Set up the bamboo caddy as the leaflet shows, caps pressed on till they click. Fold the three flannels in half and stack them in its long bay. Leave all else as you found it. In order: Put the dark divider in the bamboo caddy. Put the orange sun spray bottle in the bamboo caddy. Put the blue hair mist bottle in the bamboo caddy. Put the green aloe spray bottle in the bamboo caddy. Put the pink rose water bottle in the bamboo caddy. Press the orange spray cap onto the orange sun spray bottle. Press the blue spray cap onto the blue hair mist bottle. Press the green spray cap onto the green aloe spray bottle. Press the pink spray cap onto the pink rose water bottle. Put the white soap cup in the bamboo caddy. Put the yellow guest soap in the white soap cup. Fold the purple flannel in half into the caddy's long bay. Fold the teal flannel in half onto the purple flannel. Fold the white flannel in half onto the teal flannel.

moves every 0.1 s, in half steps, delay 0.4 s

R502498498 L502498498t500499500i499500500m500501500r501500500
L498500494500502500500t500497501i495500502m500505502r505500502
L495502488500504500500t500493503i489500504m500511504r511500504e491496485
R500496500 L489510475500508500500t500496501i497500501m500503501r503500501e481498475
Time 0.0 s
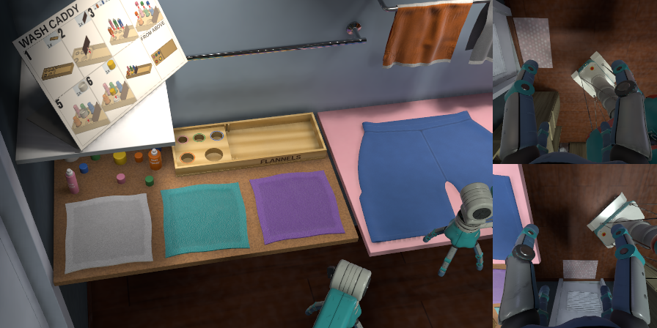C549 R642839475499600500444499417126t500427623i572500623m500572623r428500623e715787473 L561835420500600500556500583126t500573623i573500623m500427623r427500623e537799354

L482518463500514500500t500489502i484500503m500516503r516500503
L477526449500518500500t500501498i502500497m500498497r498500497
L471528440500520500500t500500498i496500497m500504497r504500497
L469530436500522500500t500494498i497500497m500503497r503500497
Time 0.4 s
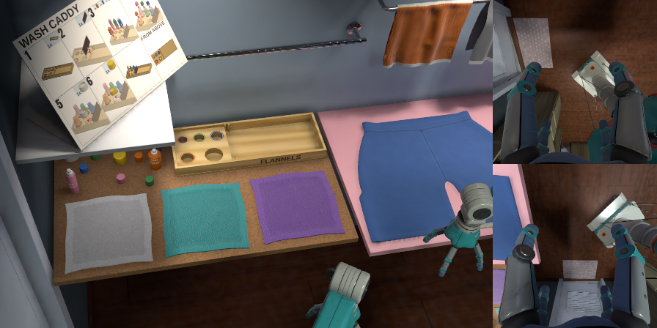C549 R642839475500600500444499417126t500427623i572500623m500572623r428500623e715787473 L559837417500600500559500581120t500567625i566500626m500434626r434500626e535798352

L469532434500524500500i497500499m500503499r503500499
L469532434500524500500t500489501i487500501m500513501r513500501
L469532436500524500500t500499500i497500500m500503500r503500500
L469532436500524500500t500493499i490500499m500510499r510500499
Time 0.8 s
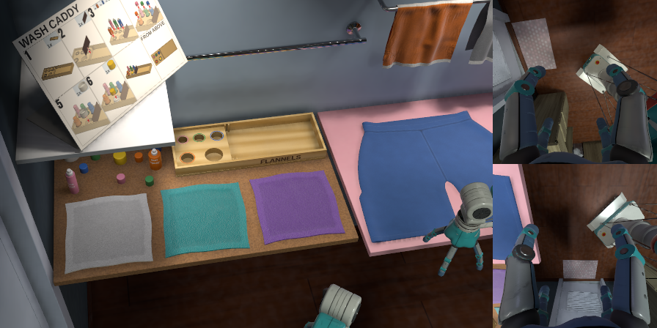C549 R642839476500600500444499417126t500427623i572500623m500572623r428500623e715787473 L553843405500600500570500572110t500564624i560500624m500440624r440500624e526803340

L469532434500522500500t500493499i491500499m500509499r509500499
L467532434498522500500t500492499i490500499m500510499r510500499
L469532436498524500500t500493500i489500500m500511500r511500500
L471530440500522500500t500493500i489500500m500511500r511500500
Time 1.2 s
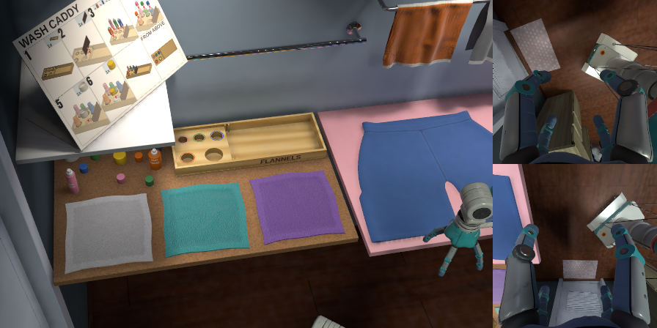C549 R642839476500600499444499417126t500427623i572500623m500572623r428500623e715787473 L547851392500600501582500558094t500555624i552500624m500448624r448500624e519809326

L475526447500518500500t500493500i494500500m500505500r506500500
L480520457500514500500t500490500i495500500m500505500r505500500
L487512471500510500500t500496500i493500499m500507499r507500499
L495504486500506500500t500488498i481500495m500520495r519500495
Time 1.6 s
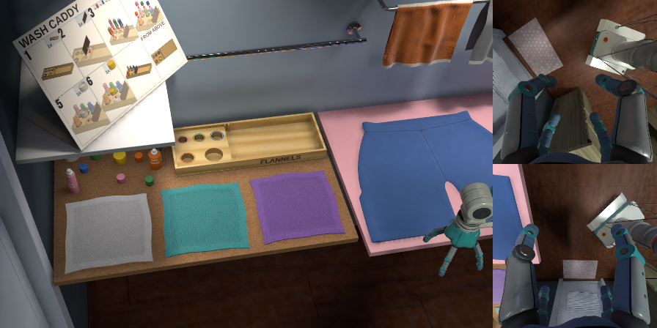C549 R642839476500600499444499417126t500427623i572500623m500572623r428500623e715787473 L541857379500600500589500545074t500546623i542500623m500458623r458500623e517813314

L498500496t500496500i498500500m500502500r502500500
Lt500492498i492500498m500508498r508500498
Lt500501501i507500502m500492502r493500502
hold
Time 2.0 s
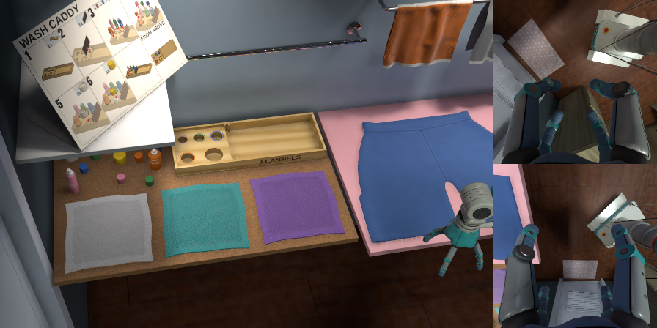C549 R642839475500600500444499417126t500427623i572500623m500572623r428500623e715787473 L537861371500600500593500536054t500536623i531500622m500469622r469500622e516816303

hold
Lm500497501
L502494500
hold
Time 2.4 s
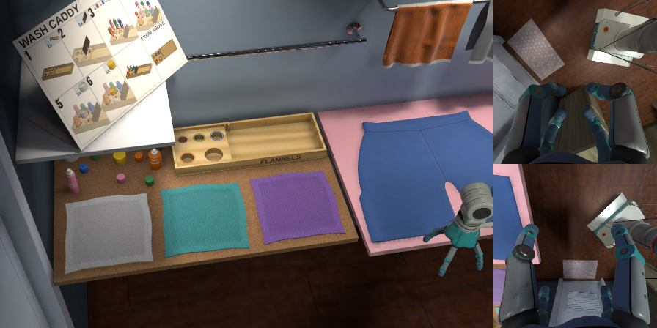C549 R642839475500600500444499417126t500427623i572500623m500572623r428500623e715787473 L537862371500600500593500535049t500532623i530500622m500470622r470500622e516816303

hold
L502498498
B503500500
B511500500
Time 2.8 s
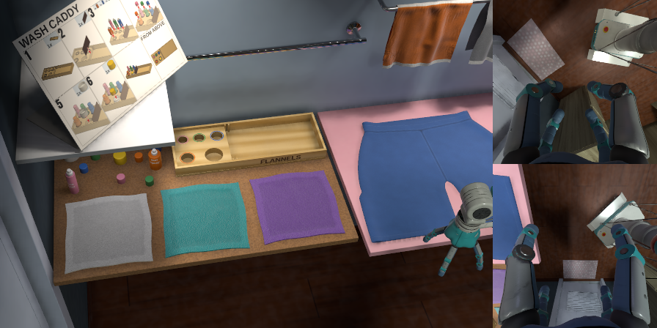C549 R642839475500600500444499417126t500427623i572500623m500572623r428500623e715787473 L537861371500600500593500536053t500533623i532500623m500467623r468500623e516816303

B523500500
B534500500
B543500500
B551500500
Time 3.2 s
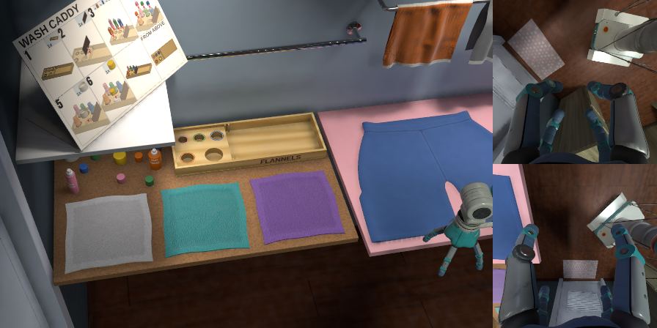C549 R642839476499600500444499417126t500427623i572500623m500572623r428500623e714787473 L537861371500600500593500536053t500533623i532500623m500467623r468500623e515816303

B558500500
B563500500
B567500500
B567500500
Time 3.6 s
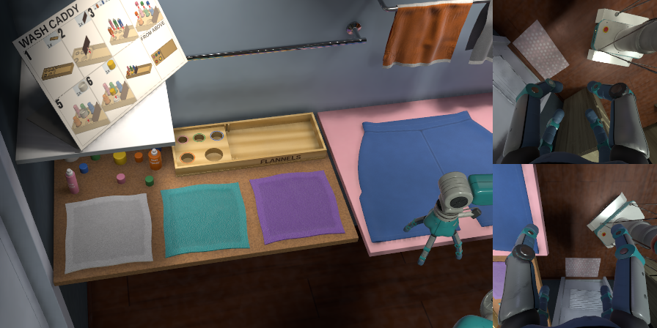C549 R626839486499600500444499417126t500427623i572500623m500572623r428500623e698787484 L521861382500600500593500536053t500533623i532500623m500467623r468500623e499816314

B565500501
R502498498 B561500501
B556500501
B548500501
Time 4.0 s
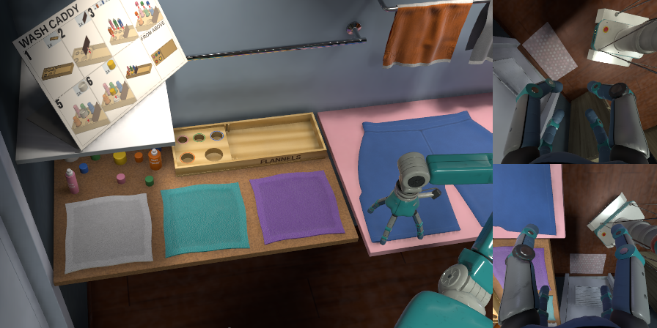C549 R605839500500600500444499417126t500427623i572500623m500572623r428500623e681787496 L500861396500600500593500536053t500533623i532500623m500467623r468500623e482816326

B539500501
B528500501
B516500501
B507500499
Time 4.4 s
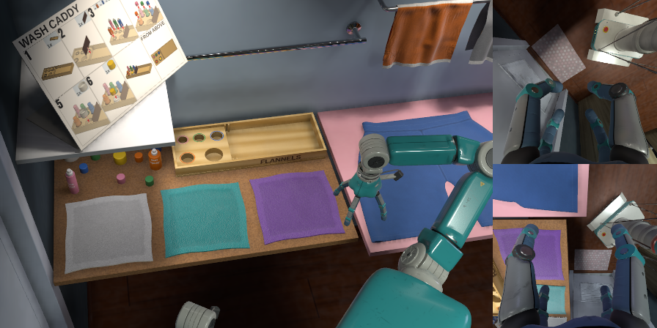C549 R582839516500600499444499417126t500427623i572500623m500572623r428500623e655787513 L477861412501600500593499536053t500533623i532500623m500467623r468500623e457816343

B506500493
B510500483
B516500471
B522499460
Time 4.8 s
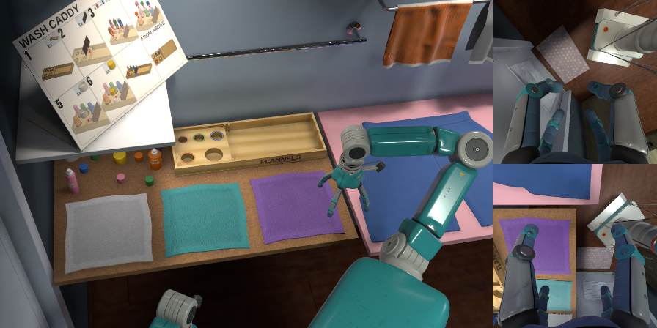C549 R576839520500600499444499417126t500427623i572500623m500572623r428500623e649787518 L471861416501600500593499536053t500533623i532500623m500467623r468500623e450816347

R502498500 L500498502 B527498452
B533496447
R502498500 L500498502 B538495444
B542494442
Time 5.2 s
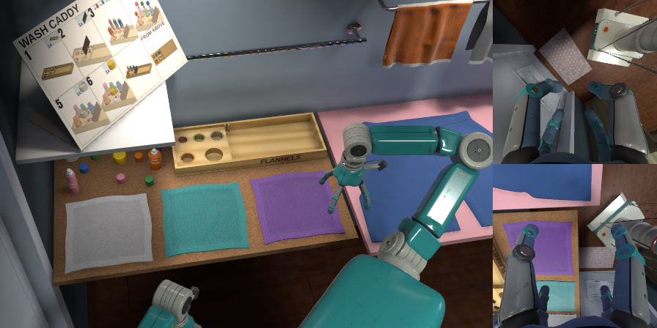C549 R578839523499600500440499420126t500427623i572500623m500572623r428500623e649787517 L467861424500600500595500531053t500533623i532500623m500467623r468500623e444816354

B546492440
B549491440
B550490439
B551488437
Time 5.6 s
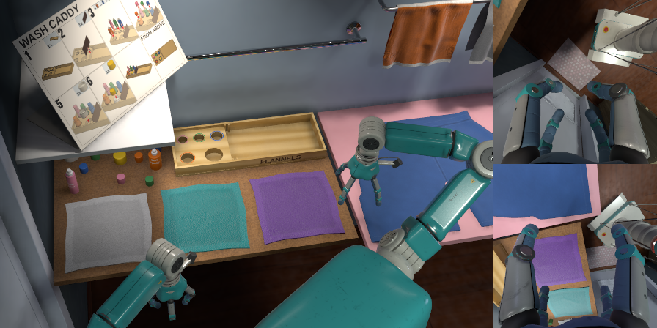C549 R588839529499600500426499433126t500427623i572500623m500572623r428500623e657787510 L461861453500600500599500512053t500533623i532500623m500467623r468500623e427816386

B551486439
L502498502 B550484440
B548483442
B546481447
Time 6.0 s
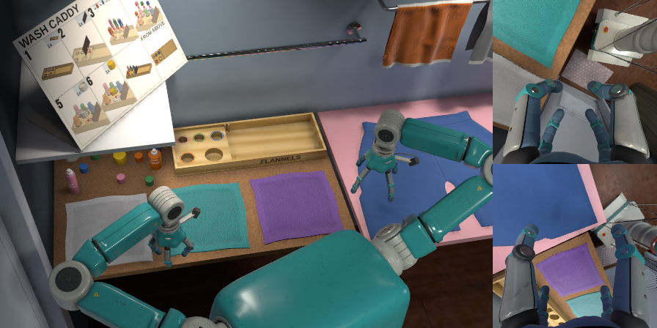C549 R602839536499600500411499455126t500427623i572500623m500572623r428500623e664787499 L459861497500600500599500486053t500533623i532500623m500467623r468500623e408816448

B542479452
B538478457
B535476464
R502498500 B531474471
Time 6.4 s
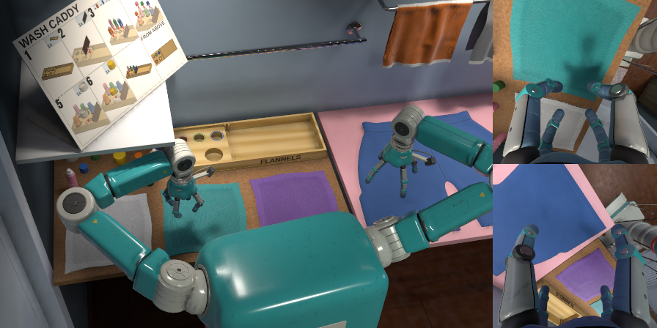C549 R615839541499600500403499476126t500427623i572500623m500572623r428500623e666787490 L467861535500600500593500463053t500533623i532500623m500467623r468500623e405816499

B525473479
B520472489
R498496496 B515471499
B509470508
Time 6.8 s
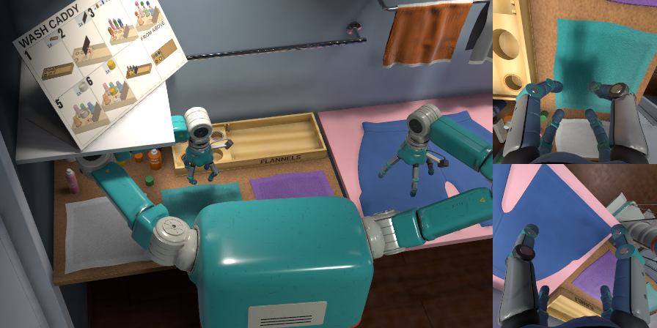C549 R625839543499600500400499494126t500427623i572500623m500572623r428500623e667787483 L478861563500600500585500448053t500533623i532500623m500467623r468500623e411816538

L498496496
R498496496
hold
hold
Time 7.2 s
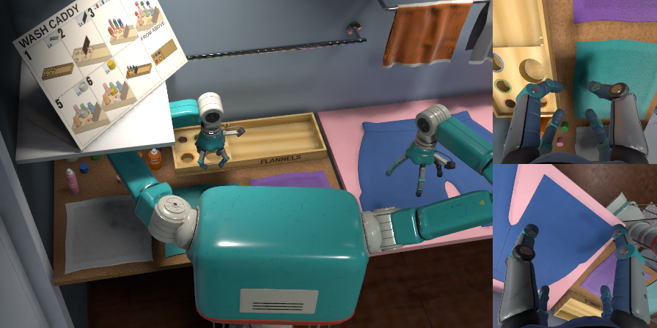C549 R628839545499600500400499499126t500427623i572500623m500572623r428500623e666787483 L482861572500600500582500443053t500533623i532500623m500467623r468500623e414816550

hold
hold
hold
hold
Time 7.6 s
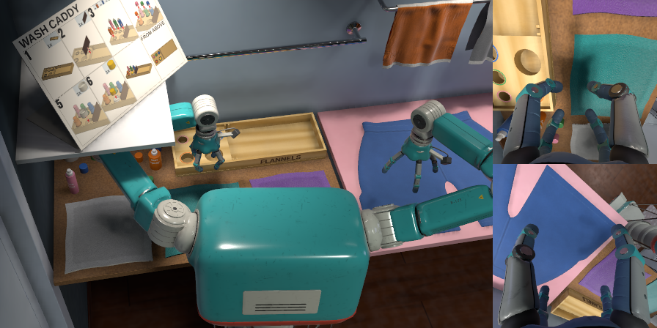C549 R626839546499600500400499497126t500427623i572500623m500572623r428500623e667787485 L480861570500600500584500445053t500533623i532500623m500467623r468500623e412816547

hold
L492498502 B500500500
L482498505502500500500t500499500i499500500m500501500r501500500
L470496506t500495499i494500499m500507498r506500499
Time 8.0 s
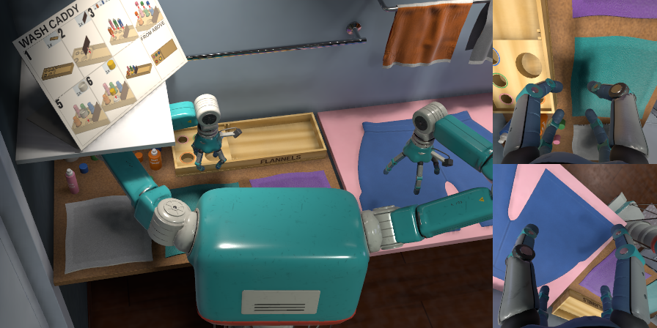C549 R627839545499600500400499498126t500427623i572500623m500572623r428500623e667787484 L481861570500600500583500444053t500533623i532500623m500467623r468500623e413816548

R496498506500498500500 L447498519504498500500t500498500i499500500m500502500r501500500
L431500524504498500500t500496499i494500499m500507499r506500499
L429496520504500502500t500500501i500500501m500500501r500500501
R502496492 L431496522506502502500
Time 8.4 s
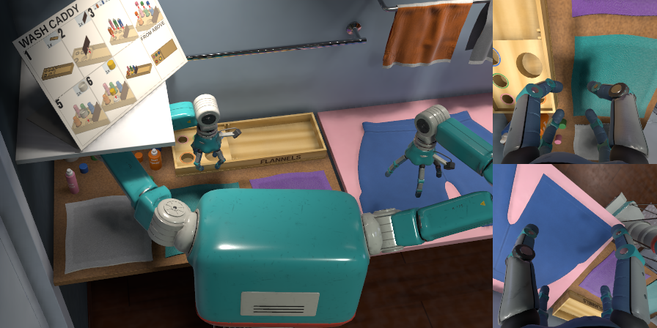C549 R627839542499600500400499499126t500427623i572500623m500572623r428500623e666787482 L478861571500600501582500443050t500532623i531500623m500468623r469500623e411816546

R502498496500502500500 L432498531t500501500i501500500m500500501r499500500
R502498498 L432500533504502500500t500499500m500499500
L430498530506502500500i499500500m500501500r501500500
L429498526506500502500t500495499i494500499m500507498r506500499
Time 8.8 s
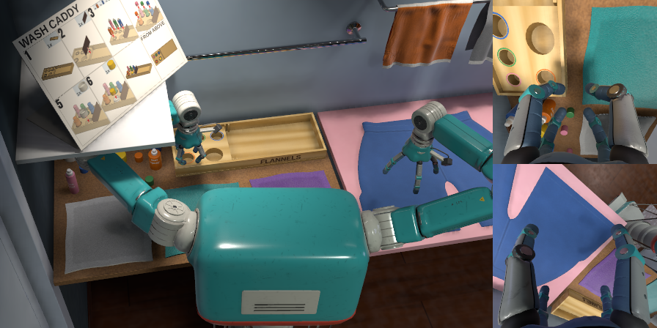C549 R626839545499600500400499497126t500427623i572500623m500572623r428500623e667788485 L462861576499600504583503444045t500530623i529500623m500471623r471500623e401816537

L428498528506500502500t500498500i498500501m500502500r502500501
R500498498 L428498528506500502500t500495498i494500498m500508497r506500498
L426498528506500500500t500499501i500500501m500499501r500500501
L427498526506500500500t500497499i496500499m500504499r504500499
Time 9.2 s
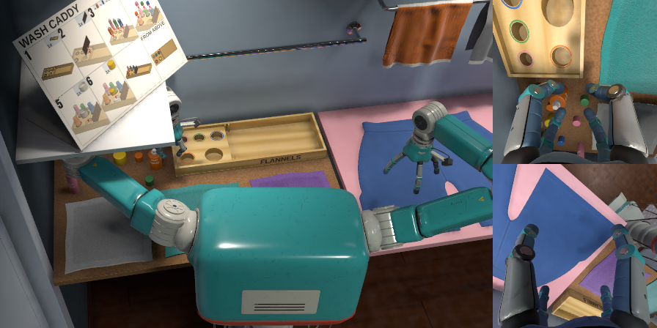C549 R626839545499600500400499498126t500427623i572500623m500572623r428500623e667787485 L447861583499600508583505444043t500528623i528500623m500472623r472500623e396816530

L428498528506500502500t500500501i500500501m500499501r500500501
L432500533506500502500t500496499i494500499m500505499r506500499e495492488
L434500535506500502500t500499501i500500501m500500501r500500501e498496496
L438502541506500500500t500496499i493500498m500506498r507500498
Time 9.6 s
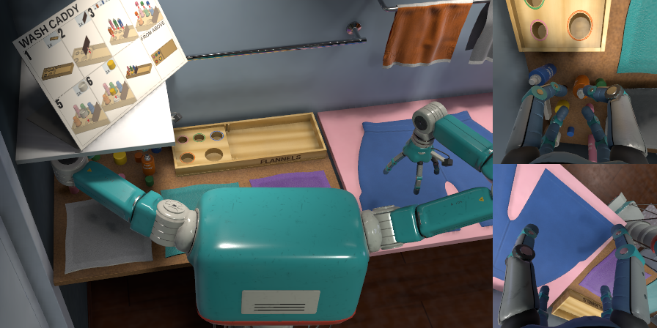C549 R626839545499600500400499498126t500427623i572500623m500572623r428500623e667787484 L431862589498599511583508444036t500525623i525500623m500476622r475500623e392815524

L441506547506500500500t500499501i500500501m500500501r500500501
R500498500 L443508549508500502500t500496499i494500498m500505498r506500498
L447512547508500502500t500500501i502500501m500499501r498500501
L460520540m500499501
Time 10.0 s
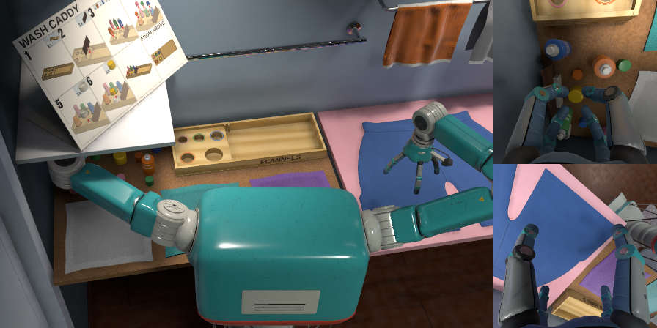C549 R626839545499600500400499498126t500427623i572500623m500572623r428500623e667787484 L416862597497599515582511444031t500523623i521500623m500479622r479500623e391815522

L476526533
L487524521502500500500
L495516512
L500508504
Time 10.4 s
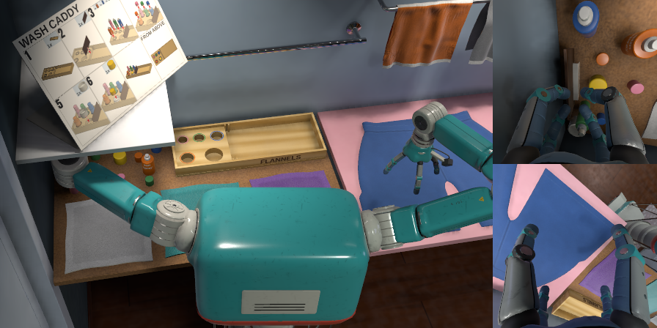C549 R626839545499600500400499498126t500427623i572500623m500572623r428500623e667787484 L405865607496598520582514445027t500521623i520500622m500480622r480500622e393818526

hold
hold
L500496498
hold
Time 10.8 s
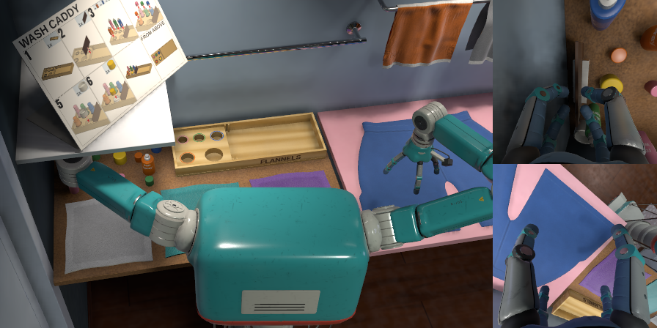C549 R626839545499600500400499498126t500427623i572500623m500572623r428500623e667787484 L404870611496598520582514445029t500521623i521500623m500479623r479500623e394820529

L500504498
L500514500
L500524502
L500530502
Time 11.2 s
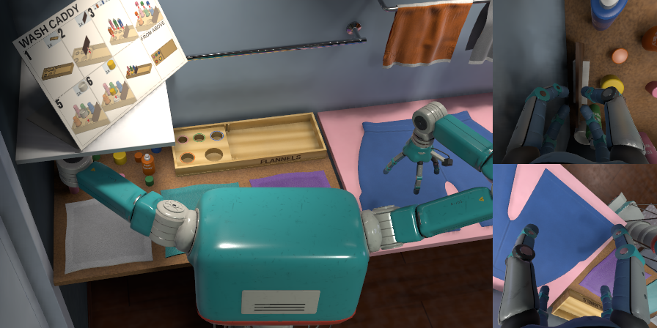C549 R626839545499600500400499498126t500427623i572500623m500572623r428500623e667787484 L404870611496598520582514445029t500521623i521500623m500479623r479500623e395821529

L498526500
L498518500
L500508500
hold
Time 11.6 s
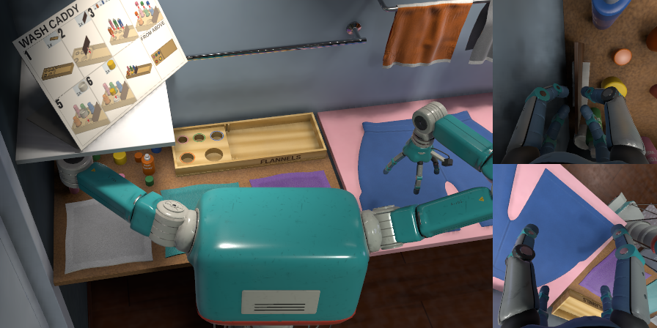C549 R626839545499600500400499498126t500427623i572500623m500572623r428500623e667787484 L404875611496598520582514445029t500521623i521500623m500479623r479500623e395823529

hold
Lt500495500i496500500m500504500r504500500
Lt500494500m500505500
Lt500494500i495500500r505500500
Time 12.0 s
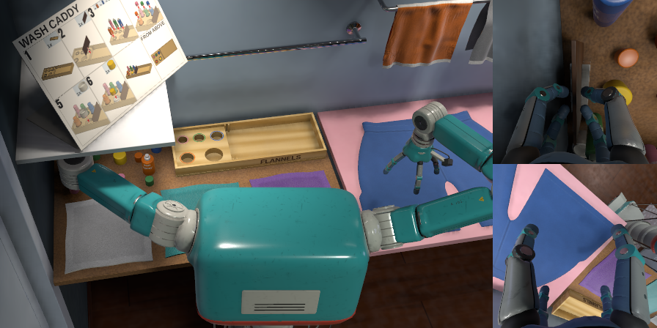C549 R626839545499600500400499498126t500427623i572500623m500572623r428500623e667787484 L404878611496598520582514445029t500521623i521500623m500479623r479500623e395824529

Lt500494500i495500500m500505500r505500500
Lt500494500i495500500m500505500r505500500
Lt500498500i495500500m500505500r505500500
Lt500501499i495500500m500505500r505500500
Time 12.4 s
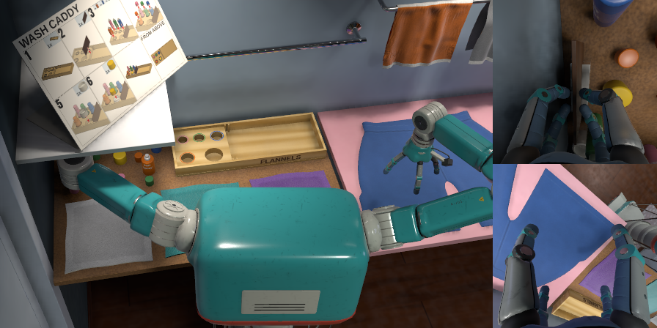C549 R626839545499600500400499498126t500427623i572500623m500572623r428500623e667787484 L404878611496598520582514445020t500516623i518500623m500483623r482500623e395824529

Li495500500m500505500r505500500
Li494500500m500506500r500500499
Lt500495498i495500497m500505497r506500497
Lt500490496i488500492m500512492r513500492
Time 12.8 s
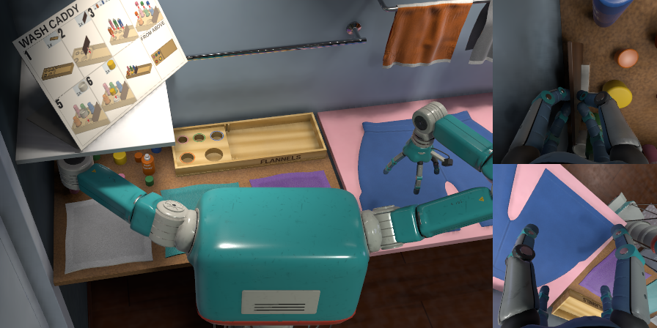C549 R626839545499600500400499498126t500427623i572500623m500572623r428500623e667787484 L404878611496598520582514445012t500513624i513500623m500488623r487500624e395824529

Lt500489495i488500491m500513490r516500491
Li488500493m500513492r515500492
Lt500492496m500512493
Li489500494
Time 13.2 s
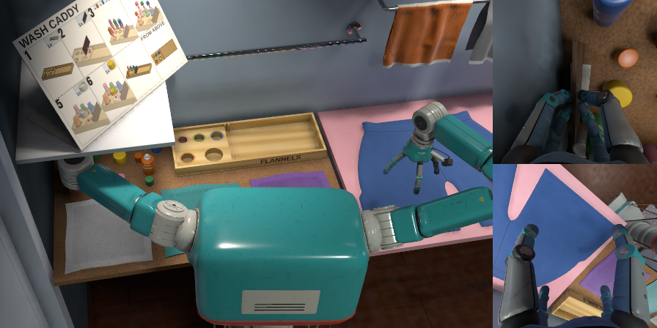C549 R626839545499600500400499498126t500427623i572500623m500572623r428500623e667787484 L404878611496598520582514445008t500512622i509500623m500490623r488500623e395824529

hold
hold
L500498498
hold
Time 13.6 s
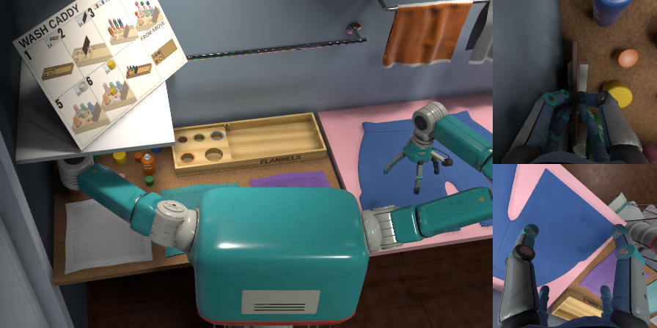C549 R626839545499600500400499498126t500427623i572500623m500572623r428500623e667787484 L404878611496598520582514445007t500511622i509500622m500491622r489500623e395824529

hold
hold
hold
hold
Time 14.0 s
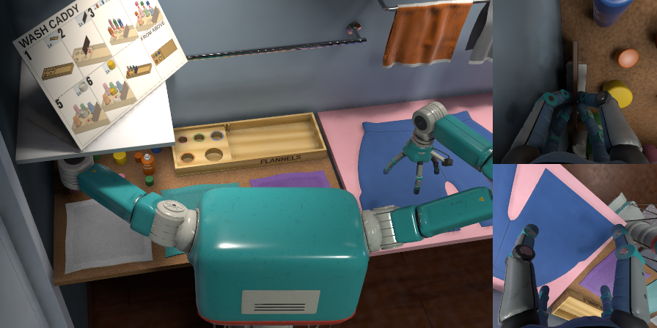C549 R626839545499600500400499498126t500427623i572500623m500572623r428500623e667787484 L404878611496598520582514445007t500511622i509500622m500491622r489500622e395824529

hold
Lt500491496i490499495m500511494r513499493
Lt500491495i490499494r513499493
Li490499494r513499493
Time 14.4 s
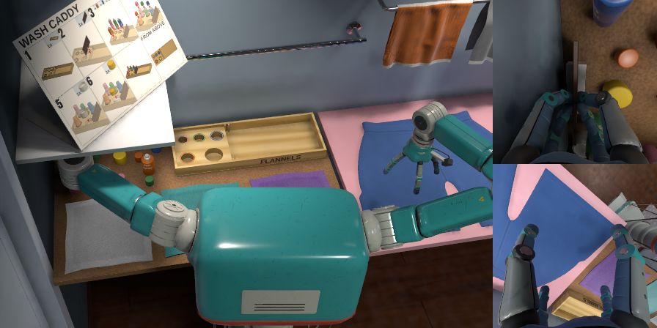C549 R626839545499600500400499498126t500427623i572500623m500572623r428500623e667787484 L404878611496598520582514445007t500511622i509500622m500491622r489500622e395824529

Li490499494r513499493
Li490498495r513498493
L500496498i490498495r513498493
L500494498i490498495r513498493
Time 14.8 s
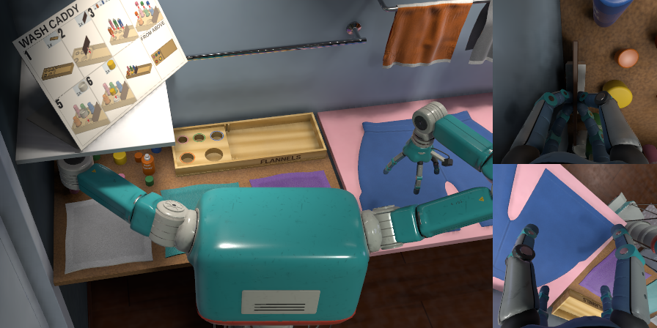C549 R626839545499600500400499498126t500427623i572500623m500572623r428500623e667787484 L404878611496598520582514445006t500511622i509500622m500491622r489500622e395824529

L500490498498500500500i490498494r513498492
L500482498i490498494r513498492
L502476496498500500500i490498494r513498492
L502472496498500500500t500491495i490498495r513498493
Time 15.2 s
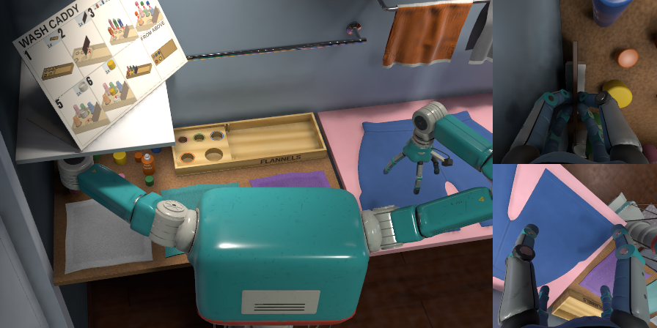C549 R626839545499600500400499498126t500427623i572500623m500572623r428500623e667787484 L404878611496598520582514445006t500511622i509500622m500491622r489500622e395824529

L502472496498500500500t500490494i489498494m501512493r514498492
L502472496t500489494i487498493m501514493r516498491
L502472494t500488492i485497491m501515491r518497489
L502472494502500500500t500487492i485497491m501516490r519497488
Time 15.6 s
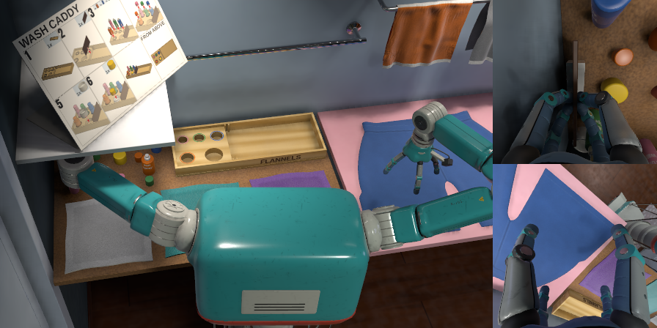C549 R626839545499600500400499498126t500427623i572500623m500572623r428500623e667787484 L404874611496598519582514445006t500511622i509500622m500491622r490500622e395822530

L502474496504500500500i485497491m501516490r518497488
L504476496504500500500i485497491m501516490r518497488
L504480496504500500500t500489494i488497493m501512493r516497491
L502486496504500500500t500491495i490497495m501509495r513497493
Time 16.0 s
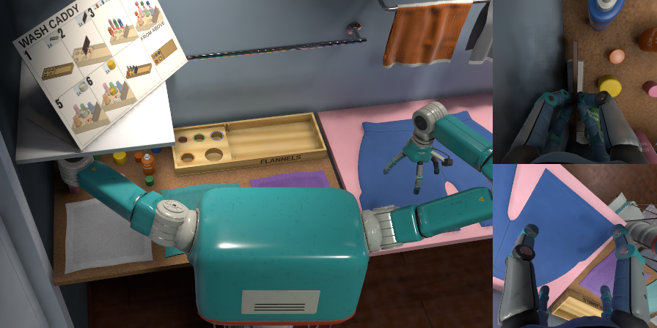C549 R626839545499600500400499498126t500427623i572500623m500572623r428500623e667787484 L404868610496598519582513445006t500510622i509500622m500491622r490500622e395820529

L500492498i490497495m501510494r513497492
Li490497495m501511494r513497493
Li490497495m501512494r513497493
Li490497495m501512494r513497493
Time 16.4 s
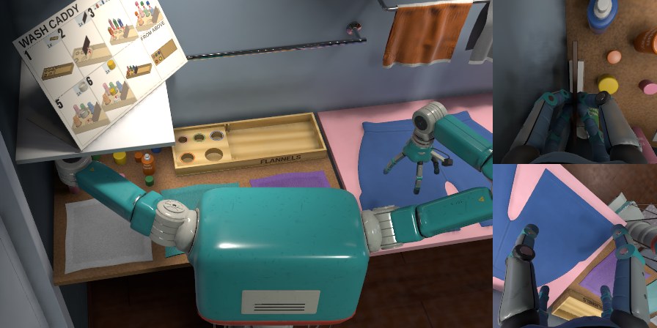C549 R626839545499600500400499498126t500427623i572500623m500572623r428500623e667787484 L405865610496598521582515445006t500510622i509500622m500491622r490500622e394819528

Li490497495m501512494r513497493
L504496498502500500500i490497495m501512494r513497493
L512496501i490497495m501512494r513497493
L526496503504500502500i490496495m501512493r513497492
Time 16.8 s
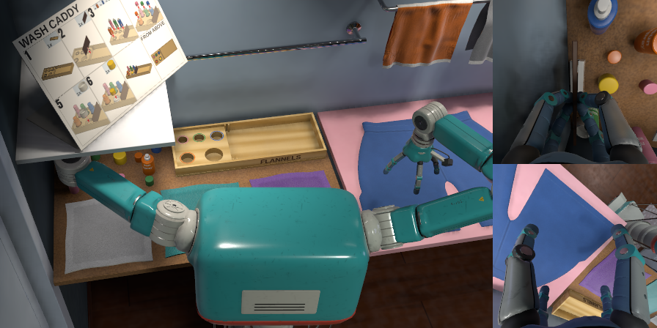C549 R626839545499600500400499498126t500427623i572500623m500572623r428500623e667787484 L405865610496598522582515445006t500510622i509500622m500491622r489500622e394819527

L544496506504500502500i490496495m501512493r513496492
L560496507506500500500i490496495m501512493r513496492
L572496510508500500500i490496495m501512494r513496493
L577494512508500502500i490496495m501512494r513496493
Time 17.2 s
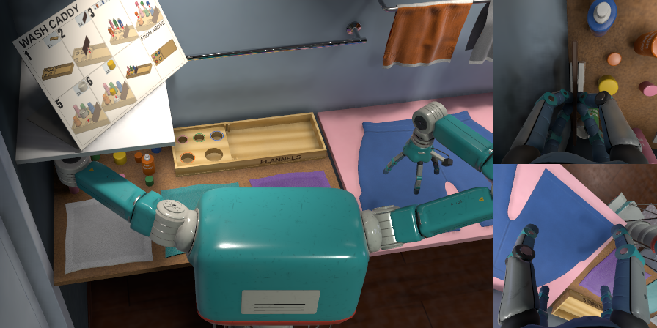C549 R626839545499600500400499498126t500427623i572500623m500572623r428500623e667787484 L407865610496597523582516445006t500510622i509500622m500491623r489500623e394819527

L579494512506500502500i490496494m501512493r513496492
L579496512504500500500i490496494m501512493r513496492
L578498510i490496495m501512493r513496492
L578498510502500500500i490496495m501512493r513496492
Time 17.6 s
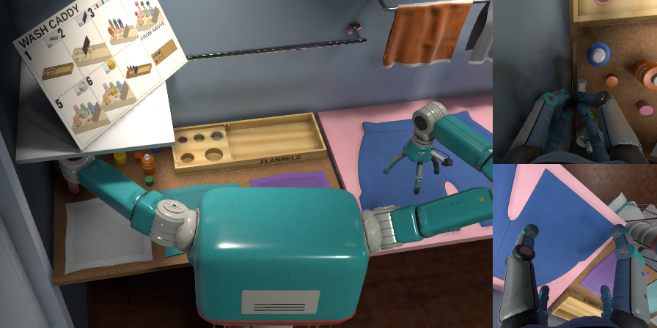C549 R626839545499600500400499498126t500427623i572500623m500572623r428500623e667787484 L420864612495596528582520446006t500510622i509500622m500491623r489500622e396819530

L580496510i490496495m501512493r513496492
L580496510t500491495i490496494m501512493r513496492
L577496512i490496494m501512493r513496492
L574498510500502500500i490496494m501512493r513496492e544494536
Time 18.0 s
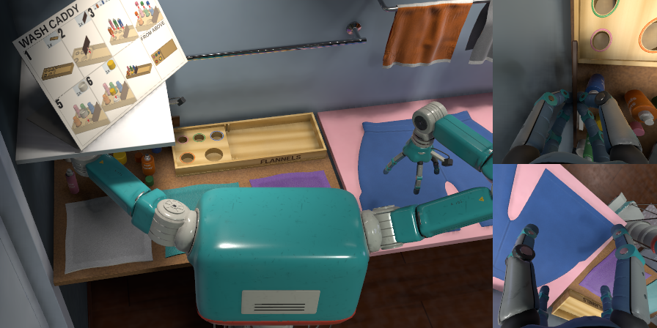C549 R626839545499600500400499498126t500427623i572500623m500572623r428500623e667787484 L439864616494595530582522447006t500510622i509500622m500491622r489500622e403821540

L566498503498506500500i490496495m501512493r513496492e537494528
L556496499496512502500i490496495m501512493r513496492
L542498494494518504500i490496495m502512493r513495492
L536494492494524504500i490496495m502512493r513495493
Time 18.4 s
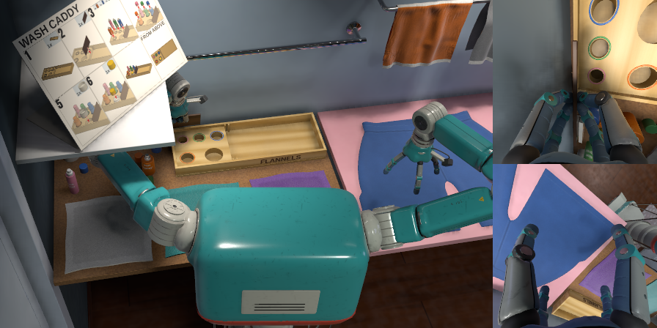C549 R626839545499600500400499498126t500427623i572500623m500572623r428500623e667787484 L456864619494595530581522446006t500510622i509500622m500491622r489500622e412821548

L531496488494526504500i490496495m502512493r513495493
L529496485494526504500i490496494m502512493r513495492
L529496485492526504500i490496494m502512493r513495492
L529496487492528504500i490496494m502512493r513495492
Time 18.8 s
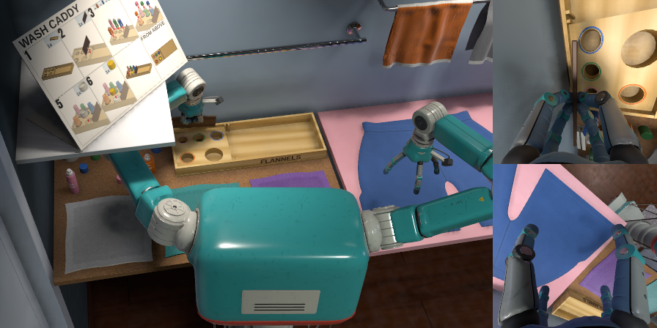C549 R627839545499600500400499498126t500427623i572500623m500572623r428500623e667787484 L466864618496596527574521436006t500510622i509500622m500491622r489500622e418820552

L531496488492528504500i490496495m502512493r513495492
L529496487494526506500i490496495m502512493r513495492
L529496487494526506500i490496495m502512493r513495493
L529496487492526504500i490496494m502512493r513495492
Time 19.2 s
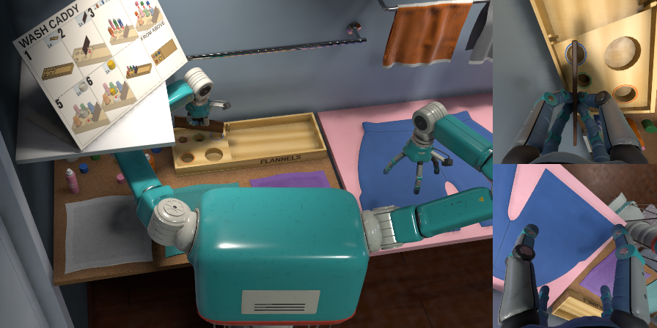C549 R627839545499600500400499498126t500427623i572500623m500572623r428500623e667787484 L472864615498598522559519421006t500510622i509500622m500491622r489500622e421820554

L529494487492526504500i490496494m502512493r513495492
L531496486492526504500i490496494m502512493r513495492
L529496487494526506500i490496495m502512494r513495493
L527496489494526504500i490496495m502512494r513495493
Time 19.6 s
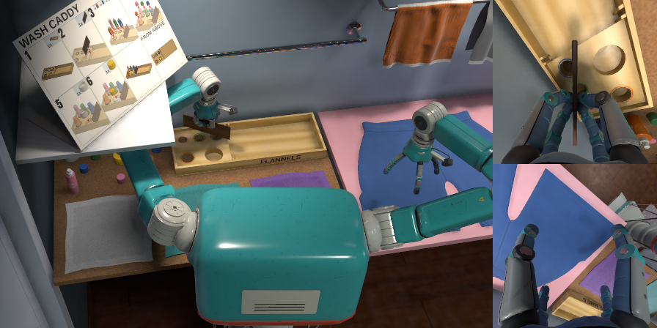C549 R627839545499600500400499498126t500427623i572500623m500572623r428500623e667787484 L479864613499599517541516410006t500510622i509500622m500491622r489500622e426819557

L522496491494526504500i490496495m502512494r513495493
L520498493494528502500i490496494m502512493r513495492
L516498497496528502500i490496494m502512493r513495492
L514498499496528502500i490496494m502512493r513495492
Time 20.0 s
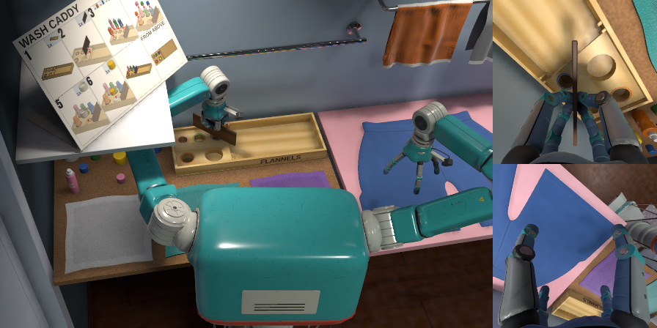C549 R627839545499600500400499498126t500427623i572500623m500572623r428500623e667787484 L485863610498599512523512403006t500510622i509500622m500491623r489500622e431819559

L512498499496528500500i490496495m502512493r513495493
L512498501498526500500i490496495m502512493r513495493
L512498501498526502500i490496495m502512493r513495493
L512498501496528502500i489496494m502512493r513495492
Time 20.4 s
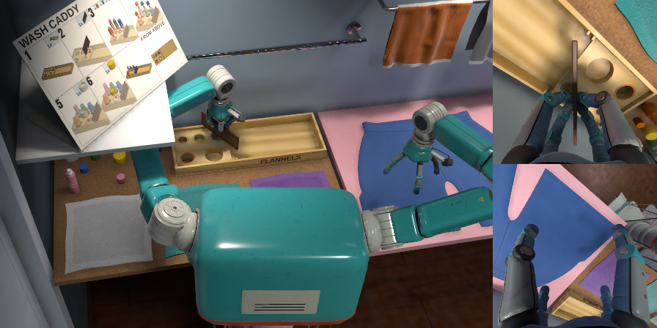C549 R626839545499600500400499498126t500427623i572500623m500572623r428500623e667787484 L489864610499600508502508400006t500510622i509500622m500491622r489500622e434819560

L512496499496528500500i489497494m502512493r513495492
L512496499496528500500i489497494m502512493r513495492
L514498499498528502500i489497495m502512494r513495493
L514498499498528502500i489497495m502512494r513495493
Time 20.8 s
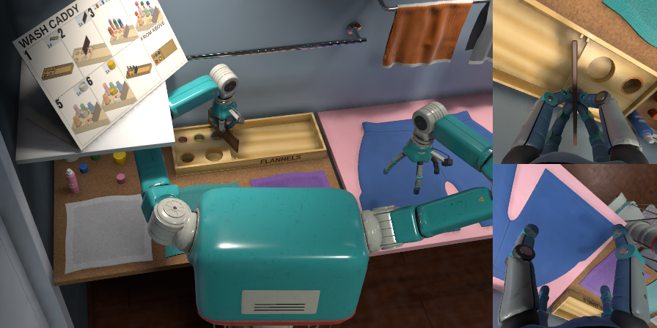C549 R627839545499600500400499498126t500427623i572500623m500572623r428500623e667787484 L491864610500600505481505402006t500510622i509500622m500491622r489500622e437819561

L512498501496526500500i489497494m502512493r513495492
L512498501496526500500i489496494m502512493r513495493
L512498499498524502500i489496494m502512493r513495493
L508496498498518502500i490496494m502512494r513495493
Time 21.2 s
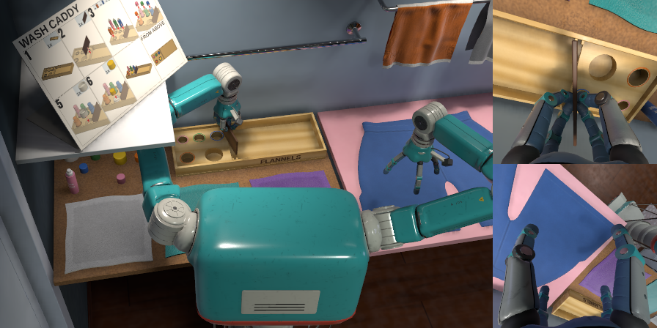C549 R627839545499600500400499498126t500427623i572500623m500572623r428500623e667787484 L494864610500600503461503408006t500510622i509500622m500491623r489500622e440819562

L504498498498512500500i490496494m502512493r513495492
L502498500i490496494m502512493r513495492
L502498500500502500500i490496494m502512493r513495492
L500496498i490496494m502512493r513495493
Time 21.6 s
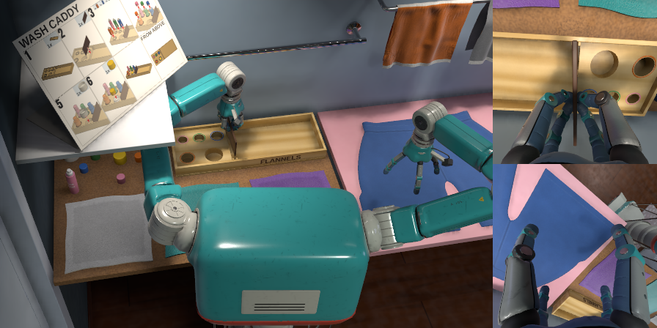C549 R627839545499600500400499498126t500427623i572500623m500572623r428500623e667787484 L497864610500600500446500416006t500511622i509500622m500491622r489500622e443819563

Li490496494m502512493r513495493
Li490496495m502512494r513495493
Li490496495m503512494r513495493
Li490496495m503512494r513495493
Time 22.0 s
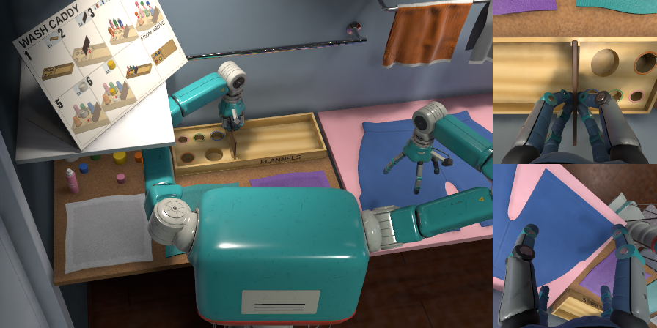C549 R627839545499600500400499498126t500427623i572500623m500572623r428500623e667787484 L497864610500600500444500417006t500511622i509500622m500491622r489500622e444819563

L500500498i489496494m503512493r513495492
L500504498500500498500i489496494m503512493r513495492
L500508500i489496494m503512493r513495493
L500512500500500496500i489496494m503512493r513495493
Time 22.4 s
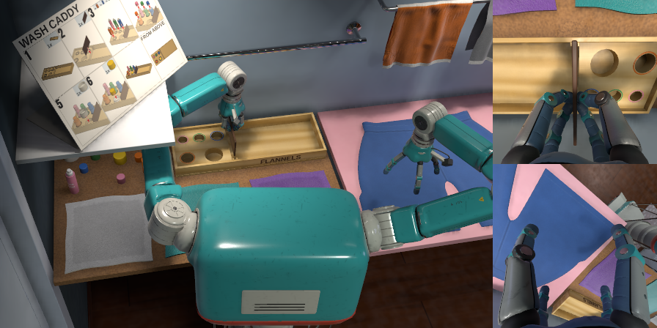C549 R627839545499600500400499498126t500427623i572500623m500572623r428500623e667787484 L497864610500600500444500417006t500510622i509500622m500491623r489500622e443819563

L500516498i489496494m503512493r513495493
L500514498502500498500i489497494m503512493r513495492
L500510498i489497494m503512493r513495492
L500506498i489497494m503512493r513495492
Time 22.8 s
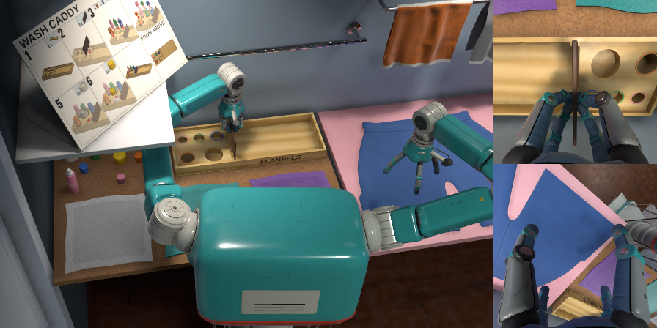C549 R627839545499600500400499498126t500427623i572500623m500572623r428500623e667787484 L497866610502600500444501417006t500511622i509500622m500491623r489500622e443821563

L500502498i489497494m503512493r513495493
Li489497494m503512493r513495493
Li489497494m503512493r513495493
Li489497494m503512493r513495492
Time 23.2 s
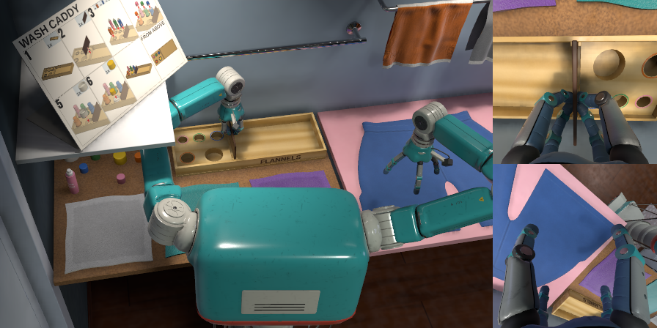C549 R627839545499600500400499498126t500427623i572500623m500572623r428500623e667787484 L497869610502600501444502417006t500510622i509500622m500491622r489500622e442822563

Li489497494m503512493r513495492
L500500500i489497494m503512493r513495492
L500502500i489497494m503512493r513495493
L500508498i489497494m503512493r513495493
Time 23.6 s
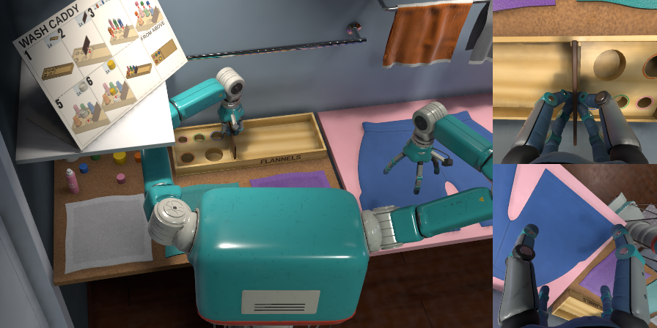C549 R627839545499600500400499498126t500427623i572500623m500572623r428500623e667787484 L497870610502600501444502417006t500511622i509500622m500491622r489500622e442823563

L500514498i489497494m503512493r513495493
L500518498i489497494m503512493r513495493
L500518498i489497494m503512493r513495493
L500518498i489497494m503512493r513495492
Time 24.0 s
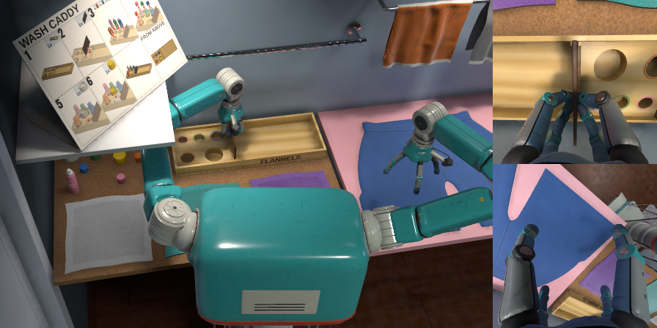C549 R627839545499600500400499498126t500427623i572500623m500572623r428500623e667787484 L497871610502600501444502417006t500511622i509500622m500491622r489500622e442823563

L500516500i489496494m503512493r513495492
L500512500i489496494m503512493r513495492
L500506498i489496494m503512493r513495493
Li489496494m503513493r514495493
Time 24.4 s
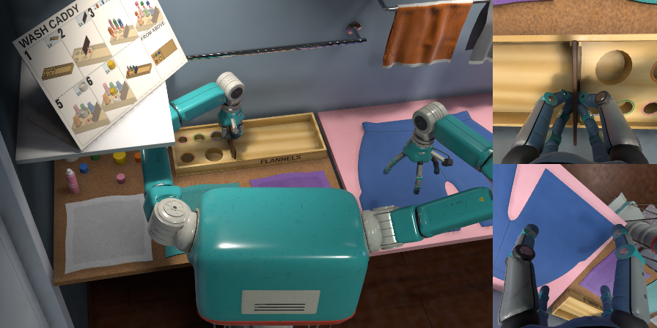C549 R627839545499600500400499498126t500427623i572500623m500572623r428500623e667787484 L497875610502600501444502417006t500511622i509500622m500491622r489500622e441826563

L498502498t500489494i487496493m503514492r516495491
Lt500488492i485496491m503516490r518495489
Lt500487492i484496491m503516490r518495488
Lt500490494i487498493m502513493r515498491
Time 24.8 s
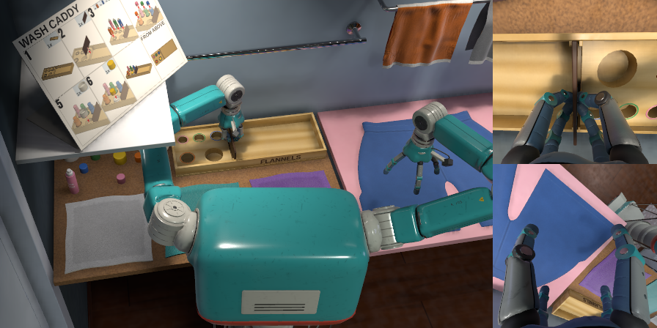C549 R627839545499600500400499498126t500427623i572500623m500572623r428500623e667787484 L497877610502600501444502417006t500510622i509500622m500491622r489500622e442826563

Lt500496498i495499498m501505498r506498497
L500500498t500501500i501500500m500499500r499500500
L500498498t500502500i502500500m500498500r498500500
Lt500503500i503500500m500497500r497500500
Lt500504500i504500500m500496500r496500500
L500496498t500504500r496500500
Li503500500
Li503500500m500496500
Lt500503500i505500500m500495500r497500500
L498488498t500503501i504500501
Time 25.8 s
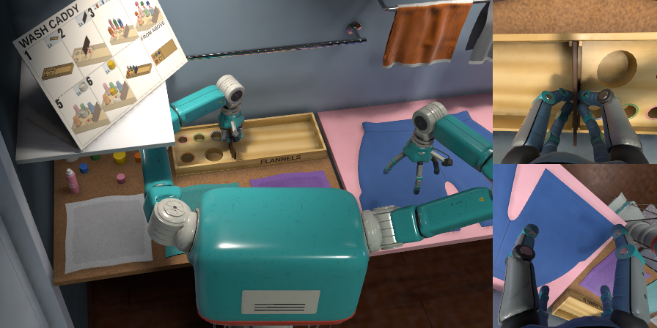C549 R627839545499600500400499498126t500427623i572500623m500572623r428500623e667787484 L497877610502600501444502417014t500515622i513500622m500487623r485500623e441826563

L498478498500498502500t500504501i505500501m500495501r496500501
L496462496500496502500t500507501i507500501m500493501r493500501
L494452494500492504500t500504500i504500500m500496500r496500500
L482458491500484504500t500505500i506500500m500494500r494500500
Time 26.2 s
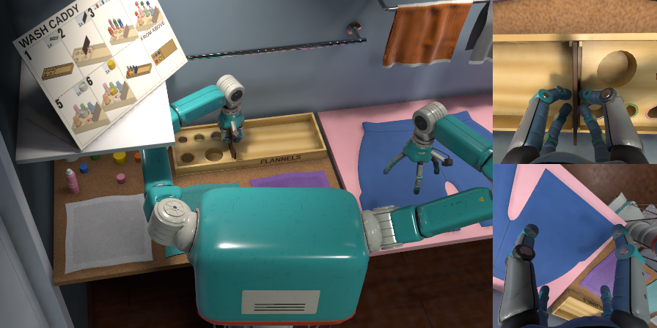C549 R627839545499600500400499498126t500427623i572500623m500572623r428500623e667787484 L497876610502600501444502417023t500518622i518500622m500482623r482500623e441826563

L474474491500476502500t500502500i503500500m500497500r497500500
L467488488498472500500t500503500i504500500m500496500r496500500
L465496486498470500500t500503500i504500500m500497500r497500500
L465496486500470500500i503500500m500497500
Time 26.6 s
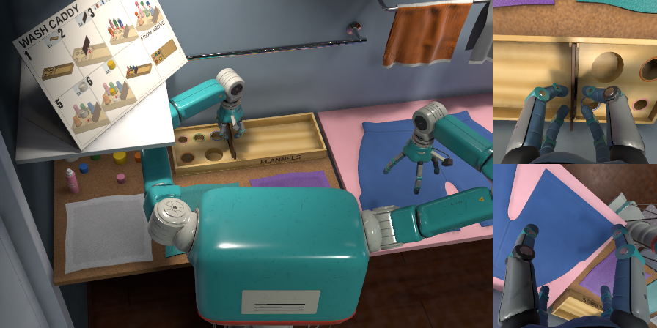C549 R627839545499600500400499498126t500427623i572500623m500572623r428500623e667787484 L495868609500600501449500414034t500524623i523500623m500477623r477500623e441821562

L465496488500470500500t500503500i503500500m500497500r497500500
L465496488500470500500
L465496488500470500500t500502500i502500500m500498500r498500500
L465494486500468500500
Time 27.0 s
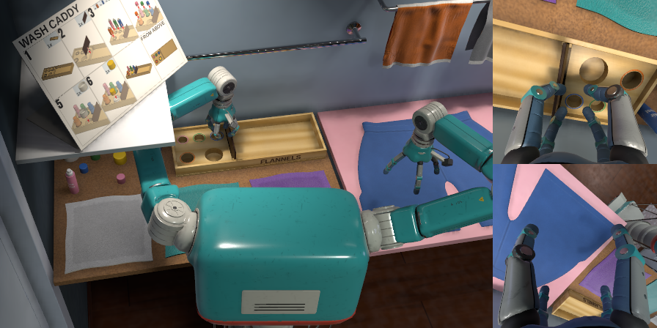C549 R627839545499600500400499498126t500427623i572500623m500572623r428500623e667787484 L488867607500600500469500405041t500528623i527500623m500473623r473500623e434821560

L465494486500468500500t500502500i502500500m500498500r498500500
L467496488500470500500t500501500
L467498488500470500500t500502500i502500500m500498500r498500500
L465496488500470500500
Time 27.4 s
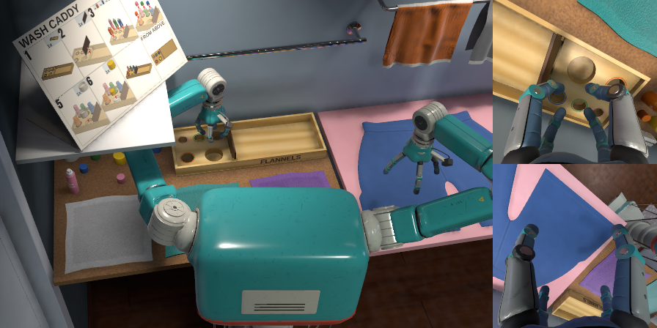C549 R627839545499600500400499498126t500427623i572500623m500572623r428500623e667787484 L480867604500600500492500400046t500530623i530500623m500471623r471500623e426821557

L465494486500470500500t500502500i502500500m500498500r498500500
L465496486500470500500
L465496488500470500500m500498500r498500500
L459496488500470500500i501500500m500499500
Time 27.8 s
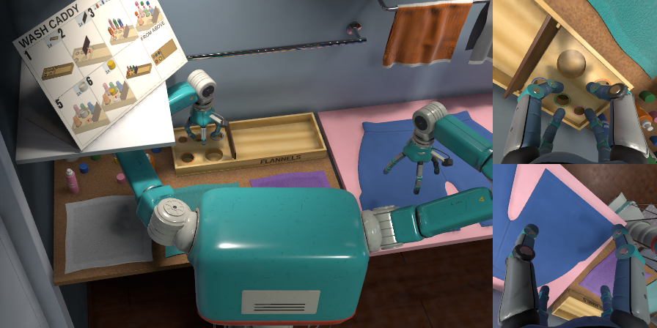C549 R627839545499600500400499498126t500427623i572500623m500572623r428500623e667787484 L473866602500600500515500401050t500532623i531500623m500469623r469500623e420820553

L455498486500470500500
L453500486500470500500
L453500486500470500500t500501500i501500500m500499500
L451500485500470500500
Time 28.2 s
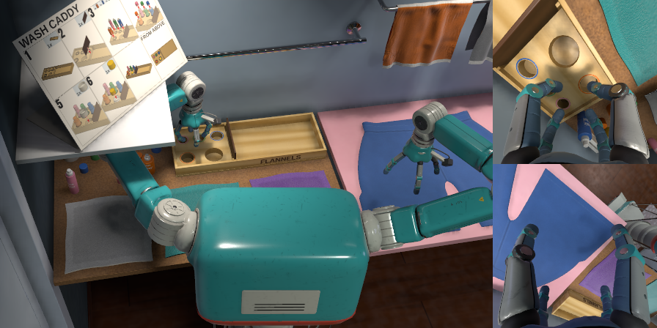C549 R627839545499600500400499498126t500427623i572500623m500572623r428500623e667787484 L465866599500600500537500407053t500533623i533500623m500467623r467500623e414820549

L451500485500470500500
L451500485500470500500
L451498487500470500500r499500500
L451498487500470500500
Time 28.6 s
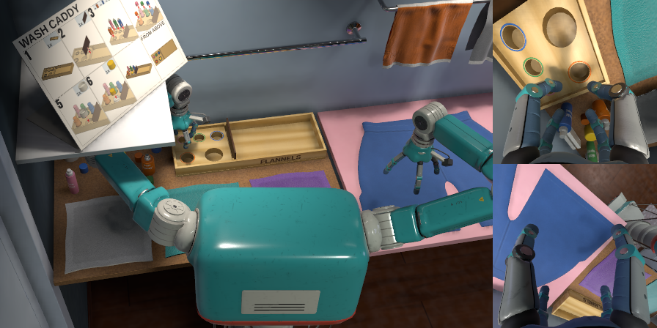C549 R627839545499600500400499498126t500427623i572500623m500572623r428500623e667787484 L454866596500600500557500418054t500534623i534500623m500466623r467500623e406819543

L451500485500470500500
L459508488500476500500
L466516490500482500500
L480520495500490500500
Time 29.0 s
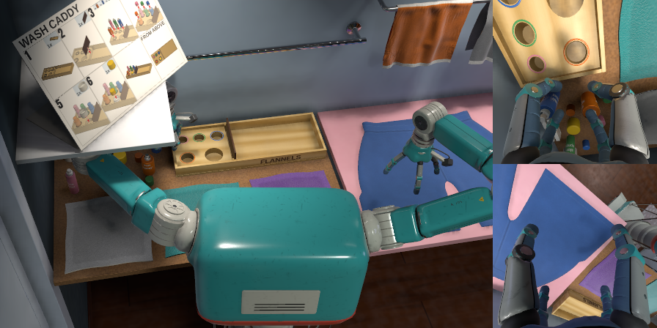C549 R627839545499600500400499498126t500427623i572500623m500572623r428500623e667787484 L444867593500600500574500432054t500534623i534500623m500466623r466500623e400819536

L490520497
L496512498
hold
hold
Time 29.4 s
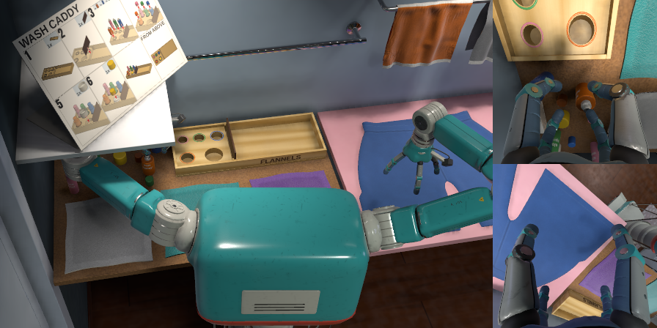C549 R626839545499600500400499498126t500427623i572500623m500572623r428500623e667787484 L436870592500600500583500444054t500534623i534500623m500466623r466500623e397819531

Lr497500502
hold
L500504500
L500502500r496500503
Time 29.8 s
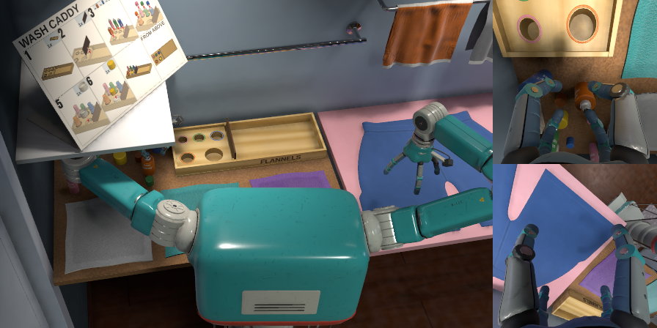C549 R627839545499600500400499498126t500427623i572500623m500572623r428500623e667787484 L436871591500600500583500444054t500534623i534500623m500466623r468500622e396819531

L500494500
L498486498r495500503
L492486492
L489488485r500500499
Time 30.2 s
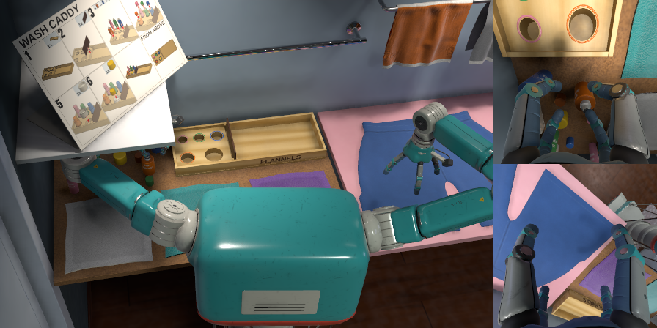C549 R627839545499600500400499498126t500427623i572500623m500572623r428500623e667787484 L436870591499600500583500444054t500534623i534500623m500466623r467500622e396819531

L485494481r502500498
L481498479
L483504481
L487508483
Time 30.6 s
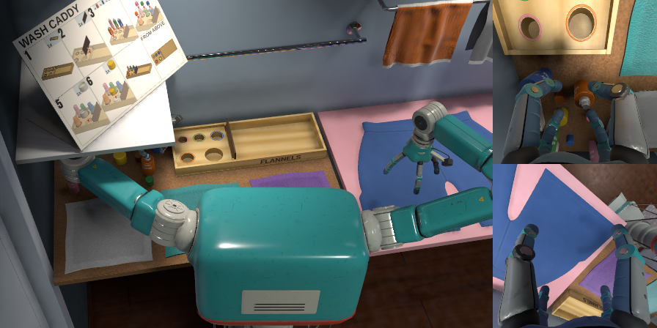C549 R627839545499600500400499498126t500427623i572500623m500572623r428500623e667787484 L435869590500600500583500444054t500534623i534500623m500466623r463500625e395818529

L493516490
L496524496
L500528500
L502526500
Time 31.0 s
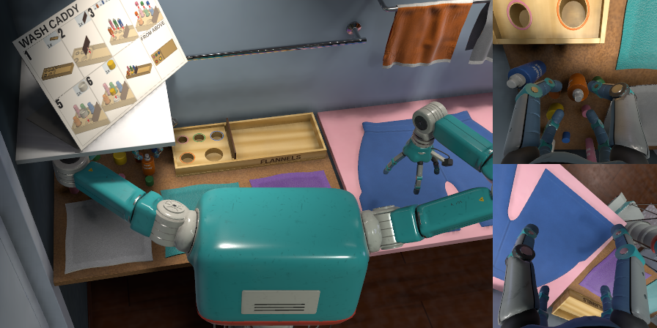C549 R626839545499600500400499498126t500427623i572500623m500572623r428500623e667787484 L431870586500600500583500444054t500534623i534500623m500466623r465500623e393817525

L500524498
L500520498
L500514500
L500508500
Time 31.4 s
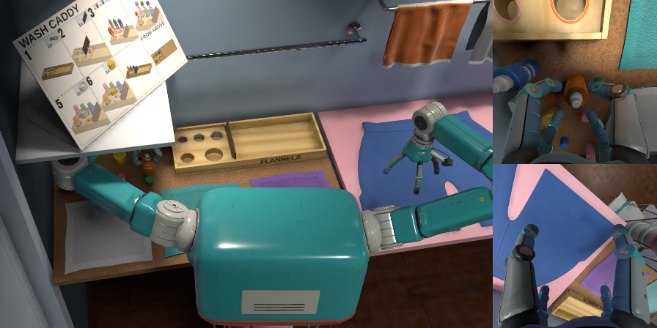C549 R626839545499600500400499498126t500427623i572500623m500572623r428500623e667787484 L431875586500600500583500444054t500534623i534500623m500466623r465500623e392819525

hold
hold
hold
L500498496t500499500i498500500m500502500r501500500
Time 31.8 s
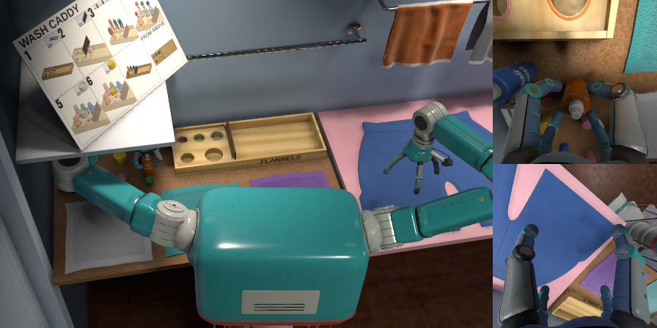C549 R627839545499600500400499498126t500427623i572500623m500572623r428500623e667787484 L431879586500600500583500444054t500534623i534500623m500466623r465500623e392821525

Lt500495499i493500498m500508498r507500499
L500496496t500497500i497500500m500504500r503500500
Lt500495500i495500500m500505500r504500500
Lt500496501i497500501m500504501r504500501
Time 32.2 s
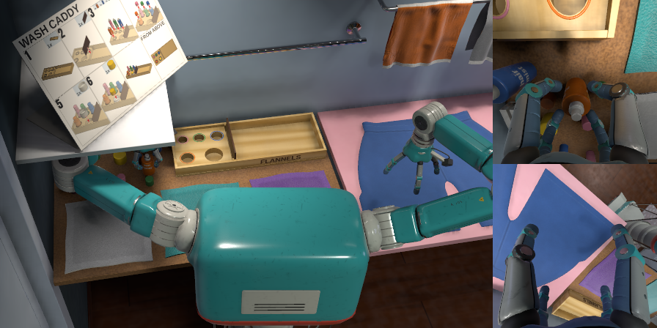C549 R627839545499600500400499498126t500427623i572500623m500572623r428500623e667787484 L431879585500600500582500443054t500534623i534500623m500466623r465500623e392821525

Lt500496500i496500500m500505500
Lt500495500i495500500m500505500r505500500
Lt500495500i495500500m500506500r506500500
Lt500499500i495500500m500501500r506500500
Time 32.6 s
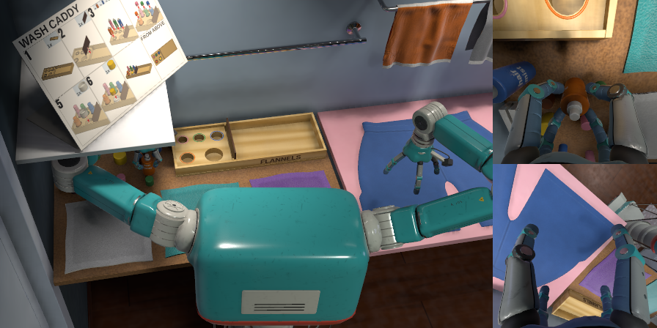C549 R627839545499600500400499498126t500427623i572500623m500572623r428500623e667787484 L431879585500600500583500443044t500529623i529500623m500471623r470500623e392821525

Lt500499499i499500499m500502499r502500499
Lt500495498i494500497m500508497r506500497
Lt500491496i489500495m500513495r511500495
Lt500489496i486500495m500515494r514500495
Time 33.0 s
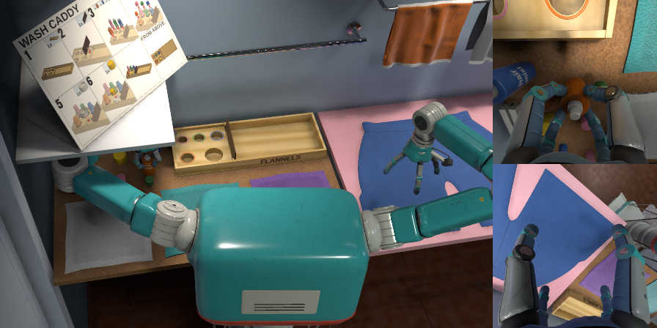C549 R627839545499600500400499498126t500427623i572500623m500572623r428500623e667787484 L431879585500600500583500444037t500525624i525500624m500475624r474500624e392821525

Lr513500495
hold
hold
L500492498
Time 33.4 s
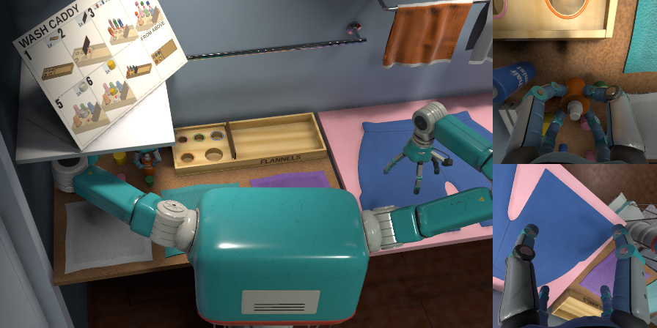C549 R626839545499600500400499498126t500427623i572500623m500572623r428500623e667787484 L431879585500600500583500444035t500524623i524500623m500476623r476500623e392821525

L500484498
L502470500
L502460500
L502450500
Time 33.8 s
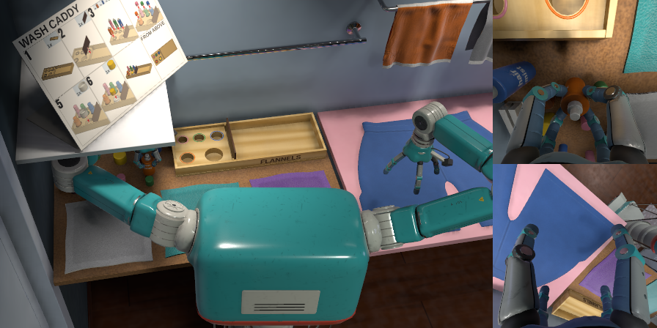C549 R626839545499600500400499498126t500427623i572500623m500572623r428500623e667787484 L431879585500600500583500443034t500524623i524500623m500476623r476500623e392821524

L504446498
L518456503
L534474508
L546488510
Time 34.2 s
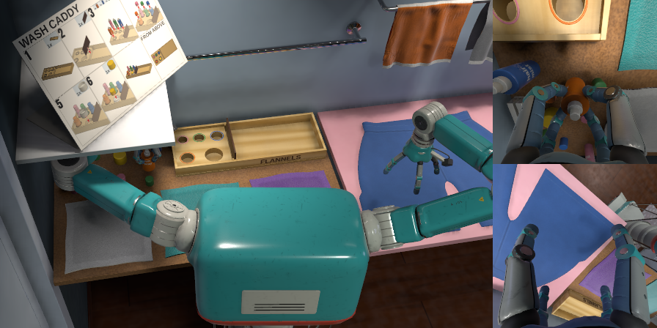C549 R626839545499600500400499498126t500427623i572500623m500572623r428500623e667787484 L431872585500600500583500444034t500524623i524500623m500476623r476500623e392818524

L552494511
L554496511e526502537
L553498513e528498536
L553498513e526504535
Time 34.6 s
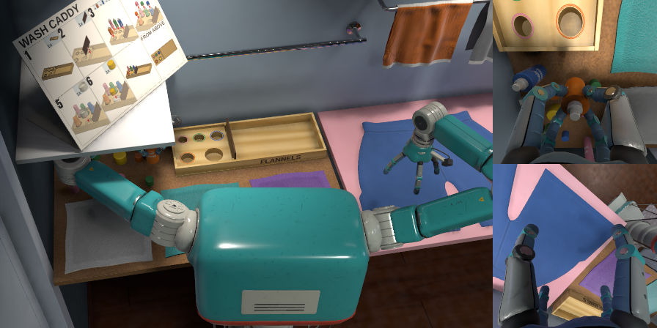C549 R626839545499600500400499498126t500427623i572500623m500572623r428500623e667787484 L437866587500600500583500444034t500524623i524500623m500476623r476500623e395817529

L556498511e528506536
L555494513
L552498511
L542506508
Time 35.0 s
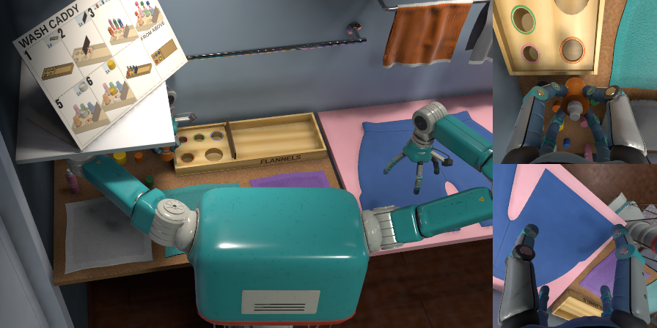C549 R627839545499600500400499498126t500427623i572500623m500572623r428500623e667787484 L449866590500600500583500444034t500524623i524500623m500476623r476500623e401818537

L530514506
L516514503
L506512500
hold
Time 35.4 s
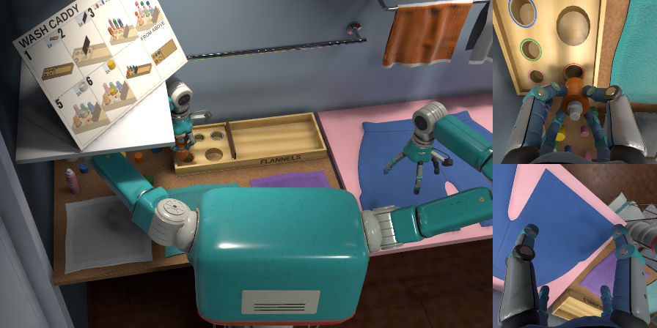C549 R627839545499600500400499498126t500427623i572500623m500572623r428500623e667787484 L460866592500600500583500444034t500524623i524500623m500476623r476500623e407819544

L500500498
hold
hold
L500498500
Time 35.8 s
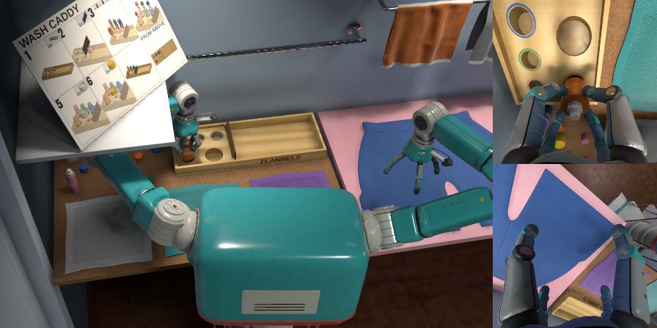C549 R626839545499600500400499498126t500427623i572500623m500572623r428500623e667787484 L462869593500600500583500444034t500524623i524500623m500476623r476500623e408821545

L502500500
L502504500
L500508500
L500508500
L500508500
L500506500
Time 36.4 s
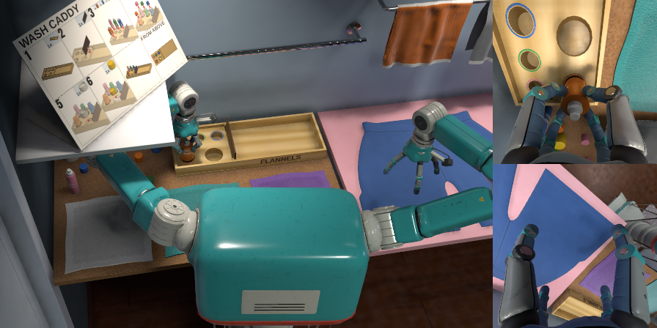C549 R626839545499600500400499498126t500427623i572500623m500572623r428500623e667787484 L462870593500600500583500444034t500524623i524500623m500476623r476500623e409821545

hold
L500500498
hold
hold
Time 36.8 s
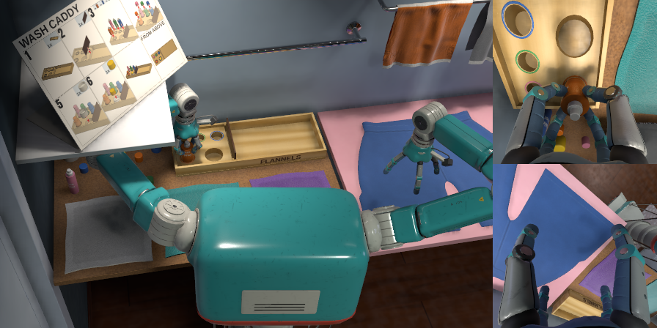C549 R627839545499600500400499498126t500427623i572500623m500572623r428500623e667787484 L462872593500600500583500444034t500524623i524500623m500476623r476500623e409822545

hold
L500498500
L500502500
L500506498
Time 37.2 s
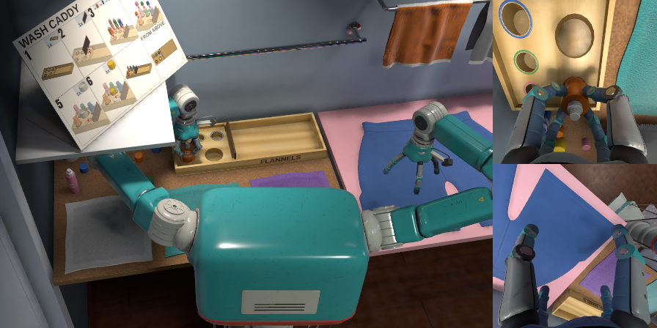C549 R626839545499600500400499498126t500427623i572500623m500572623r428500623e667787484 L462873593500600500583500444034t500524623i524500623m500476623r476500623e409822545

L500510498
L500512498
L500510498
L500506498
L500504500
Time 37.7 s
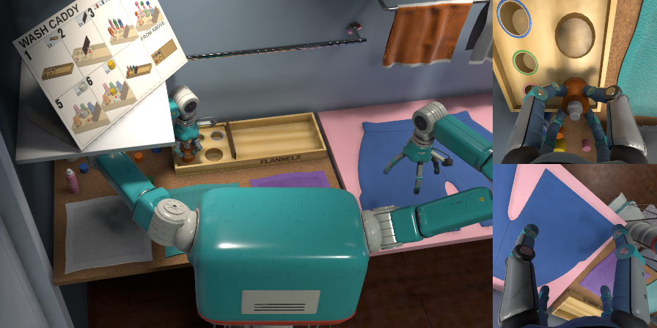C549 R626839545499600500400499498126t500427623i572500623m500572623r428500623e667787484 L462875594500600500583500444034t500524623i524500623m500476623r476500623e409823545

hold
hold
L500498498
hold
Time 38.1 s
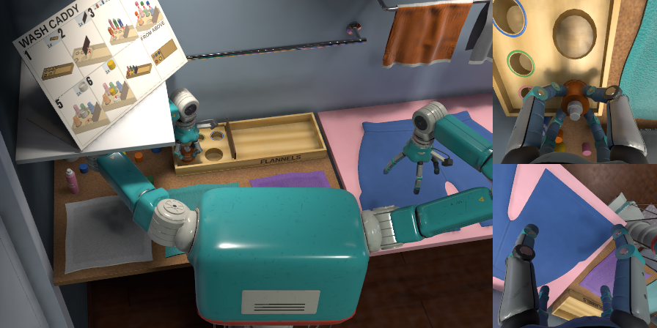C549 R626839545499600500400499498126t500427623i572500623m500572623r428500623e667787484 L462877593500600500583500444034t500524623i524500623m500476623r476500623e409824545

Lt500493498i490500496m501511496r510500497
Lt500498499i496500499m500504499r503500499
Lt500501500i501500500m500499500r499500500
Lt500502500i502500500m500498500r498500500
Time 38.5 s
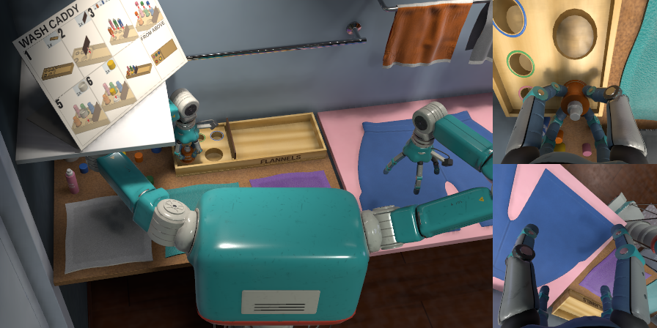C549 R627839545499600500400499498126t500427623i572500623m500572623r428500623e667787484 L462877593500600500583500444036t500525623i525500623m500475623r475500623e409824545

Lt500503500i503500500m500497500r497500500
Lt500504500i504500500m500496500r496500500
Lt500504500i505500500m500495500r496500500
hold
Lr498500500
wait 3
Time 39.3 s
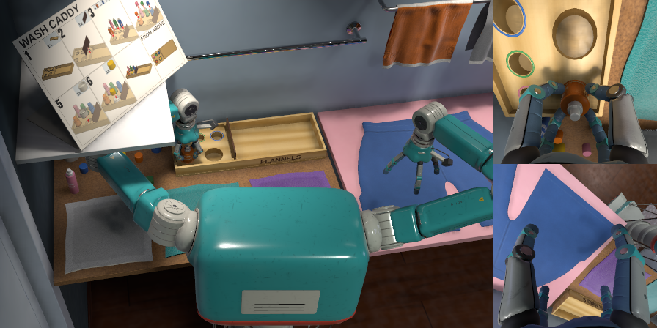C549 R626839545499600500400499498126t500427623i572500623m500572623r428500623e667787484 L462877593500600500583500444047t500530623i530500623m500470623r470500623e409824545

L500490500
L500482498t500501500m500499500
L500466498
L498454500
L490452505
L477460511
L463476520
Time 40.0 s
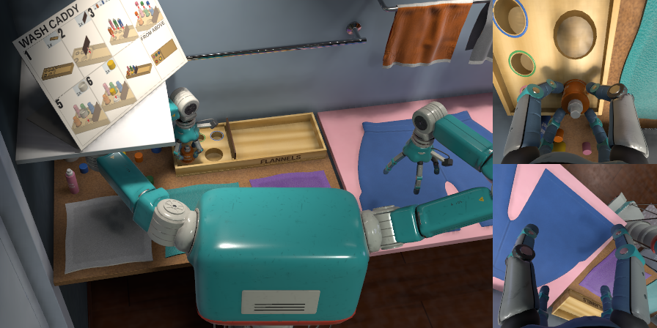C549 R626839545499600500400499498126t500427623i572500623m500572623r428500623e667787484 L462875593500600500583500444049t500531623i531500623m500469623r469500623e409823545

L450492527
L444498531
L442498533
L442498533
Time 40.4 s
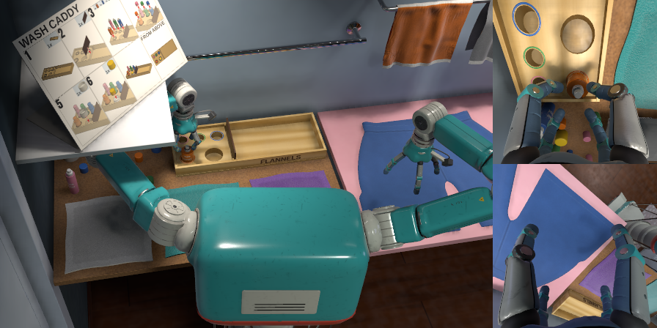C549 R627839545499600500400499498126t500427623i572500623m500572623r428500623e667787484 L459866595500600500583500444050t500532623i531500623m500468623r469500623e408819544

L444500531
L448500529
L457498524
L471498517
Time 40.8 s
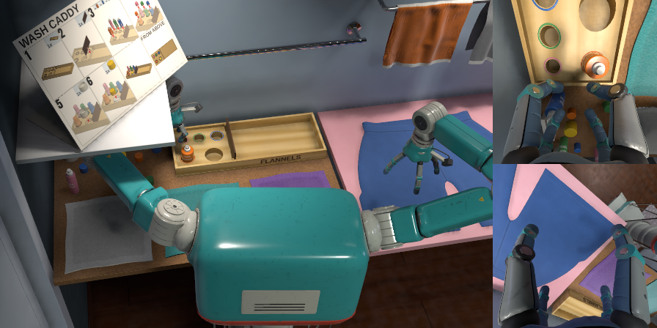C549 R626839545499600500400499498126t500427623i572500623m500572623r428500623e667787484 L448866601500600500583500444050t500532623i531500623m500468623r469500623e407819543

L481498511
hold
hold
L500496498
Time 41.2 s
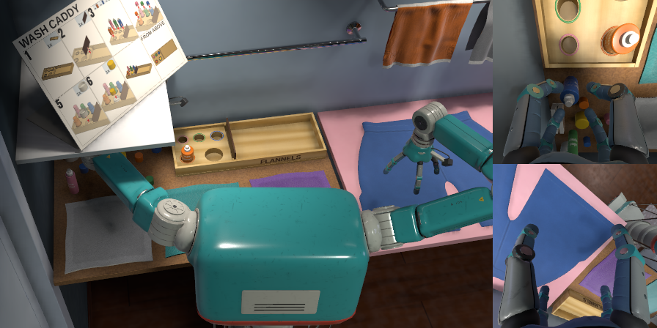C549 R626839545499600500400499498126t500427623i572500623m500572623r428500623e667787484 L436866608500600500583500444050t500532623i531500623m500468623r469500623e406820543

hold
hold
L500500498
L500506498
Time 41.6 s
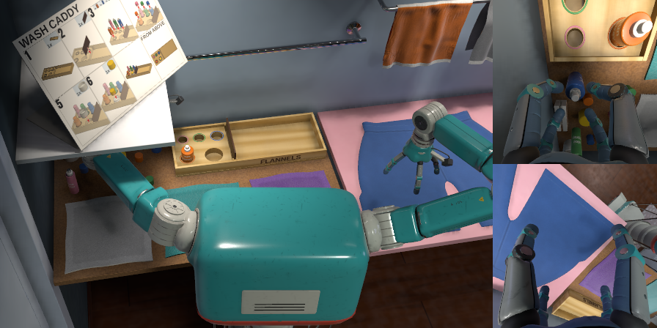C549 R626839545499600500400499498126t500427623i572500623m500572623r428500623e667787484 L435866609500600500583500444050t500532623i531500623m500468623r469500623e407820543

L500514500
L500518500
L500522498
L500524498
L500524498
L500522500
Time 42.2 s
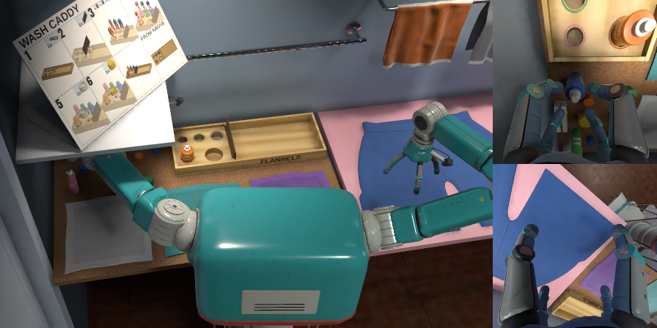C549 R626839545499600500400499498126t500427623i572500623m500572623r428500623e667787484 L435869609500600500583500444050t500532623i531500623m500468623r469500623e406821543

L500516500
L498508498
hold
hold
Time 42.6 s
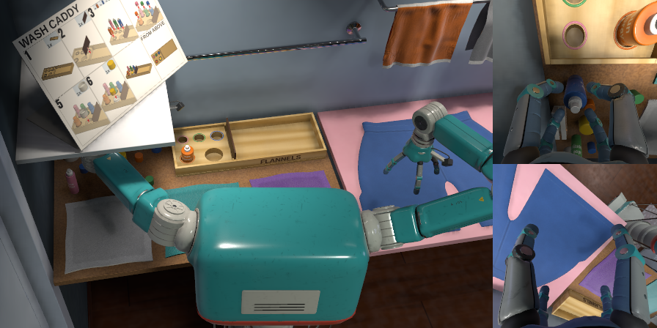C549 R626839545499600500400499498126t500427623i572500623m500572623r428500623e667787484 L435874609500600500583500444050t500532623i531500623m500468623r469500623e406824543

Lt500496500i496500500m500505500r504500500
Lt500495500i495500500r505500500
Lt500495500m500506500r505500500
Lt500495500i495500500m500506500r505500500
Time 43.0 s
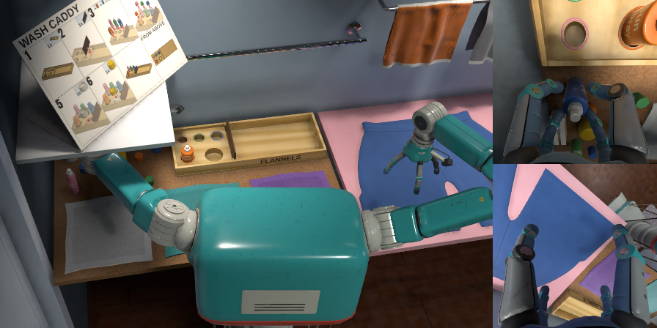C549 R626839545499600500400499498126t500427623i572500623m500572623r428500623e667787484 L435876609500600500583500444050t500531623i531500623m500468623r469500623e406824543

Lt500495500i495500500m500506500r505500500
Lt500495500i495500500m500506500r505500500
Lt500495500i495500500m500506500r505500500
Lt500501500i495500500m500501499r500500499
Lt500497498i495500498m500506497r506500497
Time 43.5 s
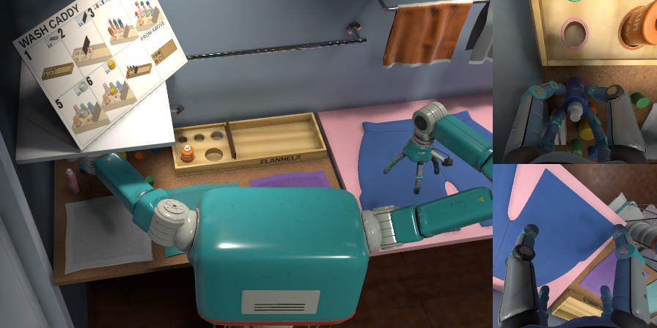C549 R626839545499600500400499498126t500427623i572500623m500572623r428500623e667787484 L435876609500600500583500444037t500525623i526500623m500475623r475500623e406824543

Lt500493497i491500496m500511495r511500496
Lt500492497r511500496
hold
hold
L502490498
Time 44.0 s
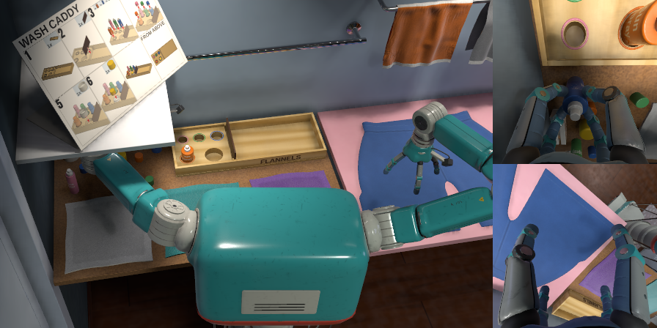C549 R627839545499600500400499498126t500427623i572500623m500572623r428500623e667787484 L435876609500600500583500444033t500523623i522500624m500477624r476500623e406824543

L502482498
L500468496504500500500
L502458494506500500500
L507456490512500503500
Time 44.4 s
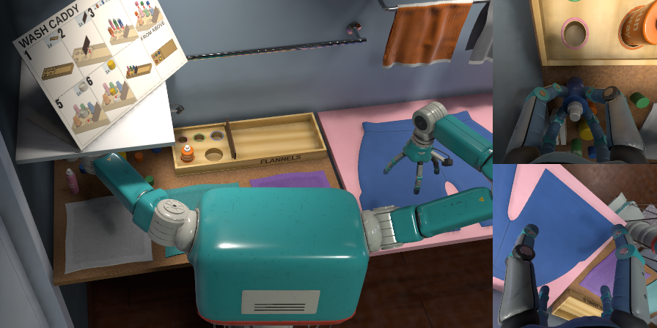C549 R626839545499600500400499498126t500427623i572500623m500572623r428500623e667787484 L435876609500600500583500444031t500522623i522500623m500478623r477500623e406824543

L511460489518500503500t500492497i489500495m500512495r512500495
L517464489520500503500t500491497i488500495m500514495r513500495
L524468493516500503500t500491496m500514494r514500494
L540480500510500503500
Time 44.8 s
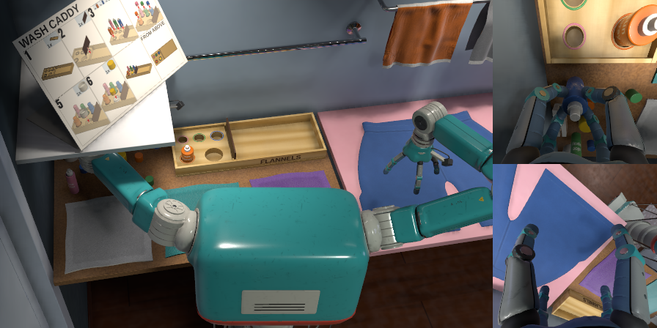C549 R626839545499600500400499498126t500427623i572500623m500572623r428500623e667787484 L435869608499600505582504444031t500522623i522500623m500478623r477500623e404821541

L554492507
L562496509
L564496509
L564498509
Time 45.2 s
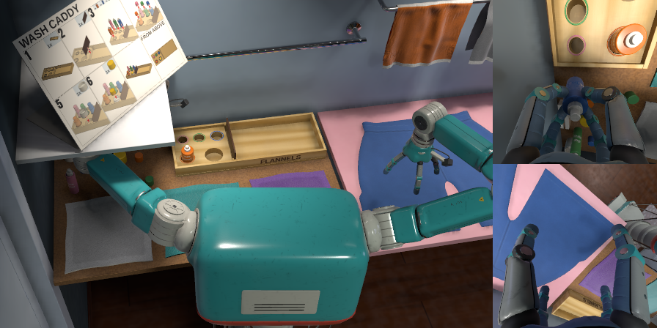C549 R626839545499600500400499498126t500427623i572500623m500572623r428500623e667787484 L441863608497599517582512444030t500522623i522500623m500478623r478500623e403818539

L561500513498500498500
L559502517492500498500
L561504517488500497500
L561504519488500497500
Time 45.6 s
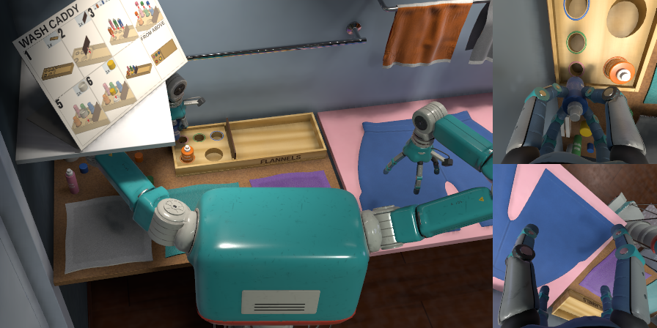C549 R626839545499600500400499498126t500427623i572500623m500572623r428500623e667787484 L454863610497599517582512444030t500522623i522500623m500478623r478500623e410819546

L559506519488500497500
L559506519488500497500
L559506517490500499500
L555502513492500500500
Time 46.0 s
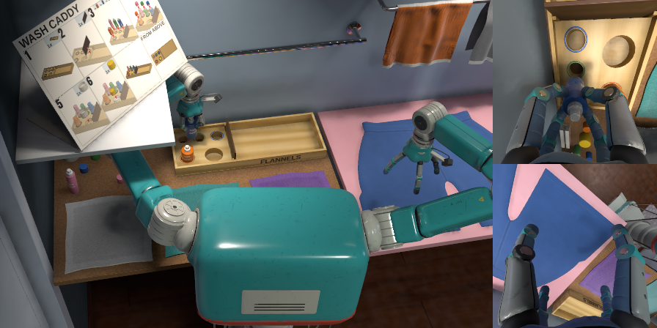C549 R627839545499600500400499498126t500427623i572500623m500572623r428500623e667787484 L467864614498600509583506444030t500522623i522500623m500478623r478500623e422820555

L548500508
L534498506
L520498503500500500500
L510498501i487500495m499514495
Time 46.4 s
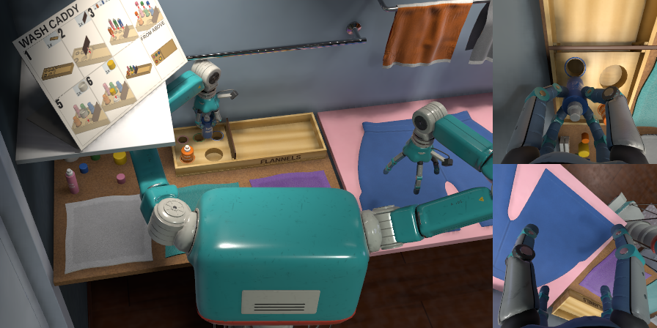C549 R627839545499600500400499498126t500427623i572500623m500572623r428500623e667787484 L480866618499600501583501444030t500522623i522500623m500478623r478500623e436821561

hold
hold
hold
L498498498500500498500
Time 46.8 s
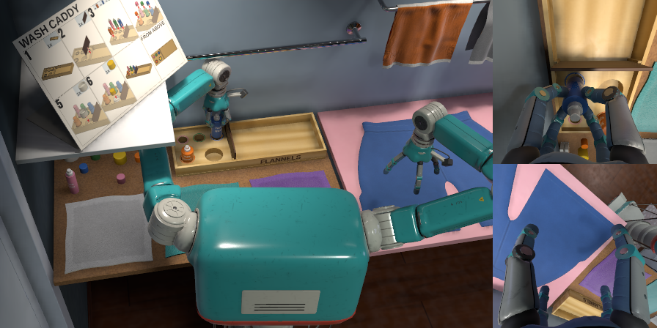C549 R627839545499600500400499498126t500427623i572500623m500572623r428500623e667787484 L485867619500600500583501444030t500522623i522500623m500478623r478500623e441821562

L498500498
L498504500
L498506500
L498508500
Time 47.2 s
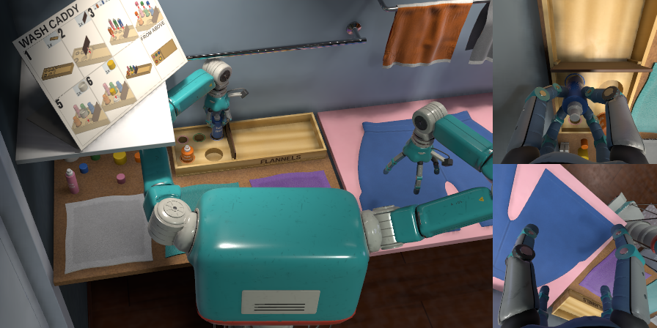C549 R627839545499600500400499498126t500427623i572500623m500572623r428500623e667787484 L485867619500600500583500444030t500522623i522500623m500478623r478500623e441821562

L498508498i487500494m499514494r513500495
L500506498
L500502498
hold
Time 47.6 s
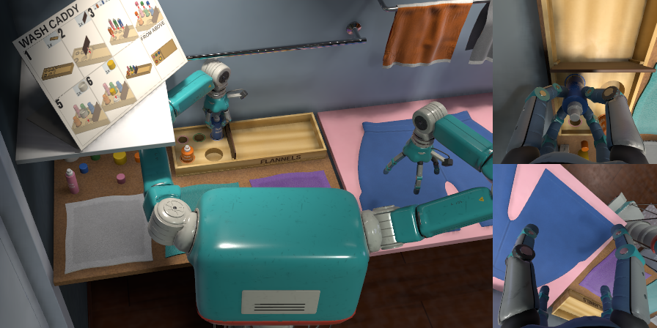C549 R627839545499600500400499498126t500427623i572500623m500572623r428500623e667787484 L485868619500600500583500444030t500522623i522500623m500478623r478500623e441822562

L500498498
Lm499514494
Lm499514494
Lm499514494
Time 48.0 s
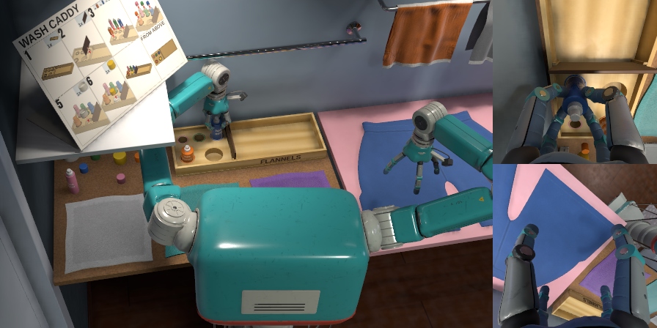C549 R626839545499600500400499498126t500427623i572500623m500572623r428500623e667787484 L485870619500600500583500444030t500522623i521500623m500478623r477500623e440823562

L500498498m499514494
L500500498m499514494
L500506498m498514494
L500510498m498514494
L500512500m498514494
L500510500m498514494
L500508498m498514494
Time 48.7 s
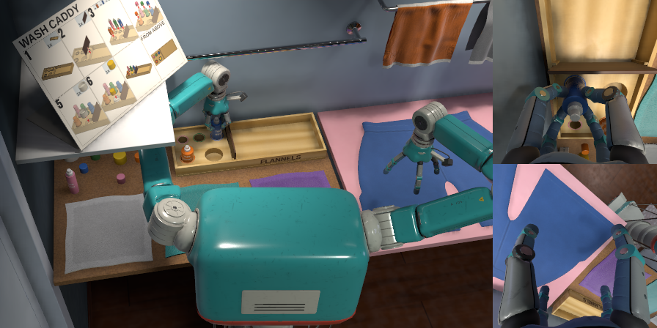C549 R627839545499600500400499498126t500427623i572500623m500572623r428500623e667787484 L485871619500600500583500444030t500522623i521500623m500478623r477500623e440823562

L500504498m498514494
Li487501494m498514494
Li487501494m498514494
Li487501494m498514494
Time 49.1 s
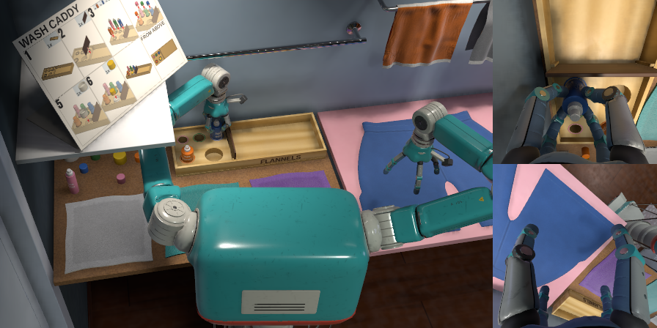C549 R627839545499600500400499498126t500427623i572500623m500572623r428500623e667787484 L485874619500600500583500444030t500522623i521500623m500478623r477500623e440825562

Li487501494m498514494r513501495
Lt500493498i490501496m499510496r510501497
Lt500498499i497500499m499504499r504500499
Lt500501500i501500500m500499500r499500500
Lt500502500i502500500m500498500r498500500
Lt500503500i503500500m500497500r497500500
Lt500504500i504500500m500496500r496500500
hold
Li503500500m500496500
Lt500501500
hold
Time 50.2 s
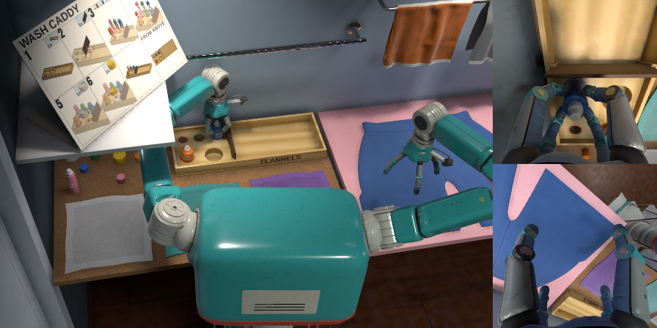C549 R626839545499600500400499498126t500427623i572500623m500572623r428500623e667787484 L485874619500600500583500444039t500526623i526500623m500474624r473500623e440825562

Li501500500
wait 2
L500488498
L498476498t500501500i501500500r499500500
L492462496
L480456493t500502500i501500500
L453470488t500501500i501500500r499500500
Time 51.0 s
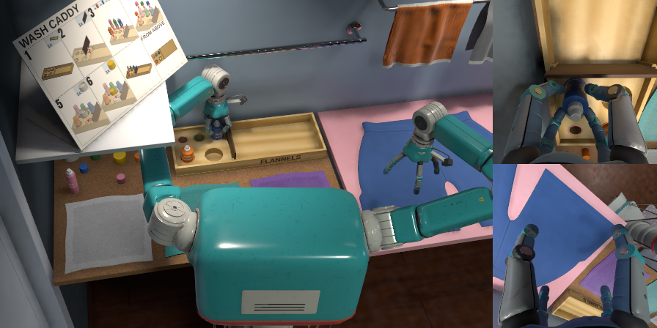C549 R626839545499600500400499498126t500427623i572500623m500572623r428500623e667787484 L485874619500600500583500444043t500528623i528500623m500471624r472500623e440825562

L425488482
L409496479
L409496479
L411496479
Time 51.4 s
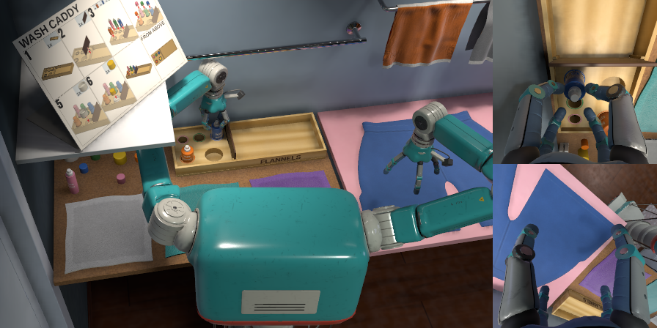C549 R627839545499600500400499498126t500427623i572500623m500572623r428500623e667787484 L480866618500600501583500444045t500530623i529500623m500471624r471500623e436821561

L411498479
L409498481
L409496481
L411496479
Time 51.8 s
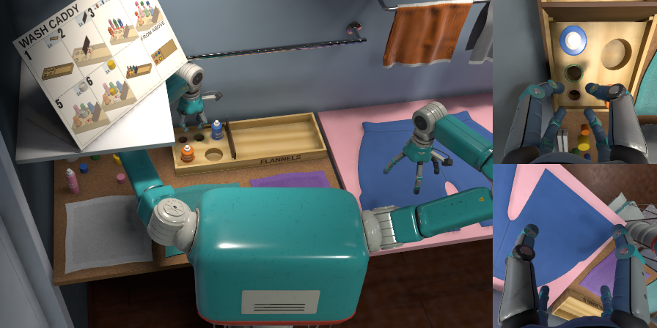C549 R627839545499600500400499498126t500427623i572500623m500572623r428500623e667787484 L460866614500600500583500444045t500530623i530500623m500471624r470500623e420821554

L411496479
L411496481
L411496481
L409496481
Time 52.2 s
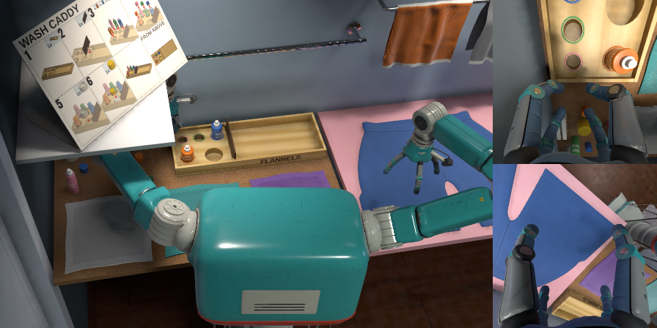C549 R627839545499600500400499498126t500427623i572500623m500572623r428500623e667787484 L441866609500600500583500444045t500530623i530500623m500471624r470500623e409820545

L409496483
L411494483
L411492485
L409492485
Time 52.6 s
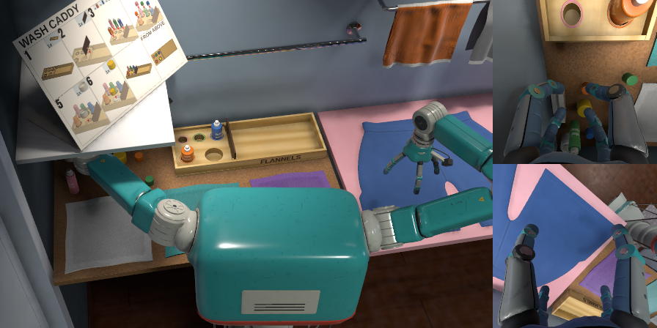C549 R626839545499600500400499498126t500427623i572500623m500572623r428500623e667787484 L421866605500600500583500444045t500530623i530500623m500471624r470500623e400819536

L411494485
L421496486
L433498488
L450500491
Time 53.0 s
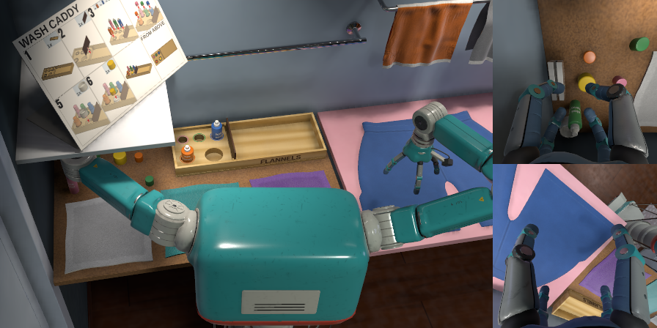C549 R626839545499600500400499498126t500427623i572500623m500572623r428500623e667787484 L402865602501600500583500444045t500530623i530500623m500471624r470500623e396818530

L468500494
L486500495
hold
hold
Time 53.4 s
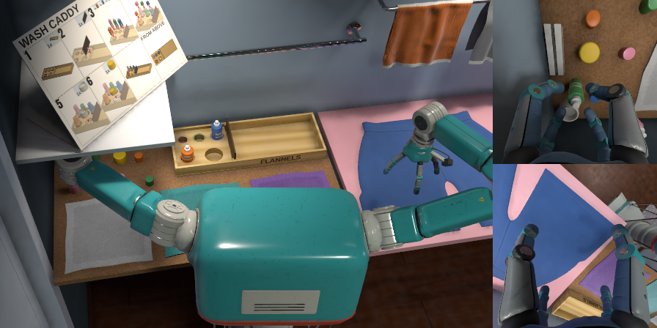C549 R626839545499600500400499498126t500427623i572500623m500572623r428500623e667787484 L388865600501600500583500444045t500530623i530500623m500471624r470500623e394818528

hold
L500500500
L500504498
L500512496
L498516496
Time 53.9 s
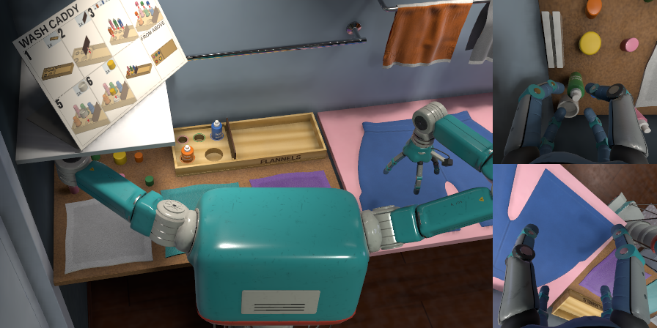C549 R627839545499600500400499498126t500427623i572500623m500572623r428500623e667787484 L385865599500600500583500444045t500530623i530500623m500471624r470500623e394818528

L498522498
L498528498
L500530498
L500528498
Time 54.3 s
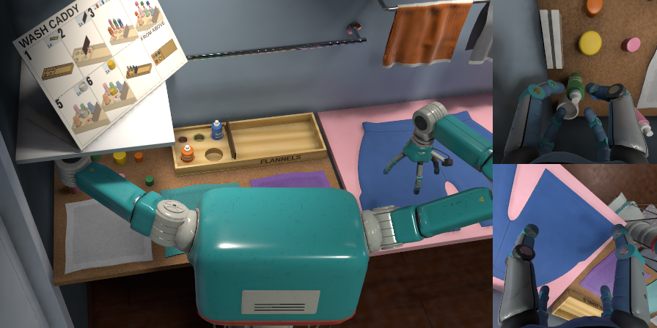C549 R626839545499600500400499498126t500427623i572500623m500572623r428500623e667787484 L385868599500600500583500444045t500530623i530500623m500471624r470500623e394819527

L500524498
L500520500
L500514500
L500508498
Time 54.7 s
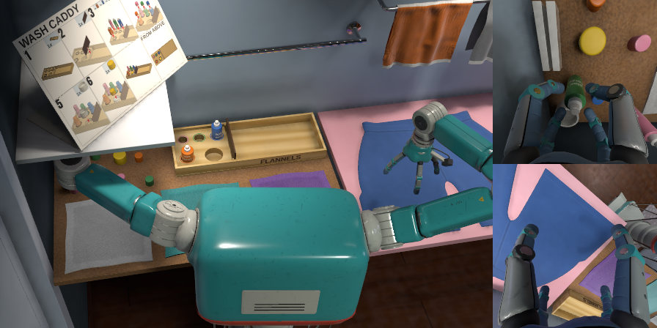C549 R626839545499600500400499498126t500427623i572500623m500572623r428500623e667787484 L385874598500600500583500444045t500530623i530500623m500471624r470500623e393822527

hold
hold
hold
Lt500495500i495500500m500506500r506500500
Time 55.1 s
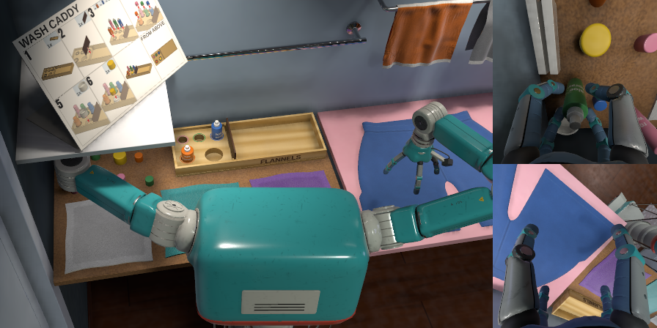C549 R626839545499600500400499498126t500427623i572500623m500572623r428500623e667787484 L385878599500600500583500444045t500530623i530500623m500471624r470500623e393823527

hold
Lt500495500i495500500m500506500r506500500
Lt500495500i495500500m500507499r506500499
Lt500495500i495500500m500506500r506500500
Lt500495500i495500500m500506500r506500500
Lt500500499i495500500m500501500r505500500
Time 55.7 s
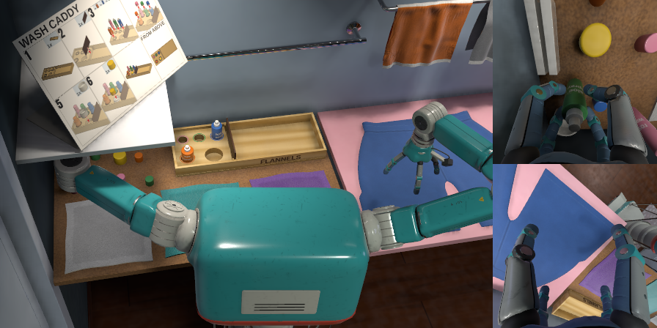C549 R626839545499600500400499498126t500427623i572500623m500572623r428500623e667787484 L385878598500600500583500444035t500525623i525500623m500476624r475500624e393823527

L500498500t500497498i496500498m500505497r504500498
Lt500493497i491500496m500511495r509500496
Lt500489496i487500494m500515493r513500493
Li487500494
Lr513500494
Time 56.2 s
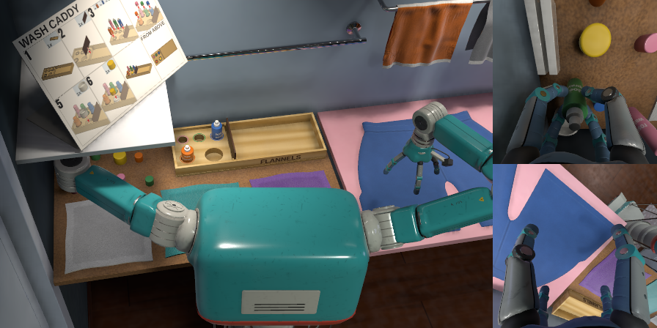C549 R626839545499600500400499498126t500427623i572500623m500572623r428500623e667787484 L385878598500600500583500444029t500522623i522500624m500480624r480500624e393823527

Li487500494
hold
hold
L502488498
L502478498
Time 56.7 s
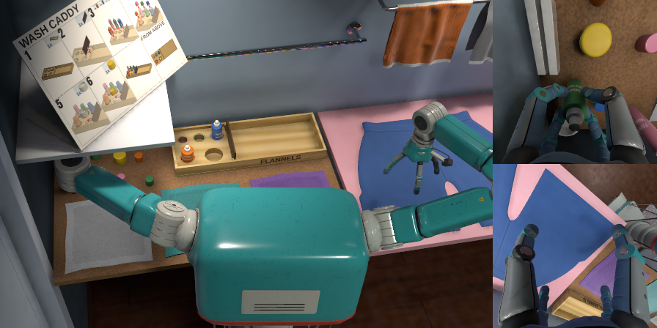C549 R626839545499600500400499498126t500427623i572500623m500572623r428500623e667787484 L385878599500600500583500444026t500521623i521500623m500481623r481500623e393823527

L502462500
Re500500500 L508450500e502474502
L526452501502500502500
L544464504
L560478507504500500500
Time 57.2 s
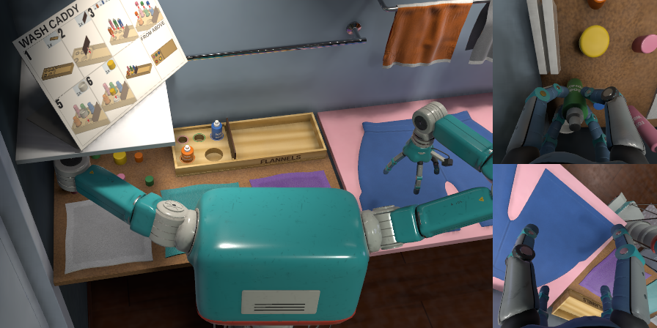C549 R626839545499600500400499498126t500427623i572500623m500572623r428500623e667787484 L385875599500600500583500444026t500521623i521500623m500481623r481500623e393822527

L570488510506500500500
L576492510506500500500
L576492510506500500500
L574490510506500500500
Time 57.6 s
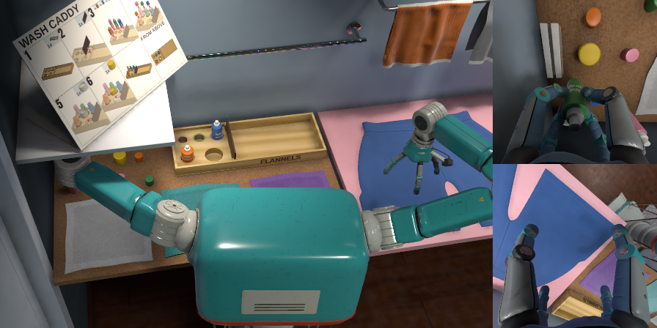C549 R626839545499600500400499498126t500427623i572500623m500572623r428500623e667787484 L394867600499600502583502444026t500521623i521500623m500481623r481500623e394818527

L574490510506500500500
L573492512
L573494512502500500500
L573496512
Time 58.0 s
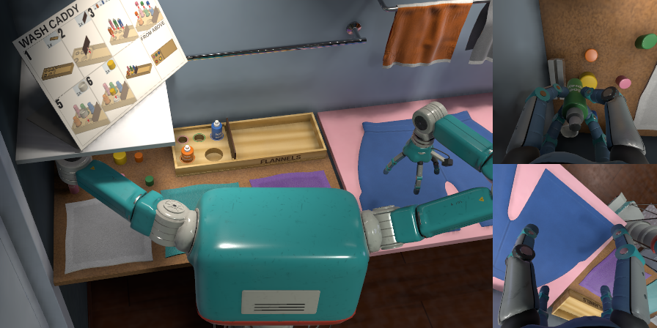C549 R626839545499600500400499498126t500427623i572500623m500572623r428500623e667787484 L410866603499600506583505444026t500521623i521500623m500481623r481500623e395818529

L573498512
L573498512
L573498512
L573496512
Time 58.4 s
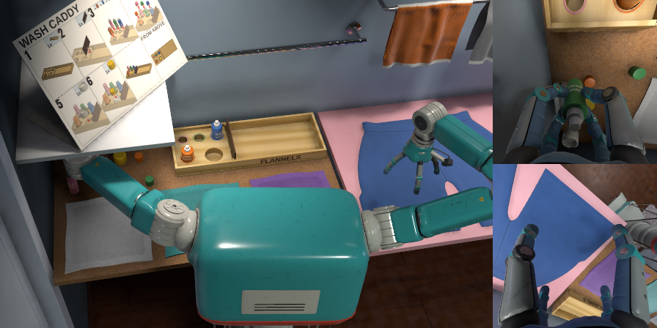C549 R626839545499600500400499498126t500427623i572500623m500572623r428500623e667787484 L426865606498600508583506444026t500521623i521500623m500481623r481500623e399819535

L573496512
L573496514
L571498514
L571502516496500500500
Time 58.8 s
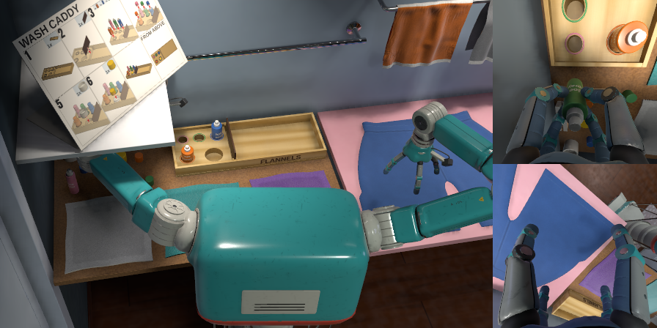C549 R626839545499600500400499498126t500427623i572500623m500572623r428500623e667787484 L440865608498600508583506444026t500521623i521500623m500481623r481500623e404820541

L569506518492500498500
L563508519490500497500
L553508517490500497500
L537506512
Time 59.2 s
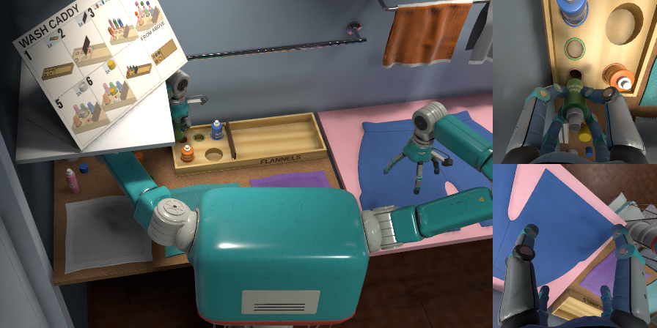C549 R626839545499600500400499498126t500427623i572500623m500572623r428500623e667787484 L455866612498600508583506444026t500521623i521500623m500481623r481500623e413820549

L522504505498502500500
L510500501
L502498500500500500500
hold
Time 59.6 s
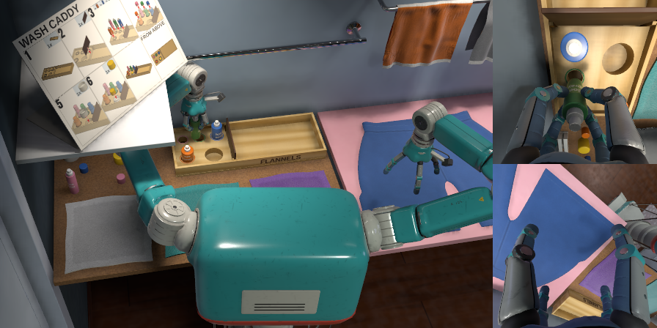C549 R627839545499600500400499498126t500427623i572500623m500572623r428500623e667787484 L469868616500600500583500444026t500521623i521500623m500481623r481500623e427822557

hold
hold
L498498498500500498500
L498502498
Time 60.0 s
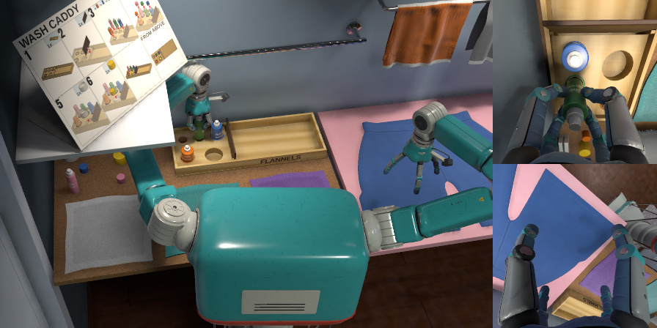C549 R626839545499600500400499498126t500427623i572500623m500572623r428500623e667787484 L470869616500600500582500443026t500521623i521500623m500481623r481500623e428822558

L498506498500500496500i487501494m501513494r512501494
L498508498i487501494m501513494r512501494
L500510498i487501494m501513494r512501494
L500508498i487501494m501513494r512501494
L500504498i487501494m501513494r512501494
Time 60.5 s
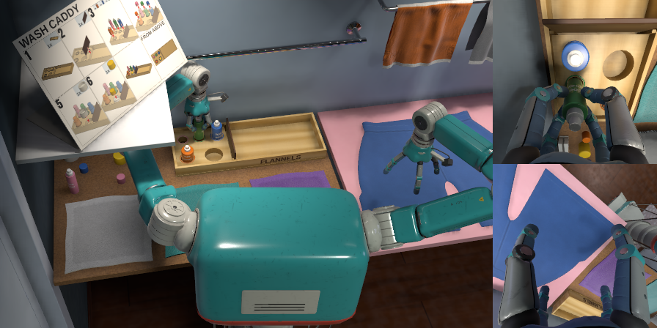C549 R626839545499600500400499498126t500427623i572500623m500572623r428500623e667787484 L470869616501600500582499443026t500521623i521500623m500481623r481500623e428823558

L500500498i487501494m501513494r512501494
Li487501494m501513494r512501494
Li487501494m501513495r512501495
Li487501494m501513494r512501495
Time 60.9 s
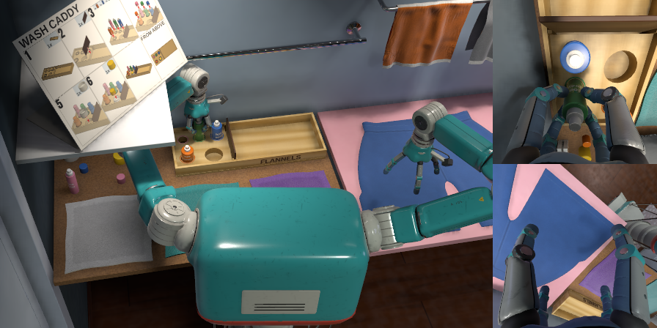C549 R627839545499600500400499498126t500427623i572500623m500572623r428500623e667787484 L470872616502600500582498443026t500521623i521500623m500481623r481500623e427824557

Li487501494m501513494r512501495
L500498498i487501494m501513494r512501494
L500502498i487502494m501513494r512502494
L500506498i487502494m501513494r512502494
L500508498i487502494m501513494r512502495
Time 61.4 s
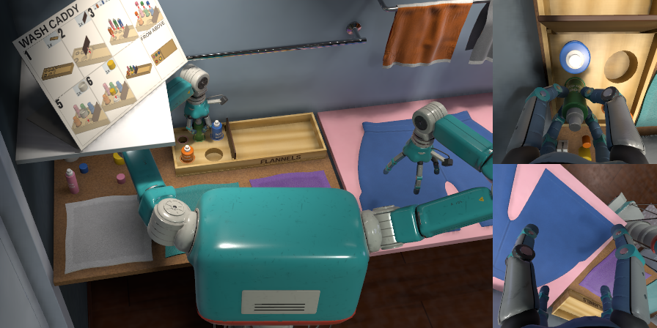C549 R626839545499600500400499498126t500427623i572500623m500572623r428500623e667787484 L470872616502600500582498443026t500521623i521500623m500481623r481500623e427824557

L500510500i487502494m501513494r512502495
L500510500i487502494m501513495r512502495
L500508498i487502494m501513495r512502495
L500504498i487502494m501513495r512502495
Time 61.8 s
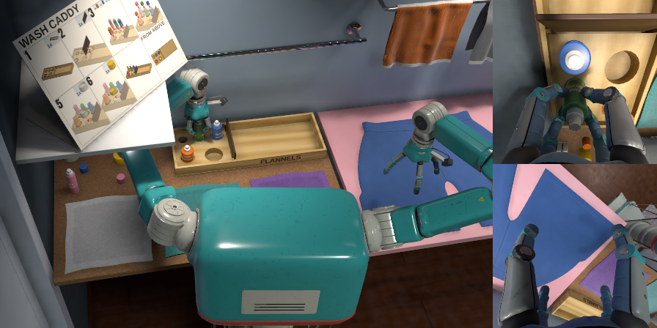C549 R626839545499600500400499498126t500427623i572500623m500572623r428500623e667787484 L470874616502600500582498443026t500521623i521500623m500481623r481500622e427825557

Li487502494m501513494r512502495
Li487502494m501513494r512502495
Li487502494m501513494r512502495
Li487502494m501513494r512502495
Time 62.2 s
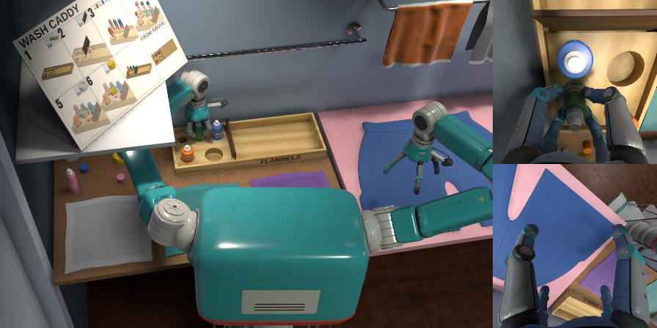C549 R626839545499600500400499498126t500427623i572500623m500572623r428500623e667787484 L470876616502600500582498443026t500521623i521500623m500481623r480500623e427826557

Lt500493497i490501496m501510496r509501496
Lt500498499i496500499m500503499r503500499
Lt500501500i501500500m500499500r499500500
Lt500502500i502500500m500498500r498500500
Lt500503500i503500500m500497500r497500500
Lt500504500i504500500m500496500r496500500
Lt500505500i505500500m500493500r494500500
Lt500503500i503500500
Li502500500
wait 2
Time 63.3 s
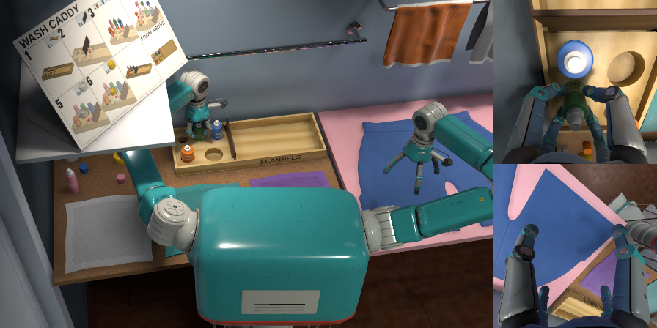C549 R627839545499600500400499498126t500427623i572500623m500572623r428500623e667787484 L470876616502600500582498443035t500526623i525500623m500477623r476500623e427826557

hold
L500488498
L500476498500500502500t500501500i501500500r499500500
L498456498
L492444496500500504500
L464454490
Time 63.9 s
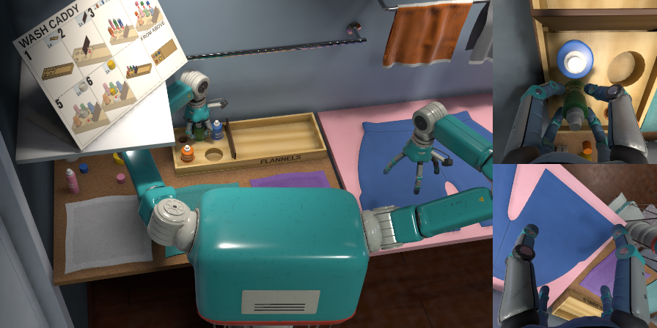C549 R626839545499600500400499498126t500427623i572500623m500572623r428500623e667787484 L470876616502600500582498443042t500528623i528500623m500472623r472500623e427826557

L437474483500498502500
L427490476500488500500
L435494473498478500500
L444494469498472500500
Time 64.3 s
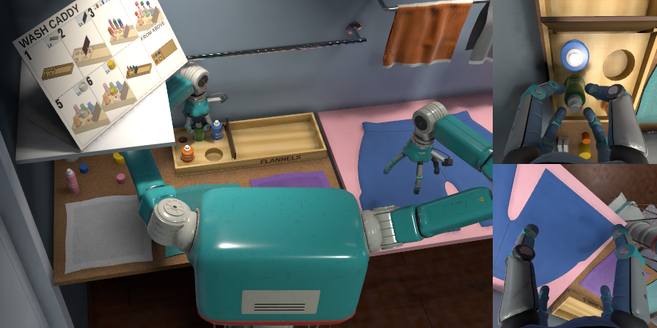C549 R627839545499600500400499498126t500427623i572500623m500572623r428500623e667787484 L468867616500600500582500443043t500529623i528500623m500472623r472500623e426821557

L446494467498468500500
L446494467498468500500
L446494467498468502500
L448492467498468502500
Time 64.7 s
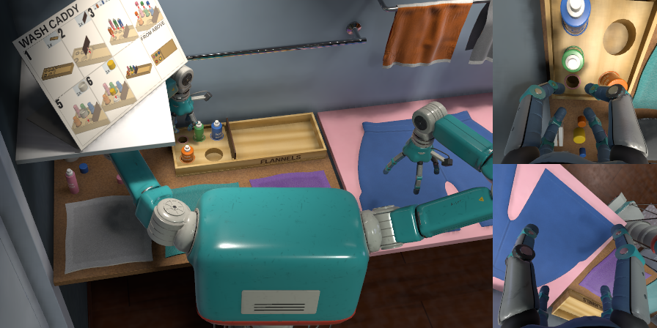C549 R627839545499600500400499498126t500427623i572500623m500572623r428500623e667787484 L454865611500600499588500453043t500529623i528500623m500472623r472500623e414820550

L448494467496468500500
L446494467496468500500
L446494467498468500500
L446492467498468500500
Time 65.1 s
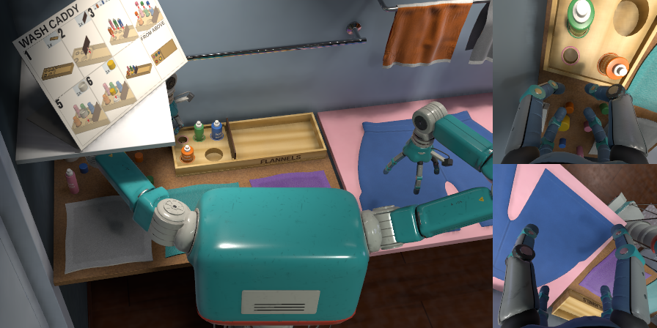C549 R627839545499600500400499498126t500427623i572500623m500572623r428500623e667787484 L442864604499600498597500475043t500529623i528500623m500472623r472500623e405819542

L446492469498468500500
L446494469498468502500
L446496467498468502500
L446496465496468502500
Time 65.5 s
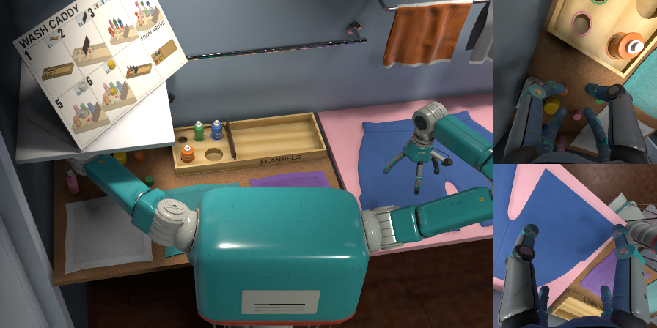C549 R627839545499600500400499498126t500427623i572500623m500572623r428500623e667787484 L431864597500600496600499499043t500529623i528500623m500472623r471500623e398818533

L444496463496468502500
L444498463496470502500e480480455
L444498463496470502500e484482461
L446496463496468502500
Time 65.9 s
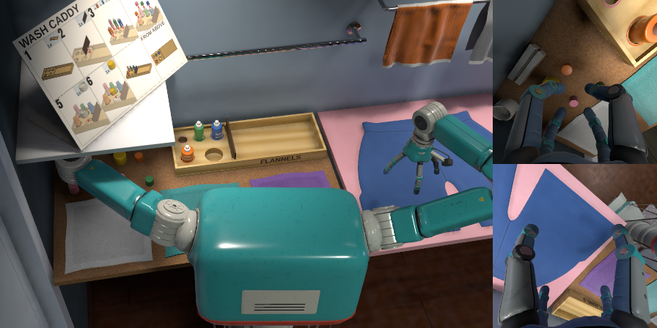C549 R627839545499600500400499498126t500427623i572500623m500572623r428500623e667787484 L419863590501600495597501523043t500529623i528500623m500472623r471500623e392816524

L444498465496468504500
L444498465496468504500
L444498463496468502500
L444498463496468502500
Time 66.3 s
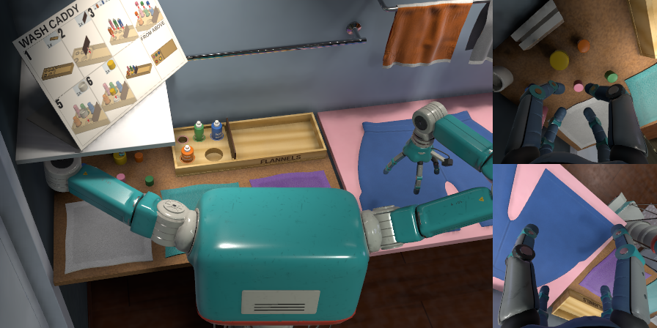C549 R627839545499600500400499498126t500427623i572500623m500572623r428500623e667787484 L407863582501600492589503545043t500529623i528500623m500472623r471500623e389812515

L444498463496468502500
L446498465496468502500
L444498465496470502500
L441500471498480502500
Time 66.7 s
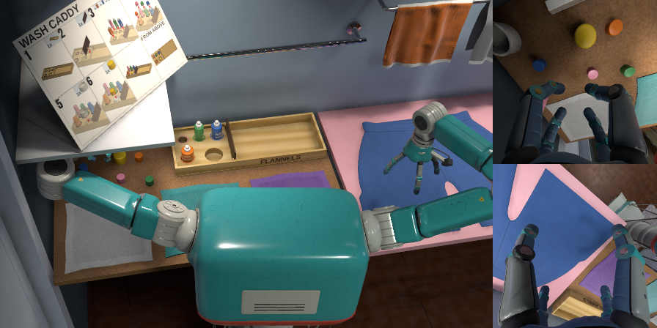C549 R627839545499600500400499498126t500427623i572500623m500572623r428500623e667787484 L395863574501599489576506565043t500529623i528500623m500472623r471500623e386810507

L445502477498488502500
L459502486
L472500491
L486498495
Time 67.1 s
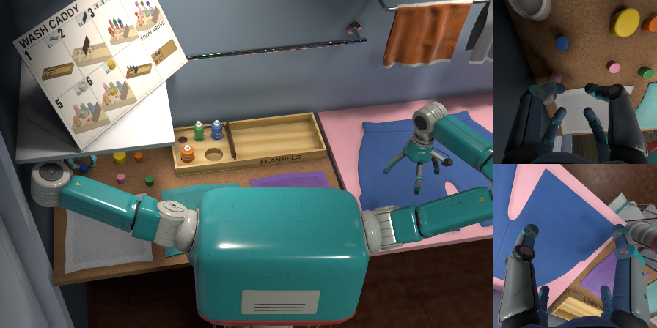C549 R627839545499600500400499498126t500427623i572500623m500572623r428500623e667787484 L383863566503599487559509580043t500529623i528500623m500472623r471500623e385808501

L496498498
hold
hold
L500500498
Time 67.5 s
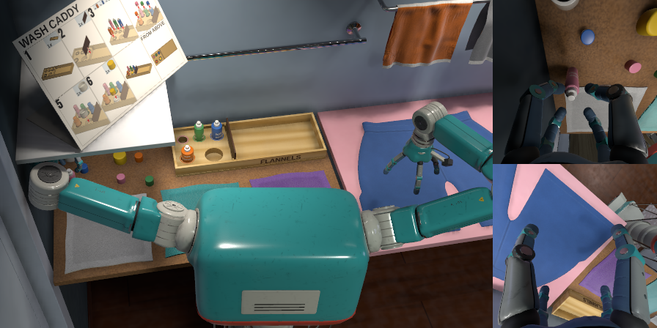C549 R626839545499600500400499498126t500427623i572500623m500572623r428500623e667787484 L375863564503599486556510582043t500529623i528500623m500472623r471500623e385808500

L498506498
L496512496
L498518494
L498526494
L498530496
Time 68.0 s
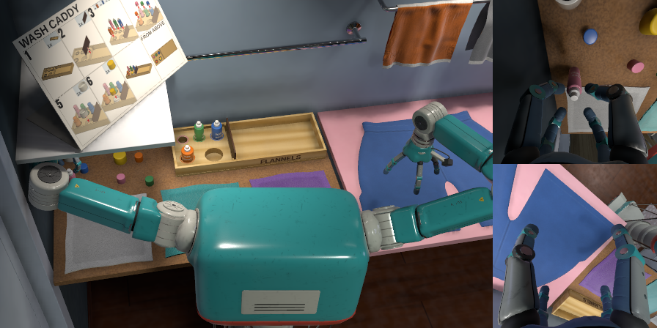C549 R627839545499600500400499498126t500427623i572500623m500572623r428500623e667787484 L375864563502599486557510582043t500529623i528500623m500472623r471500623e385808500

L500532498
L500530500
L500526500
L500522500
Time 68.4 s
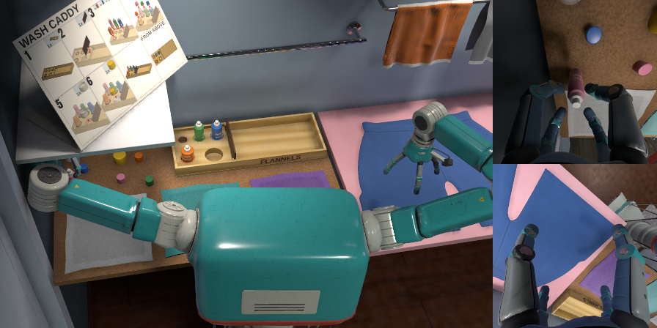C549 R626839545499600500400499498126t500427623i572500623m500572623r428500623e667787484 L374870562502599486557510582043t500529623i528500623m500472623r471500623e385809499

L500518498
L500510500
hold
hold
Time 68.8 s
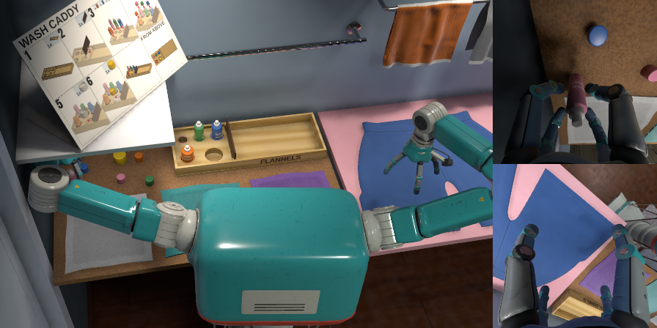C549 R626839545499600500400499498126t500427623i572500623m500572623r428500623e667787484 L374876563502599486557510582043t500529623i528500623m500472623r471500623e385811500

L500498498t500496500i495500500m500505500r504500500
Lt500495500m500506500r505500500
Lt500495500i495500500
Lt500495500i494500500m500506500r505500500
Lt500495500i495500500m500506500r505500500
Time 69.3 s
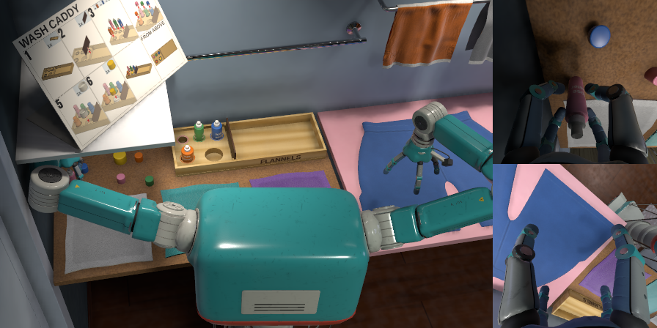C549 R626839545499600500400499498126t500427623i572500623m500572623r428500623e667787484 L374878563502599486557510582043t500529623i528500623m500472623r472500623e385811500

Lt500495500i494500500m500506500r505500500
Lt500495500i494500500m500506500r505500500
Lt500500499i494500500m500502499r503500500
Lt500498499i497500499m500504498r503500499
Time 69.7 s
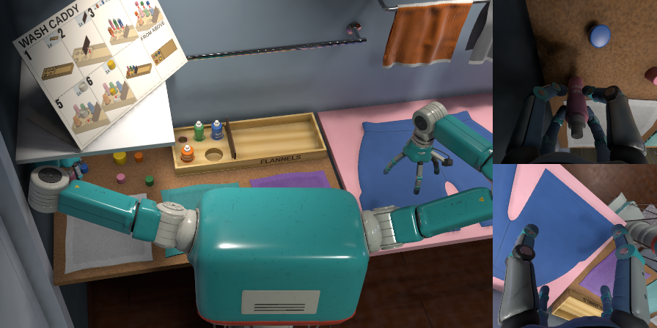C549 R626839545499600500400499498126t500427623i572500623m500572623r428500623e667787484 L374878563502599486557510582030t500522623i522500623m500478624r477500623e384811500

Lt500494497i493500496m500510495r508500496
Lt500490496i488500493m500514493r513500494
Lt500492497i490500495m500511495r510500495
Li491500496r510500496
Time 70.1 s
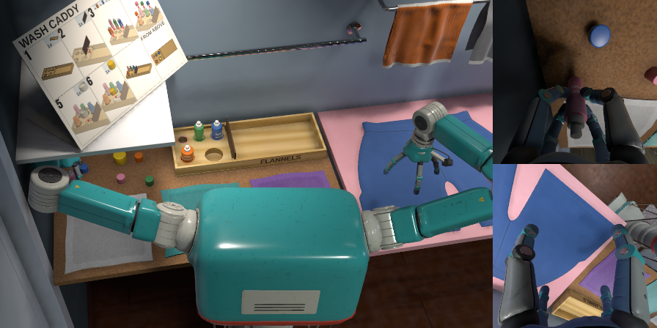C549 R627839545499600500400499498126t500427623i572500623m500572623r428500623e667787484 L374878562502599486557510582026t500520623i518500624m500481624r479500624e384811500

hold
hold
L502488500
L502478500
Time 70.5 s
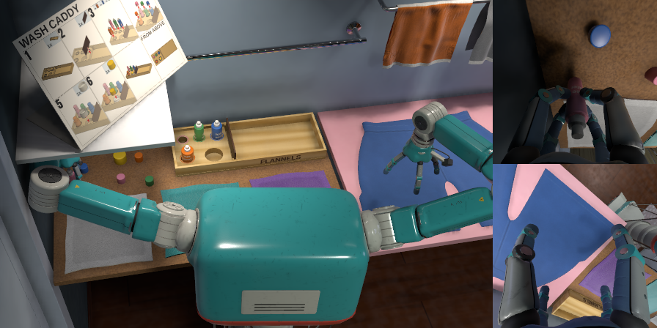C549 R626839545499600500400499498126t500427623i572500623m500572623r428500623e667787484 L374878562502599486557510582023t500519623i517500623m500482623r480500623e384811500

L506460502
L510450505500502500500
L521460513500512500500
L531476522500520500500
L537488526502526500500t500492496i490500495m499511495r512500495
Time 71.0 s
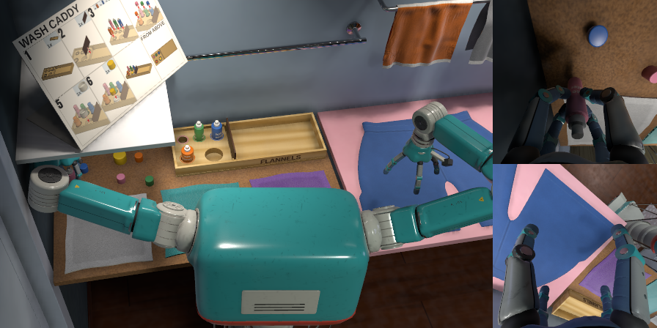C549 R626839545499600500400499498126t500427623i572500623m500572623r428500623e667787484 L375874563502599486557510582023t500519623i517500623m500482623r480500623e385810500

L539492528502528500500t500491496i488501494m499513494r513501494
L541496528500528500500t500490496m499513494
L541496528500528500500m499513494r514501494
L539494528502528500500i488501494m499513494e507502526
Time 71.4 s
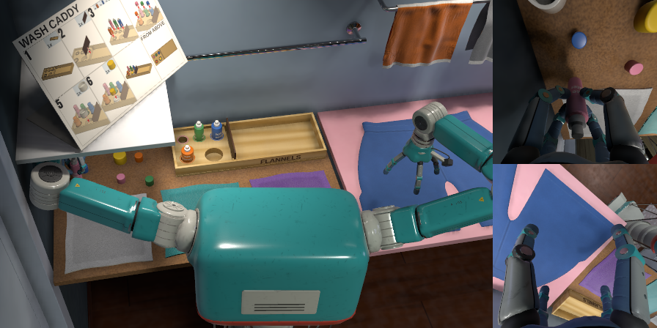C549 R626839545499600500400499498126t500427623i572500623m500572623r428500623e667787484 L380868567501599487567510574023t500519623i517500623m500482623r480500623e385810502

L539494528502526500500i488501494m499513494
L541494528502526498500
L541496528500528498500
L539494526502528500500
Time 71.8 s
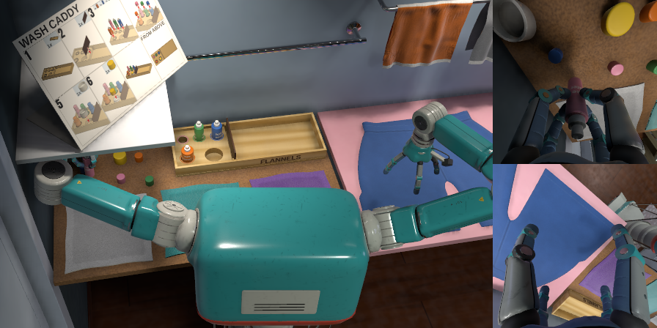C549 R626839545499600500400499498126t500427623i572500623m500572623r428500623e667787484 L389868574498599487581509558023t500519623i517500623m500483623r480500623e386812508

L539494526502528500500
L539494528502528500500
L539496528500528500500
L539494526500528500500
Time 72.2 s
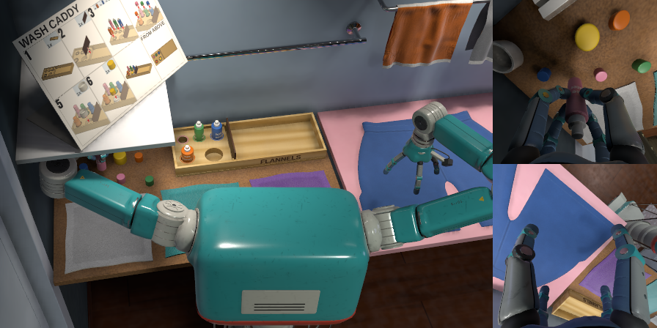C549 R626839545499600500400499498126t500427623i572500623m500572623r428500623e667787484 L397867580496599489591508541023t500519623i517500623m500483623r480500623e388814515

L539494526502528500500
L537494524502528500500i488501494m499513494r514501493
L535494522502528500500i488501494m499513494r514501493
L535494522500528500500i488501494m499513494r514501493
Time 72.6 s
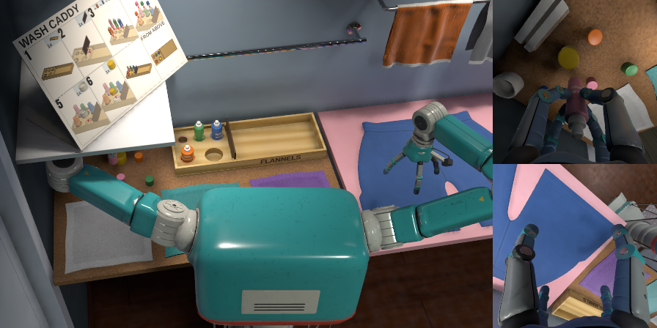C549 R626839545499600500400499498126t500427623i572500623m500572623r428500623e667787484 L406867586494599490597508521023t500519623i517500623m500483623r480500623e391816522

L535496522500528500500i488501494m499513494r514501493
L535496522502526502500i488501494m499513494r514501494
L535494522502526502500i488501494m499513494r514501494
L535494520500528500500i488501494m499513494r514501493
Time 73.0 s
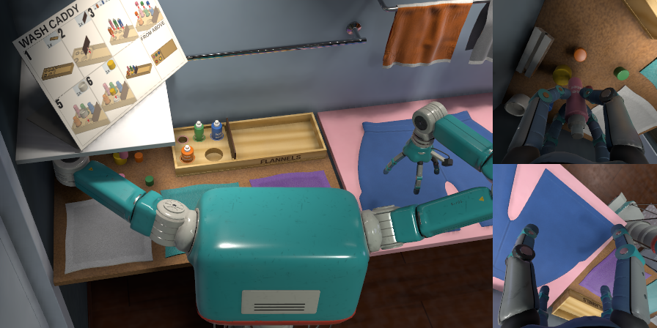C549 R626839545499600500400499498126t500427623i572500623m500572623r428500623e667787484 L412866591492599492600508503023t500519623i517500623m500483623r481500623e393817526

L535496522500528500500i488501494m498513494r514501493
L535496522502528500500t500490495i488501494m498513494r514501493
L535494522502528500500i488501494m498513494r514501493
L535494522500528500500i488501495m498513495r514501494
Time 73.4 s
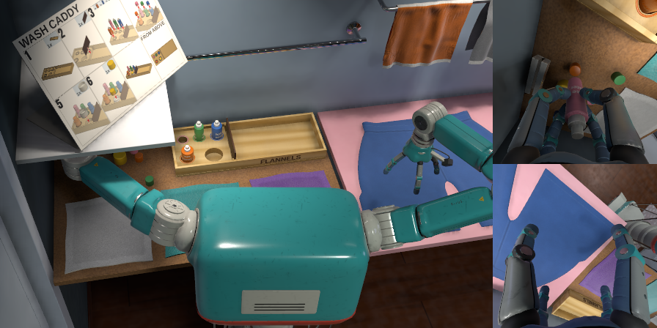C549 R627839545499600500400499498126t500427623i572500623m500572623r428500623e667787484 L421866597490599494598509480023t500519623i517500623m500483623r481500623e398818533

L535494522500528502500i488501494m498513495r514501494
L535496522502528502500i488501494m498513495r514501494
L537496520502526500500i487501494m498513494r514501494
L549496521500516500500i488501494m498513494r514501494
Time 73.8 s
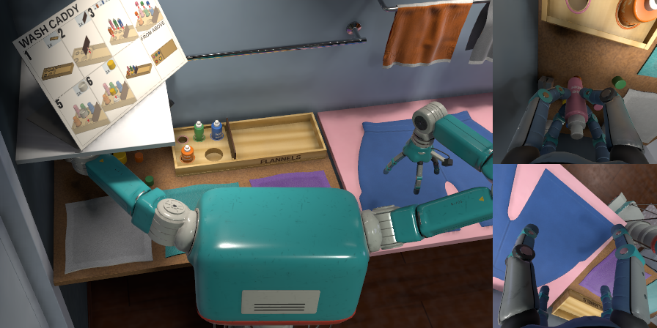C549 R626839545499600500400499498126t500427623i572500623m500572623r428500623e667787484 L428865602489599497591509460023t500519623i517500623m500482623r481500623e403819539

L563496523498508500500i488501494m498513494r514501494
L573498526496504498500i488501494m498513494r514501494
L573500524496500498500i488501494m498513494r514501493
L565504519496500500500i488501494m498513494r514501493
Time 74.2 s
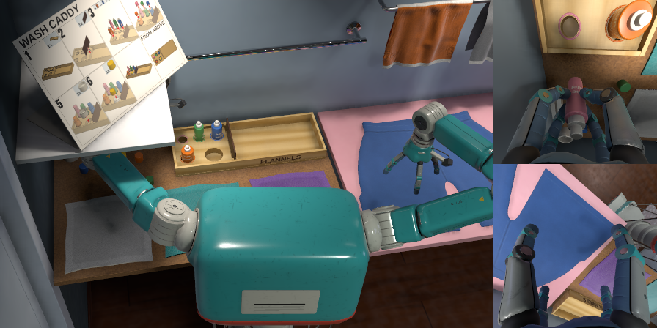C549 R626839545499600500400499498126t500427623i572500623m500572623r428500623e667787484 L437865607488599500583510445023t500519623i517500623m500482623r480500623e408819545

L553506515498500500500i488501494m498513494r514501493
L534510508i488501494m498513494r514501494
L516512503i488501494m498513494r514501494
L506508500i488501494m498513494r514501494
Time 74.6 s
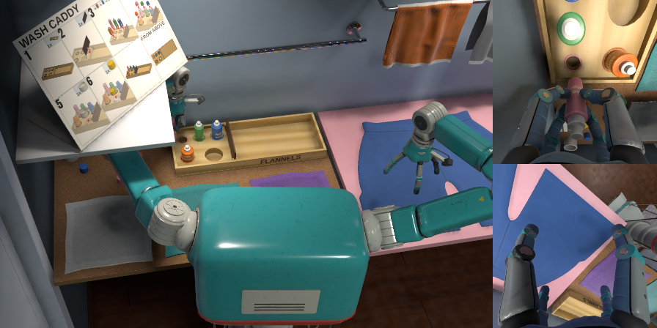C549 R626839545499600500400499498126t500427623i572500623m500572623r428500623e667787484 L450866612489599497582508443023t500519623i517500623m500482623r481500623e417820551

Li488501494m498513494r514501493
Li488501494m498513494r514501493
Li488501494m498513494r514501493
Li488501494m498513494r514501493
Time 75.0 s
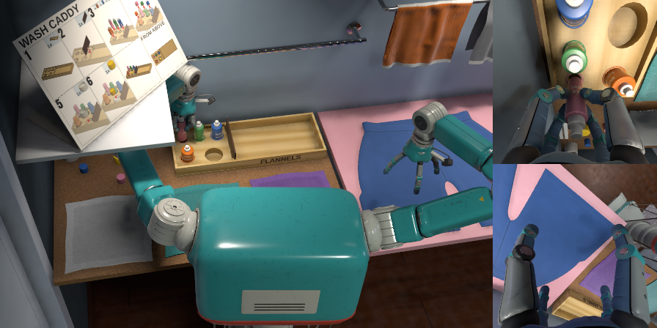C549 R626839545499600500400499498126t500427623i572500623m500572623r428500623e667787484 L457868614489599496582507443023t500519623i517500623m500483623r481500623e423822555

Li488501494m498513494r514501493
L500500500i488501494m498513494r514501493
L500504500i488501494m498513494r514501493
L500508500i488501494m498513494r514501493
L500508498i488501494m498513494r514501493
L500508498i488501494m498513494r514501493
L500504498i488501495m498513495r514501494
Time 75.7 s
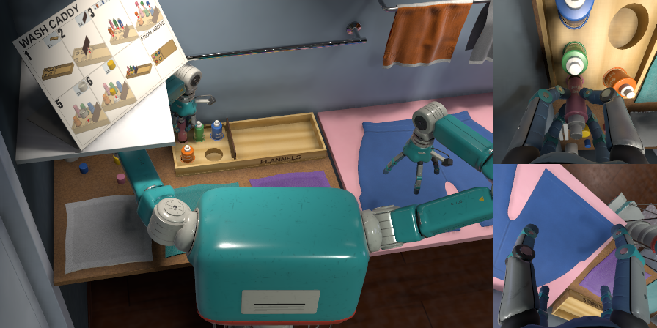C549 R626839545499600500400499498126t500427623i572500623m500572623r428500623e667787484 L457869614489599496582507443023t500519623i517500623m500483623r481500623e423822556

L500502500i488501495m498513495r514501494
Li488501494m498513494r514501494
Li488501494m498513494r514501493
L500496498i488501494m498513494r514501493
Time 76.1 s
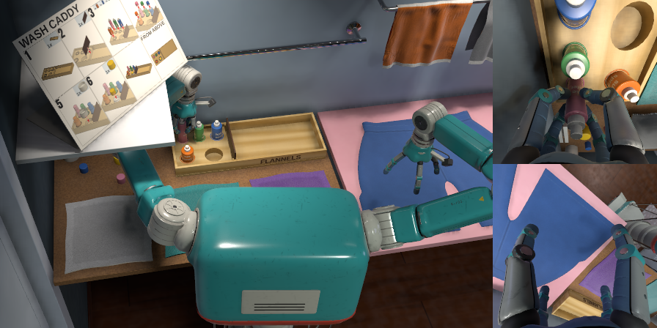C549 R626839545499600500400499498126t500427623i572500623m500572623r428500623e667787484 L457871614489599496582507443023t500519623i517500623m500483623r481500623e423823556

Li488501494m498513494r515501493
Li488501494m498513494r514501494
L500498498i488501494m498513494r514501494
L500502498i488501494m498513494r514501494
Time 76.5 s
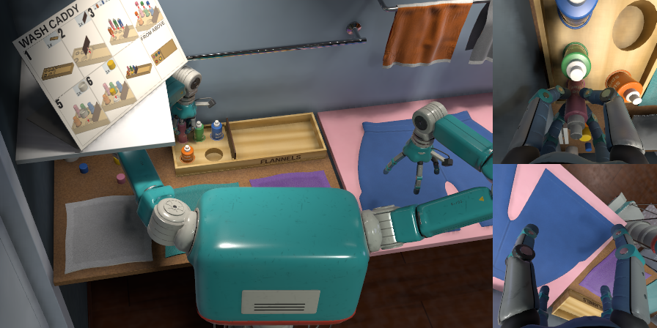C549 R626839545499600500400499498126t500427623i572500623m500572623r428500623e667787484 L457872614489599496582507443023t500519623i517500623m500483624r481500623e423823556

L500506498i488501494m498513494r515501493
L500510498i488501494m498513494r515501493
L500512500i488501494m498513494r515501493
L500512500i488501494m498513494r515501493
L500508498i488501494m498513494r515501493
L500504498i488501494m498513494r515501493
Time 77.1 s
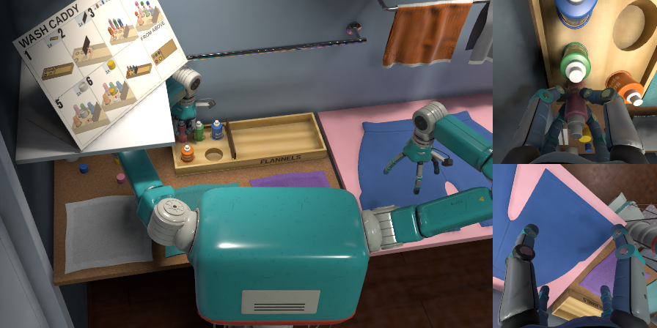C549 R626839545499600500400499498126t500427623i572500623m500572623r428500623e667787484 L457873614489599496582507443023t500519623i517500623m500483624r481500623e423824555

Li488501494m497513494r515501493
Li488501494m497513494r515501493
Li488501495m497513494r514501494
Li488501495m497513494r514501494
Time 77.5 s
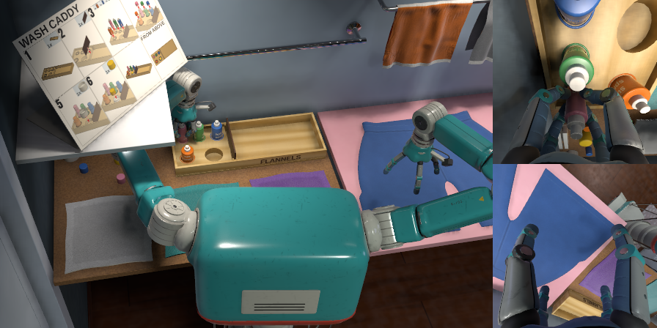C549 R626839545499600500400499498126t500427623i572500623m500572623r428500623e667787484 L457876614489599496582507443023t500519623i517500623m500483624r481500623e423825555

Lt500493497i491501496m498510496r511501495
Lt500497499i497500499m499503499r504500499
Lt500501500i501500500m500499500r499500500
Lt500502500i502500500m500498500r498500500
Lt500503500i503500500m500497500r497500500
Lt500504500i504500500m500496500r496500500
Lt500506500i507500500m500492500r494500500
Lt500504500m500494500r497500500
Lr498500500
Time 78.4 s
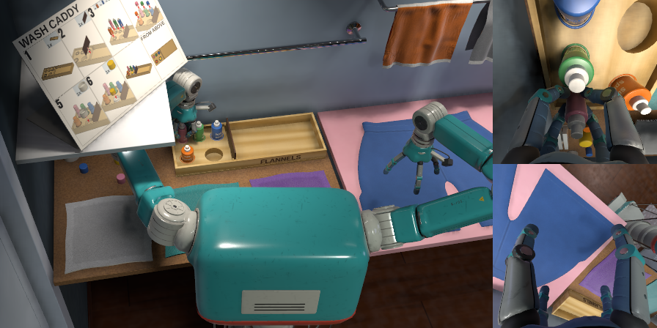C549 R626839545499600500400499498126t500427623i572500623m500572623r428500623e667787484 L457876614489599496582507443029t500522623i520500623m500480624r478500623e423825555

Lm500498499
hold
hold
L500492498502500500500
L500484498504500500500t500501500i501500500r499500500
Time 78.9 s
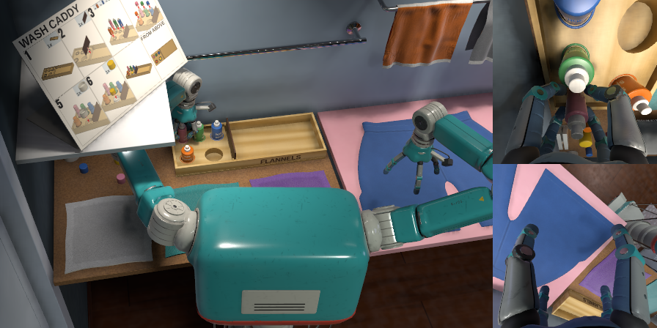C549 R626839545499600500400499498126t500427623i572500623m500572623r428500623e667787484 L457876614489599496582507443040t500526623i526500623m500473623r474500623e423825555

L498472498510500499500
L498462496516500499500
L500458496518502495500
L498458496519502489500
L486466493515500489500
L471476488511500491500t500499500i499500500r501500500
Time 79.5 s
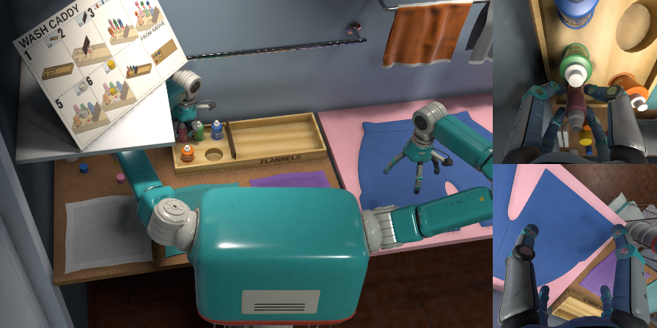C549 R627839545499600500400499498126t500427623i572500623m500572623r428500623e667787484 L456872614489599502582510444041t500527623i527500623m500473623r473500623e420823554

L455488486
L443498483
L439508477496500500500
L441516473490500497500
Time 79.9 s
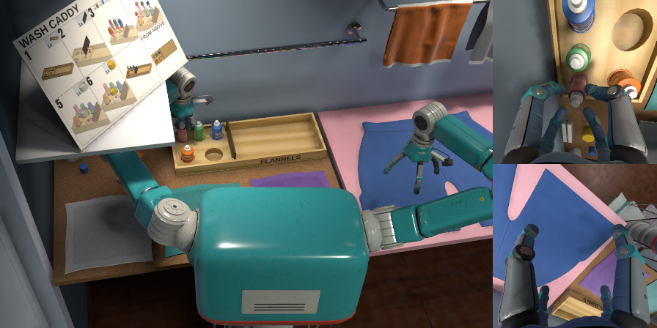C549 R626839545499600500400499498126t500427623i572500623m500572623r428500623e667787484 L455865613495599514582511445041t500527623i527500623m500473623r473500623e412821548

L446520469488500497500
L446522469490500499500e470498466
L446522469490500499500
L446522469490500497500
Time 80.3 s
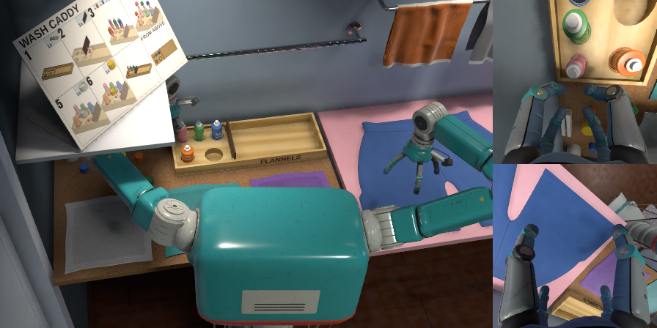C549 R626839545499600500400499498126t500427623i572500623m500572623r428500623e667787484 L443865609497599513582510444040t500526623i526500623m500473623r474500623e405821541

L447526471490500497500
L451530475492500500500
L465536482494500500500
L478540491
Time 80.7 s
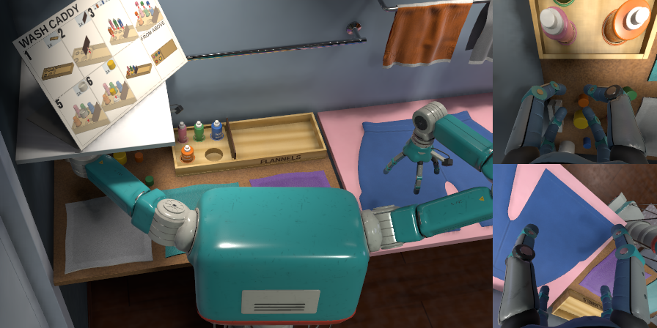C549 R626839545499600500400499498126t500427623i572500623m500572623r428500623e667787484 L433870603498600506582505444040t500526623i526500623m500473623r474500623e400821536

L488532497
L494520498
hold
hold
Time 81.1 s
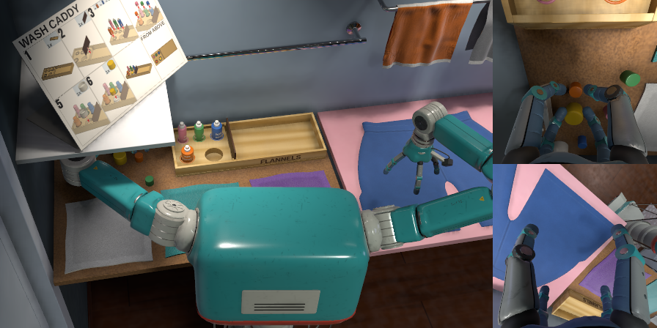C549 R626839545499600500400499498126t500427623i572500623m500572623r428500623e667787484 L423878598500600500582500443040t500526623i526500623m500473623r474500623e396824531

hold
L500500500
L500502500
L502506500
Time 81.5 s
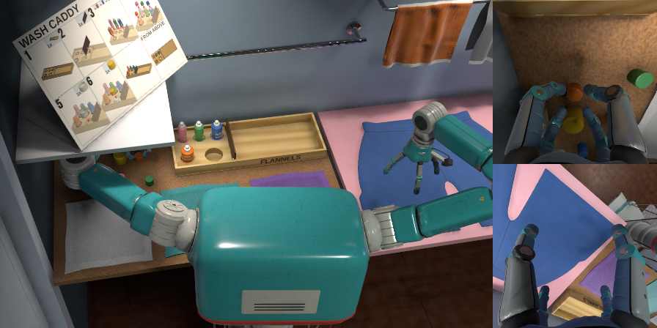C549 R626839545499600500400499498126t500427623i572500623m500572623r428500623e667787484 L421882597500600500582500443040t500526623i526500623m500473623r474500623e395825530

L502510500
L500514498
L500514498
L502514498
L502512500
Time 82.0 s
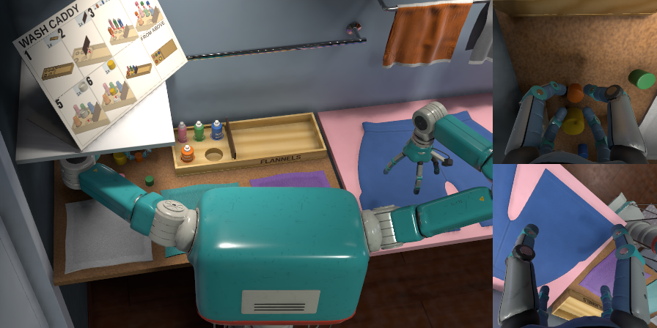C549 R626839545499600500400499498126t500427623i572500623m500572623r428500623e667787484 L421884598500600500582500443040t500526623i526500623m500473623r474500623e396826531

L500508500
L500504498
hold
hold
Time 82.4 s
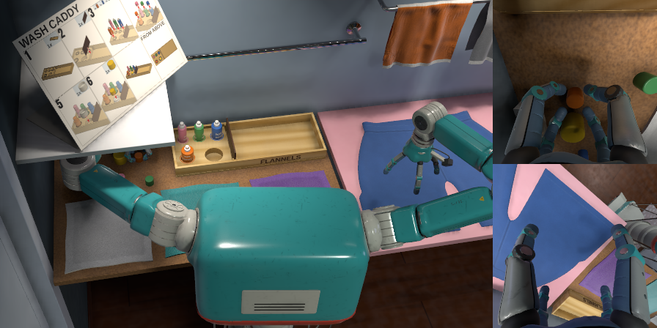C549 R627839545499600500400499498126t500427623i572500623m500572623r428500623e667787484 L422887597500600500582500443040t500526623i526500623m500473623r474500623e396827531

Lt500496500i495500500m500504500r505500500
Lt500495500i494500500
Lt500495500i494500500m500504500r505500500
Lt500495500i494500500m500505500r506500500
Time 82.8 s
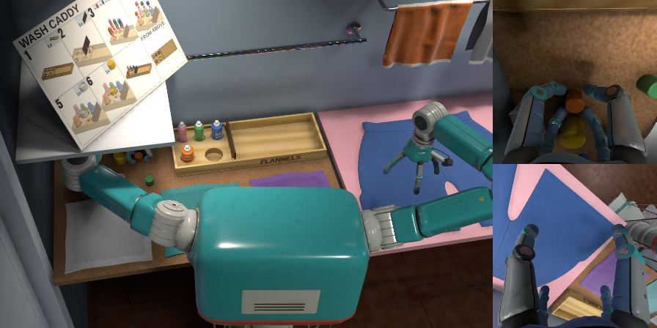C549 R626839545499600500400499498126t500427623i572500623m500572623r428500623e667787484 L422888597500600500582500443040t500526623i526500623m500473623r474500623e396827531

Lt500495500i494500500r505500500
Lt500495500i494500500m500505500r506500500
Lt500495500i499500499m500505500r501500499
Lt500498500i497500499m500501500r502500499
Lt500496498i490500496m500507497r509500496
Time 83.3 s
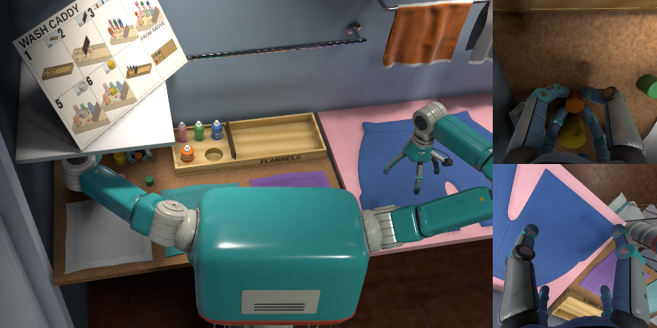C549 R626839545499600500400499498126t500427623i572500623m500572623r428500623e667787484 L422888597500600500582500443028t500520623i519500624m500478623r480500623e396827531

Lt500491495i484500493m500513494r516500493
Lt500488493i481500490m500517491r519500490
Lt500489494r518500491
L500498500
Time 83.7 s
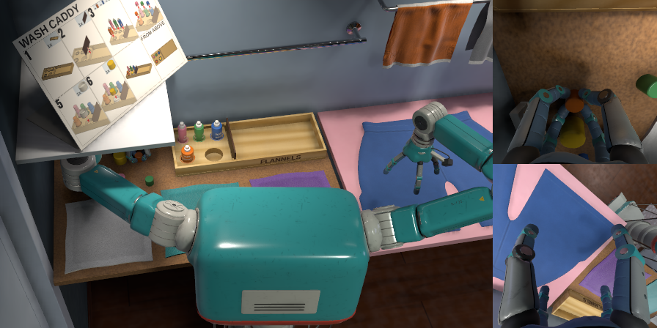C549 R626839545499600500400499498126t500427623i572500623m500572623r428500623e667787484 L422888597500600500582500443024t500517624i518500624m500480624r481500624e396827531

hold
hold
L500490498
L500482498
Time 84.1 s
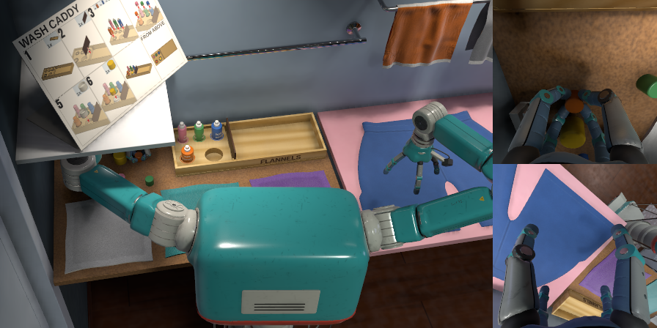C549 R626839545499600500400499498126t500427623i572500623m500572623r428500623e667787484 L422888597500600500582500443021t500516623i516500623m500481623r482500623e396827531

L502468498
L506456496
L514448495
L522448493
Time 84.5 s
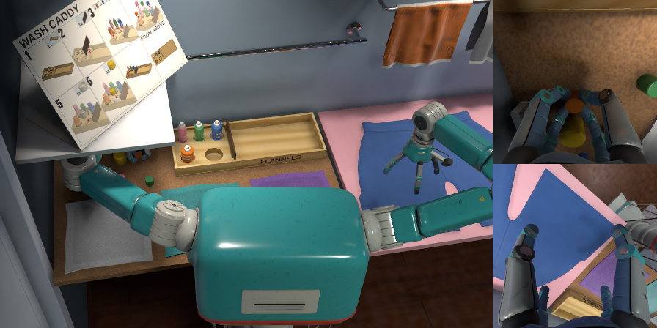C549 R626839545499600500400499498126t500427623i572500623m500572623r428500623e667787484 L422887598500600500582500443021t500516623i516500623m500481623r482500623e396827531

L536454492
L548460493
L553464491
L553464491
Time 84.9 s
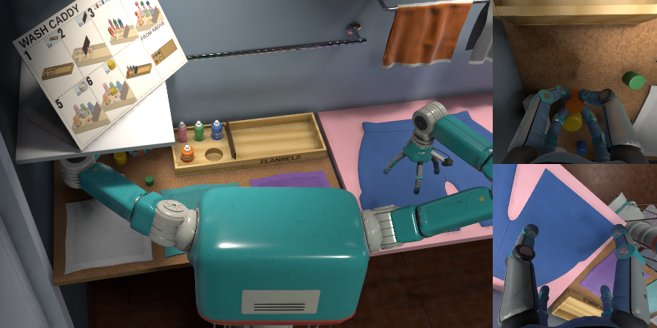C549 R627839545499600500400499498126t500427623i572500623m500572623r428500623e667787484 L425877597500600500582500443021t500516623i516500623m500481623r482500623e396823531

L555464491
L555466491
L557474491
L558484493
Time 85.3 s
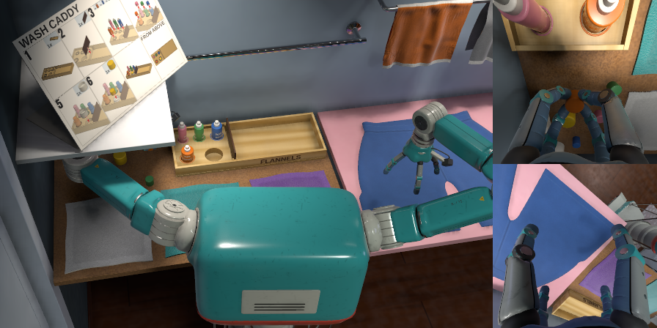C549 R626839545499600500400499498126t500427623i572500623m500572623r428500623e667787484 L435870595500600500582500443021t500516623i516500623m500481623r482500623e398821534

L562492495
L560498495
L556500495
L548500497e525496523
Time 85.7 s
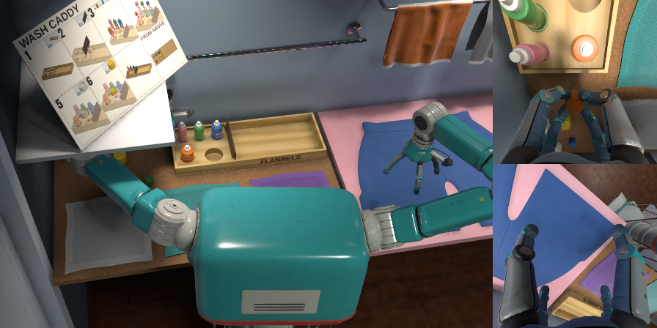C549 R626839545499600500400499498126t500427623i572500623m500572623r428500623e667787484 L448865594500600500583500443021t500516623i516500623m500481623r482500623e402819539

L534500498
L520500499
hold
hold
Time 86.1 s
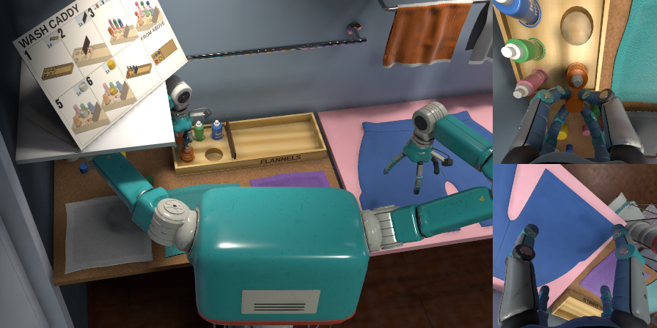C549 R626839545499600500400499498126t500427623i572500623m500572623r428500623e667787484 L460865593500600500583500444021t500516623i516500623m500481623r482500623e408820544

L500498500
hold
Lt500488493i480500488m500518490r520500489
Lt500484491i475500485m500523487r525500486
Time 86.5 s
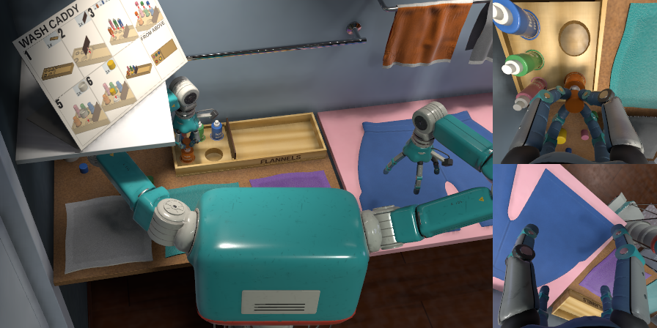C549 R627839545499600500400499498126t500427623i572500623m500572623r428500623e667787484 L462865593500600500583500444021t500516623i516500623m500481623r482500623e409820546

L500500498i474500484m500524486r526500485
L500504498t500484491
L500506500
L500508500
L500510498
L500512498
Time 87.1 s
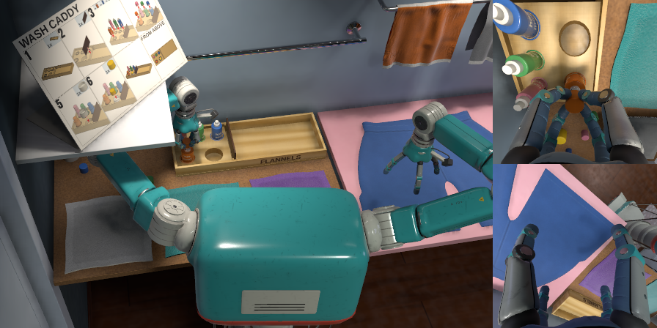C549 R627839545499600500400499498126t500427623i572500623m500572623r428500623e667787484 L462866593500600500583500444020t500515622i516500623m500482622r483500623e409820546

L500510498
L500508498
L500508498
hold
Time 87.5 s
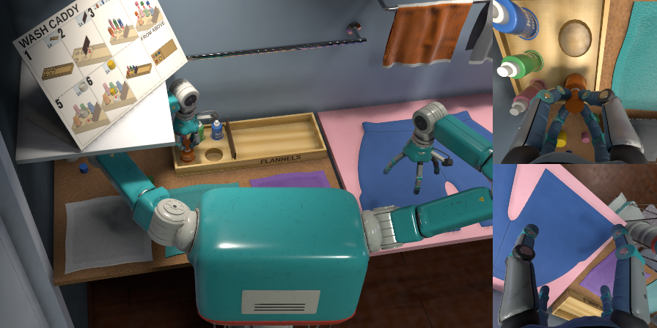C549 R627839545499600500400499498126t500427623i572500623m500572623r428500623e667787484 L462868594500600500583500444020t500515622i516500623m500482622r483500623e409821546

L500502500
hold
hold
L500504500t500482489i472500482m499527483r528500482
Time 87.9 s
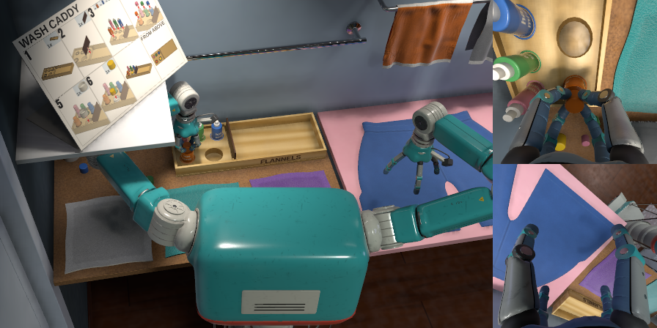C549 R627839545499600500400499498126t500427623i572500623m500572623r428500623e667787484 L462870593500600500583500444020t500515622i516500623m500482622r483500623e409822545

L500506500t500480488i470500480m499528482r530500480
L500508498t500480487i470500479m499529481
Lr531500480
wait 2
L498508500
L498510500
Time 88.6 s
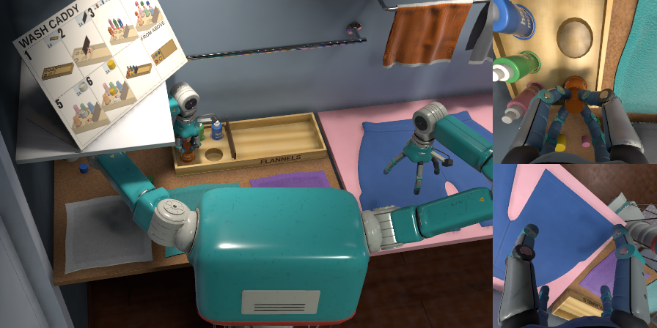C549 R627839545499600500400499498126t500427623i572500623m500572623r428500623e667787484 L463871594500600501583500444020t500515622i516500623m500482622r483500623e409822546

hold
L500510498
hold
hold
L498512498
L498514498
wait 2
L500516500t500477484i465499473m499534475r536499473
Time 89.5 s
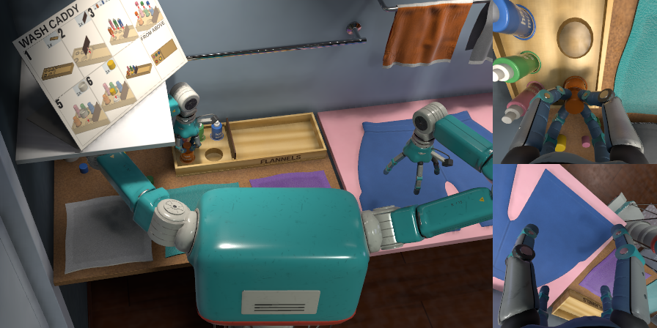C549 R627839545499600500400499498126t500427623i572500623m500572623r428500623e667787484 L463871594500600501583500444020t500515622i516500623m500482622r483500623e409822546

Lt500476483i464499472m499535473r537499472
Lm499535473r537499471
Lt500476483m499535473
Lm499535473r537499472
hold
Lt500478485i466499475m499533476r534499475
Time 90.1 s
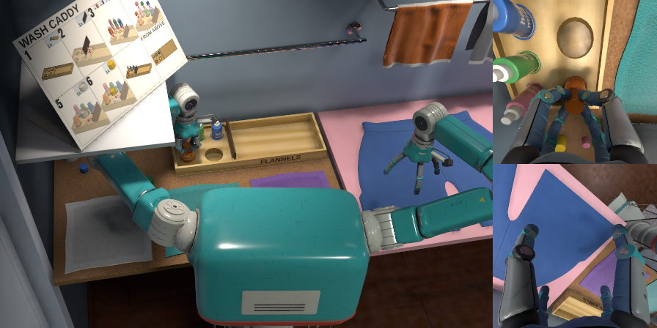C549 R627839545499600500400499498126t500427623i572500623m500572623r428500623e667787484 L463871594500600501583501444020t500515622i516500623m500482622r483500622e409823546

Lt500481488i470499480m499529481r531499480
L498512498t500483490i473499483m499527484r528499483
L498506498t500484491i475499485m499524486r526499485
L500502500t500485492i476499486m499523487r524499486
L500496500t500486492i477499487m499522488r523499487
L500492498t500486493i478499488m499521489r522499488
L500490500t500487493i479499488m499520489r522499488
L500490500i479499488m499520489r521499489
Li479499488m499519489r521499489
Li479499489m499519490r521499489
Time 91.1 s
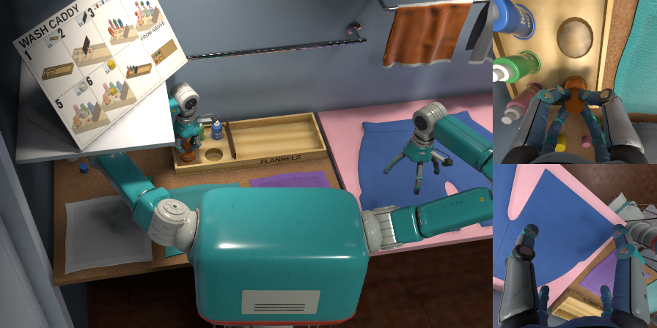C549 R626839545499600500400499498126t500427623i572500623m500572623r428500623e667787484 L462871594500600500583500444020t500515622i516500623m500482622r483500623e409822546

L500496498
Lt500488494i480499489m499519490r520499489
Li480499489m499519490r520499490
Li480499489m499519490r520499490
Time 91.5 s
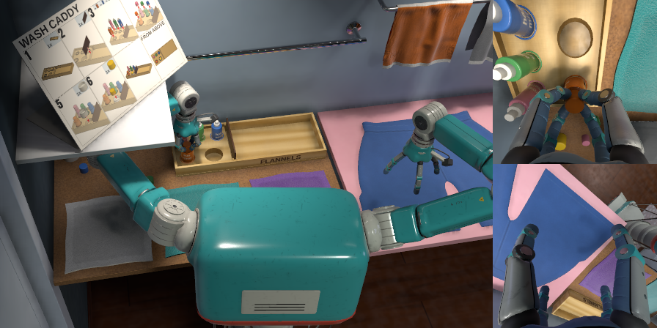C549 R627839545499600500400499498126t500427623i572500623m500572623r428500623e667787484 L462870594500600500583500444021t500516622i516500623m500482622r482500623e409822546

Li480499489m499518490r520499489
L500500500i480499489m499518490r520499489
L500502500i480499489m499518490r520499489
L500504498i480499489m499518490r520499489
L500502498i480499489m499518490r520499489
L500500498i480499489m499518490r520499489
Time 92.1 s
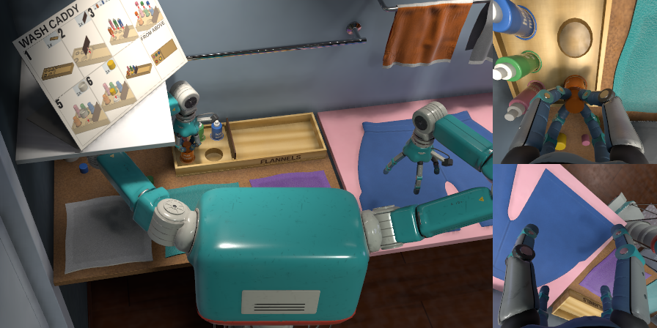C549 R627839545499600500400499498126t500427623i572500623m500572623r428500623e667787484 L462870594500600500583500444021t500516622i516500623m500482622r482500623e409822546

Li480499489m499518490r520499489
Lm499518491r520499490
Lm499518491r520499490
Lt500494497i489500495m499510496r511500495
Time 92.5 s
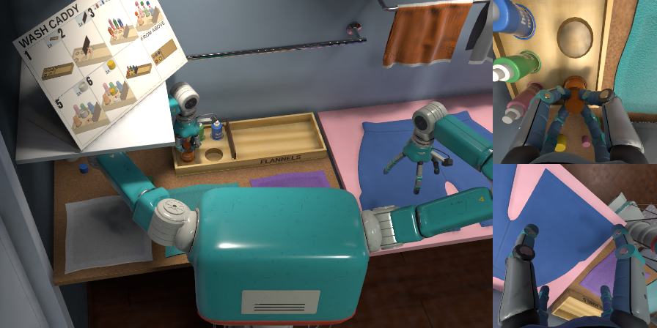C549 R626839545499600500400499498126t500427623i572500623m500572623r428500623e667787484 L462871594500600500583500444021t500516622i517500623m500481622r482500623e409822546

Lt500501500i499500500m500501500r501500500
Lt500502500i501500500m500499500r499500500
Lt500503500i503500500m500498500r498500500
Lt500503500i504500500m500497500r497500500
Lt500506500i508500500m500494500r494500500
Lm500494500
Lt500504500i504500499m500497500
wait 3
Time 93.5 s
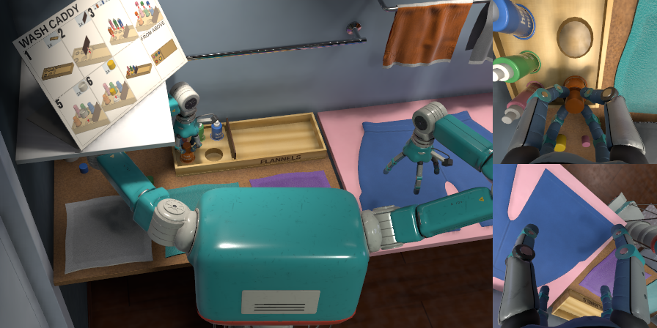C549 R626839545499600500400499498126t500427623i572500623m500572623r428500623e667787484 L462871594500600500583500444032t500522623i523500624m500476623r477500623e409822546

hold
L500488498t500501500i501500500
L498478498t500502500m500499500r499500499
L486470497
L470468496502500500500r499500500
L446478493504500500500i501500500
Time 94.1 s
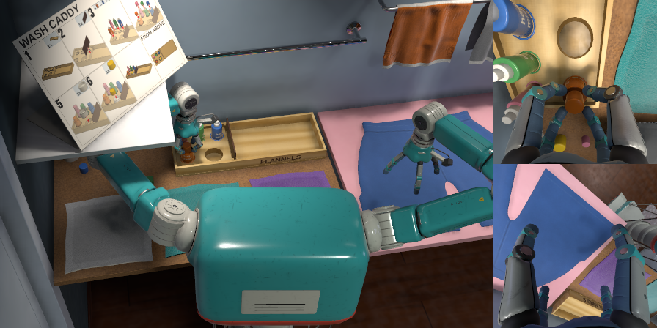C549 R626839545499600500400499498126t500427623i572500623m500572623r428500623e667787484 L462870594500600500583500443037t500525623i525500623m500474623r474500624e409822546

L424492490504500500500
L414502490506500502500
L414506490508500502500
L416510490508500500500
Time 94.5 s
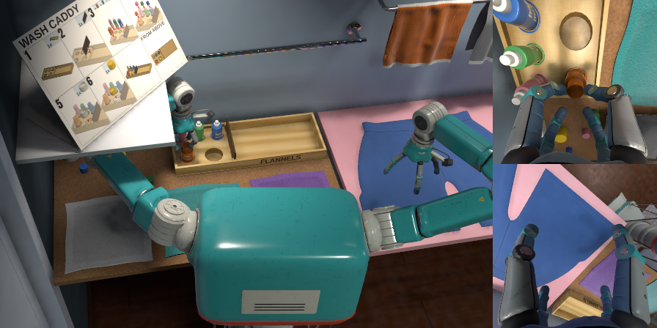C549 R627839545499600500400499498126t500427623i572500623m500572623r428500623e667787484 L456865593500600502582501443039t500526623i526500623m500474623r473500623e405819542

L417512488508500500500
L415512488508500502500
L415512488508500502500
L416512490508500502500
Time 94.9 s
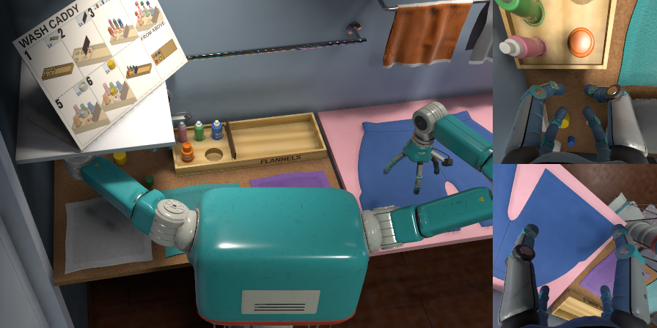C549 R627839545499600500400499498126t500427623i572500623m500572623r428500623e667787484 L438866591499600507582505444040t500526623i527500623m500473623r473500623e395818530

L414514490508500502500
L415514488508500500500
L417512488508500500500
L417512488510500503500
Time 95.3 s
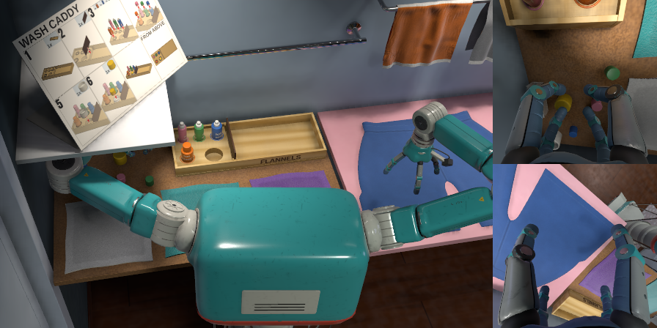C549 R627839545499600500400499498126t500427623i572500623m500572623r428500623e667787484 L420870589498599512582509444040t500526623i527500623m500473623r473500623e389817517

L417512488510500503500
L417514488508500500500
L418516490508500500500
L430524492
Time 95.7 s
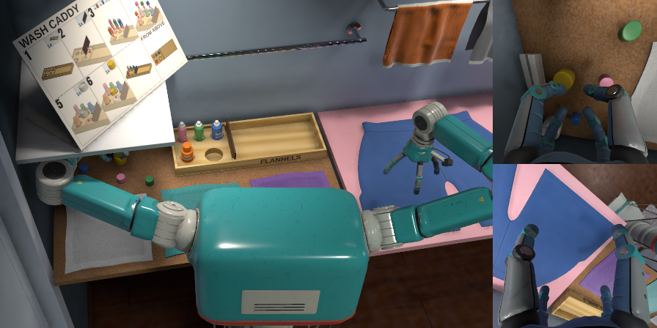C549 R626839545499600500400499498126t500427623i572500623m500572623r428500623e667787484 L401873586497598519582513445040t500526623i527500623m500473623r473500623e385814507

L446530493
L464526496
L478518497
hold
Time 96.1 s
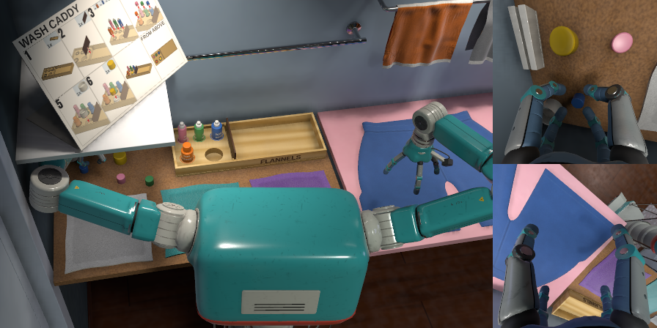C549 R626839545499600500400499498126t500427623i572500623m500572623r428500623e667787484 L384877584496597524582517445040t500526623i527500623m500473623r473500623e384812500

L498500498
hold
hold
L500500500
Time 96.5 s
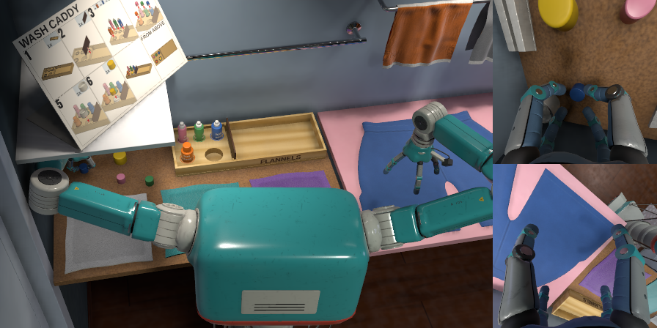C549 R626839545499600500400499498126t500427623i572500623m500572623r428500623e667787484 L379882583496597524582517445040t500526623i527500623m500473623r473500623e384814500

L500502500
L502508500
L500512500
L500514500
L500514500
L500514500
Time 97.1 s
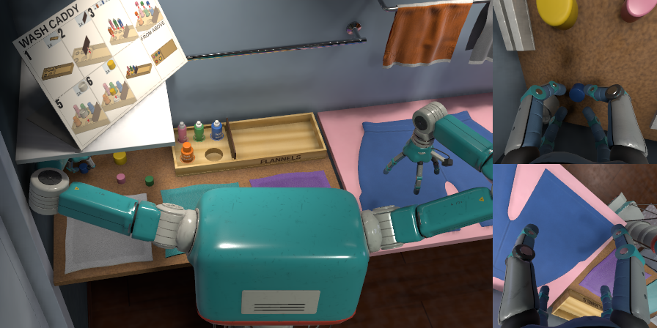C549 R626839545499600500400499498126t500427623i572500623m500572623r428500623e667787484 L379882583496597524582517445040t500526623i527500623m500473623r473500623e384814500

L500514498e502496504
L500510498e502494504
L500502500
hold
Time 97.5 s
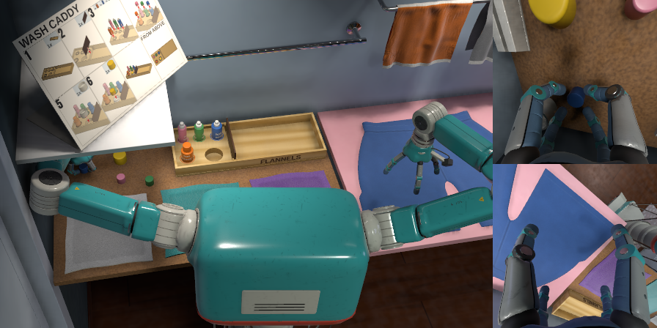C549 R626839545499600500400499498126t500427623i572500623m500572623r428500623e667787484 L379886584496597524582517445040t500526623i527500623m500473623r473500623e384816501

hold
Lt500497500i497500500m500503500r505500499
Lt500496500i496500500m500504500r505500499
Li496500500m500504500r505500500
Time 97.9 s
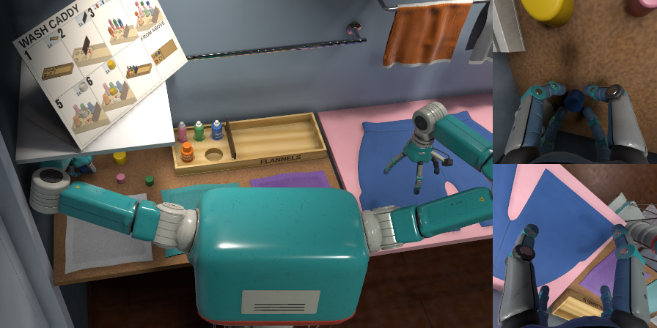C549 R626839545499600500400499498126t500427623i572500623m500572623r428500623e667787484 L379888583496597524582517445040t500526623i527500623m500473623r473500623e384815502

Lt500496500i496500500m500504500r504500500
Lt500496500i496500500m500504500r504500500
Lt500496500i496500500m500504500r505500500
Lt500496500i496500500m500504500
Lt500496500i496500500m500505500r504500500
Lt500501500i499500500m500501500r501500500
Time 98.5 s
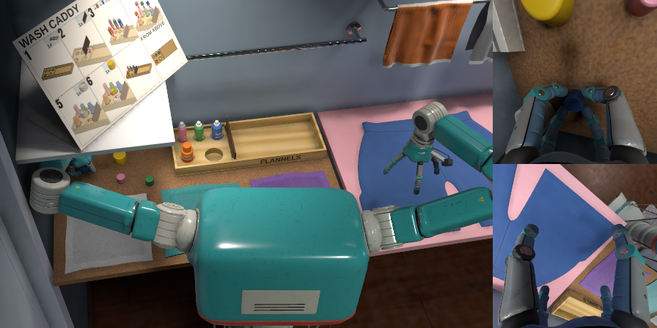C549 R626839545499600500400499498126t500427623i572500623m500572623r428500623e667787484 L379888584496597524582517445030t500522623i522500623m500478623r479500623e384815502

Lt500496498i493500497m500507497r507500497
Lt500492495i487500493m500513493r513500493
Lt500489495i484500492m500516492r517500491
hold
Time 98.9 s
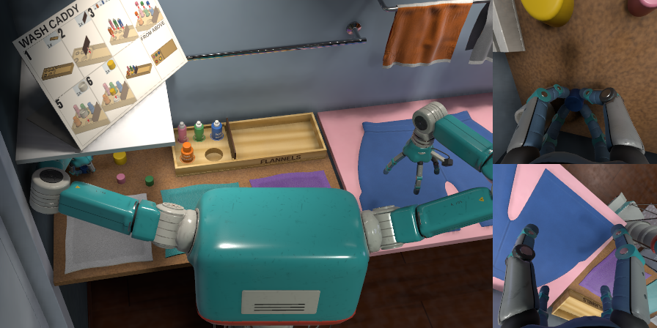C549 R627839545499600500400499498126t500427623i572500623m500572623r428500623e667787484 L379888583496597524582517445024t500518623i520500624m500481624r482500624e384815502

Lm500514493
hold
hold
L502490498
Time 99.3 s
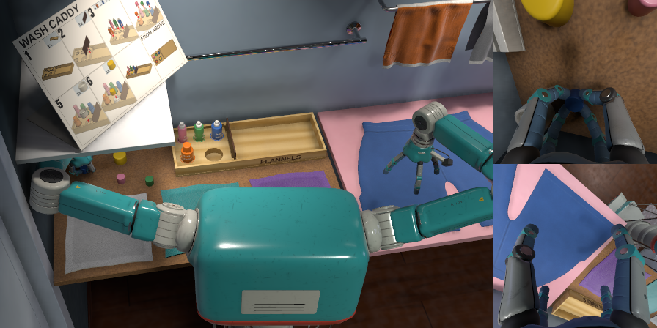C549 R626839545499600500400499498126t500427623i572500623m500572623r428500623e667787484 L379888583496597524582517445021t500517622i518500622m500482622r483500622e384815502

L504478500
L508462500
L518452503
L542456510
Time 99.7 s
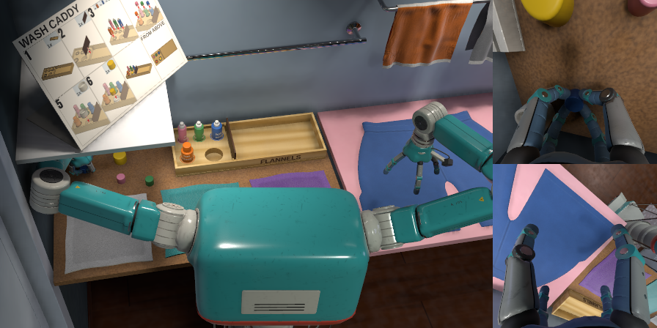C549 R626839545499600500400499498126t500427623i572500623m500572623r428500623e667787484 L379888583496597523582517445021t500517622i518500622m500483622r483500622e384815502

L563464515
L575472518
L577472520
L577472520
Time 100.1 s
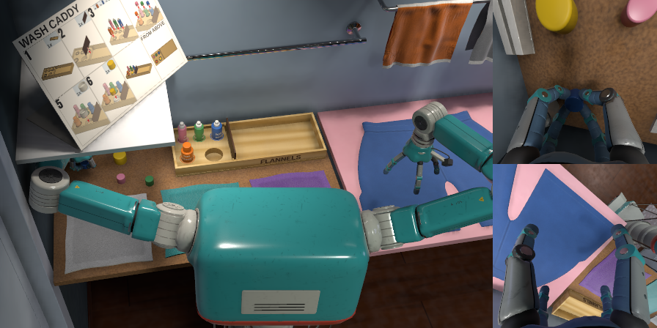C549 R626839545499600500400499498126t500427623i572500623m500572623r428500623e667787484 L381881584496597524582517445021t500517622i518500622m500483622r483500622e384813501

L577472518
L577472518
L577472516
L577474516498500500500
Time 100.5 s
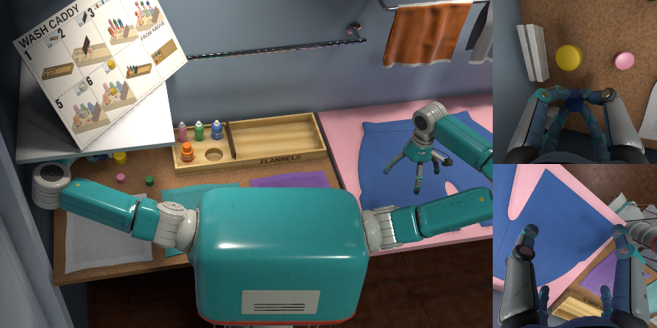C549 R626839545499600500400499498126t500427623i572500623m500572623r428500623e667787484 L398874589496597524582517445021t500517622i518500622m500483622r483500622e386814507

L579474516
L579474516498500500500
L579474514
L579474514498500500500
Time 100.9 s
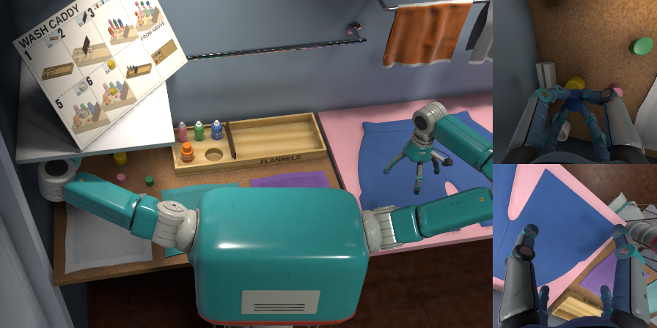C549 R626839545499600500400499498126t500427623i572500623m500572623r428500623e667787484 L414869593496597523582517445021t500517622i518500622m500483622r483500622e388816515

L577476516
L577484516
L579490514
L581494514
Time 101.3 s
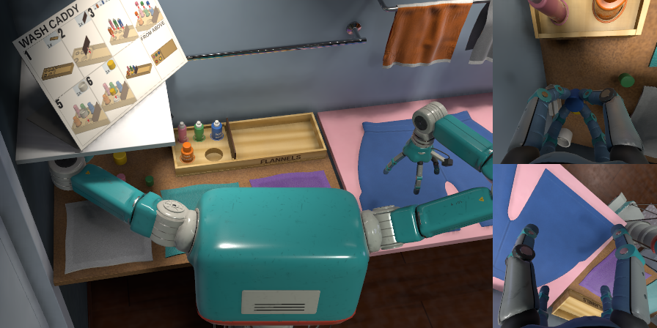C549 R626839545499600500400499498126t500427623i572500623m500572623r428500623e667787484 L431864596496597522582516445021t500517622i518500622m500483622r483500622e394817527

L581496516
L581498516
L583498514
L581498514t500490495i486501493r515501492
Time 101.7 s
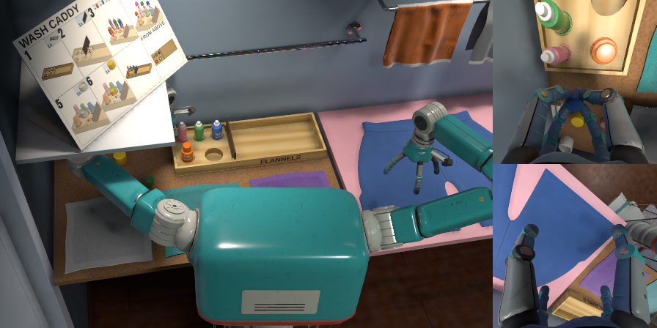C549 R626839545499600500400499498126t500427623i572500623m500572623r428500623e667787484 L448861600496598521582516445021t500517622i518500622m500483622r483500622e402819539

L579496516i486501493r515501492
L573498530i486501493r515501492
L562498543i486501493r515501492
L549500551i486501493r515501492
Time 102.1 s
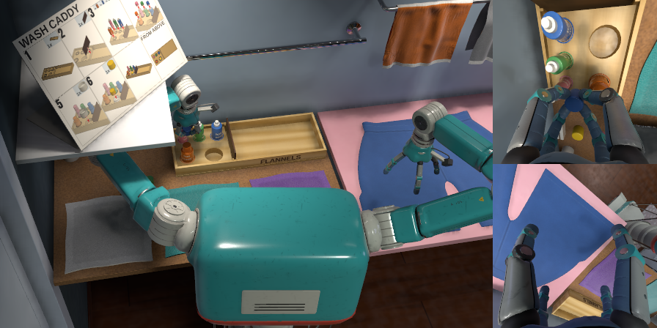C549 R626839545499600500400499498126t500427623i572500623m500572623r428500623e667787484 L466861604496598521582516445021t500517622i518500622m500483622r483500622e414820550

L536500548i486501493r515501492
L522498535i486501493r515501492
L509498522i486501493r515501492
L501498510i486502493r515502492
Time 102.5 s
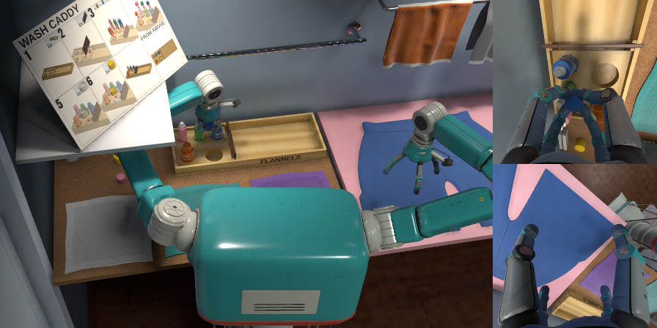C549 R627839545499600500400499498126t500427623i572500623m500572623r428500623e667787484 L481861612496598521582516445021t500517622i518500622m500483622r483500622e428820558

Li486502494m499513494r515502493
Li486502494m499513494r515502493
Li486502494m499513494r515502493
Lt500488494i483502491m499516492r518502490
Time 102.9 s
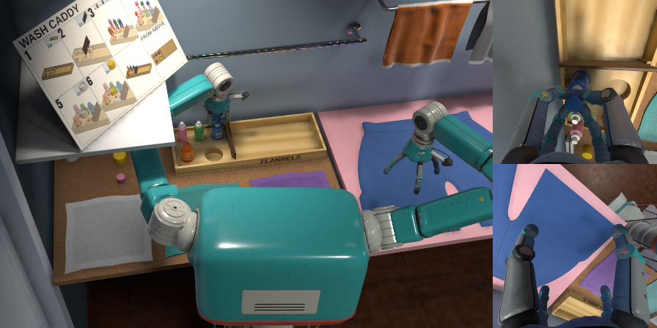C549 R627839545499600500400499498126t500427623i572500623m500572623r428500623e667787484 L485862619496598521582516445021t500517622i518500622m500483622r483500622e434820560

L500498498t500485491i478502487m499521488r523502486
L500500498498500500500t500484491i477502487m499522488r524502486
L500502498496500500500i478502487m499522487r524502485
L500502498496500500500i478502487m499522487r524502485
L500502498496500500500i478502487m499522487r524502485
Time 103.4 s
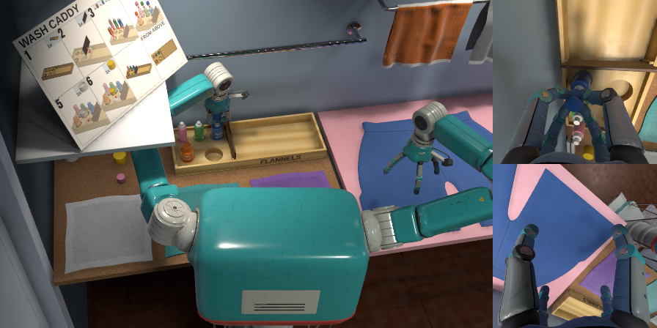C549 R627839545499600500400499498126t500427623i572500623m500572623r428500623e667787484 L485862619496598522582516445021t500517622i517500622m500483622r483500622e434820560

L500504498496500498500i478502488m499522488r524502486
L500506498494500498500i478502488m499522488r524502486
L500506500494500500500i478502487r524502485
L500506500i478502487r524502485
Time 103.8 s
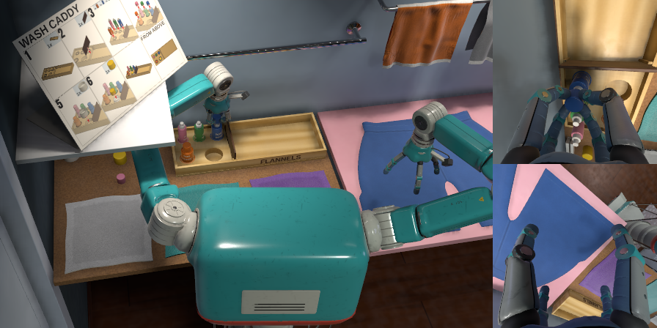C549 R627839545499600500400499498126t500427623i572500623m500572623r428500623e667787484 L485863619496598519582514445020t500517622i517500622m500483622r484500622e434820560

L500508500498500500500i478502487m499522487r523502485
L498510498i478502488m499522488r523502486
L500508498i478502488m499522488r523502486
L500506498i478502487r523502486
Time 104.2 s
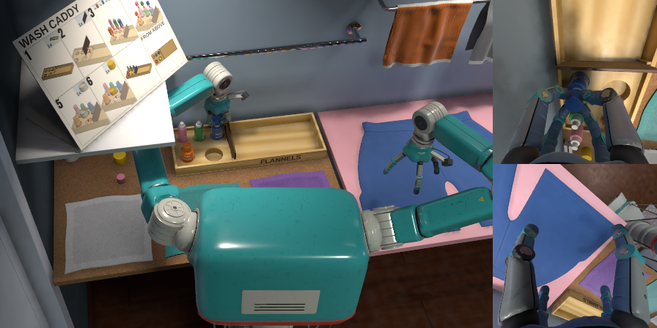C549 R627839545499600500400499498126t500427623i572500623m500572623r428500623e667787484 L485865619497599515582511444020t500517622i517500622m500483622r484500622e435821561

Li478502487m499522487r523502486
Li478502487m499522487r523502486
Li478502487m499522487r523502486
Li478502487r523502486
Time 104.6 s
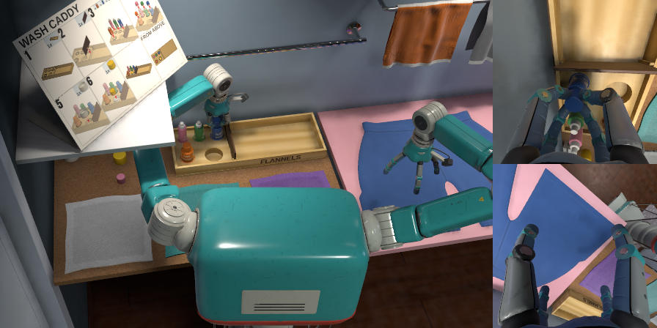C549 R626839545499600500400499498126t500427623i572500623m500572623r428500623e667787484 L485867619497599515582511444020t500517622i517500622m500483622r484500622e435822561

Li478502488m499522488r523502486
Lt500481489i474502484m499526484r527502482
L500502500t500476484i467502476m499533476r534502474
L500506500t500475483i466502475m499534475r535502473
L500508498i466502475m499534475r535502473
L498510498i466502475m499534475r535502473
L498512500i466502475m499534475r534502473
L500516500i466502475m499534475r534502473
L500518500i466502475m499534475r534502473
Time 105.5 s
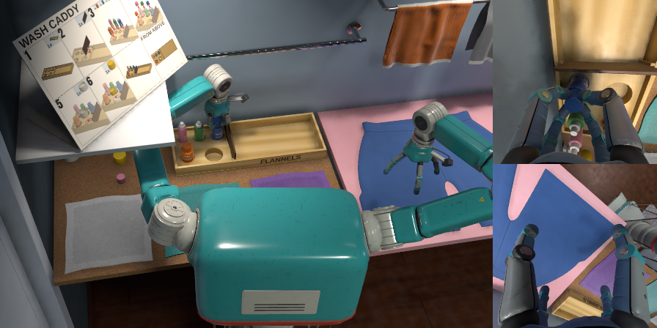C549 R627839545499600500400499498126t500427623i572500623m500572623r428500623e667787484 L485867619497599515582511444019t500516621i517500622m500483622r484500622e435823561

L498520500t500476484i466502475m499534475r534502474
Li466502475m499534475r534502474
L498520500i466500474m500534474
hold
hold
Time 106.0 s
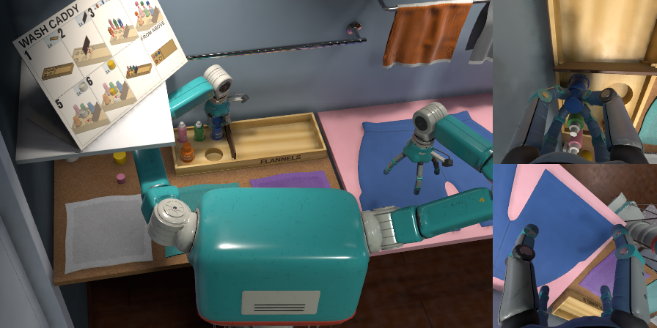C549 R627839544499600500400499498126t500427623i572500623m500572623r428500623e667787484 L485868619497599515582511444019t500516621i517500622m500483622r484500621e435823561

L500516500t500480488i470500480m500530480r530500479
L500514500t500483490i473500483m500527483r527500483
L500508500t500485491i476500485m500524485r524500485
L500504500t500486492i478500487m500522487r523500487
L500498498t500487493i479500488m500521488r521500488
L500494498t500487494i480500490m500520490r520500489
L500492500t500488494i481500490m500519490
L500490500m500518490r519500489
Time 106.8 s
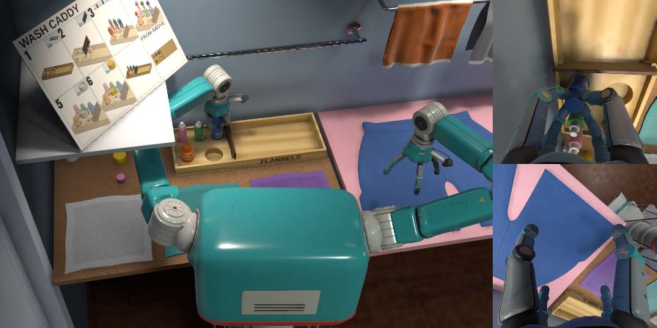C549 R627839545499600500400499498126t500427623i572500623m500572623r428500623e667787484 L485868619497599515582511444020t500516621i517500622m500483622r484500622e435823561

Li481500490r519500490
Lt500488494m500518491
hold
Li482500491m500517491
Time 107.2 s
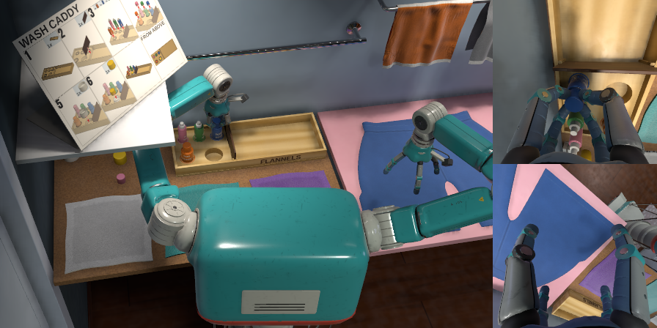C549 R626839545499600500400499498126t500427623i572500623m500572623r428500623e667787484 L485867619497599514582511444021t500517622i518500622m500483622r484500622e435822561

Lr518500490
L500498498
L500500498
L500502498
L500502498
hold
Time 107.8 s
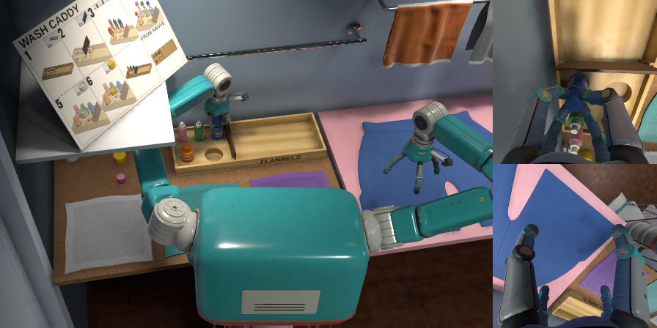C549 R627839545499600500400499498126t500427623i572500623m500572623r428500623e667787484 L485867619497599515582511444021t500517622i518500622m500483622r483500622e435822561

hold
Lt500494497i491500496m500509496r510500496
Lt500501500i499500500m500501500r501500500
Lt500502500i501500500m500499500r499500500
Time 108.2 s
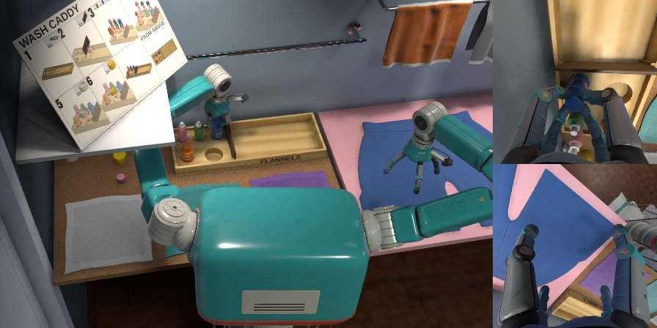C549 R627839545499600500400499498126t500427623i572500623m500572623r428500623e667787484 L485867619497599515582511444022t500518622i518500622m500482622r483500623e435823561

Lt500503500i502500500m500497500r497500500
Lt500503500i503500500m500497500r497500500
Lt500505500i505500500m500495500r494500500
Li505500500m500495500r494500500
Lt500504501
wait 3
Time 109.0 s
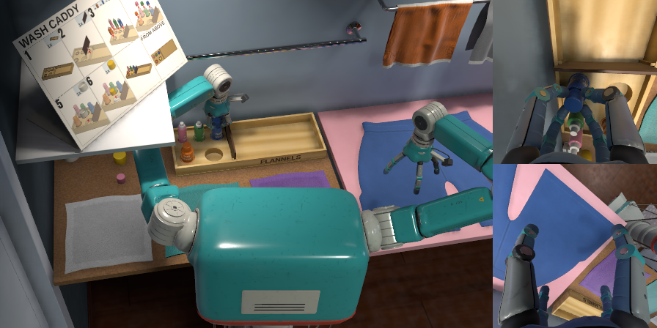C549 R626839545499600500400499498126t500427623i572500623m500572623r428500623e667787484 L485867619497599515582511444031t500523622i522500623m500478623r478500623e435823561

hold
L500490498504500500500
L500482496506500500500t500501500i501500500m500499500r499500500
L497472486510500501500
L495470474512500503500
L491478451
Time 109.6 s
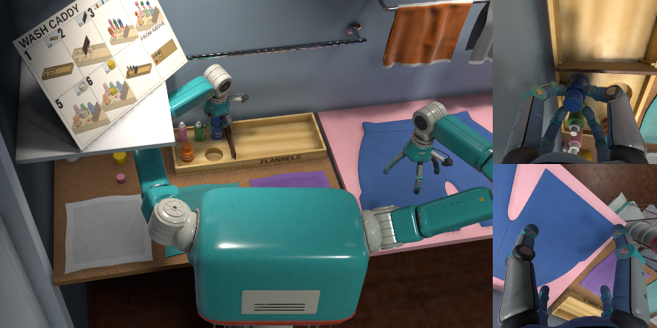C549 R627839545499600500400499498126t500427623i572500623m500572623r428500623e667787484 L485867619497599516582511444037t500525623i525500623m500475623r475500623e435822561

L483490433
L467498432
L453500441500500500500
L443504449
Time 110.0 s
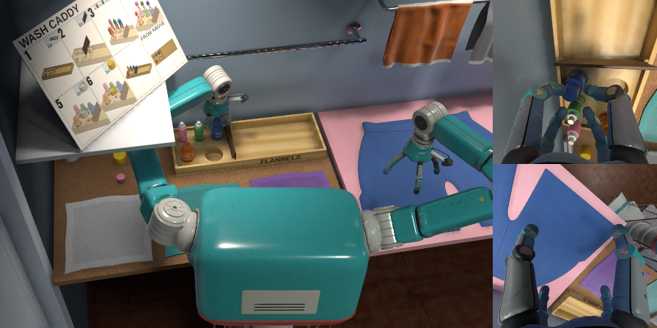C549 R627839545499600500400499498126t500427623i572500623m500572623r428500623e667787484 L484862613496597522582516445039t500526623i526500623m500474623r474500623e429820558

L434504455
L432504456500500500500
L432504456502500500500
L432502456
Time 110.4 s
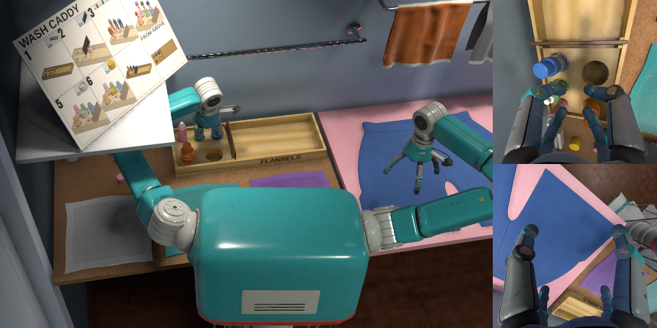C549 R627839545499600500400499498126t500427623i572500623m500572623r428500623e667787484 L475863600496597523582516445039t500526623i526500623m500474623r474500623e416820551

L432504456e445484435
L432506456
L434508457
L440520457502500500500
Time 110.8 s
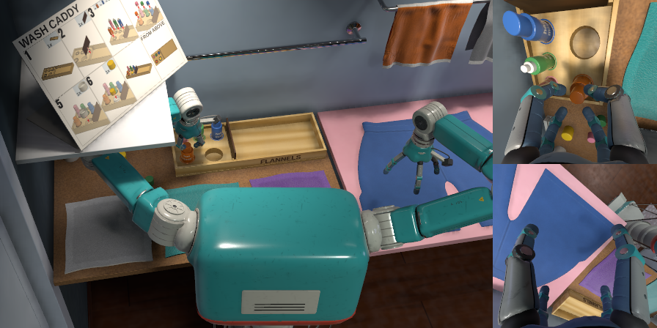C549 R627839545499600500400499498126t500427623i572500623m500572623r428500623e667787484 L460864591496597524582517445039t500526623i526500623m500474623r474500623e403820539

L448534457504500502500
L450542455504500502500
L452542457504500500500
L458542466
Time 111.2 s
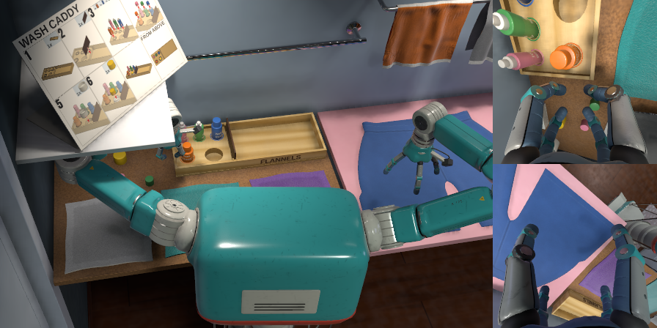C549 R626839545499600500400499498126t500427623i572500623m500572623r428500623e667787484 L446867582496597524582517446039t500526623i526500623m500474623r474500623e392816524

L467542478
L478532491
L486520497
L494508500
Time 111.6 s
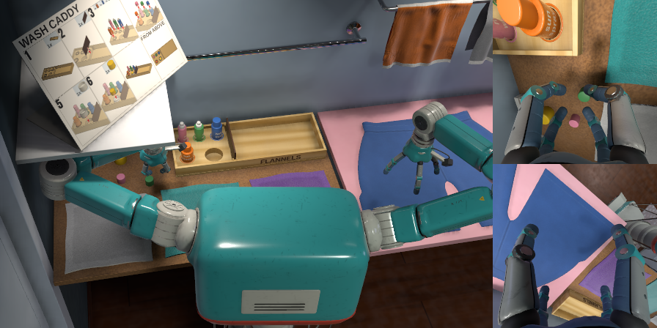C549 R626839545499600500400499498126t500427623i572500623m500572623r428500623e667787484 L436876573495596527582519446039t500526623i526500623m500474623r474500623e386815510

hold
hold
hold
L500500500
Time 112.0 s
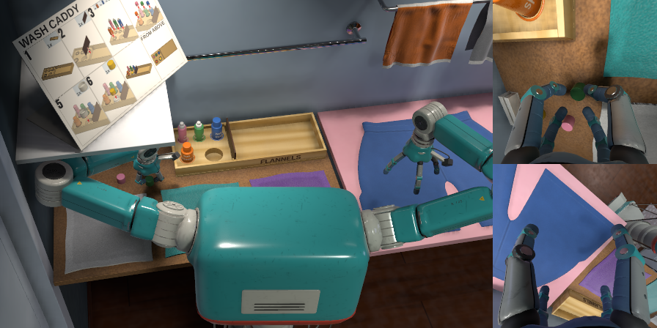C549 R626839545499600500400499498126t500427623i572500623m500572623r428500623e667787484 L433882572495596527582519446039t500526623i526500623m500474623r474500623e386815508

L500504500
L500508500
L502510500
L502514500
L500516500
L500516498
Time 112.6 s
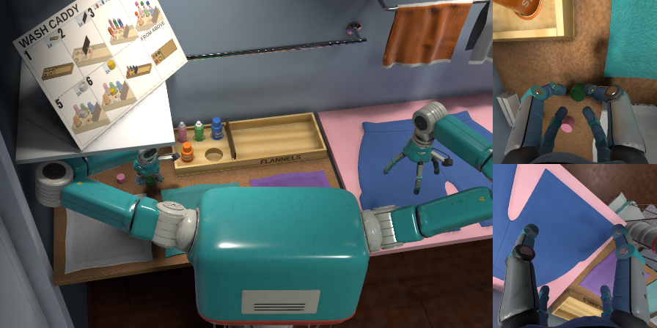C549 R626839545499600500400499498126t500427623i572500623m500572623r428500623e667787484 L433882572495596527582519446039t500526623i526500623m500474623r474500623e386816508

L500514498
L500508498
L500504500
hold
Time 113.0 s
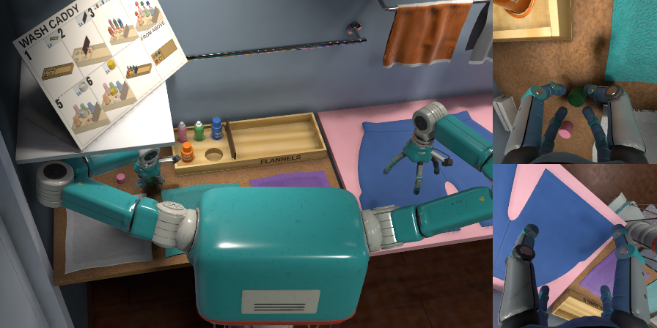C549 R626839545499600500400499498126t500427623i572500623m500572623r428500623e667787484 L433886572495596527582519446039t500526623i526500623m500474623r474500623e386818509

hold
Lt500496500i497500500m500503500r504500500
Lt500495500i496500500
Lt500495500m500504500r504500500
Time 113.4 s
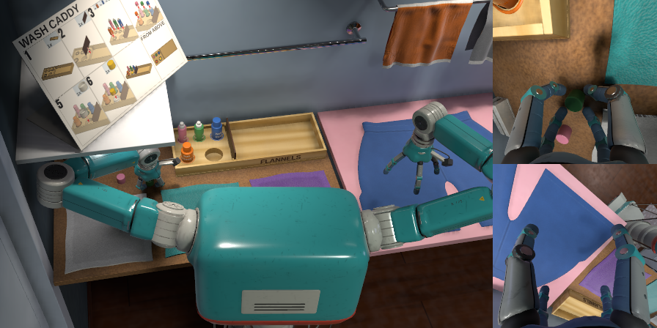C549 R626839545499600500400499498126t500427623i572500623m500572623r428500623e667787484 L433888572495596527582519446039t500526623i526500623m500474623r474500623e386819509

Lt500495500i496500500m500504500r504500500
Lt500495500i496500500r504500500
Lt500495500i496500500m500504500r504500500
Lt500495500i496500500m500504500r505500500
Lt500500499i496500500m500499500r502500500
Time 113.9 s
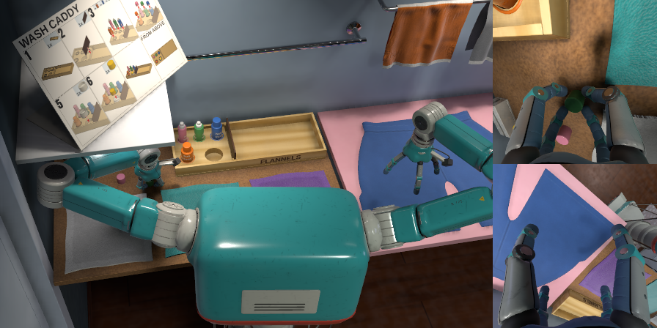C549 R626839545499600500400499498126t500427623i572500623m500572623r428500623e667787484 L433888572495596527582519446031t500521623i523500623m500477623r477500623e386819509

Lt500499500i499500500m500501500
Lt500494497i494500497m500507497r507500497
Lt500490496i488500494m500514494r513500494
Lt500487494i484500492m500518492r517500491
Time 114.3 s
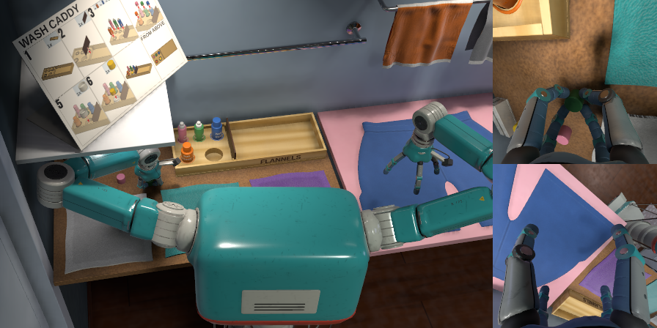C549 R627839545499600500400499498126t500427623i572500623m500572623r428500623e667787484 L433888572495596527582519446025t500517624i519500623m500479623r481500624e386819509

hold
Lt500490495i489500494m500513494r514500493
Lt500492496i491500496m500510496r511500495
hold
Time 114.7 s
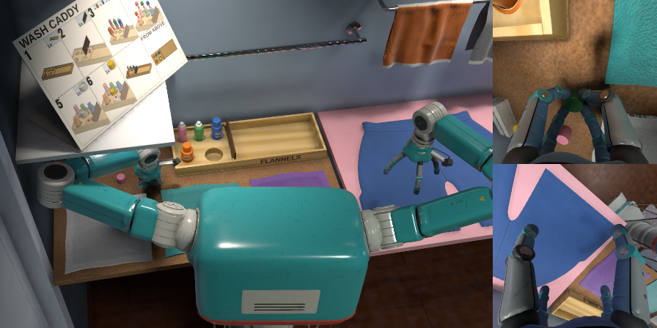C549 R626839545499600500400499498126t500427623i572500623m500572623r428500623e667787484 L433888572495596527582519446023t500516623i518500622m500480623r482500623e386819509

hold
L500490500
L502482500
L502466500
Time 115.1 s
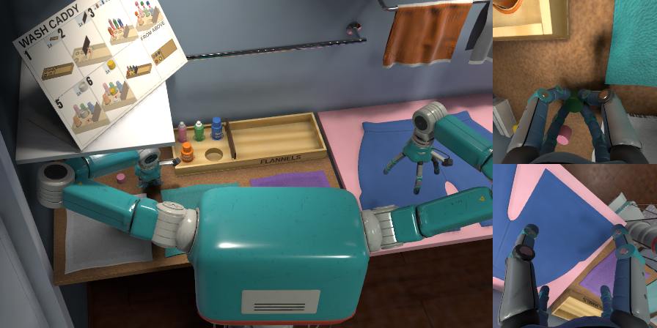C549 R626839545499600500400499498126t500427623i572500623m500572623r428500623e667787484 L433888572495596527582519446022t500516623i517500622m500481622r482500623e386819509

L504452502
L511444511
L517442521
L525444529
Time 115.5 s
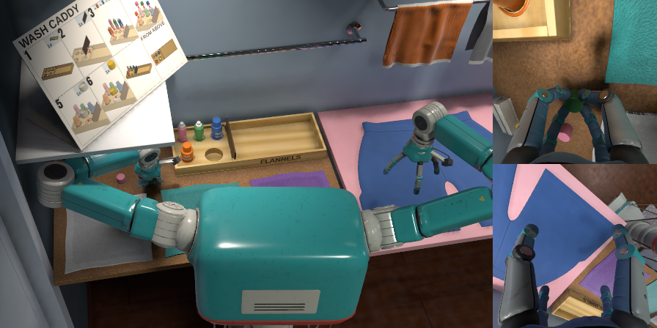C549 R626839545499600500400499498126t500427623i572500623m500572623r428500623e667787484 L434885572495596527582519446022t500516623i517500622m500481623r482500623e386817509

L530448536
L532450538
L532452538e523498549
L538460538e529496554
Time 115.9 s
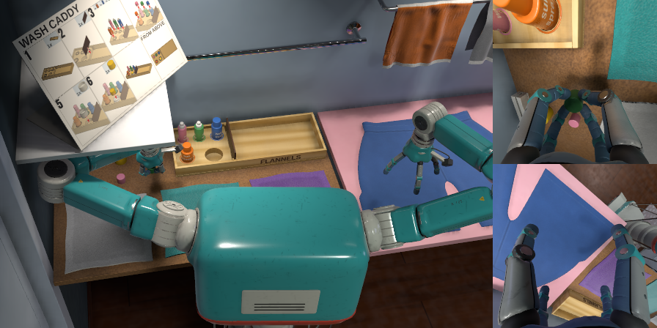C549 R626839545499600500400499498126t500427623i572500623m500572623r428500623e667787484 L437873577495596527582519446022t500516623i517500622m500481623r482500623e387816513

L544472538
L550482541
L552488541
L554492541500500500500
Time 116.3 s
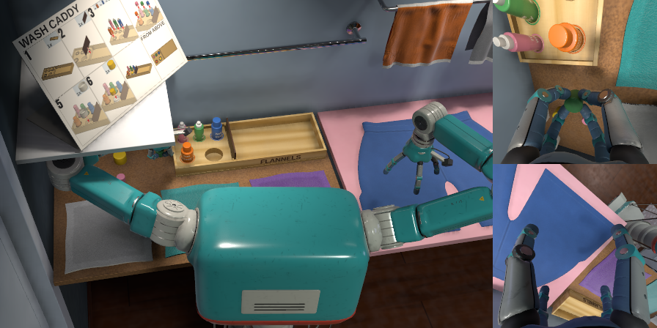C549 R626839545499600500400499498126t500427623i572500623m500572623r428500623e667787484 L444864585495596527582519446022t500516623i517500622m500481623r482500623e392816524

L554492541
L554492543500500500500
L552494545498500500500
L543496550
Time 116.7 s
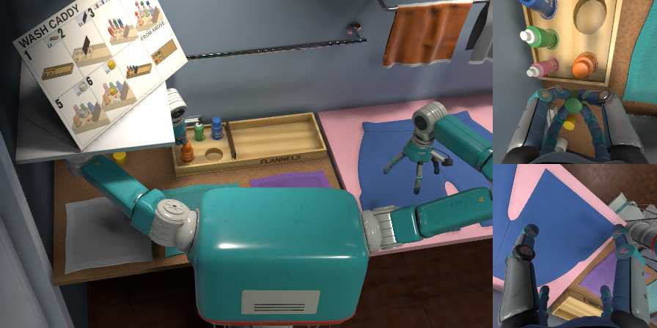C549 R626839545499600500400499498126t500427623i572500623m500572623r428500623e667787484 L455861594495596526582519446022t500516623i517500622m500481623r482500623e401818537

L535496554498500500500
L527496551
L520498547498500498500
L510498535
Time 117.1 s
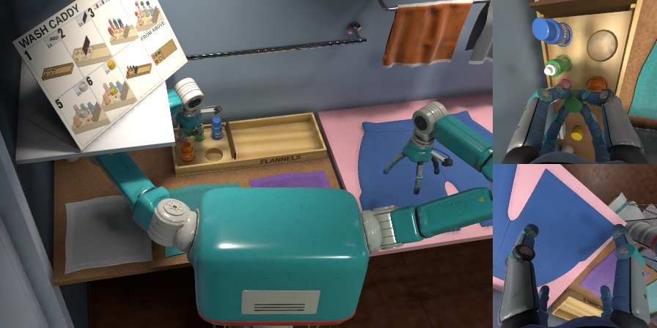C549 R627839545499600500400499498126t500427623i572500623m500572623r428500623e667787484 L466860604495597525582518446022t500516623i517500622m500481623r482500623e412819548

L503498520
L500498508
hold
hold
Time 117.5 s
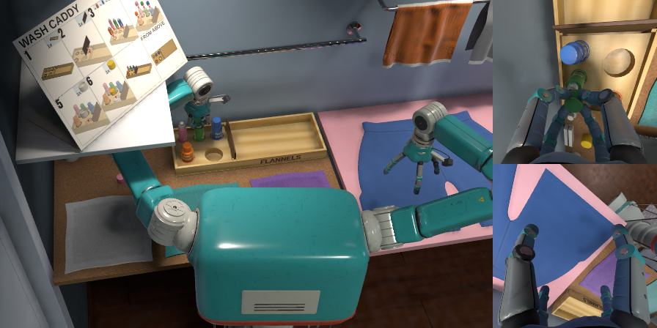C549 R627839545499600500400499498126t500427623i572500623m500572623r428500623e667787484 L470861614496597523582516446022t500516623i517500622m500481623r482500623e419819553

Lt500491495i489500495m500513494r513500494
L498500498498500500500t500488494i485500493m500517492r517500492
L500502498496500500500i484500492r517500491
L502502500496500500500m500518491
L502502500496500500500
L500504500496500500500
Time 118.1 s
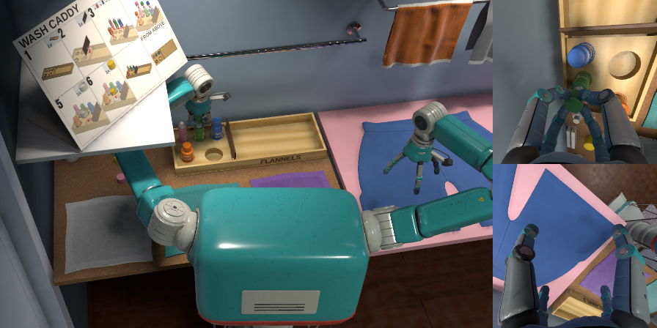C549 R627839545499600500400499498126t500427623i572500623m500572623r428500623e667787484 L470861616496597523582517446022t500516623i517500622m500481622r482500623e421820554

L500506500494500500500
L500506500494500500500
L500506498
L500508498498500500500
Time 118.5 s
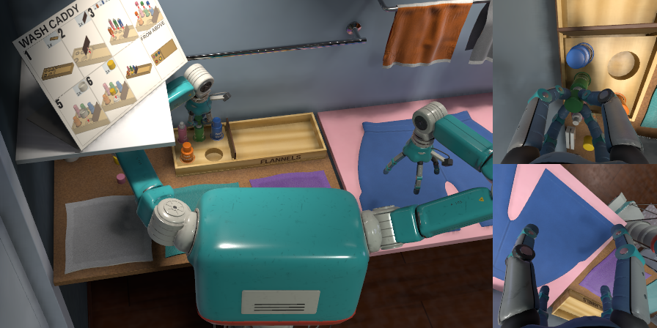C549 R627839545499600500400499498126t500427623i572500623m500572623r428500623e667787484 L471862616496598520582514445021t500516623i517500622m500481622r482500623e422820555

L500508498
L500508498
L500506498
hold
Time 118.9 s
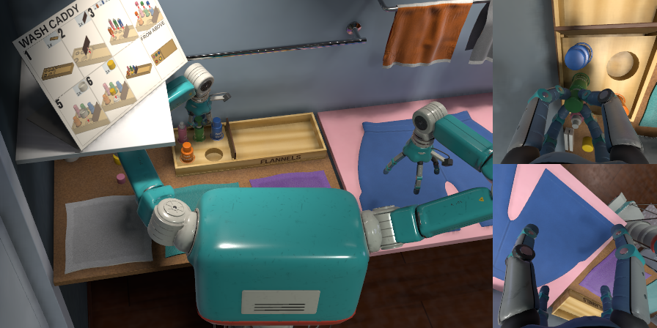C549 R627839545499600500400499498126t500427623i572500623m500572623r428500623e667787484 L471864616496598517582513445021t500516623i517500622m500481622r482500623e423821555

L500500500
hold
Lt500487493i484500492m499518491r518500490
Lt500485492i481500490m499521489r521500488
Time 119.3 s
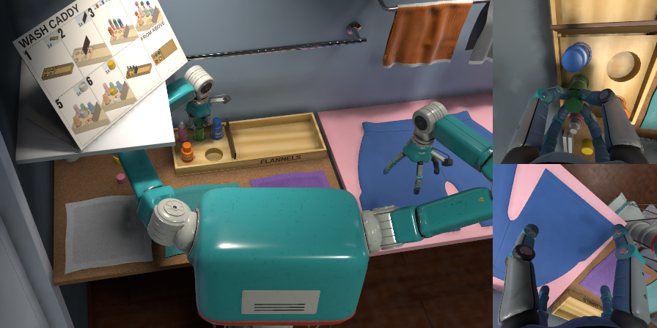C549 R627839545499600500400499498126t500427623i572500623m500572623r428500623e667787484 L470866616496599516582512445021t500516623i517500622m500481622r482500622e423822555

Lt500481489i475500485m499527484r527500484
L500502498t500475483i467500476m499535475r534500474
L498506498t500474482i466500475m499535474r535500473
L498508500
L500510500i467500474m499535473
L500512500
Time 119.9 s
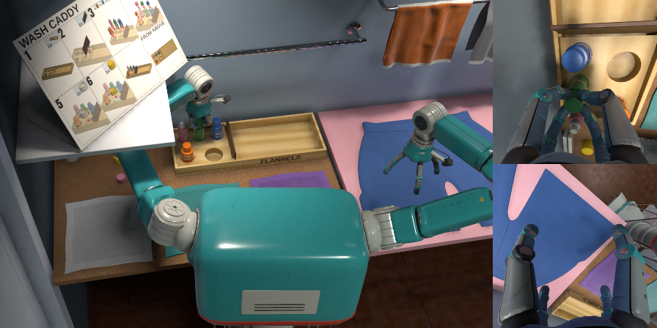C549 R627839545499600500400499498126t500427623i572500623m500572623r428500623e667787484 L471866616496599516582512445020t500515622i516500622m500481622r483500622e423822555

L498516500
L498518500
L498520500
L498520500498500500500
hold
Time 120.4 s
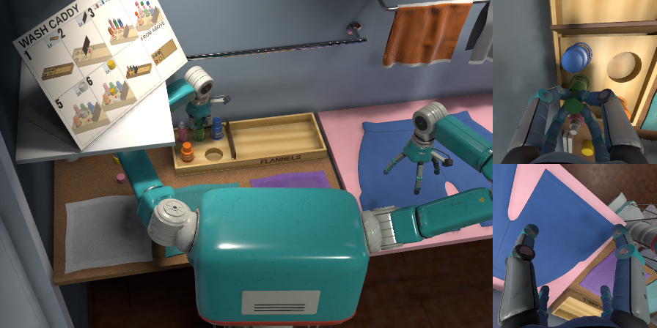C549 R627839545499600500400499498126t500427623i572500623m500572623r428500623e667787484 L471866616497598517582512445019t500515622i516500621m500482622r483500622e423822555

hold
L498520500
L498522500
hold
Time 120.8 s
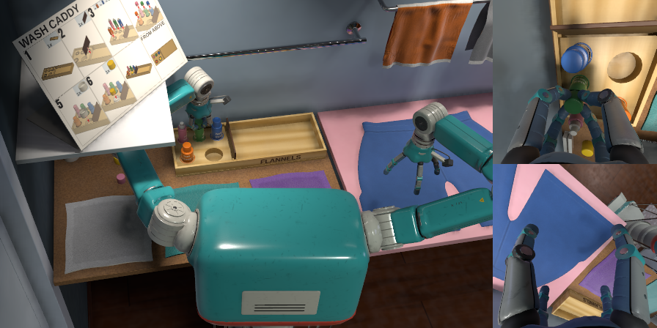C549 R627839544499600500400499498126t500427623i572500623m500572623r428500623e667787484 L471866616497598517582512445019t500515622i516500621m500482621r483500622e423822555

L498524500
hold
hold
L498524500496500500500
L498526500494500500500
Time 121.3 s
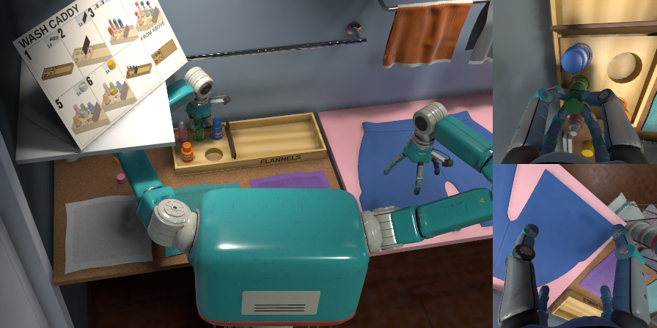C549 R627839544499600500400499498126t500427623i572500623m500572623r428500623e667787484 L471867616497598517582512445019t500515622i516500621m500482621r483500622e423822555

L496528500
L496528500494500500500
hold
hold
L498524500t500477484i469500478m500533478r532500477
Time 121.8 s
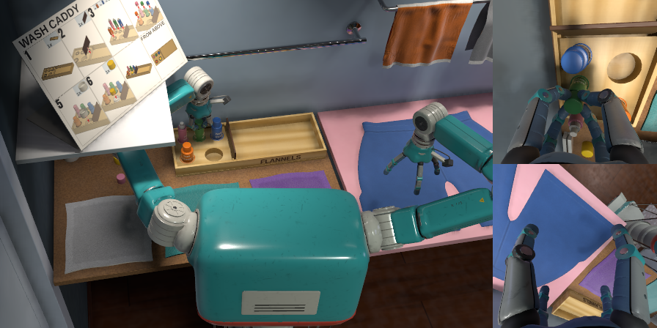C549 R627839544499600500400499498126t500427623i572500623m500572623r428500623e667787484 L471867616497599516582511444019t500514622i516500621m500482621r483500621e423823555

L496522500t500479487i473500482m500529482r529500481
L496514500t500482489i475500485m500526485r526500484
L498508500t500483491i478500487m500524487r524500486
L498500500t500484491i479500488m500522488r522500487
L498494498t500485492i480500489m500521489r521500489
L498492498t500486492i481500490r520500489
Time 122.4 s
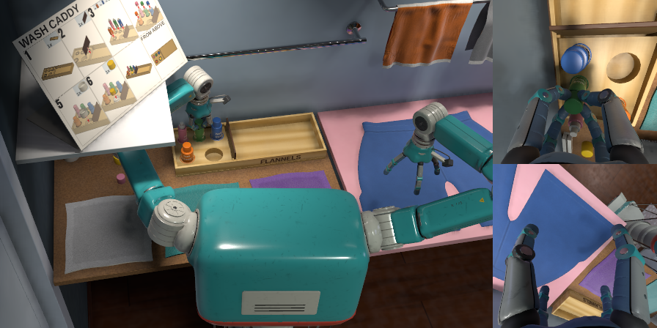C549 R627839544499600500400499498126t500427623i572500623m500572623r428500623e667787484 L471867616498599515582510444020t500515622i516500621m500482621r483500622e423822556

L500490500t500488494i485500493m500517492r517500492
L500490500t500490495i488500494m500513494r514500493
hold
Li488500494
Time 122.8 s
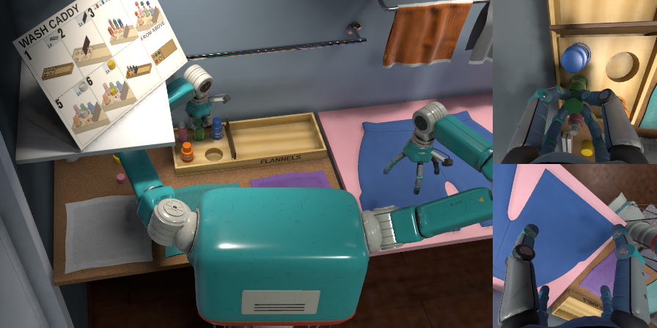C549 R626839545499600500400499498126t500427623i572500623m500572623r428500623e667787484 L470866616498599514582510444020t500515622i517500622m500481622r483500622e424822556

Lt500491495
hold
L500498498m500513494r513500494
L500500498
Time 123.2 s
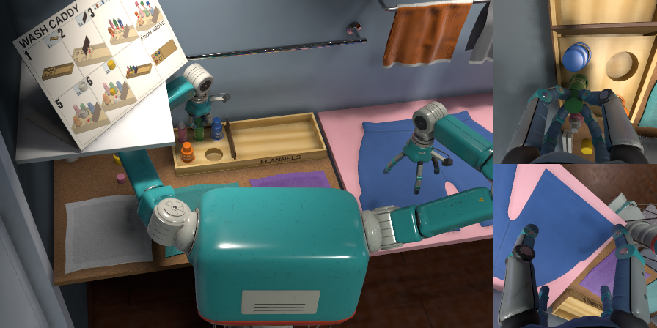C549 R627839545499600500400499498126t500427623i572500623m500572623r428500623e667787484 L470865616498599514582510444021t500516623i517500622m500481622r482500622e424822556

L500502498
L500502498
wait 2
L500498500
hold
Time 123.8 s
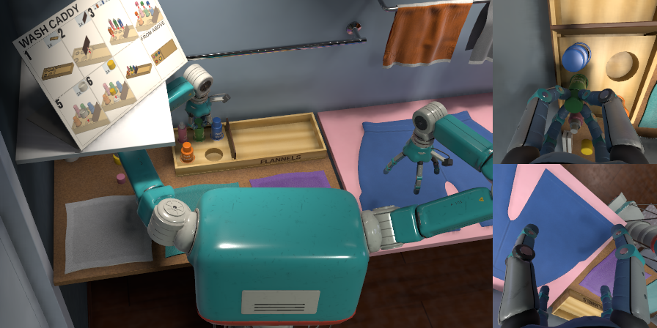C549 R626839545499600500400499498126t500427623i572500623m500572623r428500623e667787484 L470866616498599514582510444021t500516622i517500622m500481622r482500622e424822556

L500498498
Lt500495498i493500497m500507497r508500497
Lt500499500i499500500m500501500r501500500
Lt500501500i501500500m500499500r499500500
Lt500503500i502500500m500498500r497500500
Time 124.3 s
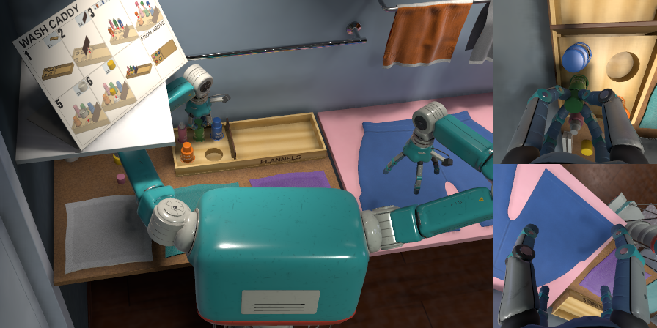C549 R627839545499600500400499498126t500427623i572500623m500572623r428500623e667787484 L470866616498599514582510444021t500516622i517500622m500481622r482500622e424822556

Lt500504500i503500500m500497500r497500500
Lt500507500i506500500m500494500r494500500
Lt500506500i506500500
Lt500505500m500498500
Li502500501m500499500
Li501500501
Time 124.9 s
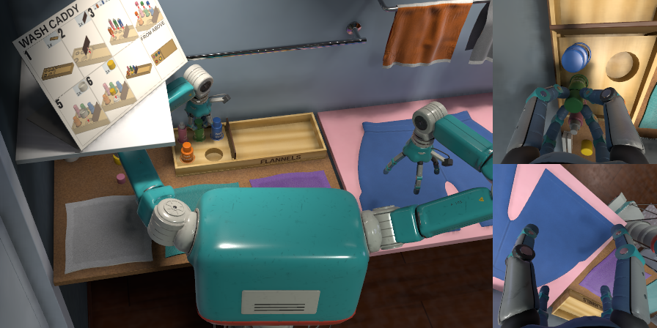C549 R626839545499600500400499498126t500427623i572500623m500572623r428500623e667787484 L470866616498599514582510444030t500521623i521500622m500477623r478500623e424822556

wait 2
L500494498502500500500
L500488496506500502500t500501500i501500500r499500500
L500476494514500503500
L501470488518500503500
L498474466514500503500
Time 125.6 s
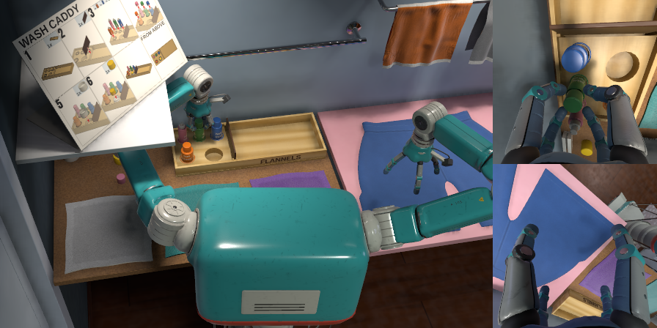C549 R627839545499600500400499498126t500427623i572500623m500572623r428500623e667787484 L470866616498599514582510444038t500526623i526500623m500474623r474500623e423822556

L491484445
L479494437502500500500
L469500438
L453506447
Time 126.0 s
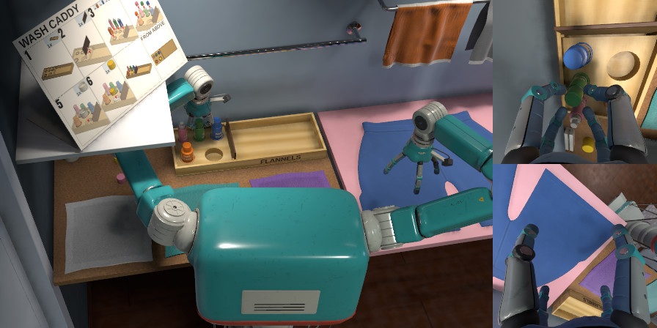C549 R627839545499600500400499498126t500427623i572500623m500572623r428500623e667787484 L470862615496597522582516445039t500526623i526500623m500474623r474500623e421820554

L438508461
L432508466
L432508466
L430508466
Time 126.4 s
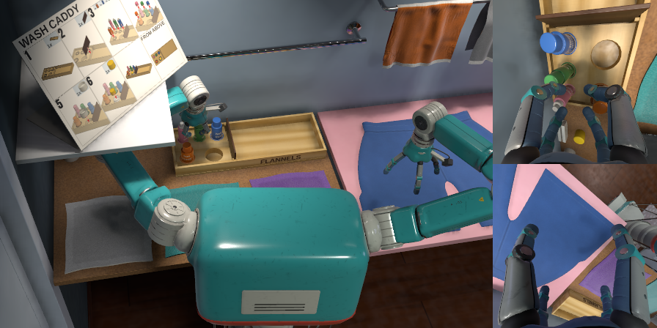C549 R627839545499600500400499498126t500427623i572500623m500572623r428500623e667787484 L466861602495597526582518446039t500527623i526500623m500474623r474500623e409819545

L430510468
L432514466
L436520467
L436524465502500500500
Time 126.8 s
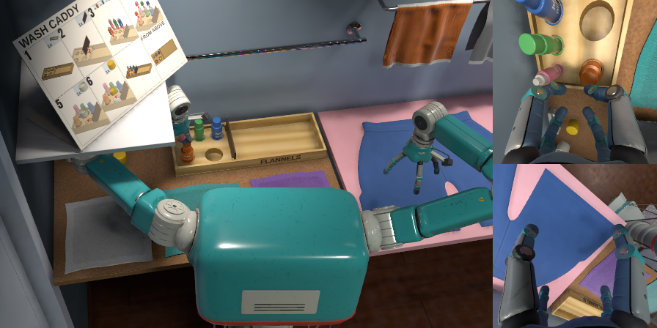C549 R627839545499600500400499498126t500427623i572500623m500572623r428500623e667787484 L451863594495597525582518446039t500527623i526500623m500474623r474500623e397818533

L436526465
L438526465
L438526467
L436528467502500500500
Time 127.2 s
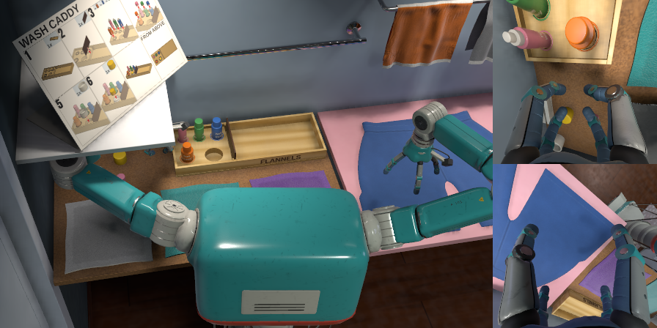C549 R627839545499600500400499498126t500427623i572500623m500572623r428500623e667787484 L437867587495597525582518446039t500527623i526500623m500474623r474500623e389816518

L438528467
L445528471
L455528478
L469522486
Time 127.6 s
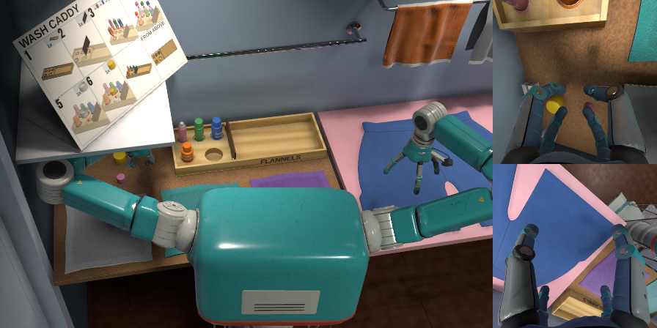C549 R627839545499600500400499498126t500427623i572500623m500572623r428500623e667787484 L423874580495596526582519446039t500527623i526500623m500474623r474500623e385812504

L502496498
L500498498500500500500
hold
hold
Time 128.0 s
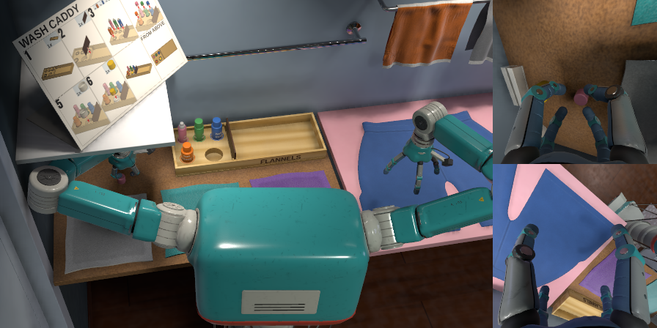C549 R627839545499600500400499498126t500427623i572500623m500572623r428500623e667787484 L414878575495596527582519446039t500527623i526500623m500474623r474500623e385810498

hold
L500498498500498500500
L500498498500492500500
L500498500500484500500
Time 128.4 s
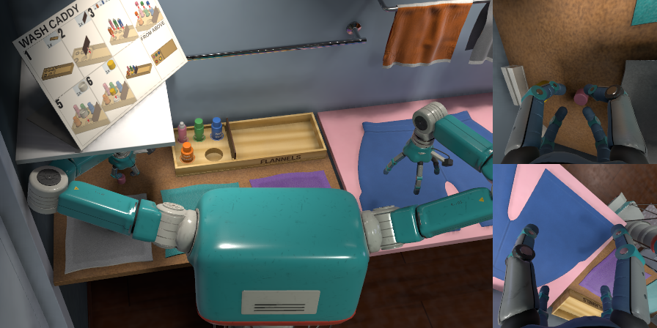C549 R627839545499600500400499498126t500427623i572500623m500572623r428500623e667787484 L415878575495596527582519446039t500527623i526500623m500474623r474500623e385810498

L500498500500478500500
L502498500500474500500
L502498500500470500500
L500498500500468500500
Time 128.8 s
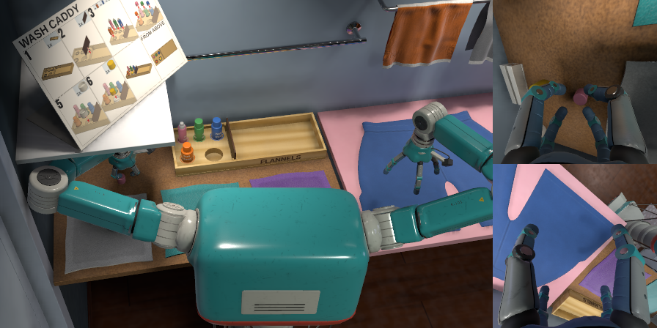C549 R626839545499600500400499498126t500427623i572500623m500572623r428500623e667787484 L414878575494596527585519451039t500527623i526500623m500474623r474500623e385810499

L498498500500468500500
L500498500500468500500
L500500500500468500500
L500500500500468500500
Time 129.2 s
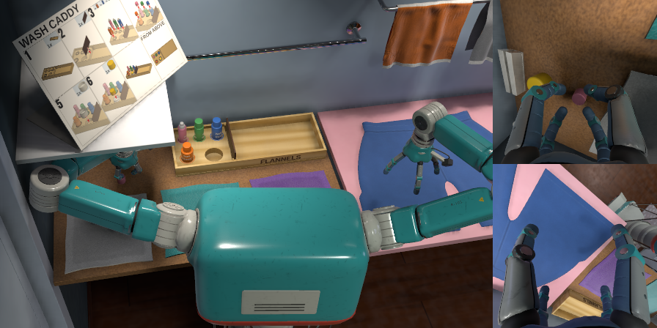C549 R626839545499600500400499498126t500427623i572500623m500572623r428500623e667787484 L414879575488596525593519470039t500527623i526500623m500474623r474500623e385812501

L500498500500468500500
L500498500500468500500
L500498500500468500500
L500500500500468500500
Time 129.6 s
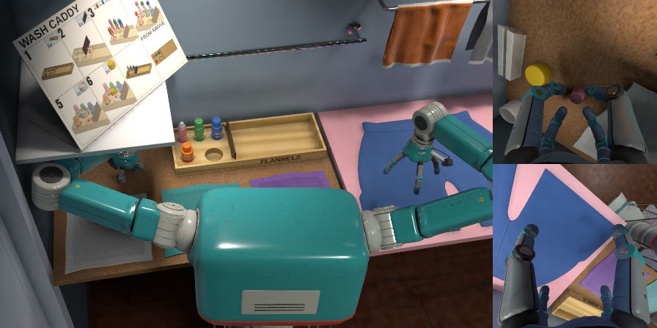C549 R626839545499600500400499498126t500427623i572500623m500572623r428500623e667787484 L414879575483596521598519493039t500527623i526500623m500474623r474500623e385814504

L498500500500466500500
L496500500500468500500
L496500498500468500500
L496502498500468500500
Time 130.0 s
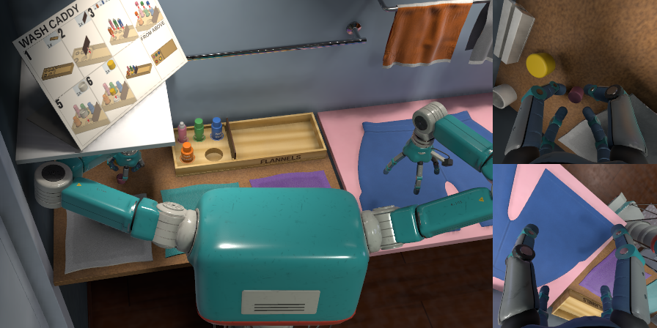C549 R626839545499600500400499498126t500427623i572500623m500572623r428500623e667787484 L414879575479596517597519514039t500527623i526500623m500474623r474500623e385816507

L496502498500468500500
L496502498500468500500
L496502498500468500500
L496502498500468500500
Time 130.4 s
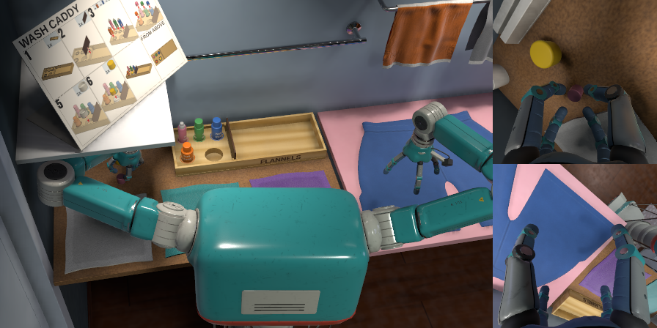C549 R627839545499600500400499498126t500427623i572500623m500572623r428500623e667787484 L413880575475596511590519540039t500527623i526500623m500474623r474500623e386818511

L496502498500468500500
L496502498500468500500
L496502500500468500500
L496502500500472500500
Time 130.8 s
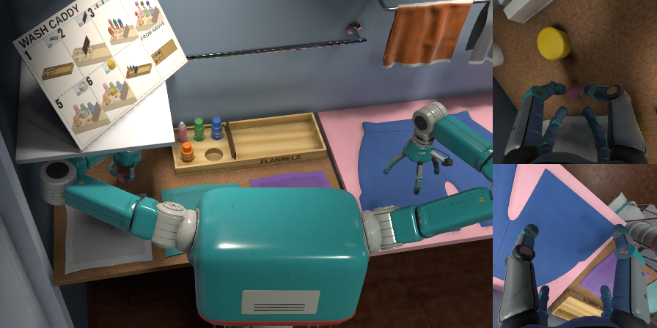C549 R627839545499600500400499498126t500427623i572500623m500572623r428500623e667787484 L412881575473596504577519560039t500527623i526500623m500474623r474500623e387820513

L496500498500476500500
L498500498500482500500
L498500498500490500500
L498498500500496500500
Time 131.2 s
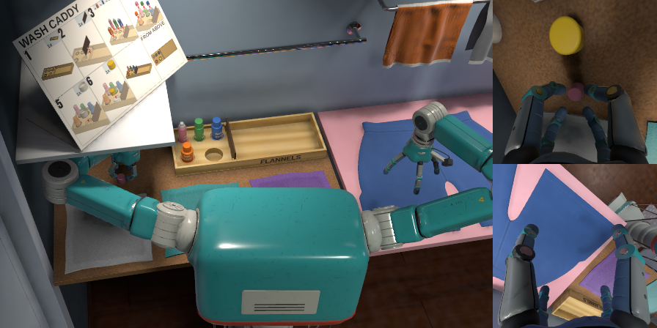C549 R626839545499600500400499498126t500427623i572500623m500572623r428500623e667787484 L411882575473596498561519577039t500527623i526500623m500474623r474500623e387822515

L500498498500498500500
hold
hold
L498500500
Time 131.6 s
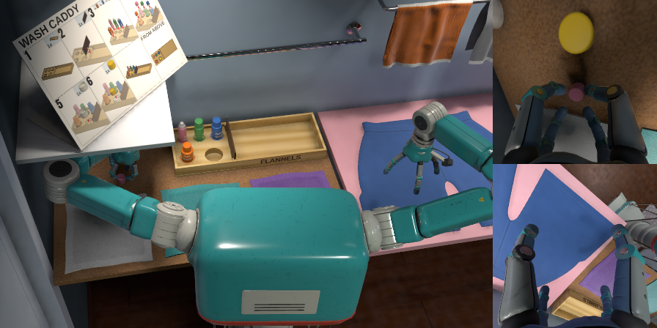C549 R626839545499600500400499498126t500427623i572500623m500572623r428500623e667787484 L411882574473596495554519582039t500527623i526500623m500474623r474500623e388822516

L498502502
L498506502
L498510502e500500502
L498512502e500500502
L498512500e500502504
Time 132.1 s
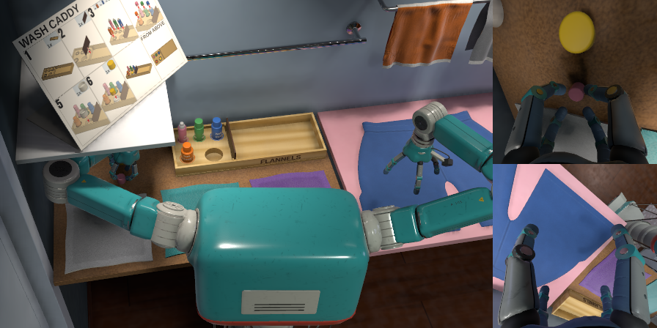C549 R627839545499600500400499498126t500427623i572500623m500572623r428500623e667787484 L411882574473596495554519582039t500527623i526500623m500474623r474500623e388822516

L500514500
L500512500
L500508498
L500504498
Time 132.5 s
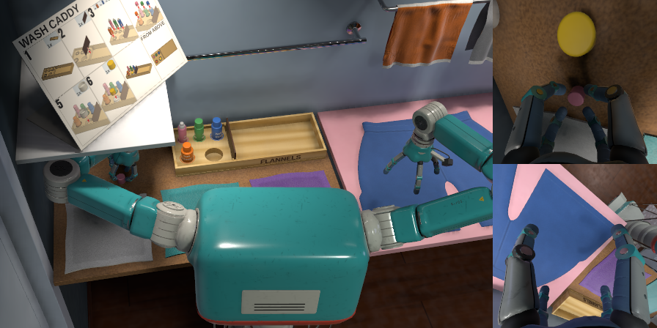C549 R626839545499600500400499498126t500427623i572500623m500572623r428500623e667787484 L410885575473596495554519582039t500527623i526500623m500474623r474500623e388823517

hold
hold
Lt500496500i496500500m500503500r504500500
Lt500495500i495500500m500504500r505500500
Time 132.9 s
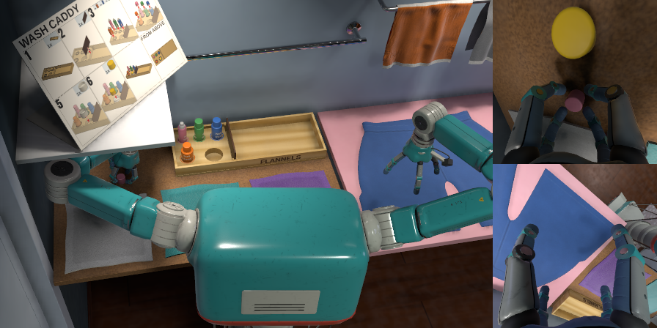C549 R626839545499600500400499498126t500427623i572500623m500572623r428500623e667787484 L410888575473596495554519582039t500527623i526500623m500474623r474500623e388824517

L500498500i495500500r505500500
Lt500495500i495500500m500504500r505500500
Lt500495500i495500500m500504500r505500500
Lt500495500i495500500m500504500r505500500
Lt500495500i494500500m500504500r505500500
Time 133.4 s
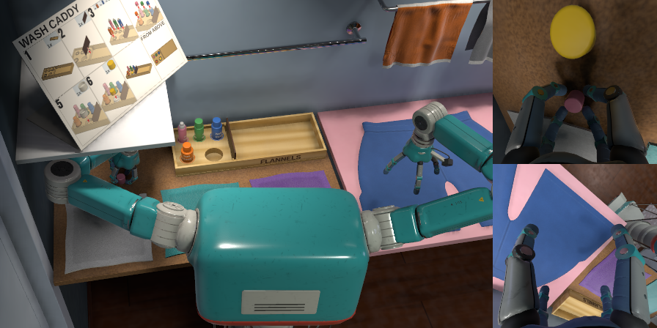C549 R627839545499600500400499498126t500427623i572500623m500572623r428500623e667787484 L410888575473596495554519582033t500523623i523500623m500476623r477500623e388824517

Lt500498499i496500498m500502499r503500498
Lt500495497i490500495m500509496r509500495
Lt500491495i484500492m500515493r515500492
Lt500489494i483500491m500516492r517500491
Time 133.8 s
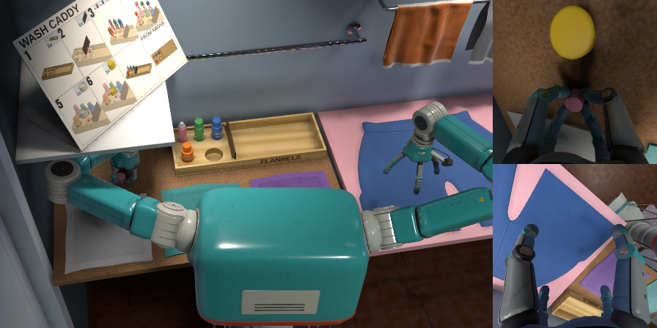C549 R627839545499600500400499498126t500427623i572500623m500572623r428500623e667787484 L410888575473596495554519582025t500518623i519500624m500480623r481500624e388824517

Li484500492m500514493r516500492
Lt500490495
hold
hold
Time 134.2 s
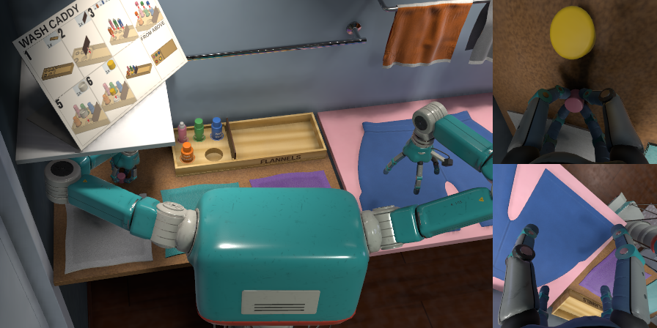C549 R626839545499600500400499498126t500427623i572500623m500572623r428500623e667787484 L410888575473596495554519582022t500517623i517500623m500482622r482500623e388824517

L500488500
L502478500
L504464502500502500500
L508454506500506500500
L517456515500514500500
L527464523500522498500
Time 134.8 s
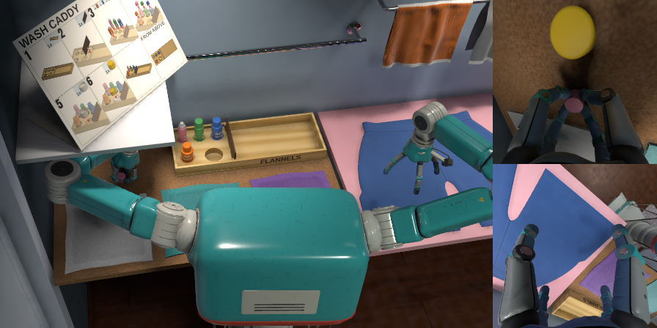C549 R626839545499600500400499498126t500427623i572500623m500572623r428500623e667787484 L410887575473596495554519582021t500517622i517500623m500482622r482500622e388823517

L533470526500526498500
L533474528500528500500
L531474528500528500500
L531474526500528498500
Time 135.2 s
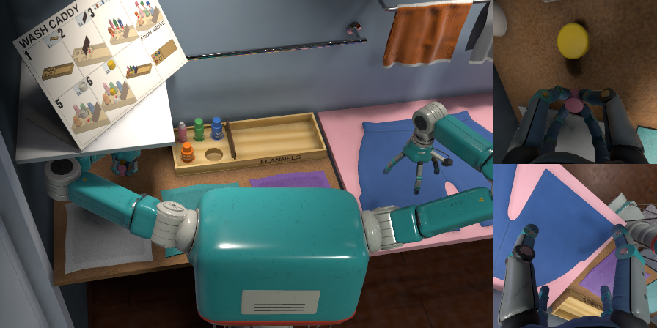C549 R627839545499600500400499498126t500427623i572500623m500572623r428500623e667787484 L413879578473596497560519578021t500517622i517500623m500482622r482500622e389821519

L527478521500528498500
L521482517500528500500
L517486515502528500500
L515486513502528500500
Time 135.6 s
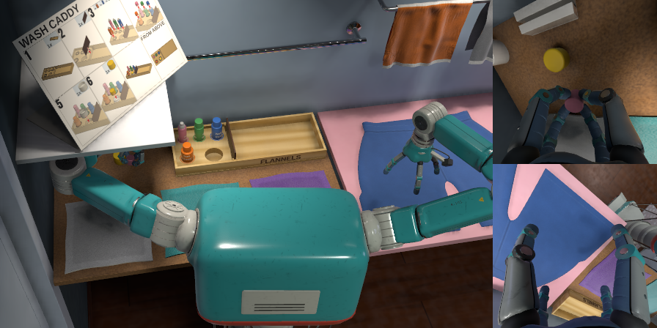C549 R627839545499600500400499498126t500427623i572500623m500572623r428500623e667787484 L420873584474596503575519564021t500517622i517500623m500482622r482500622e392821525

L515488511500528500500
L515488513500528500500
L513488513502528500500
L513488513502528500500
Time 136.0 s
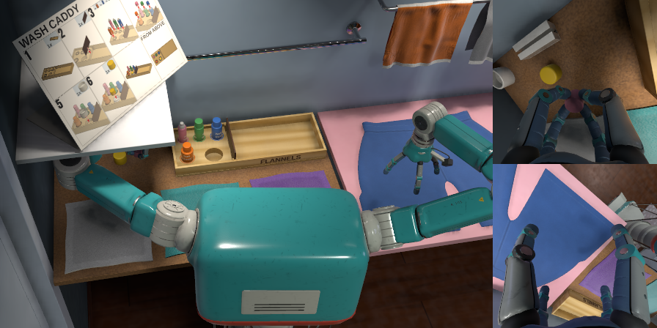C549 R627839545499600500400499498126t500427623i572500623m500572623r428500623e667787484 L425870588475597508587518547021t500517622i517500623m500482622r482500622e393821527

L513488511500528500500
L515488511500528500500
L515488513500528500500
L513488513502528502500
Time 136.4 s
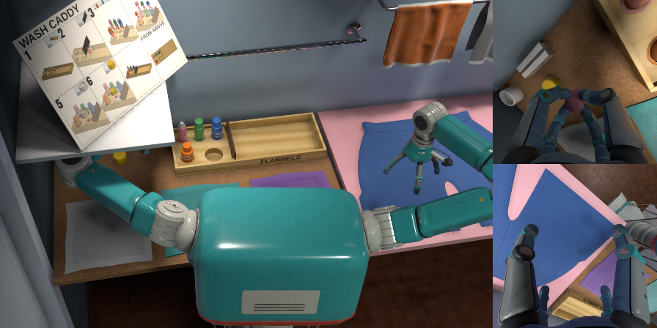C549 R627839545499600500400499498126t500427623i572500623m500572623r428500623e667787484 L428868591478596514594518528021t500517622i517500623m500482622r482500622e394821528

L513488511502526502500
L513488511500526500500
L515488513500528500500
L515488513500528500500
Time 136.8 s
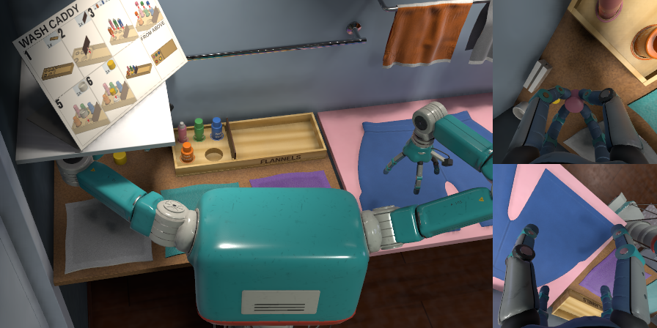C549 R626839545499600500400499498126t500427623i572500623m500572623r428500623e667787484 L431866594481597518598518507021t500517622i517500623m500482622r482500622e395821530

L513488513500528500500
L513488511502528500500
L513488511502528500500
L515486513500528500500
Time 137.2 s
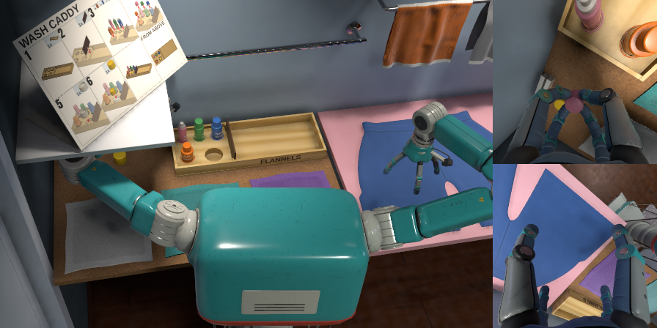C549 R626839545499600500400499498126t500427623i572500623m500572623r428500623e667787484 L434864597484596521598519490021t500517622i517500623m500482622r482500622e396820531

L515486513500528500500
L515488513500528500500i484501492m499514493
L517490515500526500500i484501492m499514493
L525490517500522500500i484501492m499514493
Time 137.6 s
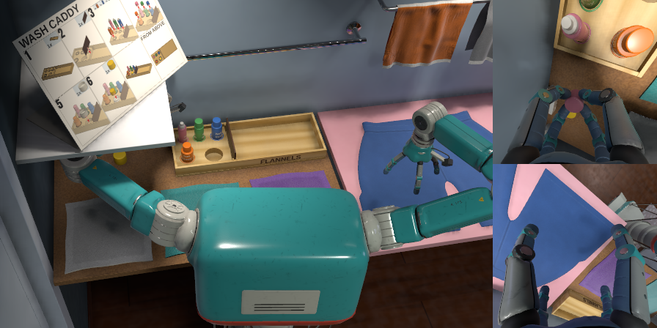C549 R626839545499600500400499498126t500427623i572500623m500572623r428500623e667787484 L437862600489596525593519467021t500517622i517500623m500482622r482500622e397820532

L543490526500514500500i485501492m499514493
L558492533i485501492m499514493
L560494535498500500500i485501492m499514493
L553496529i485501492m499514493
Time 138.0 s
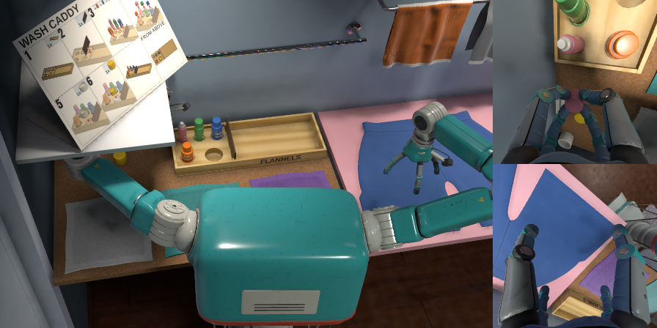C549 R626839545499600500400499498126t500427623i572500623m500572623r428500623e667787484 L441860604494596526584519449021t500517622i517500623m500482622r482500622e399820535

L539498518498500500500i485501492m498514493r516501492
L524498509i485501492m498514493r516501492
L512496503i485501492m498514493r516501492
Li485501492m498514493r516501492
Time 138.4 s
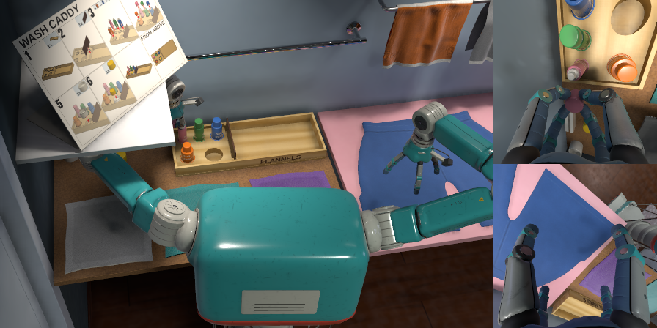C549 R627839545499600500400499498126t500427623i572500623m500572623r428500623e667787484 L452859611496597526582518446021t500517622i517500623m500482622r482500622e409821545

L500498498i485501492m498514493r516501492
Li485501492m498514493r516501492
Li485501492m498514493r516501492
Li485501493m498514494r516501493
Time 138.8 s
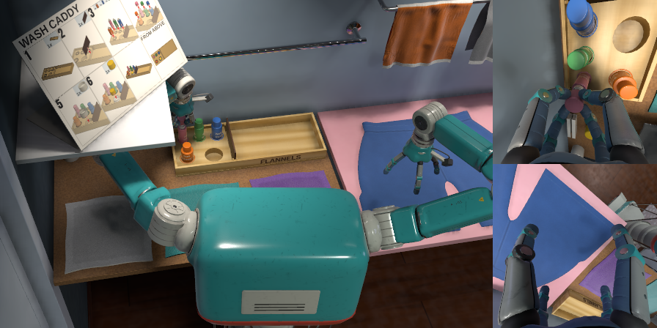C549 R627839545499600500400499498126t500427623i572500623m500572623r428500623e667787484 L457859613496597525582518446021t500517622i517500622m500482622r482500622e412821548

Lt500485492i478501488m498520489r522501488
L500498500t500484491i477501486m498522487r524501486
L500500500498500500500i476501486m498523487r524501486
L500502500496500500500i476501486m498522487r524501486
L500504500496500500500i477501486m498522487r524501486
L500504500494500498500i477501486m498522487r524501486
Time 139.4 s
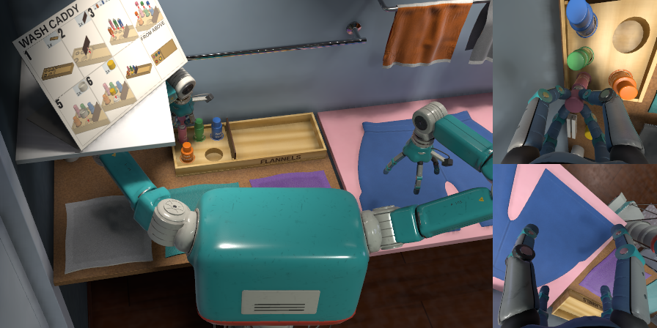C549 R627839545499600500400499498126t500427623i572500623m500572623r428500623e667787484 L457859613496597525582518446021t500516622i517500622m500482622r483500623e411821548

L498504500494500498500i477501487m498522488r524501486
L500504500494500500500i477501487m498522488r524501486
L500506500496500500500i477501487m498522488r524501486
L500506500498500500500i477501487m498522488r524501486
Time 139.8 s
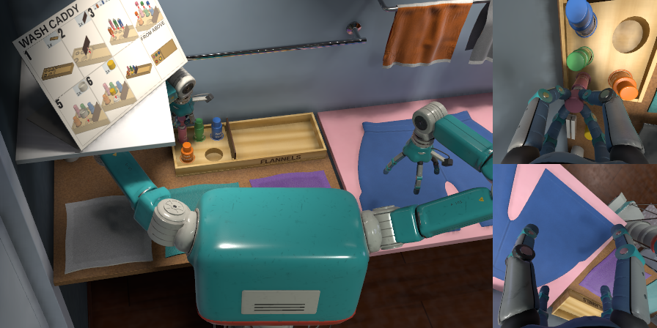C549 R627839545499600500400499498126t500427623i572500623m500572623r428500623e667787484 L457860613496597522582516445021t500516622i517500622m500482622r483500622e412822548

L500508498498500500500i477501487m498522488r524501486
L500510498i477501487m498522488r524501486
L500508500i477501487m498522488r524501486
L500504500i477501487m498522488r524501486
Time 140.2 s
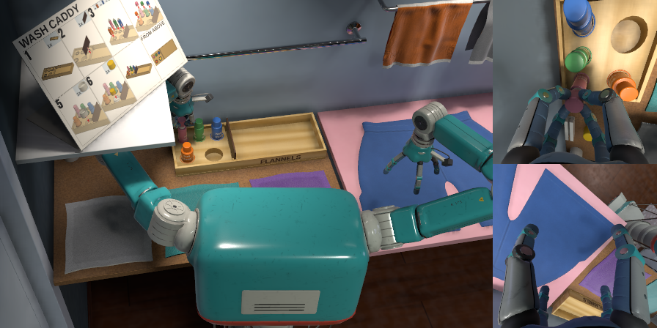C549 R627839545499600500400499498126t500427623i572500623m500572623r428500623e667787484 L457862613497598519582513445021t500516622i517500622m500482622r483500622e413823549

L500500498i477501487m498522488r524501486
Li477501487m498522488r524501486
Li477501487m498522488r524501486
Li477501487m498522488r524501486
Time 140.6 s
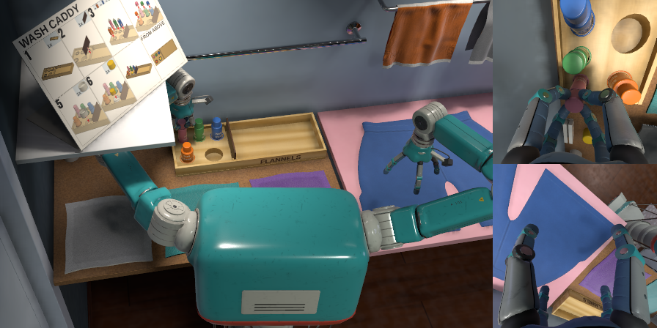C549 R626839545499600500400499498126t500427623i572500623m500572623r428500623e667787484 L457864613497598518582513444021t500516622i517500622m500482622r483500622e413824549

Li477501487m498522488r524501486
L500500500t500477485i468501477m498531478r533501476
L500502500t500475483i466501474m498533475r535501473
L500506498498500500500i465501474m498534475r535501473
L500508498i465501474m498534475r535501473
L500510500i465501474m498534475r535501473
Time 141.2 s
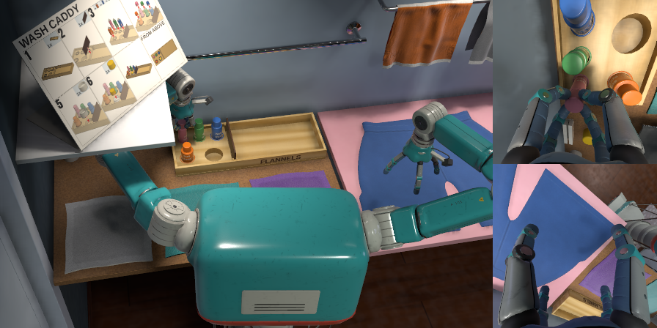C549 R627839545499600500400499498126t500427623i572500623m500572623r428500623e667787484 L457865613497598518582513445021t500516622i517500622m500482622r483500622e413824549

L498514500498500500500i465501474m498534475r535501473
L498516500i465501474m498534475r535501473
L500518500i465501474m498534475r535501473
L500520500496500500500i465501474m498534475r535501473
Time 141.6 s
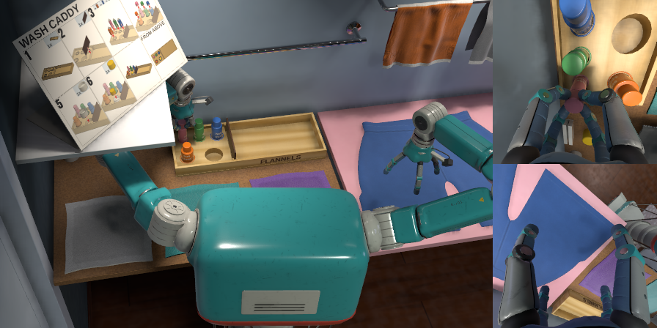C549 R627839545499600500400499498126t500427623i572500623m500572623r428500623e667787484 L457865613497598517582512444020t500515622i516500622m500482621r483500622e414824549

Li466501474m498534475r535501473
Li465500473
hold
hold
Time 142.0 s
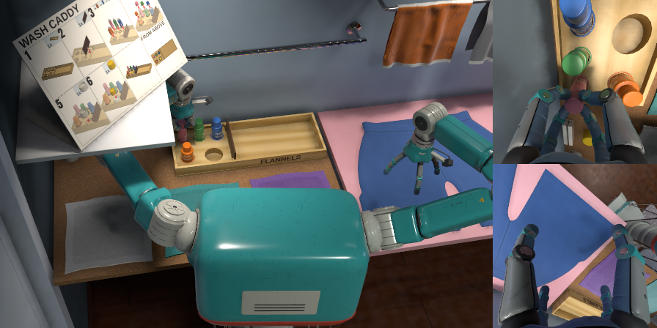C549 R627839544499600500400499498126t500427623i572500623m500572623r428500623e667787484 L457865613497598517582512444019t500515621i516500622m500482621r483500622e414824549

L498516498t500479487i469500478m500530480r531500479
L498512498t500482489i472500482m500526484r528500482
L498508500t500484491i475500485m500524486r525500485
L498502500t500485492i477500486m500522488r523500487
L498496498t500486493i478500488m500521489r522500488
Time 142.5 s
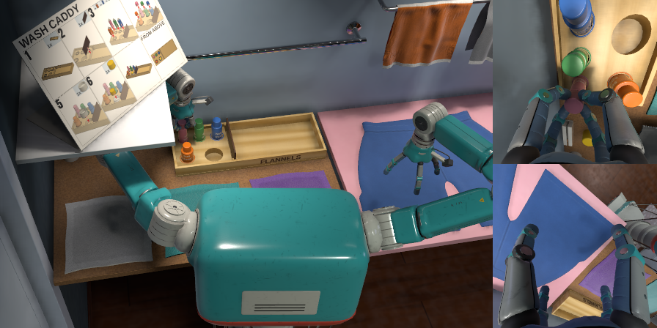C549 R627839545499600500400499498126t500427623i572500623m500572623r428500623e667787484 L457865613497599516582512444019t500515621i516500622m500482621r483500622e414824550

L498492498500500500500t500487493i479500488m500520490r521500488
L500490500i480500489m500519490r521500489
L500490500t500487493m500518490r520500489
L500492498i481500489
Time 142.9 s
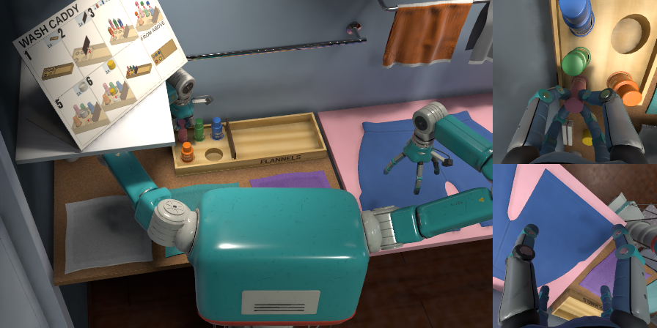C549 R627839545499600500400499498126t500427623i572500623m500572623r428500623e667787484 L457865613497599516582511444020t500516622i517500622m500482622r483500622e414824550

Li481500490m500518491
hold
Lt500488494m500517491r519500490
hold
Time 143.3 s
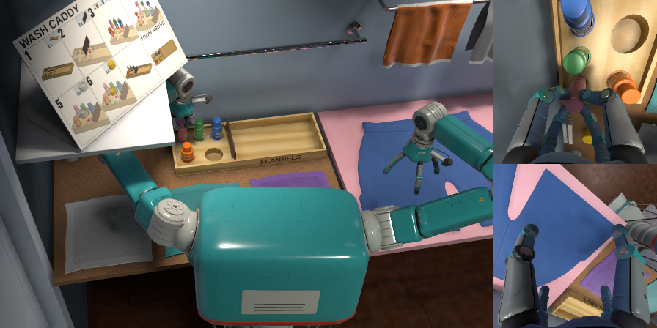C549 R627839545499600500400499498126t500427623i572500623m500572623r428500623e667787484 L457864613497599516582511444021t500516622i517500622m500482622r483500623e414823550

L500500498
Li482500490
L500502500
L500502500
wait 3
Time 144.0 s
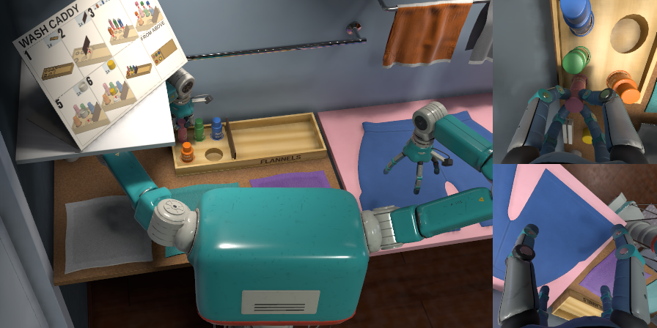C549 R626839545499600500400499498126t500427623i572500623m500572623r428500623e667787484 L457864613497599516582511444021t500516622i517500622m500482622r483500623e414823550

Lt500494497i490500496m500509496r510500496
Lt500500499i499500500m500501500r501500500
Lt500502500i501500500m500499500r499500500
Lt500503500i502500500m500498500r498500500
Lt500503500i503500499m500497499r497500499
Lt500505500i506500500m500494500r494500500
Lt500505501i506500500m500494501
Lm500496501
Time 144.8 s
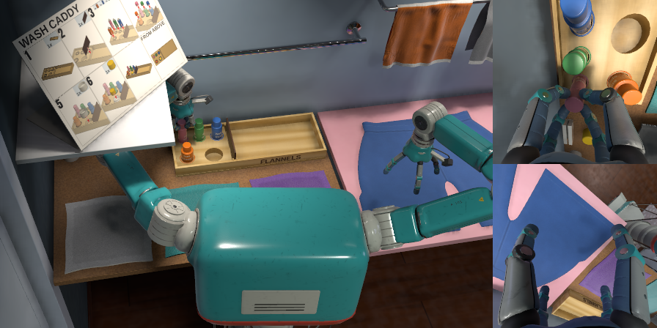C549 R627839545499600500400499498126t500427623i572500623m500572623r428500623e667787484 L457865613497599516582511444025t500519622i519500623m500480622r481500623e414824550

Lt500503500
Lr499500500
Lt500501500
hold
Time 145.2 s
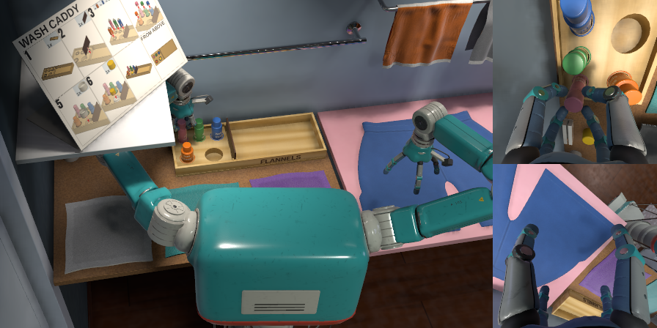C549 R626839545499600500400499498126t500427623i572500623m500572623r428500623e667787484 L457865613497599516582511444037t500525623i525500623m500475623r475500623e414824550

hold
L500494498504500500500
L500488496508500500500t500502500i502500500m500498500r498500500
L500474494512500503500
L496466492516500503500t500504500i504500500m500496500r496500500
L471472488512500503500
L443486485t500504500i504500500m500496500r496500500
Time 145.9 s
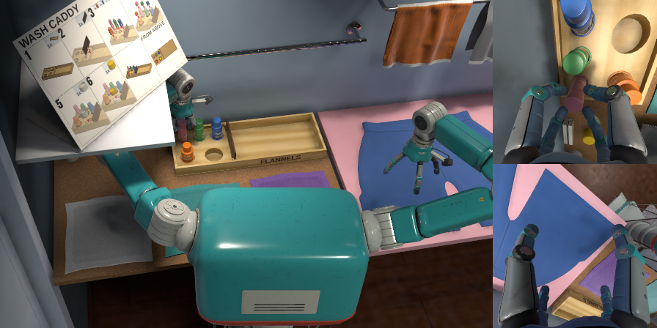C549 R627839545499600500400499498126t500427623i572500623m500572623r428500623e667787484 L457864613497598518582513445039t500526623i526500623m500474623r474500623e413823549

L427498486i504500500m500496500r496500500
L423506486498500498500t500503500i504500500m500496500r496500500
L423514486494500498500
L423520488492500500500t500503500i503500500m500497500r497500500
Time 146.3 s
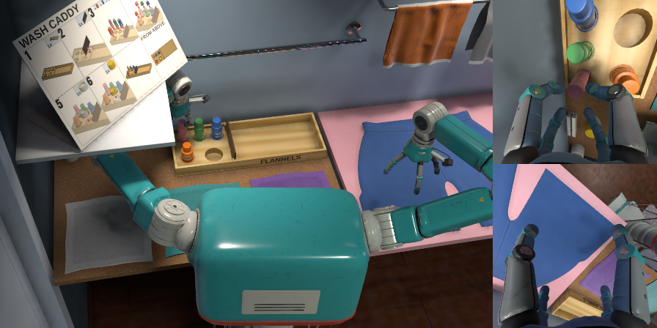C549 R627839545499600500400499498126t500427623i572500623m500572623r428500623e667787484 L451859611495596526582519446046t500530623i529500623m500470623r471500623e407821544

L422522490492500500500
L422522490492500500500t500503500i503500500m500497500r497500500
L422522490492500498500
L422520490492500498500t500503500i503500500m500497500r497500500
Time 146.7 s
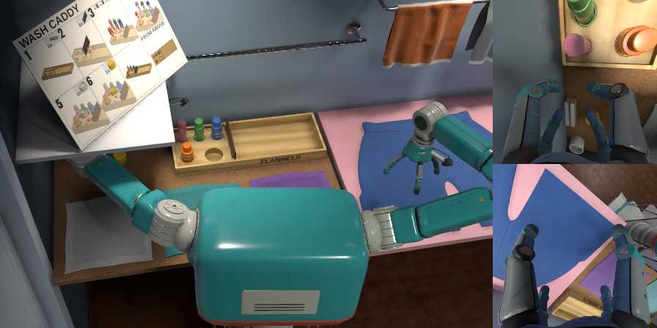C549 R626839545499600500400499498126t500427623i572500623m500572623r428500623e667787484 L434862608496597523582516445053t500533623i533500623m500467623r467500623e399821536

L422520490492500500500
L424522490492500500500t500502500i503500500m500497500r497500500
L422520490494500500500m500498500
L421518488496500500500t500502500i502500500m500498500
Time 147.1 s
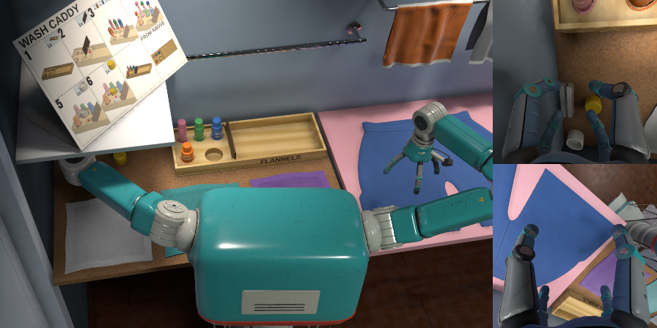C549 R626839545499600500400499498126t500427623i572500623m500572623r428500623e667787484 L417867606498599517582511444059t500536623i536500623m500464623r464500623e395822530

L420514490498500500500
L420512490498500500500t500502500i502500500m500498500r498500500
L420512490498500500500
L423512488498500500500
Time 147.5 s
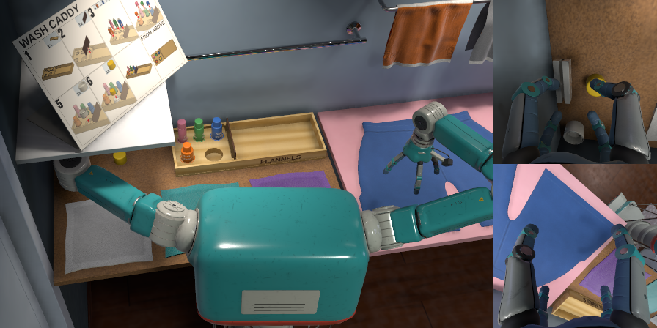C549 R626839545499600500400499498126t500427623i572500623m500572623r428500623e667787484 L403872604498599512582509444063t500538623i538500623m500462623r462500623e393823527

L422512490498500500500t500501500
L422512490498500500500i501500500m500499500r499500500
L430514492
L440512493
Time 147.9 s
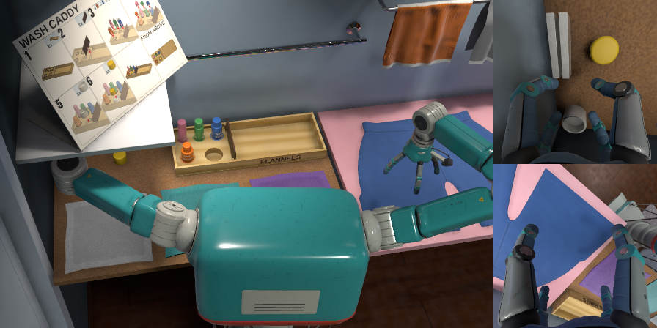C549 R626839545499600500400499498126t500427623i572500623m500572623r428500623e667787484 L384875601499599510582507444066t500540623i540500623m500460623r460500623e392824524

L458510496
L476506497
L488502499
hold
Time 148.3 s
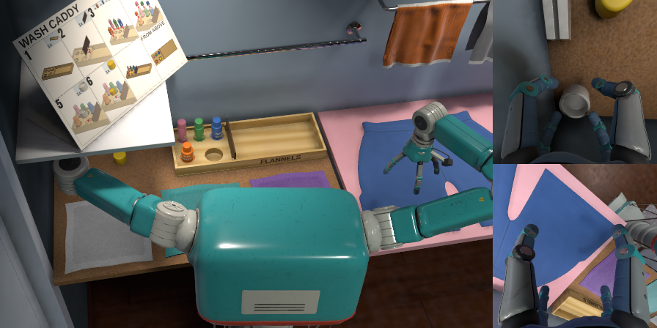C549 R626839545499600500400499498126t500427623i572500623m500572623r428500623e667787484 L368879600499600509582506443068t500541623i541500623m500460623r460500623e393826527

hold
L502496498498500500500
hold
hold
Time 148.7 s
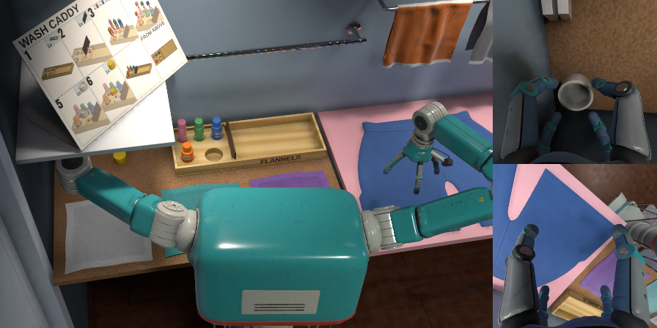C549 R626839545499600500400499498126t500427623i572500623m500572623r428500623e667787484 L365880599499600509582506443068t500541623i541500623m500459623r459500623e394827528

L500500500
L498502500
L498504500
L500506498
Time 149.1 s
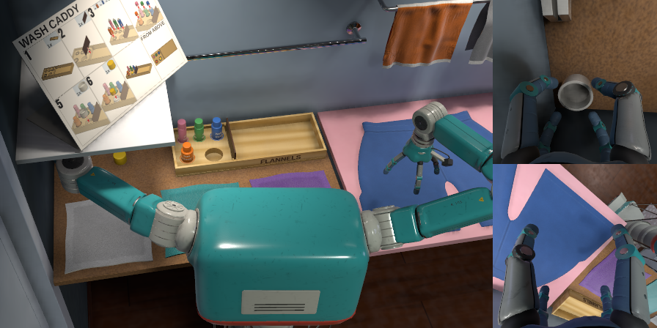C549 R627839545499600500400499498126t500427623i572500623m500572623r428500623e667787484 L365880599499600508582506443068t500541623i541500623m500459623r459500623e394827528

L500510498
L500510498
L500510500
L500508498
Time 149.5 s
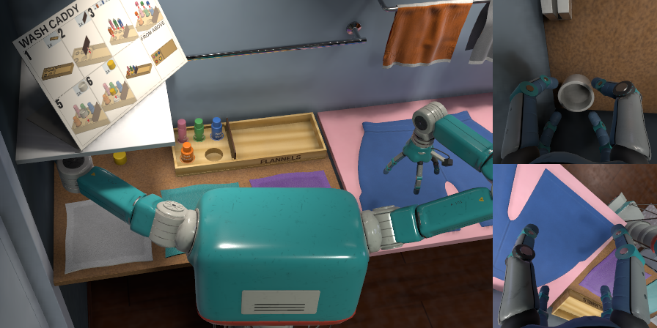C549 R626839545499600500400499498126t500427623i572500623m500572623r428500623e667787484 L365881599499600508582506443068t500541623i541500623m500459623r459500623e394827529

L500506498
L500502498
L500500500
hold
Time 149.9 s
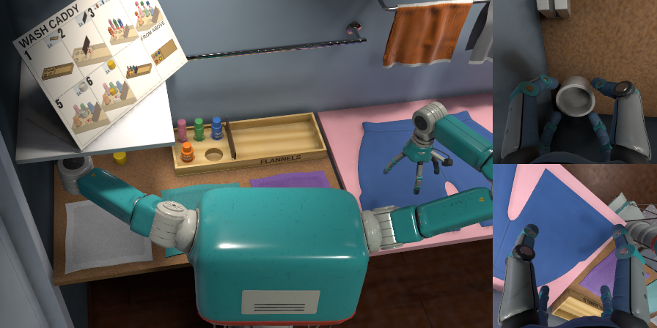C549 R627839545499600500400499498126t500427623i572500623m500572623r428500623e667787484 L365884599499600508582506443068t500541623i541500623m500459623r459500623e394829529

hold
Lt500496500i496500500m500504500r504500500
Lt500495500i495500500m500505500r505500500
Lt500495500r505500500
Lt500495500i495500500m500505500r505500500
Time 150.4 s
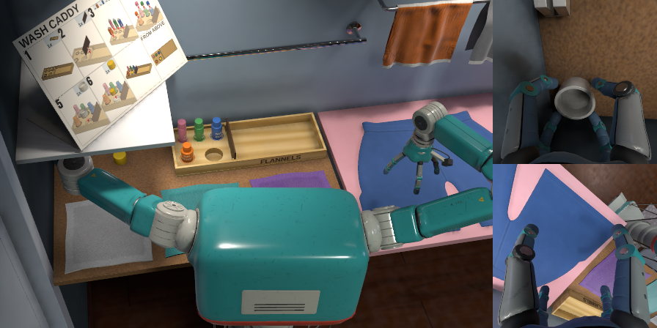C549 R626839545499600500400499498126t500427623i572500623m500572623r428500623e667787484 L365884599499600508582506443067t500540623i540500623m500460623r460500623e394829529

Lt500495500i495500500m500505500r505500500
Lt500495500i495500500m500505500r505500500
Lt500501500i499500500m500499500r501500500
Lt500496499i495500499m500505499r506500499
Lt500493498i490500497m500511497r511500497
Lt500489497i486500496m500515496r515500495
L500498498
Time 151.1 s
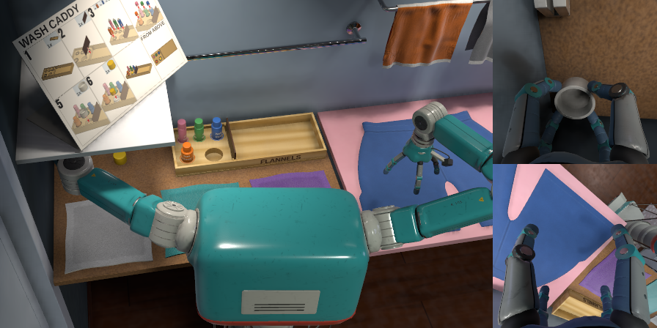C549 R627839545499600500400499498126t500427623i572500623m500572623r428500623e667787484 L365884599499600508582506443056t500534623i534500623m500465623r466500624e394829529

Lr514500496
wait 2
L500488498
L502478496
L510464495
L522454491
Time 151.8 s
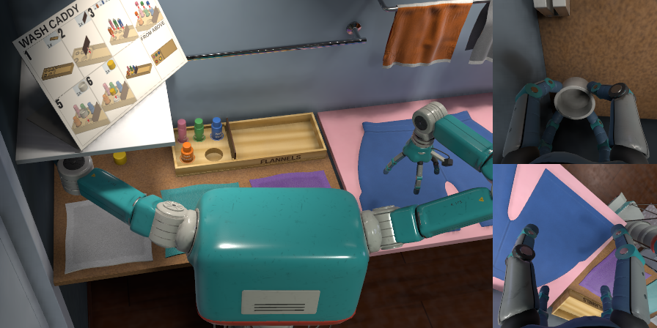C549 R626839545499600500400499498126t500427623i572500623m500572623r428500623e667787484 L365885599499600508582506443053t500532623i533500623m500466623r467500623e394829529

L547456490
L567464489
L577472490
L579474490
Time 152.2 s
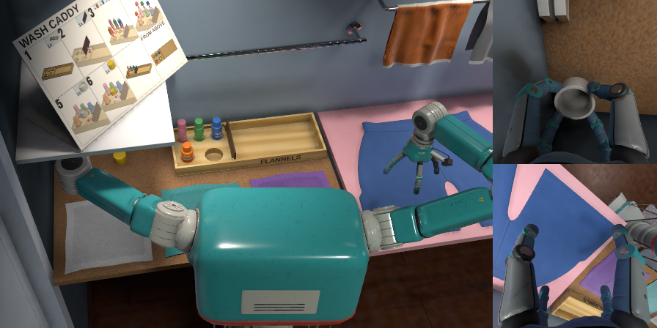C549 R626839545499600500400499498126t500427623i572500623m500572623r428500623e667787484 L367878599499600508582506443053t500533623i533500623m500467623r467500623e393826526

Re500500500 L579474490498500500500e497480488
L577472490
L577472490
L579474490
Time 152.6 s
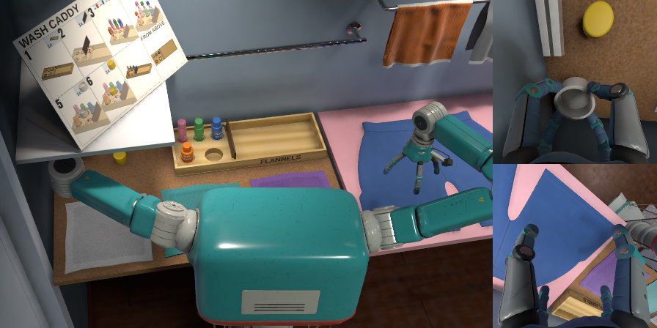C549 R626839545499600500400499498126t500427623i572500623m500572623r428500623e667787484 L381873597499600508582506443053t500533623i533500623m500467623r467500623e390823521

L579474490
L579474490498500498500
L579476490
L581480490
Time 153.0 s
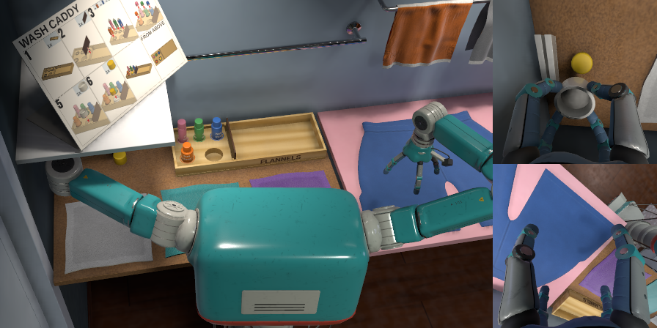C549 R626839545499600500400499498126t500427623i572500623m500572623r428500623e667787484 L397868595498600508582506443053t500533623i533500623m500467623r467500623e390819520

L581484490500500500500
L579484488
L581484488
L581482488
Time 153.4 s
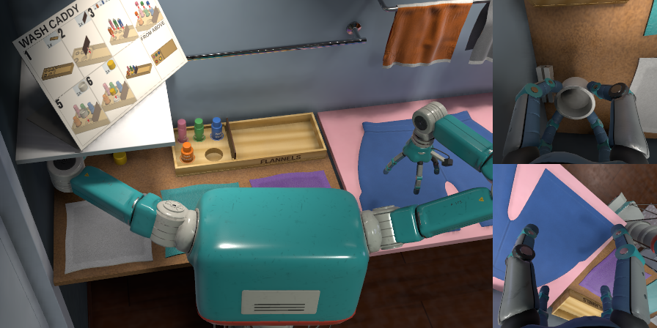C549 R626839545499600500400499498126t500427623i572500623m500572623r428500623e667787484 L417863593499600507582505443053t500533623i533500623m500467623r467500623e391818523

L581484490
L581486492
L580490498
L580492506
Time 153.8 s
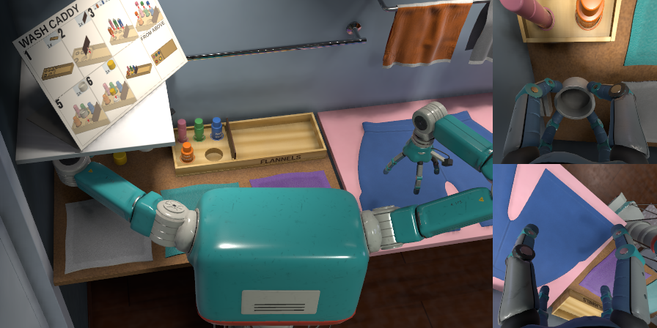C549 R626839545499600500400499498126t500427623i572500623m500572623r428500623e667787484 L434860591499600507582505444053t500533623i533500623m500467623r467500623e395818529

L581496512
L581496514e548498549
L579496514
L579496512
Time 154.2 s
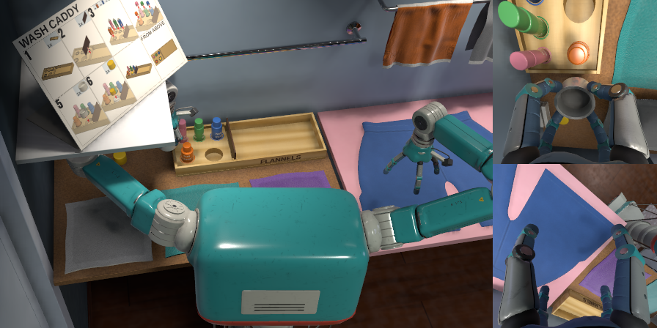C549 R626839545499600500400499498126t500427623i572500623m500572623r428500623e667787484 L451859591499600507582505444053t500533623i533500623m500467623r467500623e402819538

L579498512
L577504512
L562524509
L542546506
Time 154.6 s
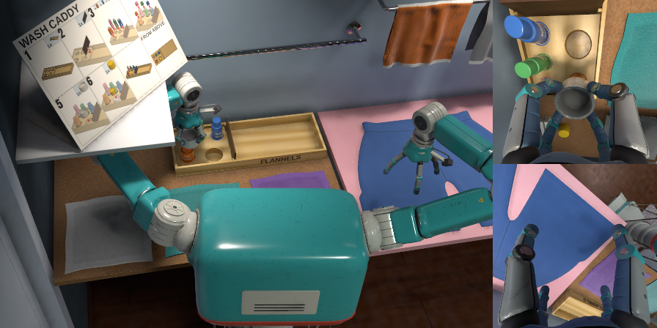C549 R627839545499600500400499498126t500427623i572500623m500572623r428500623e666788484 L469859595499600507582505444053t500533623i533500623m500467623r467500623e413819549

L522558503
L510556501
L502542498
L500524498
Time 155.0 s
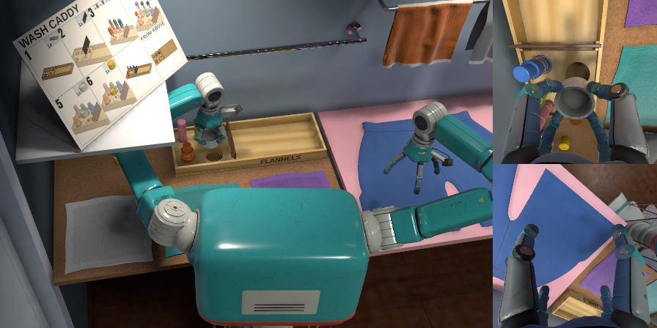C549 R627839545499600500400499498126t500427623i572500623m500572623r428500623e666788484 L482864597499600507582505444053t500533623i533500623m500467623r467500623e423822555

L500508498
hold
hold
L500498498
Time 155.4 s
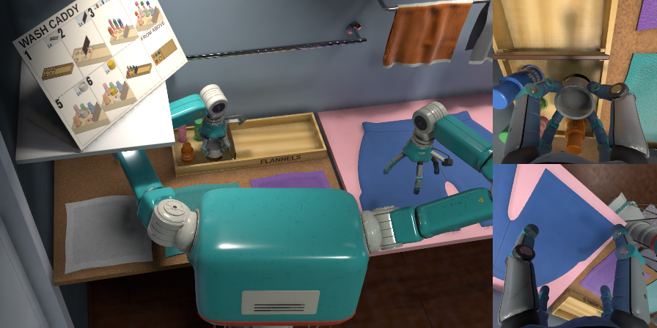C549 R626839545499600500400499498126t500427623i572500623m500572623r428500623e666788484 L483874598499600507582505444053t500533623i533500623m500467623r467500623e423828556

L500500498
L500504500
L500506500
L500506498
L500506498
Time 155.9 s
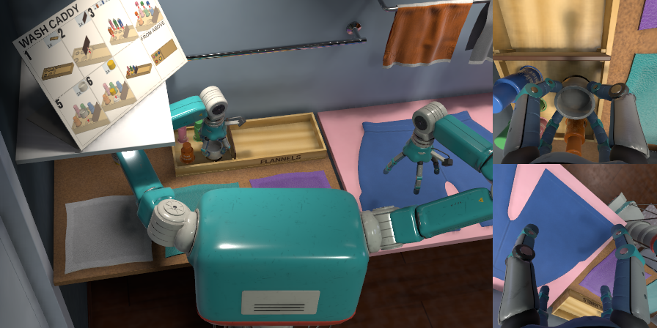C549 R627839545499600500400499498126t500427623i572500623m500572623r428500623e666788484 L483875598499600507582505444053t500533623i533500623m500467623r467500623e423828556

L500504498
L500502498
hold
hold
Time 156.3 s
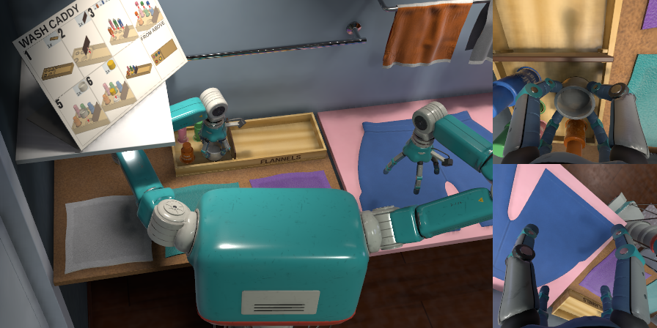C549 R626839545499600500400499498126t500427623i572500623m500572623r428500623e666788484 L483877598499600507582505443053t500533623i533500623m500467623r467500623e423829556

hold
L500498500
L500500500
L500504498
L500506498
L500508498
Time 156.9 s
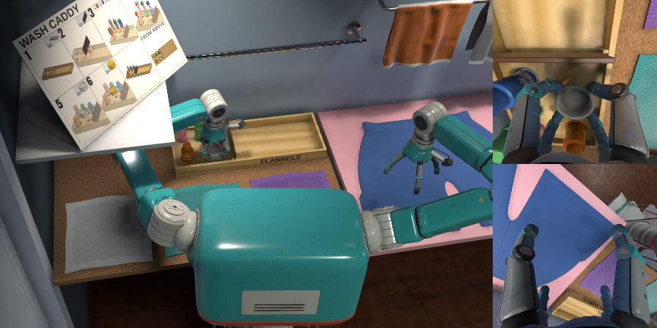C549 R626839545499600500400499498126t500427623i572500623m500572623r428500623e666788484 L484878597499600507582505443053t500533623i533500623m500467623r467500623e423829556

L500506500m501513496r513500496
L500504498m501513496
L500502498m501513496
L500500498m501513496
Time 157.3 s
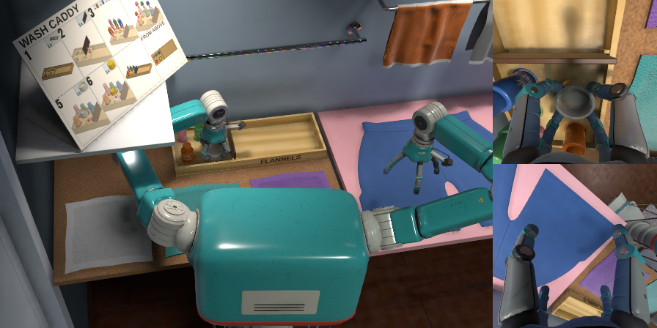C549 R626839545499600500400499498126t500427623i572500623m500572623r428500623e666788484 L484879598499600507582505443053t500533623i533500623m500467623r467500623e423830555

Lm501513496
Lm501513496
Lm501513496
Lt500493498i490500498m501510498r510500498
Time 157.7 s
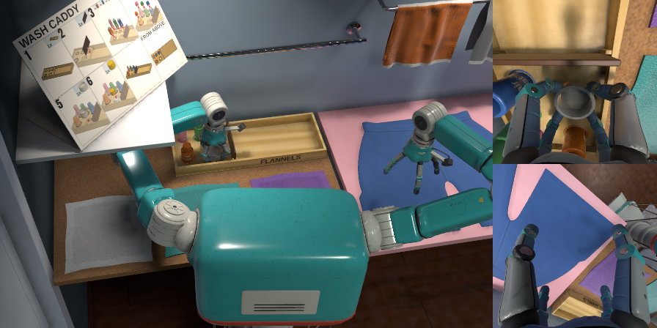C549 R627839545499600500400499498126t500427623i572500623m500572623r428500623e666788484 L484881598499600507582505443052t500533623i533500623m500467623r467500623e423831555

Lt500498499i497500499m500503499r503500499
Lt500501500i501500500m500499500r499500500
Lt500502500i502500500m500498500r498500500
Lt500503500i503500500m500497500r497500500
hold
Lt500502500
hold
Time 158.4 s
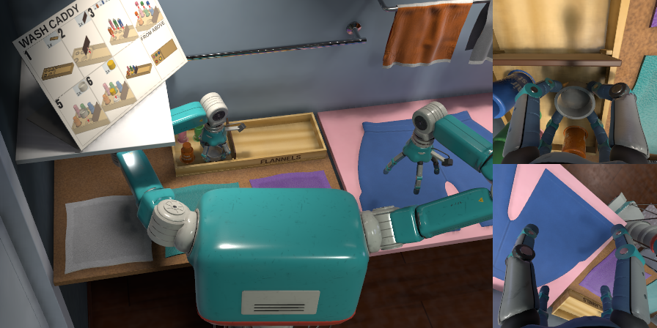C549 R626839545499600500400499498126t500427623i572500623m500572623r428500623e666788484 L484881598499600507582505443055t500534623i534500623m500465623r465500623e423831555

Lt500501500i501500500r499500500
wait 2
L500490498
L500478498498500500500
L500458500
L498444500498500500500t500499500i499500500m500501500r502500500
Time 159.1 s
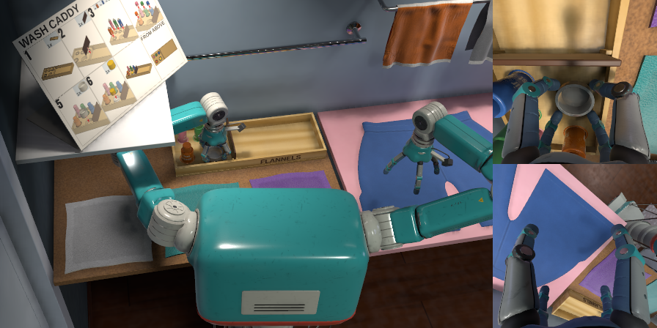C549 R627839545499600500400499498126t500427623i572500623m500572623r428500623e666788484 L484881598499600507582505443061t500537623i537500623m500463623r463500623e423831555

L494434498496500500500i500500501r501500500
L484436495496500500500i499500500
L460456494496500500500
L434480491496500500500r501500500
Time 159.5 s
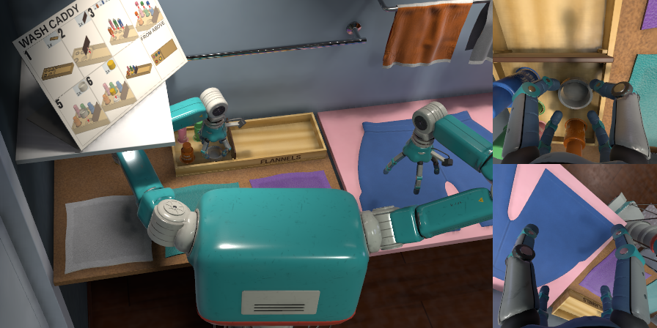C549 R626839545499600500400499498126t500427623i572500623m500572623r428500623e666788484 L484875598499600506582504443061t500537623i537500623m500463623r463500623e424829556

L421494488i499500500
L419498488498500500500
L421498486496500500500t500496499i494500499m500506499r506500499
L421498488t500499500i499500500m500500501r501500500
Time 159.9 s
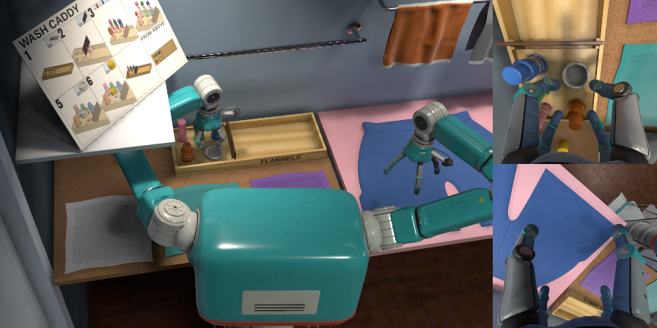C549 R627839545499600500400499498126t500427623i572500623m500572623r428500623e666788484 L475865596500600503582502443060t500536623i536500623m500463623r463500623e418823553

L418504494498500500500t500496499i495500499m500505499r506500499
L420510498t500500501i502500501m500499501r498500501
L422514502r498500500
L422516504
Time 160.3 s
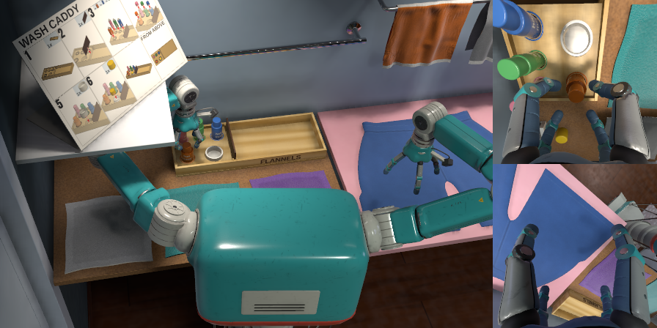C549 R627839545499600500400499498126t500427623i572500623m500572623r428500623e666788484 L458864594500600501582501443055t500534623i533500623m500466623r467500623e407822544

L422516506t500501500i501500500
L422516506
L422516506
L422516506500500500500
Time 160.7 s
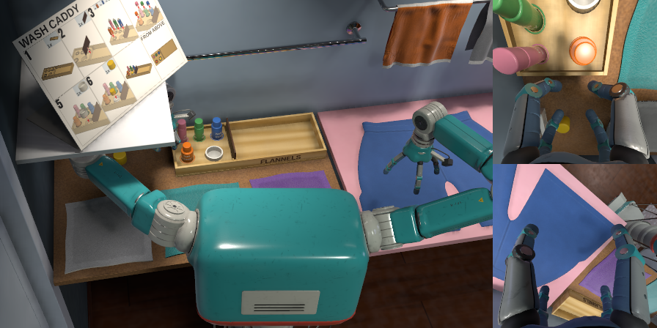C549 R626839545499600500400499498126t500427623i572500623m500572623r428500623e666788484 L441868594500600500582500443056t500534623i535500623m500465623r466500623e399823535

L422518506r501500500
L426520504
L434524501
L448528499
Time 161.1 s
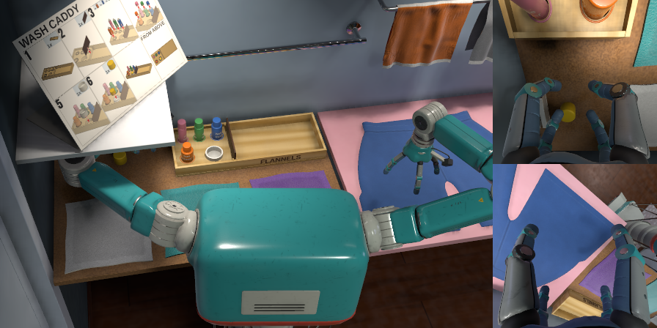C549 R626839545499600500400499498126t500427623i572500623m500572623r428500623e666788484 L424872595500600500582500443056t500535623i535500623m500465624r465500623e395823529

L464524498
L478514499
L490504497
hold
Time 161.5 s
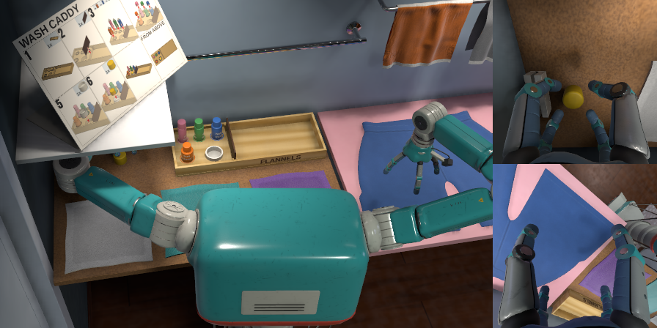C549 R626839545499600500400499498126t500427623i572500623m500572623r428500623e666788484 L410877596500600500582500443056t500535623i535500623m500465624r466500623e392825526

hold
L500498500
L498502500
L498506498
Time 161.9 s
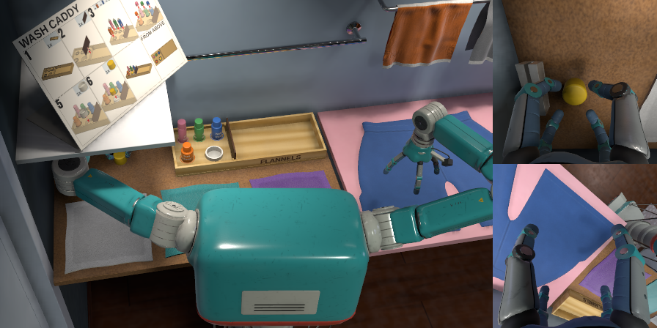C549 R626839545499600500400499498126t500427623i572500623m500572623r428500623e666788484 L406880595500600500582500443056t500535623i535500623m500465624r466500623e392825525

L496510498
L496512500
L498514500
L500514498
L500512498
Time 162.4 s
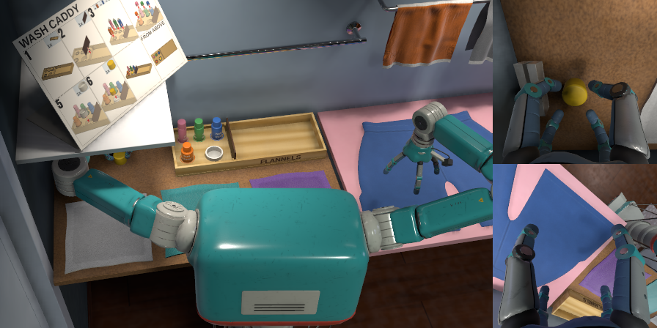C549 R627839545499600500400499498126t500427623i572500623m500572623r428500623e666788484 L406881595500600500582500443056t500535623i535500623m500465624r466500623e392826525

L500508498
L500504500
hold
hold
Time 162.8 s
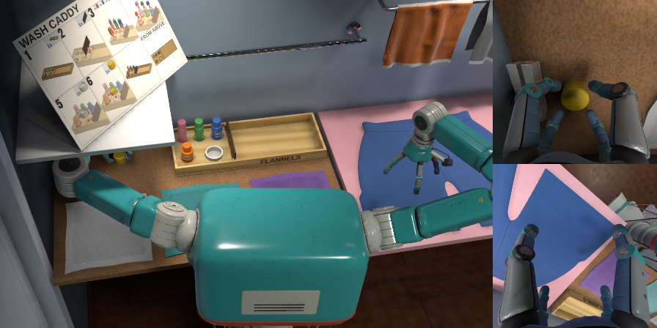C549 R626839545499600500400499498126t500427623i572500623m500572623r428500623e666788484 L406885595500600500582500443056t500535623i535500623m500465624r466500623e392827525

Lt500496500i496500500m500505500r504500500
Lt500495500i495500500m500506500
Lt500495500i495500500r504500500
Lt500495500i495500500m500506500r504500500
Lt500495500i495500500m500506500r504500500
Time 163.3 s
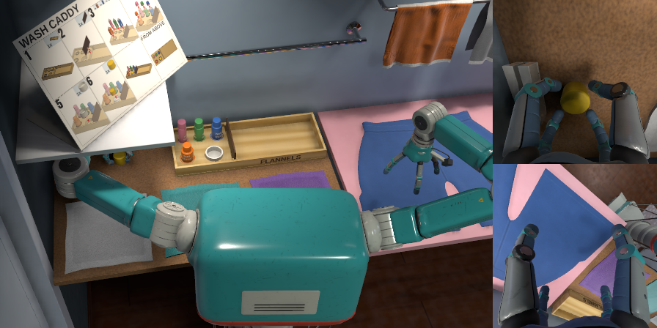C549 R626839545499600500400499498126t500427623i572500623m500572623r428500623e666788484 L406886595500600500582500443055t500534623i534500623m500466624r466500623e392827525

Lt500495500i495500500m500506500r504500500
Lt500495500i495500500m500506499r504500500
Lt500500499i499500500m500501500r504500501
Lt500500499m500501499r504500500
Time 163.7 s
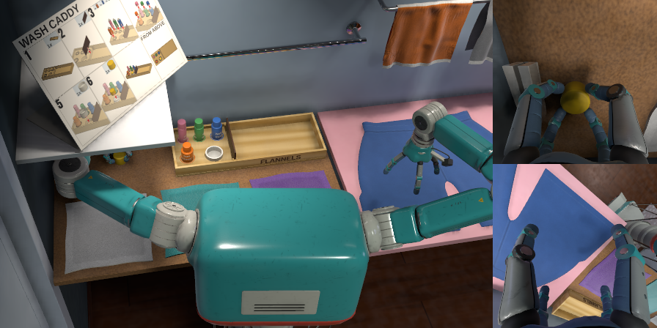C549 R626839545499600500400499498126t500427623i572500623m500572623r428500623e666788484 L406886595500600500582500443042t500528623i528500623m500473624r471500623e392827525

Lt500496499i495500498m500506498r503500499
Lt500492498i490500497m500510497r506500497
Lt500493499i492500498m500508498r504500498
Lr505500498
Li493500498m500508497
hold
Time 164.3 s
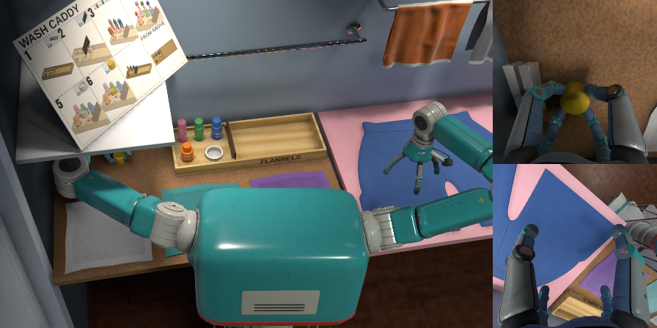C549 R626839545499600500400499498126t500427623i572500623m500572623r428500623e666788484 L406885595500600500582500443038t500526623i527500623m500475624r475500623e392827525

hold
L500490498t500494498r506500498
L502478498i492500497m500509497
L506460496
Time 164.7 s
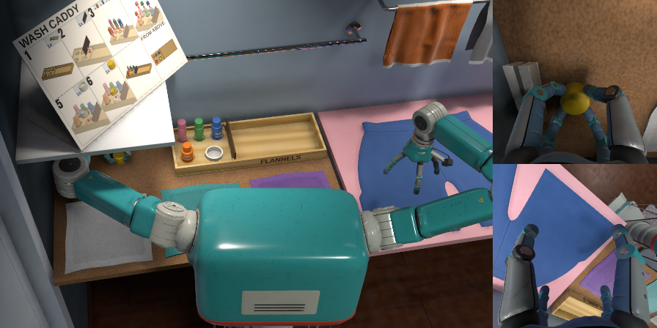C549 R627839545499600500400499498126t500427623i572500623m500572623r428500623e666788484 L406885595500600500582500443037t500526624i526500623m500475624r474500623e392827525

L512450495
L530450494
L552454493
L566460493t500493497r507500497
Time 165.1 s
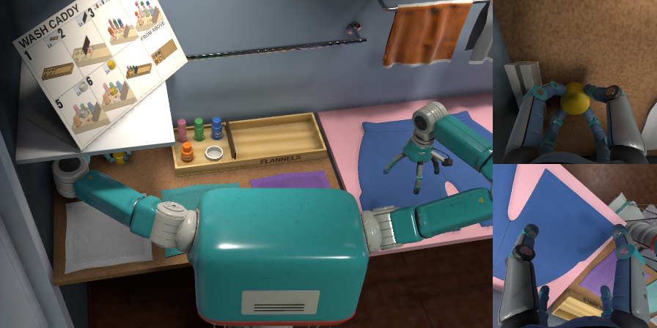C549 R626839545499600500400499498126t500427623i572500623m500572623r428500623e666788484 L406883595500600500582500443037t500526624i526500623m500475623r475500623e392826525

L569462492i492500497
L571464492e513484521
L571462492i491500497m500510497
L571462492r507500498
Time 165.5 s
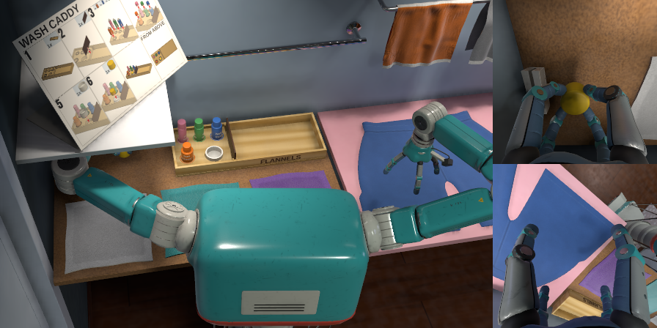C549 R626839545499600500400499498126t500427623i572500623m500572623r428500623e666788484 L414873594500600500582500443037t500526624i526500623m500475623r475500623e393823526

L569466492
L570468494
L572472496
L576482502
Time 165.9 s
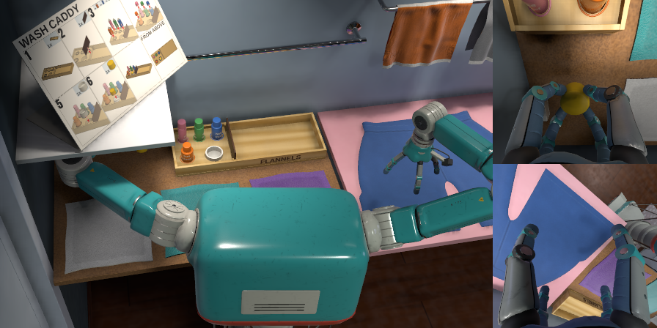C549 R627839545499600500400499498126t500427623i572500623m500572623r428500623e667787484 L429866593500600500582500443037t500525623i526500623m500475623r475500622e396820531

L578492506
L578498508
L576498510
L576498510
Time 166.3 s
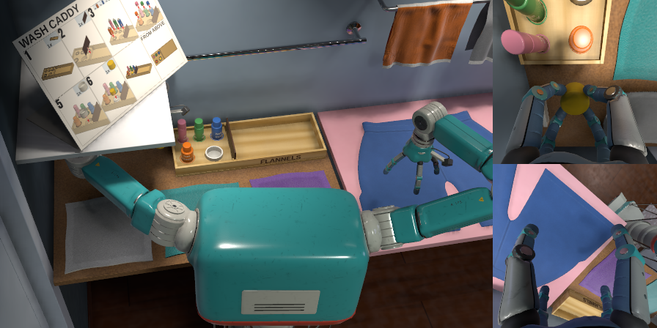C549 R627839545499600500400499498126t500427623i572500623m500572623r428500623e667787484 L445860592500600500582500443037t500525623i526500623m500475624r475500623e402819538

L578496510
L578496508
L576500508
L564518507
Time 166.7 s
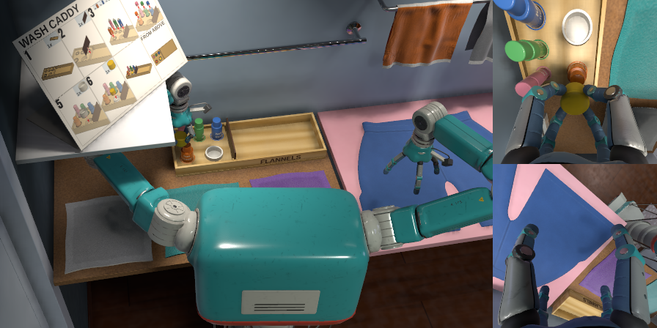C549 R626839545499600500400499498126t500427623i572500623m500572623r428500623e667787484 L461860595500600500583500443037t500525623i526500623m500475624r475500623e411820547

L550536507
L530548504
L514550501
L504538500
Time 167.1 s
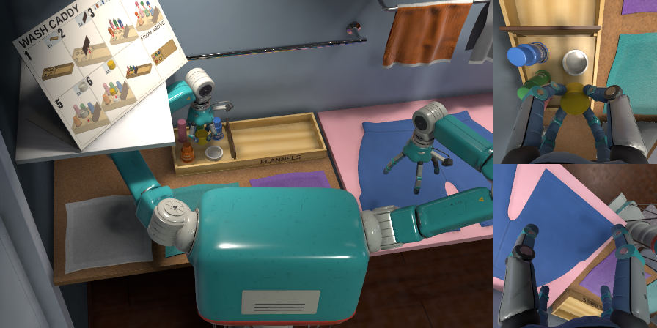C549 R627839545499600500400499498126t500427623i572500623m500572623r428500623e667787484 L476860597500600500583500443037t500525623i526500623m500475624r475500623e420821554

L500524498
hold
L500500498
hold
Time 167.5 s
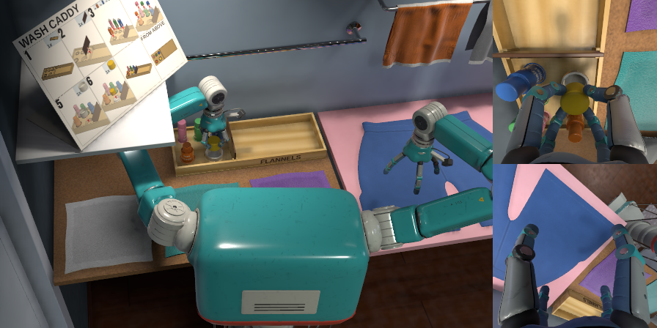C549 R627839545499600500400499498126t500427623i572500623m500572623r428500623e667787484 L483871598500600500582500443037t500525623i526500623m500475624r475500623e425827557

hold
L500498500
L500502500
L500506498
L500508498
L500510498
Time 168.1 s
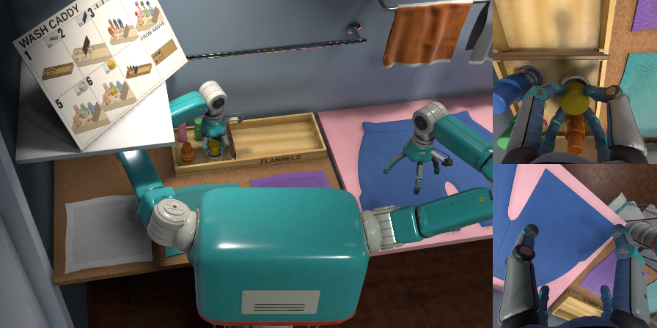C549 R627839545499600500400499498126t500427623i572500623m500572623r428500623e667787484 L483873598500600500582500443037t500525623i526500623m500475624r475500623e425828556

L500512498
L500512498
L500510500
L500506500
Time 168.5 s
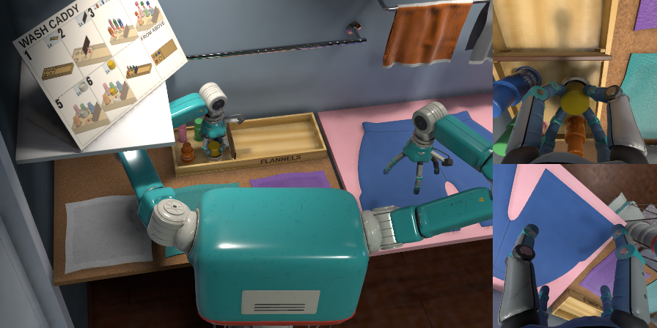C549 R627839545499600500400499498126t500427623i572500623m500572623r428500623e667787484 L483876598500600500582500443037t500525623i526500623m500475624r475500623e425829556

L500502498
hold
hold
hold
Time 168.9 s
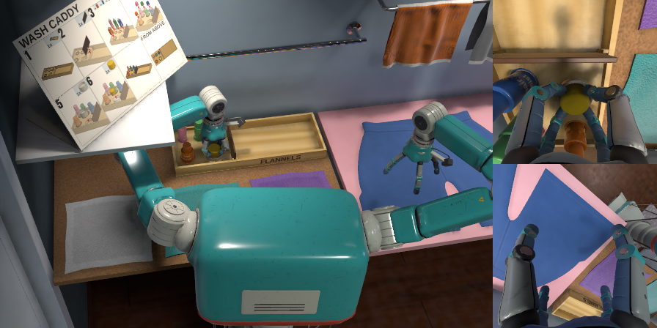C549 R627839545499600500400499498126t500427623i572500623m500572623r428500623e667787484 L483878598500600500582500443037t500525623i526500623m500475624r475500623e425830556

Lt500497499i495500499m500505499r504500499
Lt500499500i499500500m500501500r501500500
Lt500501500i502500500m500498500r498500500
Lt500503500i503500500m500497500r497500500
Lt500504500i504500500m500496500r496500500
Lt500505500i504500500m500494500r495500500
Lr497500500
Lm500497499r498500500
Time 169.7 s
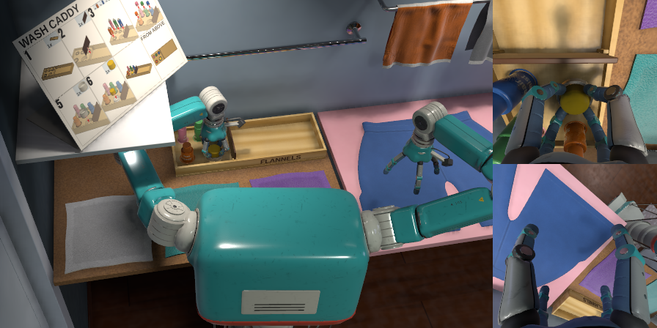C549 R627839545499600500400499498126t500427623i572500623m500572623r428500623e667787484 L483879598500600500582500443040t500527624i527500624m500473624r473500623e425830556

hold
hold
hold
hold
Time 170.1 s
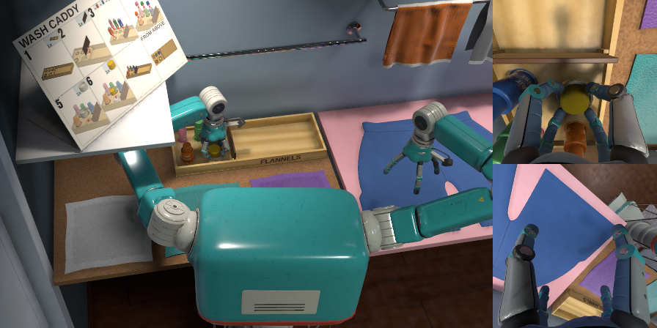C549 R627839545499600500400499498126t500427623i572500623m500572623r428500623e667787484 L483879598500600500582500443051t500532624i531500624m500468624r469500623e425830556

L500494500
L500488500i501500499r499500500
L500476498
L498466498t500501499m500499500r498500500
L500458496i501500500
L500456492t500501500i502500500
L503460482t500501500m500499500r499500500
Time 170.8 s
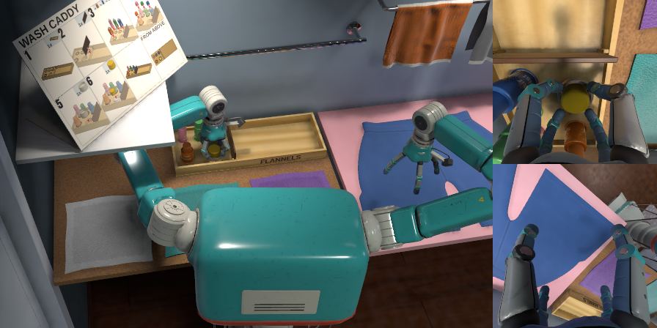C549 R627839545499600500400499498126t500427623i572500623m500572623r428500623e667787484 L483877598500600500582500443051t500532624i532500623m500468623r468500623e425829556

L503466474t500501500m500499500r499500500
L503470472t500501500
L503474474
L505482480
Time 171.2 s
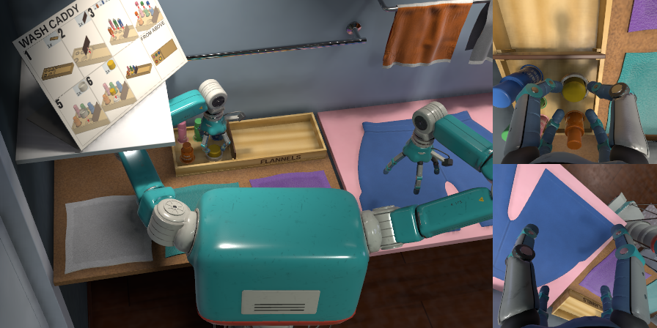C549 R627839545499600500400499498126t500427623i572500623m500572623r428500623e667787484 L483869597500600500583500444053t500533623i533500623m500467623r467500623e424825556

L503488486
hold
hold
hold
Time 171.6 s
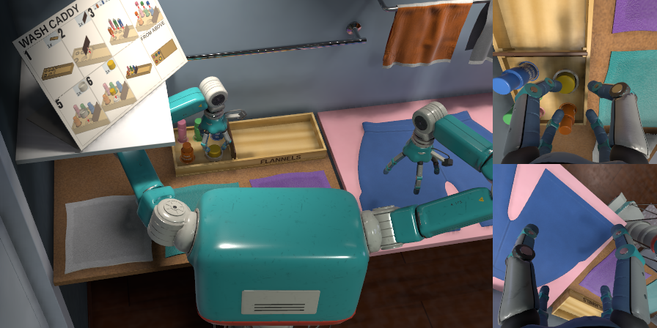C549 R627839545499600500400499498126t500427623i572500623m500572623r428500623e667787484 L484864592500600500582500443054t500534623i534500623m500466623r466500623e423823555

hold
R498500500500498502500
R496506504502496504500e510514509
R493514510502494508500e517528517
R487520515501492510500e521536527
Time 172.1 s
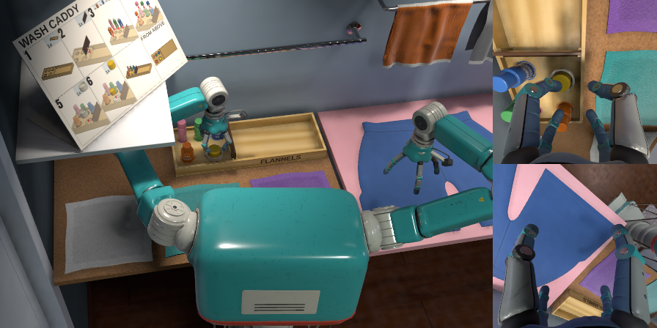C549 R627839545499600500400499498126t500427623i572500623m500572623r428500623e667787484 L485863591500600500582500443054t500534623i534500623m500466623r466500623e423822555

R479526521501488512500e522544537
R469530522499484514500e520548547
R459534526499480512500e517550559
R449534527499474512500e510548573
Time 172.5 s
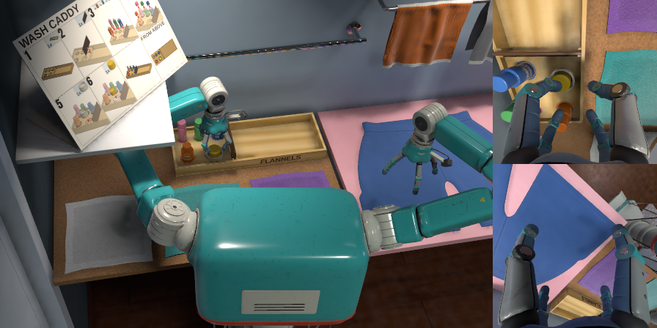C549 R625841546495600500400495494126t500427623i572500623m500572623r428500623e670792488 L485863590500600500582500443054t500534623i534500623m500466623r466500623e423822555

R436532529502470508500e502542582
R429534526500466506500e491538592
R419532524502462502500e477528601
R417528520502460496500e465512602
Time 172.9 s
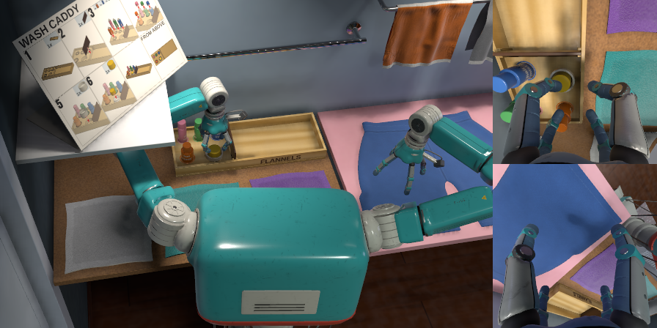C549 R618848552486599499403486481126t500427623i572500623m500572623r428500623e673803500 L485863591500600500582500443054t500534623i534500623m500466623r466500623e423822555

R417526512502460492500e455498598
R424522504505462488500e445490591
R434520501507462484500e440480581
R442518499507464482500e436470571
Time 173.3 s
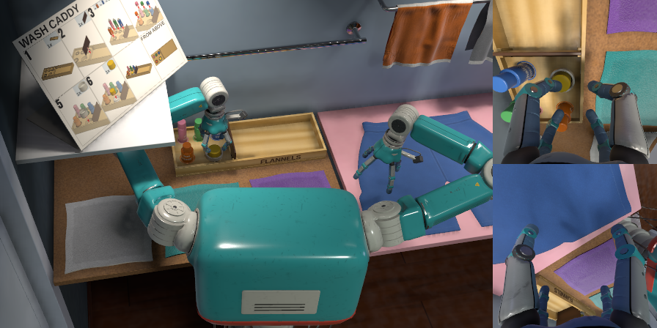C549 R604855557483598495410483460126t500427623i572500623m500572623r428500623e671809516 L485863591500600500582500443054t500534623i534500623m500466623r466500623e423822555

R452514497507468482500e437468559
R464510496507474482500e444470545
R474508497507478484500e450470533
R482506497505484486500e461474524
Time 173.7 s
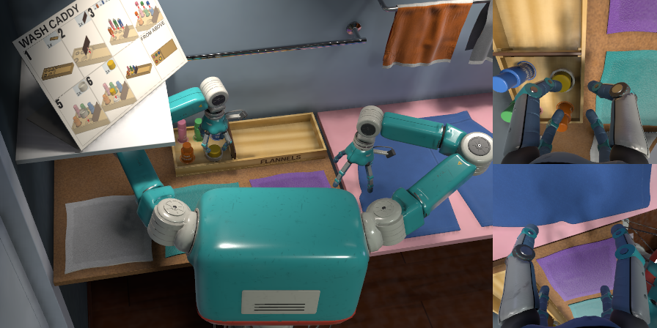C549 R586861559496600495427493432126t500427623i572500623m500572623r428500623e656805540 L485863591500600500582500443054t500534623i534500623m500466623r466500623e423822555

R488502497505488490500e471484517
Re486494507
hold
R500498498
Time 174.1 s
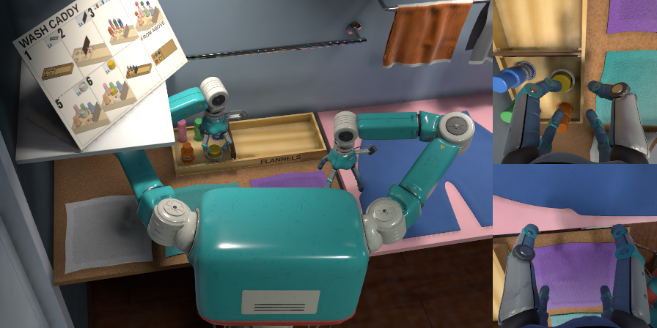C549 R579864558509600500441505420126t500427623i572500623m500572623r428500623e645798547 L485863591500600500582500443054t500534623i534500623m500466623r466500623e423822555

hold
hold
hold
hold
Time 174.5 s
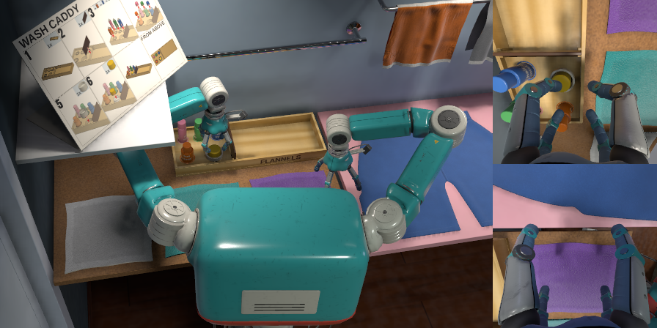C549 R579864558512599502444508418126t500427623i572500623m500572623r428500623e643797548 L485863591500600500582500443054t500534623i534500623m500466623r466500623e423822555

R500496498
R500494498
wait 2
R500500498t500501500i499500500m500499500r501500500 L502496492i501500500m500499500r499500500
R500502498t500503500i497500500m500497500r503500500 L507496482t500502500i502500500m500498500r498500500
R500506498t500507502i490500503m500490503r510500503 L514496469
R500510498t500503500i498500500m500498500r502500500 L520496457t500503500i502500500m500497500r497500500
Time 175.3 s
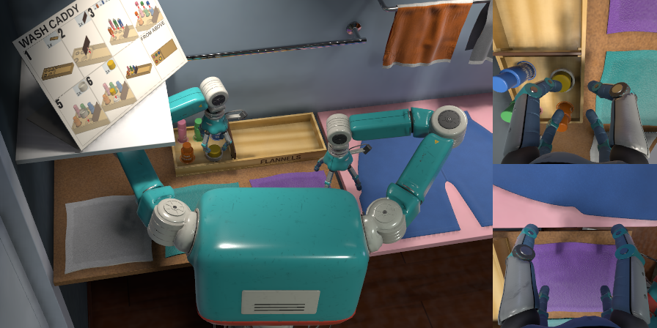C549 R579864558512599502444508418126t500427623i572500623m500572623r428500623e643797548 L485863591500600500582500443054t500534623i534500623m500466623r466500623e423822555

R500514498t500504501i493500502m500493502r507500502 L527496445i502500500r498500500
R500514496t500513502i480500503m500480503r520500503 L531496440t500503500i503500500m500497500r497500500
R500514496t500502499i499500498m500499498r501500498 L535498440500500502500t500502500
R500516498t500500498i503500497m500503497r497500497 L539502442500500504500t500503500i503500500m500497500r497500500e523486511
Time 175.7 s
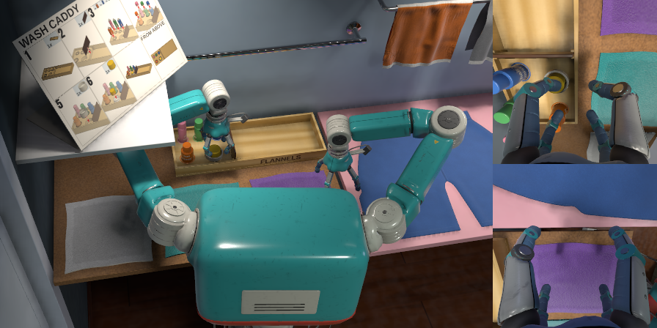C549 R579865558512599502444508418122t500432624i567500625m500567625r433500625e643798548 L487863586500600500582500443058t500536623i536500623m500465623r465500623e423822555

R500516498t500498498i506500497m500506497r494500497 L543506446498500506500t500502500e535484516
R500516498t500502499i500500498m500500498r500500498 L547508448498500506500t500503500i503500500m500497500r497500500e541490518
R500516498t500505500i497500500m500497500r503500500 L549512450498500506500e553504521
R500514498t500507500i496500500m500496500r504500500 L549512450500500506500t500503500i504500500m500497500r497500500e555502519
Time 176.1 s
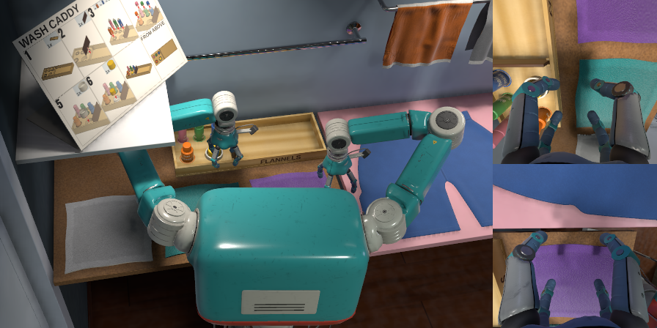C549 R579869558512599502444508418109t500437624i560500625m500560625r440500625e643800550 L495863572499600500582501443064t500539623i538500623m500462623r462500623e426821557

R500514498t500505500i495500500m500495500r505500500 L549512450500500506500m500497500e557494517
R500516498 L549510450500500506500t500503500i503500500m500496500r496500500e561474513
R502518498i496500500m500496500r504500500 L547514452498500506500r497500500e561478511
R500514500t500505500i495500500m500495500r505500500 L544516454498500506500i502500500e562492509
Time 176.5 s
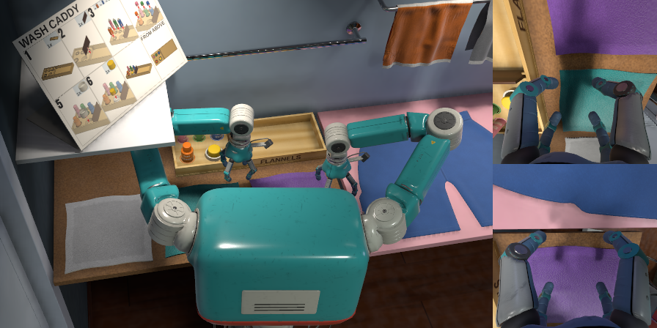C549 R579873558512599502444508418105t500442623i560500623m500560623r440500623e642802551 L505866562494600499582504444069t500542623i541500623m500459623r459500623e437820561

R500516498t500507500i495500500m500495500r505500500 L534528460e548518508
R500514500t500509500i495500500m500495500r505500500 L524538471500500502500e534526506
R500514498i495500500m500495500r505500500 L511548479e522532503
R500508500t500499500i495500500m500495500r505500500 L507544486
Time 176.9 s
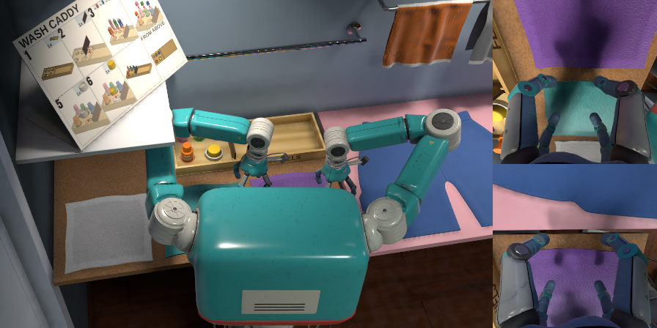C549 R579877558512599502444508418097t500445623i555500623m500555623r445500623e642804552 L514869553490599498582507443075t500544623i544500623m500456623r456500623e447817563

R500508498t500498500i495500500m500495500r505500500 L503534490
Rt500499500 L500520494
R500500498t500502500 L500508498
Rt500501500
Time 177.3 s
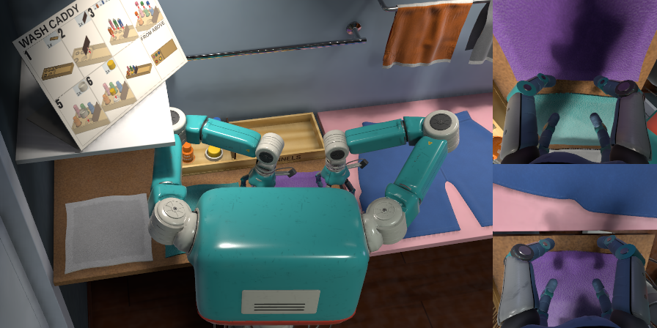C549 R579880558512599502444508418083t500454623i549500623m500549623r451500623e642806552 L519877548488599498582509443076t500544623i545500623m500455623r456500623e455821565

Rt500507500i489500499m500489499r511500499
Rt500502500i499500500m500499500r501500500
Rt500506499i493500499m500493499r507500499
R500500498t500499500i505500500m500505500r495500500 L500500498
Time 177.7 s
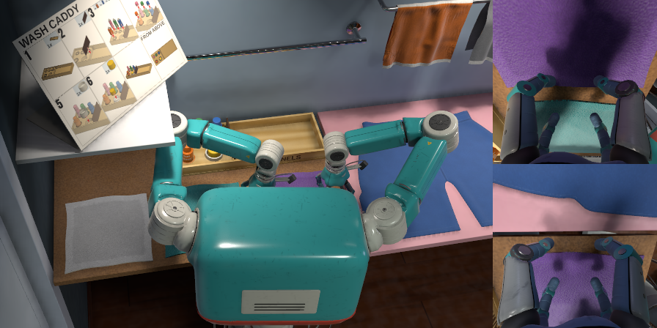C549 R579881558512599502444508418080t500453623i546500623m500546623r454500623e642807553 L519882547488599498582509443076t500544623i545500623m500455623r456500623e455825565

R500502498i504500500m500504500r496500500 L500502498
R500506498 L500508500
R500510498 L498512500
R500512500 L500514500
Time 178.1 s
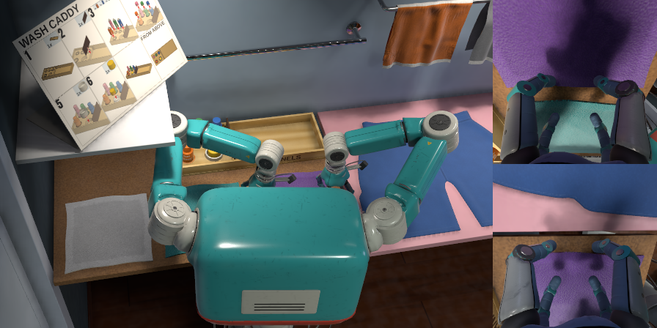C549 R579882558512599502444508418070t500457623i540500623m500540623r460500623e642807553 L519882547488599498582509443076t500544623i545500623m500455623r456500623e455825565

R500512500 L500516500
R500512498 L500516500
R500512498 L500514500
R500508498 L500510500
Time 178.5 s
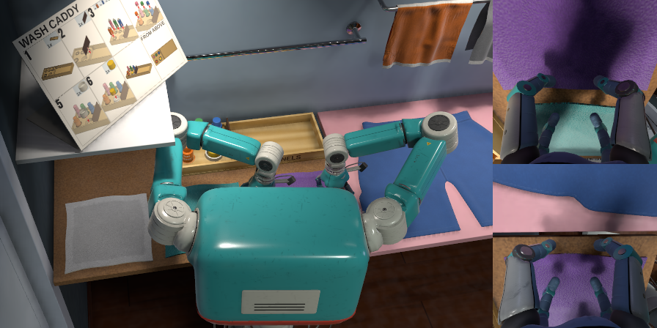C549 R579884558512599502444508418076t500455623i545500623m500545623r455500623e642808553 L518884547488599498582509443076t500544623i545500623m500455623r456500623e455826565

R500504498 L500504498
L500500498
hold
Lt500501500
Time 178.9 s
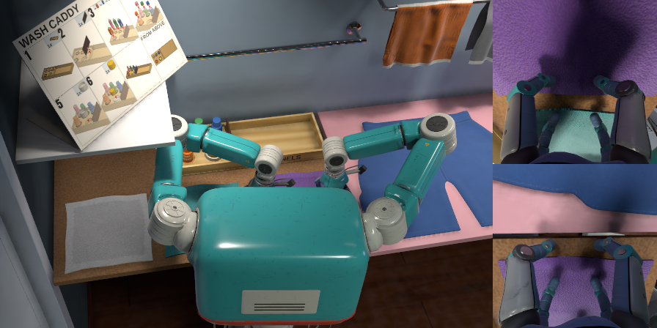C549 R579887558512599502444508418076t500455623i545500623m500545623r455500623e641811554 L519888547488599498582509443076t500544623i545500623m500455623r456500623e455828565

hold
Rt500501500i499500500m500499500r501500500 Lt500499500i499500500m500501500r501500500
R498500498t500505500i493500500m500493500r507500500 L502500498t500494499i491500499m500509499r509500499
Rt500503500i497500500m500497500r503500500 Lt500487498i482500497m500518497r518500497
R496500498t500507499i491500499m500490499r510500499 L504500500t500477495i469500491m500531491r531500491
Rt500514497i481500496m500479496r521500496 L504500500t500475493i467500488m500532488r532500488
R496500498t500503500i497500500m500497500r504500500 Lt500484496i481500494m500519494r519500494
Rt500508498i489500498m500490498r511500498 L502498498t500513505i518500507m500481507r481500507
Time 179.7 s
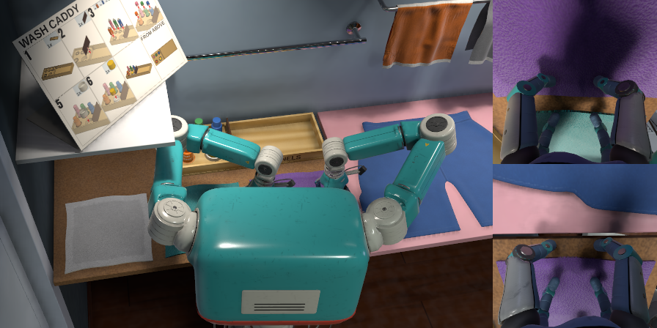C549 R578887558511599502444508418072t500458623i542500623m500543623r457500623e641811554 L519889547488599498582508443069t500542622i542500622m500459623r460500623e455829565

R496498498t500496501i506500502m500506502r494500502 L504498498
Rt500499501i502500501m500502501r498500501 L504498500t500511504i517500507m500482507r482500507
R496498500i505500502m500505502r495500502 L504498500t500506501i509500502m500492502r492500502
R496498500t500502500i500500501m500501501r499500501 Lt500504501i504500501m500500501r499500500
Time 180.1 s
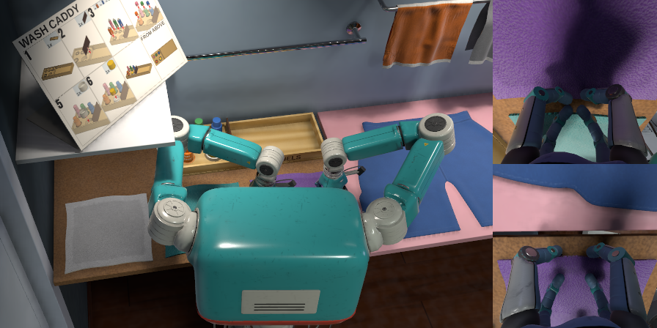C549 R578888558511599502444508418052t500466622i531500622m500531622r468500622e640811555 L519889547488599498582509443015t500518617i511500614m500489614r490500614e456829565

R496498498t500505499i493500498m500494499r506500499 L504498500
R496500498t500503500i497500500m500498501r502500501 L506498500t500503501i503500501m500501500r501500500
R496500498t500504499i493500498m500493499r507500499 Lt500495499i492500498m500511497r511500497
R496498498t500512497i483500495m500483495r517500495 L504500498t500487496i481500494m500521492r522500493
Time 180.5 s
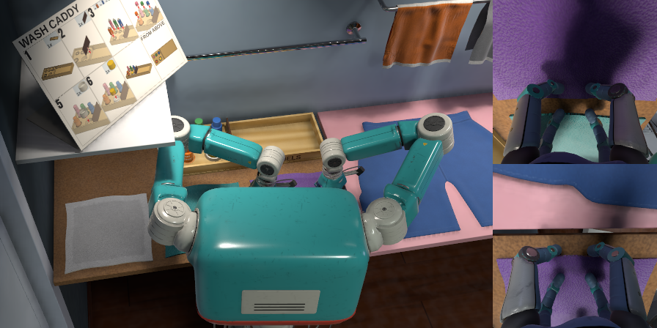C549 R577888558512599502444508418054t500465623i534500623m500532622r468500622e639811555 L520889548488599498582509443050t500530622i530500622m500467623r467500623e457829565

R496498498t500501500i499500500m500499500r501500500 L504500498t500477490i468500484m500533483r533500483
R496500500t500507499i490500498m500489497r510500497 L504500498t500475487i467500480m500532480r533500480
Rt500498502i505500503m500505503r494500503 Lt500484493i479500489m500520489r520500489
R498498498t500503499i495500499m500496499r504500499 L502498500t500515509i516500511m500484511r483500511
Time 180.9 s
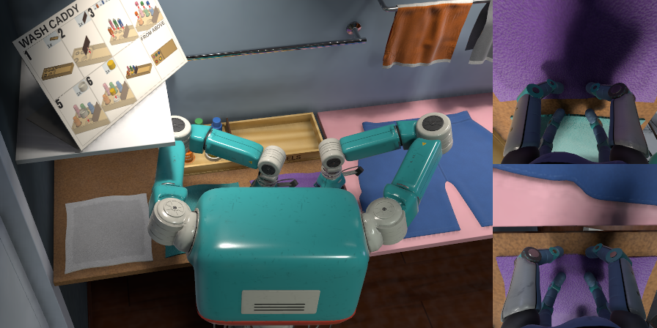C549 R576888558511599502444508418045t500470622i528500622m500528622r472500622e639811556 L521889548488599498582508443043t500529622i528500622m500472622r472500622e458829565

R496498498t500512496i483500493m500483493r517500493 L504496500t500515509i518500511m500483511r481500511
Rt500521490i471500484m500472484r528500484 Lt500513507i517500508
Rt500516492i478500487m500478487r522500487 L502498498
R500496498t500490505i516500507m500516507r484500507 Lt500504502i506500501
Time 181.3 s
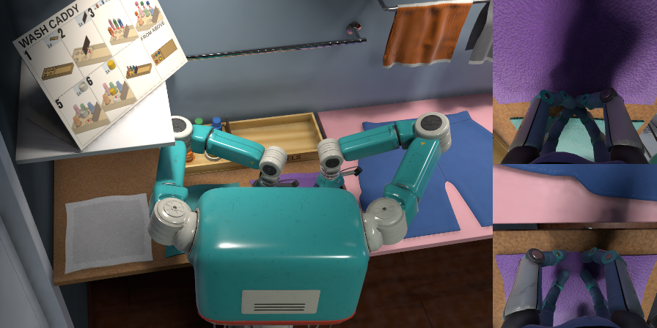C549 R576888558512599502444508418032t500476622i521500621m500521621r479500621e638812556 L522889548488599498582509443002t500509615i506500614m500493613r495500613e458829565

Rm500517508r482500509 Lt500504501i505500501
Lt500505502i505500501
R500498498 Lt500506502i505500502
Rm500504501r495500501 Li505500502
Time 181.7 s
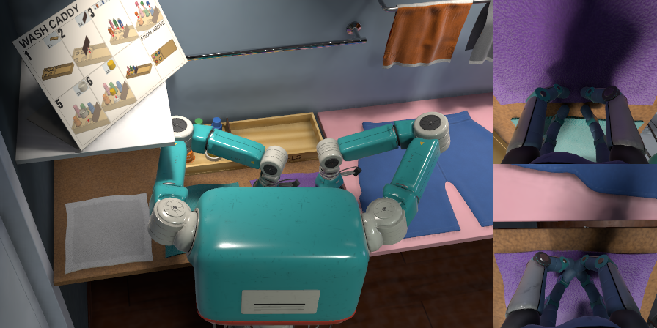C549 R575888558512599502444508418003t500491616i505500615m500507615r494500615e638812556 L522889548488599498582509443030t500521622i520500622m500477623r477500623e459829565

Rm500504501r495500501 L500498498t500506502i505500502
Rm500504501r495500501 Li505500502
R500498500m500505501 Lt500505501i505500501
Rr495500501 Li505500501
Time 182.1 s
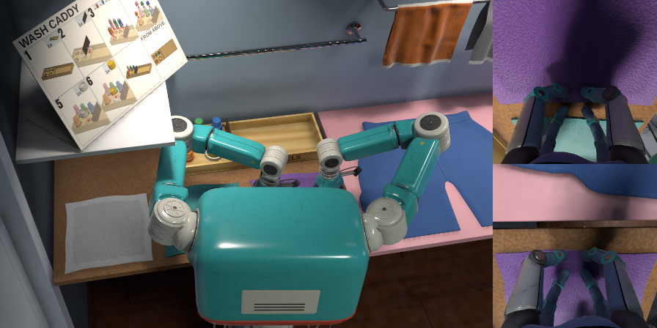C549 R575888557512599502444508418031t500477623i522500623m500521622r480500622e638812556 L522889548488599498582509443031t500522623i522500622m500477623r476500623e459829565

Rm500505502r495500502
hold
R500500498r496500502 L502502500
R498502498m500501500r499500500 L502504500t500501500i501500500m500502499r501500499
Rt500506498i492500497m500493497r508500497 L502504500t500493497i489500496m500512495r511500495
R496502498t500504500i496500500m500497500r504500500 L504504500t500484493i478500489m500523488r522500489
R496502498t500507497i489500496m500489496r512500496 L504502500t500476488i468500480m500531480r531500481
Rt500516492i477500488m500476488r524500487 L502500500t500478486i470500478m500528479r528500480
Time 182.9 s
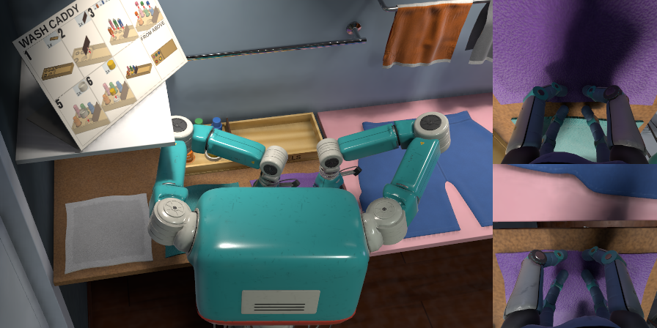C549 R575888558512599502444508418033t500476623i523500623m500523623r476500623e638812556 L522889548488599498582509443034t500524623i524500623m500477623r476500623e459829565

R498500496t500525484i467500475m500465475r535500474 L502498500t500486492i480500487m500520487r520500487
R496500496i473500479m500472479r528500479 L504498500t500513508i513500509m500486509r487500509
Rt500514492i480500485m500478484r520500485 L504498498t500510507i509500507m500491507r491500507
R496498498t500492507i509500508m500508507r491500508 L504498498t500500501i497500499m500503500r503500499
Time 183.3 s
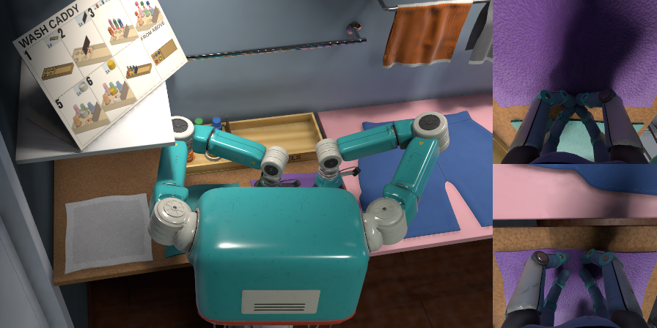C549 R574888558511599502444508418021t500483621i516500621m500516621r483500621e637812557 L523890548488599498582508443000t500508616i506500615m500495614r494500615e459830565

L504498498t500501503i503500503m500497503r498500503
R496498500t500495505i506500506m500505506r494500506 L504500498t500497499i494500497m500507497r508500497
R494498498t500501502i500500503m500501503r499500503 L506500500t500488493i481500488m500519488r519500488
R494500498t500503501m500499502r501500502 L506500500t500479484i469500474m500531473r532500473
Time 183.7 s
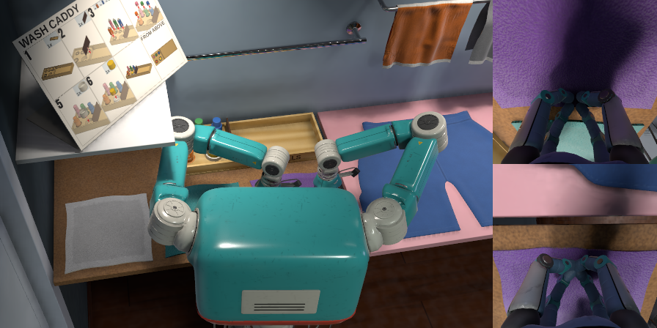C549 R574889557512599502444508418000t500493617i505500616m500506616r495500616e636812557 L523890548488599498582509443012t500513620i511500620m500488621r487500621e460830565

R494500498t500505500i496500500m500498501r502500501 L504498500t500481486i473500477m500528476r527500476
Rt500506500i494500500m500497501r503500501 Lt500483488i474500479m500527477
Rt500506500m500497501r503500501 Lr526500478
Rt500506499i493500499m500496500r504500500 Li474500478
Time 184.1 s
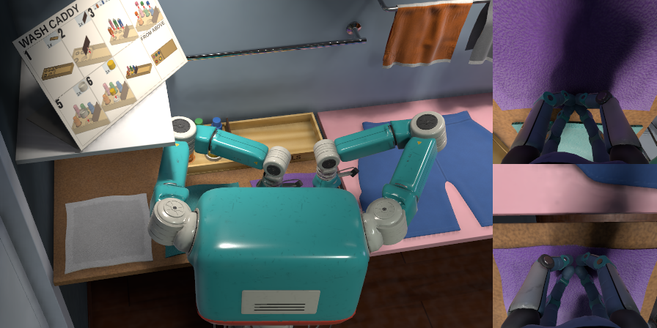C549 R573888557512599502444508418008t500488623i511500623m500509622r491500622e635812558 L525890548488599498582509443000t500507618i505500618m500494619r495500618e461830565

Rt500507499i498500498m500495501r506500501
Rt500508499m500493502r507500502 Lt500483487r526500477
Rm500492501r508500501 Lm500528476
R500504498t500509495i491500496m500488496r511500496 L500496500
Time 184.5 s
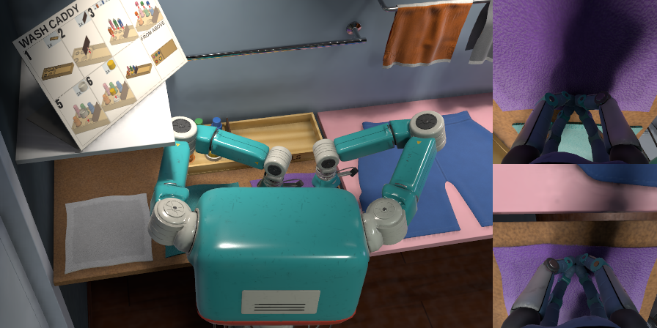C549 R573888557512599502444508418001t500492624i509500625m500507624r493500624e635812558 L525890548488599498582509443000t500506618i505500618m500494619r495500618e461830565

R500502498500498500500t500521486i474500485m500472482r529500482 L500492500
R498496498t500530476i463500471m500459465r543500465 L500484500
R498488498t500533472i462500464m500454456r548500456 L500480498
R500482500t500532473 L500480498t500508505i508500505m500494504r493500505
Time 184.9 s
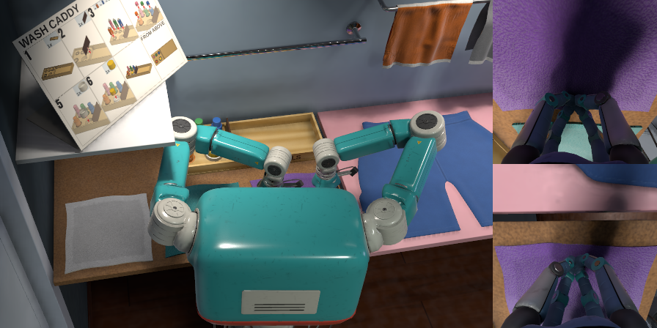C549 R572887557512599502444508418000t500493627i509500624m500505627r495500627e635812558 L525890548488599498582509443000t500506618i505500618m500494619r495500618e461830565

R500482500t500531474 L500482498t500504505i504500505m500498504r497500505
R500486498 L500486498i503500504
R500490498 L500490498t500498501i499500502m500503501r502500501
Rt500508495i491500496m500486493r515500493 Lt500495500i496500500m500505500r505500500
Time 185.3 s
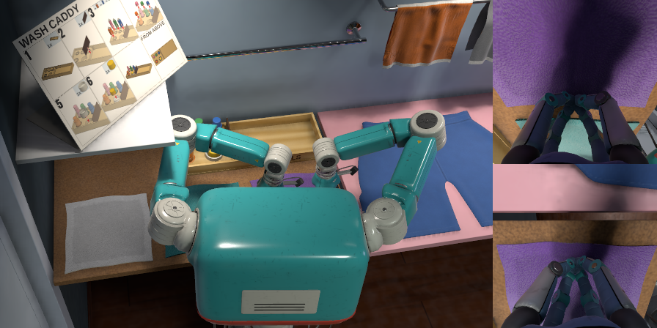C549 R572885557512599502444508417000t500495625i505500623m500505627r495500627e635811558 L525887549488599498582509443001t500507619i505500619m500493620r494500619e461828565

Rm500489491r511500490 Lt500495500i495500500m500506500r505500500
Rt500507495i493500496m500491491r509500491 Lt500494500i494500500
Ri492500495r511500490 Lt500497498i496500498m500506497r505500497
Ri491500494m500489491 Lt500493497i491500496m500510495r510500495
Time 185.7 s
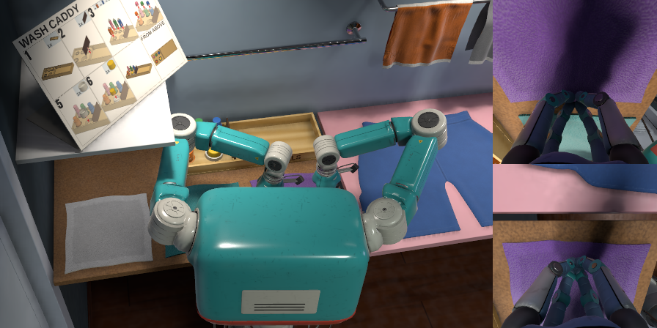C549 R572884557512599502444508417000t500495625i505500623m500505627r495500628e635809557 L525885549488599498582509443004t500509623i508500623m500492624r492500624e461827565

Rt500506496i495500497m500492495r508500495 Li491500495m500510495
Lt500493497
R496496498500500502500t500496501i505500502m500502500r498500500 L502496500t500503501i502500500m500499500r499500500
R492494500t500466506i534500507m500533506r467500506 L504492500t500533506i532500506m500469506r469500506
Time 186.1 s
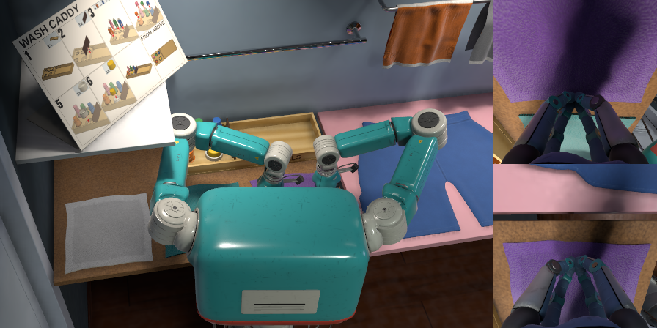C549 R572884557512599502444508417000t500494624i506500623m500507624r493500625e635809557 L525885549488599498582509443001t500507624i507500624m500493625r494500624e461827565

R490494499500500504500t500442502i556500504m500555503r441500501 L502492500t500558502i558500502m500443502r443500502
R490496497500500506500t500443498i561500498m500560498r439500497 L498496500t500553499i561500497m500440497r440500498
R492498496t500462493i542500493m500543493 L494496500t500537493i542500493r457500493
R492498498500500504500m500522493 L494496498m500479493
R492496498500500506500 L494496498
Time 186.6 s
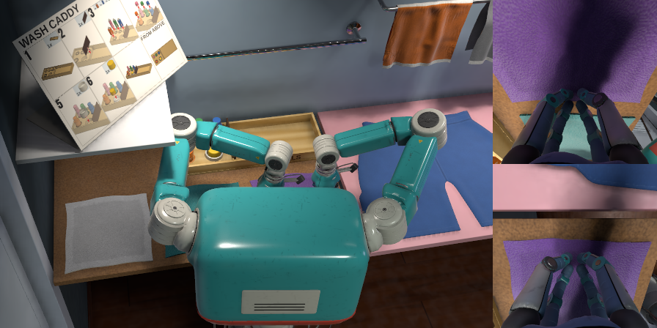C549 R571883557510599502444507417053t500464630i532500630m500531630r468500631e635809557 L526884549488599498582509443053t500536631i531500630m500470631r470500630e462826565

R492496498500500506500i503500498 L494498498
R492498496498500504500i501500499r499500499 L494498498t500501499
R490498495498500504500t500501500i499500500m500500499 L494498498
R492498498500500506500 L494496498
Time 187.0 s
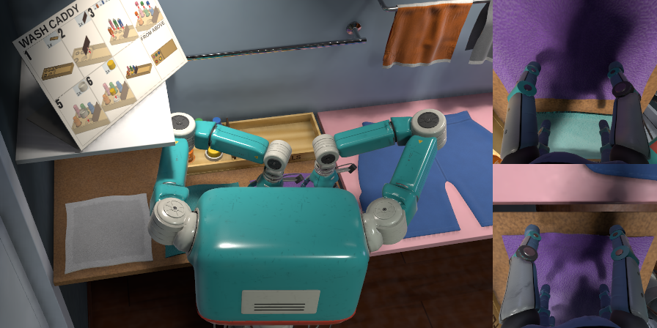C549 R569883557507600502444505417126t500427624i572500624m500571624r428500624e635810557 L524884549488599498582508443126t500571624i571500624m500430624r430500624e461826565

R492498498500500506500 L496496498
R492496498500500504500 L496496498
R492496498500500504500 L494498498
R494496498500500506500r501500500 L494498496
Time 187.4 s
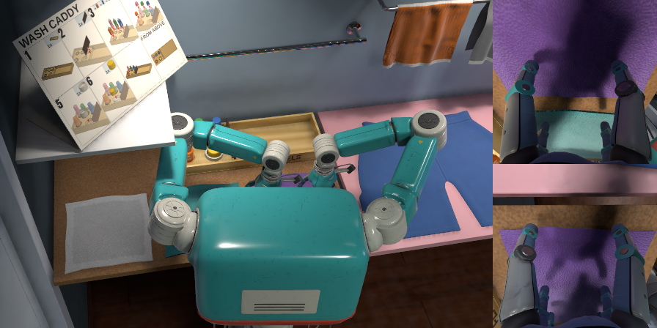C549 R567883556503600501444502417126t500427624i573500623m500572623r427500623e636811557 L523884549488599498582508443126t500572623i572500623m500428623r428500623e459826565

R496496498 L494496496
R496496498500500504500 L496496498
R494496498500500506500 L494496498
R494498496498500506500 L494498498
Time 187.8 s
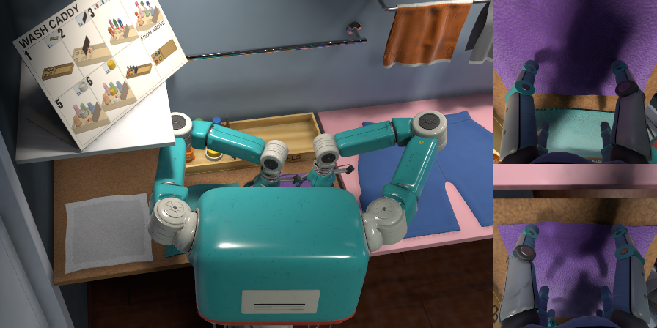C549 R566883556500600500444500417126t500428624i573500623m500573623r427500623e636811557 L522884548488599498582508443126t500572623i572500623m500428623r428500623e459826565

R496498496498500504500 L494498498
R496496498500500504500 L494498498
R496496498500500506500 L496496498
R494496498 L496496498
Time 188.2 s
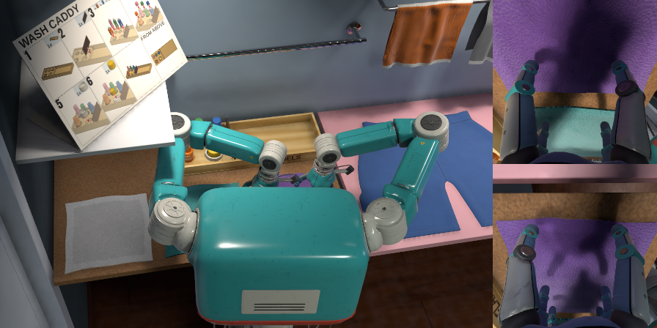C549 R564883556495600499444497417126t500428624i573500623m500573623r428500623e637812557 L521884548488599498582509443126t500572623i572500623m500428623r428500623e457826565

R494496498500500504500 L494496498
R494494500500500506500 L494496498
R496494498 L494496498
R496496498500500504500 L496498498
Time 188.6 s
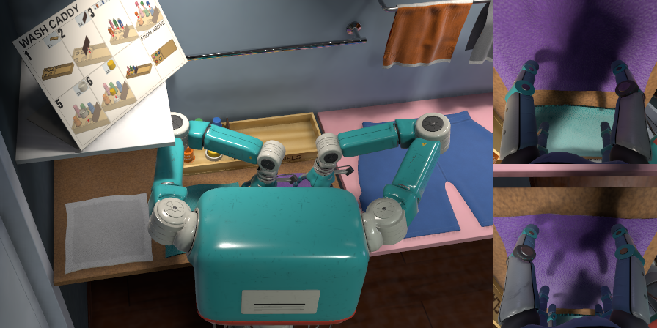C549 R563883555492600498444494417126t500428624i573500623m500573623r428500623e638812556 L520883548488599498582509443126t500572623i572500623m500428623r428500623e456826565

R494496498 L494498498
R496498498 L494498498
R496498498 L494496498
R494496498 L494496498
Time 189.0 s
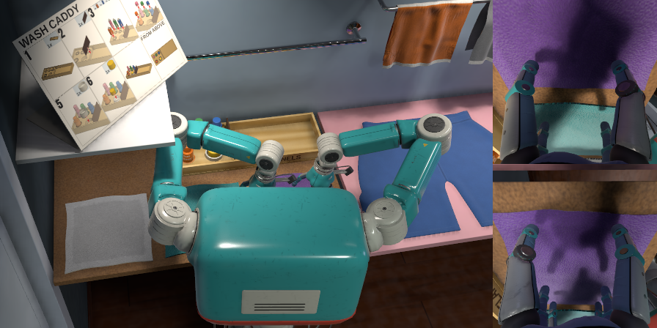C549 R562882555489599498444492417126t500428624i573500623m500573623r428500623e639813556 L519883548488599498582509443126t500572623i572500623m500428623r428500623e455826565

R494496498 L494496498
R494496498 L496498496
R494496498 L496498496
R494496498 L494496498
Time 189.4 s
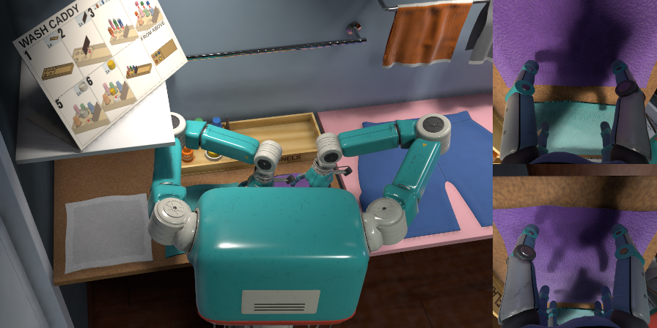C549 R561882555488599498444492417126t500428624i573500623m500573623r428500623e638813556 L517883548488599498582509443126t500572623i572500623m500428623r428500623e454826565

R494498496 L494496498
R494498496 L494498498
R496496498 L494498498
R496496500 L494496498
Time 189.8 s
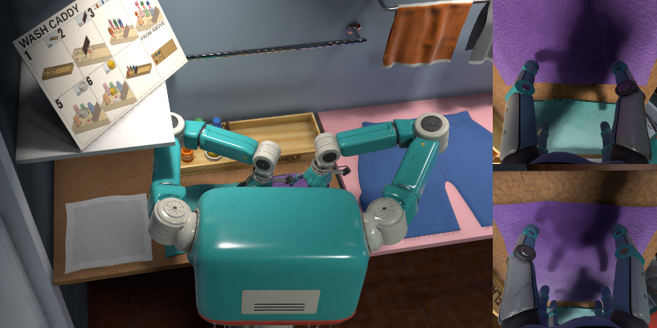C549 R560882555488599498444492417126t500428624i573500623m500573623r428500623e637813557 L517883547488599498582509443126t500572623i572500623m500428623r428500623e453826565

R494496498 L496496498
R496498498 L496498498
R498500498 L498502498
R500504498 L500504498
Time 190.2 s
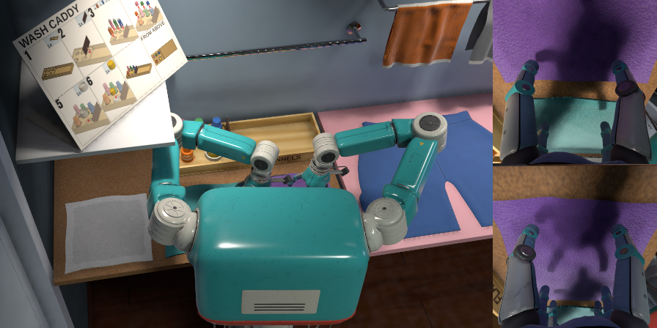C549 R559881555488599498444492417126t500428624i573500623m500573623r428500623e636813558 L515883547488599498582508443126t500572623i572500623m500428623r428500623e452825564

R500506498 L502506498
R500508498 L500506498
R500510498 L500508498
R500510498 L500508498
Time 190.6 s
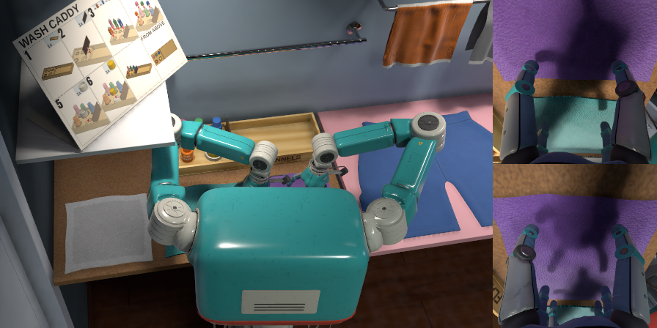C549 R558882555488599498444492417126t500428624i573500623m500573623r428500623e635813558 L515884547488599498582509443126t500572623i572500623m500428623r428500623e451826564

R500508498 L500508498
R500508498 L500508500
R500508498 L500508500
R500506498 L500506498
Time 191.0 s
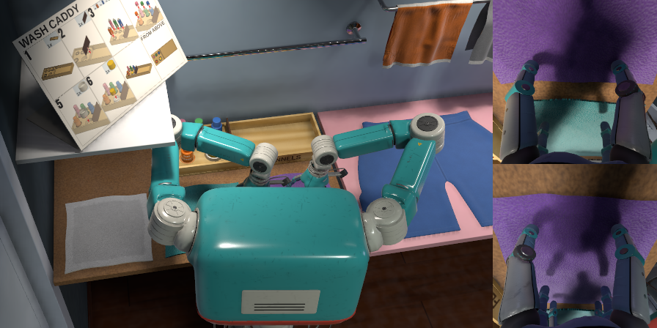C549 R558885555488599498444492417126t500428624i573500623m500573623r428500623e635815558 L515886547488599498582509443126t500572623i572500623m500428623r428500623e451827564

R500504498 L500506498
R500502498
hold
hold
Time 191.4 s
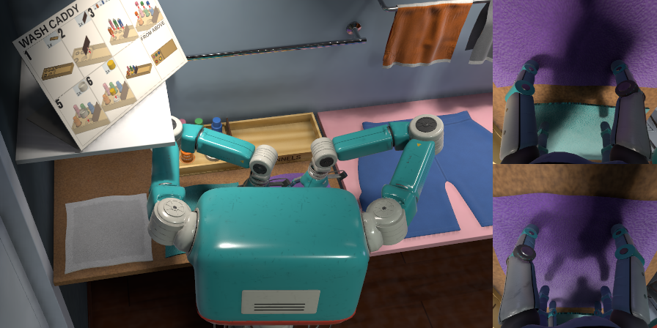C549 R558887555488599498444492417126t500428624i573500623m500573623r428500623e635816559 L515888547488599498582509443126t500572623i572500623m500428623r428500623e451828564

R502500500t500501500i498500501m500497501r502500501 Lt500498501i498500501m500502501r502500501
R504500500t500509502i486500504m500485504r514500504 L502500498t500491503i487500504m500514504r513500504
R506500500t500521505i468500506m500467506r532500506 L504502498t500479505i468500506m500532506r531500506
R506502500t500534504i449500502m500450500r549500500 L504502500t500466504i450500502m500549501r549500501
R504502500500500502500t500534502i447500498m500454495r546500495 L502502500t500465502i448500498m500546496r547500496
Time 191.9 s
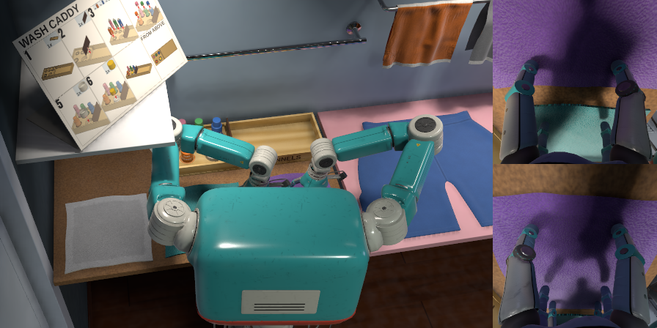C549 R558887555489599498444492417126t500428623i573500623m500572623r428500623e635816559 L515888547489599498582508443126t500572623i573500623m500428623r428500623e451829564

R500504500t500529498i452500494m500467491r533500491 L498506500t500471498i455500494m500533492r533500492
R498506500t500521493i461500485m500483488r517500488 L496508500t500474492i461500481m500523483r523500483
R500504500t500515492i480500487m500494492r506500492 L498506500t500476491i476500483m500514486r514500486
R502502498t500503496i503500497m500509500r491500500 L500502500t500490495i498500495m500497497r497500497
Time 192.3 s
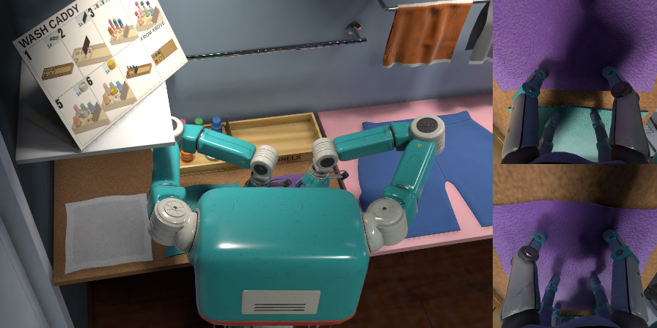C549 R560886555490599498444493418063t500452628i550500628m500528626r471500627e636816558 L517888547490599499582507443065t500549628i544500628m500471627r470500627e452829564

R504500498t500502499i508500502m500511504r488500504 L504498500t500498499i511500505m500487506r487500506
R504498498t500490502i521500506m500523507r476500507 Lt500514503i528500510m500472510r472500510
R504498498t500495502i515500505m500515505r485500504 L504498498t500507503i520500508m500481507r481500507
R504498498t500485501i519500503m500519502r482500502 L504498498t500513502i526500505m500480504r480500504
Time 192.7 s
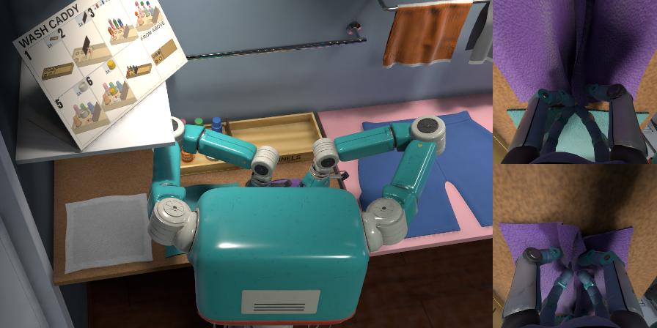C549 R560887555488599498444492418029t500472621i517500617m500514616r486500617e637817558 L517889547489599498582508443019t500524620i509500613m500491613r491500613e453829564

R506498500t500493501i507500501m500506500r495500500 L504498500t500505501i516500502m500493501r494500501
Rt500485500i516500500m500511500r489500500 L506500500t500515500i523500500m500489500r489500500
R506500500t500491500i512500500m500504500r496500500 L506500500t500509500i515500500m500497500r497500500
R506500500t500483499i521500500m500512500r488500500 L506500500t500518500i522500499m500490500r490500500
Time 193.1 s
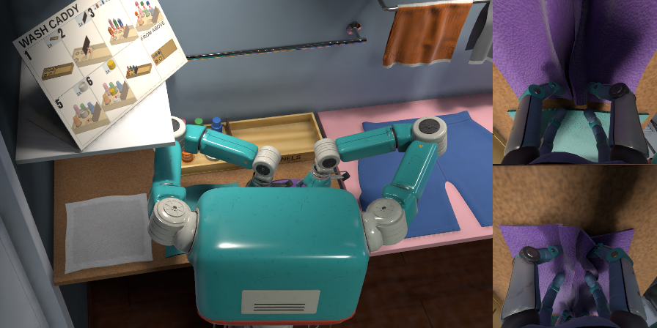C549 R561887555488599498444492417056t500465623i532500623m500534623r465500623e638817557 L517889547488599498582509443051t500532623i531500623m500468623r467500623e454829565

R506500498t500490499i515500500m500505500r496500500 L506500500t500512500i516500499m500496500r496500500
R506500498t500489499i516500499m500506500r494500500 L506500500t500516499i519500498m500492500r492500500
R506502500t500501500i506500500m500501500r499500500 L506502500t500510499i513500499m500497500r497500500
R506502500t500508501i492500501m500492500r508500500 L506502500
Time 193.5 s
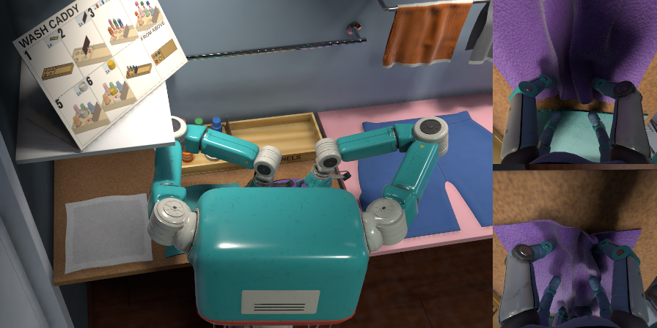C549 R562887555488599498444492418077t500453623i543500623m500543623r457500623e638817557 L518889547488599498582509443070t500542623i544500623m500459623r459500623e454829565

R506502500t500517500i478500498m500480497r520500497 L506502500t500495501i492500501m500509499r509500499
R506502500t500527497i464500492m500467491r533500491 L508502500t500481499i472500498m500525495r525500495
R504502500t500533492i456500484m500462484r538500484 Lt500469495i456500491m500538487r538500487
Rt500524493i470500489m500475490r525500490 L502502498t500466491i453500485m500538483r538500483
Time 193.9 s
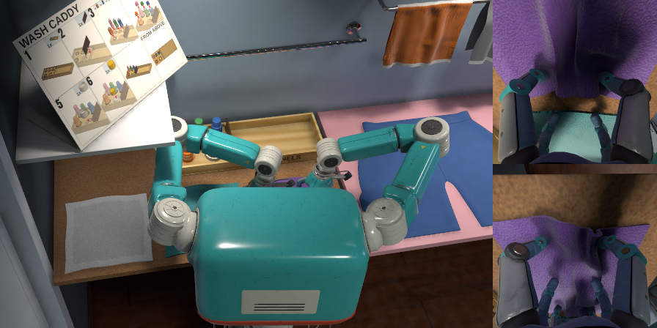C549 R562887555488599498444492418088t500446622i550500622m500547623r453500623e639817556 L518889548488599498582509443086t500553622i556500622m500454623r454500623e455829565

Rt500511498i490500499m500492500r508500500 Lt500476493i470500490m500523491r523500491
Rt500501502i500500504m500501505r498500505 Lt500491499i492500500m500505502r505500502
Rt500499503i502500504m500503505r496500505 Lt500499503i505500506m500495508r496500507
Ri502500503m500503503r496500504 Lt500502503i508500506m500494507r494500506
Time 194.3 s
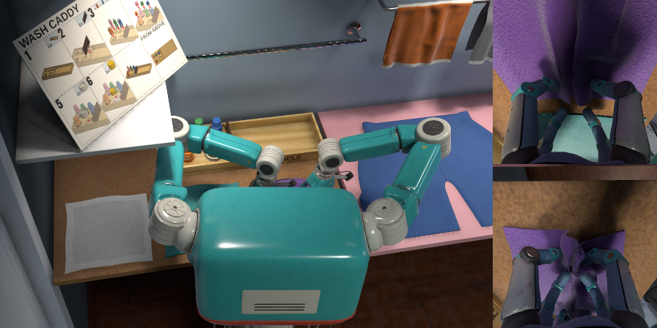C549 R563888555488599498444492418021t500478618i514500614m500512614r488500613e640817556 L520889548488599498582508443025t500526619i520500617m500487614r487500614e456829565

Rt500500501i503500502m500503502r496500503 Lt500502503i509500506m500495505r495500505
Ri502500502m500502502 L500498500t500500502
Rt500500501i502500502m500503502 Lt500501501i506500503m500497502r497500502
Rt500499501i502500502r498500502 Lt500500501i505500503m500498502r498500502
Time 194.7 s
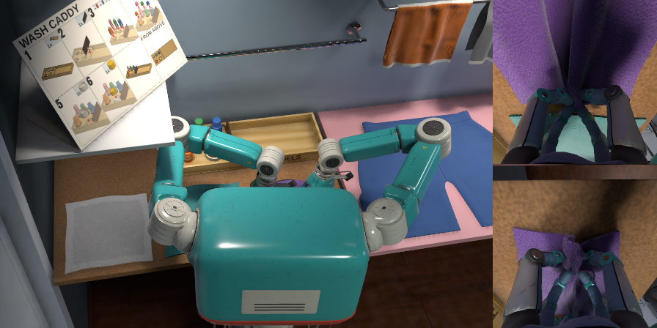C549 R563888555488599498444491418026t500476621i516500619m500515619r484500619e640817556 L520889548488599498582509443017t500520620i513500617m500489618r490500617e456829565

Ri502500501 Li505500503m500498502
Rm500502501 Lt500501501i506500503m500498502r498500502
Lm500499501
R500496500t500502499i497500499m500497499r504500498 L500498500t500497500i500500501m500504499r504500499
R500494500t500505499i493500498m500493498r508500497 L500496500t500494498i497500499m500508496r508500496
R500488500r508500497 L500488500i496500499m500508496r508500496
R500480500t500505499i494500498m500494498 L500480498t500495498i496500499m500506497r507500497
R500472498t500504499i494500498m500495498r505500498 L500474498t500496499r504500499
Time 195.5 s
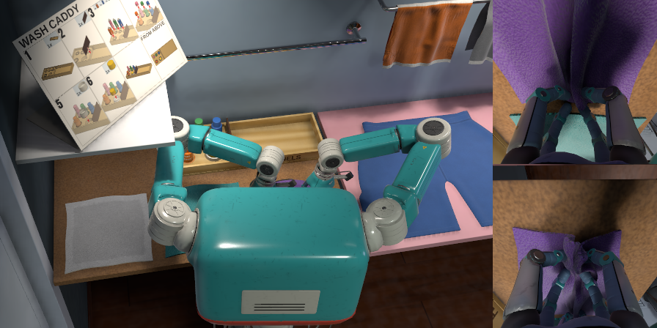C549 R563888555488599498444491418029t500476622i519500622m500518622r481500623e640817556 L520889548488599498582509443024t500521622i518500620m500484622r484500623e456829565

R500468498t500504499m500495498e504474494 L500470498
R500466498i494500498m500495498 L500468498t500496499i496500499m500502500
R500466500t500504499 L498466498
R500464500m500494498r505500498 L500464500m500503499r503500499
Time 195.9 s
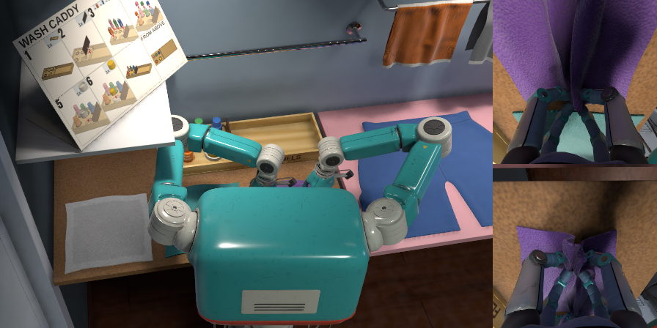C549 R563886556488599498444492418022t500479622i515500621m500514621r486500621e640815556 L520887548488599498582509443013t500518621i516500620m500491619r491500619e456828565

R500466500502500500500i493500497 L500468500502500502500t500496498i496500498m500503499
R500466502t500504498 L498468502504500502500t500495498
R500466504504500500500t500505498 L498468504504500500500
R500466504504500502500 L498468506504500500500
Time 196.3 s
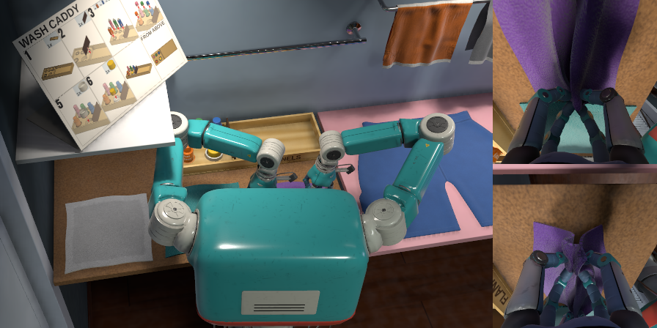C549 R563878556488599498444492417020t500480622i515500621m500514621r487500620e641809554 L520880548488599498582508443011t500517622i515500621m500492619r492500619e456824565

R500466506506500502500 L498468506504500500500i496500499m500503499r503500499
R500466506506500500500 L498468506506500502500
R500466506506500500500 L498468506506500502500
R500468506 L498470506504500500500i495500498
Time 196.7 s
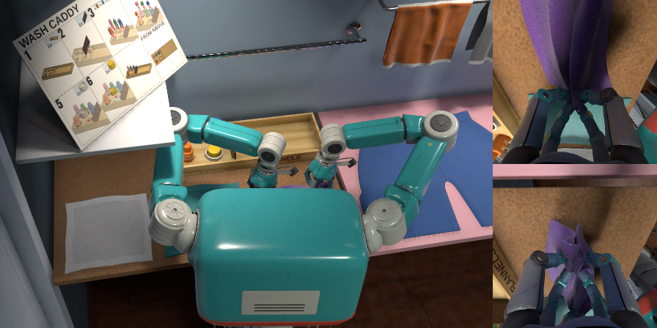C549 R563871556488599500444493417019t500481622i515500621m500513621r487500621e641806552 L519873549488599500582510444010t500516622i514500620m500492620r492500620e456819565

R500472504504500500500r505500498 L498472506504500500500
R498478504504500500500 L498478504504500502500e498478498
R500484502 L498484502e498472496
R500490500502500500500 L500492500502500500500e500478496
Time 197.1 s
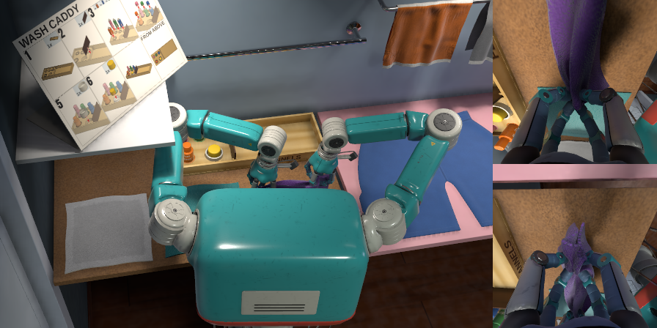C549 R563865558487599504444496417019t500481622i515500621m500514621r487500621e642802551 L519867551487599504582513444010t500516622i514500621m500493620r493500620e456815564

hold
hold
hold
hold
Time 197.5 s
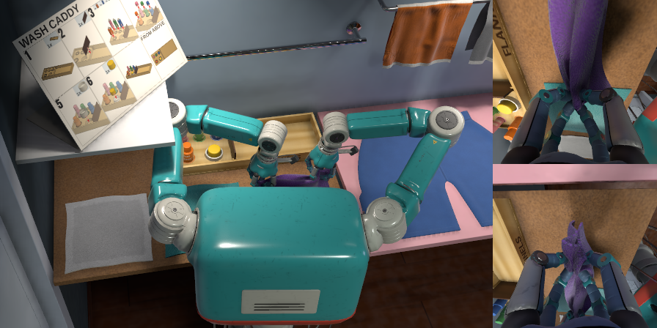C549 R563861559487599506444497417019t500481622i515500621m500514621r487500621e642800550 L519863552486599506582515444010t500516622i514500621m500493620r493500620e456810563

hold
hold
hold
hold
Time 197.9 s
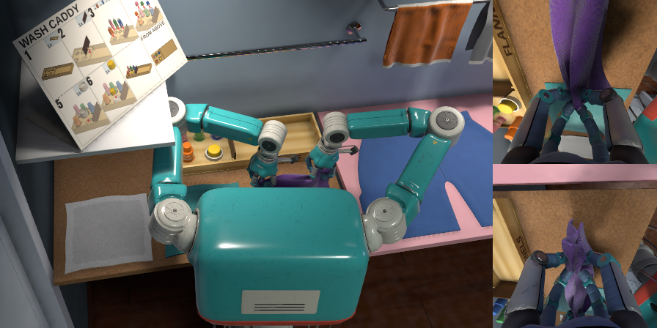C549 R563861559487599506444498417019t500481622i515500621m500514621r487500621e642800550 L519863552486599506582515444010t500516622i514500621m500493620r493500620e456810563

hold
hold
hold
hold
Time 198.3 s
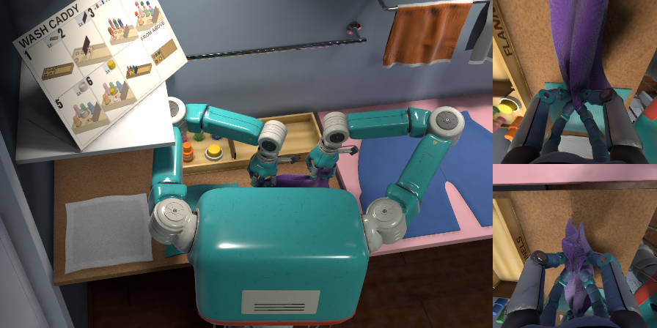C549 R563861559487599506444498417019t500481622i515500621m500514621r487500621e642800550 L519863552486599506582515444010t500516622i514500621m500493620r493500620e456810563

hold
hold
hold
hold
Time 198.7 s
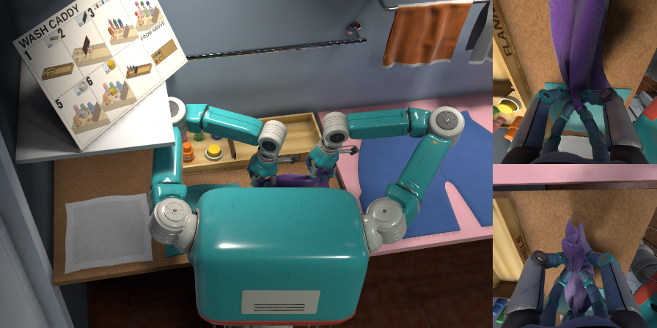C549 R563861559487599506444498417019t500481622i515500621m500514621r487500621e642800550 L519863552486599506582515444010t500516622i514500621m500493620r493500620e456810563

hold
hold
hold
hold
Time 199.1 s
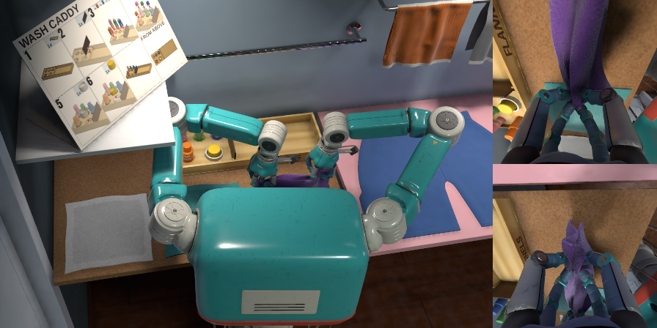C549 R563861559487599506444498417019t500481622i515500621m500514621r487500621e642800550 L519863552486599506582515444010t500516622i514500621m500493620r493500620e456810563

R502496502 L498496502
R502496506 L498494506
R499496512 L499494514
R499494518500500498500m500494497 L499494520
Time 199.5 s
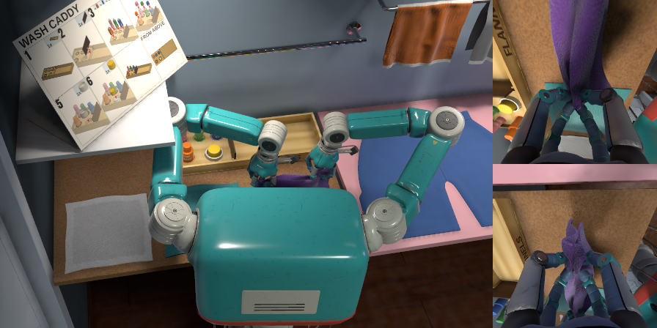C549 R563861559487599506444498417019t500481622i515500621m500514621r487500621e642800550 L519863552486599506582515444010t500516622i514500621m500493620r493500620e456810563

R499492524500500496500 L497492524
R499492528500500496500 L497492528498500500500
R498492530500500496500 L498492530
R498492530500500496500 L499492528
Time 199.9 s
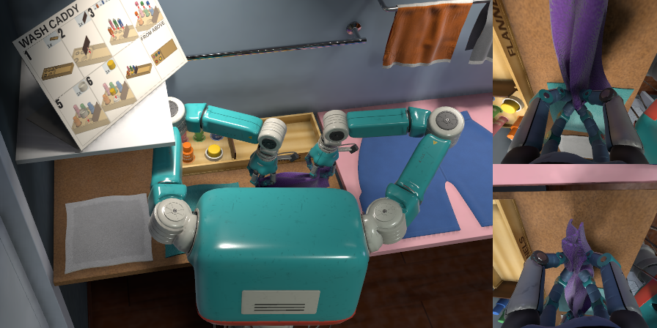C549 R563860562487599506444498417019t500481622i515500621m500514621r487500621e641801551 L519862555486599506582515444010t500516622i514500621m500493620r493500620e455810563

R498492530500500496500 L497490528
R498492530 L497490528500500500500
R498492530500500496500 L498492530
R499492528 L499492528m500503498
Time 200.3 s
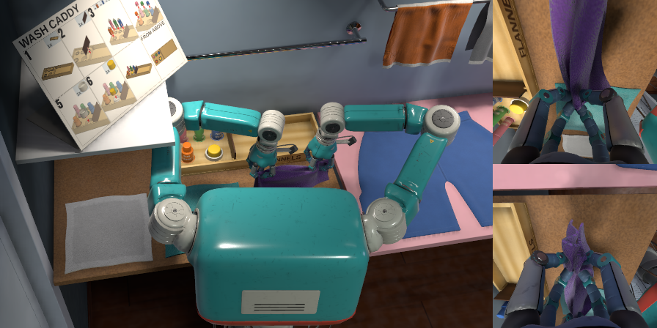C549 R562859568490599506444499417019t500481622i515500621m500513621r487500621e639801553 L518861561486599505582514444010t500516622i514500621m500493620r493500620e454810563

R499492528500500496500e488492505 L497492528498500500500
R501492528500500496500 L498490530
R498492530500500496500 L498490530
R498492530500500496500 L499492528
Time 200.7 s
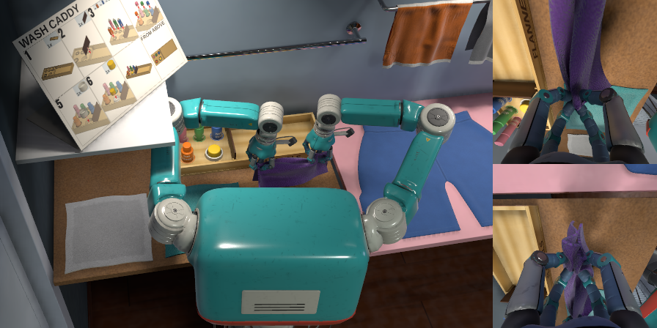C549 R562858574492600506444500417019t500481622i515500621m500513621r487500621e637801554 L518860567486599505582514444010t500516622i514500621m500493620r493500620e453810563

R498492530 L497492528m500503499
R499492528500500496500 L497492528500500500500
R499492528500500496500 L498490530
R499492528500500496500 L498492530498500500500
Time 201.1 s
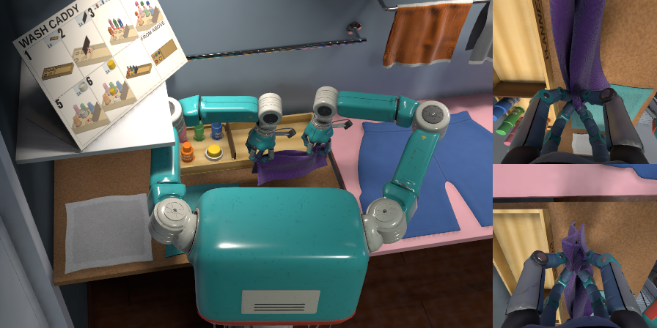C549 R561857582495600505444502417019t500481622i515500621m500513621r487500621e633800556 L517858575487599504582513444010t500516622i514500621m500493620r493500620e453809563

R498494530 L497494528r504500498
R498496530500500498500 L497496528t500495498
R499500528498500498500 L495500528498500500500
R497504528498500498500 L495502528
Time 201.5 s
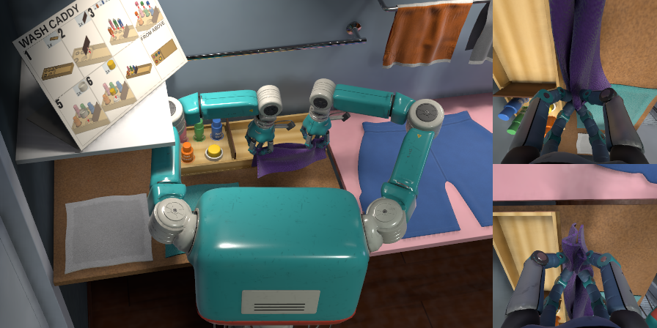C549 R561856588497600505444503417019t500481622i515500621m500513621r487500621e630801557 L517857581487599503582513444010t500516622i514500621m500493620r493500620e454809563

R495506528498500498500 L495506528498500498500
R497506528498500498500 L495506528496500498500
R497506528496500500500 L495506528
R497508528 L495506528498500500500
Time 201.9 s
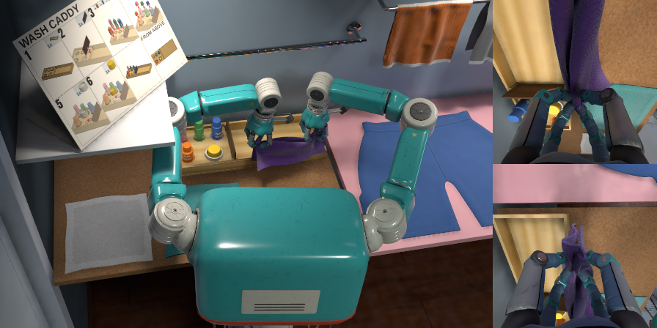C549 R560856594499600504444502417019t500481622i515500621m500514621r487500621e626802559 L516857587487599501582512444010t500516622i514500621m500493620r493500620e455810563

R497510526498500500500e480502507 L495508526498500500500
R497510524498500498500e478502507 L495512524498500500500
R497512522e484514507 L495516522
R497520520e486516507 L495520520
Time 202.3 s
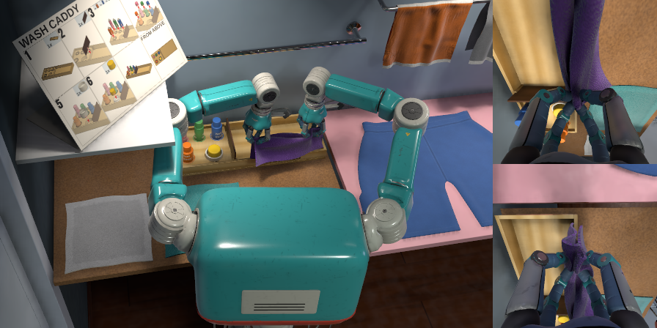C549 R559858602499600501444500417019t500481622i515500621m500514621r487500621e621805562 L515860594488599499582510444010t500516622i514500621m500493620r493500620e456812564

R497520518e486514507 L497520518
R497520516 L495520516
R497520518 L495520518
R497520520 L497518520
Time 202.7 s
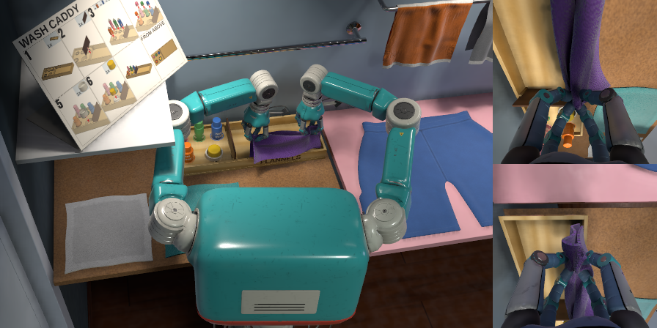C549 R558862607500600500443500418019t500481622i515500621m500514621r487500621e617807564 L514863599488599498582509443010t500516622i514500621m500493620r493500620e458814564

R497516522 L497516522
R497512524 L495514524
R497512524 L495514526
R497514524 L495514524
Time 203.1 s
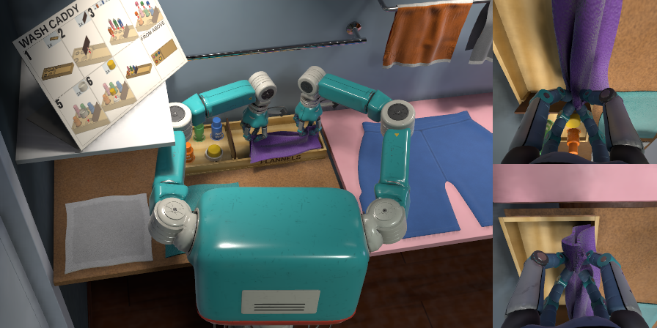C549 R557867611500600500443500418019t500481622i515500621m500513621r487500621e613810565 L513868604488599498582509443010t500516622i514500621m500493620r493500620e460817565

R497516524 L495514522
R497516522 L495516522
R497516520 L495518522
R497518520 L495520520
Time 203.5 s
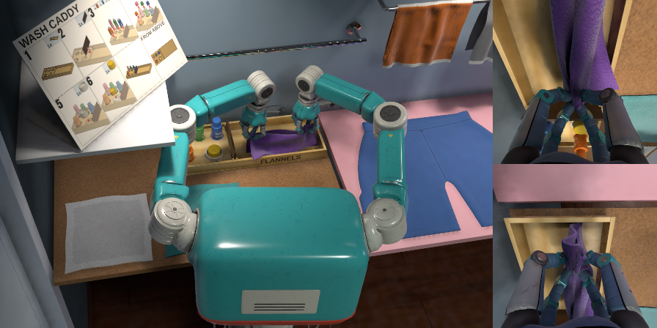C549 R556870616500600500443500418019t500481622i515500621m500514621r487500621e610812566 L512871609488599498582509444010t500516622i514500621m500493620r493500620e462818565

R497520518 L495520520500500500500
R497522518 L497522518
R497522518 L497522518
R497520516 L497522516
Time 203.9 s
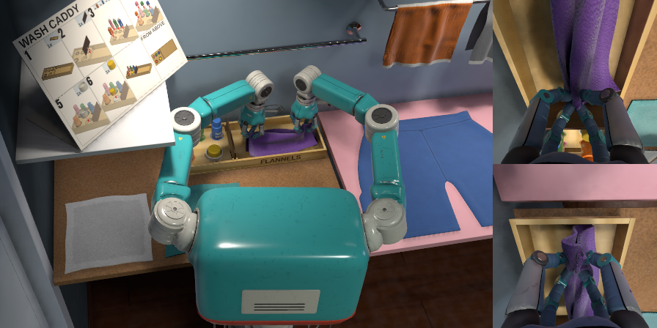C549 R555875622500600500443500418019t500481622i515500621m500514621r487500621e604817567 L511876614488599498582509443010t500516622i514500621m500493620r493500620e466821565

R497518514 L495520514
R499516510 L497516510
R500512506 L498510508
R500506504 L498506504m500504498
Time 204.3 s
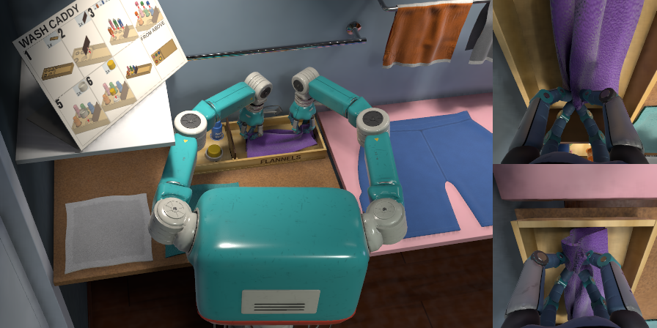C549 R554880625500600500443500418019t500481622i515500621m500513621r487500621e599820568 L510881618488599498582509443010t500516622i514500621m500493620r493500620e469824565

R500502502
L498500500
hold
hold
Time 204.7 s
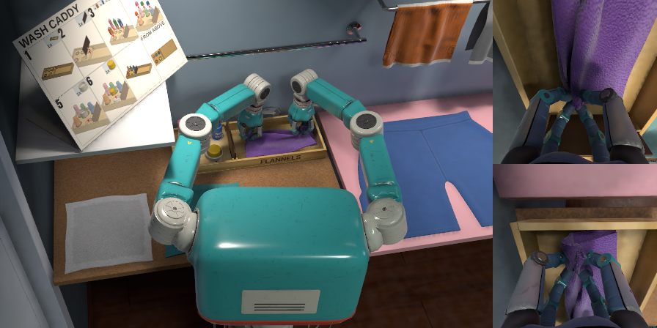C549 R554883628500600500443500418019t500481622i515500621m500513621r488500621e595823568 L510885620488599498582509443010t500516622i513500621m500493620r493500620e472826564

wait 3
Rt500504499i494500498m500495498 Li497500499m500502499r502500499
Rt500500499i499500500m500501500r498500500 Lt500501500i502500501m500495501r495500501
Rt500495501i508500501m500509502r490500502 Lt500507501i509500502m500485503r486500503
Rt500493501i511500501m500513502r486500502 Lt500510501i513500502m500482503r482500503
Rt500494501i511500501m500513502r486500502 Lt500509501i513500502m500485502r485500502
Ri509500501m500511501r491500501 Lt500507501i511500502
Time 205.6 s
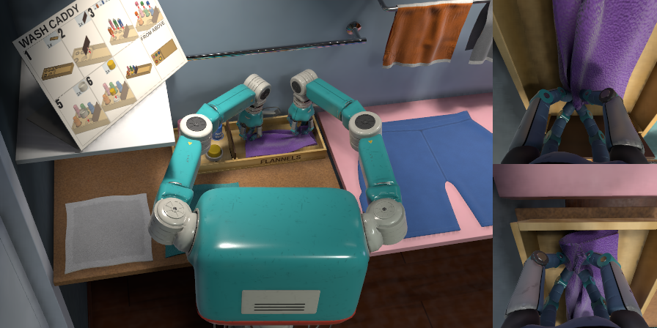C549 R554883628500600500443500418019t500481622i515500621m500513621r488500621e595824568 L510885620488599498582509443010t500516622i513500621m500493620r493500620e473826564

Rt500499500i503500501m500508501r497500501 Lt500504500i508500501
Li503500500
Rt500496500i503500500m500508500r497500500 Lt500506500i503500500m500495500r495500500
Rm500507500 L500496498i501500500
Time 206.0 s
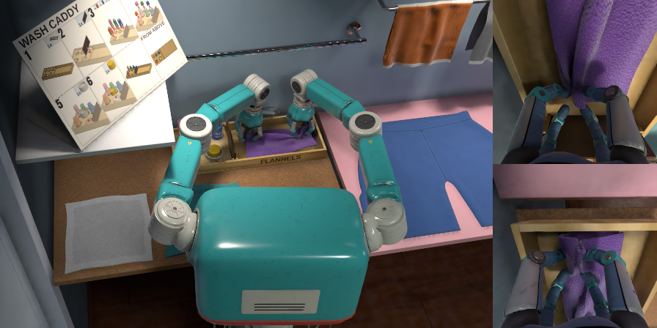C549 R554884628500600500443500418037t500474623i525500623m500525623r475500623e595824568 L510885620488599498582509443036t500526623i525500623m500476623r476500623e472826564

R500494498t500497500m500506500 Lt500505500
hold
Rt500496500i505500500m500503500r495500500 Lt500505500i504500500m500495500r495500500
Rm500501500 L500494498t500505500m500496500r496500500
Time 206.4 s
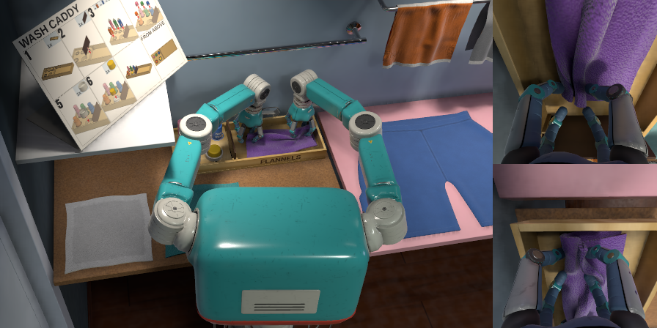C549 R554884628500600500443500418047t500471623i528500623m500532623r472500623e595824568 L510885620488599498582509443045t500531623i530500623m500472623r472500623e472826564

R500496498t500495500i505500500r495500500 Lt500506500i505500500m500495500r495500500
R500494498 L500494498t500503500
Lt500499500
R500494498 L500494498t500501500i499500500m500501500r501500500
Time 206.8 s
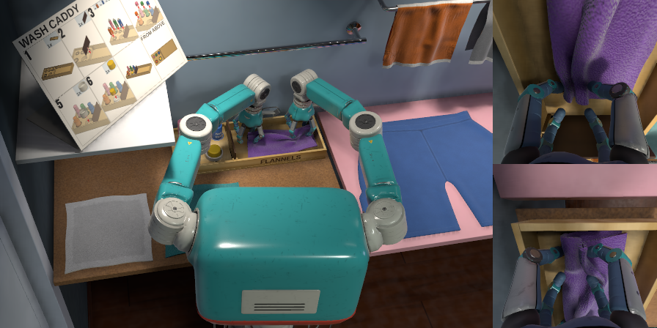C549 R554883628500600500443500418055t500468623i532500623m500536623r468500623e595823568 L510885620488599498582509443054t500535623i532500623m500468623r468500623e472826564

R500494498 Lt500496500i493500499m500506499r506500499
L500494498t500493498i488500497m500512497r512500497
R500494498 Li489500497
Lt500500501i506500501m500495501r495500501
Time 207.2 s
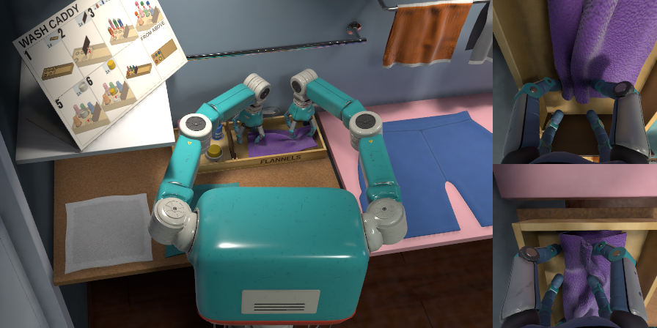C549 R554883628500600500443500418059t500464623i536500623m500536623r465500623e595823568 L510884620488599498582509443061t500538623i536500623m500464623r464500623e472826564

hold
hold
hold
hold
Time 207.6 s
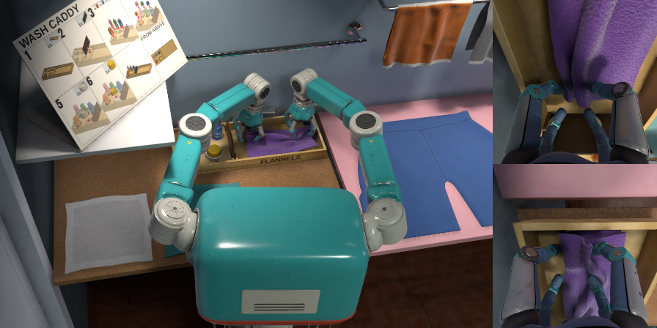C549 R554882628500600500443500418059t500464623i536500623m500536623r464500623e595823568 L510884620488599498582509443045t500532621i525500621m500474621r474500621e472826564

L500496498
R500494500 L500492500
R498490500 L500488500
R498482500 L500482498
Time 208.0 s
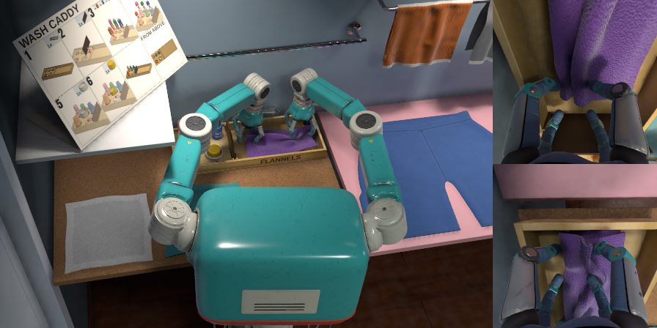C549 R554882628500600500443500418059t500464623i536500623m500536623r464500623e595823568 L510884620488599498582509443057t500536624i536500623m500465623r465500623e472826564

R500476498 L500476498
R500474498502500500500 L500474500502500500500
R500474498504500500500 L500474500504500500500
R500476498506500500500e516476497 L500476498508500500500
R500478498508500500500e520478497 L500478496508500500500
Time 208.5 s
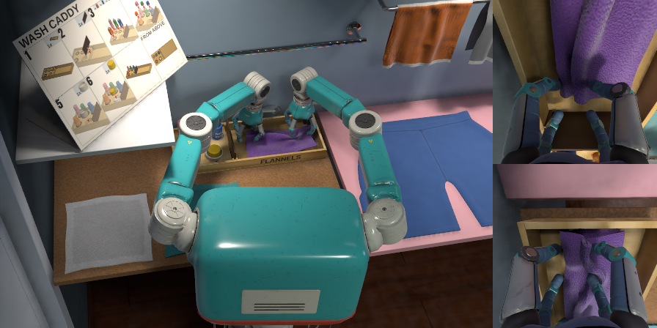C549 R554880628500600500443500418059t500464623i536500623m500536623r464500623e595822568 L510881620488599498582509443058t500536624i536500623m500465623r465500623e472824564

R500480498510500503500 L500480496510500503500
R500482498510500503500 L500482496510500503500
R502482498512500503500 L500482496510500503500
R500482496512500503500 L500484496510500501500
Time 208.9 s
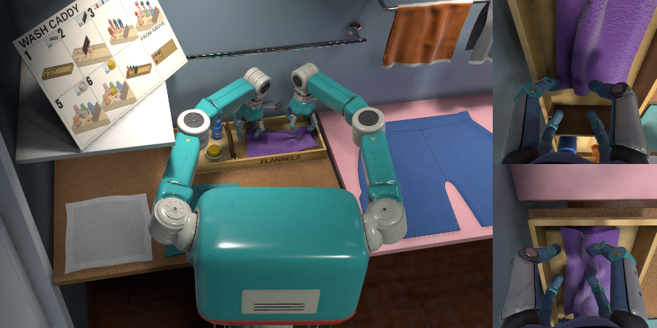C549 R554875628500600504443503418059t500464623i536500623m500536623r464500623e598817568 L510877621487599502582511444058t500536624i536500623m500465623r465500623e469821564

R500484496510500503500 L500484498510500501500
R500486496508500500500 L500486498510500503500
R500490498506500500500 L500490498
R500494498 L500492498504500500500
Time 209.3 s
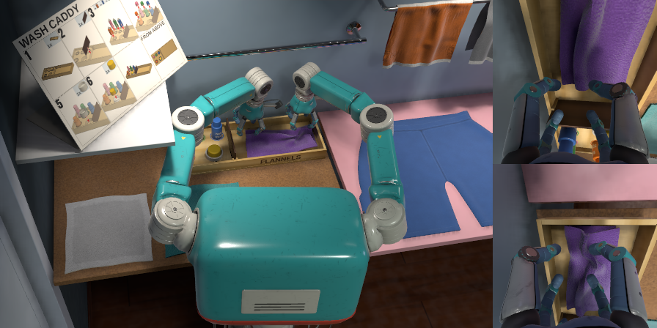C549 R554873628498599510443507418059t500464623i536500623m500536623r464500623e602815567 L510874620486599508582516445058t500536624i536500623m500465623r465500623e467819565

R500496498
L500496498
hold
hold
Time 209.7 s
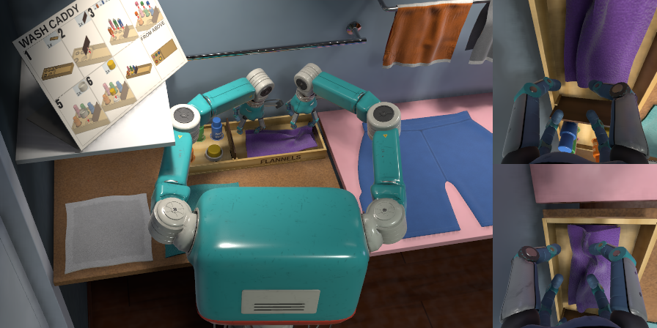C549 R554870628497599517443512419059t500464623i536500623m500536623r464500623e606813567 L510871620485598514581521446058t500536624i536500623m500465623r465500623e464817565

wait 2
R500498498500500502500t500501500i498500500m500498500r502500500 L500498496498500500500
R502500496498498504500i499500500m500499500r501500500 L500500496496500500500
R504500494494498504500 L502502494494500500500t500501500m500499500r499500500
R504502494494500504500t500505499i494500499m500493499r506500499 L502502494494500500500
R502502494494500506500t500501500i499500500m500499500r501500500 L500502494494500498500i501500500
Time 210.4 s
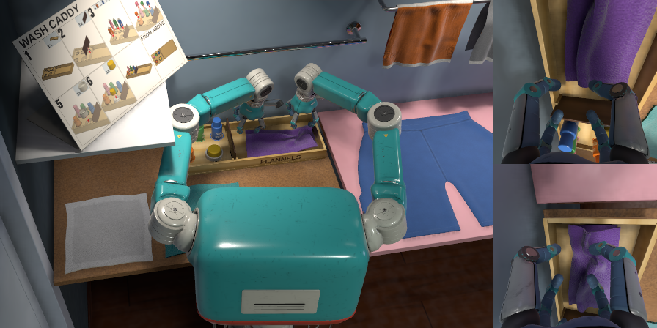C549 R554870628497599517443512419059t500464623i536500623m500536623r464500623e606813567 L510871620485598515581521446058t500536624i536500623m500465623r465500623e464817565

R504502494492500506500t500504499i494500499m500494499r506500499 L500502494492500498500m500499500
R506500494492500506500t500500501i499500500m500499500r500500501 L502502494492500500500r499500500
R504502494492500506500i501500500m500501500r499500500 L502504494492500500500
R506502494492500506500i500500501m500501500r499500500 L502504492492500498500t500501500i501500500m500499500r499500500
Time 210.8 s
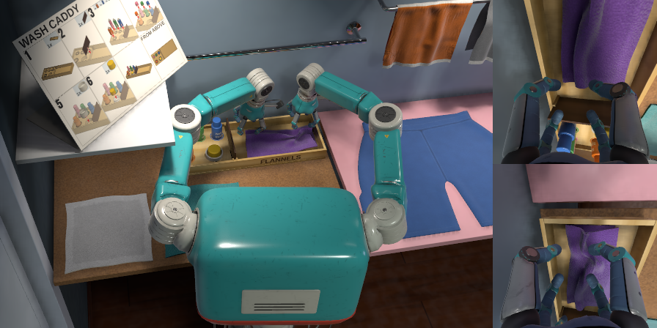C549 R555871627494599513443507418052t500467623i533500623m500533623r467500623e607815567 L510872619485598511582518445059t500536624i536500623m500464623r464500623e465818565

R504502494492500506500i501500501r499500500 L502504492492500498500
R504502494492498506500t500502499r501500500 L502502494494500500500
R504502494494498506500t500501500 L500504494494500500500
R504504494494500506500i499500499r500500501 L500506494494500500500
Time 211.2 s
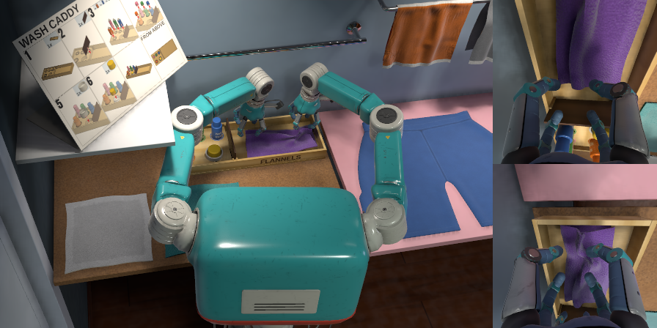C549 R556872626489599507443499418050t500467623i531500623m500531623r468500623e608816567 L511874618487599505582514444060t500536624i537500623m500463623r463500623e467819565

R504506494494500504500t500504499i493500498m500495499r505500499 L500510496
R504508494494500504500t500501500i499500500m500499501r501500500 L502514496498500500500
R502512496 L500516498
R500518498498500502500 L500518498
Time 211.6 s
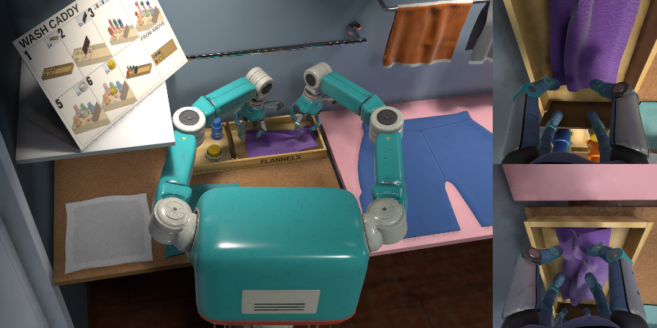C549 R556873625485599501444492417050t500468623i532500624m500532623r469500623e609818567 L511875617487599500582510444061t500537624i537500623m500463623r463500623e468821564

R500524498 L500518498
R500524498r499500500 L500518498
R500522498 L500516498
R500518498 L500514498
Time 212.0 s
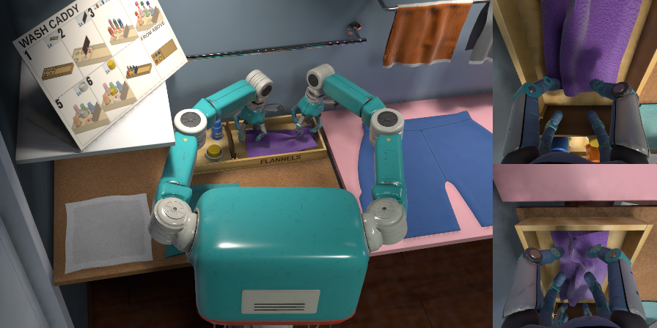C549 R557876625483598497444488418047t500470623i530500623m500530623r470500623e609821567 L511879617488599498582509443061t500537624i537500623m500463623r463500623e469823564

R500512498 L500510500
R500506498 L500504500
L500500498
hold
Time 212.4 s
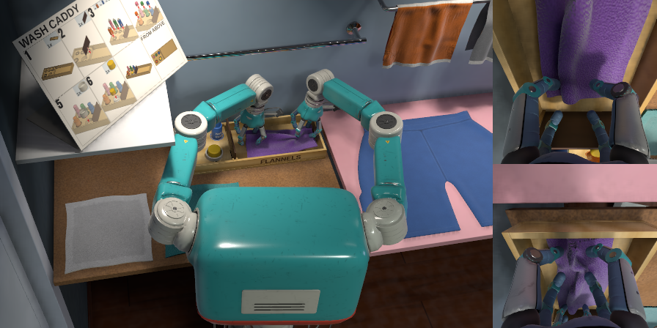C549 R557881624482598497445487418048t500470623i530500623m500531624r469500623e609824567 L511883617488599498582509443061t500537624i537500623m500463623r463500623e469825564

hold
hold
Rt500503499i496500499m500496499r503500499 Lt500497499i496500499m500503499r503500499
Rt500506498i491500497m500490497r508500498 Lt500493498i491500498m500509498r509500498
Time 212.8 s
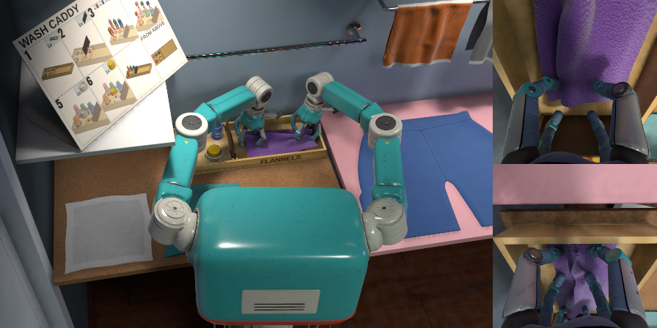C549 R557883624483598497445488418048t500470623i530500623m500531624r469500623e609824567 L511884617488599498582509443061t500537624i537500623m500463623r463500623e469826564

Rt500508497i489500496m500488496r511500497 L502498498t500491498i489500498m500511498r511500498
Rt500506498i491500497m500491497 Li490500498m500509498r509500498
R502498498t500504499m500494498r506500498 Lt500494499i492500499m500508499r507500499
Rt500503500i497500500m500497500r503500500 Lt500504502i505500502m500495502r495500502
Ri497500500m500497500r503500500 Lt500503501i505500502m500496502r496500502
Rt500503500i497500500m500497500 L502496498m500495502
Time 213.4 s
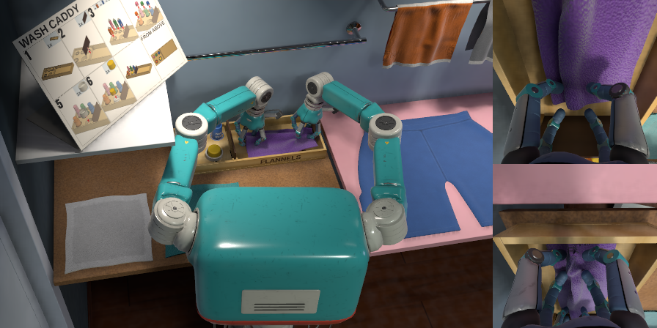C549 R557883624483598497445488418031t500477621i521500620m500521620r478500621e609824567 L511885617488599498582509443044t500529622i528500621m500472621r472500621e470826564

R502496498t500503500i497500500m500497500r503500500 Lt500498500i498500500m500502500r502500500
Rt500503500i497500500m500497500r503500500 L502498498t500494499i491500498m500508498r508500498
Ri499500500m500499500r501500500 L502498500t500493498i489500497m500511497r510500497
R500498498t500500501i501500501m500500501r499500501 Lt500494498i490500497
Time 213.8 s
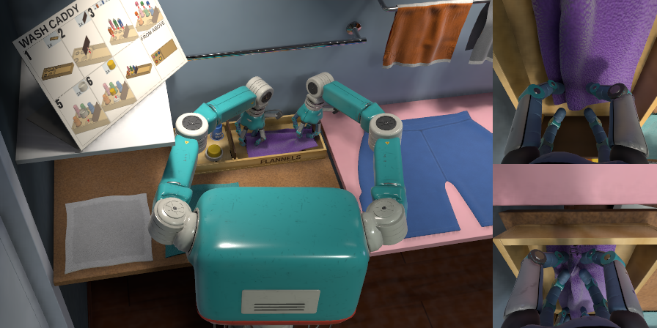C549 R557883624483598497445488418024t500480621i517500620m500517620r482500620e609825567 L511885617488599498582509443047t500531623i530500623m500470623r470500623e470826564

Ri502500502m500502501r498500501 Lt500496499m500506498r506500498
Rt500499501i503500502r497500501 Lt500504502i507500503m500493503r494500503
Rt500499501m500502501r498500501 Lt500504502i504500503m500496503r496500503
Rt500498501i503500501m500503501r497500501 Lt500499500i498500500m500502500r502500500
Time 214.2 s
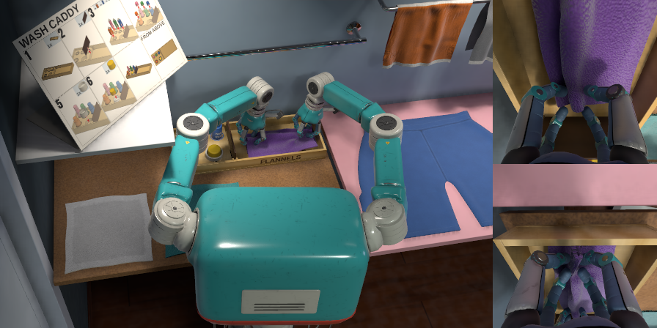C549 R558883624483598497444488418020t500482621i515500620m500515620r484500620e609824567 L512885617488599498582509443034t500525621i522500621m500478621r477500621e470826564

Ri503500501m500504502r498500502 L502496498t500501501i501500501m500499501r499500501
R502498500 Lt500497500i496500499m500504499r504500499
L502498498t500495498i492500497m500508497r507500497
Ri501500501 Lt500493498r509500497
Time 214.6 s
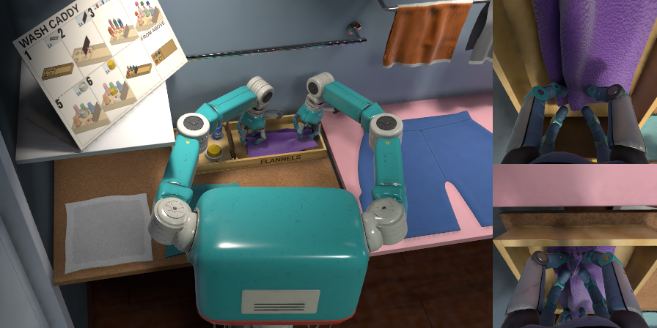C549 R558883624483598497445488418023t500481622i518500622m500517621r481500621e609825567 L512885617488599498582509443037t500526622i523500623m500476623r476500622e471826564

Li493500498m500507498
R500496498t500501500i499500500m500499500r502500500 Lt500499500i499500500m500501500r501500500
Rt500503499i496500498m500495498r506500498 Lt500504502i506500503m500494503r494500503
Rt500506498i491500496m500490496r510500496 L502496498t500500501i501500501m500499501r499500501
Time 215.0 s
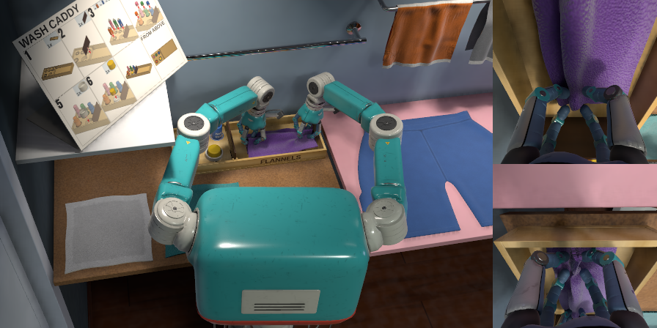C549 R558883625483598497445488418027t500480623i520500623m500520623r479500623e609825567 L512885617488599498582509443024t500521621i516500620m500483620r483500620e471826564

Rt500506498i491500496m500490496r510500496 Lt500496499i495500499m500504499r505500499
Lm500507498
Rt500503499i496500499 Li494500498m500506498r506500498
R502498498r504500498 Lt500497500i496500499m500504499r504500499
Rt500502499i497500499m500495498 L502498498t500498500r503500499
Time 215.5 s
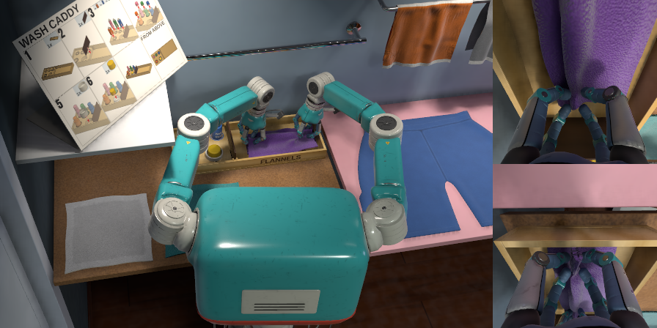C549 R558883625483598497445488418017t500484622i515500621m500514621r486500621e609825567 L512885617488599498582509443025t500521622i517500621m500483621r482500621e471826564

Lt500498500i497500499m500503499r503500499
Ri497500499 L502498498t500498499i497500499m500504499r504500499
Rt500502499r505500498 Lt500498499
R502496498 Lt500498499
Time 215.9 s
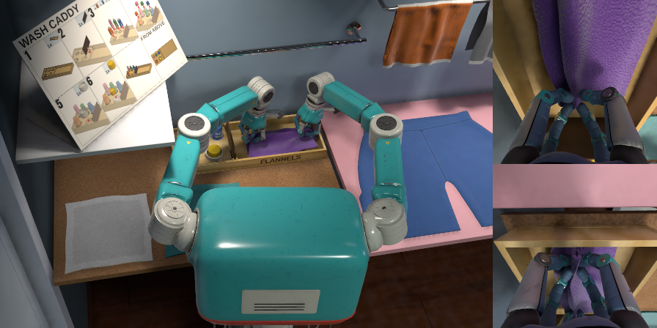C549 R558883625483598497444488418013t500486621i512500620m500513620r488500620e609825567 L512885617488599498582509443014t500516621i511500620m500488620r488500620e471826564

L502498500
Rt500503499 Lt500498500
Li498500500
Lm500504498
Ri497500499 Lt500497499i497500499m500505498r504500499
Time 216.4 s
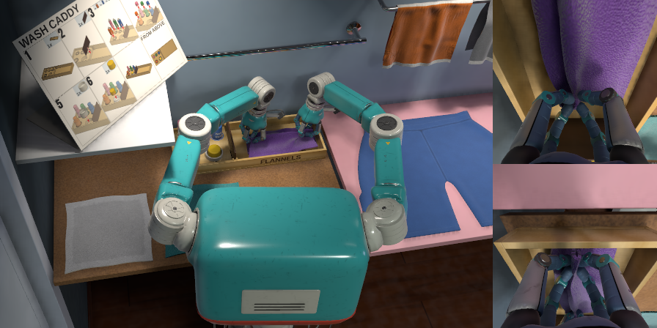C549 R558883625483598497444488418013t500486621i511500620m500512620r488500621e610825567 L513885617488599498582509443013t500515621i509500619m500489620r489500620e472826564

L500496498
Lr505500499
Rm500495498 Lt500497499i497500499r505500498
R500494498500500498500 L498494498m500506498
R498490498502500498500e498490502 L498490496t500496499
R496484496504500496500e500480500 L498484496502500500500i496500499r505500498
R498478496506500494500e502480500 L496478494504500500500i496500498m500506497
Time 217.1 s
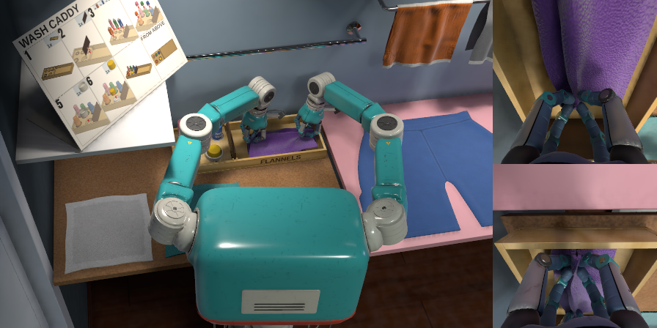C549 R558883625483598497445488418013t500486621i511500620m500512620r488500621e610825567 L513885617488599498582509443012t500514621i509500620m500489621r489500621e472826564

R498472494506500492500 L496470494506500500500t500496498r506500498
R496470492506500492500 L494468492506500500500i495500498m500506497
R497468490508500494500 L497468490508500500500
R499470488508500496500 L499468486508500500500
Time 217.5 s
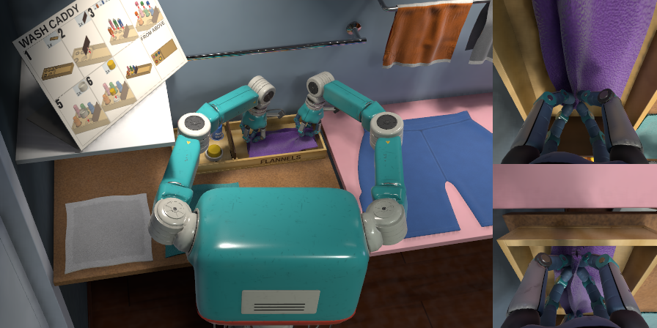C549 R558882624484599498444490418013t500486621i511500620m500512621r488500621e610822567 L513883617487599498582509443011t500514622i508500620m500490621r490500621e471825564

R501468486508500498500 L501468484506500502500t500495498
R501468484506500500500 L503470482506500502500
R503470482506500502500 L503472482508500502500
R503470482508500502500 L503470482508500500500m500507497
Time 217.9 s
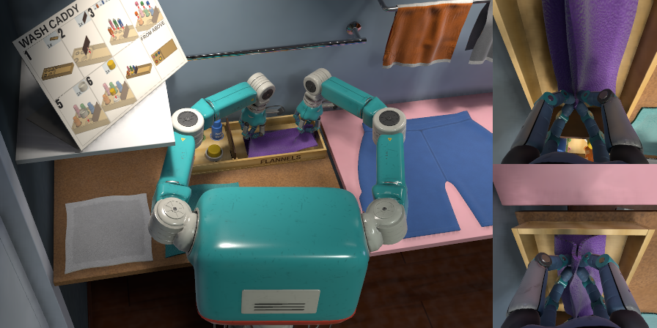C549 R558876623490599504444498417013t500486621i511500620m500512621r488500621e612817566 L512877615487599504582513444010t500514622i508500621m500490621r490500621e465820565

R503470482508500500500i497500499 L503470482506500500500r506500497
R503470482508500500500m500495498 L503470480506500500500
R503470482508500502500 L501470482508500502500
R503470482506500502500 L503470482508500502500
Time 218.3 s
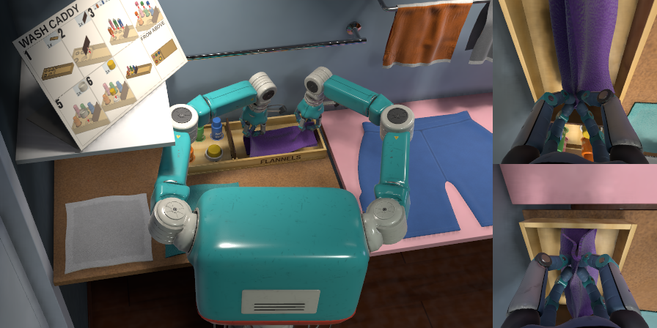C549 R558870620489599509444502417013t500486621i511500620m500512621r488500621e617813565 L513871612486599509582517445010t500514622i508500621m500490621r490500621e461816565

R503470480506500502500t500503499e519476489 L505470482506500500500
R503470482506500500500 L503470482506500500500
R503468482506500500500r506500498 L501470482
R501468482506500500500i496500499 L503470480504500502500
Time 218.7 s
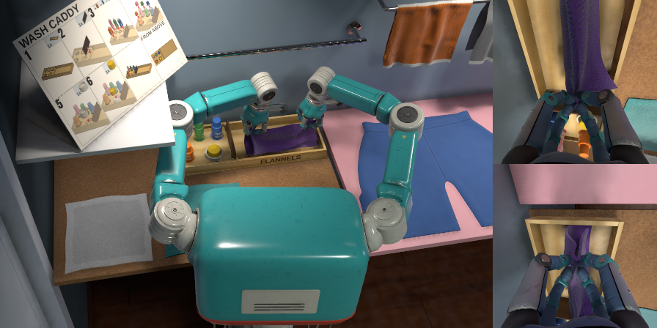C549 R559864616488598515444506417013t500486621i511500620m500512621r488500621e622809563 L513865609485598514581521446010t500514622i508500621m500490622r490500621e459812564

R503470482504500502500m500494498 L503472482506500502500
R503472482504500502500t500504499 L503472482506500500500
R503472484504500500500 L501474484504500500500
R503476486504500500500r507500497 L503476484504500500500
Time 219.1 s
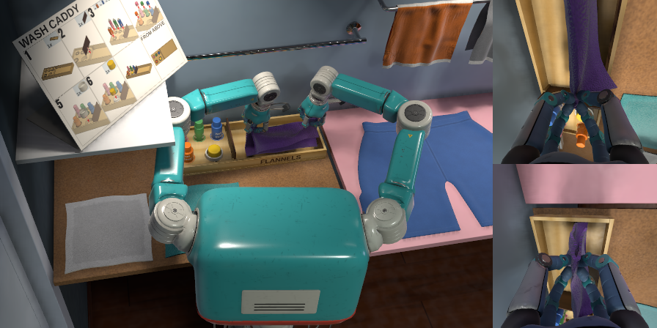C549 R559858613488597519444509418013t500486622i511500620m500512621r488500621e626804560 L514859605484597518581523446010t500514622i508500621m500490622r490500621e458808563

R501482488504500500500t500505498i495500498m500493497 L503482488
R500488492 L500488494502498500500
L500494496
R500496498
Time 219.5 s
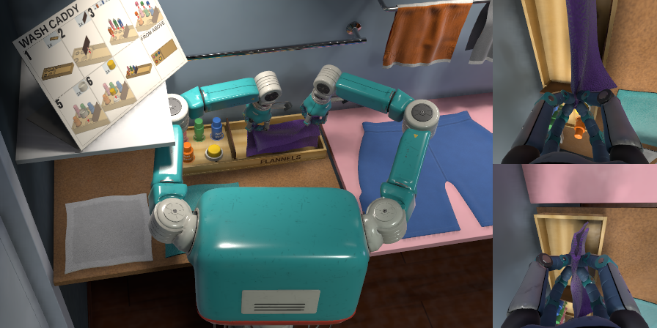C549 R560852610487597522444511418012t500486622i511500621m500512621r488500622e628802559 L514854602484596522581526447010t500514622i508500621m500490622r490500621e457805563

hold
hold
hold
hold
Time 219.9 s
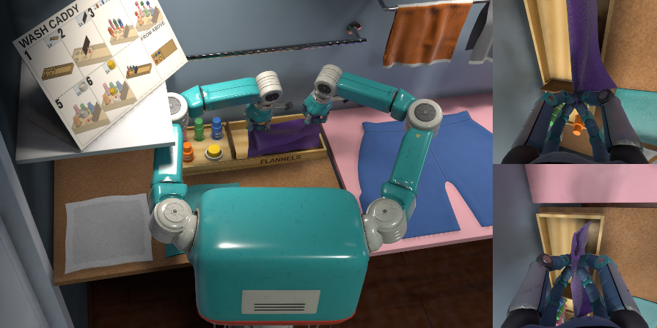C549 R560851609487596524444512418012t500487622i511500621m500512621r488500622e629801558 L515852601483596523581526448010t500514622i508500621m500490622r490500621e457805562

hold
hold
hold
hold
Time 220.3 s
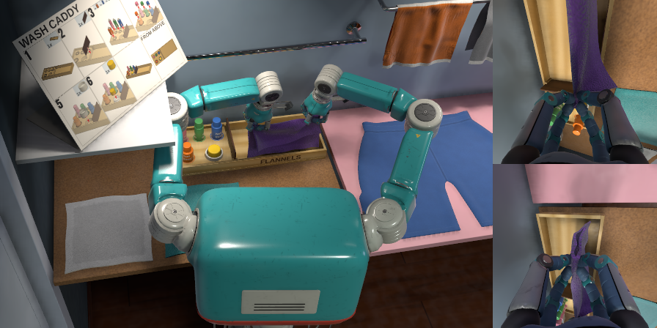C549 R560851609487596524444512418012t500487622i511500621m500512621r488500622e629801558 L515852601483596523581526448010t500514622i508500621m500490622r490500621e457805562

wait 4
R500498496 L500496498
R502502494 L500498494
R503506490 L503504490
R503508486 L503508490
R501510490502500500500 L500512494502500500500
R500510500 L500510502
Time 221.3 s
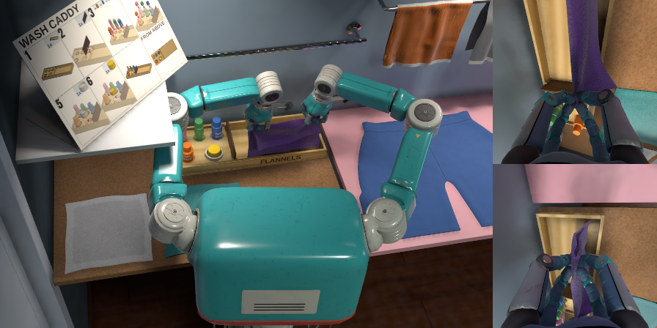C549 R560851608487596524444512418012t500487622i511500621m500512621r488500622e629801558 L515852601483596523581526448010t500514622i508500621m500490622r490500621e457805562

R499510510504500500500 L497510512504502502500
R497510518506500500500 L495510520506500502500
R495510522 L497510522506500500500
R495510522504500502500 L497510522
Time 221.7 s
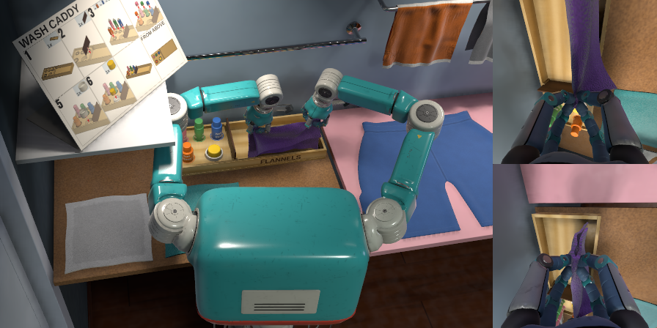C549 R561854607487596524444513418012t500487622i511500621m500512621r488500622e631802558 L515855600483596524581527448010t500514622i508500621m500490622r490500621e456806563

R495510522506500502500r508500496 L495510522504500500500
R497510522506500500500 L497510522506500500500
R497510522506500500500 L497510522506500500500
R495510520506498500500 L495510520504500502500
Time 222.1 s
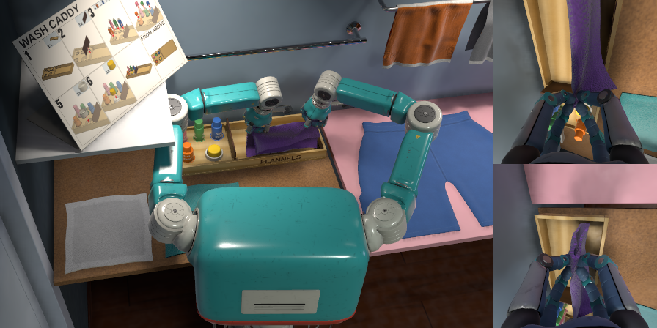C549 R560856611486595527443515419012t500487622i511500621m500512621r488500622e629804559 L514857604483595527581529449010t500514622i508500621m500490622r490500621e457807563

R497510520506500500500 L495510520506500502500
R497512520504500500500e492504504 L497510520506500500500
R497512522504500502500 L497510520504500500500
R495510522506500500500 L495512522504500500500
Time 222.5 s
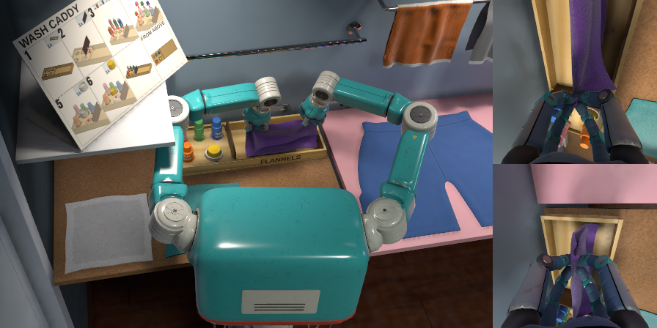C549 R559859616485594531443517419012t500487622i511500621m500512621r488500622e627807560 L513860609482594530581531450010t500513622i508500621m500490622r490500621e457809563

R497512520506500500500 L497514520506500500500
R497514518 L497514518
R497514518504500500500 L497514518504500500500
R495516518506500500500 L497516518504500500500
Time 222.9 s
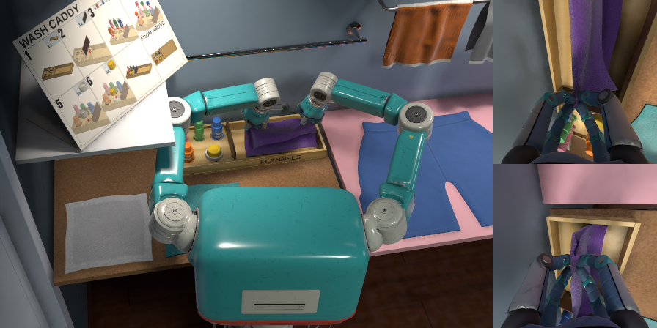C549 R558862621485593533443519420012t500487622i511500621m500512621r488500622e625808562 L512863614481593533581534451010t500513622i508500621m500490622r490500621e458811564

R497516516 L495516516504500500500
R497518516504500502500m500493497 L497516516504500500500
R497516516504500502500 L497516516504500500500
R497516516504500500500i495500498 L497516516504500502500
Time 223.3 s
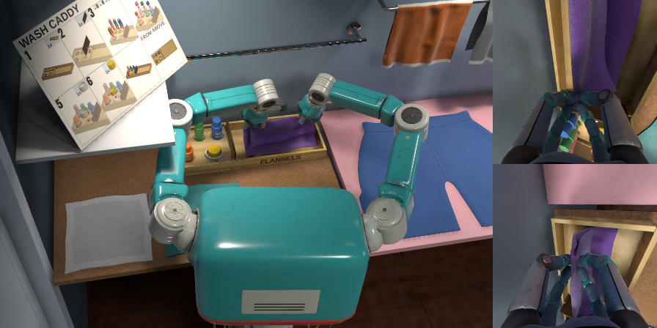C549 R557866626485592536443522421012t500487622i511500621m500512621r488500622e623811563 L512867619481592536580535452010t500513622i508500621m500490622r491500621e459813564

R497518514 L497518514
R497520512502500500500 L497520514502500500500
R497520512 L497520514
R497520512 L497520512
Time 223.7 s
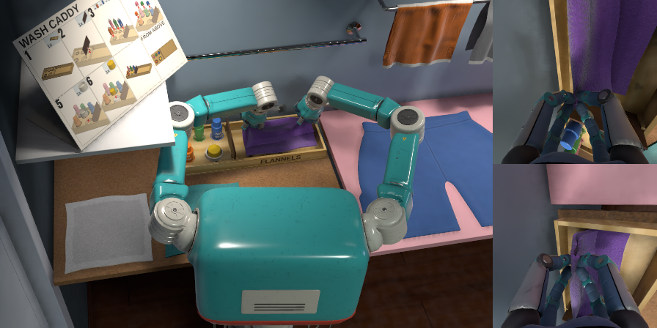C549 R556870630484591539443523421012t500487622i510500620m500512621r488500622e621814564 L511871623481590538580537453010t500513622i508500621m500490622r491500621e460816565

R497522510 L500520508
R500522508 L500522508
R500520506 L500520506
R498516502 L498516502
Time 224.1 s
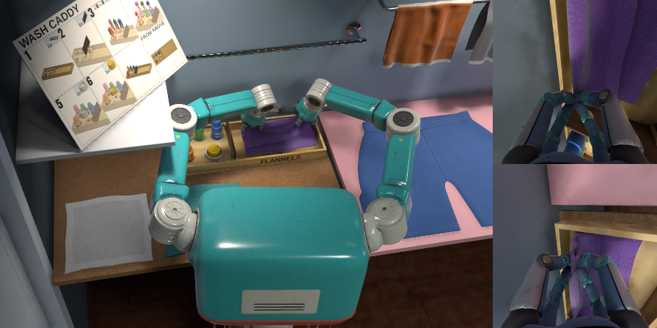C549 R556875633484590540443524422012t500487622i510500620m500512621r488500622e619818565 L510876626480590539580538454010t500513622i508500621m500490622r491500621e462819565

R500510500 L500510500
R500506498 L500506498
L500502498
R500500498
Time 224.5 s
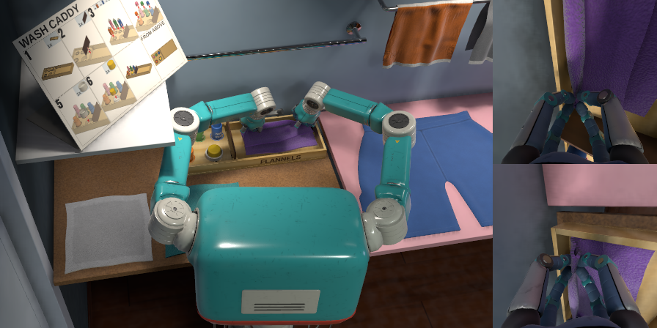C549 R555880635484590540443524422012t500487622i510500620m500512621r488500622e617821566 L510881628480590539580538454010t500513622i508500621m500490622r491500621e463822565

hold
hold
Rt500504498i497500499m500495498r506500497 Lt500497498i497500497m500505497r504500498
R500498498500500498500t500497500i504500501m500503500r498500500 L502496496500502498500t500503500i505500500m500496499r496500500
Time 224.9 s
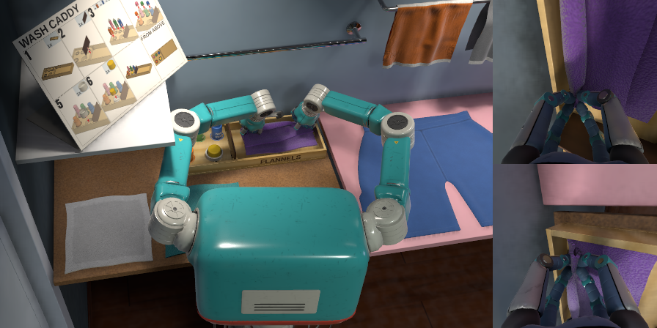C549 R555882635484590540443524422012t500486622i510500621m500512621r488500622e617822566 L510883628480590539580538454010t500513622i508500621m500490622r491500621e463823565

R500498496t500490500i513500502m500512501r489500501 L502496494500502496500t500511501i515500502m500487501r486500502
R500496494502502496500t500488500i516500502m500514501r486500501 L502498494500502496500t500513502i518500503m500484502r483500503
R500494492502502496500t500489501i514500502m500514502r486500501 L502498494502502496500t500510501i515500502m500486502r486500502
R498494492502502496500t500495501i507500501m500508501r492500501 L504496492502502494500i508500501
R498496492500502496500m500503500r497500500 L505496490500502494500r497500500
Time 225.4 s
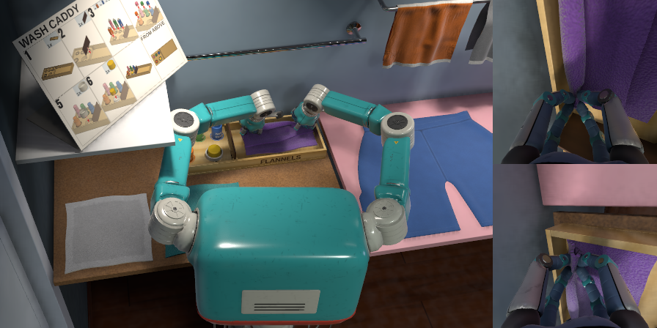C549 R555882635484590540443524422018t500483623i514500621m500515622r485500622e617822566 L510883627482590539580537453017t500517622i512500621m500487621r487500621e462822565

R498496492500502496500e496490500 L504498492500502494500i501500500m500499500
R498496492500502496500e496492500 L504498492502504494500
R498496492500502496500e496492500 L504496492502504494500
R498496492500502496500 L505496490500502494500
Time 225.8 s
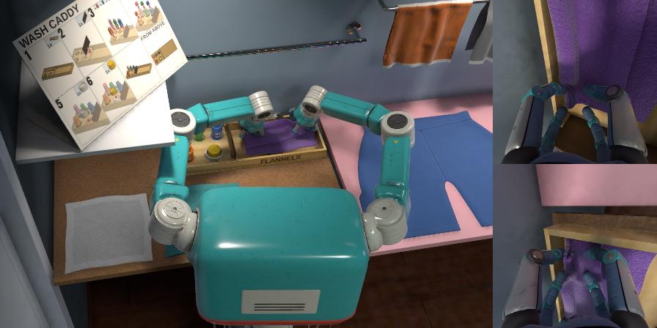C549 R555882633488590541442527423040t500473623i526500623m500527623r473500623e617820566 L511883626486590540581534452040t500527623i526500623m500474623r474500623e460823565

R498498492502502496500 L505498490500502494500
L502498494
R500500496 L500500498
hold
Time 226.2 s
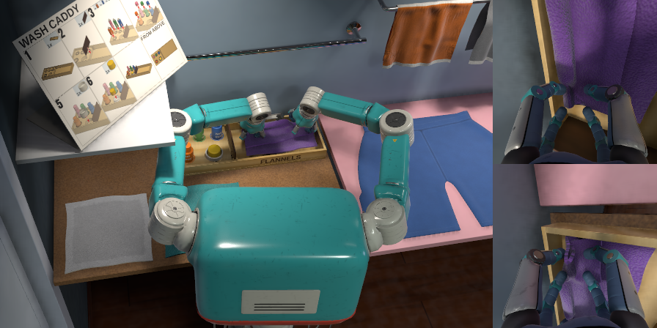C549 R555882632491591541442529424040t500473624i526500623m500527623r474500623e616819566 L512883625491591541581531450040t500527623i526500623m500473623r473500623e457823565

L500500498
L500498498
Rm500500501
hold
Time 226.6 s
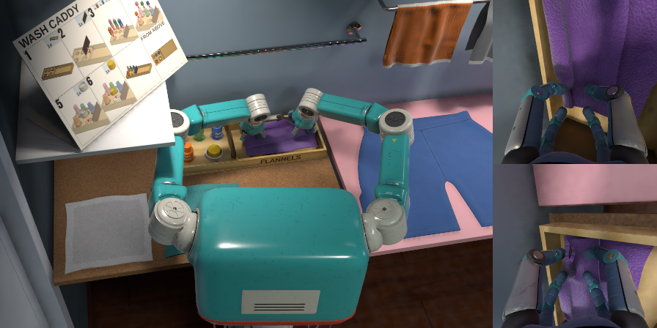C549 R555882631492590542442530424040t500473624i526500623m500526623r473500623e616818566 L512883624492591542581530450040t500527623i526500623m500473623r473500623e456823565

hold
R500498498 L500498498
R500500496t500499500i502500500m500502500r498500500 L500500498t500501500i502500500m500499500r498500500
R500500492 L502500494
R503498486t500497500i504500500m500504500r497500500 L505498490t500503500i503500500m500497500r497500500
R503496484m500505500 L505496488r497500500
R503496486t500497499i506500500m500507500r497500500 L503496490t500505500i503500500m500497500r495500500
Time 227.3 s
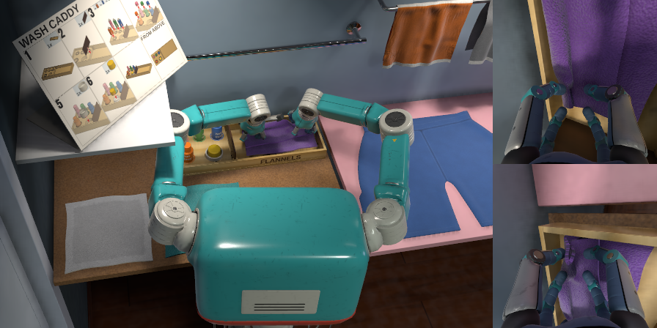C549 R555882631492590542442530424040t500473624i526500623m500526623r473500623e616819566 L512884624492591542581530450040t500527623i527500623m500473623r473500623e456823565

R501496486 L503496490r495500500
R501496484t500497500i507500501m500507500r497500500 L505496490t500505501i503500500m500497500r494500501
R503496484m500507500r498500500 L505496490t500504501r494500501
R503496484t500497500i507500500m500508500r497500500 L505496490t500505501i503500500m500497500r494500501
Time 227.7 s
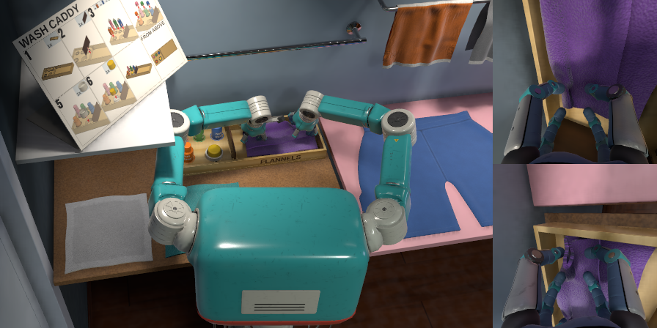C549 R556882629492590542442530424045t500470623i529500623m500529623r470500623e618818565 L513884622492591542581530450045t500529623i530500623m500471623r471500623e456823565

R503498486i505500500m500507501r498500500 L505496490t500505500r494500500
R503498488t500499500i505500500m500505501 L503496490r496500500
R502498492i503500501 Lr501500500
Rt500502500i499500500m500499500r503500499 L500498498t500502500i499500500m500501500r501500500
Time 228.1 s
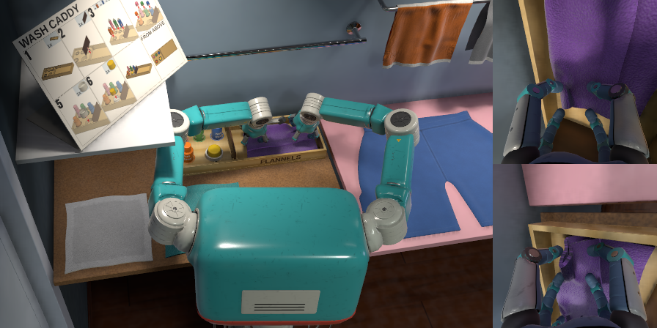C549 R556882626492590542442530424053t500467623i534500623m500534622r468500623e620817565 L514884621492591542581530450052t500533623i532500623m500468623r466500623e456823565

Rt500506499i492500499m500493499r509500498 Lt500496499i493500498m500506498r507500498
Rt500507498i489500497m500490498r511500497 Lt500491498i488500497m500512497r511500497
Ri491500499m500492499r508500499
Rt500496501i502500501m500502501r495500502 Lr506500499
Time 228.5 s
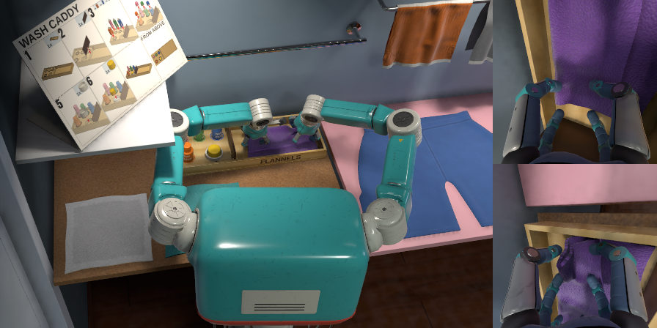C549 R557882624492590542442530424056t500467623i536500623m500536623r467500623e621817564 L515883620492591542581530450057t500537623i534500623m500467623r464500623e456823565

Rt500494502i506500502m500505502r491500502 Lt500498500i498500500m500502500
Lt500500501i501500501m500499501r499500501
Rm500504501
Rt500499500i503500501m500504501 Li502500501m500498501r498500501
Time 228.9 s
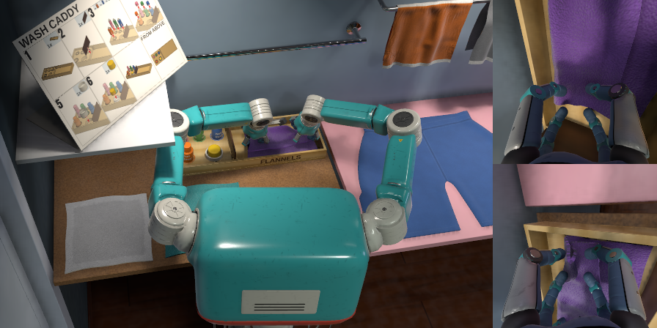C549 R557882624492591542442530424043t500472622i527500622m500528622r475500622e621817564 L515884620492591541581530450038t500528621i523500621m500477621r473500621e456823565

hold
Ri503500500 L500498498i502500501m500498501
R500500498m500504500 L500500498r499500501
R500502498 Lt500501501
L500500498r499500501
Ri503500501
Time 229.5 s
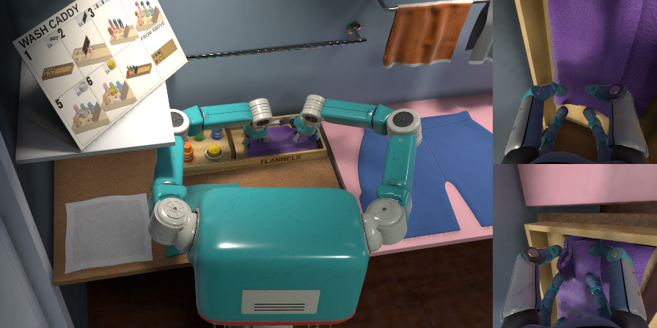C549 R557882624492590542442530424053t500467623i533500623m500532623r467500623e621817564 L515884620492591542581530450039t500528622i525500622m500476622r472500622e456823565

Rm500504501
Lt500500501
Rm500505501 L500496500t500501500i501500500m500499500
Rt500499500i503500501r499500500 L500496502t500504500i505500501m500495501r497500500
R500500496t500498500i505500501m500507501r498500500 Lt500507500i509500501m500491501r494500500
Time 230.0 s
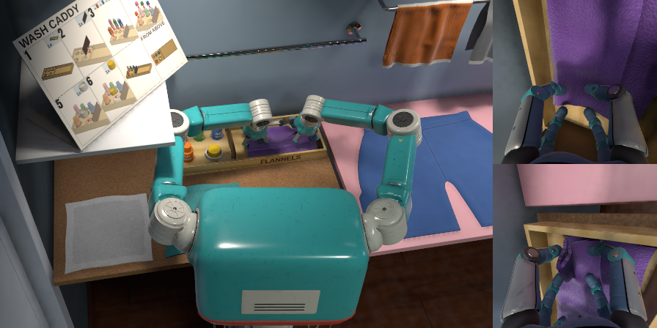C549 R557882624492590542442530424053t500467623i533500623m500533623r467500623e621817564 L515884620492591542581530450040t500528623i525500623m500475622r471500623e456823565

R500500492t500499500i504500501r499500501 L500498500t500507500i509500500m500491500r494500500
R501500490t500497500i507500500m500510501r497500500 L500498496t500506500m500493500
R501500488t500499500i506500500m500508501r499500500 L503498490t500505500
R499500488t500497500i510500500m500512501r497500500 L503498486i502500500
R499498488t500499500i507500500m500510501r499500500 L503498486t500504501r499500500
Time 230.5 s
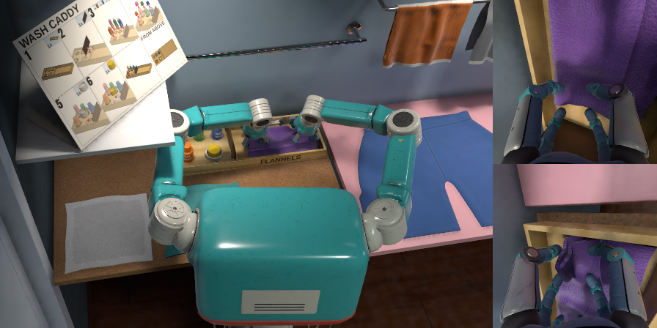C549 R557882624492590542442530424055t500465623i534500623m500533623r465500623e621817564 L515884620492591542581530450051t500533623i532500623m500468623r466500623e456823565

R501498488t500496500i511500500m500514501r496500500 L501498488t500506501i503500500m500498500r498500500
R501500488t500499500i507500500m500511501r499500500 L501498490
R499500488t500496500i510500500m500514500r495500500 L503498488i502500500m500498500
R499500488 L503498486t500505501r499500500
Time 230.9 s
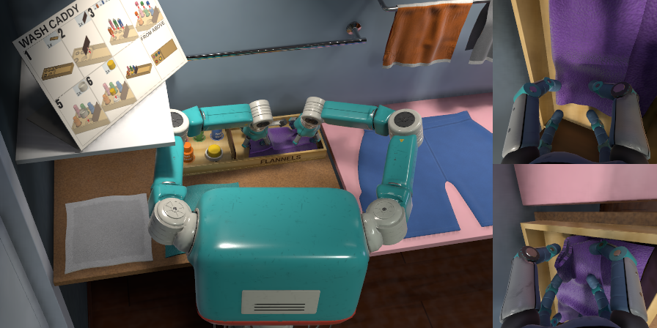C549 R557882622492590542442530424061t500463623i538500623m500537623r463500623e622817564 L515884618492591542581530450058t500536623i535500623m500465623r464500623e455823565

Rr497500500
Rm500511500
R500502496i503500501 Lt500503500
Ri501500501m500509501
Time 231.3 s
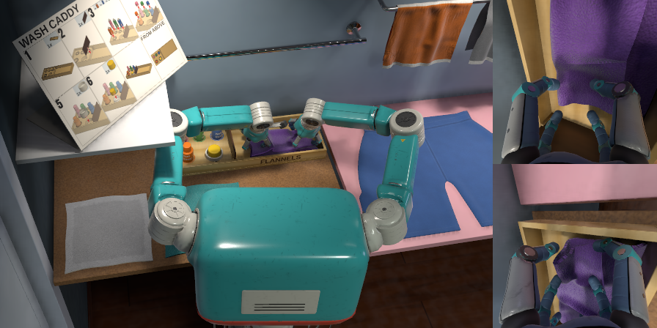C549 R557882620492590542442530424069t500460623i545500623m500542623r460500623e623816564 L515884616492591542581530450062t500538623i538500623m500463623r463500623e455822565

Ri500500501m500508501 Lt500502500
Ri499500500m500507501
R498502500i499500500
R498500504i498500500m500506501 L500498504
R497498510i498500500 L497494510t500501501
R495494516i498500500m500504500 L497490516
R495484516500500500500i498500500 L497482516
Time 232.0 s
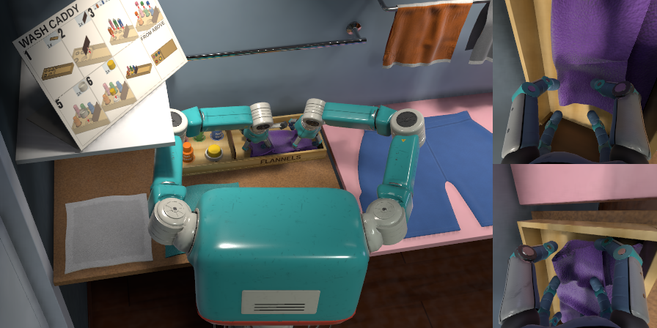C549 R557882620492591542442530424072t500459623i545500623m500544623r459500623e623816564 L515884616492591542581530450063t500539623i538500623m500463623r463500623e455822565

R497474512i498500500m500501500 L499472510t500499500
R498470506498500500500m500499500 L498468504498500500500
R500474504494500498500t500503500i497500500r503500500 L496472500492500498500t500498499
R500478504490500497500t500499500i499500500m500494500r499500500 L496476498490500497500
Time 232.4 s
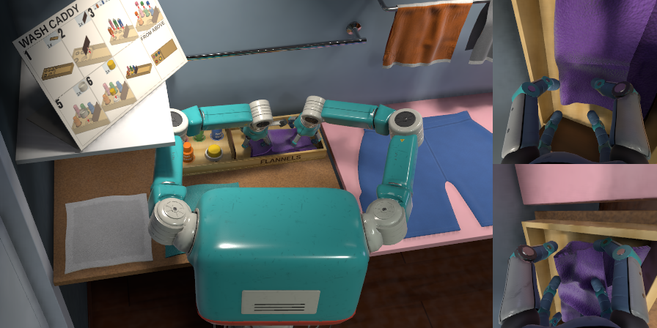C549 R556880622492591541442529424076t500459623i543500623m500548624r459500623e621816564 L515882618492591541581530450064t500540624i538500623m500463623r463500623e455822565

R500480504488500497500t500499500r499500500 L496478496488500497500
R502480502488500497500 L496480496488500499500
R500482502488500497500 L494478496488500499500
R500482502488500497500 L494478496490500497500
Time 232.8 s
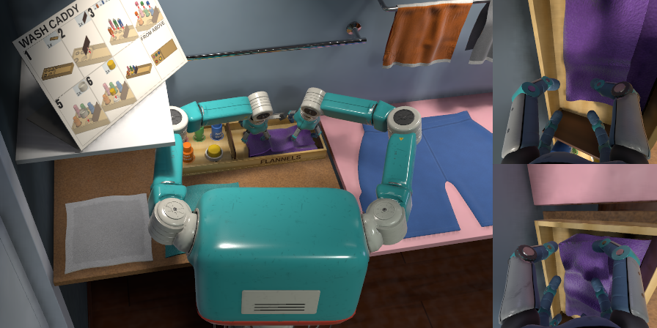C549 R556875624493593537443527423073t500460623i541500623m500547624r460500623e619814564 L514877619493593537582526449062t500538623i538500623m500463623r463500623e455819565

R502482502490502497500 L496480496490500497500
R502480502490502499500 L496480496488500497500
R500482502488500499500 L496480494488500497500
R500484502488500497500 L496480496490500499500
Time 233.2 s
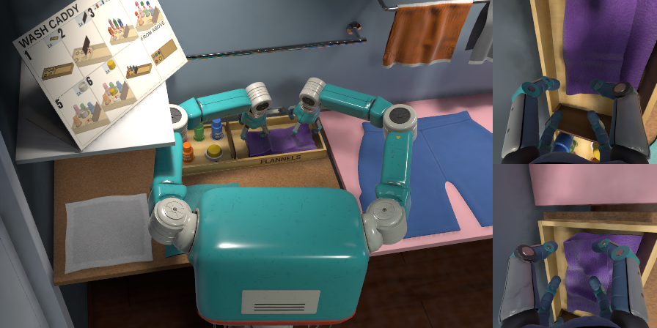C549 R556872624495596529443521420071t500458623i541500623m500543624r458500623e616813565 L513873618495596529582521447062t500538623i538500623m500463623r463500623e455818564

R500484500490500497500e480492503 L496482498490500499500
R500486500e488492501 L498486496
R500490500498500500500e492496502 L498492496496500500500
R500496498498500500500
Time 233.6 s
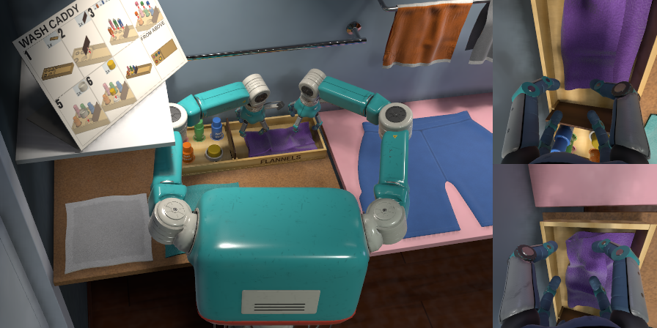C549 R556869625496598520443515419071t500458623i541500623m500542624r458500623e612812566 L512869617496598521582515445062t500538623i538500623m500463623r463500623e456816564

hold
hold
L500496498
hold
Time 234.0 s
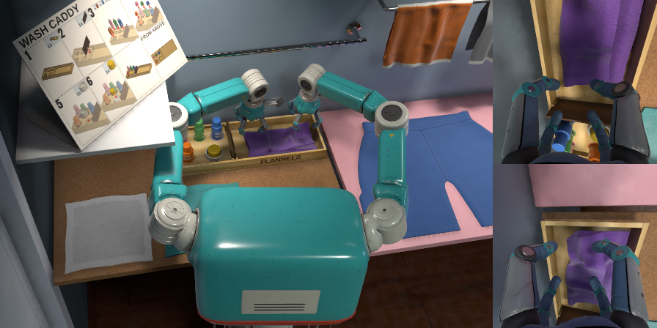C549 R556868625497598517443512419071t500458623i541500623m500542624r458500623e611811566 L512868617497598517582512445062t500538623i538500623m500463623r463500623e456816564

R500498500 L500498500
R500500500498500500500t500501500m500498500r501500500 L500498500498500500500
R498502500498500502500 L500502502496500502500
R498502500496500504500t500502500i499500500r502500500 L500504504496500502500
R498504502496500504500t500504499i494500499m500495499r505500499 L500506504494500504500
R496506502496500504500t500502500i498500500m500498500r502500500 L498506506492500504500r501500500
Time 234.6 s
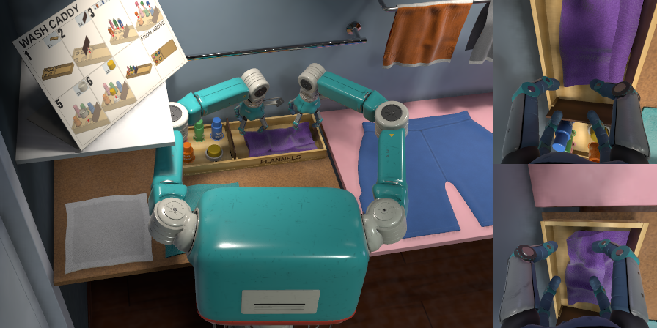C549 R556867625497598517443512419071t500458623i541500623m500542624r458500623e610811566 L512868617496598517582513444062t500538623i538500623m500463623r463500623e457816564

R496506502494498504500m500499500 L500506506492500504500r501500500
R498504502494498506500i500500501m500499500 L502506508492498504500r500500499
R498504502494500506500m500499500 L502508506492498504500r499500500
R498506502496500506500t500501500i499500500r502500500 L500508506494500504500t500499500i499500500m500501500r499500500
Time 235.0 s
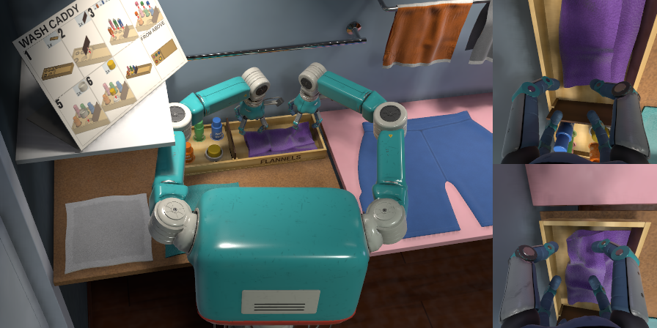C549 R556869626494599514443508418065t500461623i539500623m500539623r461500623e609813566 L512869618495599513582512444062t500538623i538500623m500463623r463500623e460817565

R496506502496500504500t500504499i494500499m500494499r506500499 L500506506494500504500r500500501
R496506502494500504500t500502500i498500500m500499500r502500500 L500506506492500504500
R498508502 L500508506492500504500r501500500
R498510502496498504500m500501500 L500510506494500504500
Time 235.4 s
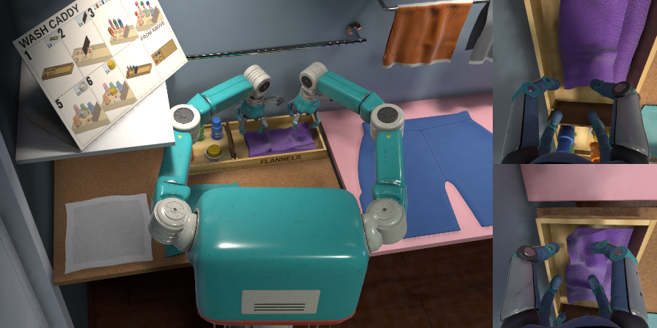C549 R555871627490599509443502418064t500461623i538500624m500538623r461500623e608816567 L512872620492599506582510444062t500538623i538500623m500463623r463500623e466818565

R498512500i501500500 L500510504496500504500
R500516498 L500514502496500502500
R500518498 L500518502
R500518498 L500520500
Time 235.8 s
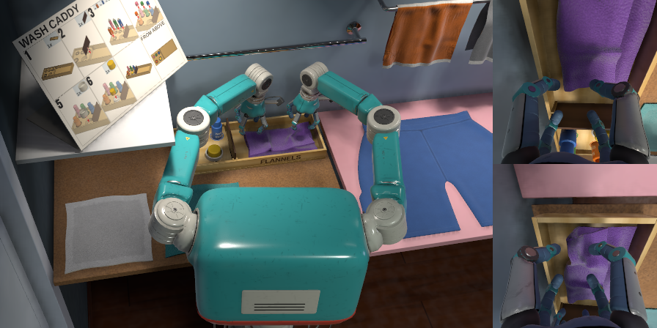C549 R554873627488599506444498417060t500463623i536500624m500536623r464500623e606818567 L512874621490599501582509443060t500537623i537500623m500463623r463500623e474820564

R500518498 L500522498500500502500
R500518498 L500522498
R500516498 L502520498500500500500
R500514498 L500518500
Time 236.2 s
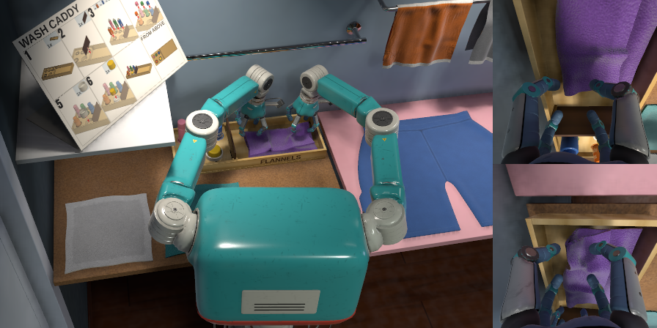C549 R554877627487599505444497417060t500463623i537500624m500536623r464500623e606820568 L512878622489599498582508443060t500537623i537500623m500463623r463500623e477823563

R500510498 L500512498
R500506498 L500506498
hold
hold
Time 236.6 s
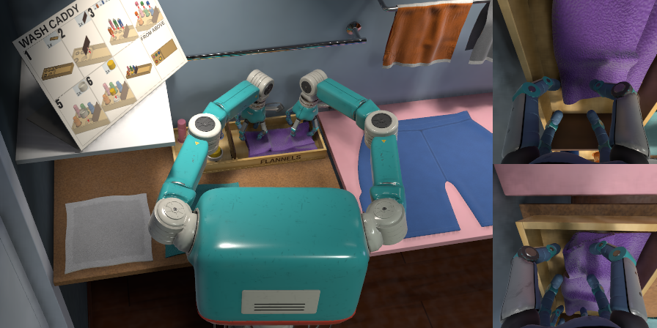C549 R554881627487599505444497417060t500463623i537500624m500536623r464500623e606823568 L512883622488599498582509443060t500537623i537500623m500463623r463500623e479826563

L500498498
hold
Rt500502500i498500500m500498500r502500500 Lt500498500i498500500m500502500r502500500
Rt500504499i494500499m500495499r505500499 Li496500499m500504499r505500499
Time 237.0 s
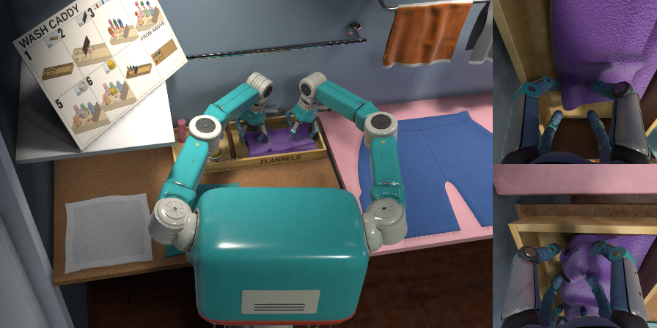C549 R554883627487599505444497417059t500464623i536500623m500536623r464500623e605823568 L512885622488599498582509443060t500537623i537500623m500464623r464500623e479826563

Rt500502500i498500500m500499500r501500500 Lt500499500i499500500m500501500r502500500
R502496500m500499500r501500500 L502498498t500497500i496500500m500504500r504500500
Ri501500500 Lt500493498i492500498m500509498r508500498
L500496498t500492499i490500498m500511498r510500498
Rt500502500i498500500m500498500r502500500 Lt500493499i491500498r509500498
R500498498t500503499i495500499m500496499r504500499 L500496498m500505499
Rt500507498i489500497m500490498r510500498 Li497500500m500502500
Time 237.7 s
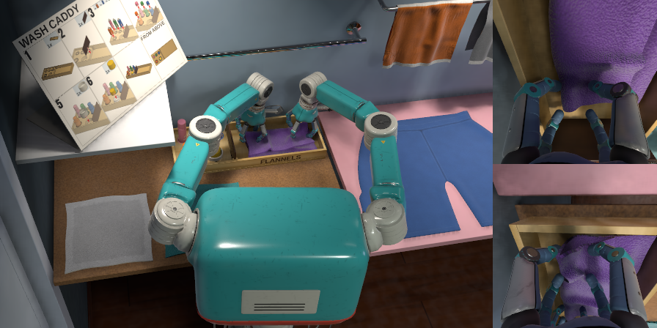C549 R554883628487599505444497417055t500466623i534500623m500534623r466500623e605823568 L512885622488599498582509443052t500533623i532500622m500468623r469500623e479826563

Rt500507498i489500497m500490498r510500498 Li500500501m500500501r500500501
Rt500506499i491500498m500492498r509500498
Rt500505500i494500499m500494499r506500499 Lt500501501i502500501m500499501r498500501
R502496498t500504499i495500499m500495499r505500499 L502498498i503500502m500497502r496500502
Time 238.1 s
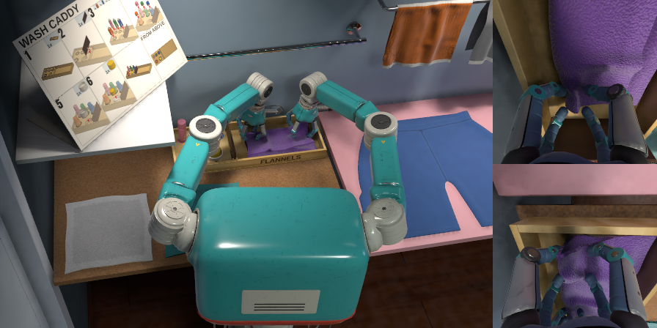C549 R554883628487599505444497417048t500469622i530500622m500530622r470500622e606824568 L512885622488599498582509443037t500526622i524500621m500476621r477500621e479826563

Rt500504499m500495499r504500499 Lt500500501i499500500m500502500r502500500
R502498498t500503500i498500500m500497500r502500500 L502498500t500495499i492500498m500508498r508500498
R502498498 L502496500m500509497r510500497
Rt500502500i497500500m500498500r503500500 L502496498t500494498i492500497m500508497r509500497
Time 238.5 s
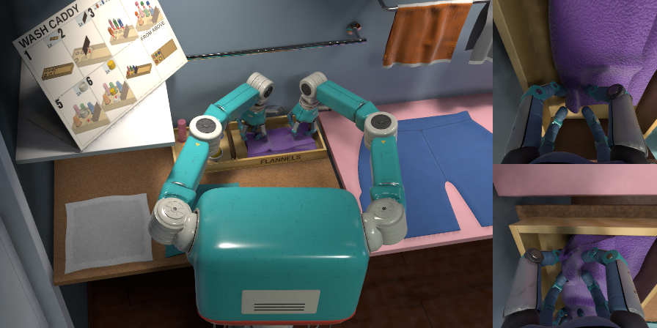C549 R554883628487599505444497417032t500476621i520500620m500522620r479500620e606823568 L512885622488599498582509443039t500527622i526500622m500475622r475500622e479826563

Rt500503500m500497500 Li495500499m500505499
Ri496500499m500497499r504500499 L500498498t500497499i496500499m500504499r504500499
R502498498t500503499i496500499m500497499r504500499 Lt500497500i497500500m500503500
Rt500503499m500497499r504500499 L502498498i497500500m500503499r503500500
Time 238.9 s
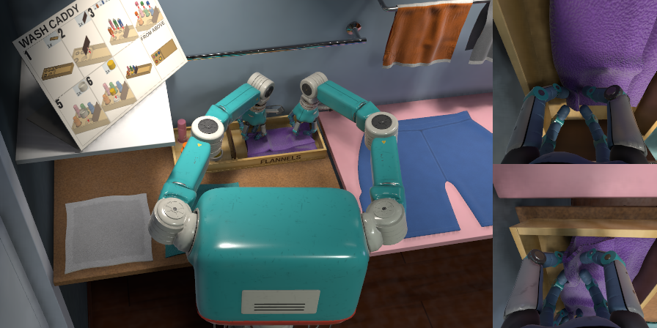C549 R555883628487599505444497417026t500479621i518500620m500519620r481500620e606824568 L513885622488599498582509443027t500522621i519500620m500482620r483500620e481827562

R502496500i497500500m500497500 Lt500498500
Rt500502500 L502496498t500498500i497500500m500503500r503500500
R500496498t500502500i498500500m500498500r502500500 Lt500497499m500503499r503500499
Ri498500500m500497500 Li497500499m500503499
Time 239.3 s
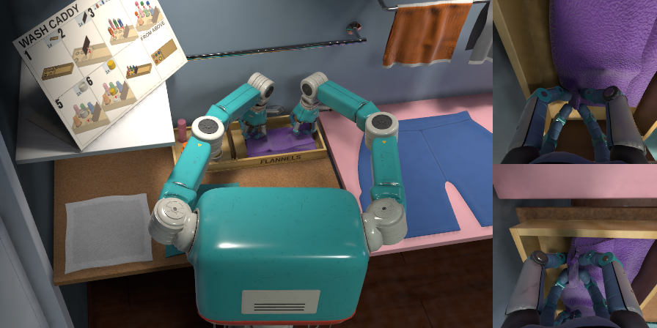C549 R555883628487599505444497417020t500482620i514500619m500516620r485500620e606824568 L513885622488599498582509443020t500519621i515500620m500486620r486500619e481827562

Rt500502500r502500500 Lt500499500i499500500m500501500r501500500
Ri497500499m500497499r503500499 Lt500498500i498500500m500503500r502500500
R502498498t500503499 Lr503500500
Ri497500499m500496499r504500499 L502498498t500497499i498500499m500504498r504500499
Rt500503499 Lt500497499i497500499m500505498
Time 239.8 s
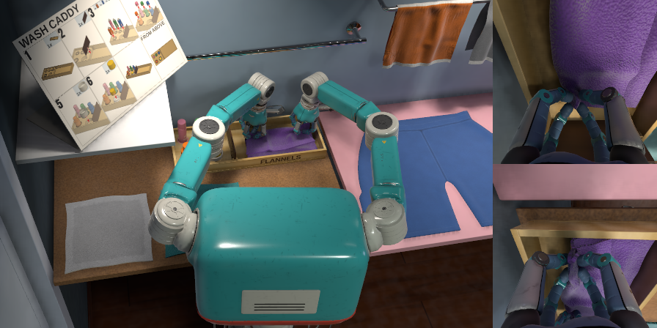C549 R555883628487599505444497417017t500484621i513500620m500514620r486500620e606824568 L513885622488599498582509443016t500516620i512500620m500487620r488500619e481827562

L502496500r504500498
R502496500t500503499i497500499
Rm500496498 L502496498t500497499
Rt500504499
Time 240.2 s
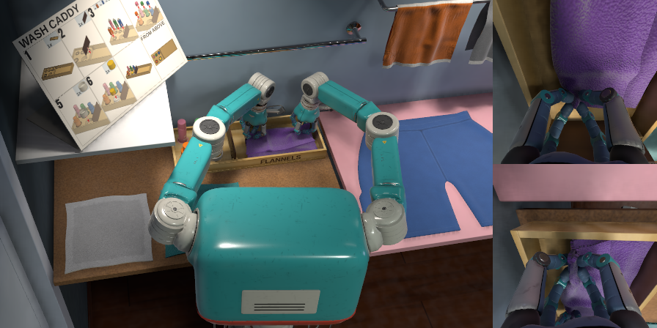C549 R556883628487599505444497417015t500484621i512500620m500513621r487500620e607824568 L513885622488599498582509443014t500516621i511500620m500488620r489500620e482827562

R500498498r504500498 L500498498r504500498
Ri496500499 Li498500499m500505498
hold
Rm500495498r505500498
Lt500496499r505500498
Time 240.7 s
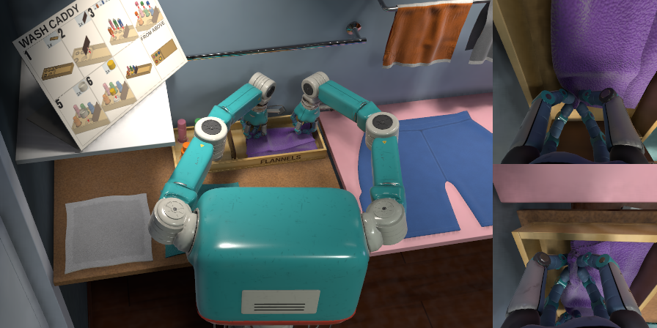C549 R556883628487599505444497417014t500485621i511500620m500513621r487500620e607824568 L514885623488599498582509443014t500515621i510500619m500488620r489500620e483827562

Rt500504498i496500498
hold
R500496498 L500496498m500505498
R500492496 L500492496i498500499r505500498
R500488494 L498488494502500500500m500506498
R502478492502500496500e506480498 L497478490506500498500t500496498
R505466488502502494500e508470498 L495468484508500498500
R505456484504502494500 L495460478510500499500i497500499
R505456480504500494500 L497454474510500499500
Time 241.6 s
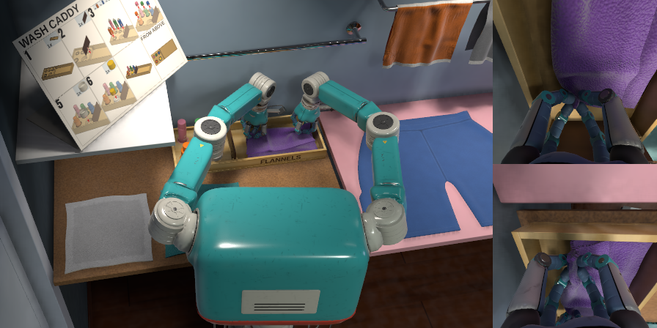C549 R556882627487599505444497417014t500485622i511500620m500513621r487500620e607823567 L514884622488599498582509443013t500515622i509500619m500489621r490500621e481826562

R507454474506500494500 L498454470510500499500
R506458468506500498500 L500458466510500499500
R506460466508500500500 L504460464508500500500
R506462464508500500500 L506460464508500500500
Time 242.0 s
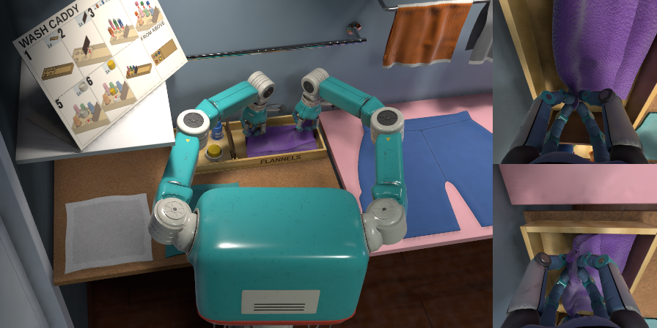C549 R557875625491599508444501417014t500485622i511500620m500513621r487500620e610817567 L513877618489599505582512444012t500515622i509500619m500489621r490500621e468821565

R506462464508500502500 L506462462508500502500
R506462462508500502500r505500498 L504464462508500502500r506500498
R506466460506500502500 L506464460508500502500
R506470458504500500500e527472483 L506468458
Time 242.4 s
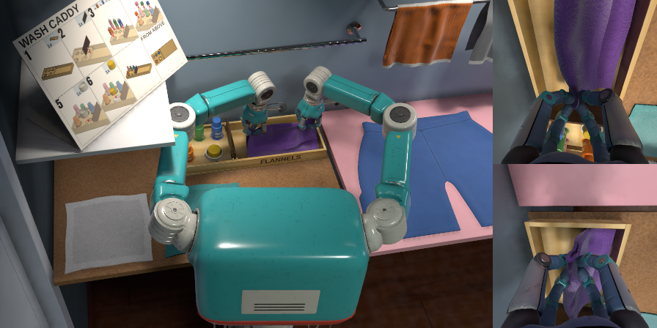C549 R559867618492599513444507418014t500485622i511500620m500513621r487500621e618810564 L514868612489599512582516445012t500515622i509500620m500489621r490500621e460815564

R506476456 L508476456
R508482454498500500500 L508480452498500500500t500496498m500506497
R508486452494500500500 L509484450496500500500
R509486450494500500500 L509486450494500498500
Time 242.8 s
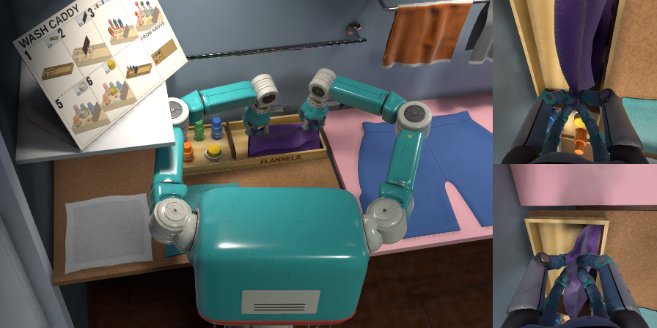C549 R560860610491598518444510418014t500485622i511500620m500513621r487500621e626805561 L515862603488598517582520446012t500515621i509500620m500489621r490500621e456810563

R507486450496500500500 L507488450
R509486450494500500500 L509488450494500500500
R508488454492500500500 L508490452492500500500
R508492456490500497500 L508492454490500497500
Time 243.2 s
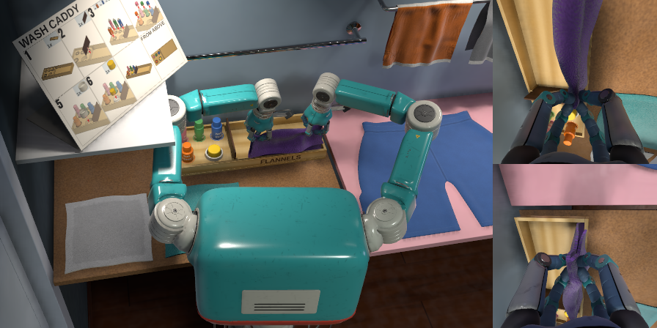C549 R562857600492598516444508418014t500485622i511500620m500513621r487500621e631802558 L517859593488598515582518445012t500514621i509500620m500489621r490500621e455807563

R506496458486500497500 L506494458486500497500
R506498460482500497500 L506498458484500497500
R506500460482500497500e502492496 L508500460482500497500
R506500460482500497500e502492496 L508500460482500497500
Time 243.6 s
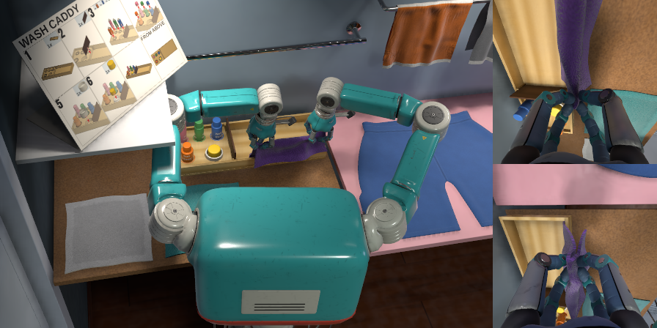C549 R564855590493599510444504417014t500485622i511500620m500513621r487500621e634801555 L519857583489599510582514445012t500514621i509500620m500489621r490500621e454807563

R506500462482500497500e502498498 L506500460482500497500
R506502464482500497500e504506500 L506502462482500497500
R506504466482500497500 L506504466482500497500
R506506466482500497500 L506506468484500497500r506500497
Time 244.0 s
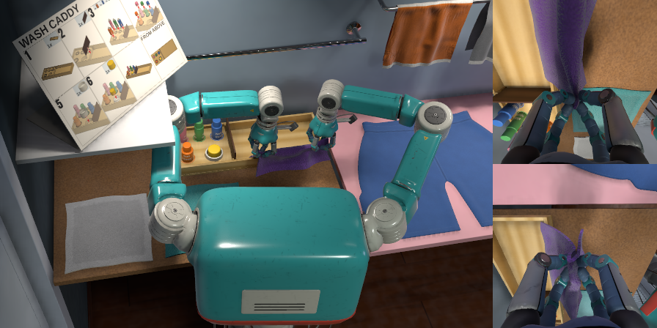C549 R565856581495600498444495417014t500485621i511500620m500513621r487500621e635800555 L520857575492600497582505443012t500514621i509500619m500489621r490500621e454808563

R504508468484500497500 L506508468484500497500
R504508470484500497500 L506508470482500497500
R506508470482500495500 L506510470482500497500
R505508472482500495500 L506510470482500497500
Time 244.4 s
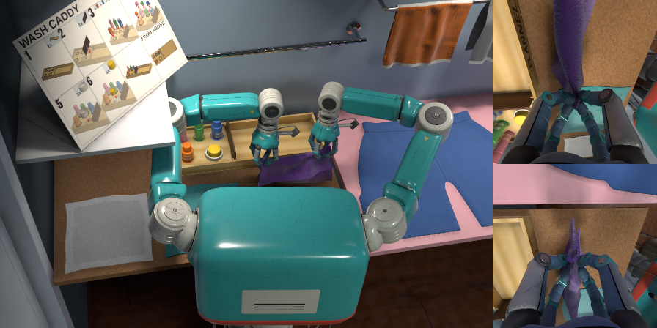C549 R567857574497599485444486419014t500485621i511500621m500513621r488500621e636801555 L522859567494599485582496443012t500514621i509500619m500489621r490500621e454811564

R503510472482500497500t500504499 L504510470482500497500
R506512470482500497500 L504512470482500497500
R506514470484500497500 L506514470482500497500
R506514470484500497500i495500498 L506514470484500497500
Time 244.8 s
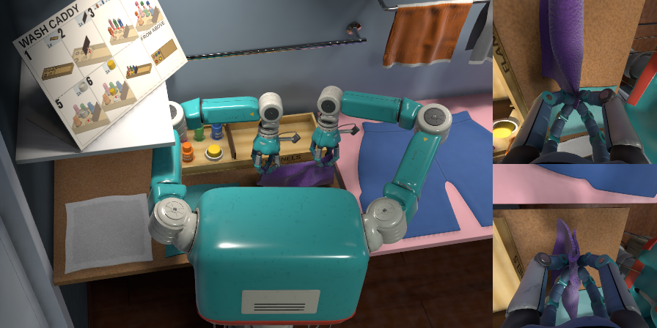C549 R568859568500597474443479421014t500486621i511500621m500513621r488500621e636803555 L523861561496596474582488444012t500514621i509500619m500489621r490500621e454814564

R503512472484500497500t500504498r505500498 L503512472484500497500
R503512474486500497500m500494497 L503512474486500497500
R503508480490500497500 L503508480490500497500
R503504488494500500500 L503504488494500498500
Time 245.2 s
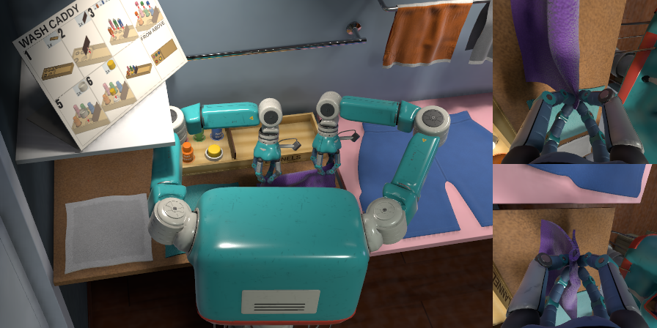C549 R569862561502592461442469424014t500486622i511500621m500513621r488500620e636806556 L524864554498592460582478447012t500514621i508500619m500489621r490500621e454821565

R500500494496500500500 L500500494
hold
R500498498 L500498498
hold
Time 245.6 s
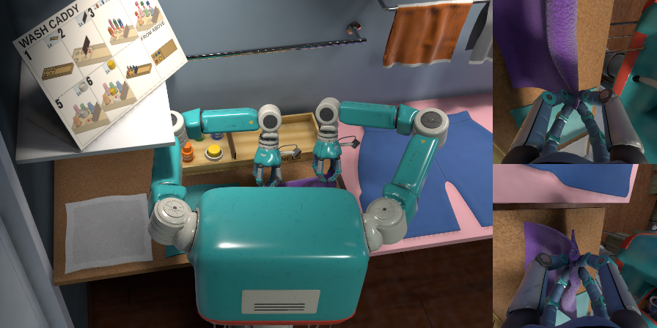C549 R570865558504589454442464427014t500486622i511500621m500513621r488500620e636808557 L525866550500588453581473448012t500514621i508500619m500489621r490500621e454824565

hold
hold
hold
R500498496 L500498496498500500500
R500500494498500500500 L500500494496500500500
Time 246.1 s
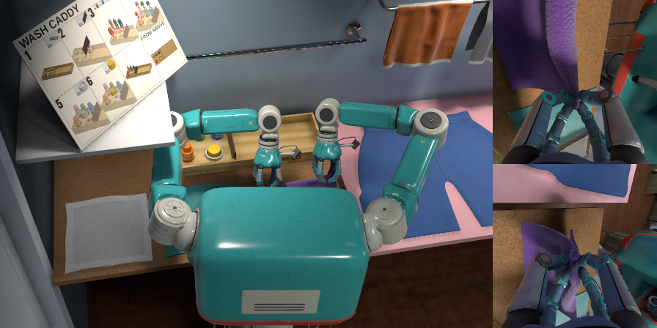C549 R570865557504588453442463427014t500486622i511500621m500513621r488500620e635809557 L525867550500588453581472449012t500514621i508500619m500489621r490500621e454825565

R501504488494500500500 L503504488494500500500
R503506484490500497500e498502502 L503506484490500497500
R503508480488500497500 L503508478488500497500
R503508478486500497500 L503508478486500497500
R505510476486500497500 L503510476486500497500
R503512480486500497500 L505512480486500497500
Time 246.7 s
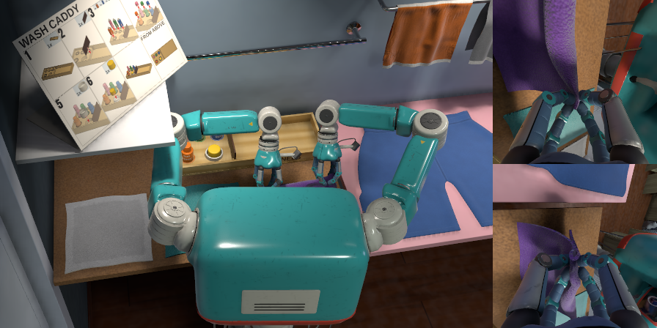C549 R570866555504586449442461429014t500486622i511500621m500513621r488500620e635810557 L525868548501586448581469450012t500514621i508500619m500489621r490500621e454827565

R501516490490500499500 L503516490490500497500
R500522504494500500500 L498522504
R497526516 L495526516498500500500
R497526520 L495526520500500500500
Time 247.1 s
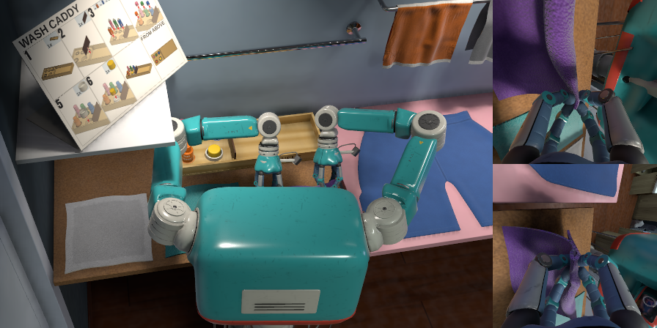C549 R571869551506580441441455433014t500486622i511500621m500513621r488500620e635813558 L526870543502580440580463453012t500514621i508500619m500489621r490500621e454832564

R497520514506500500500 L497520514506500502500
R500512504510500501500 L500512506510500503500
R500508498514500503500 L502508498514500503500
R500506496514500503500 L500508496514500503500
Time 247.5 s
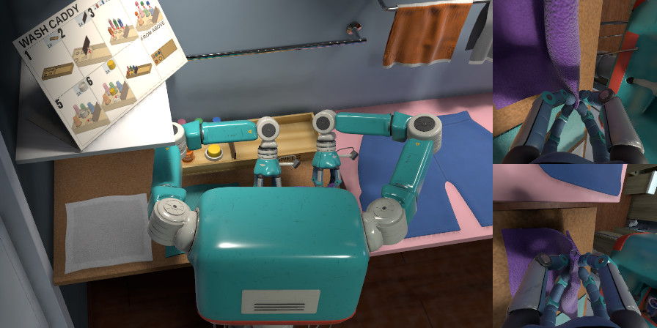C549 R571874554506579438441453434014t500486621i511500621m500513621r488500620e633817560 L525876546503579438580461454012t500514621i508500619m500489621r490500621e454836564

R500506496514500503500 L500506496514500501500
R500506496514500503500e510486495 L500506496514500501500
R500506496514500503500 L500506494514500503500
R500506496516500503500 L500506494514500503500
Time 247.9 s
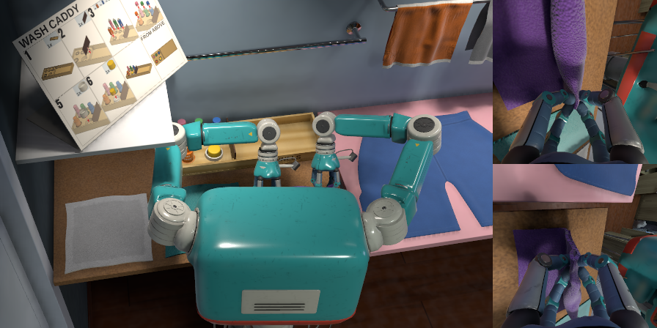C549 R571877554505584445441458431014t500486622i511500621m500513621r488500620e634817559 L525879547501584445581467451012t500514621i508500619m500489621r490500621e454834564

R500506494514500503500 L500506496514500503500
R500506494514500503500 L500506496514500503500
R500506494514500503500 L502506494516500503500
R502506494514500503500 L502506494514500503500
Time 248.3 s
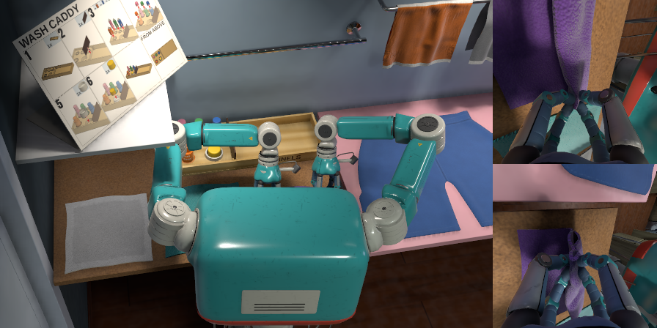C549 R571879554503589455442465427014t500486622i511500621m500513621r488500621e636815558 L526881546500589454581473448012t500514621i508500619m500489621r490500621e454833564

R502504494514500503500 L500504494514500503500t500496499
R500504494514500503500m500494498 L500504494514500503500
R500504494516500503500 L500504494514500501500
R500506494516500503500 L500504494514500501500t500496498i497500499m500506497
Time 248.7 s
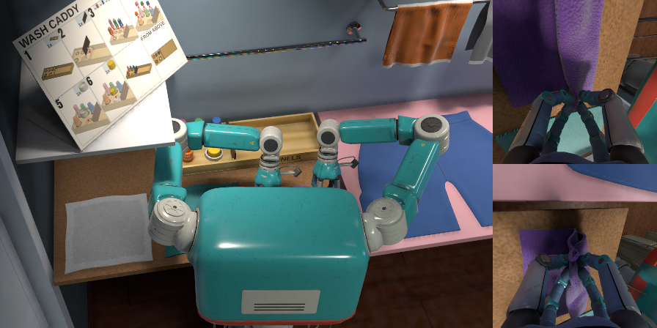C549 R571881553501593464443471423014t500486622i511500621m500513621r488500621e639814556 L526883546498593464582481446012t500514621i509500619m500489621r490500621e455831565

R500504494514500503500 L500504494514498503500r506500497
R502504494514500503500t500505498 L500504494514500503500
R502504494514500503500 L500504494514500503500
R500504492514500501500r506500498 L502504494514500503500
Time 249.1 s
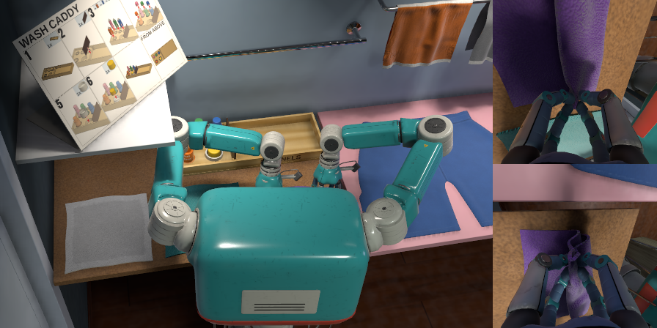C549 R571883553499597475443479421014t500486622i511500621m500513621r488500621e641813555 L526885545496596473582488444011t500514622i509500620m500489621r490500621e456829565

R498504494512500503500i495500498 L502504494514500503500
R500502494510500503500 L500504494512500503500
R502502494508500500500m500494497r506500497 L500502496508500502500
R500500498506500500500 L500502496504500500500
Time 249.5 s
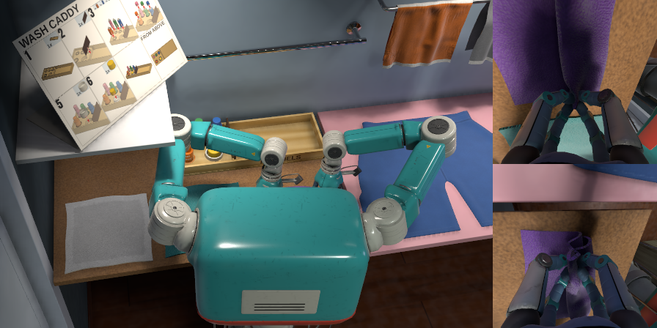C549 R571884552498599484443486419013t500486622i511500621m500512621r488500621e642813554 L526886545494598483582495443011t500514622i509500620m500489621r490500621e458827565

R500500498 L498500498502500500500
hold
hold
hold
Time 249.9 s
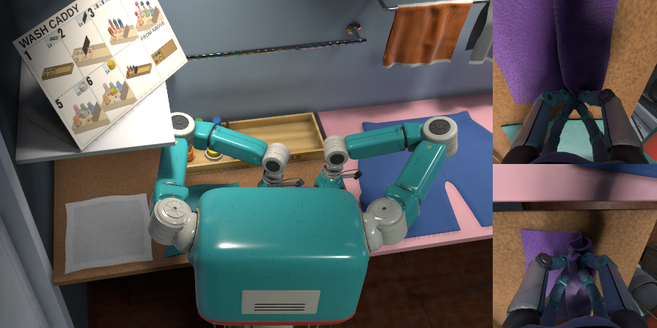C549 R571885551497599491443490418013t500486622i511500621m500512621r488500621e643813553 L526887544493599490582500443011t500514622i509500620m500489621r490500621e460826565

R500496500498500500500 L500496500
R498492502496500500500 L500492502498500500500
R498486506494500498500 L498486506494500500500
R497480510492500498500 L497480510490500497500
R497474514490500497500 L497474512488500497500
R497472514486500499500 L497472514486500497500
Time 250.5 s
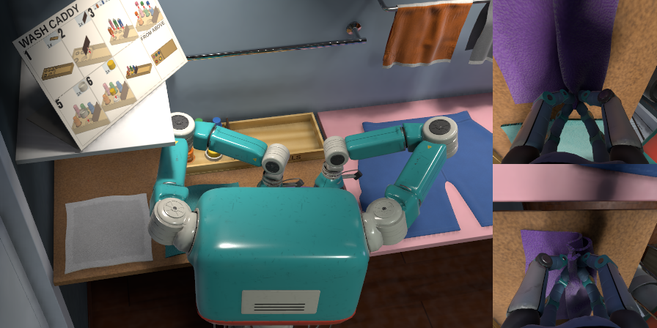C549 R571885552496599490443489418013t500486622i511500621m500512621r488500621e643813553 L526887544493599490582500443011t500514622i509500620m500489621r490500621e460826565

R497472514486500497500 L497472514486500497500
R497474516486500497500 L497474516486500497500
R497480518486500497500e486490507 L497480516486500497500
R497490518486500497500e485498509 L497488518486500497500
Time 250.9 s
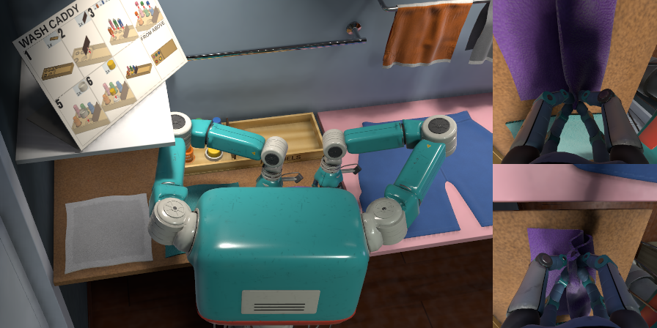C549 R571881554498598483443485419013t500486622i511500621m500512621r488500621e642811554 L525883546494598482582494443011t500514622i509500620m500489621r490500621e457825565

R495496520488500497500 L497496520486500497500
R495502522486500497500 L497502522488500497500
R497504524486500497500 L495504524488500497500
R497504522486500497500 L495504524486500497500
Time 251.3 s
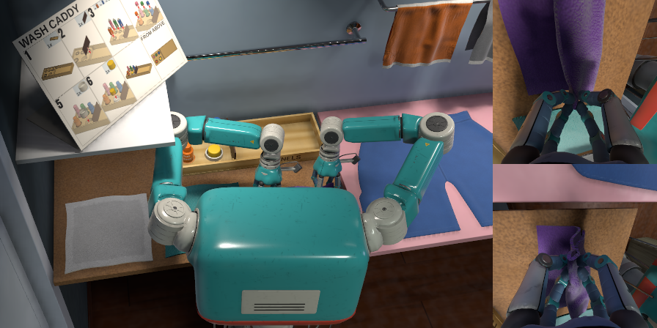C549 R570877557500596472443477421013t500486622i511500621m500513621r488500621e639810555 L525878550497596472582486444011t500514622i509500620m500489621r490500621e455826565

R497504522488500497500 L495504522486500497500
R497504522488500497500i494500497 L497504522486500497500
R497504522486500497500 L497504522486500497500
R495504522486500497500 L497504522486500499500
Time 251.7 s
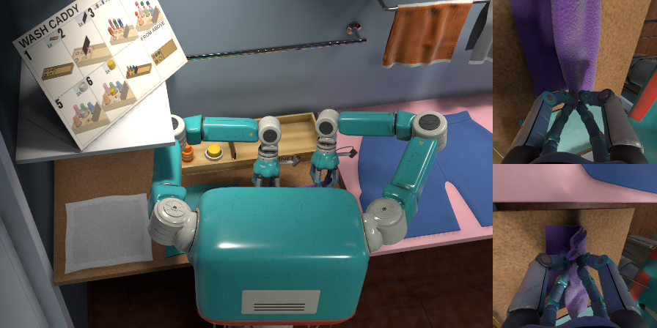C549 R569877562501593464443471423013t500486622i511500621m500513621r488500621e636812558 L524879554498593464582480446011t500514622i508500620m500489621r490500621e454828565

R495508526486500497500 L497508524488500499500
R495512526488500497500 L495512526488500497500
R497516524488500497500 L495514526488500497500
R497514522490500497500 L495514524490500497500
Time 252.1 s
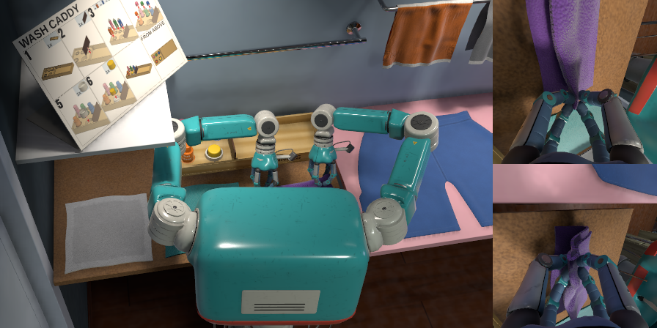C549 R568878567503588453442464427013t500486622i511500621m500513621r488500621e630817561 L523880560500588452581472449011t500514622i508500620m500489621r490500621e454832564

R497510516494500498500 L497510516494500500500
R497504510496500500500 L500506508496500500500
L500500502
R500498500 L500498500
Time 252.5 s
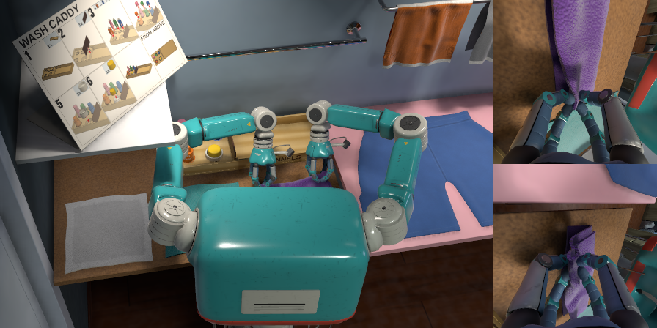C549 R567882573505583445441458431013t500486622i511500621m500513621r488500621e623821564 L522883565502583445581466452011t500514622i508500620m500489621r490500621e456836564

hold
hold
R500498496 L500498496
R500498492e500494500 L500498492498500500500
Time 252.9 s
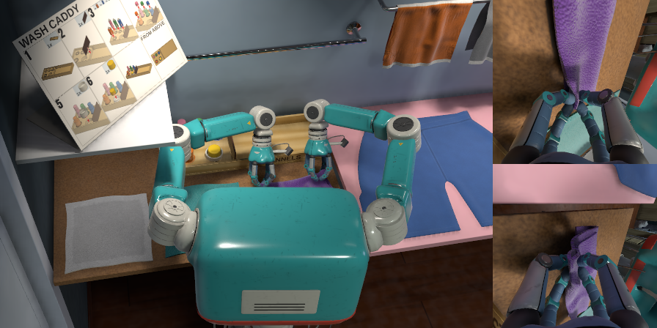C549 R567883575505582443441456432013t500486622i511500621m500513621r488500621e622823564 L522885567502582442581465453011t500514622i508500620m500489621r490500621e457837564

R503500486498500498500 L503500486
R503500480496500498500 L503500480496500500500
R505502476494502500500 L503502476496500500500
R505500474496502500500 L503502474496500498500
R505500472496500500500 L505502472496500498500
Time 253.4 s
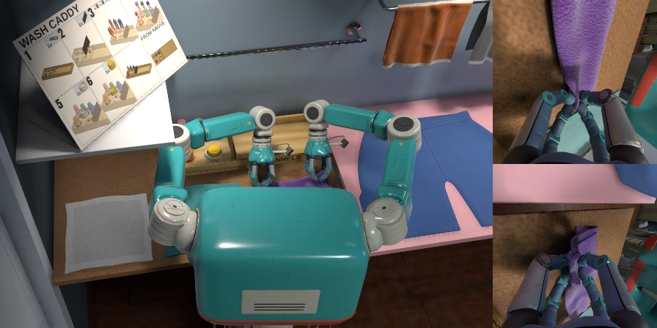C549 R567883574505582443441456432013t500486622i511500621m500513621r488500621e622822564 L522885566502581442581464453011t500514622i508500619m500489621r490500621e457837564

R503500472 L505500472496500500500
R503502472498500500500 L505500472
R505502472498500500500 L503502472
R503500472 L503502472
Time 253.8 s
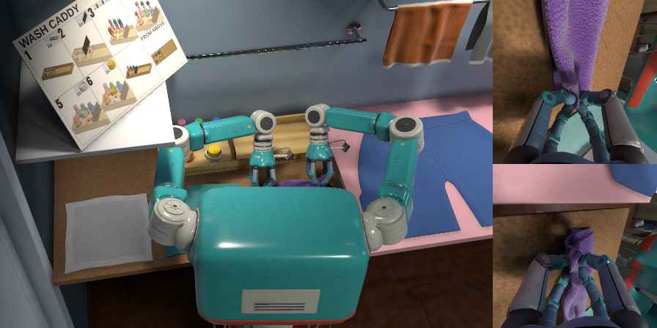C549 R568884569506580440440455434013t500486622i511500621m500513621r488500621e625823563 L523886561503580440580462454011t500514622i508500619m500489621r490500621e456839563

R503500472e510496497 L503500472
R505500472e512490495 L505500472
R506500470e512496495 L505500472
R506500470 L506500470
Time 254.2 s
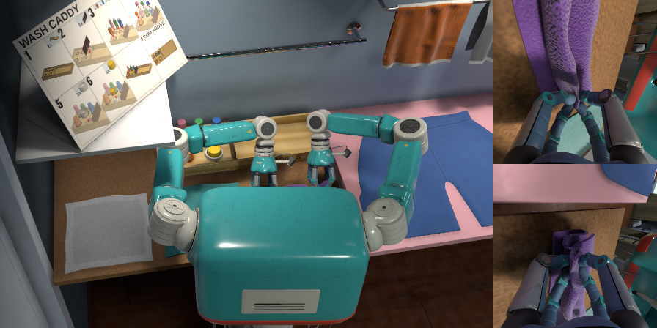C549 R569884563506579439441453434013t500486622i511500621m500513621r488500621e628823562 L524886556502579438580462454011t500514622i508500619m500489621r490500621e455840563

R506502470 L504502470
R505502472 L503502472
R503502472 L505502472
R505500474 L505500472
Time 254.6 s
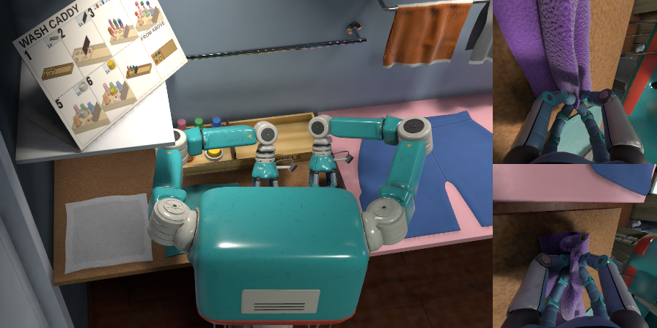C549 R570885558506579439441454434013t500486622i511500621m500513621r488500621e630822561 L525887550503579439580462454011t500514622i508500619m500489621r490500621e454841563

R505500476 L503500476
R503500484 L503502482m500506497
R501500490 L501502488
R500500494 L501500490
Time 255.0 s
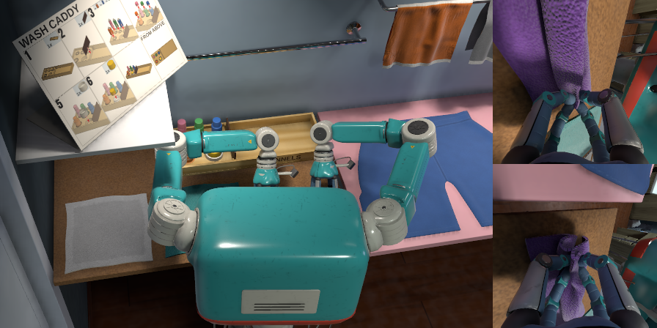C549 R571885552506579439441454434013t500486622i511500621m500513621r488500621e633822560 L526887545503579439580462454011t500514622i508500619m500489621r490500621e454842563

hold
hold
hold
R500496498502500500500 L500496498
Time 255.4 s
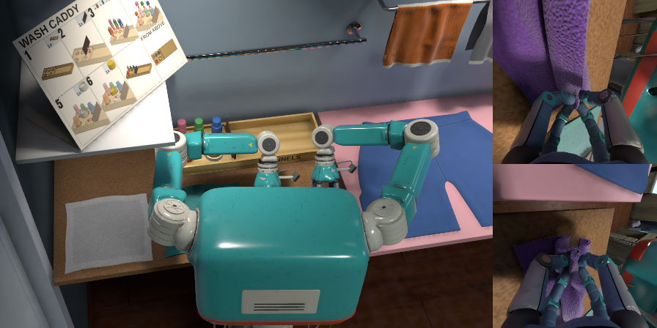C549 R571886550506579439441454434013t500486622i511500621m500513621r488500621e634822560 L526888543503579439580462454011t500514622i508500619m500490621r490500622e454842563

R500492500504500500500 L498492500504500500500
R498484504508500500500 L498484504508500500500
R495474510512500503500 L498476508512500503500
R495468514516500503500 L495468512516500503500
R495464514518500503500 L493464514520500503500
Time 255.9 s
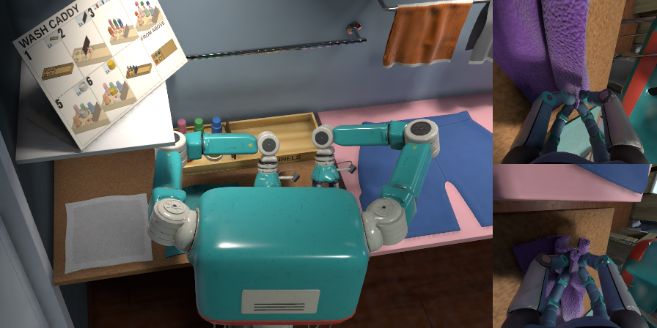C549 R571885550506579440441454434013t500486622i511500621m500513621r488500621e634822560 L526887542503579439580462454011t500514622i508500619m500490621r490500622e454842563

R493462514520500503500e506464492 L493462516520500503500e498474504
R493464514520500505500e506464492 L495464514520500505500e500458504
R495464516520500503500 L495464514520500505500e500448504
R495464518520500503500 L495464516520500503500
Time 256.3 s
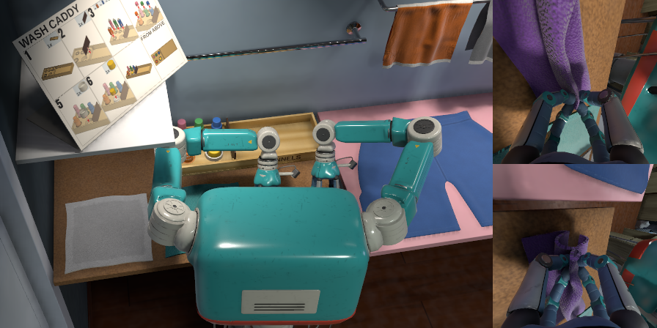C549 R571880552505585447441460430013t500486622i511500621m500513621r488500621e635817558 L525882545501585447581468451011t500514622i508500620m500490621r490500621e453835564

R493464522520500503500 L493466522518500503500
R493464526520500503500 L493464526518500503500
R494464530520500503500 L494464530520500505500
R494466534518500505500 L494466534520500505500
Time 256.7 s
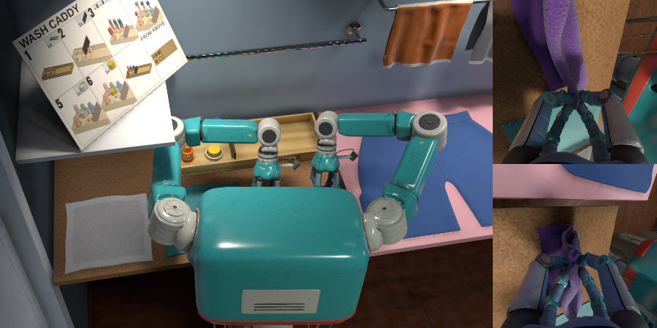C549 R569873556502592460442469425013t500486622i511500621m500513621r488500621e636810557 L524875549499592460582478447011t500514622i508500620m500490621r490500621e453826565

R494466536518500505500 L494466536520500503500
R492466536520500503500 L492466536520500503500
R492466536520500503500 L492466536520500503500
R494468536520500503500e494478496 L494468538520500503500
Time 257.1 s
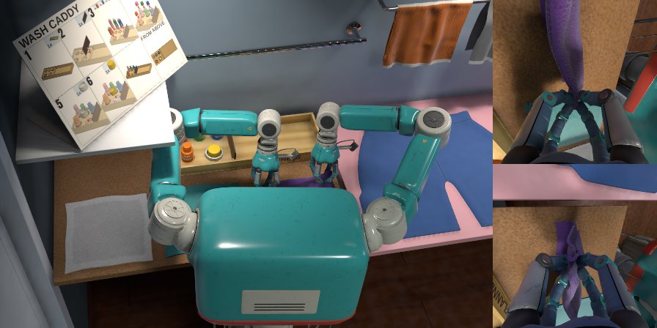C549 R568866563500597474443479421013t500486622i511500621m500513621r488500621e637805555 L523868555496596473582488444011t500514622i509500620m500490621r490500621e453818564

R494474540520500503500e494484498 L494474540518500503500
R492480544518500503500e494488500 L492480542518500503500
R492488548518500503500 L492486548518500503500
R491490550518500503500 L491490552518500505500
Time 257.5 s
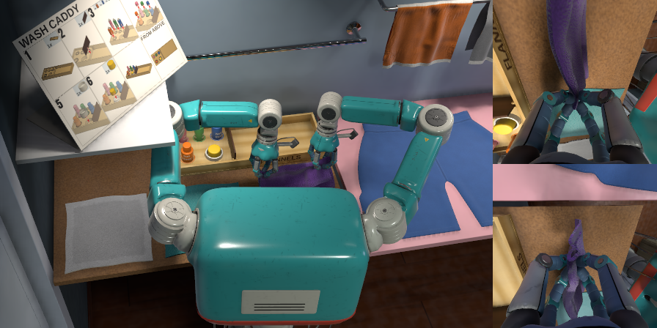C549 R566860570497599486443487419013t500486622i510500621m500512621r488500621e636802555 L521862563494599486582497443011t500514622i509500620m500490621r490500621e453813564

R491492550518500503500 L489492552518502505500
R491494552518500503500 L491492550518502503500
R491494552518500503500 L491492552518500501500
R489494552516500503500i495500498 L489494552516500503500
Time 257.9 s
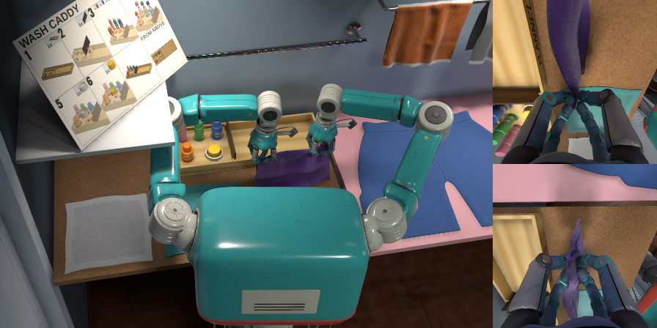C549 R564856581495600501443498418013t500486622i510500621m500512621r488500621e635799555 L519858574491600501582508444011t500514621i509500620m500490621r490500621e453808563

R489494552516500503500 L489494552516500503500
R491494552516500503500 L491494552514500503500
R491494552514500503500e482500509 L491494552514500503500
R491494552512500501500 L491494550512500501500
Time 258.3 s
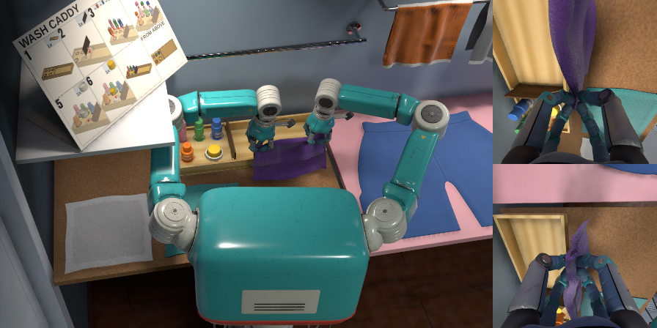C549 R562856593492599514443507418013t500486622i510500620m500512621r488500621e632801556 L517857586489599513582517445010t500514621i509500620m500490621r490500621e453807563

R491494552512500501500 L491494552512500501500
R491496552510500503500 L491494552510500503500
R491496552510500503500 L491494552510500503500
R491494550512500503500 L491494552512500501500
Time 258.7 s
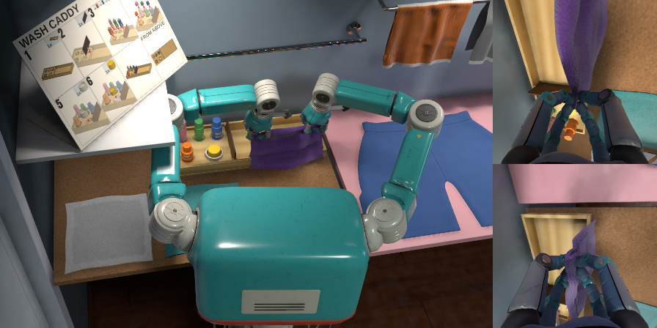C549 R560855605490597523443514419013t500486622i510500620m500512621r488500622e628801558 L515856598487596523581524447010t500514621i509500620m500490621r490500621e454806563

R490494546512500501500 L492494546510500501500
R492494540508500500500 L494496538508500502500
R495496528506500500500 L495496528506500502500
R497496516 L497496516504500500500
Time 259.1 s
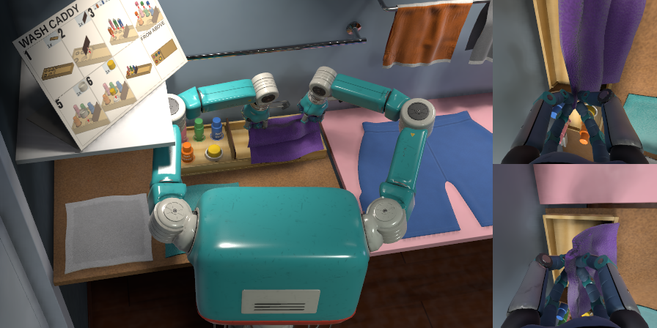C549 R558854617489595530443519420013t500486622i510500620m500512621r488500622e624803561 L512856609485594530581529449010t500514621i509500620m500490621r490500621e455806563

L500496506
R500496500502500500500 L500496500502500500500
hold
hold
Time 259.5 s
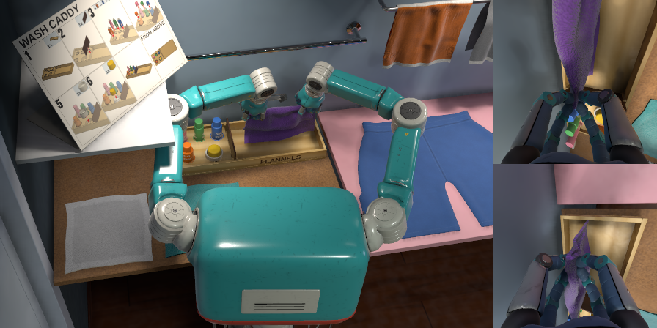C549 R556854625488593535443523421013t500486622i510500620m500512621r487500622e620805562 L511855617484593534581532450010t500514621i509500620m500490621r490500621e457807563

hold
hold
hold
hold
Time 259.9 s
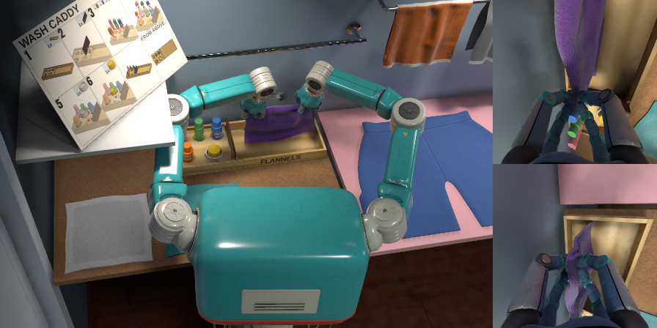C549 R556854625488593536443523421013t500486622i510500620m500512621r487500622e620805562 L511855618484592535581532451010t500514621i509500620m500490621r490500621e457807563

hold
R500498494 L500500494
R501502490498500500500 L501502490498500500500
R503508480494500500500 L503508482494500498500
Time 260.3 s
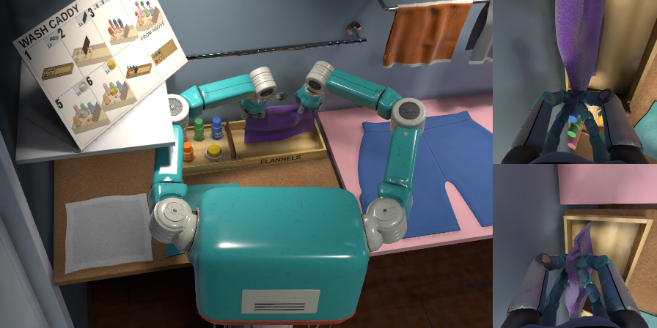C549 R556854625488593536443523421013t500486622i510500620m500512621r487500622e620805562 L511855618484592535581532451010t500514621i509500620m500490621r490500621e457807563

R503512472492500500500 L505512472492500498500
R506514466490500499500e510498497 L506516464490500499500
R508514460488500497500e512496495 L506514460488500499500
R508508458486500497500e512498495 L506510458486500497500
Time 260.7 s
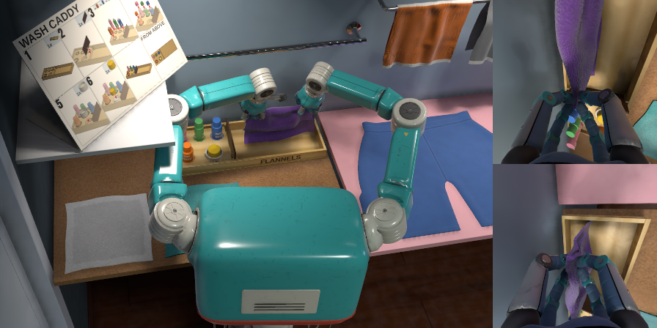C549 R556855623489593534443522421013t500486622i510500620m500512621r487500622e621805562 L511856616485593533581531450010t500514621i509500620m500490621r490500621e456807563

R506504456486500497500e512498495 L506504456486500497500
R506500456486500497500e510494495 L508500456486500497500
R508498456484500497500 L508498456484500497500
R508500456484500497500 L506500456484500497500
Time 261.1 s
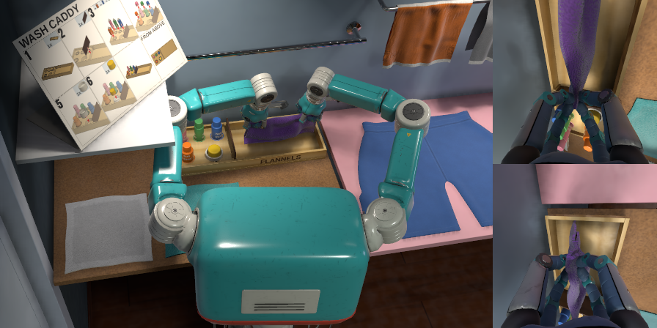C549 R558859615490596526443516419013t500486622i510500620m500512621r488500622e624805561 L513860608486596525581526448010t500514621i509500620m500490621r490500621e455809563

R506502460484500497500 L506502460484500497500
R504502468484500497500 L506502468484500497500
R503500476484500497500 L505502476484500497500
R503500478484500497500 L503500478484500497500
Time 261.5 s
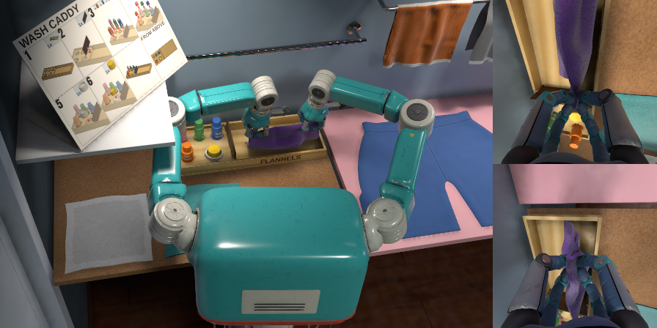C549 R559859607492598517444509418013t500486622i510500621m500512621r488500621e625804560 L514861600488598516582519445010t500514621i509500620m500490621r490500621e455809563

R503500478484500497500 L503500478484500497500
R503500478484500497500 L503500478484500497500
R503502478484500497500 L503502480484500497500
R503502480484500497500 L503502480486500497500
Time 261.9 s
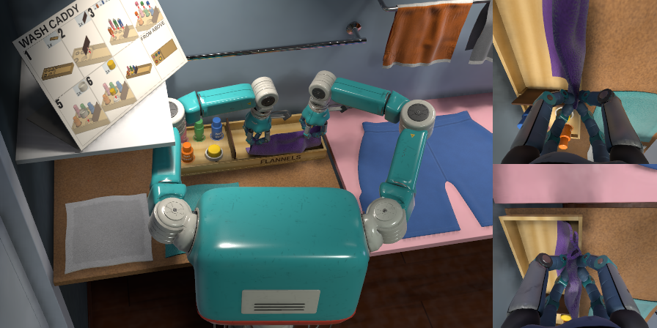C549 R561860600494600504444500417013t500486622i510500621m500512621r488500621e626804560 L516862593490600503582509444011t500514622i509500620m500490621r490500621e454811564

R503500480484500497500t500505498 L503502478486500497500
R503500478486500497500 L505500478484500497500
R503502478486500497500m500494497 L505502478484500497500
R505502478484500497500 L503502478484500497500
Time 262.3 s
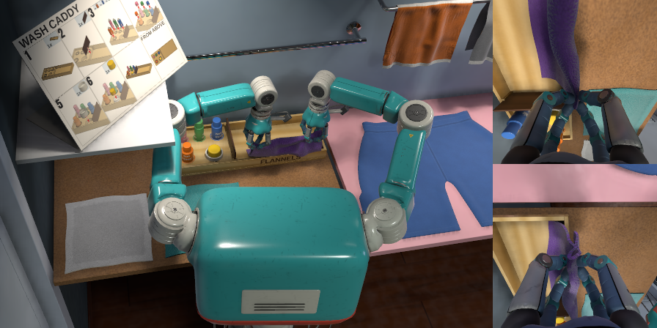C549 R561861596497600492444491418013t500486622i510500621m500512621r488500621e625806561 L516863589493599492582501443011t500514622i509500620m500490621r490500621e454813564

R503504478484502497500 L503504478484500497500
R503506478484502497500 L503506478484500497500
R503508478484500497500 L503508478484500497500
R503508478484500497500e496504502 L503508478484500497500
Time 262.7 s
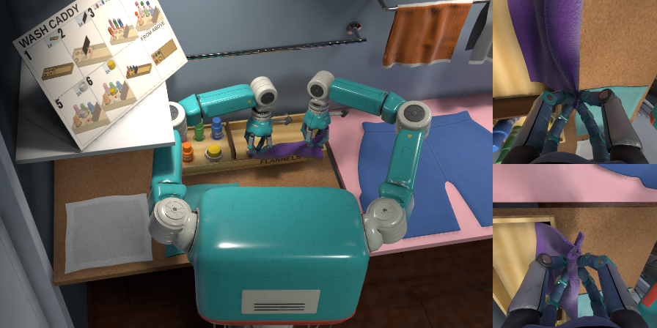C549 R562862591499598481444483419013t500486622i510500621m500512621r488500621e624807562 L517863584495598480582493443011t500514622i508500620m500490621r490500621e455816564

R503508478484500497500 L503510478484500497500
R503508478484500497500 L503510478486500497500
R505510478484500497500 L503510478486500497500
R503510478486500497500t500505498 L505508478484500497500
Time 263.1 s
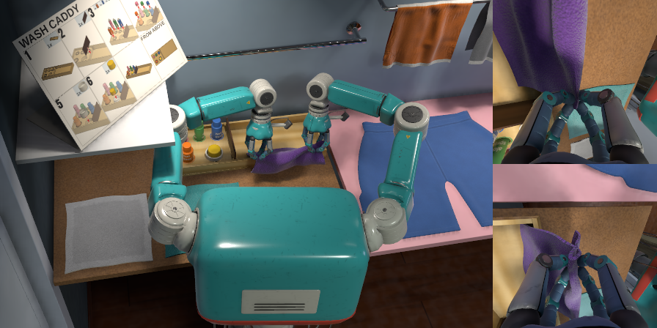C549 R563864587501595469443475422013t500486622i511500621m500512621r488500621e623809562 L518866579497595468582484445011t500514622i508500620m500490621r490500621e455819565

R503510478484500497500 L505508478484500497500
R503514480484500497500m500493497 L503514480484500497500
R503518486486500497500r506500498 L501518486486500497500
R502520492490500499500i494500497 L500520492490500499500
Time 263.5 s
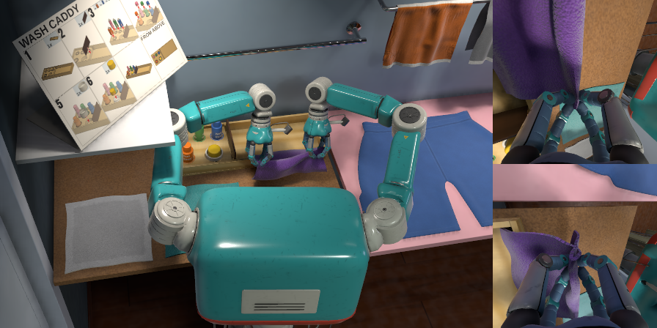C549 R564866582503591459442468425013t500486622i511500621m500512621r488500621e622811563 L519868575499591458581476447011t500514622i508500620m500490621r490500621e455823565

R500520496496500500500 L500520496496500500500
R498516504506500500500 L500518504506500500500
R497512510512500503500t500505498 L497514510512500501500
R499510510516500503500 L497510512516500503500
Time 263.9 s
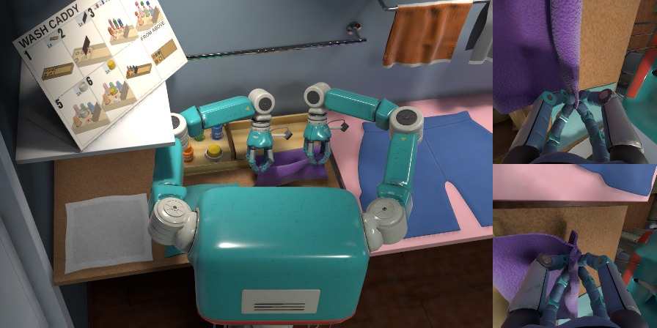C549 R565870579504586450441461429012t500487622i511500622m500512622r488500621e621815564 L520872572500586449581470450011t500514622i508500619m500490621r490500621e456828565

R499512510516500503500i493500497 L497510512516500503500
R497512512516500503500r507500497 L497510512516500503500
R497510512516500503500 L497510512516500503500
R497510510516500503500e508494496 L499510510516500503500
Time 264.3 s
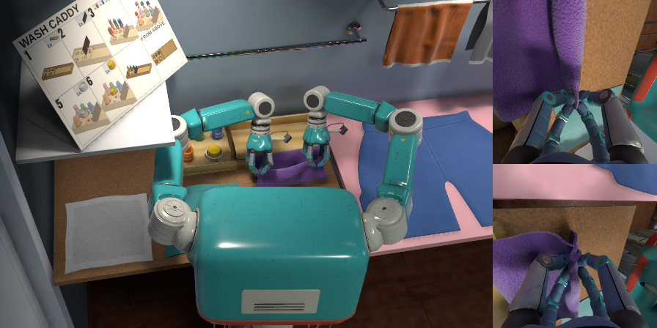C549 R564874581503590456442465426012t500487622i511500622m500512622r488500621e622816564 L519876574500589455581474448011t500514622i508500620m500490621r490500621e455828565

R498510508516500503500t500506497e508494496 L500510508516500503500
R500508506518500503500e510496497 L498510506516500503500
R500508504516500503500m500492497e512494495 L498508504516500503500
R500508502516500503500 L500506502516500503500
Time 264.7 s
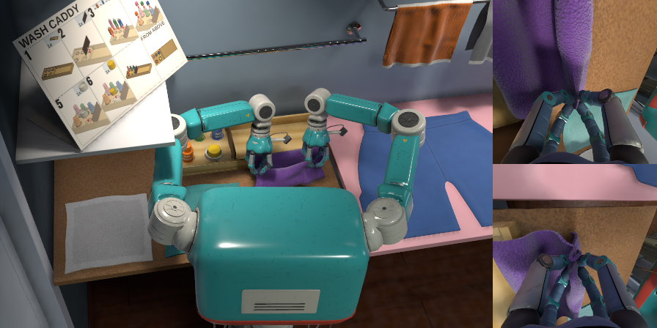C549 R564877584501594466443473423012t500487622i511500622m500512622r488500621e624816563 L519879577497594466582482445011t500514622i508500620m500490621r490500621e455827565

R500508502516500503500 L500508502516498503500
R500510502516500503500 L500510502516500503500
R500508502516500503500 L500508502516500503500
R500508502516500503500 L500506502516500501500
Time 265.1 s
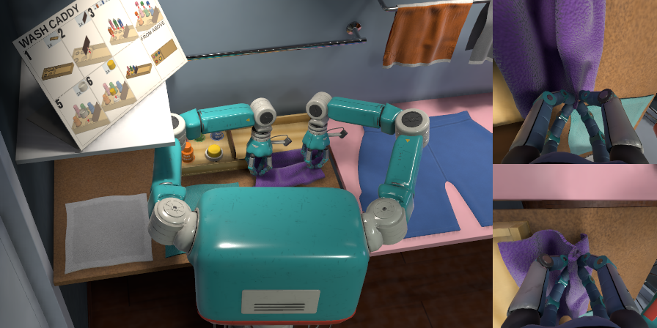C549 R563880586499597478443481420012t500487622i510500622m500512622r488500622e626814562 L518881578495597477582491443011t500514622i509500620m500490621r490500621e454826565

R500508502516500503500 L498506502516500503500
R498506502514500503500 L498506502514500503500
R498504502512500503500 L500506502512500503500
R500502500510498503500 L500504500510500501500
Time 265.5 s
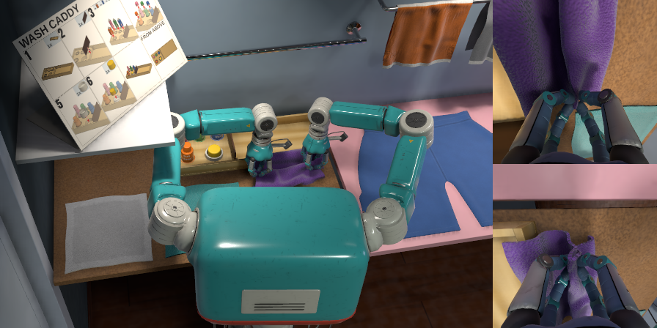C549 R563882587497599489443489418012t500487622i510500622m500512622r488500622e629814561 L518884579494599488582499443011t500514622i509500620m500490621r490500621e453825565

L500500500506500500500
R500500498502500500500 L500498500
hold
L500498498
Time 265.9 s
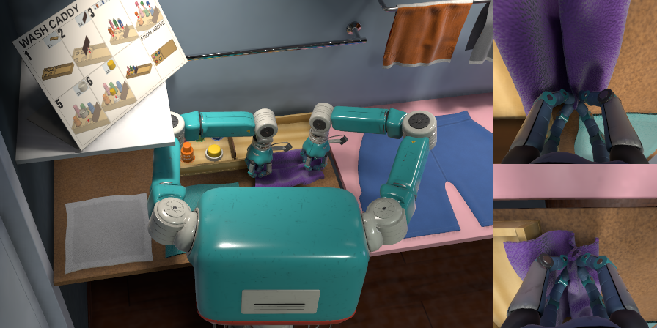C549 R563884588495600498444495417012t500487622i510500621m500512622r488500622e631815560 L518886580492600497582505443010t500514622i509500620m500490621r490500621e453825565

hold
hold
R500496500504500500500 L500496500504500500500
R500494502506500500500 L500496500506500502500
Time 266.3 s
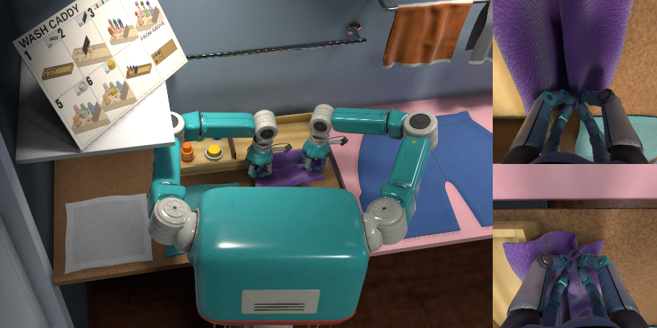C549 R563884588495600499444496417012t500487622i510500621m500512622r488500622e631815560 L518886580492600498582506443010t500514622i509500620m500490621r490500621e453825565

R500492504510500503500 L498492504510500503500
R498492506514500503500 L498492506514500503500
R498490508518500503500 L498490508518500503500
R497490510520500503500 L498490508520500503500
R500492508520500503500 L500490508520500503500
R498492506518500503500 L500492508518500503500
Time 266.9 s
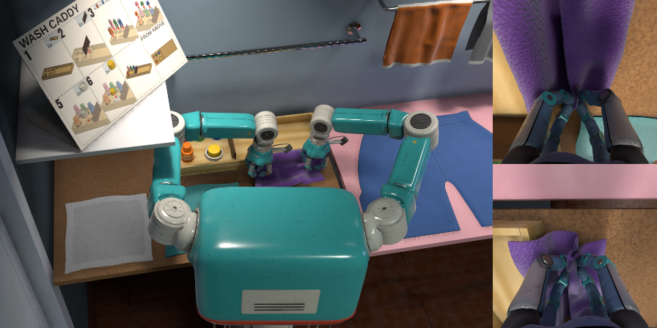C549 R563884589494600504444500417012t500487622i510500621m500512622r488500622e632814560 L518885581490599504582510444010t500514621i509500620m500490621r490500621e453823565

R500492504512500503500r508500496 L500494506512500503500
R500494504508500502500 L498496502508500502500
L500496500
hold
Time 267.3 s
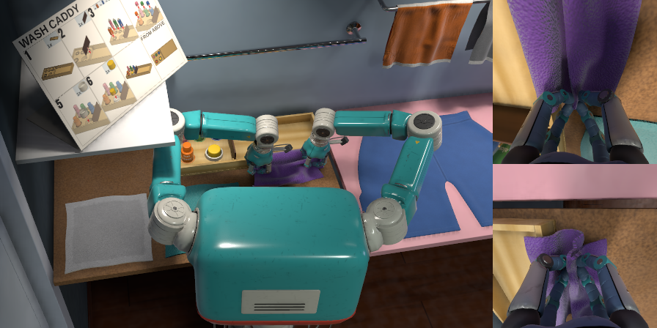C549 R562882591492598518443510418012t500487622i510500621m500512622r488500622e634813559 L517884584488598517582520446010t500514621i509500620m500490621r490500621e453821565

hold
hold
hold
R500498498502500500500t500504498i496500498m500495497r505500497 Lt500498499i499500499m500503498r503500498
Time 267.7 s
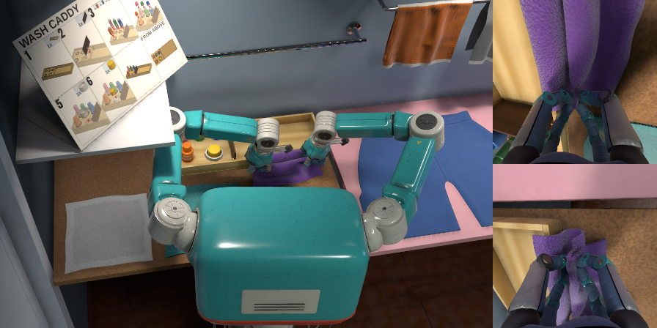C549 R562882592490597523443513419012t500487622i510500621m500512622r488500622e635813558 L517883585487597522581524447010t500514621i509500620m500490621r490500621e454820565

R500498496t500496500i506500501m500505500r496500500 L500498496502500498500t500505501i508500502m500494501r494500501
R500498494504500498500t500487501i516500502m500514501r487500501 L502498494506500498500t500513502i517500503m500484502r484500502
R498498494508500498500t500486500i518500501m500516501r484500501 L504498494508502498500t500514502i519500503m500483502r482500502
R498498494510500501500t500488500i515500501m500514501r486500501 L506498494510502499500m500486501
R500500492510502501500t500495500i508500501m500508501r492500501e502496498 L506500492510502497500t500505500i509500500
R500500492510502499500r497500500e498494500 L506500492510502497500i507500500m500497500r497500500
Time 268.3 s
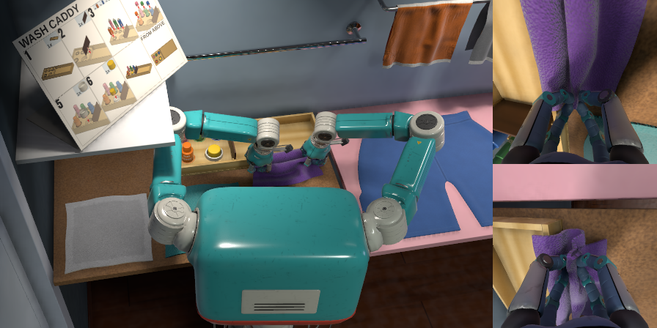C549 R562882592490597524443514419016t500484623i512500622m500514622r486500622e635813558 L517883584487596523582523447016t500516622i512500621m500487622r488500621e453820564

R500498494512500499500i501500500m500501500r499500500e498498500 L504500492510500497500
R500498492512500499500 L506498492512500499500i501500500
R500500492510502501500 L506500492512502499500
R500500492510502501500 L506500492512502497500i498500500
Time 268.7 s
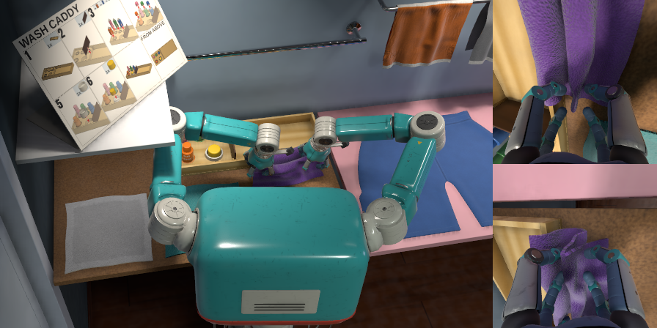C549 R562882591491595530443520420044t500471623i528500623m500528623r472500623e635812558 L519884583489595530581526448043t500528623i528500623m500472623r472500623e454820565

R500500492510500499500 L504500492510502497500
R500504494 L504504494
R500508496502500500500 L502508496
R500510498 L500510498
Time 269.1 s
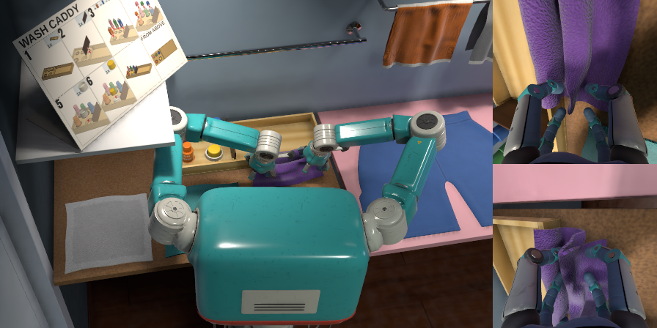C549 R562883590492592538442527423044t500471623i529500623m500529623r471500623e635812558 L520884582491592538581529449044t500529623i530500623m500471623r471500623e454820565

R500510496 L500510498
R500508498 L500508498
R500504498 L500504498
L500502498
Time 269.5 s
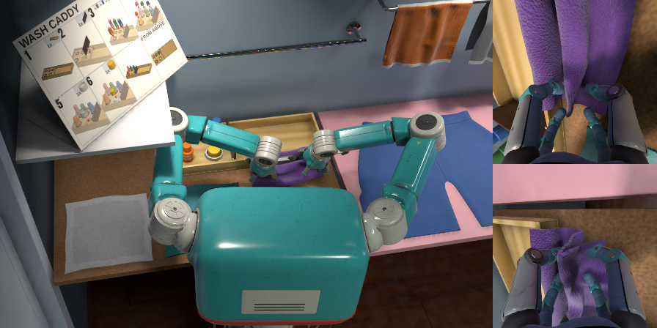C549 R563884589492591542442530424044t500471623i529500623m500529623r471500623e635814558 L521886582492591541581530450044t500529623i528500623m500471623r471500623e455821565

R500500498
hold
hold
Rm500501501
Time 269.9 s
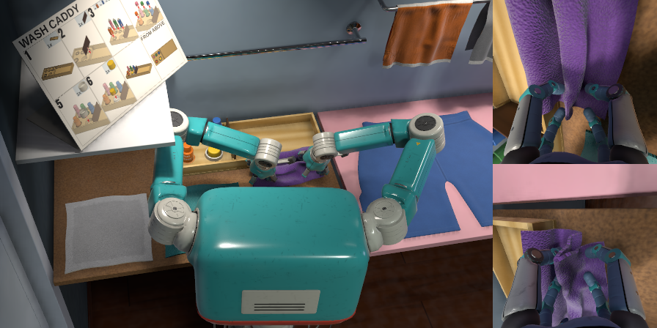C549 R563886589492591542442530424044t500471623i529500623m500528623r471500623e635815558 L521887582493591541581530450044t500529623i528500623m500471623r472500623e455822565

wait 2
R502498498t500497500i504500501m500505501r496500500 L496498496t500504500i504500500m500496500r495500500
R506498496t500496500i506500501m500506501 L494498494t500506500i505500500r494500500
R508498494t500493500i510500501m500510501r493500500 L495496490t500510500i507500500m500493500r490500500
R511498491t500497500i508500500r497500500 L495496488i504500500m500496500
R511498489t500494500i513500500m500514500r493500500 L495496488t500512500i507500500m500493500r487500500
R511498489t500497500i511500500m500512500r497500500 L495496488i504500500m500495500r489500500
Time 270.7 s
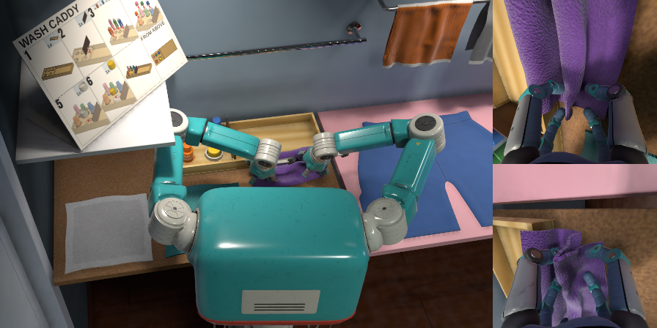C549 R563886589492591542442530424047t500469623i529500623m500529623r469500623e636815558 L520887581493591541581530450048t500530623i531500623m500469623r470500623e454822565

R511498489t500492500i516500499m500518499r492500500 L495496488t500513500i507500500m500493500r489500500
R511498489t500497500i511500500m500514500r496500500 L495496488t500512500r497500500
R511498489t500492500i516500499m500519499r492500500 L495496488t500514500i508500500m500493500r497500500
R511498489t500496500i511500500m500515499r495500500 L495496488t500513500m500494500
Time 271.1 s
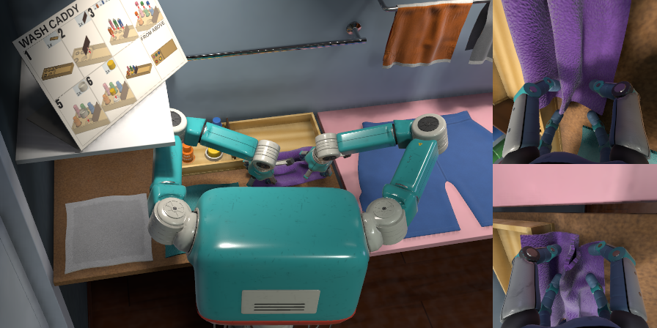C549 R565885588492590542442530424060t500463623i538500623m500536623r463500623e637814557 L519887579493591541581530450063t500539622i537500623m500463623r459500623e453822565

R511498487t500492500i515500499m500520498r491500500 L495496488t500514500i508500500m500492500r496500500
R509498486 L497496486t500512499
R507500482498500498500i499500500m500516499 L499498482t500510499
R507502478496500498500t500498500i495500501m500513499r498500500 L501500478496500500500t500507500
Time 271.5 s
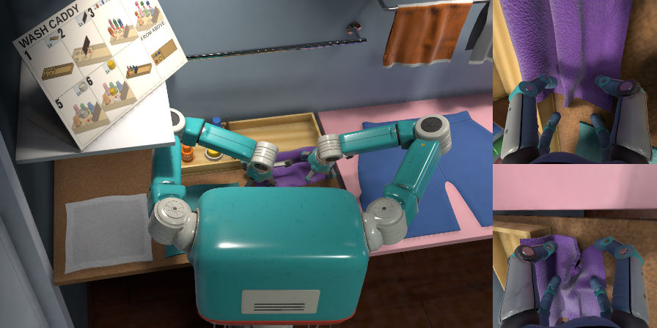C549 R567885586492590542442530424077t500456623i549500622m500546622r457500623e639813556 L518886577493591541582529450079t500549622i544500623m500456623r454500623e452821564

R507502472494500498500i492500501m500511499 L503500474494500500500t500504500
R508504470492498498500m500510500 L504502470494502502500t500502500
R508504468492498498500m500508500 L504502468492502502500t500501500
R508504466492498498500i498500500 L504502468492502500500t500500501
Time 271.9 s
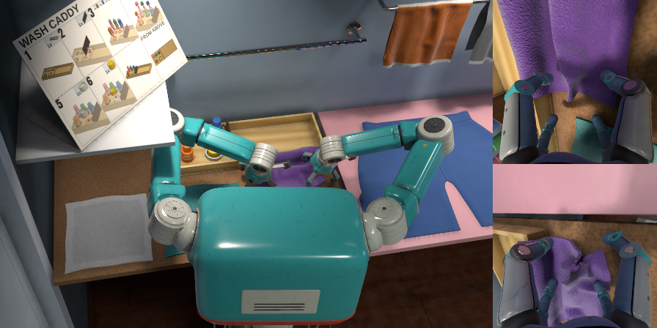C549 R568885584492591541442529424089t500451623i555500622m500554622r450500623e641813555 L517886574493591541582529450092t500556622i549500623m500451623r451500623e452821564

R508504464492500498500m500507500 L504502468492500500500t500500501
R510504464492500496500m500507500 L504502466492500500500t500500501e510498501
R510504466492498496500m500506500 L504502468494502500500t500501500e508500500
R508504468492498498500 L504502470494502500500t500501500
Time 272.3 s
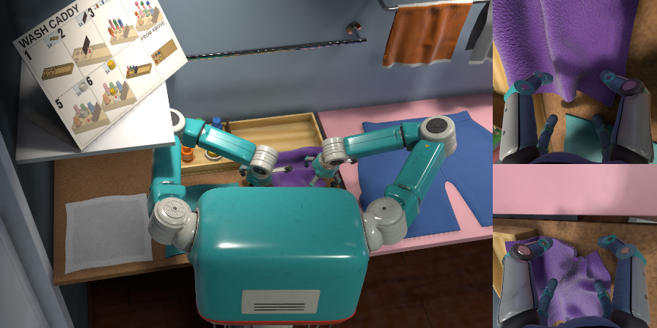C549 R569885578493593536442525423089t500450623i551500623m500553623r450500623e642813554 L518886569494593536582525448090t500554623i550500623m500450623r451500623e453822565

R507504472494498498500m500506500 L503502472494502502500
R507502476494498498500 L503500478494502502500
R505502482m500506500 L501500486
L500500492t500504499
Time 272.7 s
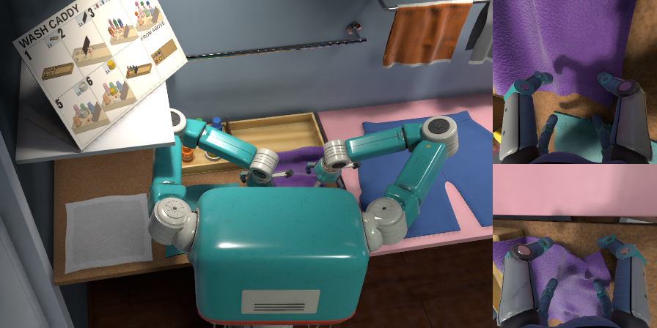C549 R571885572494595531442522421088t500450623i550500623m500552623r450500623e643812553 L519887563495595531582522447086t500550624i550500623m500450623r451500623e454822565

R500502494500500498500m500506500
Rm500506500
Rm500506500
hold
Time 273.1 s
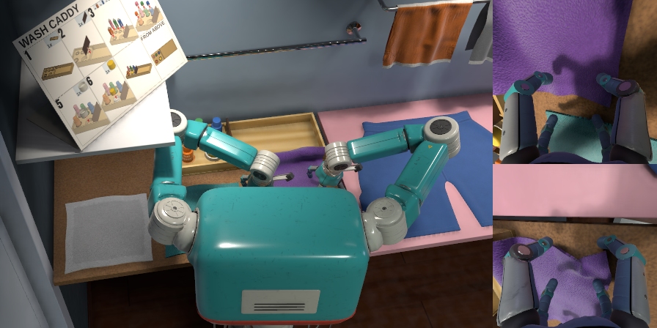C549 R572886569494596529443520421087t500450623i550500623m500551623r450500623e644812552 L519887560495596529582520447085t500549623i550500623m500450623r451500623e454823565

hold
R500500494498500496500 L500498494498500502500
R499500490496500494500m500506500 L500500492496498504500
R497500484494500492500 L501500488494498504500
R497500480493500490500m500506499e479488513 L499498482490498505500
R497500478493500488500m500507499 L499498478488500507500t500503501
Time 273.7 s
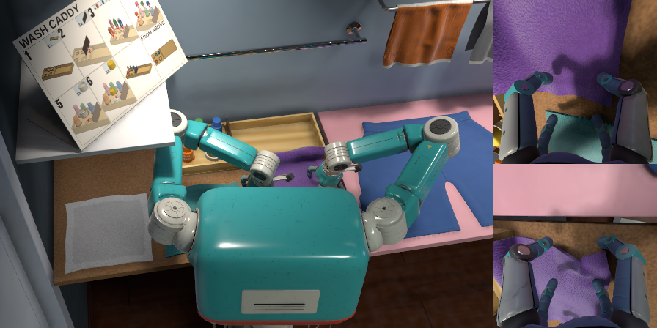C549 R571886569494596529442520421087t500450623i550500623m500550623r450500623e644812553 L519887560495596528582520446086t500550623i550500623m500450623r451500623e454823565

R497500476491502487500 L499498478488500507500
R497500474488502491500 L499500476488500505500
R497502472488500493500m500508500 L497502474488500501500
R497502474488498495500 L497504476486500499500t500502500
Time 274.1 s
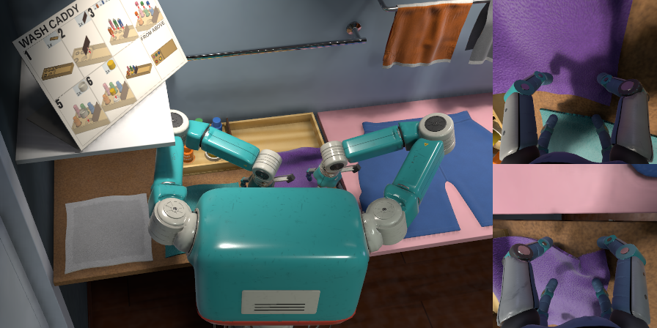C549 R571886566501597524443520420085t500450623i550500623m500548623r450500623e639810555 L519887556491597521582519446086t500550623i550500623m500450623r451500623e456824565

R497502474486498497500 L495504476486500499500
R497504474486500497500 L497502476488500499500
R497504474488500497500 L497502474490500499500
R497502476 L497502476492500500500
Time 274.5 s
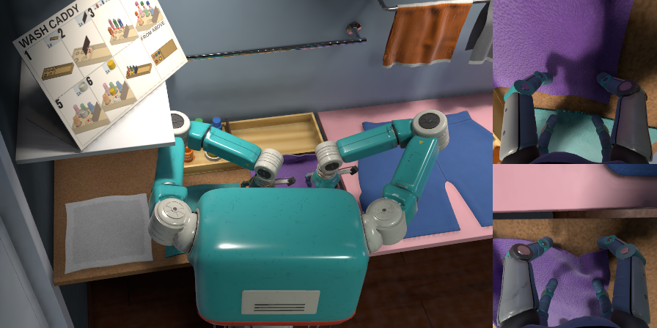C549 R571886561506599515443516419086t500450623i550500623m500549623r450500623e636810557 L519888552490599512582515445086t500550623i550500623m500450623r451500623e456825565

R499500476496500498500 L497502478
R499500478 L497500480
R499500480 L497500482
R499500484 L499500486
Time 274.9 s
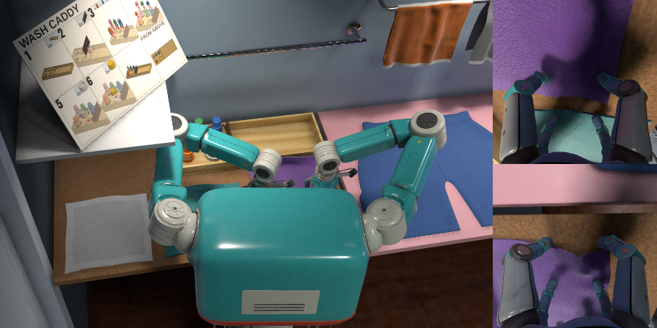C549 R570887557507599508443510418086t500450623i550500623m500550623r450500623e635811558 L518888547491599505582510444086t500550623i550500623m500450623r451500623e455827565

R499500486 L501500490
R499500490500498500500 L500500492
R500500494
hold
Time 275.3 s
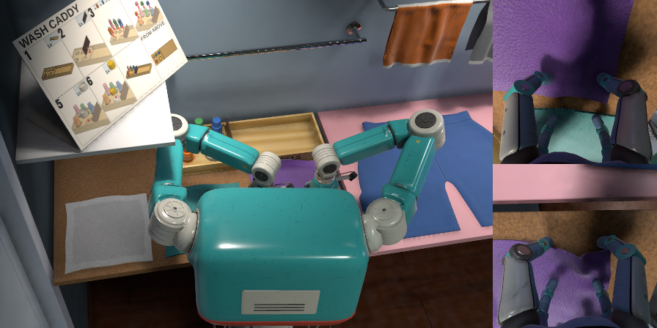C549 R570887553508599507443510418086t500450623i550500623m500550623r450500623e634811558 L518888544491600503583510444086t500550623i550500623m500450623r451500623e455828565

Lt500503499
Rm500508499 Lr499500500
R500496496 L500496498t500504499
R500492496t500499500i501500500m500509499r498500500 L500490498500502500500t500505500i502500500m500498500r498500500
R500486498 L500484502
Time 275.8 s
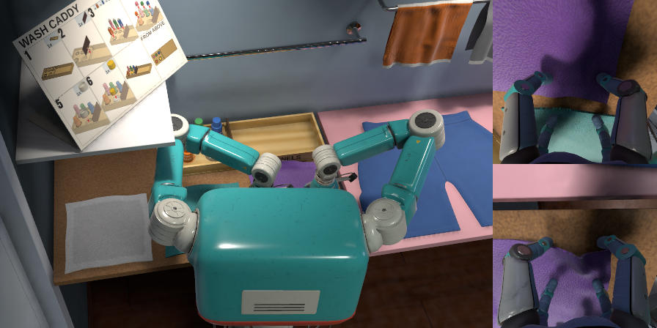C549 R570887553507600506444509418086t500450623i550500623m500550623r450500623e634811558 L518888543491600503583510444086t500550623i550500623m500450623r451500623e456828565

R500480502t500498500i502500500m500505500r498500500 L502478506i502500500m500498500r498500500
R501480510m500498501 L507480514500500496500t500499500
R503484516t500498500i502500500m500495501r499500500 L513486521500500494500i501500500m500498500r498500500
R505490520498500498500r499500500 L517492527500500492500i501500500
R507494524r498500500 L521494527500500492500i502500500
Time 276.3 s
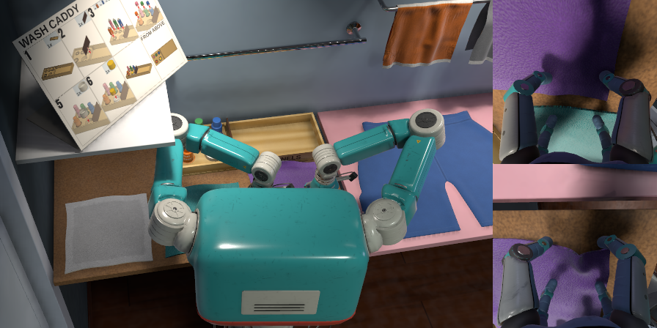C549 R570885553508600506444510418095t500449623i551500623m500558622r449500623e634810558 L518886544491600503582509444092t500554623i551500623m500449623r449500623e455826565

R509496526498500498500t500499500i501500500 L521496529501500490500
R509496526498500498500t500499500i501500500 L519496527499500490500m500499500r499500500
R507496526498500498500 L519496527498500492500
R507496526498500498500t500499500i501500500m500501500r499500500 L519496529500500492500t500501500i501500500m500499500r498500500
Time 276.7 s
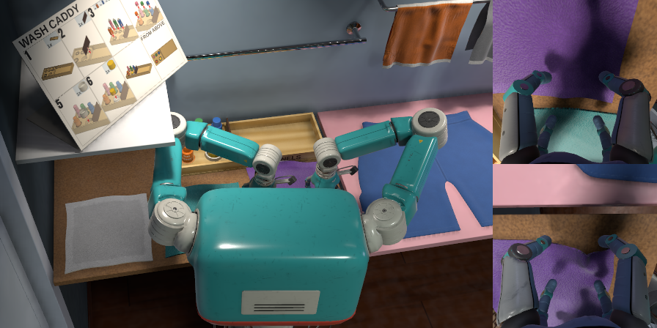C549 R571883557508599506444509418093t500448623i552500623m500554623r448500623e636808557 L522884549496600503583505444092t500553623i552500623m500447623r448500623e454826565

R509494526498500498500i501500500 L521496527501500490500t500501501
R509494526498500498500t500499500i502500500r499500500 L519496527501500490500i501500500m500499500
R507496524498500498500r499500500 L519494529501500490500t500501500
R505500520i501500500 L519496527500500492500m500499500
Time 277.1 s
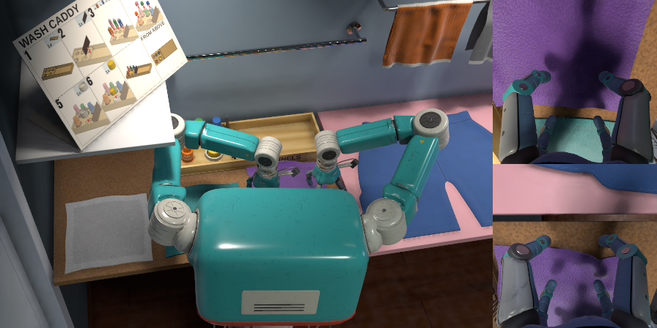C549 R572883563510599504444509417093t500447623i553500623m500553623r447500623e636809556 L526884556503600503583499444093t500553623i553500623m500447623r447500623e454827565

R503508514500500498500 L515504521500502494500
R502516508e492502506 L511512515500502494500
R502520502e492508506 L506518508
R500518498 L502520500
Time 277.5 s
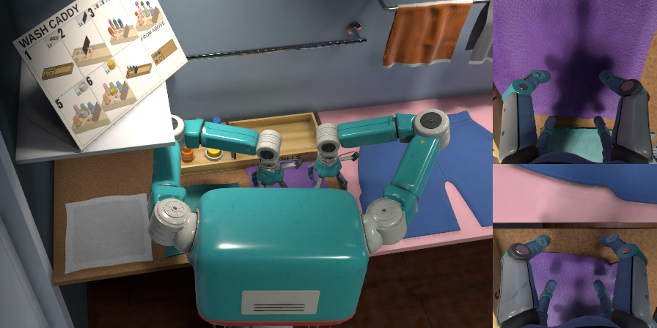C549 R574882569511599502444508417095t500446623i554500623m500554623r446500623e637809556 L530883562509600503582494444095t500554623i554500623m500446623r446500623e453828565

R500514498 L500518498
R500506500 L500510498
hold
hold
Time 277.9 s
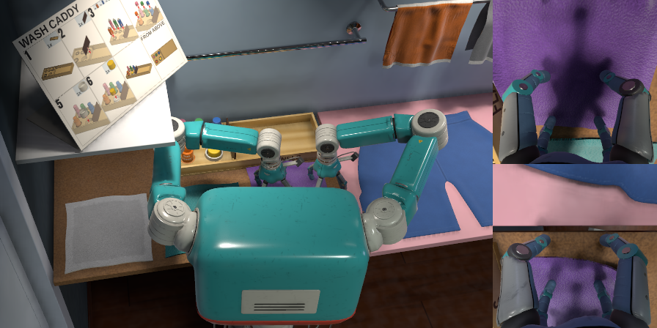C549 R574886570512599502444509417095t500446623i554500623m500554623r446500623e636811557 L532887564512599503582492443095t500555623i554500623m500446623r446500623e453831564

R498502498t500501500i499500500m500499500r501500500 L498502500t500498500i499500500m500501500r502500500
Rt500505500i493500500m500493500r507500500 L496502498t500494500i493500500m500507500r508500500
R496502498t500503500i497500500m500497500r503500500 Lt500496500i497500500m500503500r503500500
R496502498t500503500i495500501m500494501r505500501 L494502498t500497500i495500500m500505500r506500500
R496502498i498500500m500496500r503500500 Li499500500m500504500r504500501
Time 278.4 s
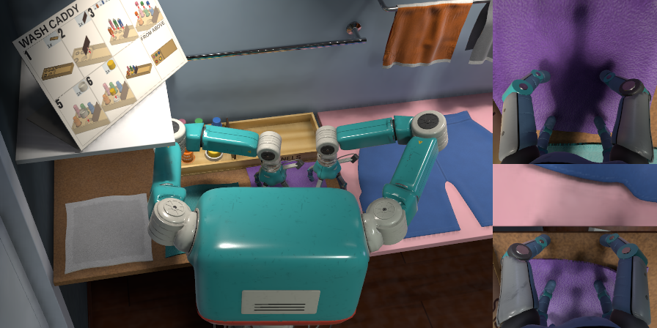C549 R574887570511599502444508417095t500446623i554500623m500554623r446500623e636811557 L532888564512599503582492443095t500554623i554500623m500446623r446500623e454831564

R494502498t500500499i496500500m500495500r505500500 L494502498i496500500m500505500r505500501
Rt500504500i491500499m500489500r510500500 Lt500496500i490500499m500511500r511500500
R496502500t500503500i496500500m500494500r505500500 L494502500t500497500i496500500m500506500r506500500
R496502500t500503500r505500500 L494502500t500497500
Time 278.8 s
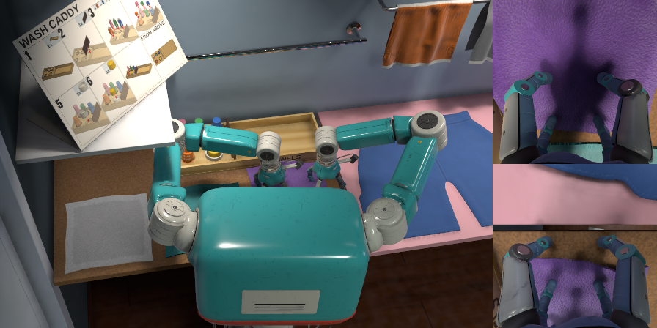C549 R573887570511599502444508417089t500450623i549500624m500552623r448500623e635811558 L531889564512599503582492443089t500550623i549500623m500448623r449500622e453831564

R498502498t500503500i499500500m500495500r505500500 Lt500497500i500500501m500505500r505500500
R496502498t500503500 L496502498t500499500i498500500m500502500r502500500
R496502498t500502500i496500500 L494502498t500496500i491500499m500509500r508500500
R496502498t500506500i490500499m500490500r510500500 L494502498i497500500m500504501r504500501
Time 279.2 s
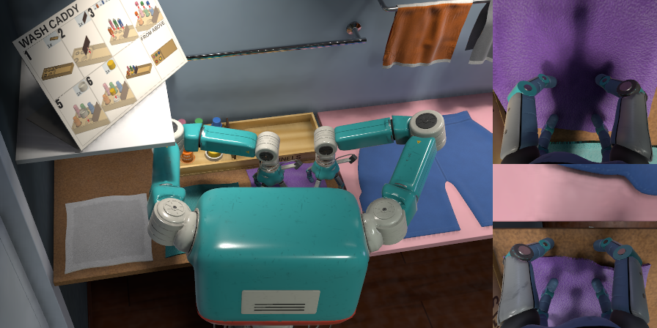C549 R573887570511599502444508417082t500453623i544500623m500548623r452500623e635811558 L530889564512599503582492443081t500547623i543500623m500452623r453500623e452831564

R496502498t500501500i499500500m500498501r502500500 L494502498t500499500m500502500r501500500
Rt500504500i495500500m500493500r507500500 Lt500496500i495500500m500507500r507500500
Rt500501500i503500500m500497500r503500500 Lt500498500i501500500m500503500r503500500
Rt500504500i495500500m500495500r505500500 Lt500497500i496500499m500505500r505500500
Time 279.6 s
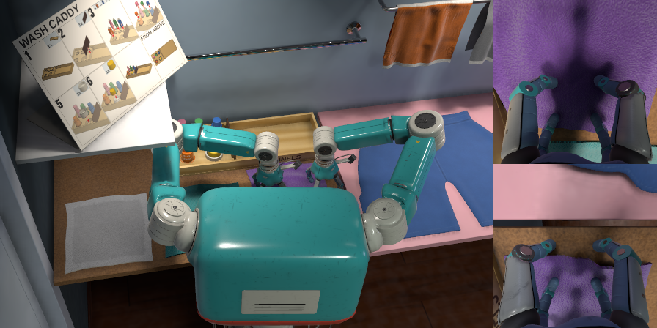C549 R572887569511599502444508417076t500456623i541500623m500545622r455500623e634812558 L530889564512599503582492443075t500543623i539500623m500456623r456500623e452831564

Rt500501500i503500500m500497500r503500500 Lt500499500i503500500m500503500r502500500
Rm500497501
Rt500501500i499500500m500498501r501500500 Li500500501m500501500
R498502498t500504499i493500499m500494500r506500500 Lt500496500i493500500m500507500r507500500
Rt500502500i499500500m500498500r502500500 L496500498i497500500m500505500r505500500
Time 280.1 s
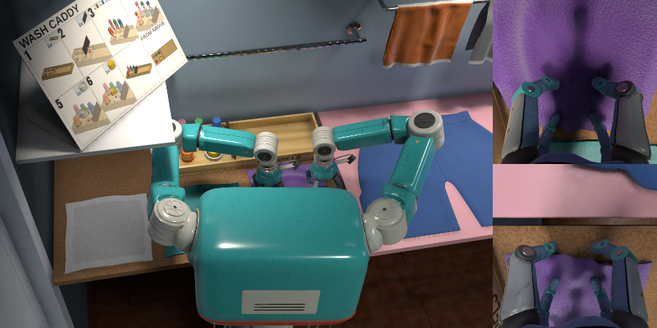C549 R571887569511599502444508417070t500460623i539500623m500543623r457500623e634812558 L529889564512599503582492443070t500540623i539500623m500457623r457500623e451831564

R496502500t500502500i499500500m500495500r505500500 L494502498i499500500
Rt500502500i499500500r505500500 Lt500497500i499500500m500505500r505500500
R496502498i498500500m500495500 L496502500i499500500m500505500
R496502498t500504500i496500500r505500500 L494502500t500496500i497500500
Rm500495500 L494502498m500505500r505500500
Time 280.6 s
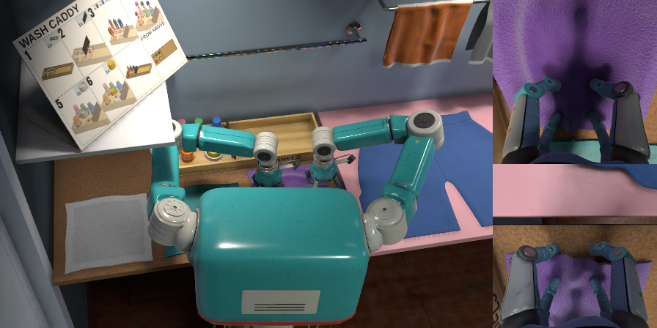C549 R571887569511599502444508417066t500463623i536500623m500542623r458500623e633812559 L529889563512599503582492443064t500537623i536500623m500459623r460500623e451831564

R496502500t500504500i496500500r505500500 L494502498t500496500i496500500m500505500
R496502498 L494502498r504500500
R496502498t500504500i496500500m500490500r504500500 L494502498t500496500i496500500m500505500r504500500
R496502498r504500500 Lr504500500
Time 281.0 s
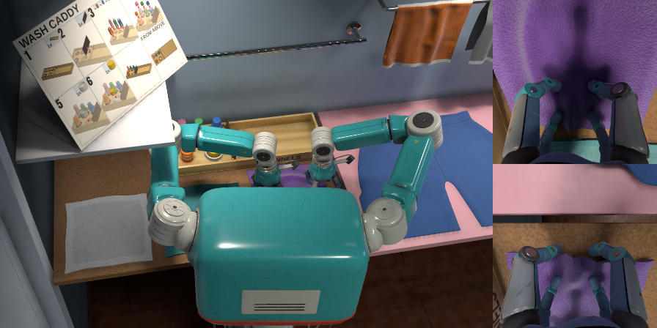C549 R570887569511599502444508417060t500466623i533500623m500539623r461500623e633812559 L528889563512599503582492443058t500533623i534500623m500462623r462500623e450831564

R496502498t500504500i496500500m500490500r510500500 L494502498t500496500i496500500m500505500r504500500
R496502500i496500499m500496499r505500499 Lr504500500
Rt500506498i491500498m500491498r510500498 L496502498m500505500r504500500
Rt500510497i486500496m500487496r514500496 Lr504500500
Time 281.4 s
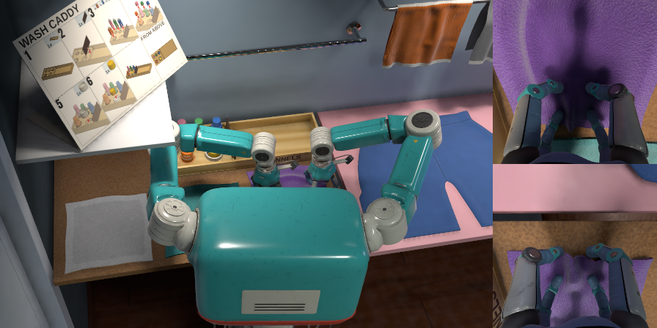C549 R570887569511599502444508417051t500471623i530500623m500535623r464500623e632812559 L528889563512599503582492443051t500529623i530500623m500465623r465500623e449831564

Lm500505500r504500500
Rt500506498i491500497m500490497r510500497 Lm500505500r504500500
Rt500503500i496500500m500495500r504500500 Lr504500500
Rt500500501i501500501m500499501r499500501 Lm500505500r505500500
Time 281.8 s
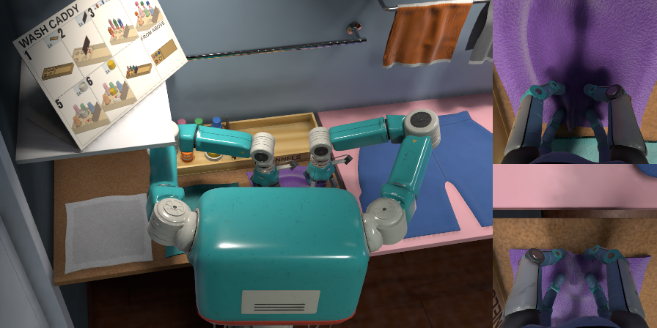C549 R569888569511599502444508417038t500477621i522500621m500528622r473500621e631812560 L527889563512599503582492443045t500527623i527500623m500468623r468500623e449831564

Rt500499502i503500502m500502502r497500502 Lt500498500i497500499m500504499r503500499
Ri503500502r497500502 Lt500495498i492500497m500509497r508500497
Rt500499501i503500502m500503501r497500502 Lt500491497i487500495m500514495r513500496
Rt500499501 Lt500492497i488500496m500514496r513500496
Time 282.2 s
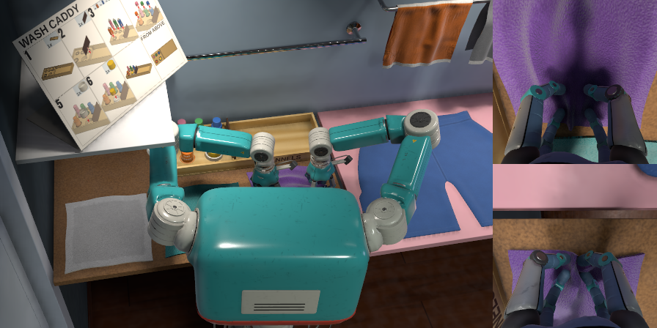C549 R569888569512599502444509417025t500483620i514500619m500521620r481500620e631812560 L527889563512599503582492443044t500526623i527500623m500469624r469500623e449831564

Ri502500501m500503502r497500501 Lt500495499i493500498m500509498r508500498
Lt500499500i498500500m500502500r502500500
Lt500501502i502500502m500498502r498500502
Rr498500501
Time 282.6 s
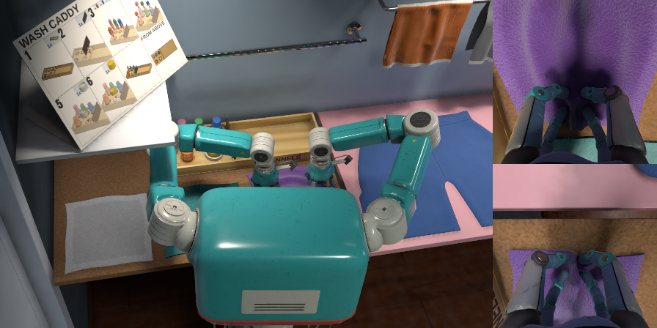C549 R569888569512599502444509417028t500481622i517500622m500522621r478500622e631812560 L527889563512599503582492443026t500519620i517500619m500479620r479500620e449832564

R498500498i501500501 L498498498t500501501i502500502m500498501r498500501
R496500498t500498500i503500501m500502501r498500501 Lt500504501i506500503m500496502r496500502
R494498498t500498501m500500502r501500502 L496498498t500504501m500497502r498500502
R494498498t500499501i500500501m500502502r498500502 L496498498t500502501m500496502r496500502
Rt500499500i500500501m500500501r500500501 L494498498i501500500m500498501r498500501
R496500498t500504499i493500498m500496499r504500499 L494500498t500496499i494500498m500504499r503500499
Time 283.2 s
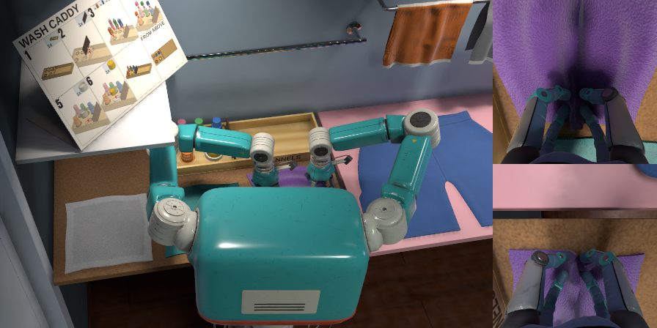C549 R569888569512599502444509417028t500480623i519500623m500522622r478500622e631812560 L527889563512599503582492443026t500519622i518500621m500480621r479500621e449832564

R494500498t500508497i488500495m500491496r509500496 L494500498t500493497i489500496m500508497r508500497
Lm500508497
R498500498t500506498m500493497r507500497 L496498500r506500498
Lt500498500i495500498m500504499r504500499
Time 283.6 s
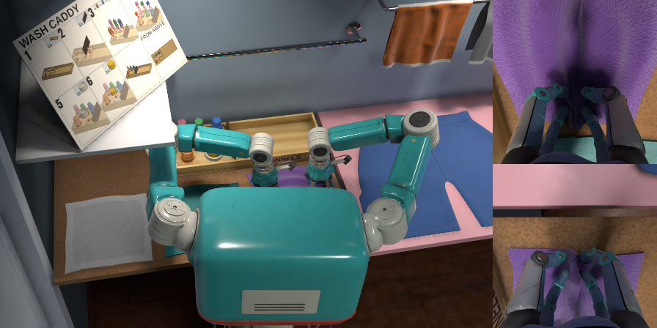C549 R568888569512599502444509417028t500479623i520500623m500520623r479500623e631812560 L526889563512599503582492443028t500521623i520500622m500479622r479500622e448832564

hold
Ri496500499 Lt500498500m500504499
R500498498t500503499m500495499r505500499 Li495500499r504500499
Lm500505499
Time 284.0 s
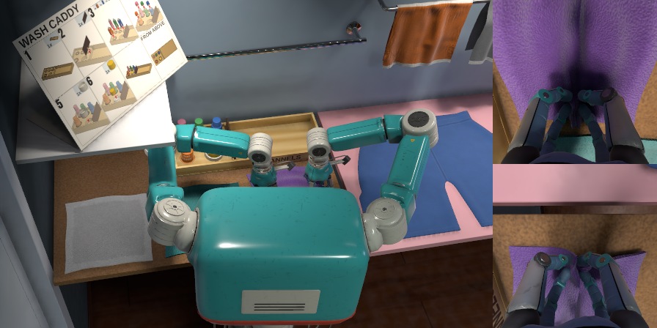C549 R568888569512599502444509417017t500485621i512500620m500516620r484500620e630812560 L525889563512599503582492443017t500515620i514500620m500485620r485500620e447832563

Ri495500498m500494498 Lt500498499
Rt500504499r505500498 Lt500497499i495500498m500505498
R500498498 Li494500498r504500499
Ri494500498m500493498r506500498 Lm500505498
Rt500504498 Lr505500498
R500496498 L498498498t500497499i494500497m500506498
R500492498t500505498i493500497r507500497 L498494498
R500486498m500493497 L500486498
R500478498 L500478498r505500498
R500470498m500492497 L500472498m500506497
R500466500 L500466498
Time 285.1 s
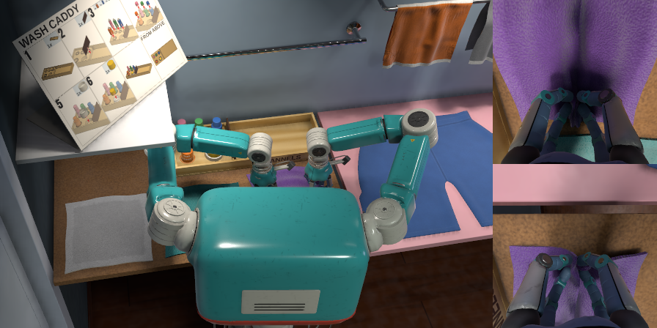C549 R568888569512599502444509417016t500486622i512500622m500516622r485500622e630812560 L525889563512599503582491443014t500513621i512500621m500485621r485500621e447831563

R500464502 L500464498
R500464502500502502500 L500464500500500502500
R500462502 L498464502498500504500
R500462504500500504500 L498464502
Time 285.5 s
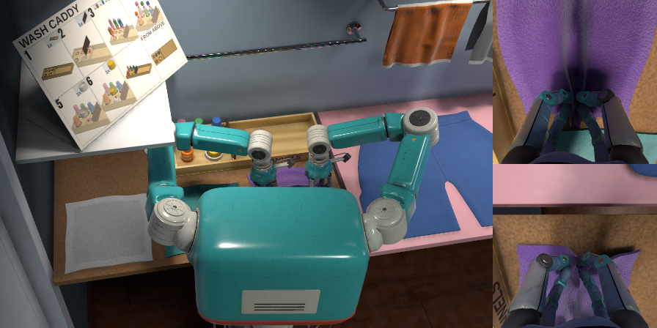C549 R568883569512599503444509417015t500487622i512500622m500515622r485500621e631809560 L525885563512599503582492443013t500512620i510500620m500486621r486500621e447828564

R500464504498500504500 L498466502500500504500
R500466506498500504500e509478490 L500466502500500506500
R502466506500500504500e507480490 L500464502500500506500
R502464506500500506500 L498464504500500506500
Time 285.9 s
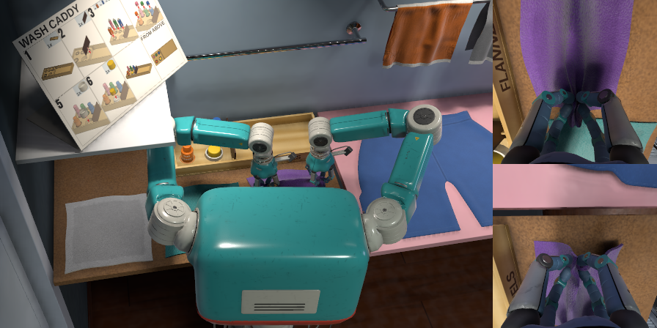C549 R568877569511599502444508418015t500487622i512500622m500515622r486500621e632806558 L525878563511599502582492443013t500512620i510500620m500486621r486500621e447825564

R500464506500500506500 L498466504
R500464508500500504500 L500466504500500504500
R500464506500500504500 L498466504500500506500
R500464506498500506500 L498464504500500506500
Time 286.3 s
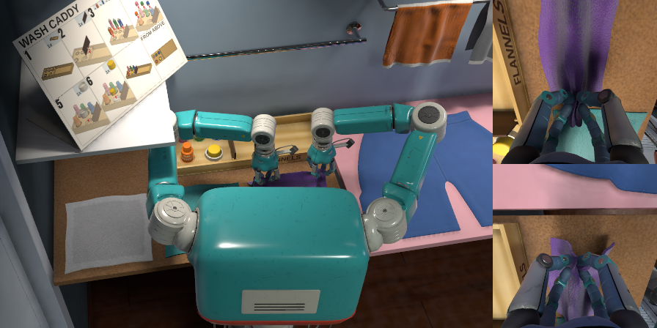C549 R567869571507600501444505418015t500487622i512500622m500515622r486500621e634802556 L525870564507600501582495443013t500512620i510500620m500486621r486500621e449819564

R502468506t500505498 L498466502500500506500
R502470506500500504500 L498470502
R500476504 L498478500498500504500
R500484502500500502500 L500484500
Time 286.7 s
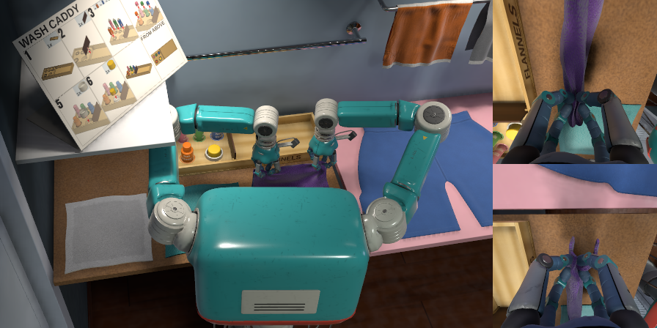C549 R567862572503600501443502418015t500487622i512500622m500515622r486500621e636800554 L524864565503600501582498443013t500512620i510500620m500486621r486500621e451815564

R500490500 L500490500500500502500
hold
hold
hold
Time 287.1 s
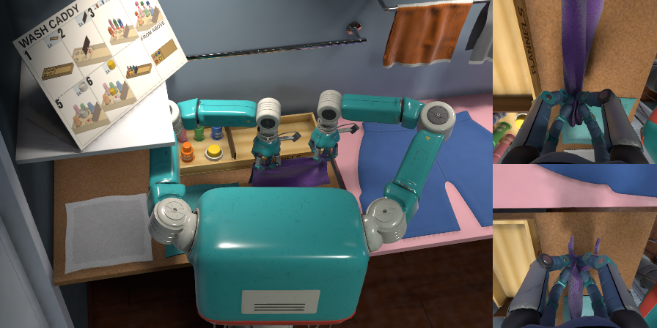C549 R567857574501600500443500418015t500487622i512500622m500515622r486500621e636798553 L524859566501600500582499443013t500512620i510500620m500486621r486500621e452812564

hold
hold
hold
hold
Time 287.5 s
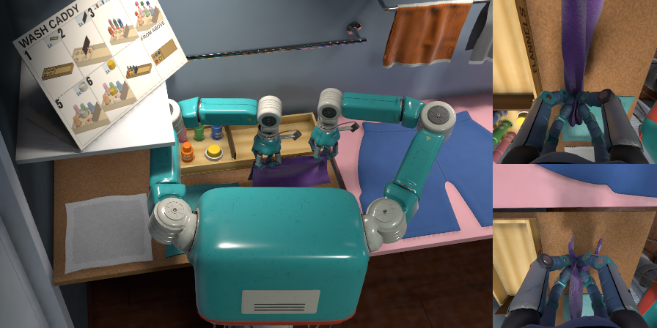C549 R567856574500600500444500417015t500487622i512500622m500515622r486500621e636798553 L524858566500600500583500443013t500512620i510500620m500486621r486500621e453811563

hold
hold
hold
hold
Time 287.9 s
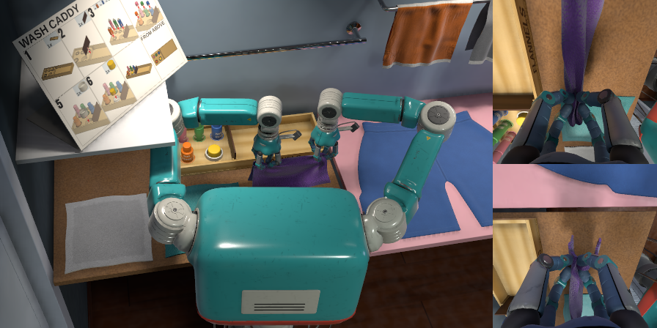C549 R567856574500600500443500418015t500487622i512500622m500515622r486500621e636798553 L524858566500600500583500443013t500512620i510500620m500486621r486500621e453811563

hold
hold
hold
hold
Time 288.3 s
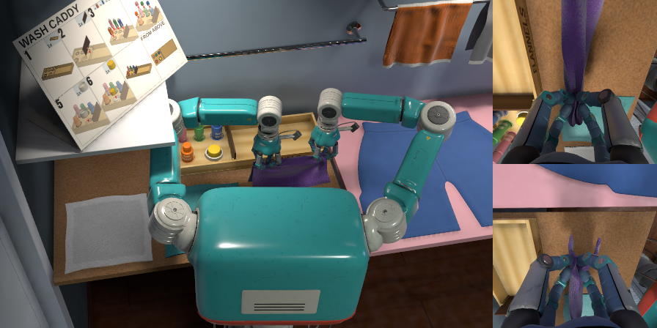C549 R567856574500600500443500418015t500487622i512500622m500515622r486500621e636798553 L524858566500600500582500443013t500512620i510500620m500486621r486500621e453811563

hold
hold
hold
hold
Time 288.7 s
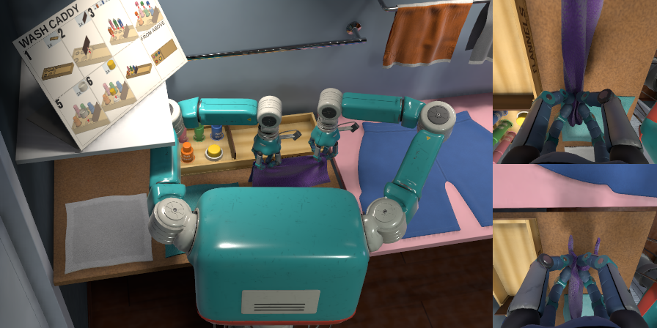C549 R567856574500600500443500417015t500487622i512500622m500515622r486500621e636798553 L524858566500600500582500443013t500512620i510500620m500486621r486500621e453811563

hold
hold
hold
hold
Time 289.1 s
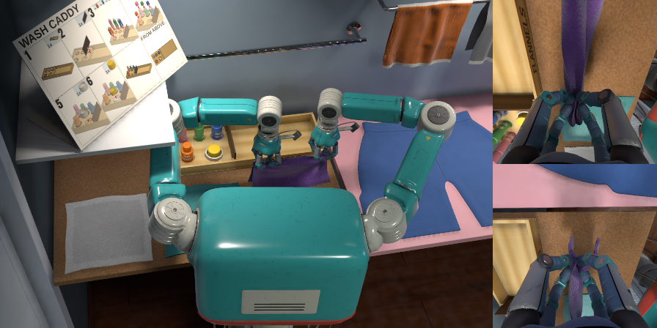C549 R567856574500600500443500417015t500487622i512500622m500515622r486500621e636798553 L524858566500600500583500443013t500512620i510500620m500486621r486500621e453811563

hold
hold
R500498502 L498498502
R500496506 L498496506
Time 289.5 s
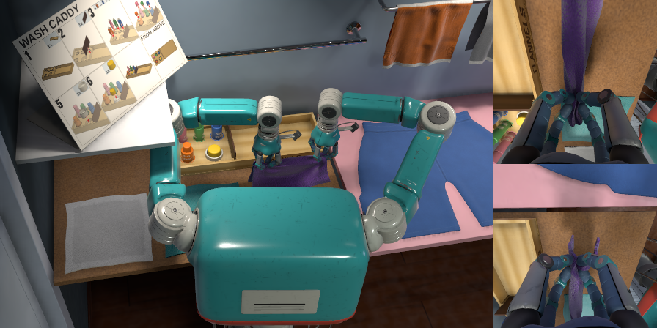C549 R567856574500600500443500417015t500487622i512500622m500515622r486500621e636798553 L524858566500600500583500443013t500512620i510500620m500486621r486500621e453811563

R497496514502500500500 L495496514502500500500
R497494520 L495494520
R495494526502500500500 L493494526502500500500
R494494530504500500500 L492494530504500502500
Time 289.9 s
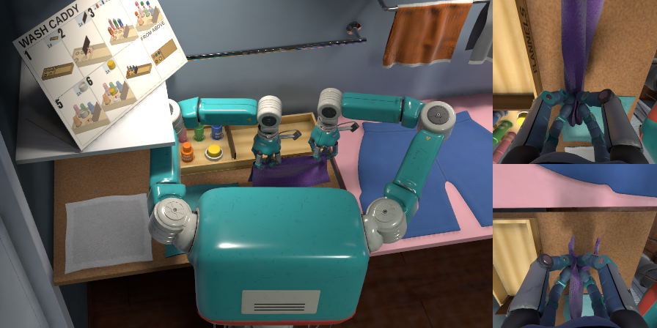C549 R567856575500600500444500417015t500487622i512500622m500515622r486500621e636798553 L524858567500600500582500443013t500512620i510500620m500486621r486500621e452811563

R494494532 L492494532
R494492532504500500500r507500497e488496505 L492492530504500500500
R492492532e486494505 L492492532
R492492532504500500500i492500496 L492492532502500500500
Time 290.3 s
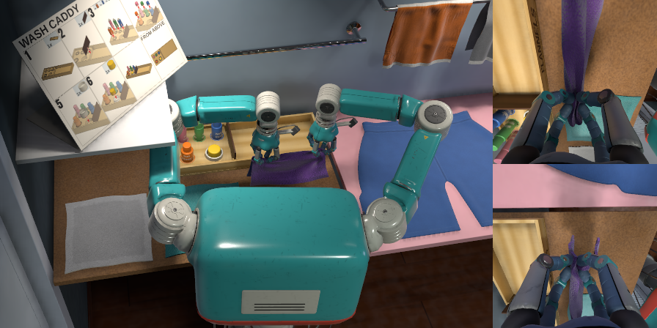C549 R566855580500600502443501418015t500487622i512500622m500515622r486500621e634799555 L522857573500600502583501444013t500512620i510500620m500486621r486500621e452811563

R494494532 L492494532502500500500
R494496532 L494494532504500500500
R494498530502500500500 L492496532
R494500530 L492500532
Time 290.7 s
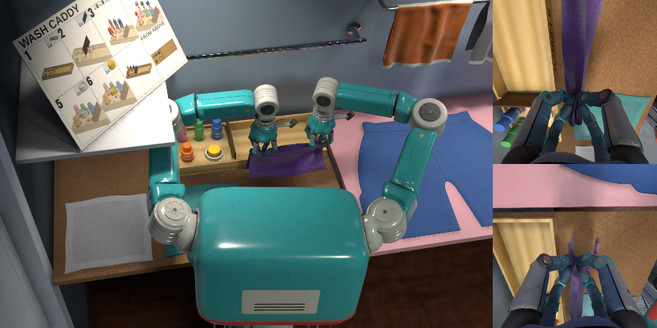C549 R564854588500600504443503418015t500487622i511500622m500515622r486500621e631799556 L521856580500600503583502444013t500512620i510500620m500486621r486500621e451811563

R494502532 L494504532
R494504532500500500500 L494504532498500500500
R496504532 L494504530
R496504530498500500500 L494504530
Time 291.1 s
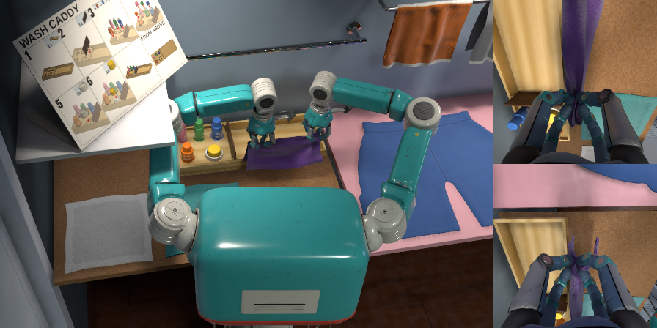C549 R562854594499600505443503418015t500487622i511500622m500515622r486500621e627800558 L519856587499600505583503444013t500512620i510500620m500486621r486500621e452811563

R495506528 L495508528
R495510528 L493510528498500500500
R497516526498500500500 L495514526
R497520524 L495518524498500500500
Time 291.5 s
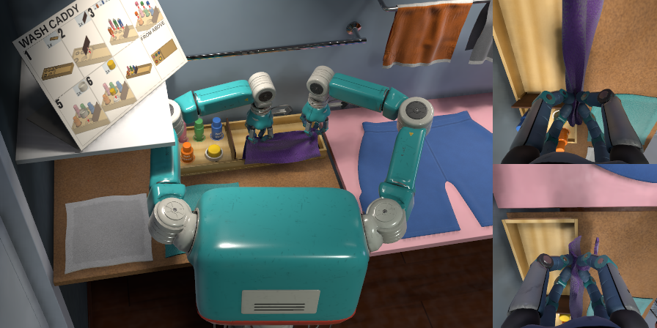C549 R561856601499600504443503418015t500487622i511500622m500515622r486500621e624802560 L518857593500600504583502444013t500512620i510500620m500486621r486500621e453812564

R497520522498500498500 L495522522496500500500
R497520522498500498500 L495522522
R497520524498500500500 L495520522498500500500
R497518524498500500500e478512507 L497516524
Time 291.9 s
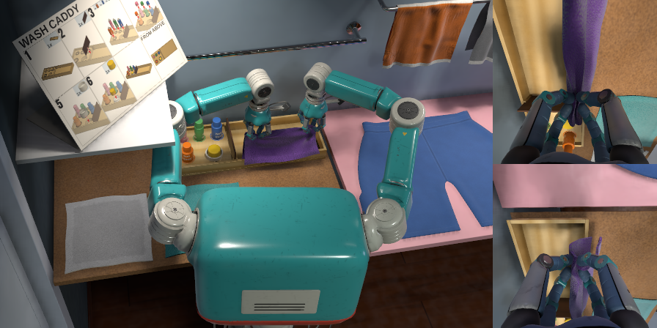C549 R560859607499600502443501418015t500487622i511500622m500515622r486500621e620805563 L517861599500600502583502444013t500512620i510500620m500486621r486500621e454814564

R497514526e476506505 L497514526
R495512526 L495514528
R495514526 L493514528
R497516528 L495514526
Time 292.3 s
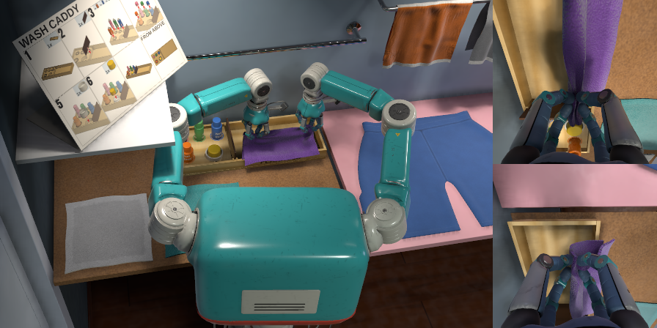C549 R559865613500600500443500418015t500487622i511500622m500515622r486500621e614809565 L516866605500600500583500444013t500512620i510500620m500486621r486500621e457817565

R497518526 L495518524
R497518522 L495520522
R497520520 L497522520
R497522518 L497522520
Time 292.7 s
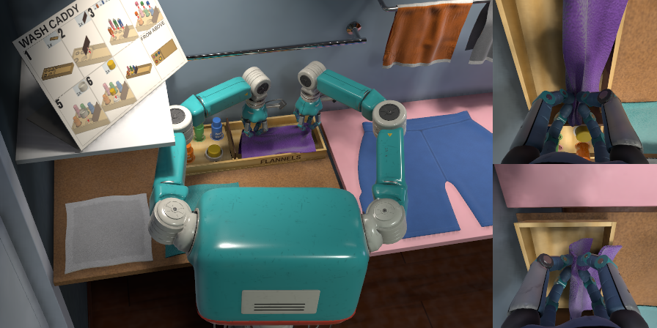C549 R558868619500600500443500418015t500487622i511500622m500515622r486500621e608812566 L515870612500600500583500444013t500512620i510500620m500486621r486500621e460819565

R497524518 L495524518
R499524516 L495526516
R497526514 L497528514
R499528512 L497528512
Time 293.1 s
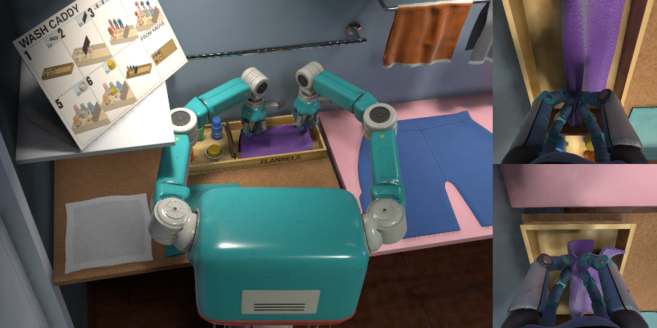C549 R557873624500600500443500418015t500487622i511500622m500515622r486500621e602816567 L514875616500600500583500444013t500512620i510500620m500486621r486500621e464822565

R500526508 L498526508
R500522506 L498522506
R500514504 L498514504
R500506502 L498508502
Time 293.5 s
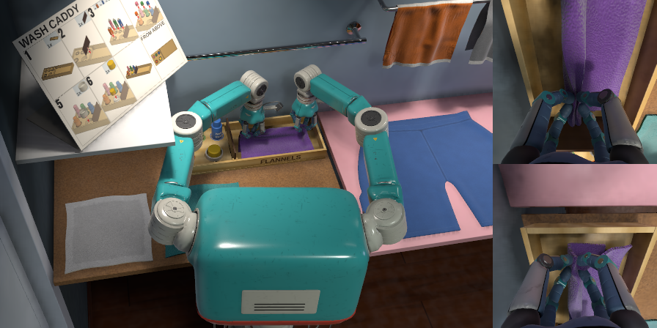C549 R556880628500600500443500418015t500487622i511500622m500515622r486500621e597821568 L513881620500600500583500444013t500512620i510500620m500486621r486500621e467826565

R500502500 Lt500498500
hold
Lr506500498
Li496500499
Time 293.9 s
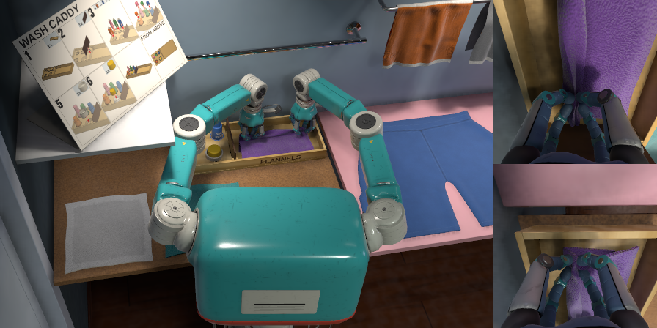C549 R556884629500600500443500418015t500487622i511500622m500515622r486500621e595824568 L513885621500600500582500443013t500512620i509500620m500486621r486500621e468828565

Lm500507497
Lt500498499r506500497
Rt500504498i494500497m500493497r505500498 Lt500499500i497500499m500505498r505500498
Rt500498499i502500499m500499499r499500500 L500500500t500505501i505500501m500499500r499500500
R500496502502500500500t500492500i508500501m500505500r493500501 L500498502502500500500t500510502i511500502m500493501r493500501
R500496504504500500500t500484501i517500502m500513501r485500502 L500498502t500517502i519500503m500485501r485500501
R500494504504500500500t500491501i511500502m500508501r491500502 L500496502504500500500t500511502i514500503m500490501r491500501
R498492502504500500500t500489501i514500501m500513501r488500501 L500494504504500500500t500516501i514500501m500487501r487500501
R498492502504500500500t500495500i507500500m500506500r494500500 L500492504504500500500t500510501i507500501m500494501r494500501
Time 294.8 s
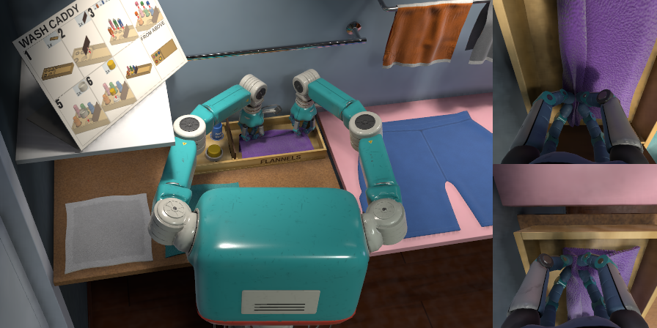C549 R556884629500600500443500418017t500486622i513500621m500516622r485500622e595824568 L513885621500600500582500443015t500513621i510500620m500485622r485500622e468828565

R498492504504498500500t500492500i509500500m500509500r492500500 L500490504504500500500t500514500i509500500m500492500r491500500
R498488504 L500488502t500510500
R498484502502500502500m500504500r496500500 L500486500502500502500t500508500i504500500m500496500r496500500
R498482498504500502500 L500482500504500502500t500499500
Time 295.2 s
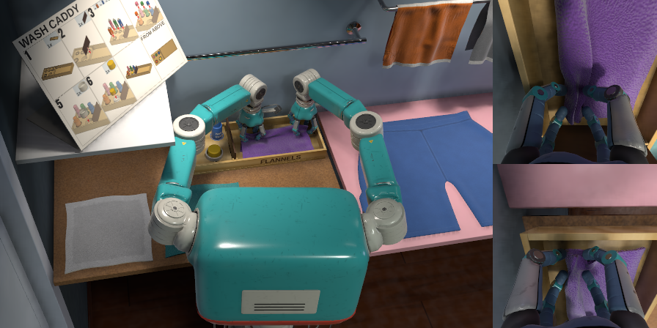C549 R556883630500600503443502418043t500472623i527500623m500528623r472500623e596823568 L513885623500600503582502443044t500529623i528500623m500472623r472500623e468827565

R500478498 L500476498504500500500i495500499m500504499r504500499
R500474496504500500500 L500472496504500500500t500492499i490500498m500510498r510500498
R500468494506500500500 L500468494504500500500t500493499i488500497m500512497r511500497
R503466490e520470497 L503466490506500500500t500499500i500500501m500499500r499500500
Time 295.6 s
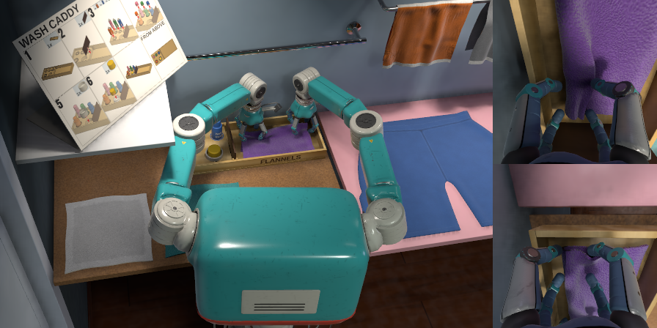C549 R556881631499600505444503418055t500466623i534500623m500534623r466500623e597822568 L513883623499600505582504444061t500541623i534500623m500466623r466500623e468826565

R503464488504500500500e520472497 L503464486506500500500t500500501i508500502m500492502r492500502
R501466484504500502500e528476495 L501464484504500500500t500501501i509500502r491500502
R505468482506500502500 L503468482504500502500i506500500
R505474484 L503474484504500502500
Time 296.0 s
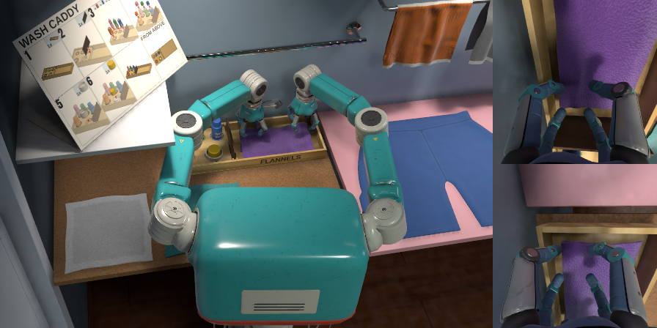C549 R556876630499600508444506418055t500466623i534500623m500534623r466500623e600817568 L513878623499600508582506444045t500533622i525500621m500475621r475500621e465822565

R501486490 L501486490m500499500
R498494496
hold
hold
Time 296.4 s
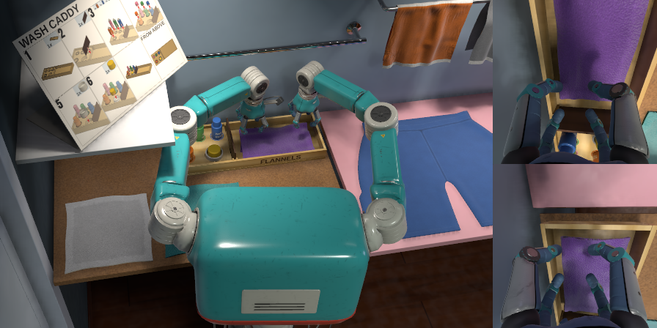C549 R557869627498599512444509418055t500466623i534500623m500534623r466500623e606812567 L514871620498599512582508444055t500534623i533500623m500466623r466500623e461818565

R500504506509502488500t500499500i501500500m500501500r499500500 L504502506509502486500t500501500i501500500m500499500r499500500
R501512516517504477500 L507510516515504477500
R497522518517504483500 L501522518517502483500
R497528516514502495500 L501530516516500495500
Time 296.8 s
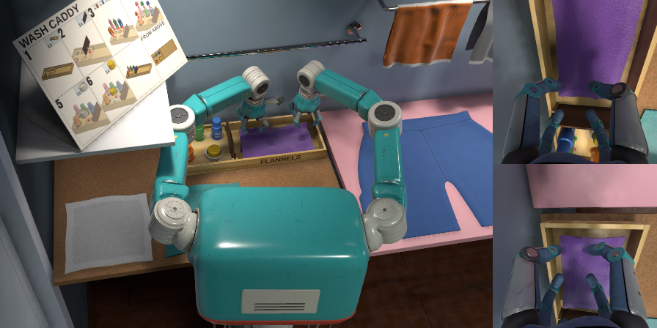C549 R556869627498599512444508418055t500466623i534500623m500534623r466500623e606812567 L514870619497599512582509444055t500534623i534500623m500466623r466500623e461818565

R501532510512500501500 L501532512512500501500
R500530508510498503500 L500530508510500503500
R500528506506500502500 L498528506
R500526504 L500524504
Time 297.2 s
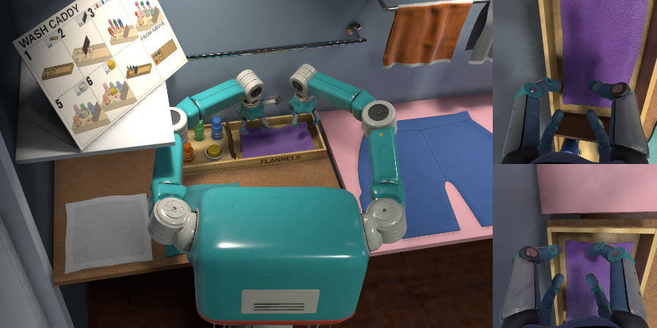C549 R556873630508597521443522421057t500465623i535500623m500535623r465500623e603813567 L514874623508597522582506443057t500535623i535500623m500465623r465500623e455822565

R498518502502500500500 L498518502
R500514498 L498514498
R500508498 L500508498
R500504498 L500504498
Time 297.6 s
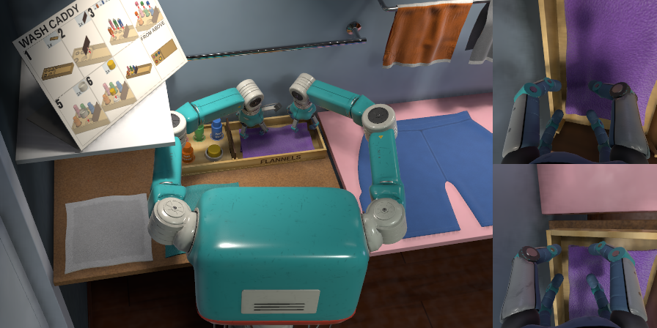C549 R556879632507596527443526422057t500465623i535500623m500535623r465500623e603817567 L514881625507596527582510444057t500535623i535500623m500465623r465500623e455825565

R500500494498500500500 L500500494498500500500
R502500492496500500500 L500500492496500500500
R503500488494500498500 L503500488494500498500
R503500486492500498500m500502501 L503500486492500498500r498500501
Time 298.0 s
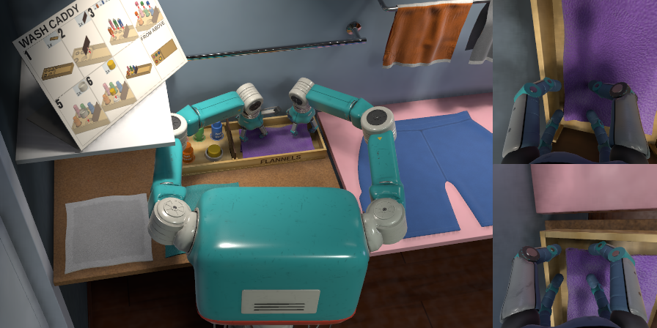C549 R556883633507596528443527422057t500465623i535500623m500535623r465500623e603818568 L514884625507596527582510444057t500535623i535500623m500465623r465500623e455827565

R501500486488500497500m500503501 L503500486490500497500
R503500488486500497500 L503500488488500497500r497500501
R503500490488500497500m500504501 L503500488488500497500
R501500490490500497500 L503500490488500497500r496500501
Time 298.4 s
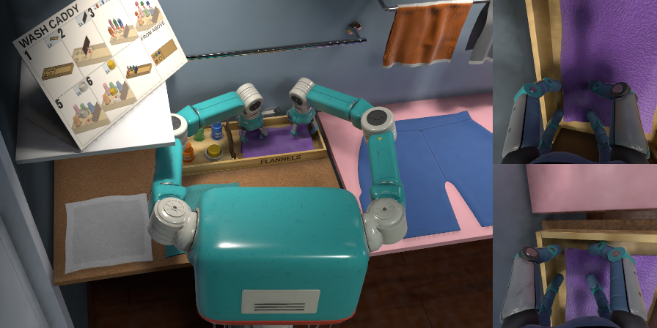C549 R557883631508597524443525421055t500465623i535500623m500533622r465500623e603819568 L515884623508597524582507443057t500535623i535500623m500465623r466500623e455827565

R500498494490500497500m500505501 L500498496488500499500
R500496498488500497500 L500496500488500499500r496500501
R500496504486500497500 L500496504488500497500
R498496504486500497500 L498498504488500497500
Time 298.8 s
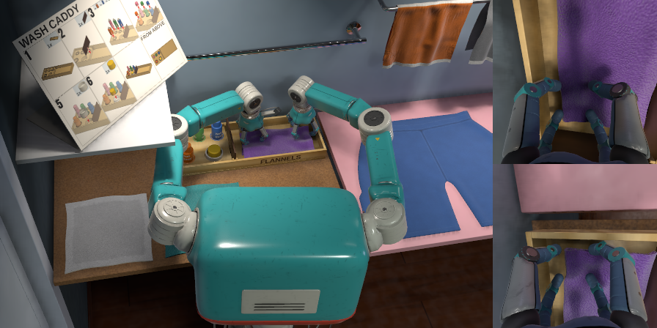C549 R557883629510598516444518419055t500465623i535500623m500533623r465500623e600820568 L515885621510598516582501443057t500535623i535500623m500465623r466500623e456828565

L498498502492500498500
hold
Lr499500500
Rm500501500
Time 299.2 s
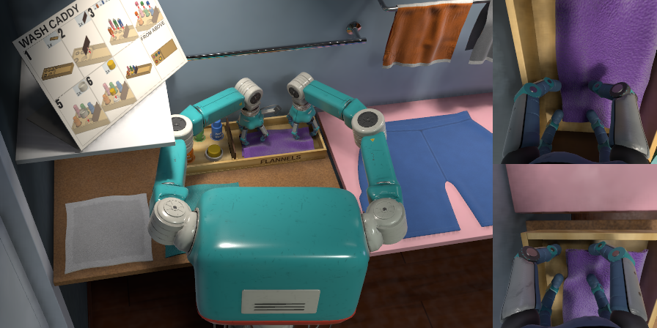C549 R557883629511599506444511418058t500465623i535500623m500536623r465500623e593822568 L515885621511599506582495443057t500535623i535500623m500465623r464500624e461828565

hold
R500498498500500500500m500499500 L500498498500500500500r500500499
Rt500502500i498500500m500497500r502500500 Lt500499500m500501500r501500499
R500500498498500500500t500504500i494500499m500494499r506500499 L500498498498500500500t500495499i494500499m500507499r507500499
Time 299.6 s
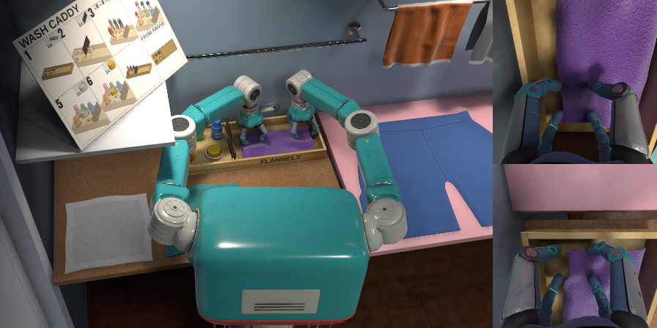C549 R557883629512599504444510418059t500465623i535500623m500537624r465500623e592822568 L515885621512599504582493443057t500535623i535500623m500465623r463500624e461828565

R500498496t500503500i496500500m500496500r503500500 L498498498t500496500i497500500m500504500r503500500
R498498496i496500499m500496499r503500499 Li496500500r504500500
Rt500506499i492500498m500491498r508500498 L498498498t500498500i497500500m500504500r503500500
R498498498t500501500i499500500m500499500r501500500 Lt500494498i491500498m500510497r509500498
R498498498498500500500t500504499i495500499m500495499r505500499 L498500498498500500500t500495500i496500500m500505500r504500500
R498498496t500502500i499500501m500499501r500500501 L496498498i497500501r504500501
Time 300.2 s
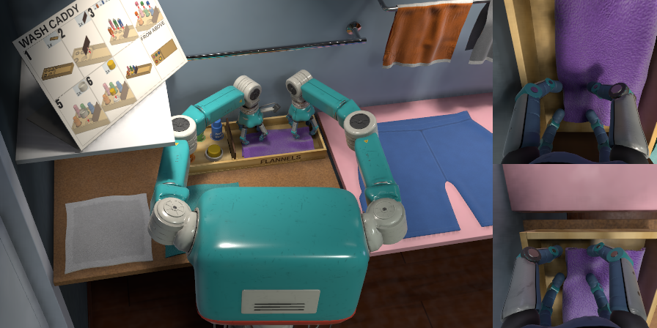C549 R557884629512599503444509418051t500468623i531500623m500533623r469500623e592823568 L515885621512599503582492443049t500531623i532500623m500469623r467500623e462829565

R498498496t500502500i498500500m500498500r501500500 Lt500497501i498500501m500502501r502500501
R498498496t500505499i494500499m500493499r506500499 L498498498i497500501r504500501
Rt500506498i491500497m500491497r509500497 L498498498i498500499r503500499
R498498498t500506498r509500497 Lt500495498i492500497m500508497r508500497
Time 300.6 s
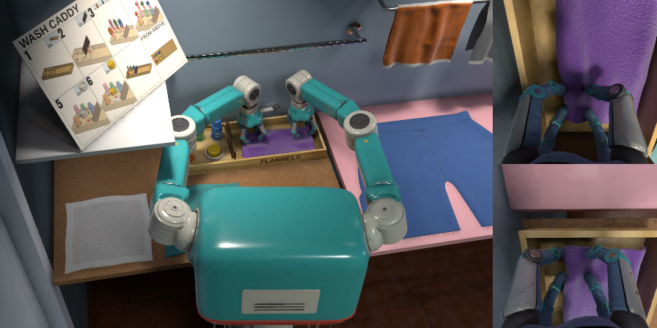C549 R556884629512599503444509418045t500471623i528500622m500529622r472500622e591823567 L514885621512599502582492443038t500527622i526500622m500475622r472500622e462829565

R498498498t500505499i494500498m500494498r507500498 L498498498t500492497i489500496m500511496r511500496
Ri496500499 L498498498
R498496496m500497500r503500500
Rt500502500i497500500m500497500r503500500 L498498498t500498500i496500499m500504499r504500499
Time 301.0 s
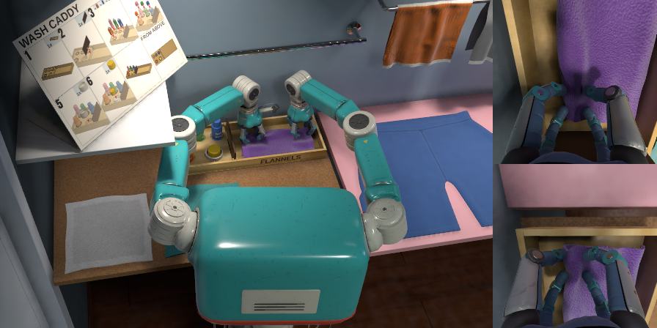C549 R556884628512599502444508417031t500477621i521500621m500521621r478500621e591823567 L514885621512599502582491443034t500524623i524500623m500476623r475500623e461829565

Rt500502500m500497500 Lt500498500i497500499
Rt500503500i497500500r503500500 L498496498m500502500
R498498498m500497500 Lt500498500i497500500m500502500r503500500
Rt500503500i497500500r503500500 Lt500498500m500503500
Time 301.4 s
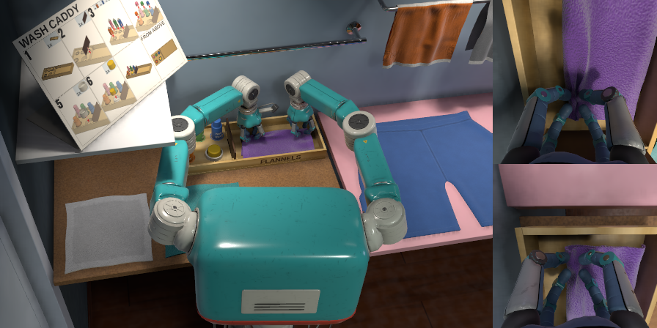C549 R556884628512599502444508417023t500480621i516500619m500517620r483500620e591823567 L514885621512599502582491443017t500517620i516500620m500486619r484500620e461829565

Rm500497499r503500499 L498498498
Rt500503499i497500499m500497499r504500499 Lt500498500i497500500m500503500r504500499
Rt500503499i497500499m500496499 L500498498t500498500i497500499m500503499
Rr503500499 Lt500498500m500504499r504500499
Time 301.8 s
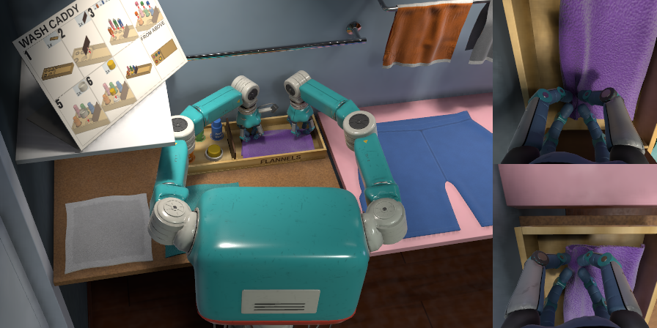C549 R555884628512599502444508417018t500483621i513500620m500515620r485500620e591823567 L513885621512599502582491443014t500515621i513500620m500488620r485500620e460829565

Ri498500500r503500499 Lt500498500i497500499r505500499
Rt500501500m500497499 Lt500498499r505500498
Ri498500500 Li497500499m500504498
Rt500502500r504500499 Lt500498499m500505498r506500497
Rm500497499 Lt500499500r506500498
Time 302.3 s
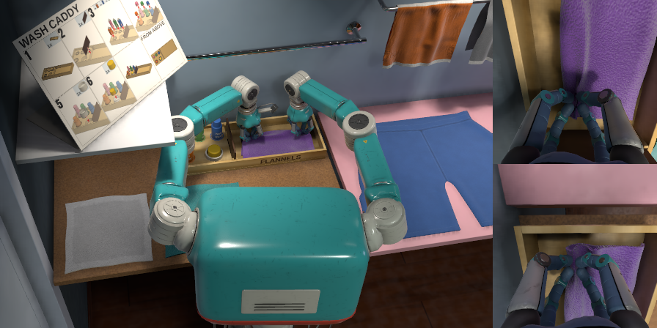C549 R555884628512599502444508417011t500487620i509500620m500512620r488500620e591823567 L513885621512599502582492443007t500510620i509500619m500490620r487500621e460829565

Ri498500499m500496499
R500496498t500502500r505500499
R500492498i497500499 L500494496502500500500t500499500
R500488496502500500500t500502499m500495498r505500498 L500490496i498500500m500505498
R500482494504500502500t500502499i497500499r506500498 L500482494504500502500r506500497
R503474490506500504500t500503499e532472502 L501474490504500504500t500499500i497500500
R503466488506500504500i497500499m500495498 L501468488506500504500i497500499m500506498r506500497
R503464486506500504500m500494498 L501464486508500504500t500499500r507500497
R503464486506500506500 L501462486508500504500t500500503i501500503m500495502r496500502
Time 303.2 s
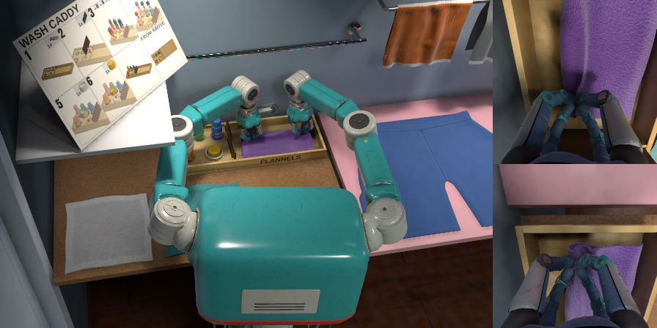C549 R555883627512599503444509418010t500489621i508500620m500512621r488500621e593821568 L513884621511599503582492443006t500509620i508500619m500490621r487500621e459828565

R505464486508500506500i496500498r507500497 L501462484508500504500
R505464486508500506500t500503499m500494497 L503464484508500506500t500499502
R503464486508500506500 L501464484508498506500t500496501i497500501
R503464486508500504500 L503466484508498504500t500495500i496500500
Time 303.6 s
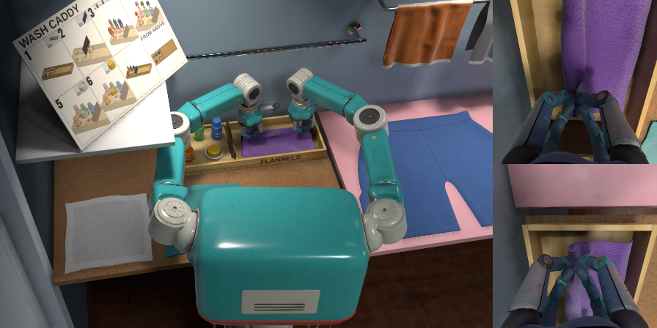C549 R556876625509599507444511418009t500489621i508500620m500511621r488500621e601815567 L513878618508599508582498443005t500509620i507500620m500491621r488500621e456823565

Rm500493497 L501478490504500502500t500494500i495500500
R500490496 Lt500497499i497500499r501500500
Lt500494497i493500496m500506498r507500498
Lt500496498i495500499m500504500r505500500
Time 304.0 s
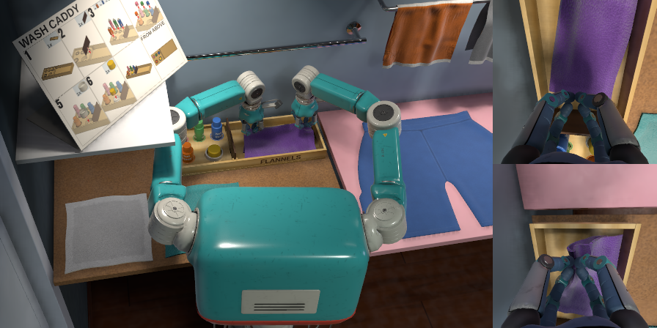C549 R557869623504599513443513419008t500490621i508500620m500511621r489500622e608810566 L514871615504599513583504444009t500508624i508500623m500486623r484500623e454819564

Lr504500500
Lt500497499m500503501r503500501
Li496500498m500504500r504500500
L500498500i496500498m500504500r505500500
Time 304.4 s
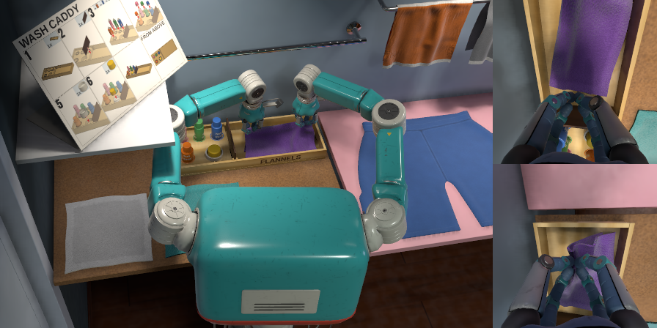C549 R557868622504599514443514419008t500490621i508500620m500511621r489500622e609810566 L514869615503599514582506444005t500506624i507500624m500488622r487500623e454818564

L500500500502500500500t500498498i498500498
L502502504502500498500t500504498i504500498m500499500r499500499
L502506508504500498500t500503498i502500498m500500499r501500499
L503510510506500496500t500507499i507500499m500495500r495500499
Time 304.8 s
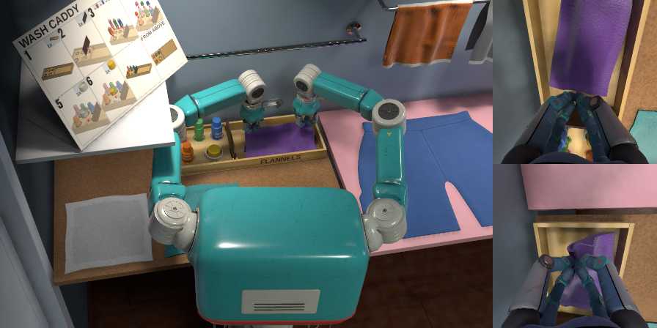C549 R557868622504599514443514419008t500490621i508500620m500511621r489500622e609810566 L514869615503599514582505444002t500507625i507500625m500491623r490500624e454818564

L503512512506502496500t500504500i503500500m500497500r498500500
L503514514506502496500t500507500i508500500m500492500r492500500
L503516514506500498500t500503500i503500500m500496500r496500500
L503516512504500498500t500507500i508500500m500492500r492500500
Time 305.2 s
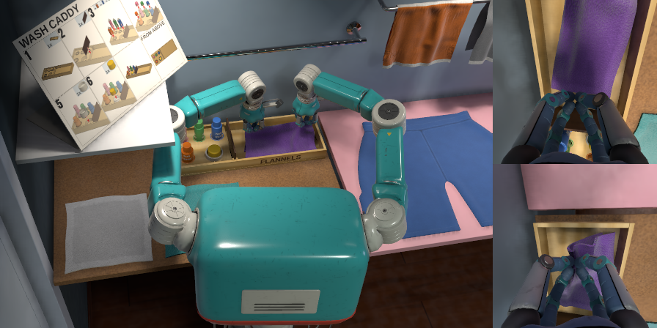C549 R557868622504599514443514419008t500490621i508500620m500511621r489500622e609810566 L514871617505598517582506444006t500510623i510500623m500490623r490500623e454819564

L503516512504500498500t500503500i503500500m500496500r496500500
L503516512504500498500t500507500i508500500m500492500r492500500
L501516510504500498500t500503500i503500500m500497500r496500500
L502514508504502498500t500506500i507500500m500493500r493500500
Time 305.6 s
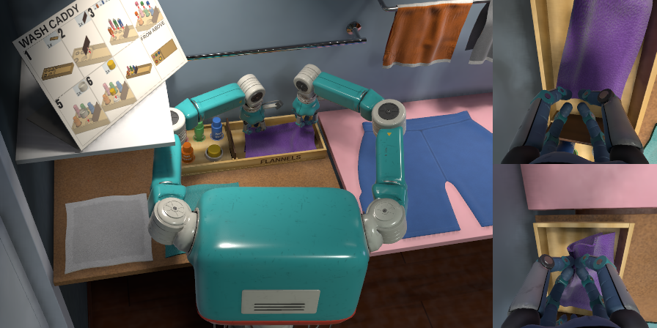C549 R557868622504599514443514419008t500490621i508500620m500511621r489500622e609810566 L515875620507598521582506443019t500517623i516500623m500484623r484500623e454822565

L502514508t500502500i502500500m500498500r498500500
L502510506502500500500t500504500i505500500m500495500r495500500
L502506502
L502506500
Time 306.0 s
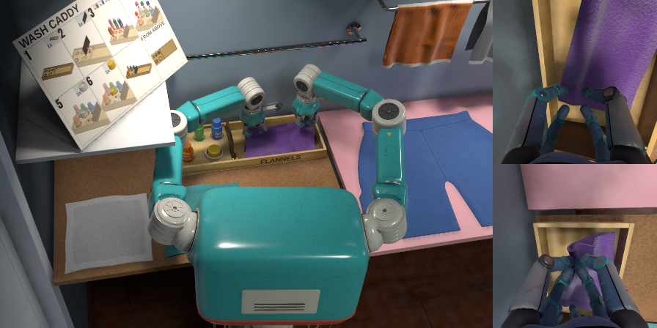C549 R557868622504599514443514419008t500490621i508500620m500511621r489500622e609810566 L515879623508597523582507443031t500523623i522500623m500478623r478500623e455824565

L500512500
L500514500
L500512500
L500508498
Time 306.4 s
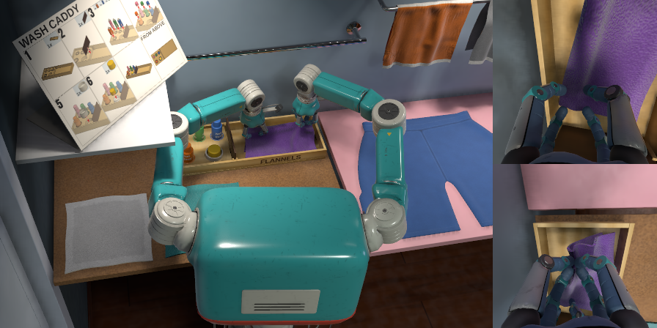C549 R557868622504599514443514419008t500490621i508500620m500511621r489500622e609810566 L516881624508597524582508443039t500526623i526500623m500474623r474500623e456826565

L500504496
L498500494
L499500490
L499498486r499500501
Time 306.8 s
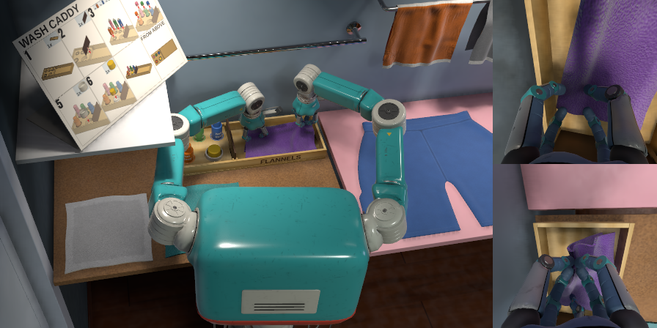C549 R557868622504599514443514419008t500490621i508500620m500511621r489500622e609810566 L516885624508597524582508443040t500526623i527500623m500473623r473500623e457827565

L501498482
L501498482r498500502
L501498482r497500501
L499498482
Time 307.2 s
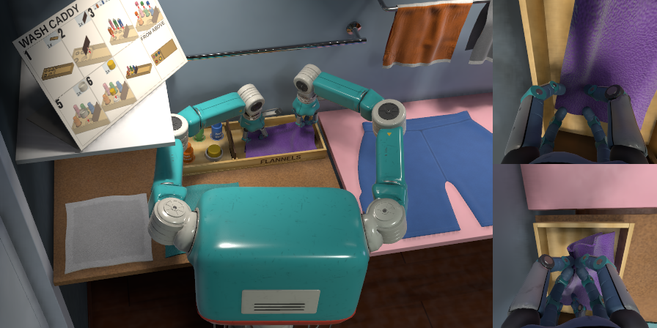C549 R557868622504599514443514419008t500490621i508500620m500511622r489500622e609810566 L515885623508597524582508443040t500526623i527500623m500473623r475500622e455827565

L501498484r496500501
L501498488r495500501
Lr495500502
hold
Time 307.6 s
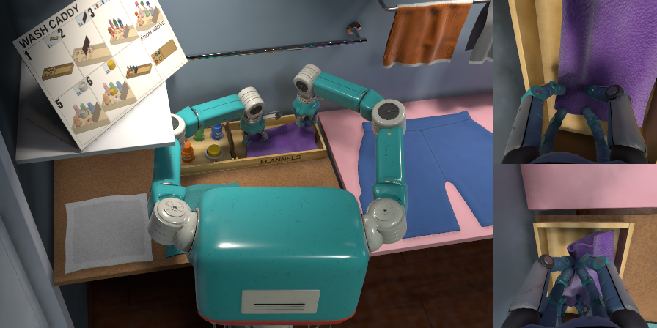C549 R557868622504599514443514419008t500490621i508500620m500511622r489500622e609810566 L516885619508597524582508443040t500526623i527500623m500473623r475500623e453827565

Lr495500502
Lt500501500m500499500r494500501
L500496500t500502500i502500500m500498500r492500501
L504490502t500501500i501500500m500499500r493500501
L506488506t500504500i504500500m500496500r489500501
L506488508t500501500i501500500m500499500r493500501
L505490510500500500500t500506500i506500500m500495500r490500500
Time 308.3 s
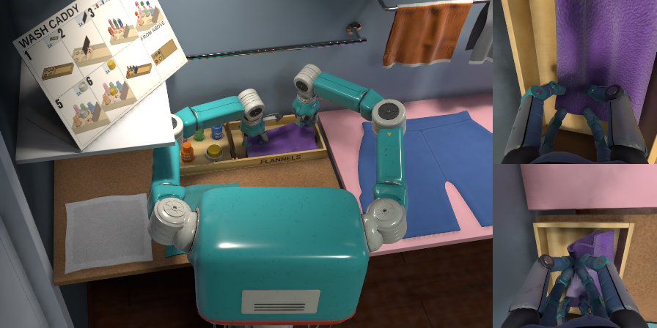C549 R557868622504599514443514419008t500490621i508500620m500511622r489500622e609810566 L516885618508597524582508443040t500527623i527500623m500473623r474500623e452827564

L507492514498500500500t500502500i502500500m500499500r495500500
L507494516494500500500t500505500i505500500m500495500r498500499
L505498514490500497500m500496500r502500499
L503500512486500497500i503500500r503500499
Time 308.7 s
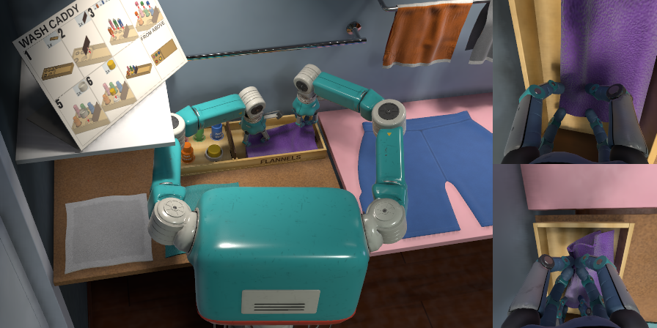C549 R557868622504599514443514419008t500490621i508500620m500511622r489500622e609810566 L517883619508597524582507443045t500529623i529500623m500471623r466500624e455826565

L501504510482500497500r502500500
L502504506482500497500
L500506502482500497500
L500506502482500497500
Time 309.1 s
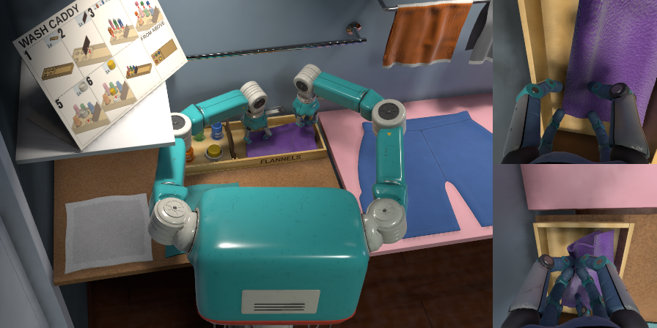C549 R557868622504599514443514419008t500490621i508500620m500511622r489500622e609810566 L518883623509598518582503443055t500534623i534500623m500466623r463500623e460827565

L500506502480500497500
L500504500486500497500
L500500498494500498500
hold
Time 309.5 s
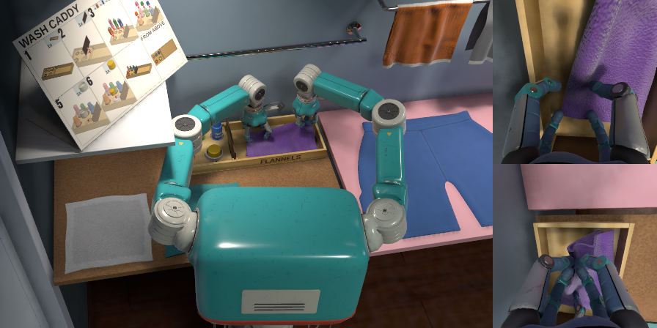C549 R557868622504599514443514419008t500490621i508500620m500511622r489500622e609810566 L518885624511599505582494443056t500535623i535500623m500465623r465500623e469828564

hold
hold
L500500498
Lt500499500i499500500m500501500r501500500
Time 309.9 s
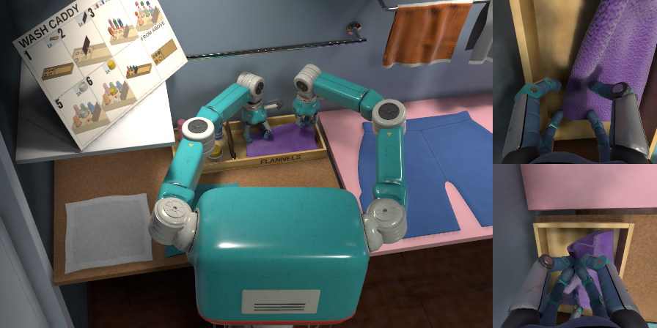C549 R557868622504599514443514419008t500490621i508500620m500511622r489500622e609810566 L518886624513599496582487444056t500535623i535500623m500465623r465500623e475829564

L500500498t500496499i493500499m500507499r506500499
Lt500492498i488500497m500511497r511500497
L498500496502500502500m500511497r511500497
L498500496t500494499i491500498m500509498r509500498
L498498496500500502500t500495499m500506499r506500499
L498498496500500502500t500496500i496500500m500505500r505500500
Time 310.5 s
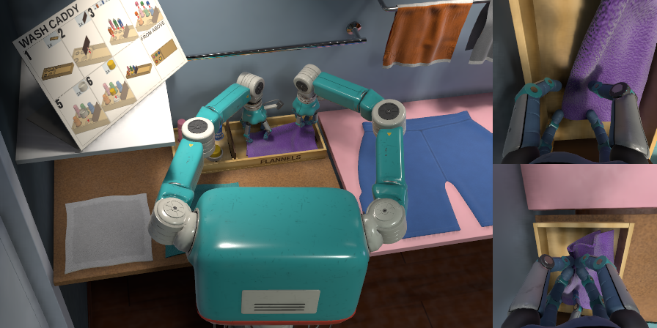C549 R557868622504599514443514419008t500490621i508500620m500511622r489500622e609810566 L518886624513599496582487444051t500533623i532500623m500468623r467500623e475829564

Lt500496500i496500500m500504500r504500500
L498498496t500497500m500504500r504500500
L498498496502500502500t500496499i496500499m500504499r505500499
L498498496i496500499m500505499r505500499
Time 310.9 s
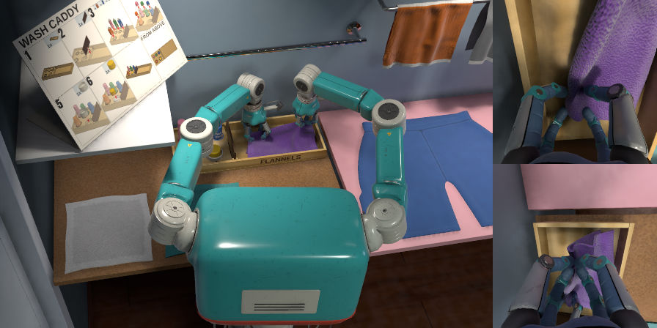C549 R557868622504599514443514419008t500490621i508500620m500511622r489500622e609810566 L518886623511599496582489444034t500525621i522500621m500478620r477500620e474829564

L498498496t500497500
L498498496500500502500i497500499m500504499r504500499
L498498496t500498500m500504499r504500499
L498498496t500497500i497500500m500505499r505500499
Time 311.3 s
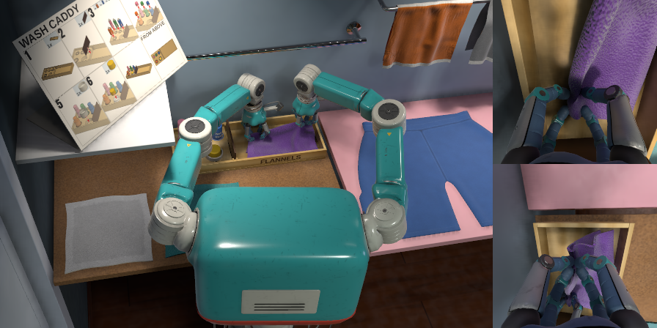C549 R557868622504599514443514419008t500490621i508500620m500511622r489500622e609810566 L517886623511599497582490444028t500522621i518500620m500480621r480500620e473829564

L496498496502500502500
L498498496i497500500r505500499
L498500496500500502500t500497499i497500499m500506498r506500498
L498500496500500502500i497500499
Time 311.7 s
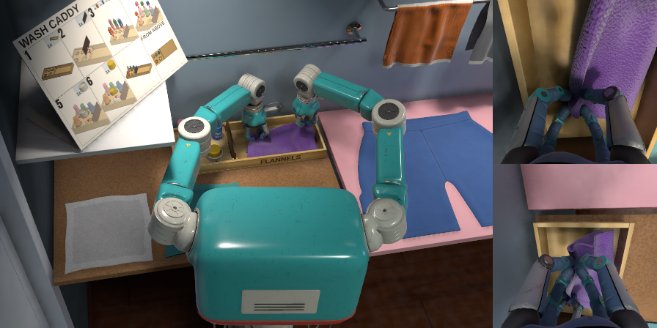C549 R557868622504599514443514419008t500490621i508500620m500511622r489500622e609810566 L517886622509600497582491444023t500519621i516500620m500482621r482500620e472829564

hold
Li498500500m500506498
hold
hold
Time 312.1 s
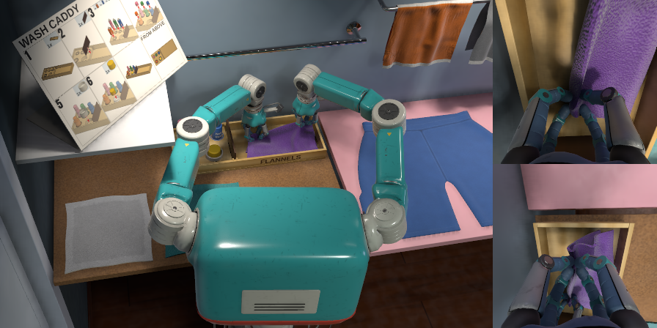C549 R557868622504599514443514419008t500490621i508500620m500511622r488500622e609810566 L517887622508600498582492444020t500516621i513500619m500483621r484500621e471829564

Lm500506498r506500498
hold
Lt500498500
hold
Li498500500m500507498
Lt500497499
Lr507500498
Li497500499
L500498498t500497499m500507498
L500496496
L498492496502500500500m500507497
L498486494504500502500t500496499m500508497r508500497
L498480492506500502500i497500499
L498474492506500502500
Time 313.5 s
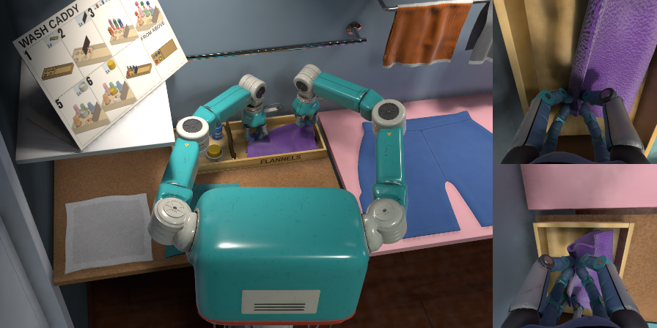C549 R557868622504599514443514419008t500490621i508500620m500511622r488500622e609810566 L517886622507600498582493444018t500515621i511500620m500484621r484500622e470829564

L498474492506500502500i497500499r509500496
L497474490506500502500t500496499m500506498
L497474488506500502500i496500499
L497474490506500504500
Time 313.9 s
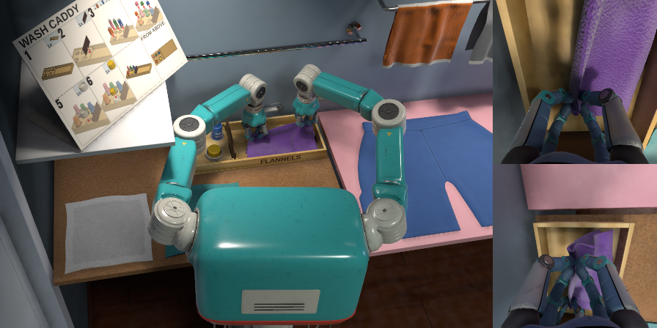C549 R557868622504599514443514419008t500490621i508500620m500511622r488500622e609810566 L516884621506600501582495443014t500514621i511500620m500486621r484500622e467827565

L499474490506500504500t500496498i496500498m500507498r509500496
L499474490506500502500i496500498r510500496
L499476488506500502500t500495498
L499474490506500502500m500507497
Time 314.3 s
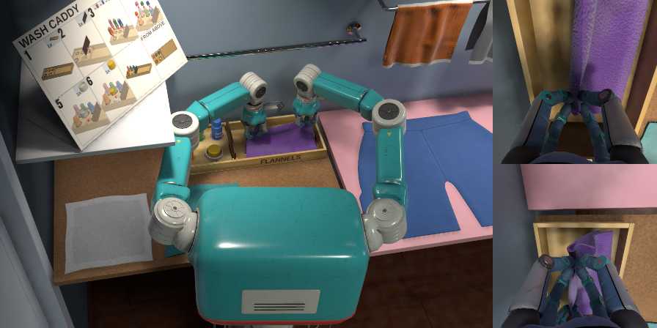C549 R557868622504599514443514419008t500490621i508500620m500511622r489500622e609810566 L516879619504600505582500443014t500514622i510500621m500487621r484500623e463824565

L499474490506500504500
R500496498 L499474490i495500498
R500492498502500500500 L497476490504500502500r510500495
R500488496502500502500 L499474490506500502500m500507497
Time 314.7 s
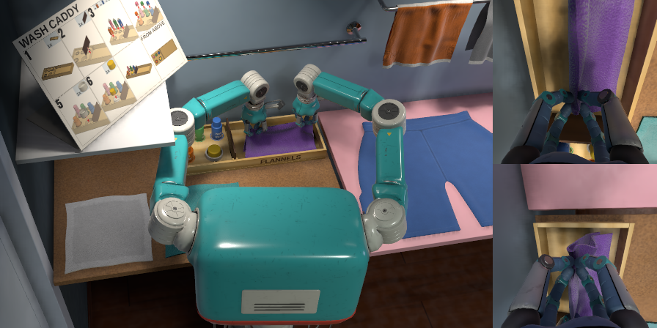C549 R557868622504599514443514419008t500490621i508500620m500511622r489500622e609810566 L515874617502600510582504443013t500514622i510500621m500487621r485500623e460820565

R500484496504500502500 L501474490508500502500
R500482496504500502500 L500474492506500502500
R498478496504498504500 L498474494506500502500
R500476496506498504500 L498474494506500502500
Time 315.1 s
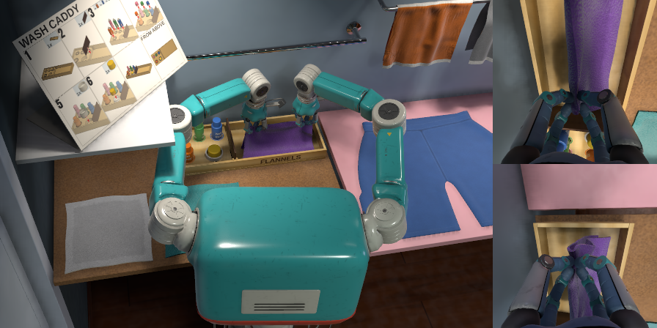C549 R557867622504599515443514419008t500490621i508500620m500511622r489500622e609809566 L515869616500599513582508444013t500514622i510500621m500487621r485500623e458817565

R500472496506500504500 L500472494506500502500
R500470496506500504500 L500472494506500502500
R500472494506498506500 L500474496506498502500
R502474494506498506500 L500478496506500502500
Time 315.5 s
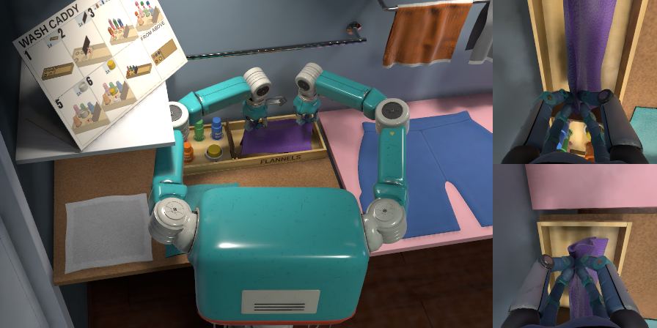C549 R557863622501598517443515419008t500490621i508500620m500511622r489500622e612807565 L515864615498598518582512444013t500514622i510500621m500488621r485500623e456814564

R500478496504500504500 L500482496504500502500
R498484498504500502500 L500488496
R498490498 L500492498502500500500
hold
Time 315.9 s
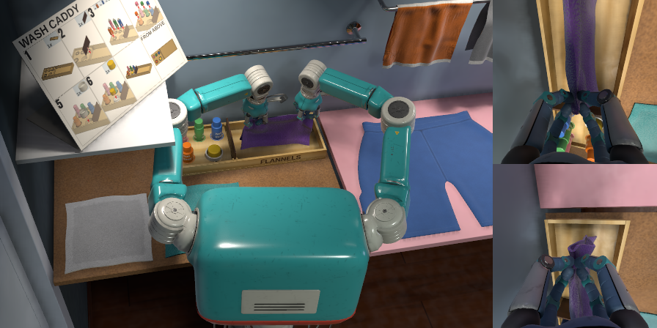C549 R557858621497598522443516419008t500490621i508500620m500511622r488500622e615805564 L515859614496597522582515445013t500514622i510500621m500488621r485500623e456811564

Lt500495498
hold
hold
hold
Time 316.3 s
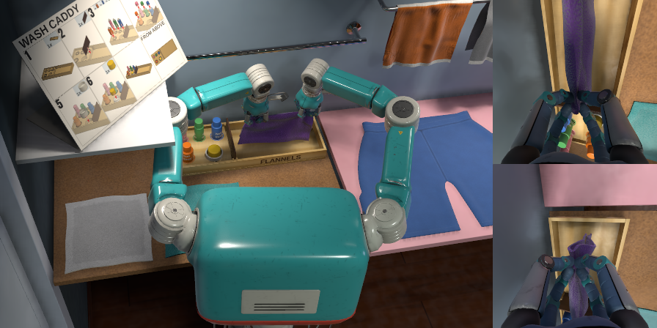C549 R557856621495597524443517419008t500490621i508500620m500511622r488500622e616804563 L515857614496597524582517445013t500514622i510500621m500488621r485500623e456810563

Lm500507497
hold
hold
hold
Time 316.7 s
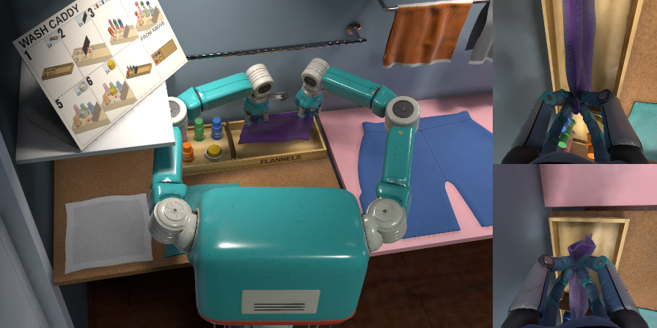C549 R557856621495597524443517419008t500490621i508500620m500511622r488500622e616804563 L515857614496597524582517445012t500514622i510500621m500488621r485500623e456810563

hold
hold
hold
hold
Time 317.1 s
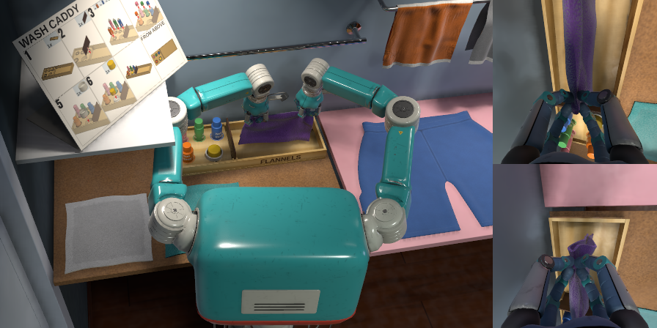C549 R557856621496597524443517419008t500490621i508500620m500511622r488500622e616804563 L515857614496597524582517445012t500514622i510500621m500488621r485500623e456810563

hold
R501494484496500500500 L501502484496500500500
R502492468492500498500 L502506470492500500500
R504492460488500497500 L504510462488500497500
R508494456484500497500 L506512460484500497500
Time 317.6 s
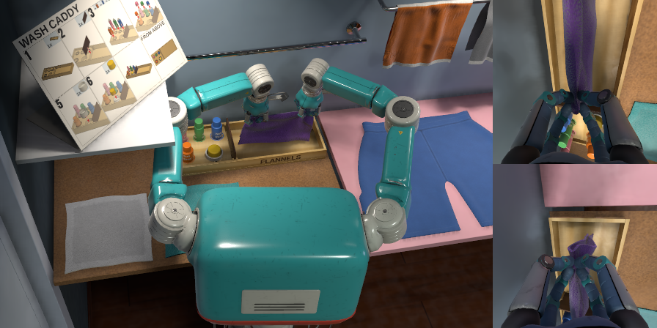C549 R557856621496597524443517419008t500490621i508500620m500511622r488500622e616804563 L515857614496597524582517445012t500514622i510500621m500488621r485500623e456810564

R508498456480500497500e506494496 L508514460482500497500
R506500458482500497500e504492496 L508514462482500497500
R506504464484500497500 L504516466482500497500
R506510470484500497500 L503516474484500497500
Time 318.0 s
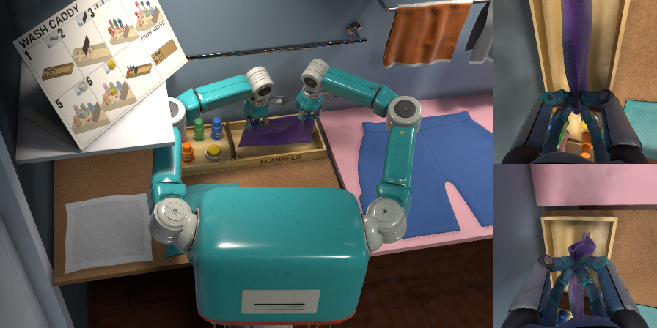C549 R557855614497598517443512418008t500490621i508500620m500511622r489500622e618803563 L516859608497598517582512444012t500514622i510500621m500488621r485500623e454811564

R503514484488502497500t500503499 L503516484490500497500r510500495
R500518494494500500500i495500498 L502518494494500500500
R500518500498500500500r508500496 L500518500
R500518506 L500516506
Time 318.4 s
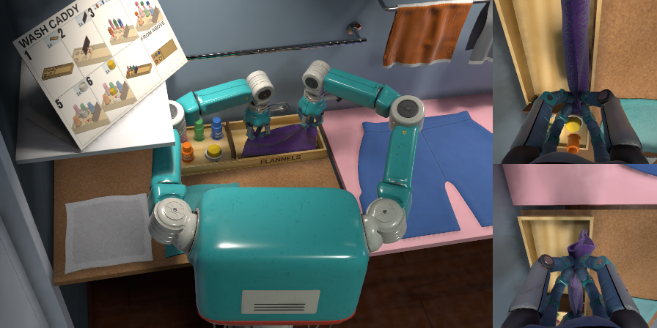C549 R559856606499600504444503417008t500490621i508500620m500511622r489500622e619803562 L517863600499600504582503443012t500514622i510500621m500488621r485500623e454815564

R497516514t500503498 L497512512
R495512518m500492496 L495510514
R497508522 L495508516
R497504524 L497504518
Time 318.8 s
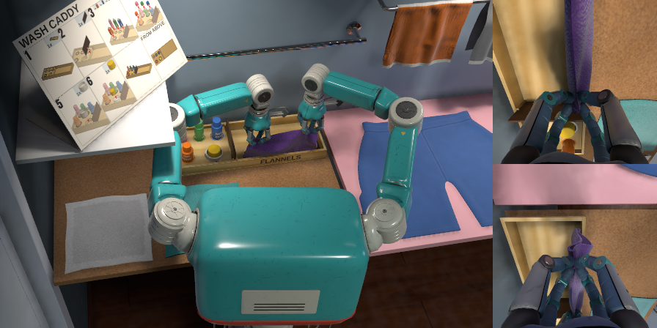C549 R559860605500600500443500418008t500490621i508500620m500511622r489500622e618805563 L517868599499600500582500443012t500514622i510500621m500488621r485500623e455817564

R495504526 L497502520
R495506528502500500500 L497504520
R495508528504500500500 L495504522
R495508526 L495504520
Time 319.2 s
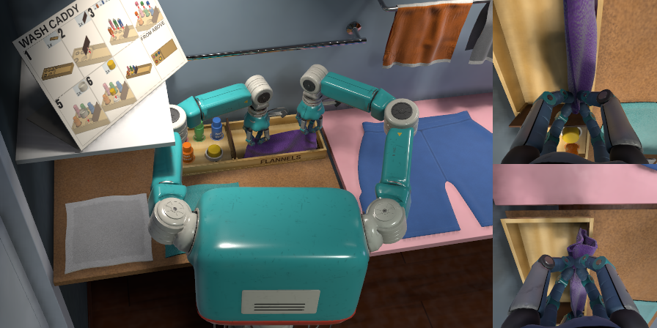C549 R558863610500600500444500417008t500490621i507500620m500511622r489500622e615808564 L516870603500600500582500443012t500514622i510500621m500488621r485500623e456819565

R497504516502500500500 L497502512
hold
hold
hold
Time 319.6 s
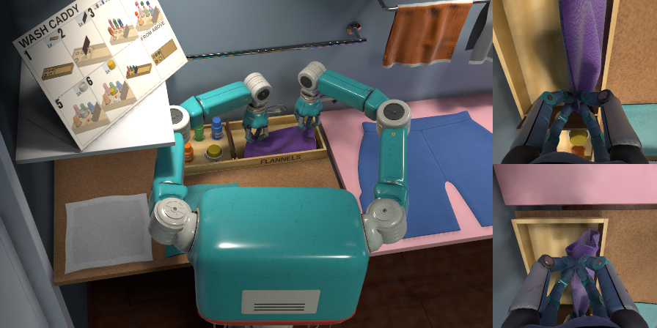C549 R557865616500600501443501418008t500490621i507500620m500511622r489500622e610810566 L516872608499600500582500443012t500514622i510500621m500488621r485500623e458819565

hold
R500498498
hold
hold
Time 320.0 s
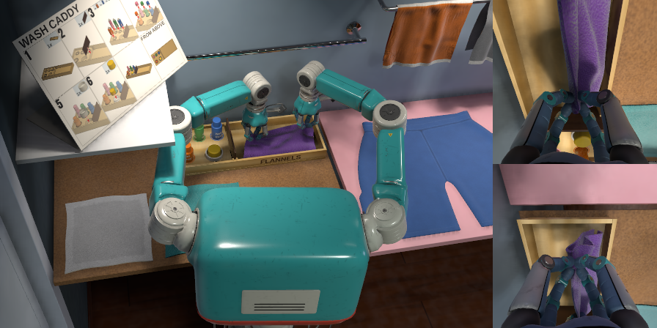C549 R557866617500600502444501417008t500490621i507500620m500511622r489500622e609811566 L515872609499600500582500443012t500514622i510500621m500488621r485500623e459820565

R500494504502500500500 L500494502502500500500
R497490512504500500500 L497490510504500500500
R495486518506500500500 L497488514504500500500
R495488520508500500500 L497488516504500500500
R497494520510500503500 L497492516506500500500
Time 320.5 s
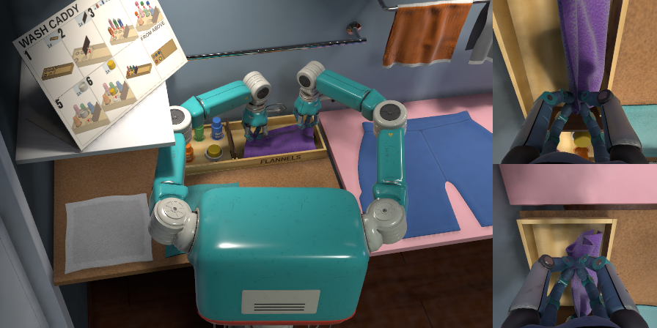C549 R557866617500600502443501418008t500490621i507500620m500511622r489500622e609811566 L515872609499600500582501443012t500514622i510500621m500488621r485500623e459819565

R497500520510500503500 L497496518
R497506520508500500500 L497502518504500500500
R497510520506500500500e486506503 L497508518
R497514518506500500500e490506501 L497514516
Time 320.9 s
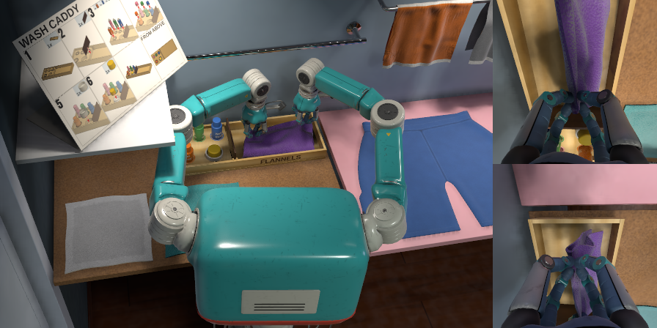C549 R556864622499600507443505418008t500490621i507500620m500511622r489500622e607810566 L515870612499600503583502444012t500514622i510500621m500488621r485500623e459818565

R497516516e490510501 L497516514
R497514510504500500500e492510502 L498510508
hold
hold
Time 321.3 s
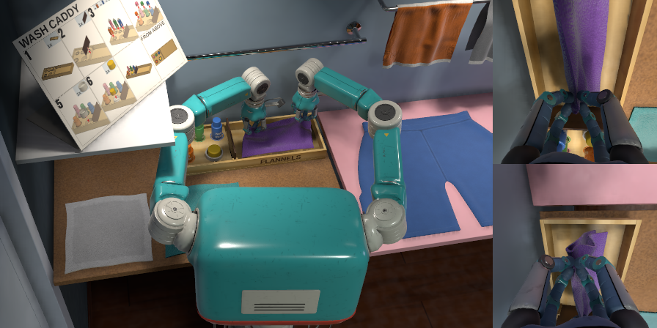C549 R555866627498599512443509418007t500490621i507500620m500511622r489500622e605812567 L514872617499600505583504444012t500514622i510500621m500488621r485500623e462819565

hold
hold
R500490502504500502500 L500492504506500500500
R500482506508500502500 L500484508512500503500
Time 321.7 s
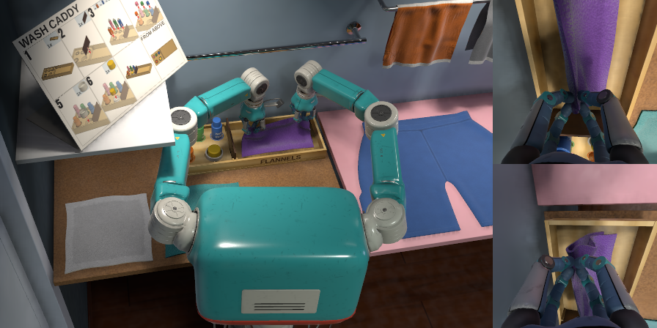C549 R555869629498599514443510418007t500490621i507500620m500511622r489500622e604813567 L514874618499600506582504444012t500514622i510500621m500488621r485500623e462820565

R497474510512500503500 L497476512518500503500
R495468512516498503500 L495474518522500503500
R495466516520498503500 L495470524524500505500i495500497m500507497
R497466518524500505500 L497470524526500505500
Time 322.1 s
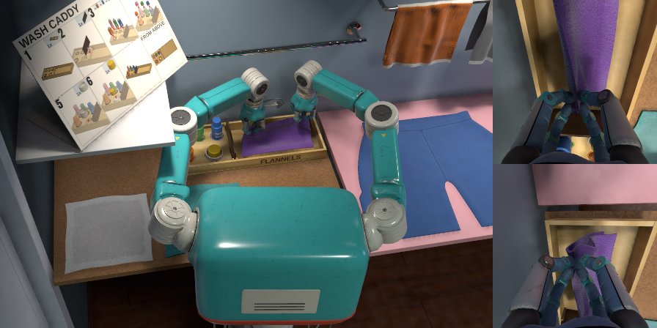C549 R555868629497599516443511419007t500490621i507500620m500511622r488500622e605812567 L514873619499600508582506444012t500514622i510500621m500488621r485500623e462819565

R497466520524500505500t500503499 L495470524528500505500
R497468518524500503500 L495472526528500503500
R497472518522500503500 L495476524526500503500
R497478518520500503500 L497480522524500505500
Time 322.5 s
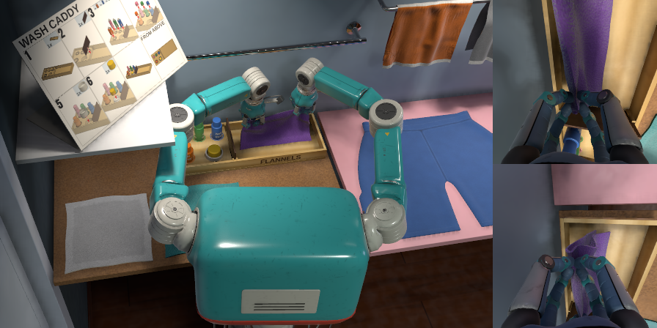C549 R554862633495596528443520420007t500490621i507500620m500511622r488500622e608809566 L513868624495597524582517445012t500513622i510500621m500488621r485500623e460816564

R497482514516500503500 L497484518522500505500
R498488508514500503500 L497490514516500503500
R500492504510500503500e506494498 L498494506510500501500
R500496502506500502500e506494496 L500496502506500500500
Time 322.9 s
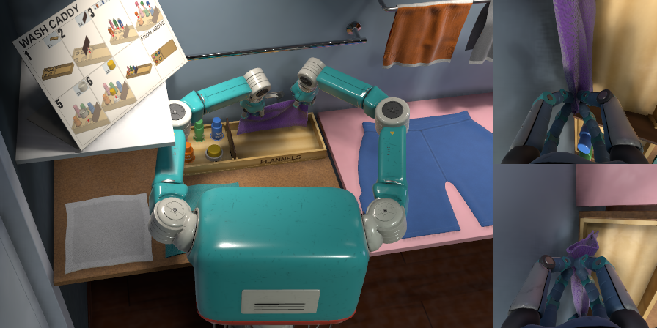C549 R553857637492590542442530424007t500491621i507500620m500511621r488500622e611807565 L512864629493591540581529449012t500513622i510500621m500488622r485500623e458813564

R500496500504500500500
L500496498502500500500
hold
hold
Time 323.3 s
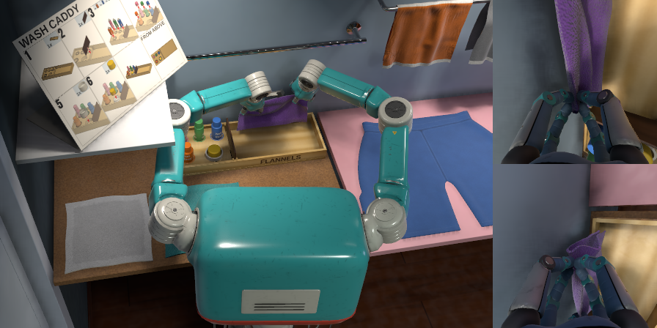C549 R553855640491586551442537428007t500491621i507500620m500511621r488500622e612806565 L511862633491586551581536453012t500513622i510500621m500488622r486500622e457812564

hold
hold
hold
hold
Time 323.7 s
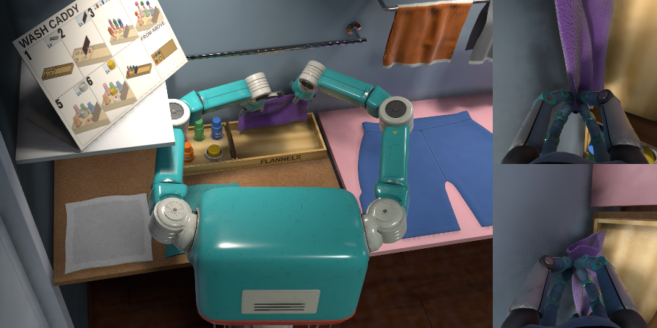C549 R553854640491585552441538428007t500491621i507500620m500511621r488500622e612805564 L511861633491585552581537454012t500513622i510500621m500488622r486500622e457812564

hold
R498502500 L498502500
R496506500 L498508500
R496512500502500500500 L498514502502500502500
R498516500504500500500 L500516502504500502500
R500520496 L500516500
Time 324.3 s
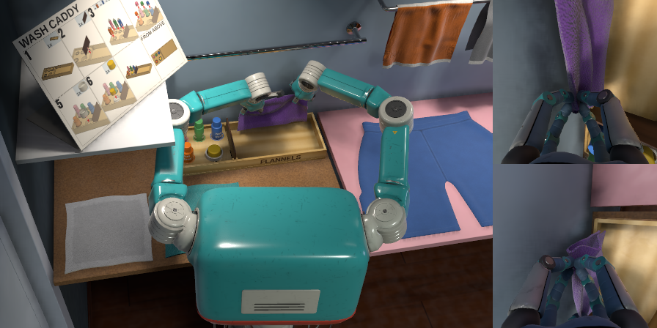C549 R553855640490585552441538428007t500491621i507500620m500511621r488500622e612805564 L511862633491585552581537454012t500513622i510500621m500488622r486500622e457812564

R500518494 L500516498
R502514492498500500500 L500516494498500500500
R503512488496500500500 L503514488496500498500
R503510480494500500500 L503510482494500498500
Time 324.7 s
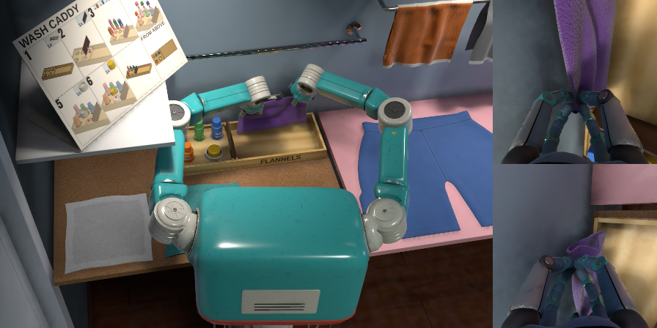C549 R552859640490584554441539429007t500491621i507500620m500511621r488500622e612807565 L511866634490584553580539455012t500513622i510500621m500488622r486500622e457814564

R503508474492500500500 L503506478492500500500
R505506472490500499500 L503504474492500500500
R506506470490500497500 L505504472492500498500
R505506472492500498500 L503502474490500497500
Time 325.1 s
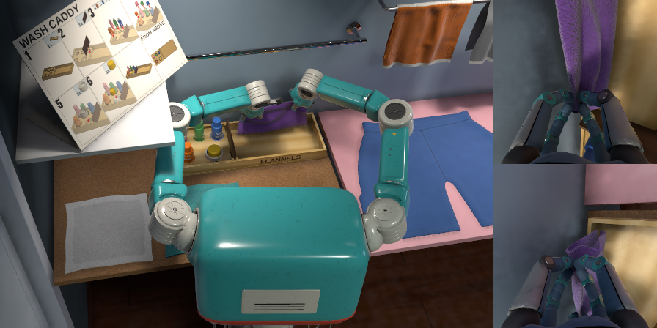C549 R552862638491585551442537428007t500491621i507500620m500511621r488500622e614809565 L511869632491585551581537453012t500513622i510500621m500488622r486500622e456816564

R503504474492500498500 L503502476490500499500
R505504478492500500500 L503502480492500500500
R503504484494500500500 L503504486
R501502490 L500500492498500500500
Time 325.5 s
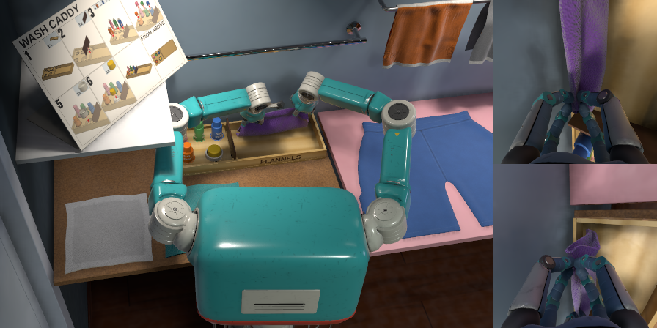C549 R554864632492589545442533425007t500491621i507500620m500511621r488500622e616808564 L512871626492589545581533451012t500513622i510500621m500488621r486500622e455816564

hold
hold
R500496498
L500498498
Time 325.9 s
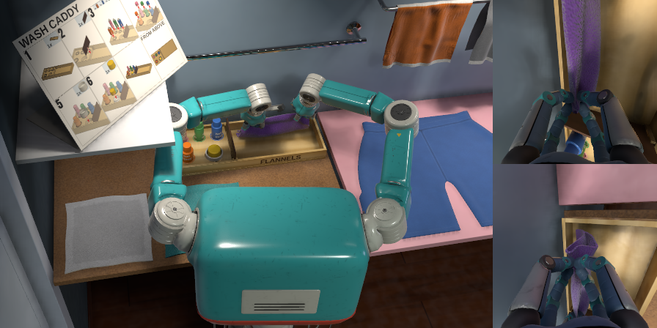C549 R554866629492591542442530424007t500491621i507500620m500511621r488500622e617808564 L513872624492590542581530450012t500513622i510500621m500488621r486500622e455816564

R500500494496500500500 L500500496496500498500
R501504490492500500500 L500504492492500498500
R503510486490500497500 L501506490488500497500
R505512484486500497500 L503508488486500497500
R505516480484500497500 L503512484484500497500
R503518478482500497500e492502502 L503514482484500497500
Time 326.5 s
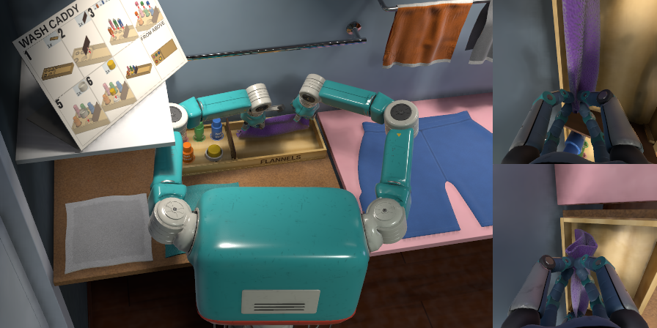C549 R554866628492591541442529424007t500491621i507500620m500511621r488500622e617809564 L513872623492591541581529450012t500513622i510500621m500488621r486500622e455817564

R505522478482500497500 L503516482482500497500
R503520478482500497500 L503516482482500497500
R505524476482500497500i496500498 L503516482482500497500
R505522478482500495500 L503514482482500497500
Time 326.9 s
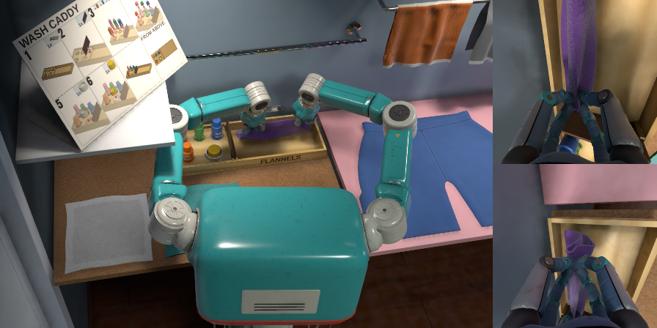C549 R555870624494595530443522421007t500491621i507500620m500511622r488500622e615810565 L513875620495595530582521447011t500513622i510500621m500488621r486500622e456819565

R505522478480500495500 L503514482480500497500
R503522480482500497500 L503514484480500497500
R503522482482500497500 L501514486482500497500
R505518482482500497500 L501512486482500497500
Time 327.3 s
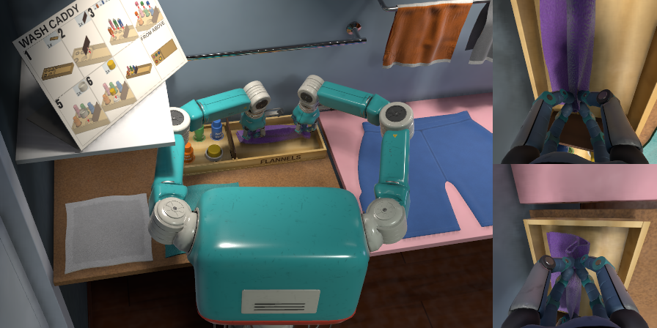C549 R556875620497599517443512419006t500491621i507500620m500511622r488500622e614813566 L514879616497598517582512444011t500513622i510500620m500489621r486500622e458822565

R503514486484500497500 L501510488484500497500
R503510490486500497500 L500508492486500497500
R500508492490500497500 L500506494490500497500
R500504496494500498500 L500504494494500500500
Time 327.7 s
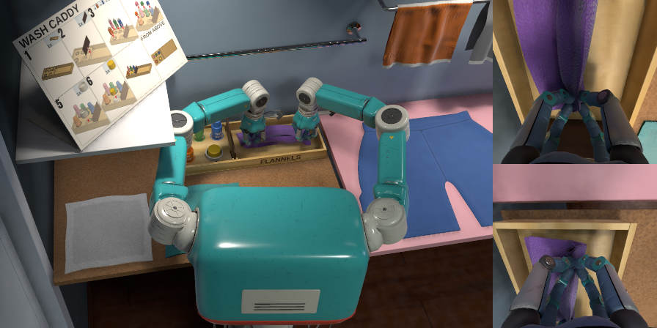C549 R557881616499600503444502417006t500491621i507500620m500511622r488500622e611817567 L514883613499600503582503443011t500513622i509500620m500489621r486500622e460825565

R502502498 L500502496496500500500
R502500498
hold
hold
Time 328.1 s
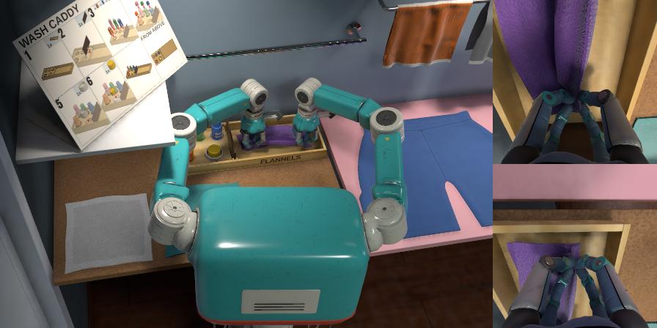C549 R557883614501600494444496417006t500491621i507500620m500511622r488500622e608819567 L514884612501600494582496444011t500513622i509500620m500489621r486500622e462826565

L500502496r509500496
R502498498t500499500i499500500m500495498r505500498 L500500494t500497498i499500500m500503498r506500497
R502496496498500500500t500491501i510500502m500506500r495500500 L501500490t500508500i511500502m500491501r494500500
R500496494t500492502i510500503m500506501r495500501 L501498488498500500500t500505501i509500503m500492502r495500501
R500496494498500500500t500483503i518500503m500515501r486500502 L501498488t500514501i519500504m500483503r486500501
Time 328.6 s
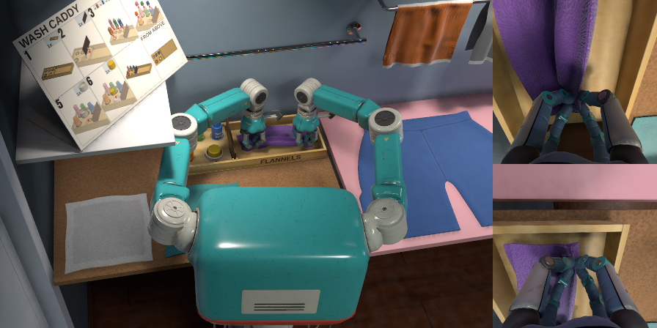C549 R557883613502600493444496417006t500491621i507500620m500511622r488500622e608819567 L515884612502600493582495444011t500513622i509500620m500489621r486500622e462827565

R500494494t500490503i508500502m500508501r493500502 L501496488498500500500t500506500i513500503m500489502r492500500
R502494496498502500500t500483502i512500501m500511501r489500501 L501496488498500500500t500511500i520500501m500481501r487500500
R502492496t500486501i507500500m500506500 L501494488498500500500t500508500i519500500m500480500
R500490496498500500500t500487500 L503492488498500500500i518500499m500481500
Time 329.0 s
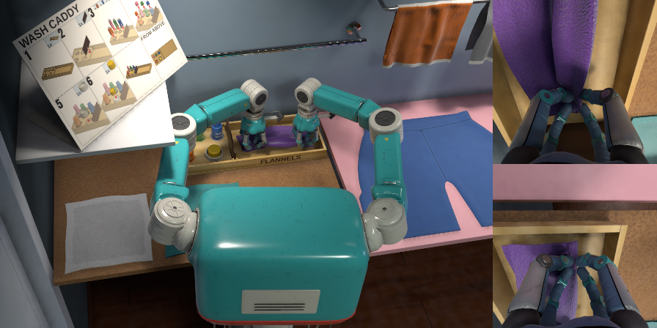C549 R558883613502600492444495417016t500486621i514500622m500516623r485500622e609819567 L515884610502600492582494444022t500519623i516500621m500484622r482500623e461827565

R500488494498500500500 L503488490498500500500m500485500
R500484496498500500500t500500499 L500482492m500498501
R500478496t500504499i495500498m500495498r505500498 L500476494i495500501m500506501
R500470498502500500500t500509499i490500497m500490497r511500497 L500470494502500500500i491500501m500509501
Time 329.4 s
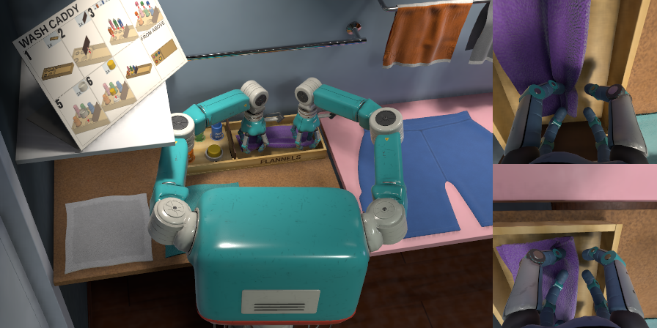C549 R558882612502600491443494418045t500469624i526500623m500527623r474500624e609818567 L515884607502600491582493444051t500531623i535500623m500466623r469500623e460826565

R500466498504500500500t500502500i501500500m500501500r499500500 L500466496504500500500m500507500
R500462498506500502500t500503501 L500464500506500500500
R498462498508500502500e510472495 L500462502508500502500i497500500e498488500
R500464500510500501500 L500464502510500503500e496482500
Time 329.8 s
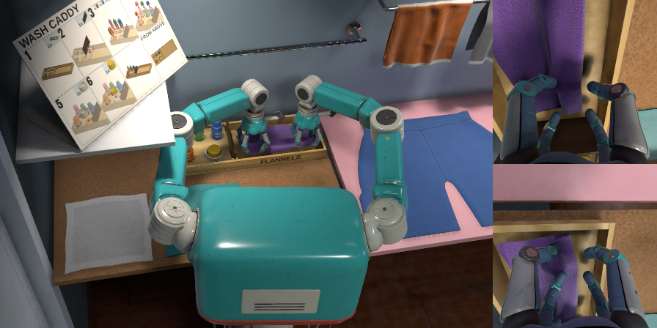C549 R558879611502599490443493418045t500467623i525500623m500526622r474500623e609816567 L515880606502599490582493444058t500533623i541500623m500461623r467500623e459824565

R498468500510500501500t500501500 L500470500508500500500
R500480498 L498480500506500500500
hold
hold
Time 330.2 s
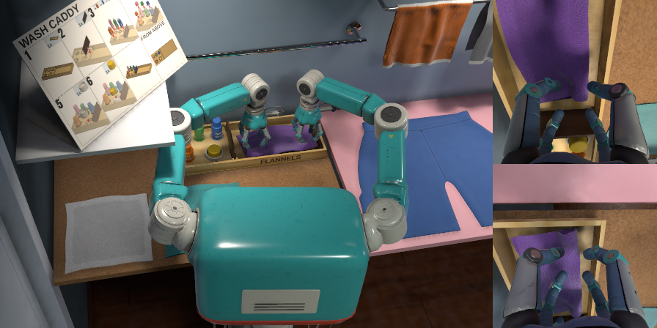C549 R558872612501600494443496418042t500471623i526500623m500527623r473500623e611812566 L515874606501600494582496443053t500533623i534500623m500466623r467500623e458821565

hold
R500496492i501500500m500501500r499500500 L500500498510500501500m500501500
R501496486t500497500i504500500m500503500r497500500 L502504500518500499500
R499492472 L502512502518500499500
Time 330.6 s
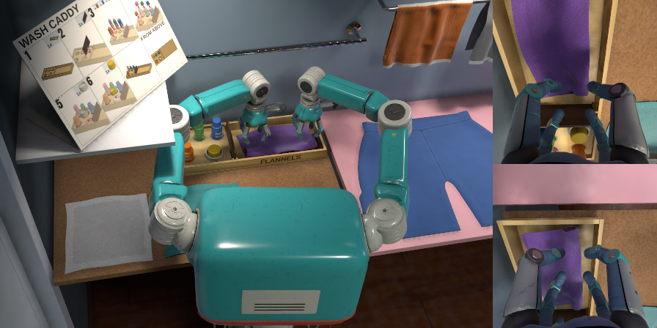C549 R558868612501600498443499418042t500472623i527500623m500528623r472500623e613809565 L515870607500600499582499443053t500533623i533500623m500466623r467500623e457818565

R498490460502500498500t500496500i504500500m500504500r496500500 L502522504512500499500
R497488452t500496500i504500500m500504500r496500500 L502526506510500497500
R495490446502500498500i504500500m500504500r496500500 L502528506510500497500
R491490443502500498500t500495500i505500500m500505500r495500500e517480491 L504528506
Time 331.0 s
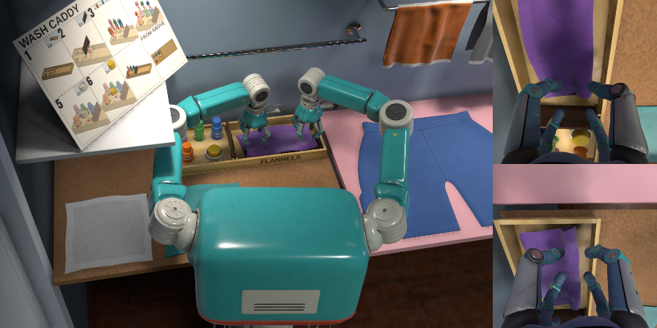C549 R558868609501600498443499418046t500470623i530500623m500529623r470500623e615809565 L516872608501600508582504443052t500533623i533500623m500467623r467500623e454819564

R489492443502500496500 L504528506
R487494443t500496500i505500500m500505500r495500500 L502524504
R485498445500500498500t500497500m500504500 L500520500
R481498447500500498500t500496500i504500500m500505500r496500500 L502514496
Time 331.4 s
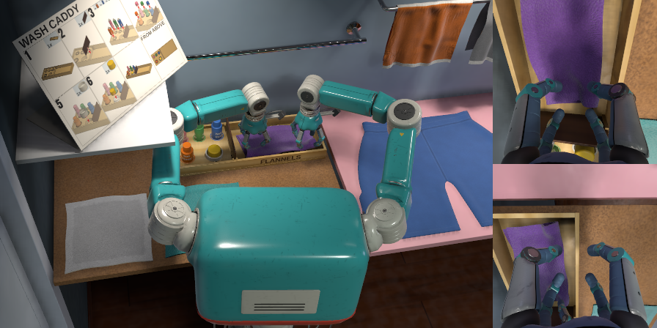C549 R557866598502600500443502418055t500466623i534500623m500534623r466500623e619805563 L516878609502599514582506444052t500533623i533500623m500467623r467500623e453822565

R477500445i504500500r496500500 L502508494
R475500447500500498500t500496500i504500500m500504500r496500500 L500506492
R473502447500500496500t500496500i504500500m500504500r496500500e476488503 L500504492
R471504448t500496500i504500500m500504500r496500500e476488503 L500500492
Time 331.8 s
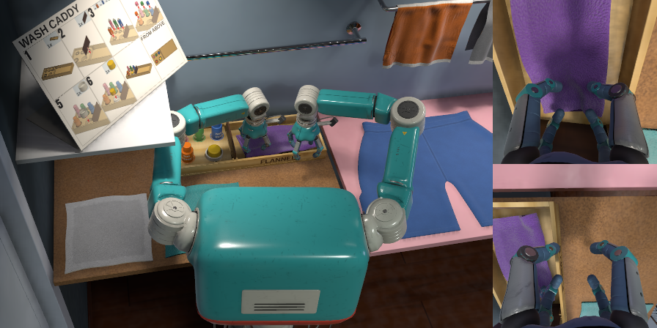C549 R555866588504600501443503418063t500462623i538500623m500538623r462500623e620803562 L516883610502599514582506444052t500533623i533500623m500467623r467500623e454824565

R471504450500500498500t500497500i504500500m500504500r496500500 L500498492
R470504452500500498500t500497500i504500500m500504500r496500500 L502496492
R464506454500500498500t500496500i504500500m500504500r496500500 L500496494
R460506456500500498500 L500490496
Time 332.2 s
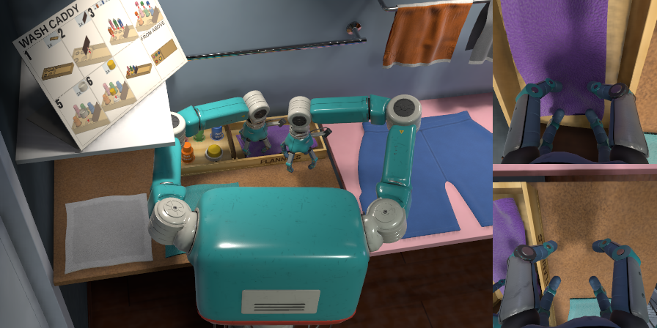C549 R548867575507600501444505418073t500456623i543500623m500543623r457500623e615801563 L517885609502599514582506443052t500533623i533500623m500467623r467500623e453825565

R460506460500500498500t500496500i504500500m500504500r496500500 L500484496
R460506462500500498500 L500476498
R456506464t500497500i504500500m500504500r496500500 L500472500498500498500
R454506466502500498500e442496499 L500468502496500498500
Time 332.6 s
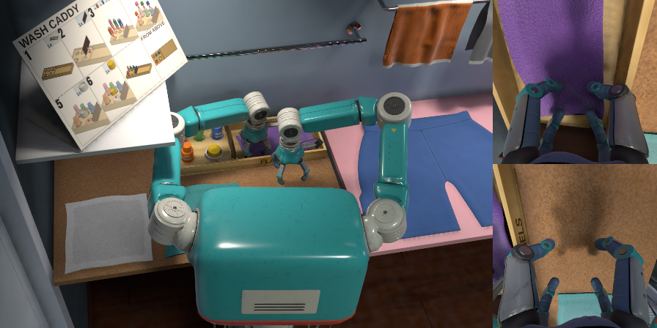C549 R541869565509600501444506418081t500453623i547500623m500547623r453500623e608801564 L517884608502599514582506444052t500533623i533500623m500467623r467500623e453825565

R452508465t500497500i503500500m500503500r497500500 L498466502494500500500
R454510468 L498468500494500500500
R454512470t500497500i503500500m500503500r497500500 L502470500
R455516472500500498500r497500500 L500474498496500500500
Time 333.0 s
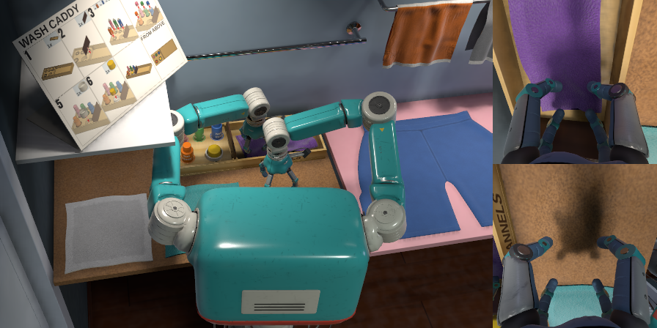C549 R532871558510599502444507418088t500449623i551500623m500551623r449500623e597801564 L517879608503599513582505443052t500533623i533500623m500467623r467500623e453823565

R455518474 L500476496496500500500
R455520476 L500480496496500500500
R457522476 L500482496494500498500
R463524480 L500486498
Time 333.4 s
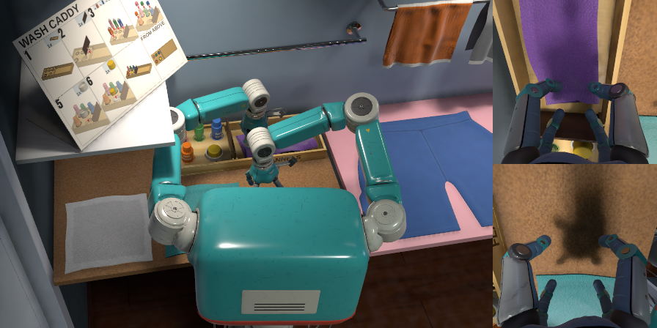C549 R522874551511599502444508418094t500446623i554500623m500554623r447500623e585803564 L517873608503600509582502443052t500533623i533500623m500467623r467500623e454820565

R469526484 L500490498496500500500
R480520491e474506493 L502494496
R488512493e484504495 L500494496
hold
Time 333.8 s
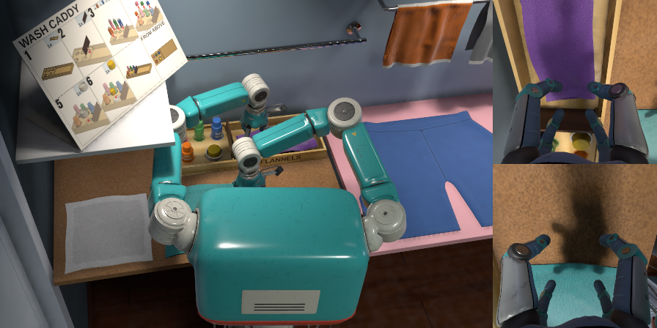C549 R513880546512599502444509418095t500446623i554500623m500554623r445500623e575807562 L517870608505600506582499443052t500533623i533500623m500467623r467500623e454819564

L500498498
hold
hold
R498504498
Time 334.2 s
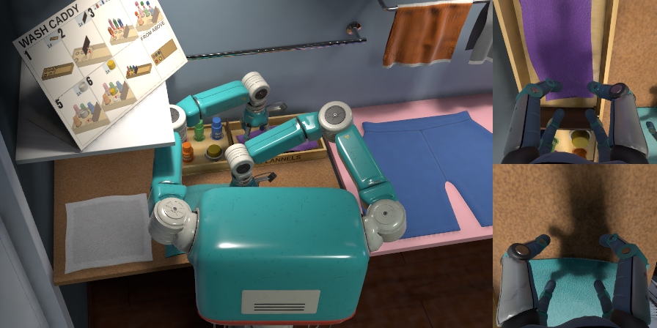C549 R510883545512599502444508418095t500446623i554500623m500554623r445500623e571808561 L517869607504600504582499443052t500533623i533500623m500467623r467500623e455818564

R496510498
R496512498
R498510498
R498508498
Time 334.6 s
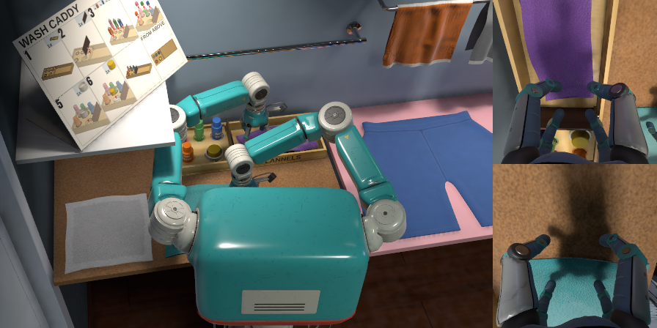C549 R510883545512599502444508418095t500446623i554500623m500554623r445500623e571808561 L517869607504600504582499443052t500533623i533500623m500467623r467500623e455818565

R500506498
R500504498
R500502498
R502500498
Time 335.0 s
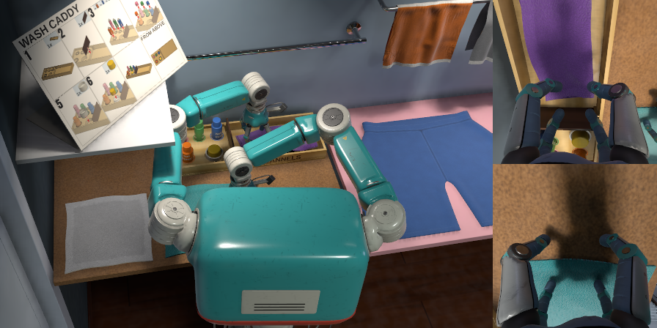C549 R509886545512599502444508418095t500446623i554500623m500554623r445500623e570810561 L517869607504600504582499443052t500533623i533500623m500467623r467500623e455818565

R504500500
R510500501m500501500
R514500501
R522498501
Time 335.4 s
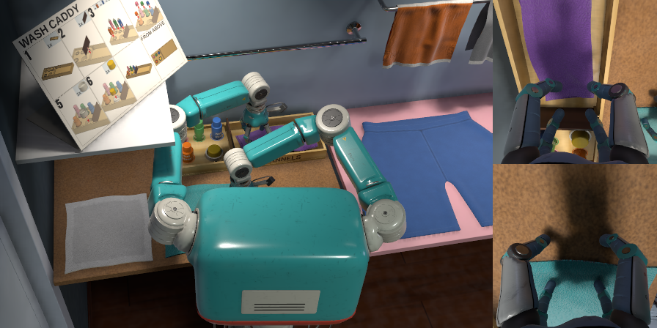C549 R509887545512599502444508418095t500446623i554500623m500554623r445500623e570811561 L517869607504600504582499443052t500533623i533500623m500467623r467500623e455818565

R528498503m500499501r501500500
R534500504m500498501
R536500506r502500500
R538500504m500496501
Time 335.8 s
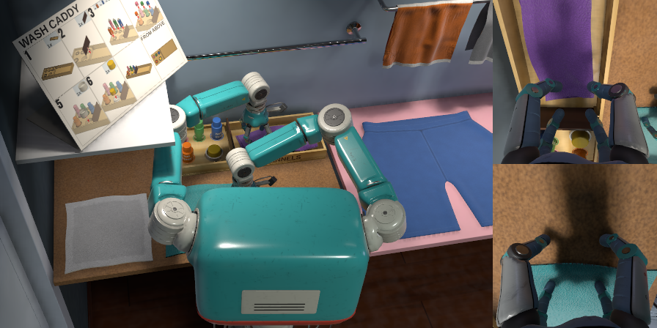C549 R512887545511599502443508418097t500446623i554500623m500556623r444500623e572810562 L517869607504600504582499443052t500533623i533500623m500467623r467500623e455818565

R536500504m500495501
R530500504m500494501
R522500503
R512500501m500493500r502500500
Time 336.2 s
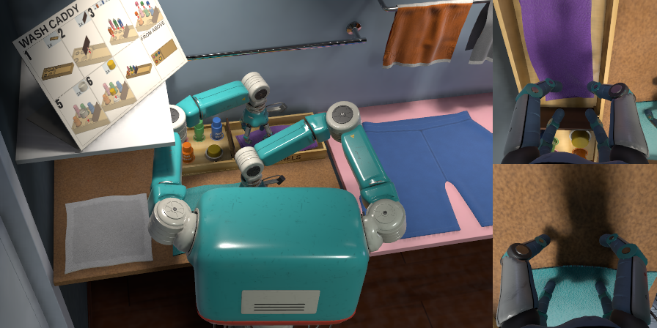C549 R519887547511599502443508418099t500446623i554500623m500558623r445500623e579810564 L517869607504600504582499443052t500533623i533500623m500467623r467500623e455818565

R506500500
Rm500493500e496492498
hold
Rm500494501
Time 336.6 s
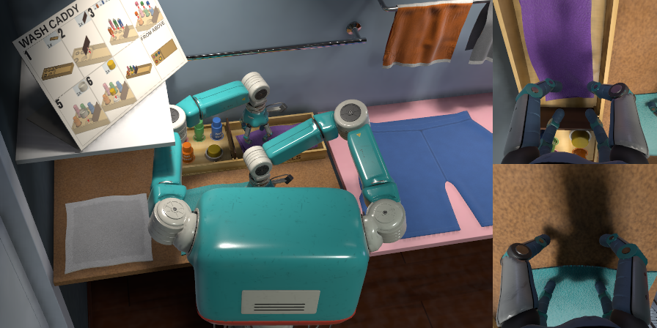C549 R523887547511599502443508418098t500446623i554500623m500557623r445500623e583809565 L517869607504600504582499443052t500533623i533500623m500467623r467500623e455818565

hold
R502498500
R506500500
R512500501
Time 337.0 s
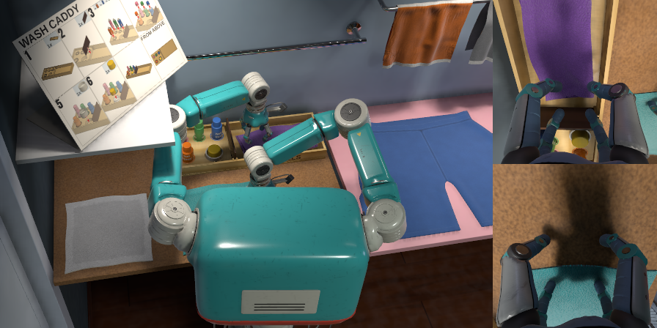C549 R523887547511599502444508418096t500446623i554500623m500555623r445500623e583808565 L517869607504600505582499443052t500533623i533500623m500467623r467500623e455818564

R520500503
R526500505
R532500506
R538500506r502500501
R542500508
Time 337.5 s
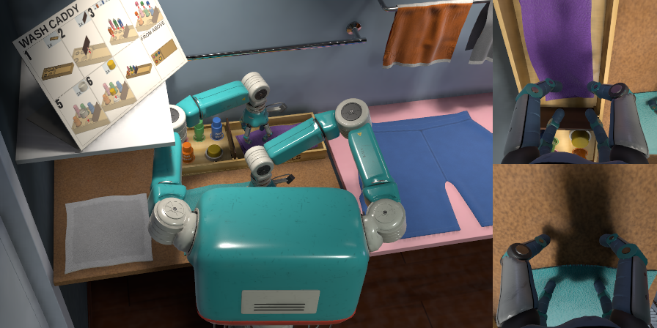C549 R525887548511599502443508418095t500446623i554500623m500554623r445500623e585808565 L517869607504600504582499443052t500533623i533500623m500467623r467500623e455818564

R544500508
R544500506r503500500
R544500506
R542500508
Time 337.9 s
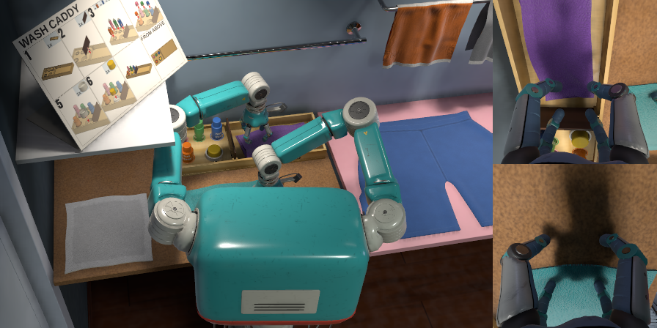C549 R531887549511599502443508418095t500446623i554500623m500554623r445500623e592807566 L517869607504600504582499443052t500533623i533500623m500467623r467500623e455818564

R540500508m500496500
R536500506
R528500503
R520500503
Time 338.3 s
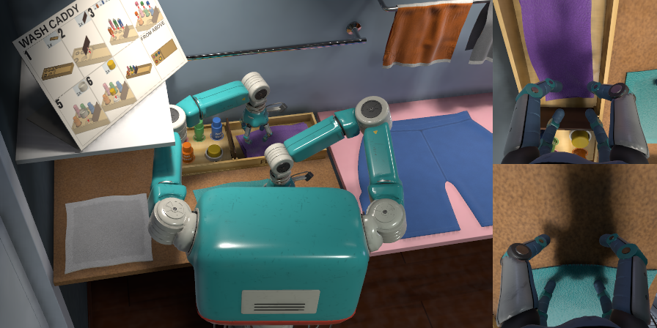C549 R540887551511599502443508418095t500446623i554500623m500554623r446500623e601807566 L517869607504600504582499443052t500533623i533500623m500467623r467500623e455818564

R514500503
R508500500500498498500m500497500
Rr501500500
hold
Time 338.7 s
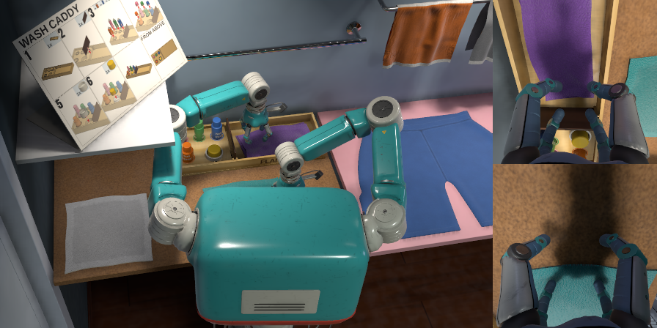C549 R546887552511599502443508418095t500446623i554500623m500554623r446500623e606806566 L517869607504600504582499443052t500533623i533500623m500467623r467500623e455818564

Rm500498501
L500496496m500499500
R506500500 L500496492
R512500501 L501496482t500502500i502500500m500498500r498500500
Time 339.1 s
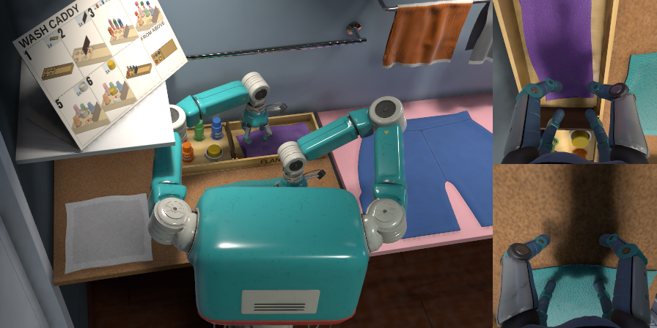C549 R547887553511599502444508417095t500446623i554500623m500554623r445500623e607806565 L517869607504600504582499443052t500533623i533500623m500467623r467500623e455818564

R520500501 L502496470498500498500m500498500
R528500501 L500494460t500505500i505500500m500496500r495500500
R536500504e530494494 L501494452498500498500
R542500506e536492492 L501494446498500496500t500505500i505500500m500495500r494500500
R546500508e537490488 L503496444r496500500
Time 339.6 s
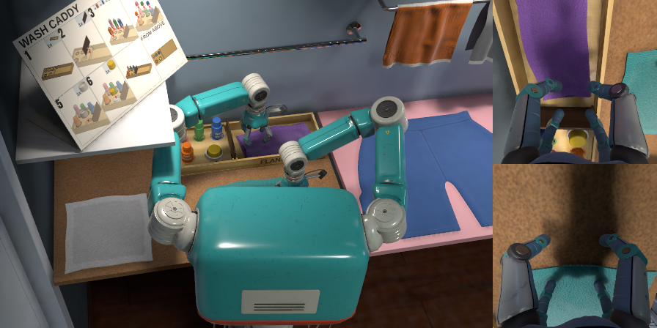C549 R549887553511599502444508418096t500446623i554500623m500555623r445500623e609806565 L517869604505600504582498443055t500534623i534500623m500466623r466500623e453818564

R546500508r501500501e541498488 L503498446498500498500t500505500i505500500m500495500r495500500
R548500506m500496500e543498486 L505500446498500498500m500496500
R548500506r502500501e541498486 L507496448498500496500t500504500i505500500m500495500r495500500
R544500506m500495500 L507504446
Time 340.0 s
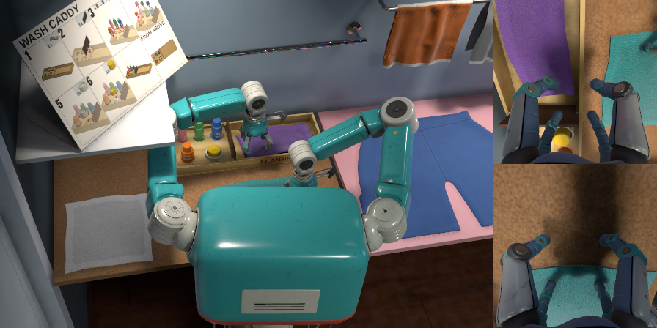C549 R557887555511599502444508418097t500446623i554500623m500556623r445500623e617804563 L517868593507600503582496443064t500539623i539500623m500461623r461500623e447818563

R542500506 L509504446t500504500i505500500m500495500r496500500
R538500504r504500500 L511506446500500498500r497500500
R532500504 L511506446t500504500i504500500m500495500r496500500
R526500503 L511506448t500503500i503500500m500497500
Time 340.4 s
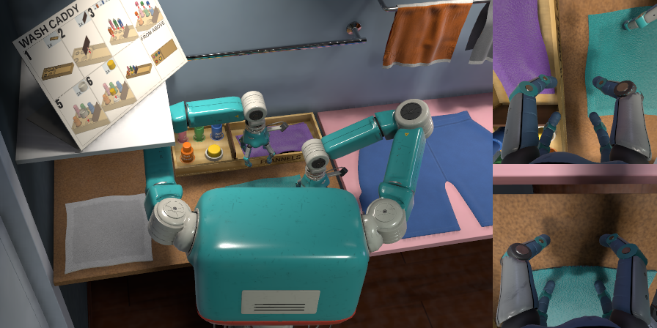C549 R566887556511599502444508417096t500446623i554500623m500555623r444500623e626804560 L519869582509600502582493443074t500544623i543500623m500457623r456500623e444818563

R520500503r504500500 L511510448500500498500t500504500i504500500m500496500r495500500
R514500503m500497501r504500500 L513512451
R508498500 L512514453t500504500i504500500m500496500r496500500
L512518455
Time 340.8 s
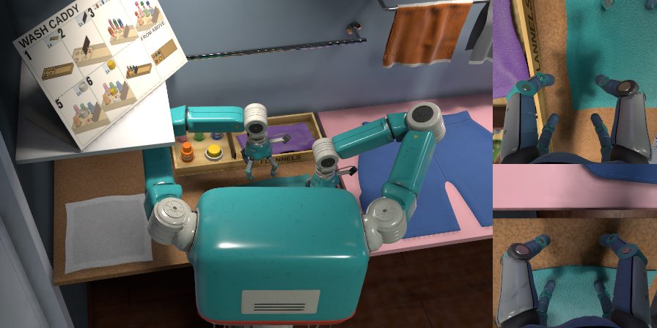C549 R572887557511599502444508417095t500446623i554500623m500554623r445500623e632804558 L521871572510599502582493443081t500547623i547500623m500453623r453500623e444819563

L514522455t500503500i503500500m500497500r497500500
R502500500 L514526457500500498500
R502500500500500498500 L514526461t500502500i502500500m500498500r498500500
L514526467i502500500
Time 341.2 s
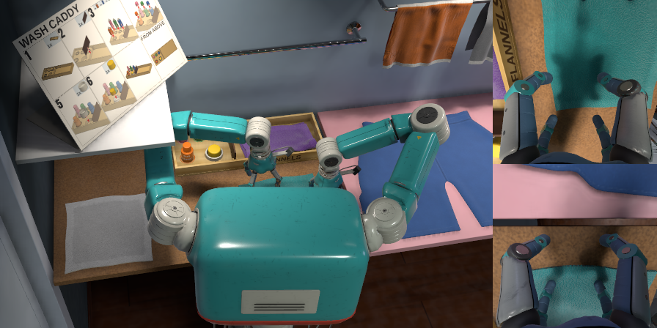C549 R574887558511599502444508417096t500446623i554500623m500555623r446500623e634804556 L524874561511599503582492443090t500552623i551500623m500449623r448500623e446821563

L511522475
L509516482
Rr502500501 L505508490
L502502494
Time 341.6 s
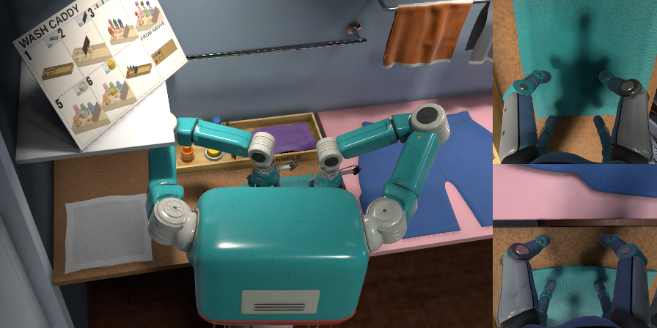C549 R574887558511599502444508418096t500446623i554500623m500555623r446500623e634804556 L527880552512599503582492443094t500554623i553500623m500447623r446500623e450825564

hold
hold
R500496500r501500500 L500502498
R500490498 L500506496
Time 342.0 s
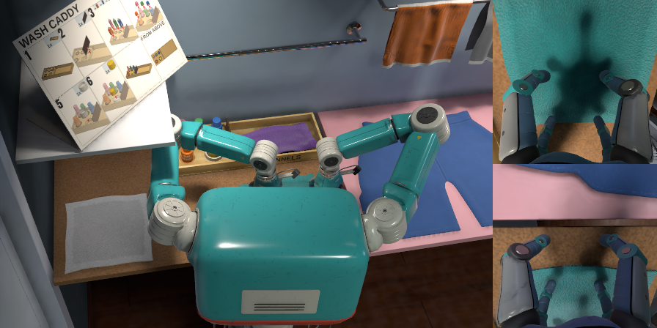C549 R574887558511599502444508418096t500446623i554500623m500555623r446500623e634804556 L528883550512599502582491443095t500554623i554500623m500446623r446500623e451826564

R498490498m500497500 L502508494
R494490496m500499500r500501500 L502510492
R490494493m500502500r499500500 L500512492
R488496491 L500512494
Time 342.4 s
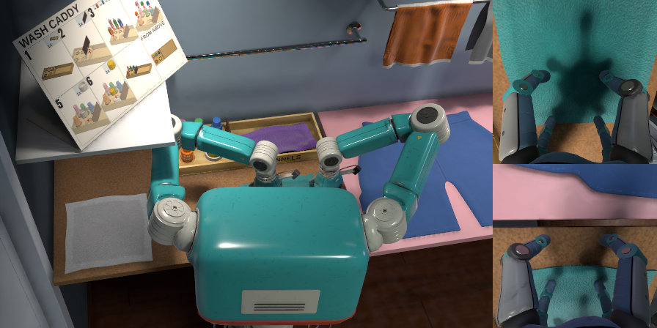C549 R575886558512599502444508418094t500446623i554500623m500553624r446500623e634803556 L528884550512599503582491443095t500554623i554500623m500446623r446500623e451827564

R490500493 L500510496
R494504494 L500508498
R498506496 L500506498
R500506498 L500504498r499500500
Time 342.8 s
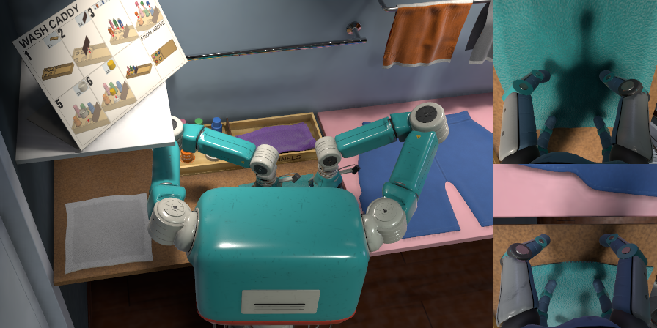C549 R573886557512599502444508417094t500446623i554500623m500553624r446500623e633803557 L528887548512599503582491443095t500554623i554500623m500446623r446500623e452829564

Lm500499500
Rm500501499r499500500
hold
hold
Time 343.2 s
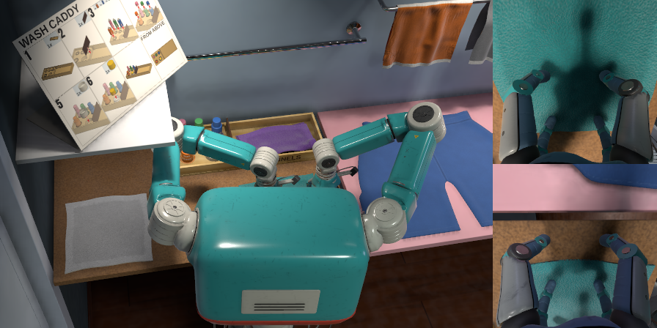C549 R572887556512599502444508418095t500446623i554500623m500554624r446500623e632804558 L528888548512599503582492443095t500554623i554500623m500446623r446500623e452830564

R498500498t500503500i496500500m500497500r503500500 L498502498t500497500i496500500m500504500r504500500
Rt500507500i490500500m500491500r509500500 L496502498t500493500i490500500m500510500r510500500
R496500498t500501500i498500500m500497500r501500500 Lt500499500i499500500m500501500r502500500
R496500498t500504500i494500500m500492500r507500500 L496502498t500496500i495500500m500507500r508500500
Rt500500499i501500500m500498501r503500500 L496502498t500500499i500500499m500503500r502500500
R496500498t500500499i496500500m500495500r504500500 Lt500499500i496500500m500504500r504500500
R496500498t500504500i490500499m500489500r510500500 L496502500t500496500i490500499m500510500r510500500
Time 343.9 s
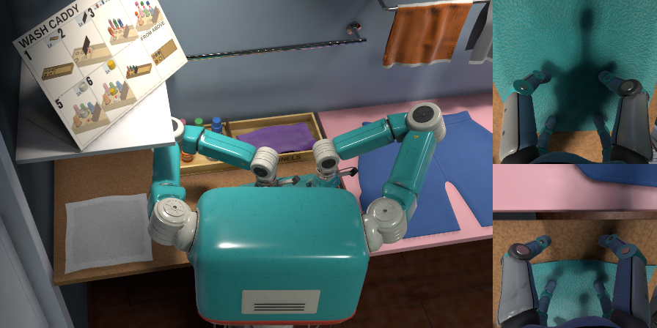C549 R572887556512599502444508418088t500450623i549500623m500551623r448500623e632804558 L528888548512599502582492443088t500550623i549500623m500448623r449500623e452830564

R496500498t500504500i497500500m500496500r505500500 L494502500t500497500i497500500m500506500r505500500
R496500500t500504500 Lt500496500
R498500500t500503500i495500500m500494500r506500500 L496502498t500499500i496500500m500504500r504500500
R498500498t500503500i499500500m500498500r503500500 L496502498t500495500i489500499m500510500r510500500
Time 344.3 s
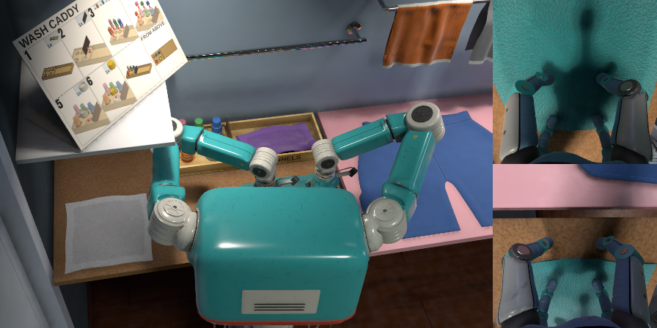C549 R571887556512599502444508418085t500450623i547500623m500548623r450500623e631804558 L527889548512599502582492443086t500549623i547500623m500450623r450500623e451830564

R496500498t500503500i495500500m500495500r505500500 L494502500i498500500m500505500r505500500
Rt500507500i491500499m500489499r511500499 L494502500t500496500m500505500r505500500
R496500500t500505500i498500500m500495500r505500500 Lt500497500i496500500m500506500r506500500
R496500500t500501500i498500500m500498500r502500500 L496502498t500497500i500500501m500503500r503500500
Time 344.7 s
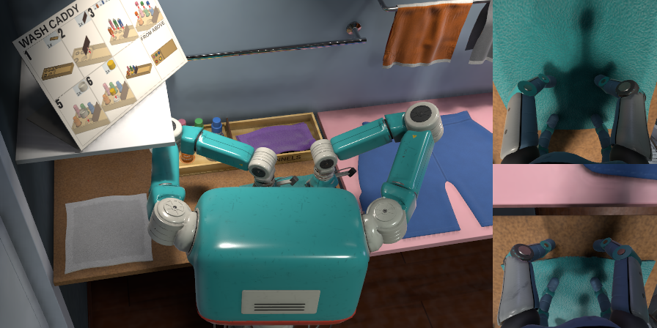C549 R571887556512599502444508418077t500455623i543500623m500545623r454500623e630804558 L527889548512599502582492443079t500546623i543500623m500453623r453500623e451830564

R498500498t500505499i493500499m500492499r508500499 L496502498i496500500m500504500r504500500
R496500498t500501500i499500500m500499500r501500500 L494502498t500494499i492500499m500510499r510500499
Rt500505499i494500499m500493499r507500499 Lt500495500i497500500m500505501r505500501
R496500500t500502501i502500501m500498501r502500501 L496502498m500505500r505500500
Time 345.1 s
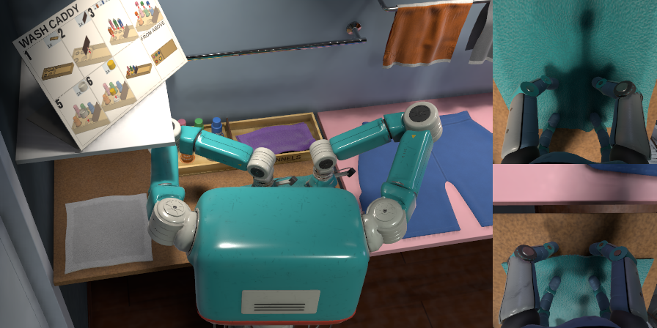C549 R570887556512599502444508417065t500461623i536500623m500540623r460500623e629804559 L526889548512599502582492443070t500541623i538500623m500457623r458500623e450830564

Rt500501500i497500500m500497500r503500500 L496502500t500497501i500500501m500504501r504500501
R496500498t500505500i492500499m500492499r508500499 Lm500505500
R496500498t500504500i498500500m500496500r504500500 L494502498t500496500i497500500r504500500
R496500498m500496501r504500501 L494504498m500505500r505500500
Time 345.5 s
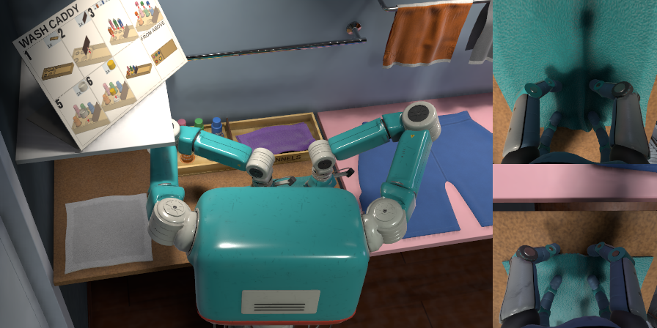C549 R569888556512599502444508417060t500464622i532500622m500537622r462500622e629805559 L525889548512599503582492443061t500535623i533500623m500461623r462500623e449830564

Rt500504501i500500501m500496501r503500501 Lt500496500i496500500m500505500r505500500
R496500500r504500501 L494504498
R496500500t500504500i497500500m500495500r505500500 Lt500496500i496500500m500505500r505500500
R496500500m500495500r505500500 L494504500m500505500r505500500
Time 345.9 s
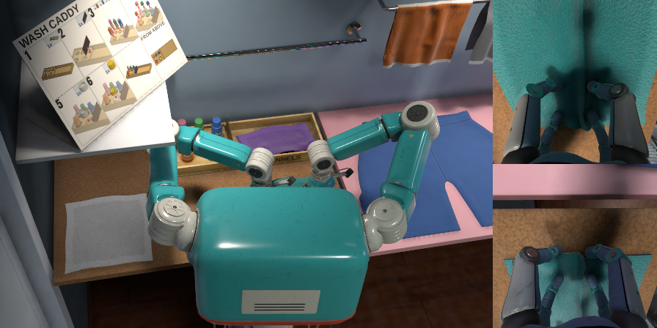C549 R568888555512599502444508418052t500468623i529500622m500533622r466500622e628805560 L524889548512599503582492443055t500532623i532500623m500464623r464500623e449830564

R496502498i499500500m500498500r502500500
Rt500505498i494500498m500493498r507500498 L496504498m500505500r505500500
Rt500501500i499500500m500497500r504500500
Rt500502500i497500499m500496499r504500499 Lm500505500r505500500
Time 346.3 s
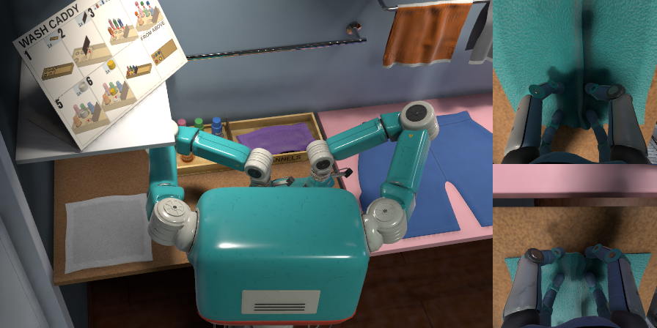C549 R568888555512599502444508418046t500472623i529500623m500531623r468500623e628805560 L524889547512599503582492443050t500529623i529500623m500466623r466500623e448830564

Rt500504499i493500498m500491498r509500498
Rt500500501i499500500m500498500r502500500 Lt500497499i496500499m500503499r503500499
R502500500t500497501i503500502r502500501 Lt500494498i491500497m500508498r508500498
Rt500496501i505500502m500502501r501500501 Lt500490497i486500495m500512496r513500496
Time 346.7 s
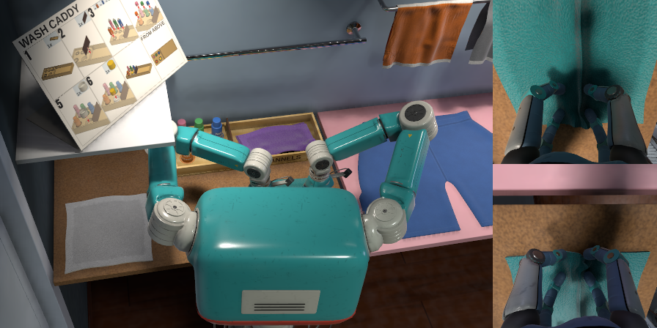C549 R567888555512599502444508418040t500475622i525500622m500528623r471500623e627805560 L523889547512599503582492443045t500527623i527500623m500469623r469500623e448830564

Li489500496m500511497
Rm500502501 Lt500496499i495500499m500506499r507500498
Lt500499500i500500501m500501501r501500500
Rm500502501 Lt500501501i503500502m500499501r498500501
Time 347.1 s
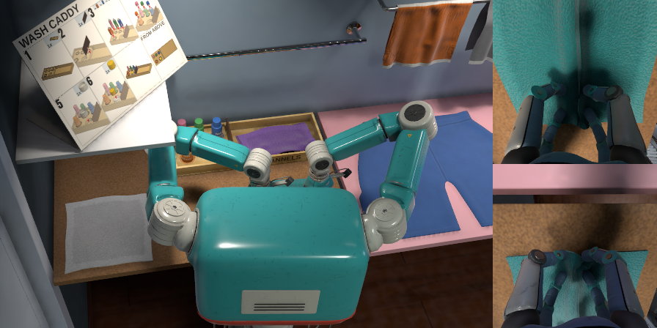C549 R567888555512599502444508417036t500476623i523500622m500525622r473500623e627805560 L523889547512599503582492443040t500524622i524500622m500471622r471500622e448830564

Rt500501499i498500499m500500501r502500499 L500498500m500499501
R500500500t500505499i493500498m500494499r507500498 L498498500t500502501i504500502r498500502
Rt500504500i496500500m500497500r504500500 L496498498t500503501i505500502m500497502r496500502
R498500498t500502500i496500499m500496499r505500499 L496498498t500499500i499500500m500500501r501500501
Rt500499501i501500501m500500501r500500501 Lt500495498i493500497m500506498r506500498
R496500500t500501500i499500500m500499500r502500500 L496500500
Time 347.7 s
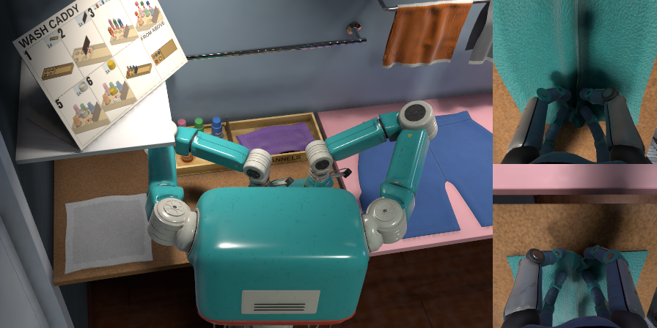C549 R567888555512599502444508417038t500474623i526500623m500525623r473500623e627805560 L523889547512599503582492443027t500519622i517500621m500479621r479500621e447830564

Rt500504499i494500498m500494498r507500498 L496500498t500495499i493500498m500506498r506500498
R496500498t500505500i496500500m500496500r504500500 L496498498
R496500498r504500501 L496498498m500505499
Rt500501500i498500500m500498500r503500499 Lt500496499i497500500m500506499r504500499
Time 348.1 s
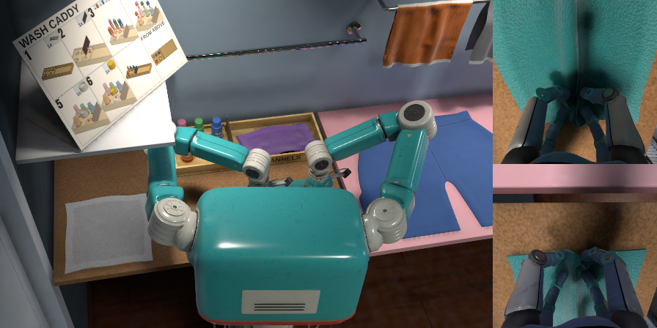C549 R567888555512599502444508417033t500477623i522500622m500523623r475500623e627805560 L523889547512599503582491443027t500519622i517500621m500479621r480500621e447830563

Rt500505498i492500497m500492497r510500497
Rt500506497i490500496m500490496r511500495 Li497500499m500506498r504500499
Rr510500496 L498500500t500496499m500507498r505500499
L496500500
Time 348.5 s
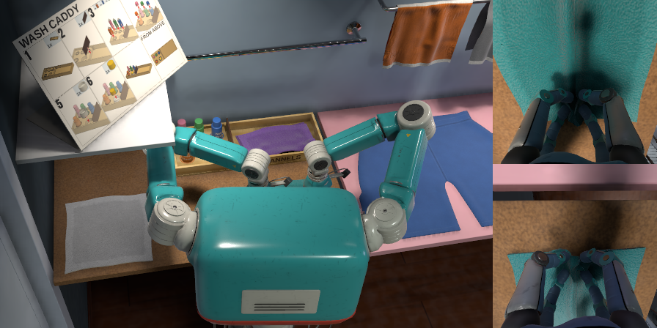C549 R566888555512599502444508418026t500481623i520500623m500520623r479500623e626805561 L522889547512599503582491443022t500516622i511500619m500481621r483500620e446830563

Rt500503499 Lt500495498
R498498500 Li497500499r505500498
Ri493500497 Lm500507497
Lt500495498
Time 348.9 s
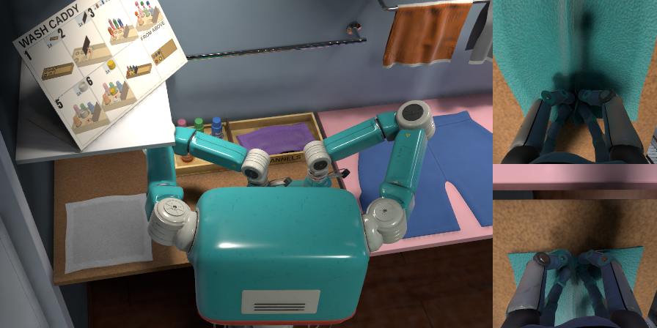C549 R566888555512599502444508417018t500485621i516500622m500516621r485500621e625805561 L522889547512599503582491443020t500515622i509500619m500482622r484500621e446830563

hold
Li499500500
hold
Lt500495498
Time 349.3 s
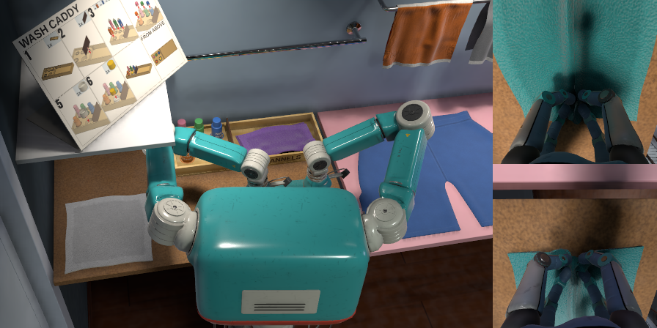C549 R566888555512599502444508417017t500485621i516500622m500516621r485500621e625805561 L522889547512599502582491443019t500515622i507500619m500482621r486500620e446830563

hold
R500494498 L498496500
R502486500 L498488500i499500500r504500499
R502478502 L500478502500500502500t500495498m500507498
R502470502500500502500i493500497m500494498r505500498 L502470502
R502464504m500494498e509474488 L502466504500500502500i498500499
R500460506500500502500i493500497 L502462508t500496499m500507497r504500498
R500460508502500502500t500502499 L500460508500498504500
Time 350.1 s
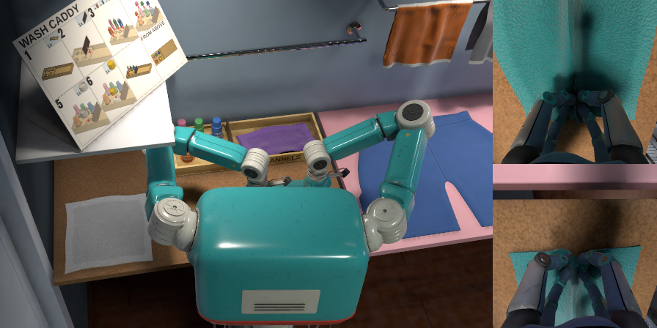C549 R566886555512599502444508418016t500486621i516500621m500515621r485500621e626804560 L522888547512599502582491443016t500513621i507500619m500483621r487500620e446829563

R501462510502500504500 L499460510i497500499m500508497
R501462510r505500498 L501462510502500504500t500496498r505500498
R499460512500500502500 L501462512
R499462514502500504500 L499462514502500504500i497500499
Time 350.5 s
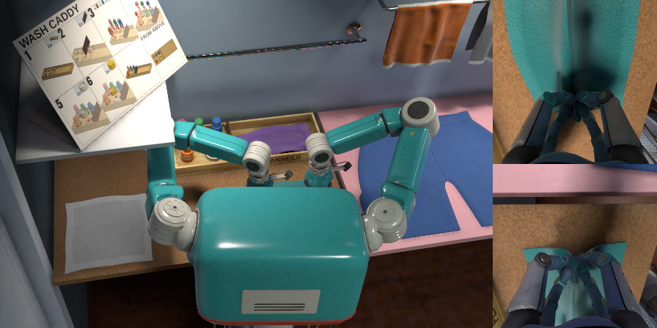C549 R566879557510599502444508417016t500486621i515500622m500515621r486500621e628799558 L522881549511599502582492443015t500512622i507500619m500483622r487500621e446824564

R501464516 L499462514502500504500t500496498
R501464516502500504500 L501464516502500504500
R499466518502500504500 L499466518502500504500m500508496r505500498
R499468522504500504500 L497468522502500504500
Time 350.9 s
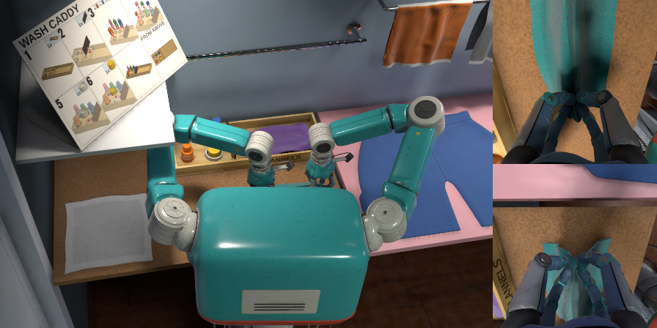C549 R566871559508600503444507417015t500487621i515500622m500515621r486500621e631795555 L522873552508600503582495443014t500511622i507500620m500484622r487500621e447818564

R499470524i493500497 L497470524504500504500
R499472524502500502500 L499472526504500504500
R499474526504500504500 L499476526504500504500
R498476530504500504500 L497478528504500504500
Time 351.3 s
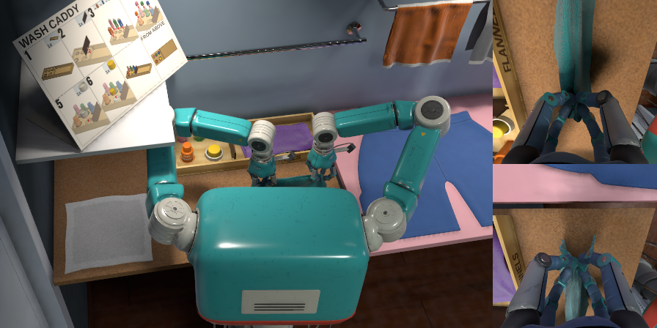C549 R566864563505600504444506418015t500487621i515500622m500515621r486500621e633793553 L522866556505600504582498443014t500511622i507500620m500484622r487500621e448814563

R496478532504500504500m500494498e498492496 L496478530504500504500
R496480532504500504500 L496478532504500504500
R498480530504500502500 L496480530504500502500
R499482528504500502500i493500497 L497480528504500502500
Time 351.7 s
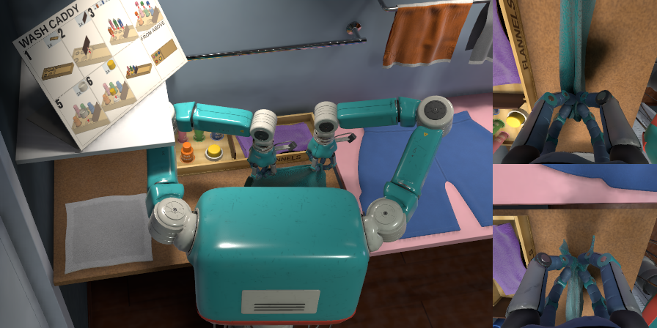C549 R565859569502600506444507418015t500487620i515500622m500515621r486500621e634792552 L521861562502600506582502443014t500511622i507500620m500484622r487500621e449810563

R497484524504500502500 L497484524504498502500
R499488516 L499488514502500502500
R500492508502500502500m500493497r505500498 L500492506502500502500
L500496502
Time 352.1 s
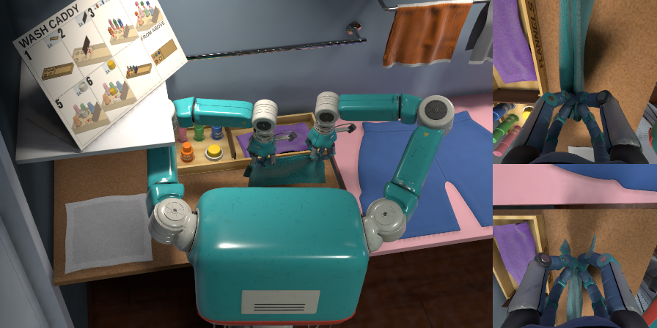C549 R565855576500600509444507418015t500487620i515500622m500515621r486500621e633791552 L520857569500600509582505443014t500511622i507500620m500484622r487500621e449808562

hold
Rt500502500
hold
Ri493500497
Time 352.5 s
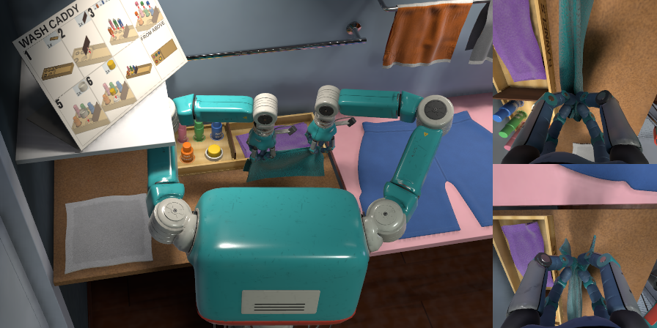C549 R564853580498599510444507418015t500487620i515500622m500515621r486500621e633791552 L520855572498599510582508444014t500511622i507500620m500484622r487500621e449807562

Rt500502499i492500497r505500498
Rr506500498
hold
Rt500502499
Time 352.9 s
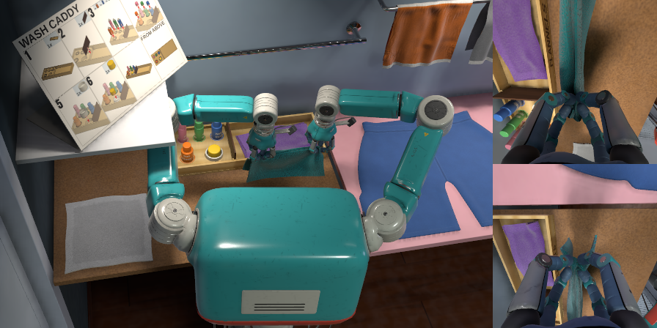C549 R564853580498599510444507418014t500487621i515500622m500515621r486500621e634791552 L520855572498599511582508444014t500511622i507500620m500484622r487500621e450807562

Rm500492497
hold
hold
hold
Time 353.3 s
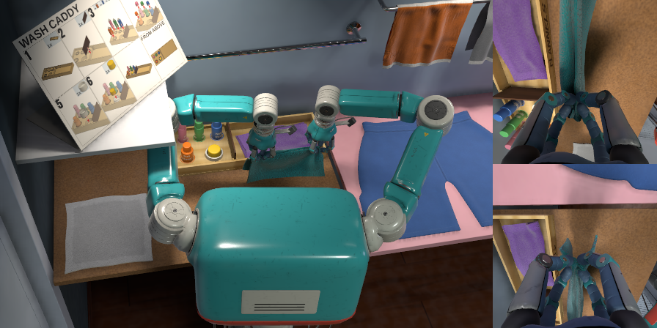C549 R564853580498599510444507418014t500488621i514500622m500515621r487500621e634791552 L520855572498599511582508444014t500511622i507500620m500484622r487500621e450807562

hold
hold
hold
hold
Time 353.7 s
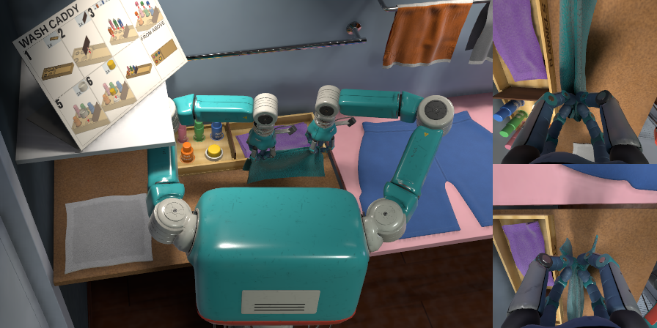C549 R564853580498599510444507418014t500488621i514500622m500515622r487500621e634791552 L520855572498599511582508444014t500511622i507500620m500484622r487500621e449807562

hold
hold
R500498500 L500498502
R500502506 L500500506498500500500
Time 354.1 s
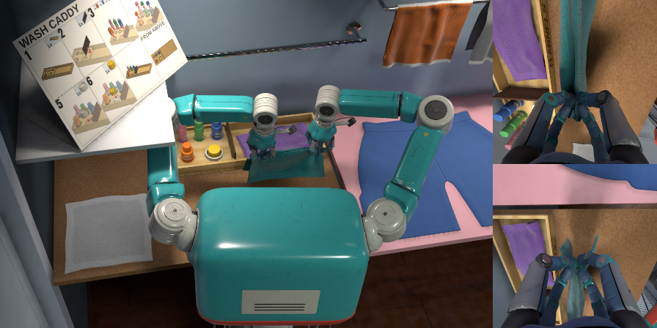C549 R564853580498599510444507418014t500488621i514500622m500515622r487500621e634791552 L520855572498599511582508444014t500511622i507500620m500484622r487500621e449807562

R501506512498500500500 L499506512
R501510518496500498500 L499510518498500500500
R501512524496500498500 L499514524496500500500
R499514528496500500500 L499514528
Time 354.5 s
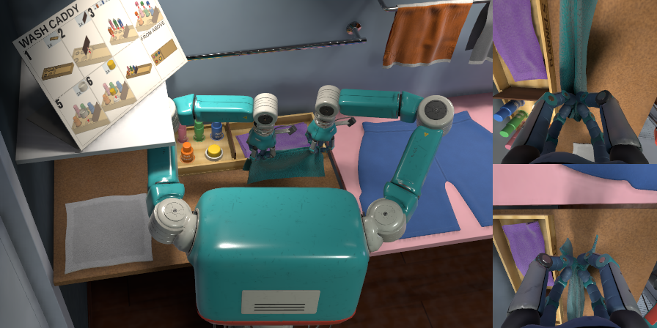C549 R564853580498599510444507418014t500488621i514500622m500515622r487500621e633792552 L520855573498599510582508444014t500511622i507500620m500484622r487500621e450807562

R500514530i492500496 L498512530496500498500
R500512530498500500500 L498512530
R498510530496500498500 L498510530496500500500
R496510532 L498508532
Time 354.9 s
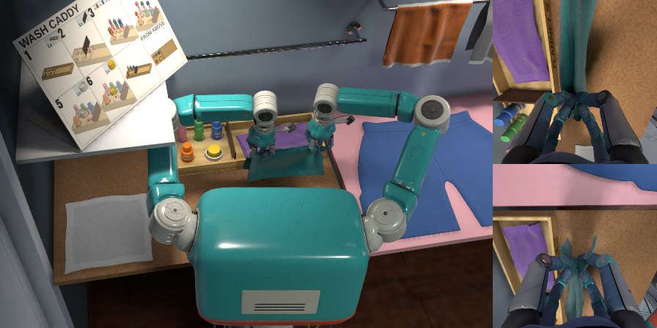C549 R564856585499600508444506418014t500488621i514500622m500515622r487500621e631794554 L520858577498600508582506444014t500511622i507500620m500484622r487500621e450810563

R496508532498500500500e481506511 L496506532498500500500
R496504532498500500500 L496506532498500500500
R496502532 L494504532498500500500
R496506532498500498500 L494506532498500498500
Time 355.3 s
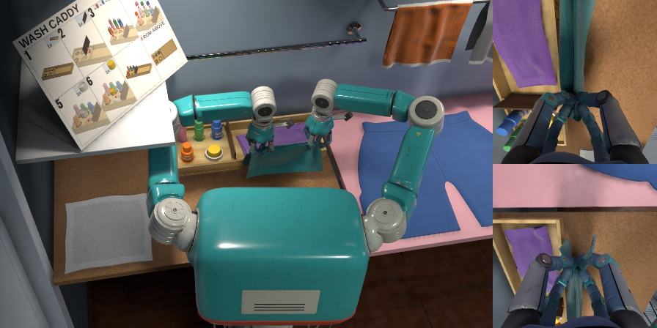C549 R563859592499600505444504417014t500488621i514500622m500515622r487500621e628798557 L519861584499600505582504444014t500511622i507500620m500484622r487500621e451813563

R496506534 L494504532
R494504532 L494504532
R496504532500500500500 L496506532500500500500
R496506532500500498500 L494508532
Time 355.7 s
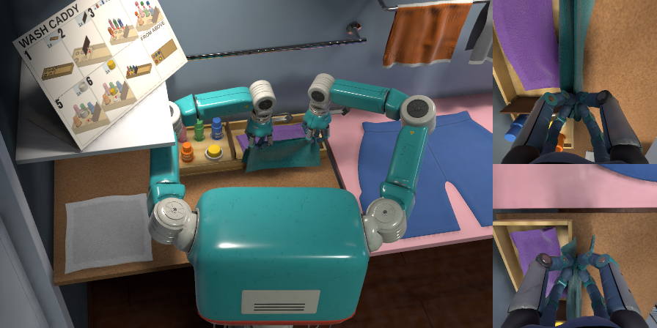C549 R563861599499600503444502417014t500488621i514500622m500515622r487500621e623799560 L518863592499600503582502443014t500511622i507500620m500484622r487500621e452814564

R494510532 L494508532500500498500
R494510530 L494508532
R495512528500502498500 L494510530
R495512528502500498500 L495512528502500498500
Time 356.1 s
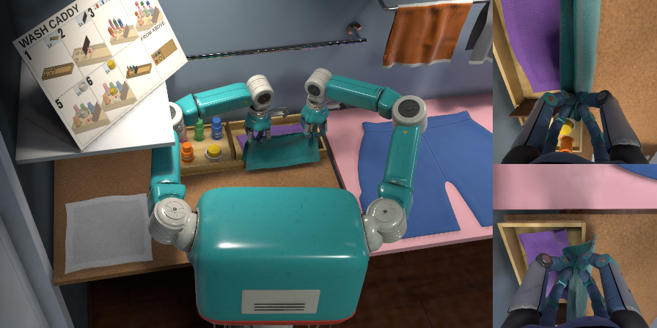C549 R561863606500600502444502417014t500488621i514500622m500515622r487500621e618803562 L517865599500600502582501443014t500511622i507500620m500484622r487500621e454816564

R495514528502500498500 L495514528
R495514528502500498500e472510507 L495516528502500498500
R497514524502500498500 L495516524
R497510520 L495512520502500498500
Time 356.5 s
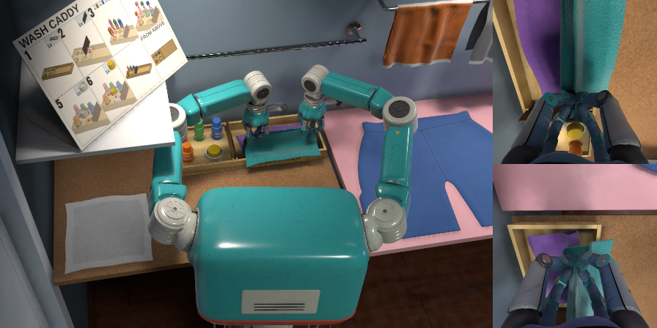C549 R560866613501600502443502418014t500488621i514500622m500515622r487500621e613806564 L516867606501600502582501443014t500511622i507500620m500484622r487500621e456817564

R497508512502500498500 L497506514
R500504508 L500504508
R500500502502500500500
R500498500
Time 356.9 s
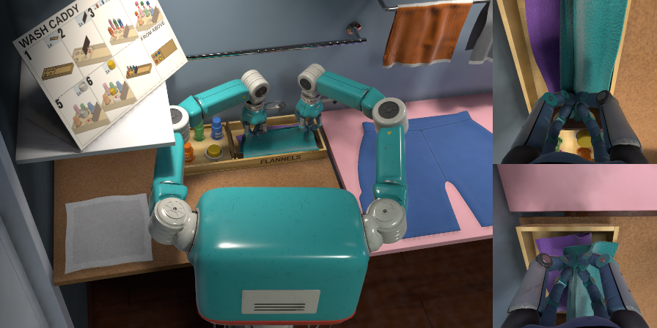C549 R559870619502600503444504417014t500488621i514500622m500515622r487500621e608809566 L515871612502600503582500443014t500511622i507500620m500484622r487500621e457820565

hold
hold
R498500504 L498498504
R497502510 L497502510498500500500
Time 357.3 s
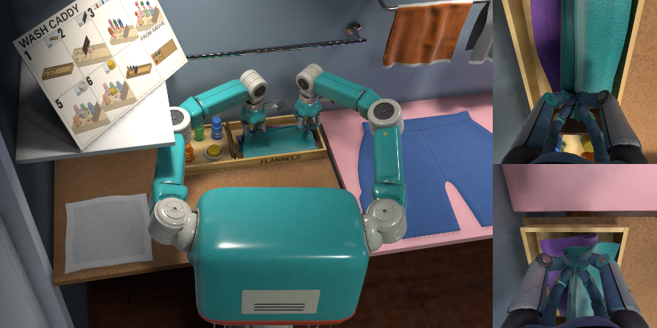C549 R559871621503600504444505418013t500488621i514500622m500515622r487500621e607809566 L515873613503600504582500443014t500511622i507500620m500484622r487500621e458820565

R495506514502500498500 L497508516
R495510516502500496500 L495510518
R495512518502500496500 L495512518
R497514518504500498500 L497514518
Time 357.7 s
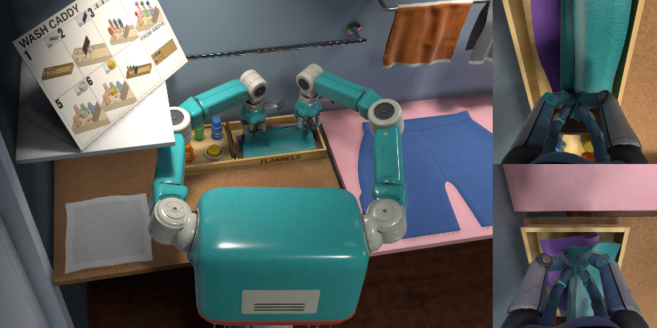C549 R558871622503600504444505418013t500488621i514500622m500515622r487500621e605810566 L514873614503600504582500443014t500511622i507500620m500484622r487500621e459821565

R499516518 L497516518502500500500
R497518516504500498500 L497518518
R495518514 L495520516
R497516512502500498500 L497518512502500500500
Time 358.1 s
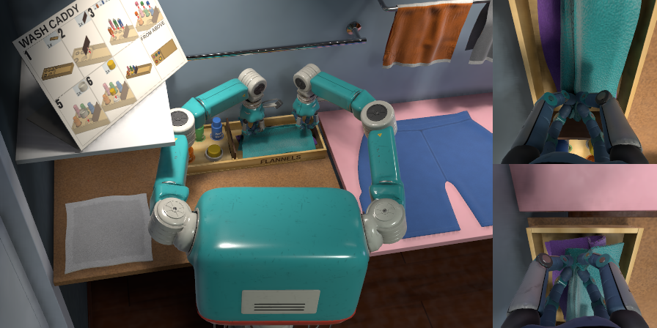C549 R557874626505600506444507418013t500488621i514500622m500514622r487500621e601813567 L514876618503600503582499443014t500511622i507500620m500484622r487500621e462823565

R499514510 L500514508
R500512506 L498510506
R500508504 L498508504
L500504502
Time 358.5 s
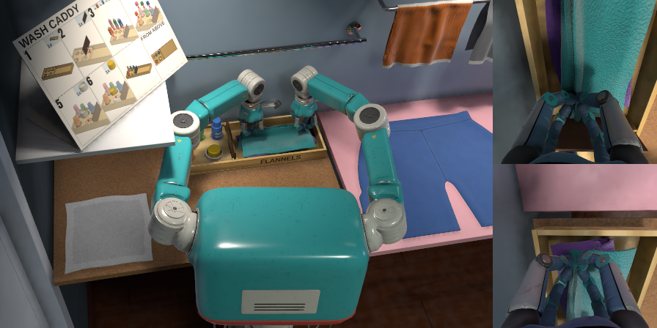C549 R557879630506600508444509418013t500488621i514500622m500514622r487500621e596817568 L513880622503600504582500443014t500511622i507500620m500484622r487500621e465825565

R500500500
L500500500
hold
hold
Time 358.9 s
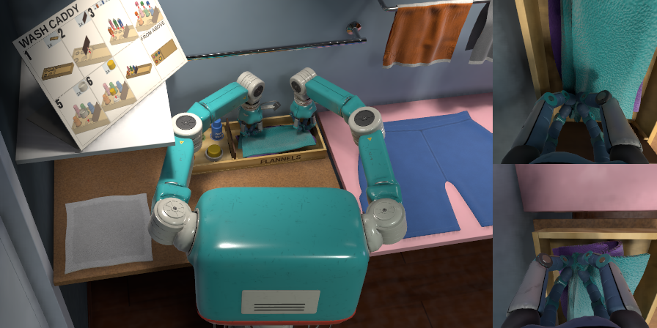C549 R557881631506600508444510418013t500488621i514500622m500514622r487500621e595819568 L513883623503600504582500443014t500511621i507500620m500484622r487500621e466826565

R500496496 L500496496
R500492494 L500492494
R503486490498500502500 L501486490
R503480484 L503480484
R505474482498500504500 L503474480
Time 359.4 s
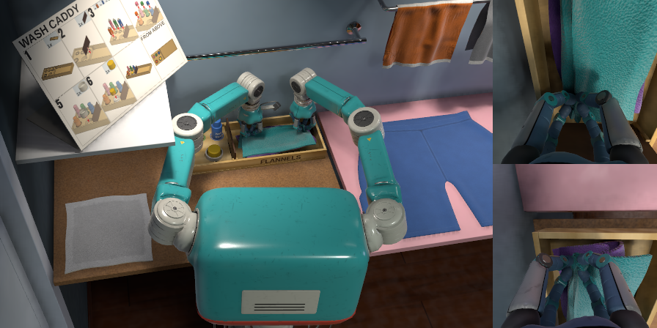C549 R557882631506600508444510418013t500488621i514500622m500514622r487500621e594819568 L513883624503600504582500443014t500511621i507500620m500484622r487500621e466826565

R505472478498500504500 L503470476
R505470478e526472497 L503470476502498500500
R505470476498500502500 L503472476502498502500m500509497r505500498
R505470476500500502500 L503472476502500502500
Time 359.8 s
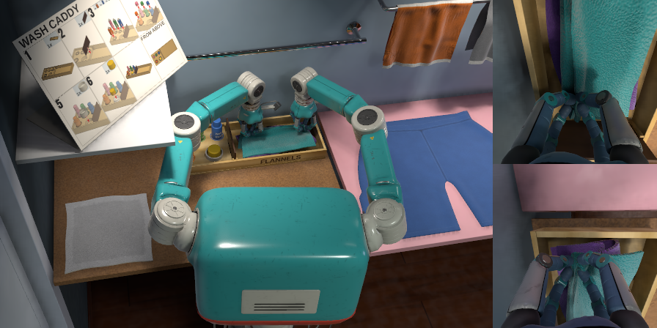C549 R557879629505600507444508418013t500488621i514500622m500514622r487500621e599816568 L513880621503600504582500443014t500511621i507500620m500484622r487500621e463824565

R505472476502500502500 L505472476502500502500
R503472478504500502500 L503470476504500502500t500497499i497500499
R503472478504500502500 L501470478504500502500m500509496
R503470480504500502500 L503470480506500502500
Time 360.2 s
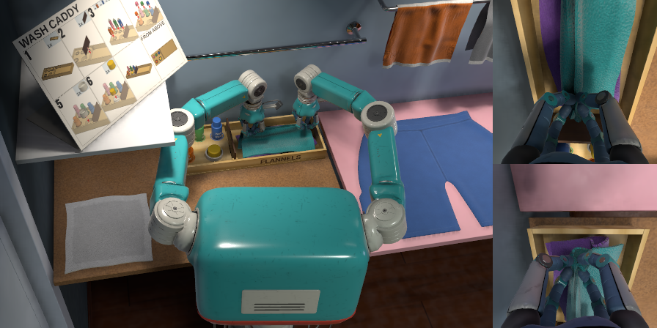C549 R558874625503600506444506418013t500488621i514500622m500514622r487500621e603812567 L514875617502600505583501444013t500510621i507500620m500484622r487500621e460822565

R503470482506500504500 L503470482506500502500t500497499i496500498r506500497
R503468486508500504500 L503468484508500502500
R503466488510500503500 L503466486508500502500
R503466490510500503500 L501466490510500503500
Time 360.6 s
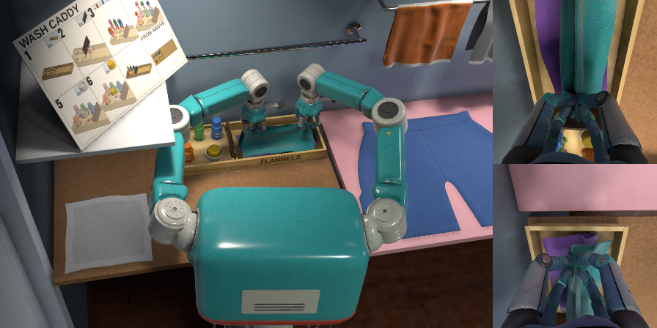C549 R559868620501600508444507418013t500488621i514500622m500514622r487500621e611806565 L515869612500600508582504444012t500509621i506500620m500484623r487500621e457817565

R500466494510500503500 L500466494510500505500t500497498
R500468498510500503500e511478491 L500470498510500505500
R500472502512500505500e510482493 L500474502512500503500m500510496
R500478506512500505500e510486493 L498478506512500503500
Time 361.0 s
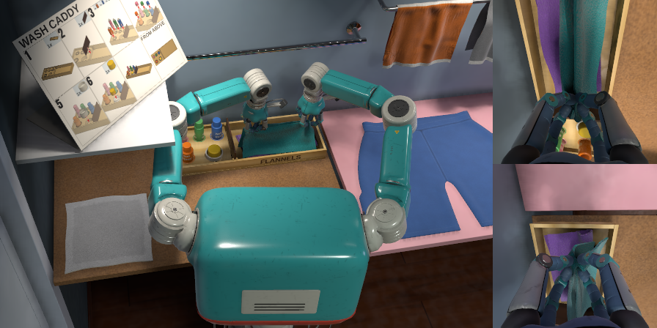C549 R559862618499599513443511418013t500488621i514500622m500514622r487500621e615803563 L515864610499599513582508444012t500509621i506500620m500484623r488500621e455814564

R497482512512500503500e504492496 L497482512512500503500t500497499
R497486518512500501500 L497486518512500503500
R495490520512498503500t500502499 L495488520512500503500
R497494522512498503500 L495492522512500503500r506500498
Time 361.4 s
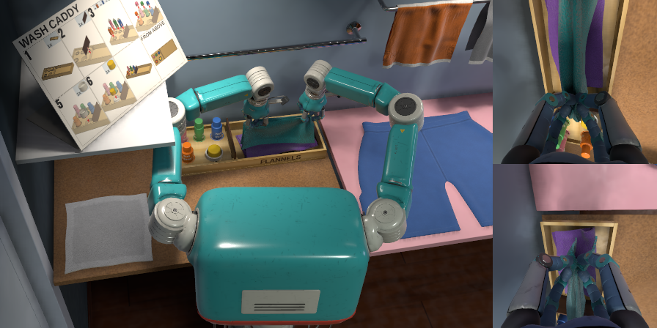C549 R559856618496597522443516419013t500488621i514500622m500514622r487500622e619798561 L515857610496597522582516445011t500509621i506500620m500484623r488500621e454809563

R497494522512500503500r506500497 L495492524512500503500i496500498m500510495
R495494524512500501500 L495494524512500503500
R495494524512500501500 L495494524512500501500
R497496524512500503500 L497496524512500501500t500497498
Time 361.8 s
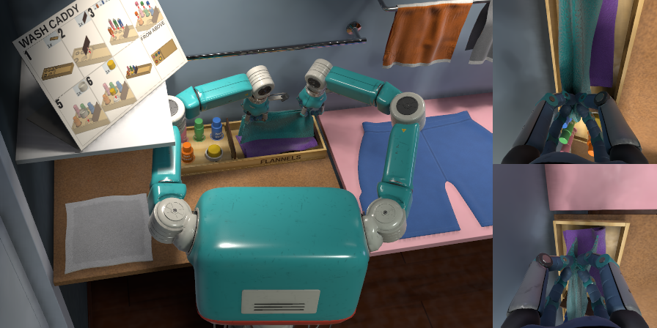C549 R558853622494595530443522421013t500488621i514500622m500514622r487500622e618798561 L514855614494595530581522446011t500508621i506500620m500484623r488500621e455808563

R497496524512500503500 L495498524512498503500
R497496526512500503500 L497498526512500503500
R495498526512500503500 L495498526514500503500t500497499
R495500526512500503500 L495500526514500503500
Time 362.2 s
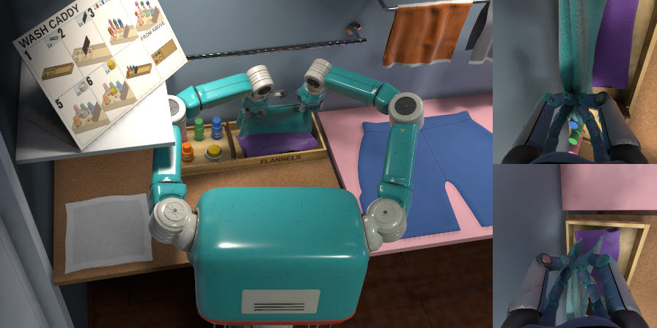C549 R557853628493592538443528423013t500488621i514500622m500514622r487500622e617799561 L513854620493592538581527448011t500508621i506500620m500484623r488500621e455808563

R495500528512500501500 L495502526512500501500
R497500524512500501500 L495500524510500501500i496500498r506500498
R497500520510500503500 L497500520510500503500
R497500514506500502500 L499498514m500511495
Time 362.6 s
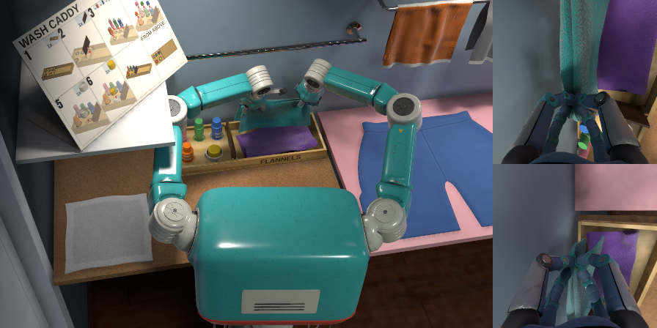C549 R556853634491588546442533425013t500488621i514500622m500514622r487500622e616801562 L512854626491588547581534452010t500508621i506500620m500484623r488500621e456808563

R498498508504500500500 L500498508504500500500r506500497
hold
R500496498502500500500 Lt500497499i495500498
hold
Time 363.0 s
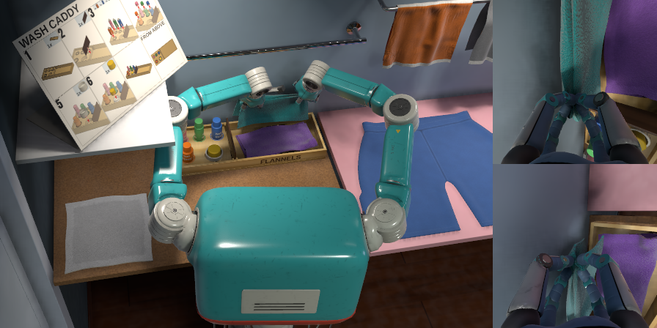C549 R555853639490585552441537428013t500488620i514500622m500514622r487500622e615802563 L511855632490584553580538454010t500507621i506500620m500484623r489500621e457809563

hold
Lr507500497
Lt500497498m500511495
hold
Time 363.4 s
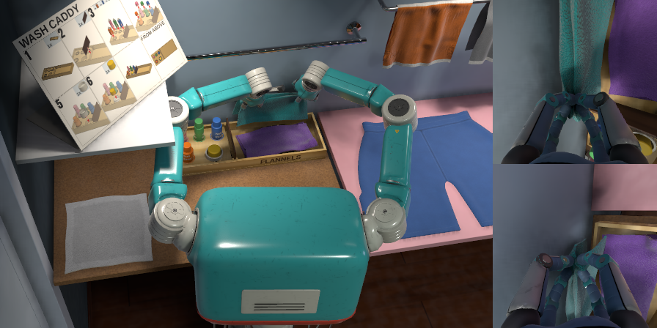C549 R555854640490584554442539429013t500488620i514500622m500514622r487500622e615802563 L511855632490584554580538454009t500507621i505500620m500484623r489500621e457809563

hold
hold
hold
hold
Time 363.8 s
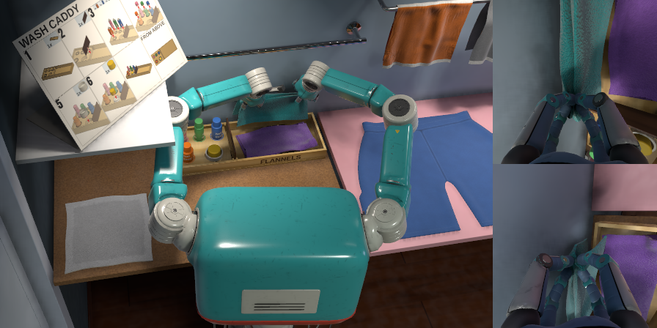C549 R555854640490584554442539429013t500488620i514500622m500514622r487500622e615802563 L511855632490584554580538454009t500507621i505500621m500484623r489500621e457809563

hold
hold
hold
hold
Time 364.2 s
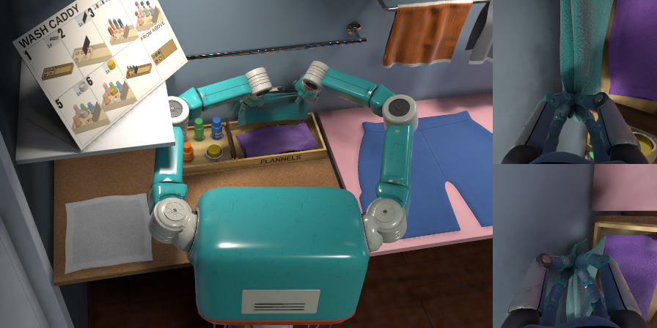C549 R555854640490584554442539429013t500488620i514500622m500514622r487500622e615802563 L511855632490584554580538454009t500507621i505500621m500484623r489500621e457809563

hold
hold
hold
hold
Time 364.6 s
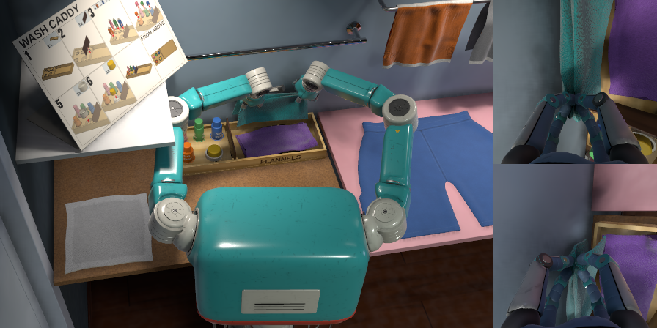C549 R555854640490584554442539429013t500488620i514500622m500514622r487500622e615802563 L511855632490584554580538454009t500507621i505500621m500484623r489500621e457809563

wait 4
R500496498
R500496494498500500500e498492498 L500496494498500500500
R503496486496500500500 L501496486496500500500
R503498480496500500500 L503498480496500500500
R505504476496500498500 L503504476496500500500
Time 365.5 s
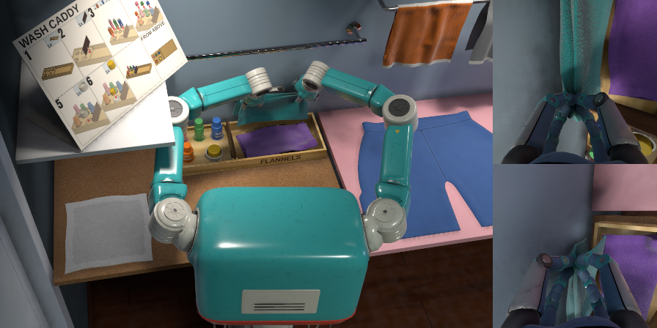C549 R555854640490584554442539429013t500488620i514500622m500514622r487500622e615802563 L511855632490584554580538454009t500507621i505500621m500484623r489500621e457809563

R505508476496500498500 L503510476496500500500
R505512478496500500500 L503514478496500500500
R503518484 L503516484
R500518492 L501518490
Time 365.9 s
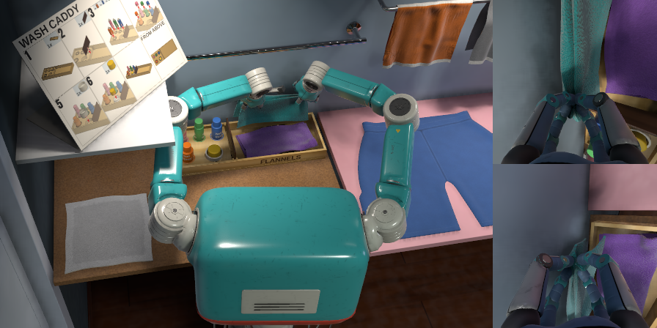C549 R555854637490585551442537428013t500488620i514500622m500514622r487500622e616801562 L512855630490585551580537453009t500507621i505500621m500484623r489500621e456809563

R498514500 L498516500
R498510508502500500500 L497512510504500500500
R497504516506500500500 L497506516506500500500
R497500520506500500500 L497502520
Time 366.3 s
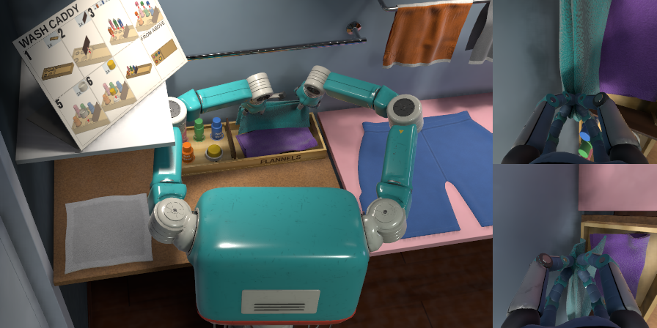C549 R556858633490586549442536427013t500488620i514500622m500514622r487500622e618802562 L512859626491586549580536453009t500507621i505500621m500484623r489500621e455811564

R497500522506500500500 L495500522504500500500
R497500522 L497500520506500500500
R497500516 L497502516
R498498508502500500500 L497502510
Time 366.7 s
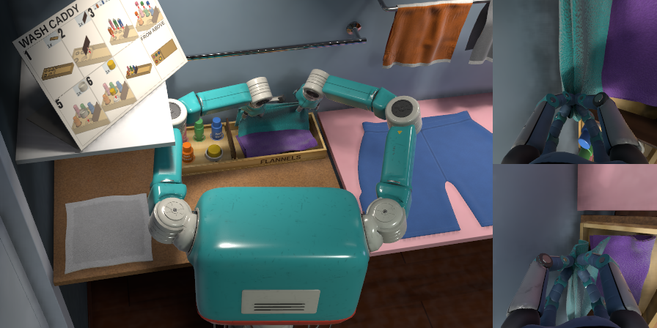C549 R556860636490585552442537428013t500488620i514500622m500514622r487500622e616804563 L512862629490585551580537454009t500507621i505500621m500484623r489500621e455812564

R498498502 L498500504
R500498500
hold
L500496498
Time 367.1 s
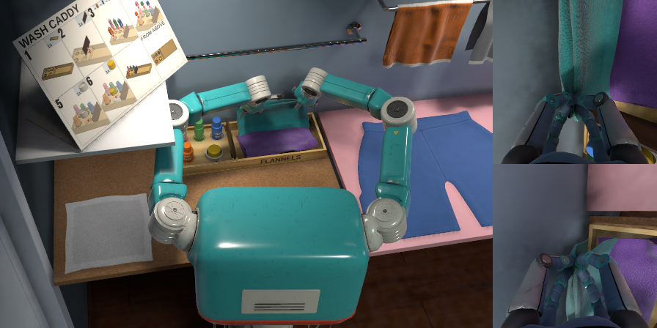C549 R555861640490584553442538428013t500488620i514500622m500514622r487500622e614806564 L511863633490584554580538454009t500507621i505500621m500484623r489500621e456813564

hold
hold
hold
hold
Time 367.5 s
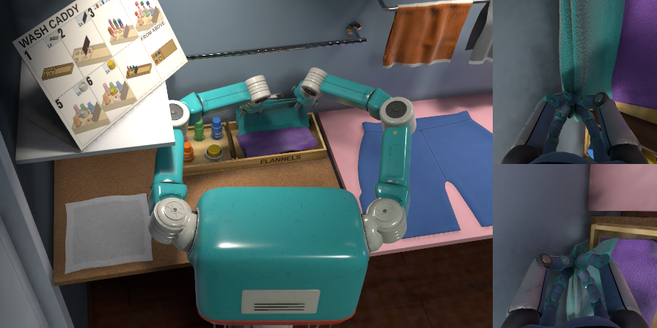C549 R555861641490584554442539429013t500488620i514500622m500514622r487500622e614806564 L511863633490584554580538454009t500507621i505500621m500484623r489500621e456813564

hold
hold
hold
hold
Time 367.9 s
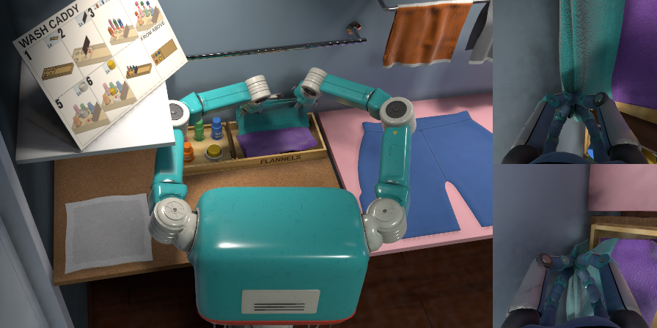C549 R555861641490584554442539429013t500488620i514500622m500514622r487500622e614806564 L511863633490584554580538454009t500507621i505500621m500484623r489500621e457813564

hold
hold
hold
hold
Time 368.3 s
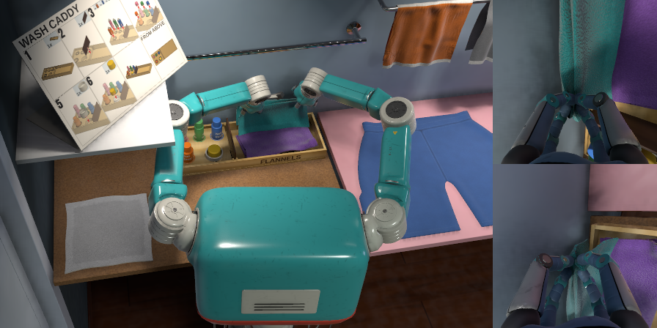C549 R555861641490584554442539429013t500488620i514500622m500514622r487500622e614806564 L511863633490584554580538454009t500507621i505500621m500484623r489500621e457813564

hold
hold
R500492496 L500492496
R500486494 L500486494
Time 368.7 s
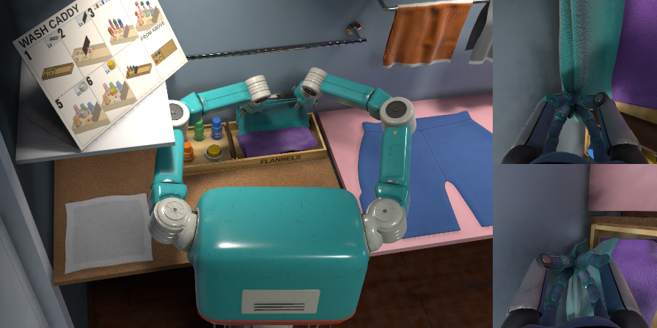C549 R555861641490584554442539429013t500488620i514500622m500514622r487500622e614806564 L511863633490584554580538454009t500507621i505500621m500484623r489500621e457813564

R501478490498500500500 L501478490498500500500
R503474488496500500500 L501474488496500500500
R505474484494502500500 L503474482494500500500
R505478478492502500500 L505476478492500500500
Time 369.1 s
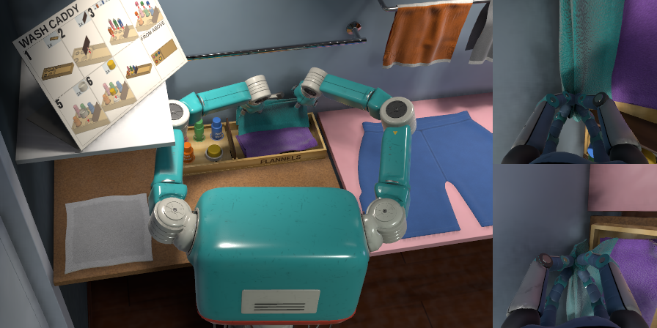C549 R555860640490584554442539429013t500488620i514500622m500514622r487500622e614805564 L511862633490584554580538454009t500507621i505500621m500484623r489500621e456813564

R505482474490500497500 L503482474490500497500
R503486472490500497500e506484492 L503488472492500498500
R503496472492500500500e508484492 L503496472494500500500
R505504474e512492495 L505502474494500500500
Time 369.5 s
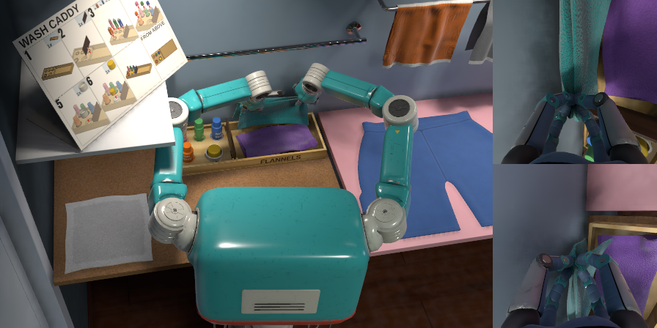C549 R556855637491586550441536427013t500488620i514500622m500514622r487500622e615802563 L512857630491586550580536453009t500507621i505500621m500484623r489500621e456810564

R505510480496500500500e508500498 L503508480494498500500
R501510488496500498500e502504500 L501512486496498500500
R500506494 L500508494498500500500
R500500496498500500500
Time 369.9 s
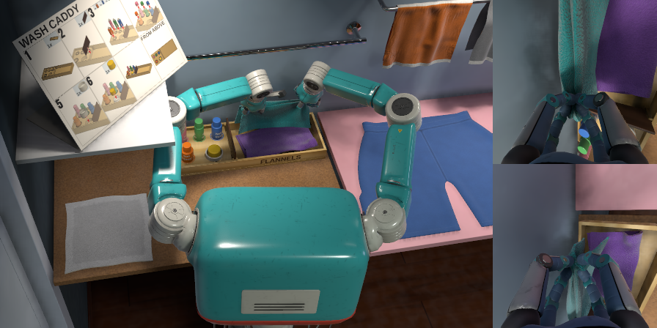C549 R557855632491589545442532425013t500488620i514500622m500514622r487500622e617800562 L513857624492589545581533451010t500508621i505500621m500484623r489500621e455809563

hold
hold
hold
hold
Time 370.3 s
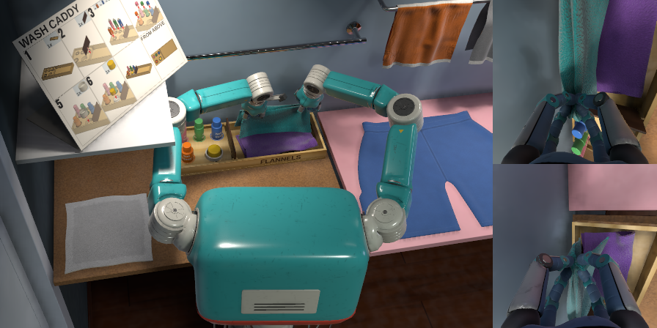C549 R557857630492590543442531424013t500489620i514500622m500514622r487500621e617800562 L513859623492590543581531451010t500508621i505500621m500484623r489500622e455810563

hold
hold
hold
hold
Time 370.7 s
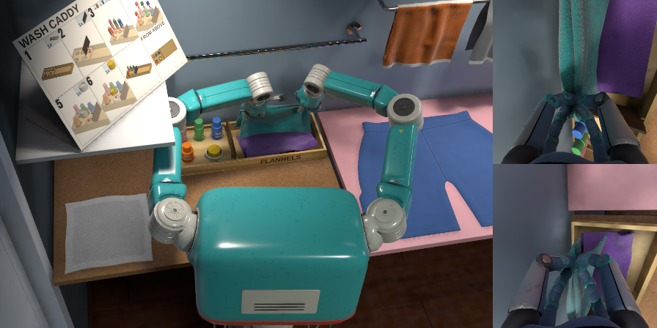C549 R557857630492590543442531424013t500489620i514500622m500514622r487500621e617800562 L513859623492590543581531451010t500508621i505500621m500484623r489500622e455810563

hold
hold
hold
hold
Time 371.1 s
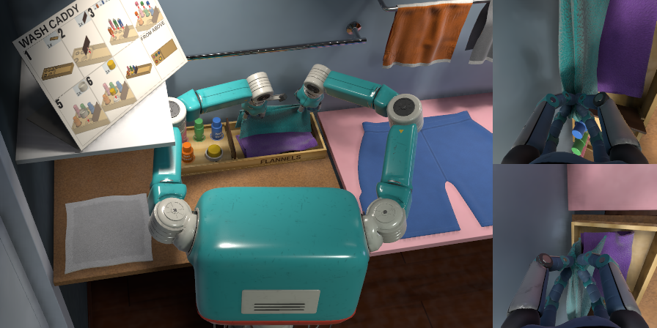C549 R557857630492590543442531424013t500489620i514500622m500514622r487500621e617800562 L513859623492590543581531451010t500508621i505500621m500484623r489500622e455810563

hold
R500492502502500500500 L500490500502500500500
R500486506506500500500 L498484506504500500500
R497482514508500500500 L497482514506500500500
R497482522508500502500 L495482522508500500500
R495488528512500503500 L495488528512500503500
R494494530514500503500 L494494530514500503500
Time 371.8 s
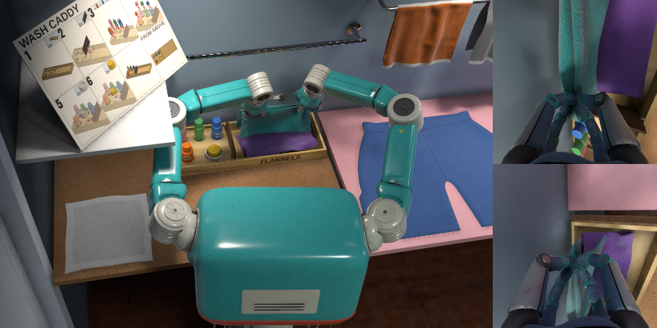C549 R557856631492590544442531425013t500489620i514500622m500514622r487500621e617800562 L513858623492589544581532451010t500508621i505500621m500484623r489500622e455810563

R495500528512500501500 L497500528512500503500
R497504524510500501500 L495506524510500503500
R497514516508500500500 L497512518508500500500
R497518510506500502500 L497516510506500500500
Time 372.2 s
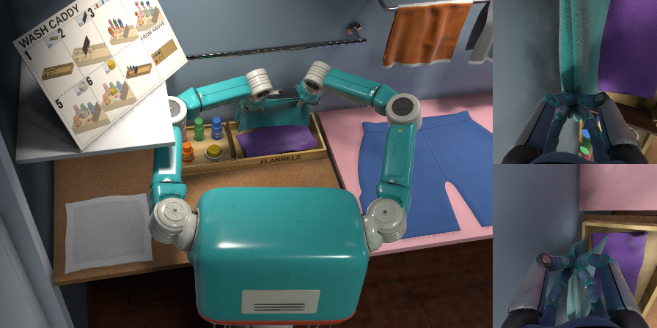C549 R556854636491586550442536427013t500488620i514500622m500514622r487500622e616801562 L512856629491586550581536453010t500508621i505500621m500484623r489500621e456809563

R500520504 L500520502
R500520500502500500500 L500522498
R500520494 L500520496
R500516492 L500516492
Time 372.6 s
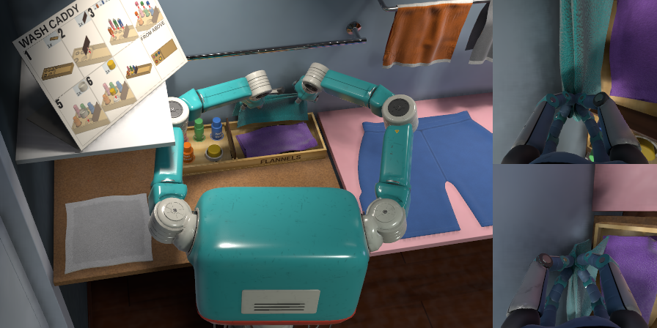C549 R555856641490583556441540430013t500489620i514500622m500514622r487500622e614804564 L511858634490582556580540456010t500508621i506500621m500484624r489500621e457811564

R503512486 L503512484
R503510480 L503510480
R505506474 L503508476
R505506472e516490493 L503506472
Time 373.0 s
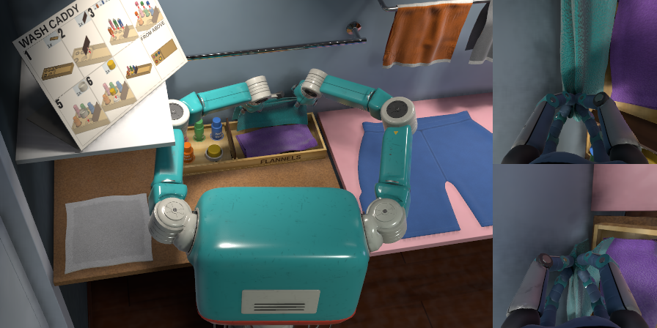C549 R555861641490582556441541430013t500489620i514500622m500514622r487500622e615806564 L511863634489582556580540456010t500508621i506500621m500484624r489500621e456813564

R506508470 L504506470
R504508470 L504508470
R505510472 L503510472
R505510476 L503510476
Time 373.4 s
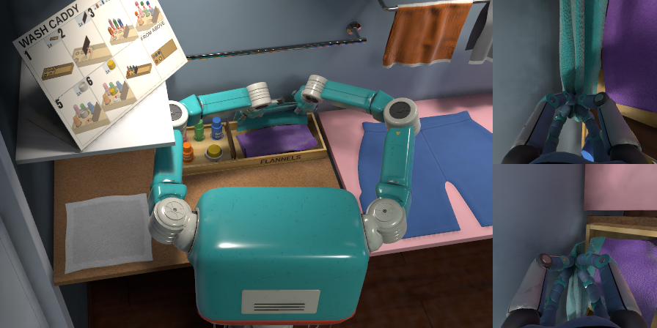C549 R556864637490582556441541430013t500489620i514500622m500514622r487500622e618805563 L512866630490582556580540456010t500508621i506500621m500484624r489500621e455814564

R503508480 L503508480
R503506486 L503506486
R500502492 L502502492
R500498496 L500500496
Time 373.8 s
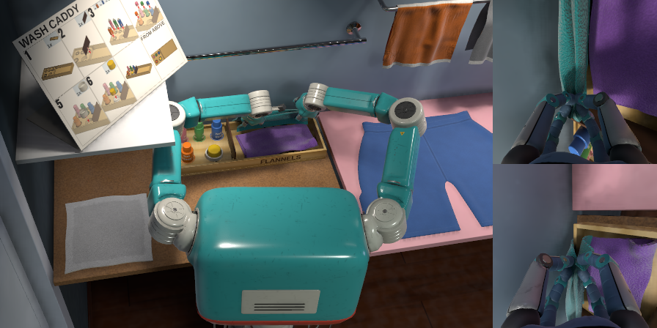C549 R557866631490582557441541430013t500489620i514500622m500514622r487500622e621804562 L513868624490582556580540456010t500508621i506500621m500484624r489500621e453814564

hold
hold
hold
hold
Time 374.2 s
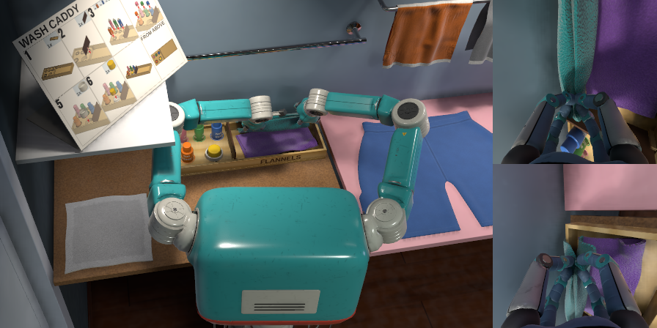C549 R557868629490582556441541430013t500489620i514500622m500514622r487500622e622805562 L513870622490582556580540456010t500508621i506500621m500484624r489500621e453815564

L500496498
hold
L500496496
R502498492 L500498494
R503500486 L503502490
R503502480 L503504484
R503504476 L503506480
R503506472498500500500 L503508478498500500500
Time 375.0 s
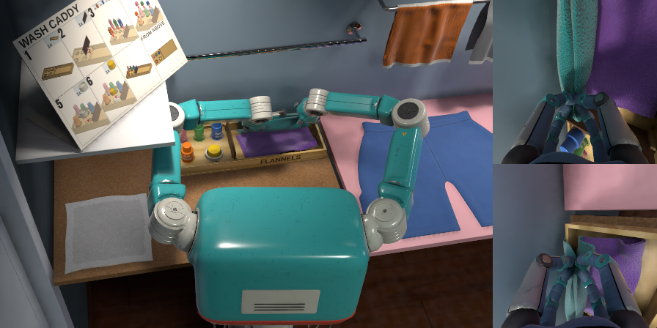C549 R557868629490582556441541430013t500489620i514500622m500514622r487500622e622805562 L513870621490582556580540456010t500508621i506500621m500484624r489500621e453815564

R505508472496500500500 L503512478496500500500
R505512472494500500500 L503512480496500500500
R505514474494500500500 L503514480496500500500
R503514478496500500500 L503514484496500500500
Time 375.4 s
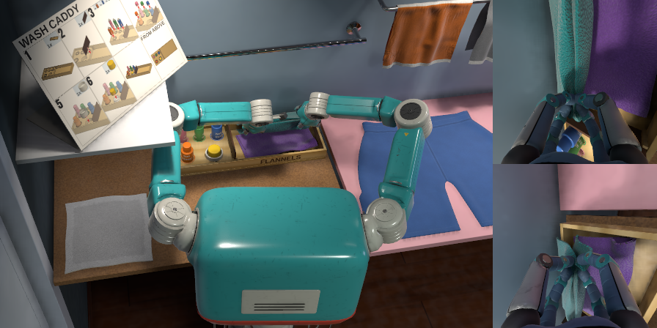C549 R558869625490582556441541430013t500489620i514500622m500514622r487500622e625804561 L514871618490582556580540456010t500508621i506500621m500484624r489500621e452816564

R503514484496500500500 L503512488496500500500
R503510488 L501508490
R500506492 L500504494
hold
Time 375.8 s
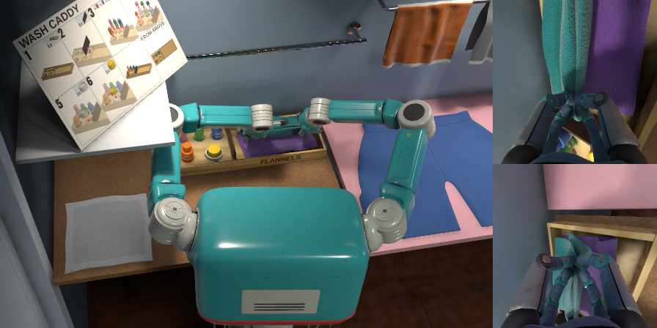C549 R559872619490584553441538429012t500489620i514500622m500514622r487500621e626805560 L514875614490584553580539454010t500508621i506500621m500484624r489500621e452817564

R500498498 L500498498
hold
hold
R500502498 L500500496
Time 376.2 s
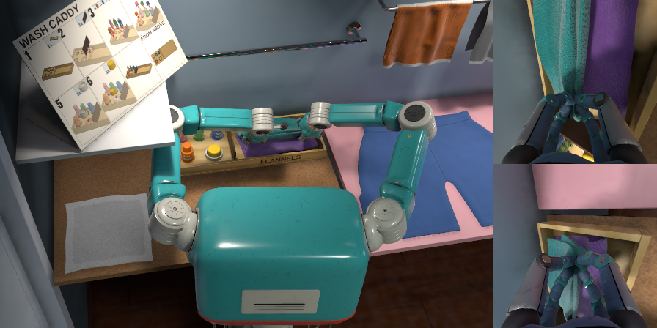C549 R559875617490585552441537428012t500489620i514500622m500514622r487500621e627806560 L515877613490585552580538454010t500508621i506500621m500484624r489500621e452818564

R500506496e494498502 L500506496
R502510494498500498500 L500510494498500498500
R500510492498500496500 L500510492496500498500
R500512492496502496500 L500510492496500500500
R503510490496502496500 L503510490496500500500
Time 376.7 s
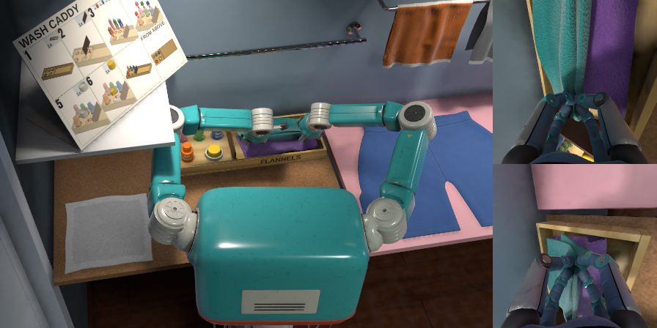C549 R559875617490585552441537428012t500489620i514500622m500514622r487500621e627806560 L515877613490585552580538454010t500508621i506500621m500484624r489500621e452818564

R503506490496502496500 L503506490496500500500
R501504488496502496500 L501504490496500500500
R500502492496502496500 L501502490494500500500
R500500494496502498500 L500500492
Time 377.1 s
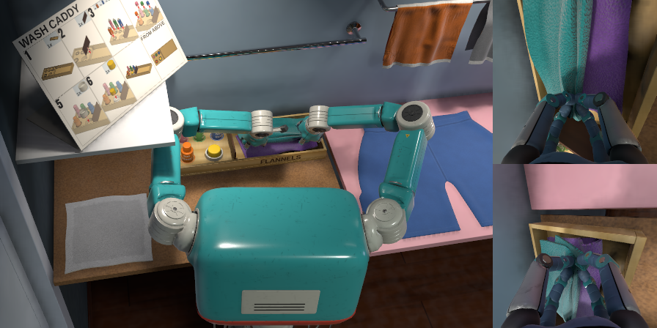C549 R560879616493586550442537428012t500489620i514500622m500514622r487500621e625806561 L515881611491586550580536453010t500508621i506500621m500484623r489500621e452820564

L500498496498500498500
hold
hold
hold
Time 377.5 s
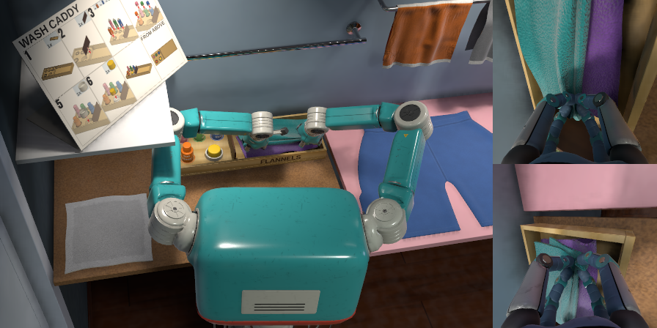C549 R560880614495588548442537427012t500489620i514500622m500514622r487500621e624806562 L515882610491588547581534452009t500507621i505500621m500484623r489500621e452821564

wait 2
R502496494496500498500 L500494494496500500500
R503494490492500496500t500500501i495500497m500494498r504500498 L499492490490500499500t500499499i497500498m500510495r505500497
R500492492486502495500t500495502i501500500m500501500r498500500 L498494492484500497500t500506501i506500501m500503498r498500500
R500494496480502493500t500491502i506500501m500505501r493500501 L498496494480500497500t500508502i509500502m500500499r496500501
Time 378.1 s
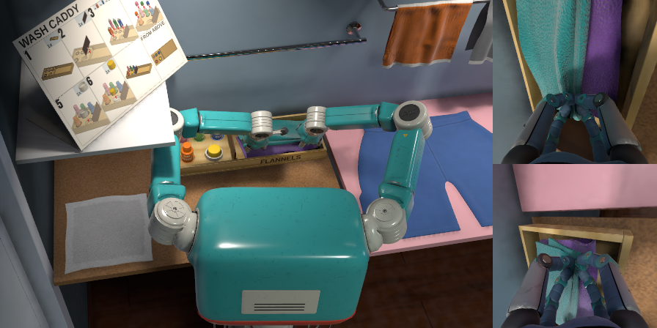C549 R560880614496588547442536427012t500489620i514500622m500514622r487500621e624806562 L515882609492588547581533451009t500507621i505500621m500484623r489500622e452821564

R502496498476502493500t500489502i509500501m500509501r490500502 L500498496476498497500t500514502i517500503m500493500r488500502
R502498496474500495500t500494501i507500501m500506501r492500502 L502498494472500495500t500507501i512500502m500498499r493500501
R500498494472500495500t500494501i507500501m500507501r493500501 L502498492472500495500t500510501i513500501m500491500r487500501
R500498492472500495500t500497500i504500500m500504500r496500500 L503496490472500495500t500503500i505500500m500495500r495500500
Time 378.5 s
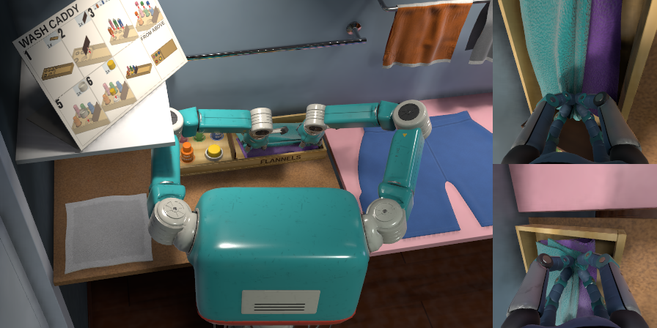C549 R560879613499592540442532425016t500486622i515500622m500516622r486500622e622806562 L515881608493592539581528449013t500510621i507500621m500483623r487500622e452821564

R500496492472500495500m500502500r498500500 L503496488472500495500t500506500i506500500m500493500r495500500
R502494494472500495500 L501494488474500495500m500497500
R500494494474500497500 L501494488476500497500
R500492494478500497500 L501492490478500497500
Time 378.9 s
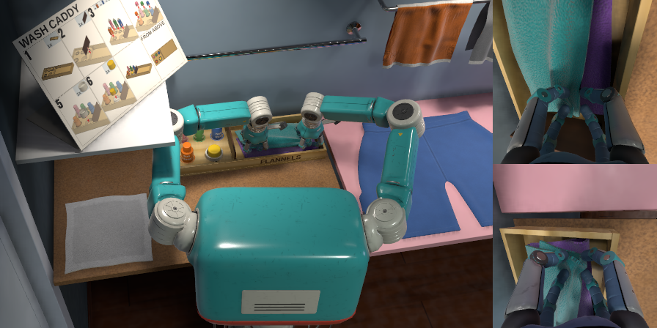C549 R560880612503598521443519420033t500477623i523500623m500524623r476500623e617808564 L516882606496598520582514445031t500522623i522500623m500478623r477500623e453822565

R500486496484502497500 L503488490482500497500
R500482496488502497500t500499500 L500482492488500497500
R500476496494500500500 L500476496
R500472498498500502500t500498500i502500500m500502500r498500500 L500470496t500502500i502500500m500499500r499500500
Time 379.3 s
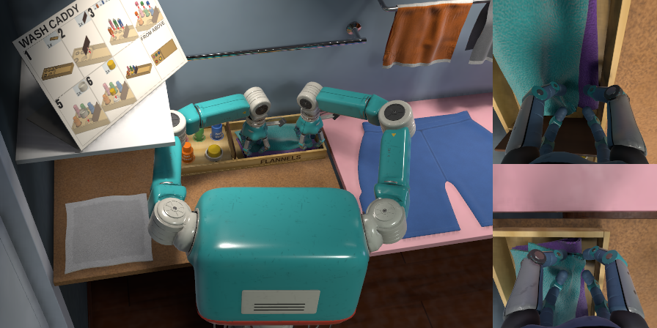C549 R561879610506600502444505417036t500476623i525500623m500525623r475500623e612810565 L516881604500600501583501443039t500526623i526500623m500473623r474500623e455824565

R500464498502500504500e508480494 L500462496502500502500
R502458498504500506500t500497500i504500500m500504500r496500500e512472493 L500458496504500502500t500503500i503500500m500497500r497500500
R502456498506500506500i503500500 L500458496506500500500m500498500
R500460496508500506500t500496500i504500500m500504500r496500500 L500460496508500500500t500503500i503500500m500497500r497500500
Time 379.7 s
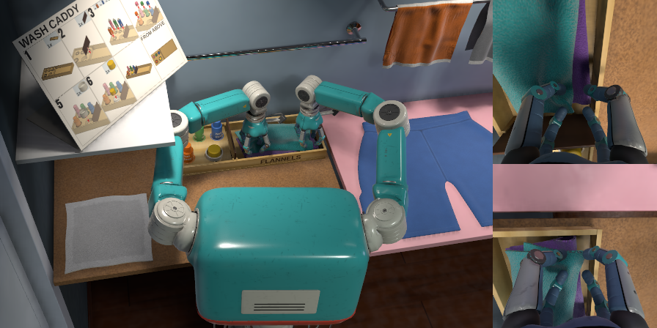C549 R561876610507600494444499417037t500475623i525500623m500525623r475500623e611810566 L516878603502600493582495444039t500526623i526500623m500473623r474500623e456822565

R500468496508500506500 L500468498508500502500t500502500
R502476496506500504500 L500476496506500502500
Lr499500500
R498494498500500502500 L500494498
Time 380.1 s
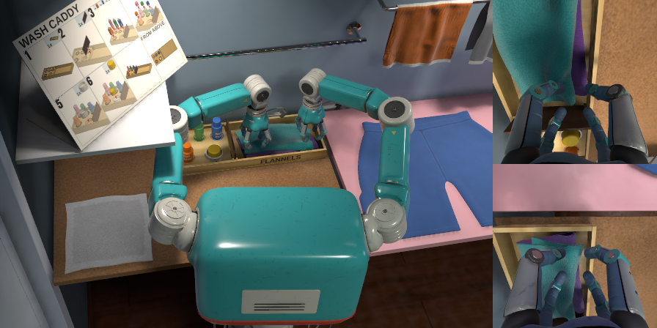C549 R561868609503600497444499417043t500472623i528500623m500528623r472500623e614804564 L516869602501600497583497444045t500529623i529500623m500471623r471500623e455817564

hold
hold
L498498508504500500500t500502500i502500500m500497500r497500500
L495502520508500500500t500504500i504500500m500496500r496500500
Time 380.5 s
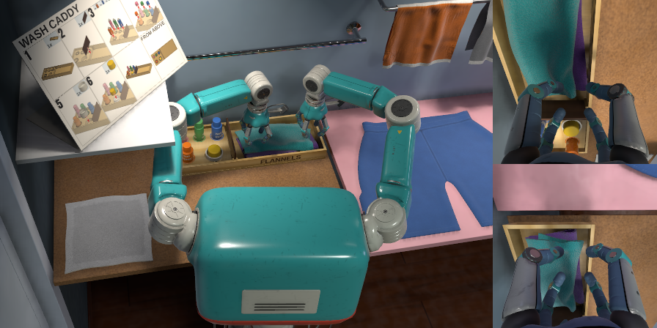C549 R561864609501600500444501417048t500469623i531500623m500530623r469500623e616803563 L516866602500600500583500444048t500531623i531500623m500470623r470500623e455815564

L496508534510500503500t500505500i505500500m500495500r495500500
L498512542510500505500
L497516548510500505500t500505500i505500500m500495500r495500500
L495520550510500505500
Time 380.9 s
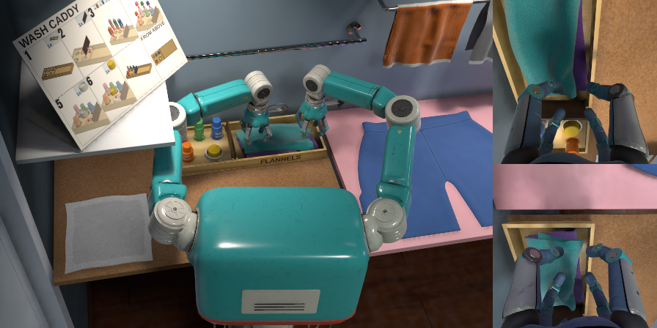C549 R561864609500600500444500417048t500469623i531500623m500531623r469500623e616803563 L516866603500600502583501444050t500532623i532500623m500468623r468500623e455815564

L495522548508500504500t500505500i506500500m500494500r494500500
L498524542508500504500i504500500m500496500r496500500
L498526532508500504500t500504500i504500500m500496500r496500500
L497526520506500502500t500502500
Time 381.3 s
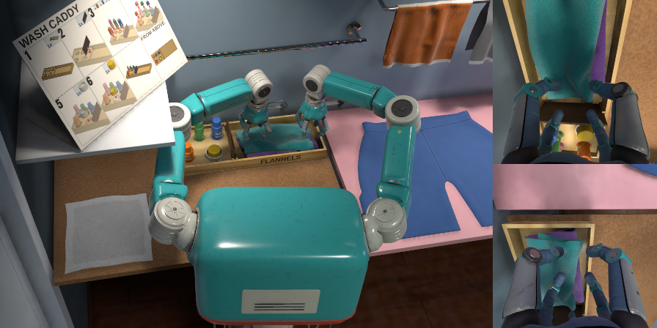C549 R561864609500600500444500417048t500469623i531500623m500531623r469500623e616803563 L515869613497600509582508444061t500537623i537500623m500463623r463500623e460817565

L497526510504500500500
L500522500
L503516490
L503510482
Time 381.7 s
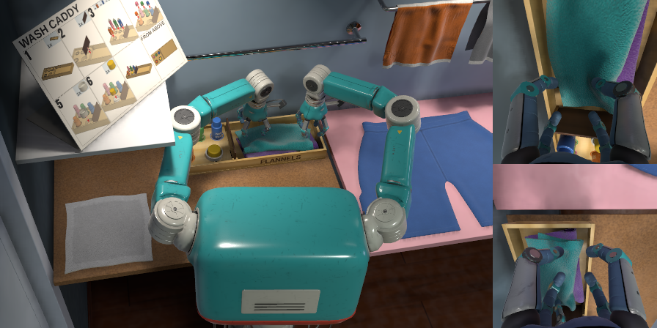C549 R561864609500600500444500417048t500469623i531500623m500531623r469500623e616803563 L514875622493599513582513444070t500542623i541500623m500459623r459500623e466820565

L503504478
L503500474
L503498472
L503498472
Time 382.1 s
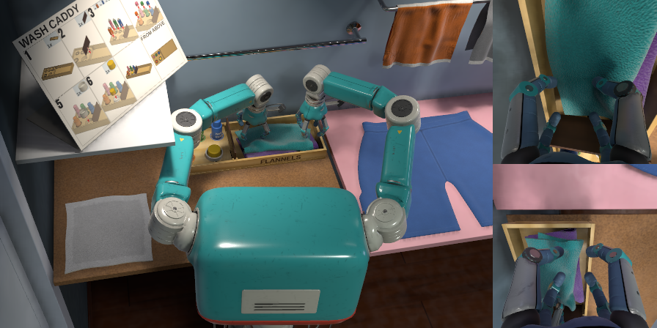C549 R561864609500600500444500417048t500469623i531500623m500531623r469500623e616803563 L514880621493599515582514445071t500542623i542500623m500458623r458500623e464823565

L505498472498500500500
L503500472496500500500
L503500472496500500500
L503500476496500498500
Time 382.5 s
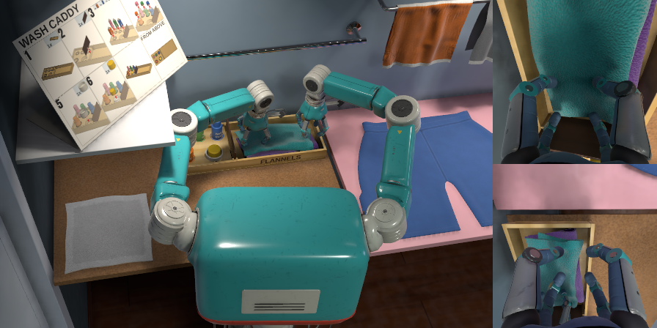C549 R561864609500600500444500417048t500469623i531500623m500531623r469500623e616803563 L515881616494599515582514445071t500542623i542500623m500458623r458500623e461822565

L505500482494500498500
L503498488
L502490492496500500500
L500482494494500500500
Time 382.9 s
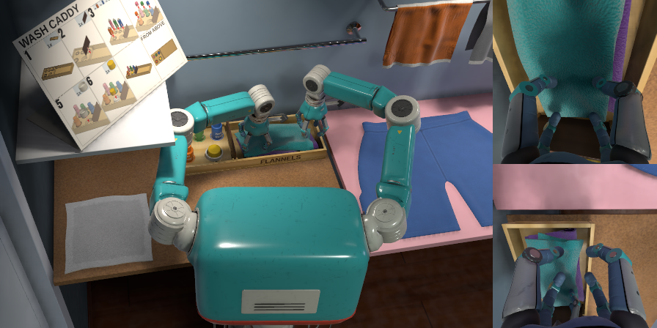C549 R561864609500600500444500417048t500469623i531500623m500531623r469500623e616803563 L516882611494599512582512444071t500542623i542500623m500458623r458500623e459822565

L500470496
L500462496496500500500
L500456494496500498500
L500454492496500500500
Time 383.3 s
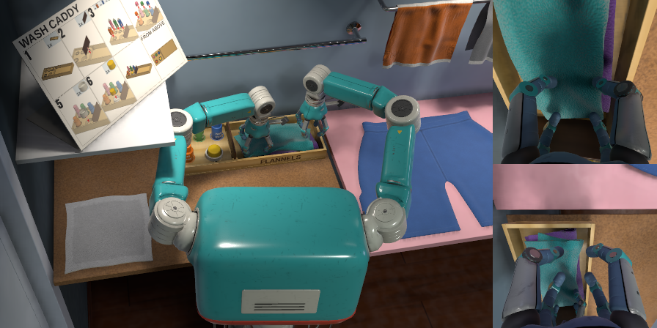C549 R561864609500600500444500417048t500469623i531500623m500531623r469500623e616803563 L517881609495599509582509444071t500542623i542500623m500458623r458500623e459822565

L503456488496500500500
L503462486496500500500
L501474488
R500496498 L500482492498500500500
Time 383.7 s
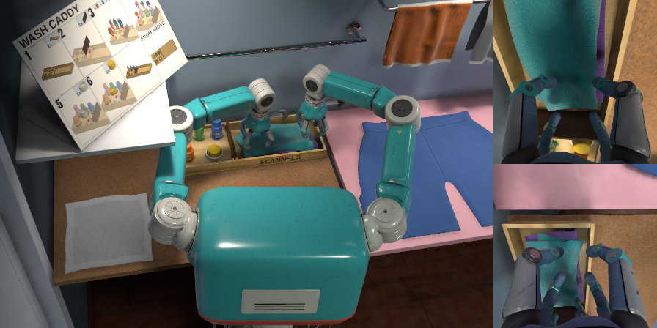C549 R561864609500600500444500417048t500469623i531500623m500531623r469500623e616803563 L517874608495600506582507444071t500542623i542500623m500458623r458500623e459819565

L502490494
hold
hold
hold
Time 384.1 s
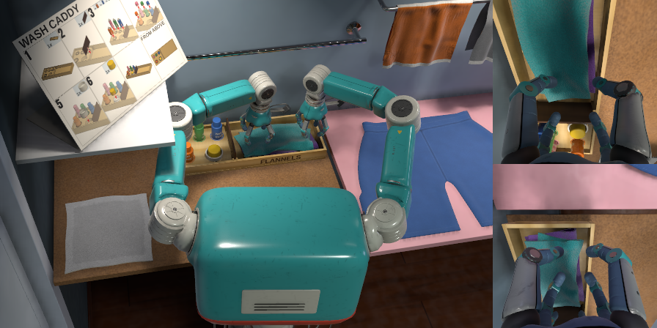C549 R561864609500600500444500417048t500469623i531500623m500531623r469500623e616803563 L517867606496600503582505444071t500542623i542500623m500458623r458500623e459815564

R500494500502500500500t500499500i501500500m500501500r499500500 L494496492t500501500i501500500m500499500r499500500
R498490500504500500500t500497500i503500500m500503500r497500500 L489496483498500500500t500502500i502500500m500498500r498500500
R494492504506500500500 L479496471496500500500
R493496510t500497500i503500500m500503500r497500500 L470496460494500502500t500502500i503500500m500497500r497500500
R491502518504500500500 L461494450492500502500i502500500
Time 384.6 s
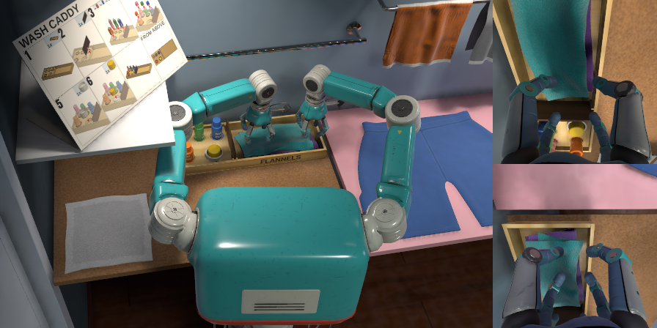C549 R561864609500600500444500417048t500469623i531500623m500531623r469500623e617803563 L517866605496600503582505443071t500542623i542500623m500458623r458500623e459815564

R489506521506500500500t500498500i502500500m500502500r498500500 L457494442490500501500t500503500i503500500m500497500r497500500
R485510527508500502500 L455494440490500501500
R480512533508500502500 L455496440488500501500t500503500i503500500m500497500r497500500
R476518535510500501500 L455496442488500501500
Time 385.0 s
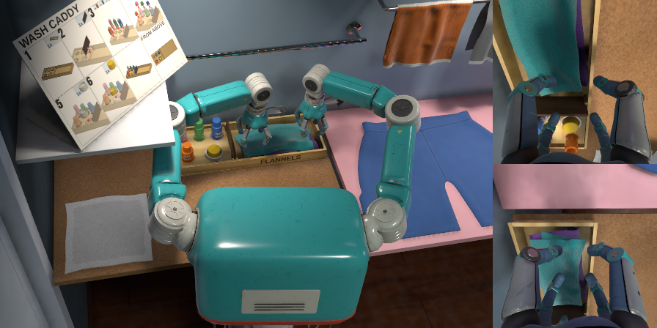C549 R560863611500600503444502417054t500466623i534500623m500534623r466500623e615803563 L512866598495600499582504443075t500544623i544500623m500456623r456500623e450815564

R472524537510500501500 L453496443490500501500t500503500i503500500m500497500r497500500
R474526537510500503500 L453496443490500503500t500502500
R476528535510500503500 L451498445488502505500t500502500i502500500m500498500r498500500
R481530527 L449498447488502505500
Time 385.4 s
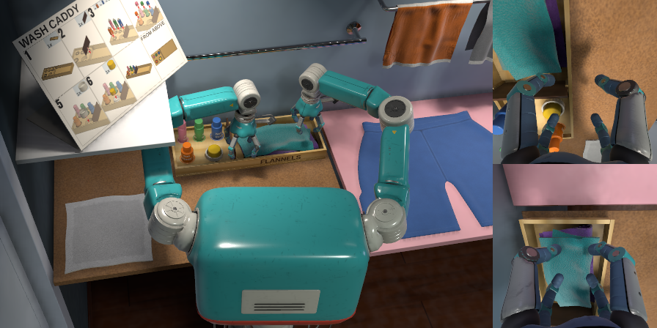C549 R557865617498600507444505418057t500465623i535500623m500535623r465500623e611805565 L504865587495600493582500443080t500547623i547500623m500454623r453500623e441815562

R485530517e472518505 L447500449488502505500t500501500i502500500m500498500r498500500
R492526508 L444502451488502505500t500501500
R498520502502500500500 L444502453488502505500t500502500i502500500m500498500r498500500
R502516496 L444502455488502507500
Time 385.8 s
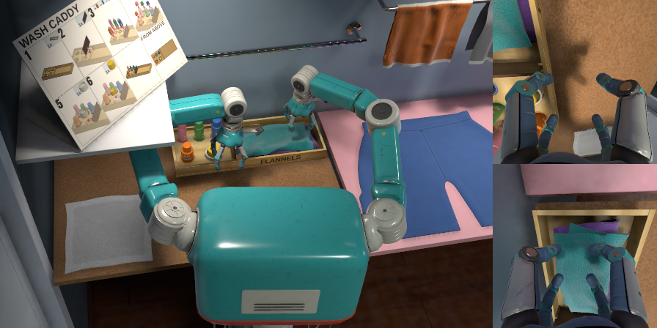C549 R551872625497599514443510418057t500465623i535500623m500535623r465500623e604811567 L494865575492599485582498443085t500549623i549500623m500451623r451500623e430815558

R504512492 L442502455488502507500t500502500i502500500m500498500r498500500
R505504486 L442502455488502507500
R505500484 L442502455488504507500m500498500
R507498482 L442502455488504507500t500501500i501500500
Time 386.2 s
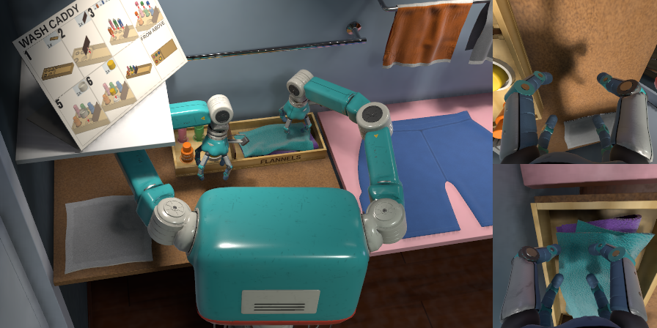C549 R549878628497599515443511418057t500465623i535500623m500535623r465500623e600815567 L480866563488596475581495442088t500551623i551500623m500449623r449500623e418816552

R509498482 L442502455488502507500t500501500i502500500r498500500e462492464
R507496484 L442502455488502507500t500501500m500499500
R505496486 L442504455490502507500t500502500i502500500m500498500
R505496486 L440506457490504507500
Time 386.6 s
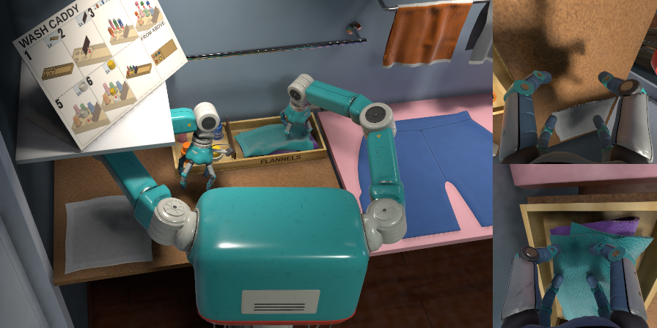C549 R550880625497599516443511418057t500465623i535500623m500535623r465500623e603814567 L468867553482593467580494440091t500552623i552500623m500448623r448500623e409816545

R505496488 L440506459488504507500
R504496492 L440508459487504509500
R502498496 L440510461489504509500
L440514465490504507500
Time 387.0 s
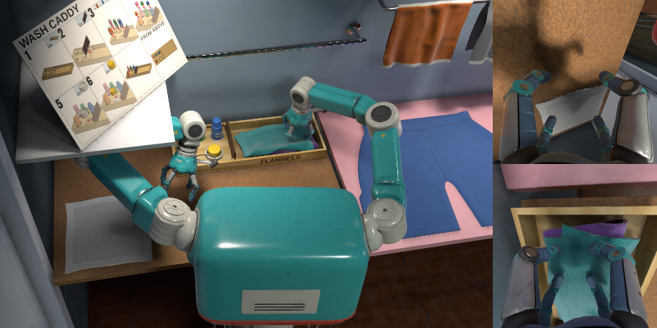C549 R551880623497599516443511418057t500465623i535500623m500535623r465500623e606813567 L457868545478589460580493440094t500554623i554500623m500447623r446500623e402815538

L438514465490504507500
L438514465489506509500
L438514467489506509500
L443514471492504508500
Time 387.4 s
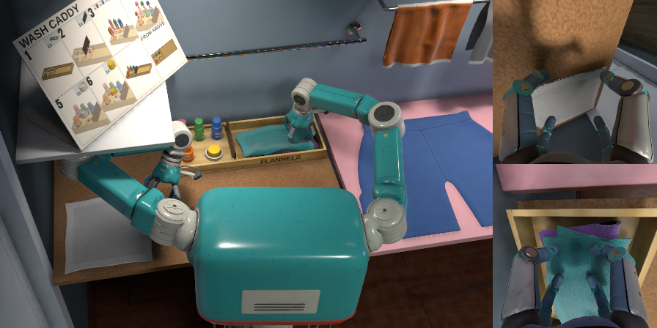C549 R552880621497599516443511418057t500465623i535500623m500535623r465500623e608812567 L442870535471583453578492438096t500555623i554500623m500446623r446500623e394815526

L451512475492504506500
L467508482494504504500
L481504489498502504500
L490500493
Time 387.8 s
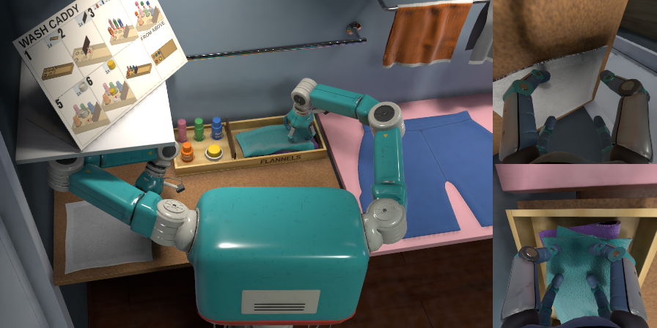C549 R552880621497599515443511418057t500465623i535500623m500535623r465500623e608813567 L429874528464577448576492436096t500555623i554500623m500445623r446500623e389814516

hold
L500498498500500500500
hold
hold
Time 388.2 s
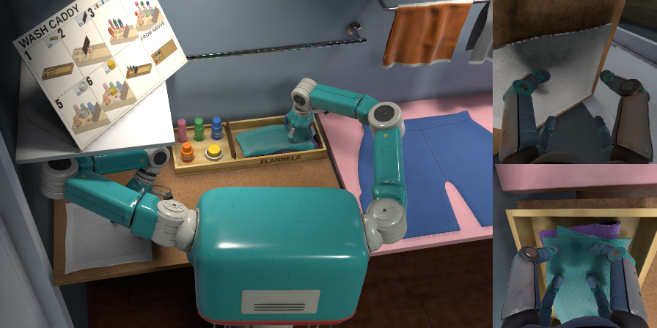C549 R552880621497599515443511418057t500465623i535500623m500535623r465500623e608813567 L422876524461574446575492434096t500555623i554500623m500445623r446500623e387814513

hold
R500496496 L500504500
R502496494 L498510500
R502496492 L498514498
R503498490 L498512498
R505498490 L498510498
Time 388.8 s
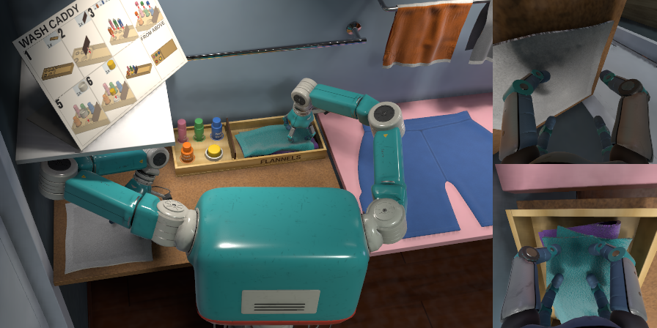C549 R552880621497599515443511418057t500465623i535500623m500535623r465500623e608812567 L422876524461574446575492434096t500555623i554500623m500445623r446500623e387814513

R505496490 L500506498
R505496490 L502502498
R505496490 L502502498
R505496490 L506500498e502496506
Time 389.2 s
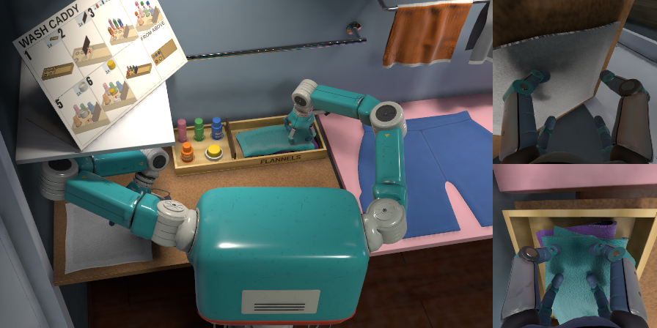C549 R553880619497599516443511418057t500465623i535500623m500535623r465500623e609812566 L421880524461574446575492434096t500555623i554500623m500445623r446500623e387816513

R502496492 L510498501
R502498494 L516498501
R502498496 L520498501
L528498503
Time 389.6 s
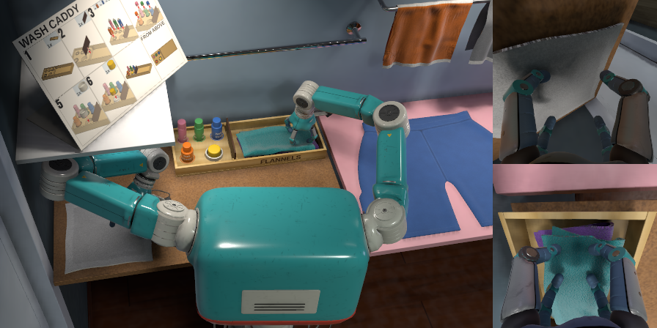C549 R554880618497599516443511418057t500465623i535500623m500535623r465500623e611811566 L422880524461574446575492434096t500555623i554500623m500445623r446500623e388816514

L534498506
L538496506i502500500
L540496506i503500499e520504539
Re498498500 L538498504e522496539
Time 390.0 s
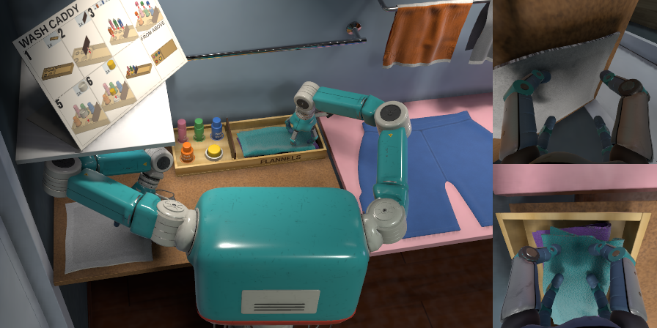C549 R554880617497599516443511418057t500465623i535500623m500535623r465500623e612811566 L425880525461574446575492434096t500555623i553500623m500445623r446500623e388817517

L532498504i503500499e520496533
L522498501i501500500e513498521
L514498501i499500501e511498515
Le508500508
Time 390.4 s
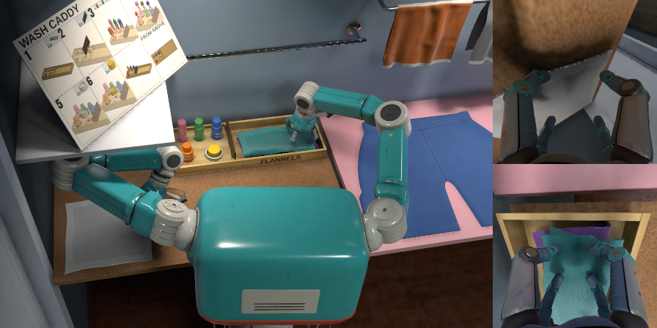C549 R554880617497599516443511418057t500465623i535500623m500535623r465500623e612811566 L434880527460574446575492434096t500555623i555500623m500445623r446500623e393819526

R500496498 L502496500i499500500
Li499500500
hold
R500498498
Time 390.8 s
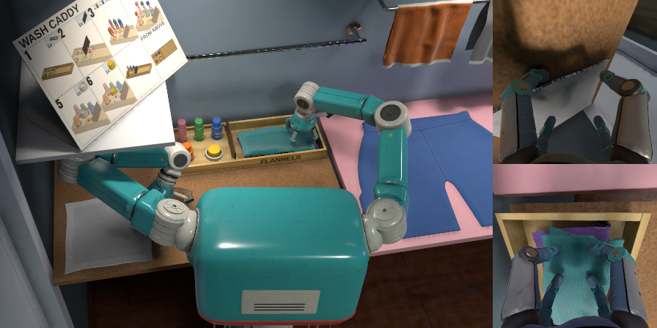C549 R554880617497599515443511418057t500465623i535500623m500535623r465500623e612811566 L438881527461574446575492434096t500555623i556500623m500445623r446500623e395818530

R500494498 L496494498
R500488498 L488490495
R500482498 L476488493
R500478498 L466486492
R500472498498500500500 L456490490
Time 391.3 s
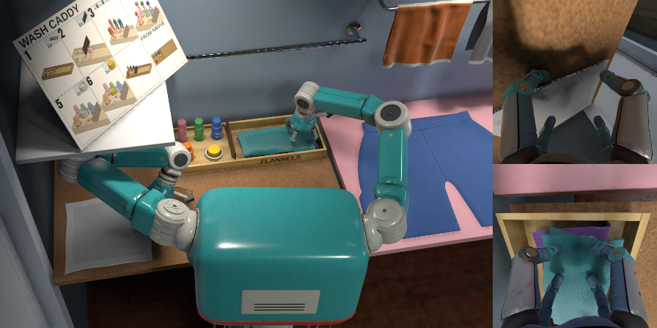C549 R554880617497599515443511418057t500465623i535500623m500535623r465500623e612811566 L438880527461574446575492434096t500555623i555500623m500445623r446500623e395818530

R500468496496500500500t500499500i502500500m500502500r498500500 L450494489
R502466496496500500500 L452500490
R502466494496500500500t500496500i504500500m500504500r496500500 L458502492
R505466490494500500500t500497500e502480494 L468506494
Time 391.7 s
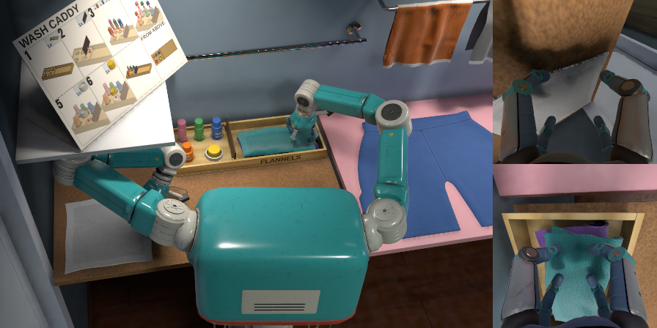C549 R554876617497599515443511418057t500465623i535500623m500535623r465500623e612809565 L432878526461574446575492434096t500555623i555500623m500445623r446500623e392815522

R507468488t500496500i504500500m500504500r496500500 L480508495
R509470486496500498500t500497500i504500500m500504500r496500500 L490508497
R511474483494500498500t500496500i504500500m500504500r496500500 L498508498
R509478480t500496500i504500500m500504500r496500500
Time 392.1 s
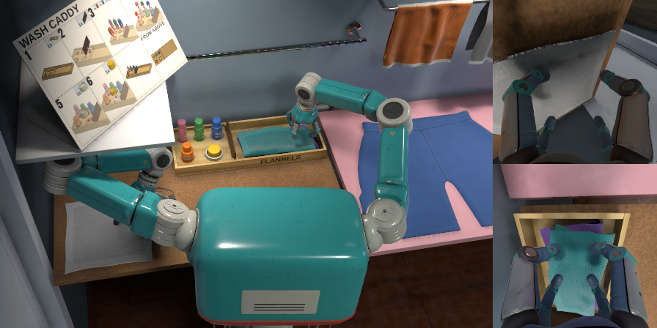C549 R554870616497599512443508418062t500462623i537500623m500537623r463500623e612806565 L423879524461574446575492435096t500555623i555500623m500445623r446500623e388813514

R509480482496500500500t500496500i504500500m500504500r496500500 L502502498
R511484483496500500500t500496500i505500500m500505500r495500500 L504502498
R509488482494500500500t500496500 L508502498i502500500
R507492484t500495500i505500500m500505500r495500500 L516500499
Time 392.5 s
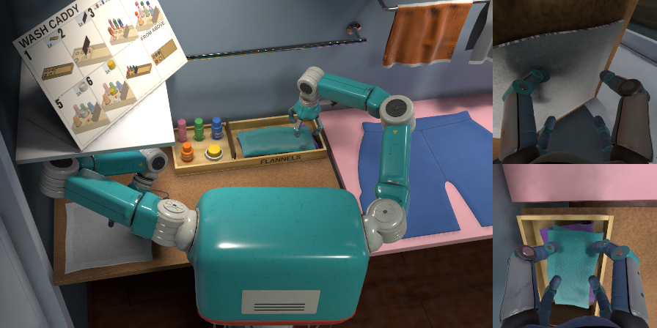C549 R557864613499600508444506418070t500458623i542500623m500542623r458500623e614803563 L421881524461574446575492434096t500555623i554500623m500445623r446500623e388814514

R507492486496500500500 L522498499i505500500
R507494490494500498500t500495500i505500500m500505500r495500500 L524498501i506500500
R504496494i504500500 L522498503i507500500
R502498496498500500500t500496500i505500500m500505500r495500500 L518498503i508500499
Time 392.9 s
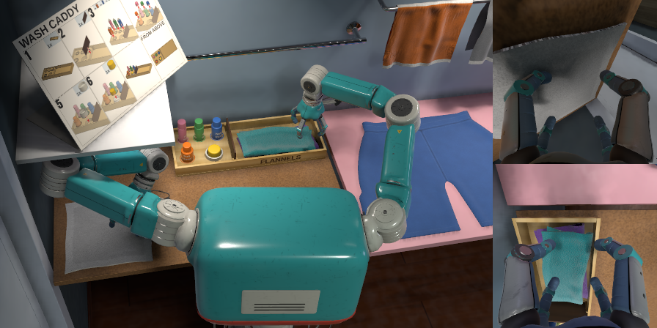C549 R558862609499600505444504417079t500454623i546500623m500546623r454500623e617801562 L422881525461574446575492435096t500555623i551500623m500445623r446500623e388814515

Ri503500500 L514498501i509500499
R502498498 Li510500499
Li510500499
Li511500499
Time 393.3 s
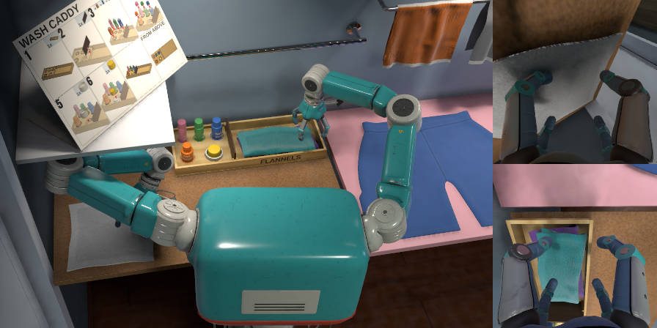C549 R560861608500600502444502417089t500448623i551500623m500551623r449500624e617801562 L426881525461574446575492434096t500555623i550500624m500445623r446500623e390816519

Li512500498
L502500500
L504500500i513500498
L510498503
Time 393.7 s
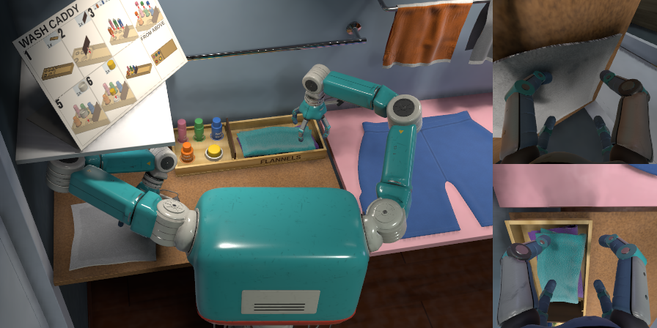C549 R560861608500600502444501417094t500447623i553500623m500554623r446500624e617801562 L427881525461574446575492434096t500555623i551500624m500445623r446500623e390816520

L516498503i514500498
L522500505i514500498e511500523
L530500506i515500498
L538500506
L544500506i516500497
L548500506
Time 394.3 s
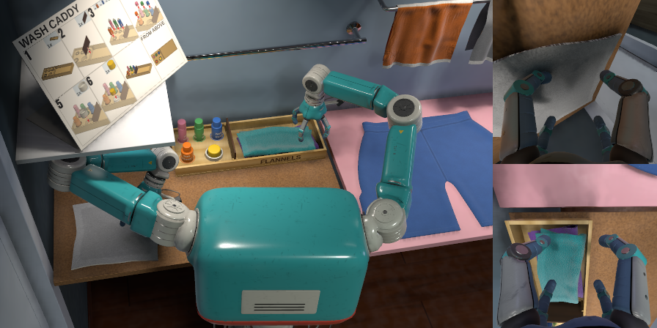C549 R560861608500600502444501417094t500447623i553500623m500554623r446500624e617801562 L430881526460574446575492435096t500555623i552500623m500445623r446500623e392817523

L550500507i517500497e534506548
L552500509e539496550
L554498509i517500497e542500548
L554500507i518500497e540506544
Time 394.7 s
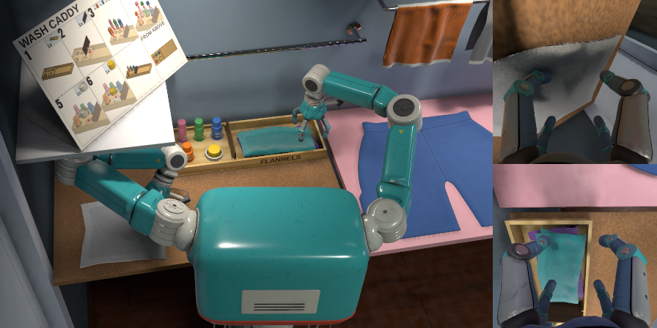C549 R560861608500600502444501417094t500447623i553500623m500554623r446500624e617801562 L437881527460574446575492434096t500555623i552500623m500445623r446500623e396819531

L552502507502498496500
L554502505504498494500
L554502505506498494500i518500497
L554502507508496494500
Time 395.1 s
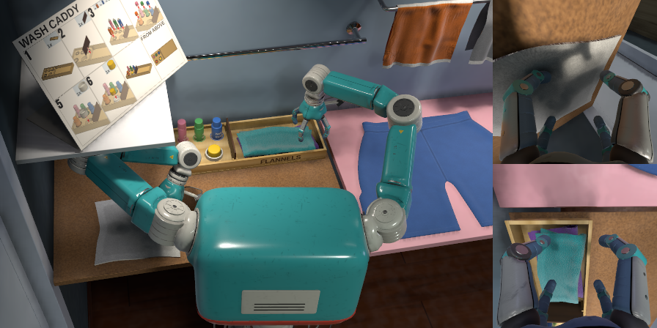C549 R560861608500600502444501417094t500447623i553500623m500554623r446500624e617801562 L448881529460574446575492434096t500555623i553500623m500445623r446500623e404819541

L554502507506496494500
L554504505506498494500
L552504505506498494500
L552504505506498494500
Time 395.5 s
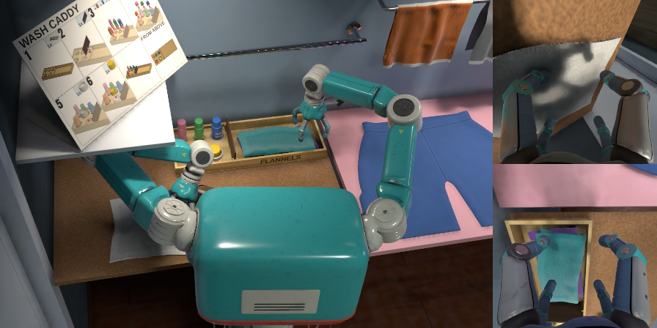C549 R560861608500600502444501417094t500447623i553500623m500554623r446500624e617801562 L458881531463577448576493435096t500555623i554500623m500445623r446500623e411820547

L550504505506498494500i519500496
L548502505506498494500e537500522
Re498498500 L542502504504498494500
L536502504504498496500i519500496
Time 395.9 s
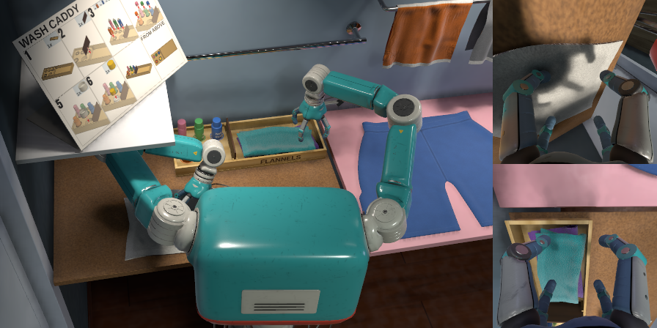C549 R560861608500600502444501417094t500447623i553500623m500554623r446500624e617801562 L469882532466580451577494437096t500555623i553500623m500445623r446500623e418822552

R500494500500500500500 L528502503
L520504501502500496500
hold
R500498498 L506502500
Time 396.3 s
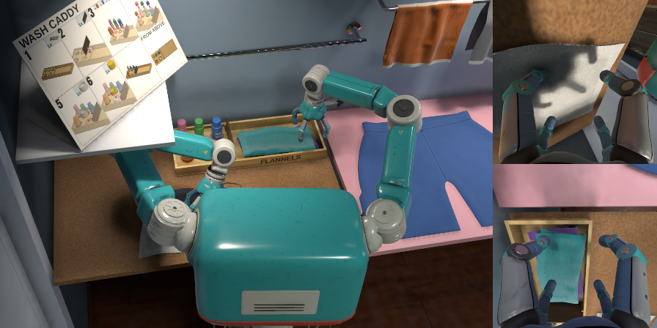C549 R560861608500600502444501417094t500447623i553500623m500554623r446500624e617801562 L478882533470583454578494438096t500555623i555500623m500445623r446500623e425821556

Li517500497
hold
L504502500
L508502500
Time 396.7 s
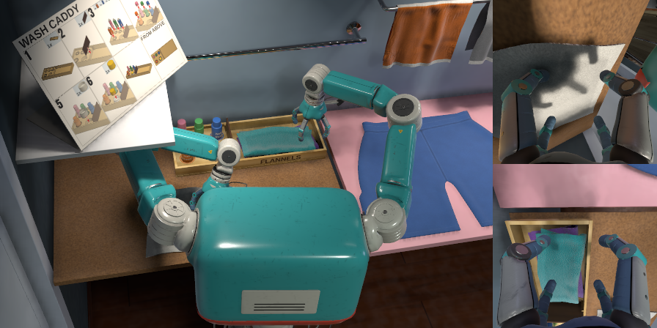C549 R560861608500600502444501417094t500447623i553500623m500554623r446500624e617801562 L481882534471585455579495438096t500555623i555500623m500445623r446500623e426821557

L514502503500500498500
L522502503i517500497
L528502503502500498500
L538502504504498496500
L544502504506498494500
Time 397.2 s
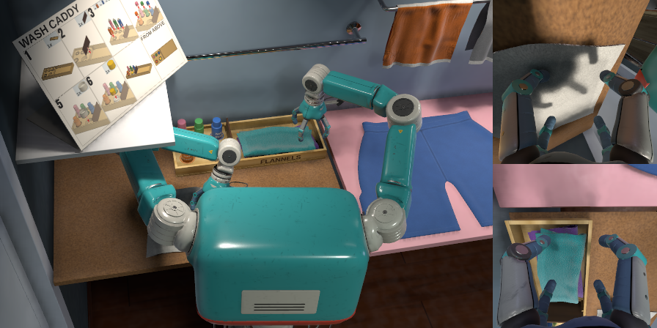C549 R560861608500600502444501417094t500447623i553500623m500554623r446500624e617801562 L482883534471585455579494439096t500555623i555500623m500445623r446500623e427821557

L550504505506500494500i516500497
L554504507506498494500
L558504507506498494500
L558504507506498494500i515500497
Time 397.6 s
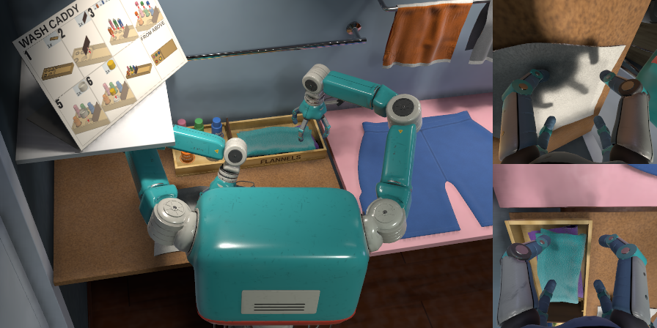C549 R560861608500600502444501417094t500447623i553500623m500554623r446500624e617801562 L489883535473587458579495439096t500555623i556500623m500445623r446500623e432822560

L558504507506498494500i514500497
L558506505506498494500
L558506505506500494500i513500497
L558504507506500492500
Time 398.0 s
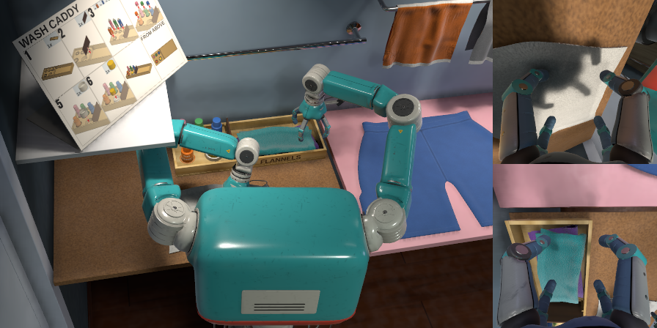C549 R560861608500600502444501417094t500447623i553500623m500554623r446500624e617801562 L498883537476589461580495440096t500555623i556500623m500445623r446500623e439823562

L560504507506498492500
L558506507506498494500
L558504507506500494500i511500498
L558504507506500494500i510500498
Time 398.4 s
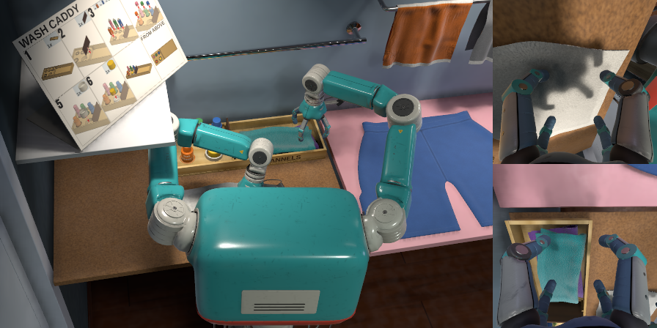C549 R560861608500600502444501417094t500447623i553500623m500554623r446500624e617801562 L511884538481592466581495441096t500555623i557500623m500445623r446500623e451823564

L558506507508500494500
L556504507508498494500i508500499
L554504507506498494500i508500499
L550504507504500494500i507500499
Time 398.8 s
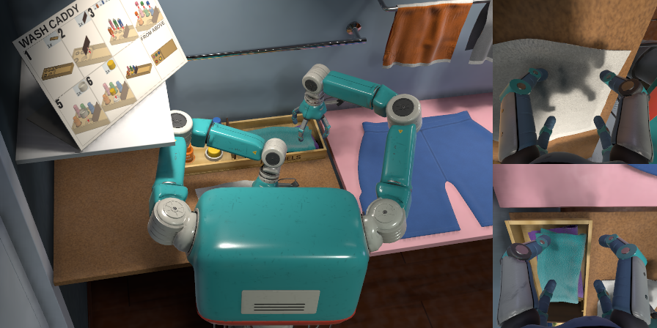C549 R560861608500600502444501417094t500447623i553500623m500554623r446500624e617801562 L523885540485594471581495442096t500555623i558500623m500445623r446500623e461824565

L546504506504500496500i506500499
L544502504
L538502504502502498500i505500500
L532500504500502498500
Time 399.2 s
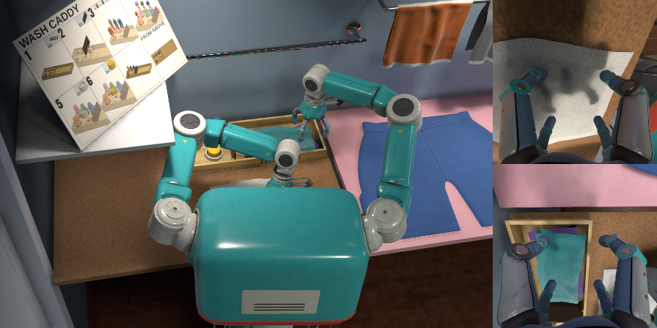C549 R560861608500600502444501417094t500447623i553500623m500554623r446500624e617801562 L534886542489596476582495443096t500555623i558500623m500445623r446500623e470824564

L524500503i505500500
L516500503
L510500503i505500500
hold
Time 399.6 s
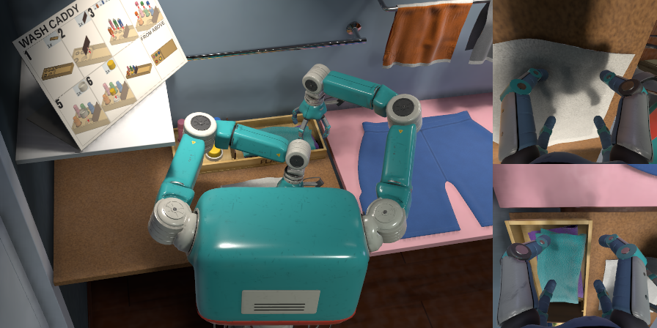C549 R560861608500600502444501417094t500447623i553500623m500554623r446500624e617801562 L542886543490597478582495443096t500555623i556500623m500445623r446500623e477824563

hold
Li506500499
Rt500499500i502500500m500501500
L500496498
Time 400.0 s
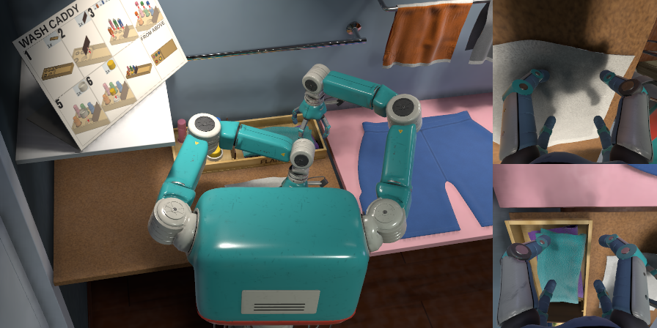C549 R560861608500600502444501417094t500447623i553500623m500554623r446500624e617801562 L544886544490597477582495443096t500555623i555500623m500445623r446500623e478824563

L498492500502500498500
L494486502506500496500
L488480505508500494500i501500500
L480480507508498492500i496500501
Rt500501500i499500500m500499500 L474484509509498490500i495500501
R500498492 L469490510511498491500
R501498486500500498500 L467492512511500491500i497500500
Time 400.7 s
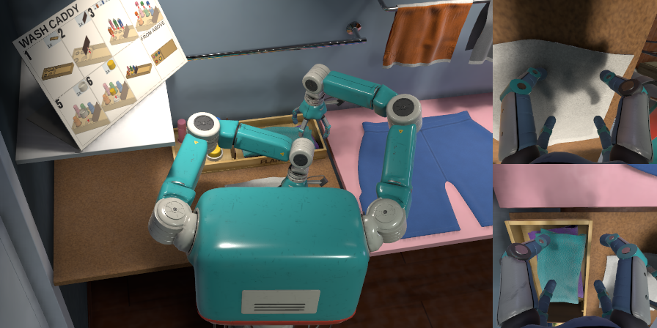C549 R560861608500600502444501417095t500446623i555500623m500554623r446500624e617801562 L543884544492598480582495443096t500555623i560500623m500445623r446500623e476822563

R501500474500500496500 L465494512511500491500e448488503
R502502462500500496500t500499500m500501500 L465496512511498491500e450490501
R503502452500500496500 L465498510509498490500e450494499
R503502446500500494500i501500500 L466500508509500490500
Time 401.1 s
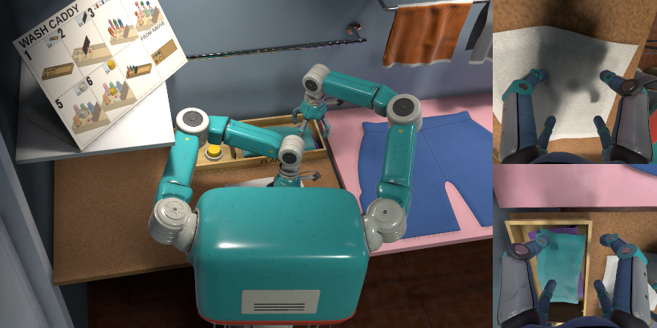C549 R560862607500600502444501417094t500446623i554500623m500554623r446500624e617801562 L537882547499599487582494444096t500555623i556500624m500445623r446500623e466820565

R501506444498500494500 L462502506508500492500
R501508446498500494500 L462504502508498492500
R501508446500500494500 L462506500506498492500
R499510446500500494500e504484492 L460506498506500492500
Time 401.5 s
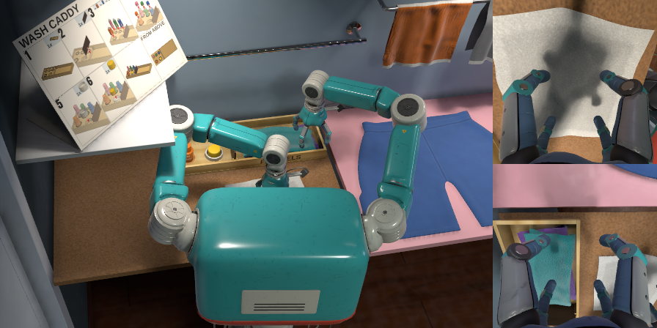C549 R561862599503600502444503417095t500446623i554500623m500554623r446500624e621798560 L530882549506600494582492444096t500555623i554500623m500445623r446500623e455818565

R497512446500500494500e500490496 L462506496504500494500
R495510446e500490496 L468506496504500496500
R497512446500500496500e498494498 L480502499
R497514446500500494500 L488500497502500498500
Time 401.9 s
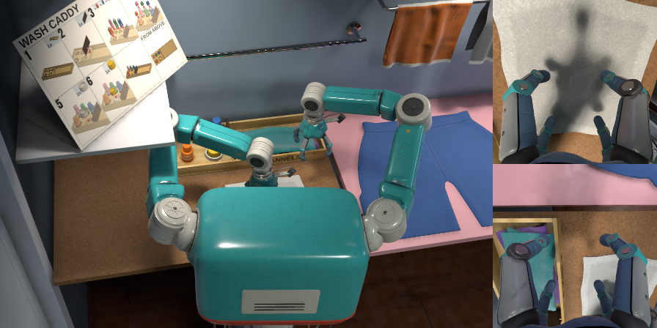C549 R561865587508600502444506417095t500446623i555500623m500554623r446500624e623796559 L522883550512599500582490444096t500555623i554500623m500445623r446500623e444819563

R495516448500500494500 L494500498
R493518450500500496500
R492522454500500496500
R494526456500500496500
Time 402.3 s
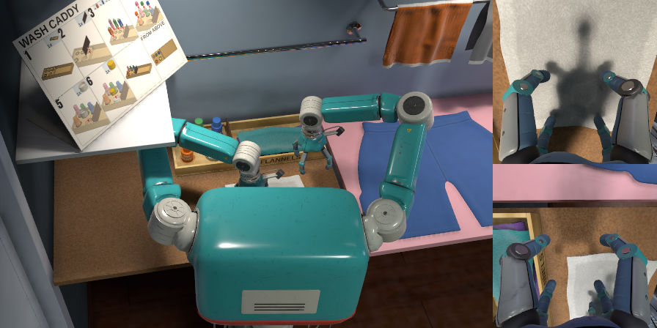C549 R561868576512599502444509417095t500446623i555500623m500554623r446500624e622795558 L516884550515599503582489443096t500555623i554500623m500445623r446500623e438820562

R492530458500500496500
R492532460502500496500
R494532464e476506509
R493528472500500498500e478508509
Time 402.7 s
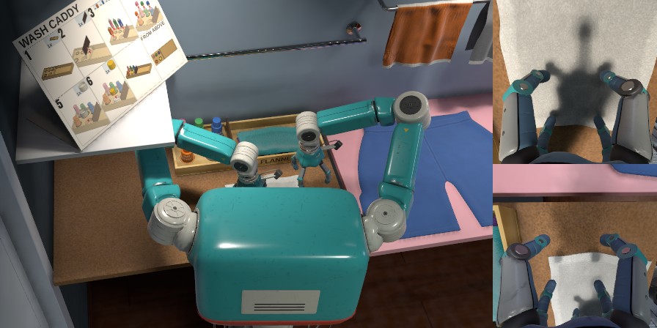C549 R560872567515599503444511418095t500446623i555500623m500554623r446500624e620795559 L516885550515599503582489443096t500555623i554500623m500445623r446500623e438820561

R495520482
R499512488500500498500
R500504492
hold
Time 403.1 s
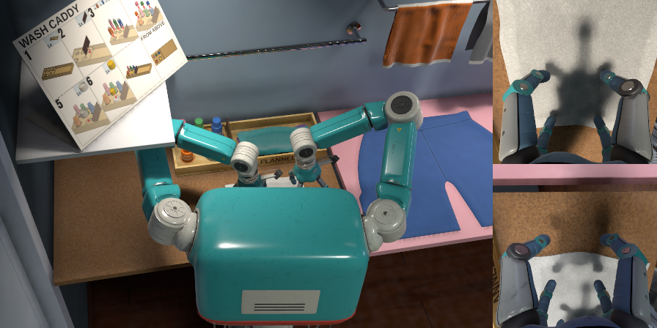C549 R558879559518598504445513418095t500446623i555500623m500554623r446500624e615797561 L516885550515599503582489443096t500555623i554500623m500445623r446500623e438820561

hold
hold
R494502502 L496502500
R490506501 L494506502
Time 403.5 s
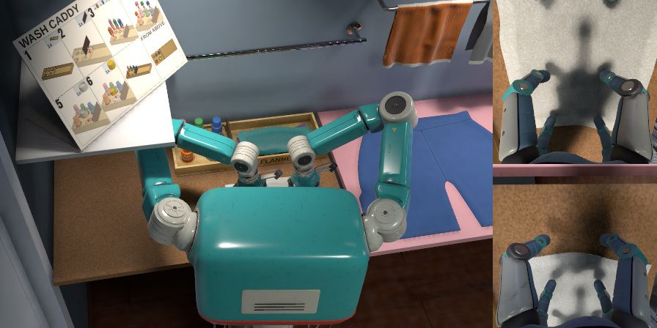C549 R558883556519598504445514418095t500446623i555500623m500554623r446500624e613799563 L516885550515599503582489443096t500555623i554500623m500445623r446500623e438820561

R492510500 L494508500
R498510500 L498508500
R500508498 L500508498
R500506498 L500506498
R500504498 L500504498
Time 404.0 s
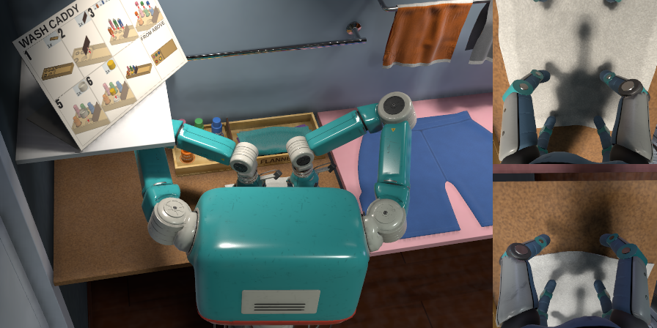C549 R557884556519598503445514418095t500446623i555500623m500554623r446500624e611800563 L515886550515599503582489443096t500555623i554500623m500445623r446500623e437821561

R500504498r499500500 L500504498
Lr499500500
Rr499500499
Rr498500499 Lr499500500
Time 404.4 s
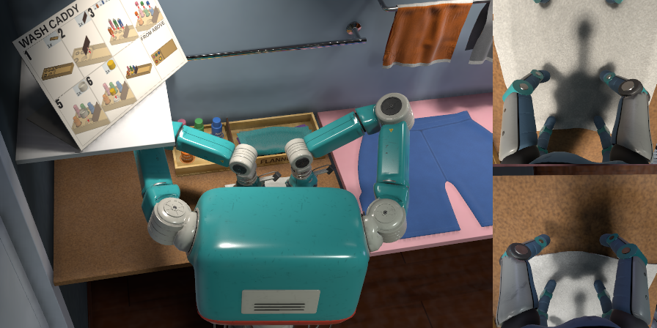C549 R556886556519598503445514418095t500446623i555500623m500554623r446500624e611801564 L515888550515599503582489443096t500555623i554500623m500445623r446500623e437822561

hold
Rm500501500
Lr498500500
Rt500501500m500499500r501500500 Lm500501500r500500499
Rt500505500i494500500m500494500r508500500 L498502498t500495500i494500500m500507500r506500500
R498500500t500503500i497500500m500497500r503500501 Lt500497500i497500500m500503500r503500500
R496500498i497500500m500496500r505500500 L496502498t500497500i496500500m500505500r506500501
Rt500505500i492500500m500489500r510500500 Lt500494500i492500500m500511500r512500500
R496500500t500498500i499500500m500498500r502500500 L496502498t500497500i498500500m500505501r504500501
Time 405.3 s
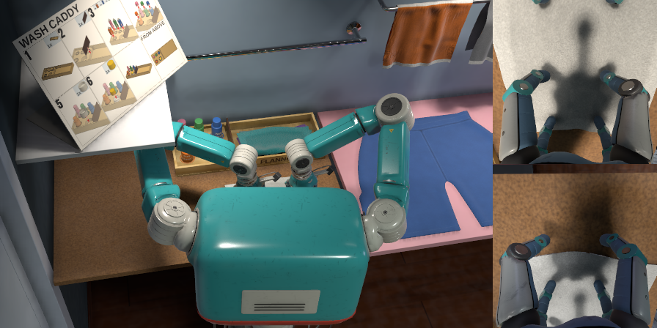C549 R556886556518598503445513418095t500446623i555500623m500554623r446500623e611802564 L515888550515599503582489443096t500555623i554500623m500445623r446500623e437822561

R496502500t500503500i493500500m500493500r507500500 L496502498t500501500i498500500r504500501
Rt500501500i499500500m500498500r501500500 L496502500t500497500i493500500m500509500r509500500
R496500498t500504500i497500500m500496500r503500500 L494502500t500498500i497500500m500505500r505500500
Rt500503500 L494502498t500497500
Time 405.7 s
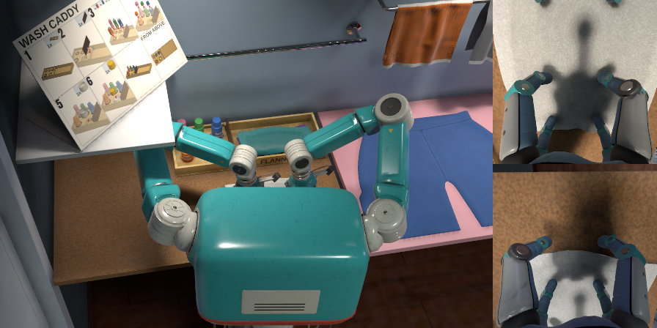C549 R556887556518598503445513418086t500451623i548500623m500550623r452500623e610802564 L514888550515599503582489443086t500549623i548500623m500449623r450500623e437822561

R496500500t500501500i497500500r503500501 L496502498t500496500i499500500m500505500r505500500
R496500500t500505500i490500499m500490500r509500500 L496502498t500498500i495500499
R496500498i496500500m500495501r505500501 L494502498t500494499i489500498m500511499r511500499
R496500498t500505500i498500500m500495501r503500500 L494502498t500496500i498500500m500505500r505500500
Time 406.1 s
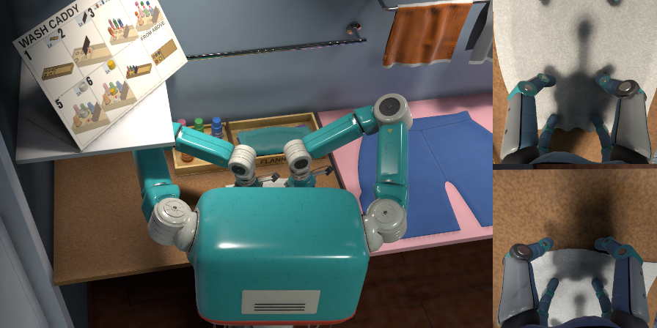C549 R555887556519598503445513418082t500452623i546500623m500547623r454500623e609802564 L514888550515599503582489443081t500547623i544500623m500453623r453500623e436822561

Ri496500500m500495500r504500500 Lt500495500i499500500m500505500r505500500
R496502500t500506499i490500498m500489499r510500498 L496502500t500499500i498500500
R496502500t500505500i497500500m500495500r504500500 Lt500495499i491500499m500509499r509500499
R496500500m500495500 L494502498t500497500i499500500m500505500r505500500
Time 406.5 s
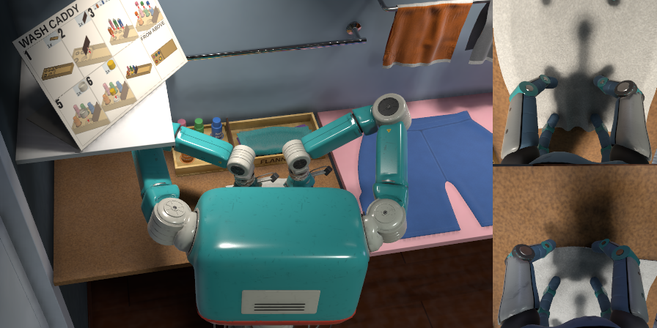C549 R554887556519598503445513418073t500457623i540500623m500544623r459500623e609802564 L513888550515599503582489443072t500542623i538500622m500457623r457500623e435822561

R498500500t500503500i496500500m500495500r504500500 Lt500495501i499500501m500505501r505500501
R496500500i499500500m500497500r502500500 L496502498t500497501m500504501r504500501
Rt500504500i497500500m500495500r504500500 Lt500496500i498500500m500505500
R496500500m500495500 L494502500m500505500r505500500
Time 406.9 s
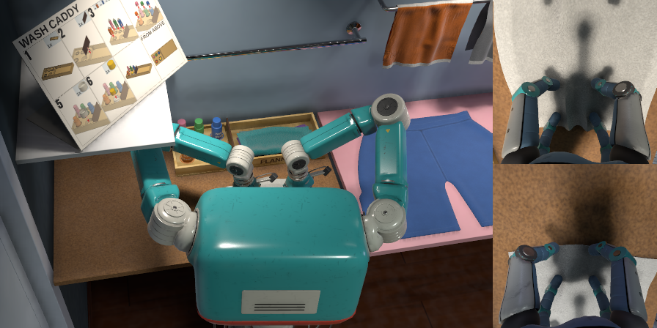C549 R554887555519598503445513418064t500463623i535500622m500540623r463500623e608802564 L512888550515599503582489443065t500538623i534500622m500460622r460500622e434822560

R496502500t500504500i497500500r504500500 L494504500t500496500i496500500m500505500r505500500
R496502500m500495500 L494504498m500505500r505500500
R496500500t500504500i496500500r504500500 Lt500496500i496500500m500505500r505500500
R496500500m500496500r504500500 L494504500m500505500r505500500
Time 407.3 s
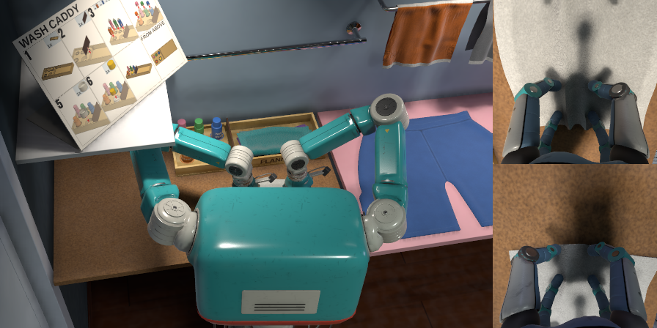C549 R553887555519598503445513418059t500466623i533500623m500538623r465500623e607803565 L512888549515599503582489443058t500534623i534500623m500462623r462500623e434822560

R496502500t500504500i496500500m500496500r504500500 Lt500496500i496500500m500505500r505500500
R496502500m500496500r504500500 L494504500m500505500r505500500
R496500500m500496500 Lm500505500r505500500
Rm500496500 Lm500505500r505500500
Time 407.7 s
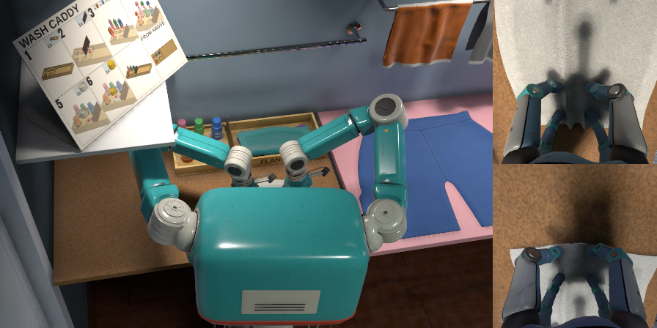C549 R553887555519598503445513418051t500470623i530500623m500535623r468500623e606803565 L511889549515599503582489443051t500530623i531500623m500466623r465500623e433822560

Rm500496500 L496502498m500505500r505500500
Rm500496500
Rm500499500 Lt500499500i499500500m500502500r501500500
Rt500504499i495500499m500494499r506500499 Lt500495498i494500498m500506498r506500498
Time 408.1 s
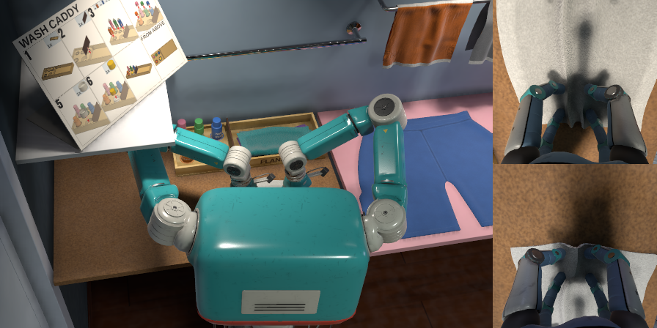C549 R552887555519598503445513418046t500473623i527500623m500532623r471500623e606803565 L510889549515599503582489443044t500526623i527500623m500469623r467500623e433822560

R500502500500500502500t500507498i489500497m500489497r511500497 Lt500491497i489500496m500512496r511500497
R500502500500500504500t500508497i489500496m500488496r511500496 L496502500i489500496r512500497
R500500500500500504500t500506498i491500497m500489497r509500497
R500498498500500504500t500504499 L496500498t500496499i495500499m500506498
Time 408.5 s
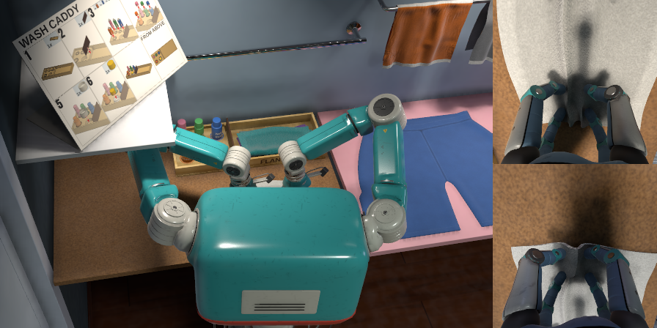C549 R552887555519598503445513418044t500474623i526500623m500532623r472500623e606803565 L510889549515599503582489443041t500525623i526500623m500471623r470500623e432822560

R500498496500500504500m500496500 Lm500504499r504500499
R500498496500500504500t500502500i498500500r503500500 L496498498
R500500496500500504500i498500500m500498500 L496498498t500498500i498500500m500504499r504500499
R498500496500500506500t500502500i498500500m500498500r503500500 L496500498t500498500
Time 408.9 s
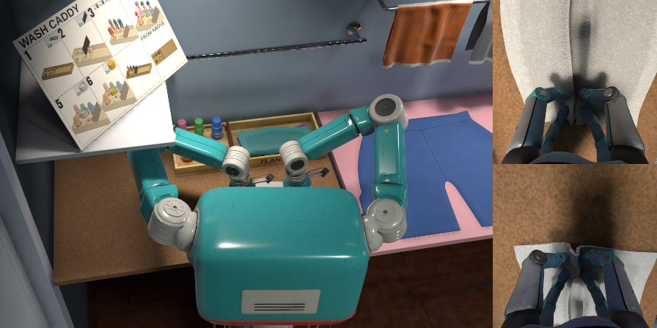C549 R552888555516599503445511417025t500482620i515500619m500520620r483500620e607803565 L510889549515599503582489443023t500518621i516500619m500481620r479500621e432823559

R500498496t500502500i497500500m500498500 Lt500498500i498500500
R502498496500500504500t500502500m500498500r503500499 L498498498t500498500i498500500m500504499r503500499
Rt500502500m500497500r504500499
Rt500503500i497500499 Lt500498499i497500499m500505499r504500499
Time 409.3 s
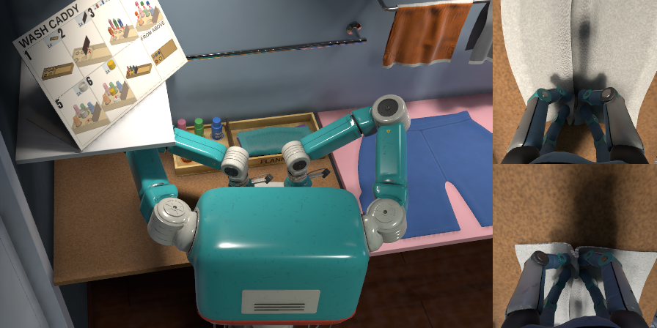C549 R551888554512599502444509417021t500484620i514500620m500518620r484500620e609804565 L509889549515599503582489443020t500515621i514500619m500482620r481500620e431823559

Rr504500499 Lt500498499i497500499
Rt500503499i496500499m500498499r505500499
Rt500503499m500497499 Lt500498500m500505499
L498500498r504500499
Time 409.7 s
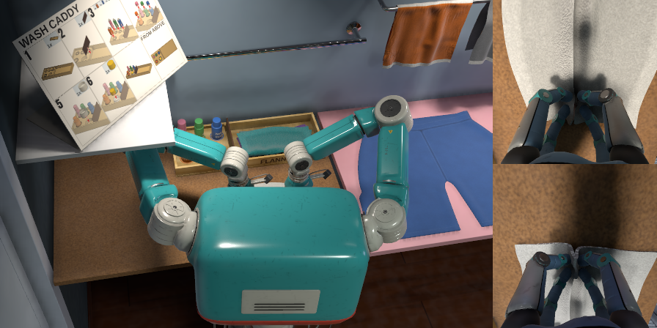C549 R551888554510599502444508417016t500486621i513500620m500515620r486500621e611804564 L509889549515599503582489443018t500513620i513500620m500482621r482500621e431823559

Rt500503499i495500498r505500498 Li497500499m500506498
Rt500504499 Lt500498499r505500499
Rm500497499 Lt500497499i496500499
Rr506500498
Ri495500498 Lm500507498
Lr505500498
Rt500504498i494500498m500497499 Li496500498
Lr506500498
Lm500507497e496510500
Rr506500497 Le496532498
Lt500497499e492542498
Le494532498
R500498498
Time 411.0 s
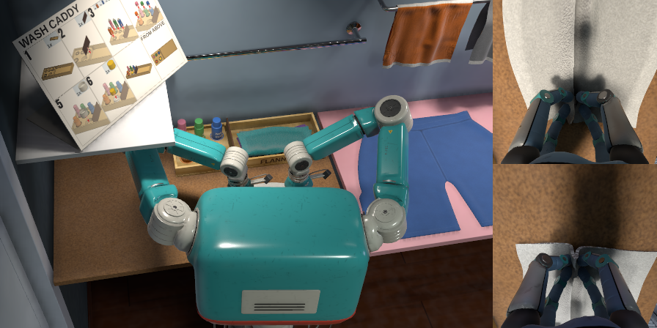C549 R551888554510599502444508417014t500486622i512500621m500514620r486500621e611804564 L509889549515599503582489443016t500512621i512500620m500483622r483500621e430823559

Li495500498
hold
hold
Lm500508497e498514498
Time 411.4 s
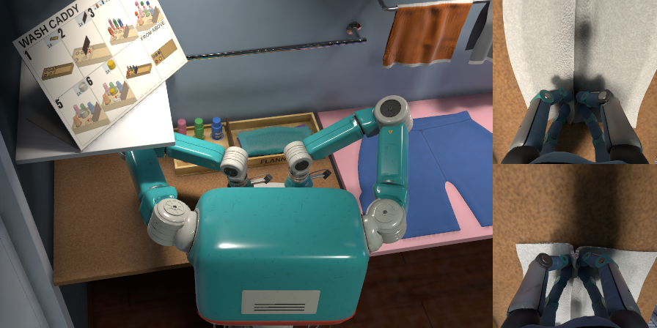C549 R551888554510599502444508417014t500487622i512500621m500514620r486500621e611804564 L509889549515599503582489443015t500511621i512500620m500483622r483500621e430829558

Le496532496
L500500500e496546494
Le498538496
Rr506500498
hold
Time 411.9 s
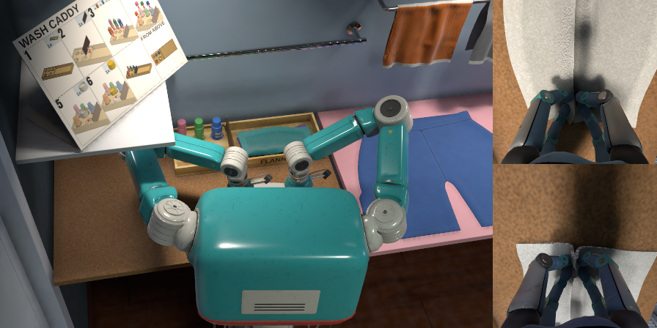C549 R551888554510599502444508417014t500487622i512500621m500514620r486500621e610804564 L508889549515599503582489443015t500511621i512500621m500483622r483500621e429832558

hold
Rm500497499
R500496500 L500496498
R502490500 L500490498
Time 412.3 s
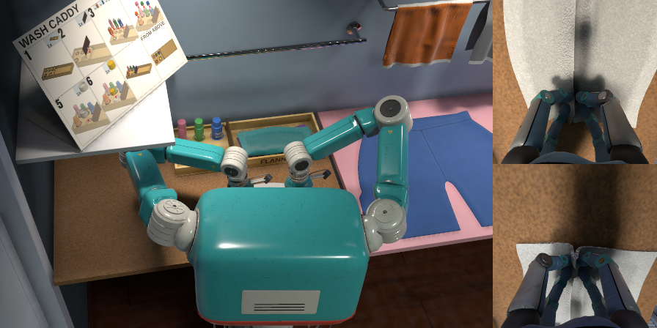C549 R551888554510599502444508417014t500487622i512500621m500514620r486500621e611804564 L509889549515599503582489443015t500511621i512500621m500483622r483500621e429836558

R502480502 L502482498500500502500
R504470504r506500497 L504472498500500504500
R506464508t500504498e513474491 L508466500500500506500t500497499r506500498
R507460510500500502500 L508462504500500506500
R507460510 L508462504500500504500
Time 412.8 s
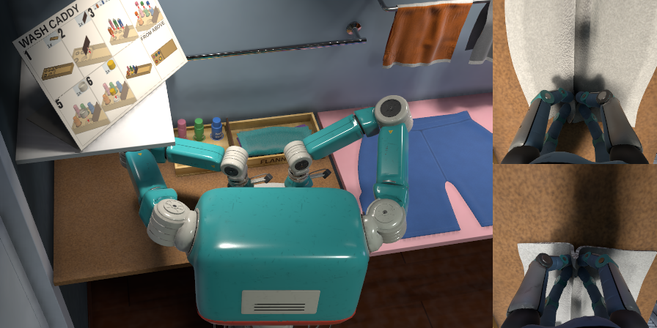C549 R552887554510599502444508417014t500487622i512500621m500514620r487500621e611803564 L509888549515599503582489443012t500511621i512500620m500485621r483500621e430835558

R507460510 L508462506502500504500i495500498
R507460510502500502500 L508462508502500504500m500505498
R509460513 L510462509502500504500
R511462513502500502500 L511464511502500504500t500497499
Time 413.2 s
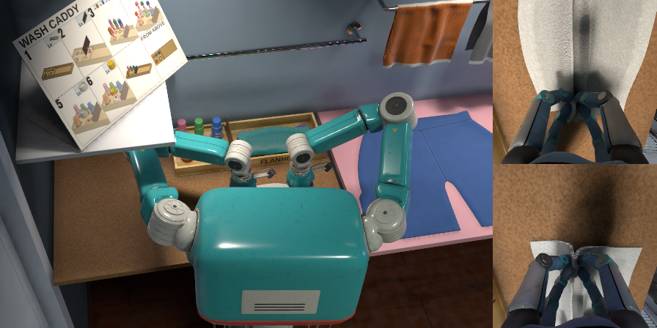C549 R553880556510600502444507417014t500487622i512500621m500514620r487500621e615798562 L510881550511599502582492443011t500511621i511500620m500486621r484500622e433830560

R509462513504500504500 L511464513502500504500r506500497
R509462513 L509466515502500504500
R511462515502500502500 L509466515504500504500m500505498
R511464517502500504500 L509468517504500504500
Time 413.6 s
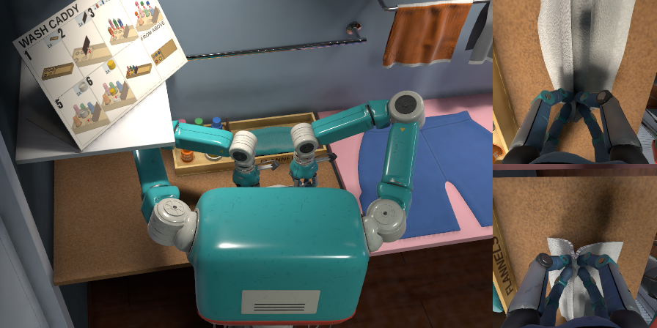C549 R554872559508600503444507417014t500487622i512500621m500514620r487500621e619794559 L512874552508600503582495443011t500511621i511500621m500487621r484500622e437824561

R511466517504500504500e519482485 L511470519
R511468521 L511472521504500502500
R509470524504500502500 L509474522504500504500t500496499
R511474527504500502500 L509478526504500504500
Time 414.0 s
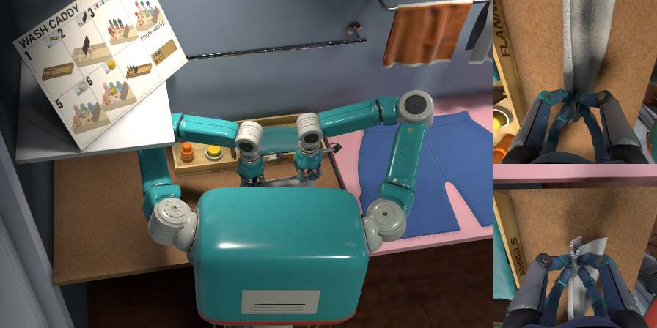C549 R556864562506600505444507418014t500487622i512500621m500514620r487500621e624792556 L514867556505600505582499443011t500511621i511500621m500487621r484500622e441819562

R511476529504500504500 L511480529504500502500i494500498
R510478531504500504500 L511482529506500502500t500496498m500506498r507500497
R510480531506500502500 L510482531506500504500
R512480533506500502500 L510484533504500504500i494500497
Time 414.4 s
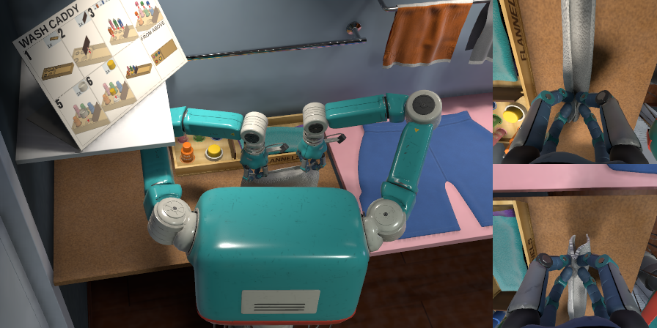C549 R558858567503600507444508418014t500487622i512500621m500514621r487500621e627789554 L516861561503600507582502443010t500510622i511500621m500487621r484500622e444815563

R510480533506500502500 L510484533504500502500m500506497r508500497
R510482533504500504500 L510482531506500502500
R510482533504500504500 L508484530506500504500
R511482529504500502500 L509486528504498504500
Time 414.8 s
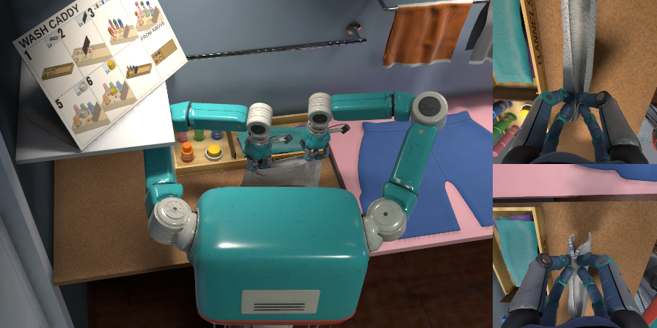C549 R560854574501599510444509418014t500487622i512500621m500514621r487500621e629789553 L518858567501599510582505443010t500510622i511500621m500487621r484500622e446813563

R509482524504500502500 L507486524504500502500
R505486518504500502500 L505488516
R503492510 L504492508502500500500
R502496504
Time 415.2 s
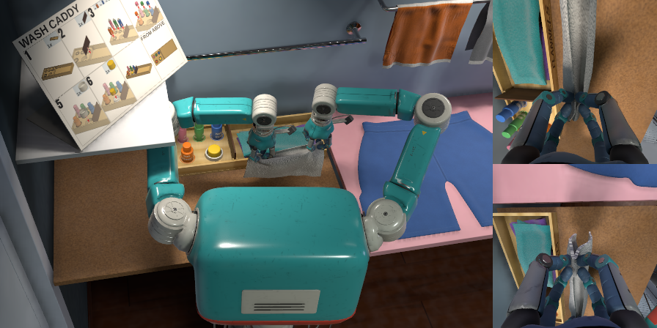C549 R562850582498599513443510418014t500487622i512500621m500514621r487500621e632790552 L520855575498599514582509444009t500510622i511500621m500487621r484500622e451810563

hold
hold
hold
hold
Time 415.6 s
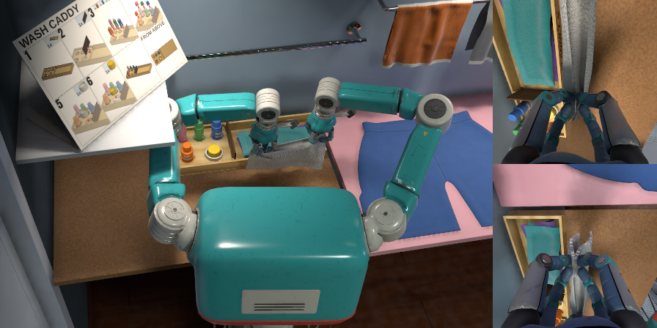C549 R563849586497599515443511418014t500487622i512500621m500514621r487500621e632790552 L521853578497599515582511444009t500510622i511500621m500487621r484500622e452810563

hold
hold
hold
hold
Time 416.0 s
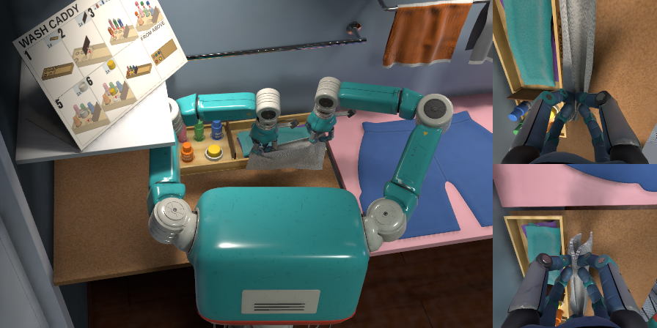C549 R563849586497599515443511418014t500487622i512500621m500514621r487500621e632790552 L521853578498599515582511444009t500510622i511500621m500487621r484500622e452810563

hold
hold
hold
hold
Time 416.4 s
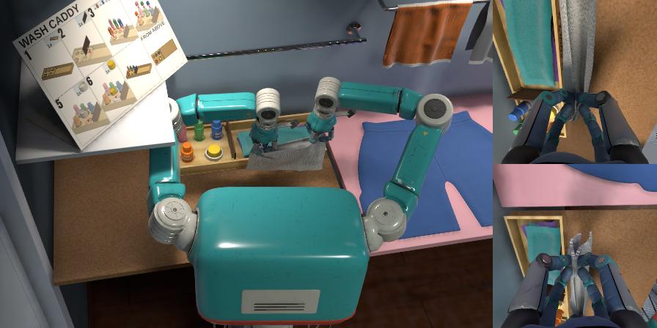C549 R563849586497599515443511418014t500487622i512500621m500514621r487500621e632790552 L521853578498599515582511444009t500510622i511500621m500487621r484500622e452810563

hold
hold
hold
hold
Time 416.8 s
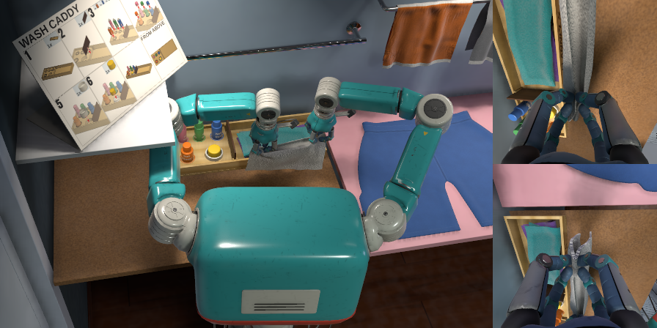C549 R563849586497599515443511418014t500487622i512500621m500514621r487500621e632790552 L521853578498599515582511444009t500510622i511500621m500487621r484500622e452810563

R500496502502500500500 L498496502502500502500
R500494506 L498496508
R497492516504500500500e494494500 L497494516504500500500
R497490524506500500500 L495492522506500500500
R494488530506500500500 L493490528508500500500
R494488536508500502500 L494488532508500502500t500496498
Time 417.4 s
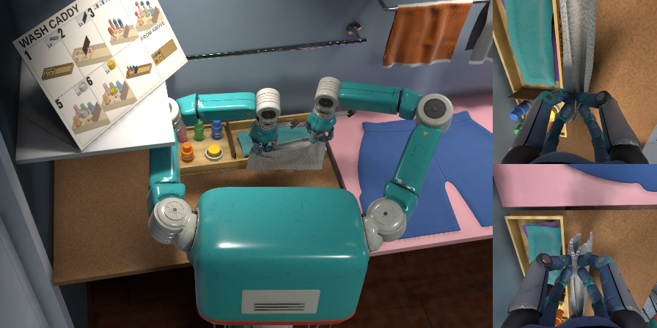C549 R563848587497599516443511418014t500487622i512500621m500514621r487500621e632790552 L521853579497599516582512444009t500510622i511500621m500487621r484500622e452809563

R494488538508500502500 L494490534506500502500
R494490538508500500500 L494492536506500502500
R494490536508500500500 L492494536508500500500
R494492536508500500500 L492494534508500500500
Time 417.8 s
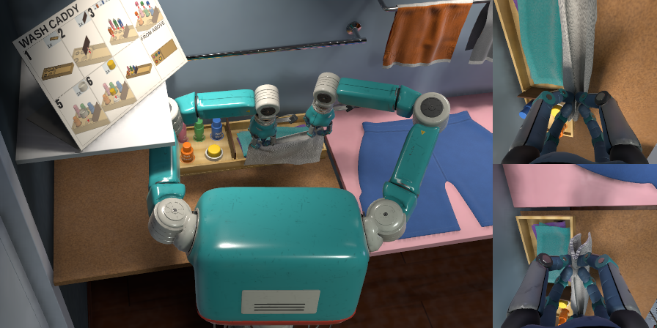C549 R562847593496598520443514419014t500487622i511500621m500514621r487500621e630790553 L520852586496598521582515445009t500510622i511500621m500487621r484500622e452808563

R494494538508500502500 L492496534
R494496540508500502500 L494496534504500500500
R494498538508500500500e484502507 L494498536506500500500
R494498538506500500500e482500507 L492498536506500502500
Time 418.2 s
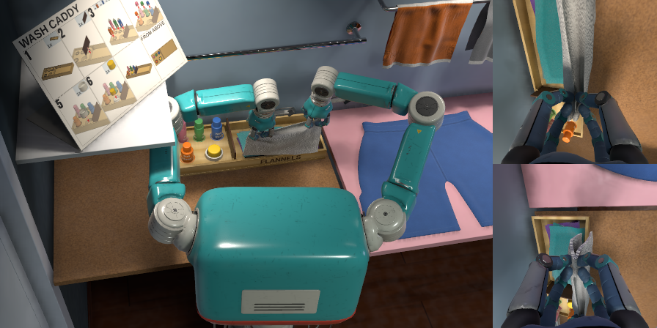C549 R561845601496597525443518420014t500487622i511500621m500514621r487500621e628790554 L519851593496597525582518445009t500510622i511500621m500487621r484500622e452808563

R494496538506500500500 L492498534506500502500
R494498538508500502500 L494496534506500500500
R494498538508500502500 L494496534506500500500
R492496538508500500500 L492498536
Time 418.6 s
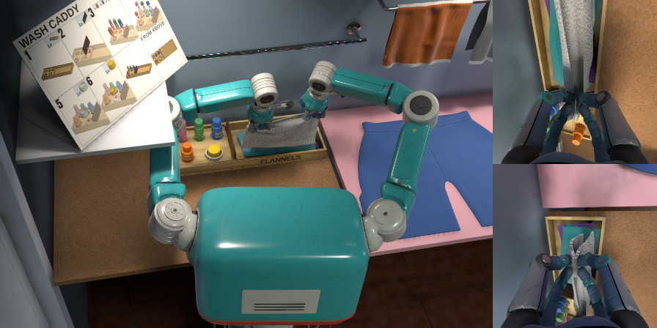C549 R559845611495595530443522421014t500487622i511500621m500514621r487500621e623792557 L517851602495596528582520446009t500510622i511500621m500487621r485500622e452808563

R494498538508500500500 L492498536506500502500
R494498538508500500500 L494498534
R494498538508500500500 L494498534506500500500
R494500536508500502500 L492500534
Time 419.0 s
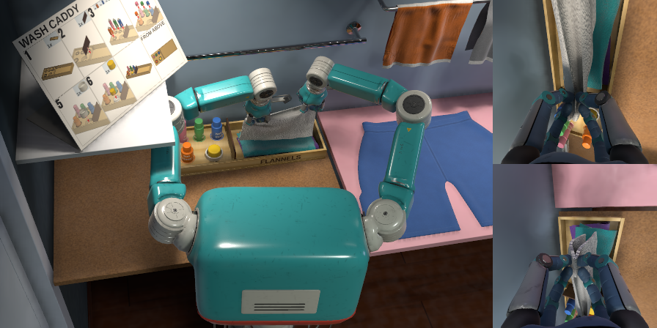C549 R557845619493594535443525422014t500487622i511500621m500514621r487500621e620794559 L516851610494595532582523447009t500510622i511500621m500487621r485500622e454808563

R494502536508500502500 L492502534504500500500
R494504534508500500500 L494504532504500500500
R494506530506500500500 L495506528506500502500
R495508524506500500500 L495508522
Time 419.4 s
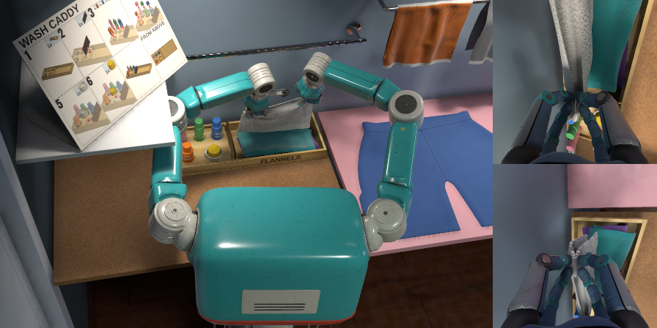C549 R555846628492592540442528423014t500487622i511500621m500515621r487500621e616796561 L514851618494594535582525448009t500510622i511500621m500487621r485500622e455809563

R499508516 L497506514504500500500
R500506508 L498504508
R500500502502500500500
hold
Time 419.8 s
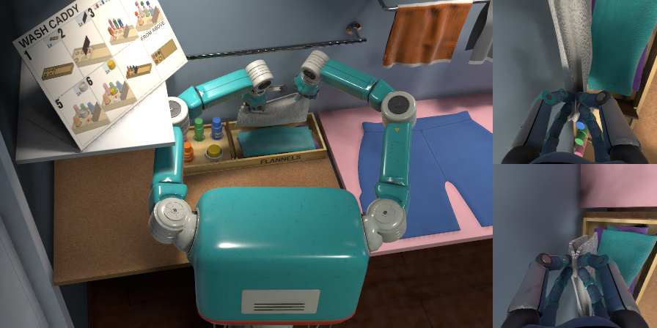C549 R554847635492590544442531425014t500487622i511500621m500515621r487500621e612799563 L513853624493592537581527448009t500510622i511500621m500487621r485500622e458810564

R502496498i495500498
L500498498
hold
hold
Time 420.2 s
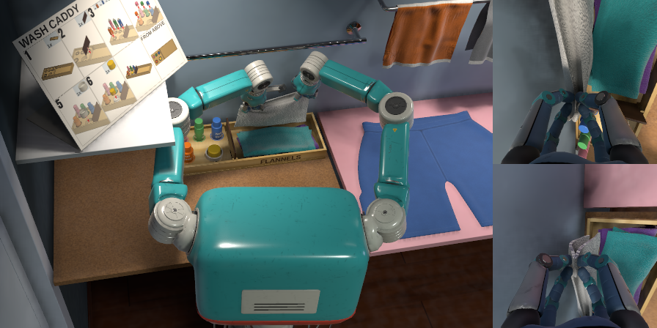C549 R554849636492589545442532425014t500487622i511500621m500515621r487500621e612800563 L513854625493592538581528449009t500510622i511500621m500487621r485500622e458811564

hold
hold
hold
hold
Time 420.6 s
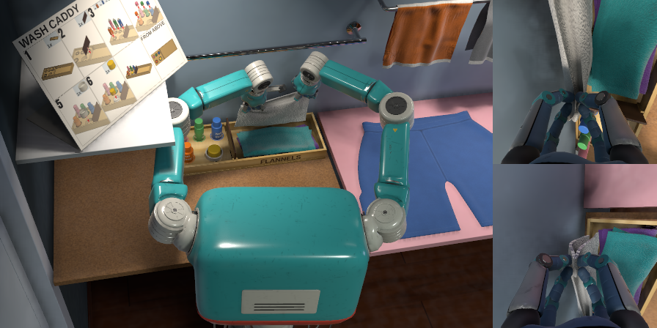C549 R554849636492589545442532425014t500487622i511500621m500515621r487500621e612800563 L513854625493592538581528449009t500510622i511500621m500487621r485500622e458811564

hold
hold
R500498492498500500500 L500496492
R503500488496500500500e504494496 L501498486
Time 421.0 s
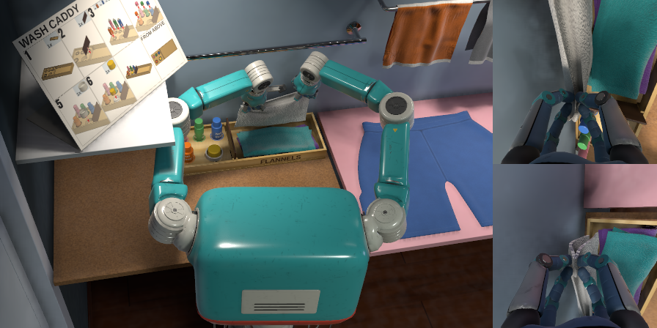C549 R554849636492589545442532425014t500487622i511500621m500515621r487500621e612800563 L513854625493592538581528449009t500510622i511500621m500487621r485500622e458811564

R503502484496500500500 L501502484498500500500
R503506484496500500500 L501506484496500500500
R503514486496500500500 L503508486496500500500
R503516488496500500500 L503510488496500500500
R503516488494500498500 L501510486496500500500
R503516486 L501510486496500500500
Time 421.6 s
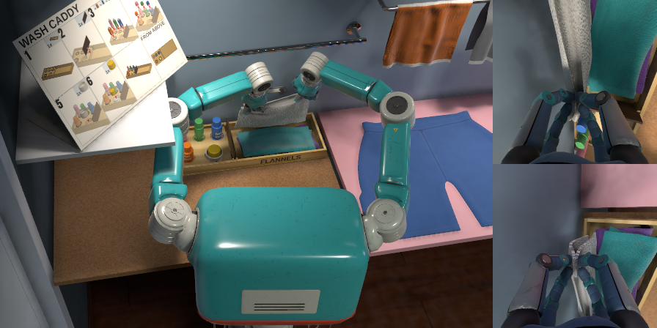C549 R554849634492590542442530424014t500487622i511500621m500515621r487500621e613799563 L513855623493593537581527448009t500510622i511500621m500487621r485500622e457811564

R503518488496500500500 L501510486496500500500
R502520492496500500500 L503512488496500500500
R502518494494500500500 L503510488494500498500
R500514494 L501508490
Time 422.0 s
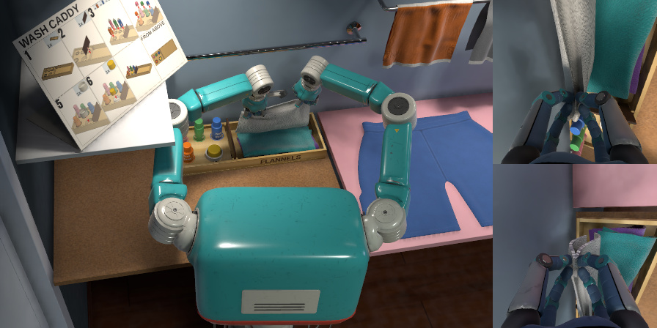C549 R555854632493592539443528423014t500487622i511500621m500515621r487500621e613801563 L514858620494594535581525448009t500510622i511500621m500487621r485500622e456813564

R500506494498500500500 L500502494498500500500
L500500496
R500498498
hold
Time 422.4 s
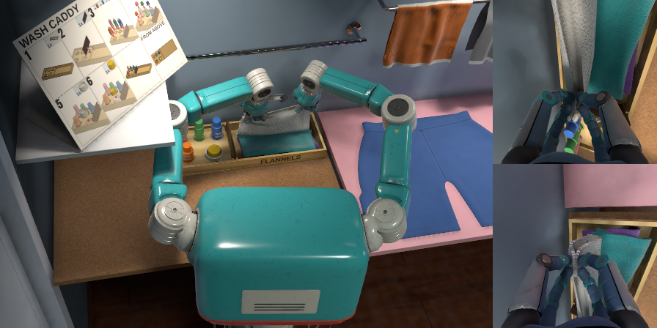C549 R555858630493593536443525422014t500487622i511500621m500515621r487500621e614803564 L514861618495595531582522447009t500510622i511500621m500487621r485500622e456814564

hold
hold
R502496494498500500500 L500496496498500500500
R503496486496500498500 L500498492496500500500
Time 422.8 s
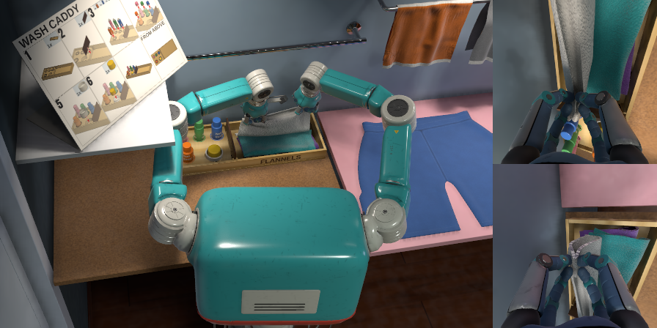C549 R555859630493593535443525422014t500487622i511500621m500514621r488500621e614803564 L514861618494595530582522446009t500510622i511500621m500487621r485500622e456814564

R503498480494500498500 L501500488494500500500
R505502476492500498500 L501504486492500498500
R505506472488500499500 L503506484490500497500
R506510470486500499500e506500498 L503508482490500499500
R506512470486500497500e500498500 L503510478492500500500
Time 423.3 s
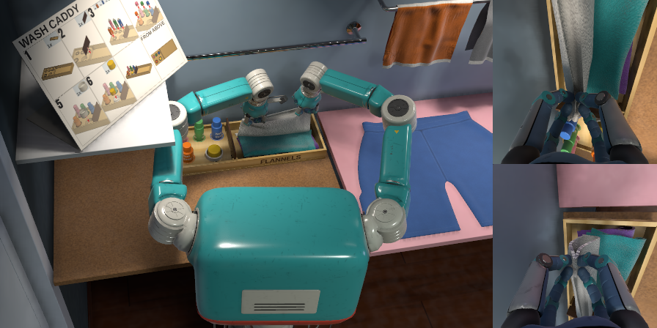C549 R556859627494594533443524421014t500487622i511500621m500514621r488500621e614803563 L514862617495596528582520446009t500510622i511500621m500487621r485500622e456814564

R503514472488500497500 L503512478492500498500
R503518474486500497500 L503514480488500497500
R505520476486500497500 L503516482486500497500
R503518480488500497500 L503516484488500497500
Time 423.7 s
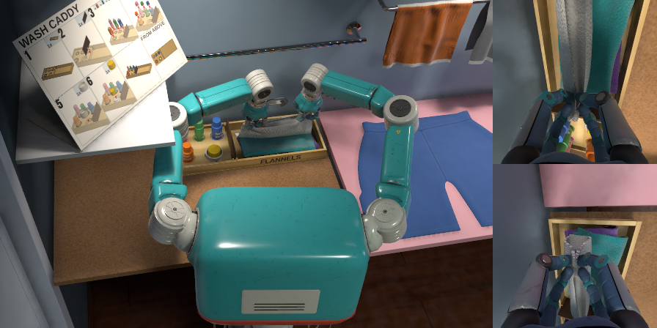C549 R557862622495597525443518420014t500487621i511500621m500514621r488500621e615803563 L515864614496597522582516445009t500510622i511500621m500487621r485500622e456816564

R501516482490500497500 L503516484490500499500
R501514486492500500500 L501512488494500500500
R503512490494500500500 L501510490496500500500
R502506492
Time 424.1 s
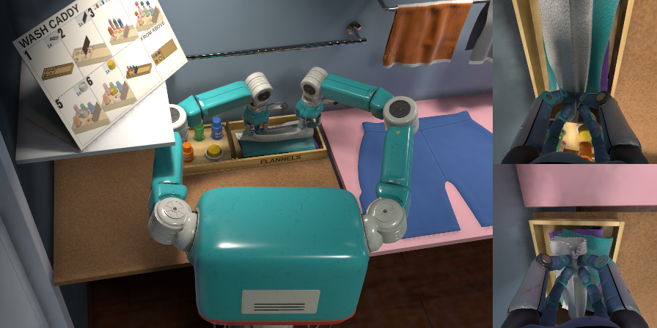C549 R558867617497599515444510418014t500487621i511500621m500514621r488500621e615805564 L516868609498599513582509444009t500510622i511500621m500488621r485500622e456819565

L500500496498500500500
hold
hold
hold
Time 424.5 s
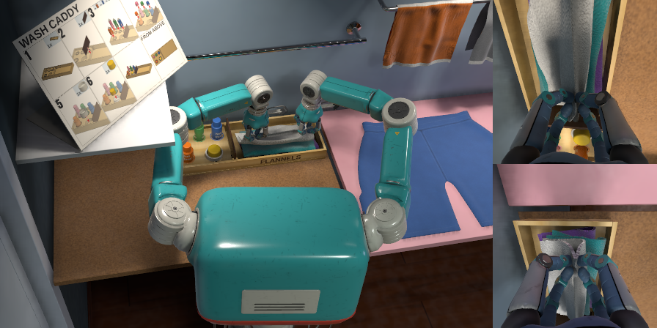C549 R558870614498599510444507418014t500487621i511500621m500514621r488500621e615806564 L516871607498600509582507443009t500510622i511500621m500488621r485500622e456820565

hold
R500500496 L500500498
R500504494 L500504496
R503510490 L500510496
R503512490 L500512496
R503514488502500500500 L500514496502500500500
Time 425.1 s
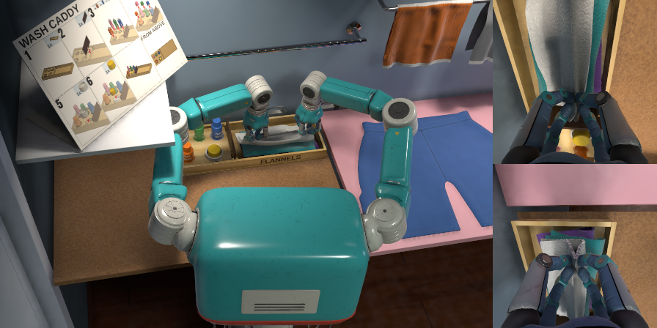C549 R558870614498599510444507418014t500487621i511500621m500514621r488500621e616807564 L516871607498600508582506443009t500510622i511500621m500488621r485500622e456820565

R501512488504500500500 L500512496504500500500
R501512490 L500512496
R502512492 L500510496
R502510494 L500510496
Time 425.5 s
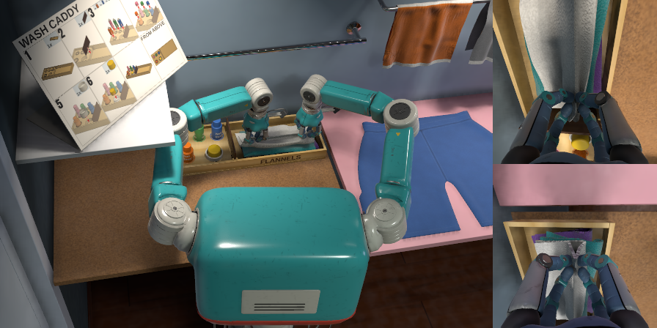C549 R558873612498599511444508418014t500487621i511500621m500514621r488500621e617808564 L516874607498600509582507443009t500510622i511500621m500488621r485500622e455822565

R502504494 L500508498
R500500496
hold
hold
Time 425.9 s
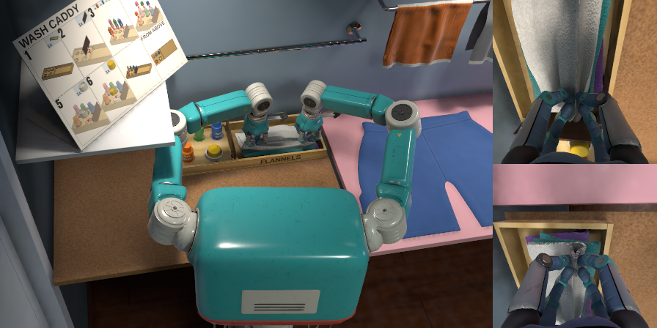C549 R559876611498599512444509418014t500487621i511500621m500514621r488500621e618809564 L516877606498599510582507444009t500510622i511500621m500488621r485500622e455824565

hold
R500496498t500503499i496500498m500497499r503500499 L500496496t500497498i496500498m500504498r505500497
R500494496t500499501i501500500m500501501r498500501 Lt500501500i501500500m500501500r502500499
Rt500491501i510500501m500508502r490500502 L500494496t500514501i513500502m500488502r491500501
R500494496498500500500t500492501i509500502m500506502r491500502 L500494494t500509501i508500502m500494502r497500501
R500494494t500487501i514500502m500512502r486500502 L500494492498500500500t500515501i515500502m500485501r488500501
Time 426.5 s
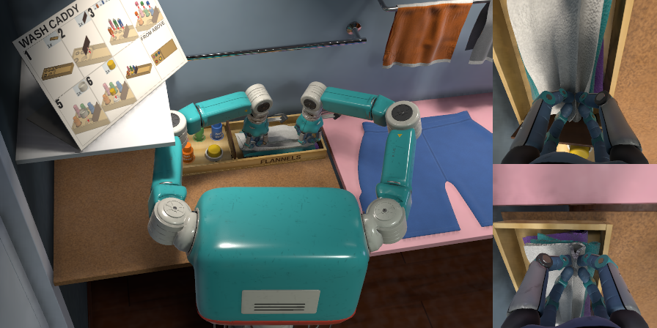C549 R559876611498599512443509418014t500487621i511500621m500514621r488500621e618809564 L516878606498599510582507444009t500510622i511500621m500488621r485500622e455824565

R500494492498500500500t500495501i507500501m500505501r494500501 L500494492t500505501i506500501m500494501r496500501
R502494492498500500500t500493500i509500500m500508500r492500500 L502494492498500500500t500511500i512500500m500488500r489500500
R500492494498500500500t500496500 L502492492498500500500t500512500i513500500m500488500r488500500
R500490494498500500500i504500500m500504500r496500500 L500490492496500500500
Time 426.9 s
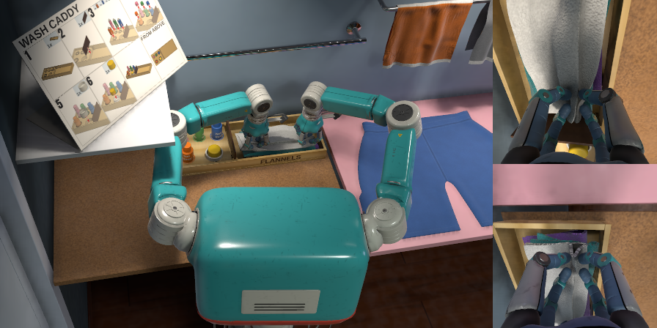C549 R559876610498599511443508418027t500480623i519500623m500520623r480500622e619809564 L516877605498599510582507444026t500520623i519500623m500481623r480500623e455824565

R500488494498500500500e496490500 L500488494t500506500
R500484494 L500484494
R500478496 L500478494
R500472496502500500500 L500470496502500500500
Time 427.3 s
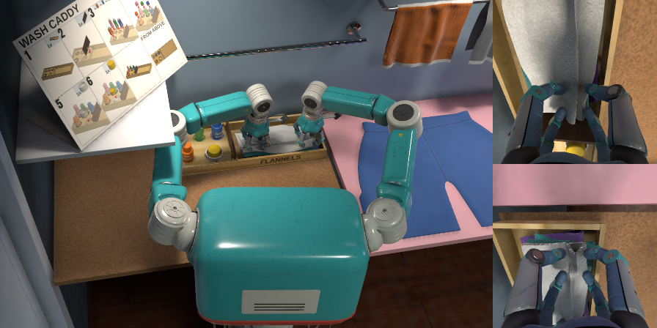C549 R559875609498600509443507418043t500472623i528500623m500528623r472500623e619808564 L517876604498600508582506443052t500533623i531500623m500468623r468500623e455823565

R500466498504500500500 L500466498504500500500
R500462498506500500500 L500462498506500500500
R500460500508500502500 L500462500508500500500
R498458500510500503500 L500458500510500503500
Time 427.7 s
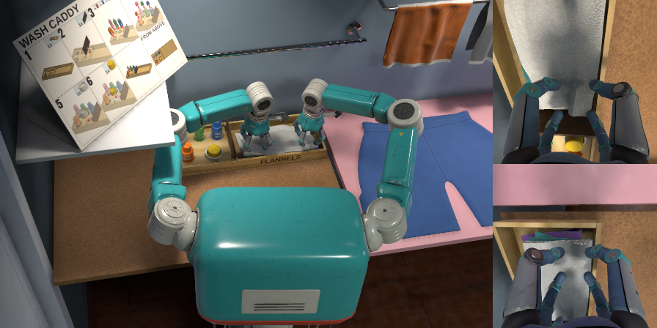C549 R559872608498600509443506418045t500471623i529500623m500529623r471500623e619805563 L517873603498600507582505444059t500536623i536500623m500464623r464500623e455821565

R498460500510500501500 L500460500510500503500
R500474500506500500500 L500474500
hold
L500498498
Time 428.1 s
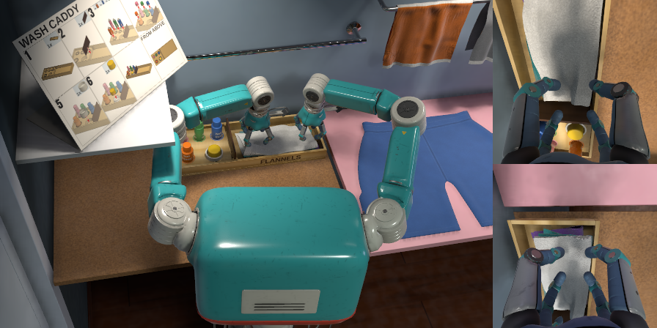C549 R559864609497599514443510418045t500471623i529500623m500529623r471500623e621801561 L517865604498599512582509444060t500537623i536500623m500464623r463500623e454816564

hold
Lt500496500i496500500m500504500r504500500
L494500498502500498500t500495500i495500500m500505500r505500500
L488502501t500495500i495500500m500505500r505500500
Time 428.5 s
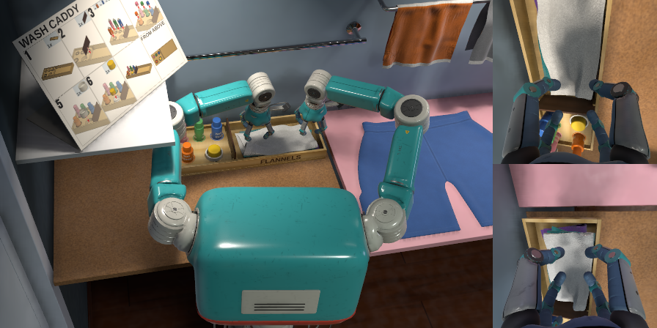C549 R559860609497598517443513419045t500471623i529500623m500529623r471500623e622800561 L517861604497599515582511444060t500537623i536500623m500464623r463500623e454814564

L485506511504500496500t500495500i495500500m500505500r505500500
R500496498 L491510524504500494500t500498500i498500500m500502500r502500500
L492516532504502494500t500496499i494500499m500506499r506500499
L492520536504502494500t500498500i497500500m500503500r503500500
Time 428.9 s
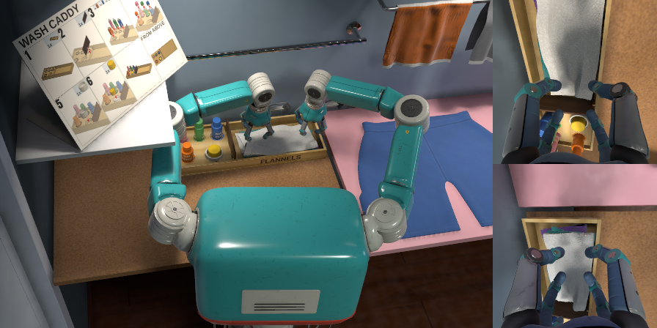C549 R559860609497598517443512418045t500471623i529500623m500529623r471500623e622800561 L516862604498599516582511444053t500533623i533500623m500467623r467500623e452815564

L490526534506502494500t500497499i496500499m500504499r505500499
L492530530506502494500t500501500i501500500m500499500r500500501
L495532520504500496500t500500501i501500500m500500501
L499532512t500500501m500499501
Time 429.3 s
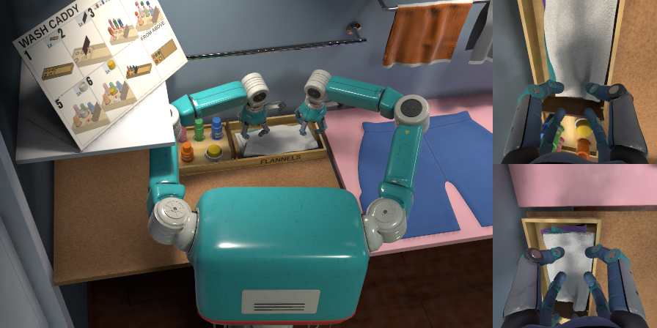C549 R559860609497598517443512418045t500471623i529500623m500529623r471500623e622800561 L514865610501598519582510444044t500529623i529500623m500471623r471500623e450818564

L500528506
L500524502
L498516500
L498510502
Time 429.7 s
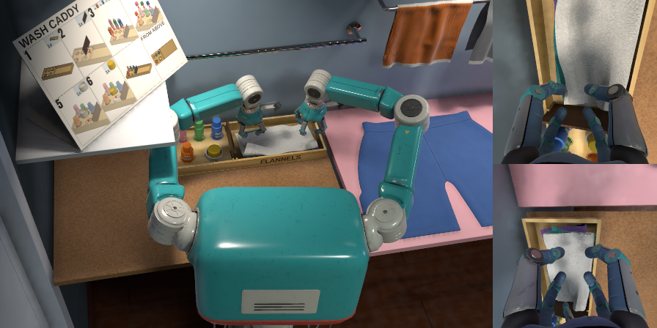C549 R559860609497598517443512418045t500471623i529500623m500529623r471500623e622800561 L512871615505598522582509444042t500528623i528500623m500472623r473500623e450821564

L500506504
L500502508
L497500512
L497498514
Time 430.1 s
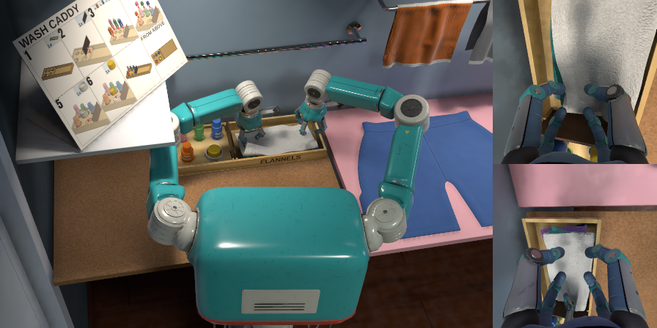C549 R559860609497598517443512418045t500471623i529500623m500529623r471500623e622800561 L512877616505597522582509444042t500527623i528500623m500472623r472500624e450824564

L497498514
L497496514
L497496512
L497496510
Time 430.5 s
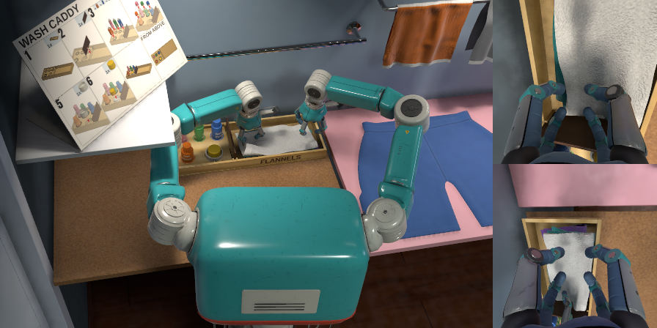C549 R559860609497598517443512418045t500471623i529500623m500529623r471500623e622800561 L512878619505597522582509444042t500527623i528500623m500472623r472500624e451825564

hold
hold
hold
L500498504
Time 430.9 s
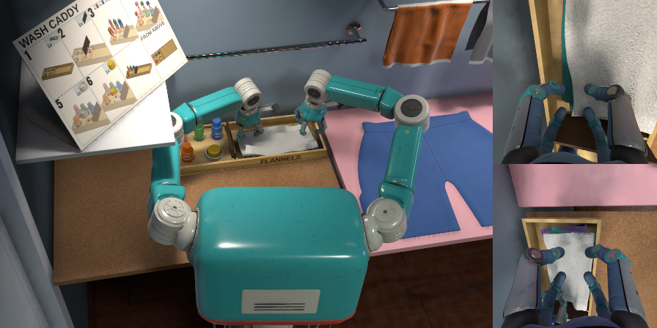C549 R559860609497598517443512418045t500471623i529500623m500529623r471500623e622800561 L511878621505597522582509444042t500527623i528500623m500472623r472500624e453825564

L500498508
L499498510
L497498510
L498496508
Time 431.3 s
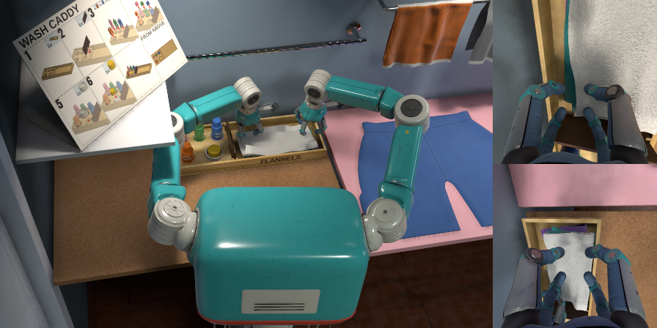C549 R559860609497598517443512418045t500471623i529500623m500529623r471500623e622800561 L511878623504597522582509444042t500527623i528500623m500472623r472500624e453825565

L498496506
L500492504
L500490500
L500490498
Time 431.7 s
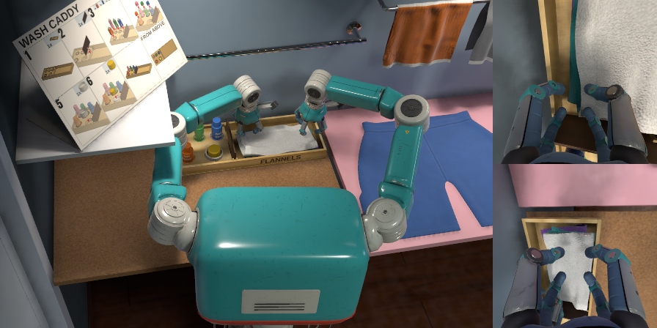C549 R559860609497598517443512418045t500471623i529500623m500529623r471500623e622800561 L511878625504597522582509444042t500527623i528500623m500472623r472500624e455825565

hold
hold
hold
L500492498
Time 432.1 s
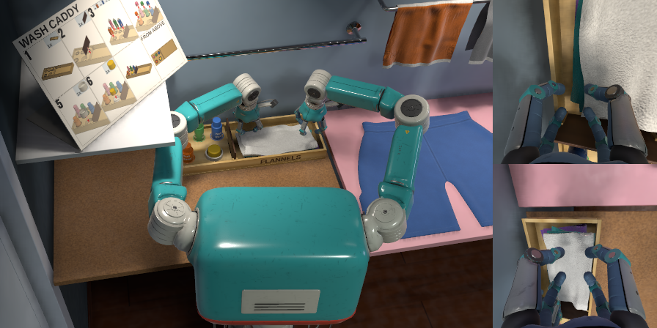C549 R559860609497598517443512418045t500471623i529500623m500529623r471500623e622800561 L510877626504597522582509444042t500527623i528500623m500472623r472500624e455825565

L500484496t500501500
L502470492
L505460486500500502500t500503500i502500501m500498500r498500500
L507452480498500504500
L509448474498500506500t500503500i503500501m500496500r497500500
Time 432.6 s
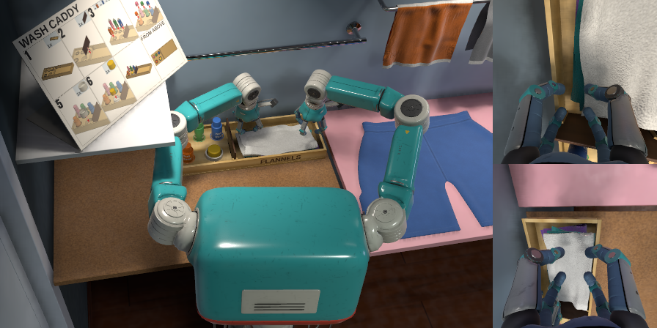C549 R559860609497598517443512418045t500471623i529500623m500529623r471500623e622800561 L511876625504597522582509444042t500527623i528500623m500472623r472500624e455824565

L512448469498498506500i503500500r497500500
L512452465496498504500t500503500i503500500m500497500r497500500
L512458461496498504500t500503500i504500500m500497500r496500500
L510462456498500506500m500497500
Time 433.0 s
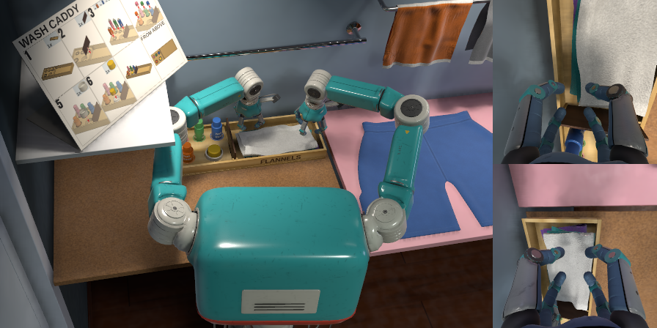C549 R559860609497598517443512418045t500471623i529500623m500529623r471500623e622800561 L512867622502598521582510444047t500530623i530500624m500470623r470500624e455819565

L510468456498500504500t500503500i504500500m500496500r496500500
L510472462498500502500r497500500
L507482472498500502500t500503499r498500499
L505488482498500502500e502502500
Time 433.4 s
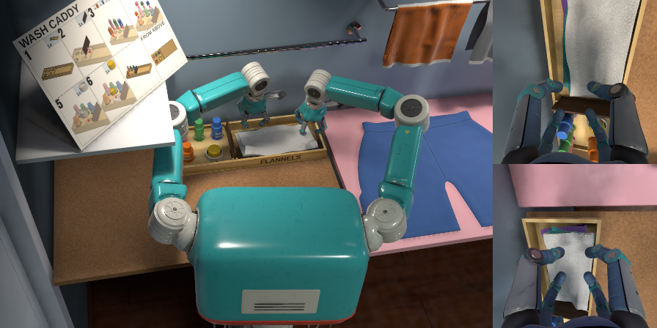C549 R559860609497598517443512418045t500471623i529500623m500529623r471500623e622800561 L514859615499598519582511444053t500533624i533500624m500467623r467500624e456814564

Re498494498 L502492492t500501500
L500496496
hold
hold
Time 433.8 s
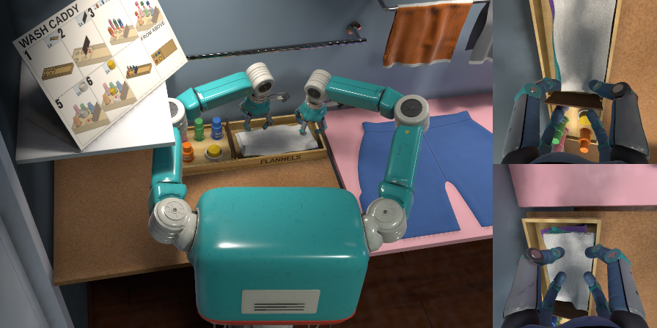C549 R559860609497598517443512418045t500471623i529500623m500529623r471500623e622800561 L516855608497598518582512444059t500536623i536500624m500464624r464500624e455811564

R502496492t500499500i501500500m500501500r499500500 L500498492i501500500m500499500r499500500
R503494486498500500500t500496500i504500500m500504500r496500500 L501498486t500503500i503500500m500497500r497500500
R505490476t500496500 L501498472498500500500
R508488468498500500500i504500500m500504500r496500500 L502498460t500503500i504500500m500496500r496500500
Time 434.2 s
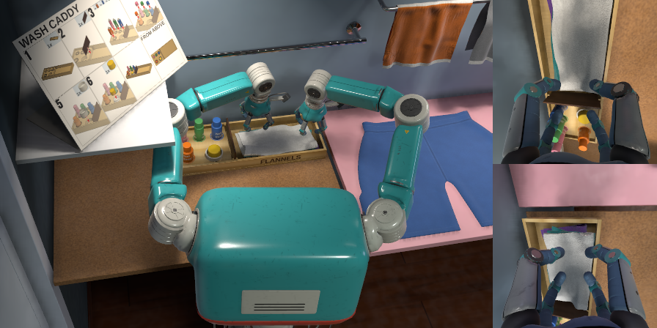C549 R559860609497598517443513418045t500471623i529500623m500529623r471500623e621799560 L516854608497598517582512444060t500537623i536500624m500464624r464500623e455811564

R510486460496500500500t500494500i506500500m500506500r494500500 L503500452496498500500t500504500i504500500m500496500r496500500
R510486454494500500500t500496500i504500500m500504500r496500500 L503500446i504500500m500496500r496500500
R513486451t500492500i509500500m500508500r492500500 L503500442496500500500t500505500i505500500m500495500r495500500
R513488451496500500500t500497500i504500500m500504500r496500500 L503500442496500500500
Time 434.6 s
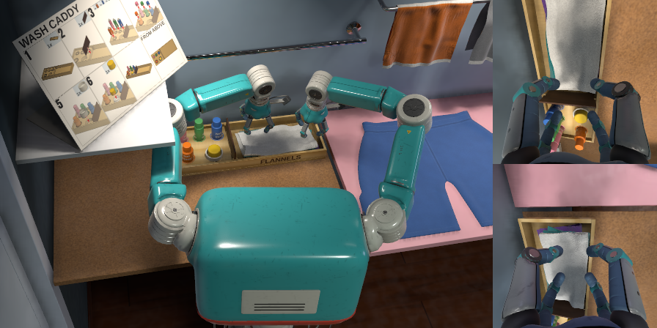C549 R560859605497599516443512418051t500467623i532500623m500532623r468500623e623798560 L516854604497599516582512444064t500539623i538500624m500462623r462500623e454811564

R511492450496500500500t500491500i510500500m500510500r490500500 L503502444496500500500t500506500i507500500m500494500r494500500
R511494450496500498500t500497500i503500500m500504500r496500500e519486485 L501502444496500500500t500503500i504500500m500496500r496500500
R513496451496500498500t500490500i511500500m500511500r489500500e519486485 L501502442496500498500t500508500i508500500m500492500r492500500
R513496451496500500500t500497500i504500500m500504500r496500500e521490485 L501500442496500498500t500504500i504500500m500496500r496500500
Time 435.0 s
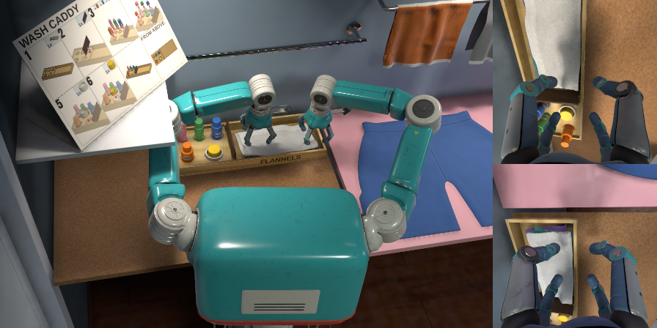C549 R563857595497599513444509418065t500460623i539500623m500539623r461500623e629796556 L517855591497599514582510444074t500544623i543500624m500456624r456500623e450812563

R511496448t500489500i511500500m500511500r489500500e521494485 L499502444496500500500t500509500i510500500m500490500r490500500
R511496450496500500500t500496500i504500500m500504500r496500500e519494485 L499504444496500500500t500503500i504500500m500496500r496500500
R513498451t500489500i511500500m500511500r489500500e519494485 L499504442496500500500t500510500i510500499m500489499r489500500
R513498451498500500500t500497500i504500500m500504500r496500500e519494485 L499502444t500503500i503500499m500497499r497500500
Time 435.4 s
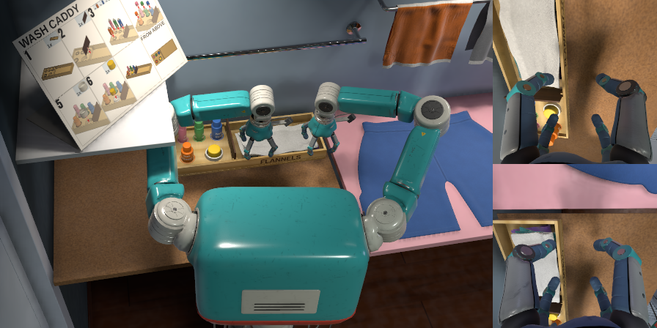C549 R566856584498599510444508418082t500452623i547500623m500547623r452500623e634793553 L518856579498599511582508444088t500551623i550500624m500450624r450500623e448812563

R510496454498500500500t500490500i511500500m500511500r489500500e517492485 L501502450498500500500t500510500i510500500m500490500r490500500
R508496462t500498499i503500499m500503499r497500499 L500502456496500500500t500501500i502500500m500498500r498500500
R505498474498500500500t500490499i509500499m500509499r491500499 L500500468t500507500i507500500m500493500r493500500
R505498482498500500500 L499498480
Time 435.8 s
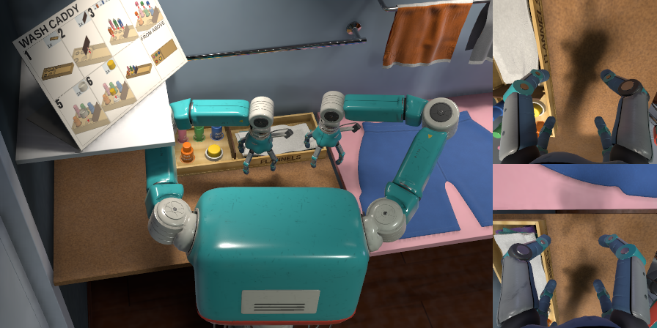C549 R568856574498600509444506418099t500443624i556500624m500556624r444500624e638792549 L518857567498600509583506444104t500559624i558500623m500441623r441500623e447812563

Rt500494500i506500500m500506500r494500500
L500498496
hold
hold
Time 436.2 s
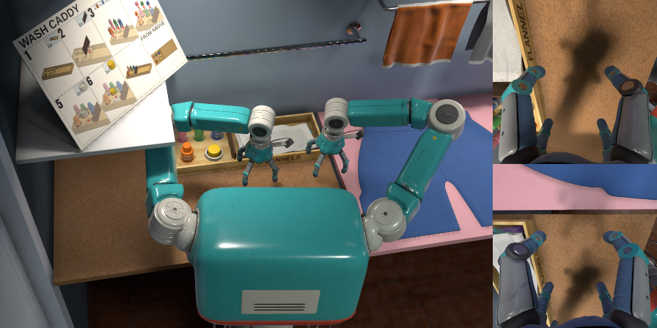C549 R570856568499600507444505418116t500435623i564500623m500564623r436500623e640791547 L518858560498600507583505444117t500566624i565500624m500435623r435500623e447813563

hold
hold
hold
hold
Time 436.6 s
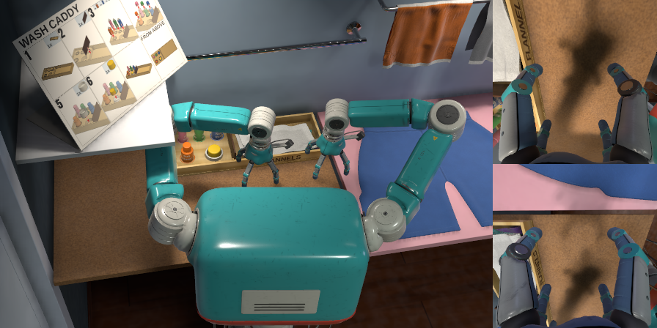C549 R570856568499600507444505418121t500433623i567500623m500567623r433500623e640791547 L518858560498600507583505444120t500567624i566500623m500434623r433500623e447813563

hold
hold
hold
hold
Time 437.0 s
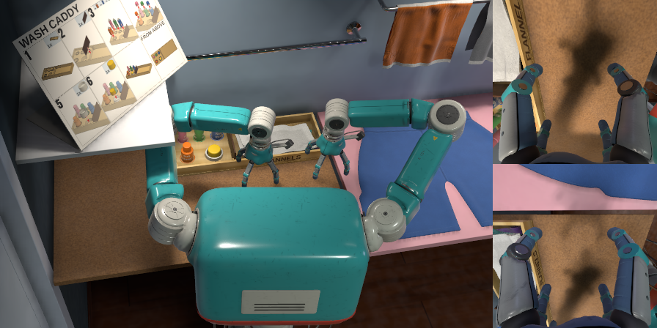C549 R570856568499600507444505418120t500433623i567500623m500567623r433500623e640791547 L518858560498600507583505444120t500567624i566500623m500434623r433500623e447813563

done
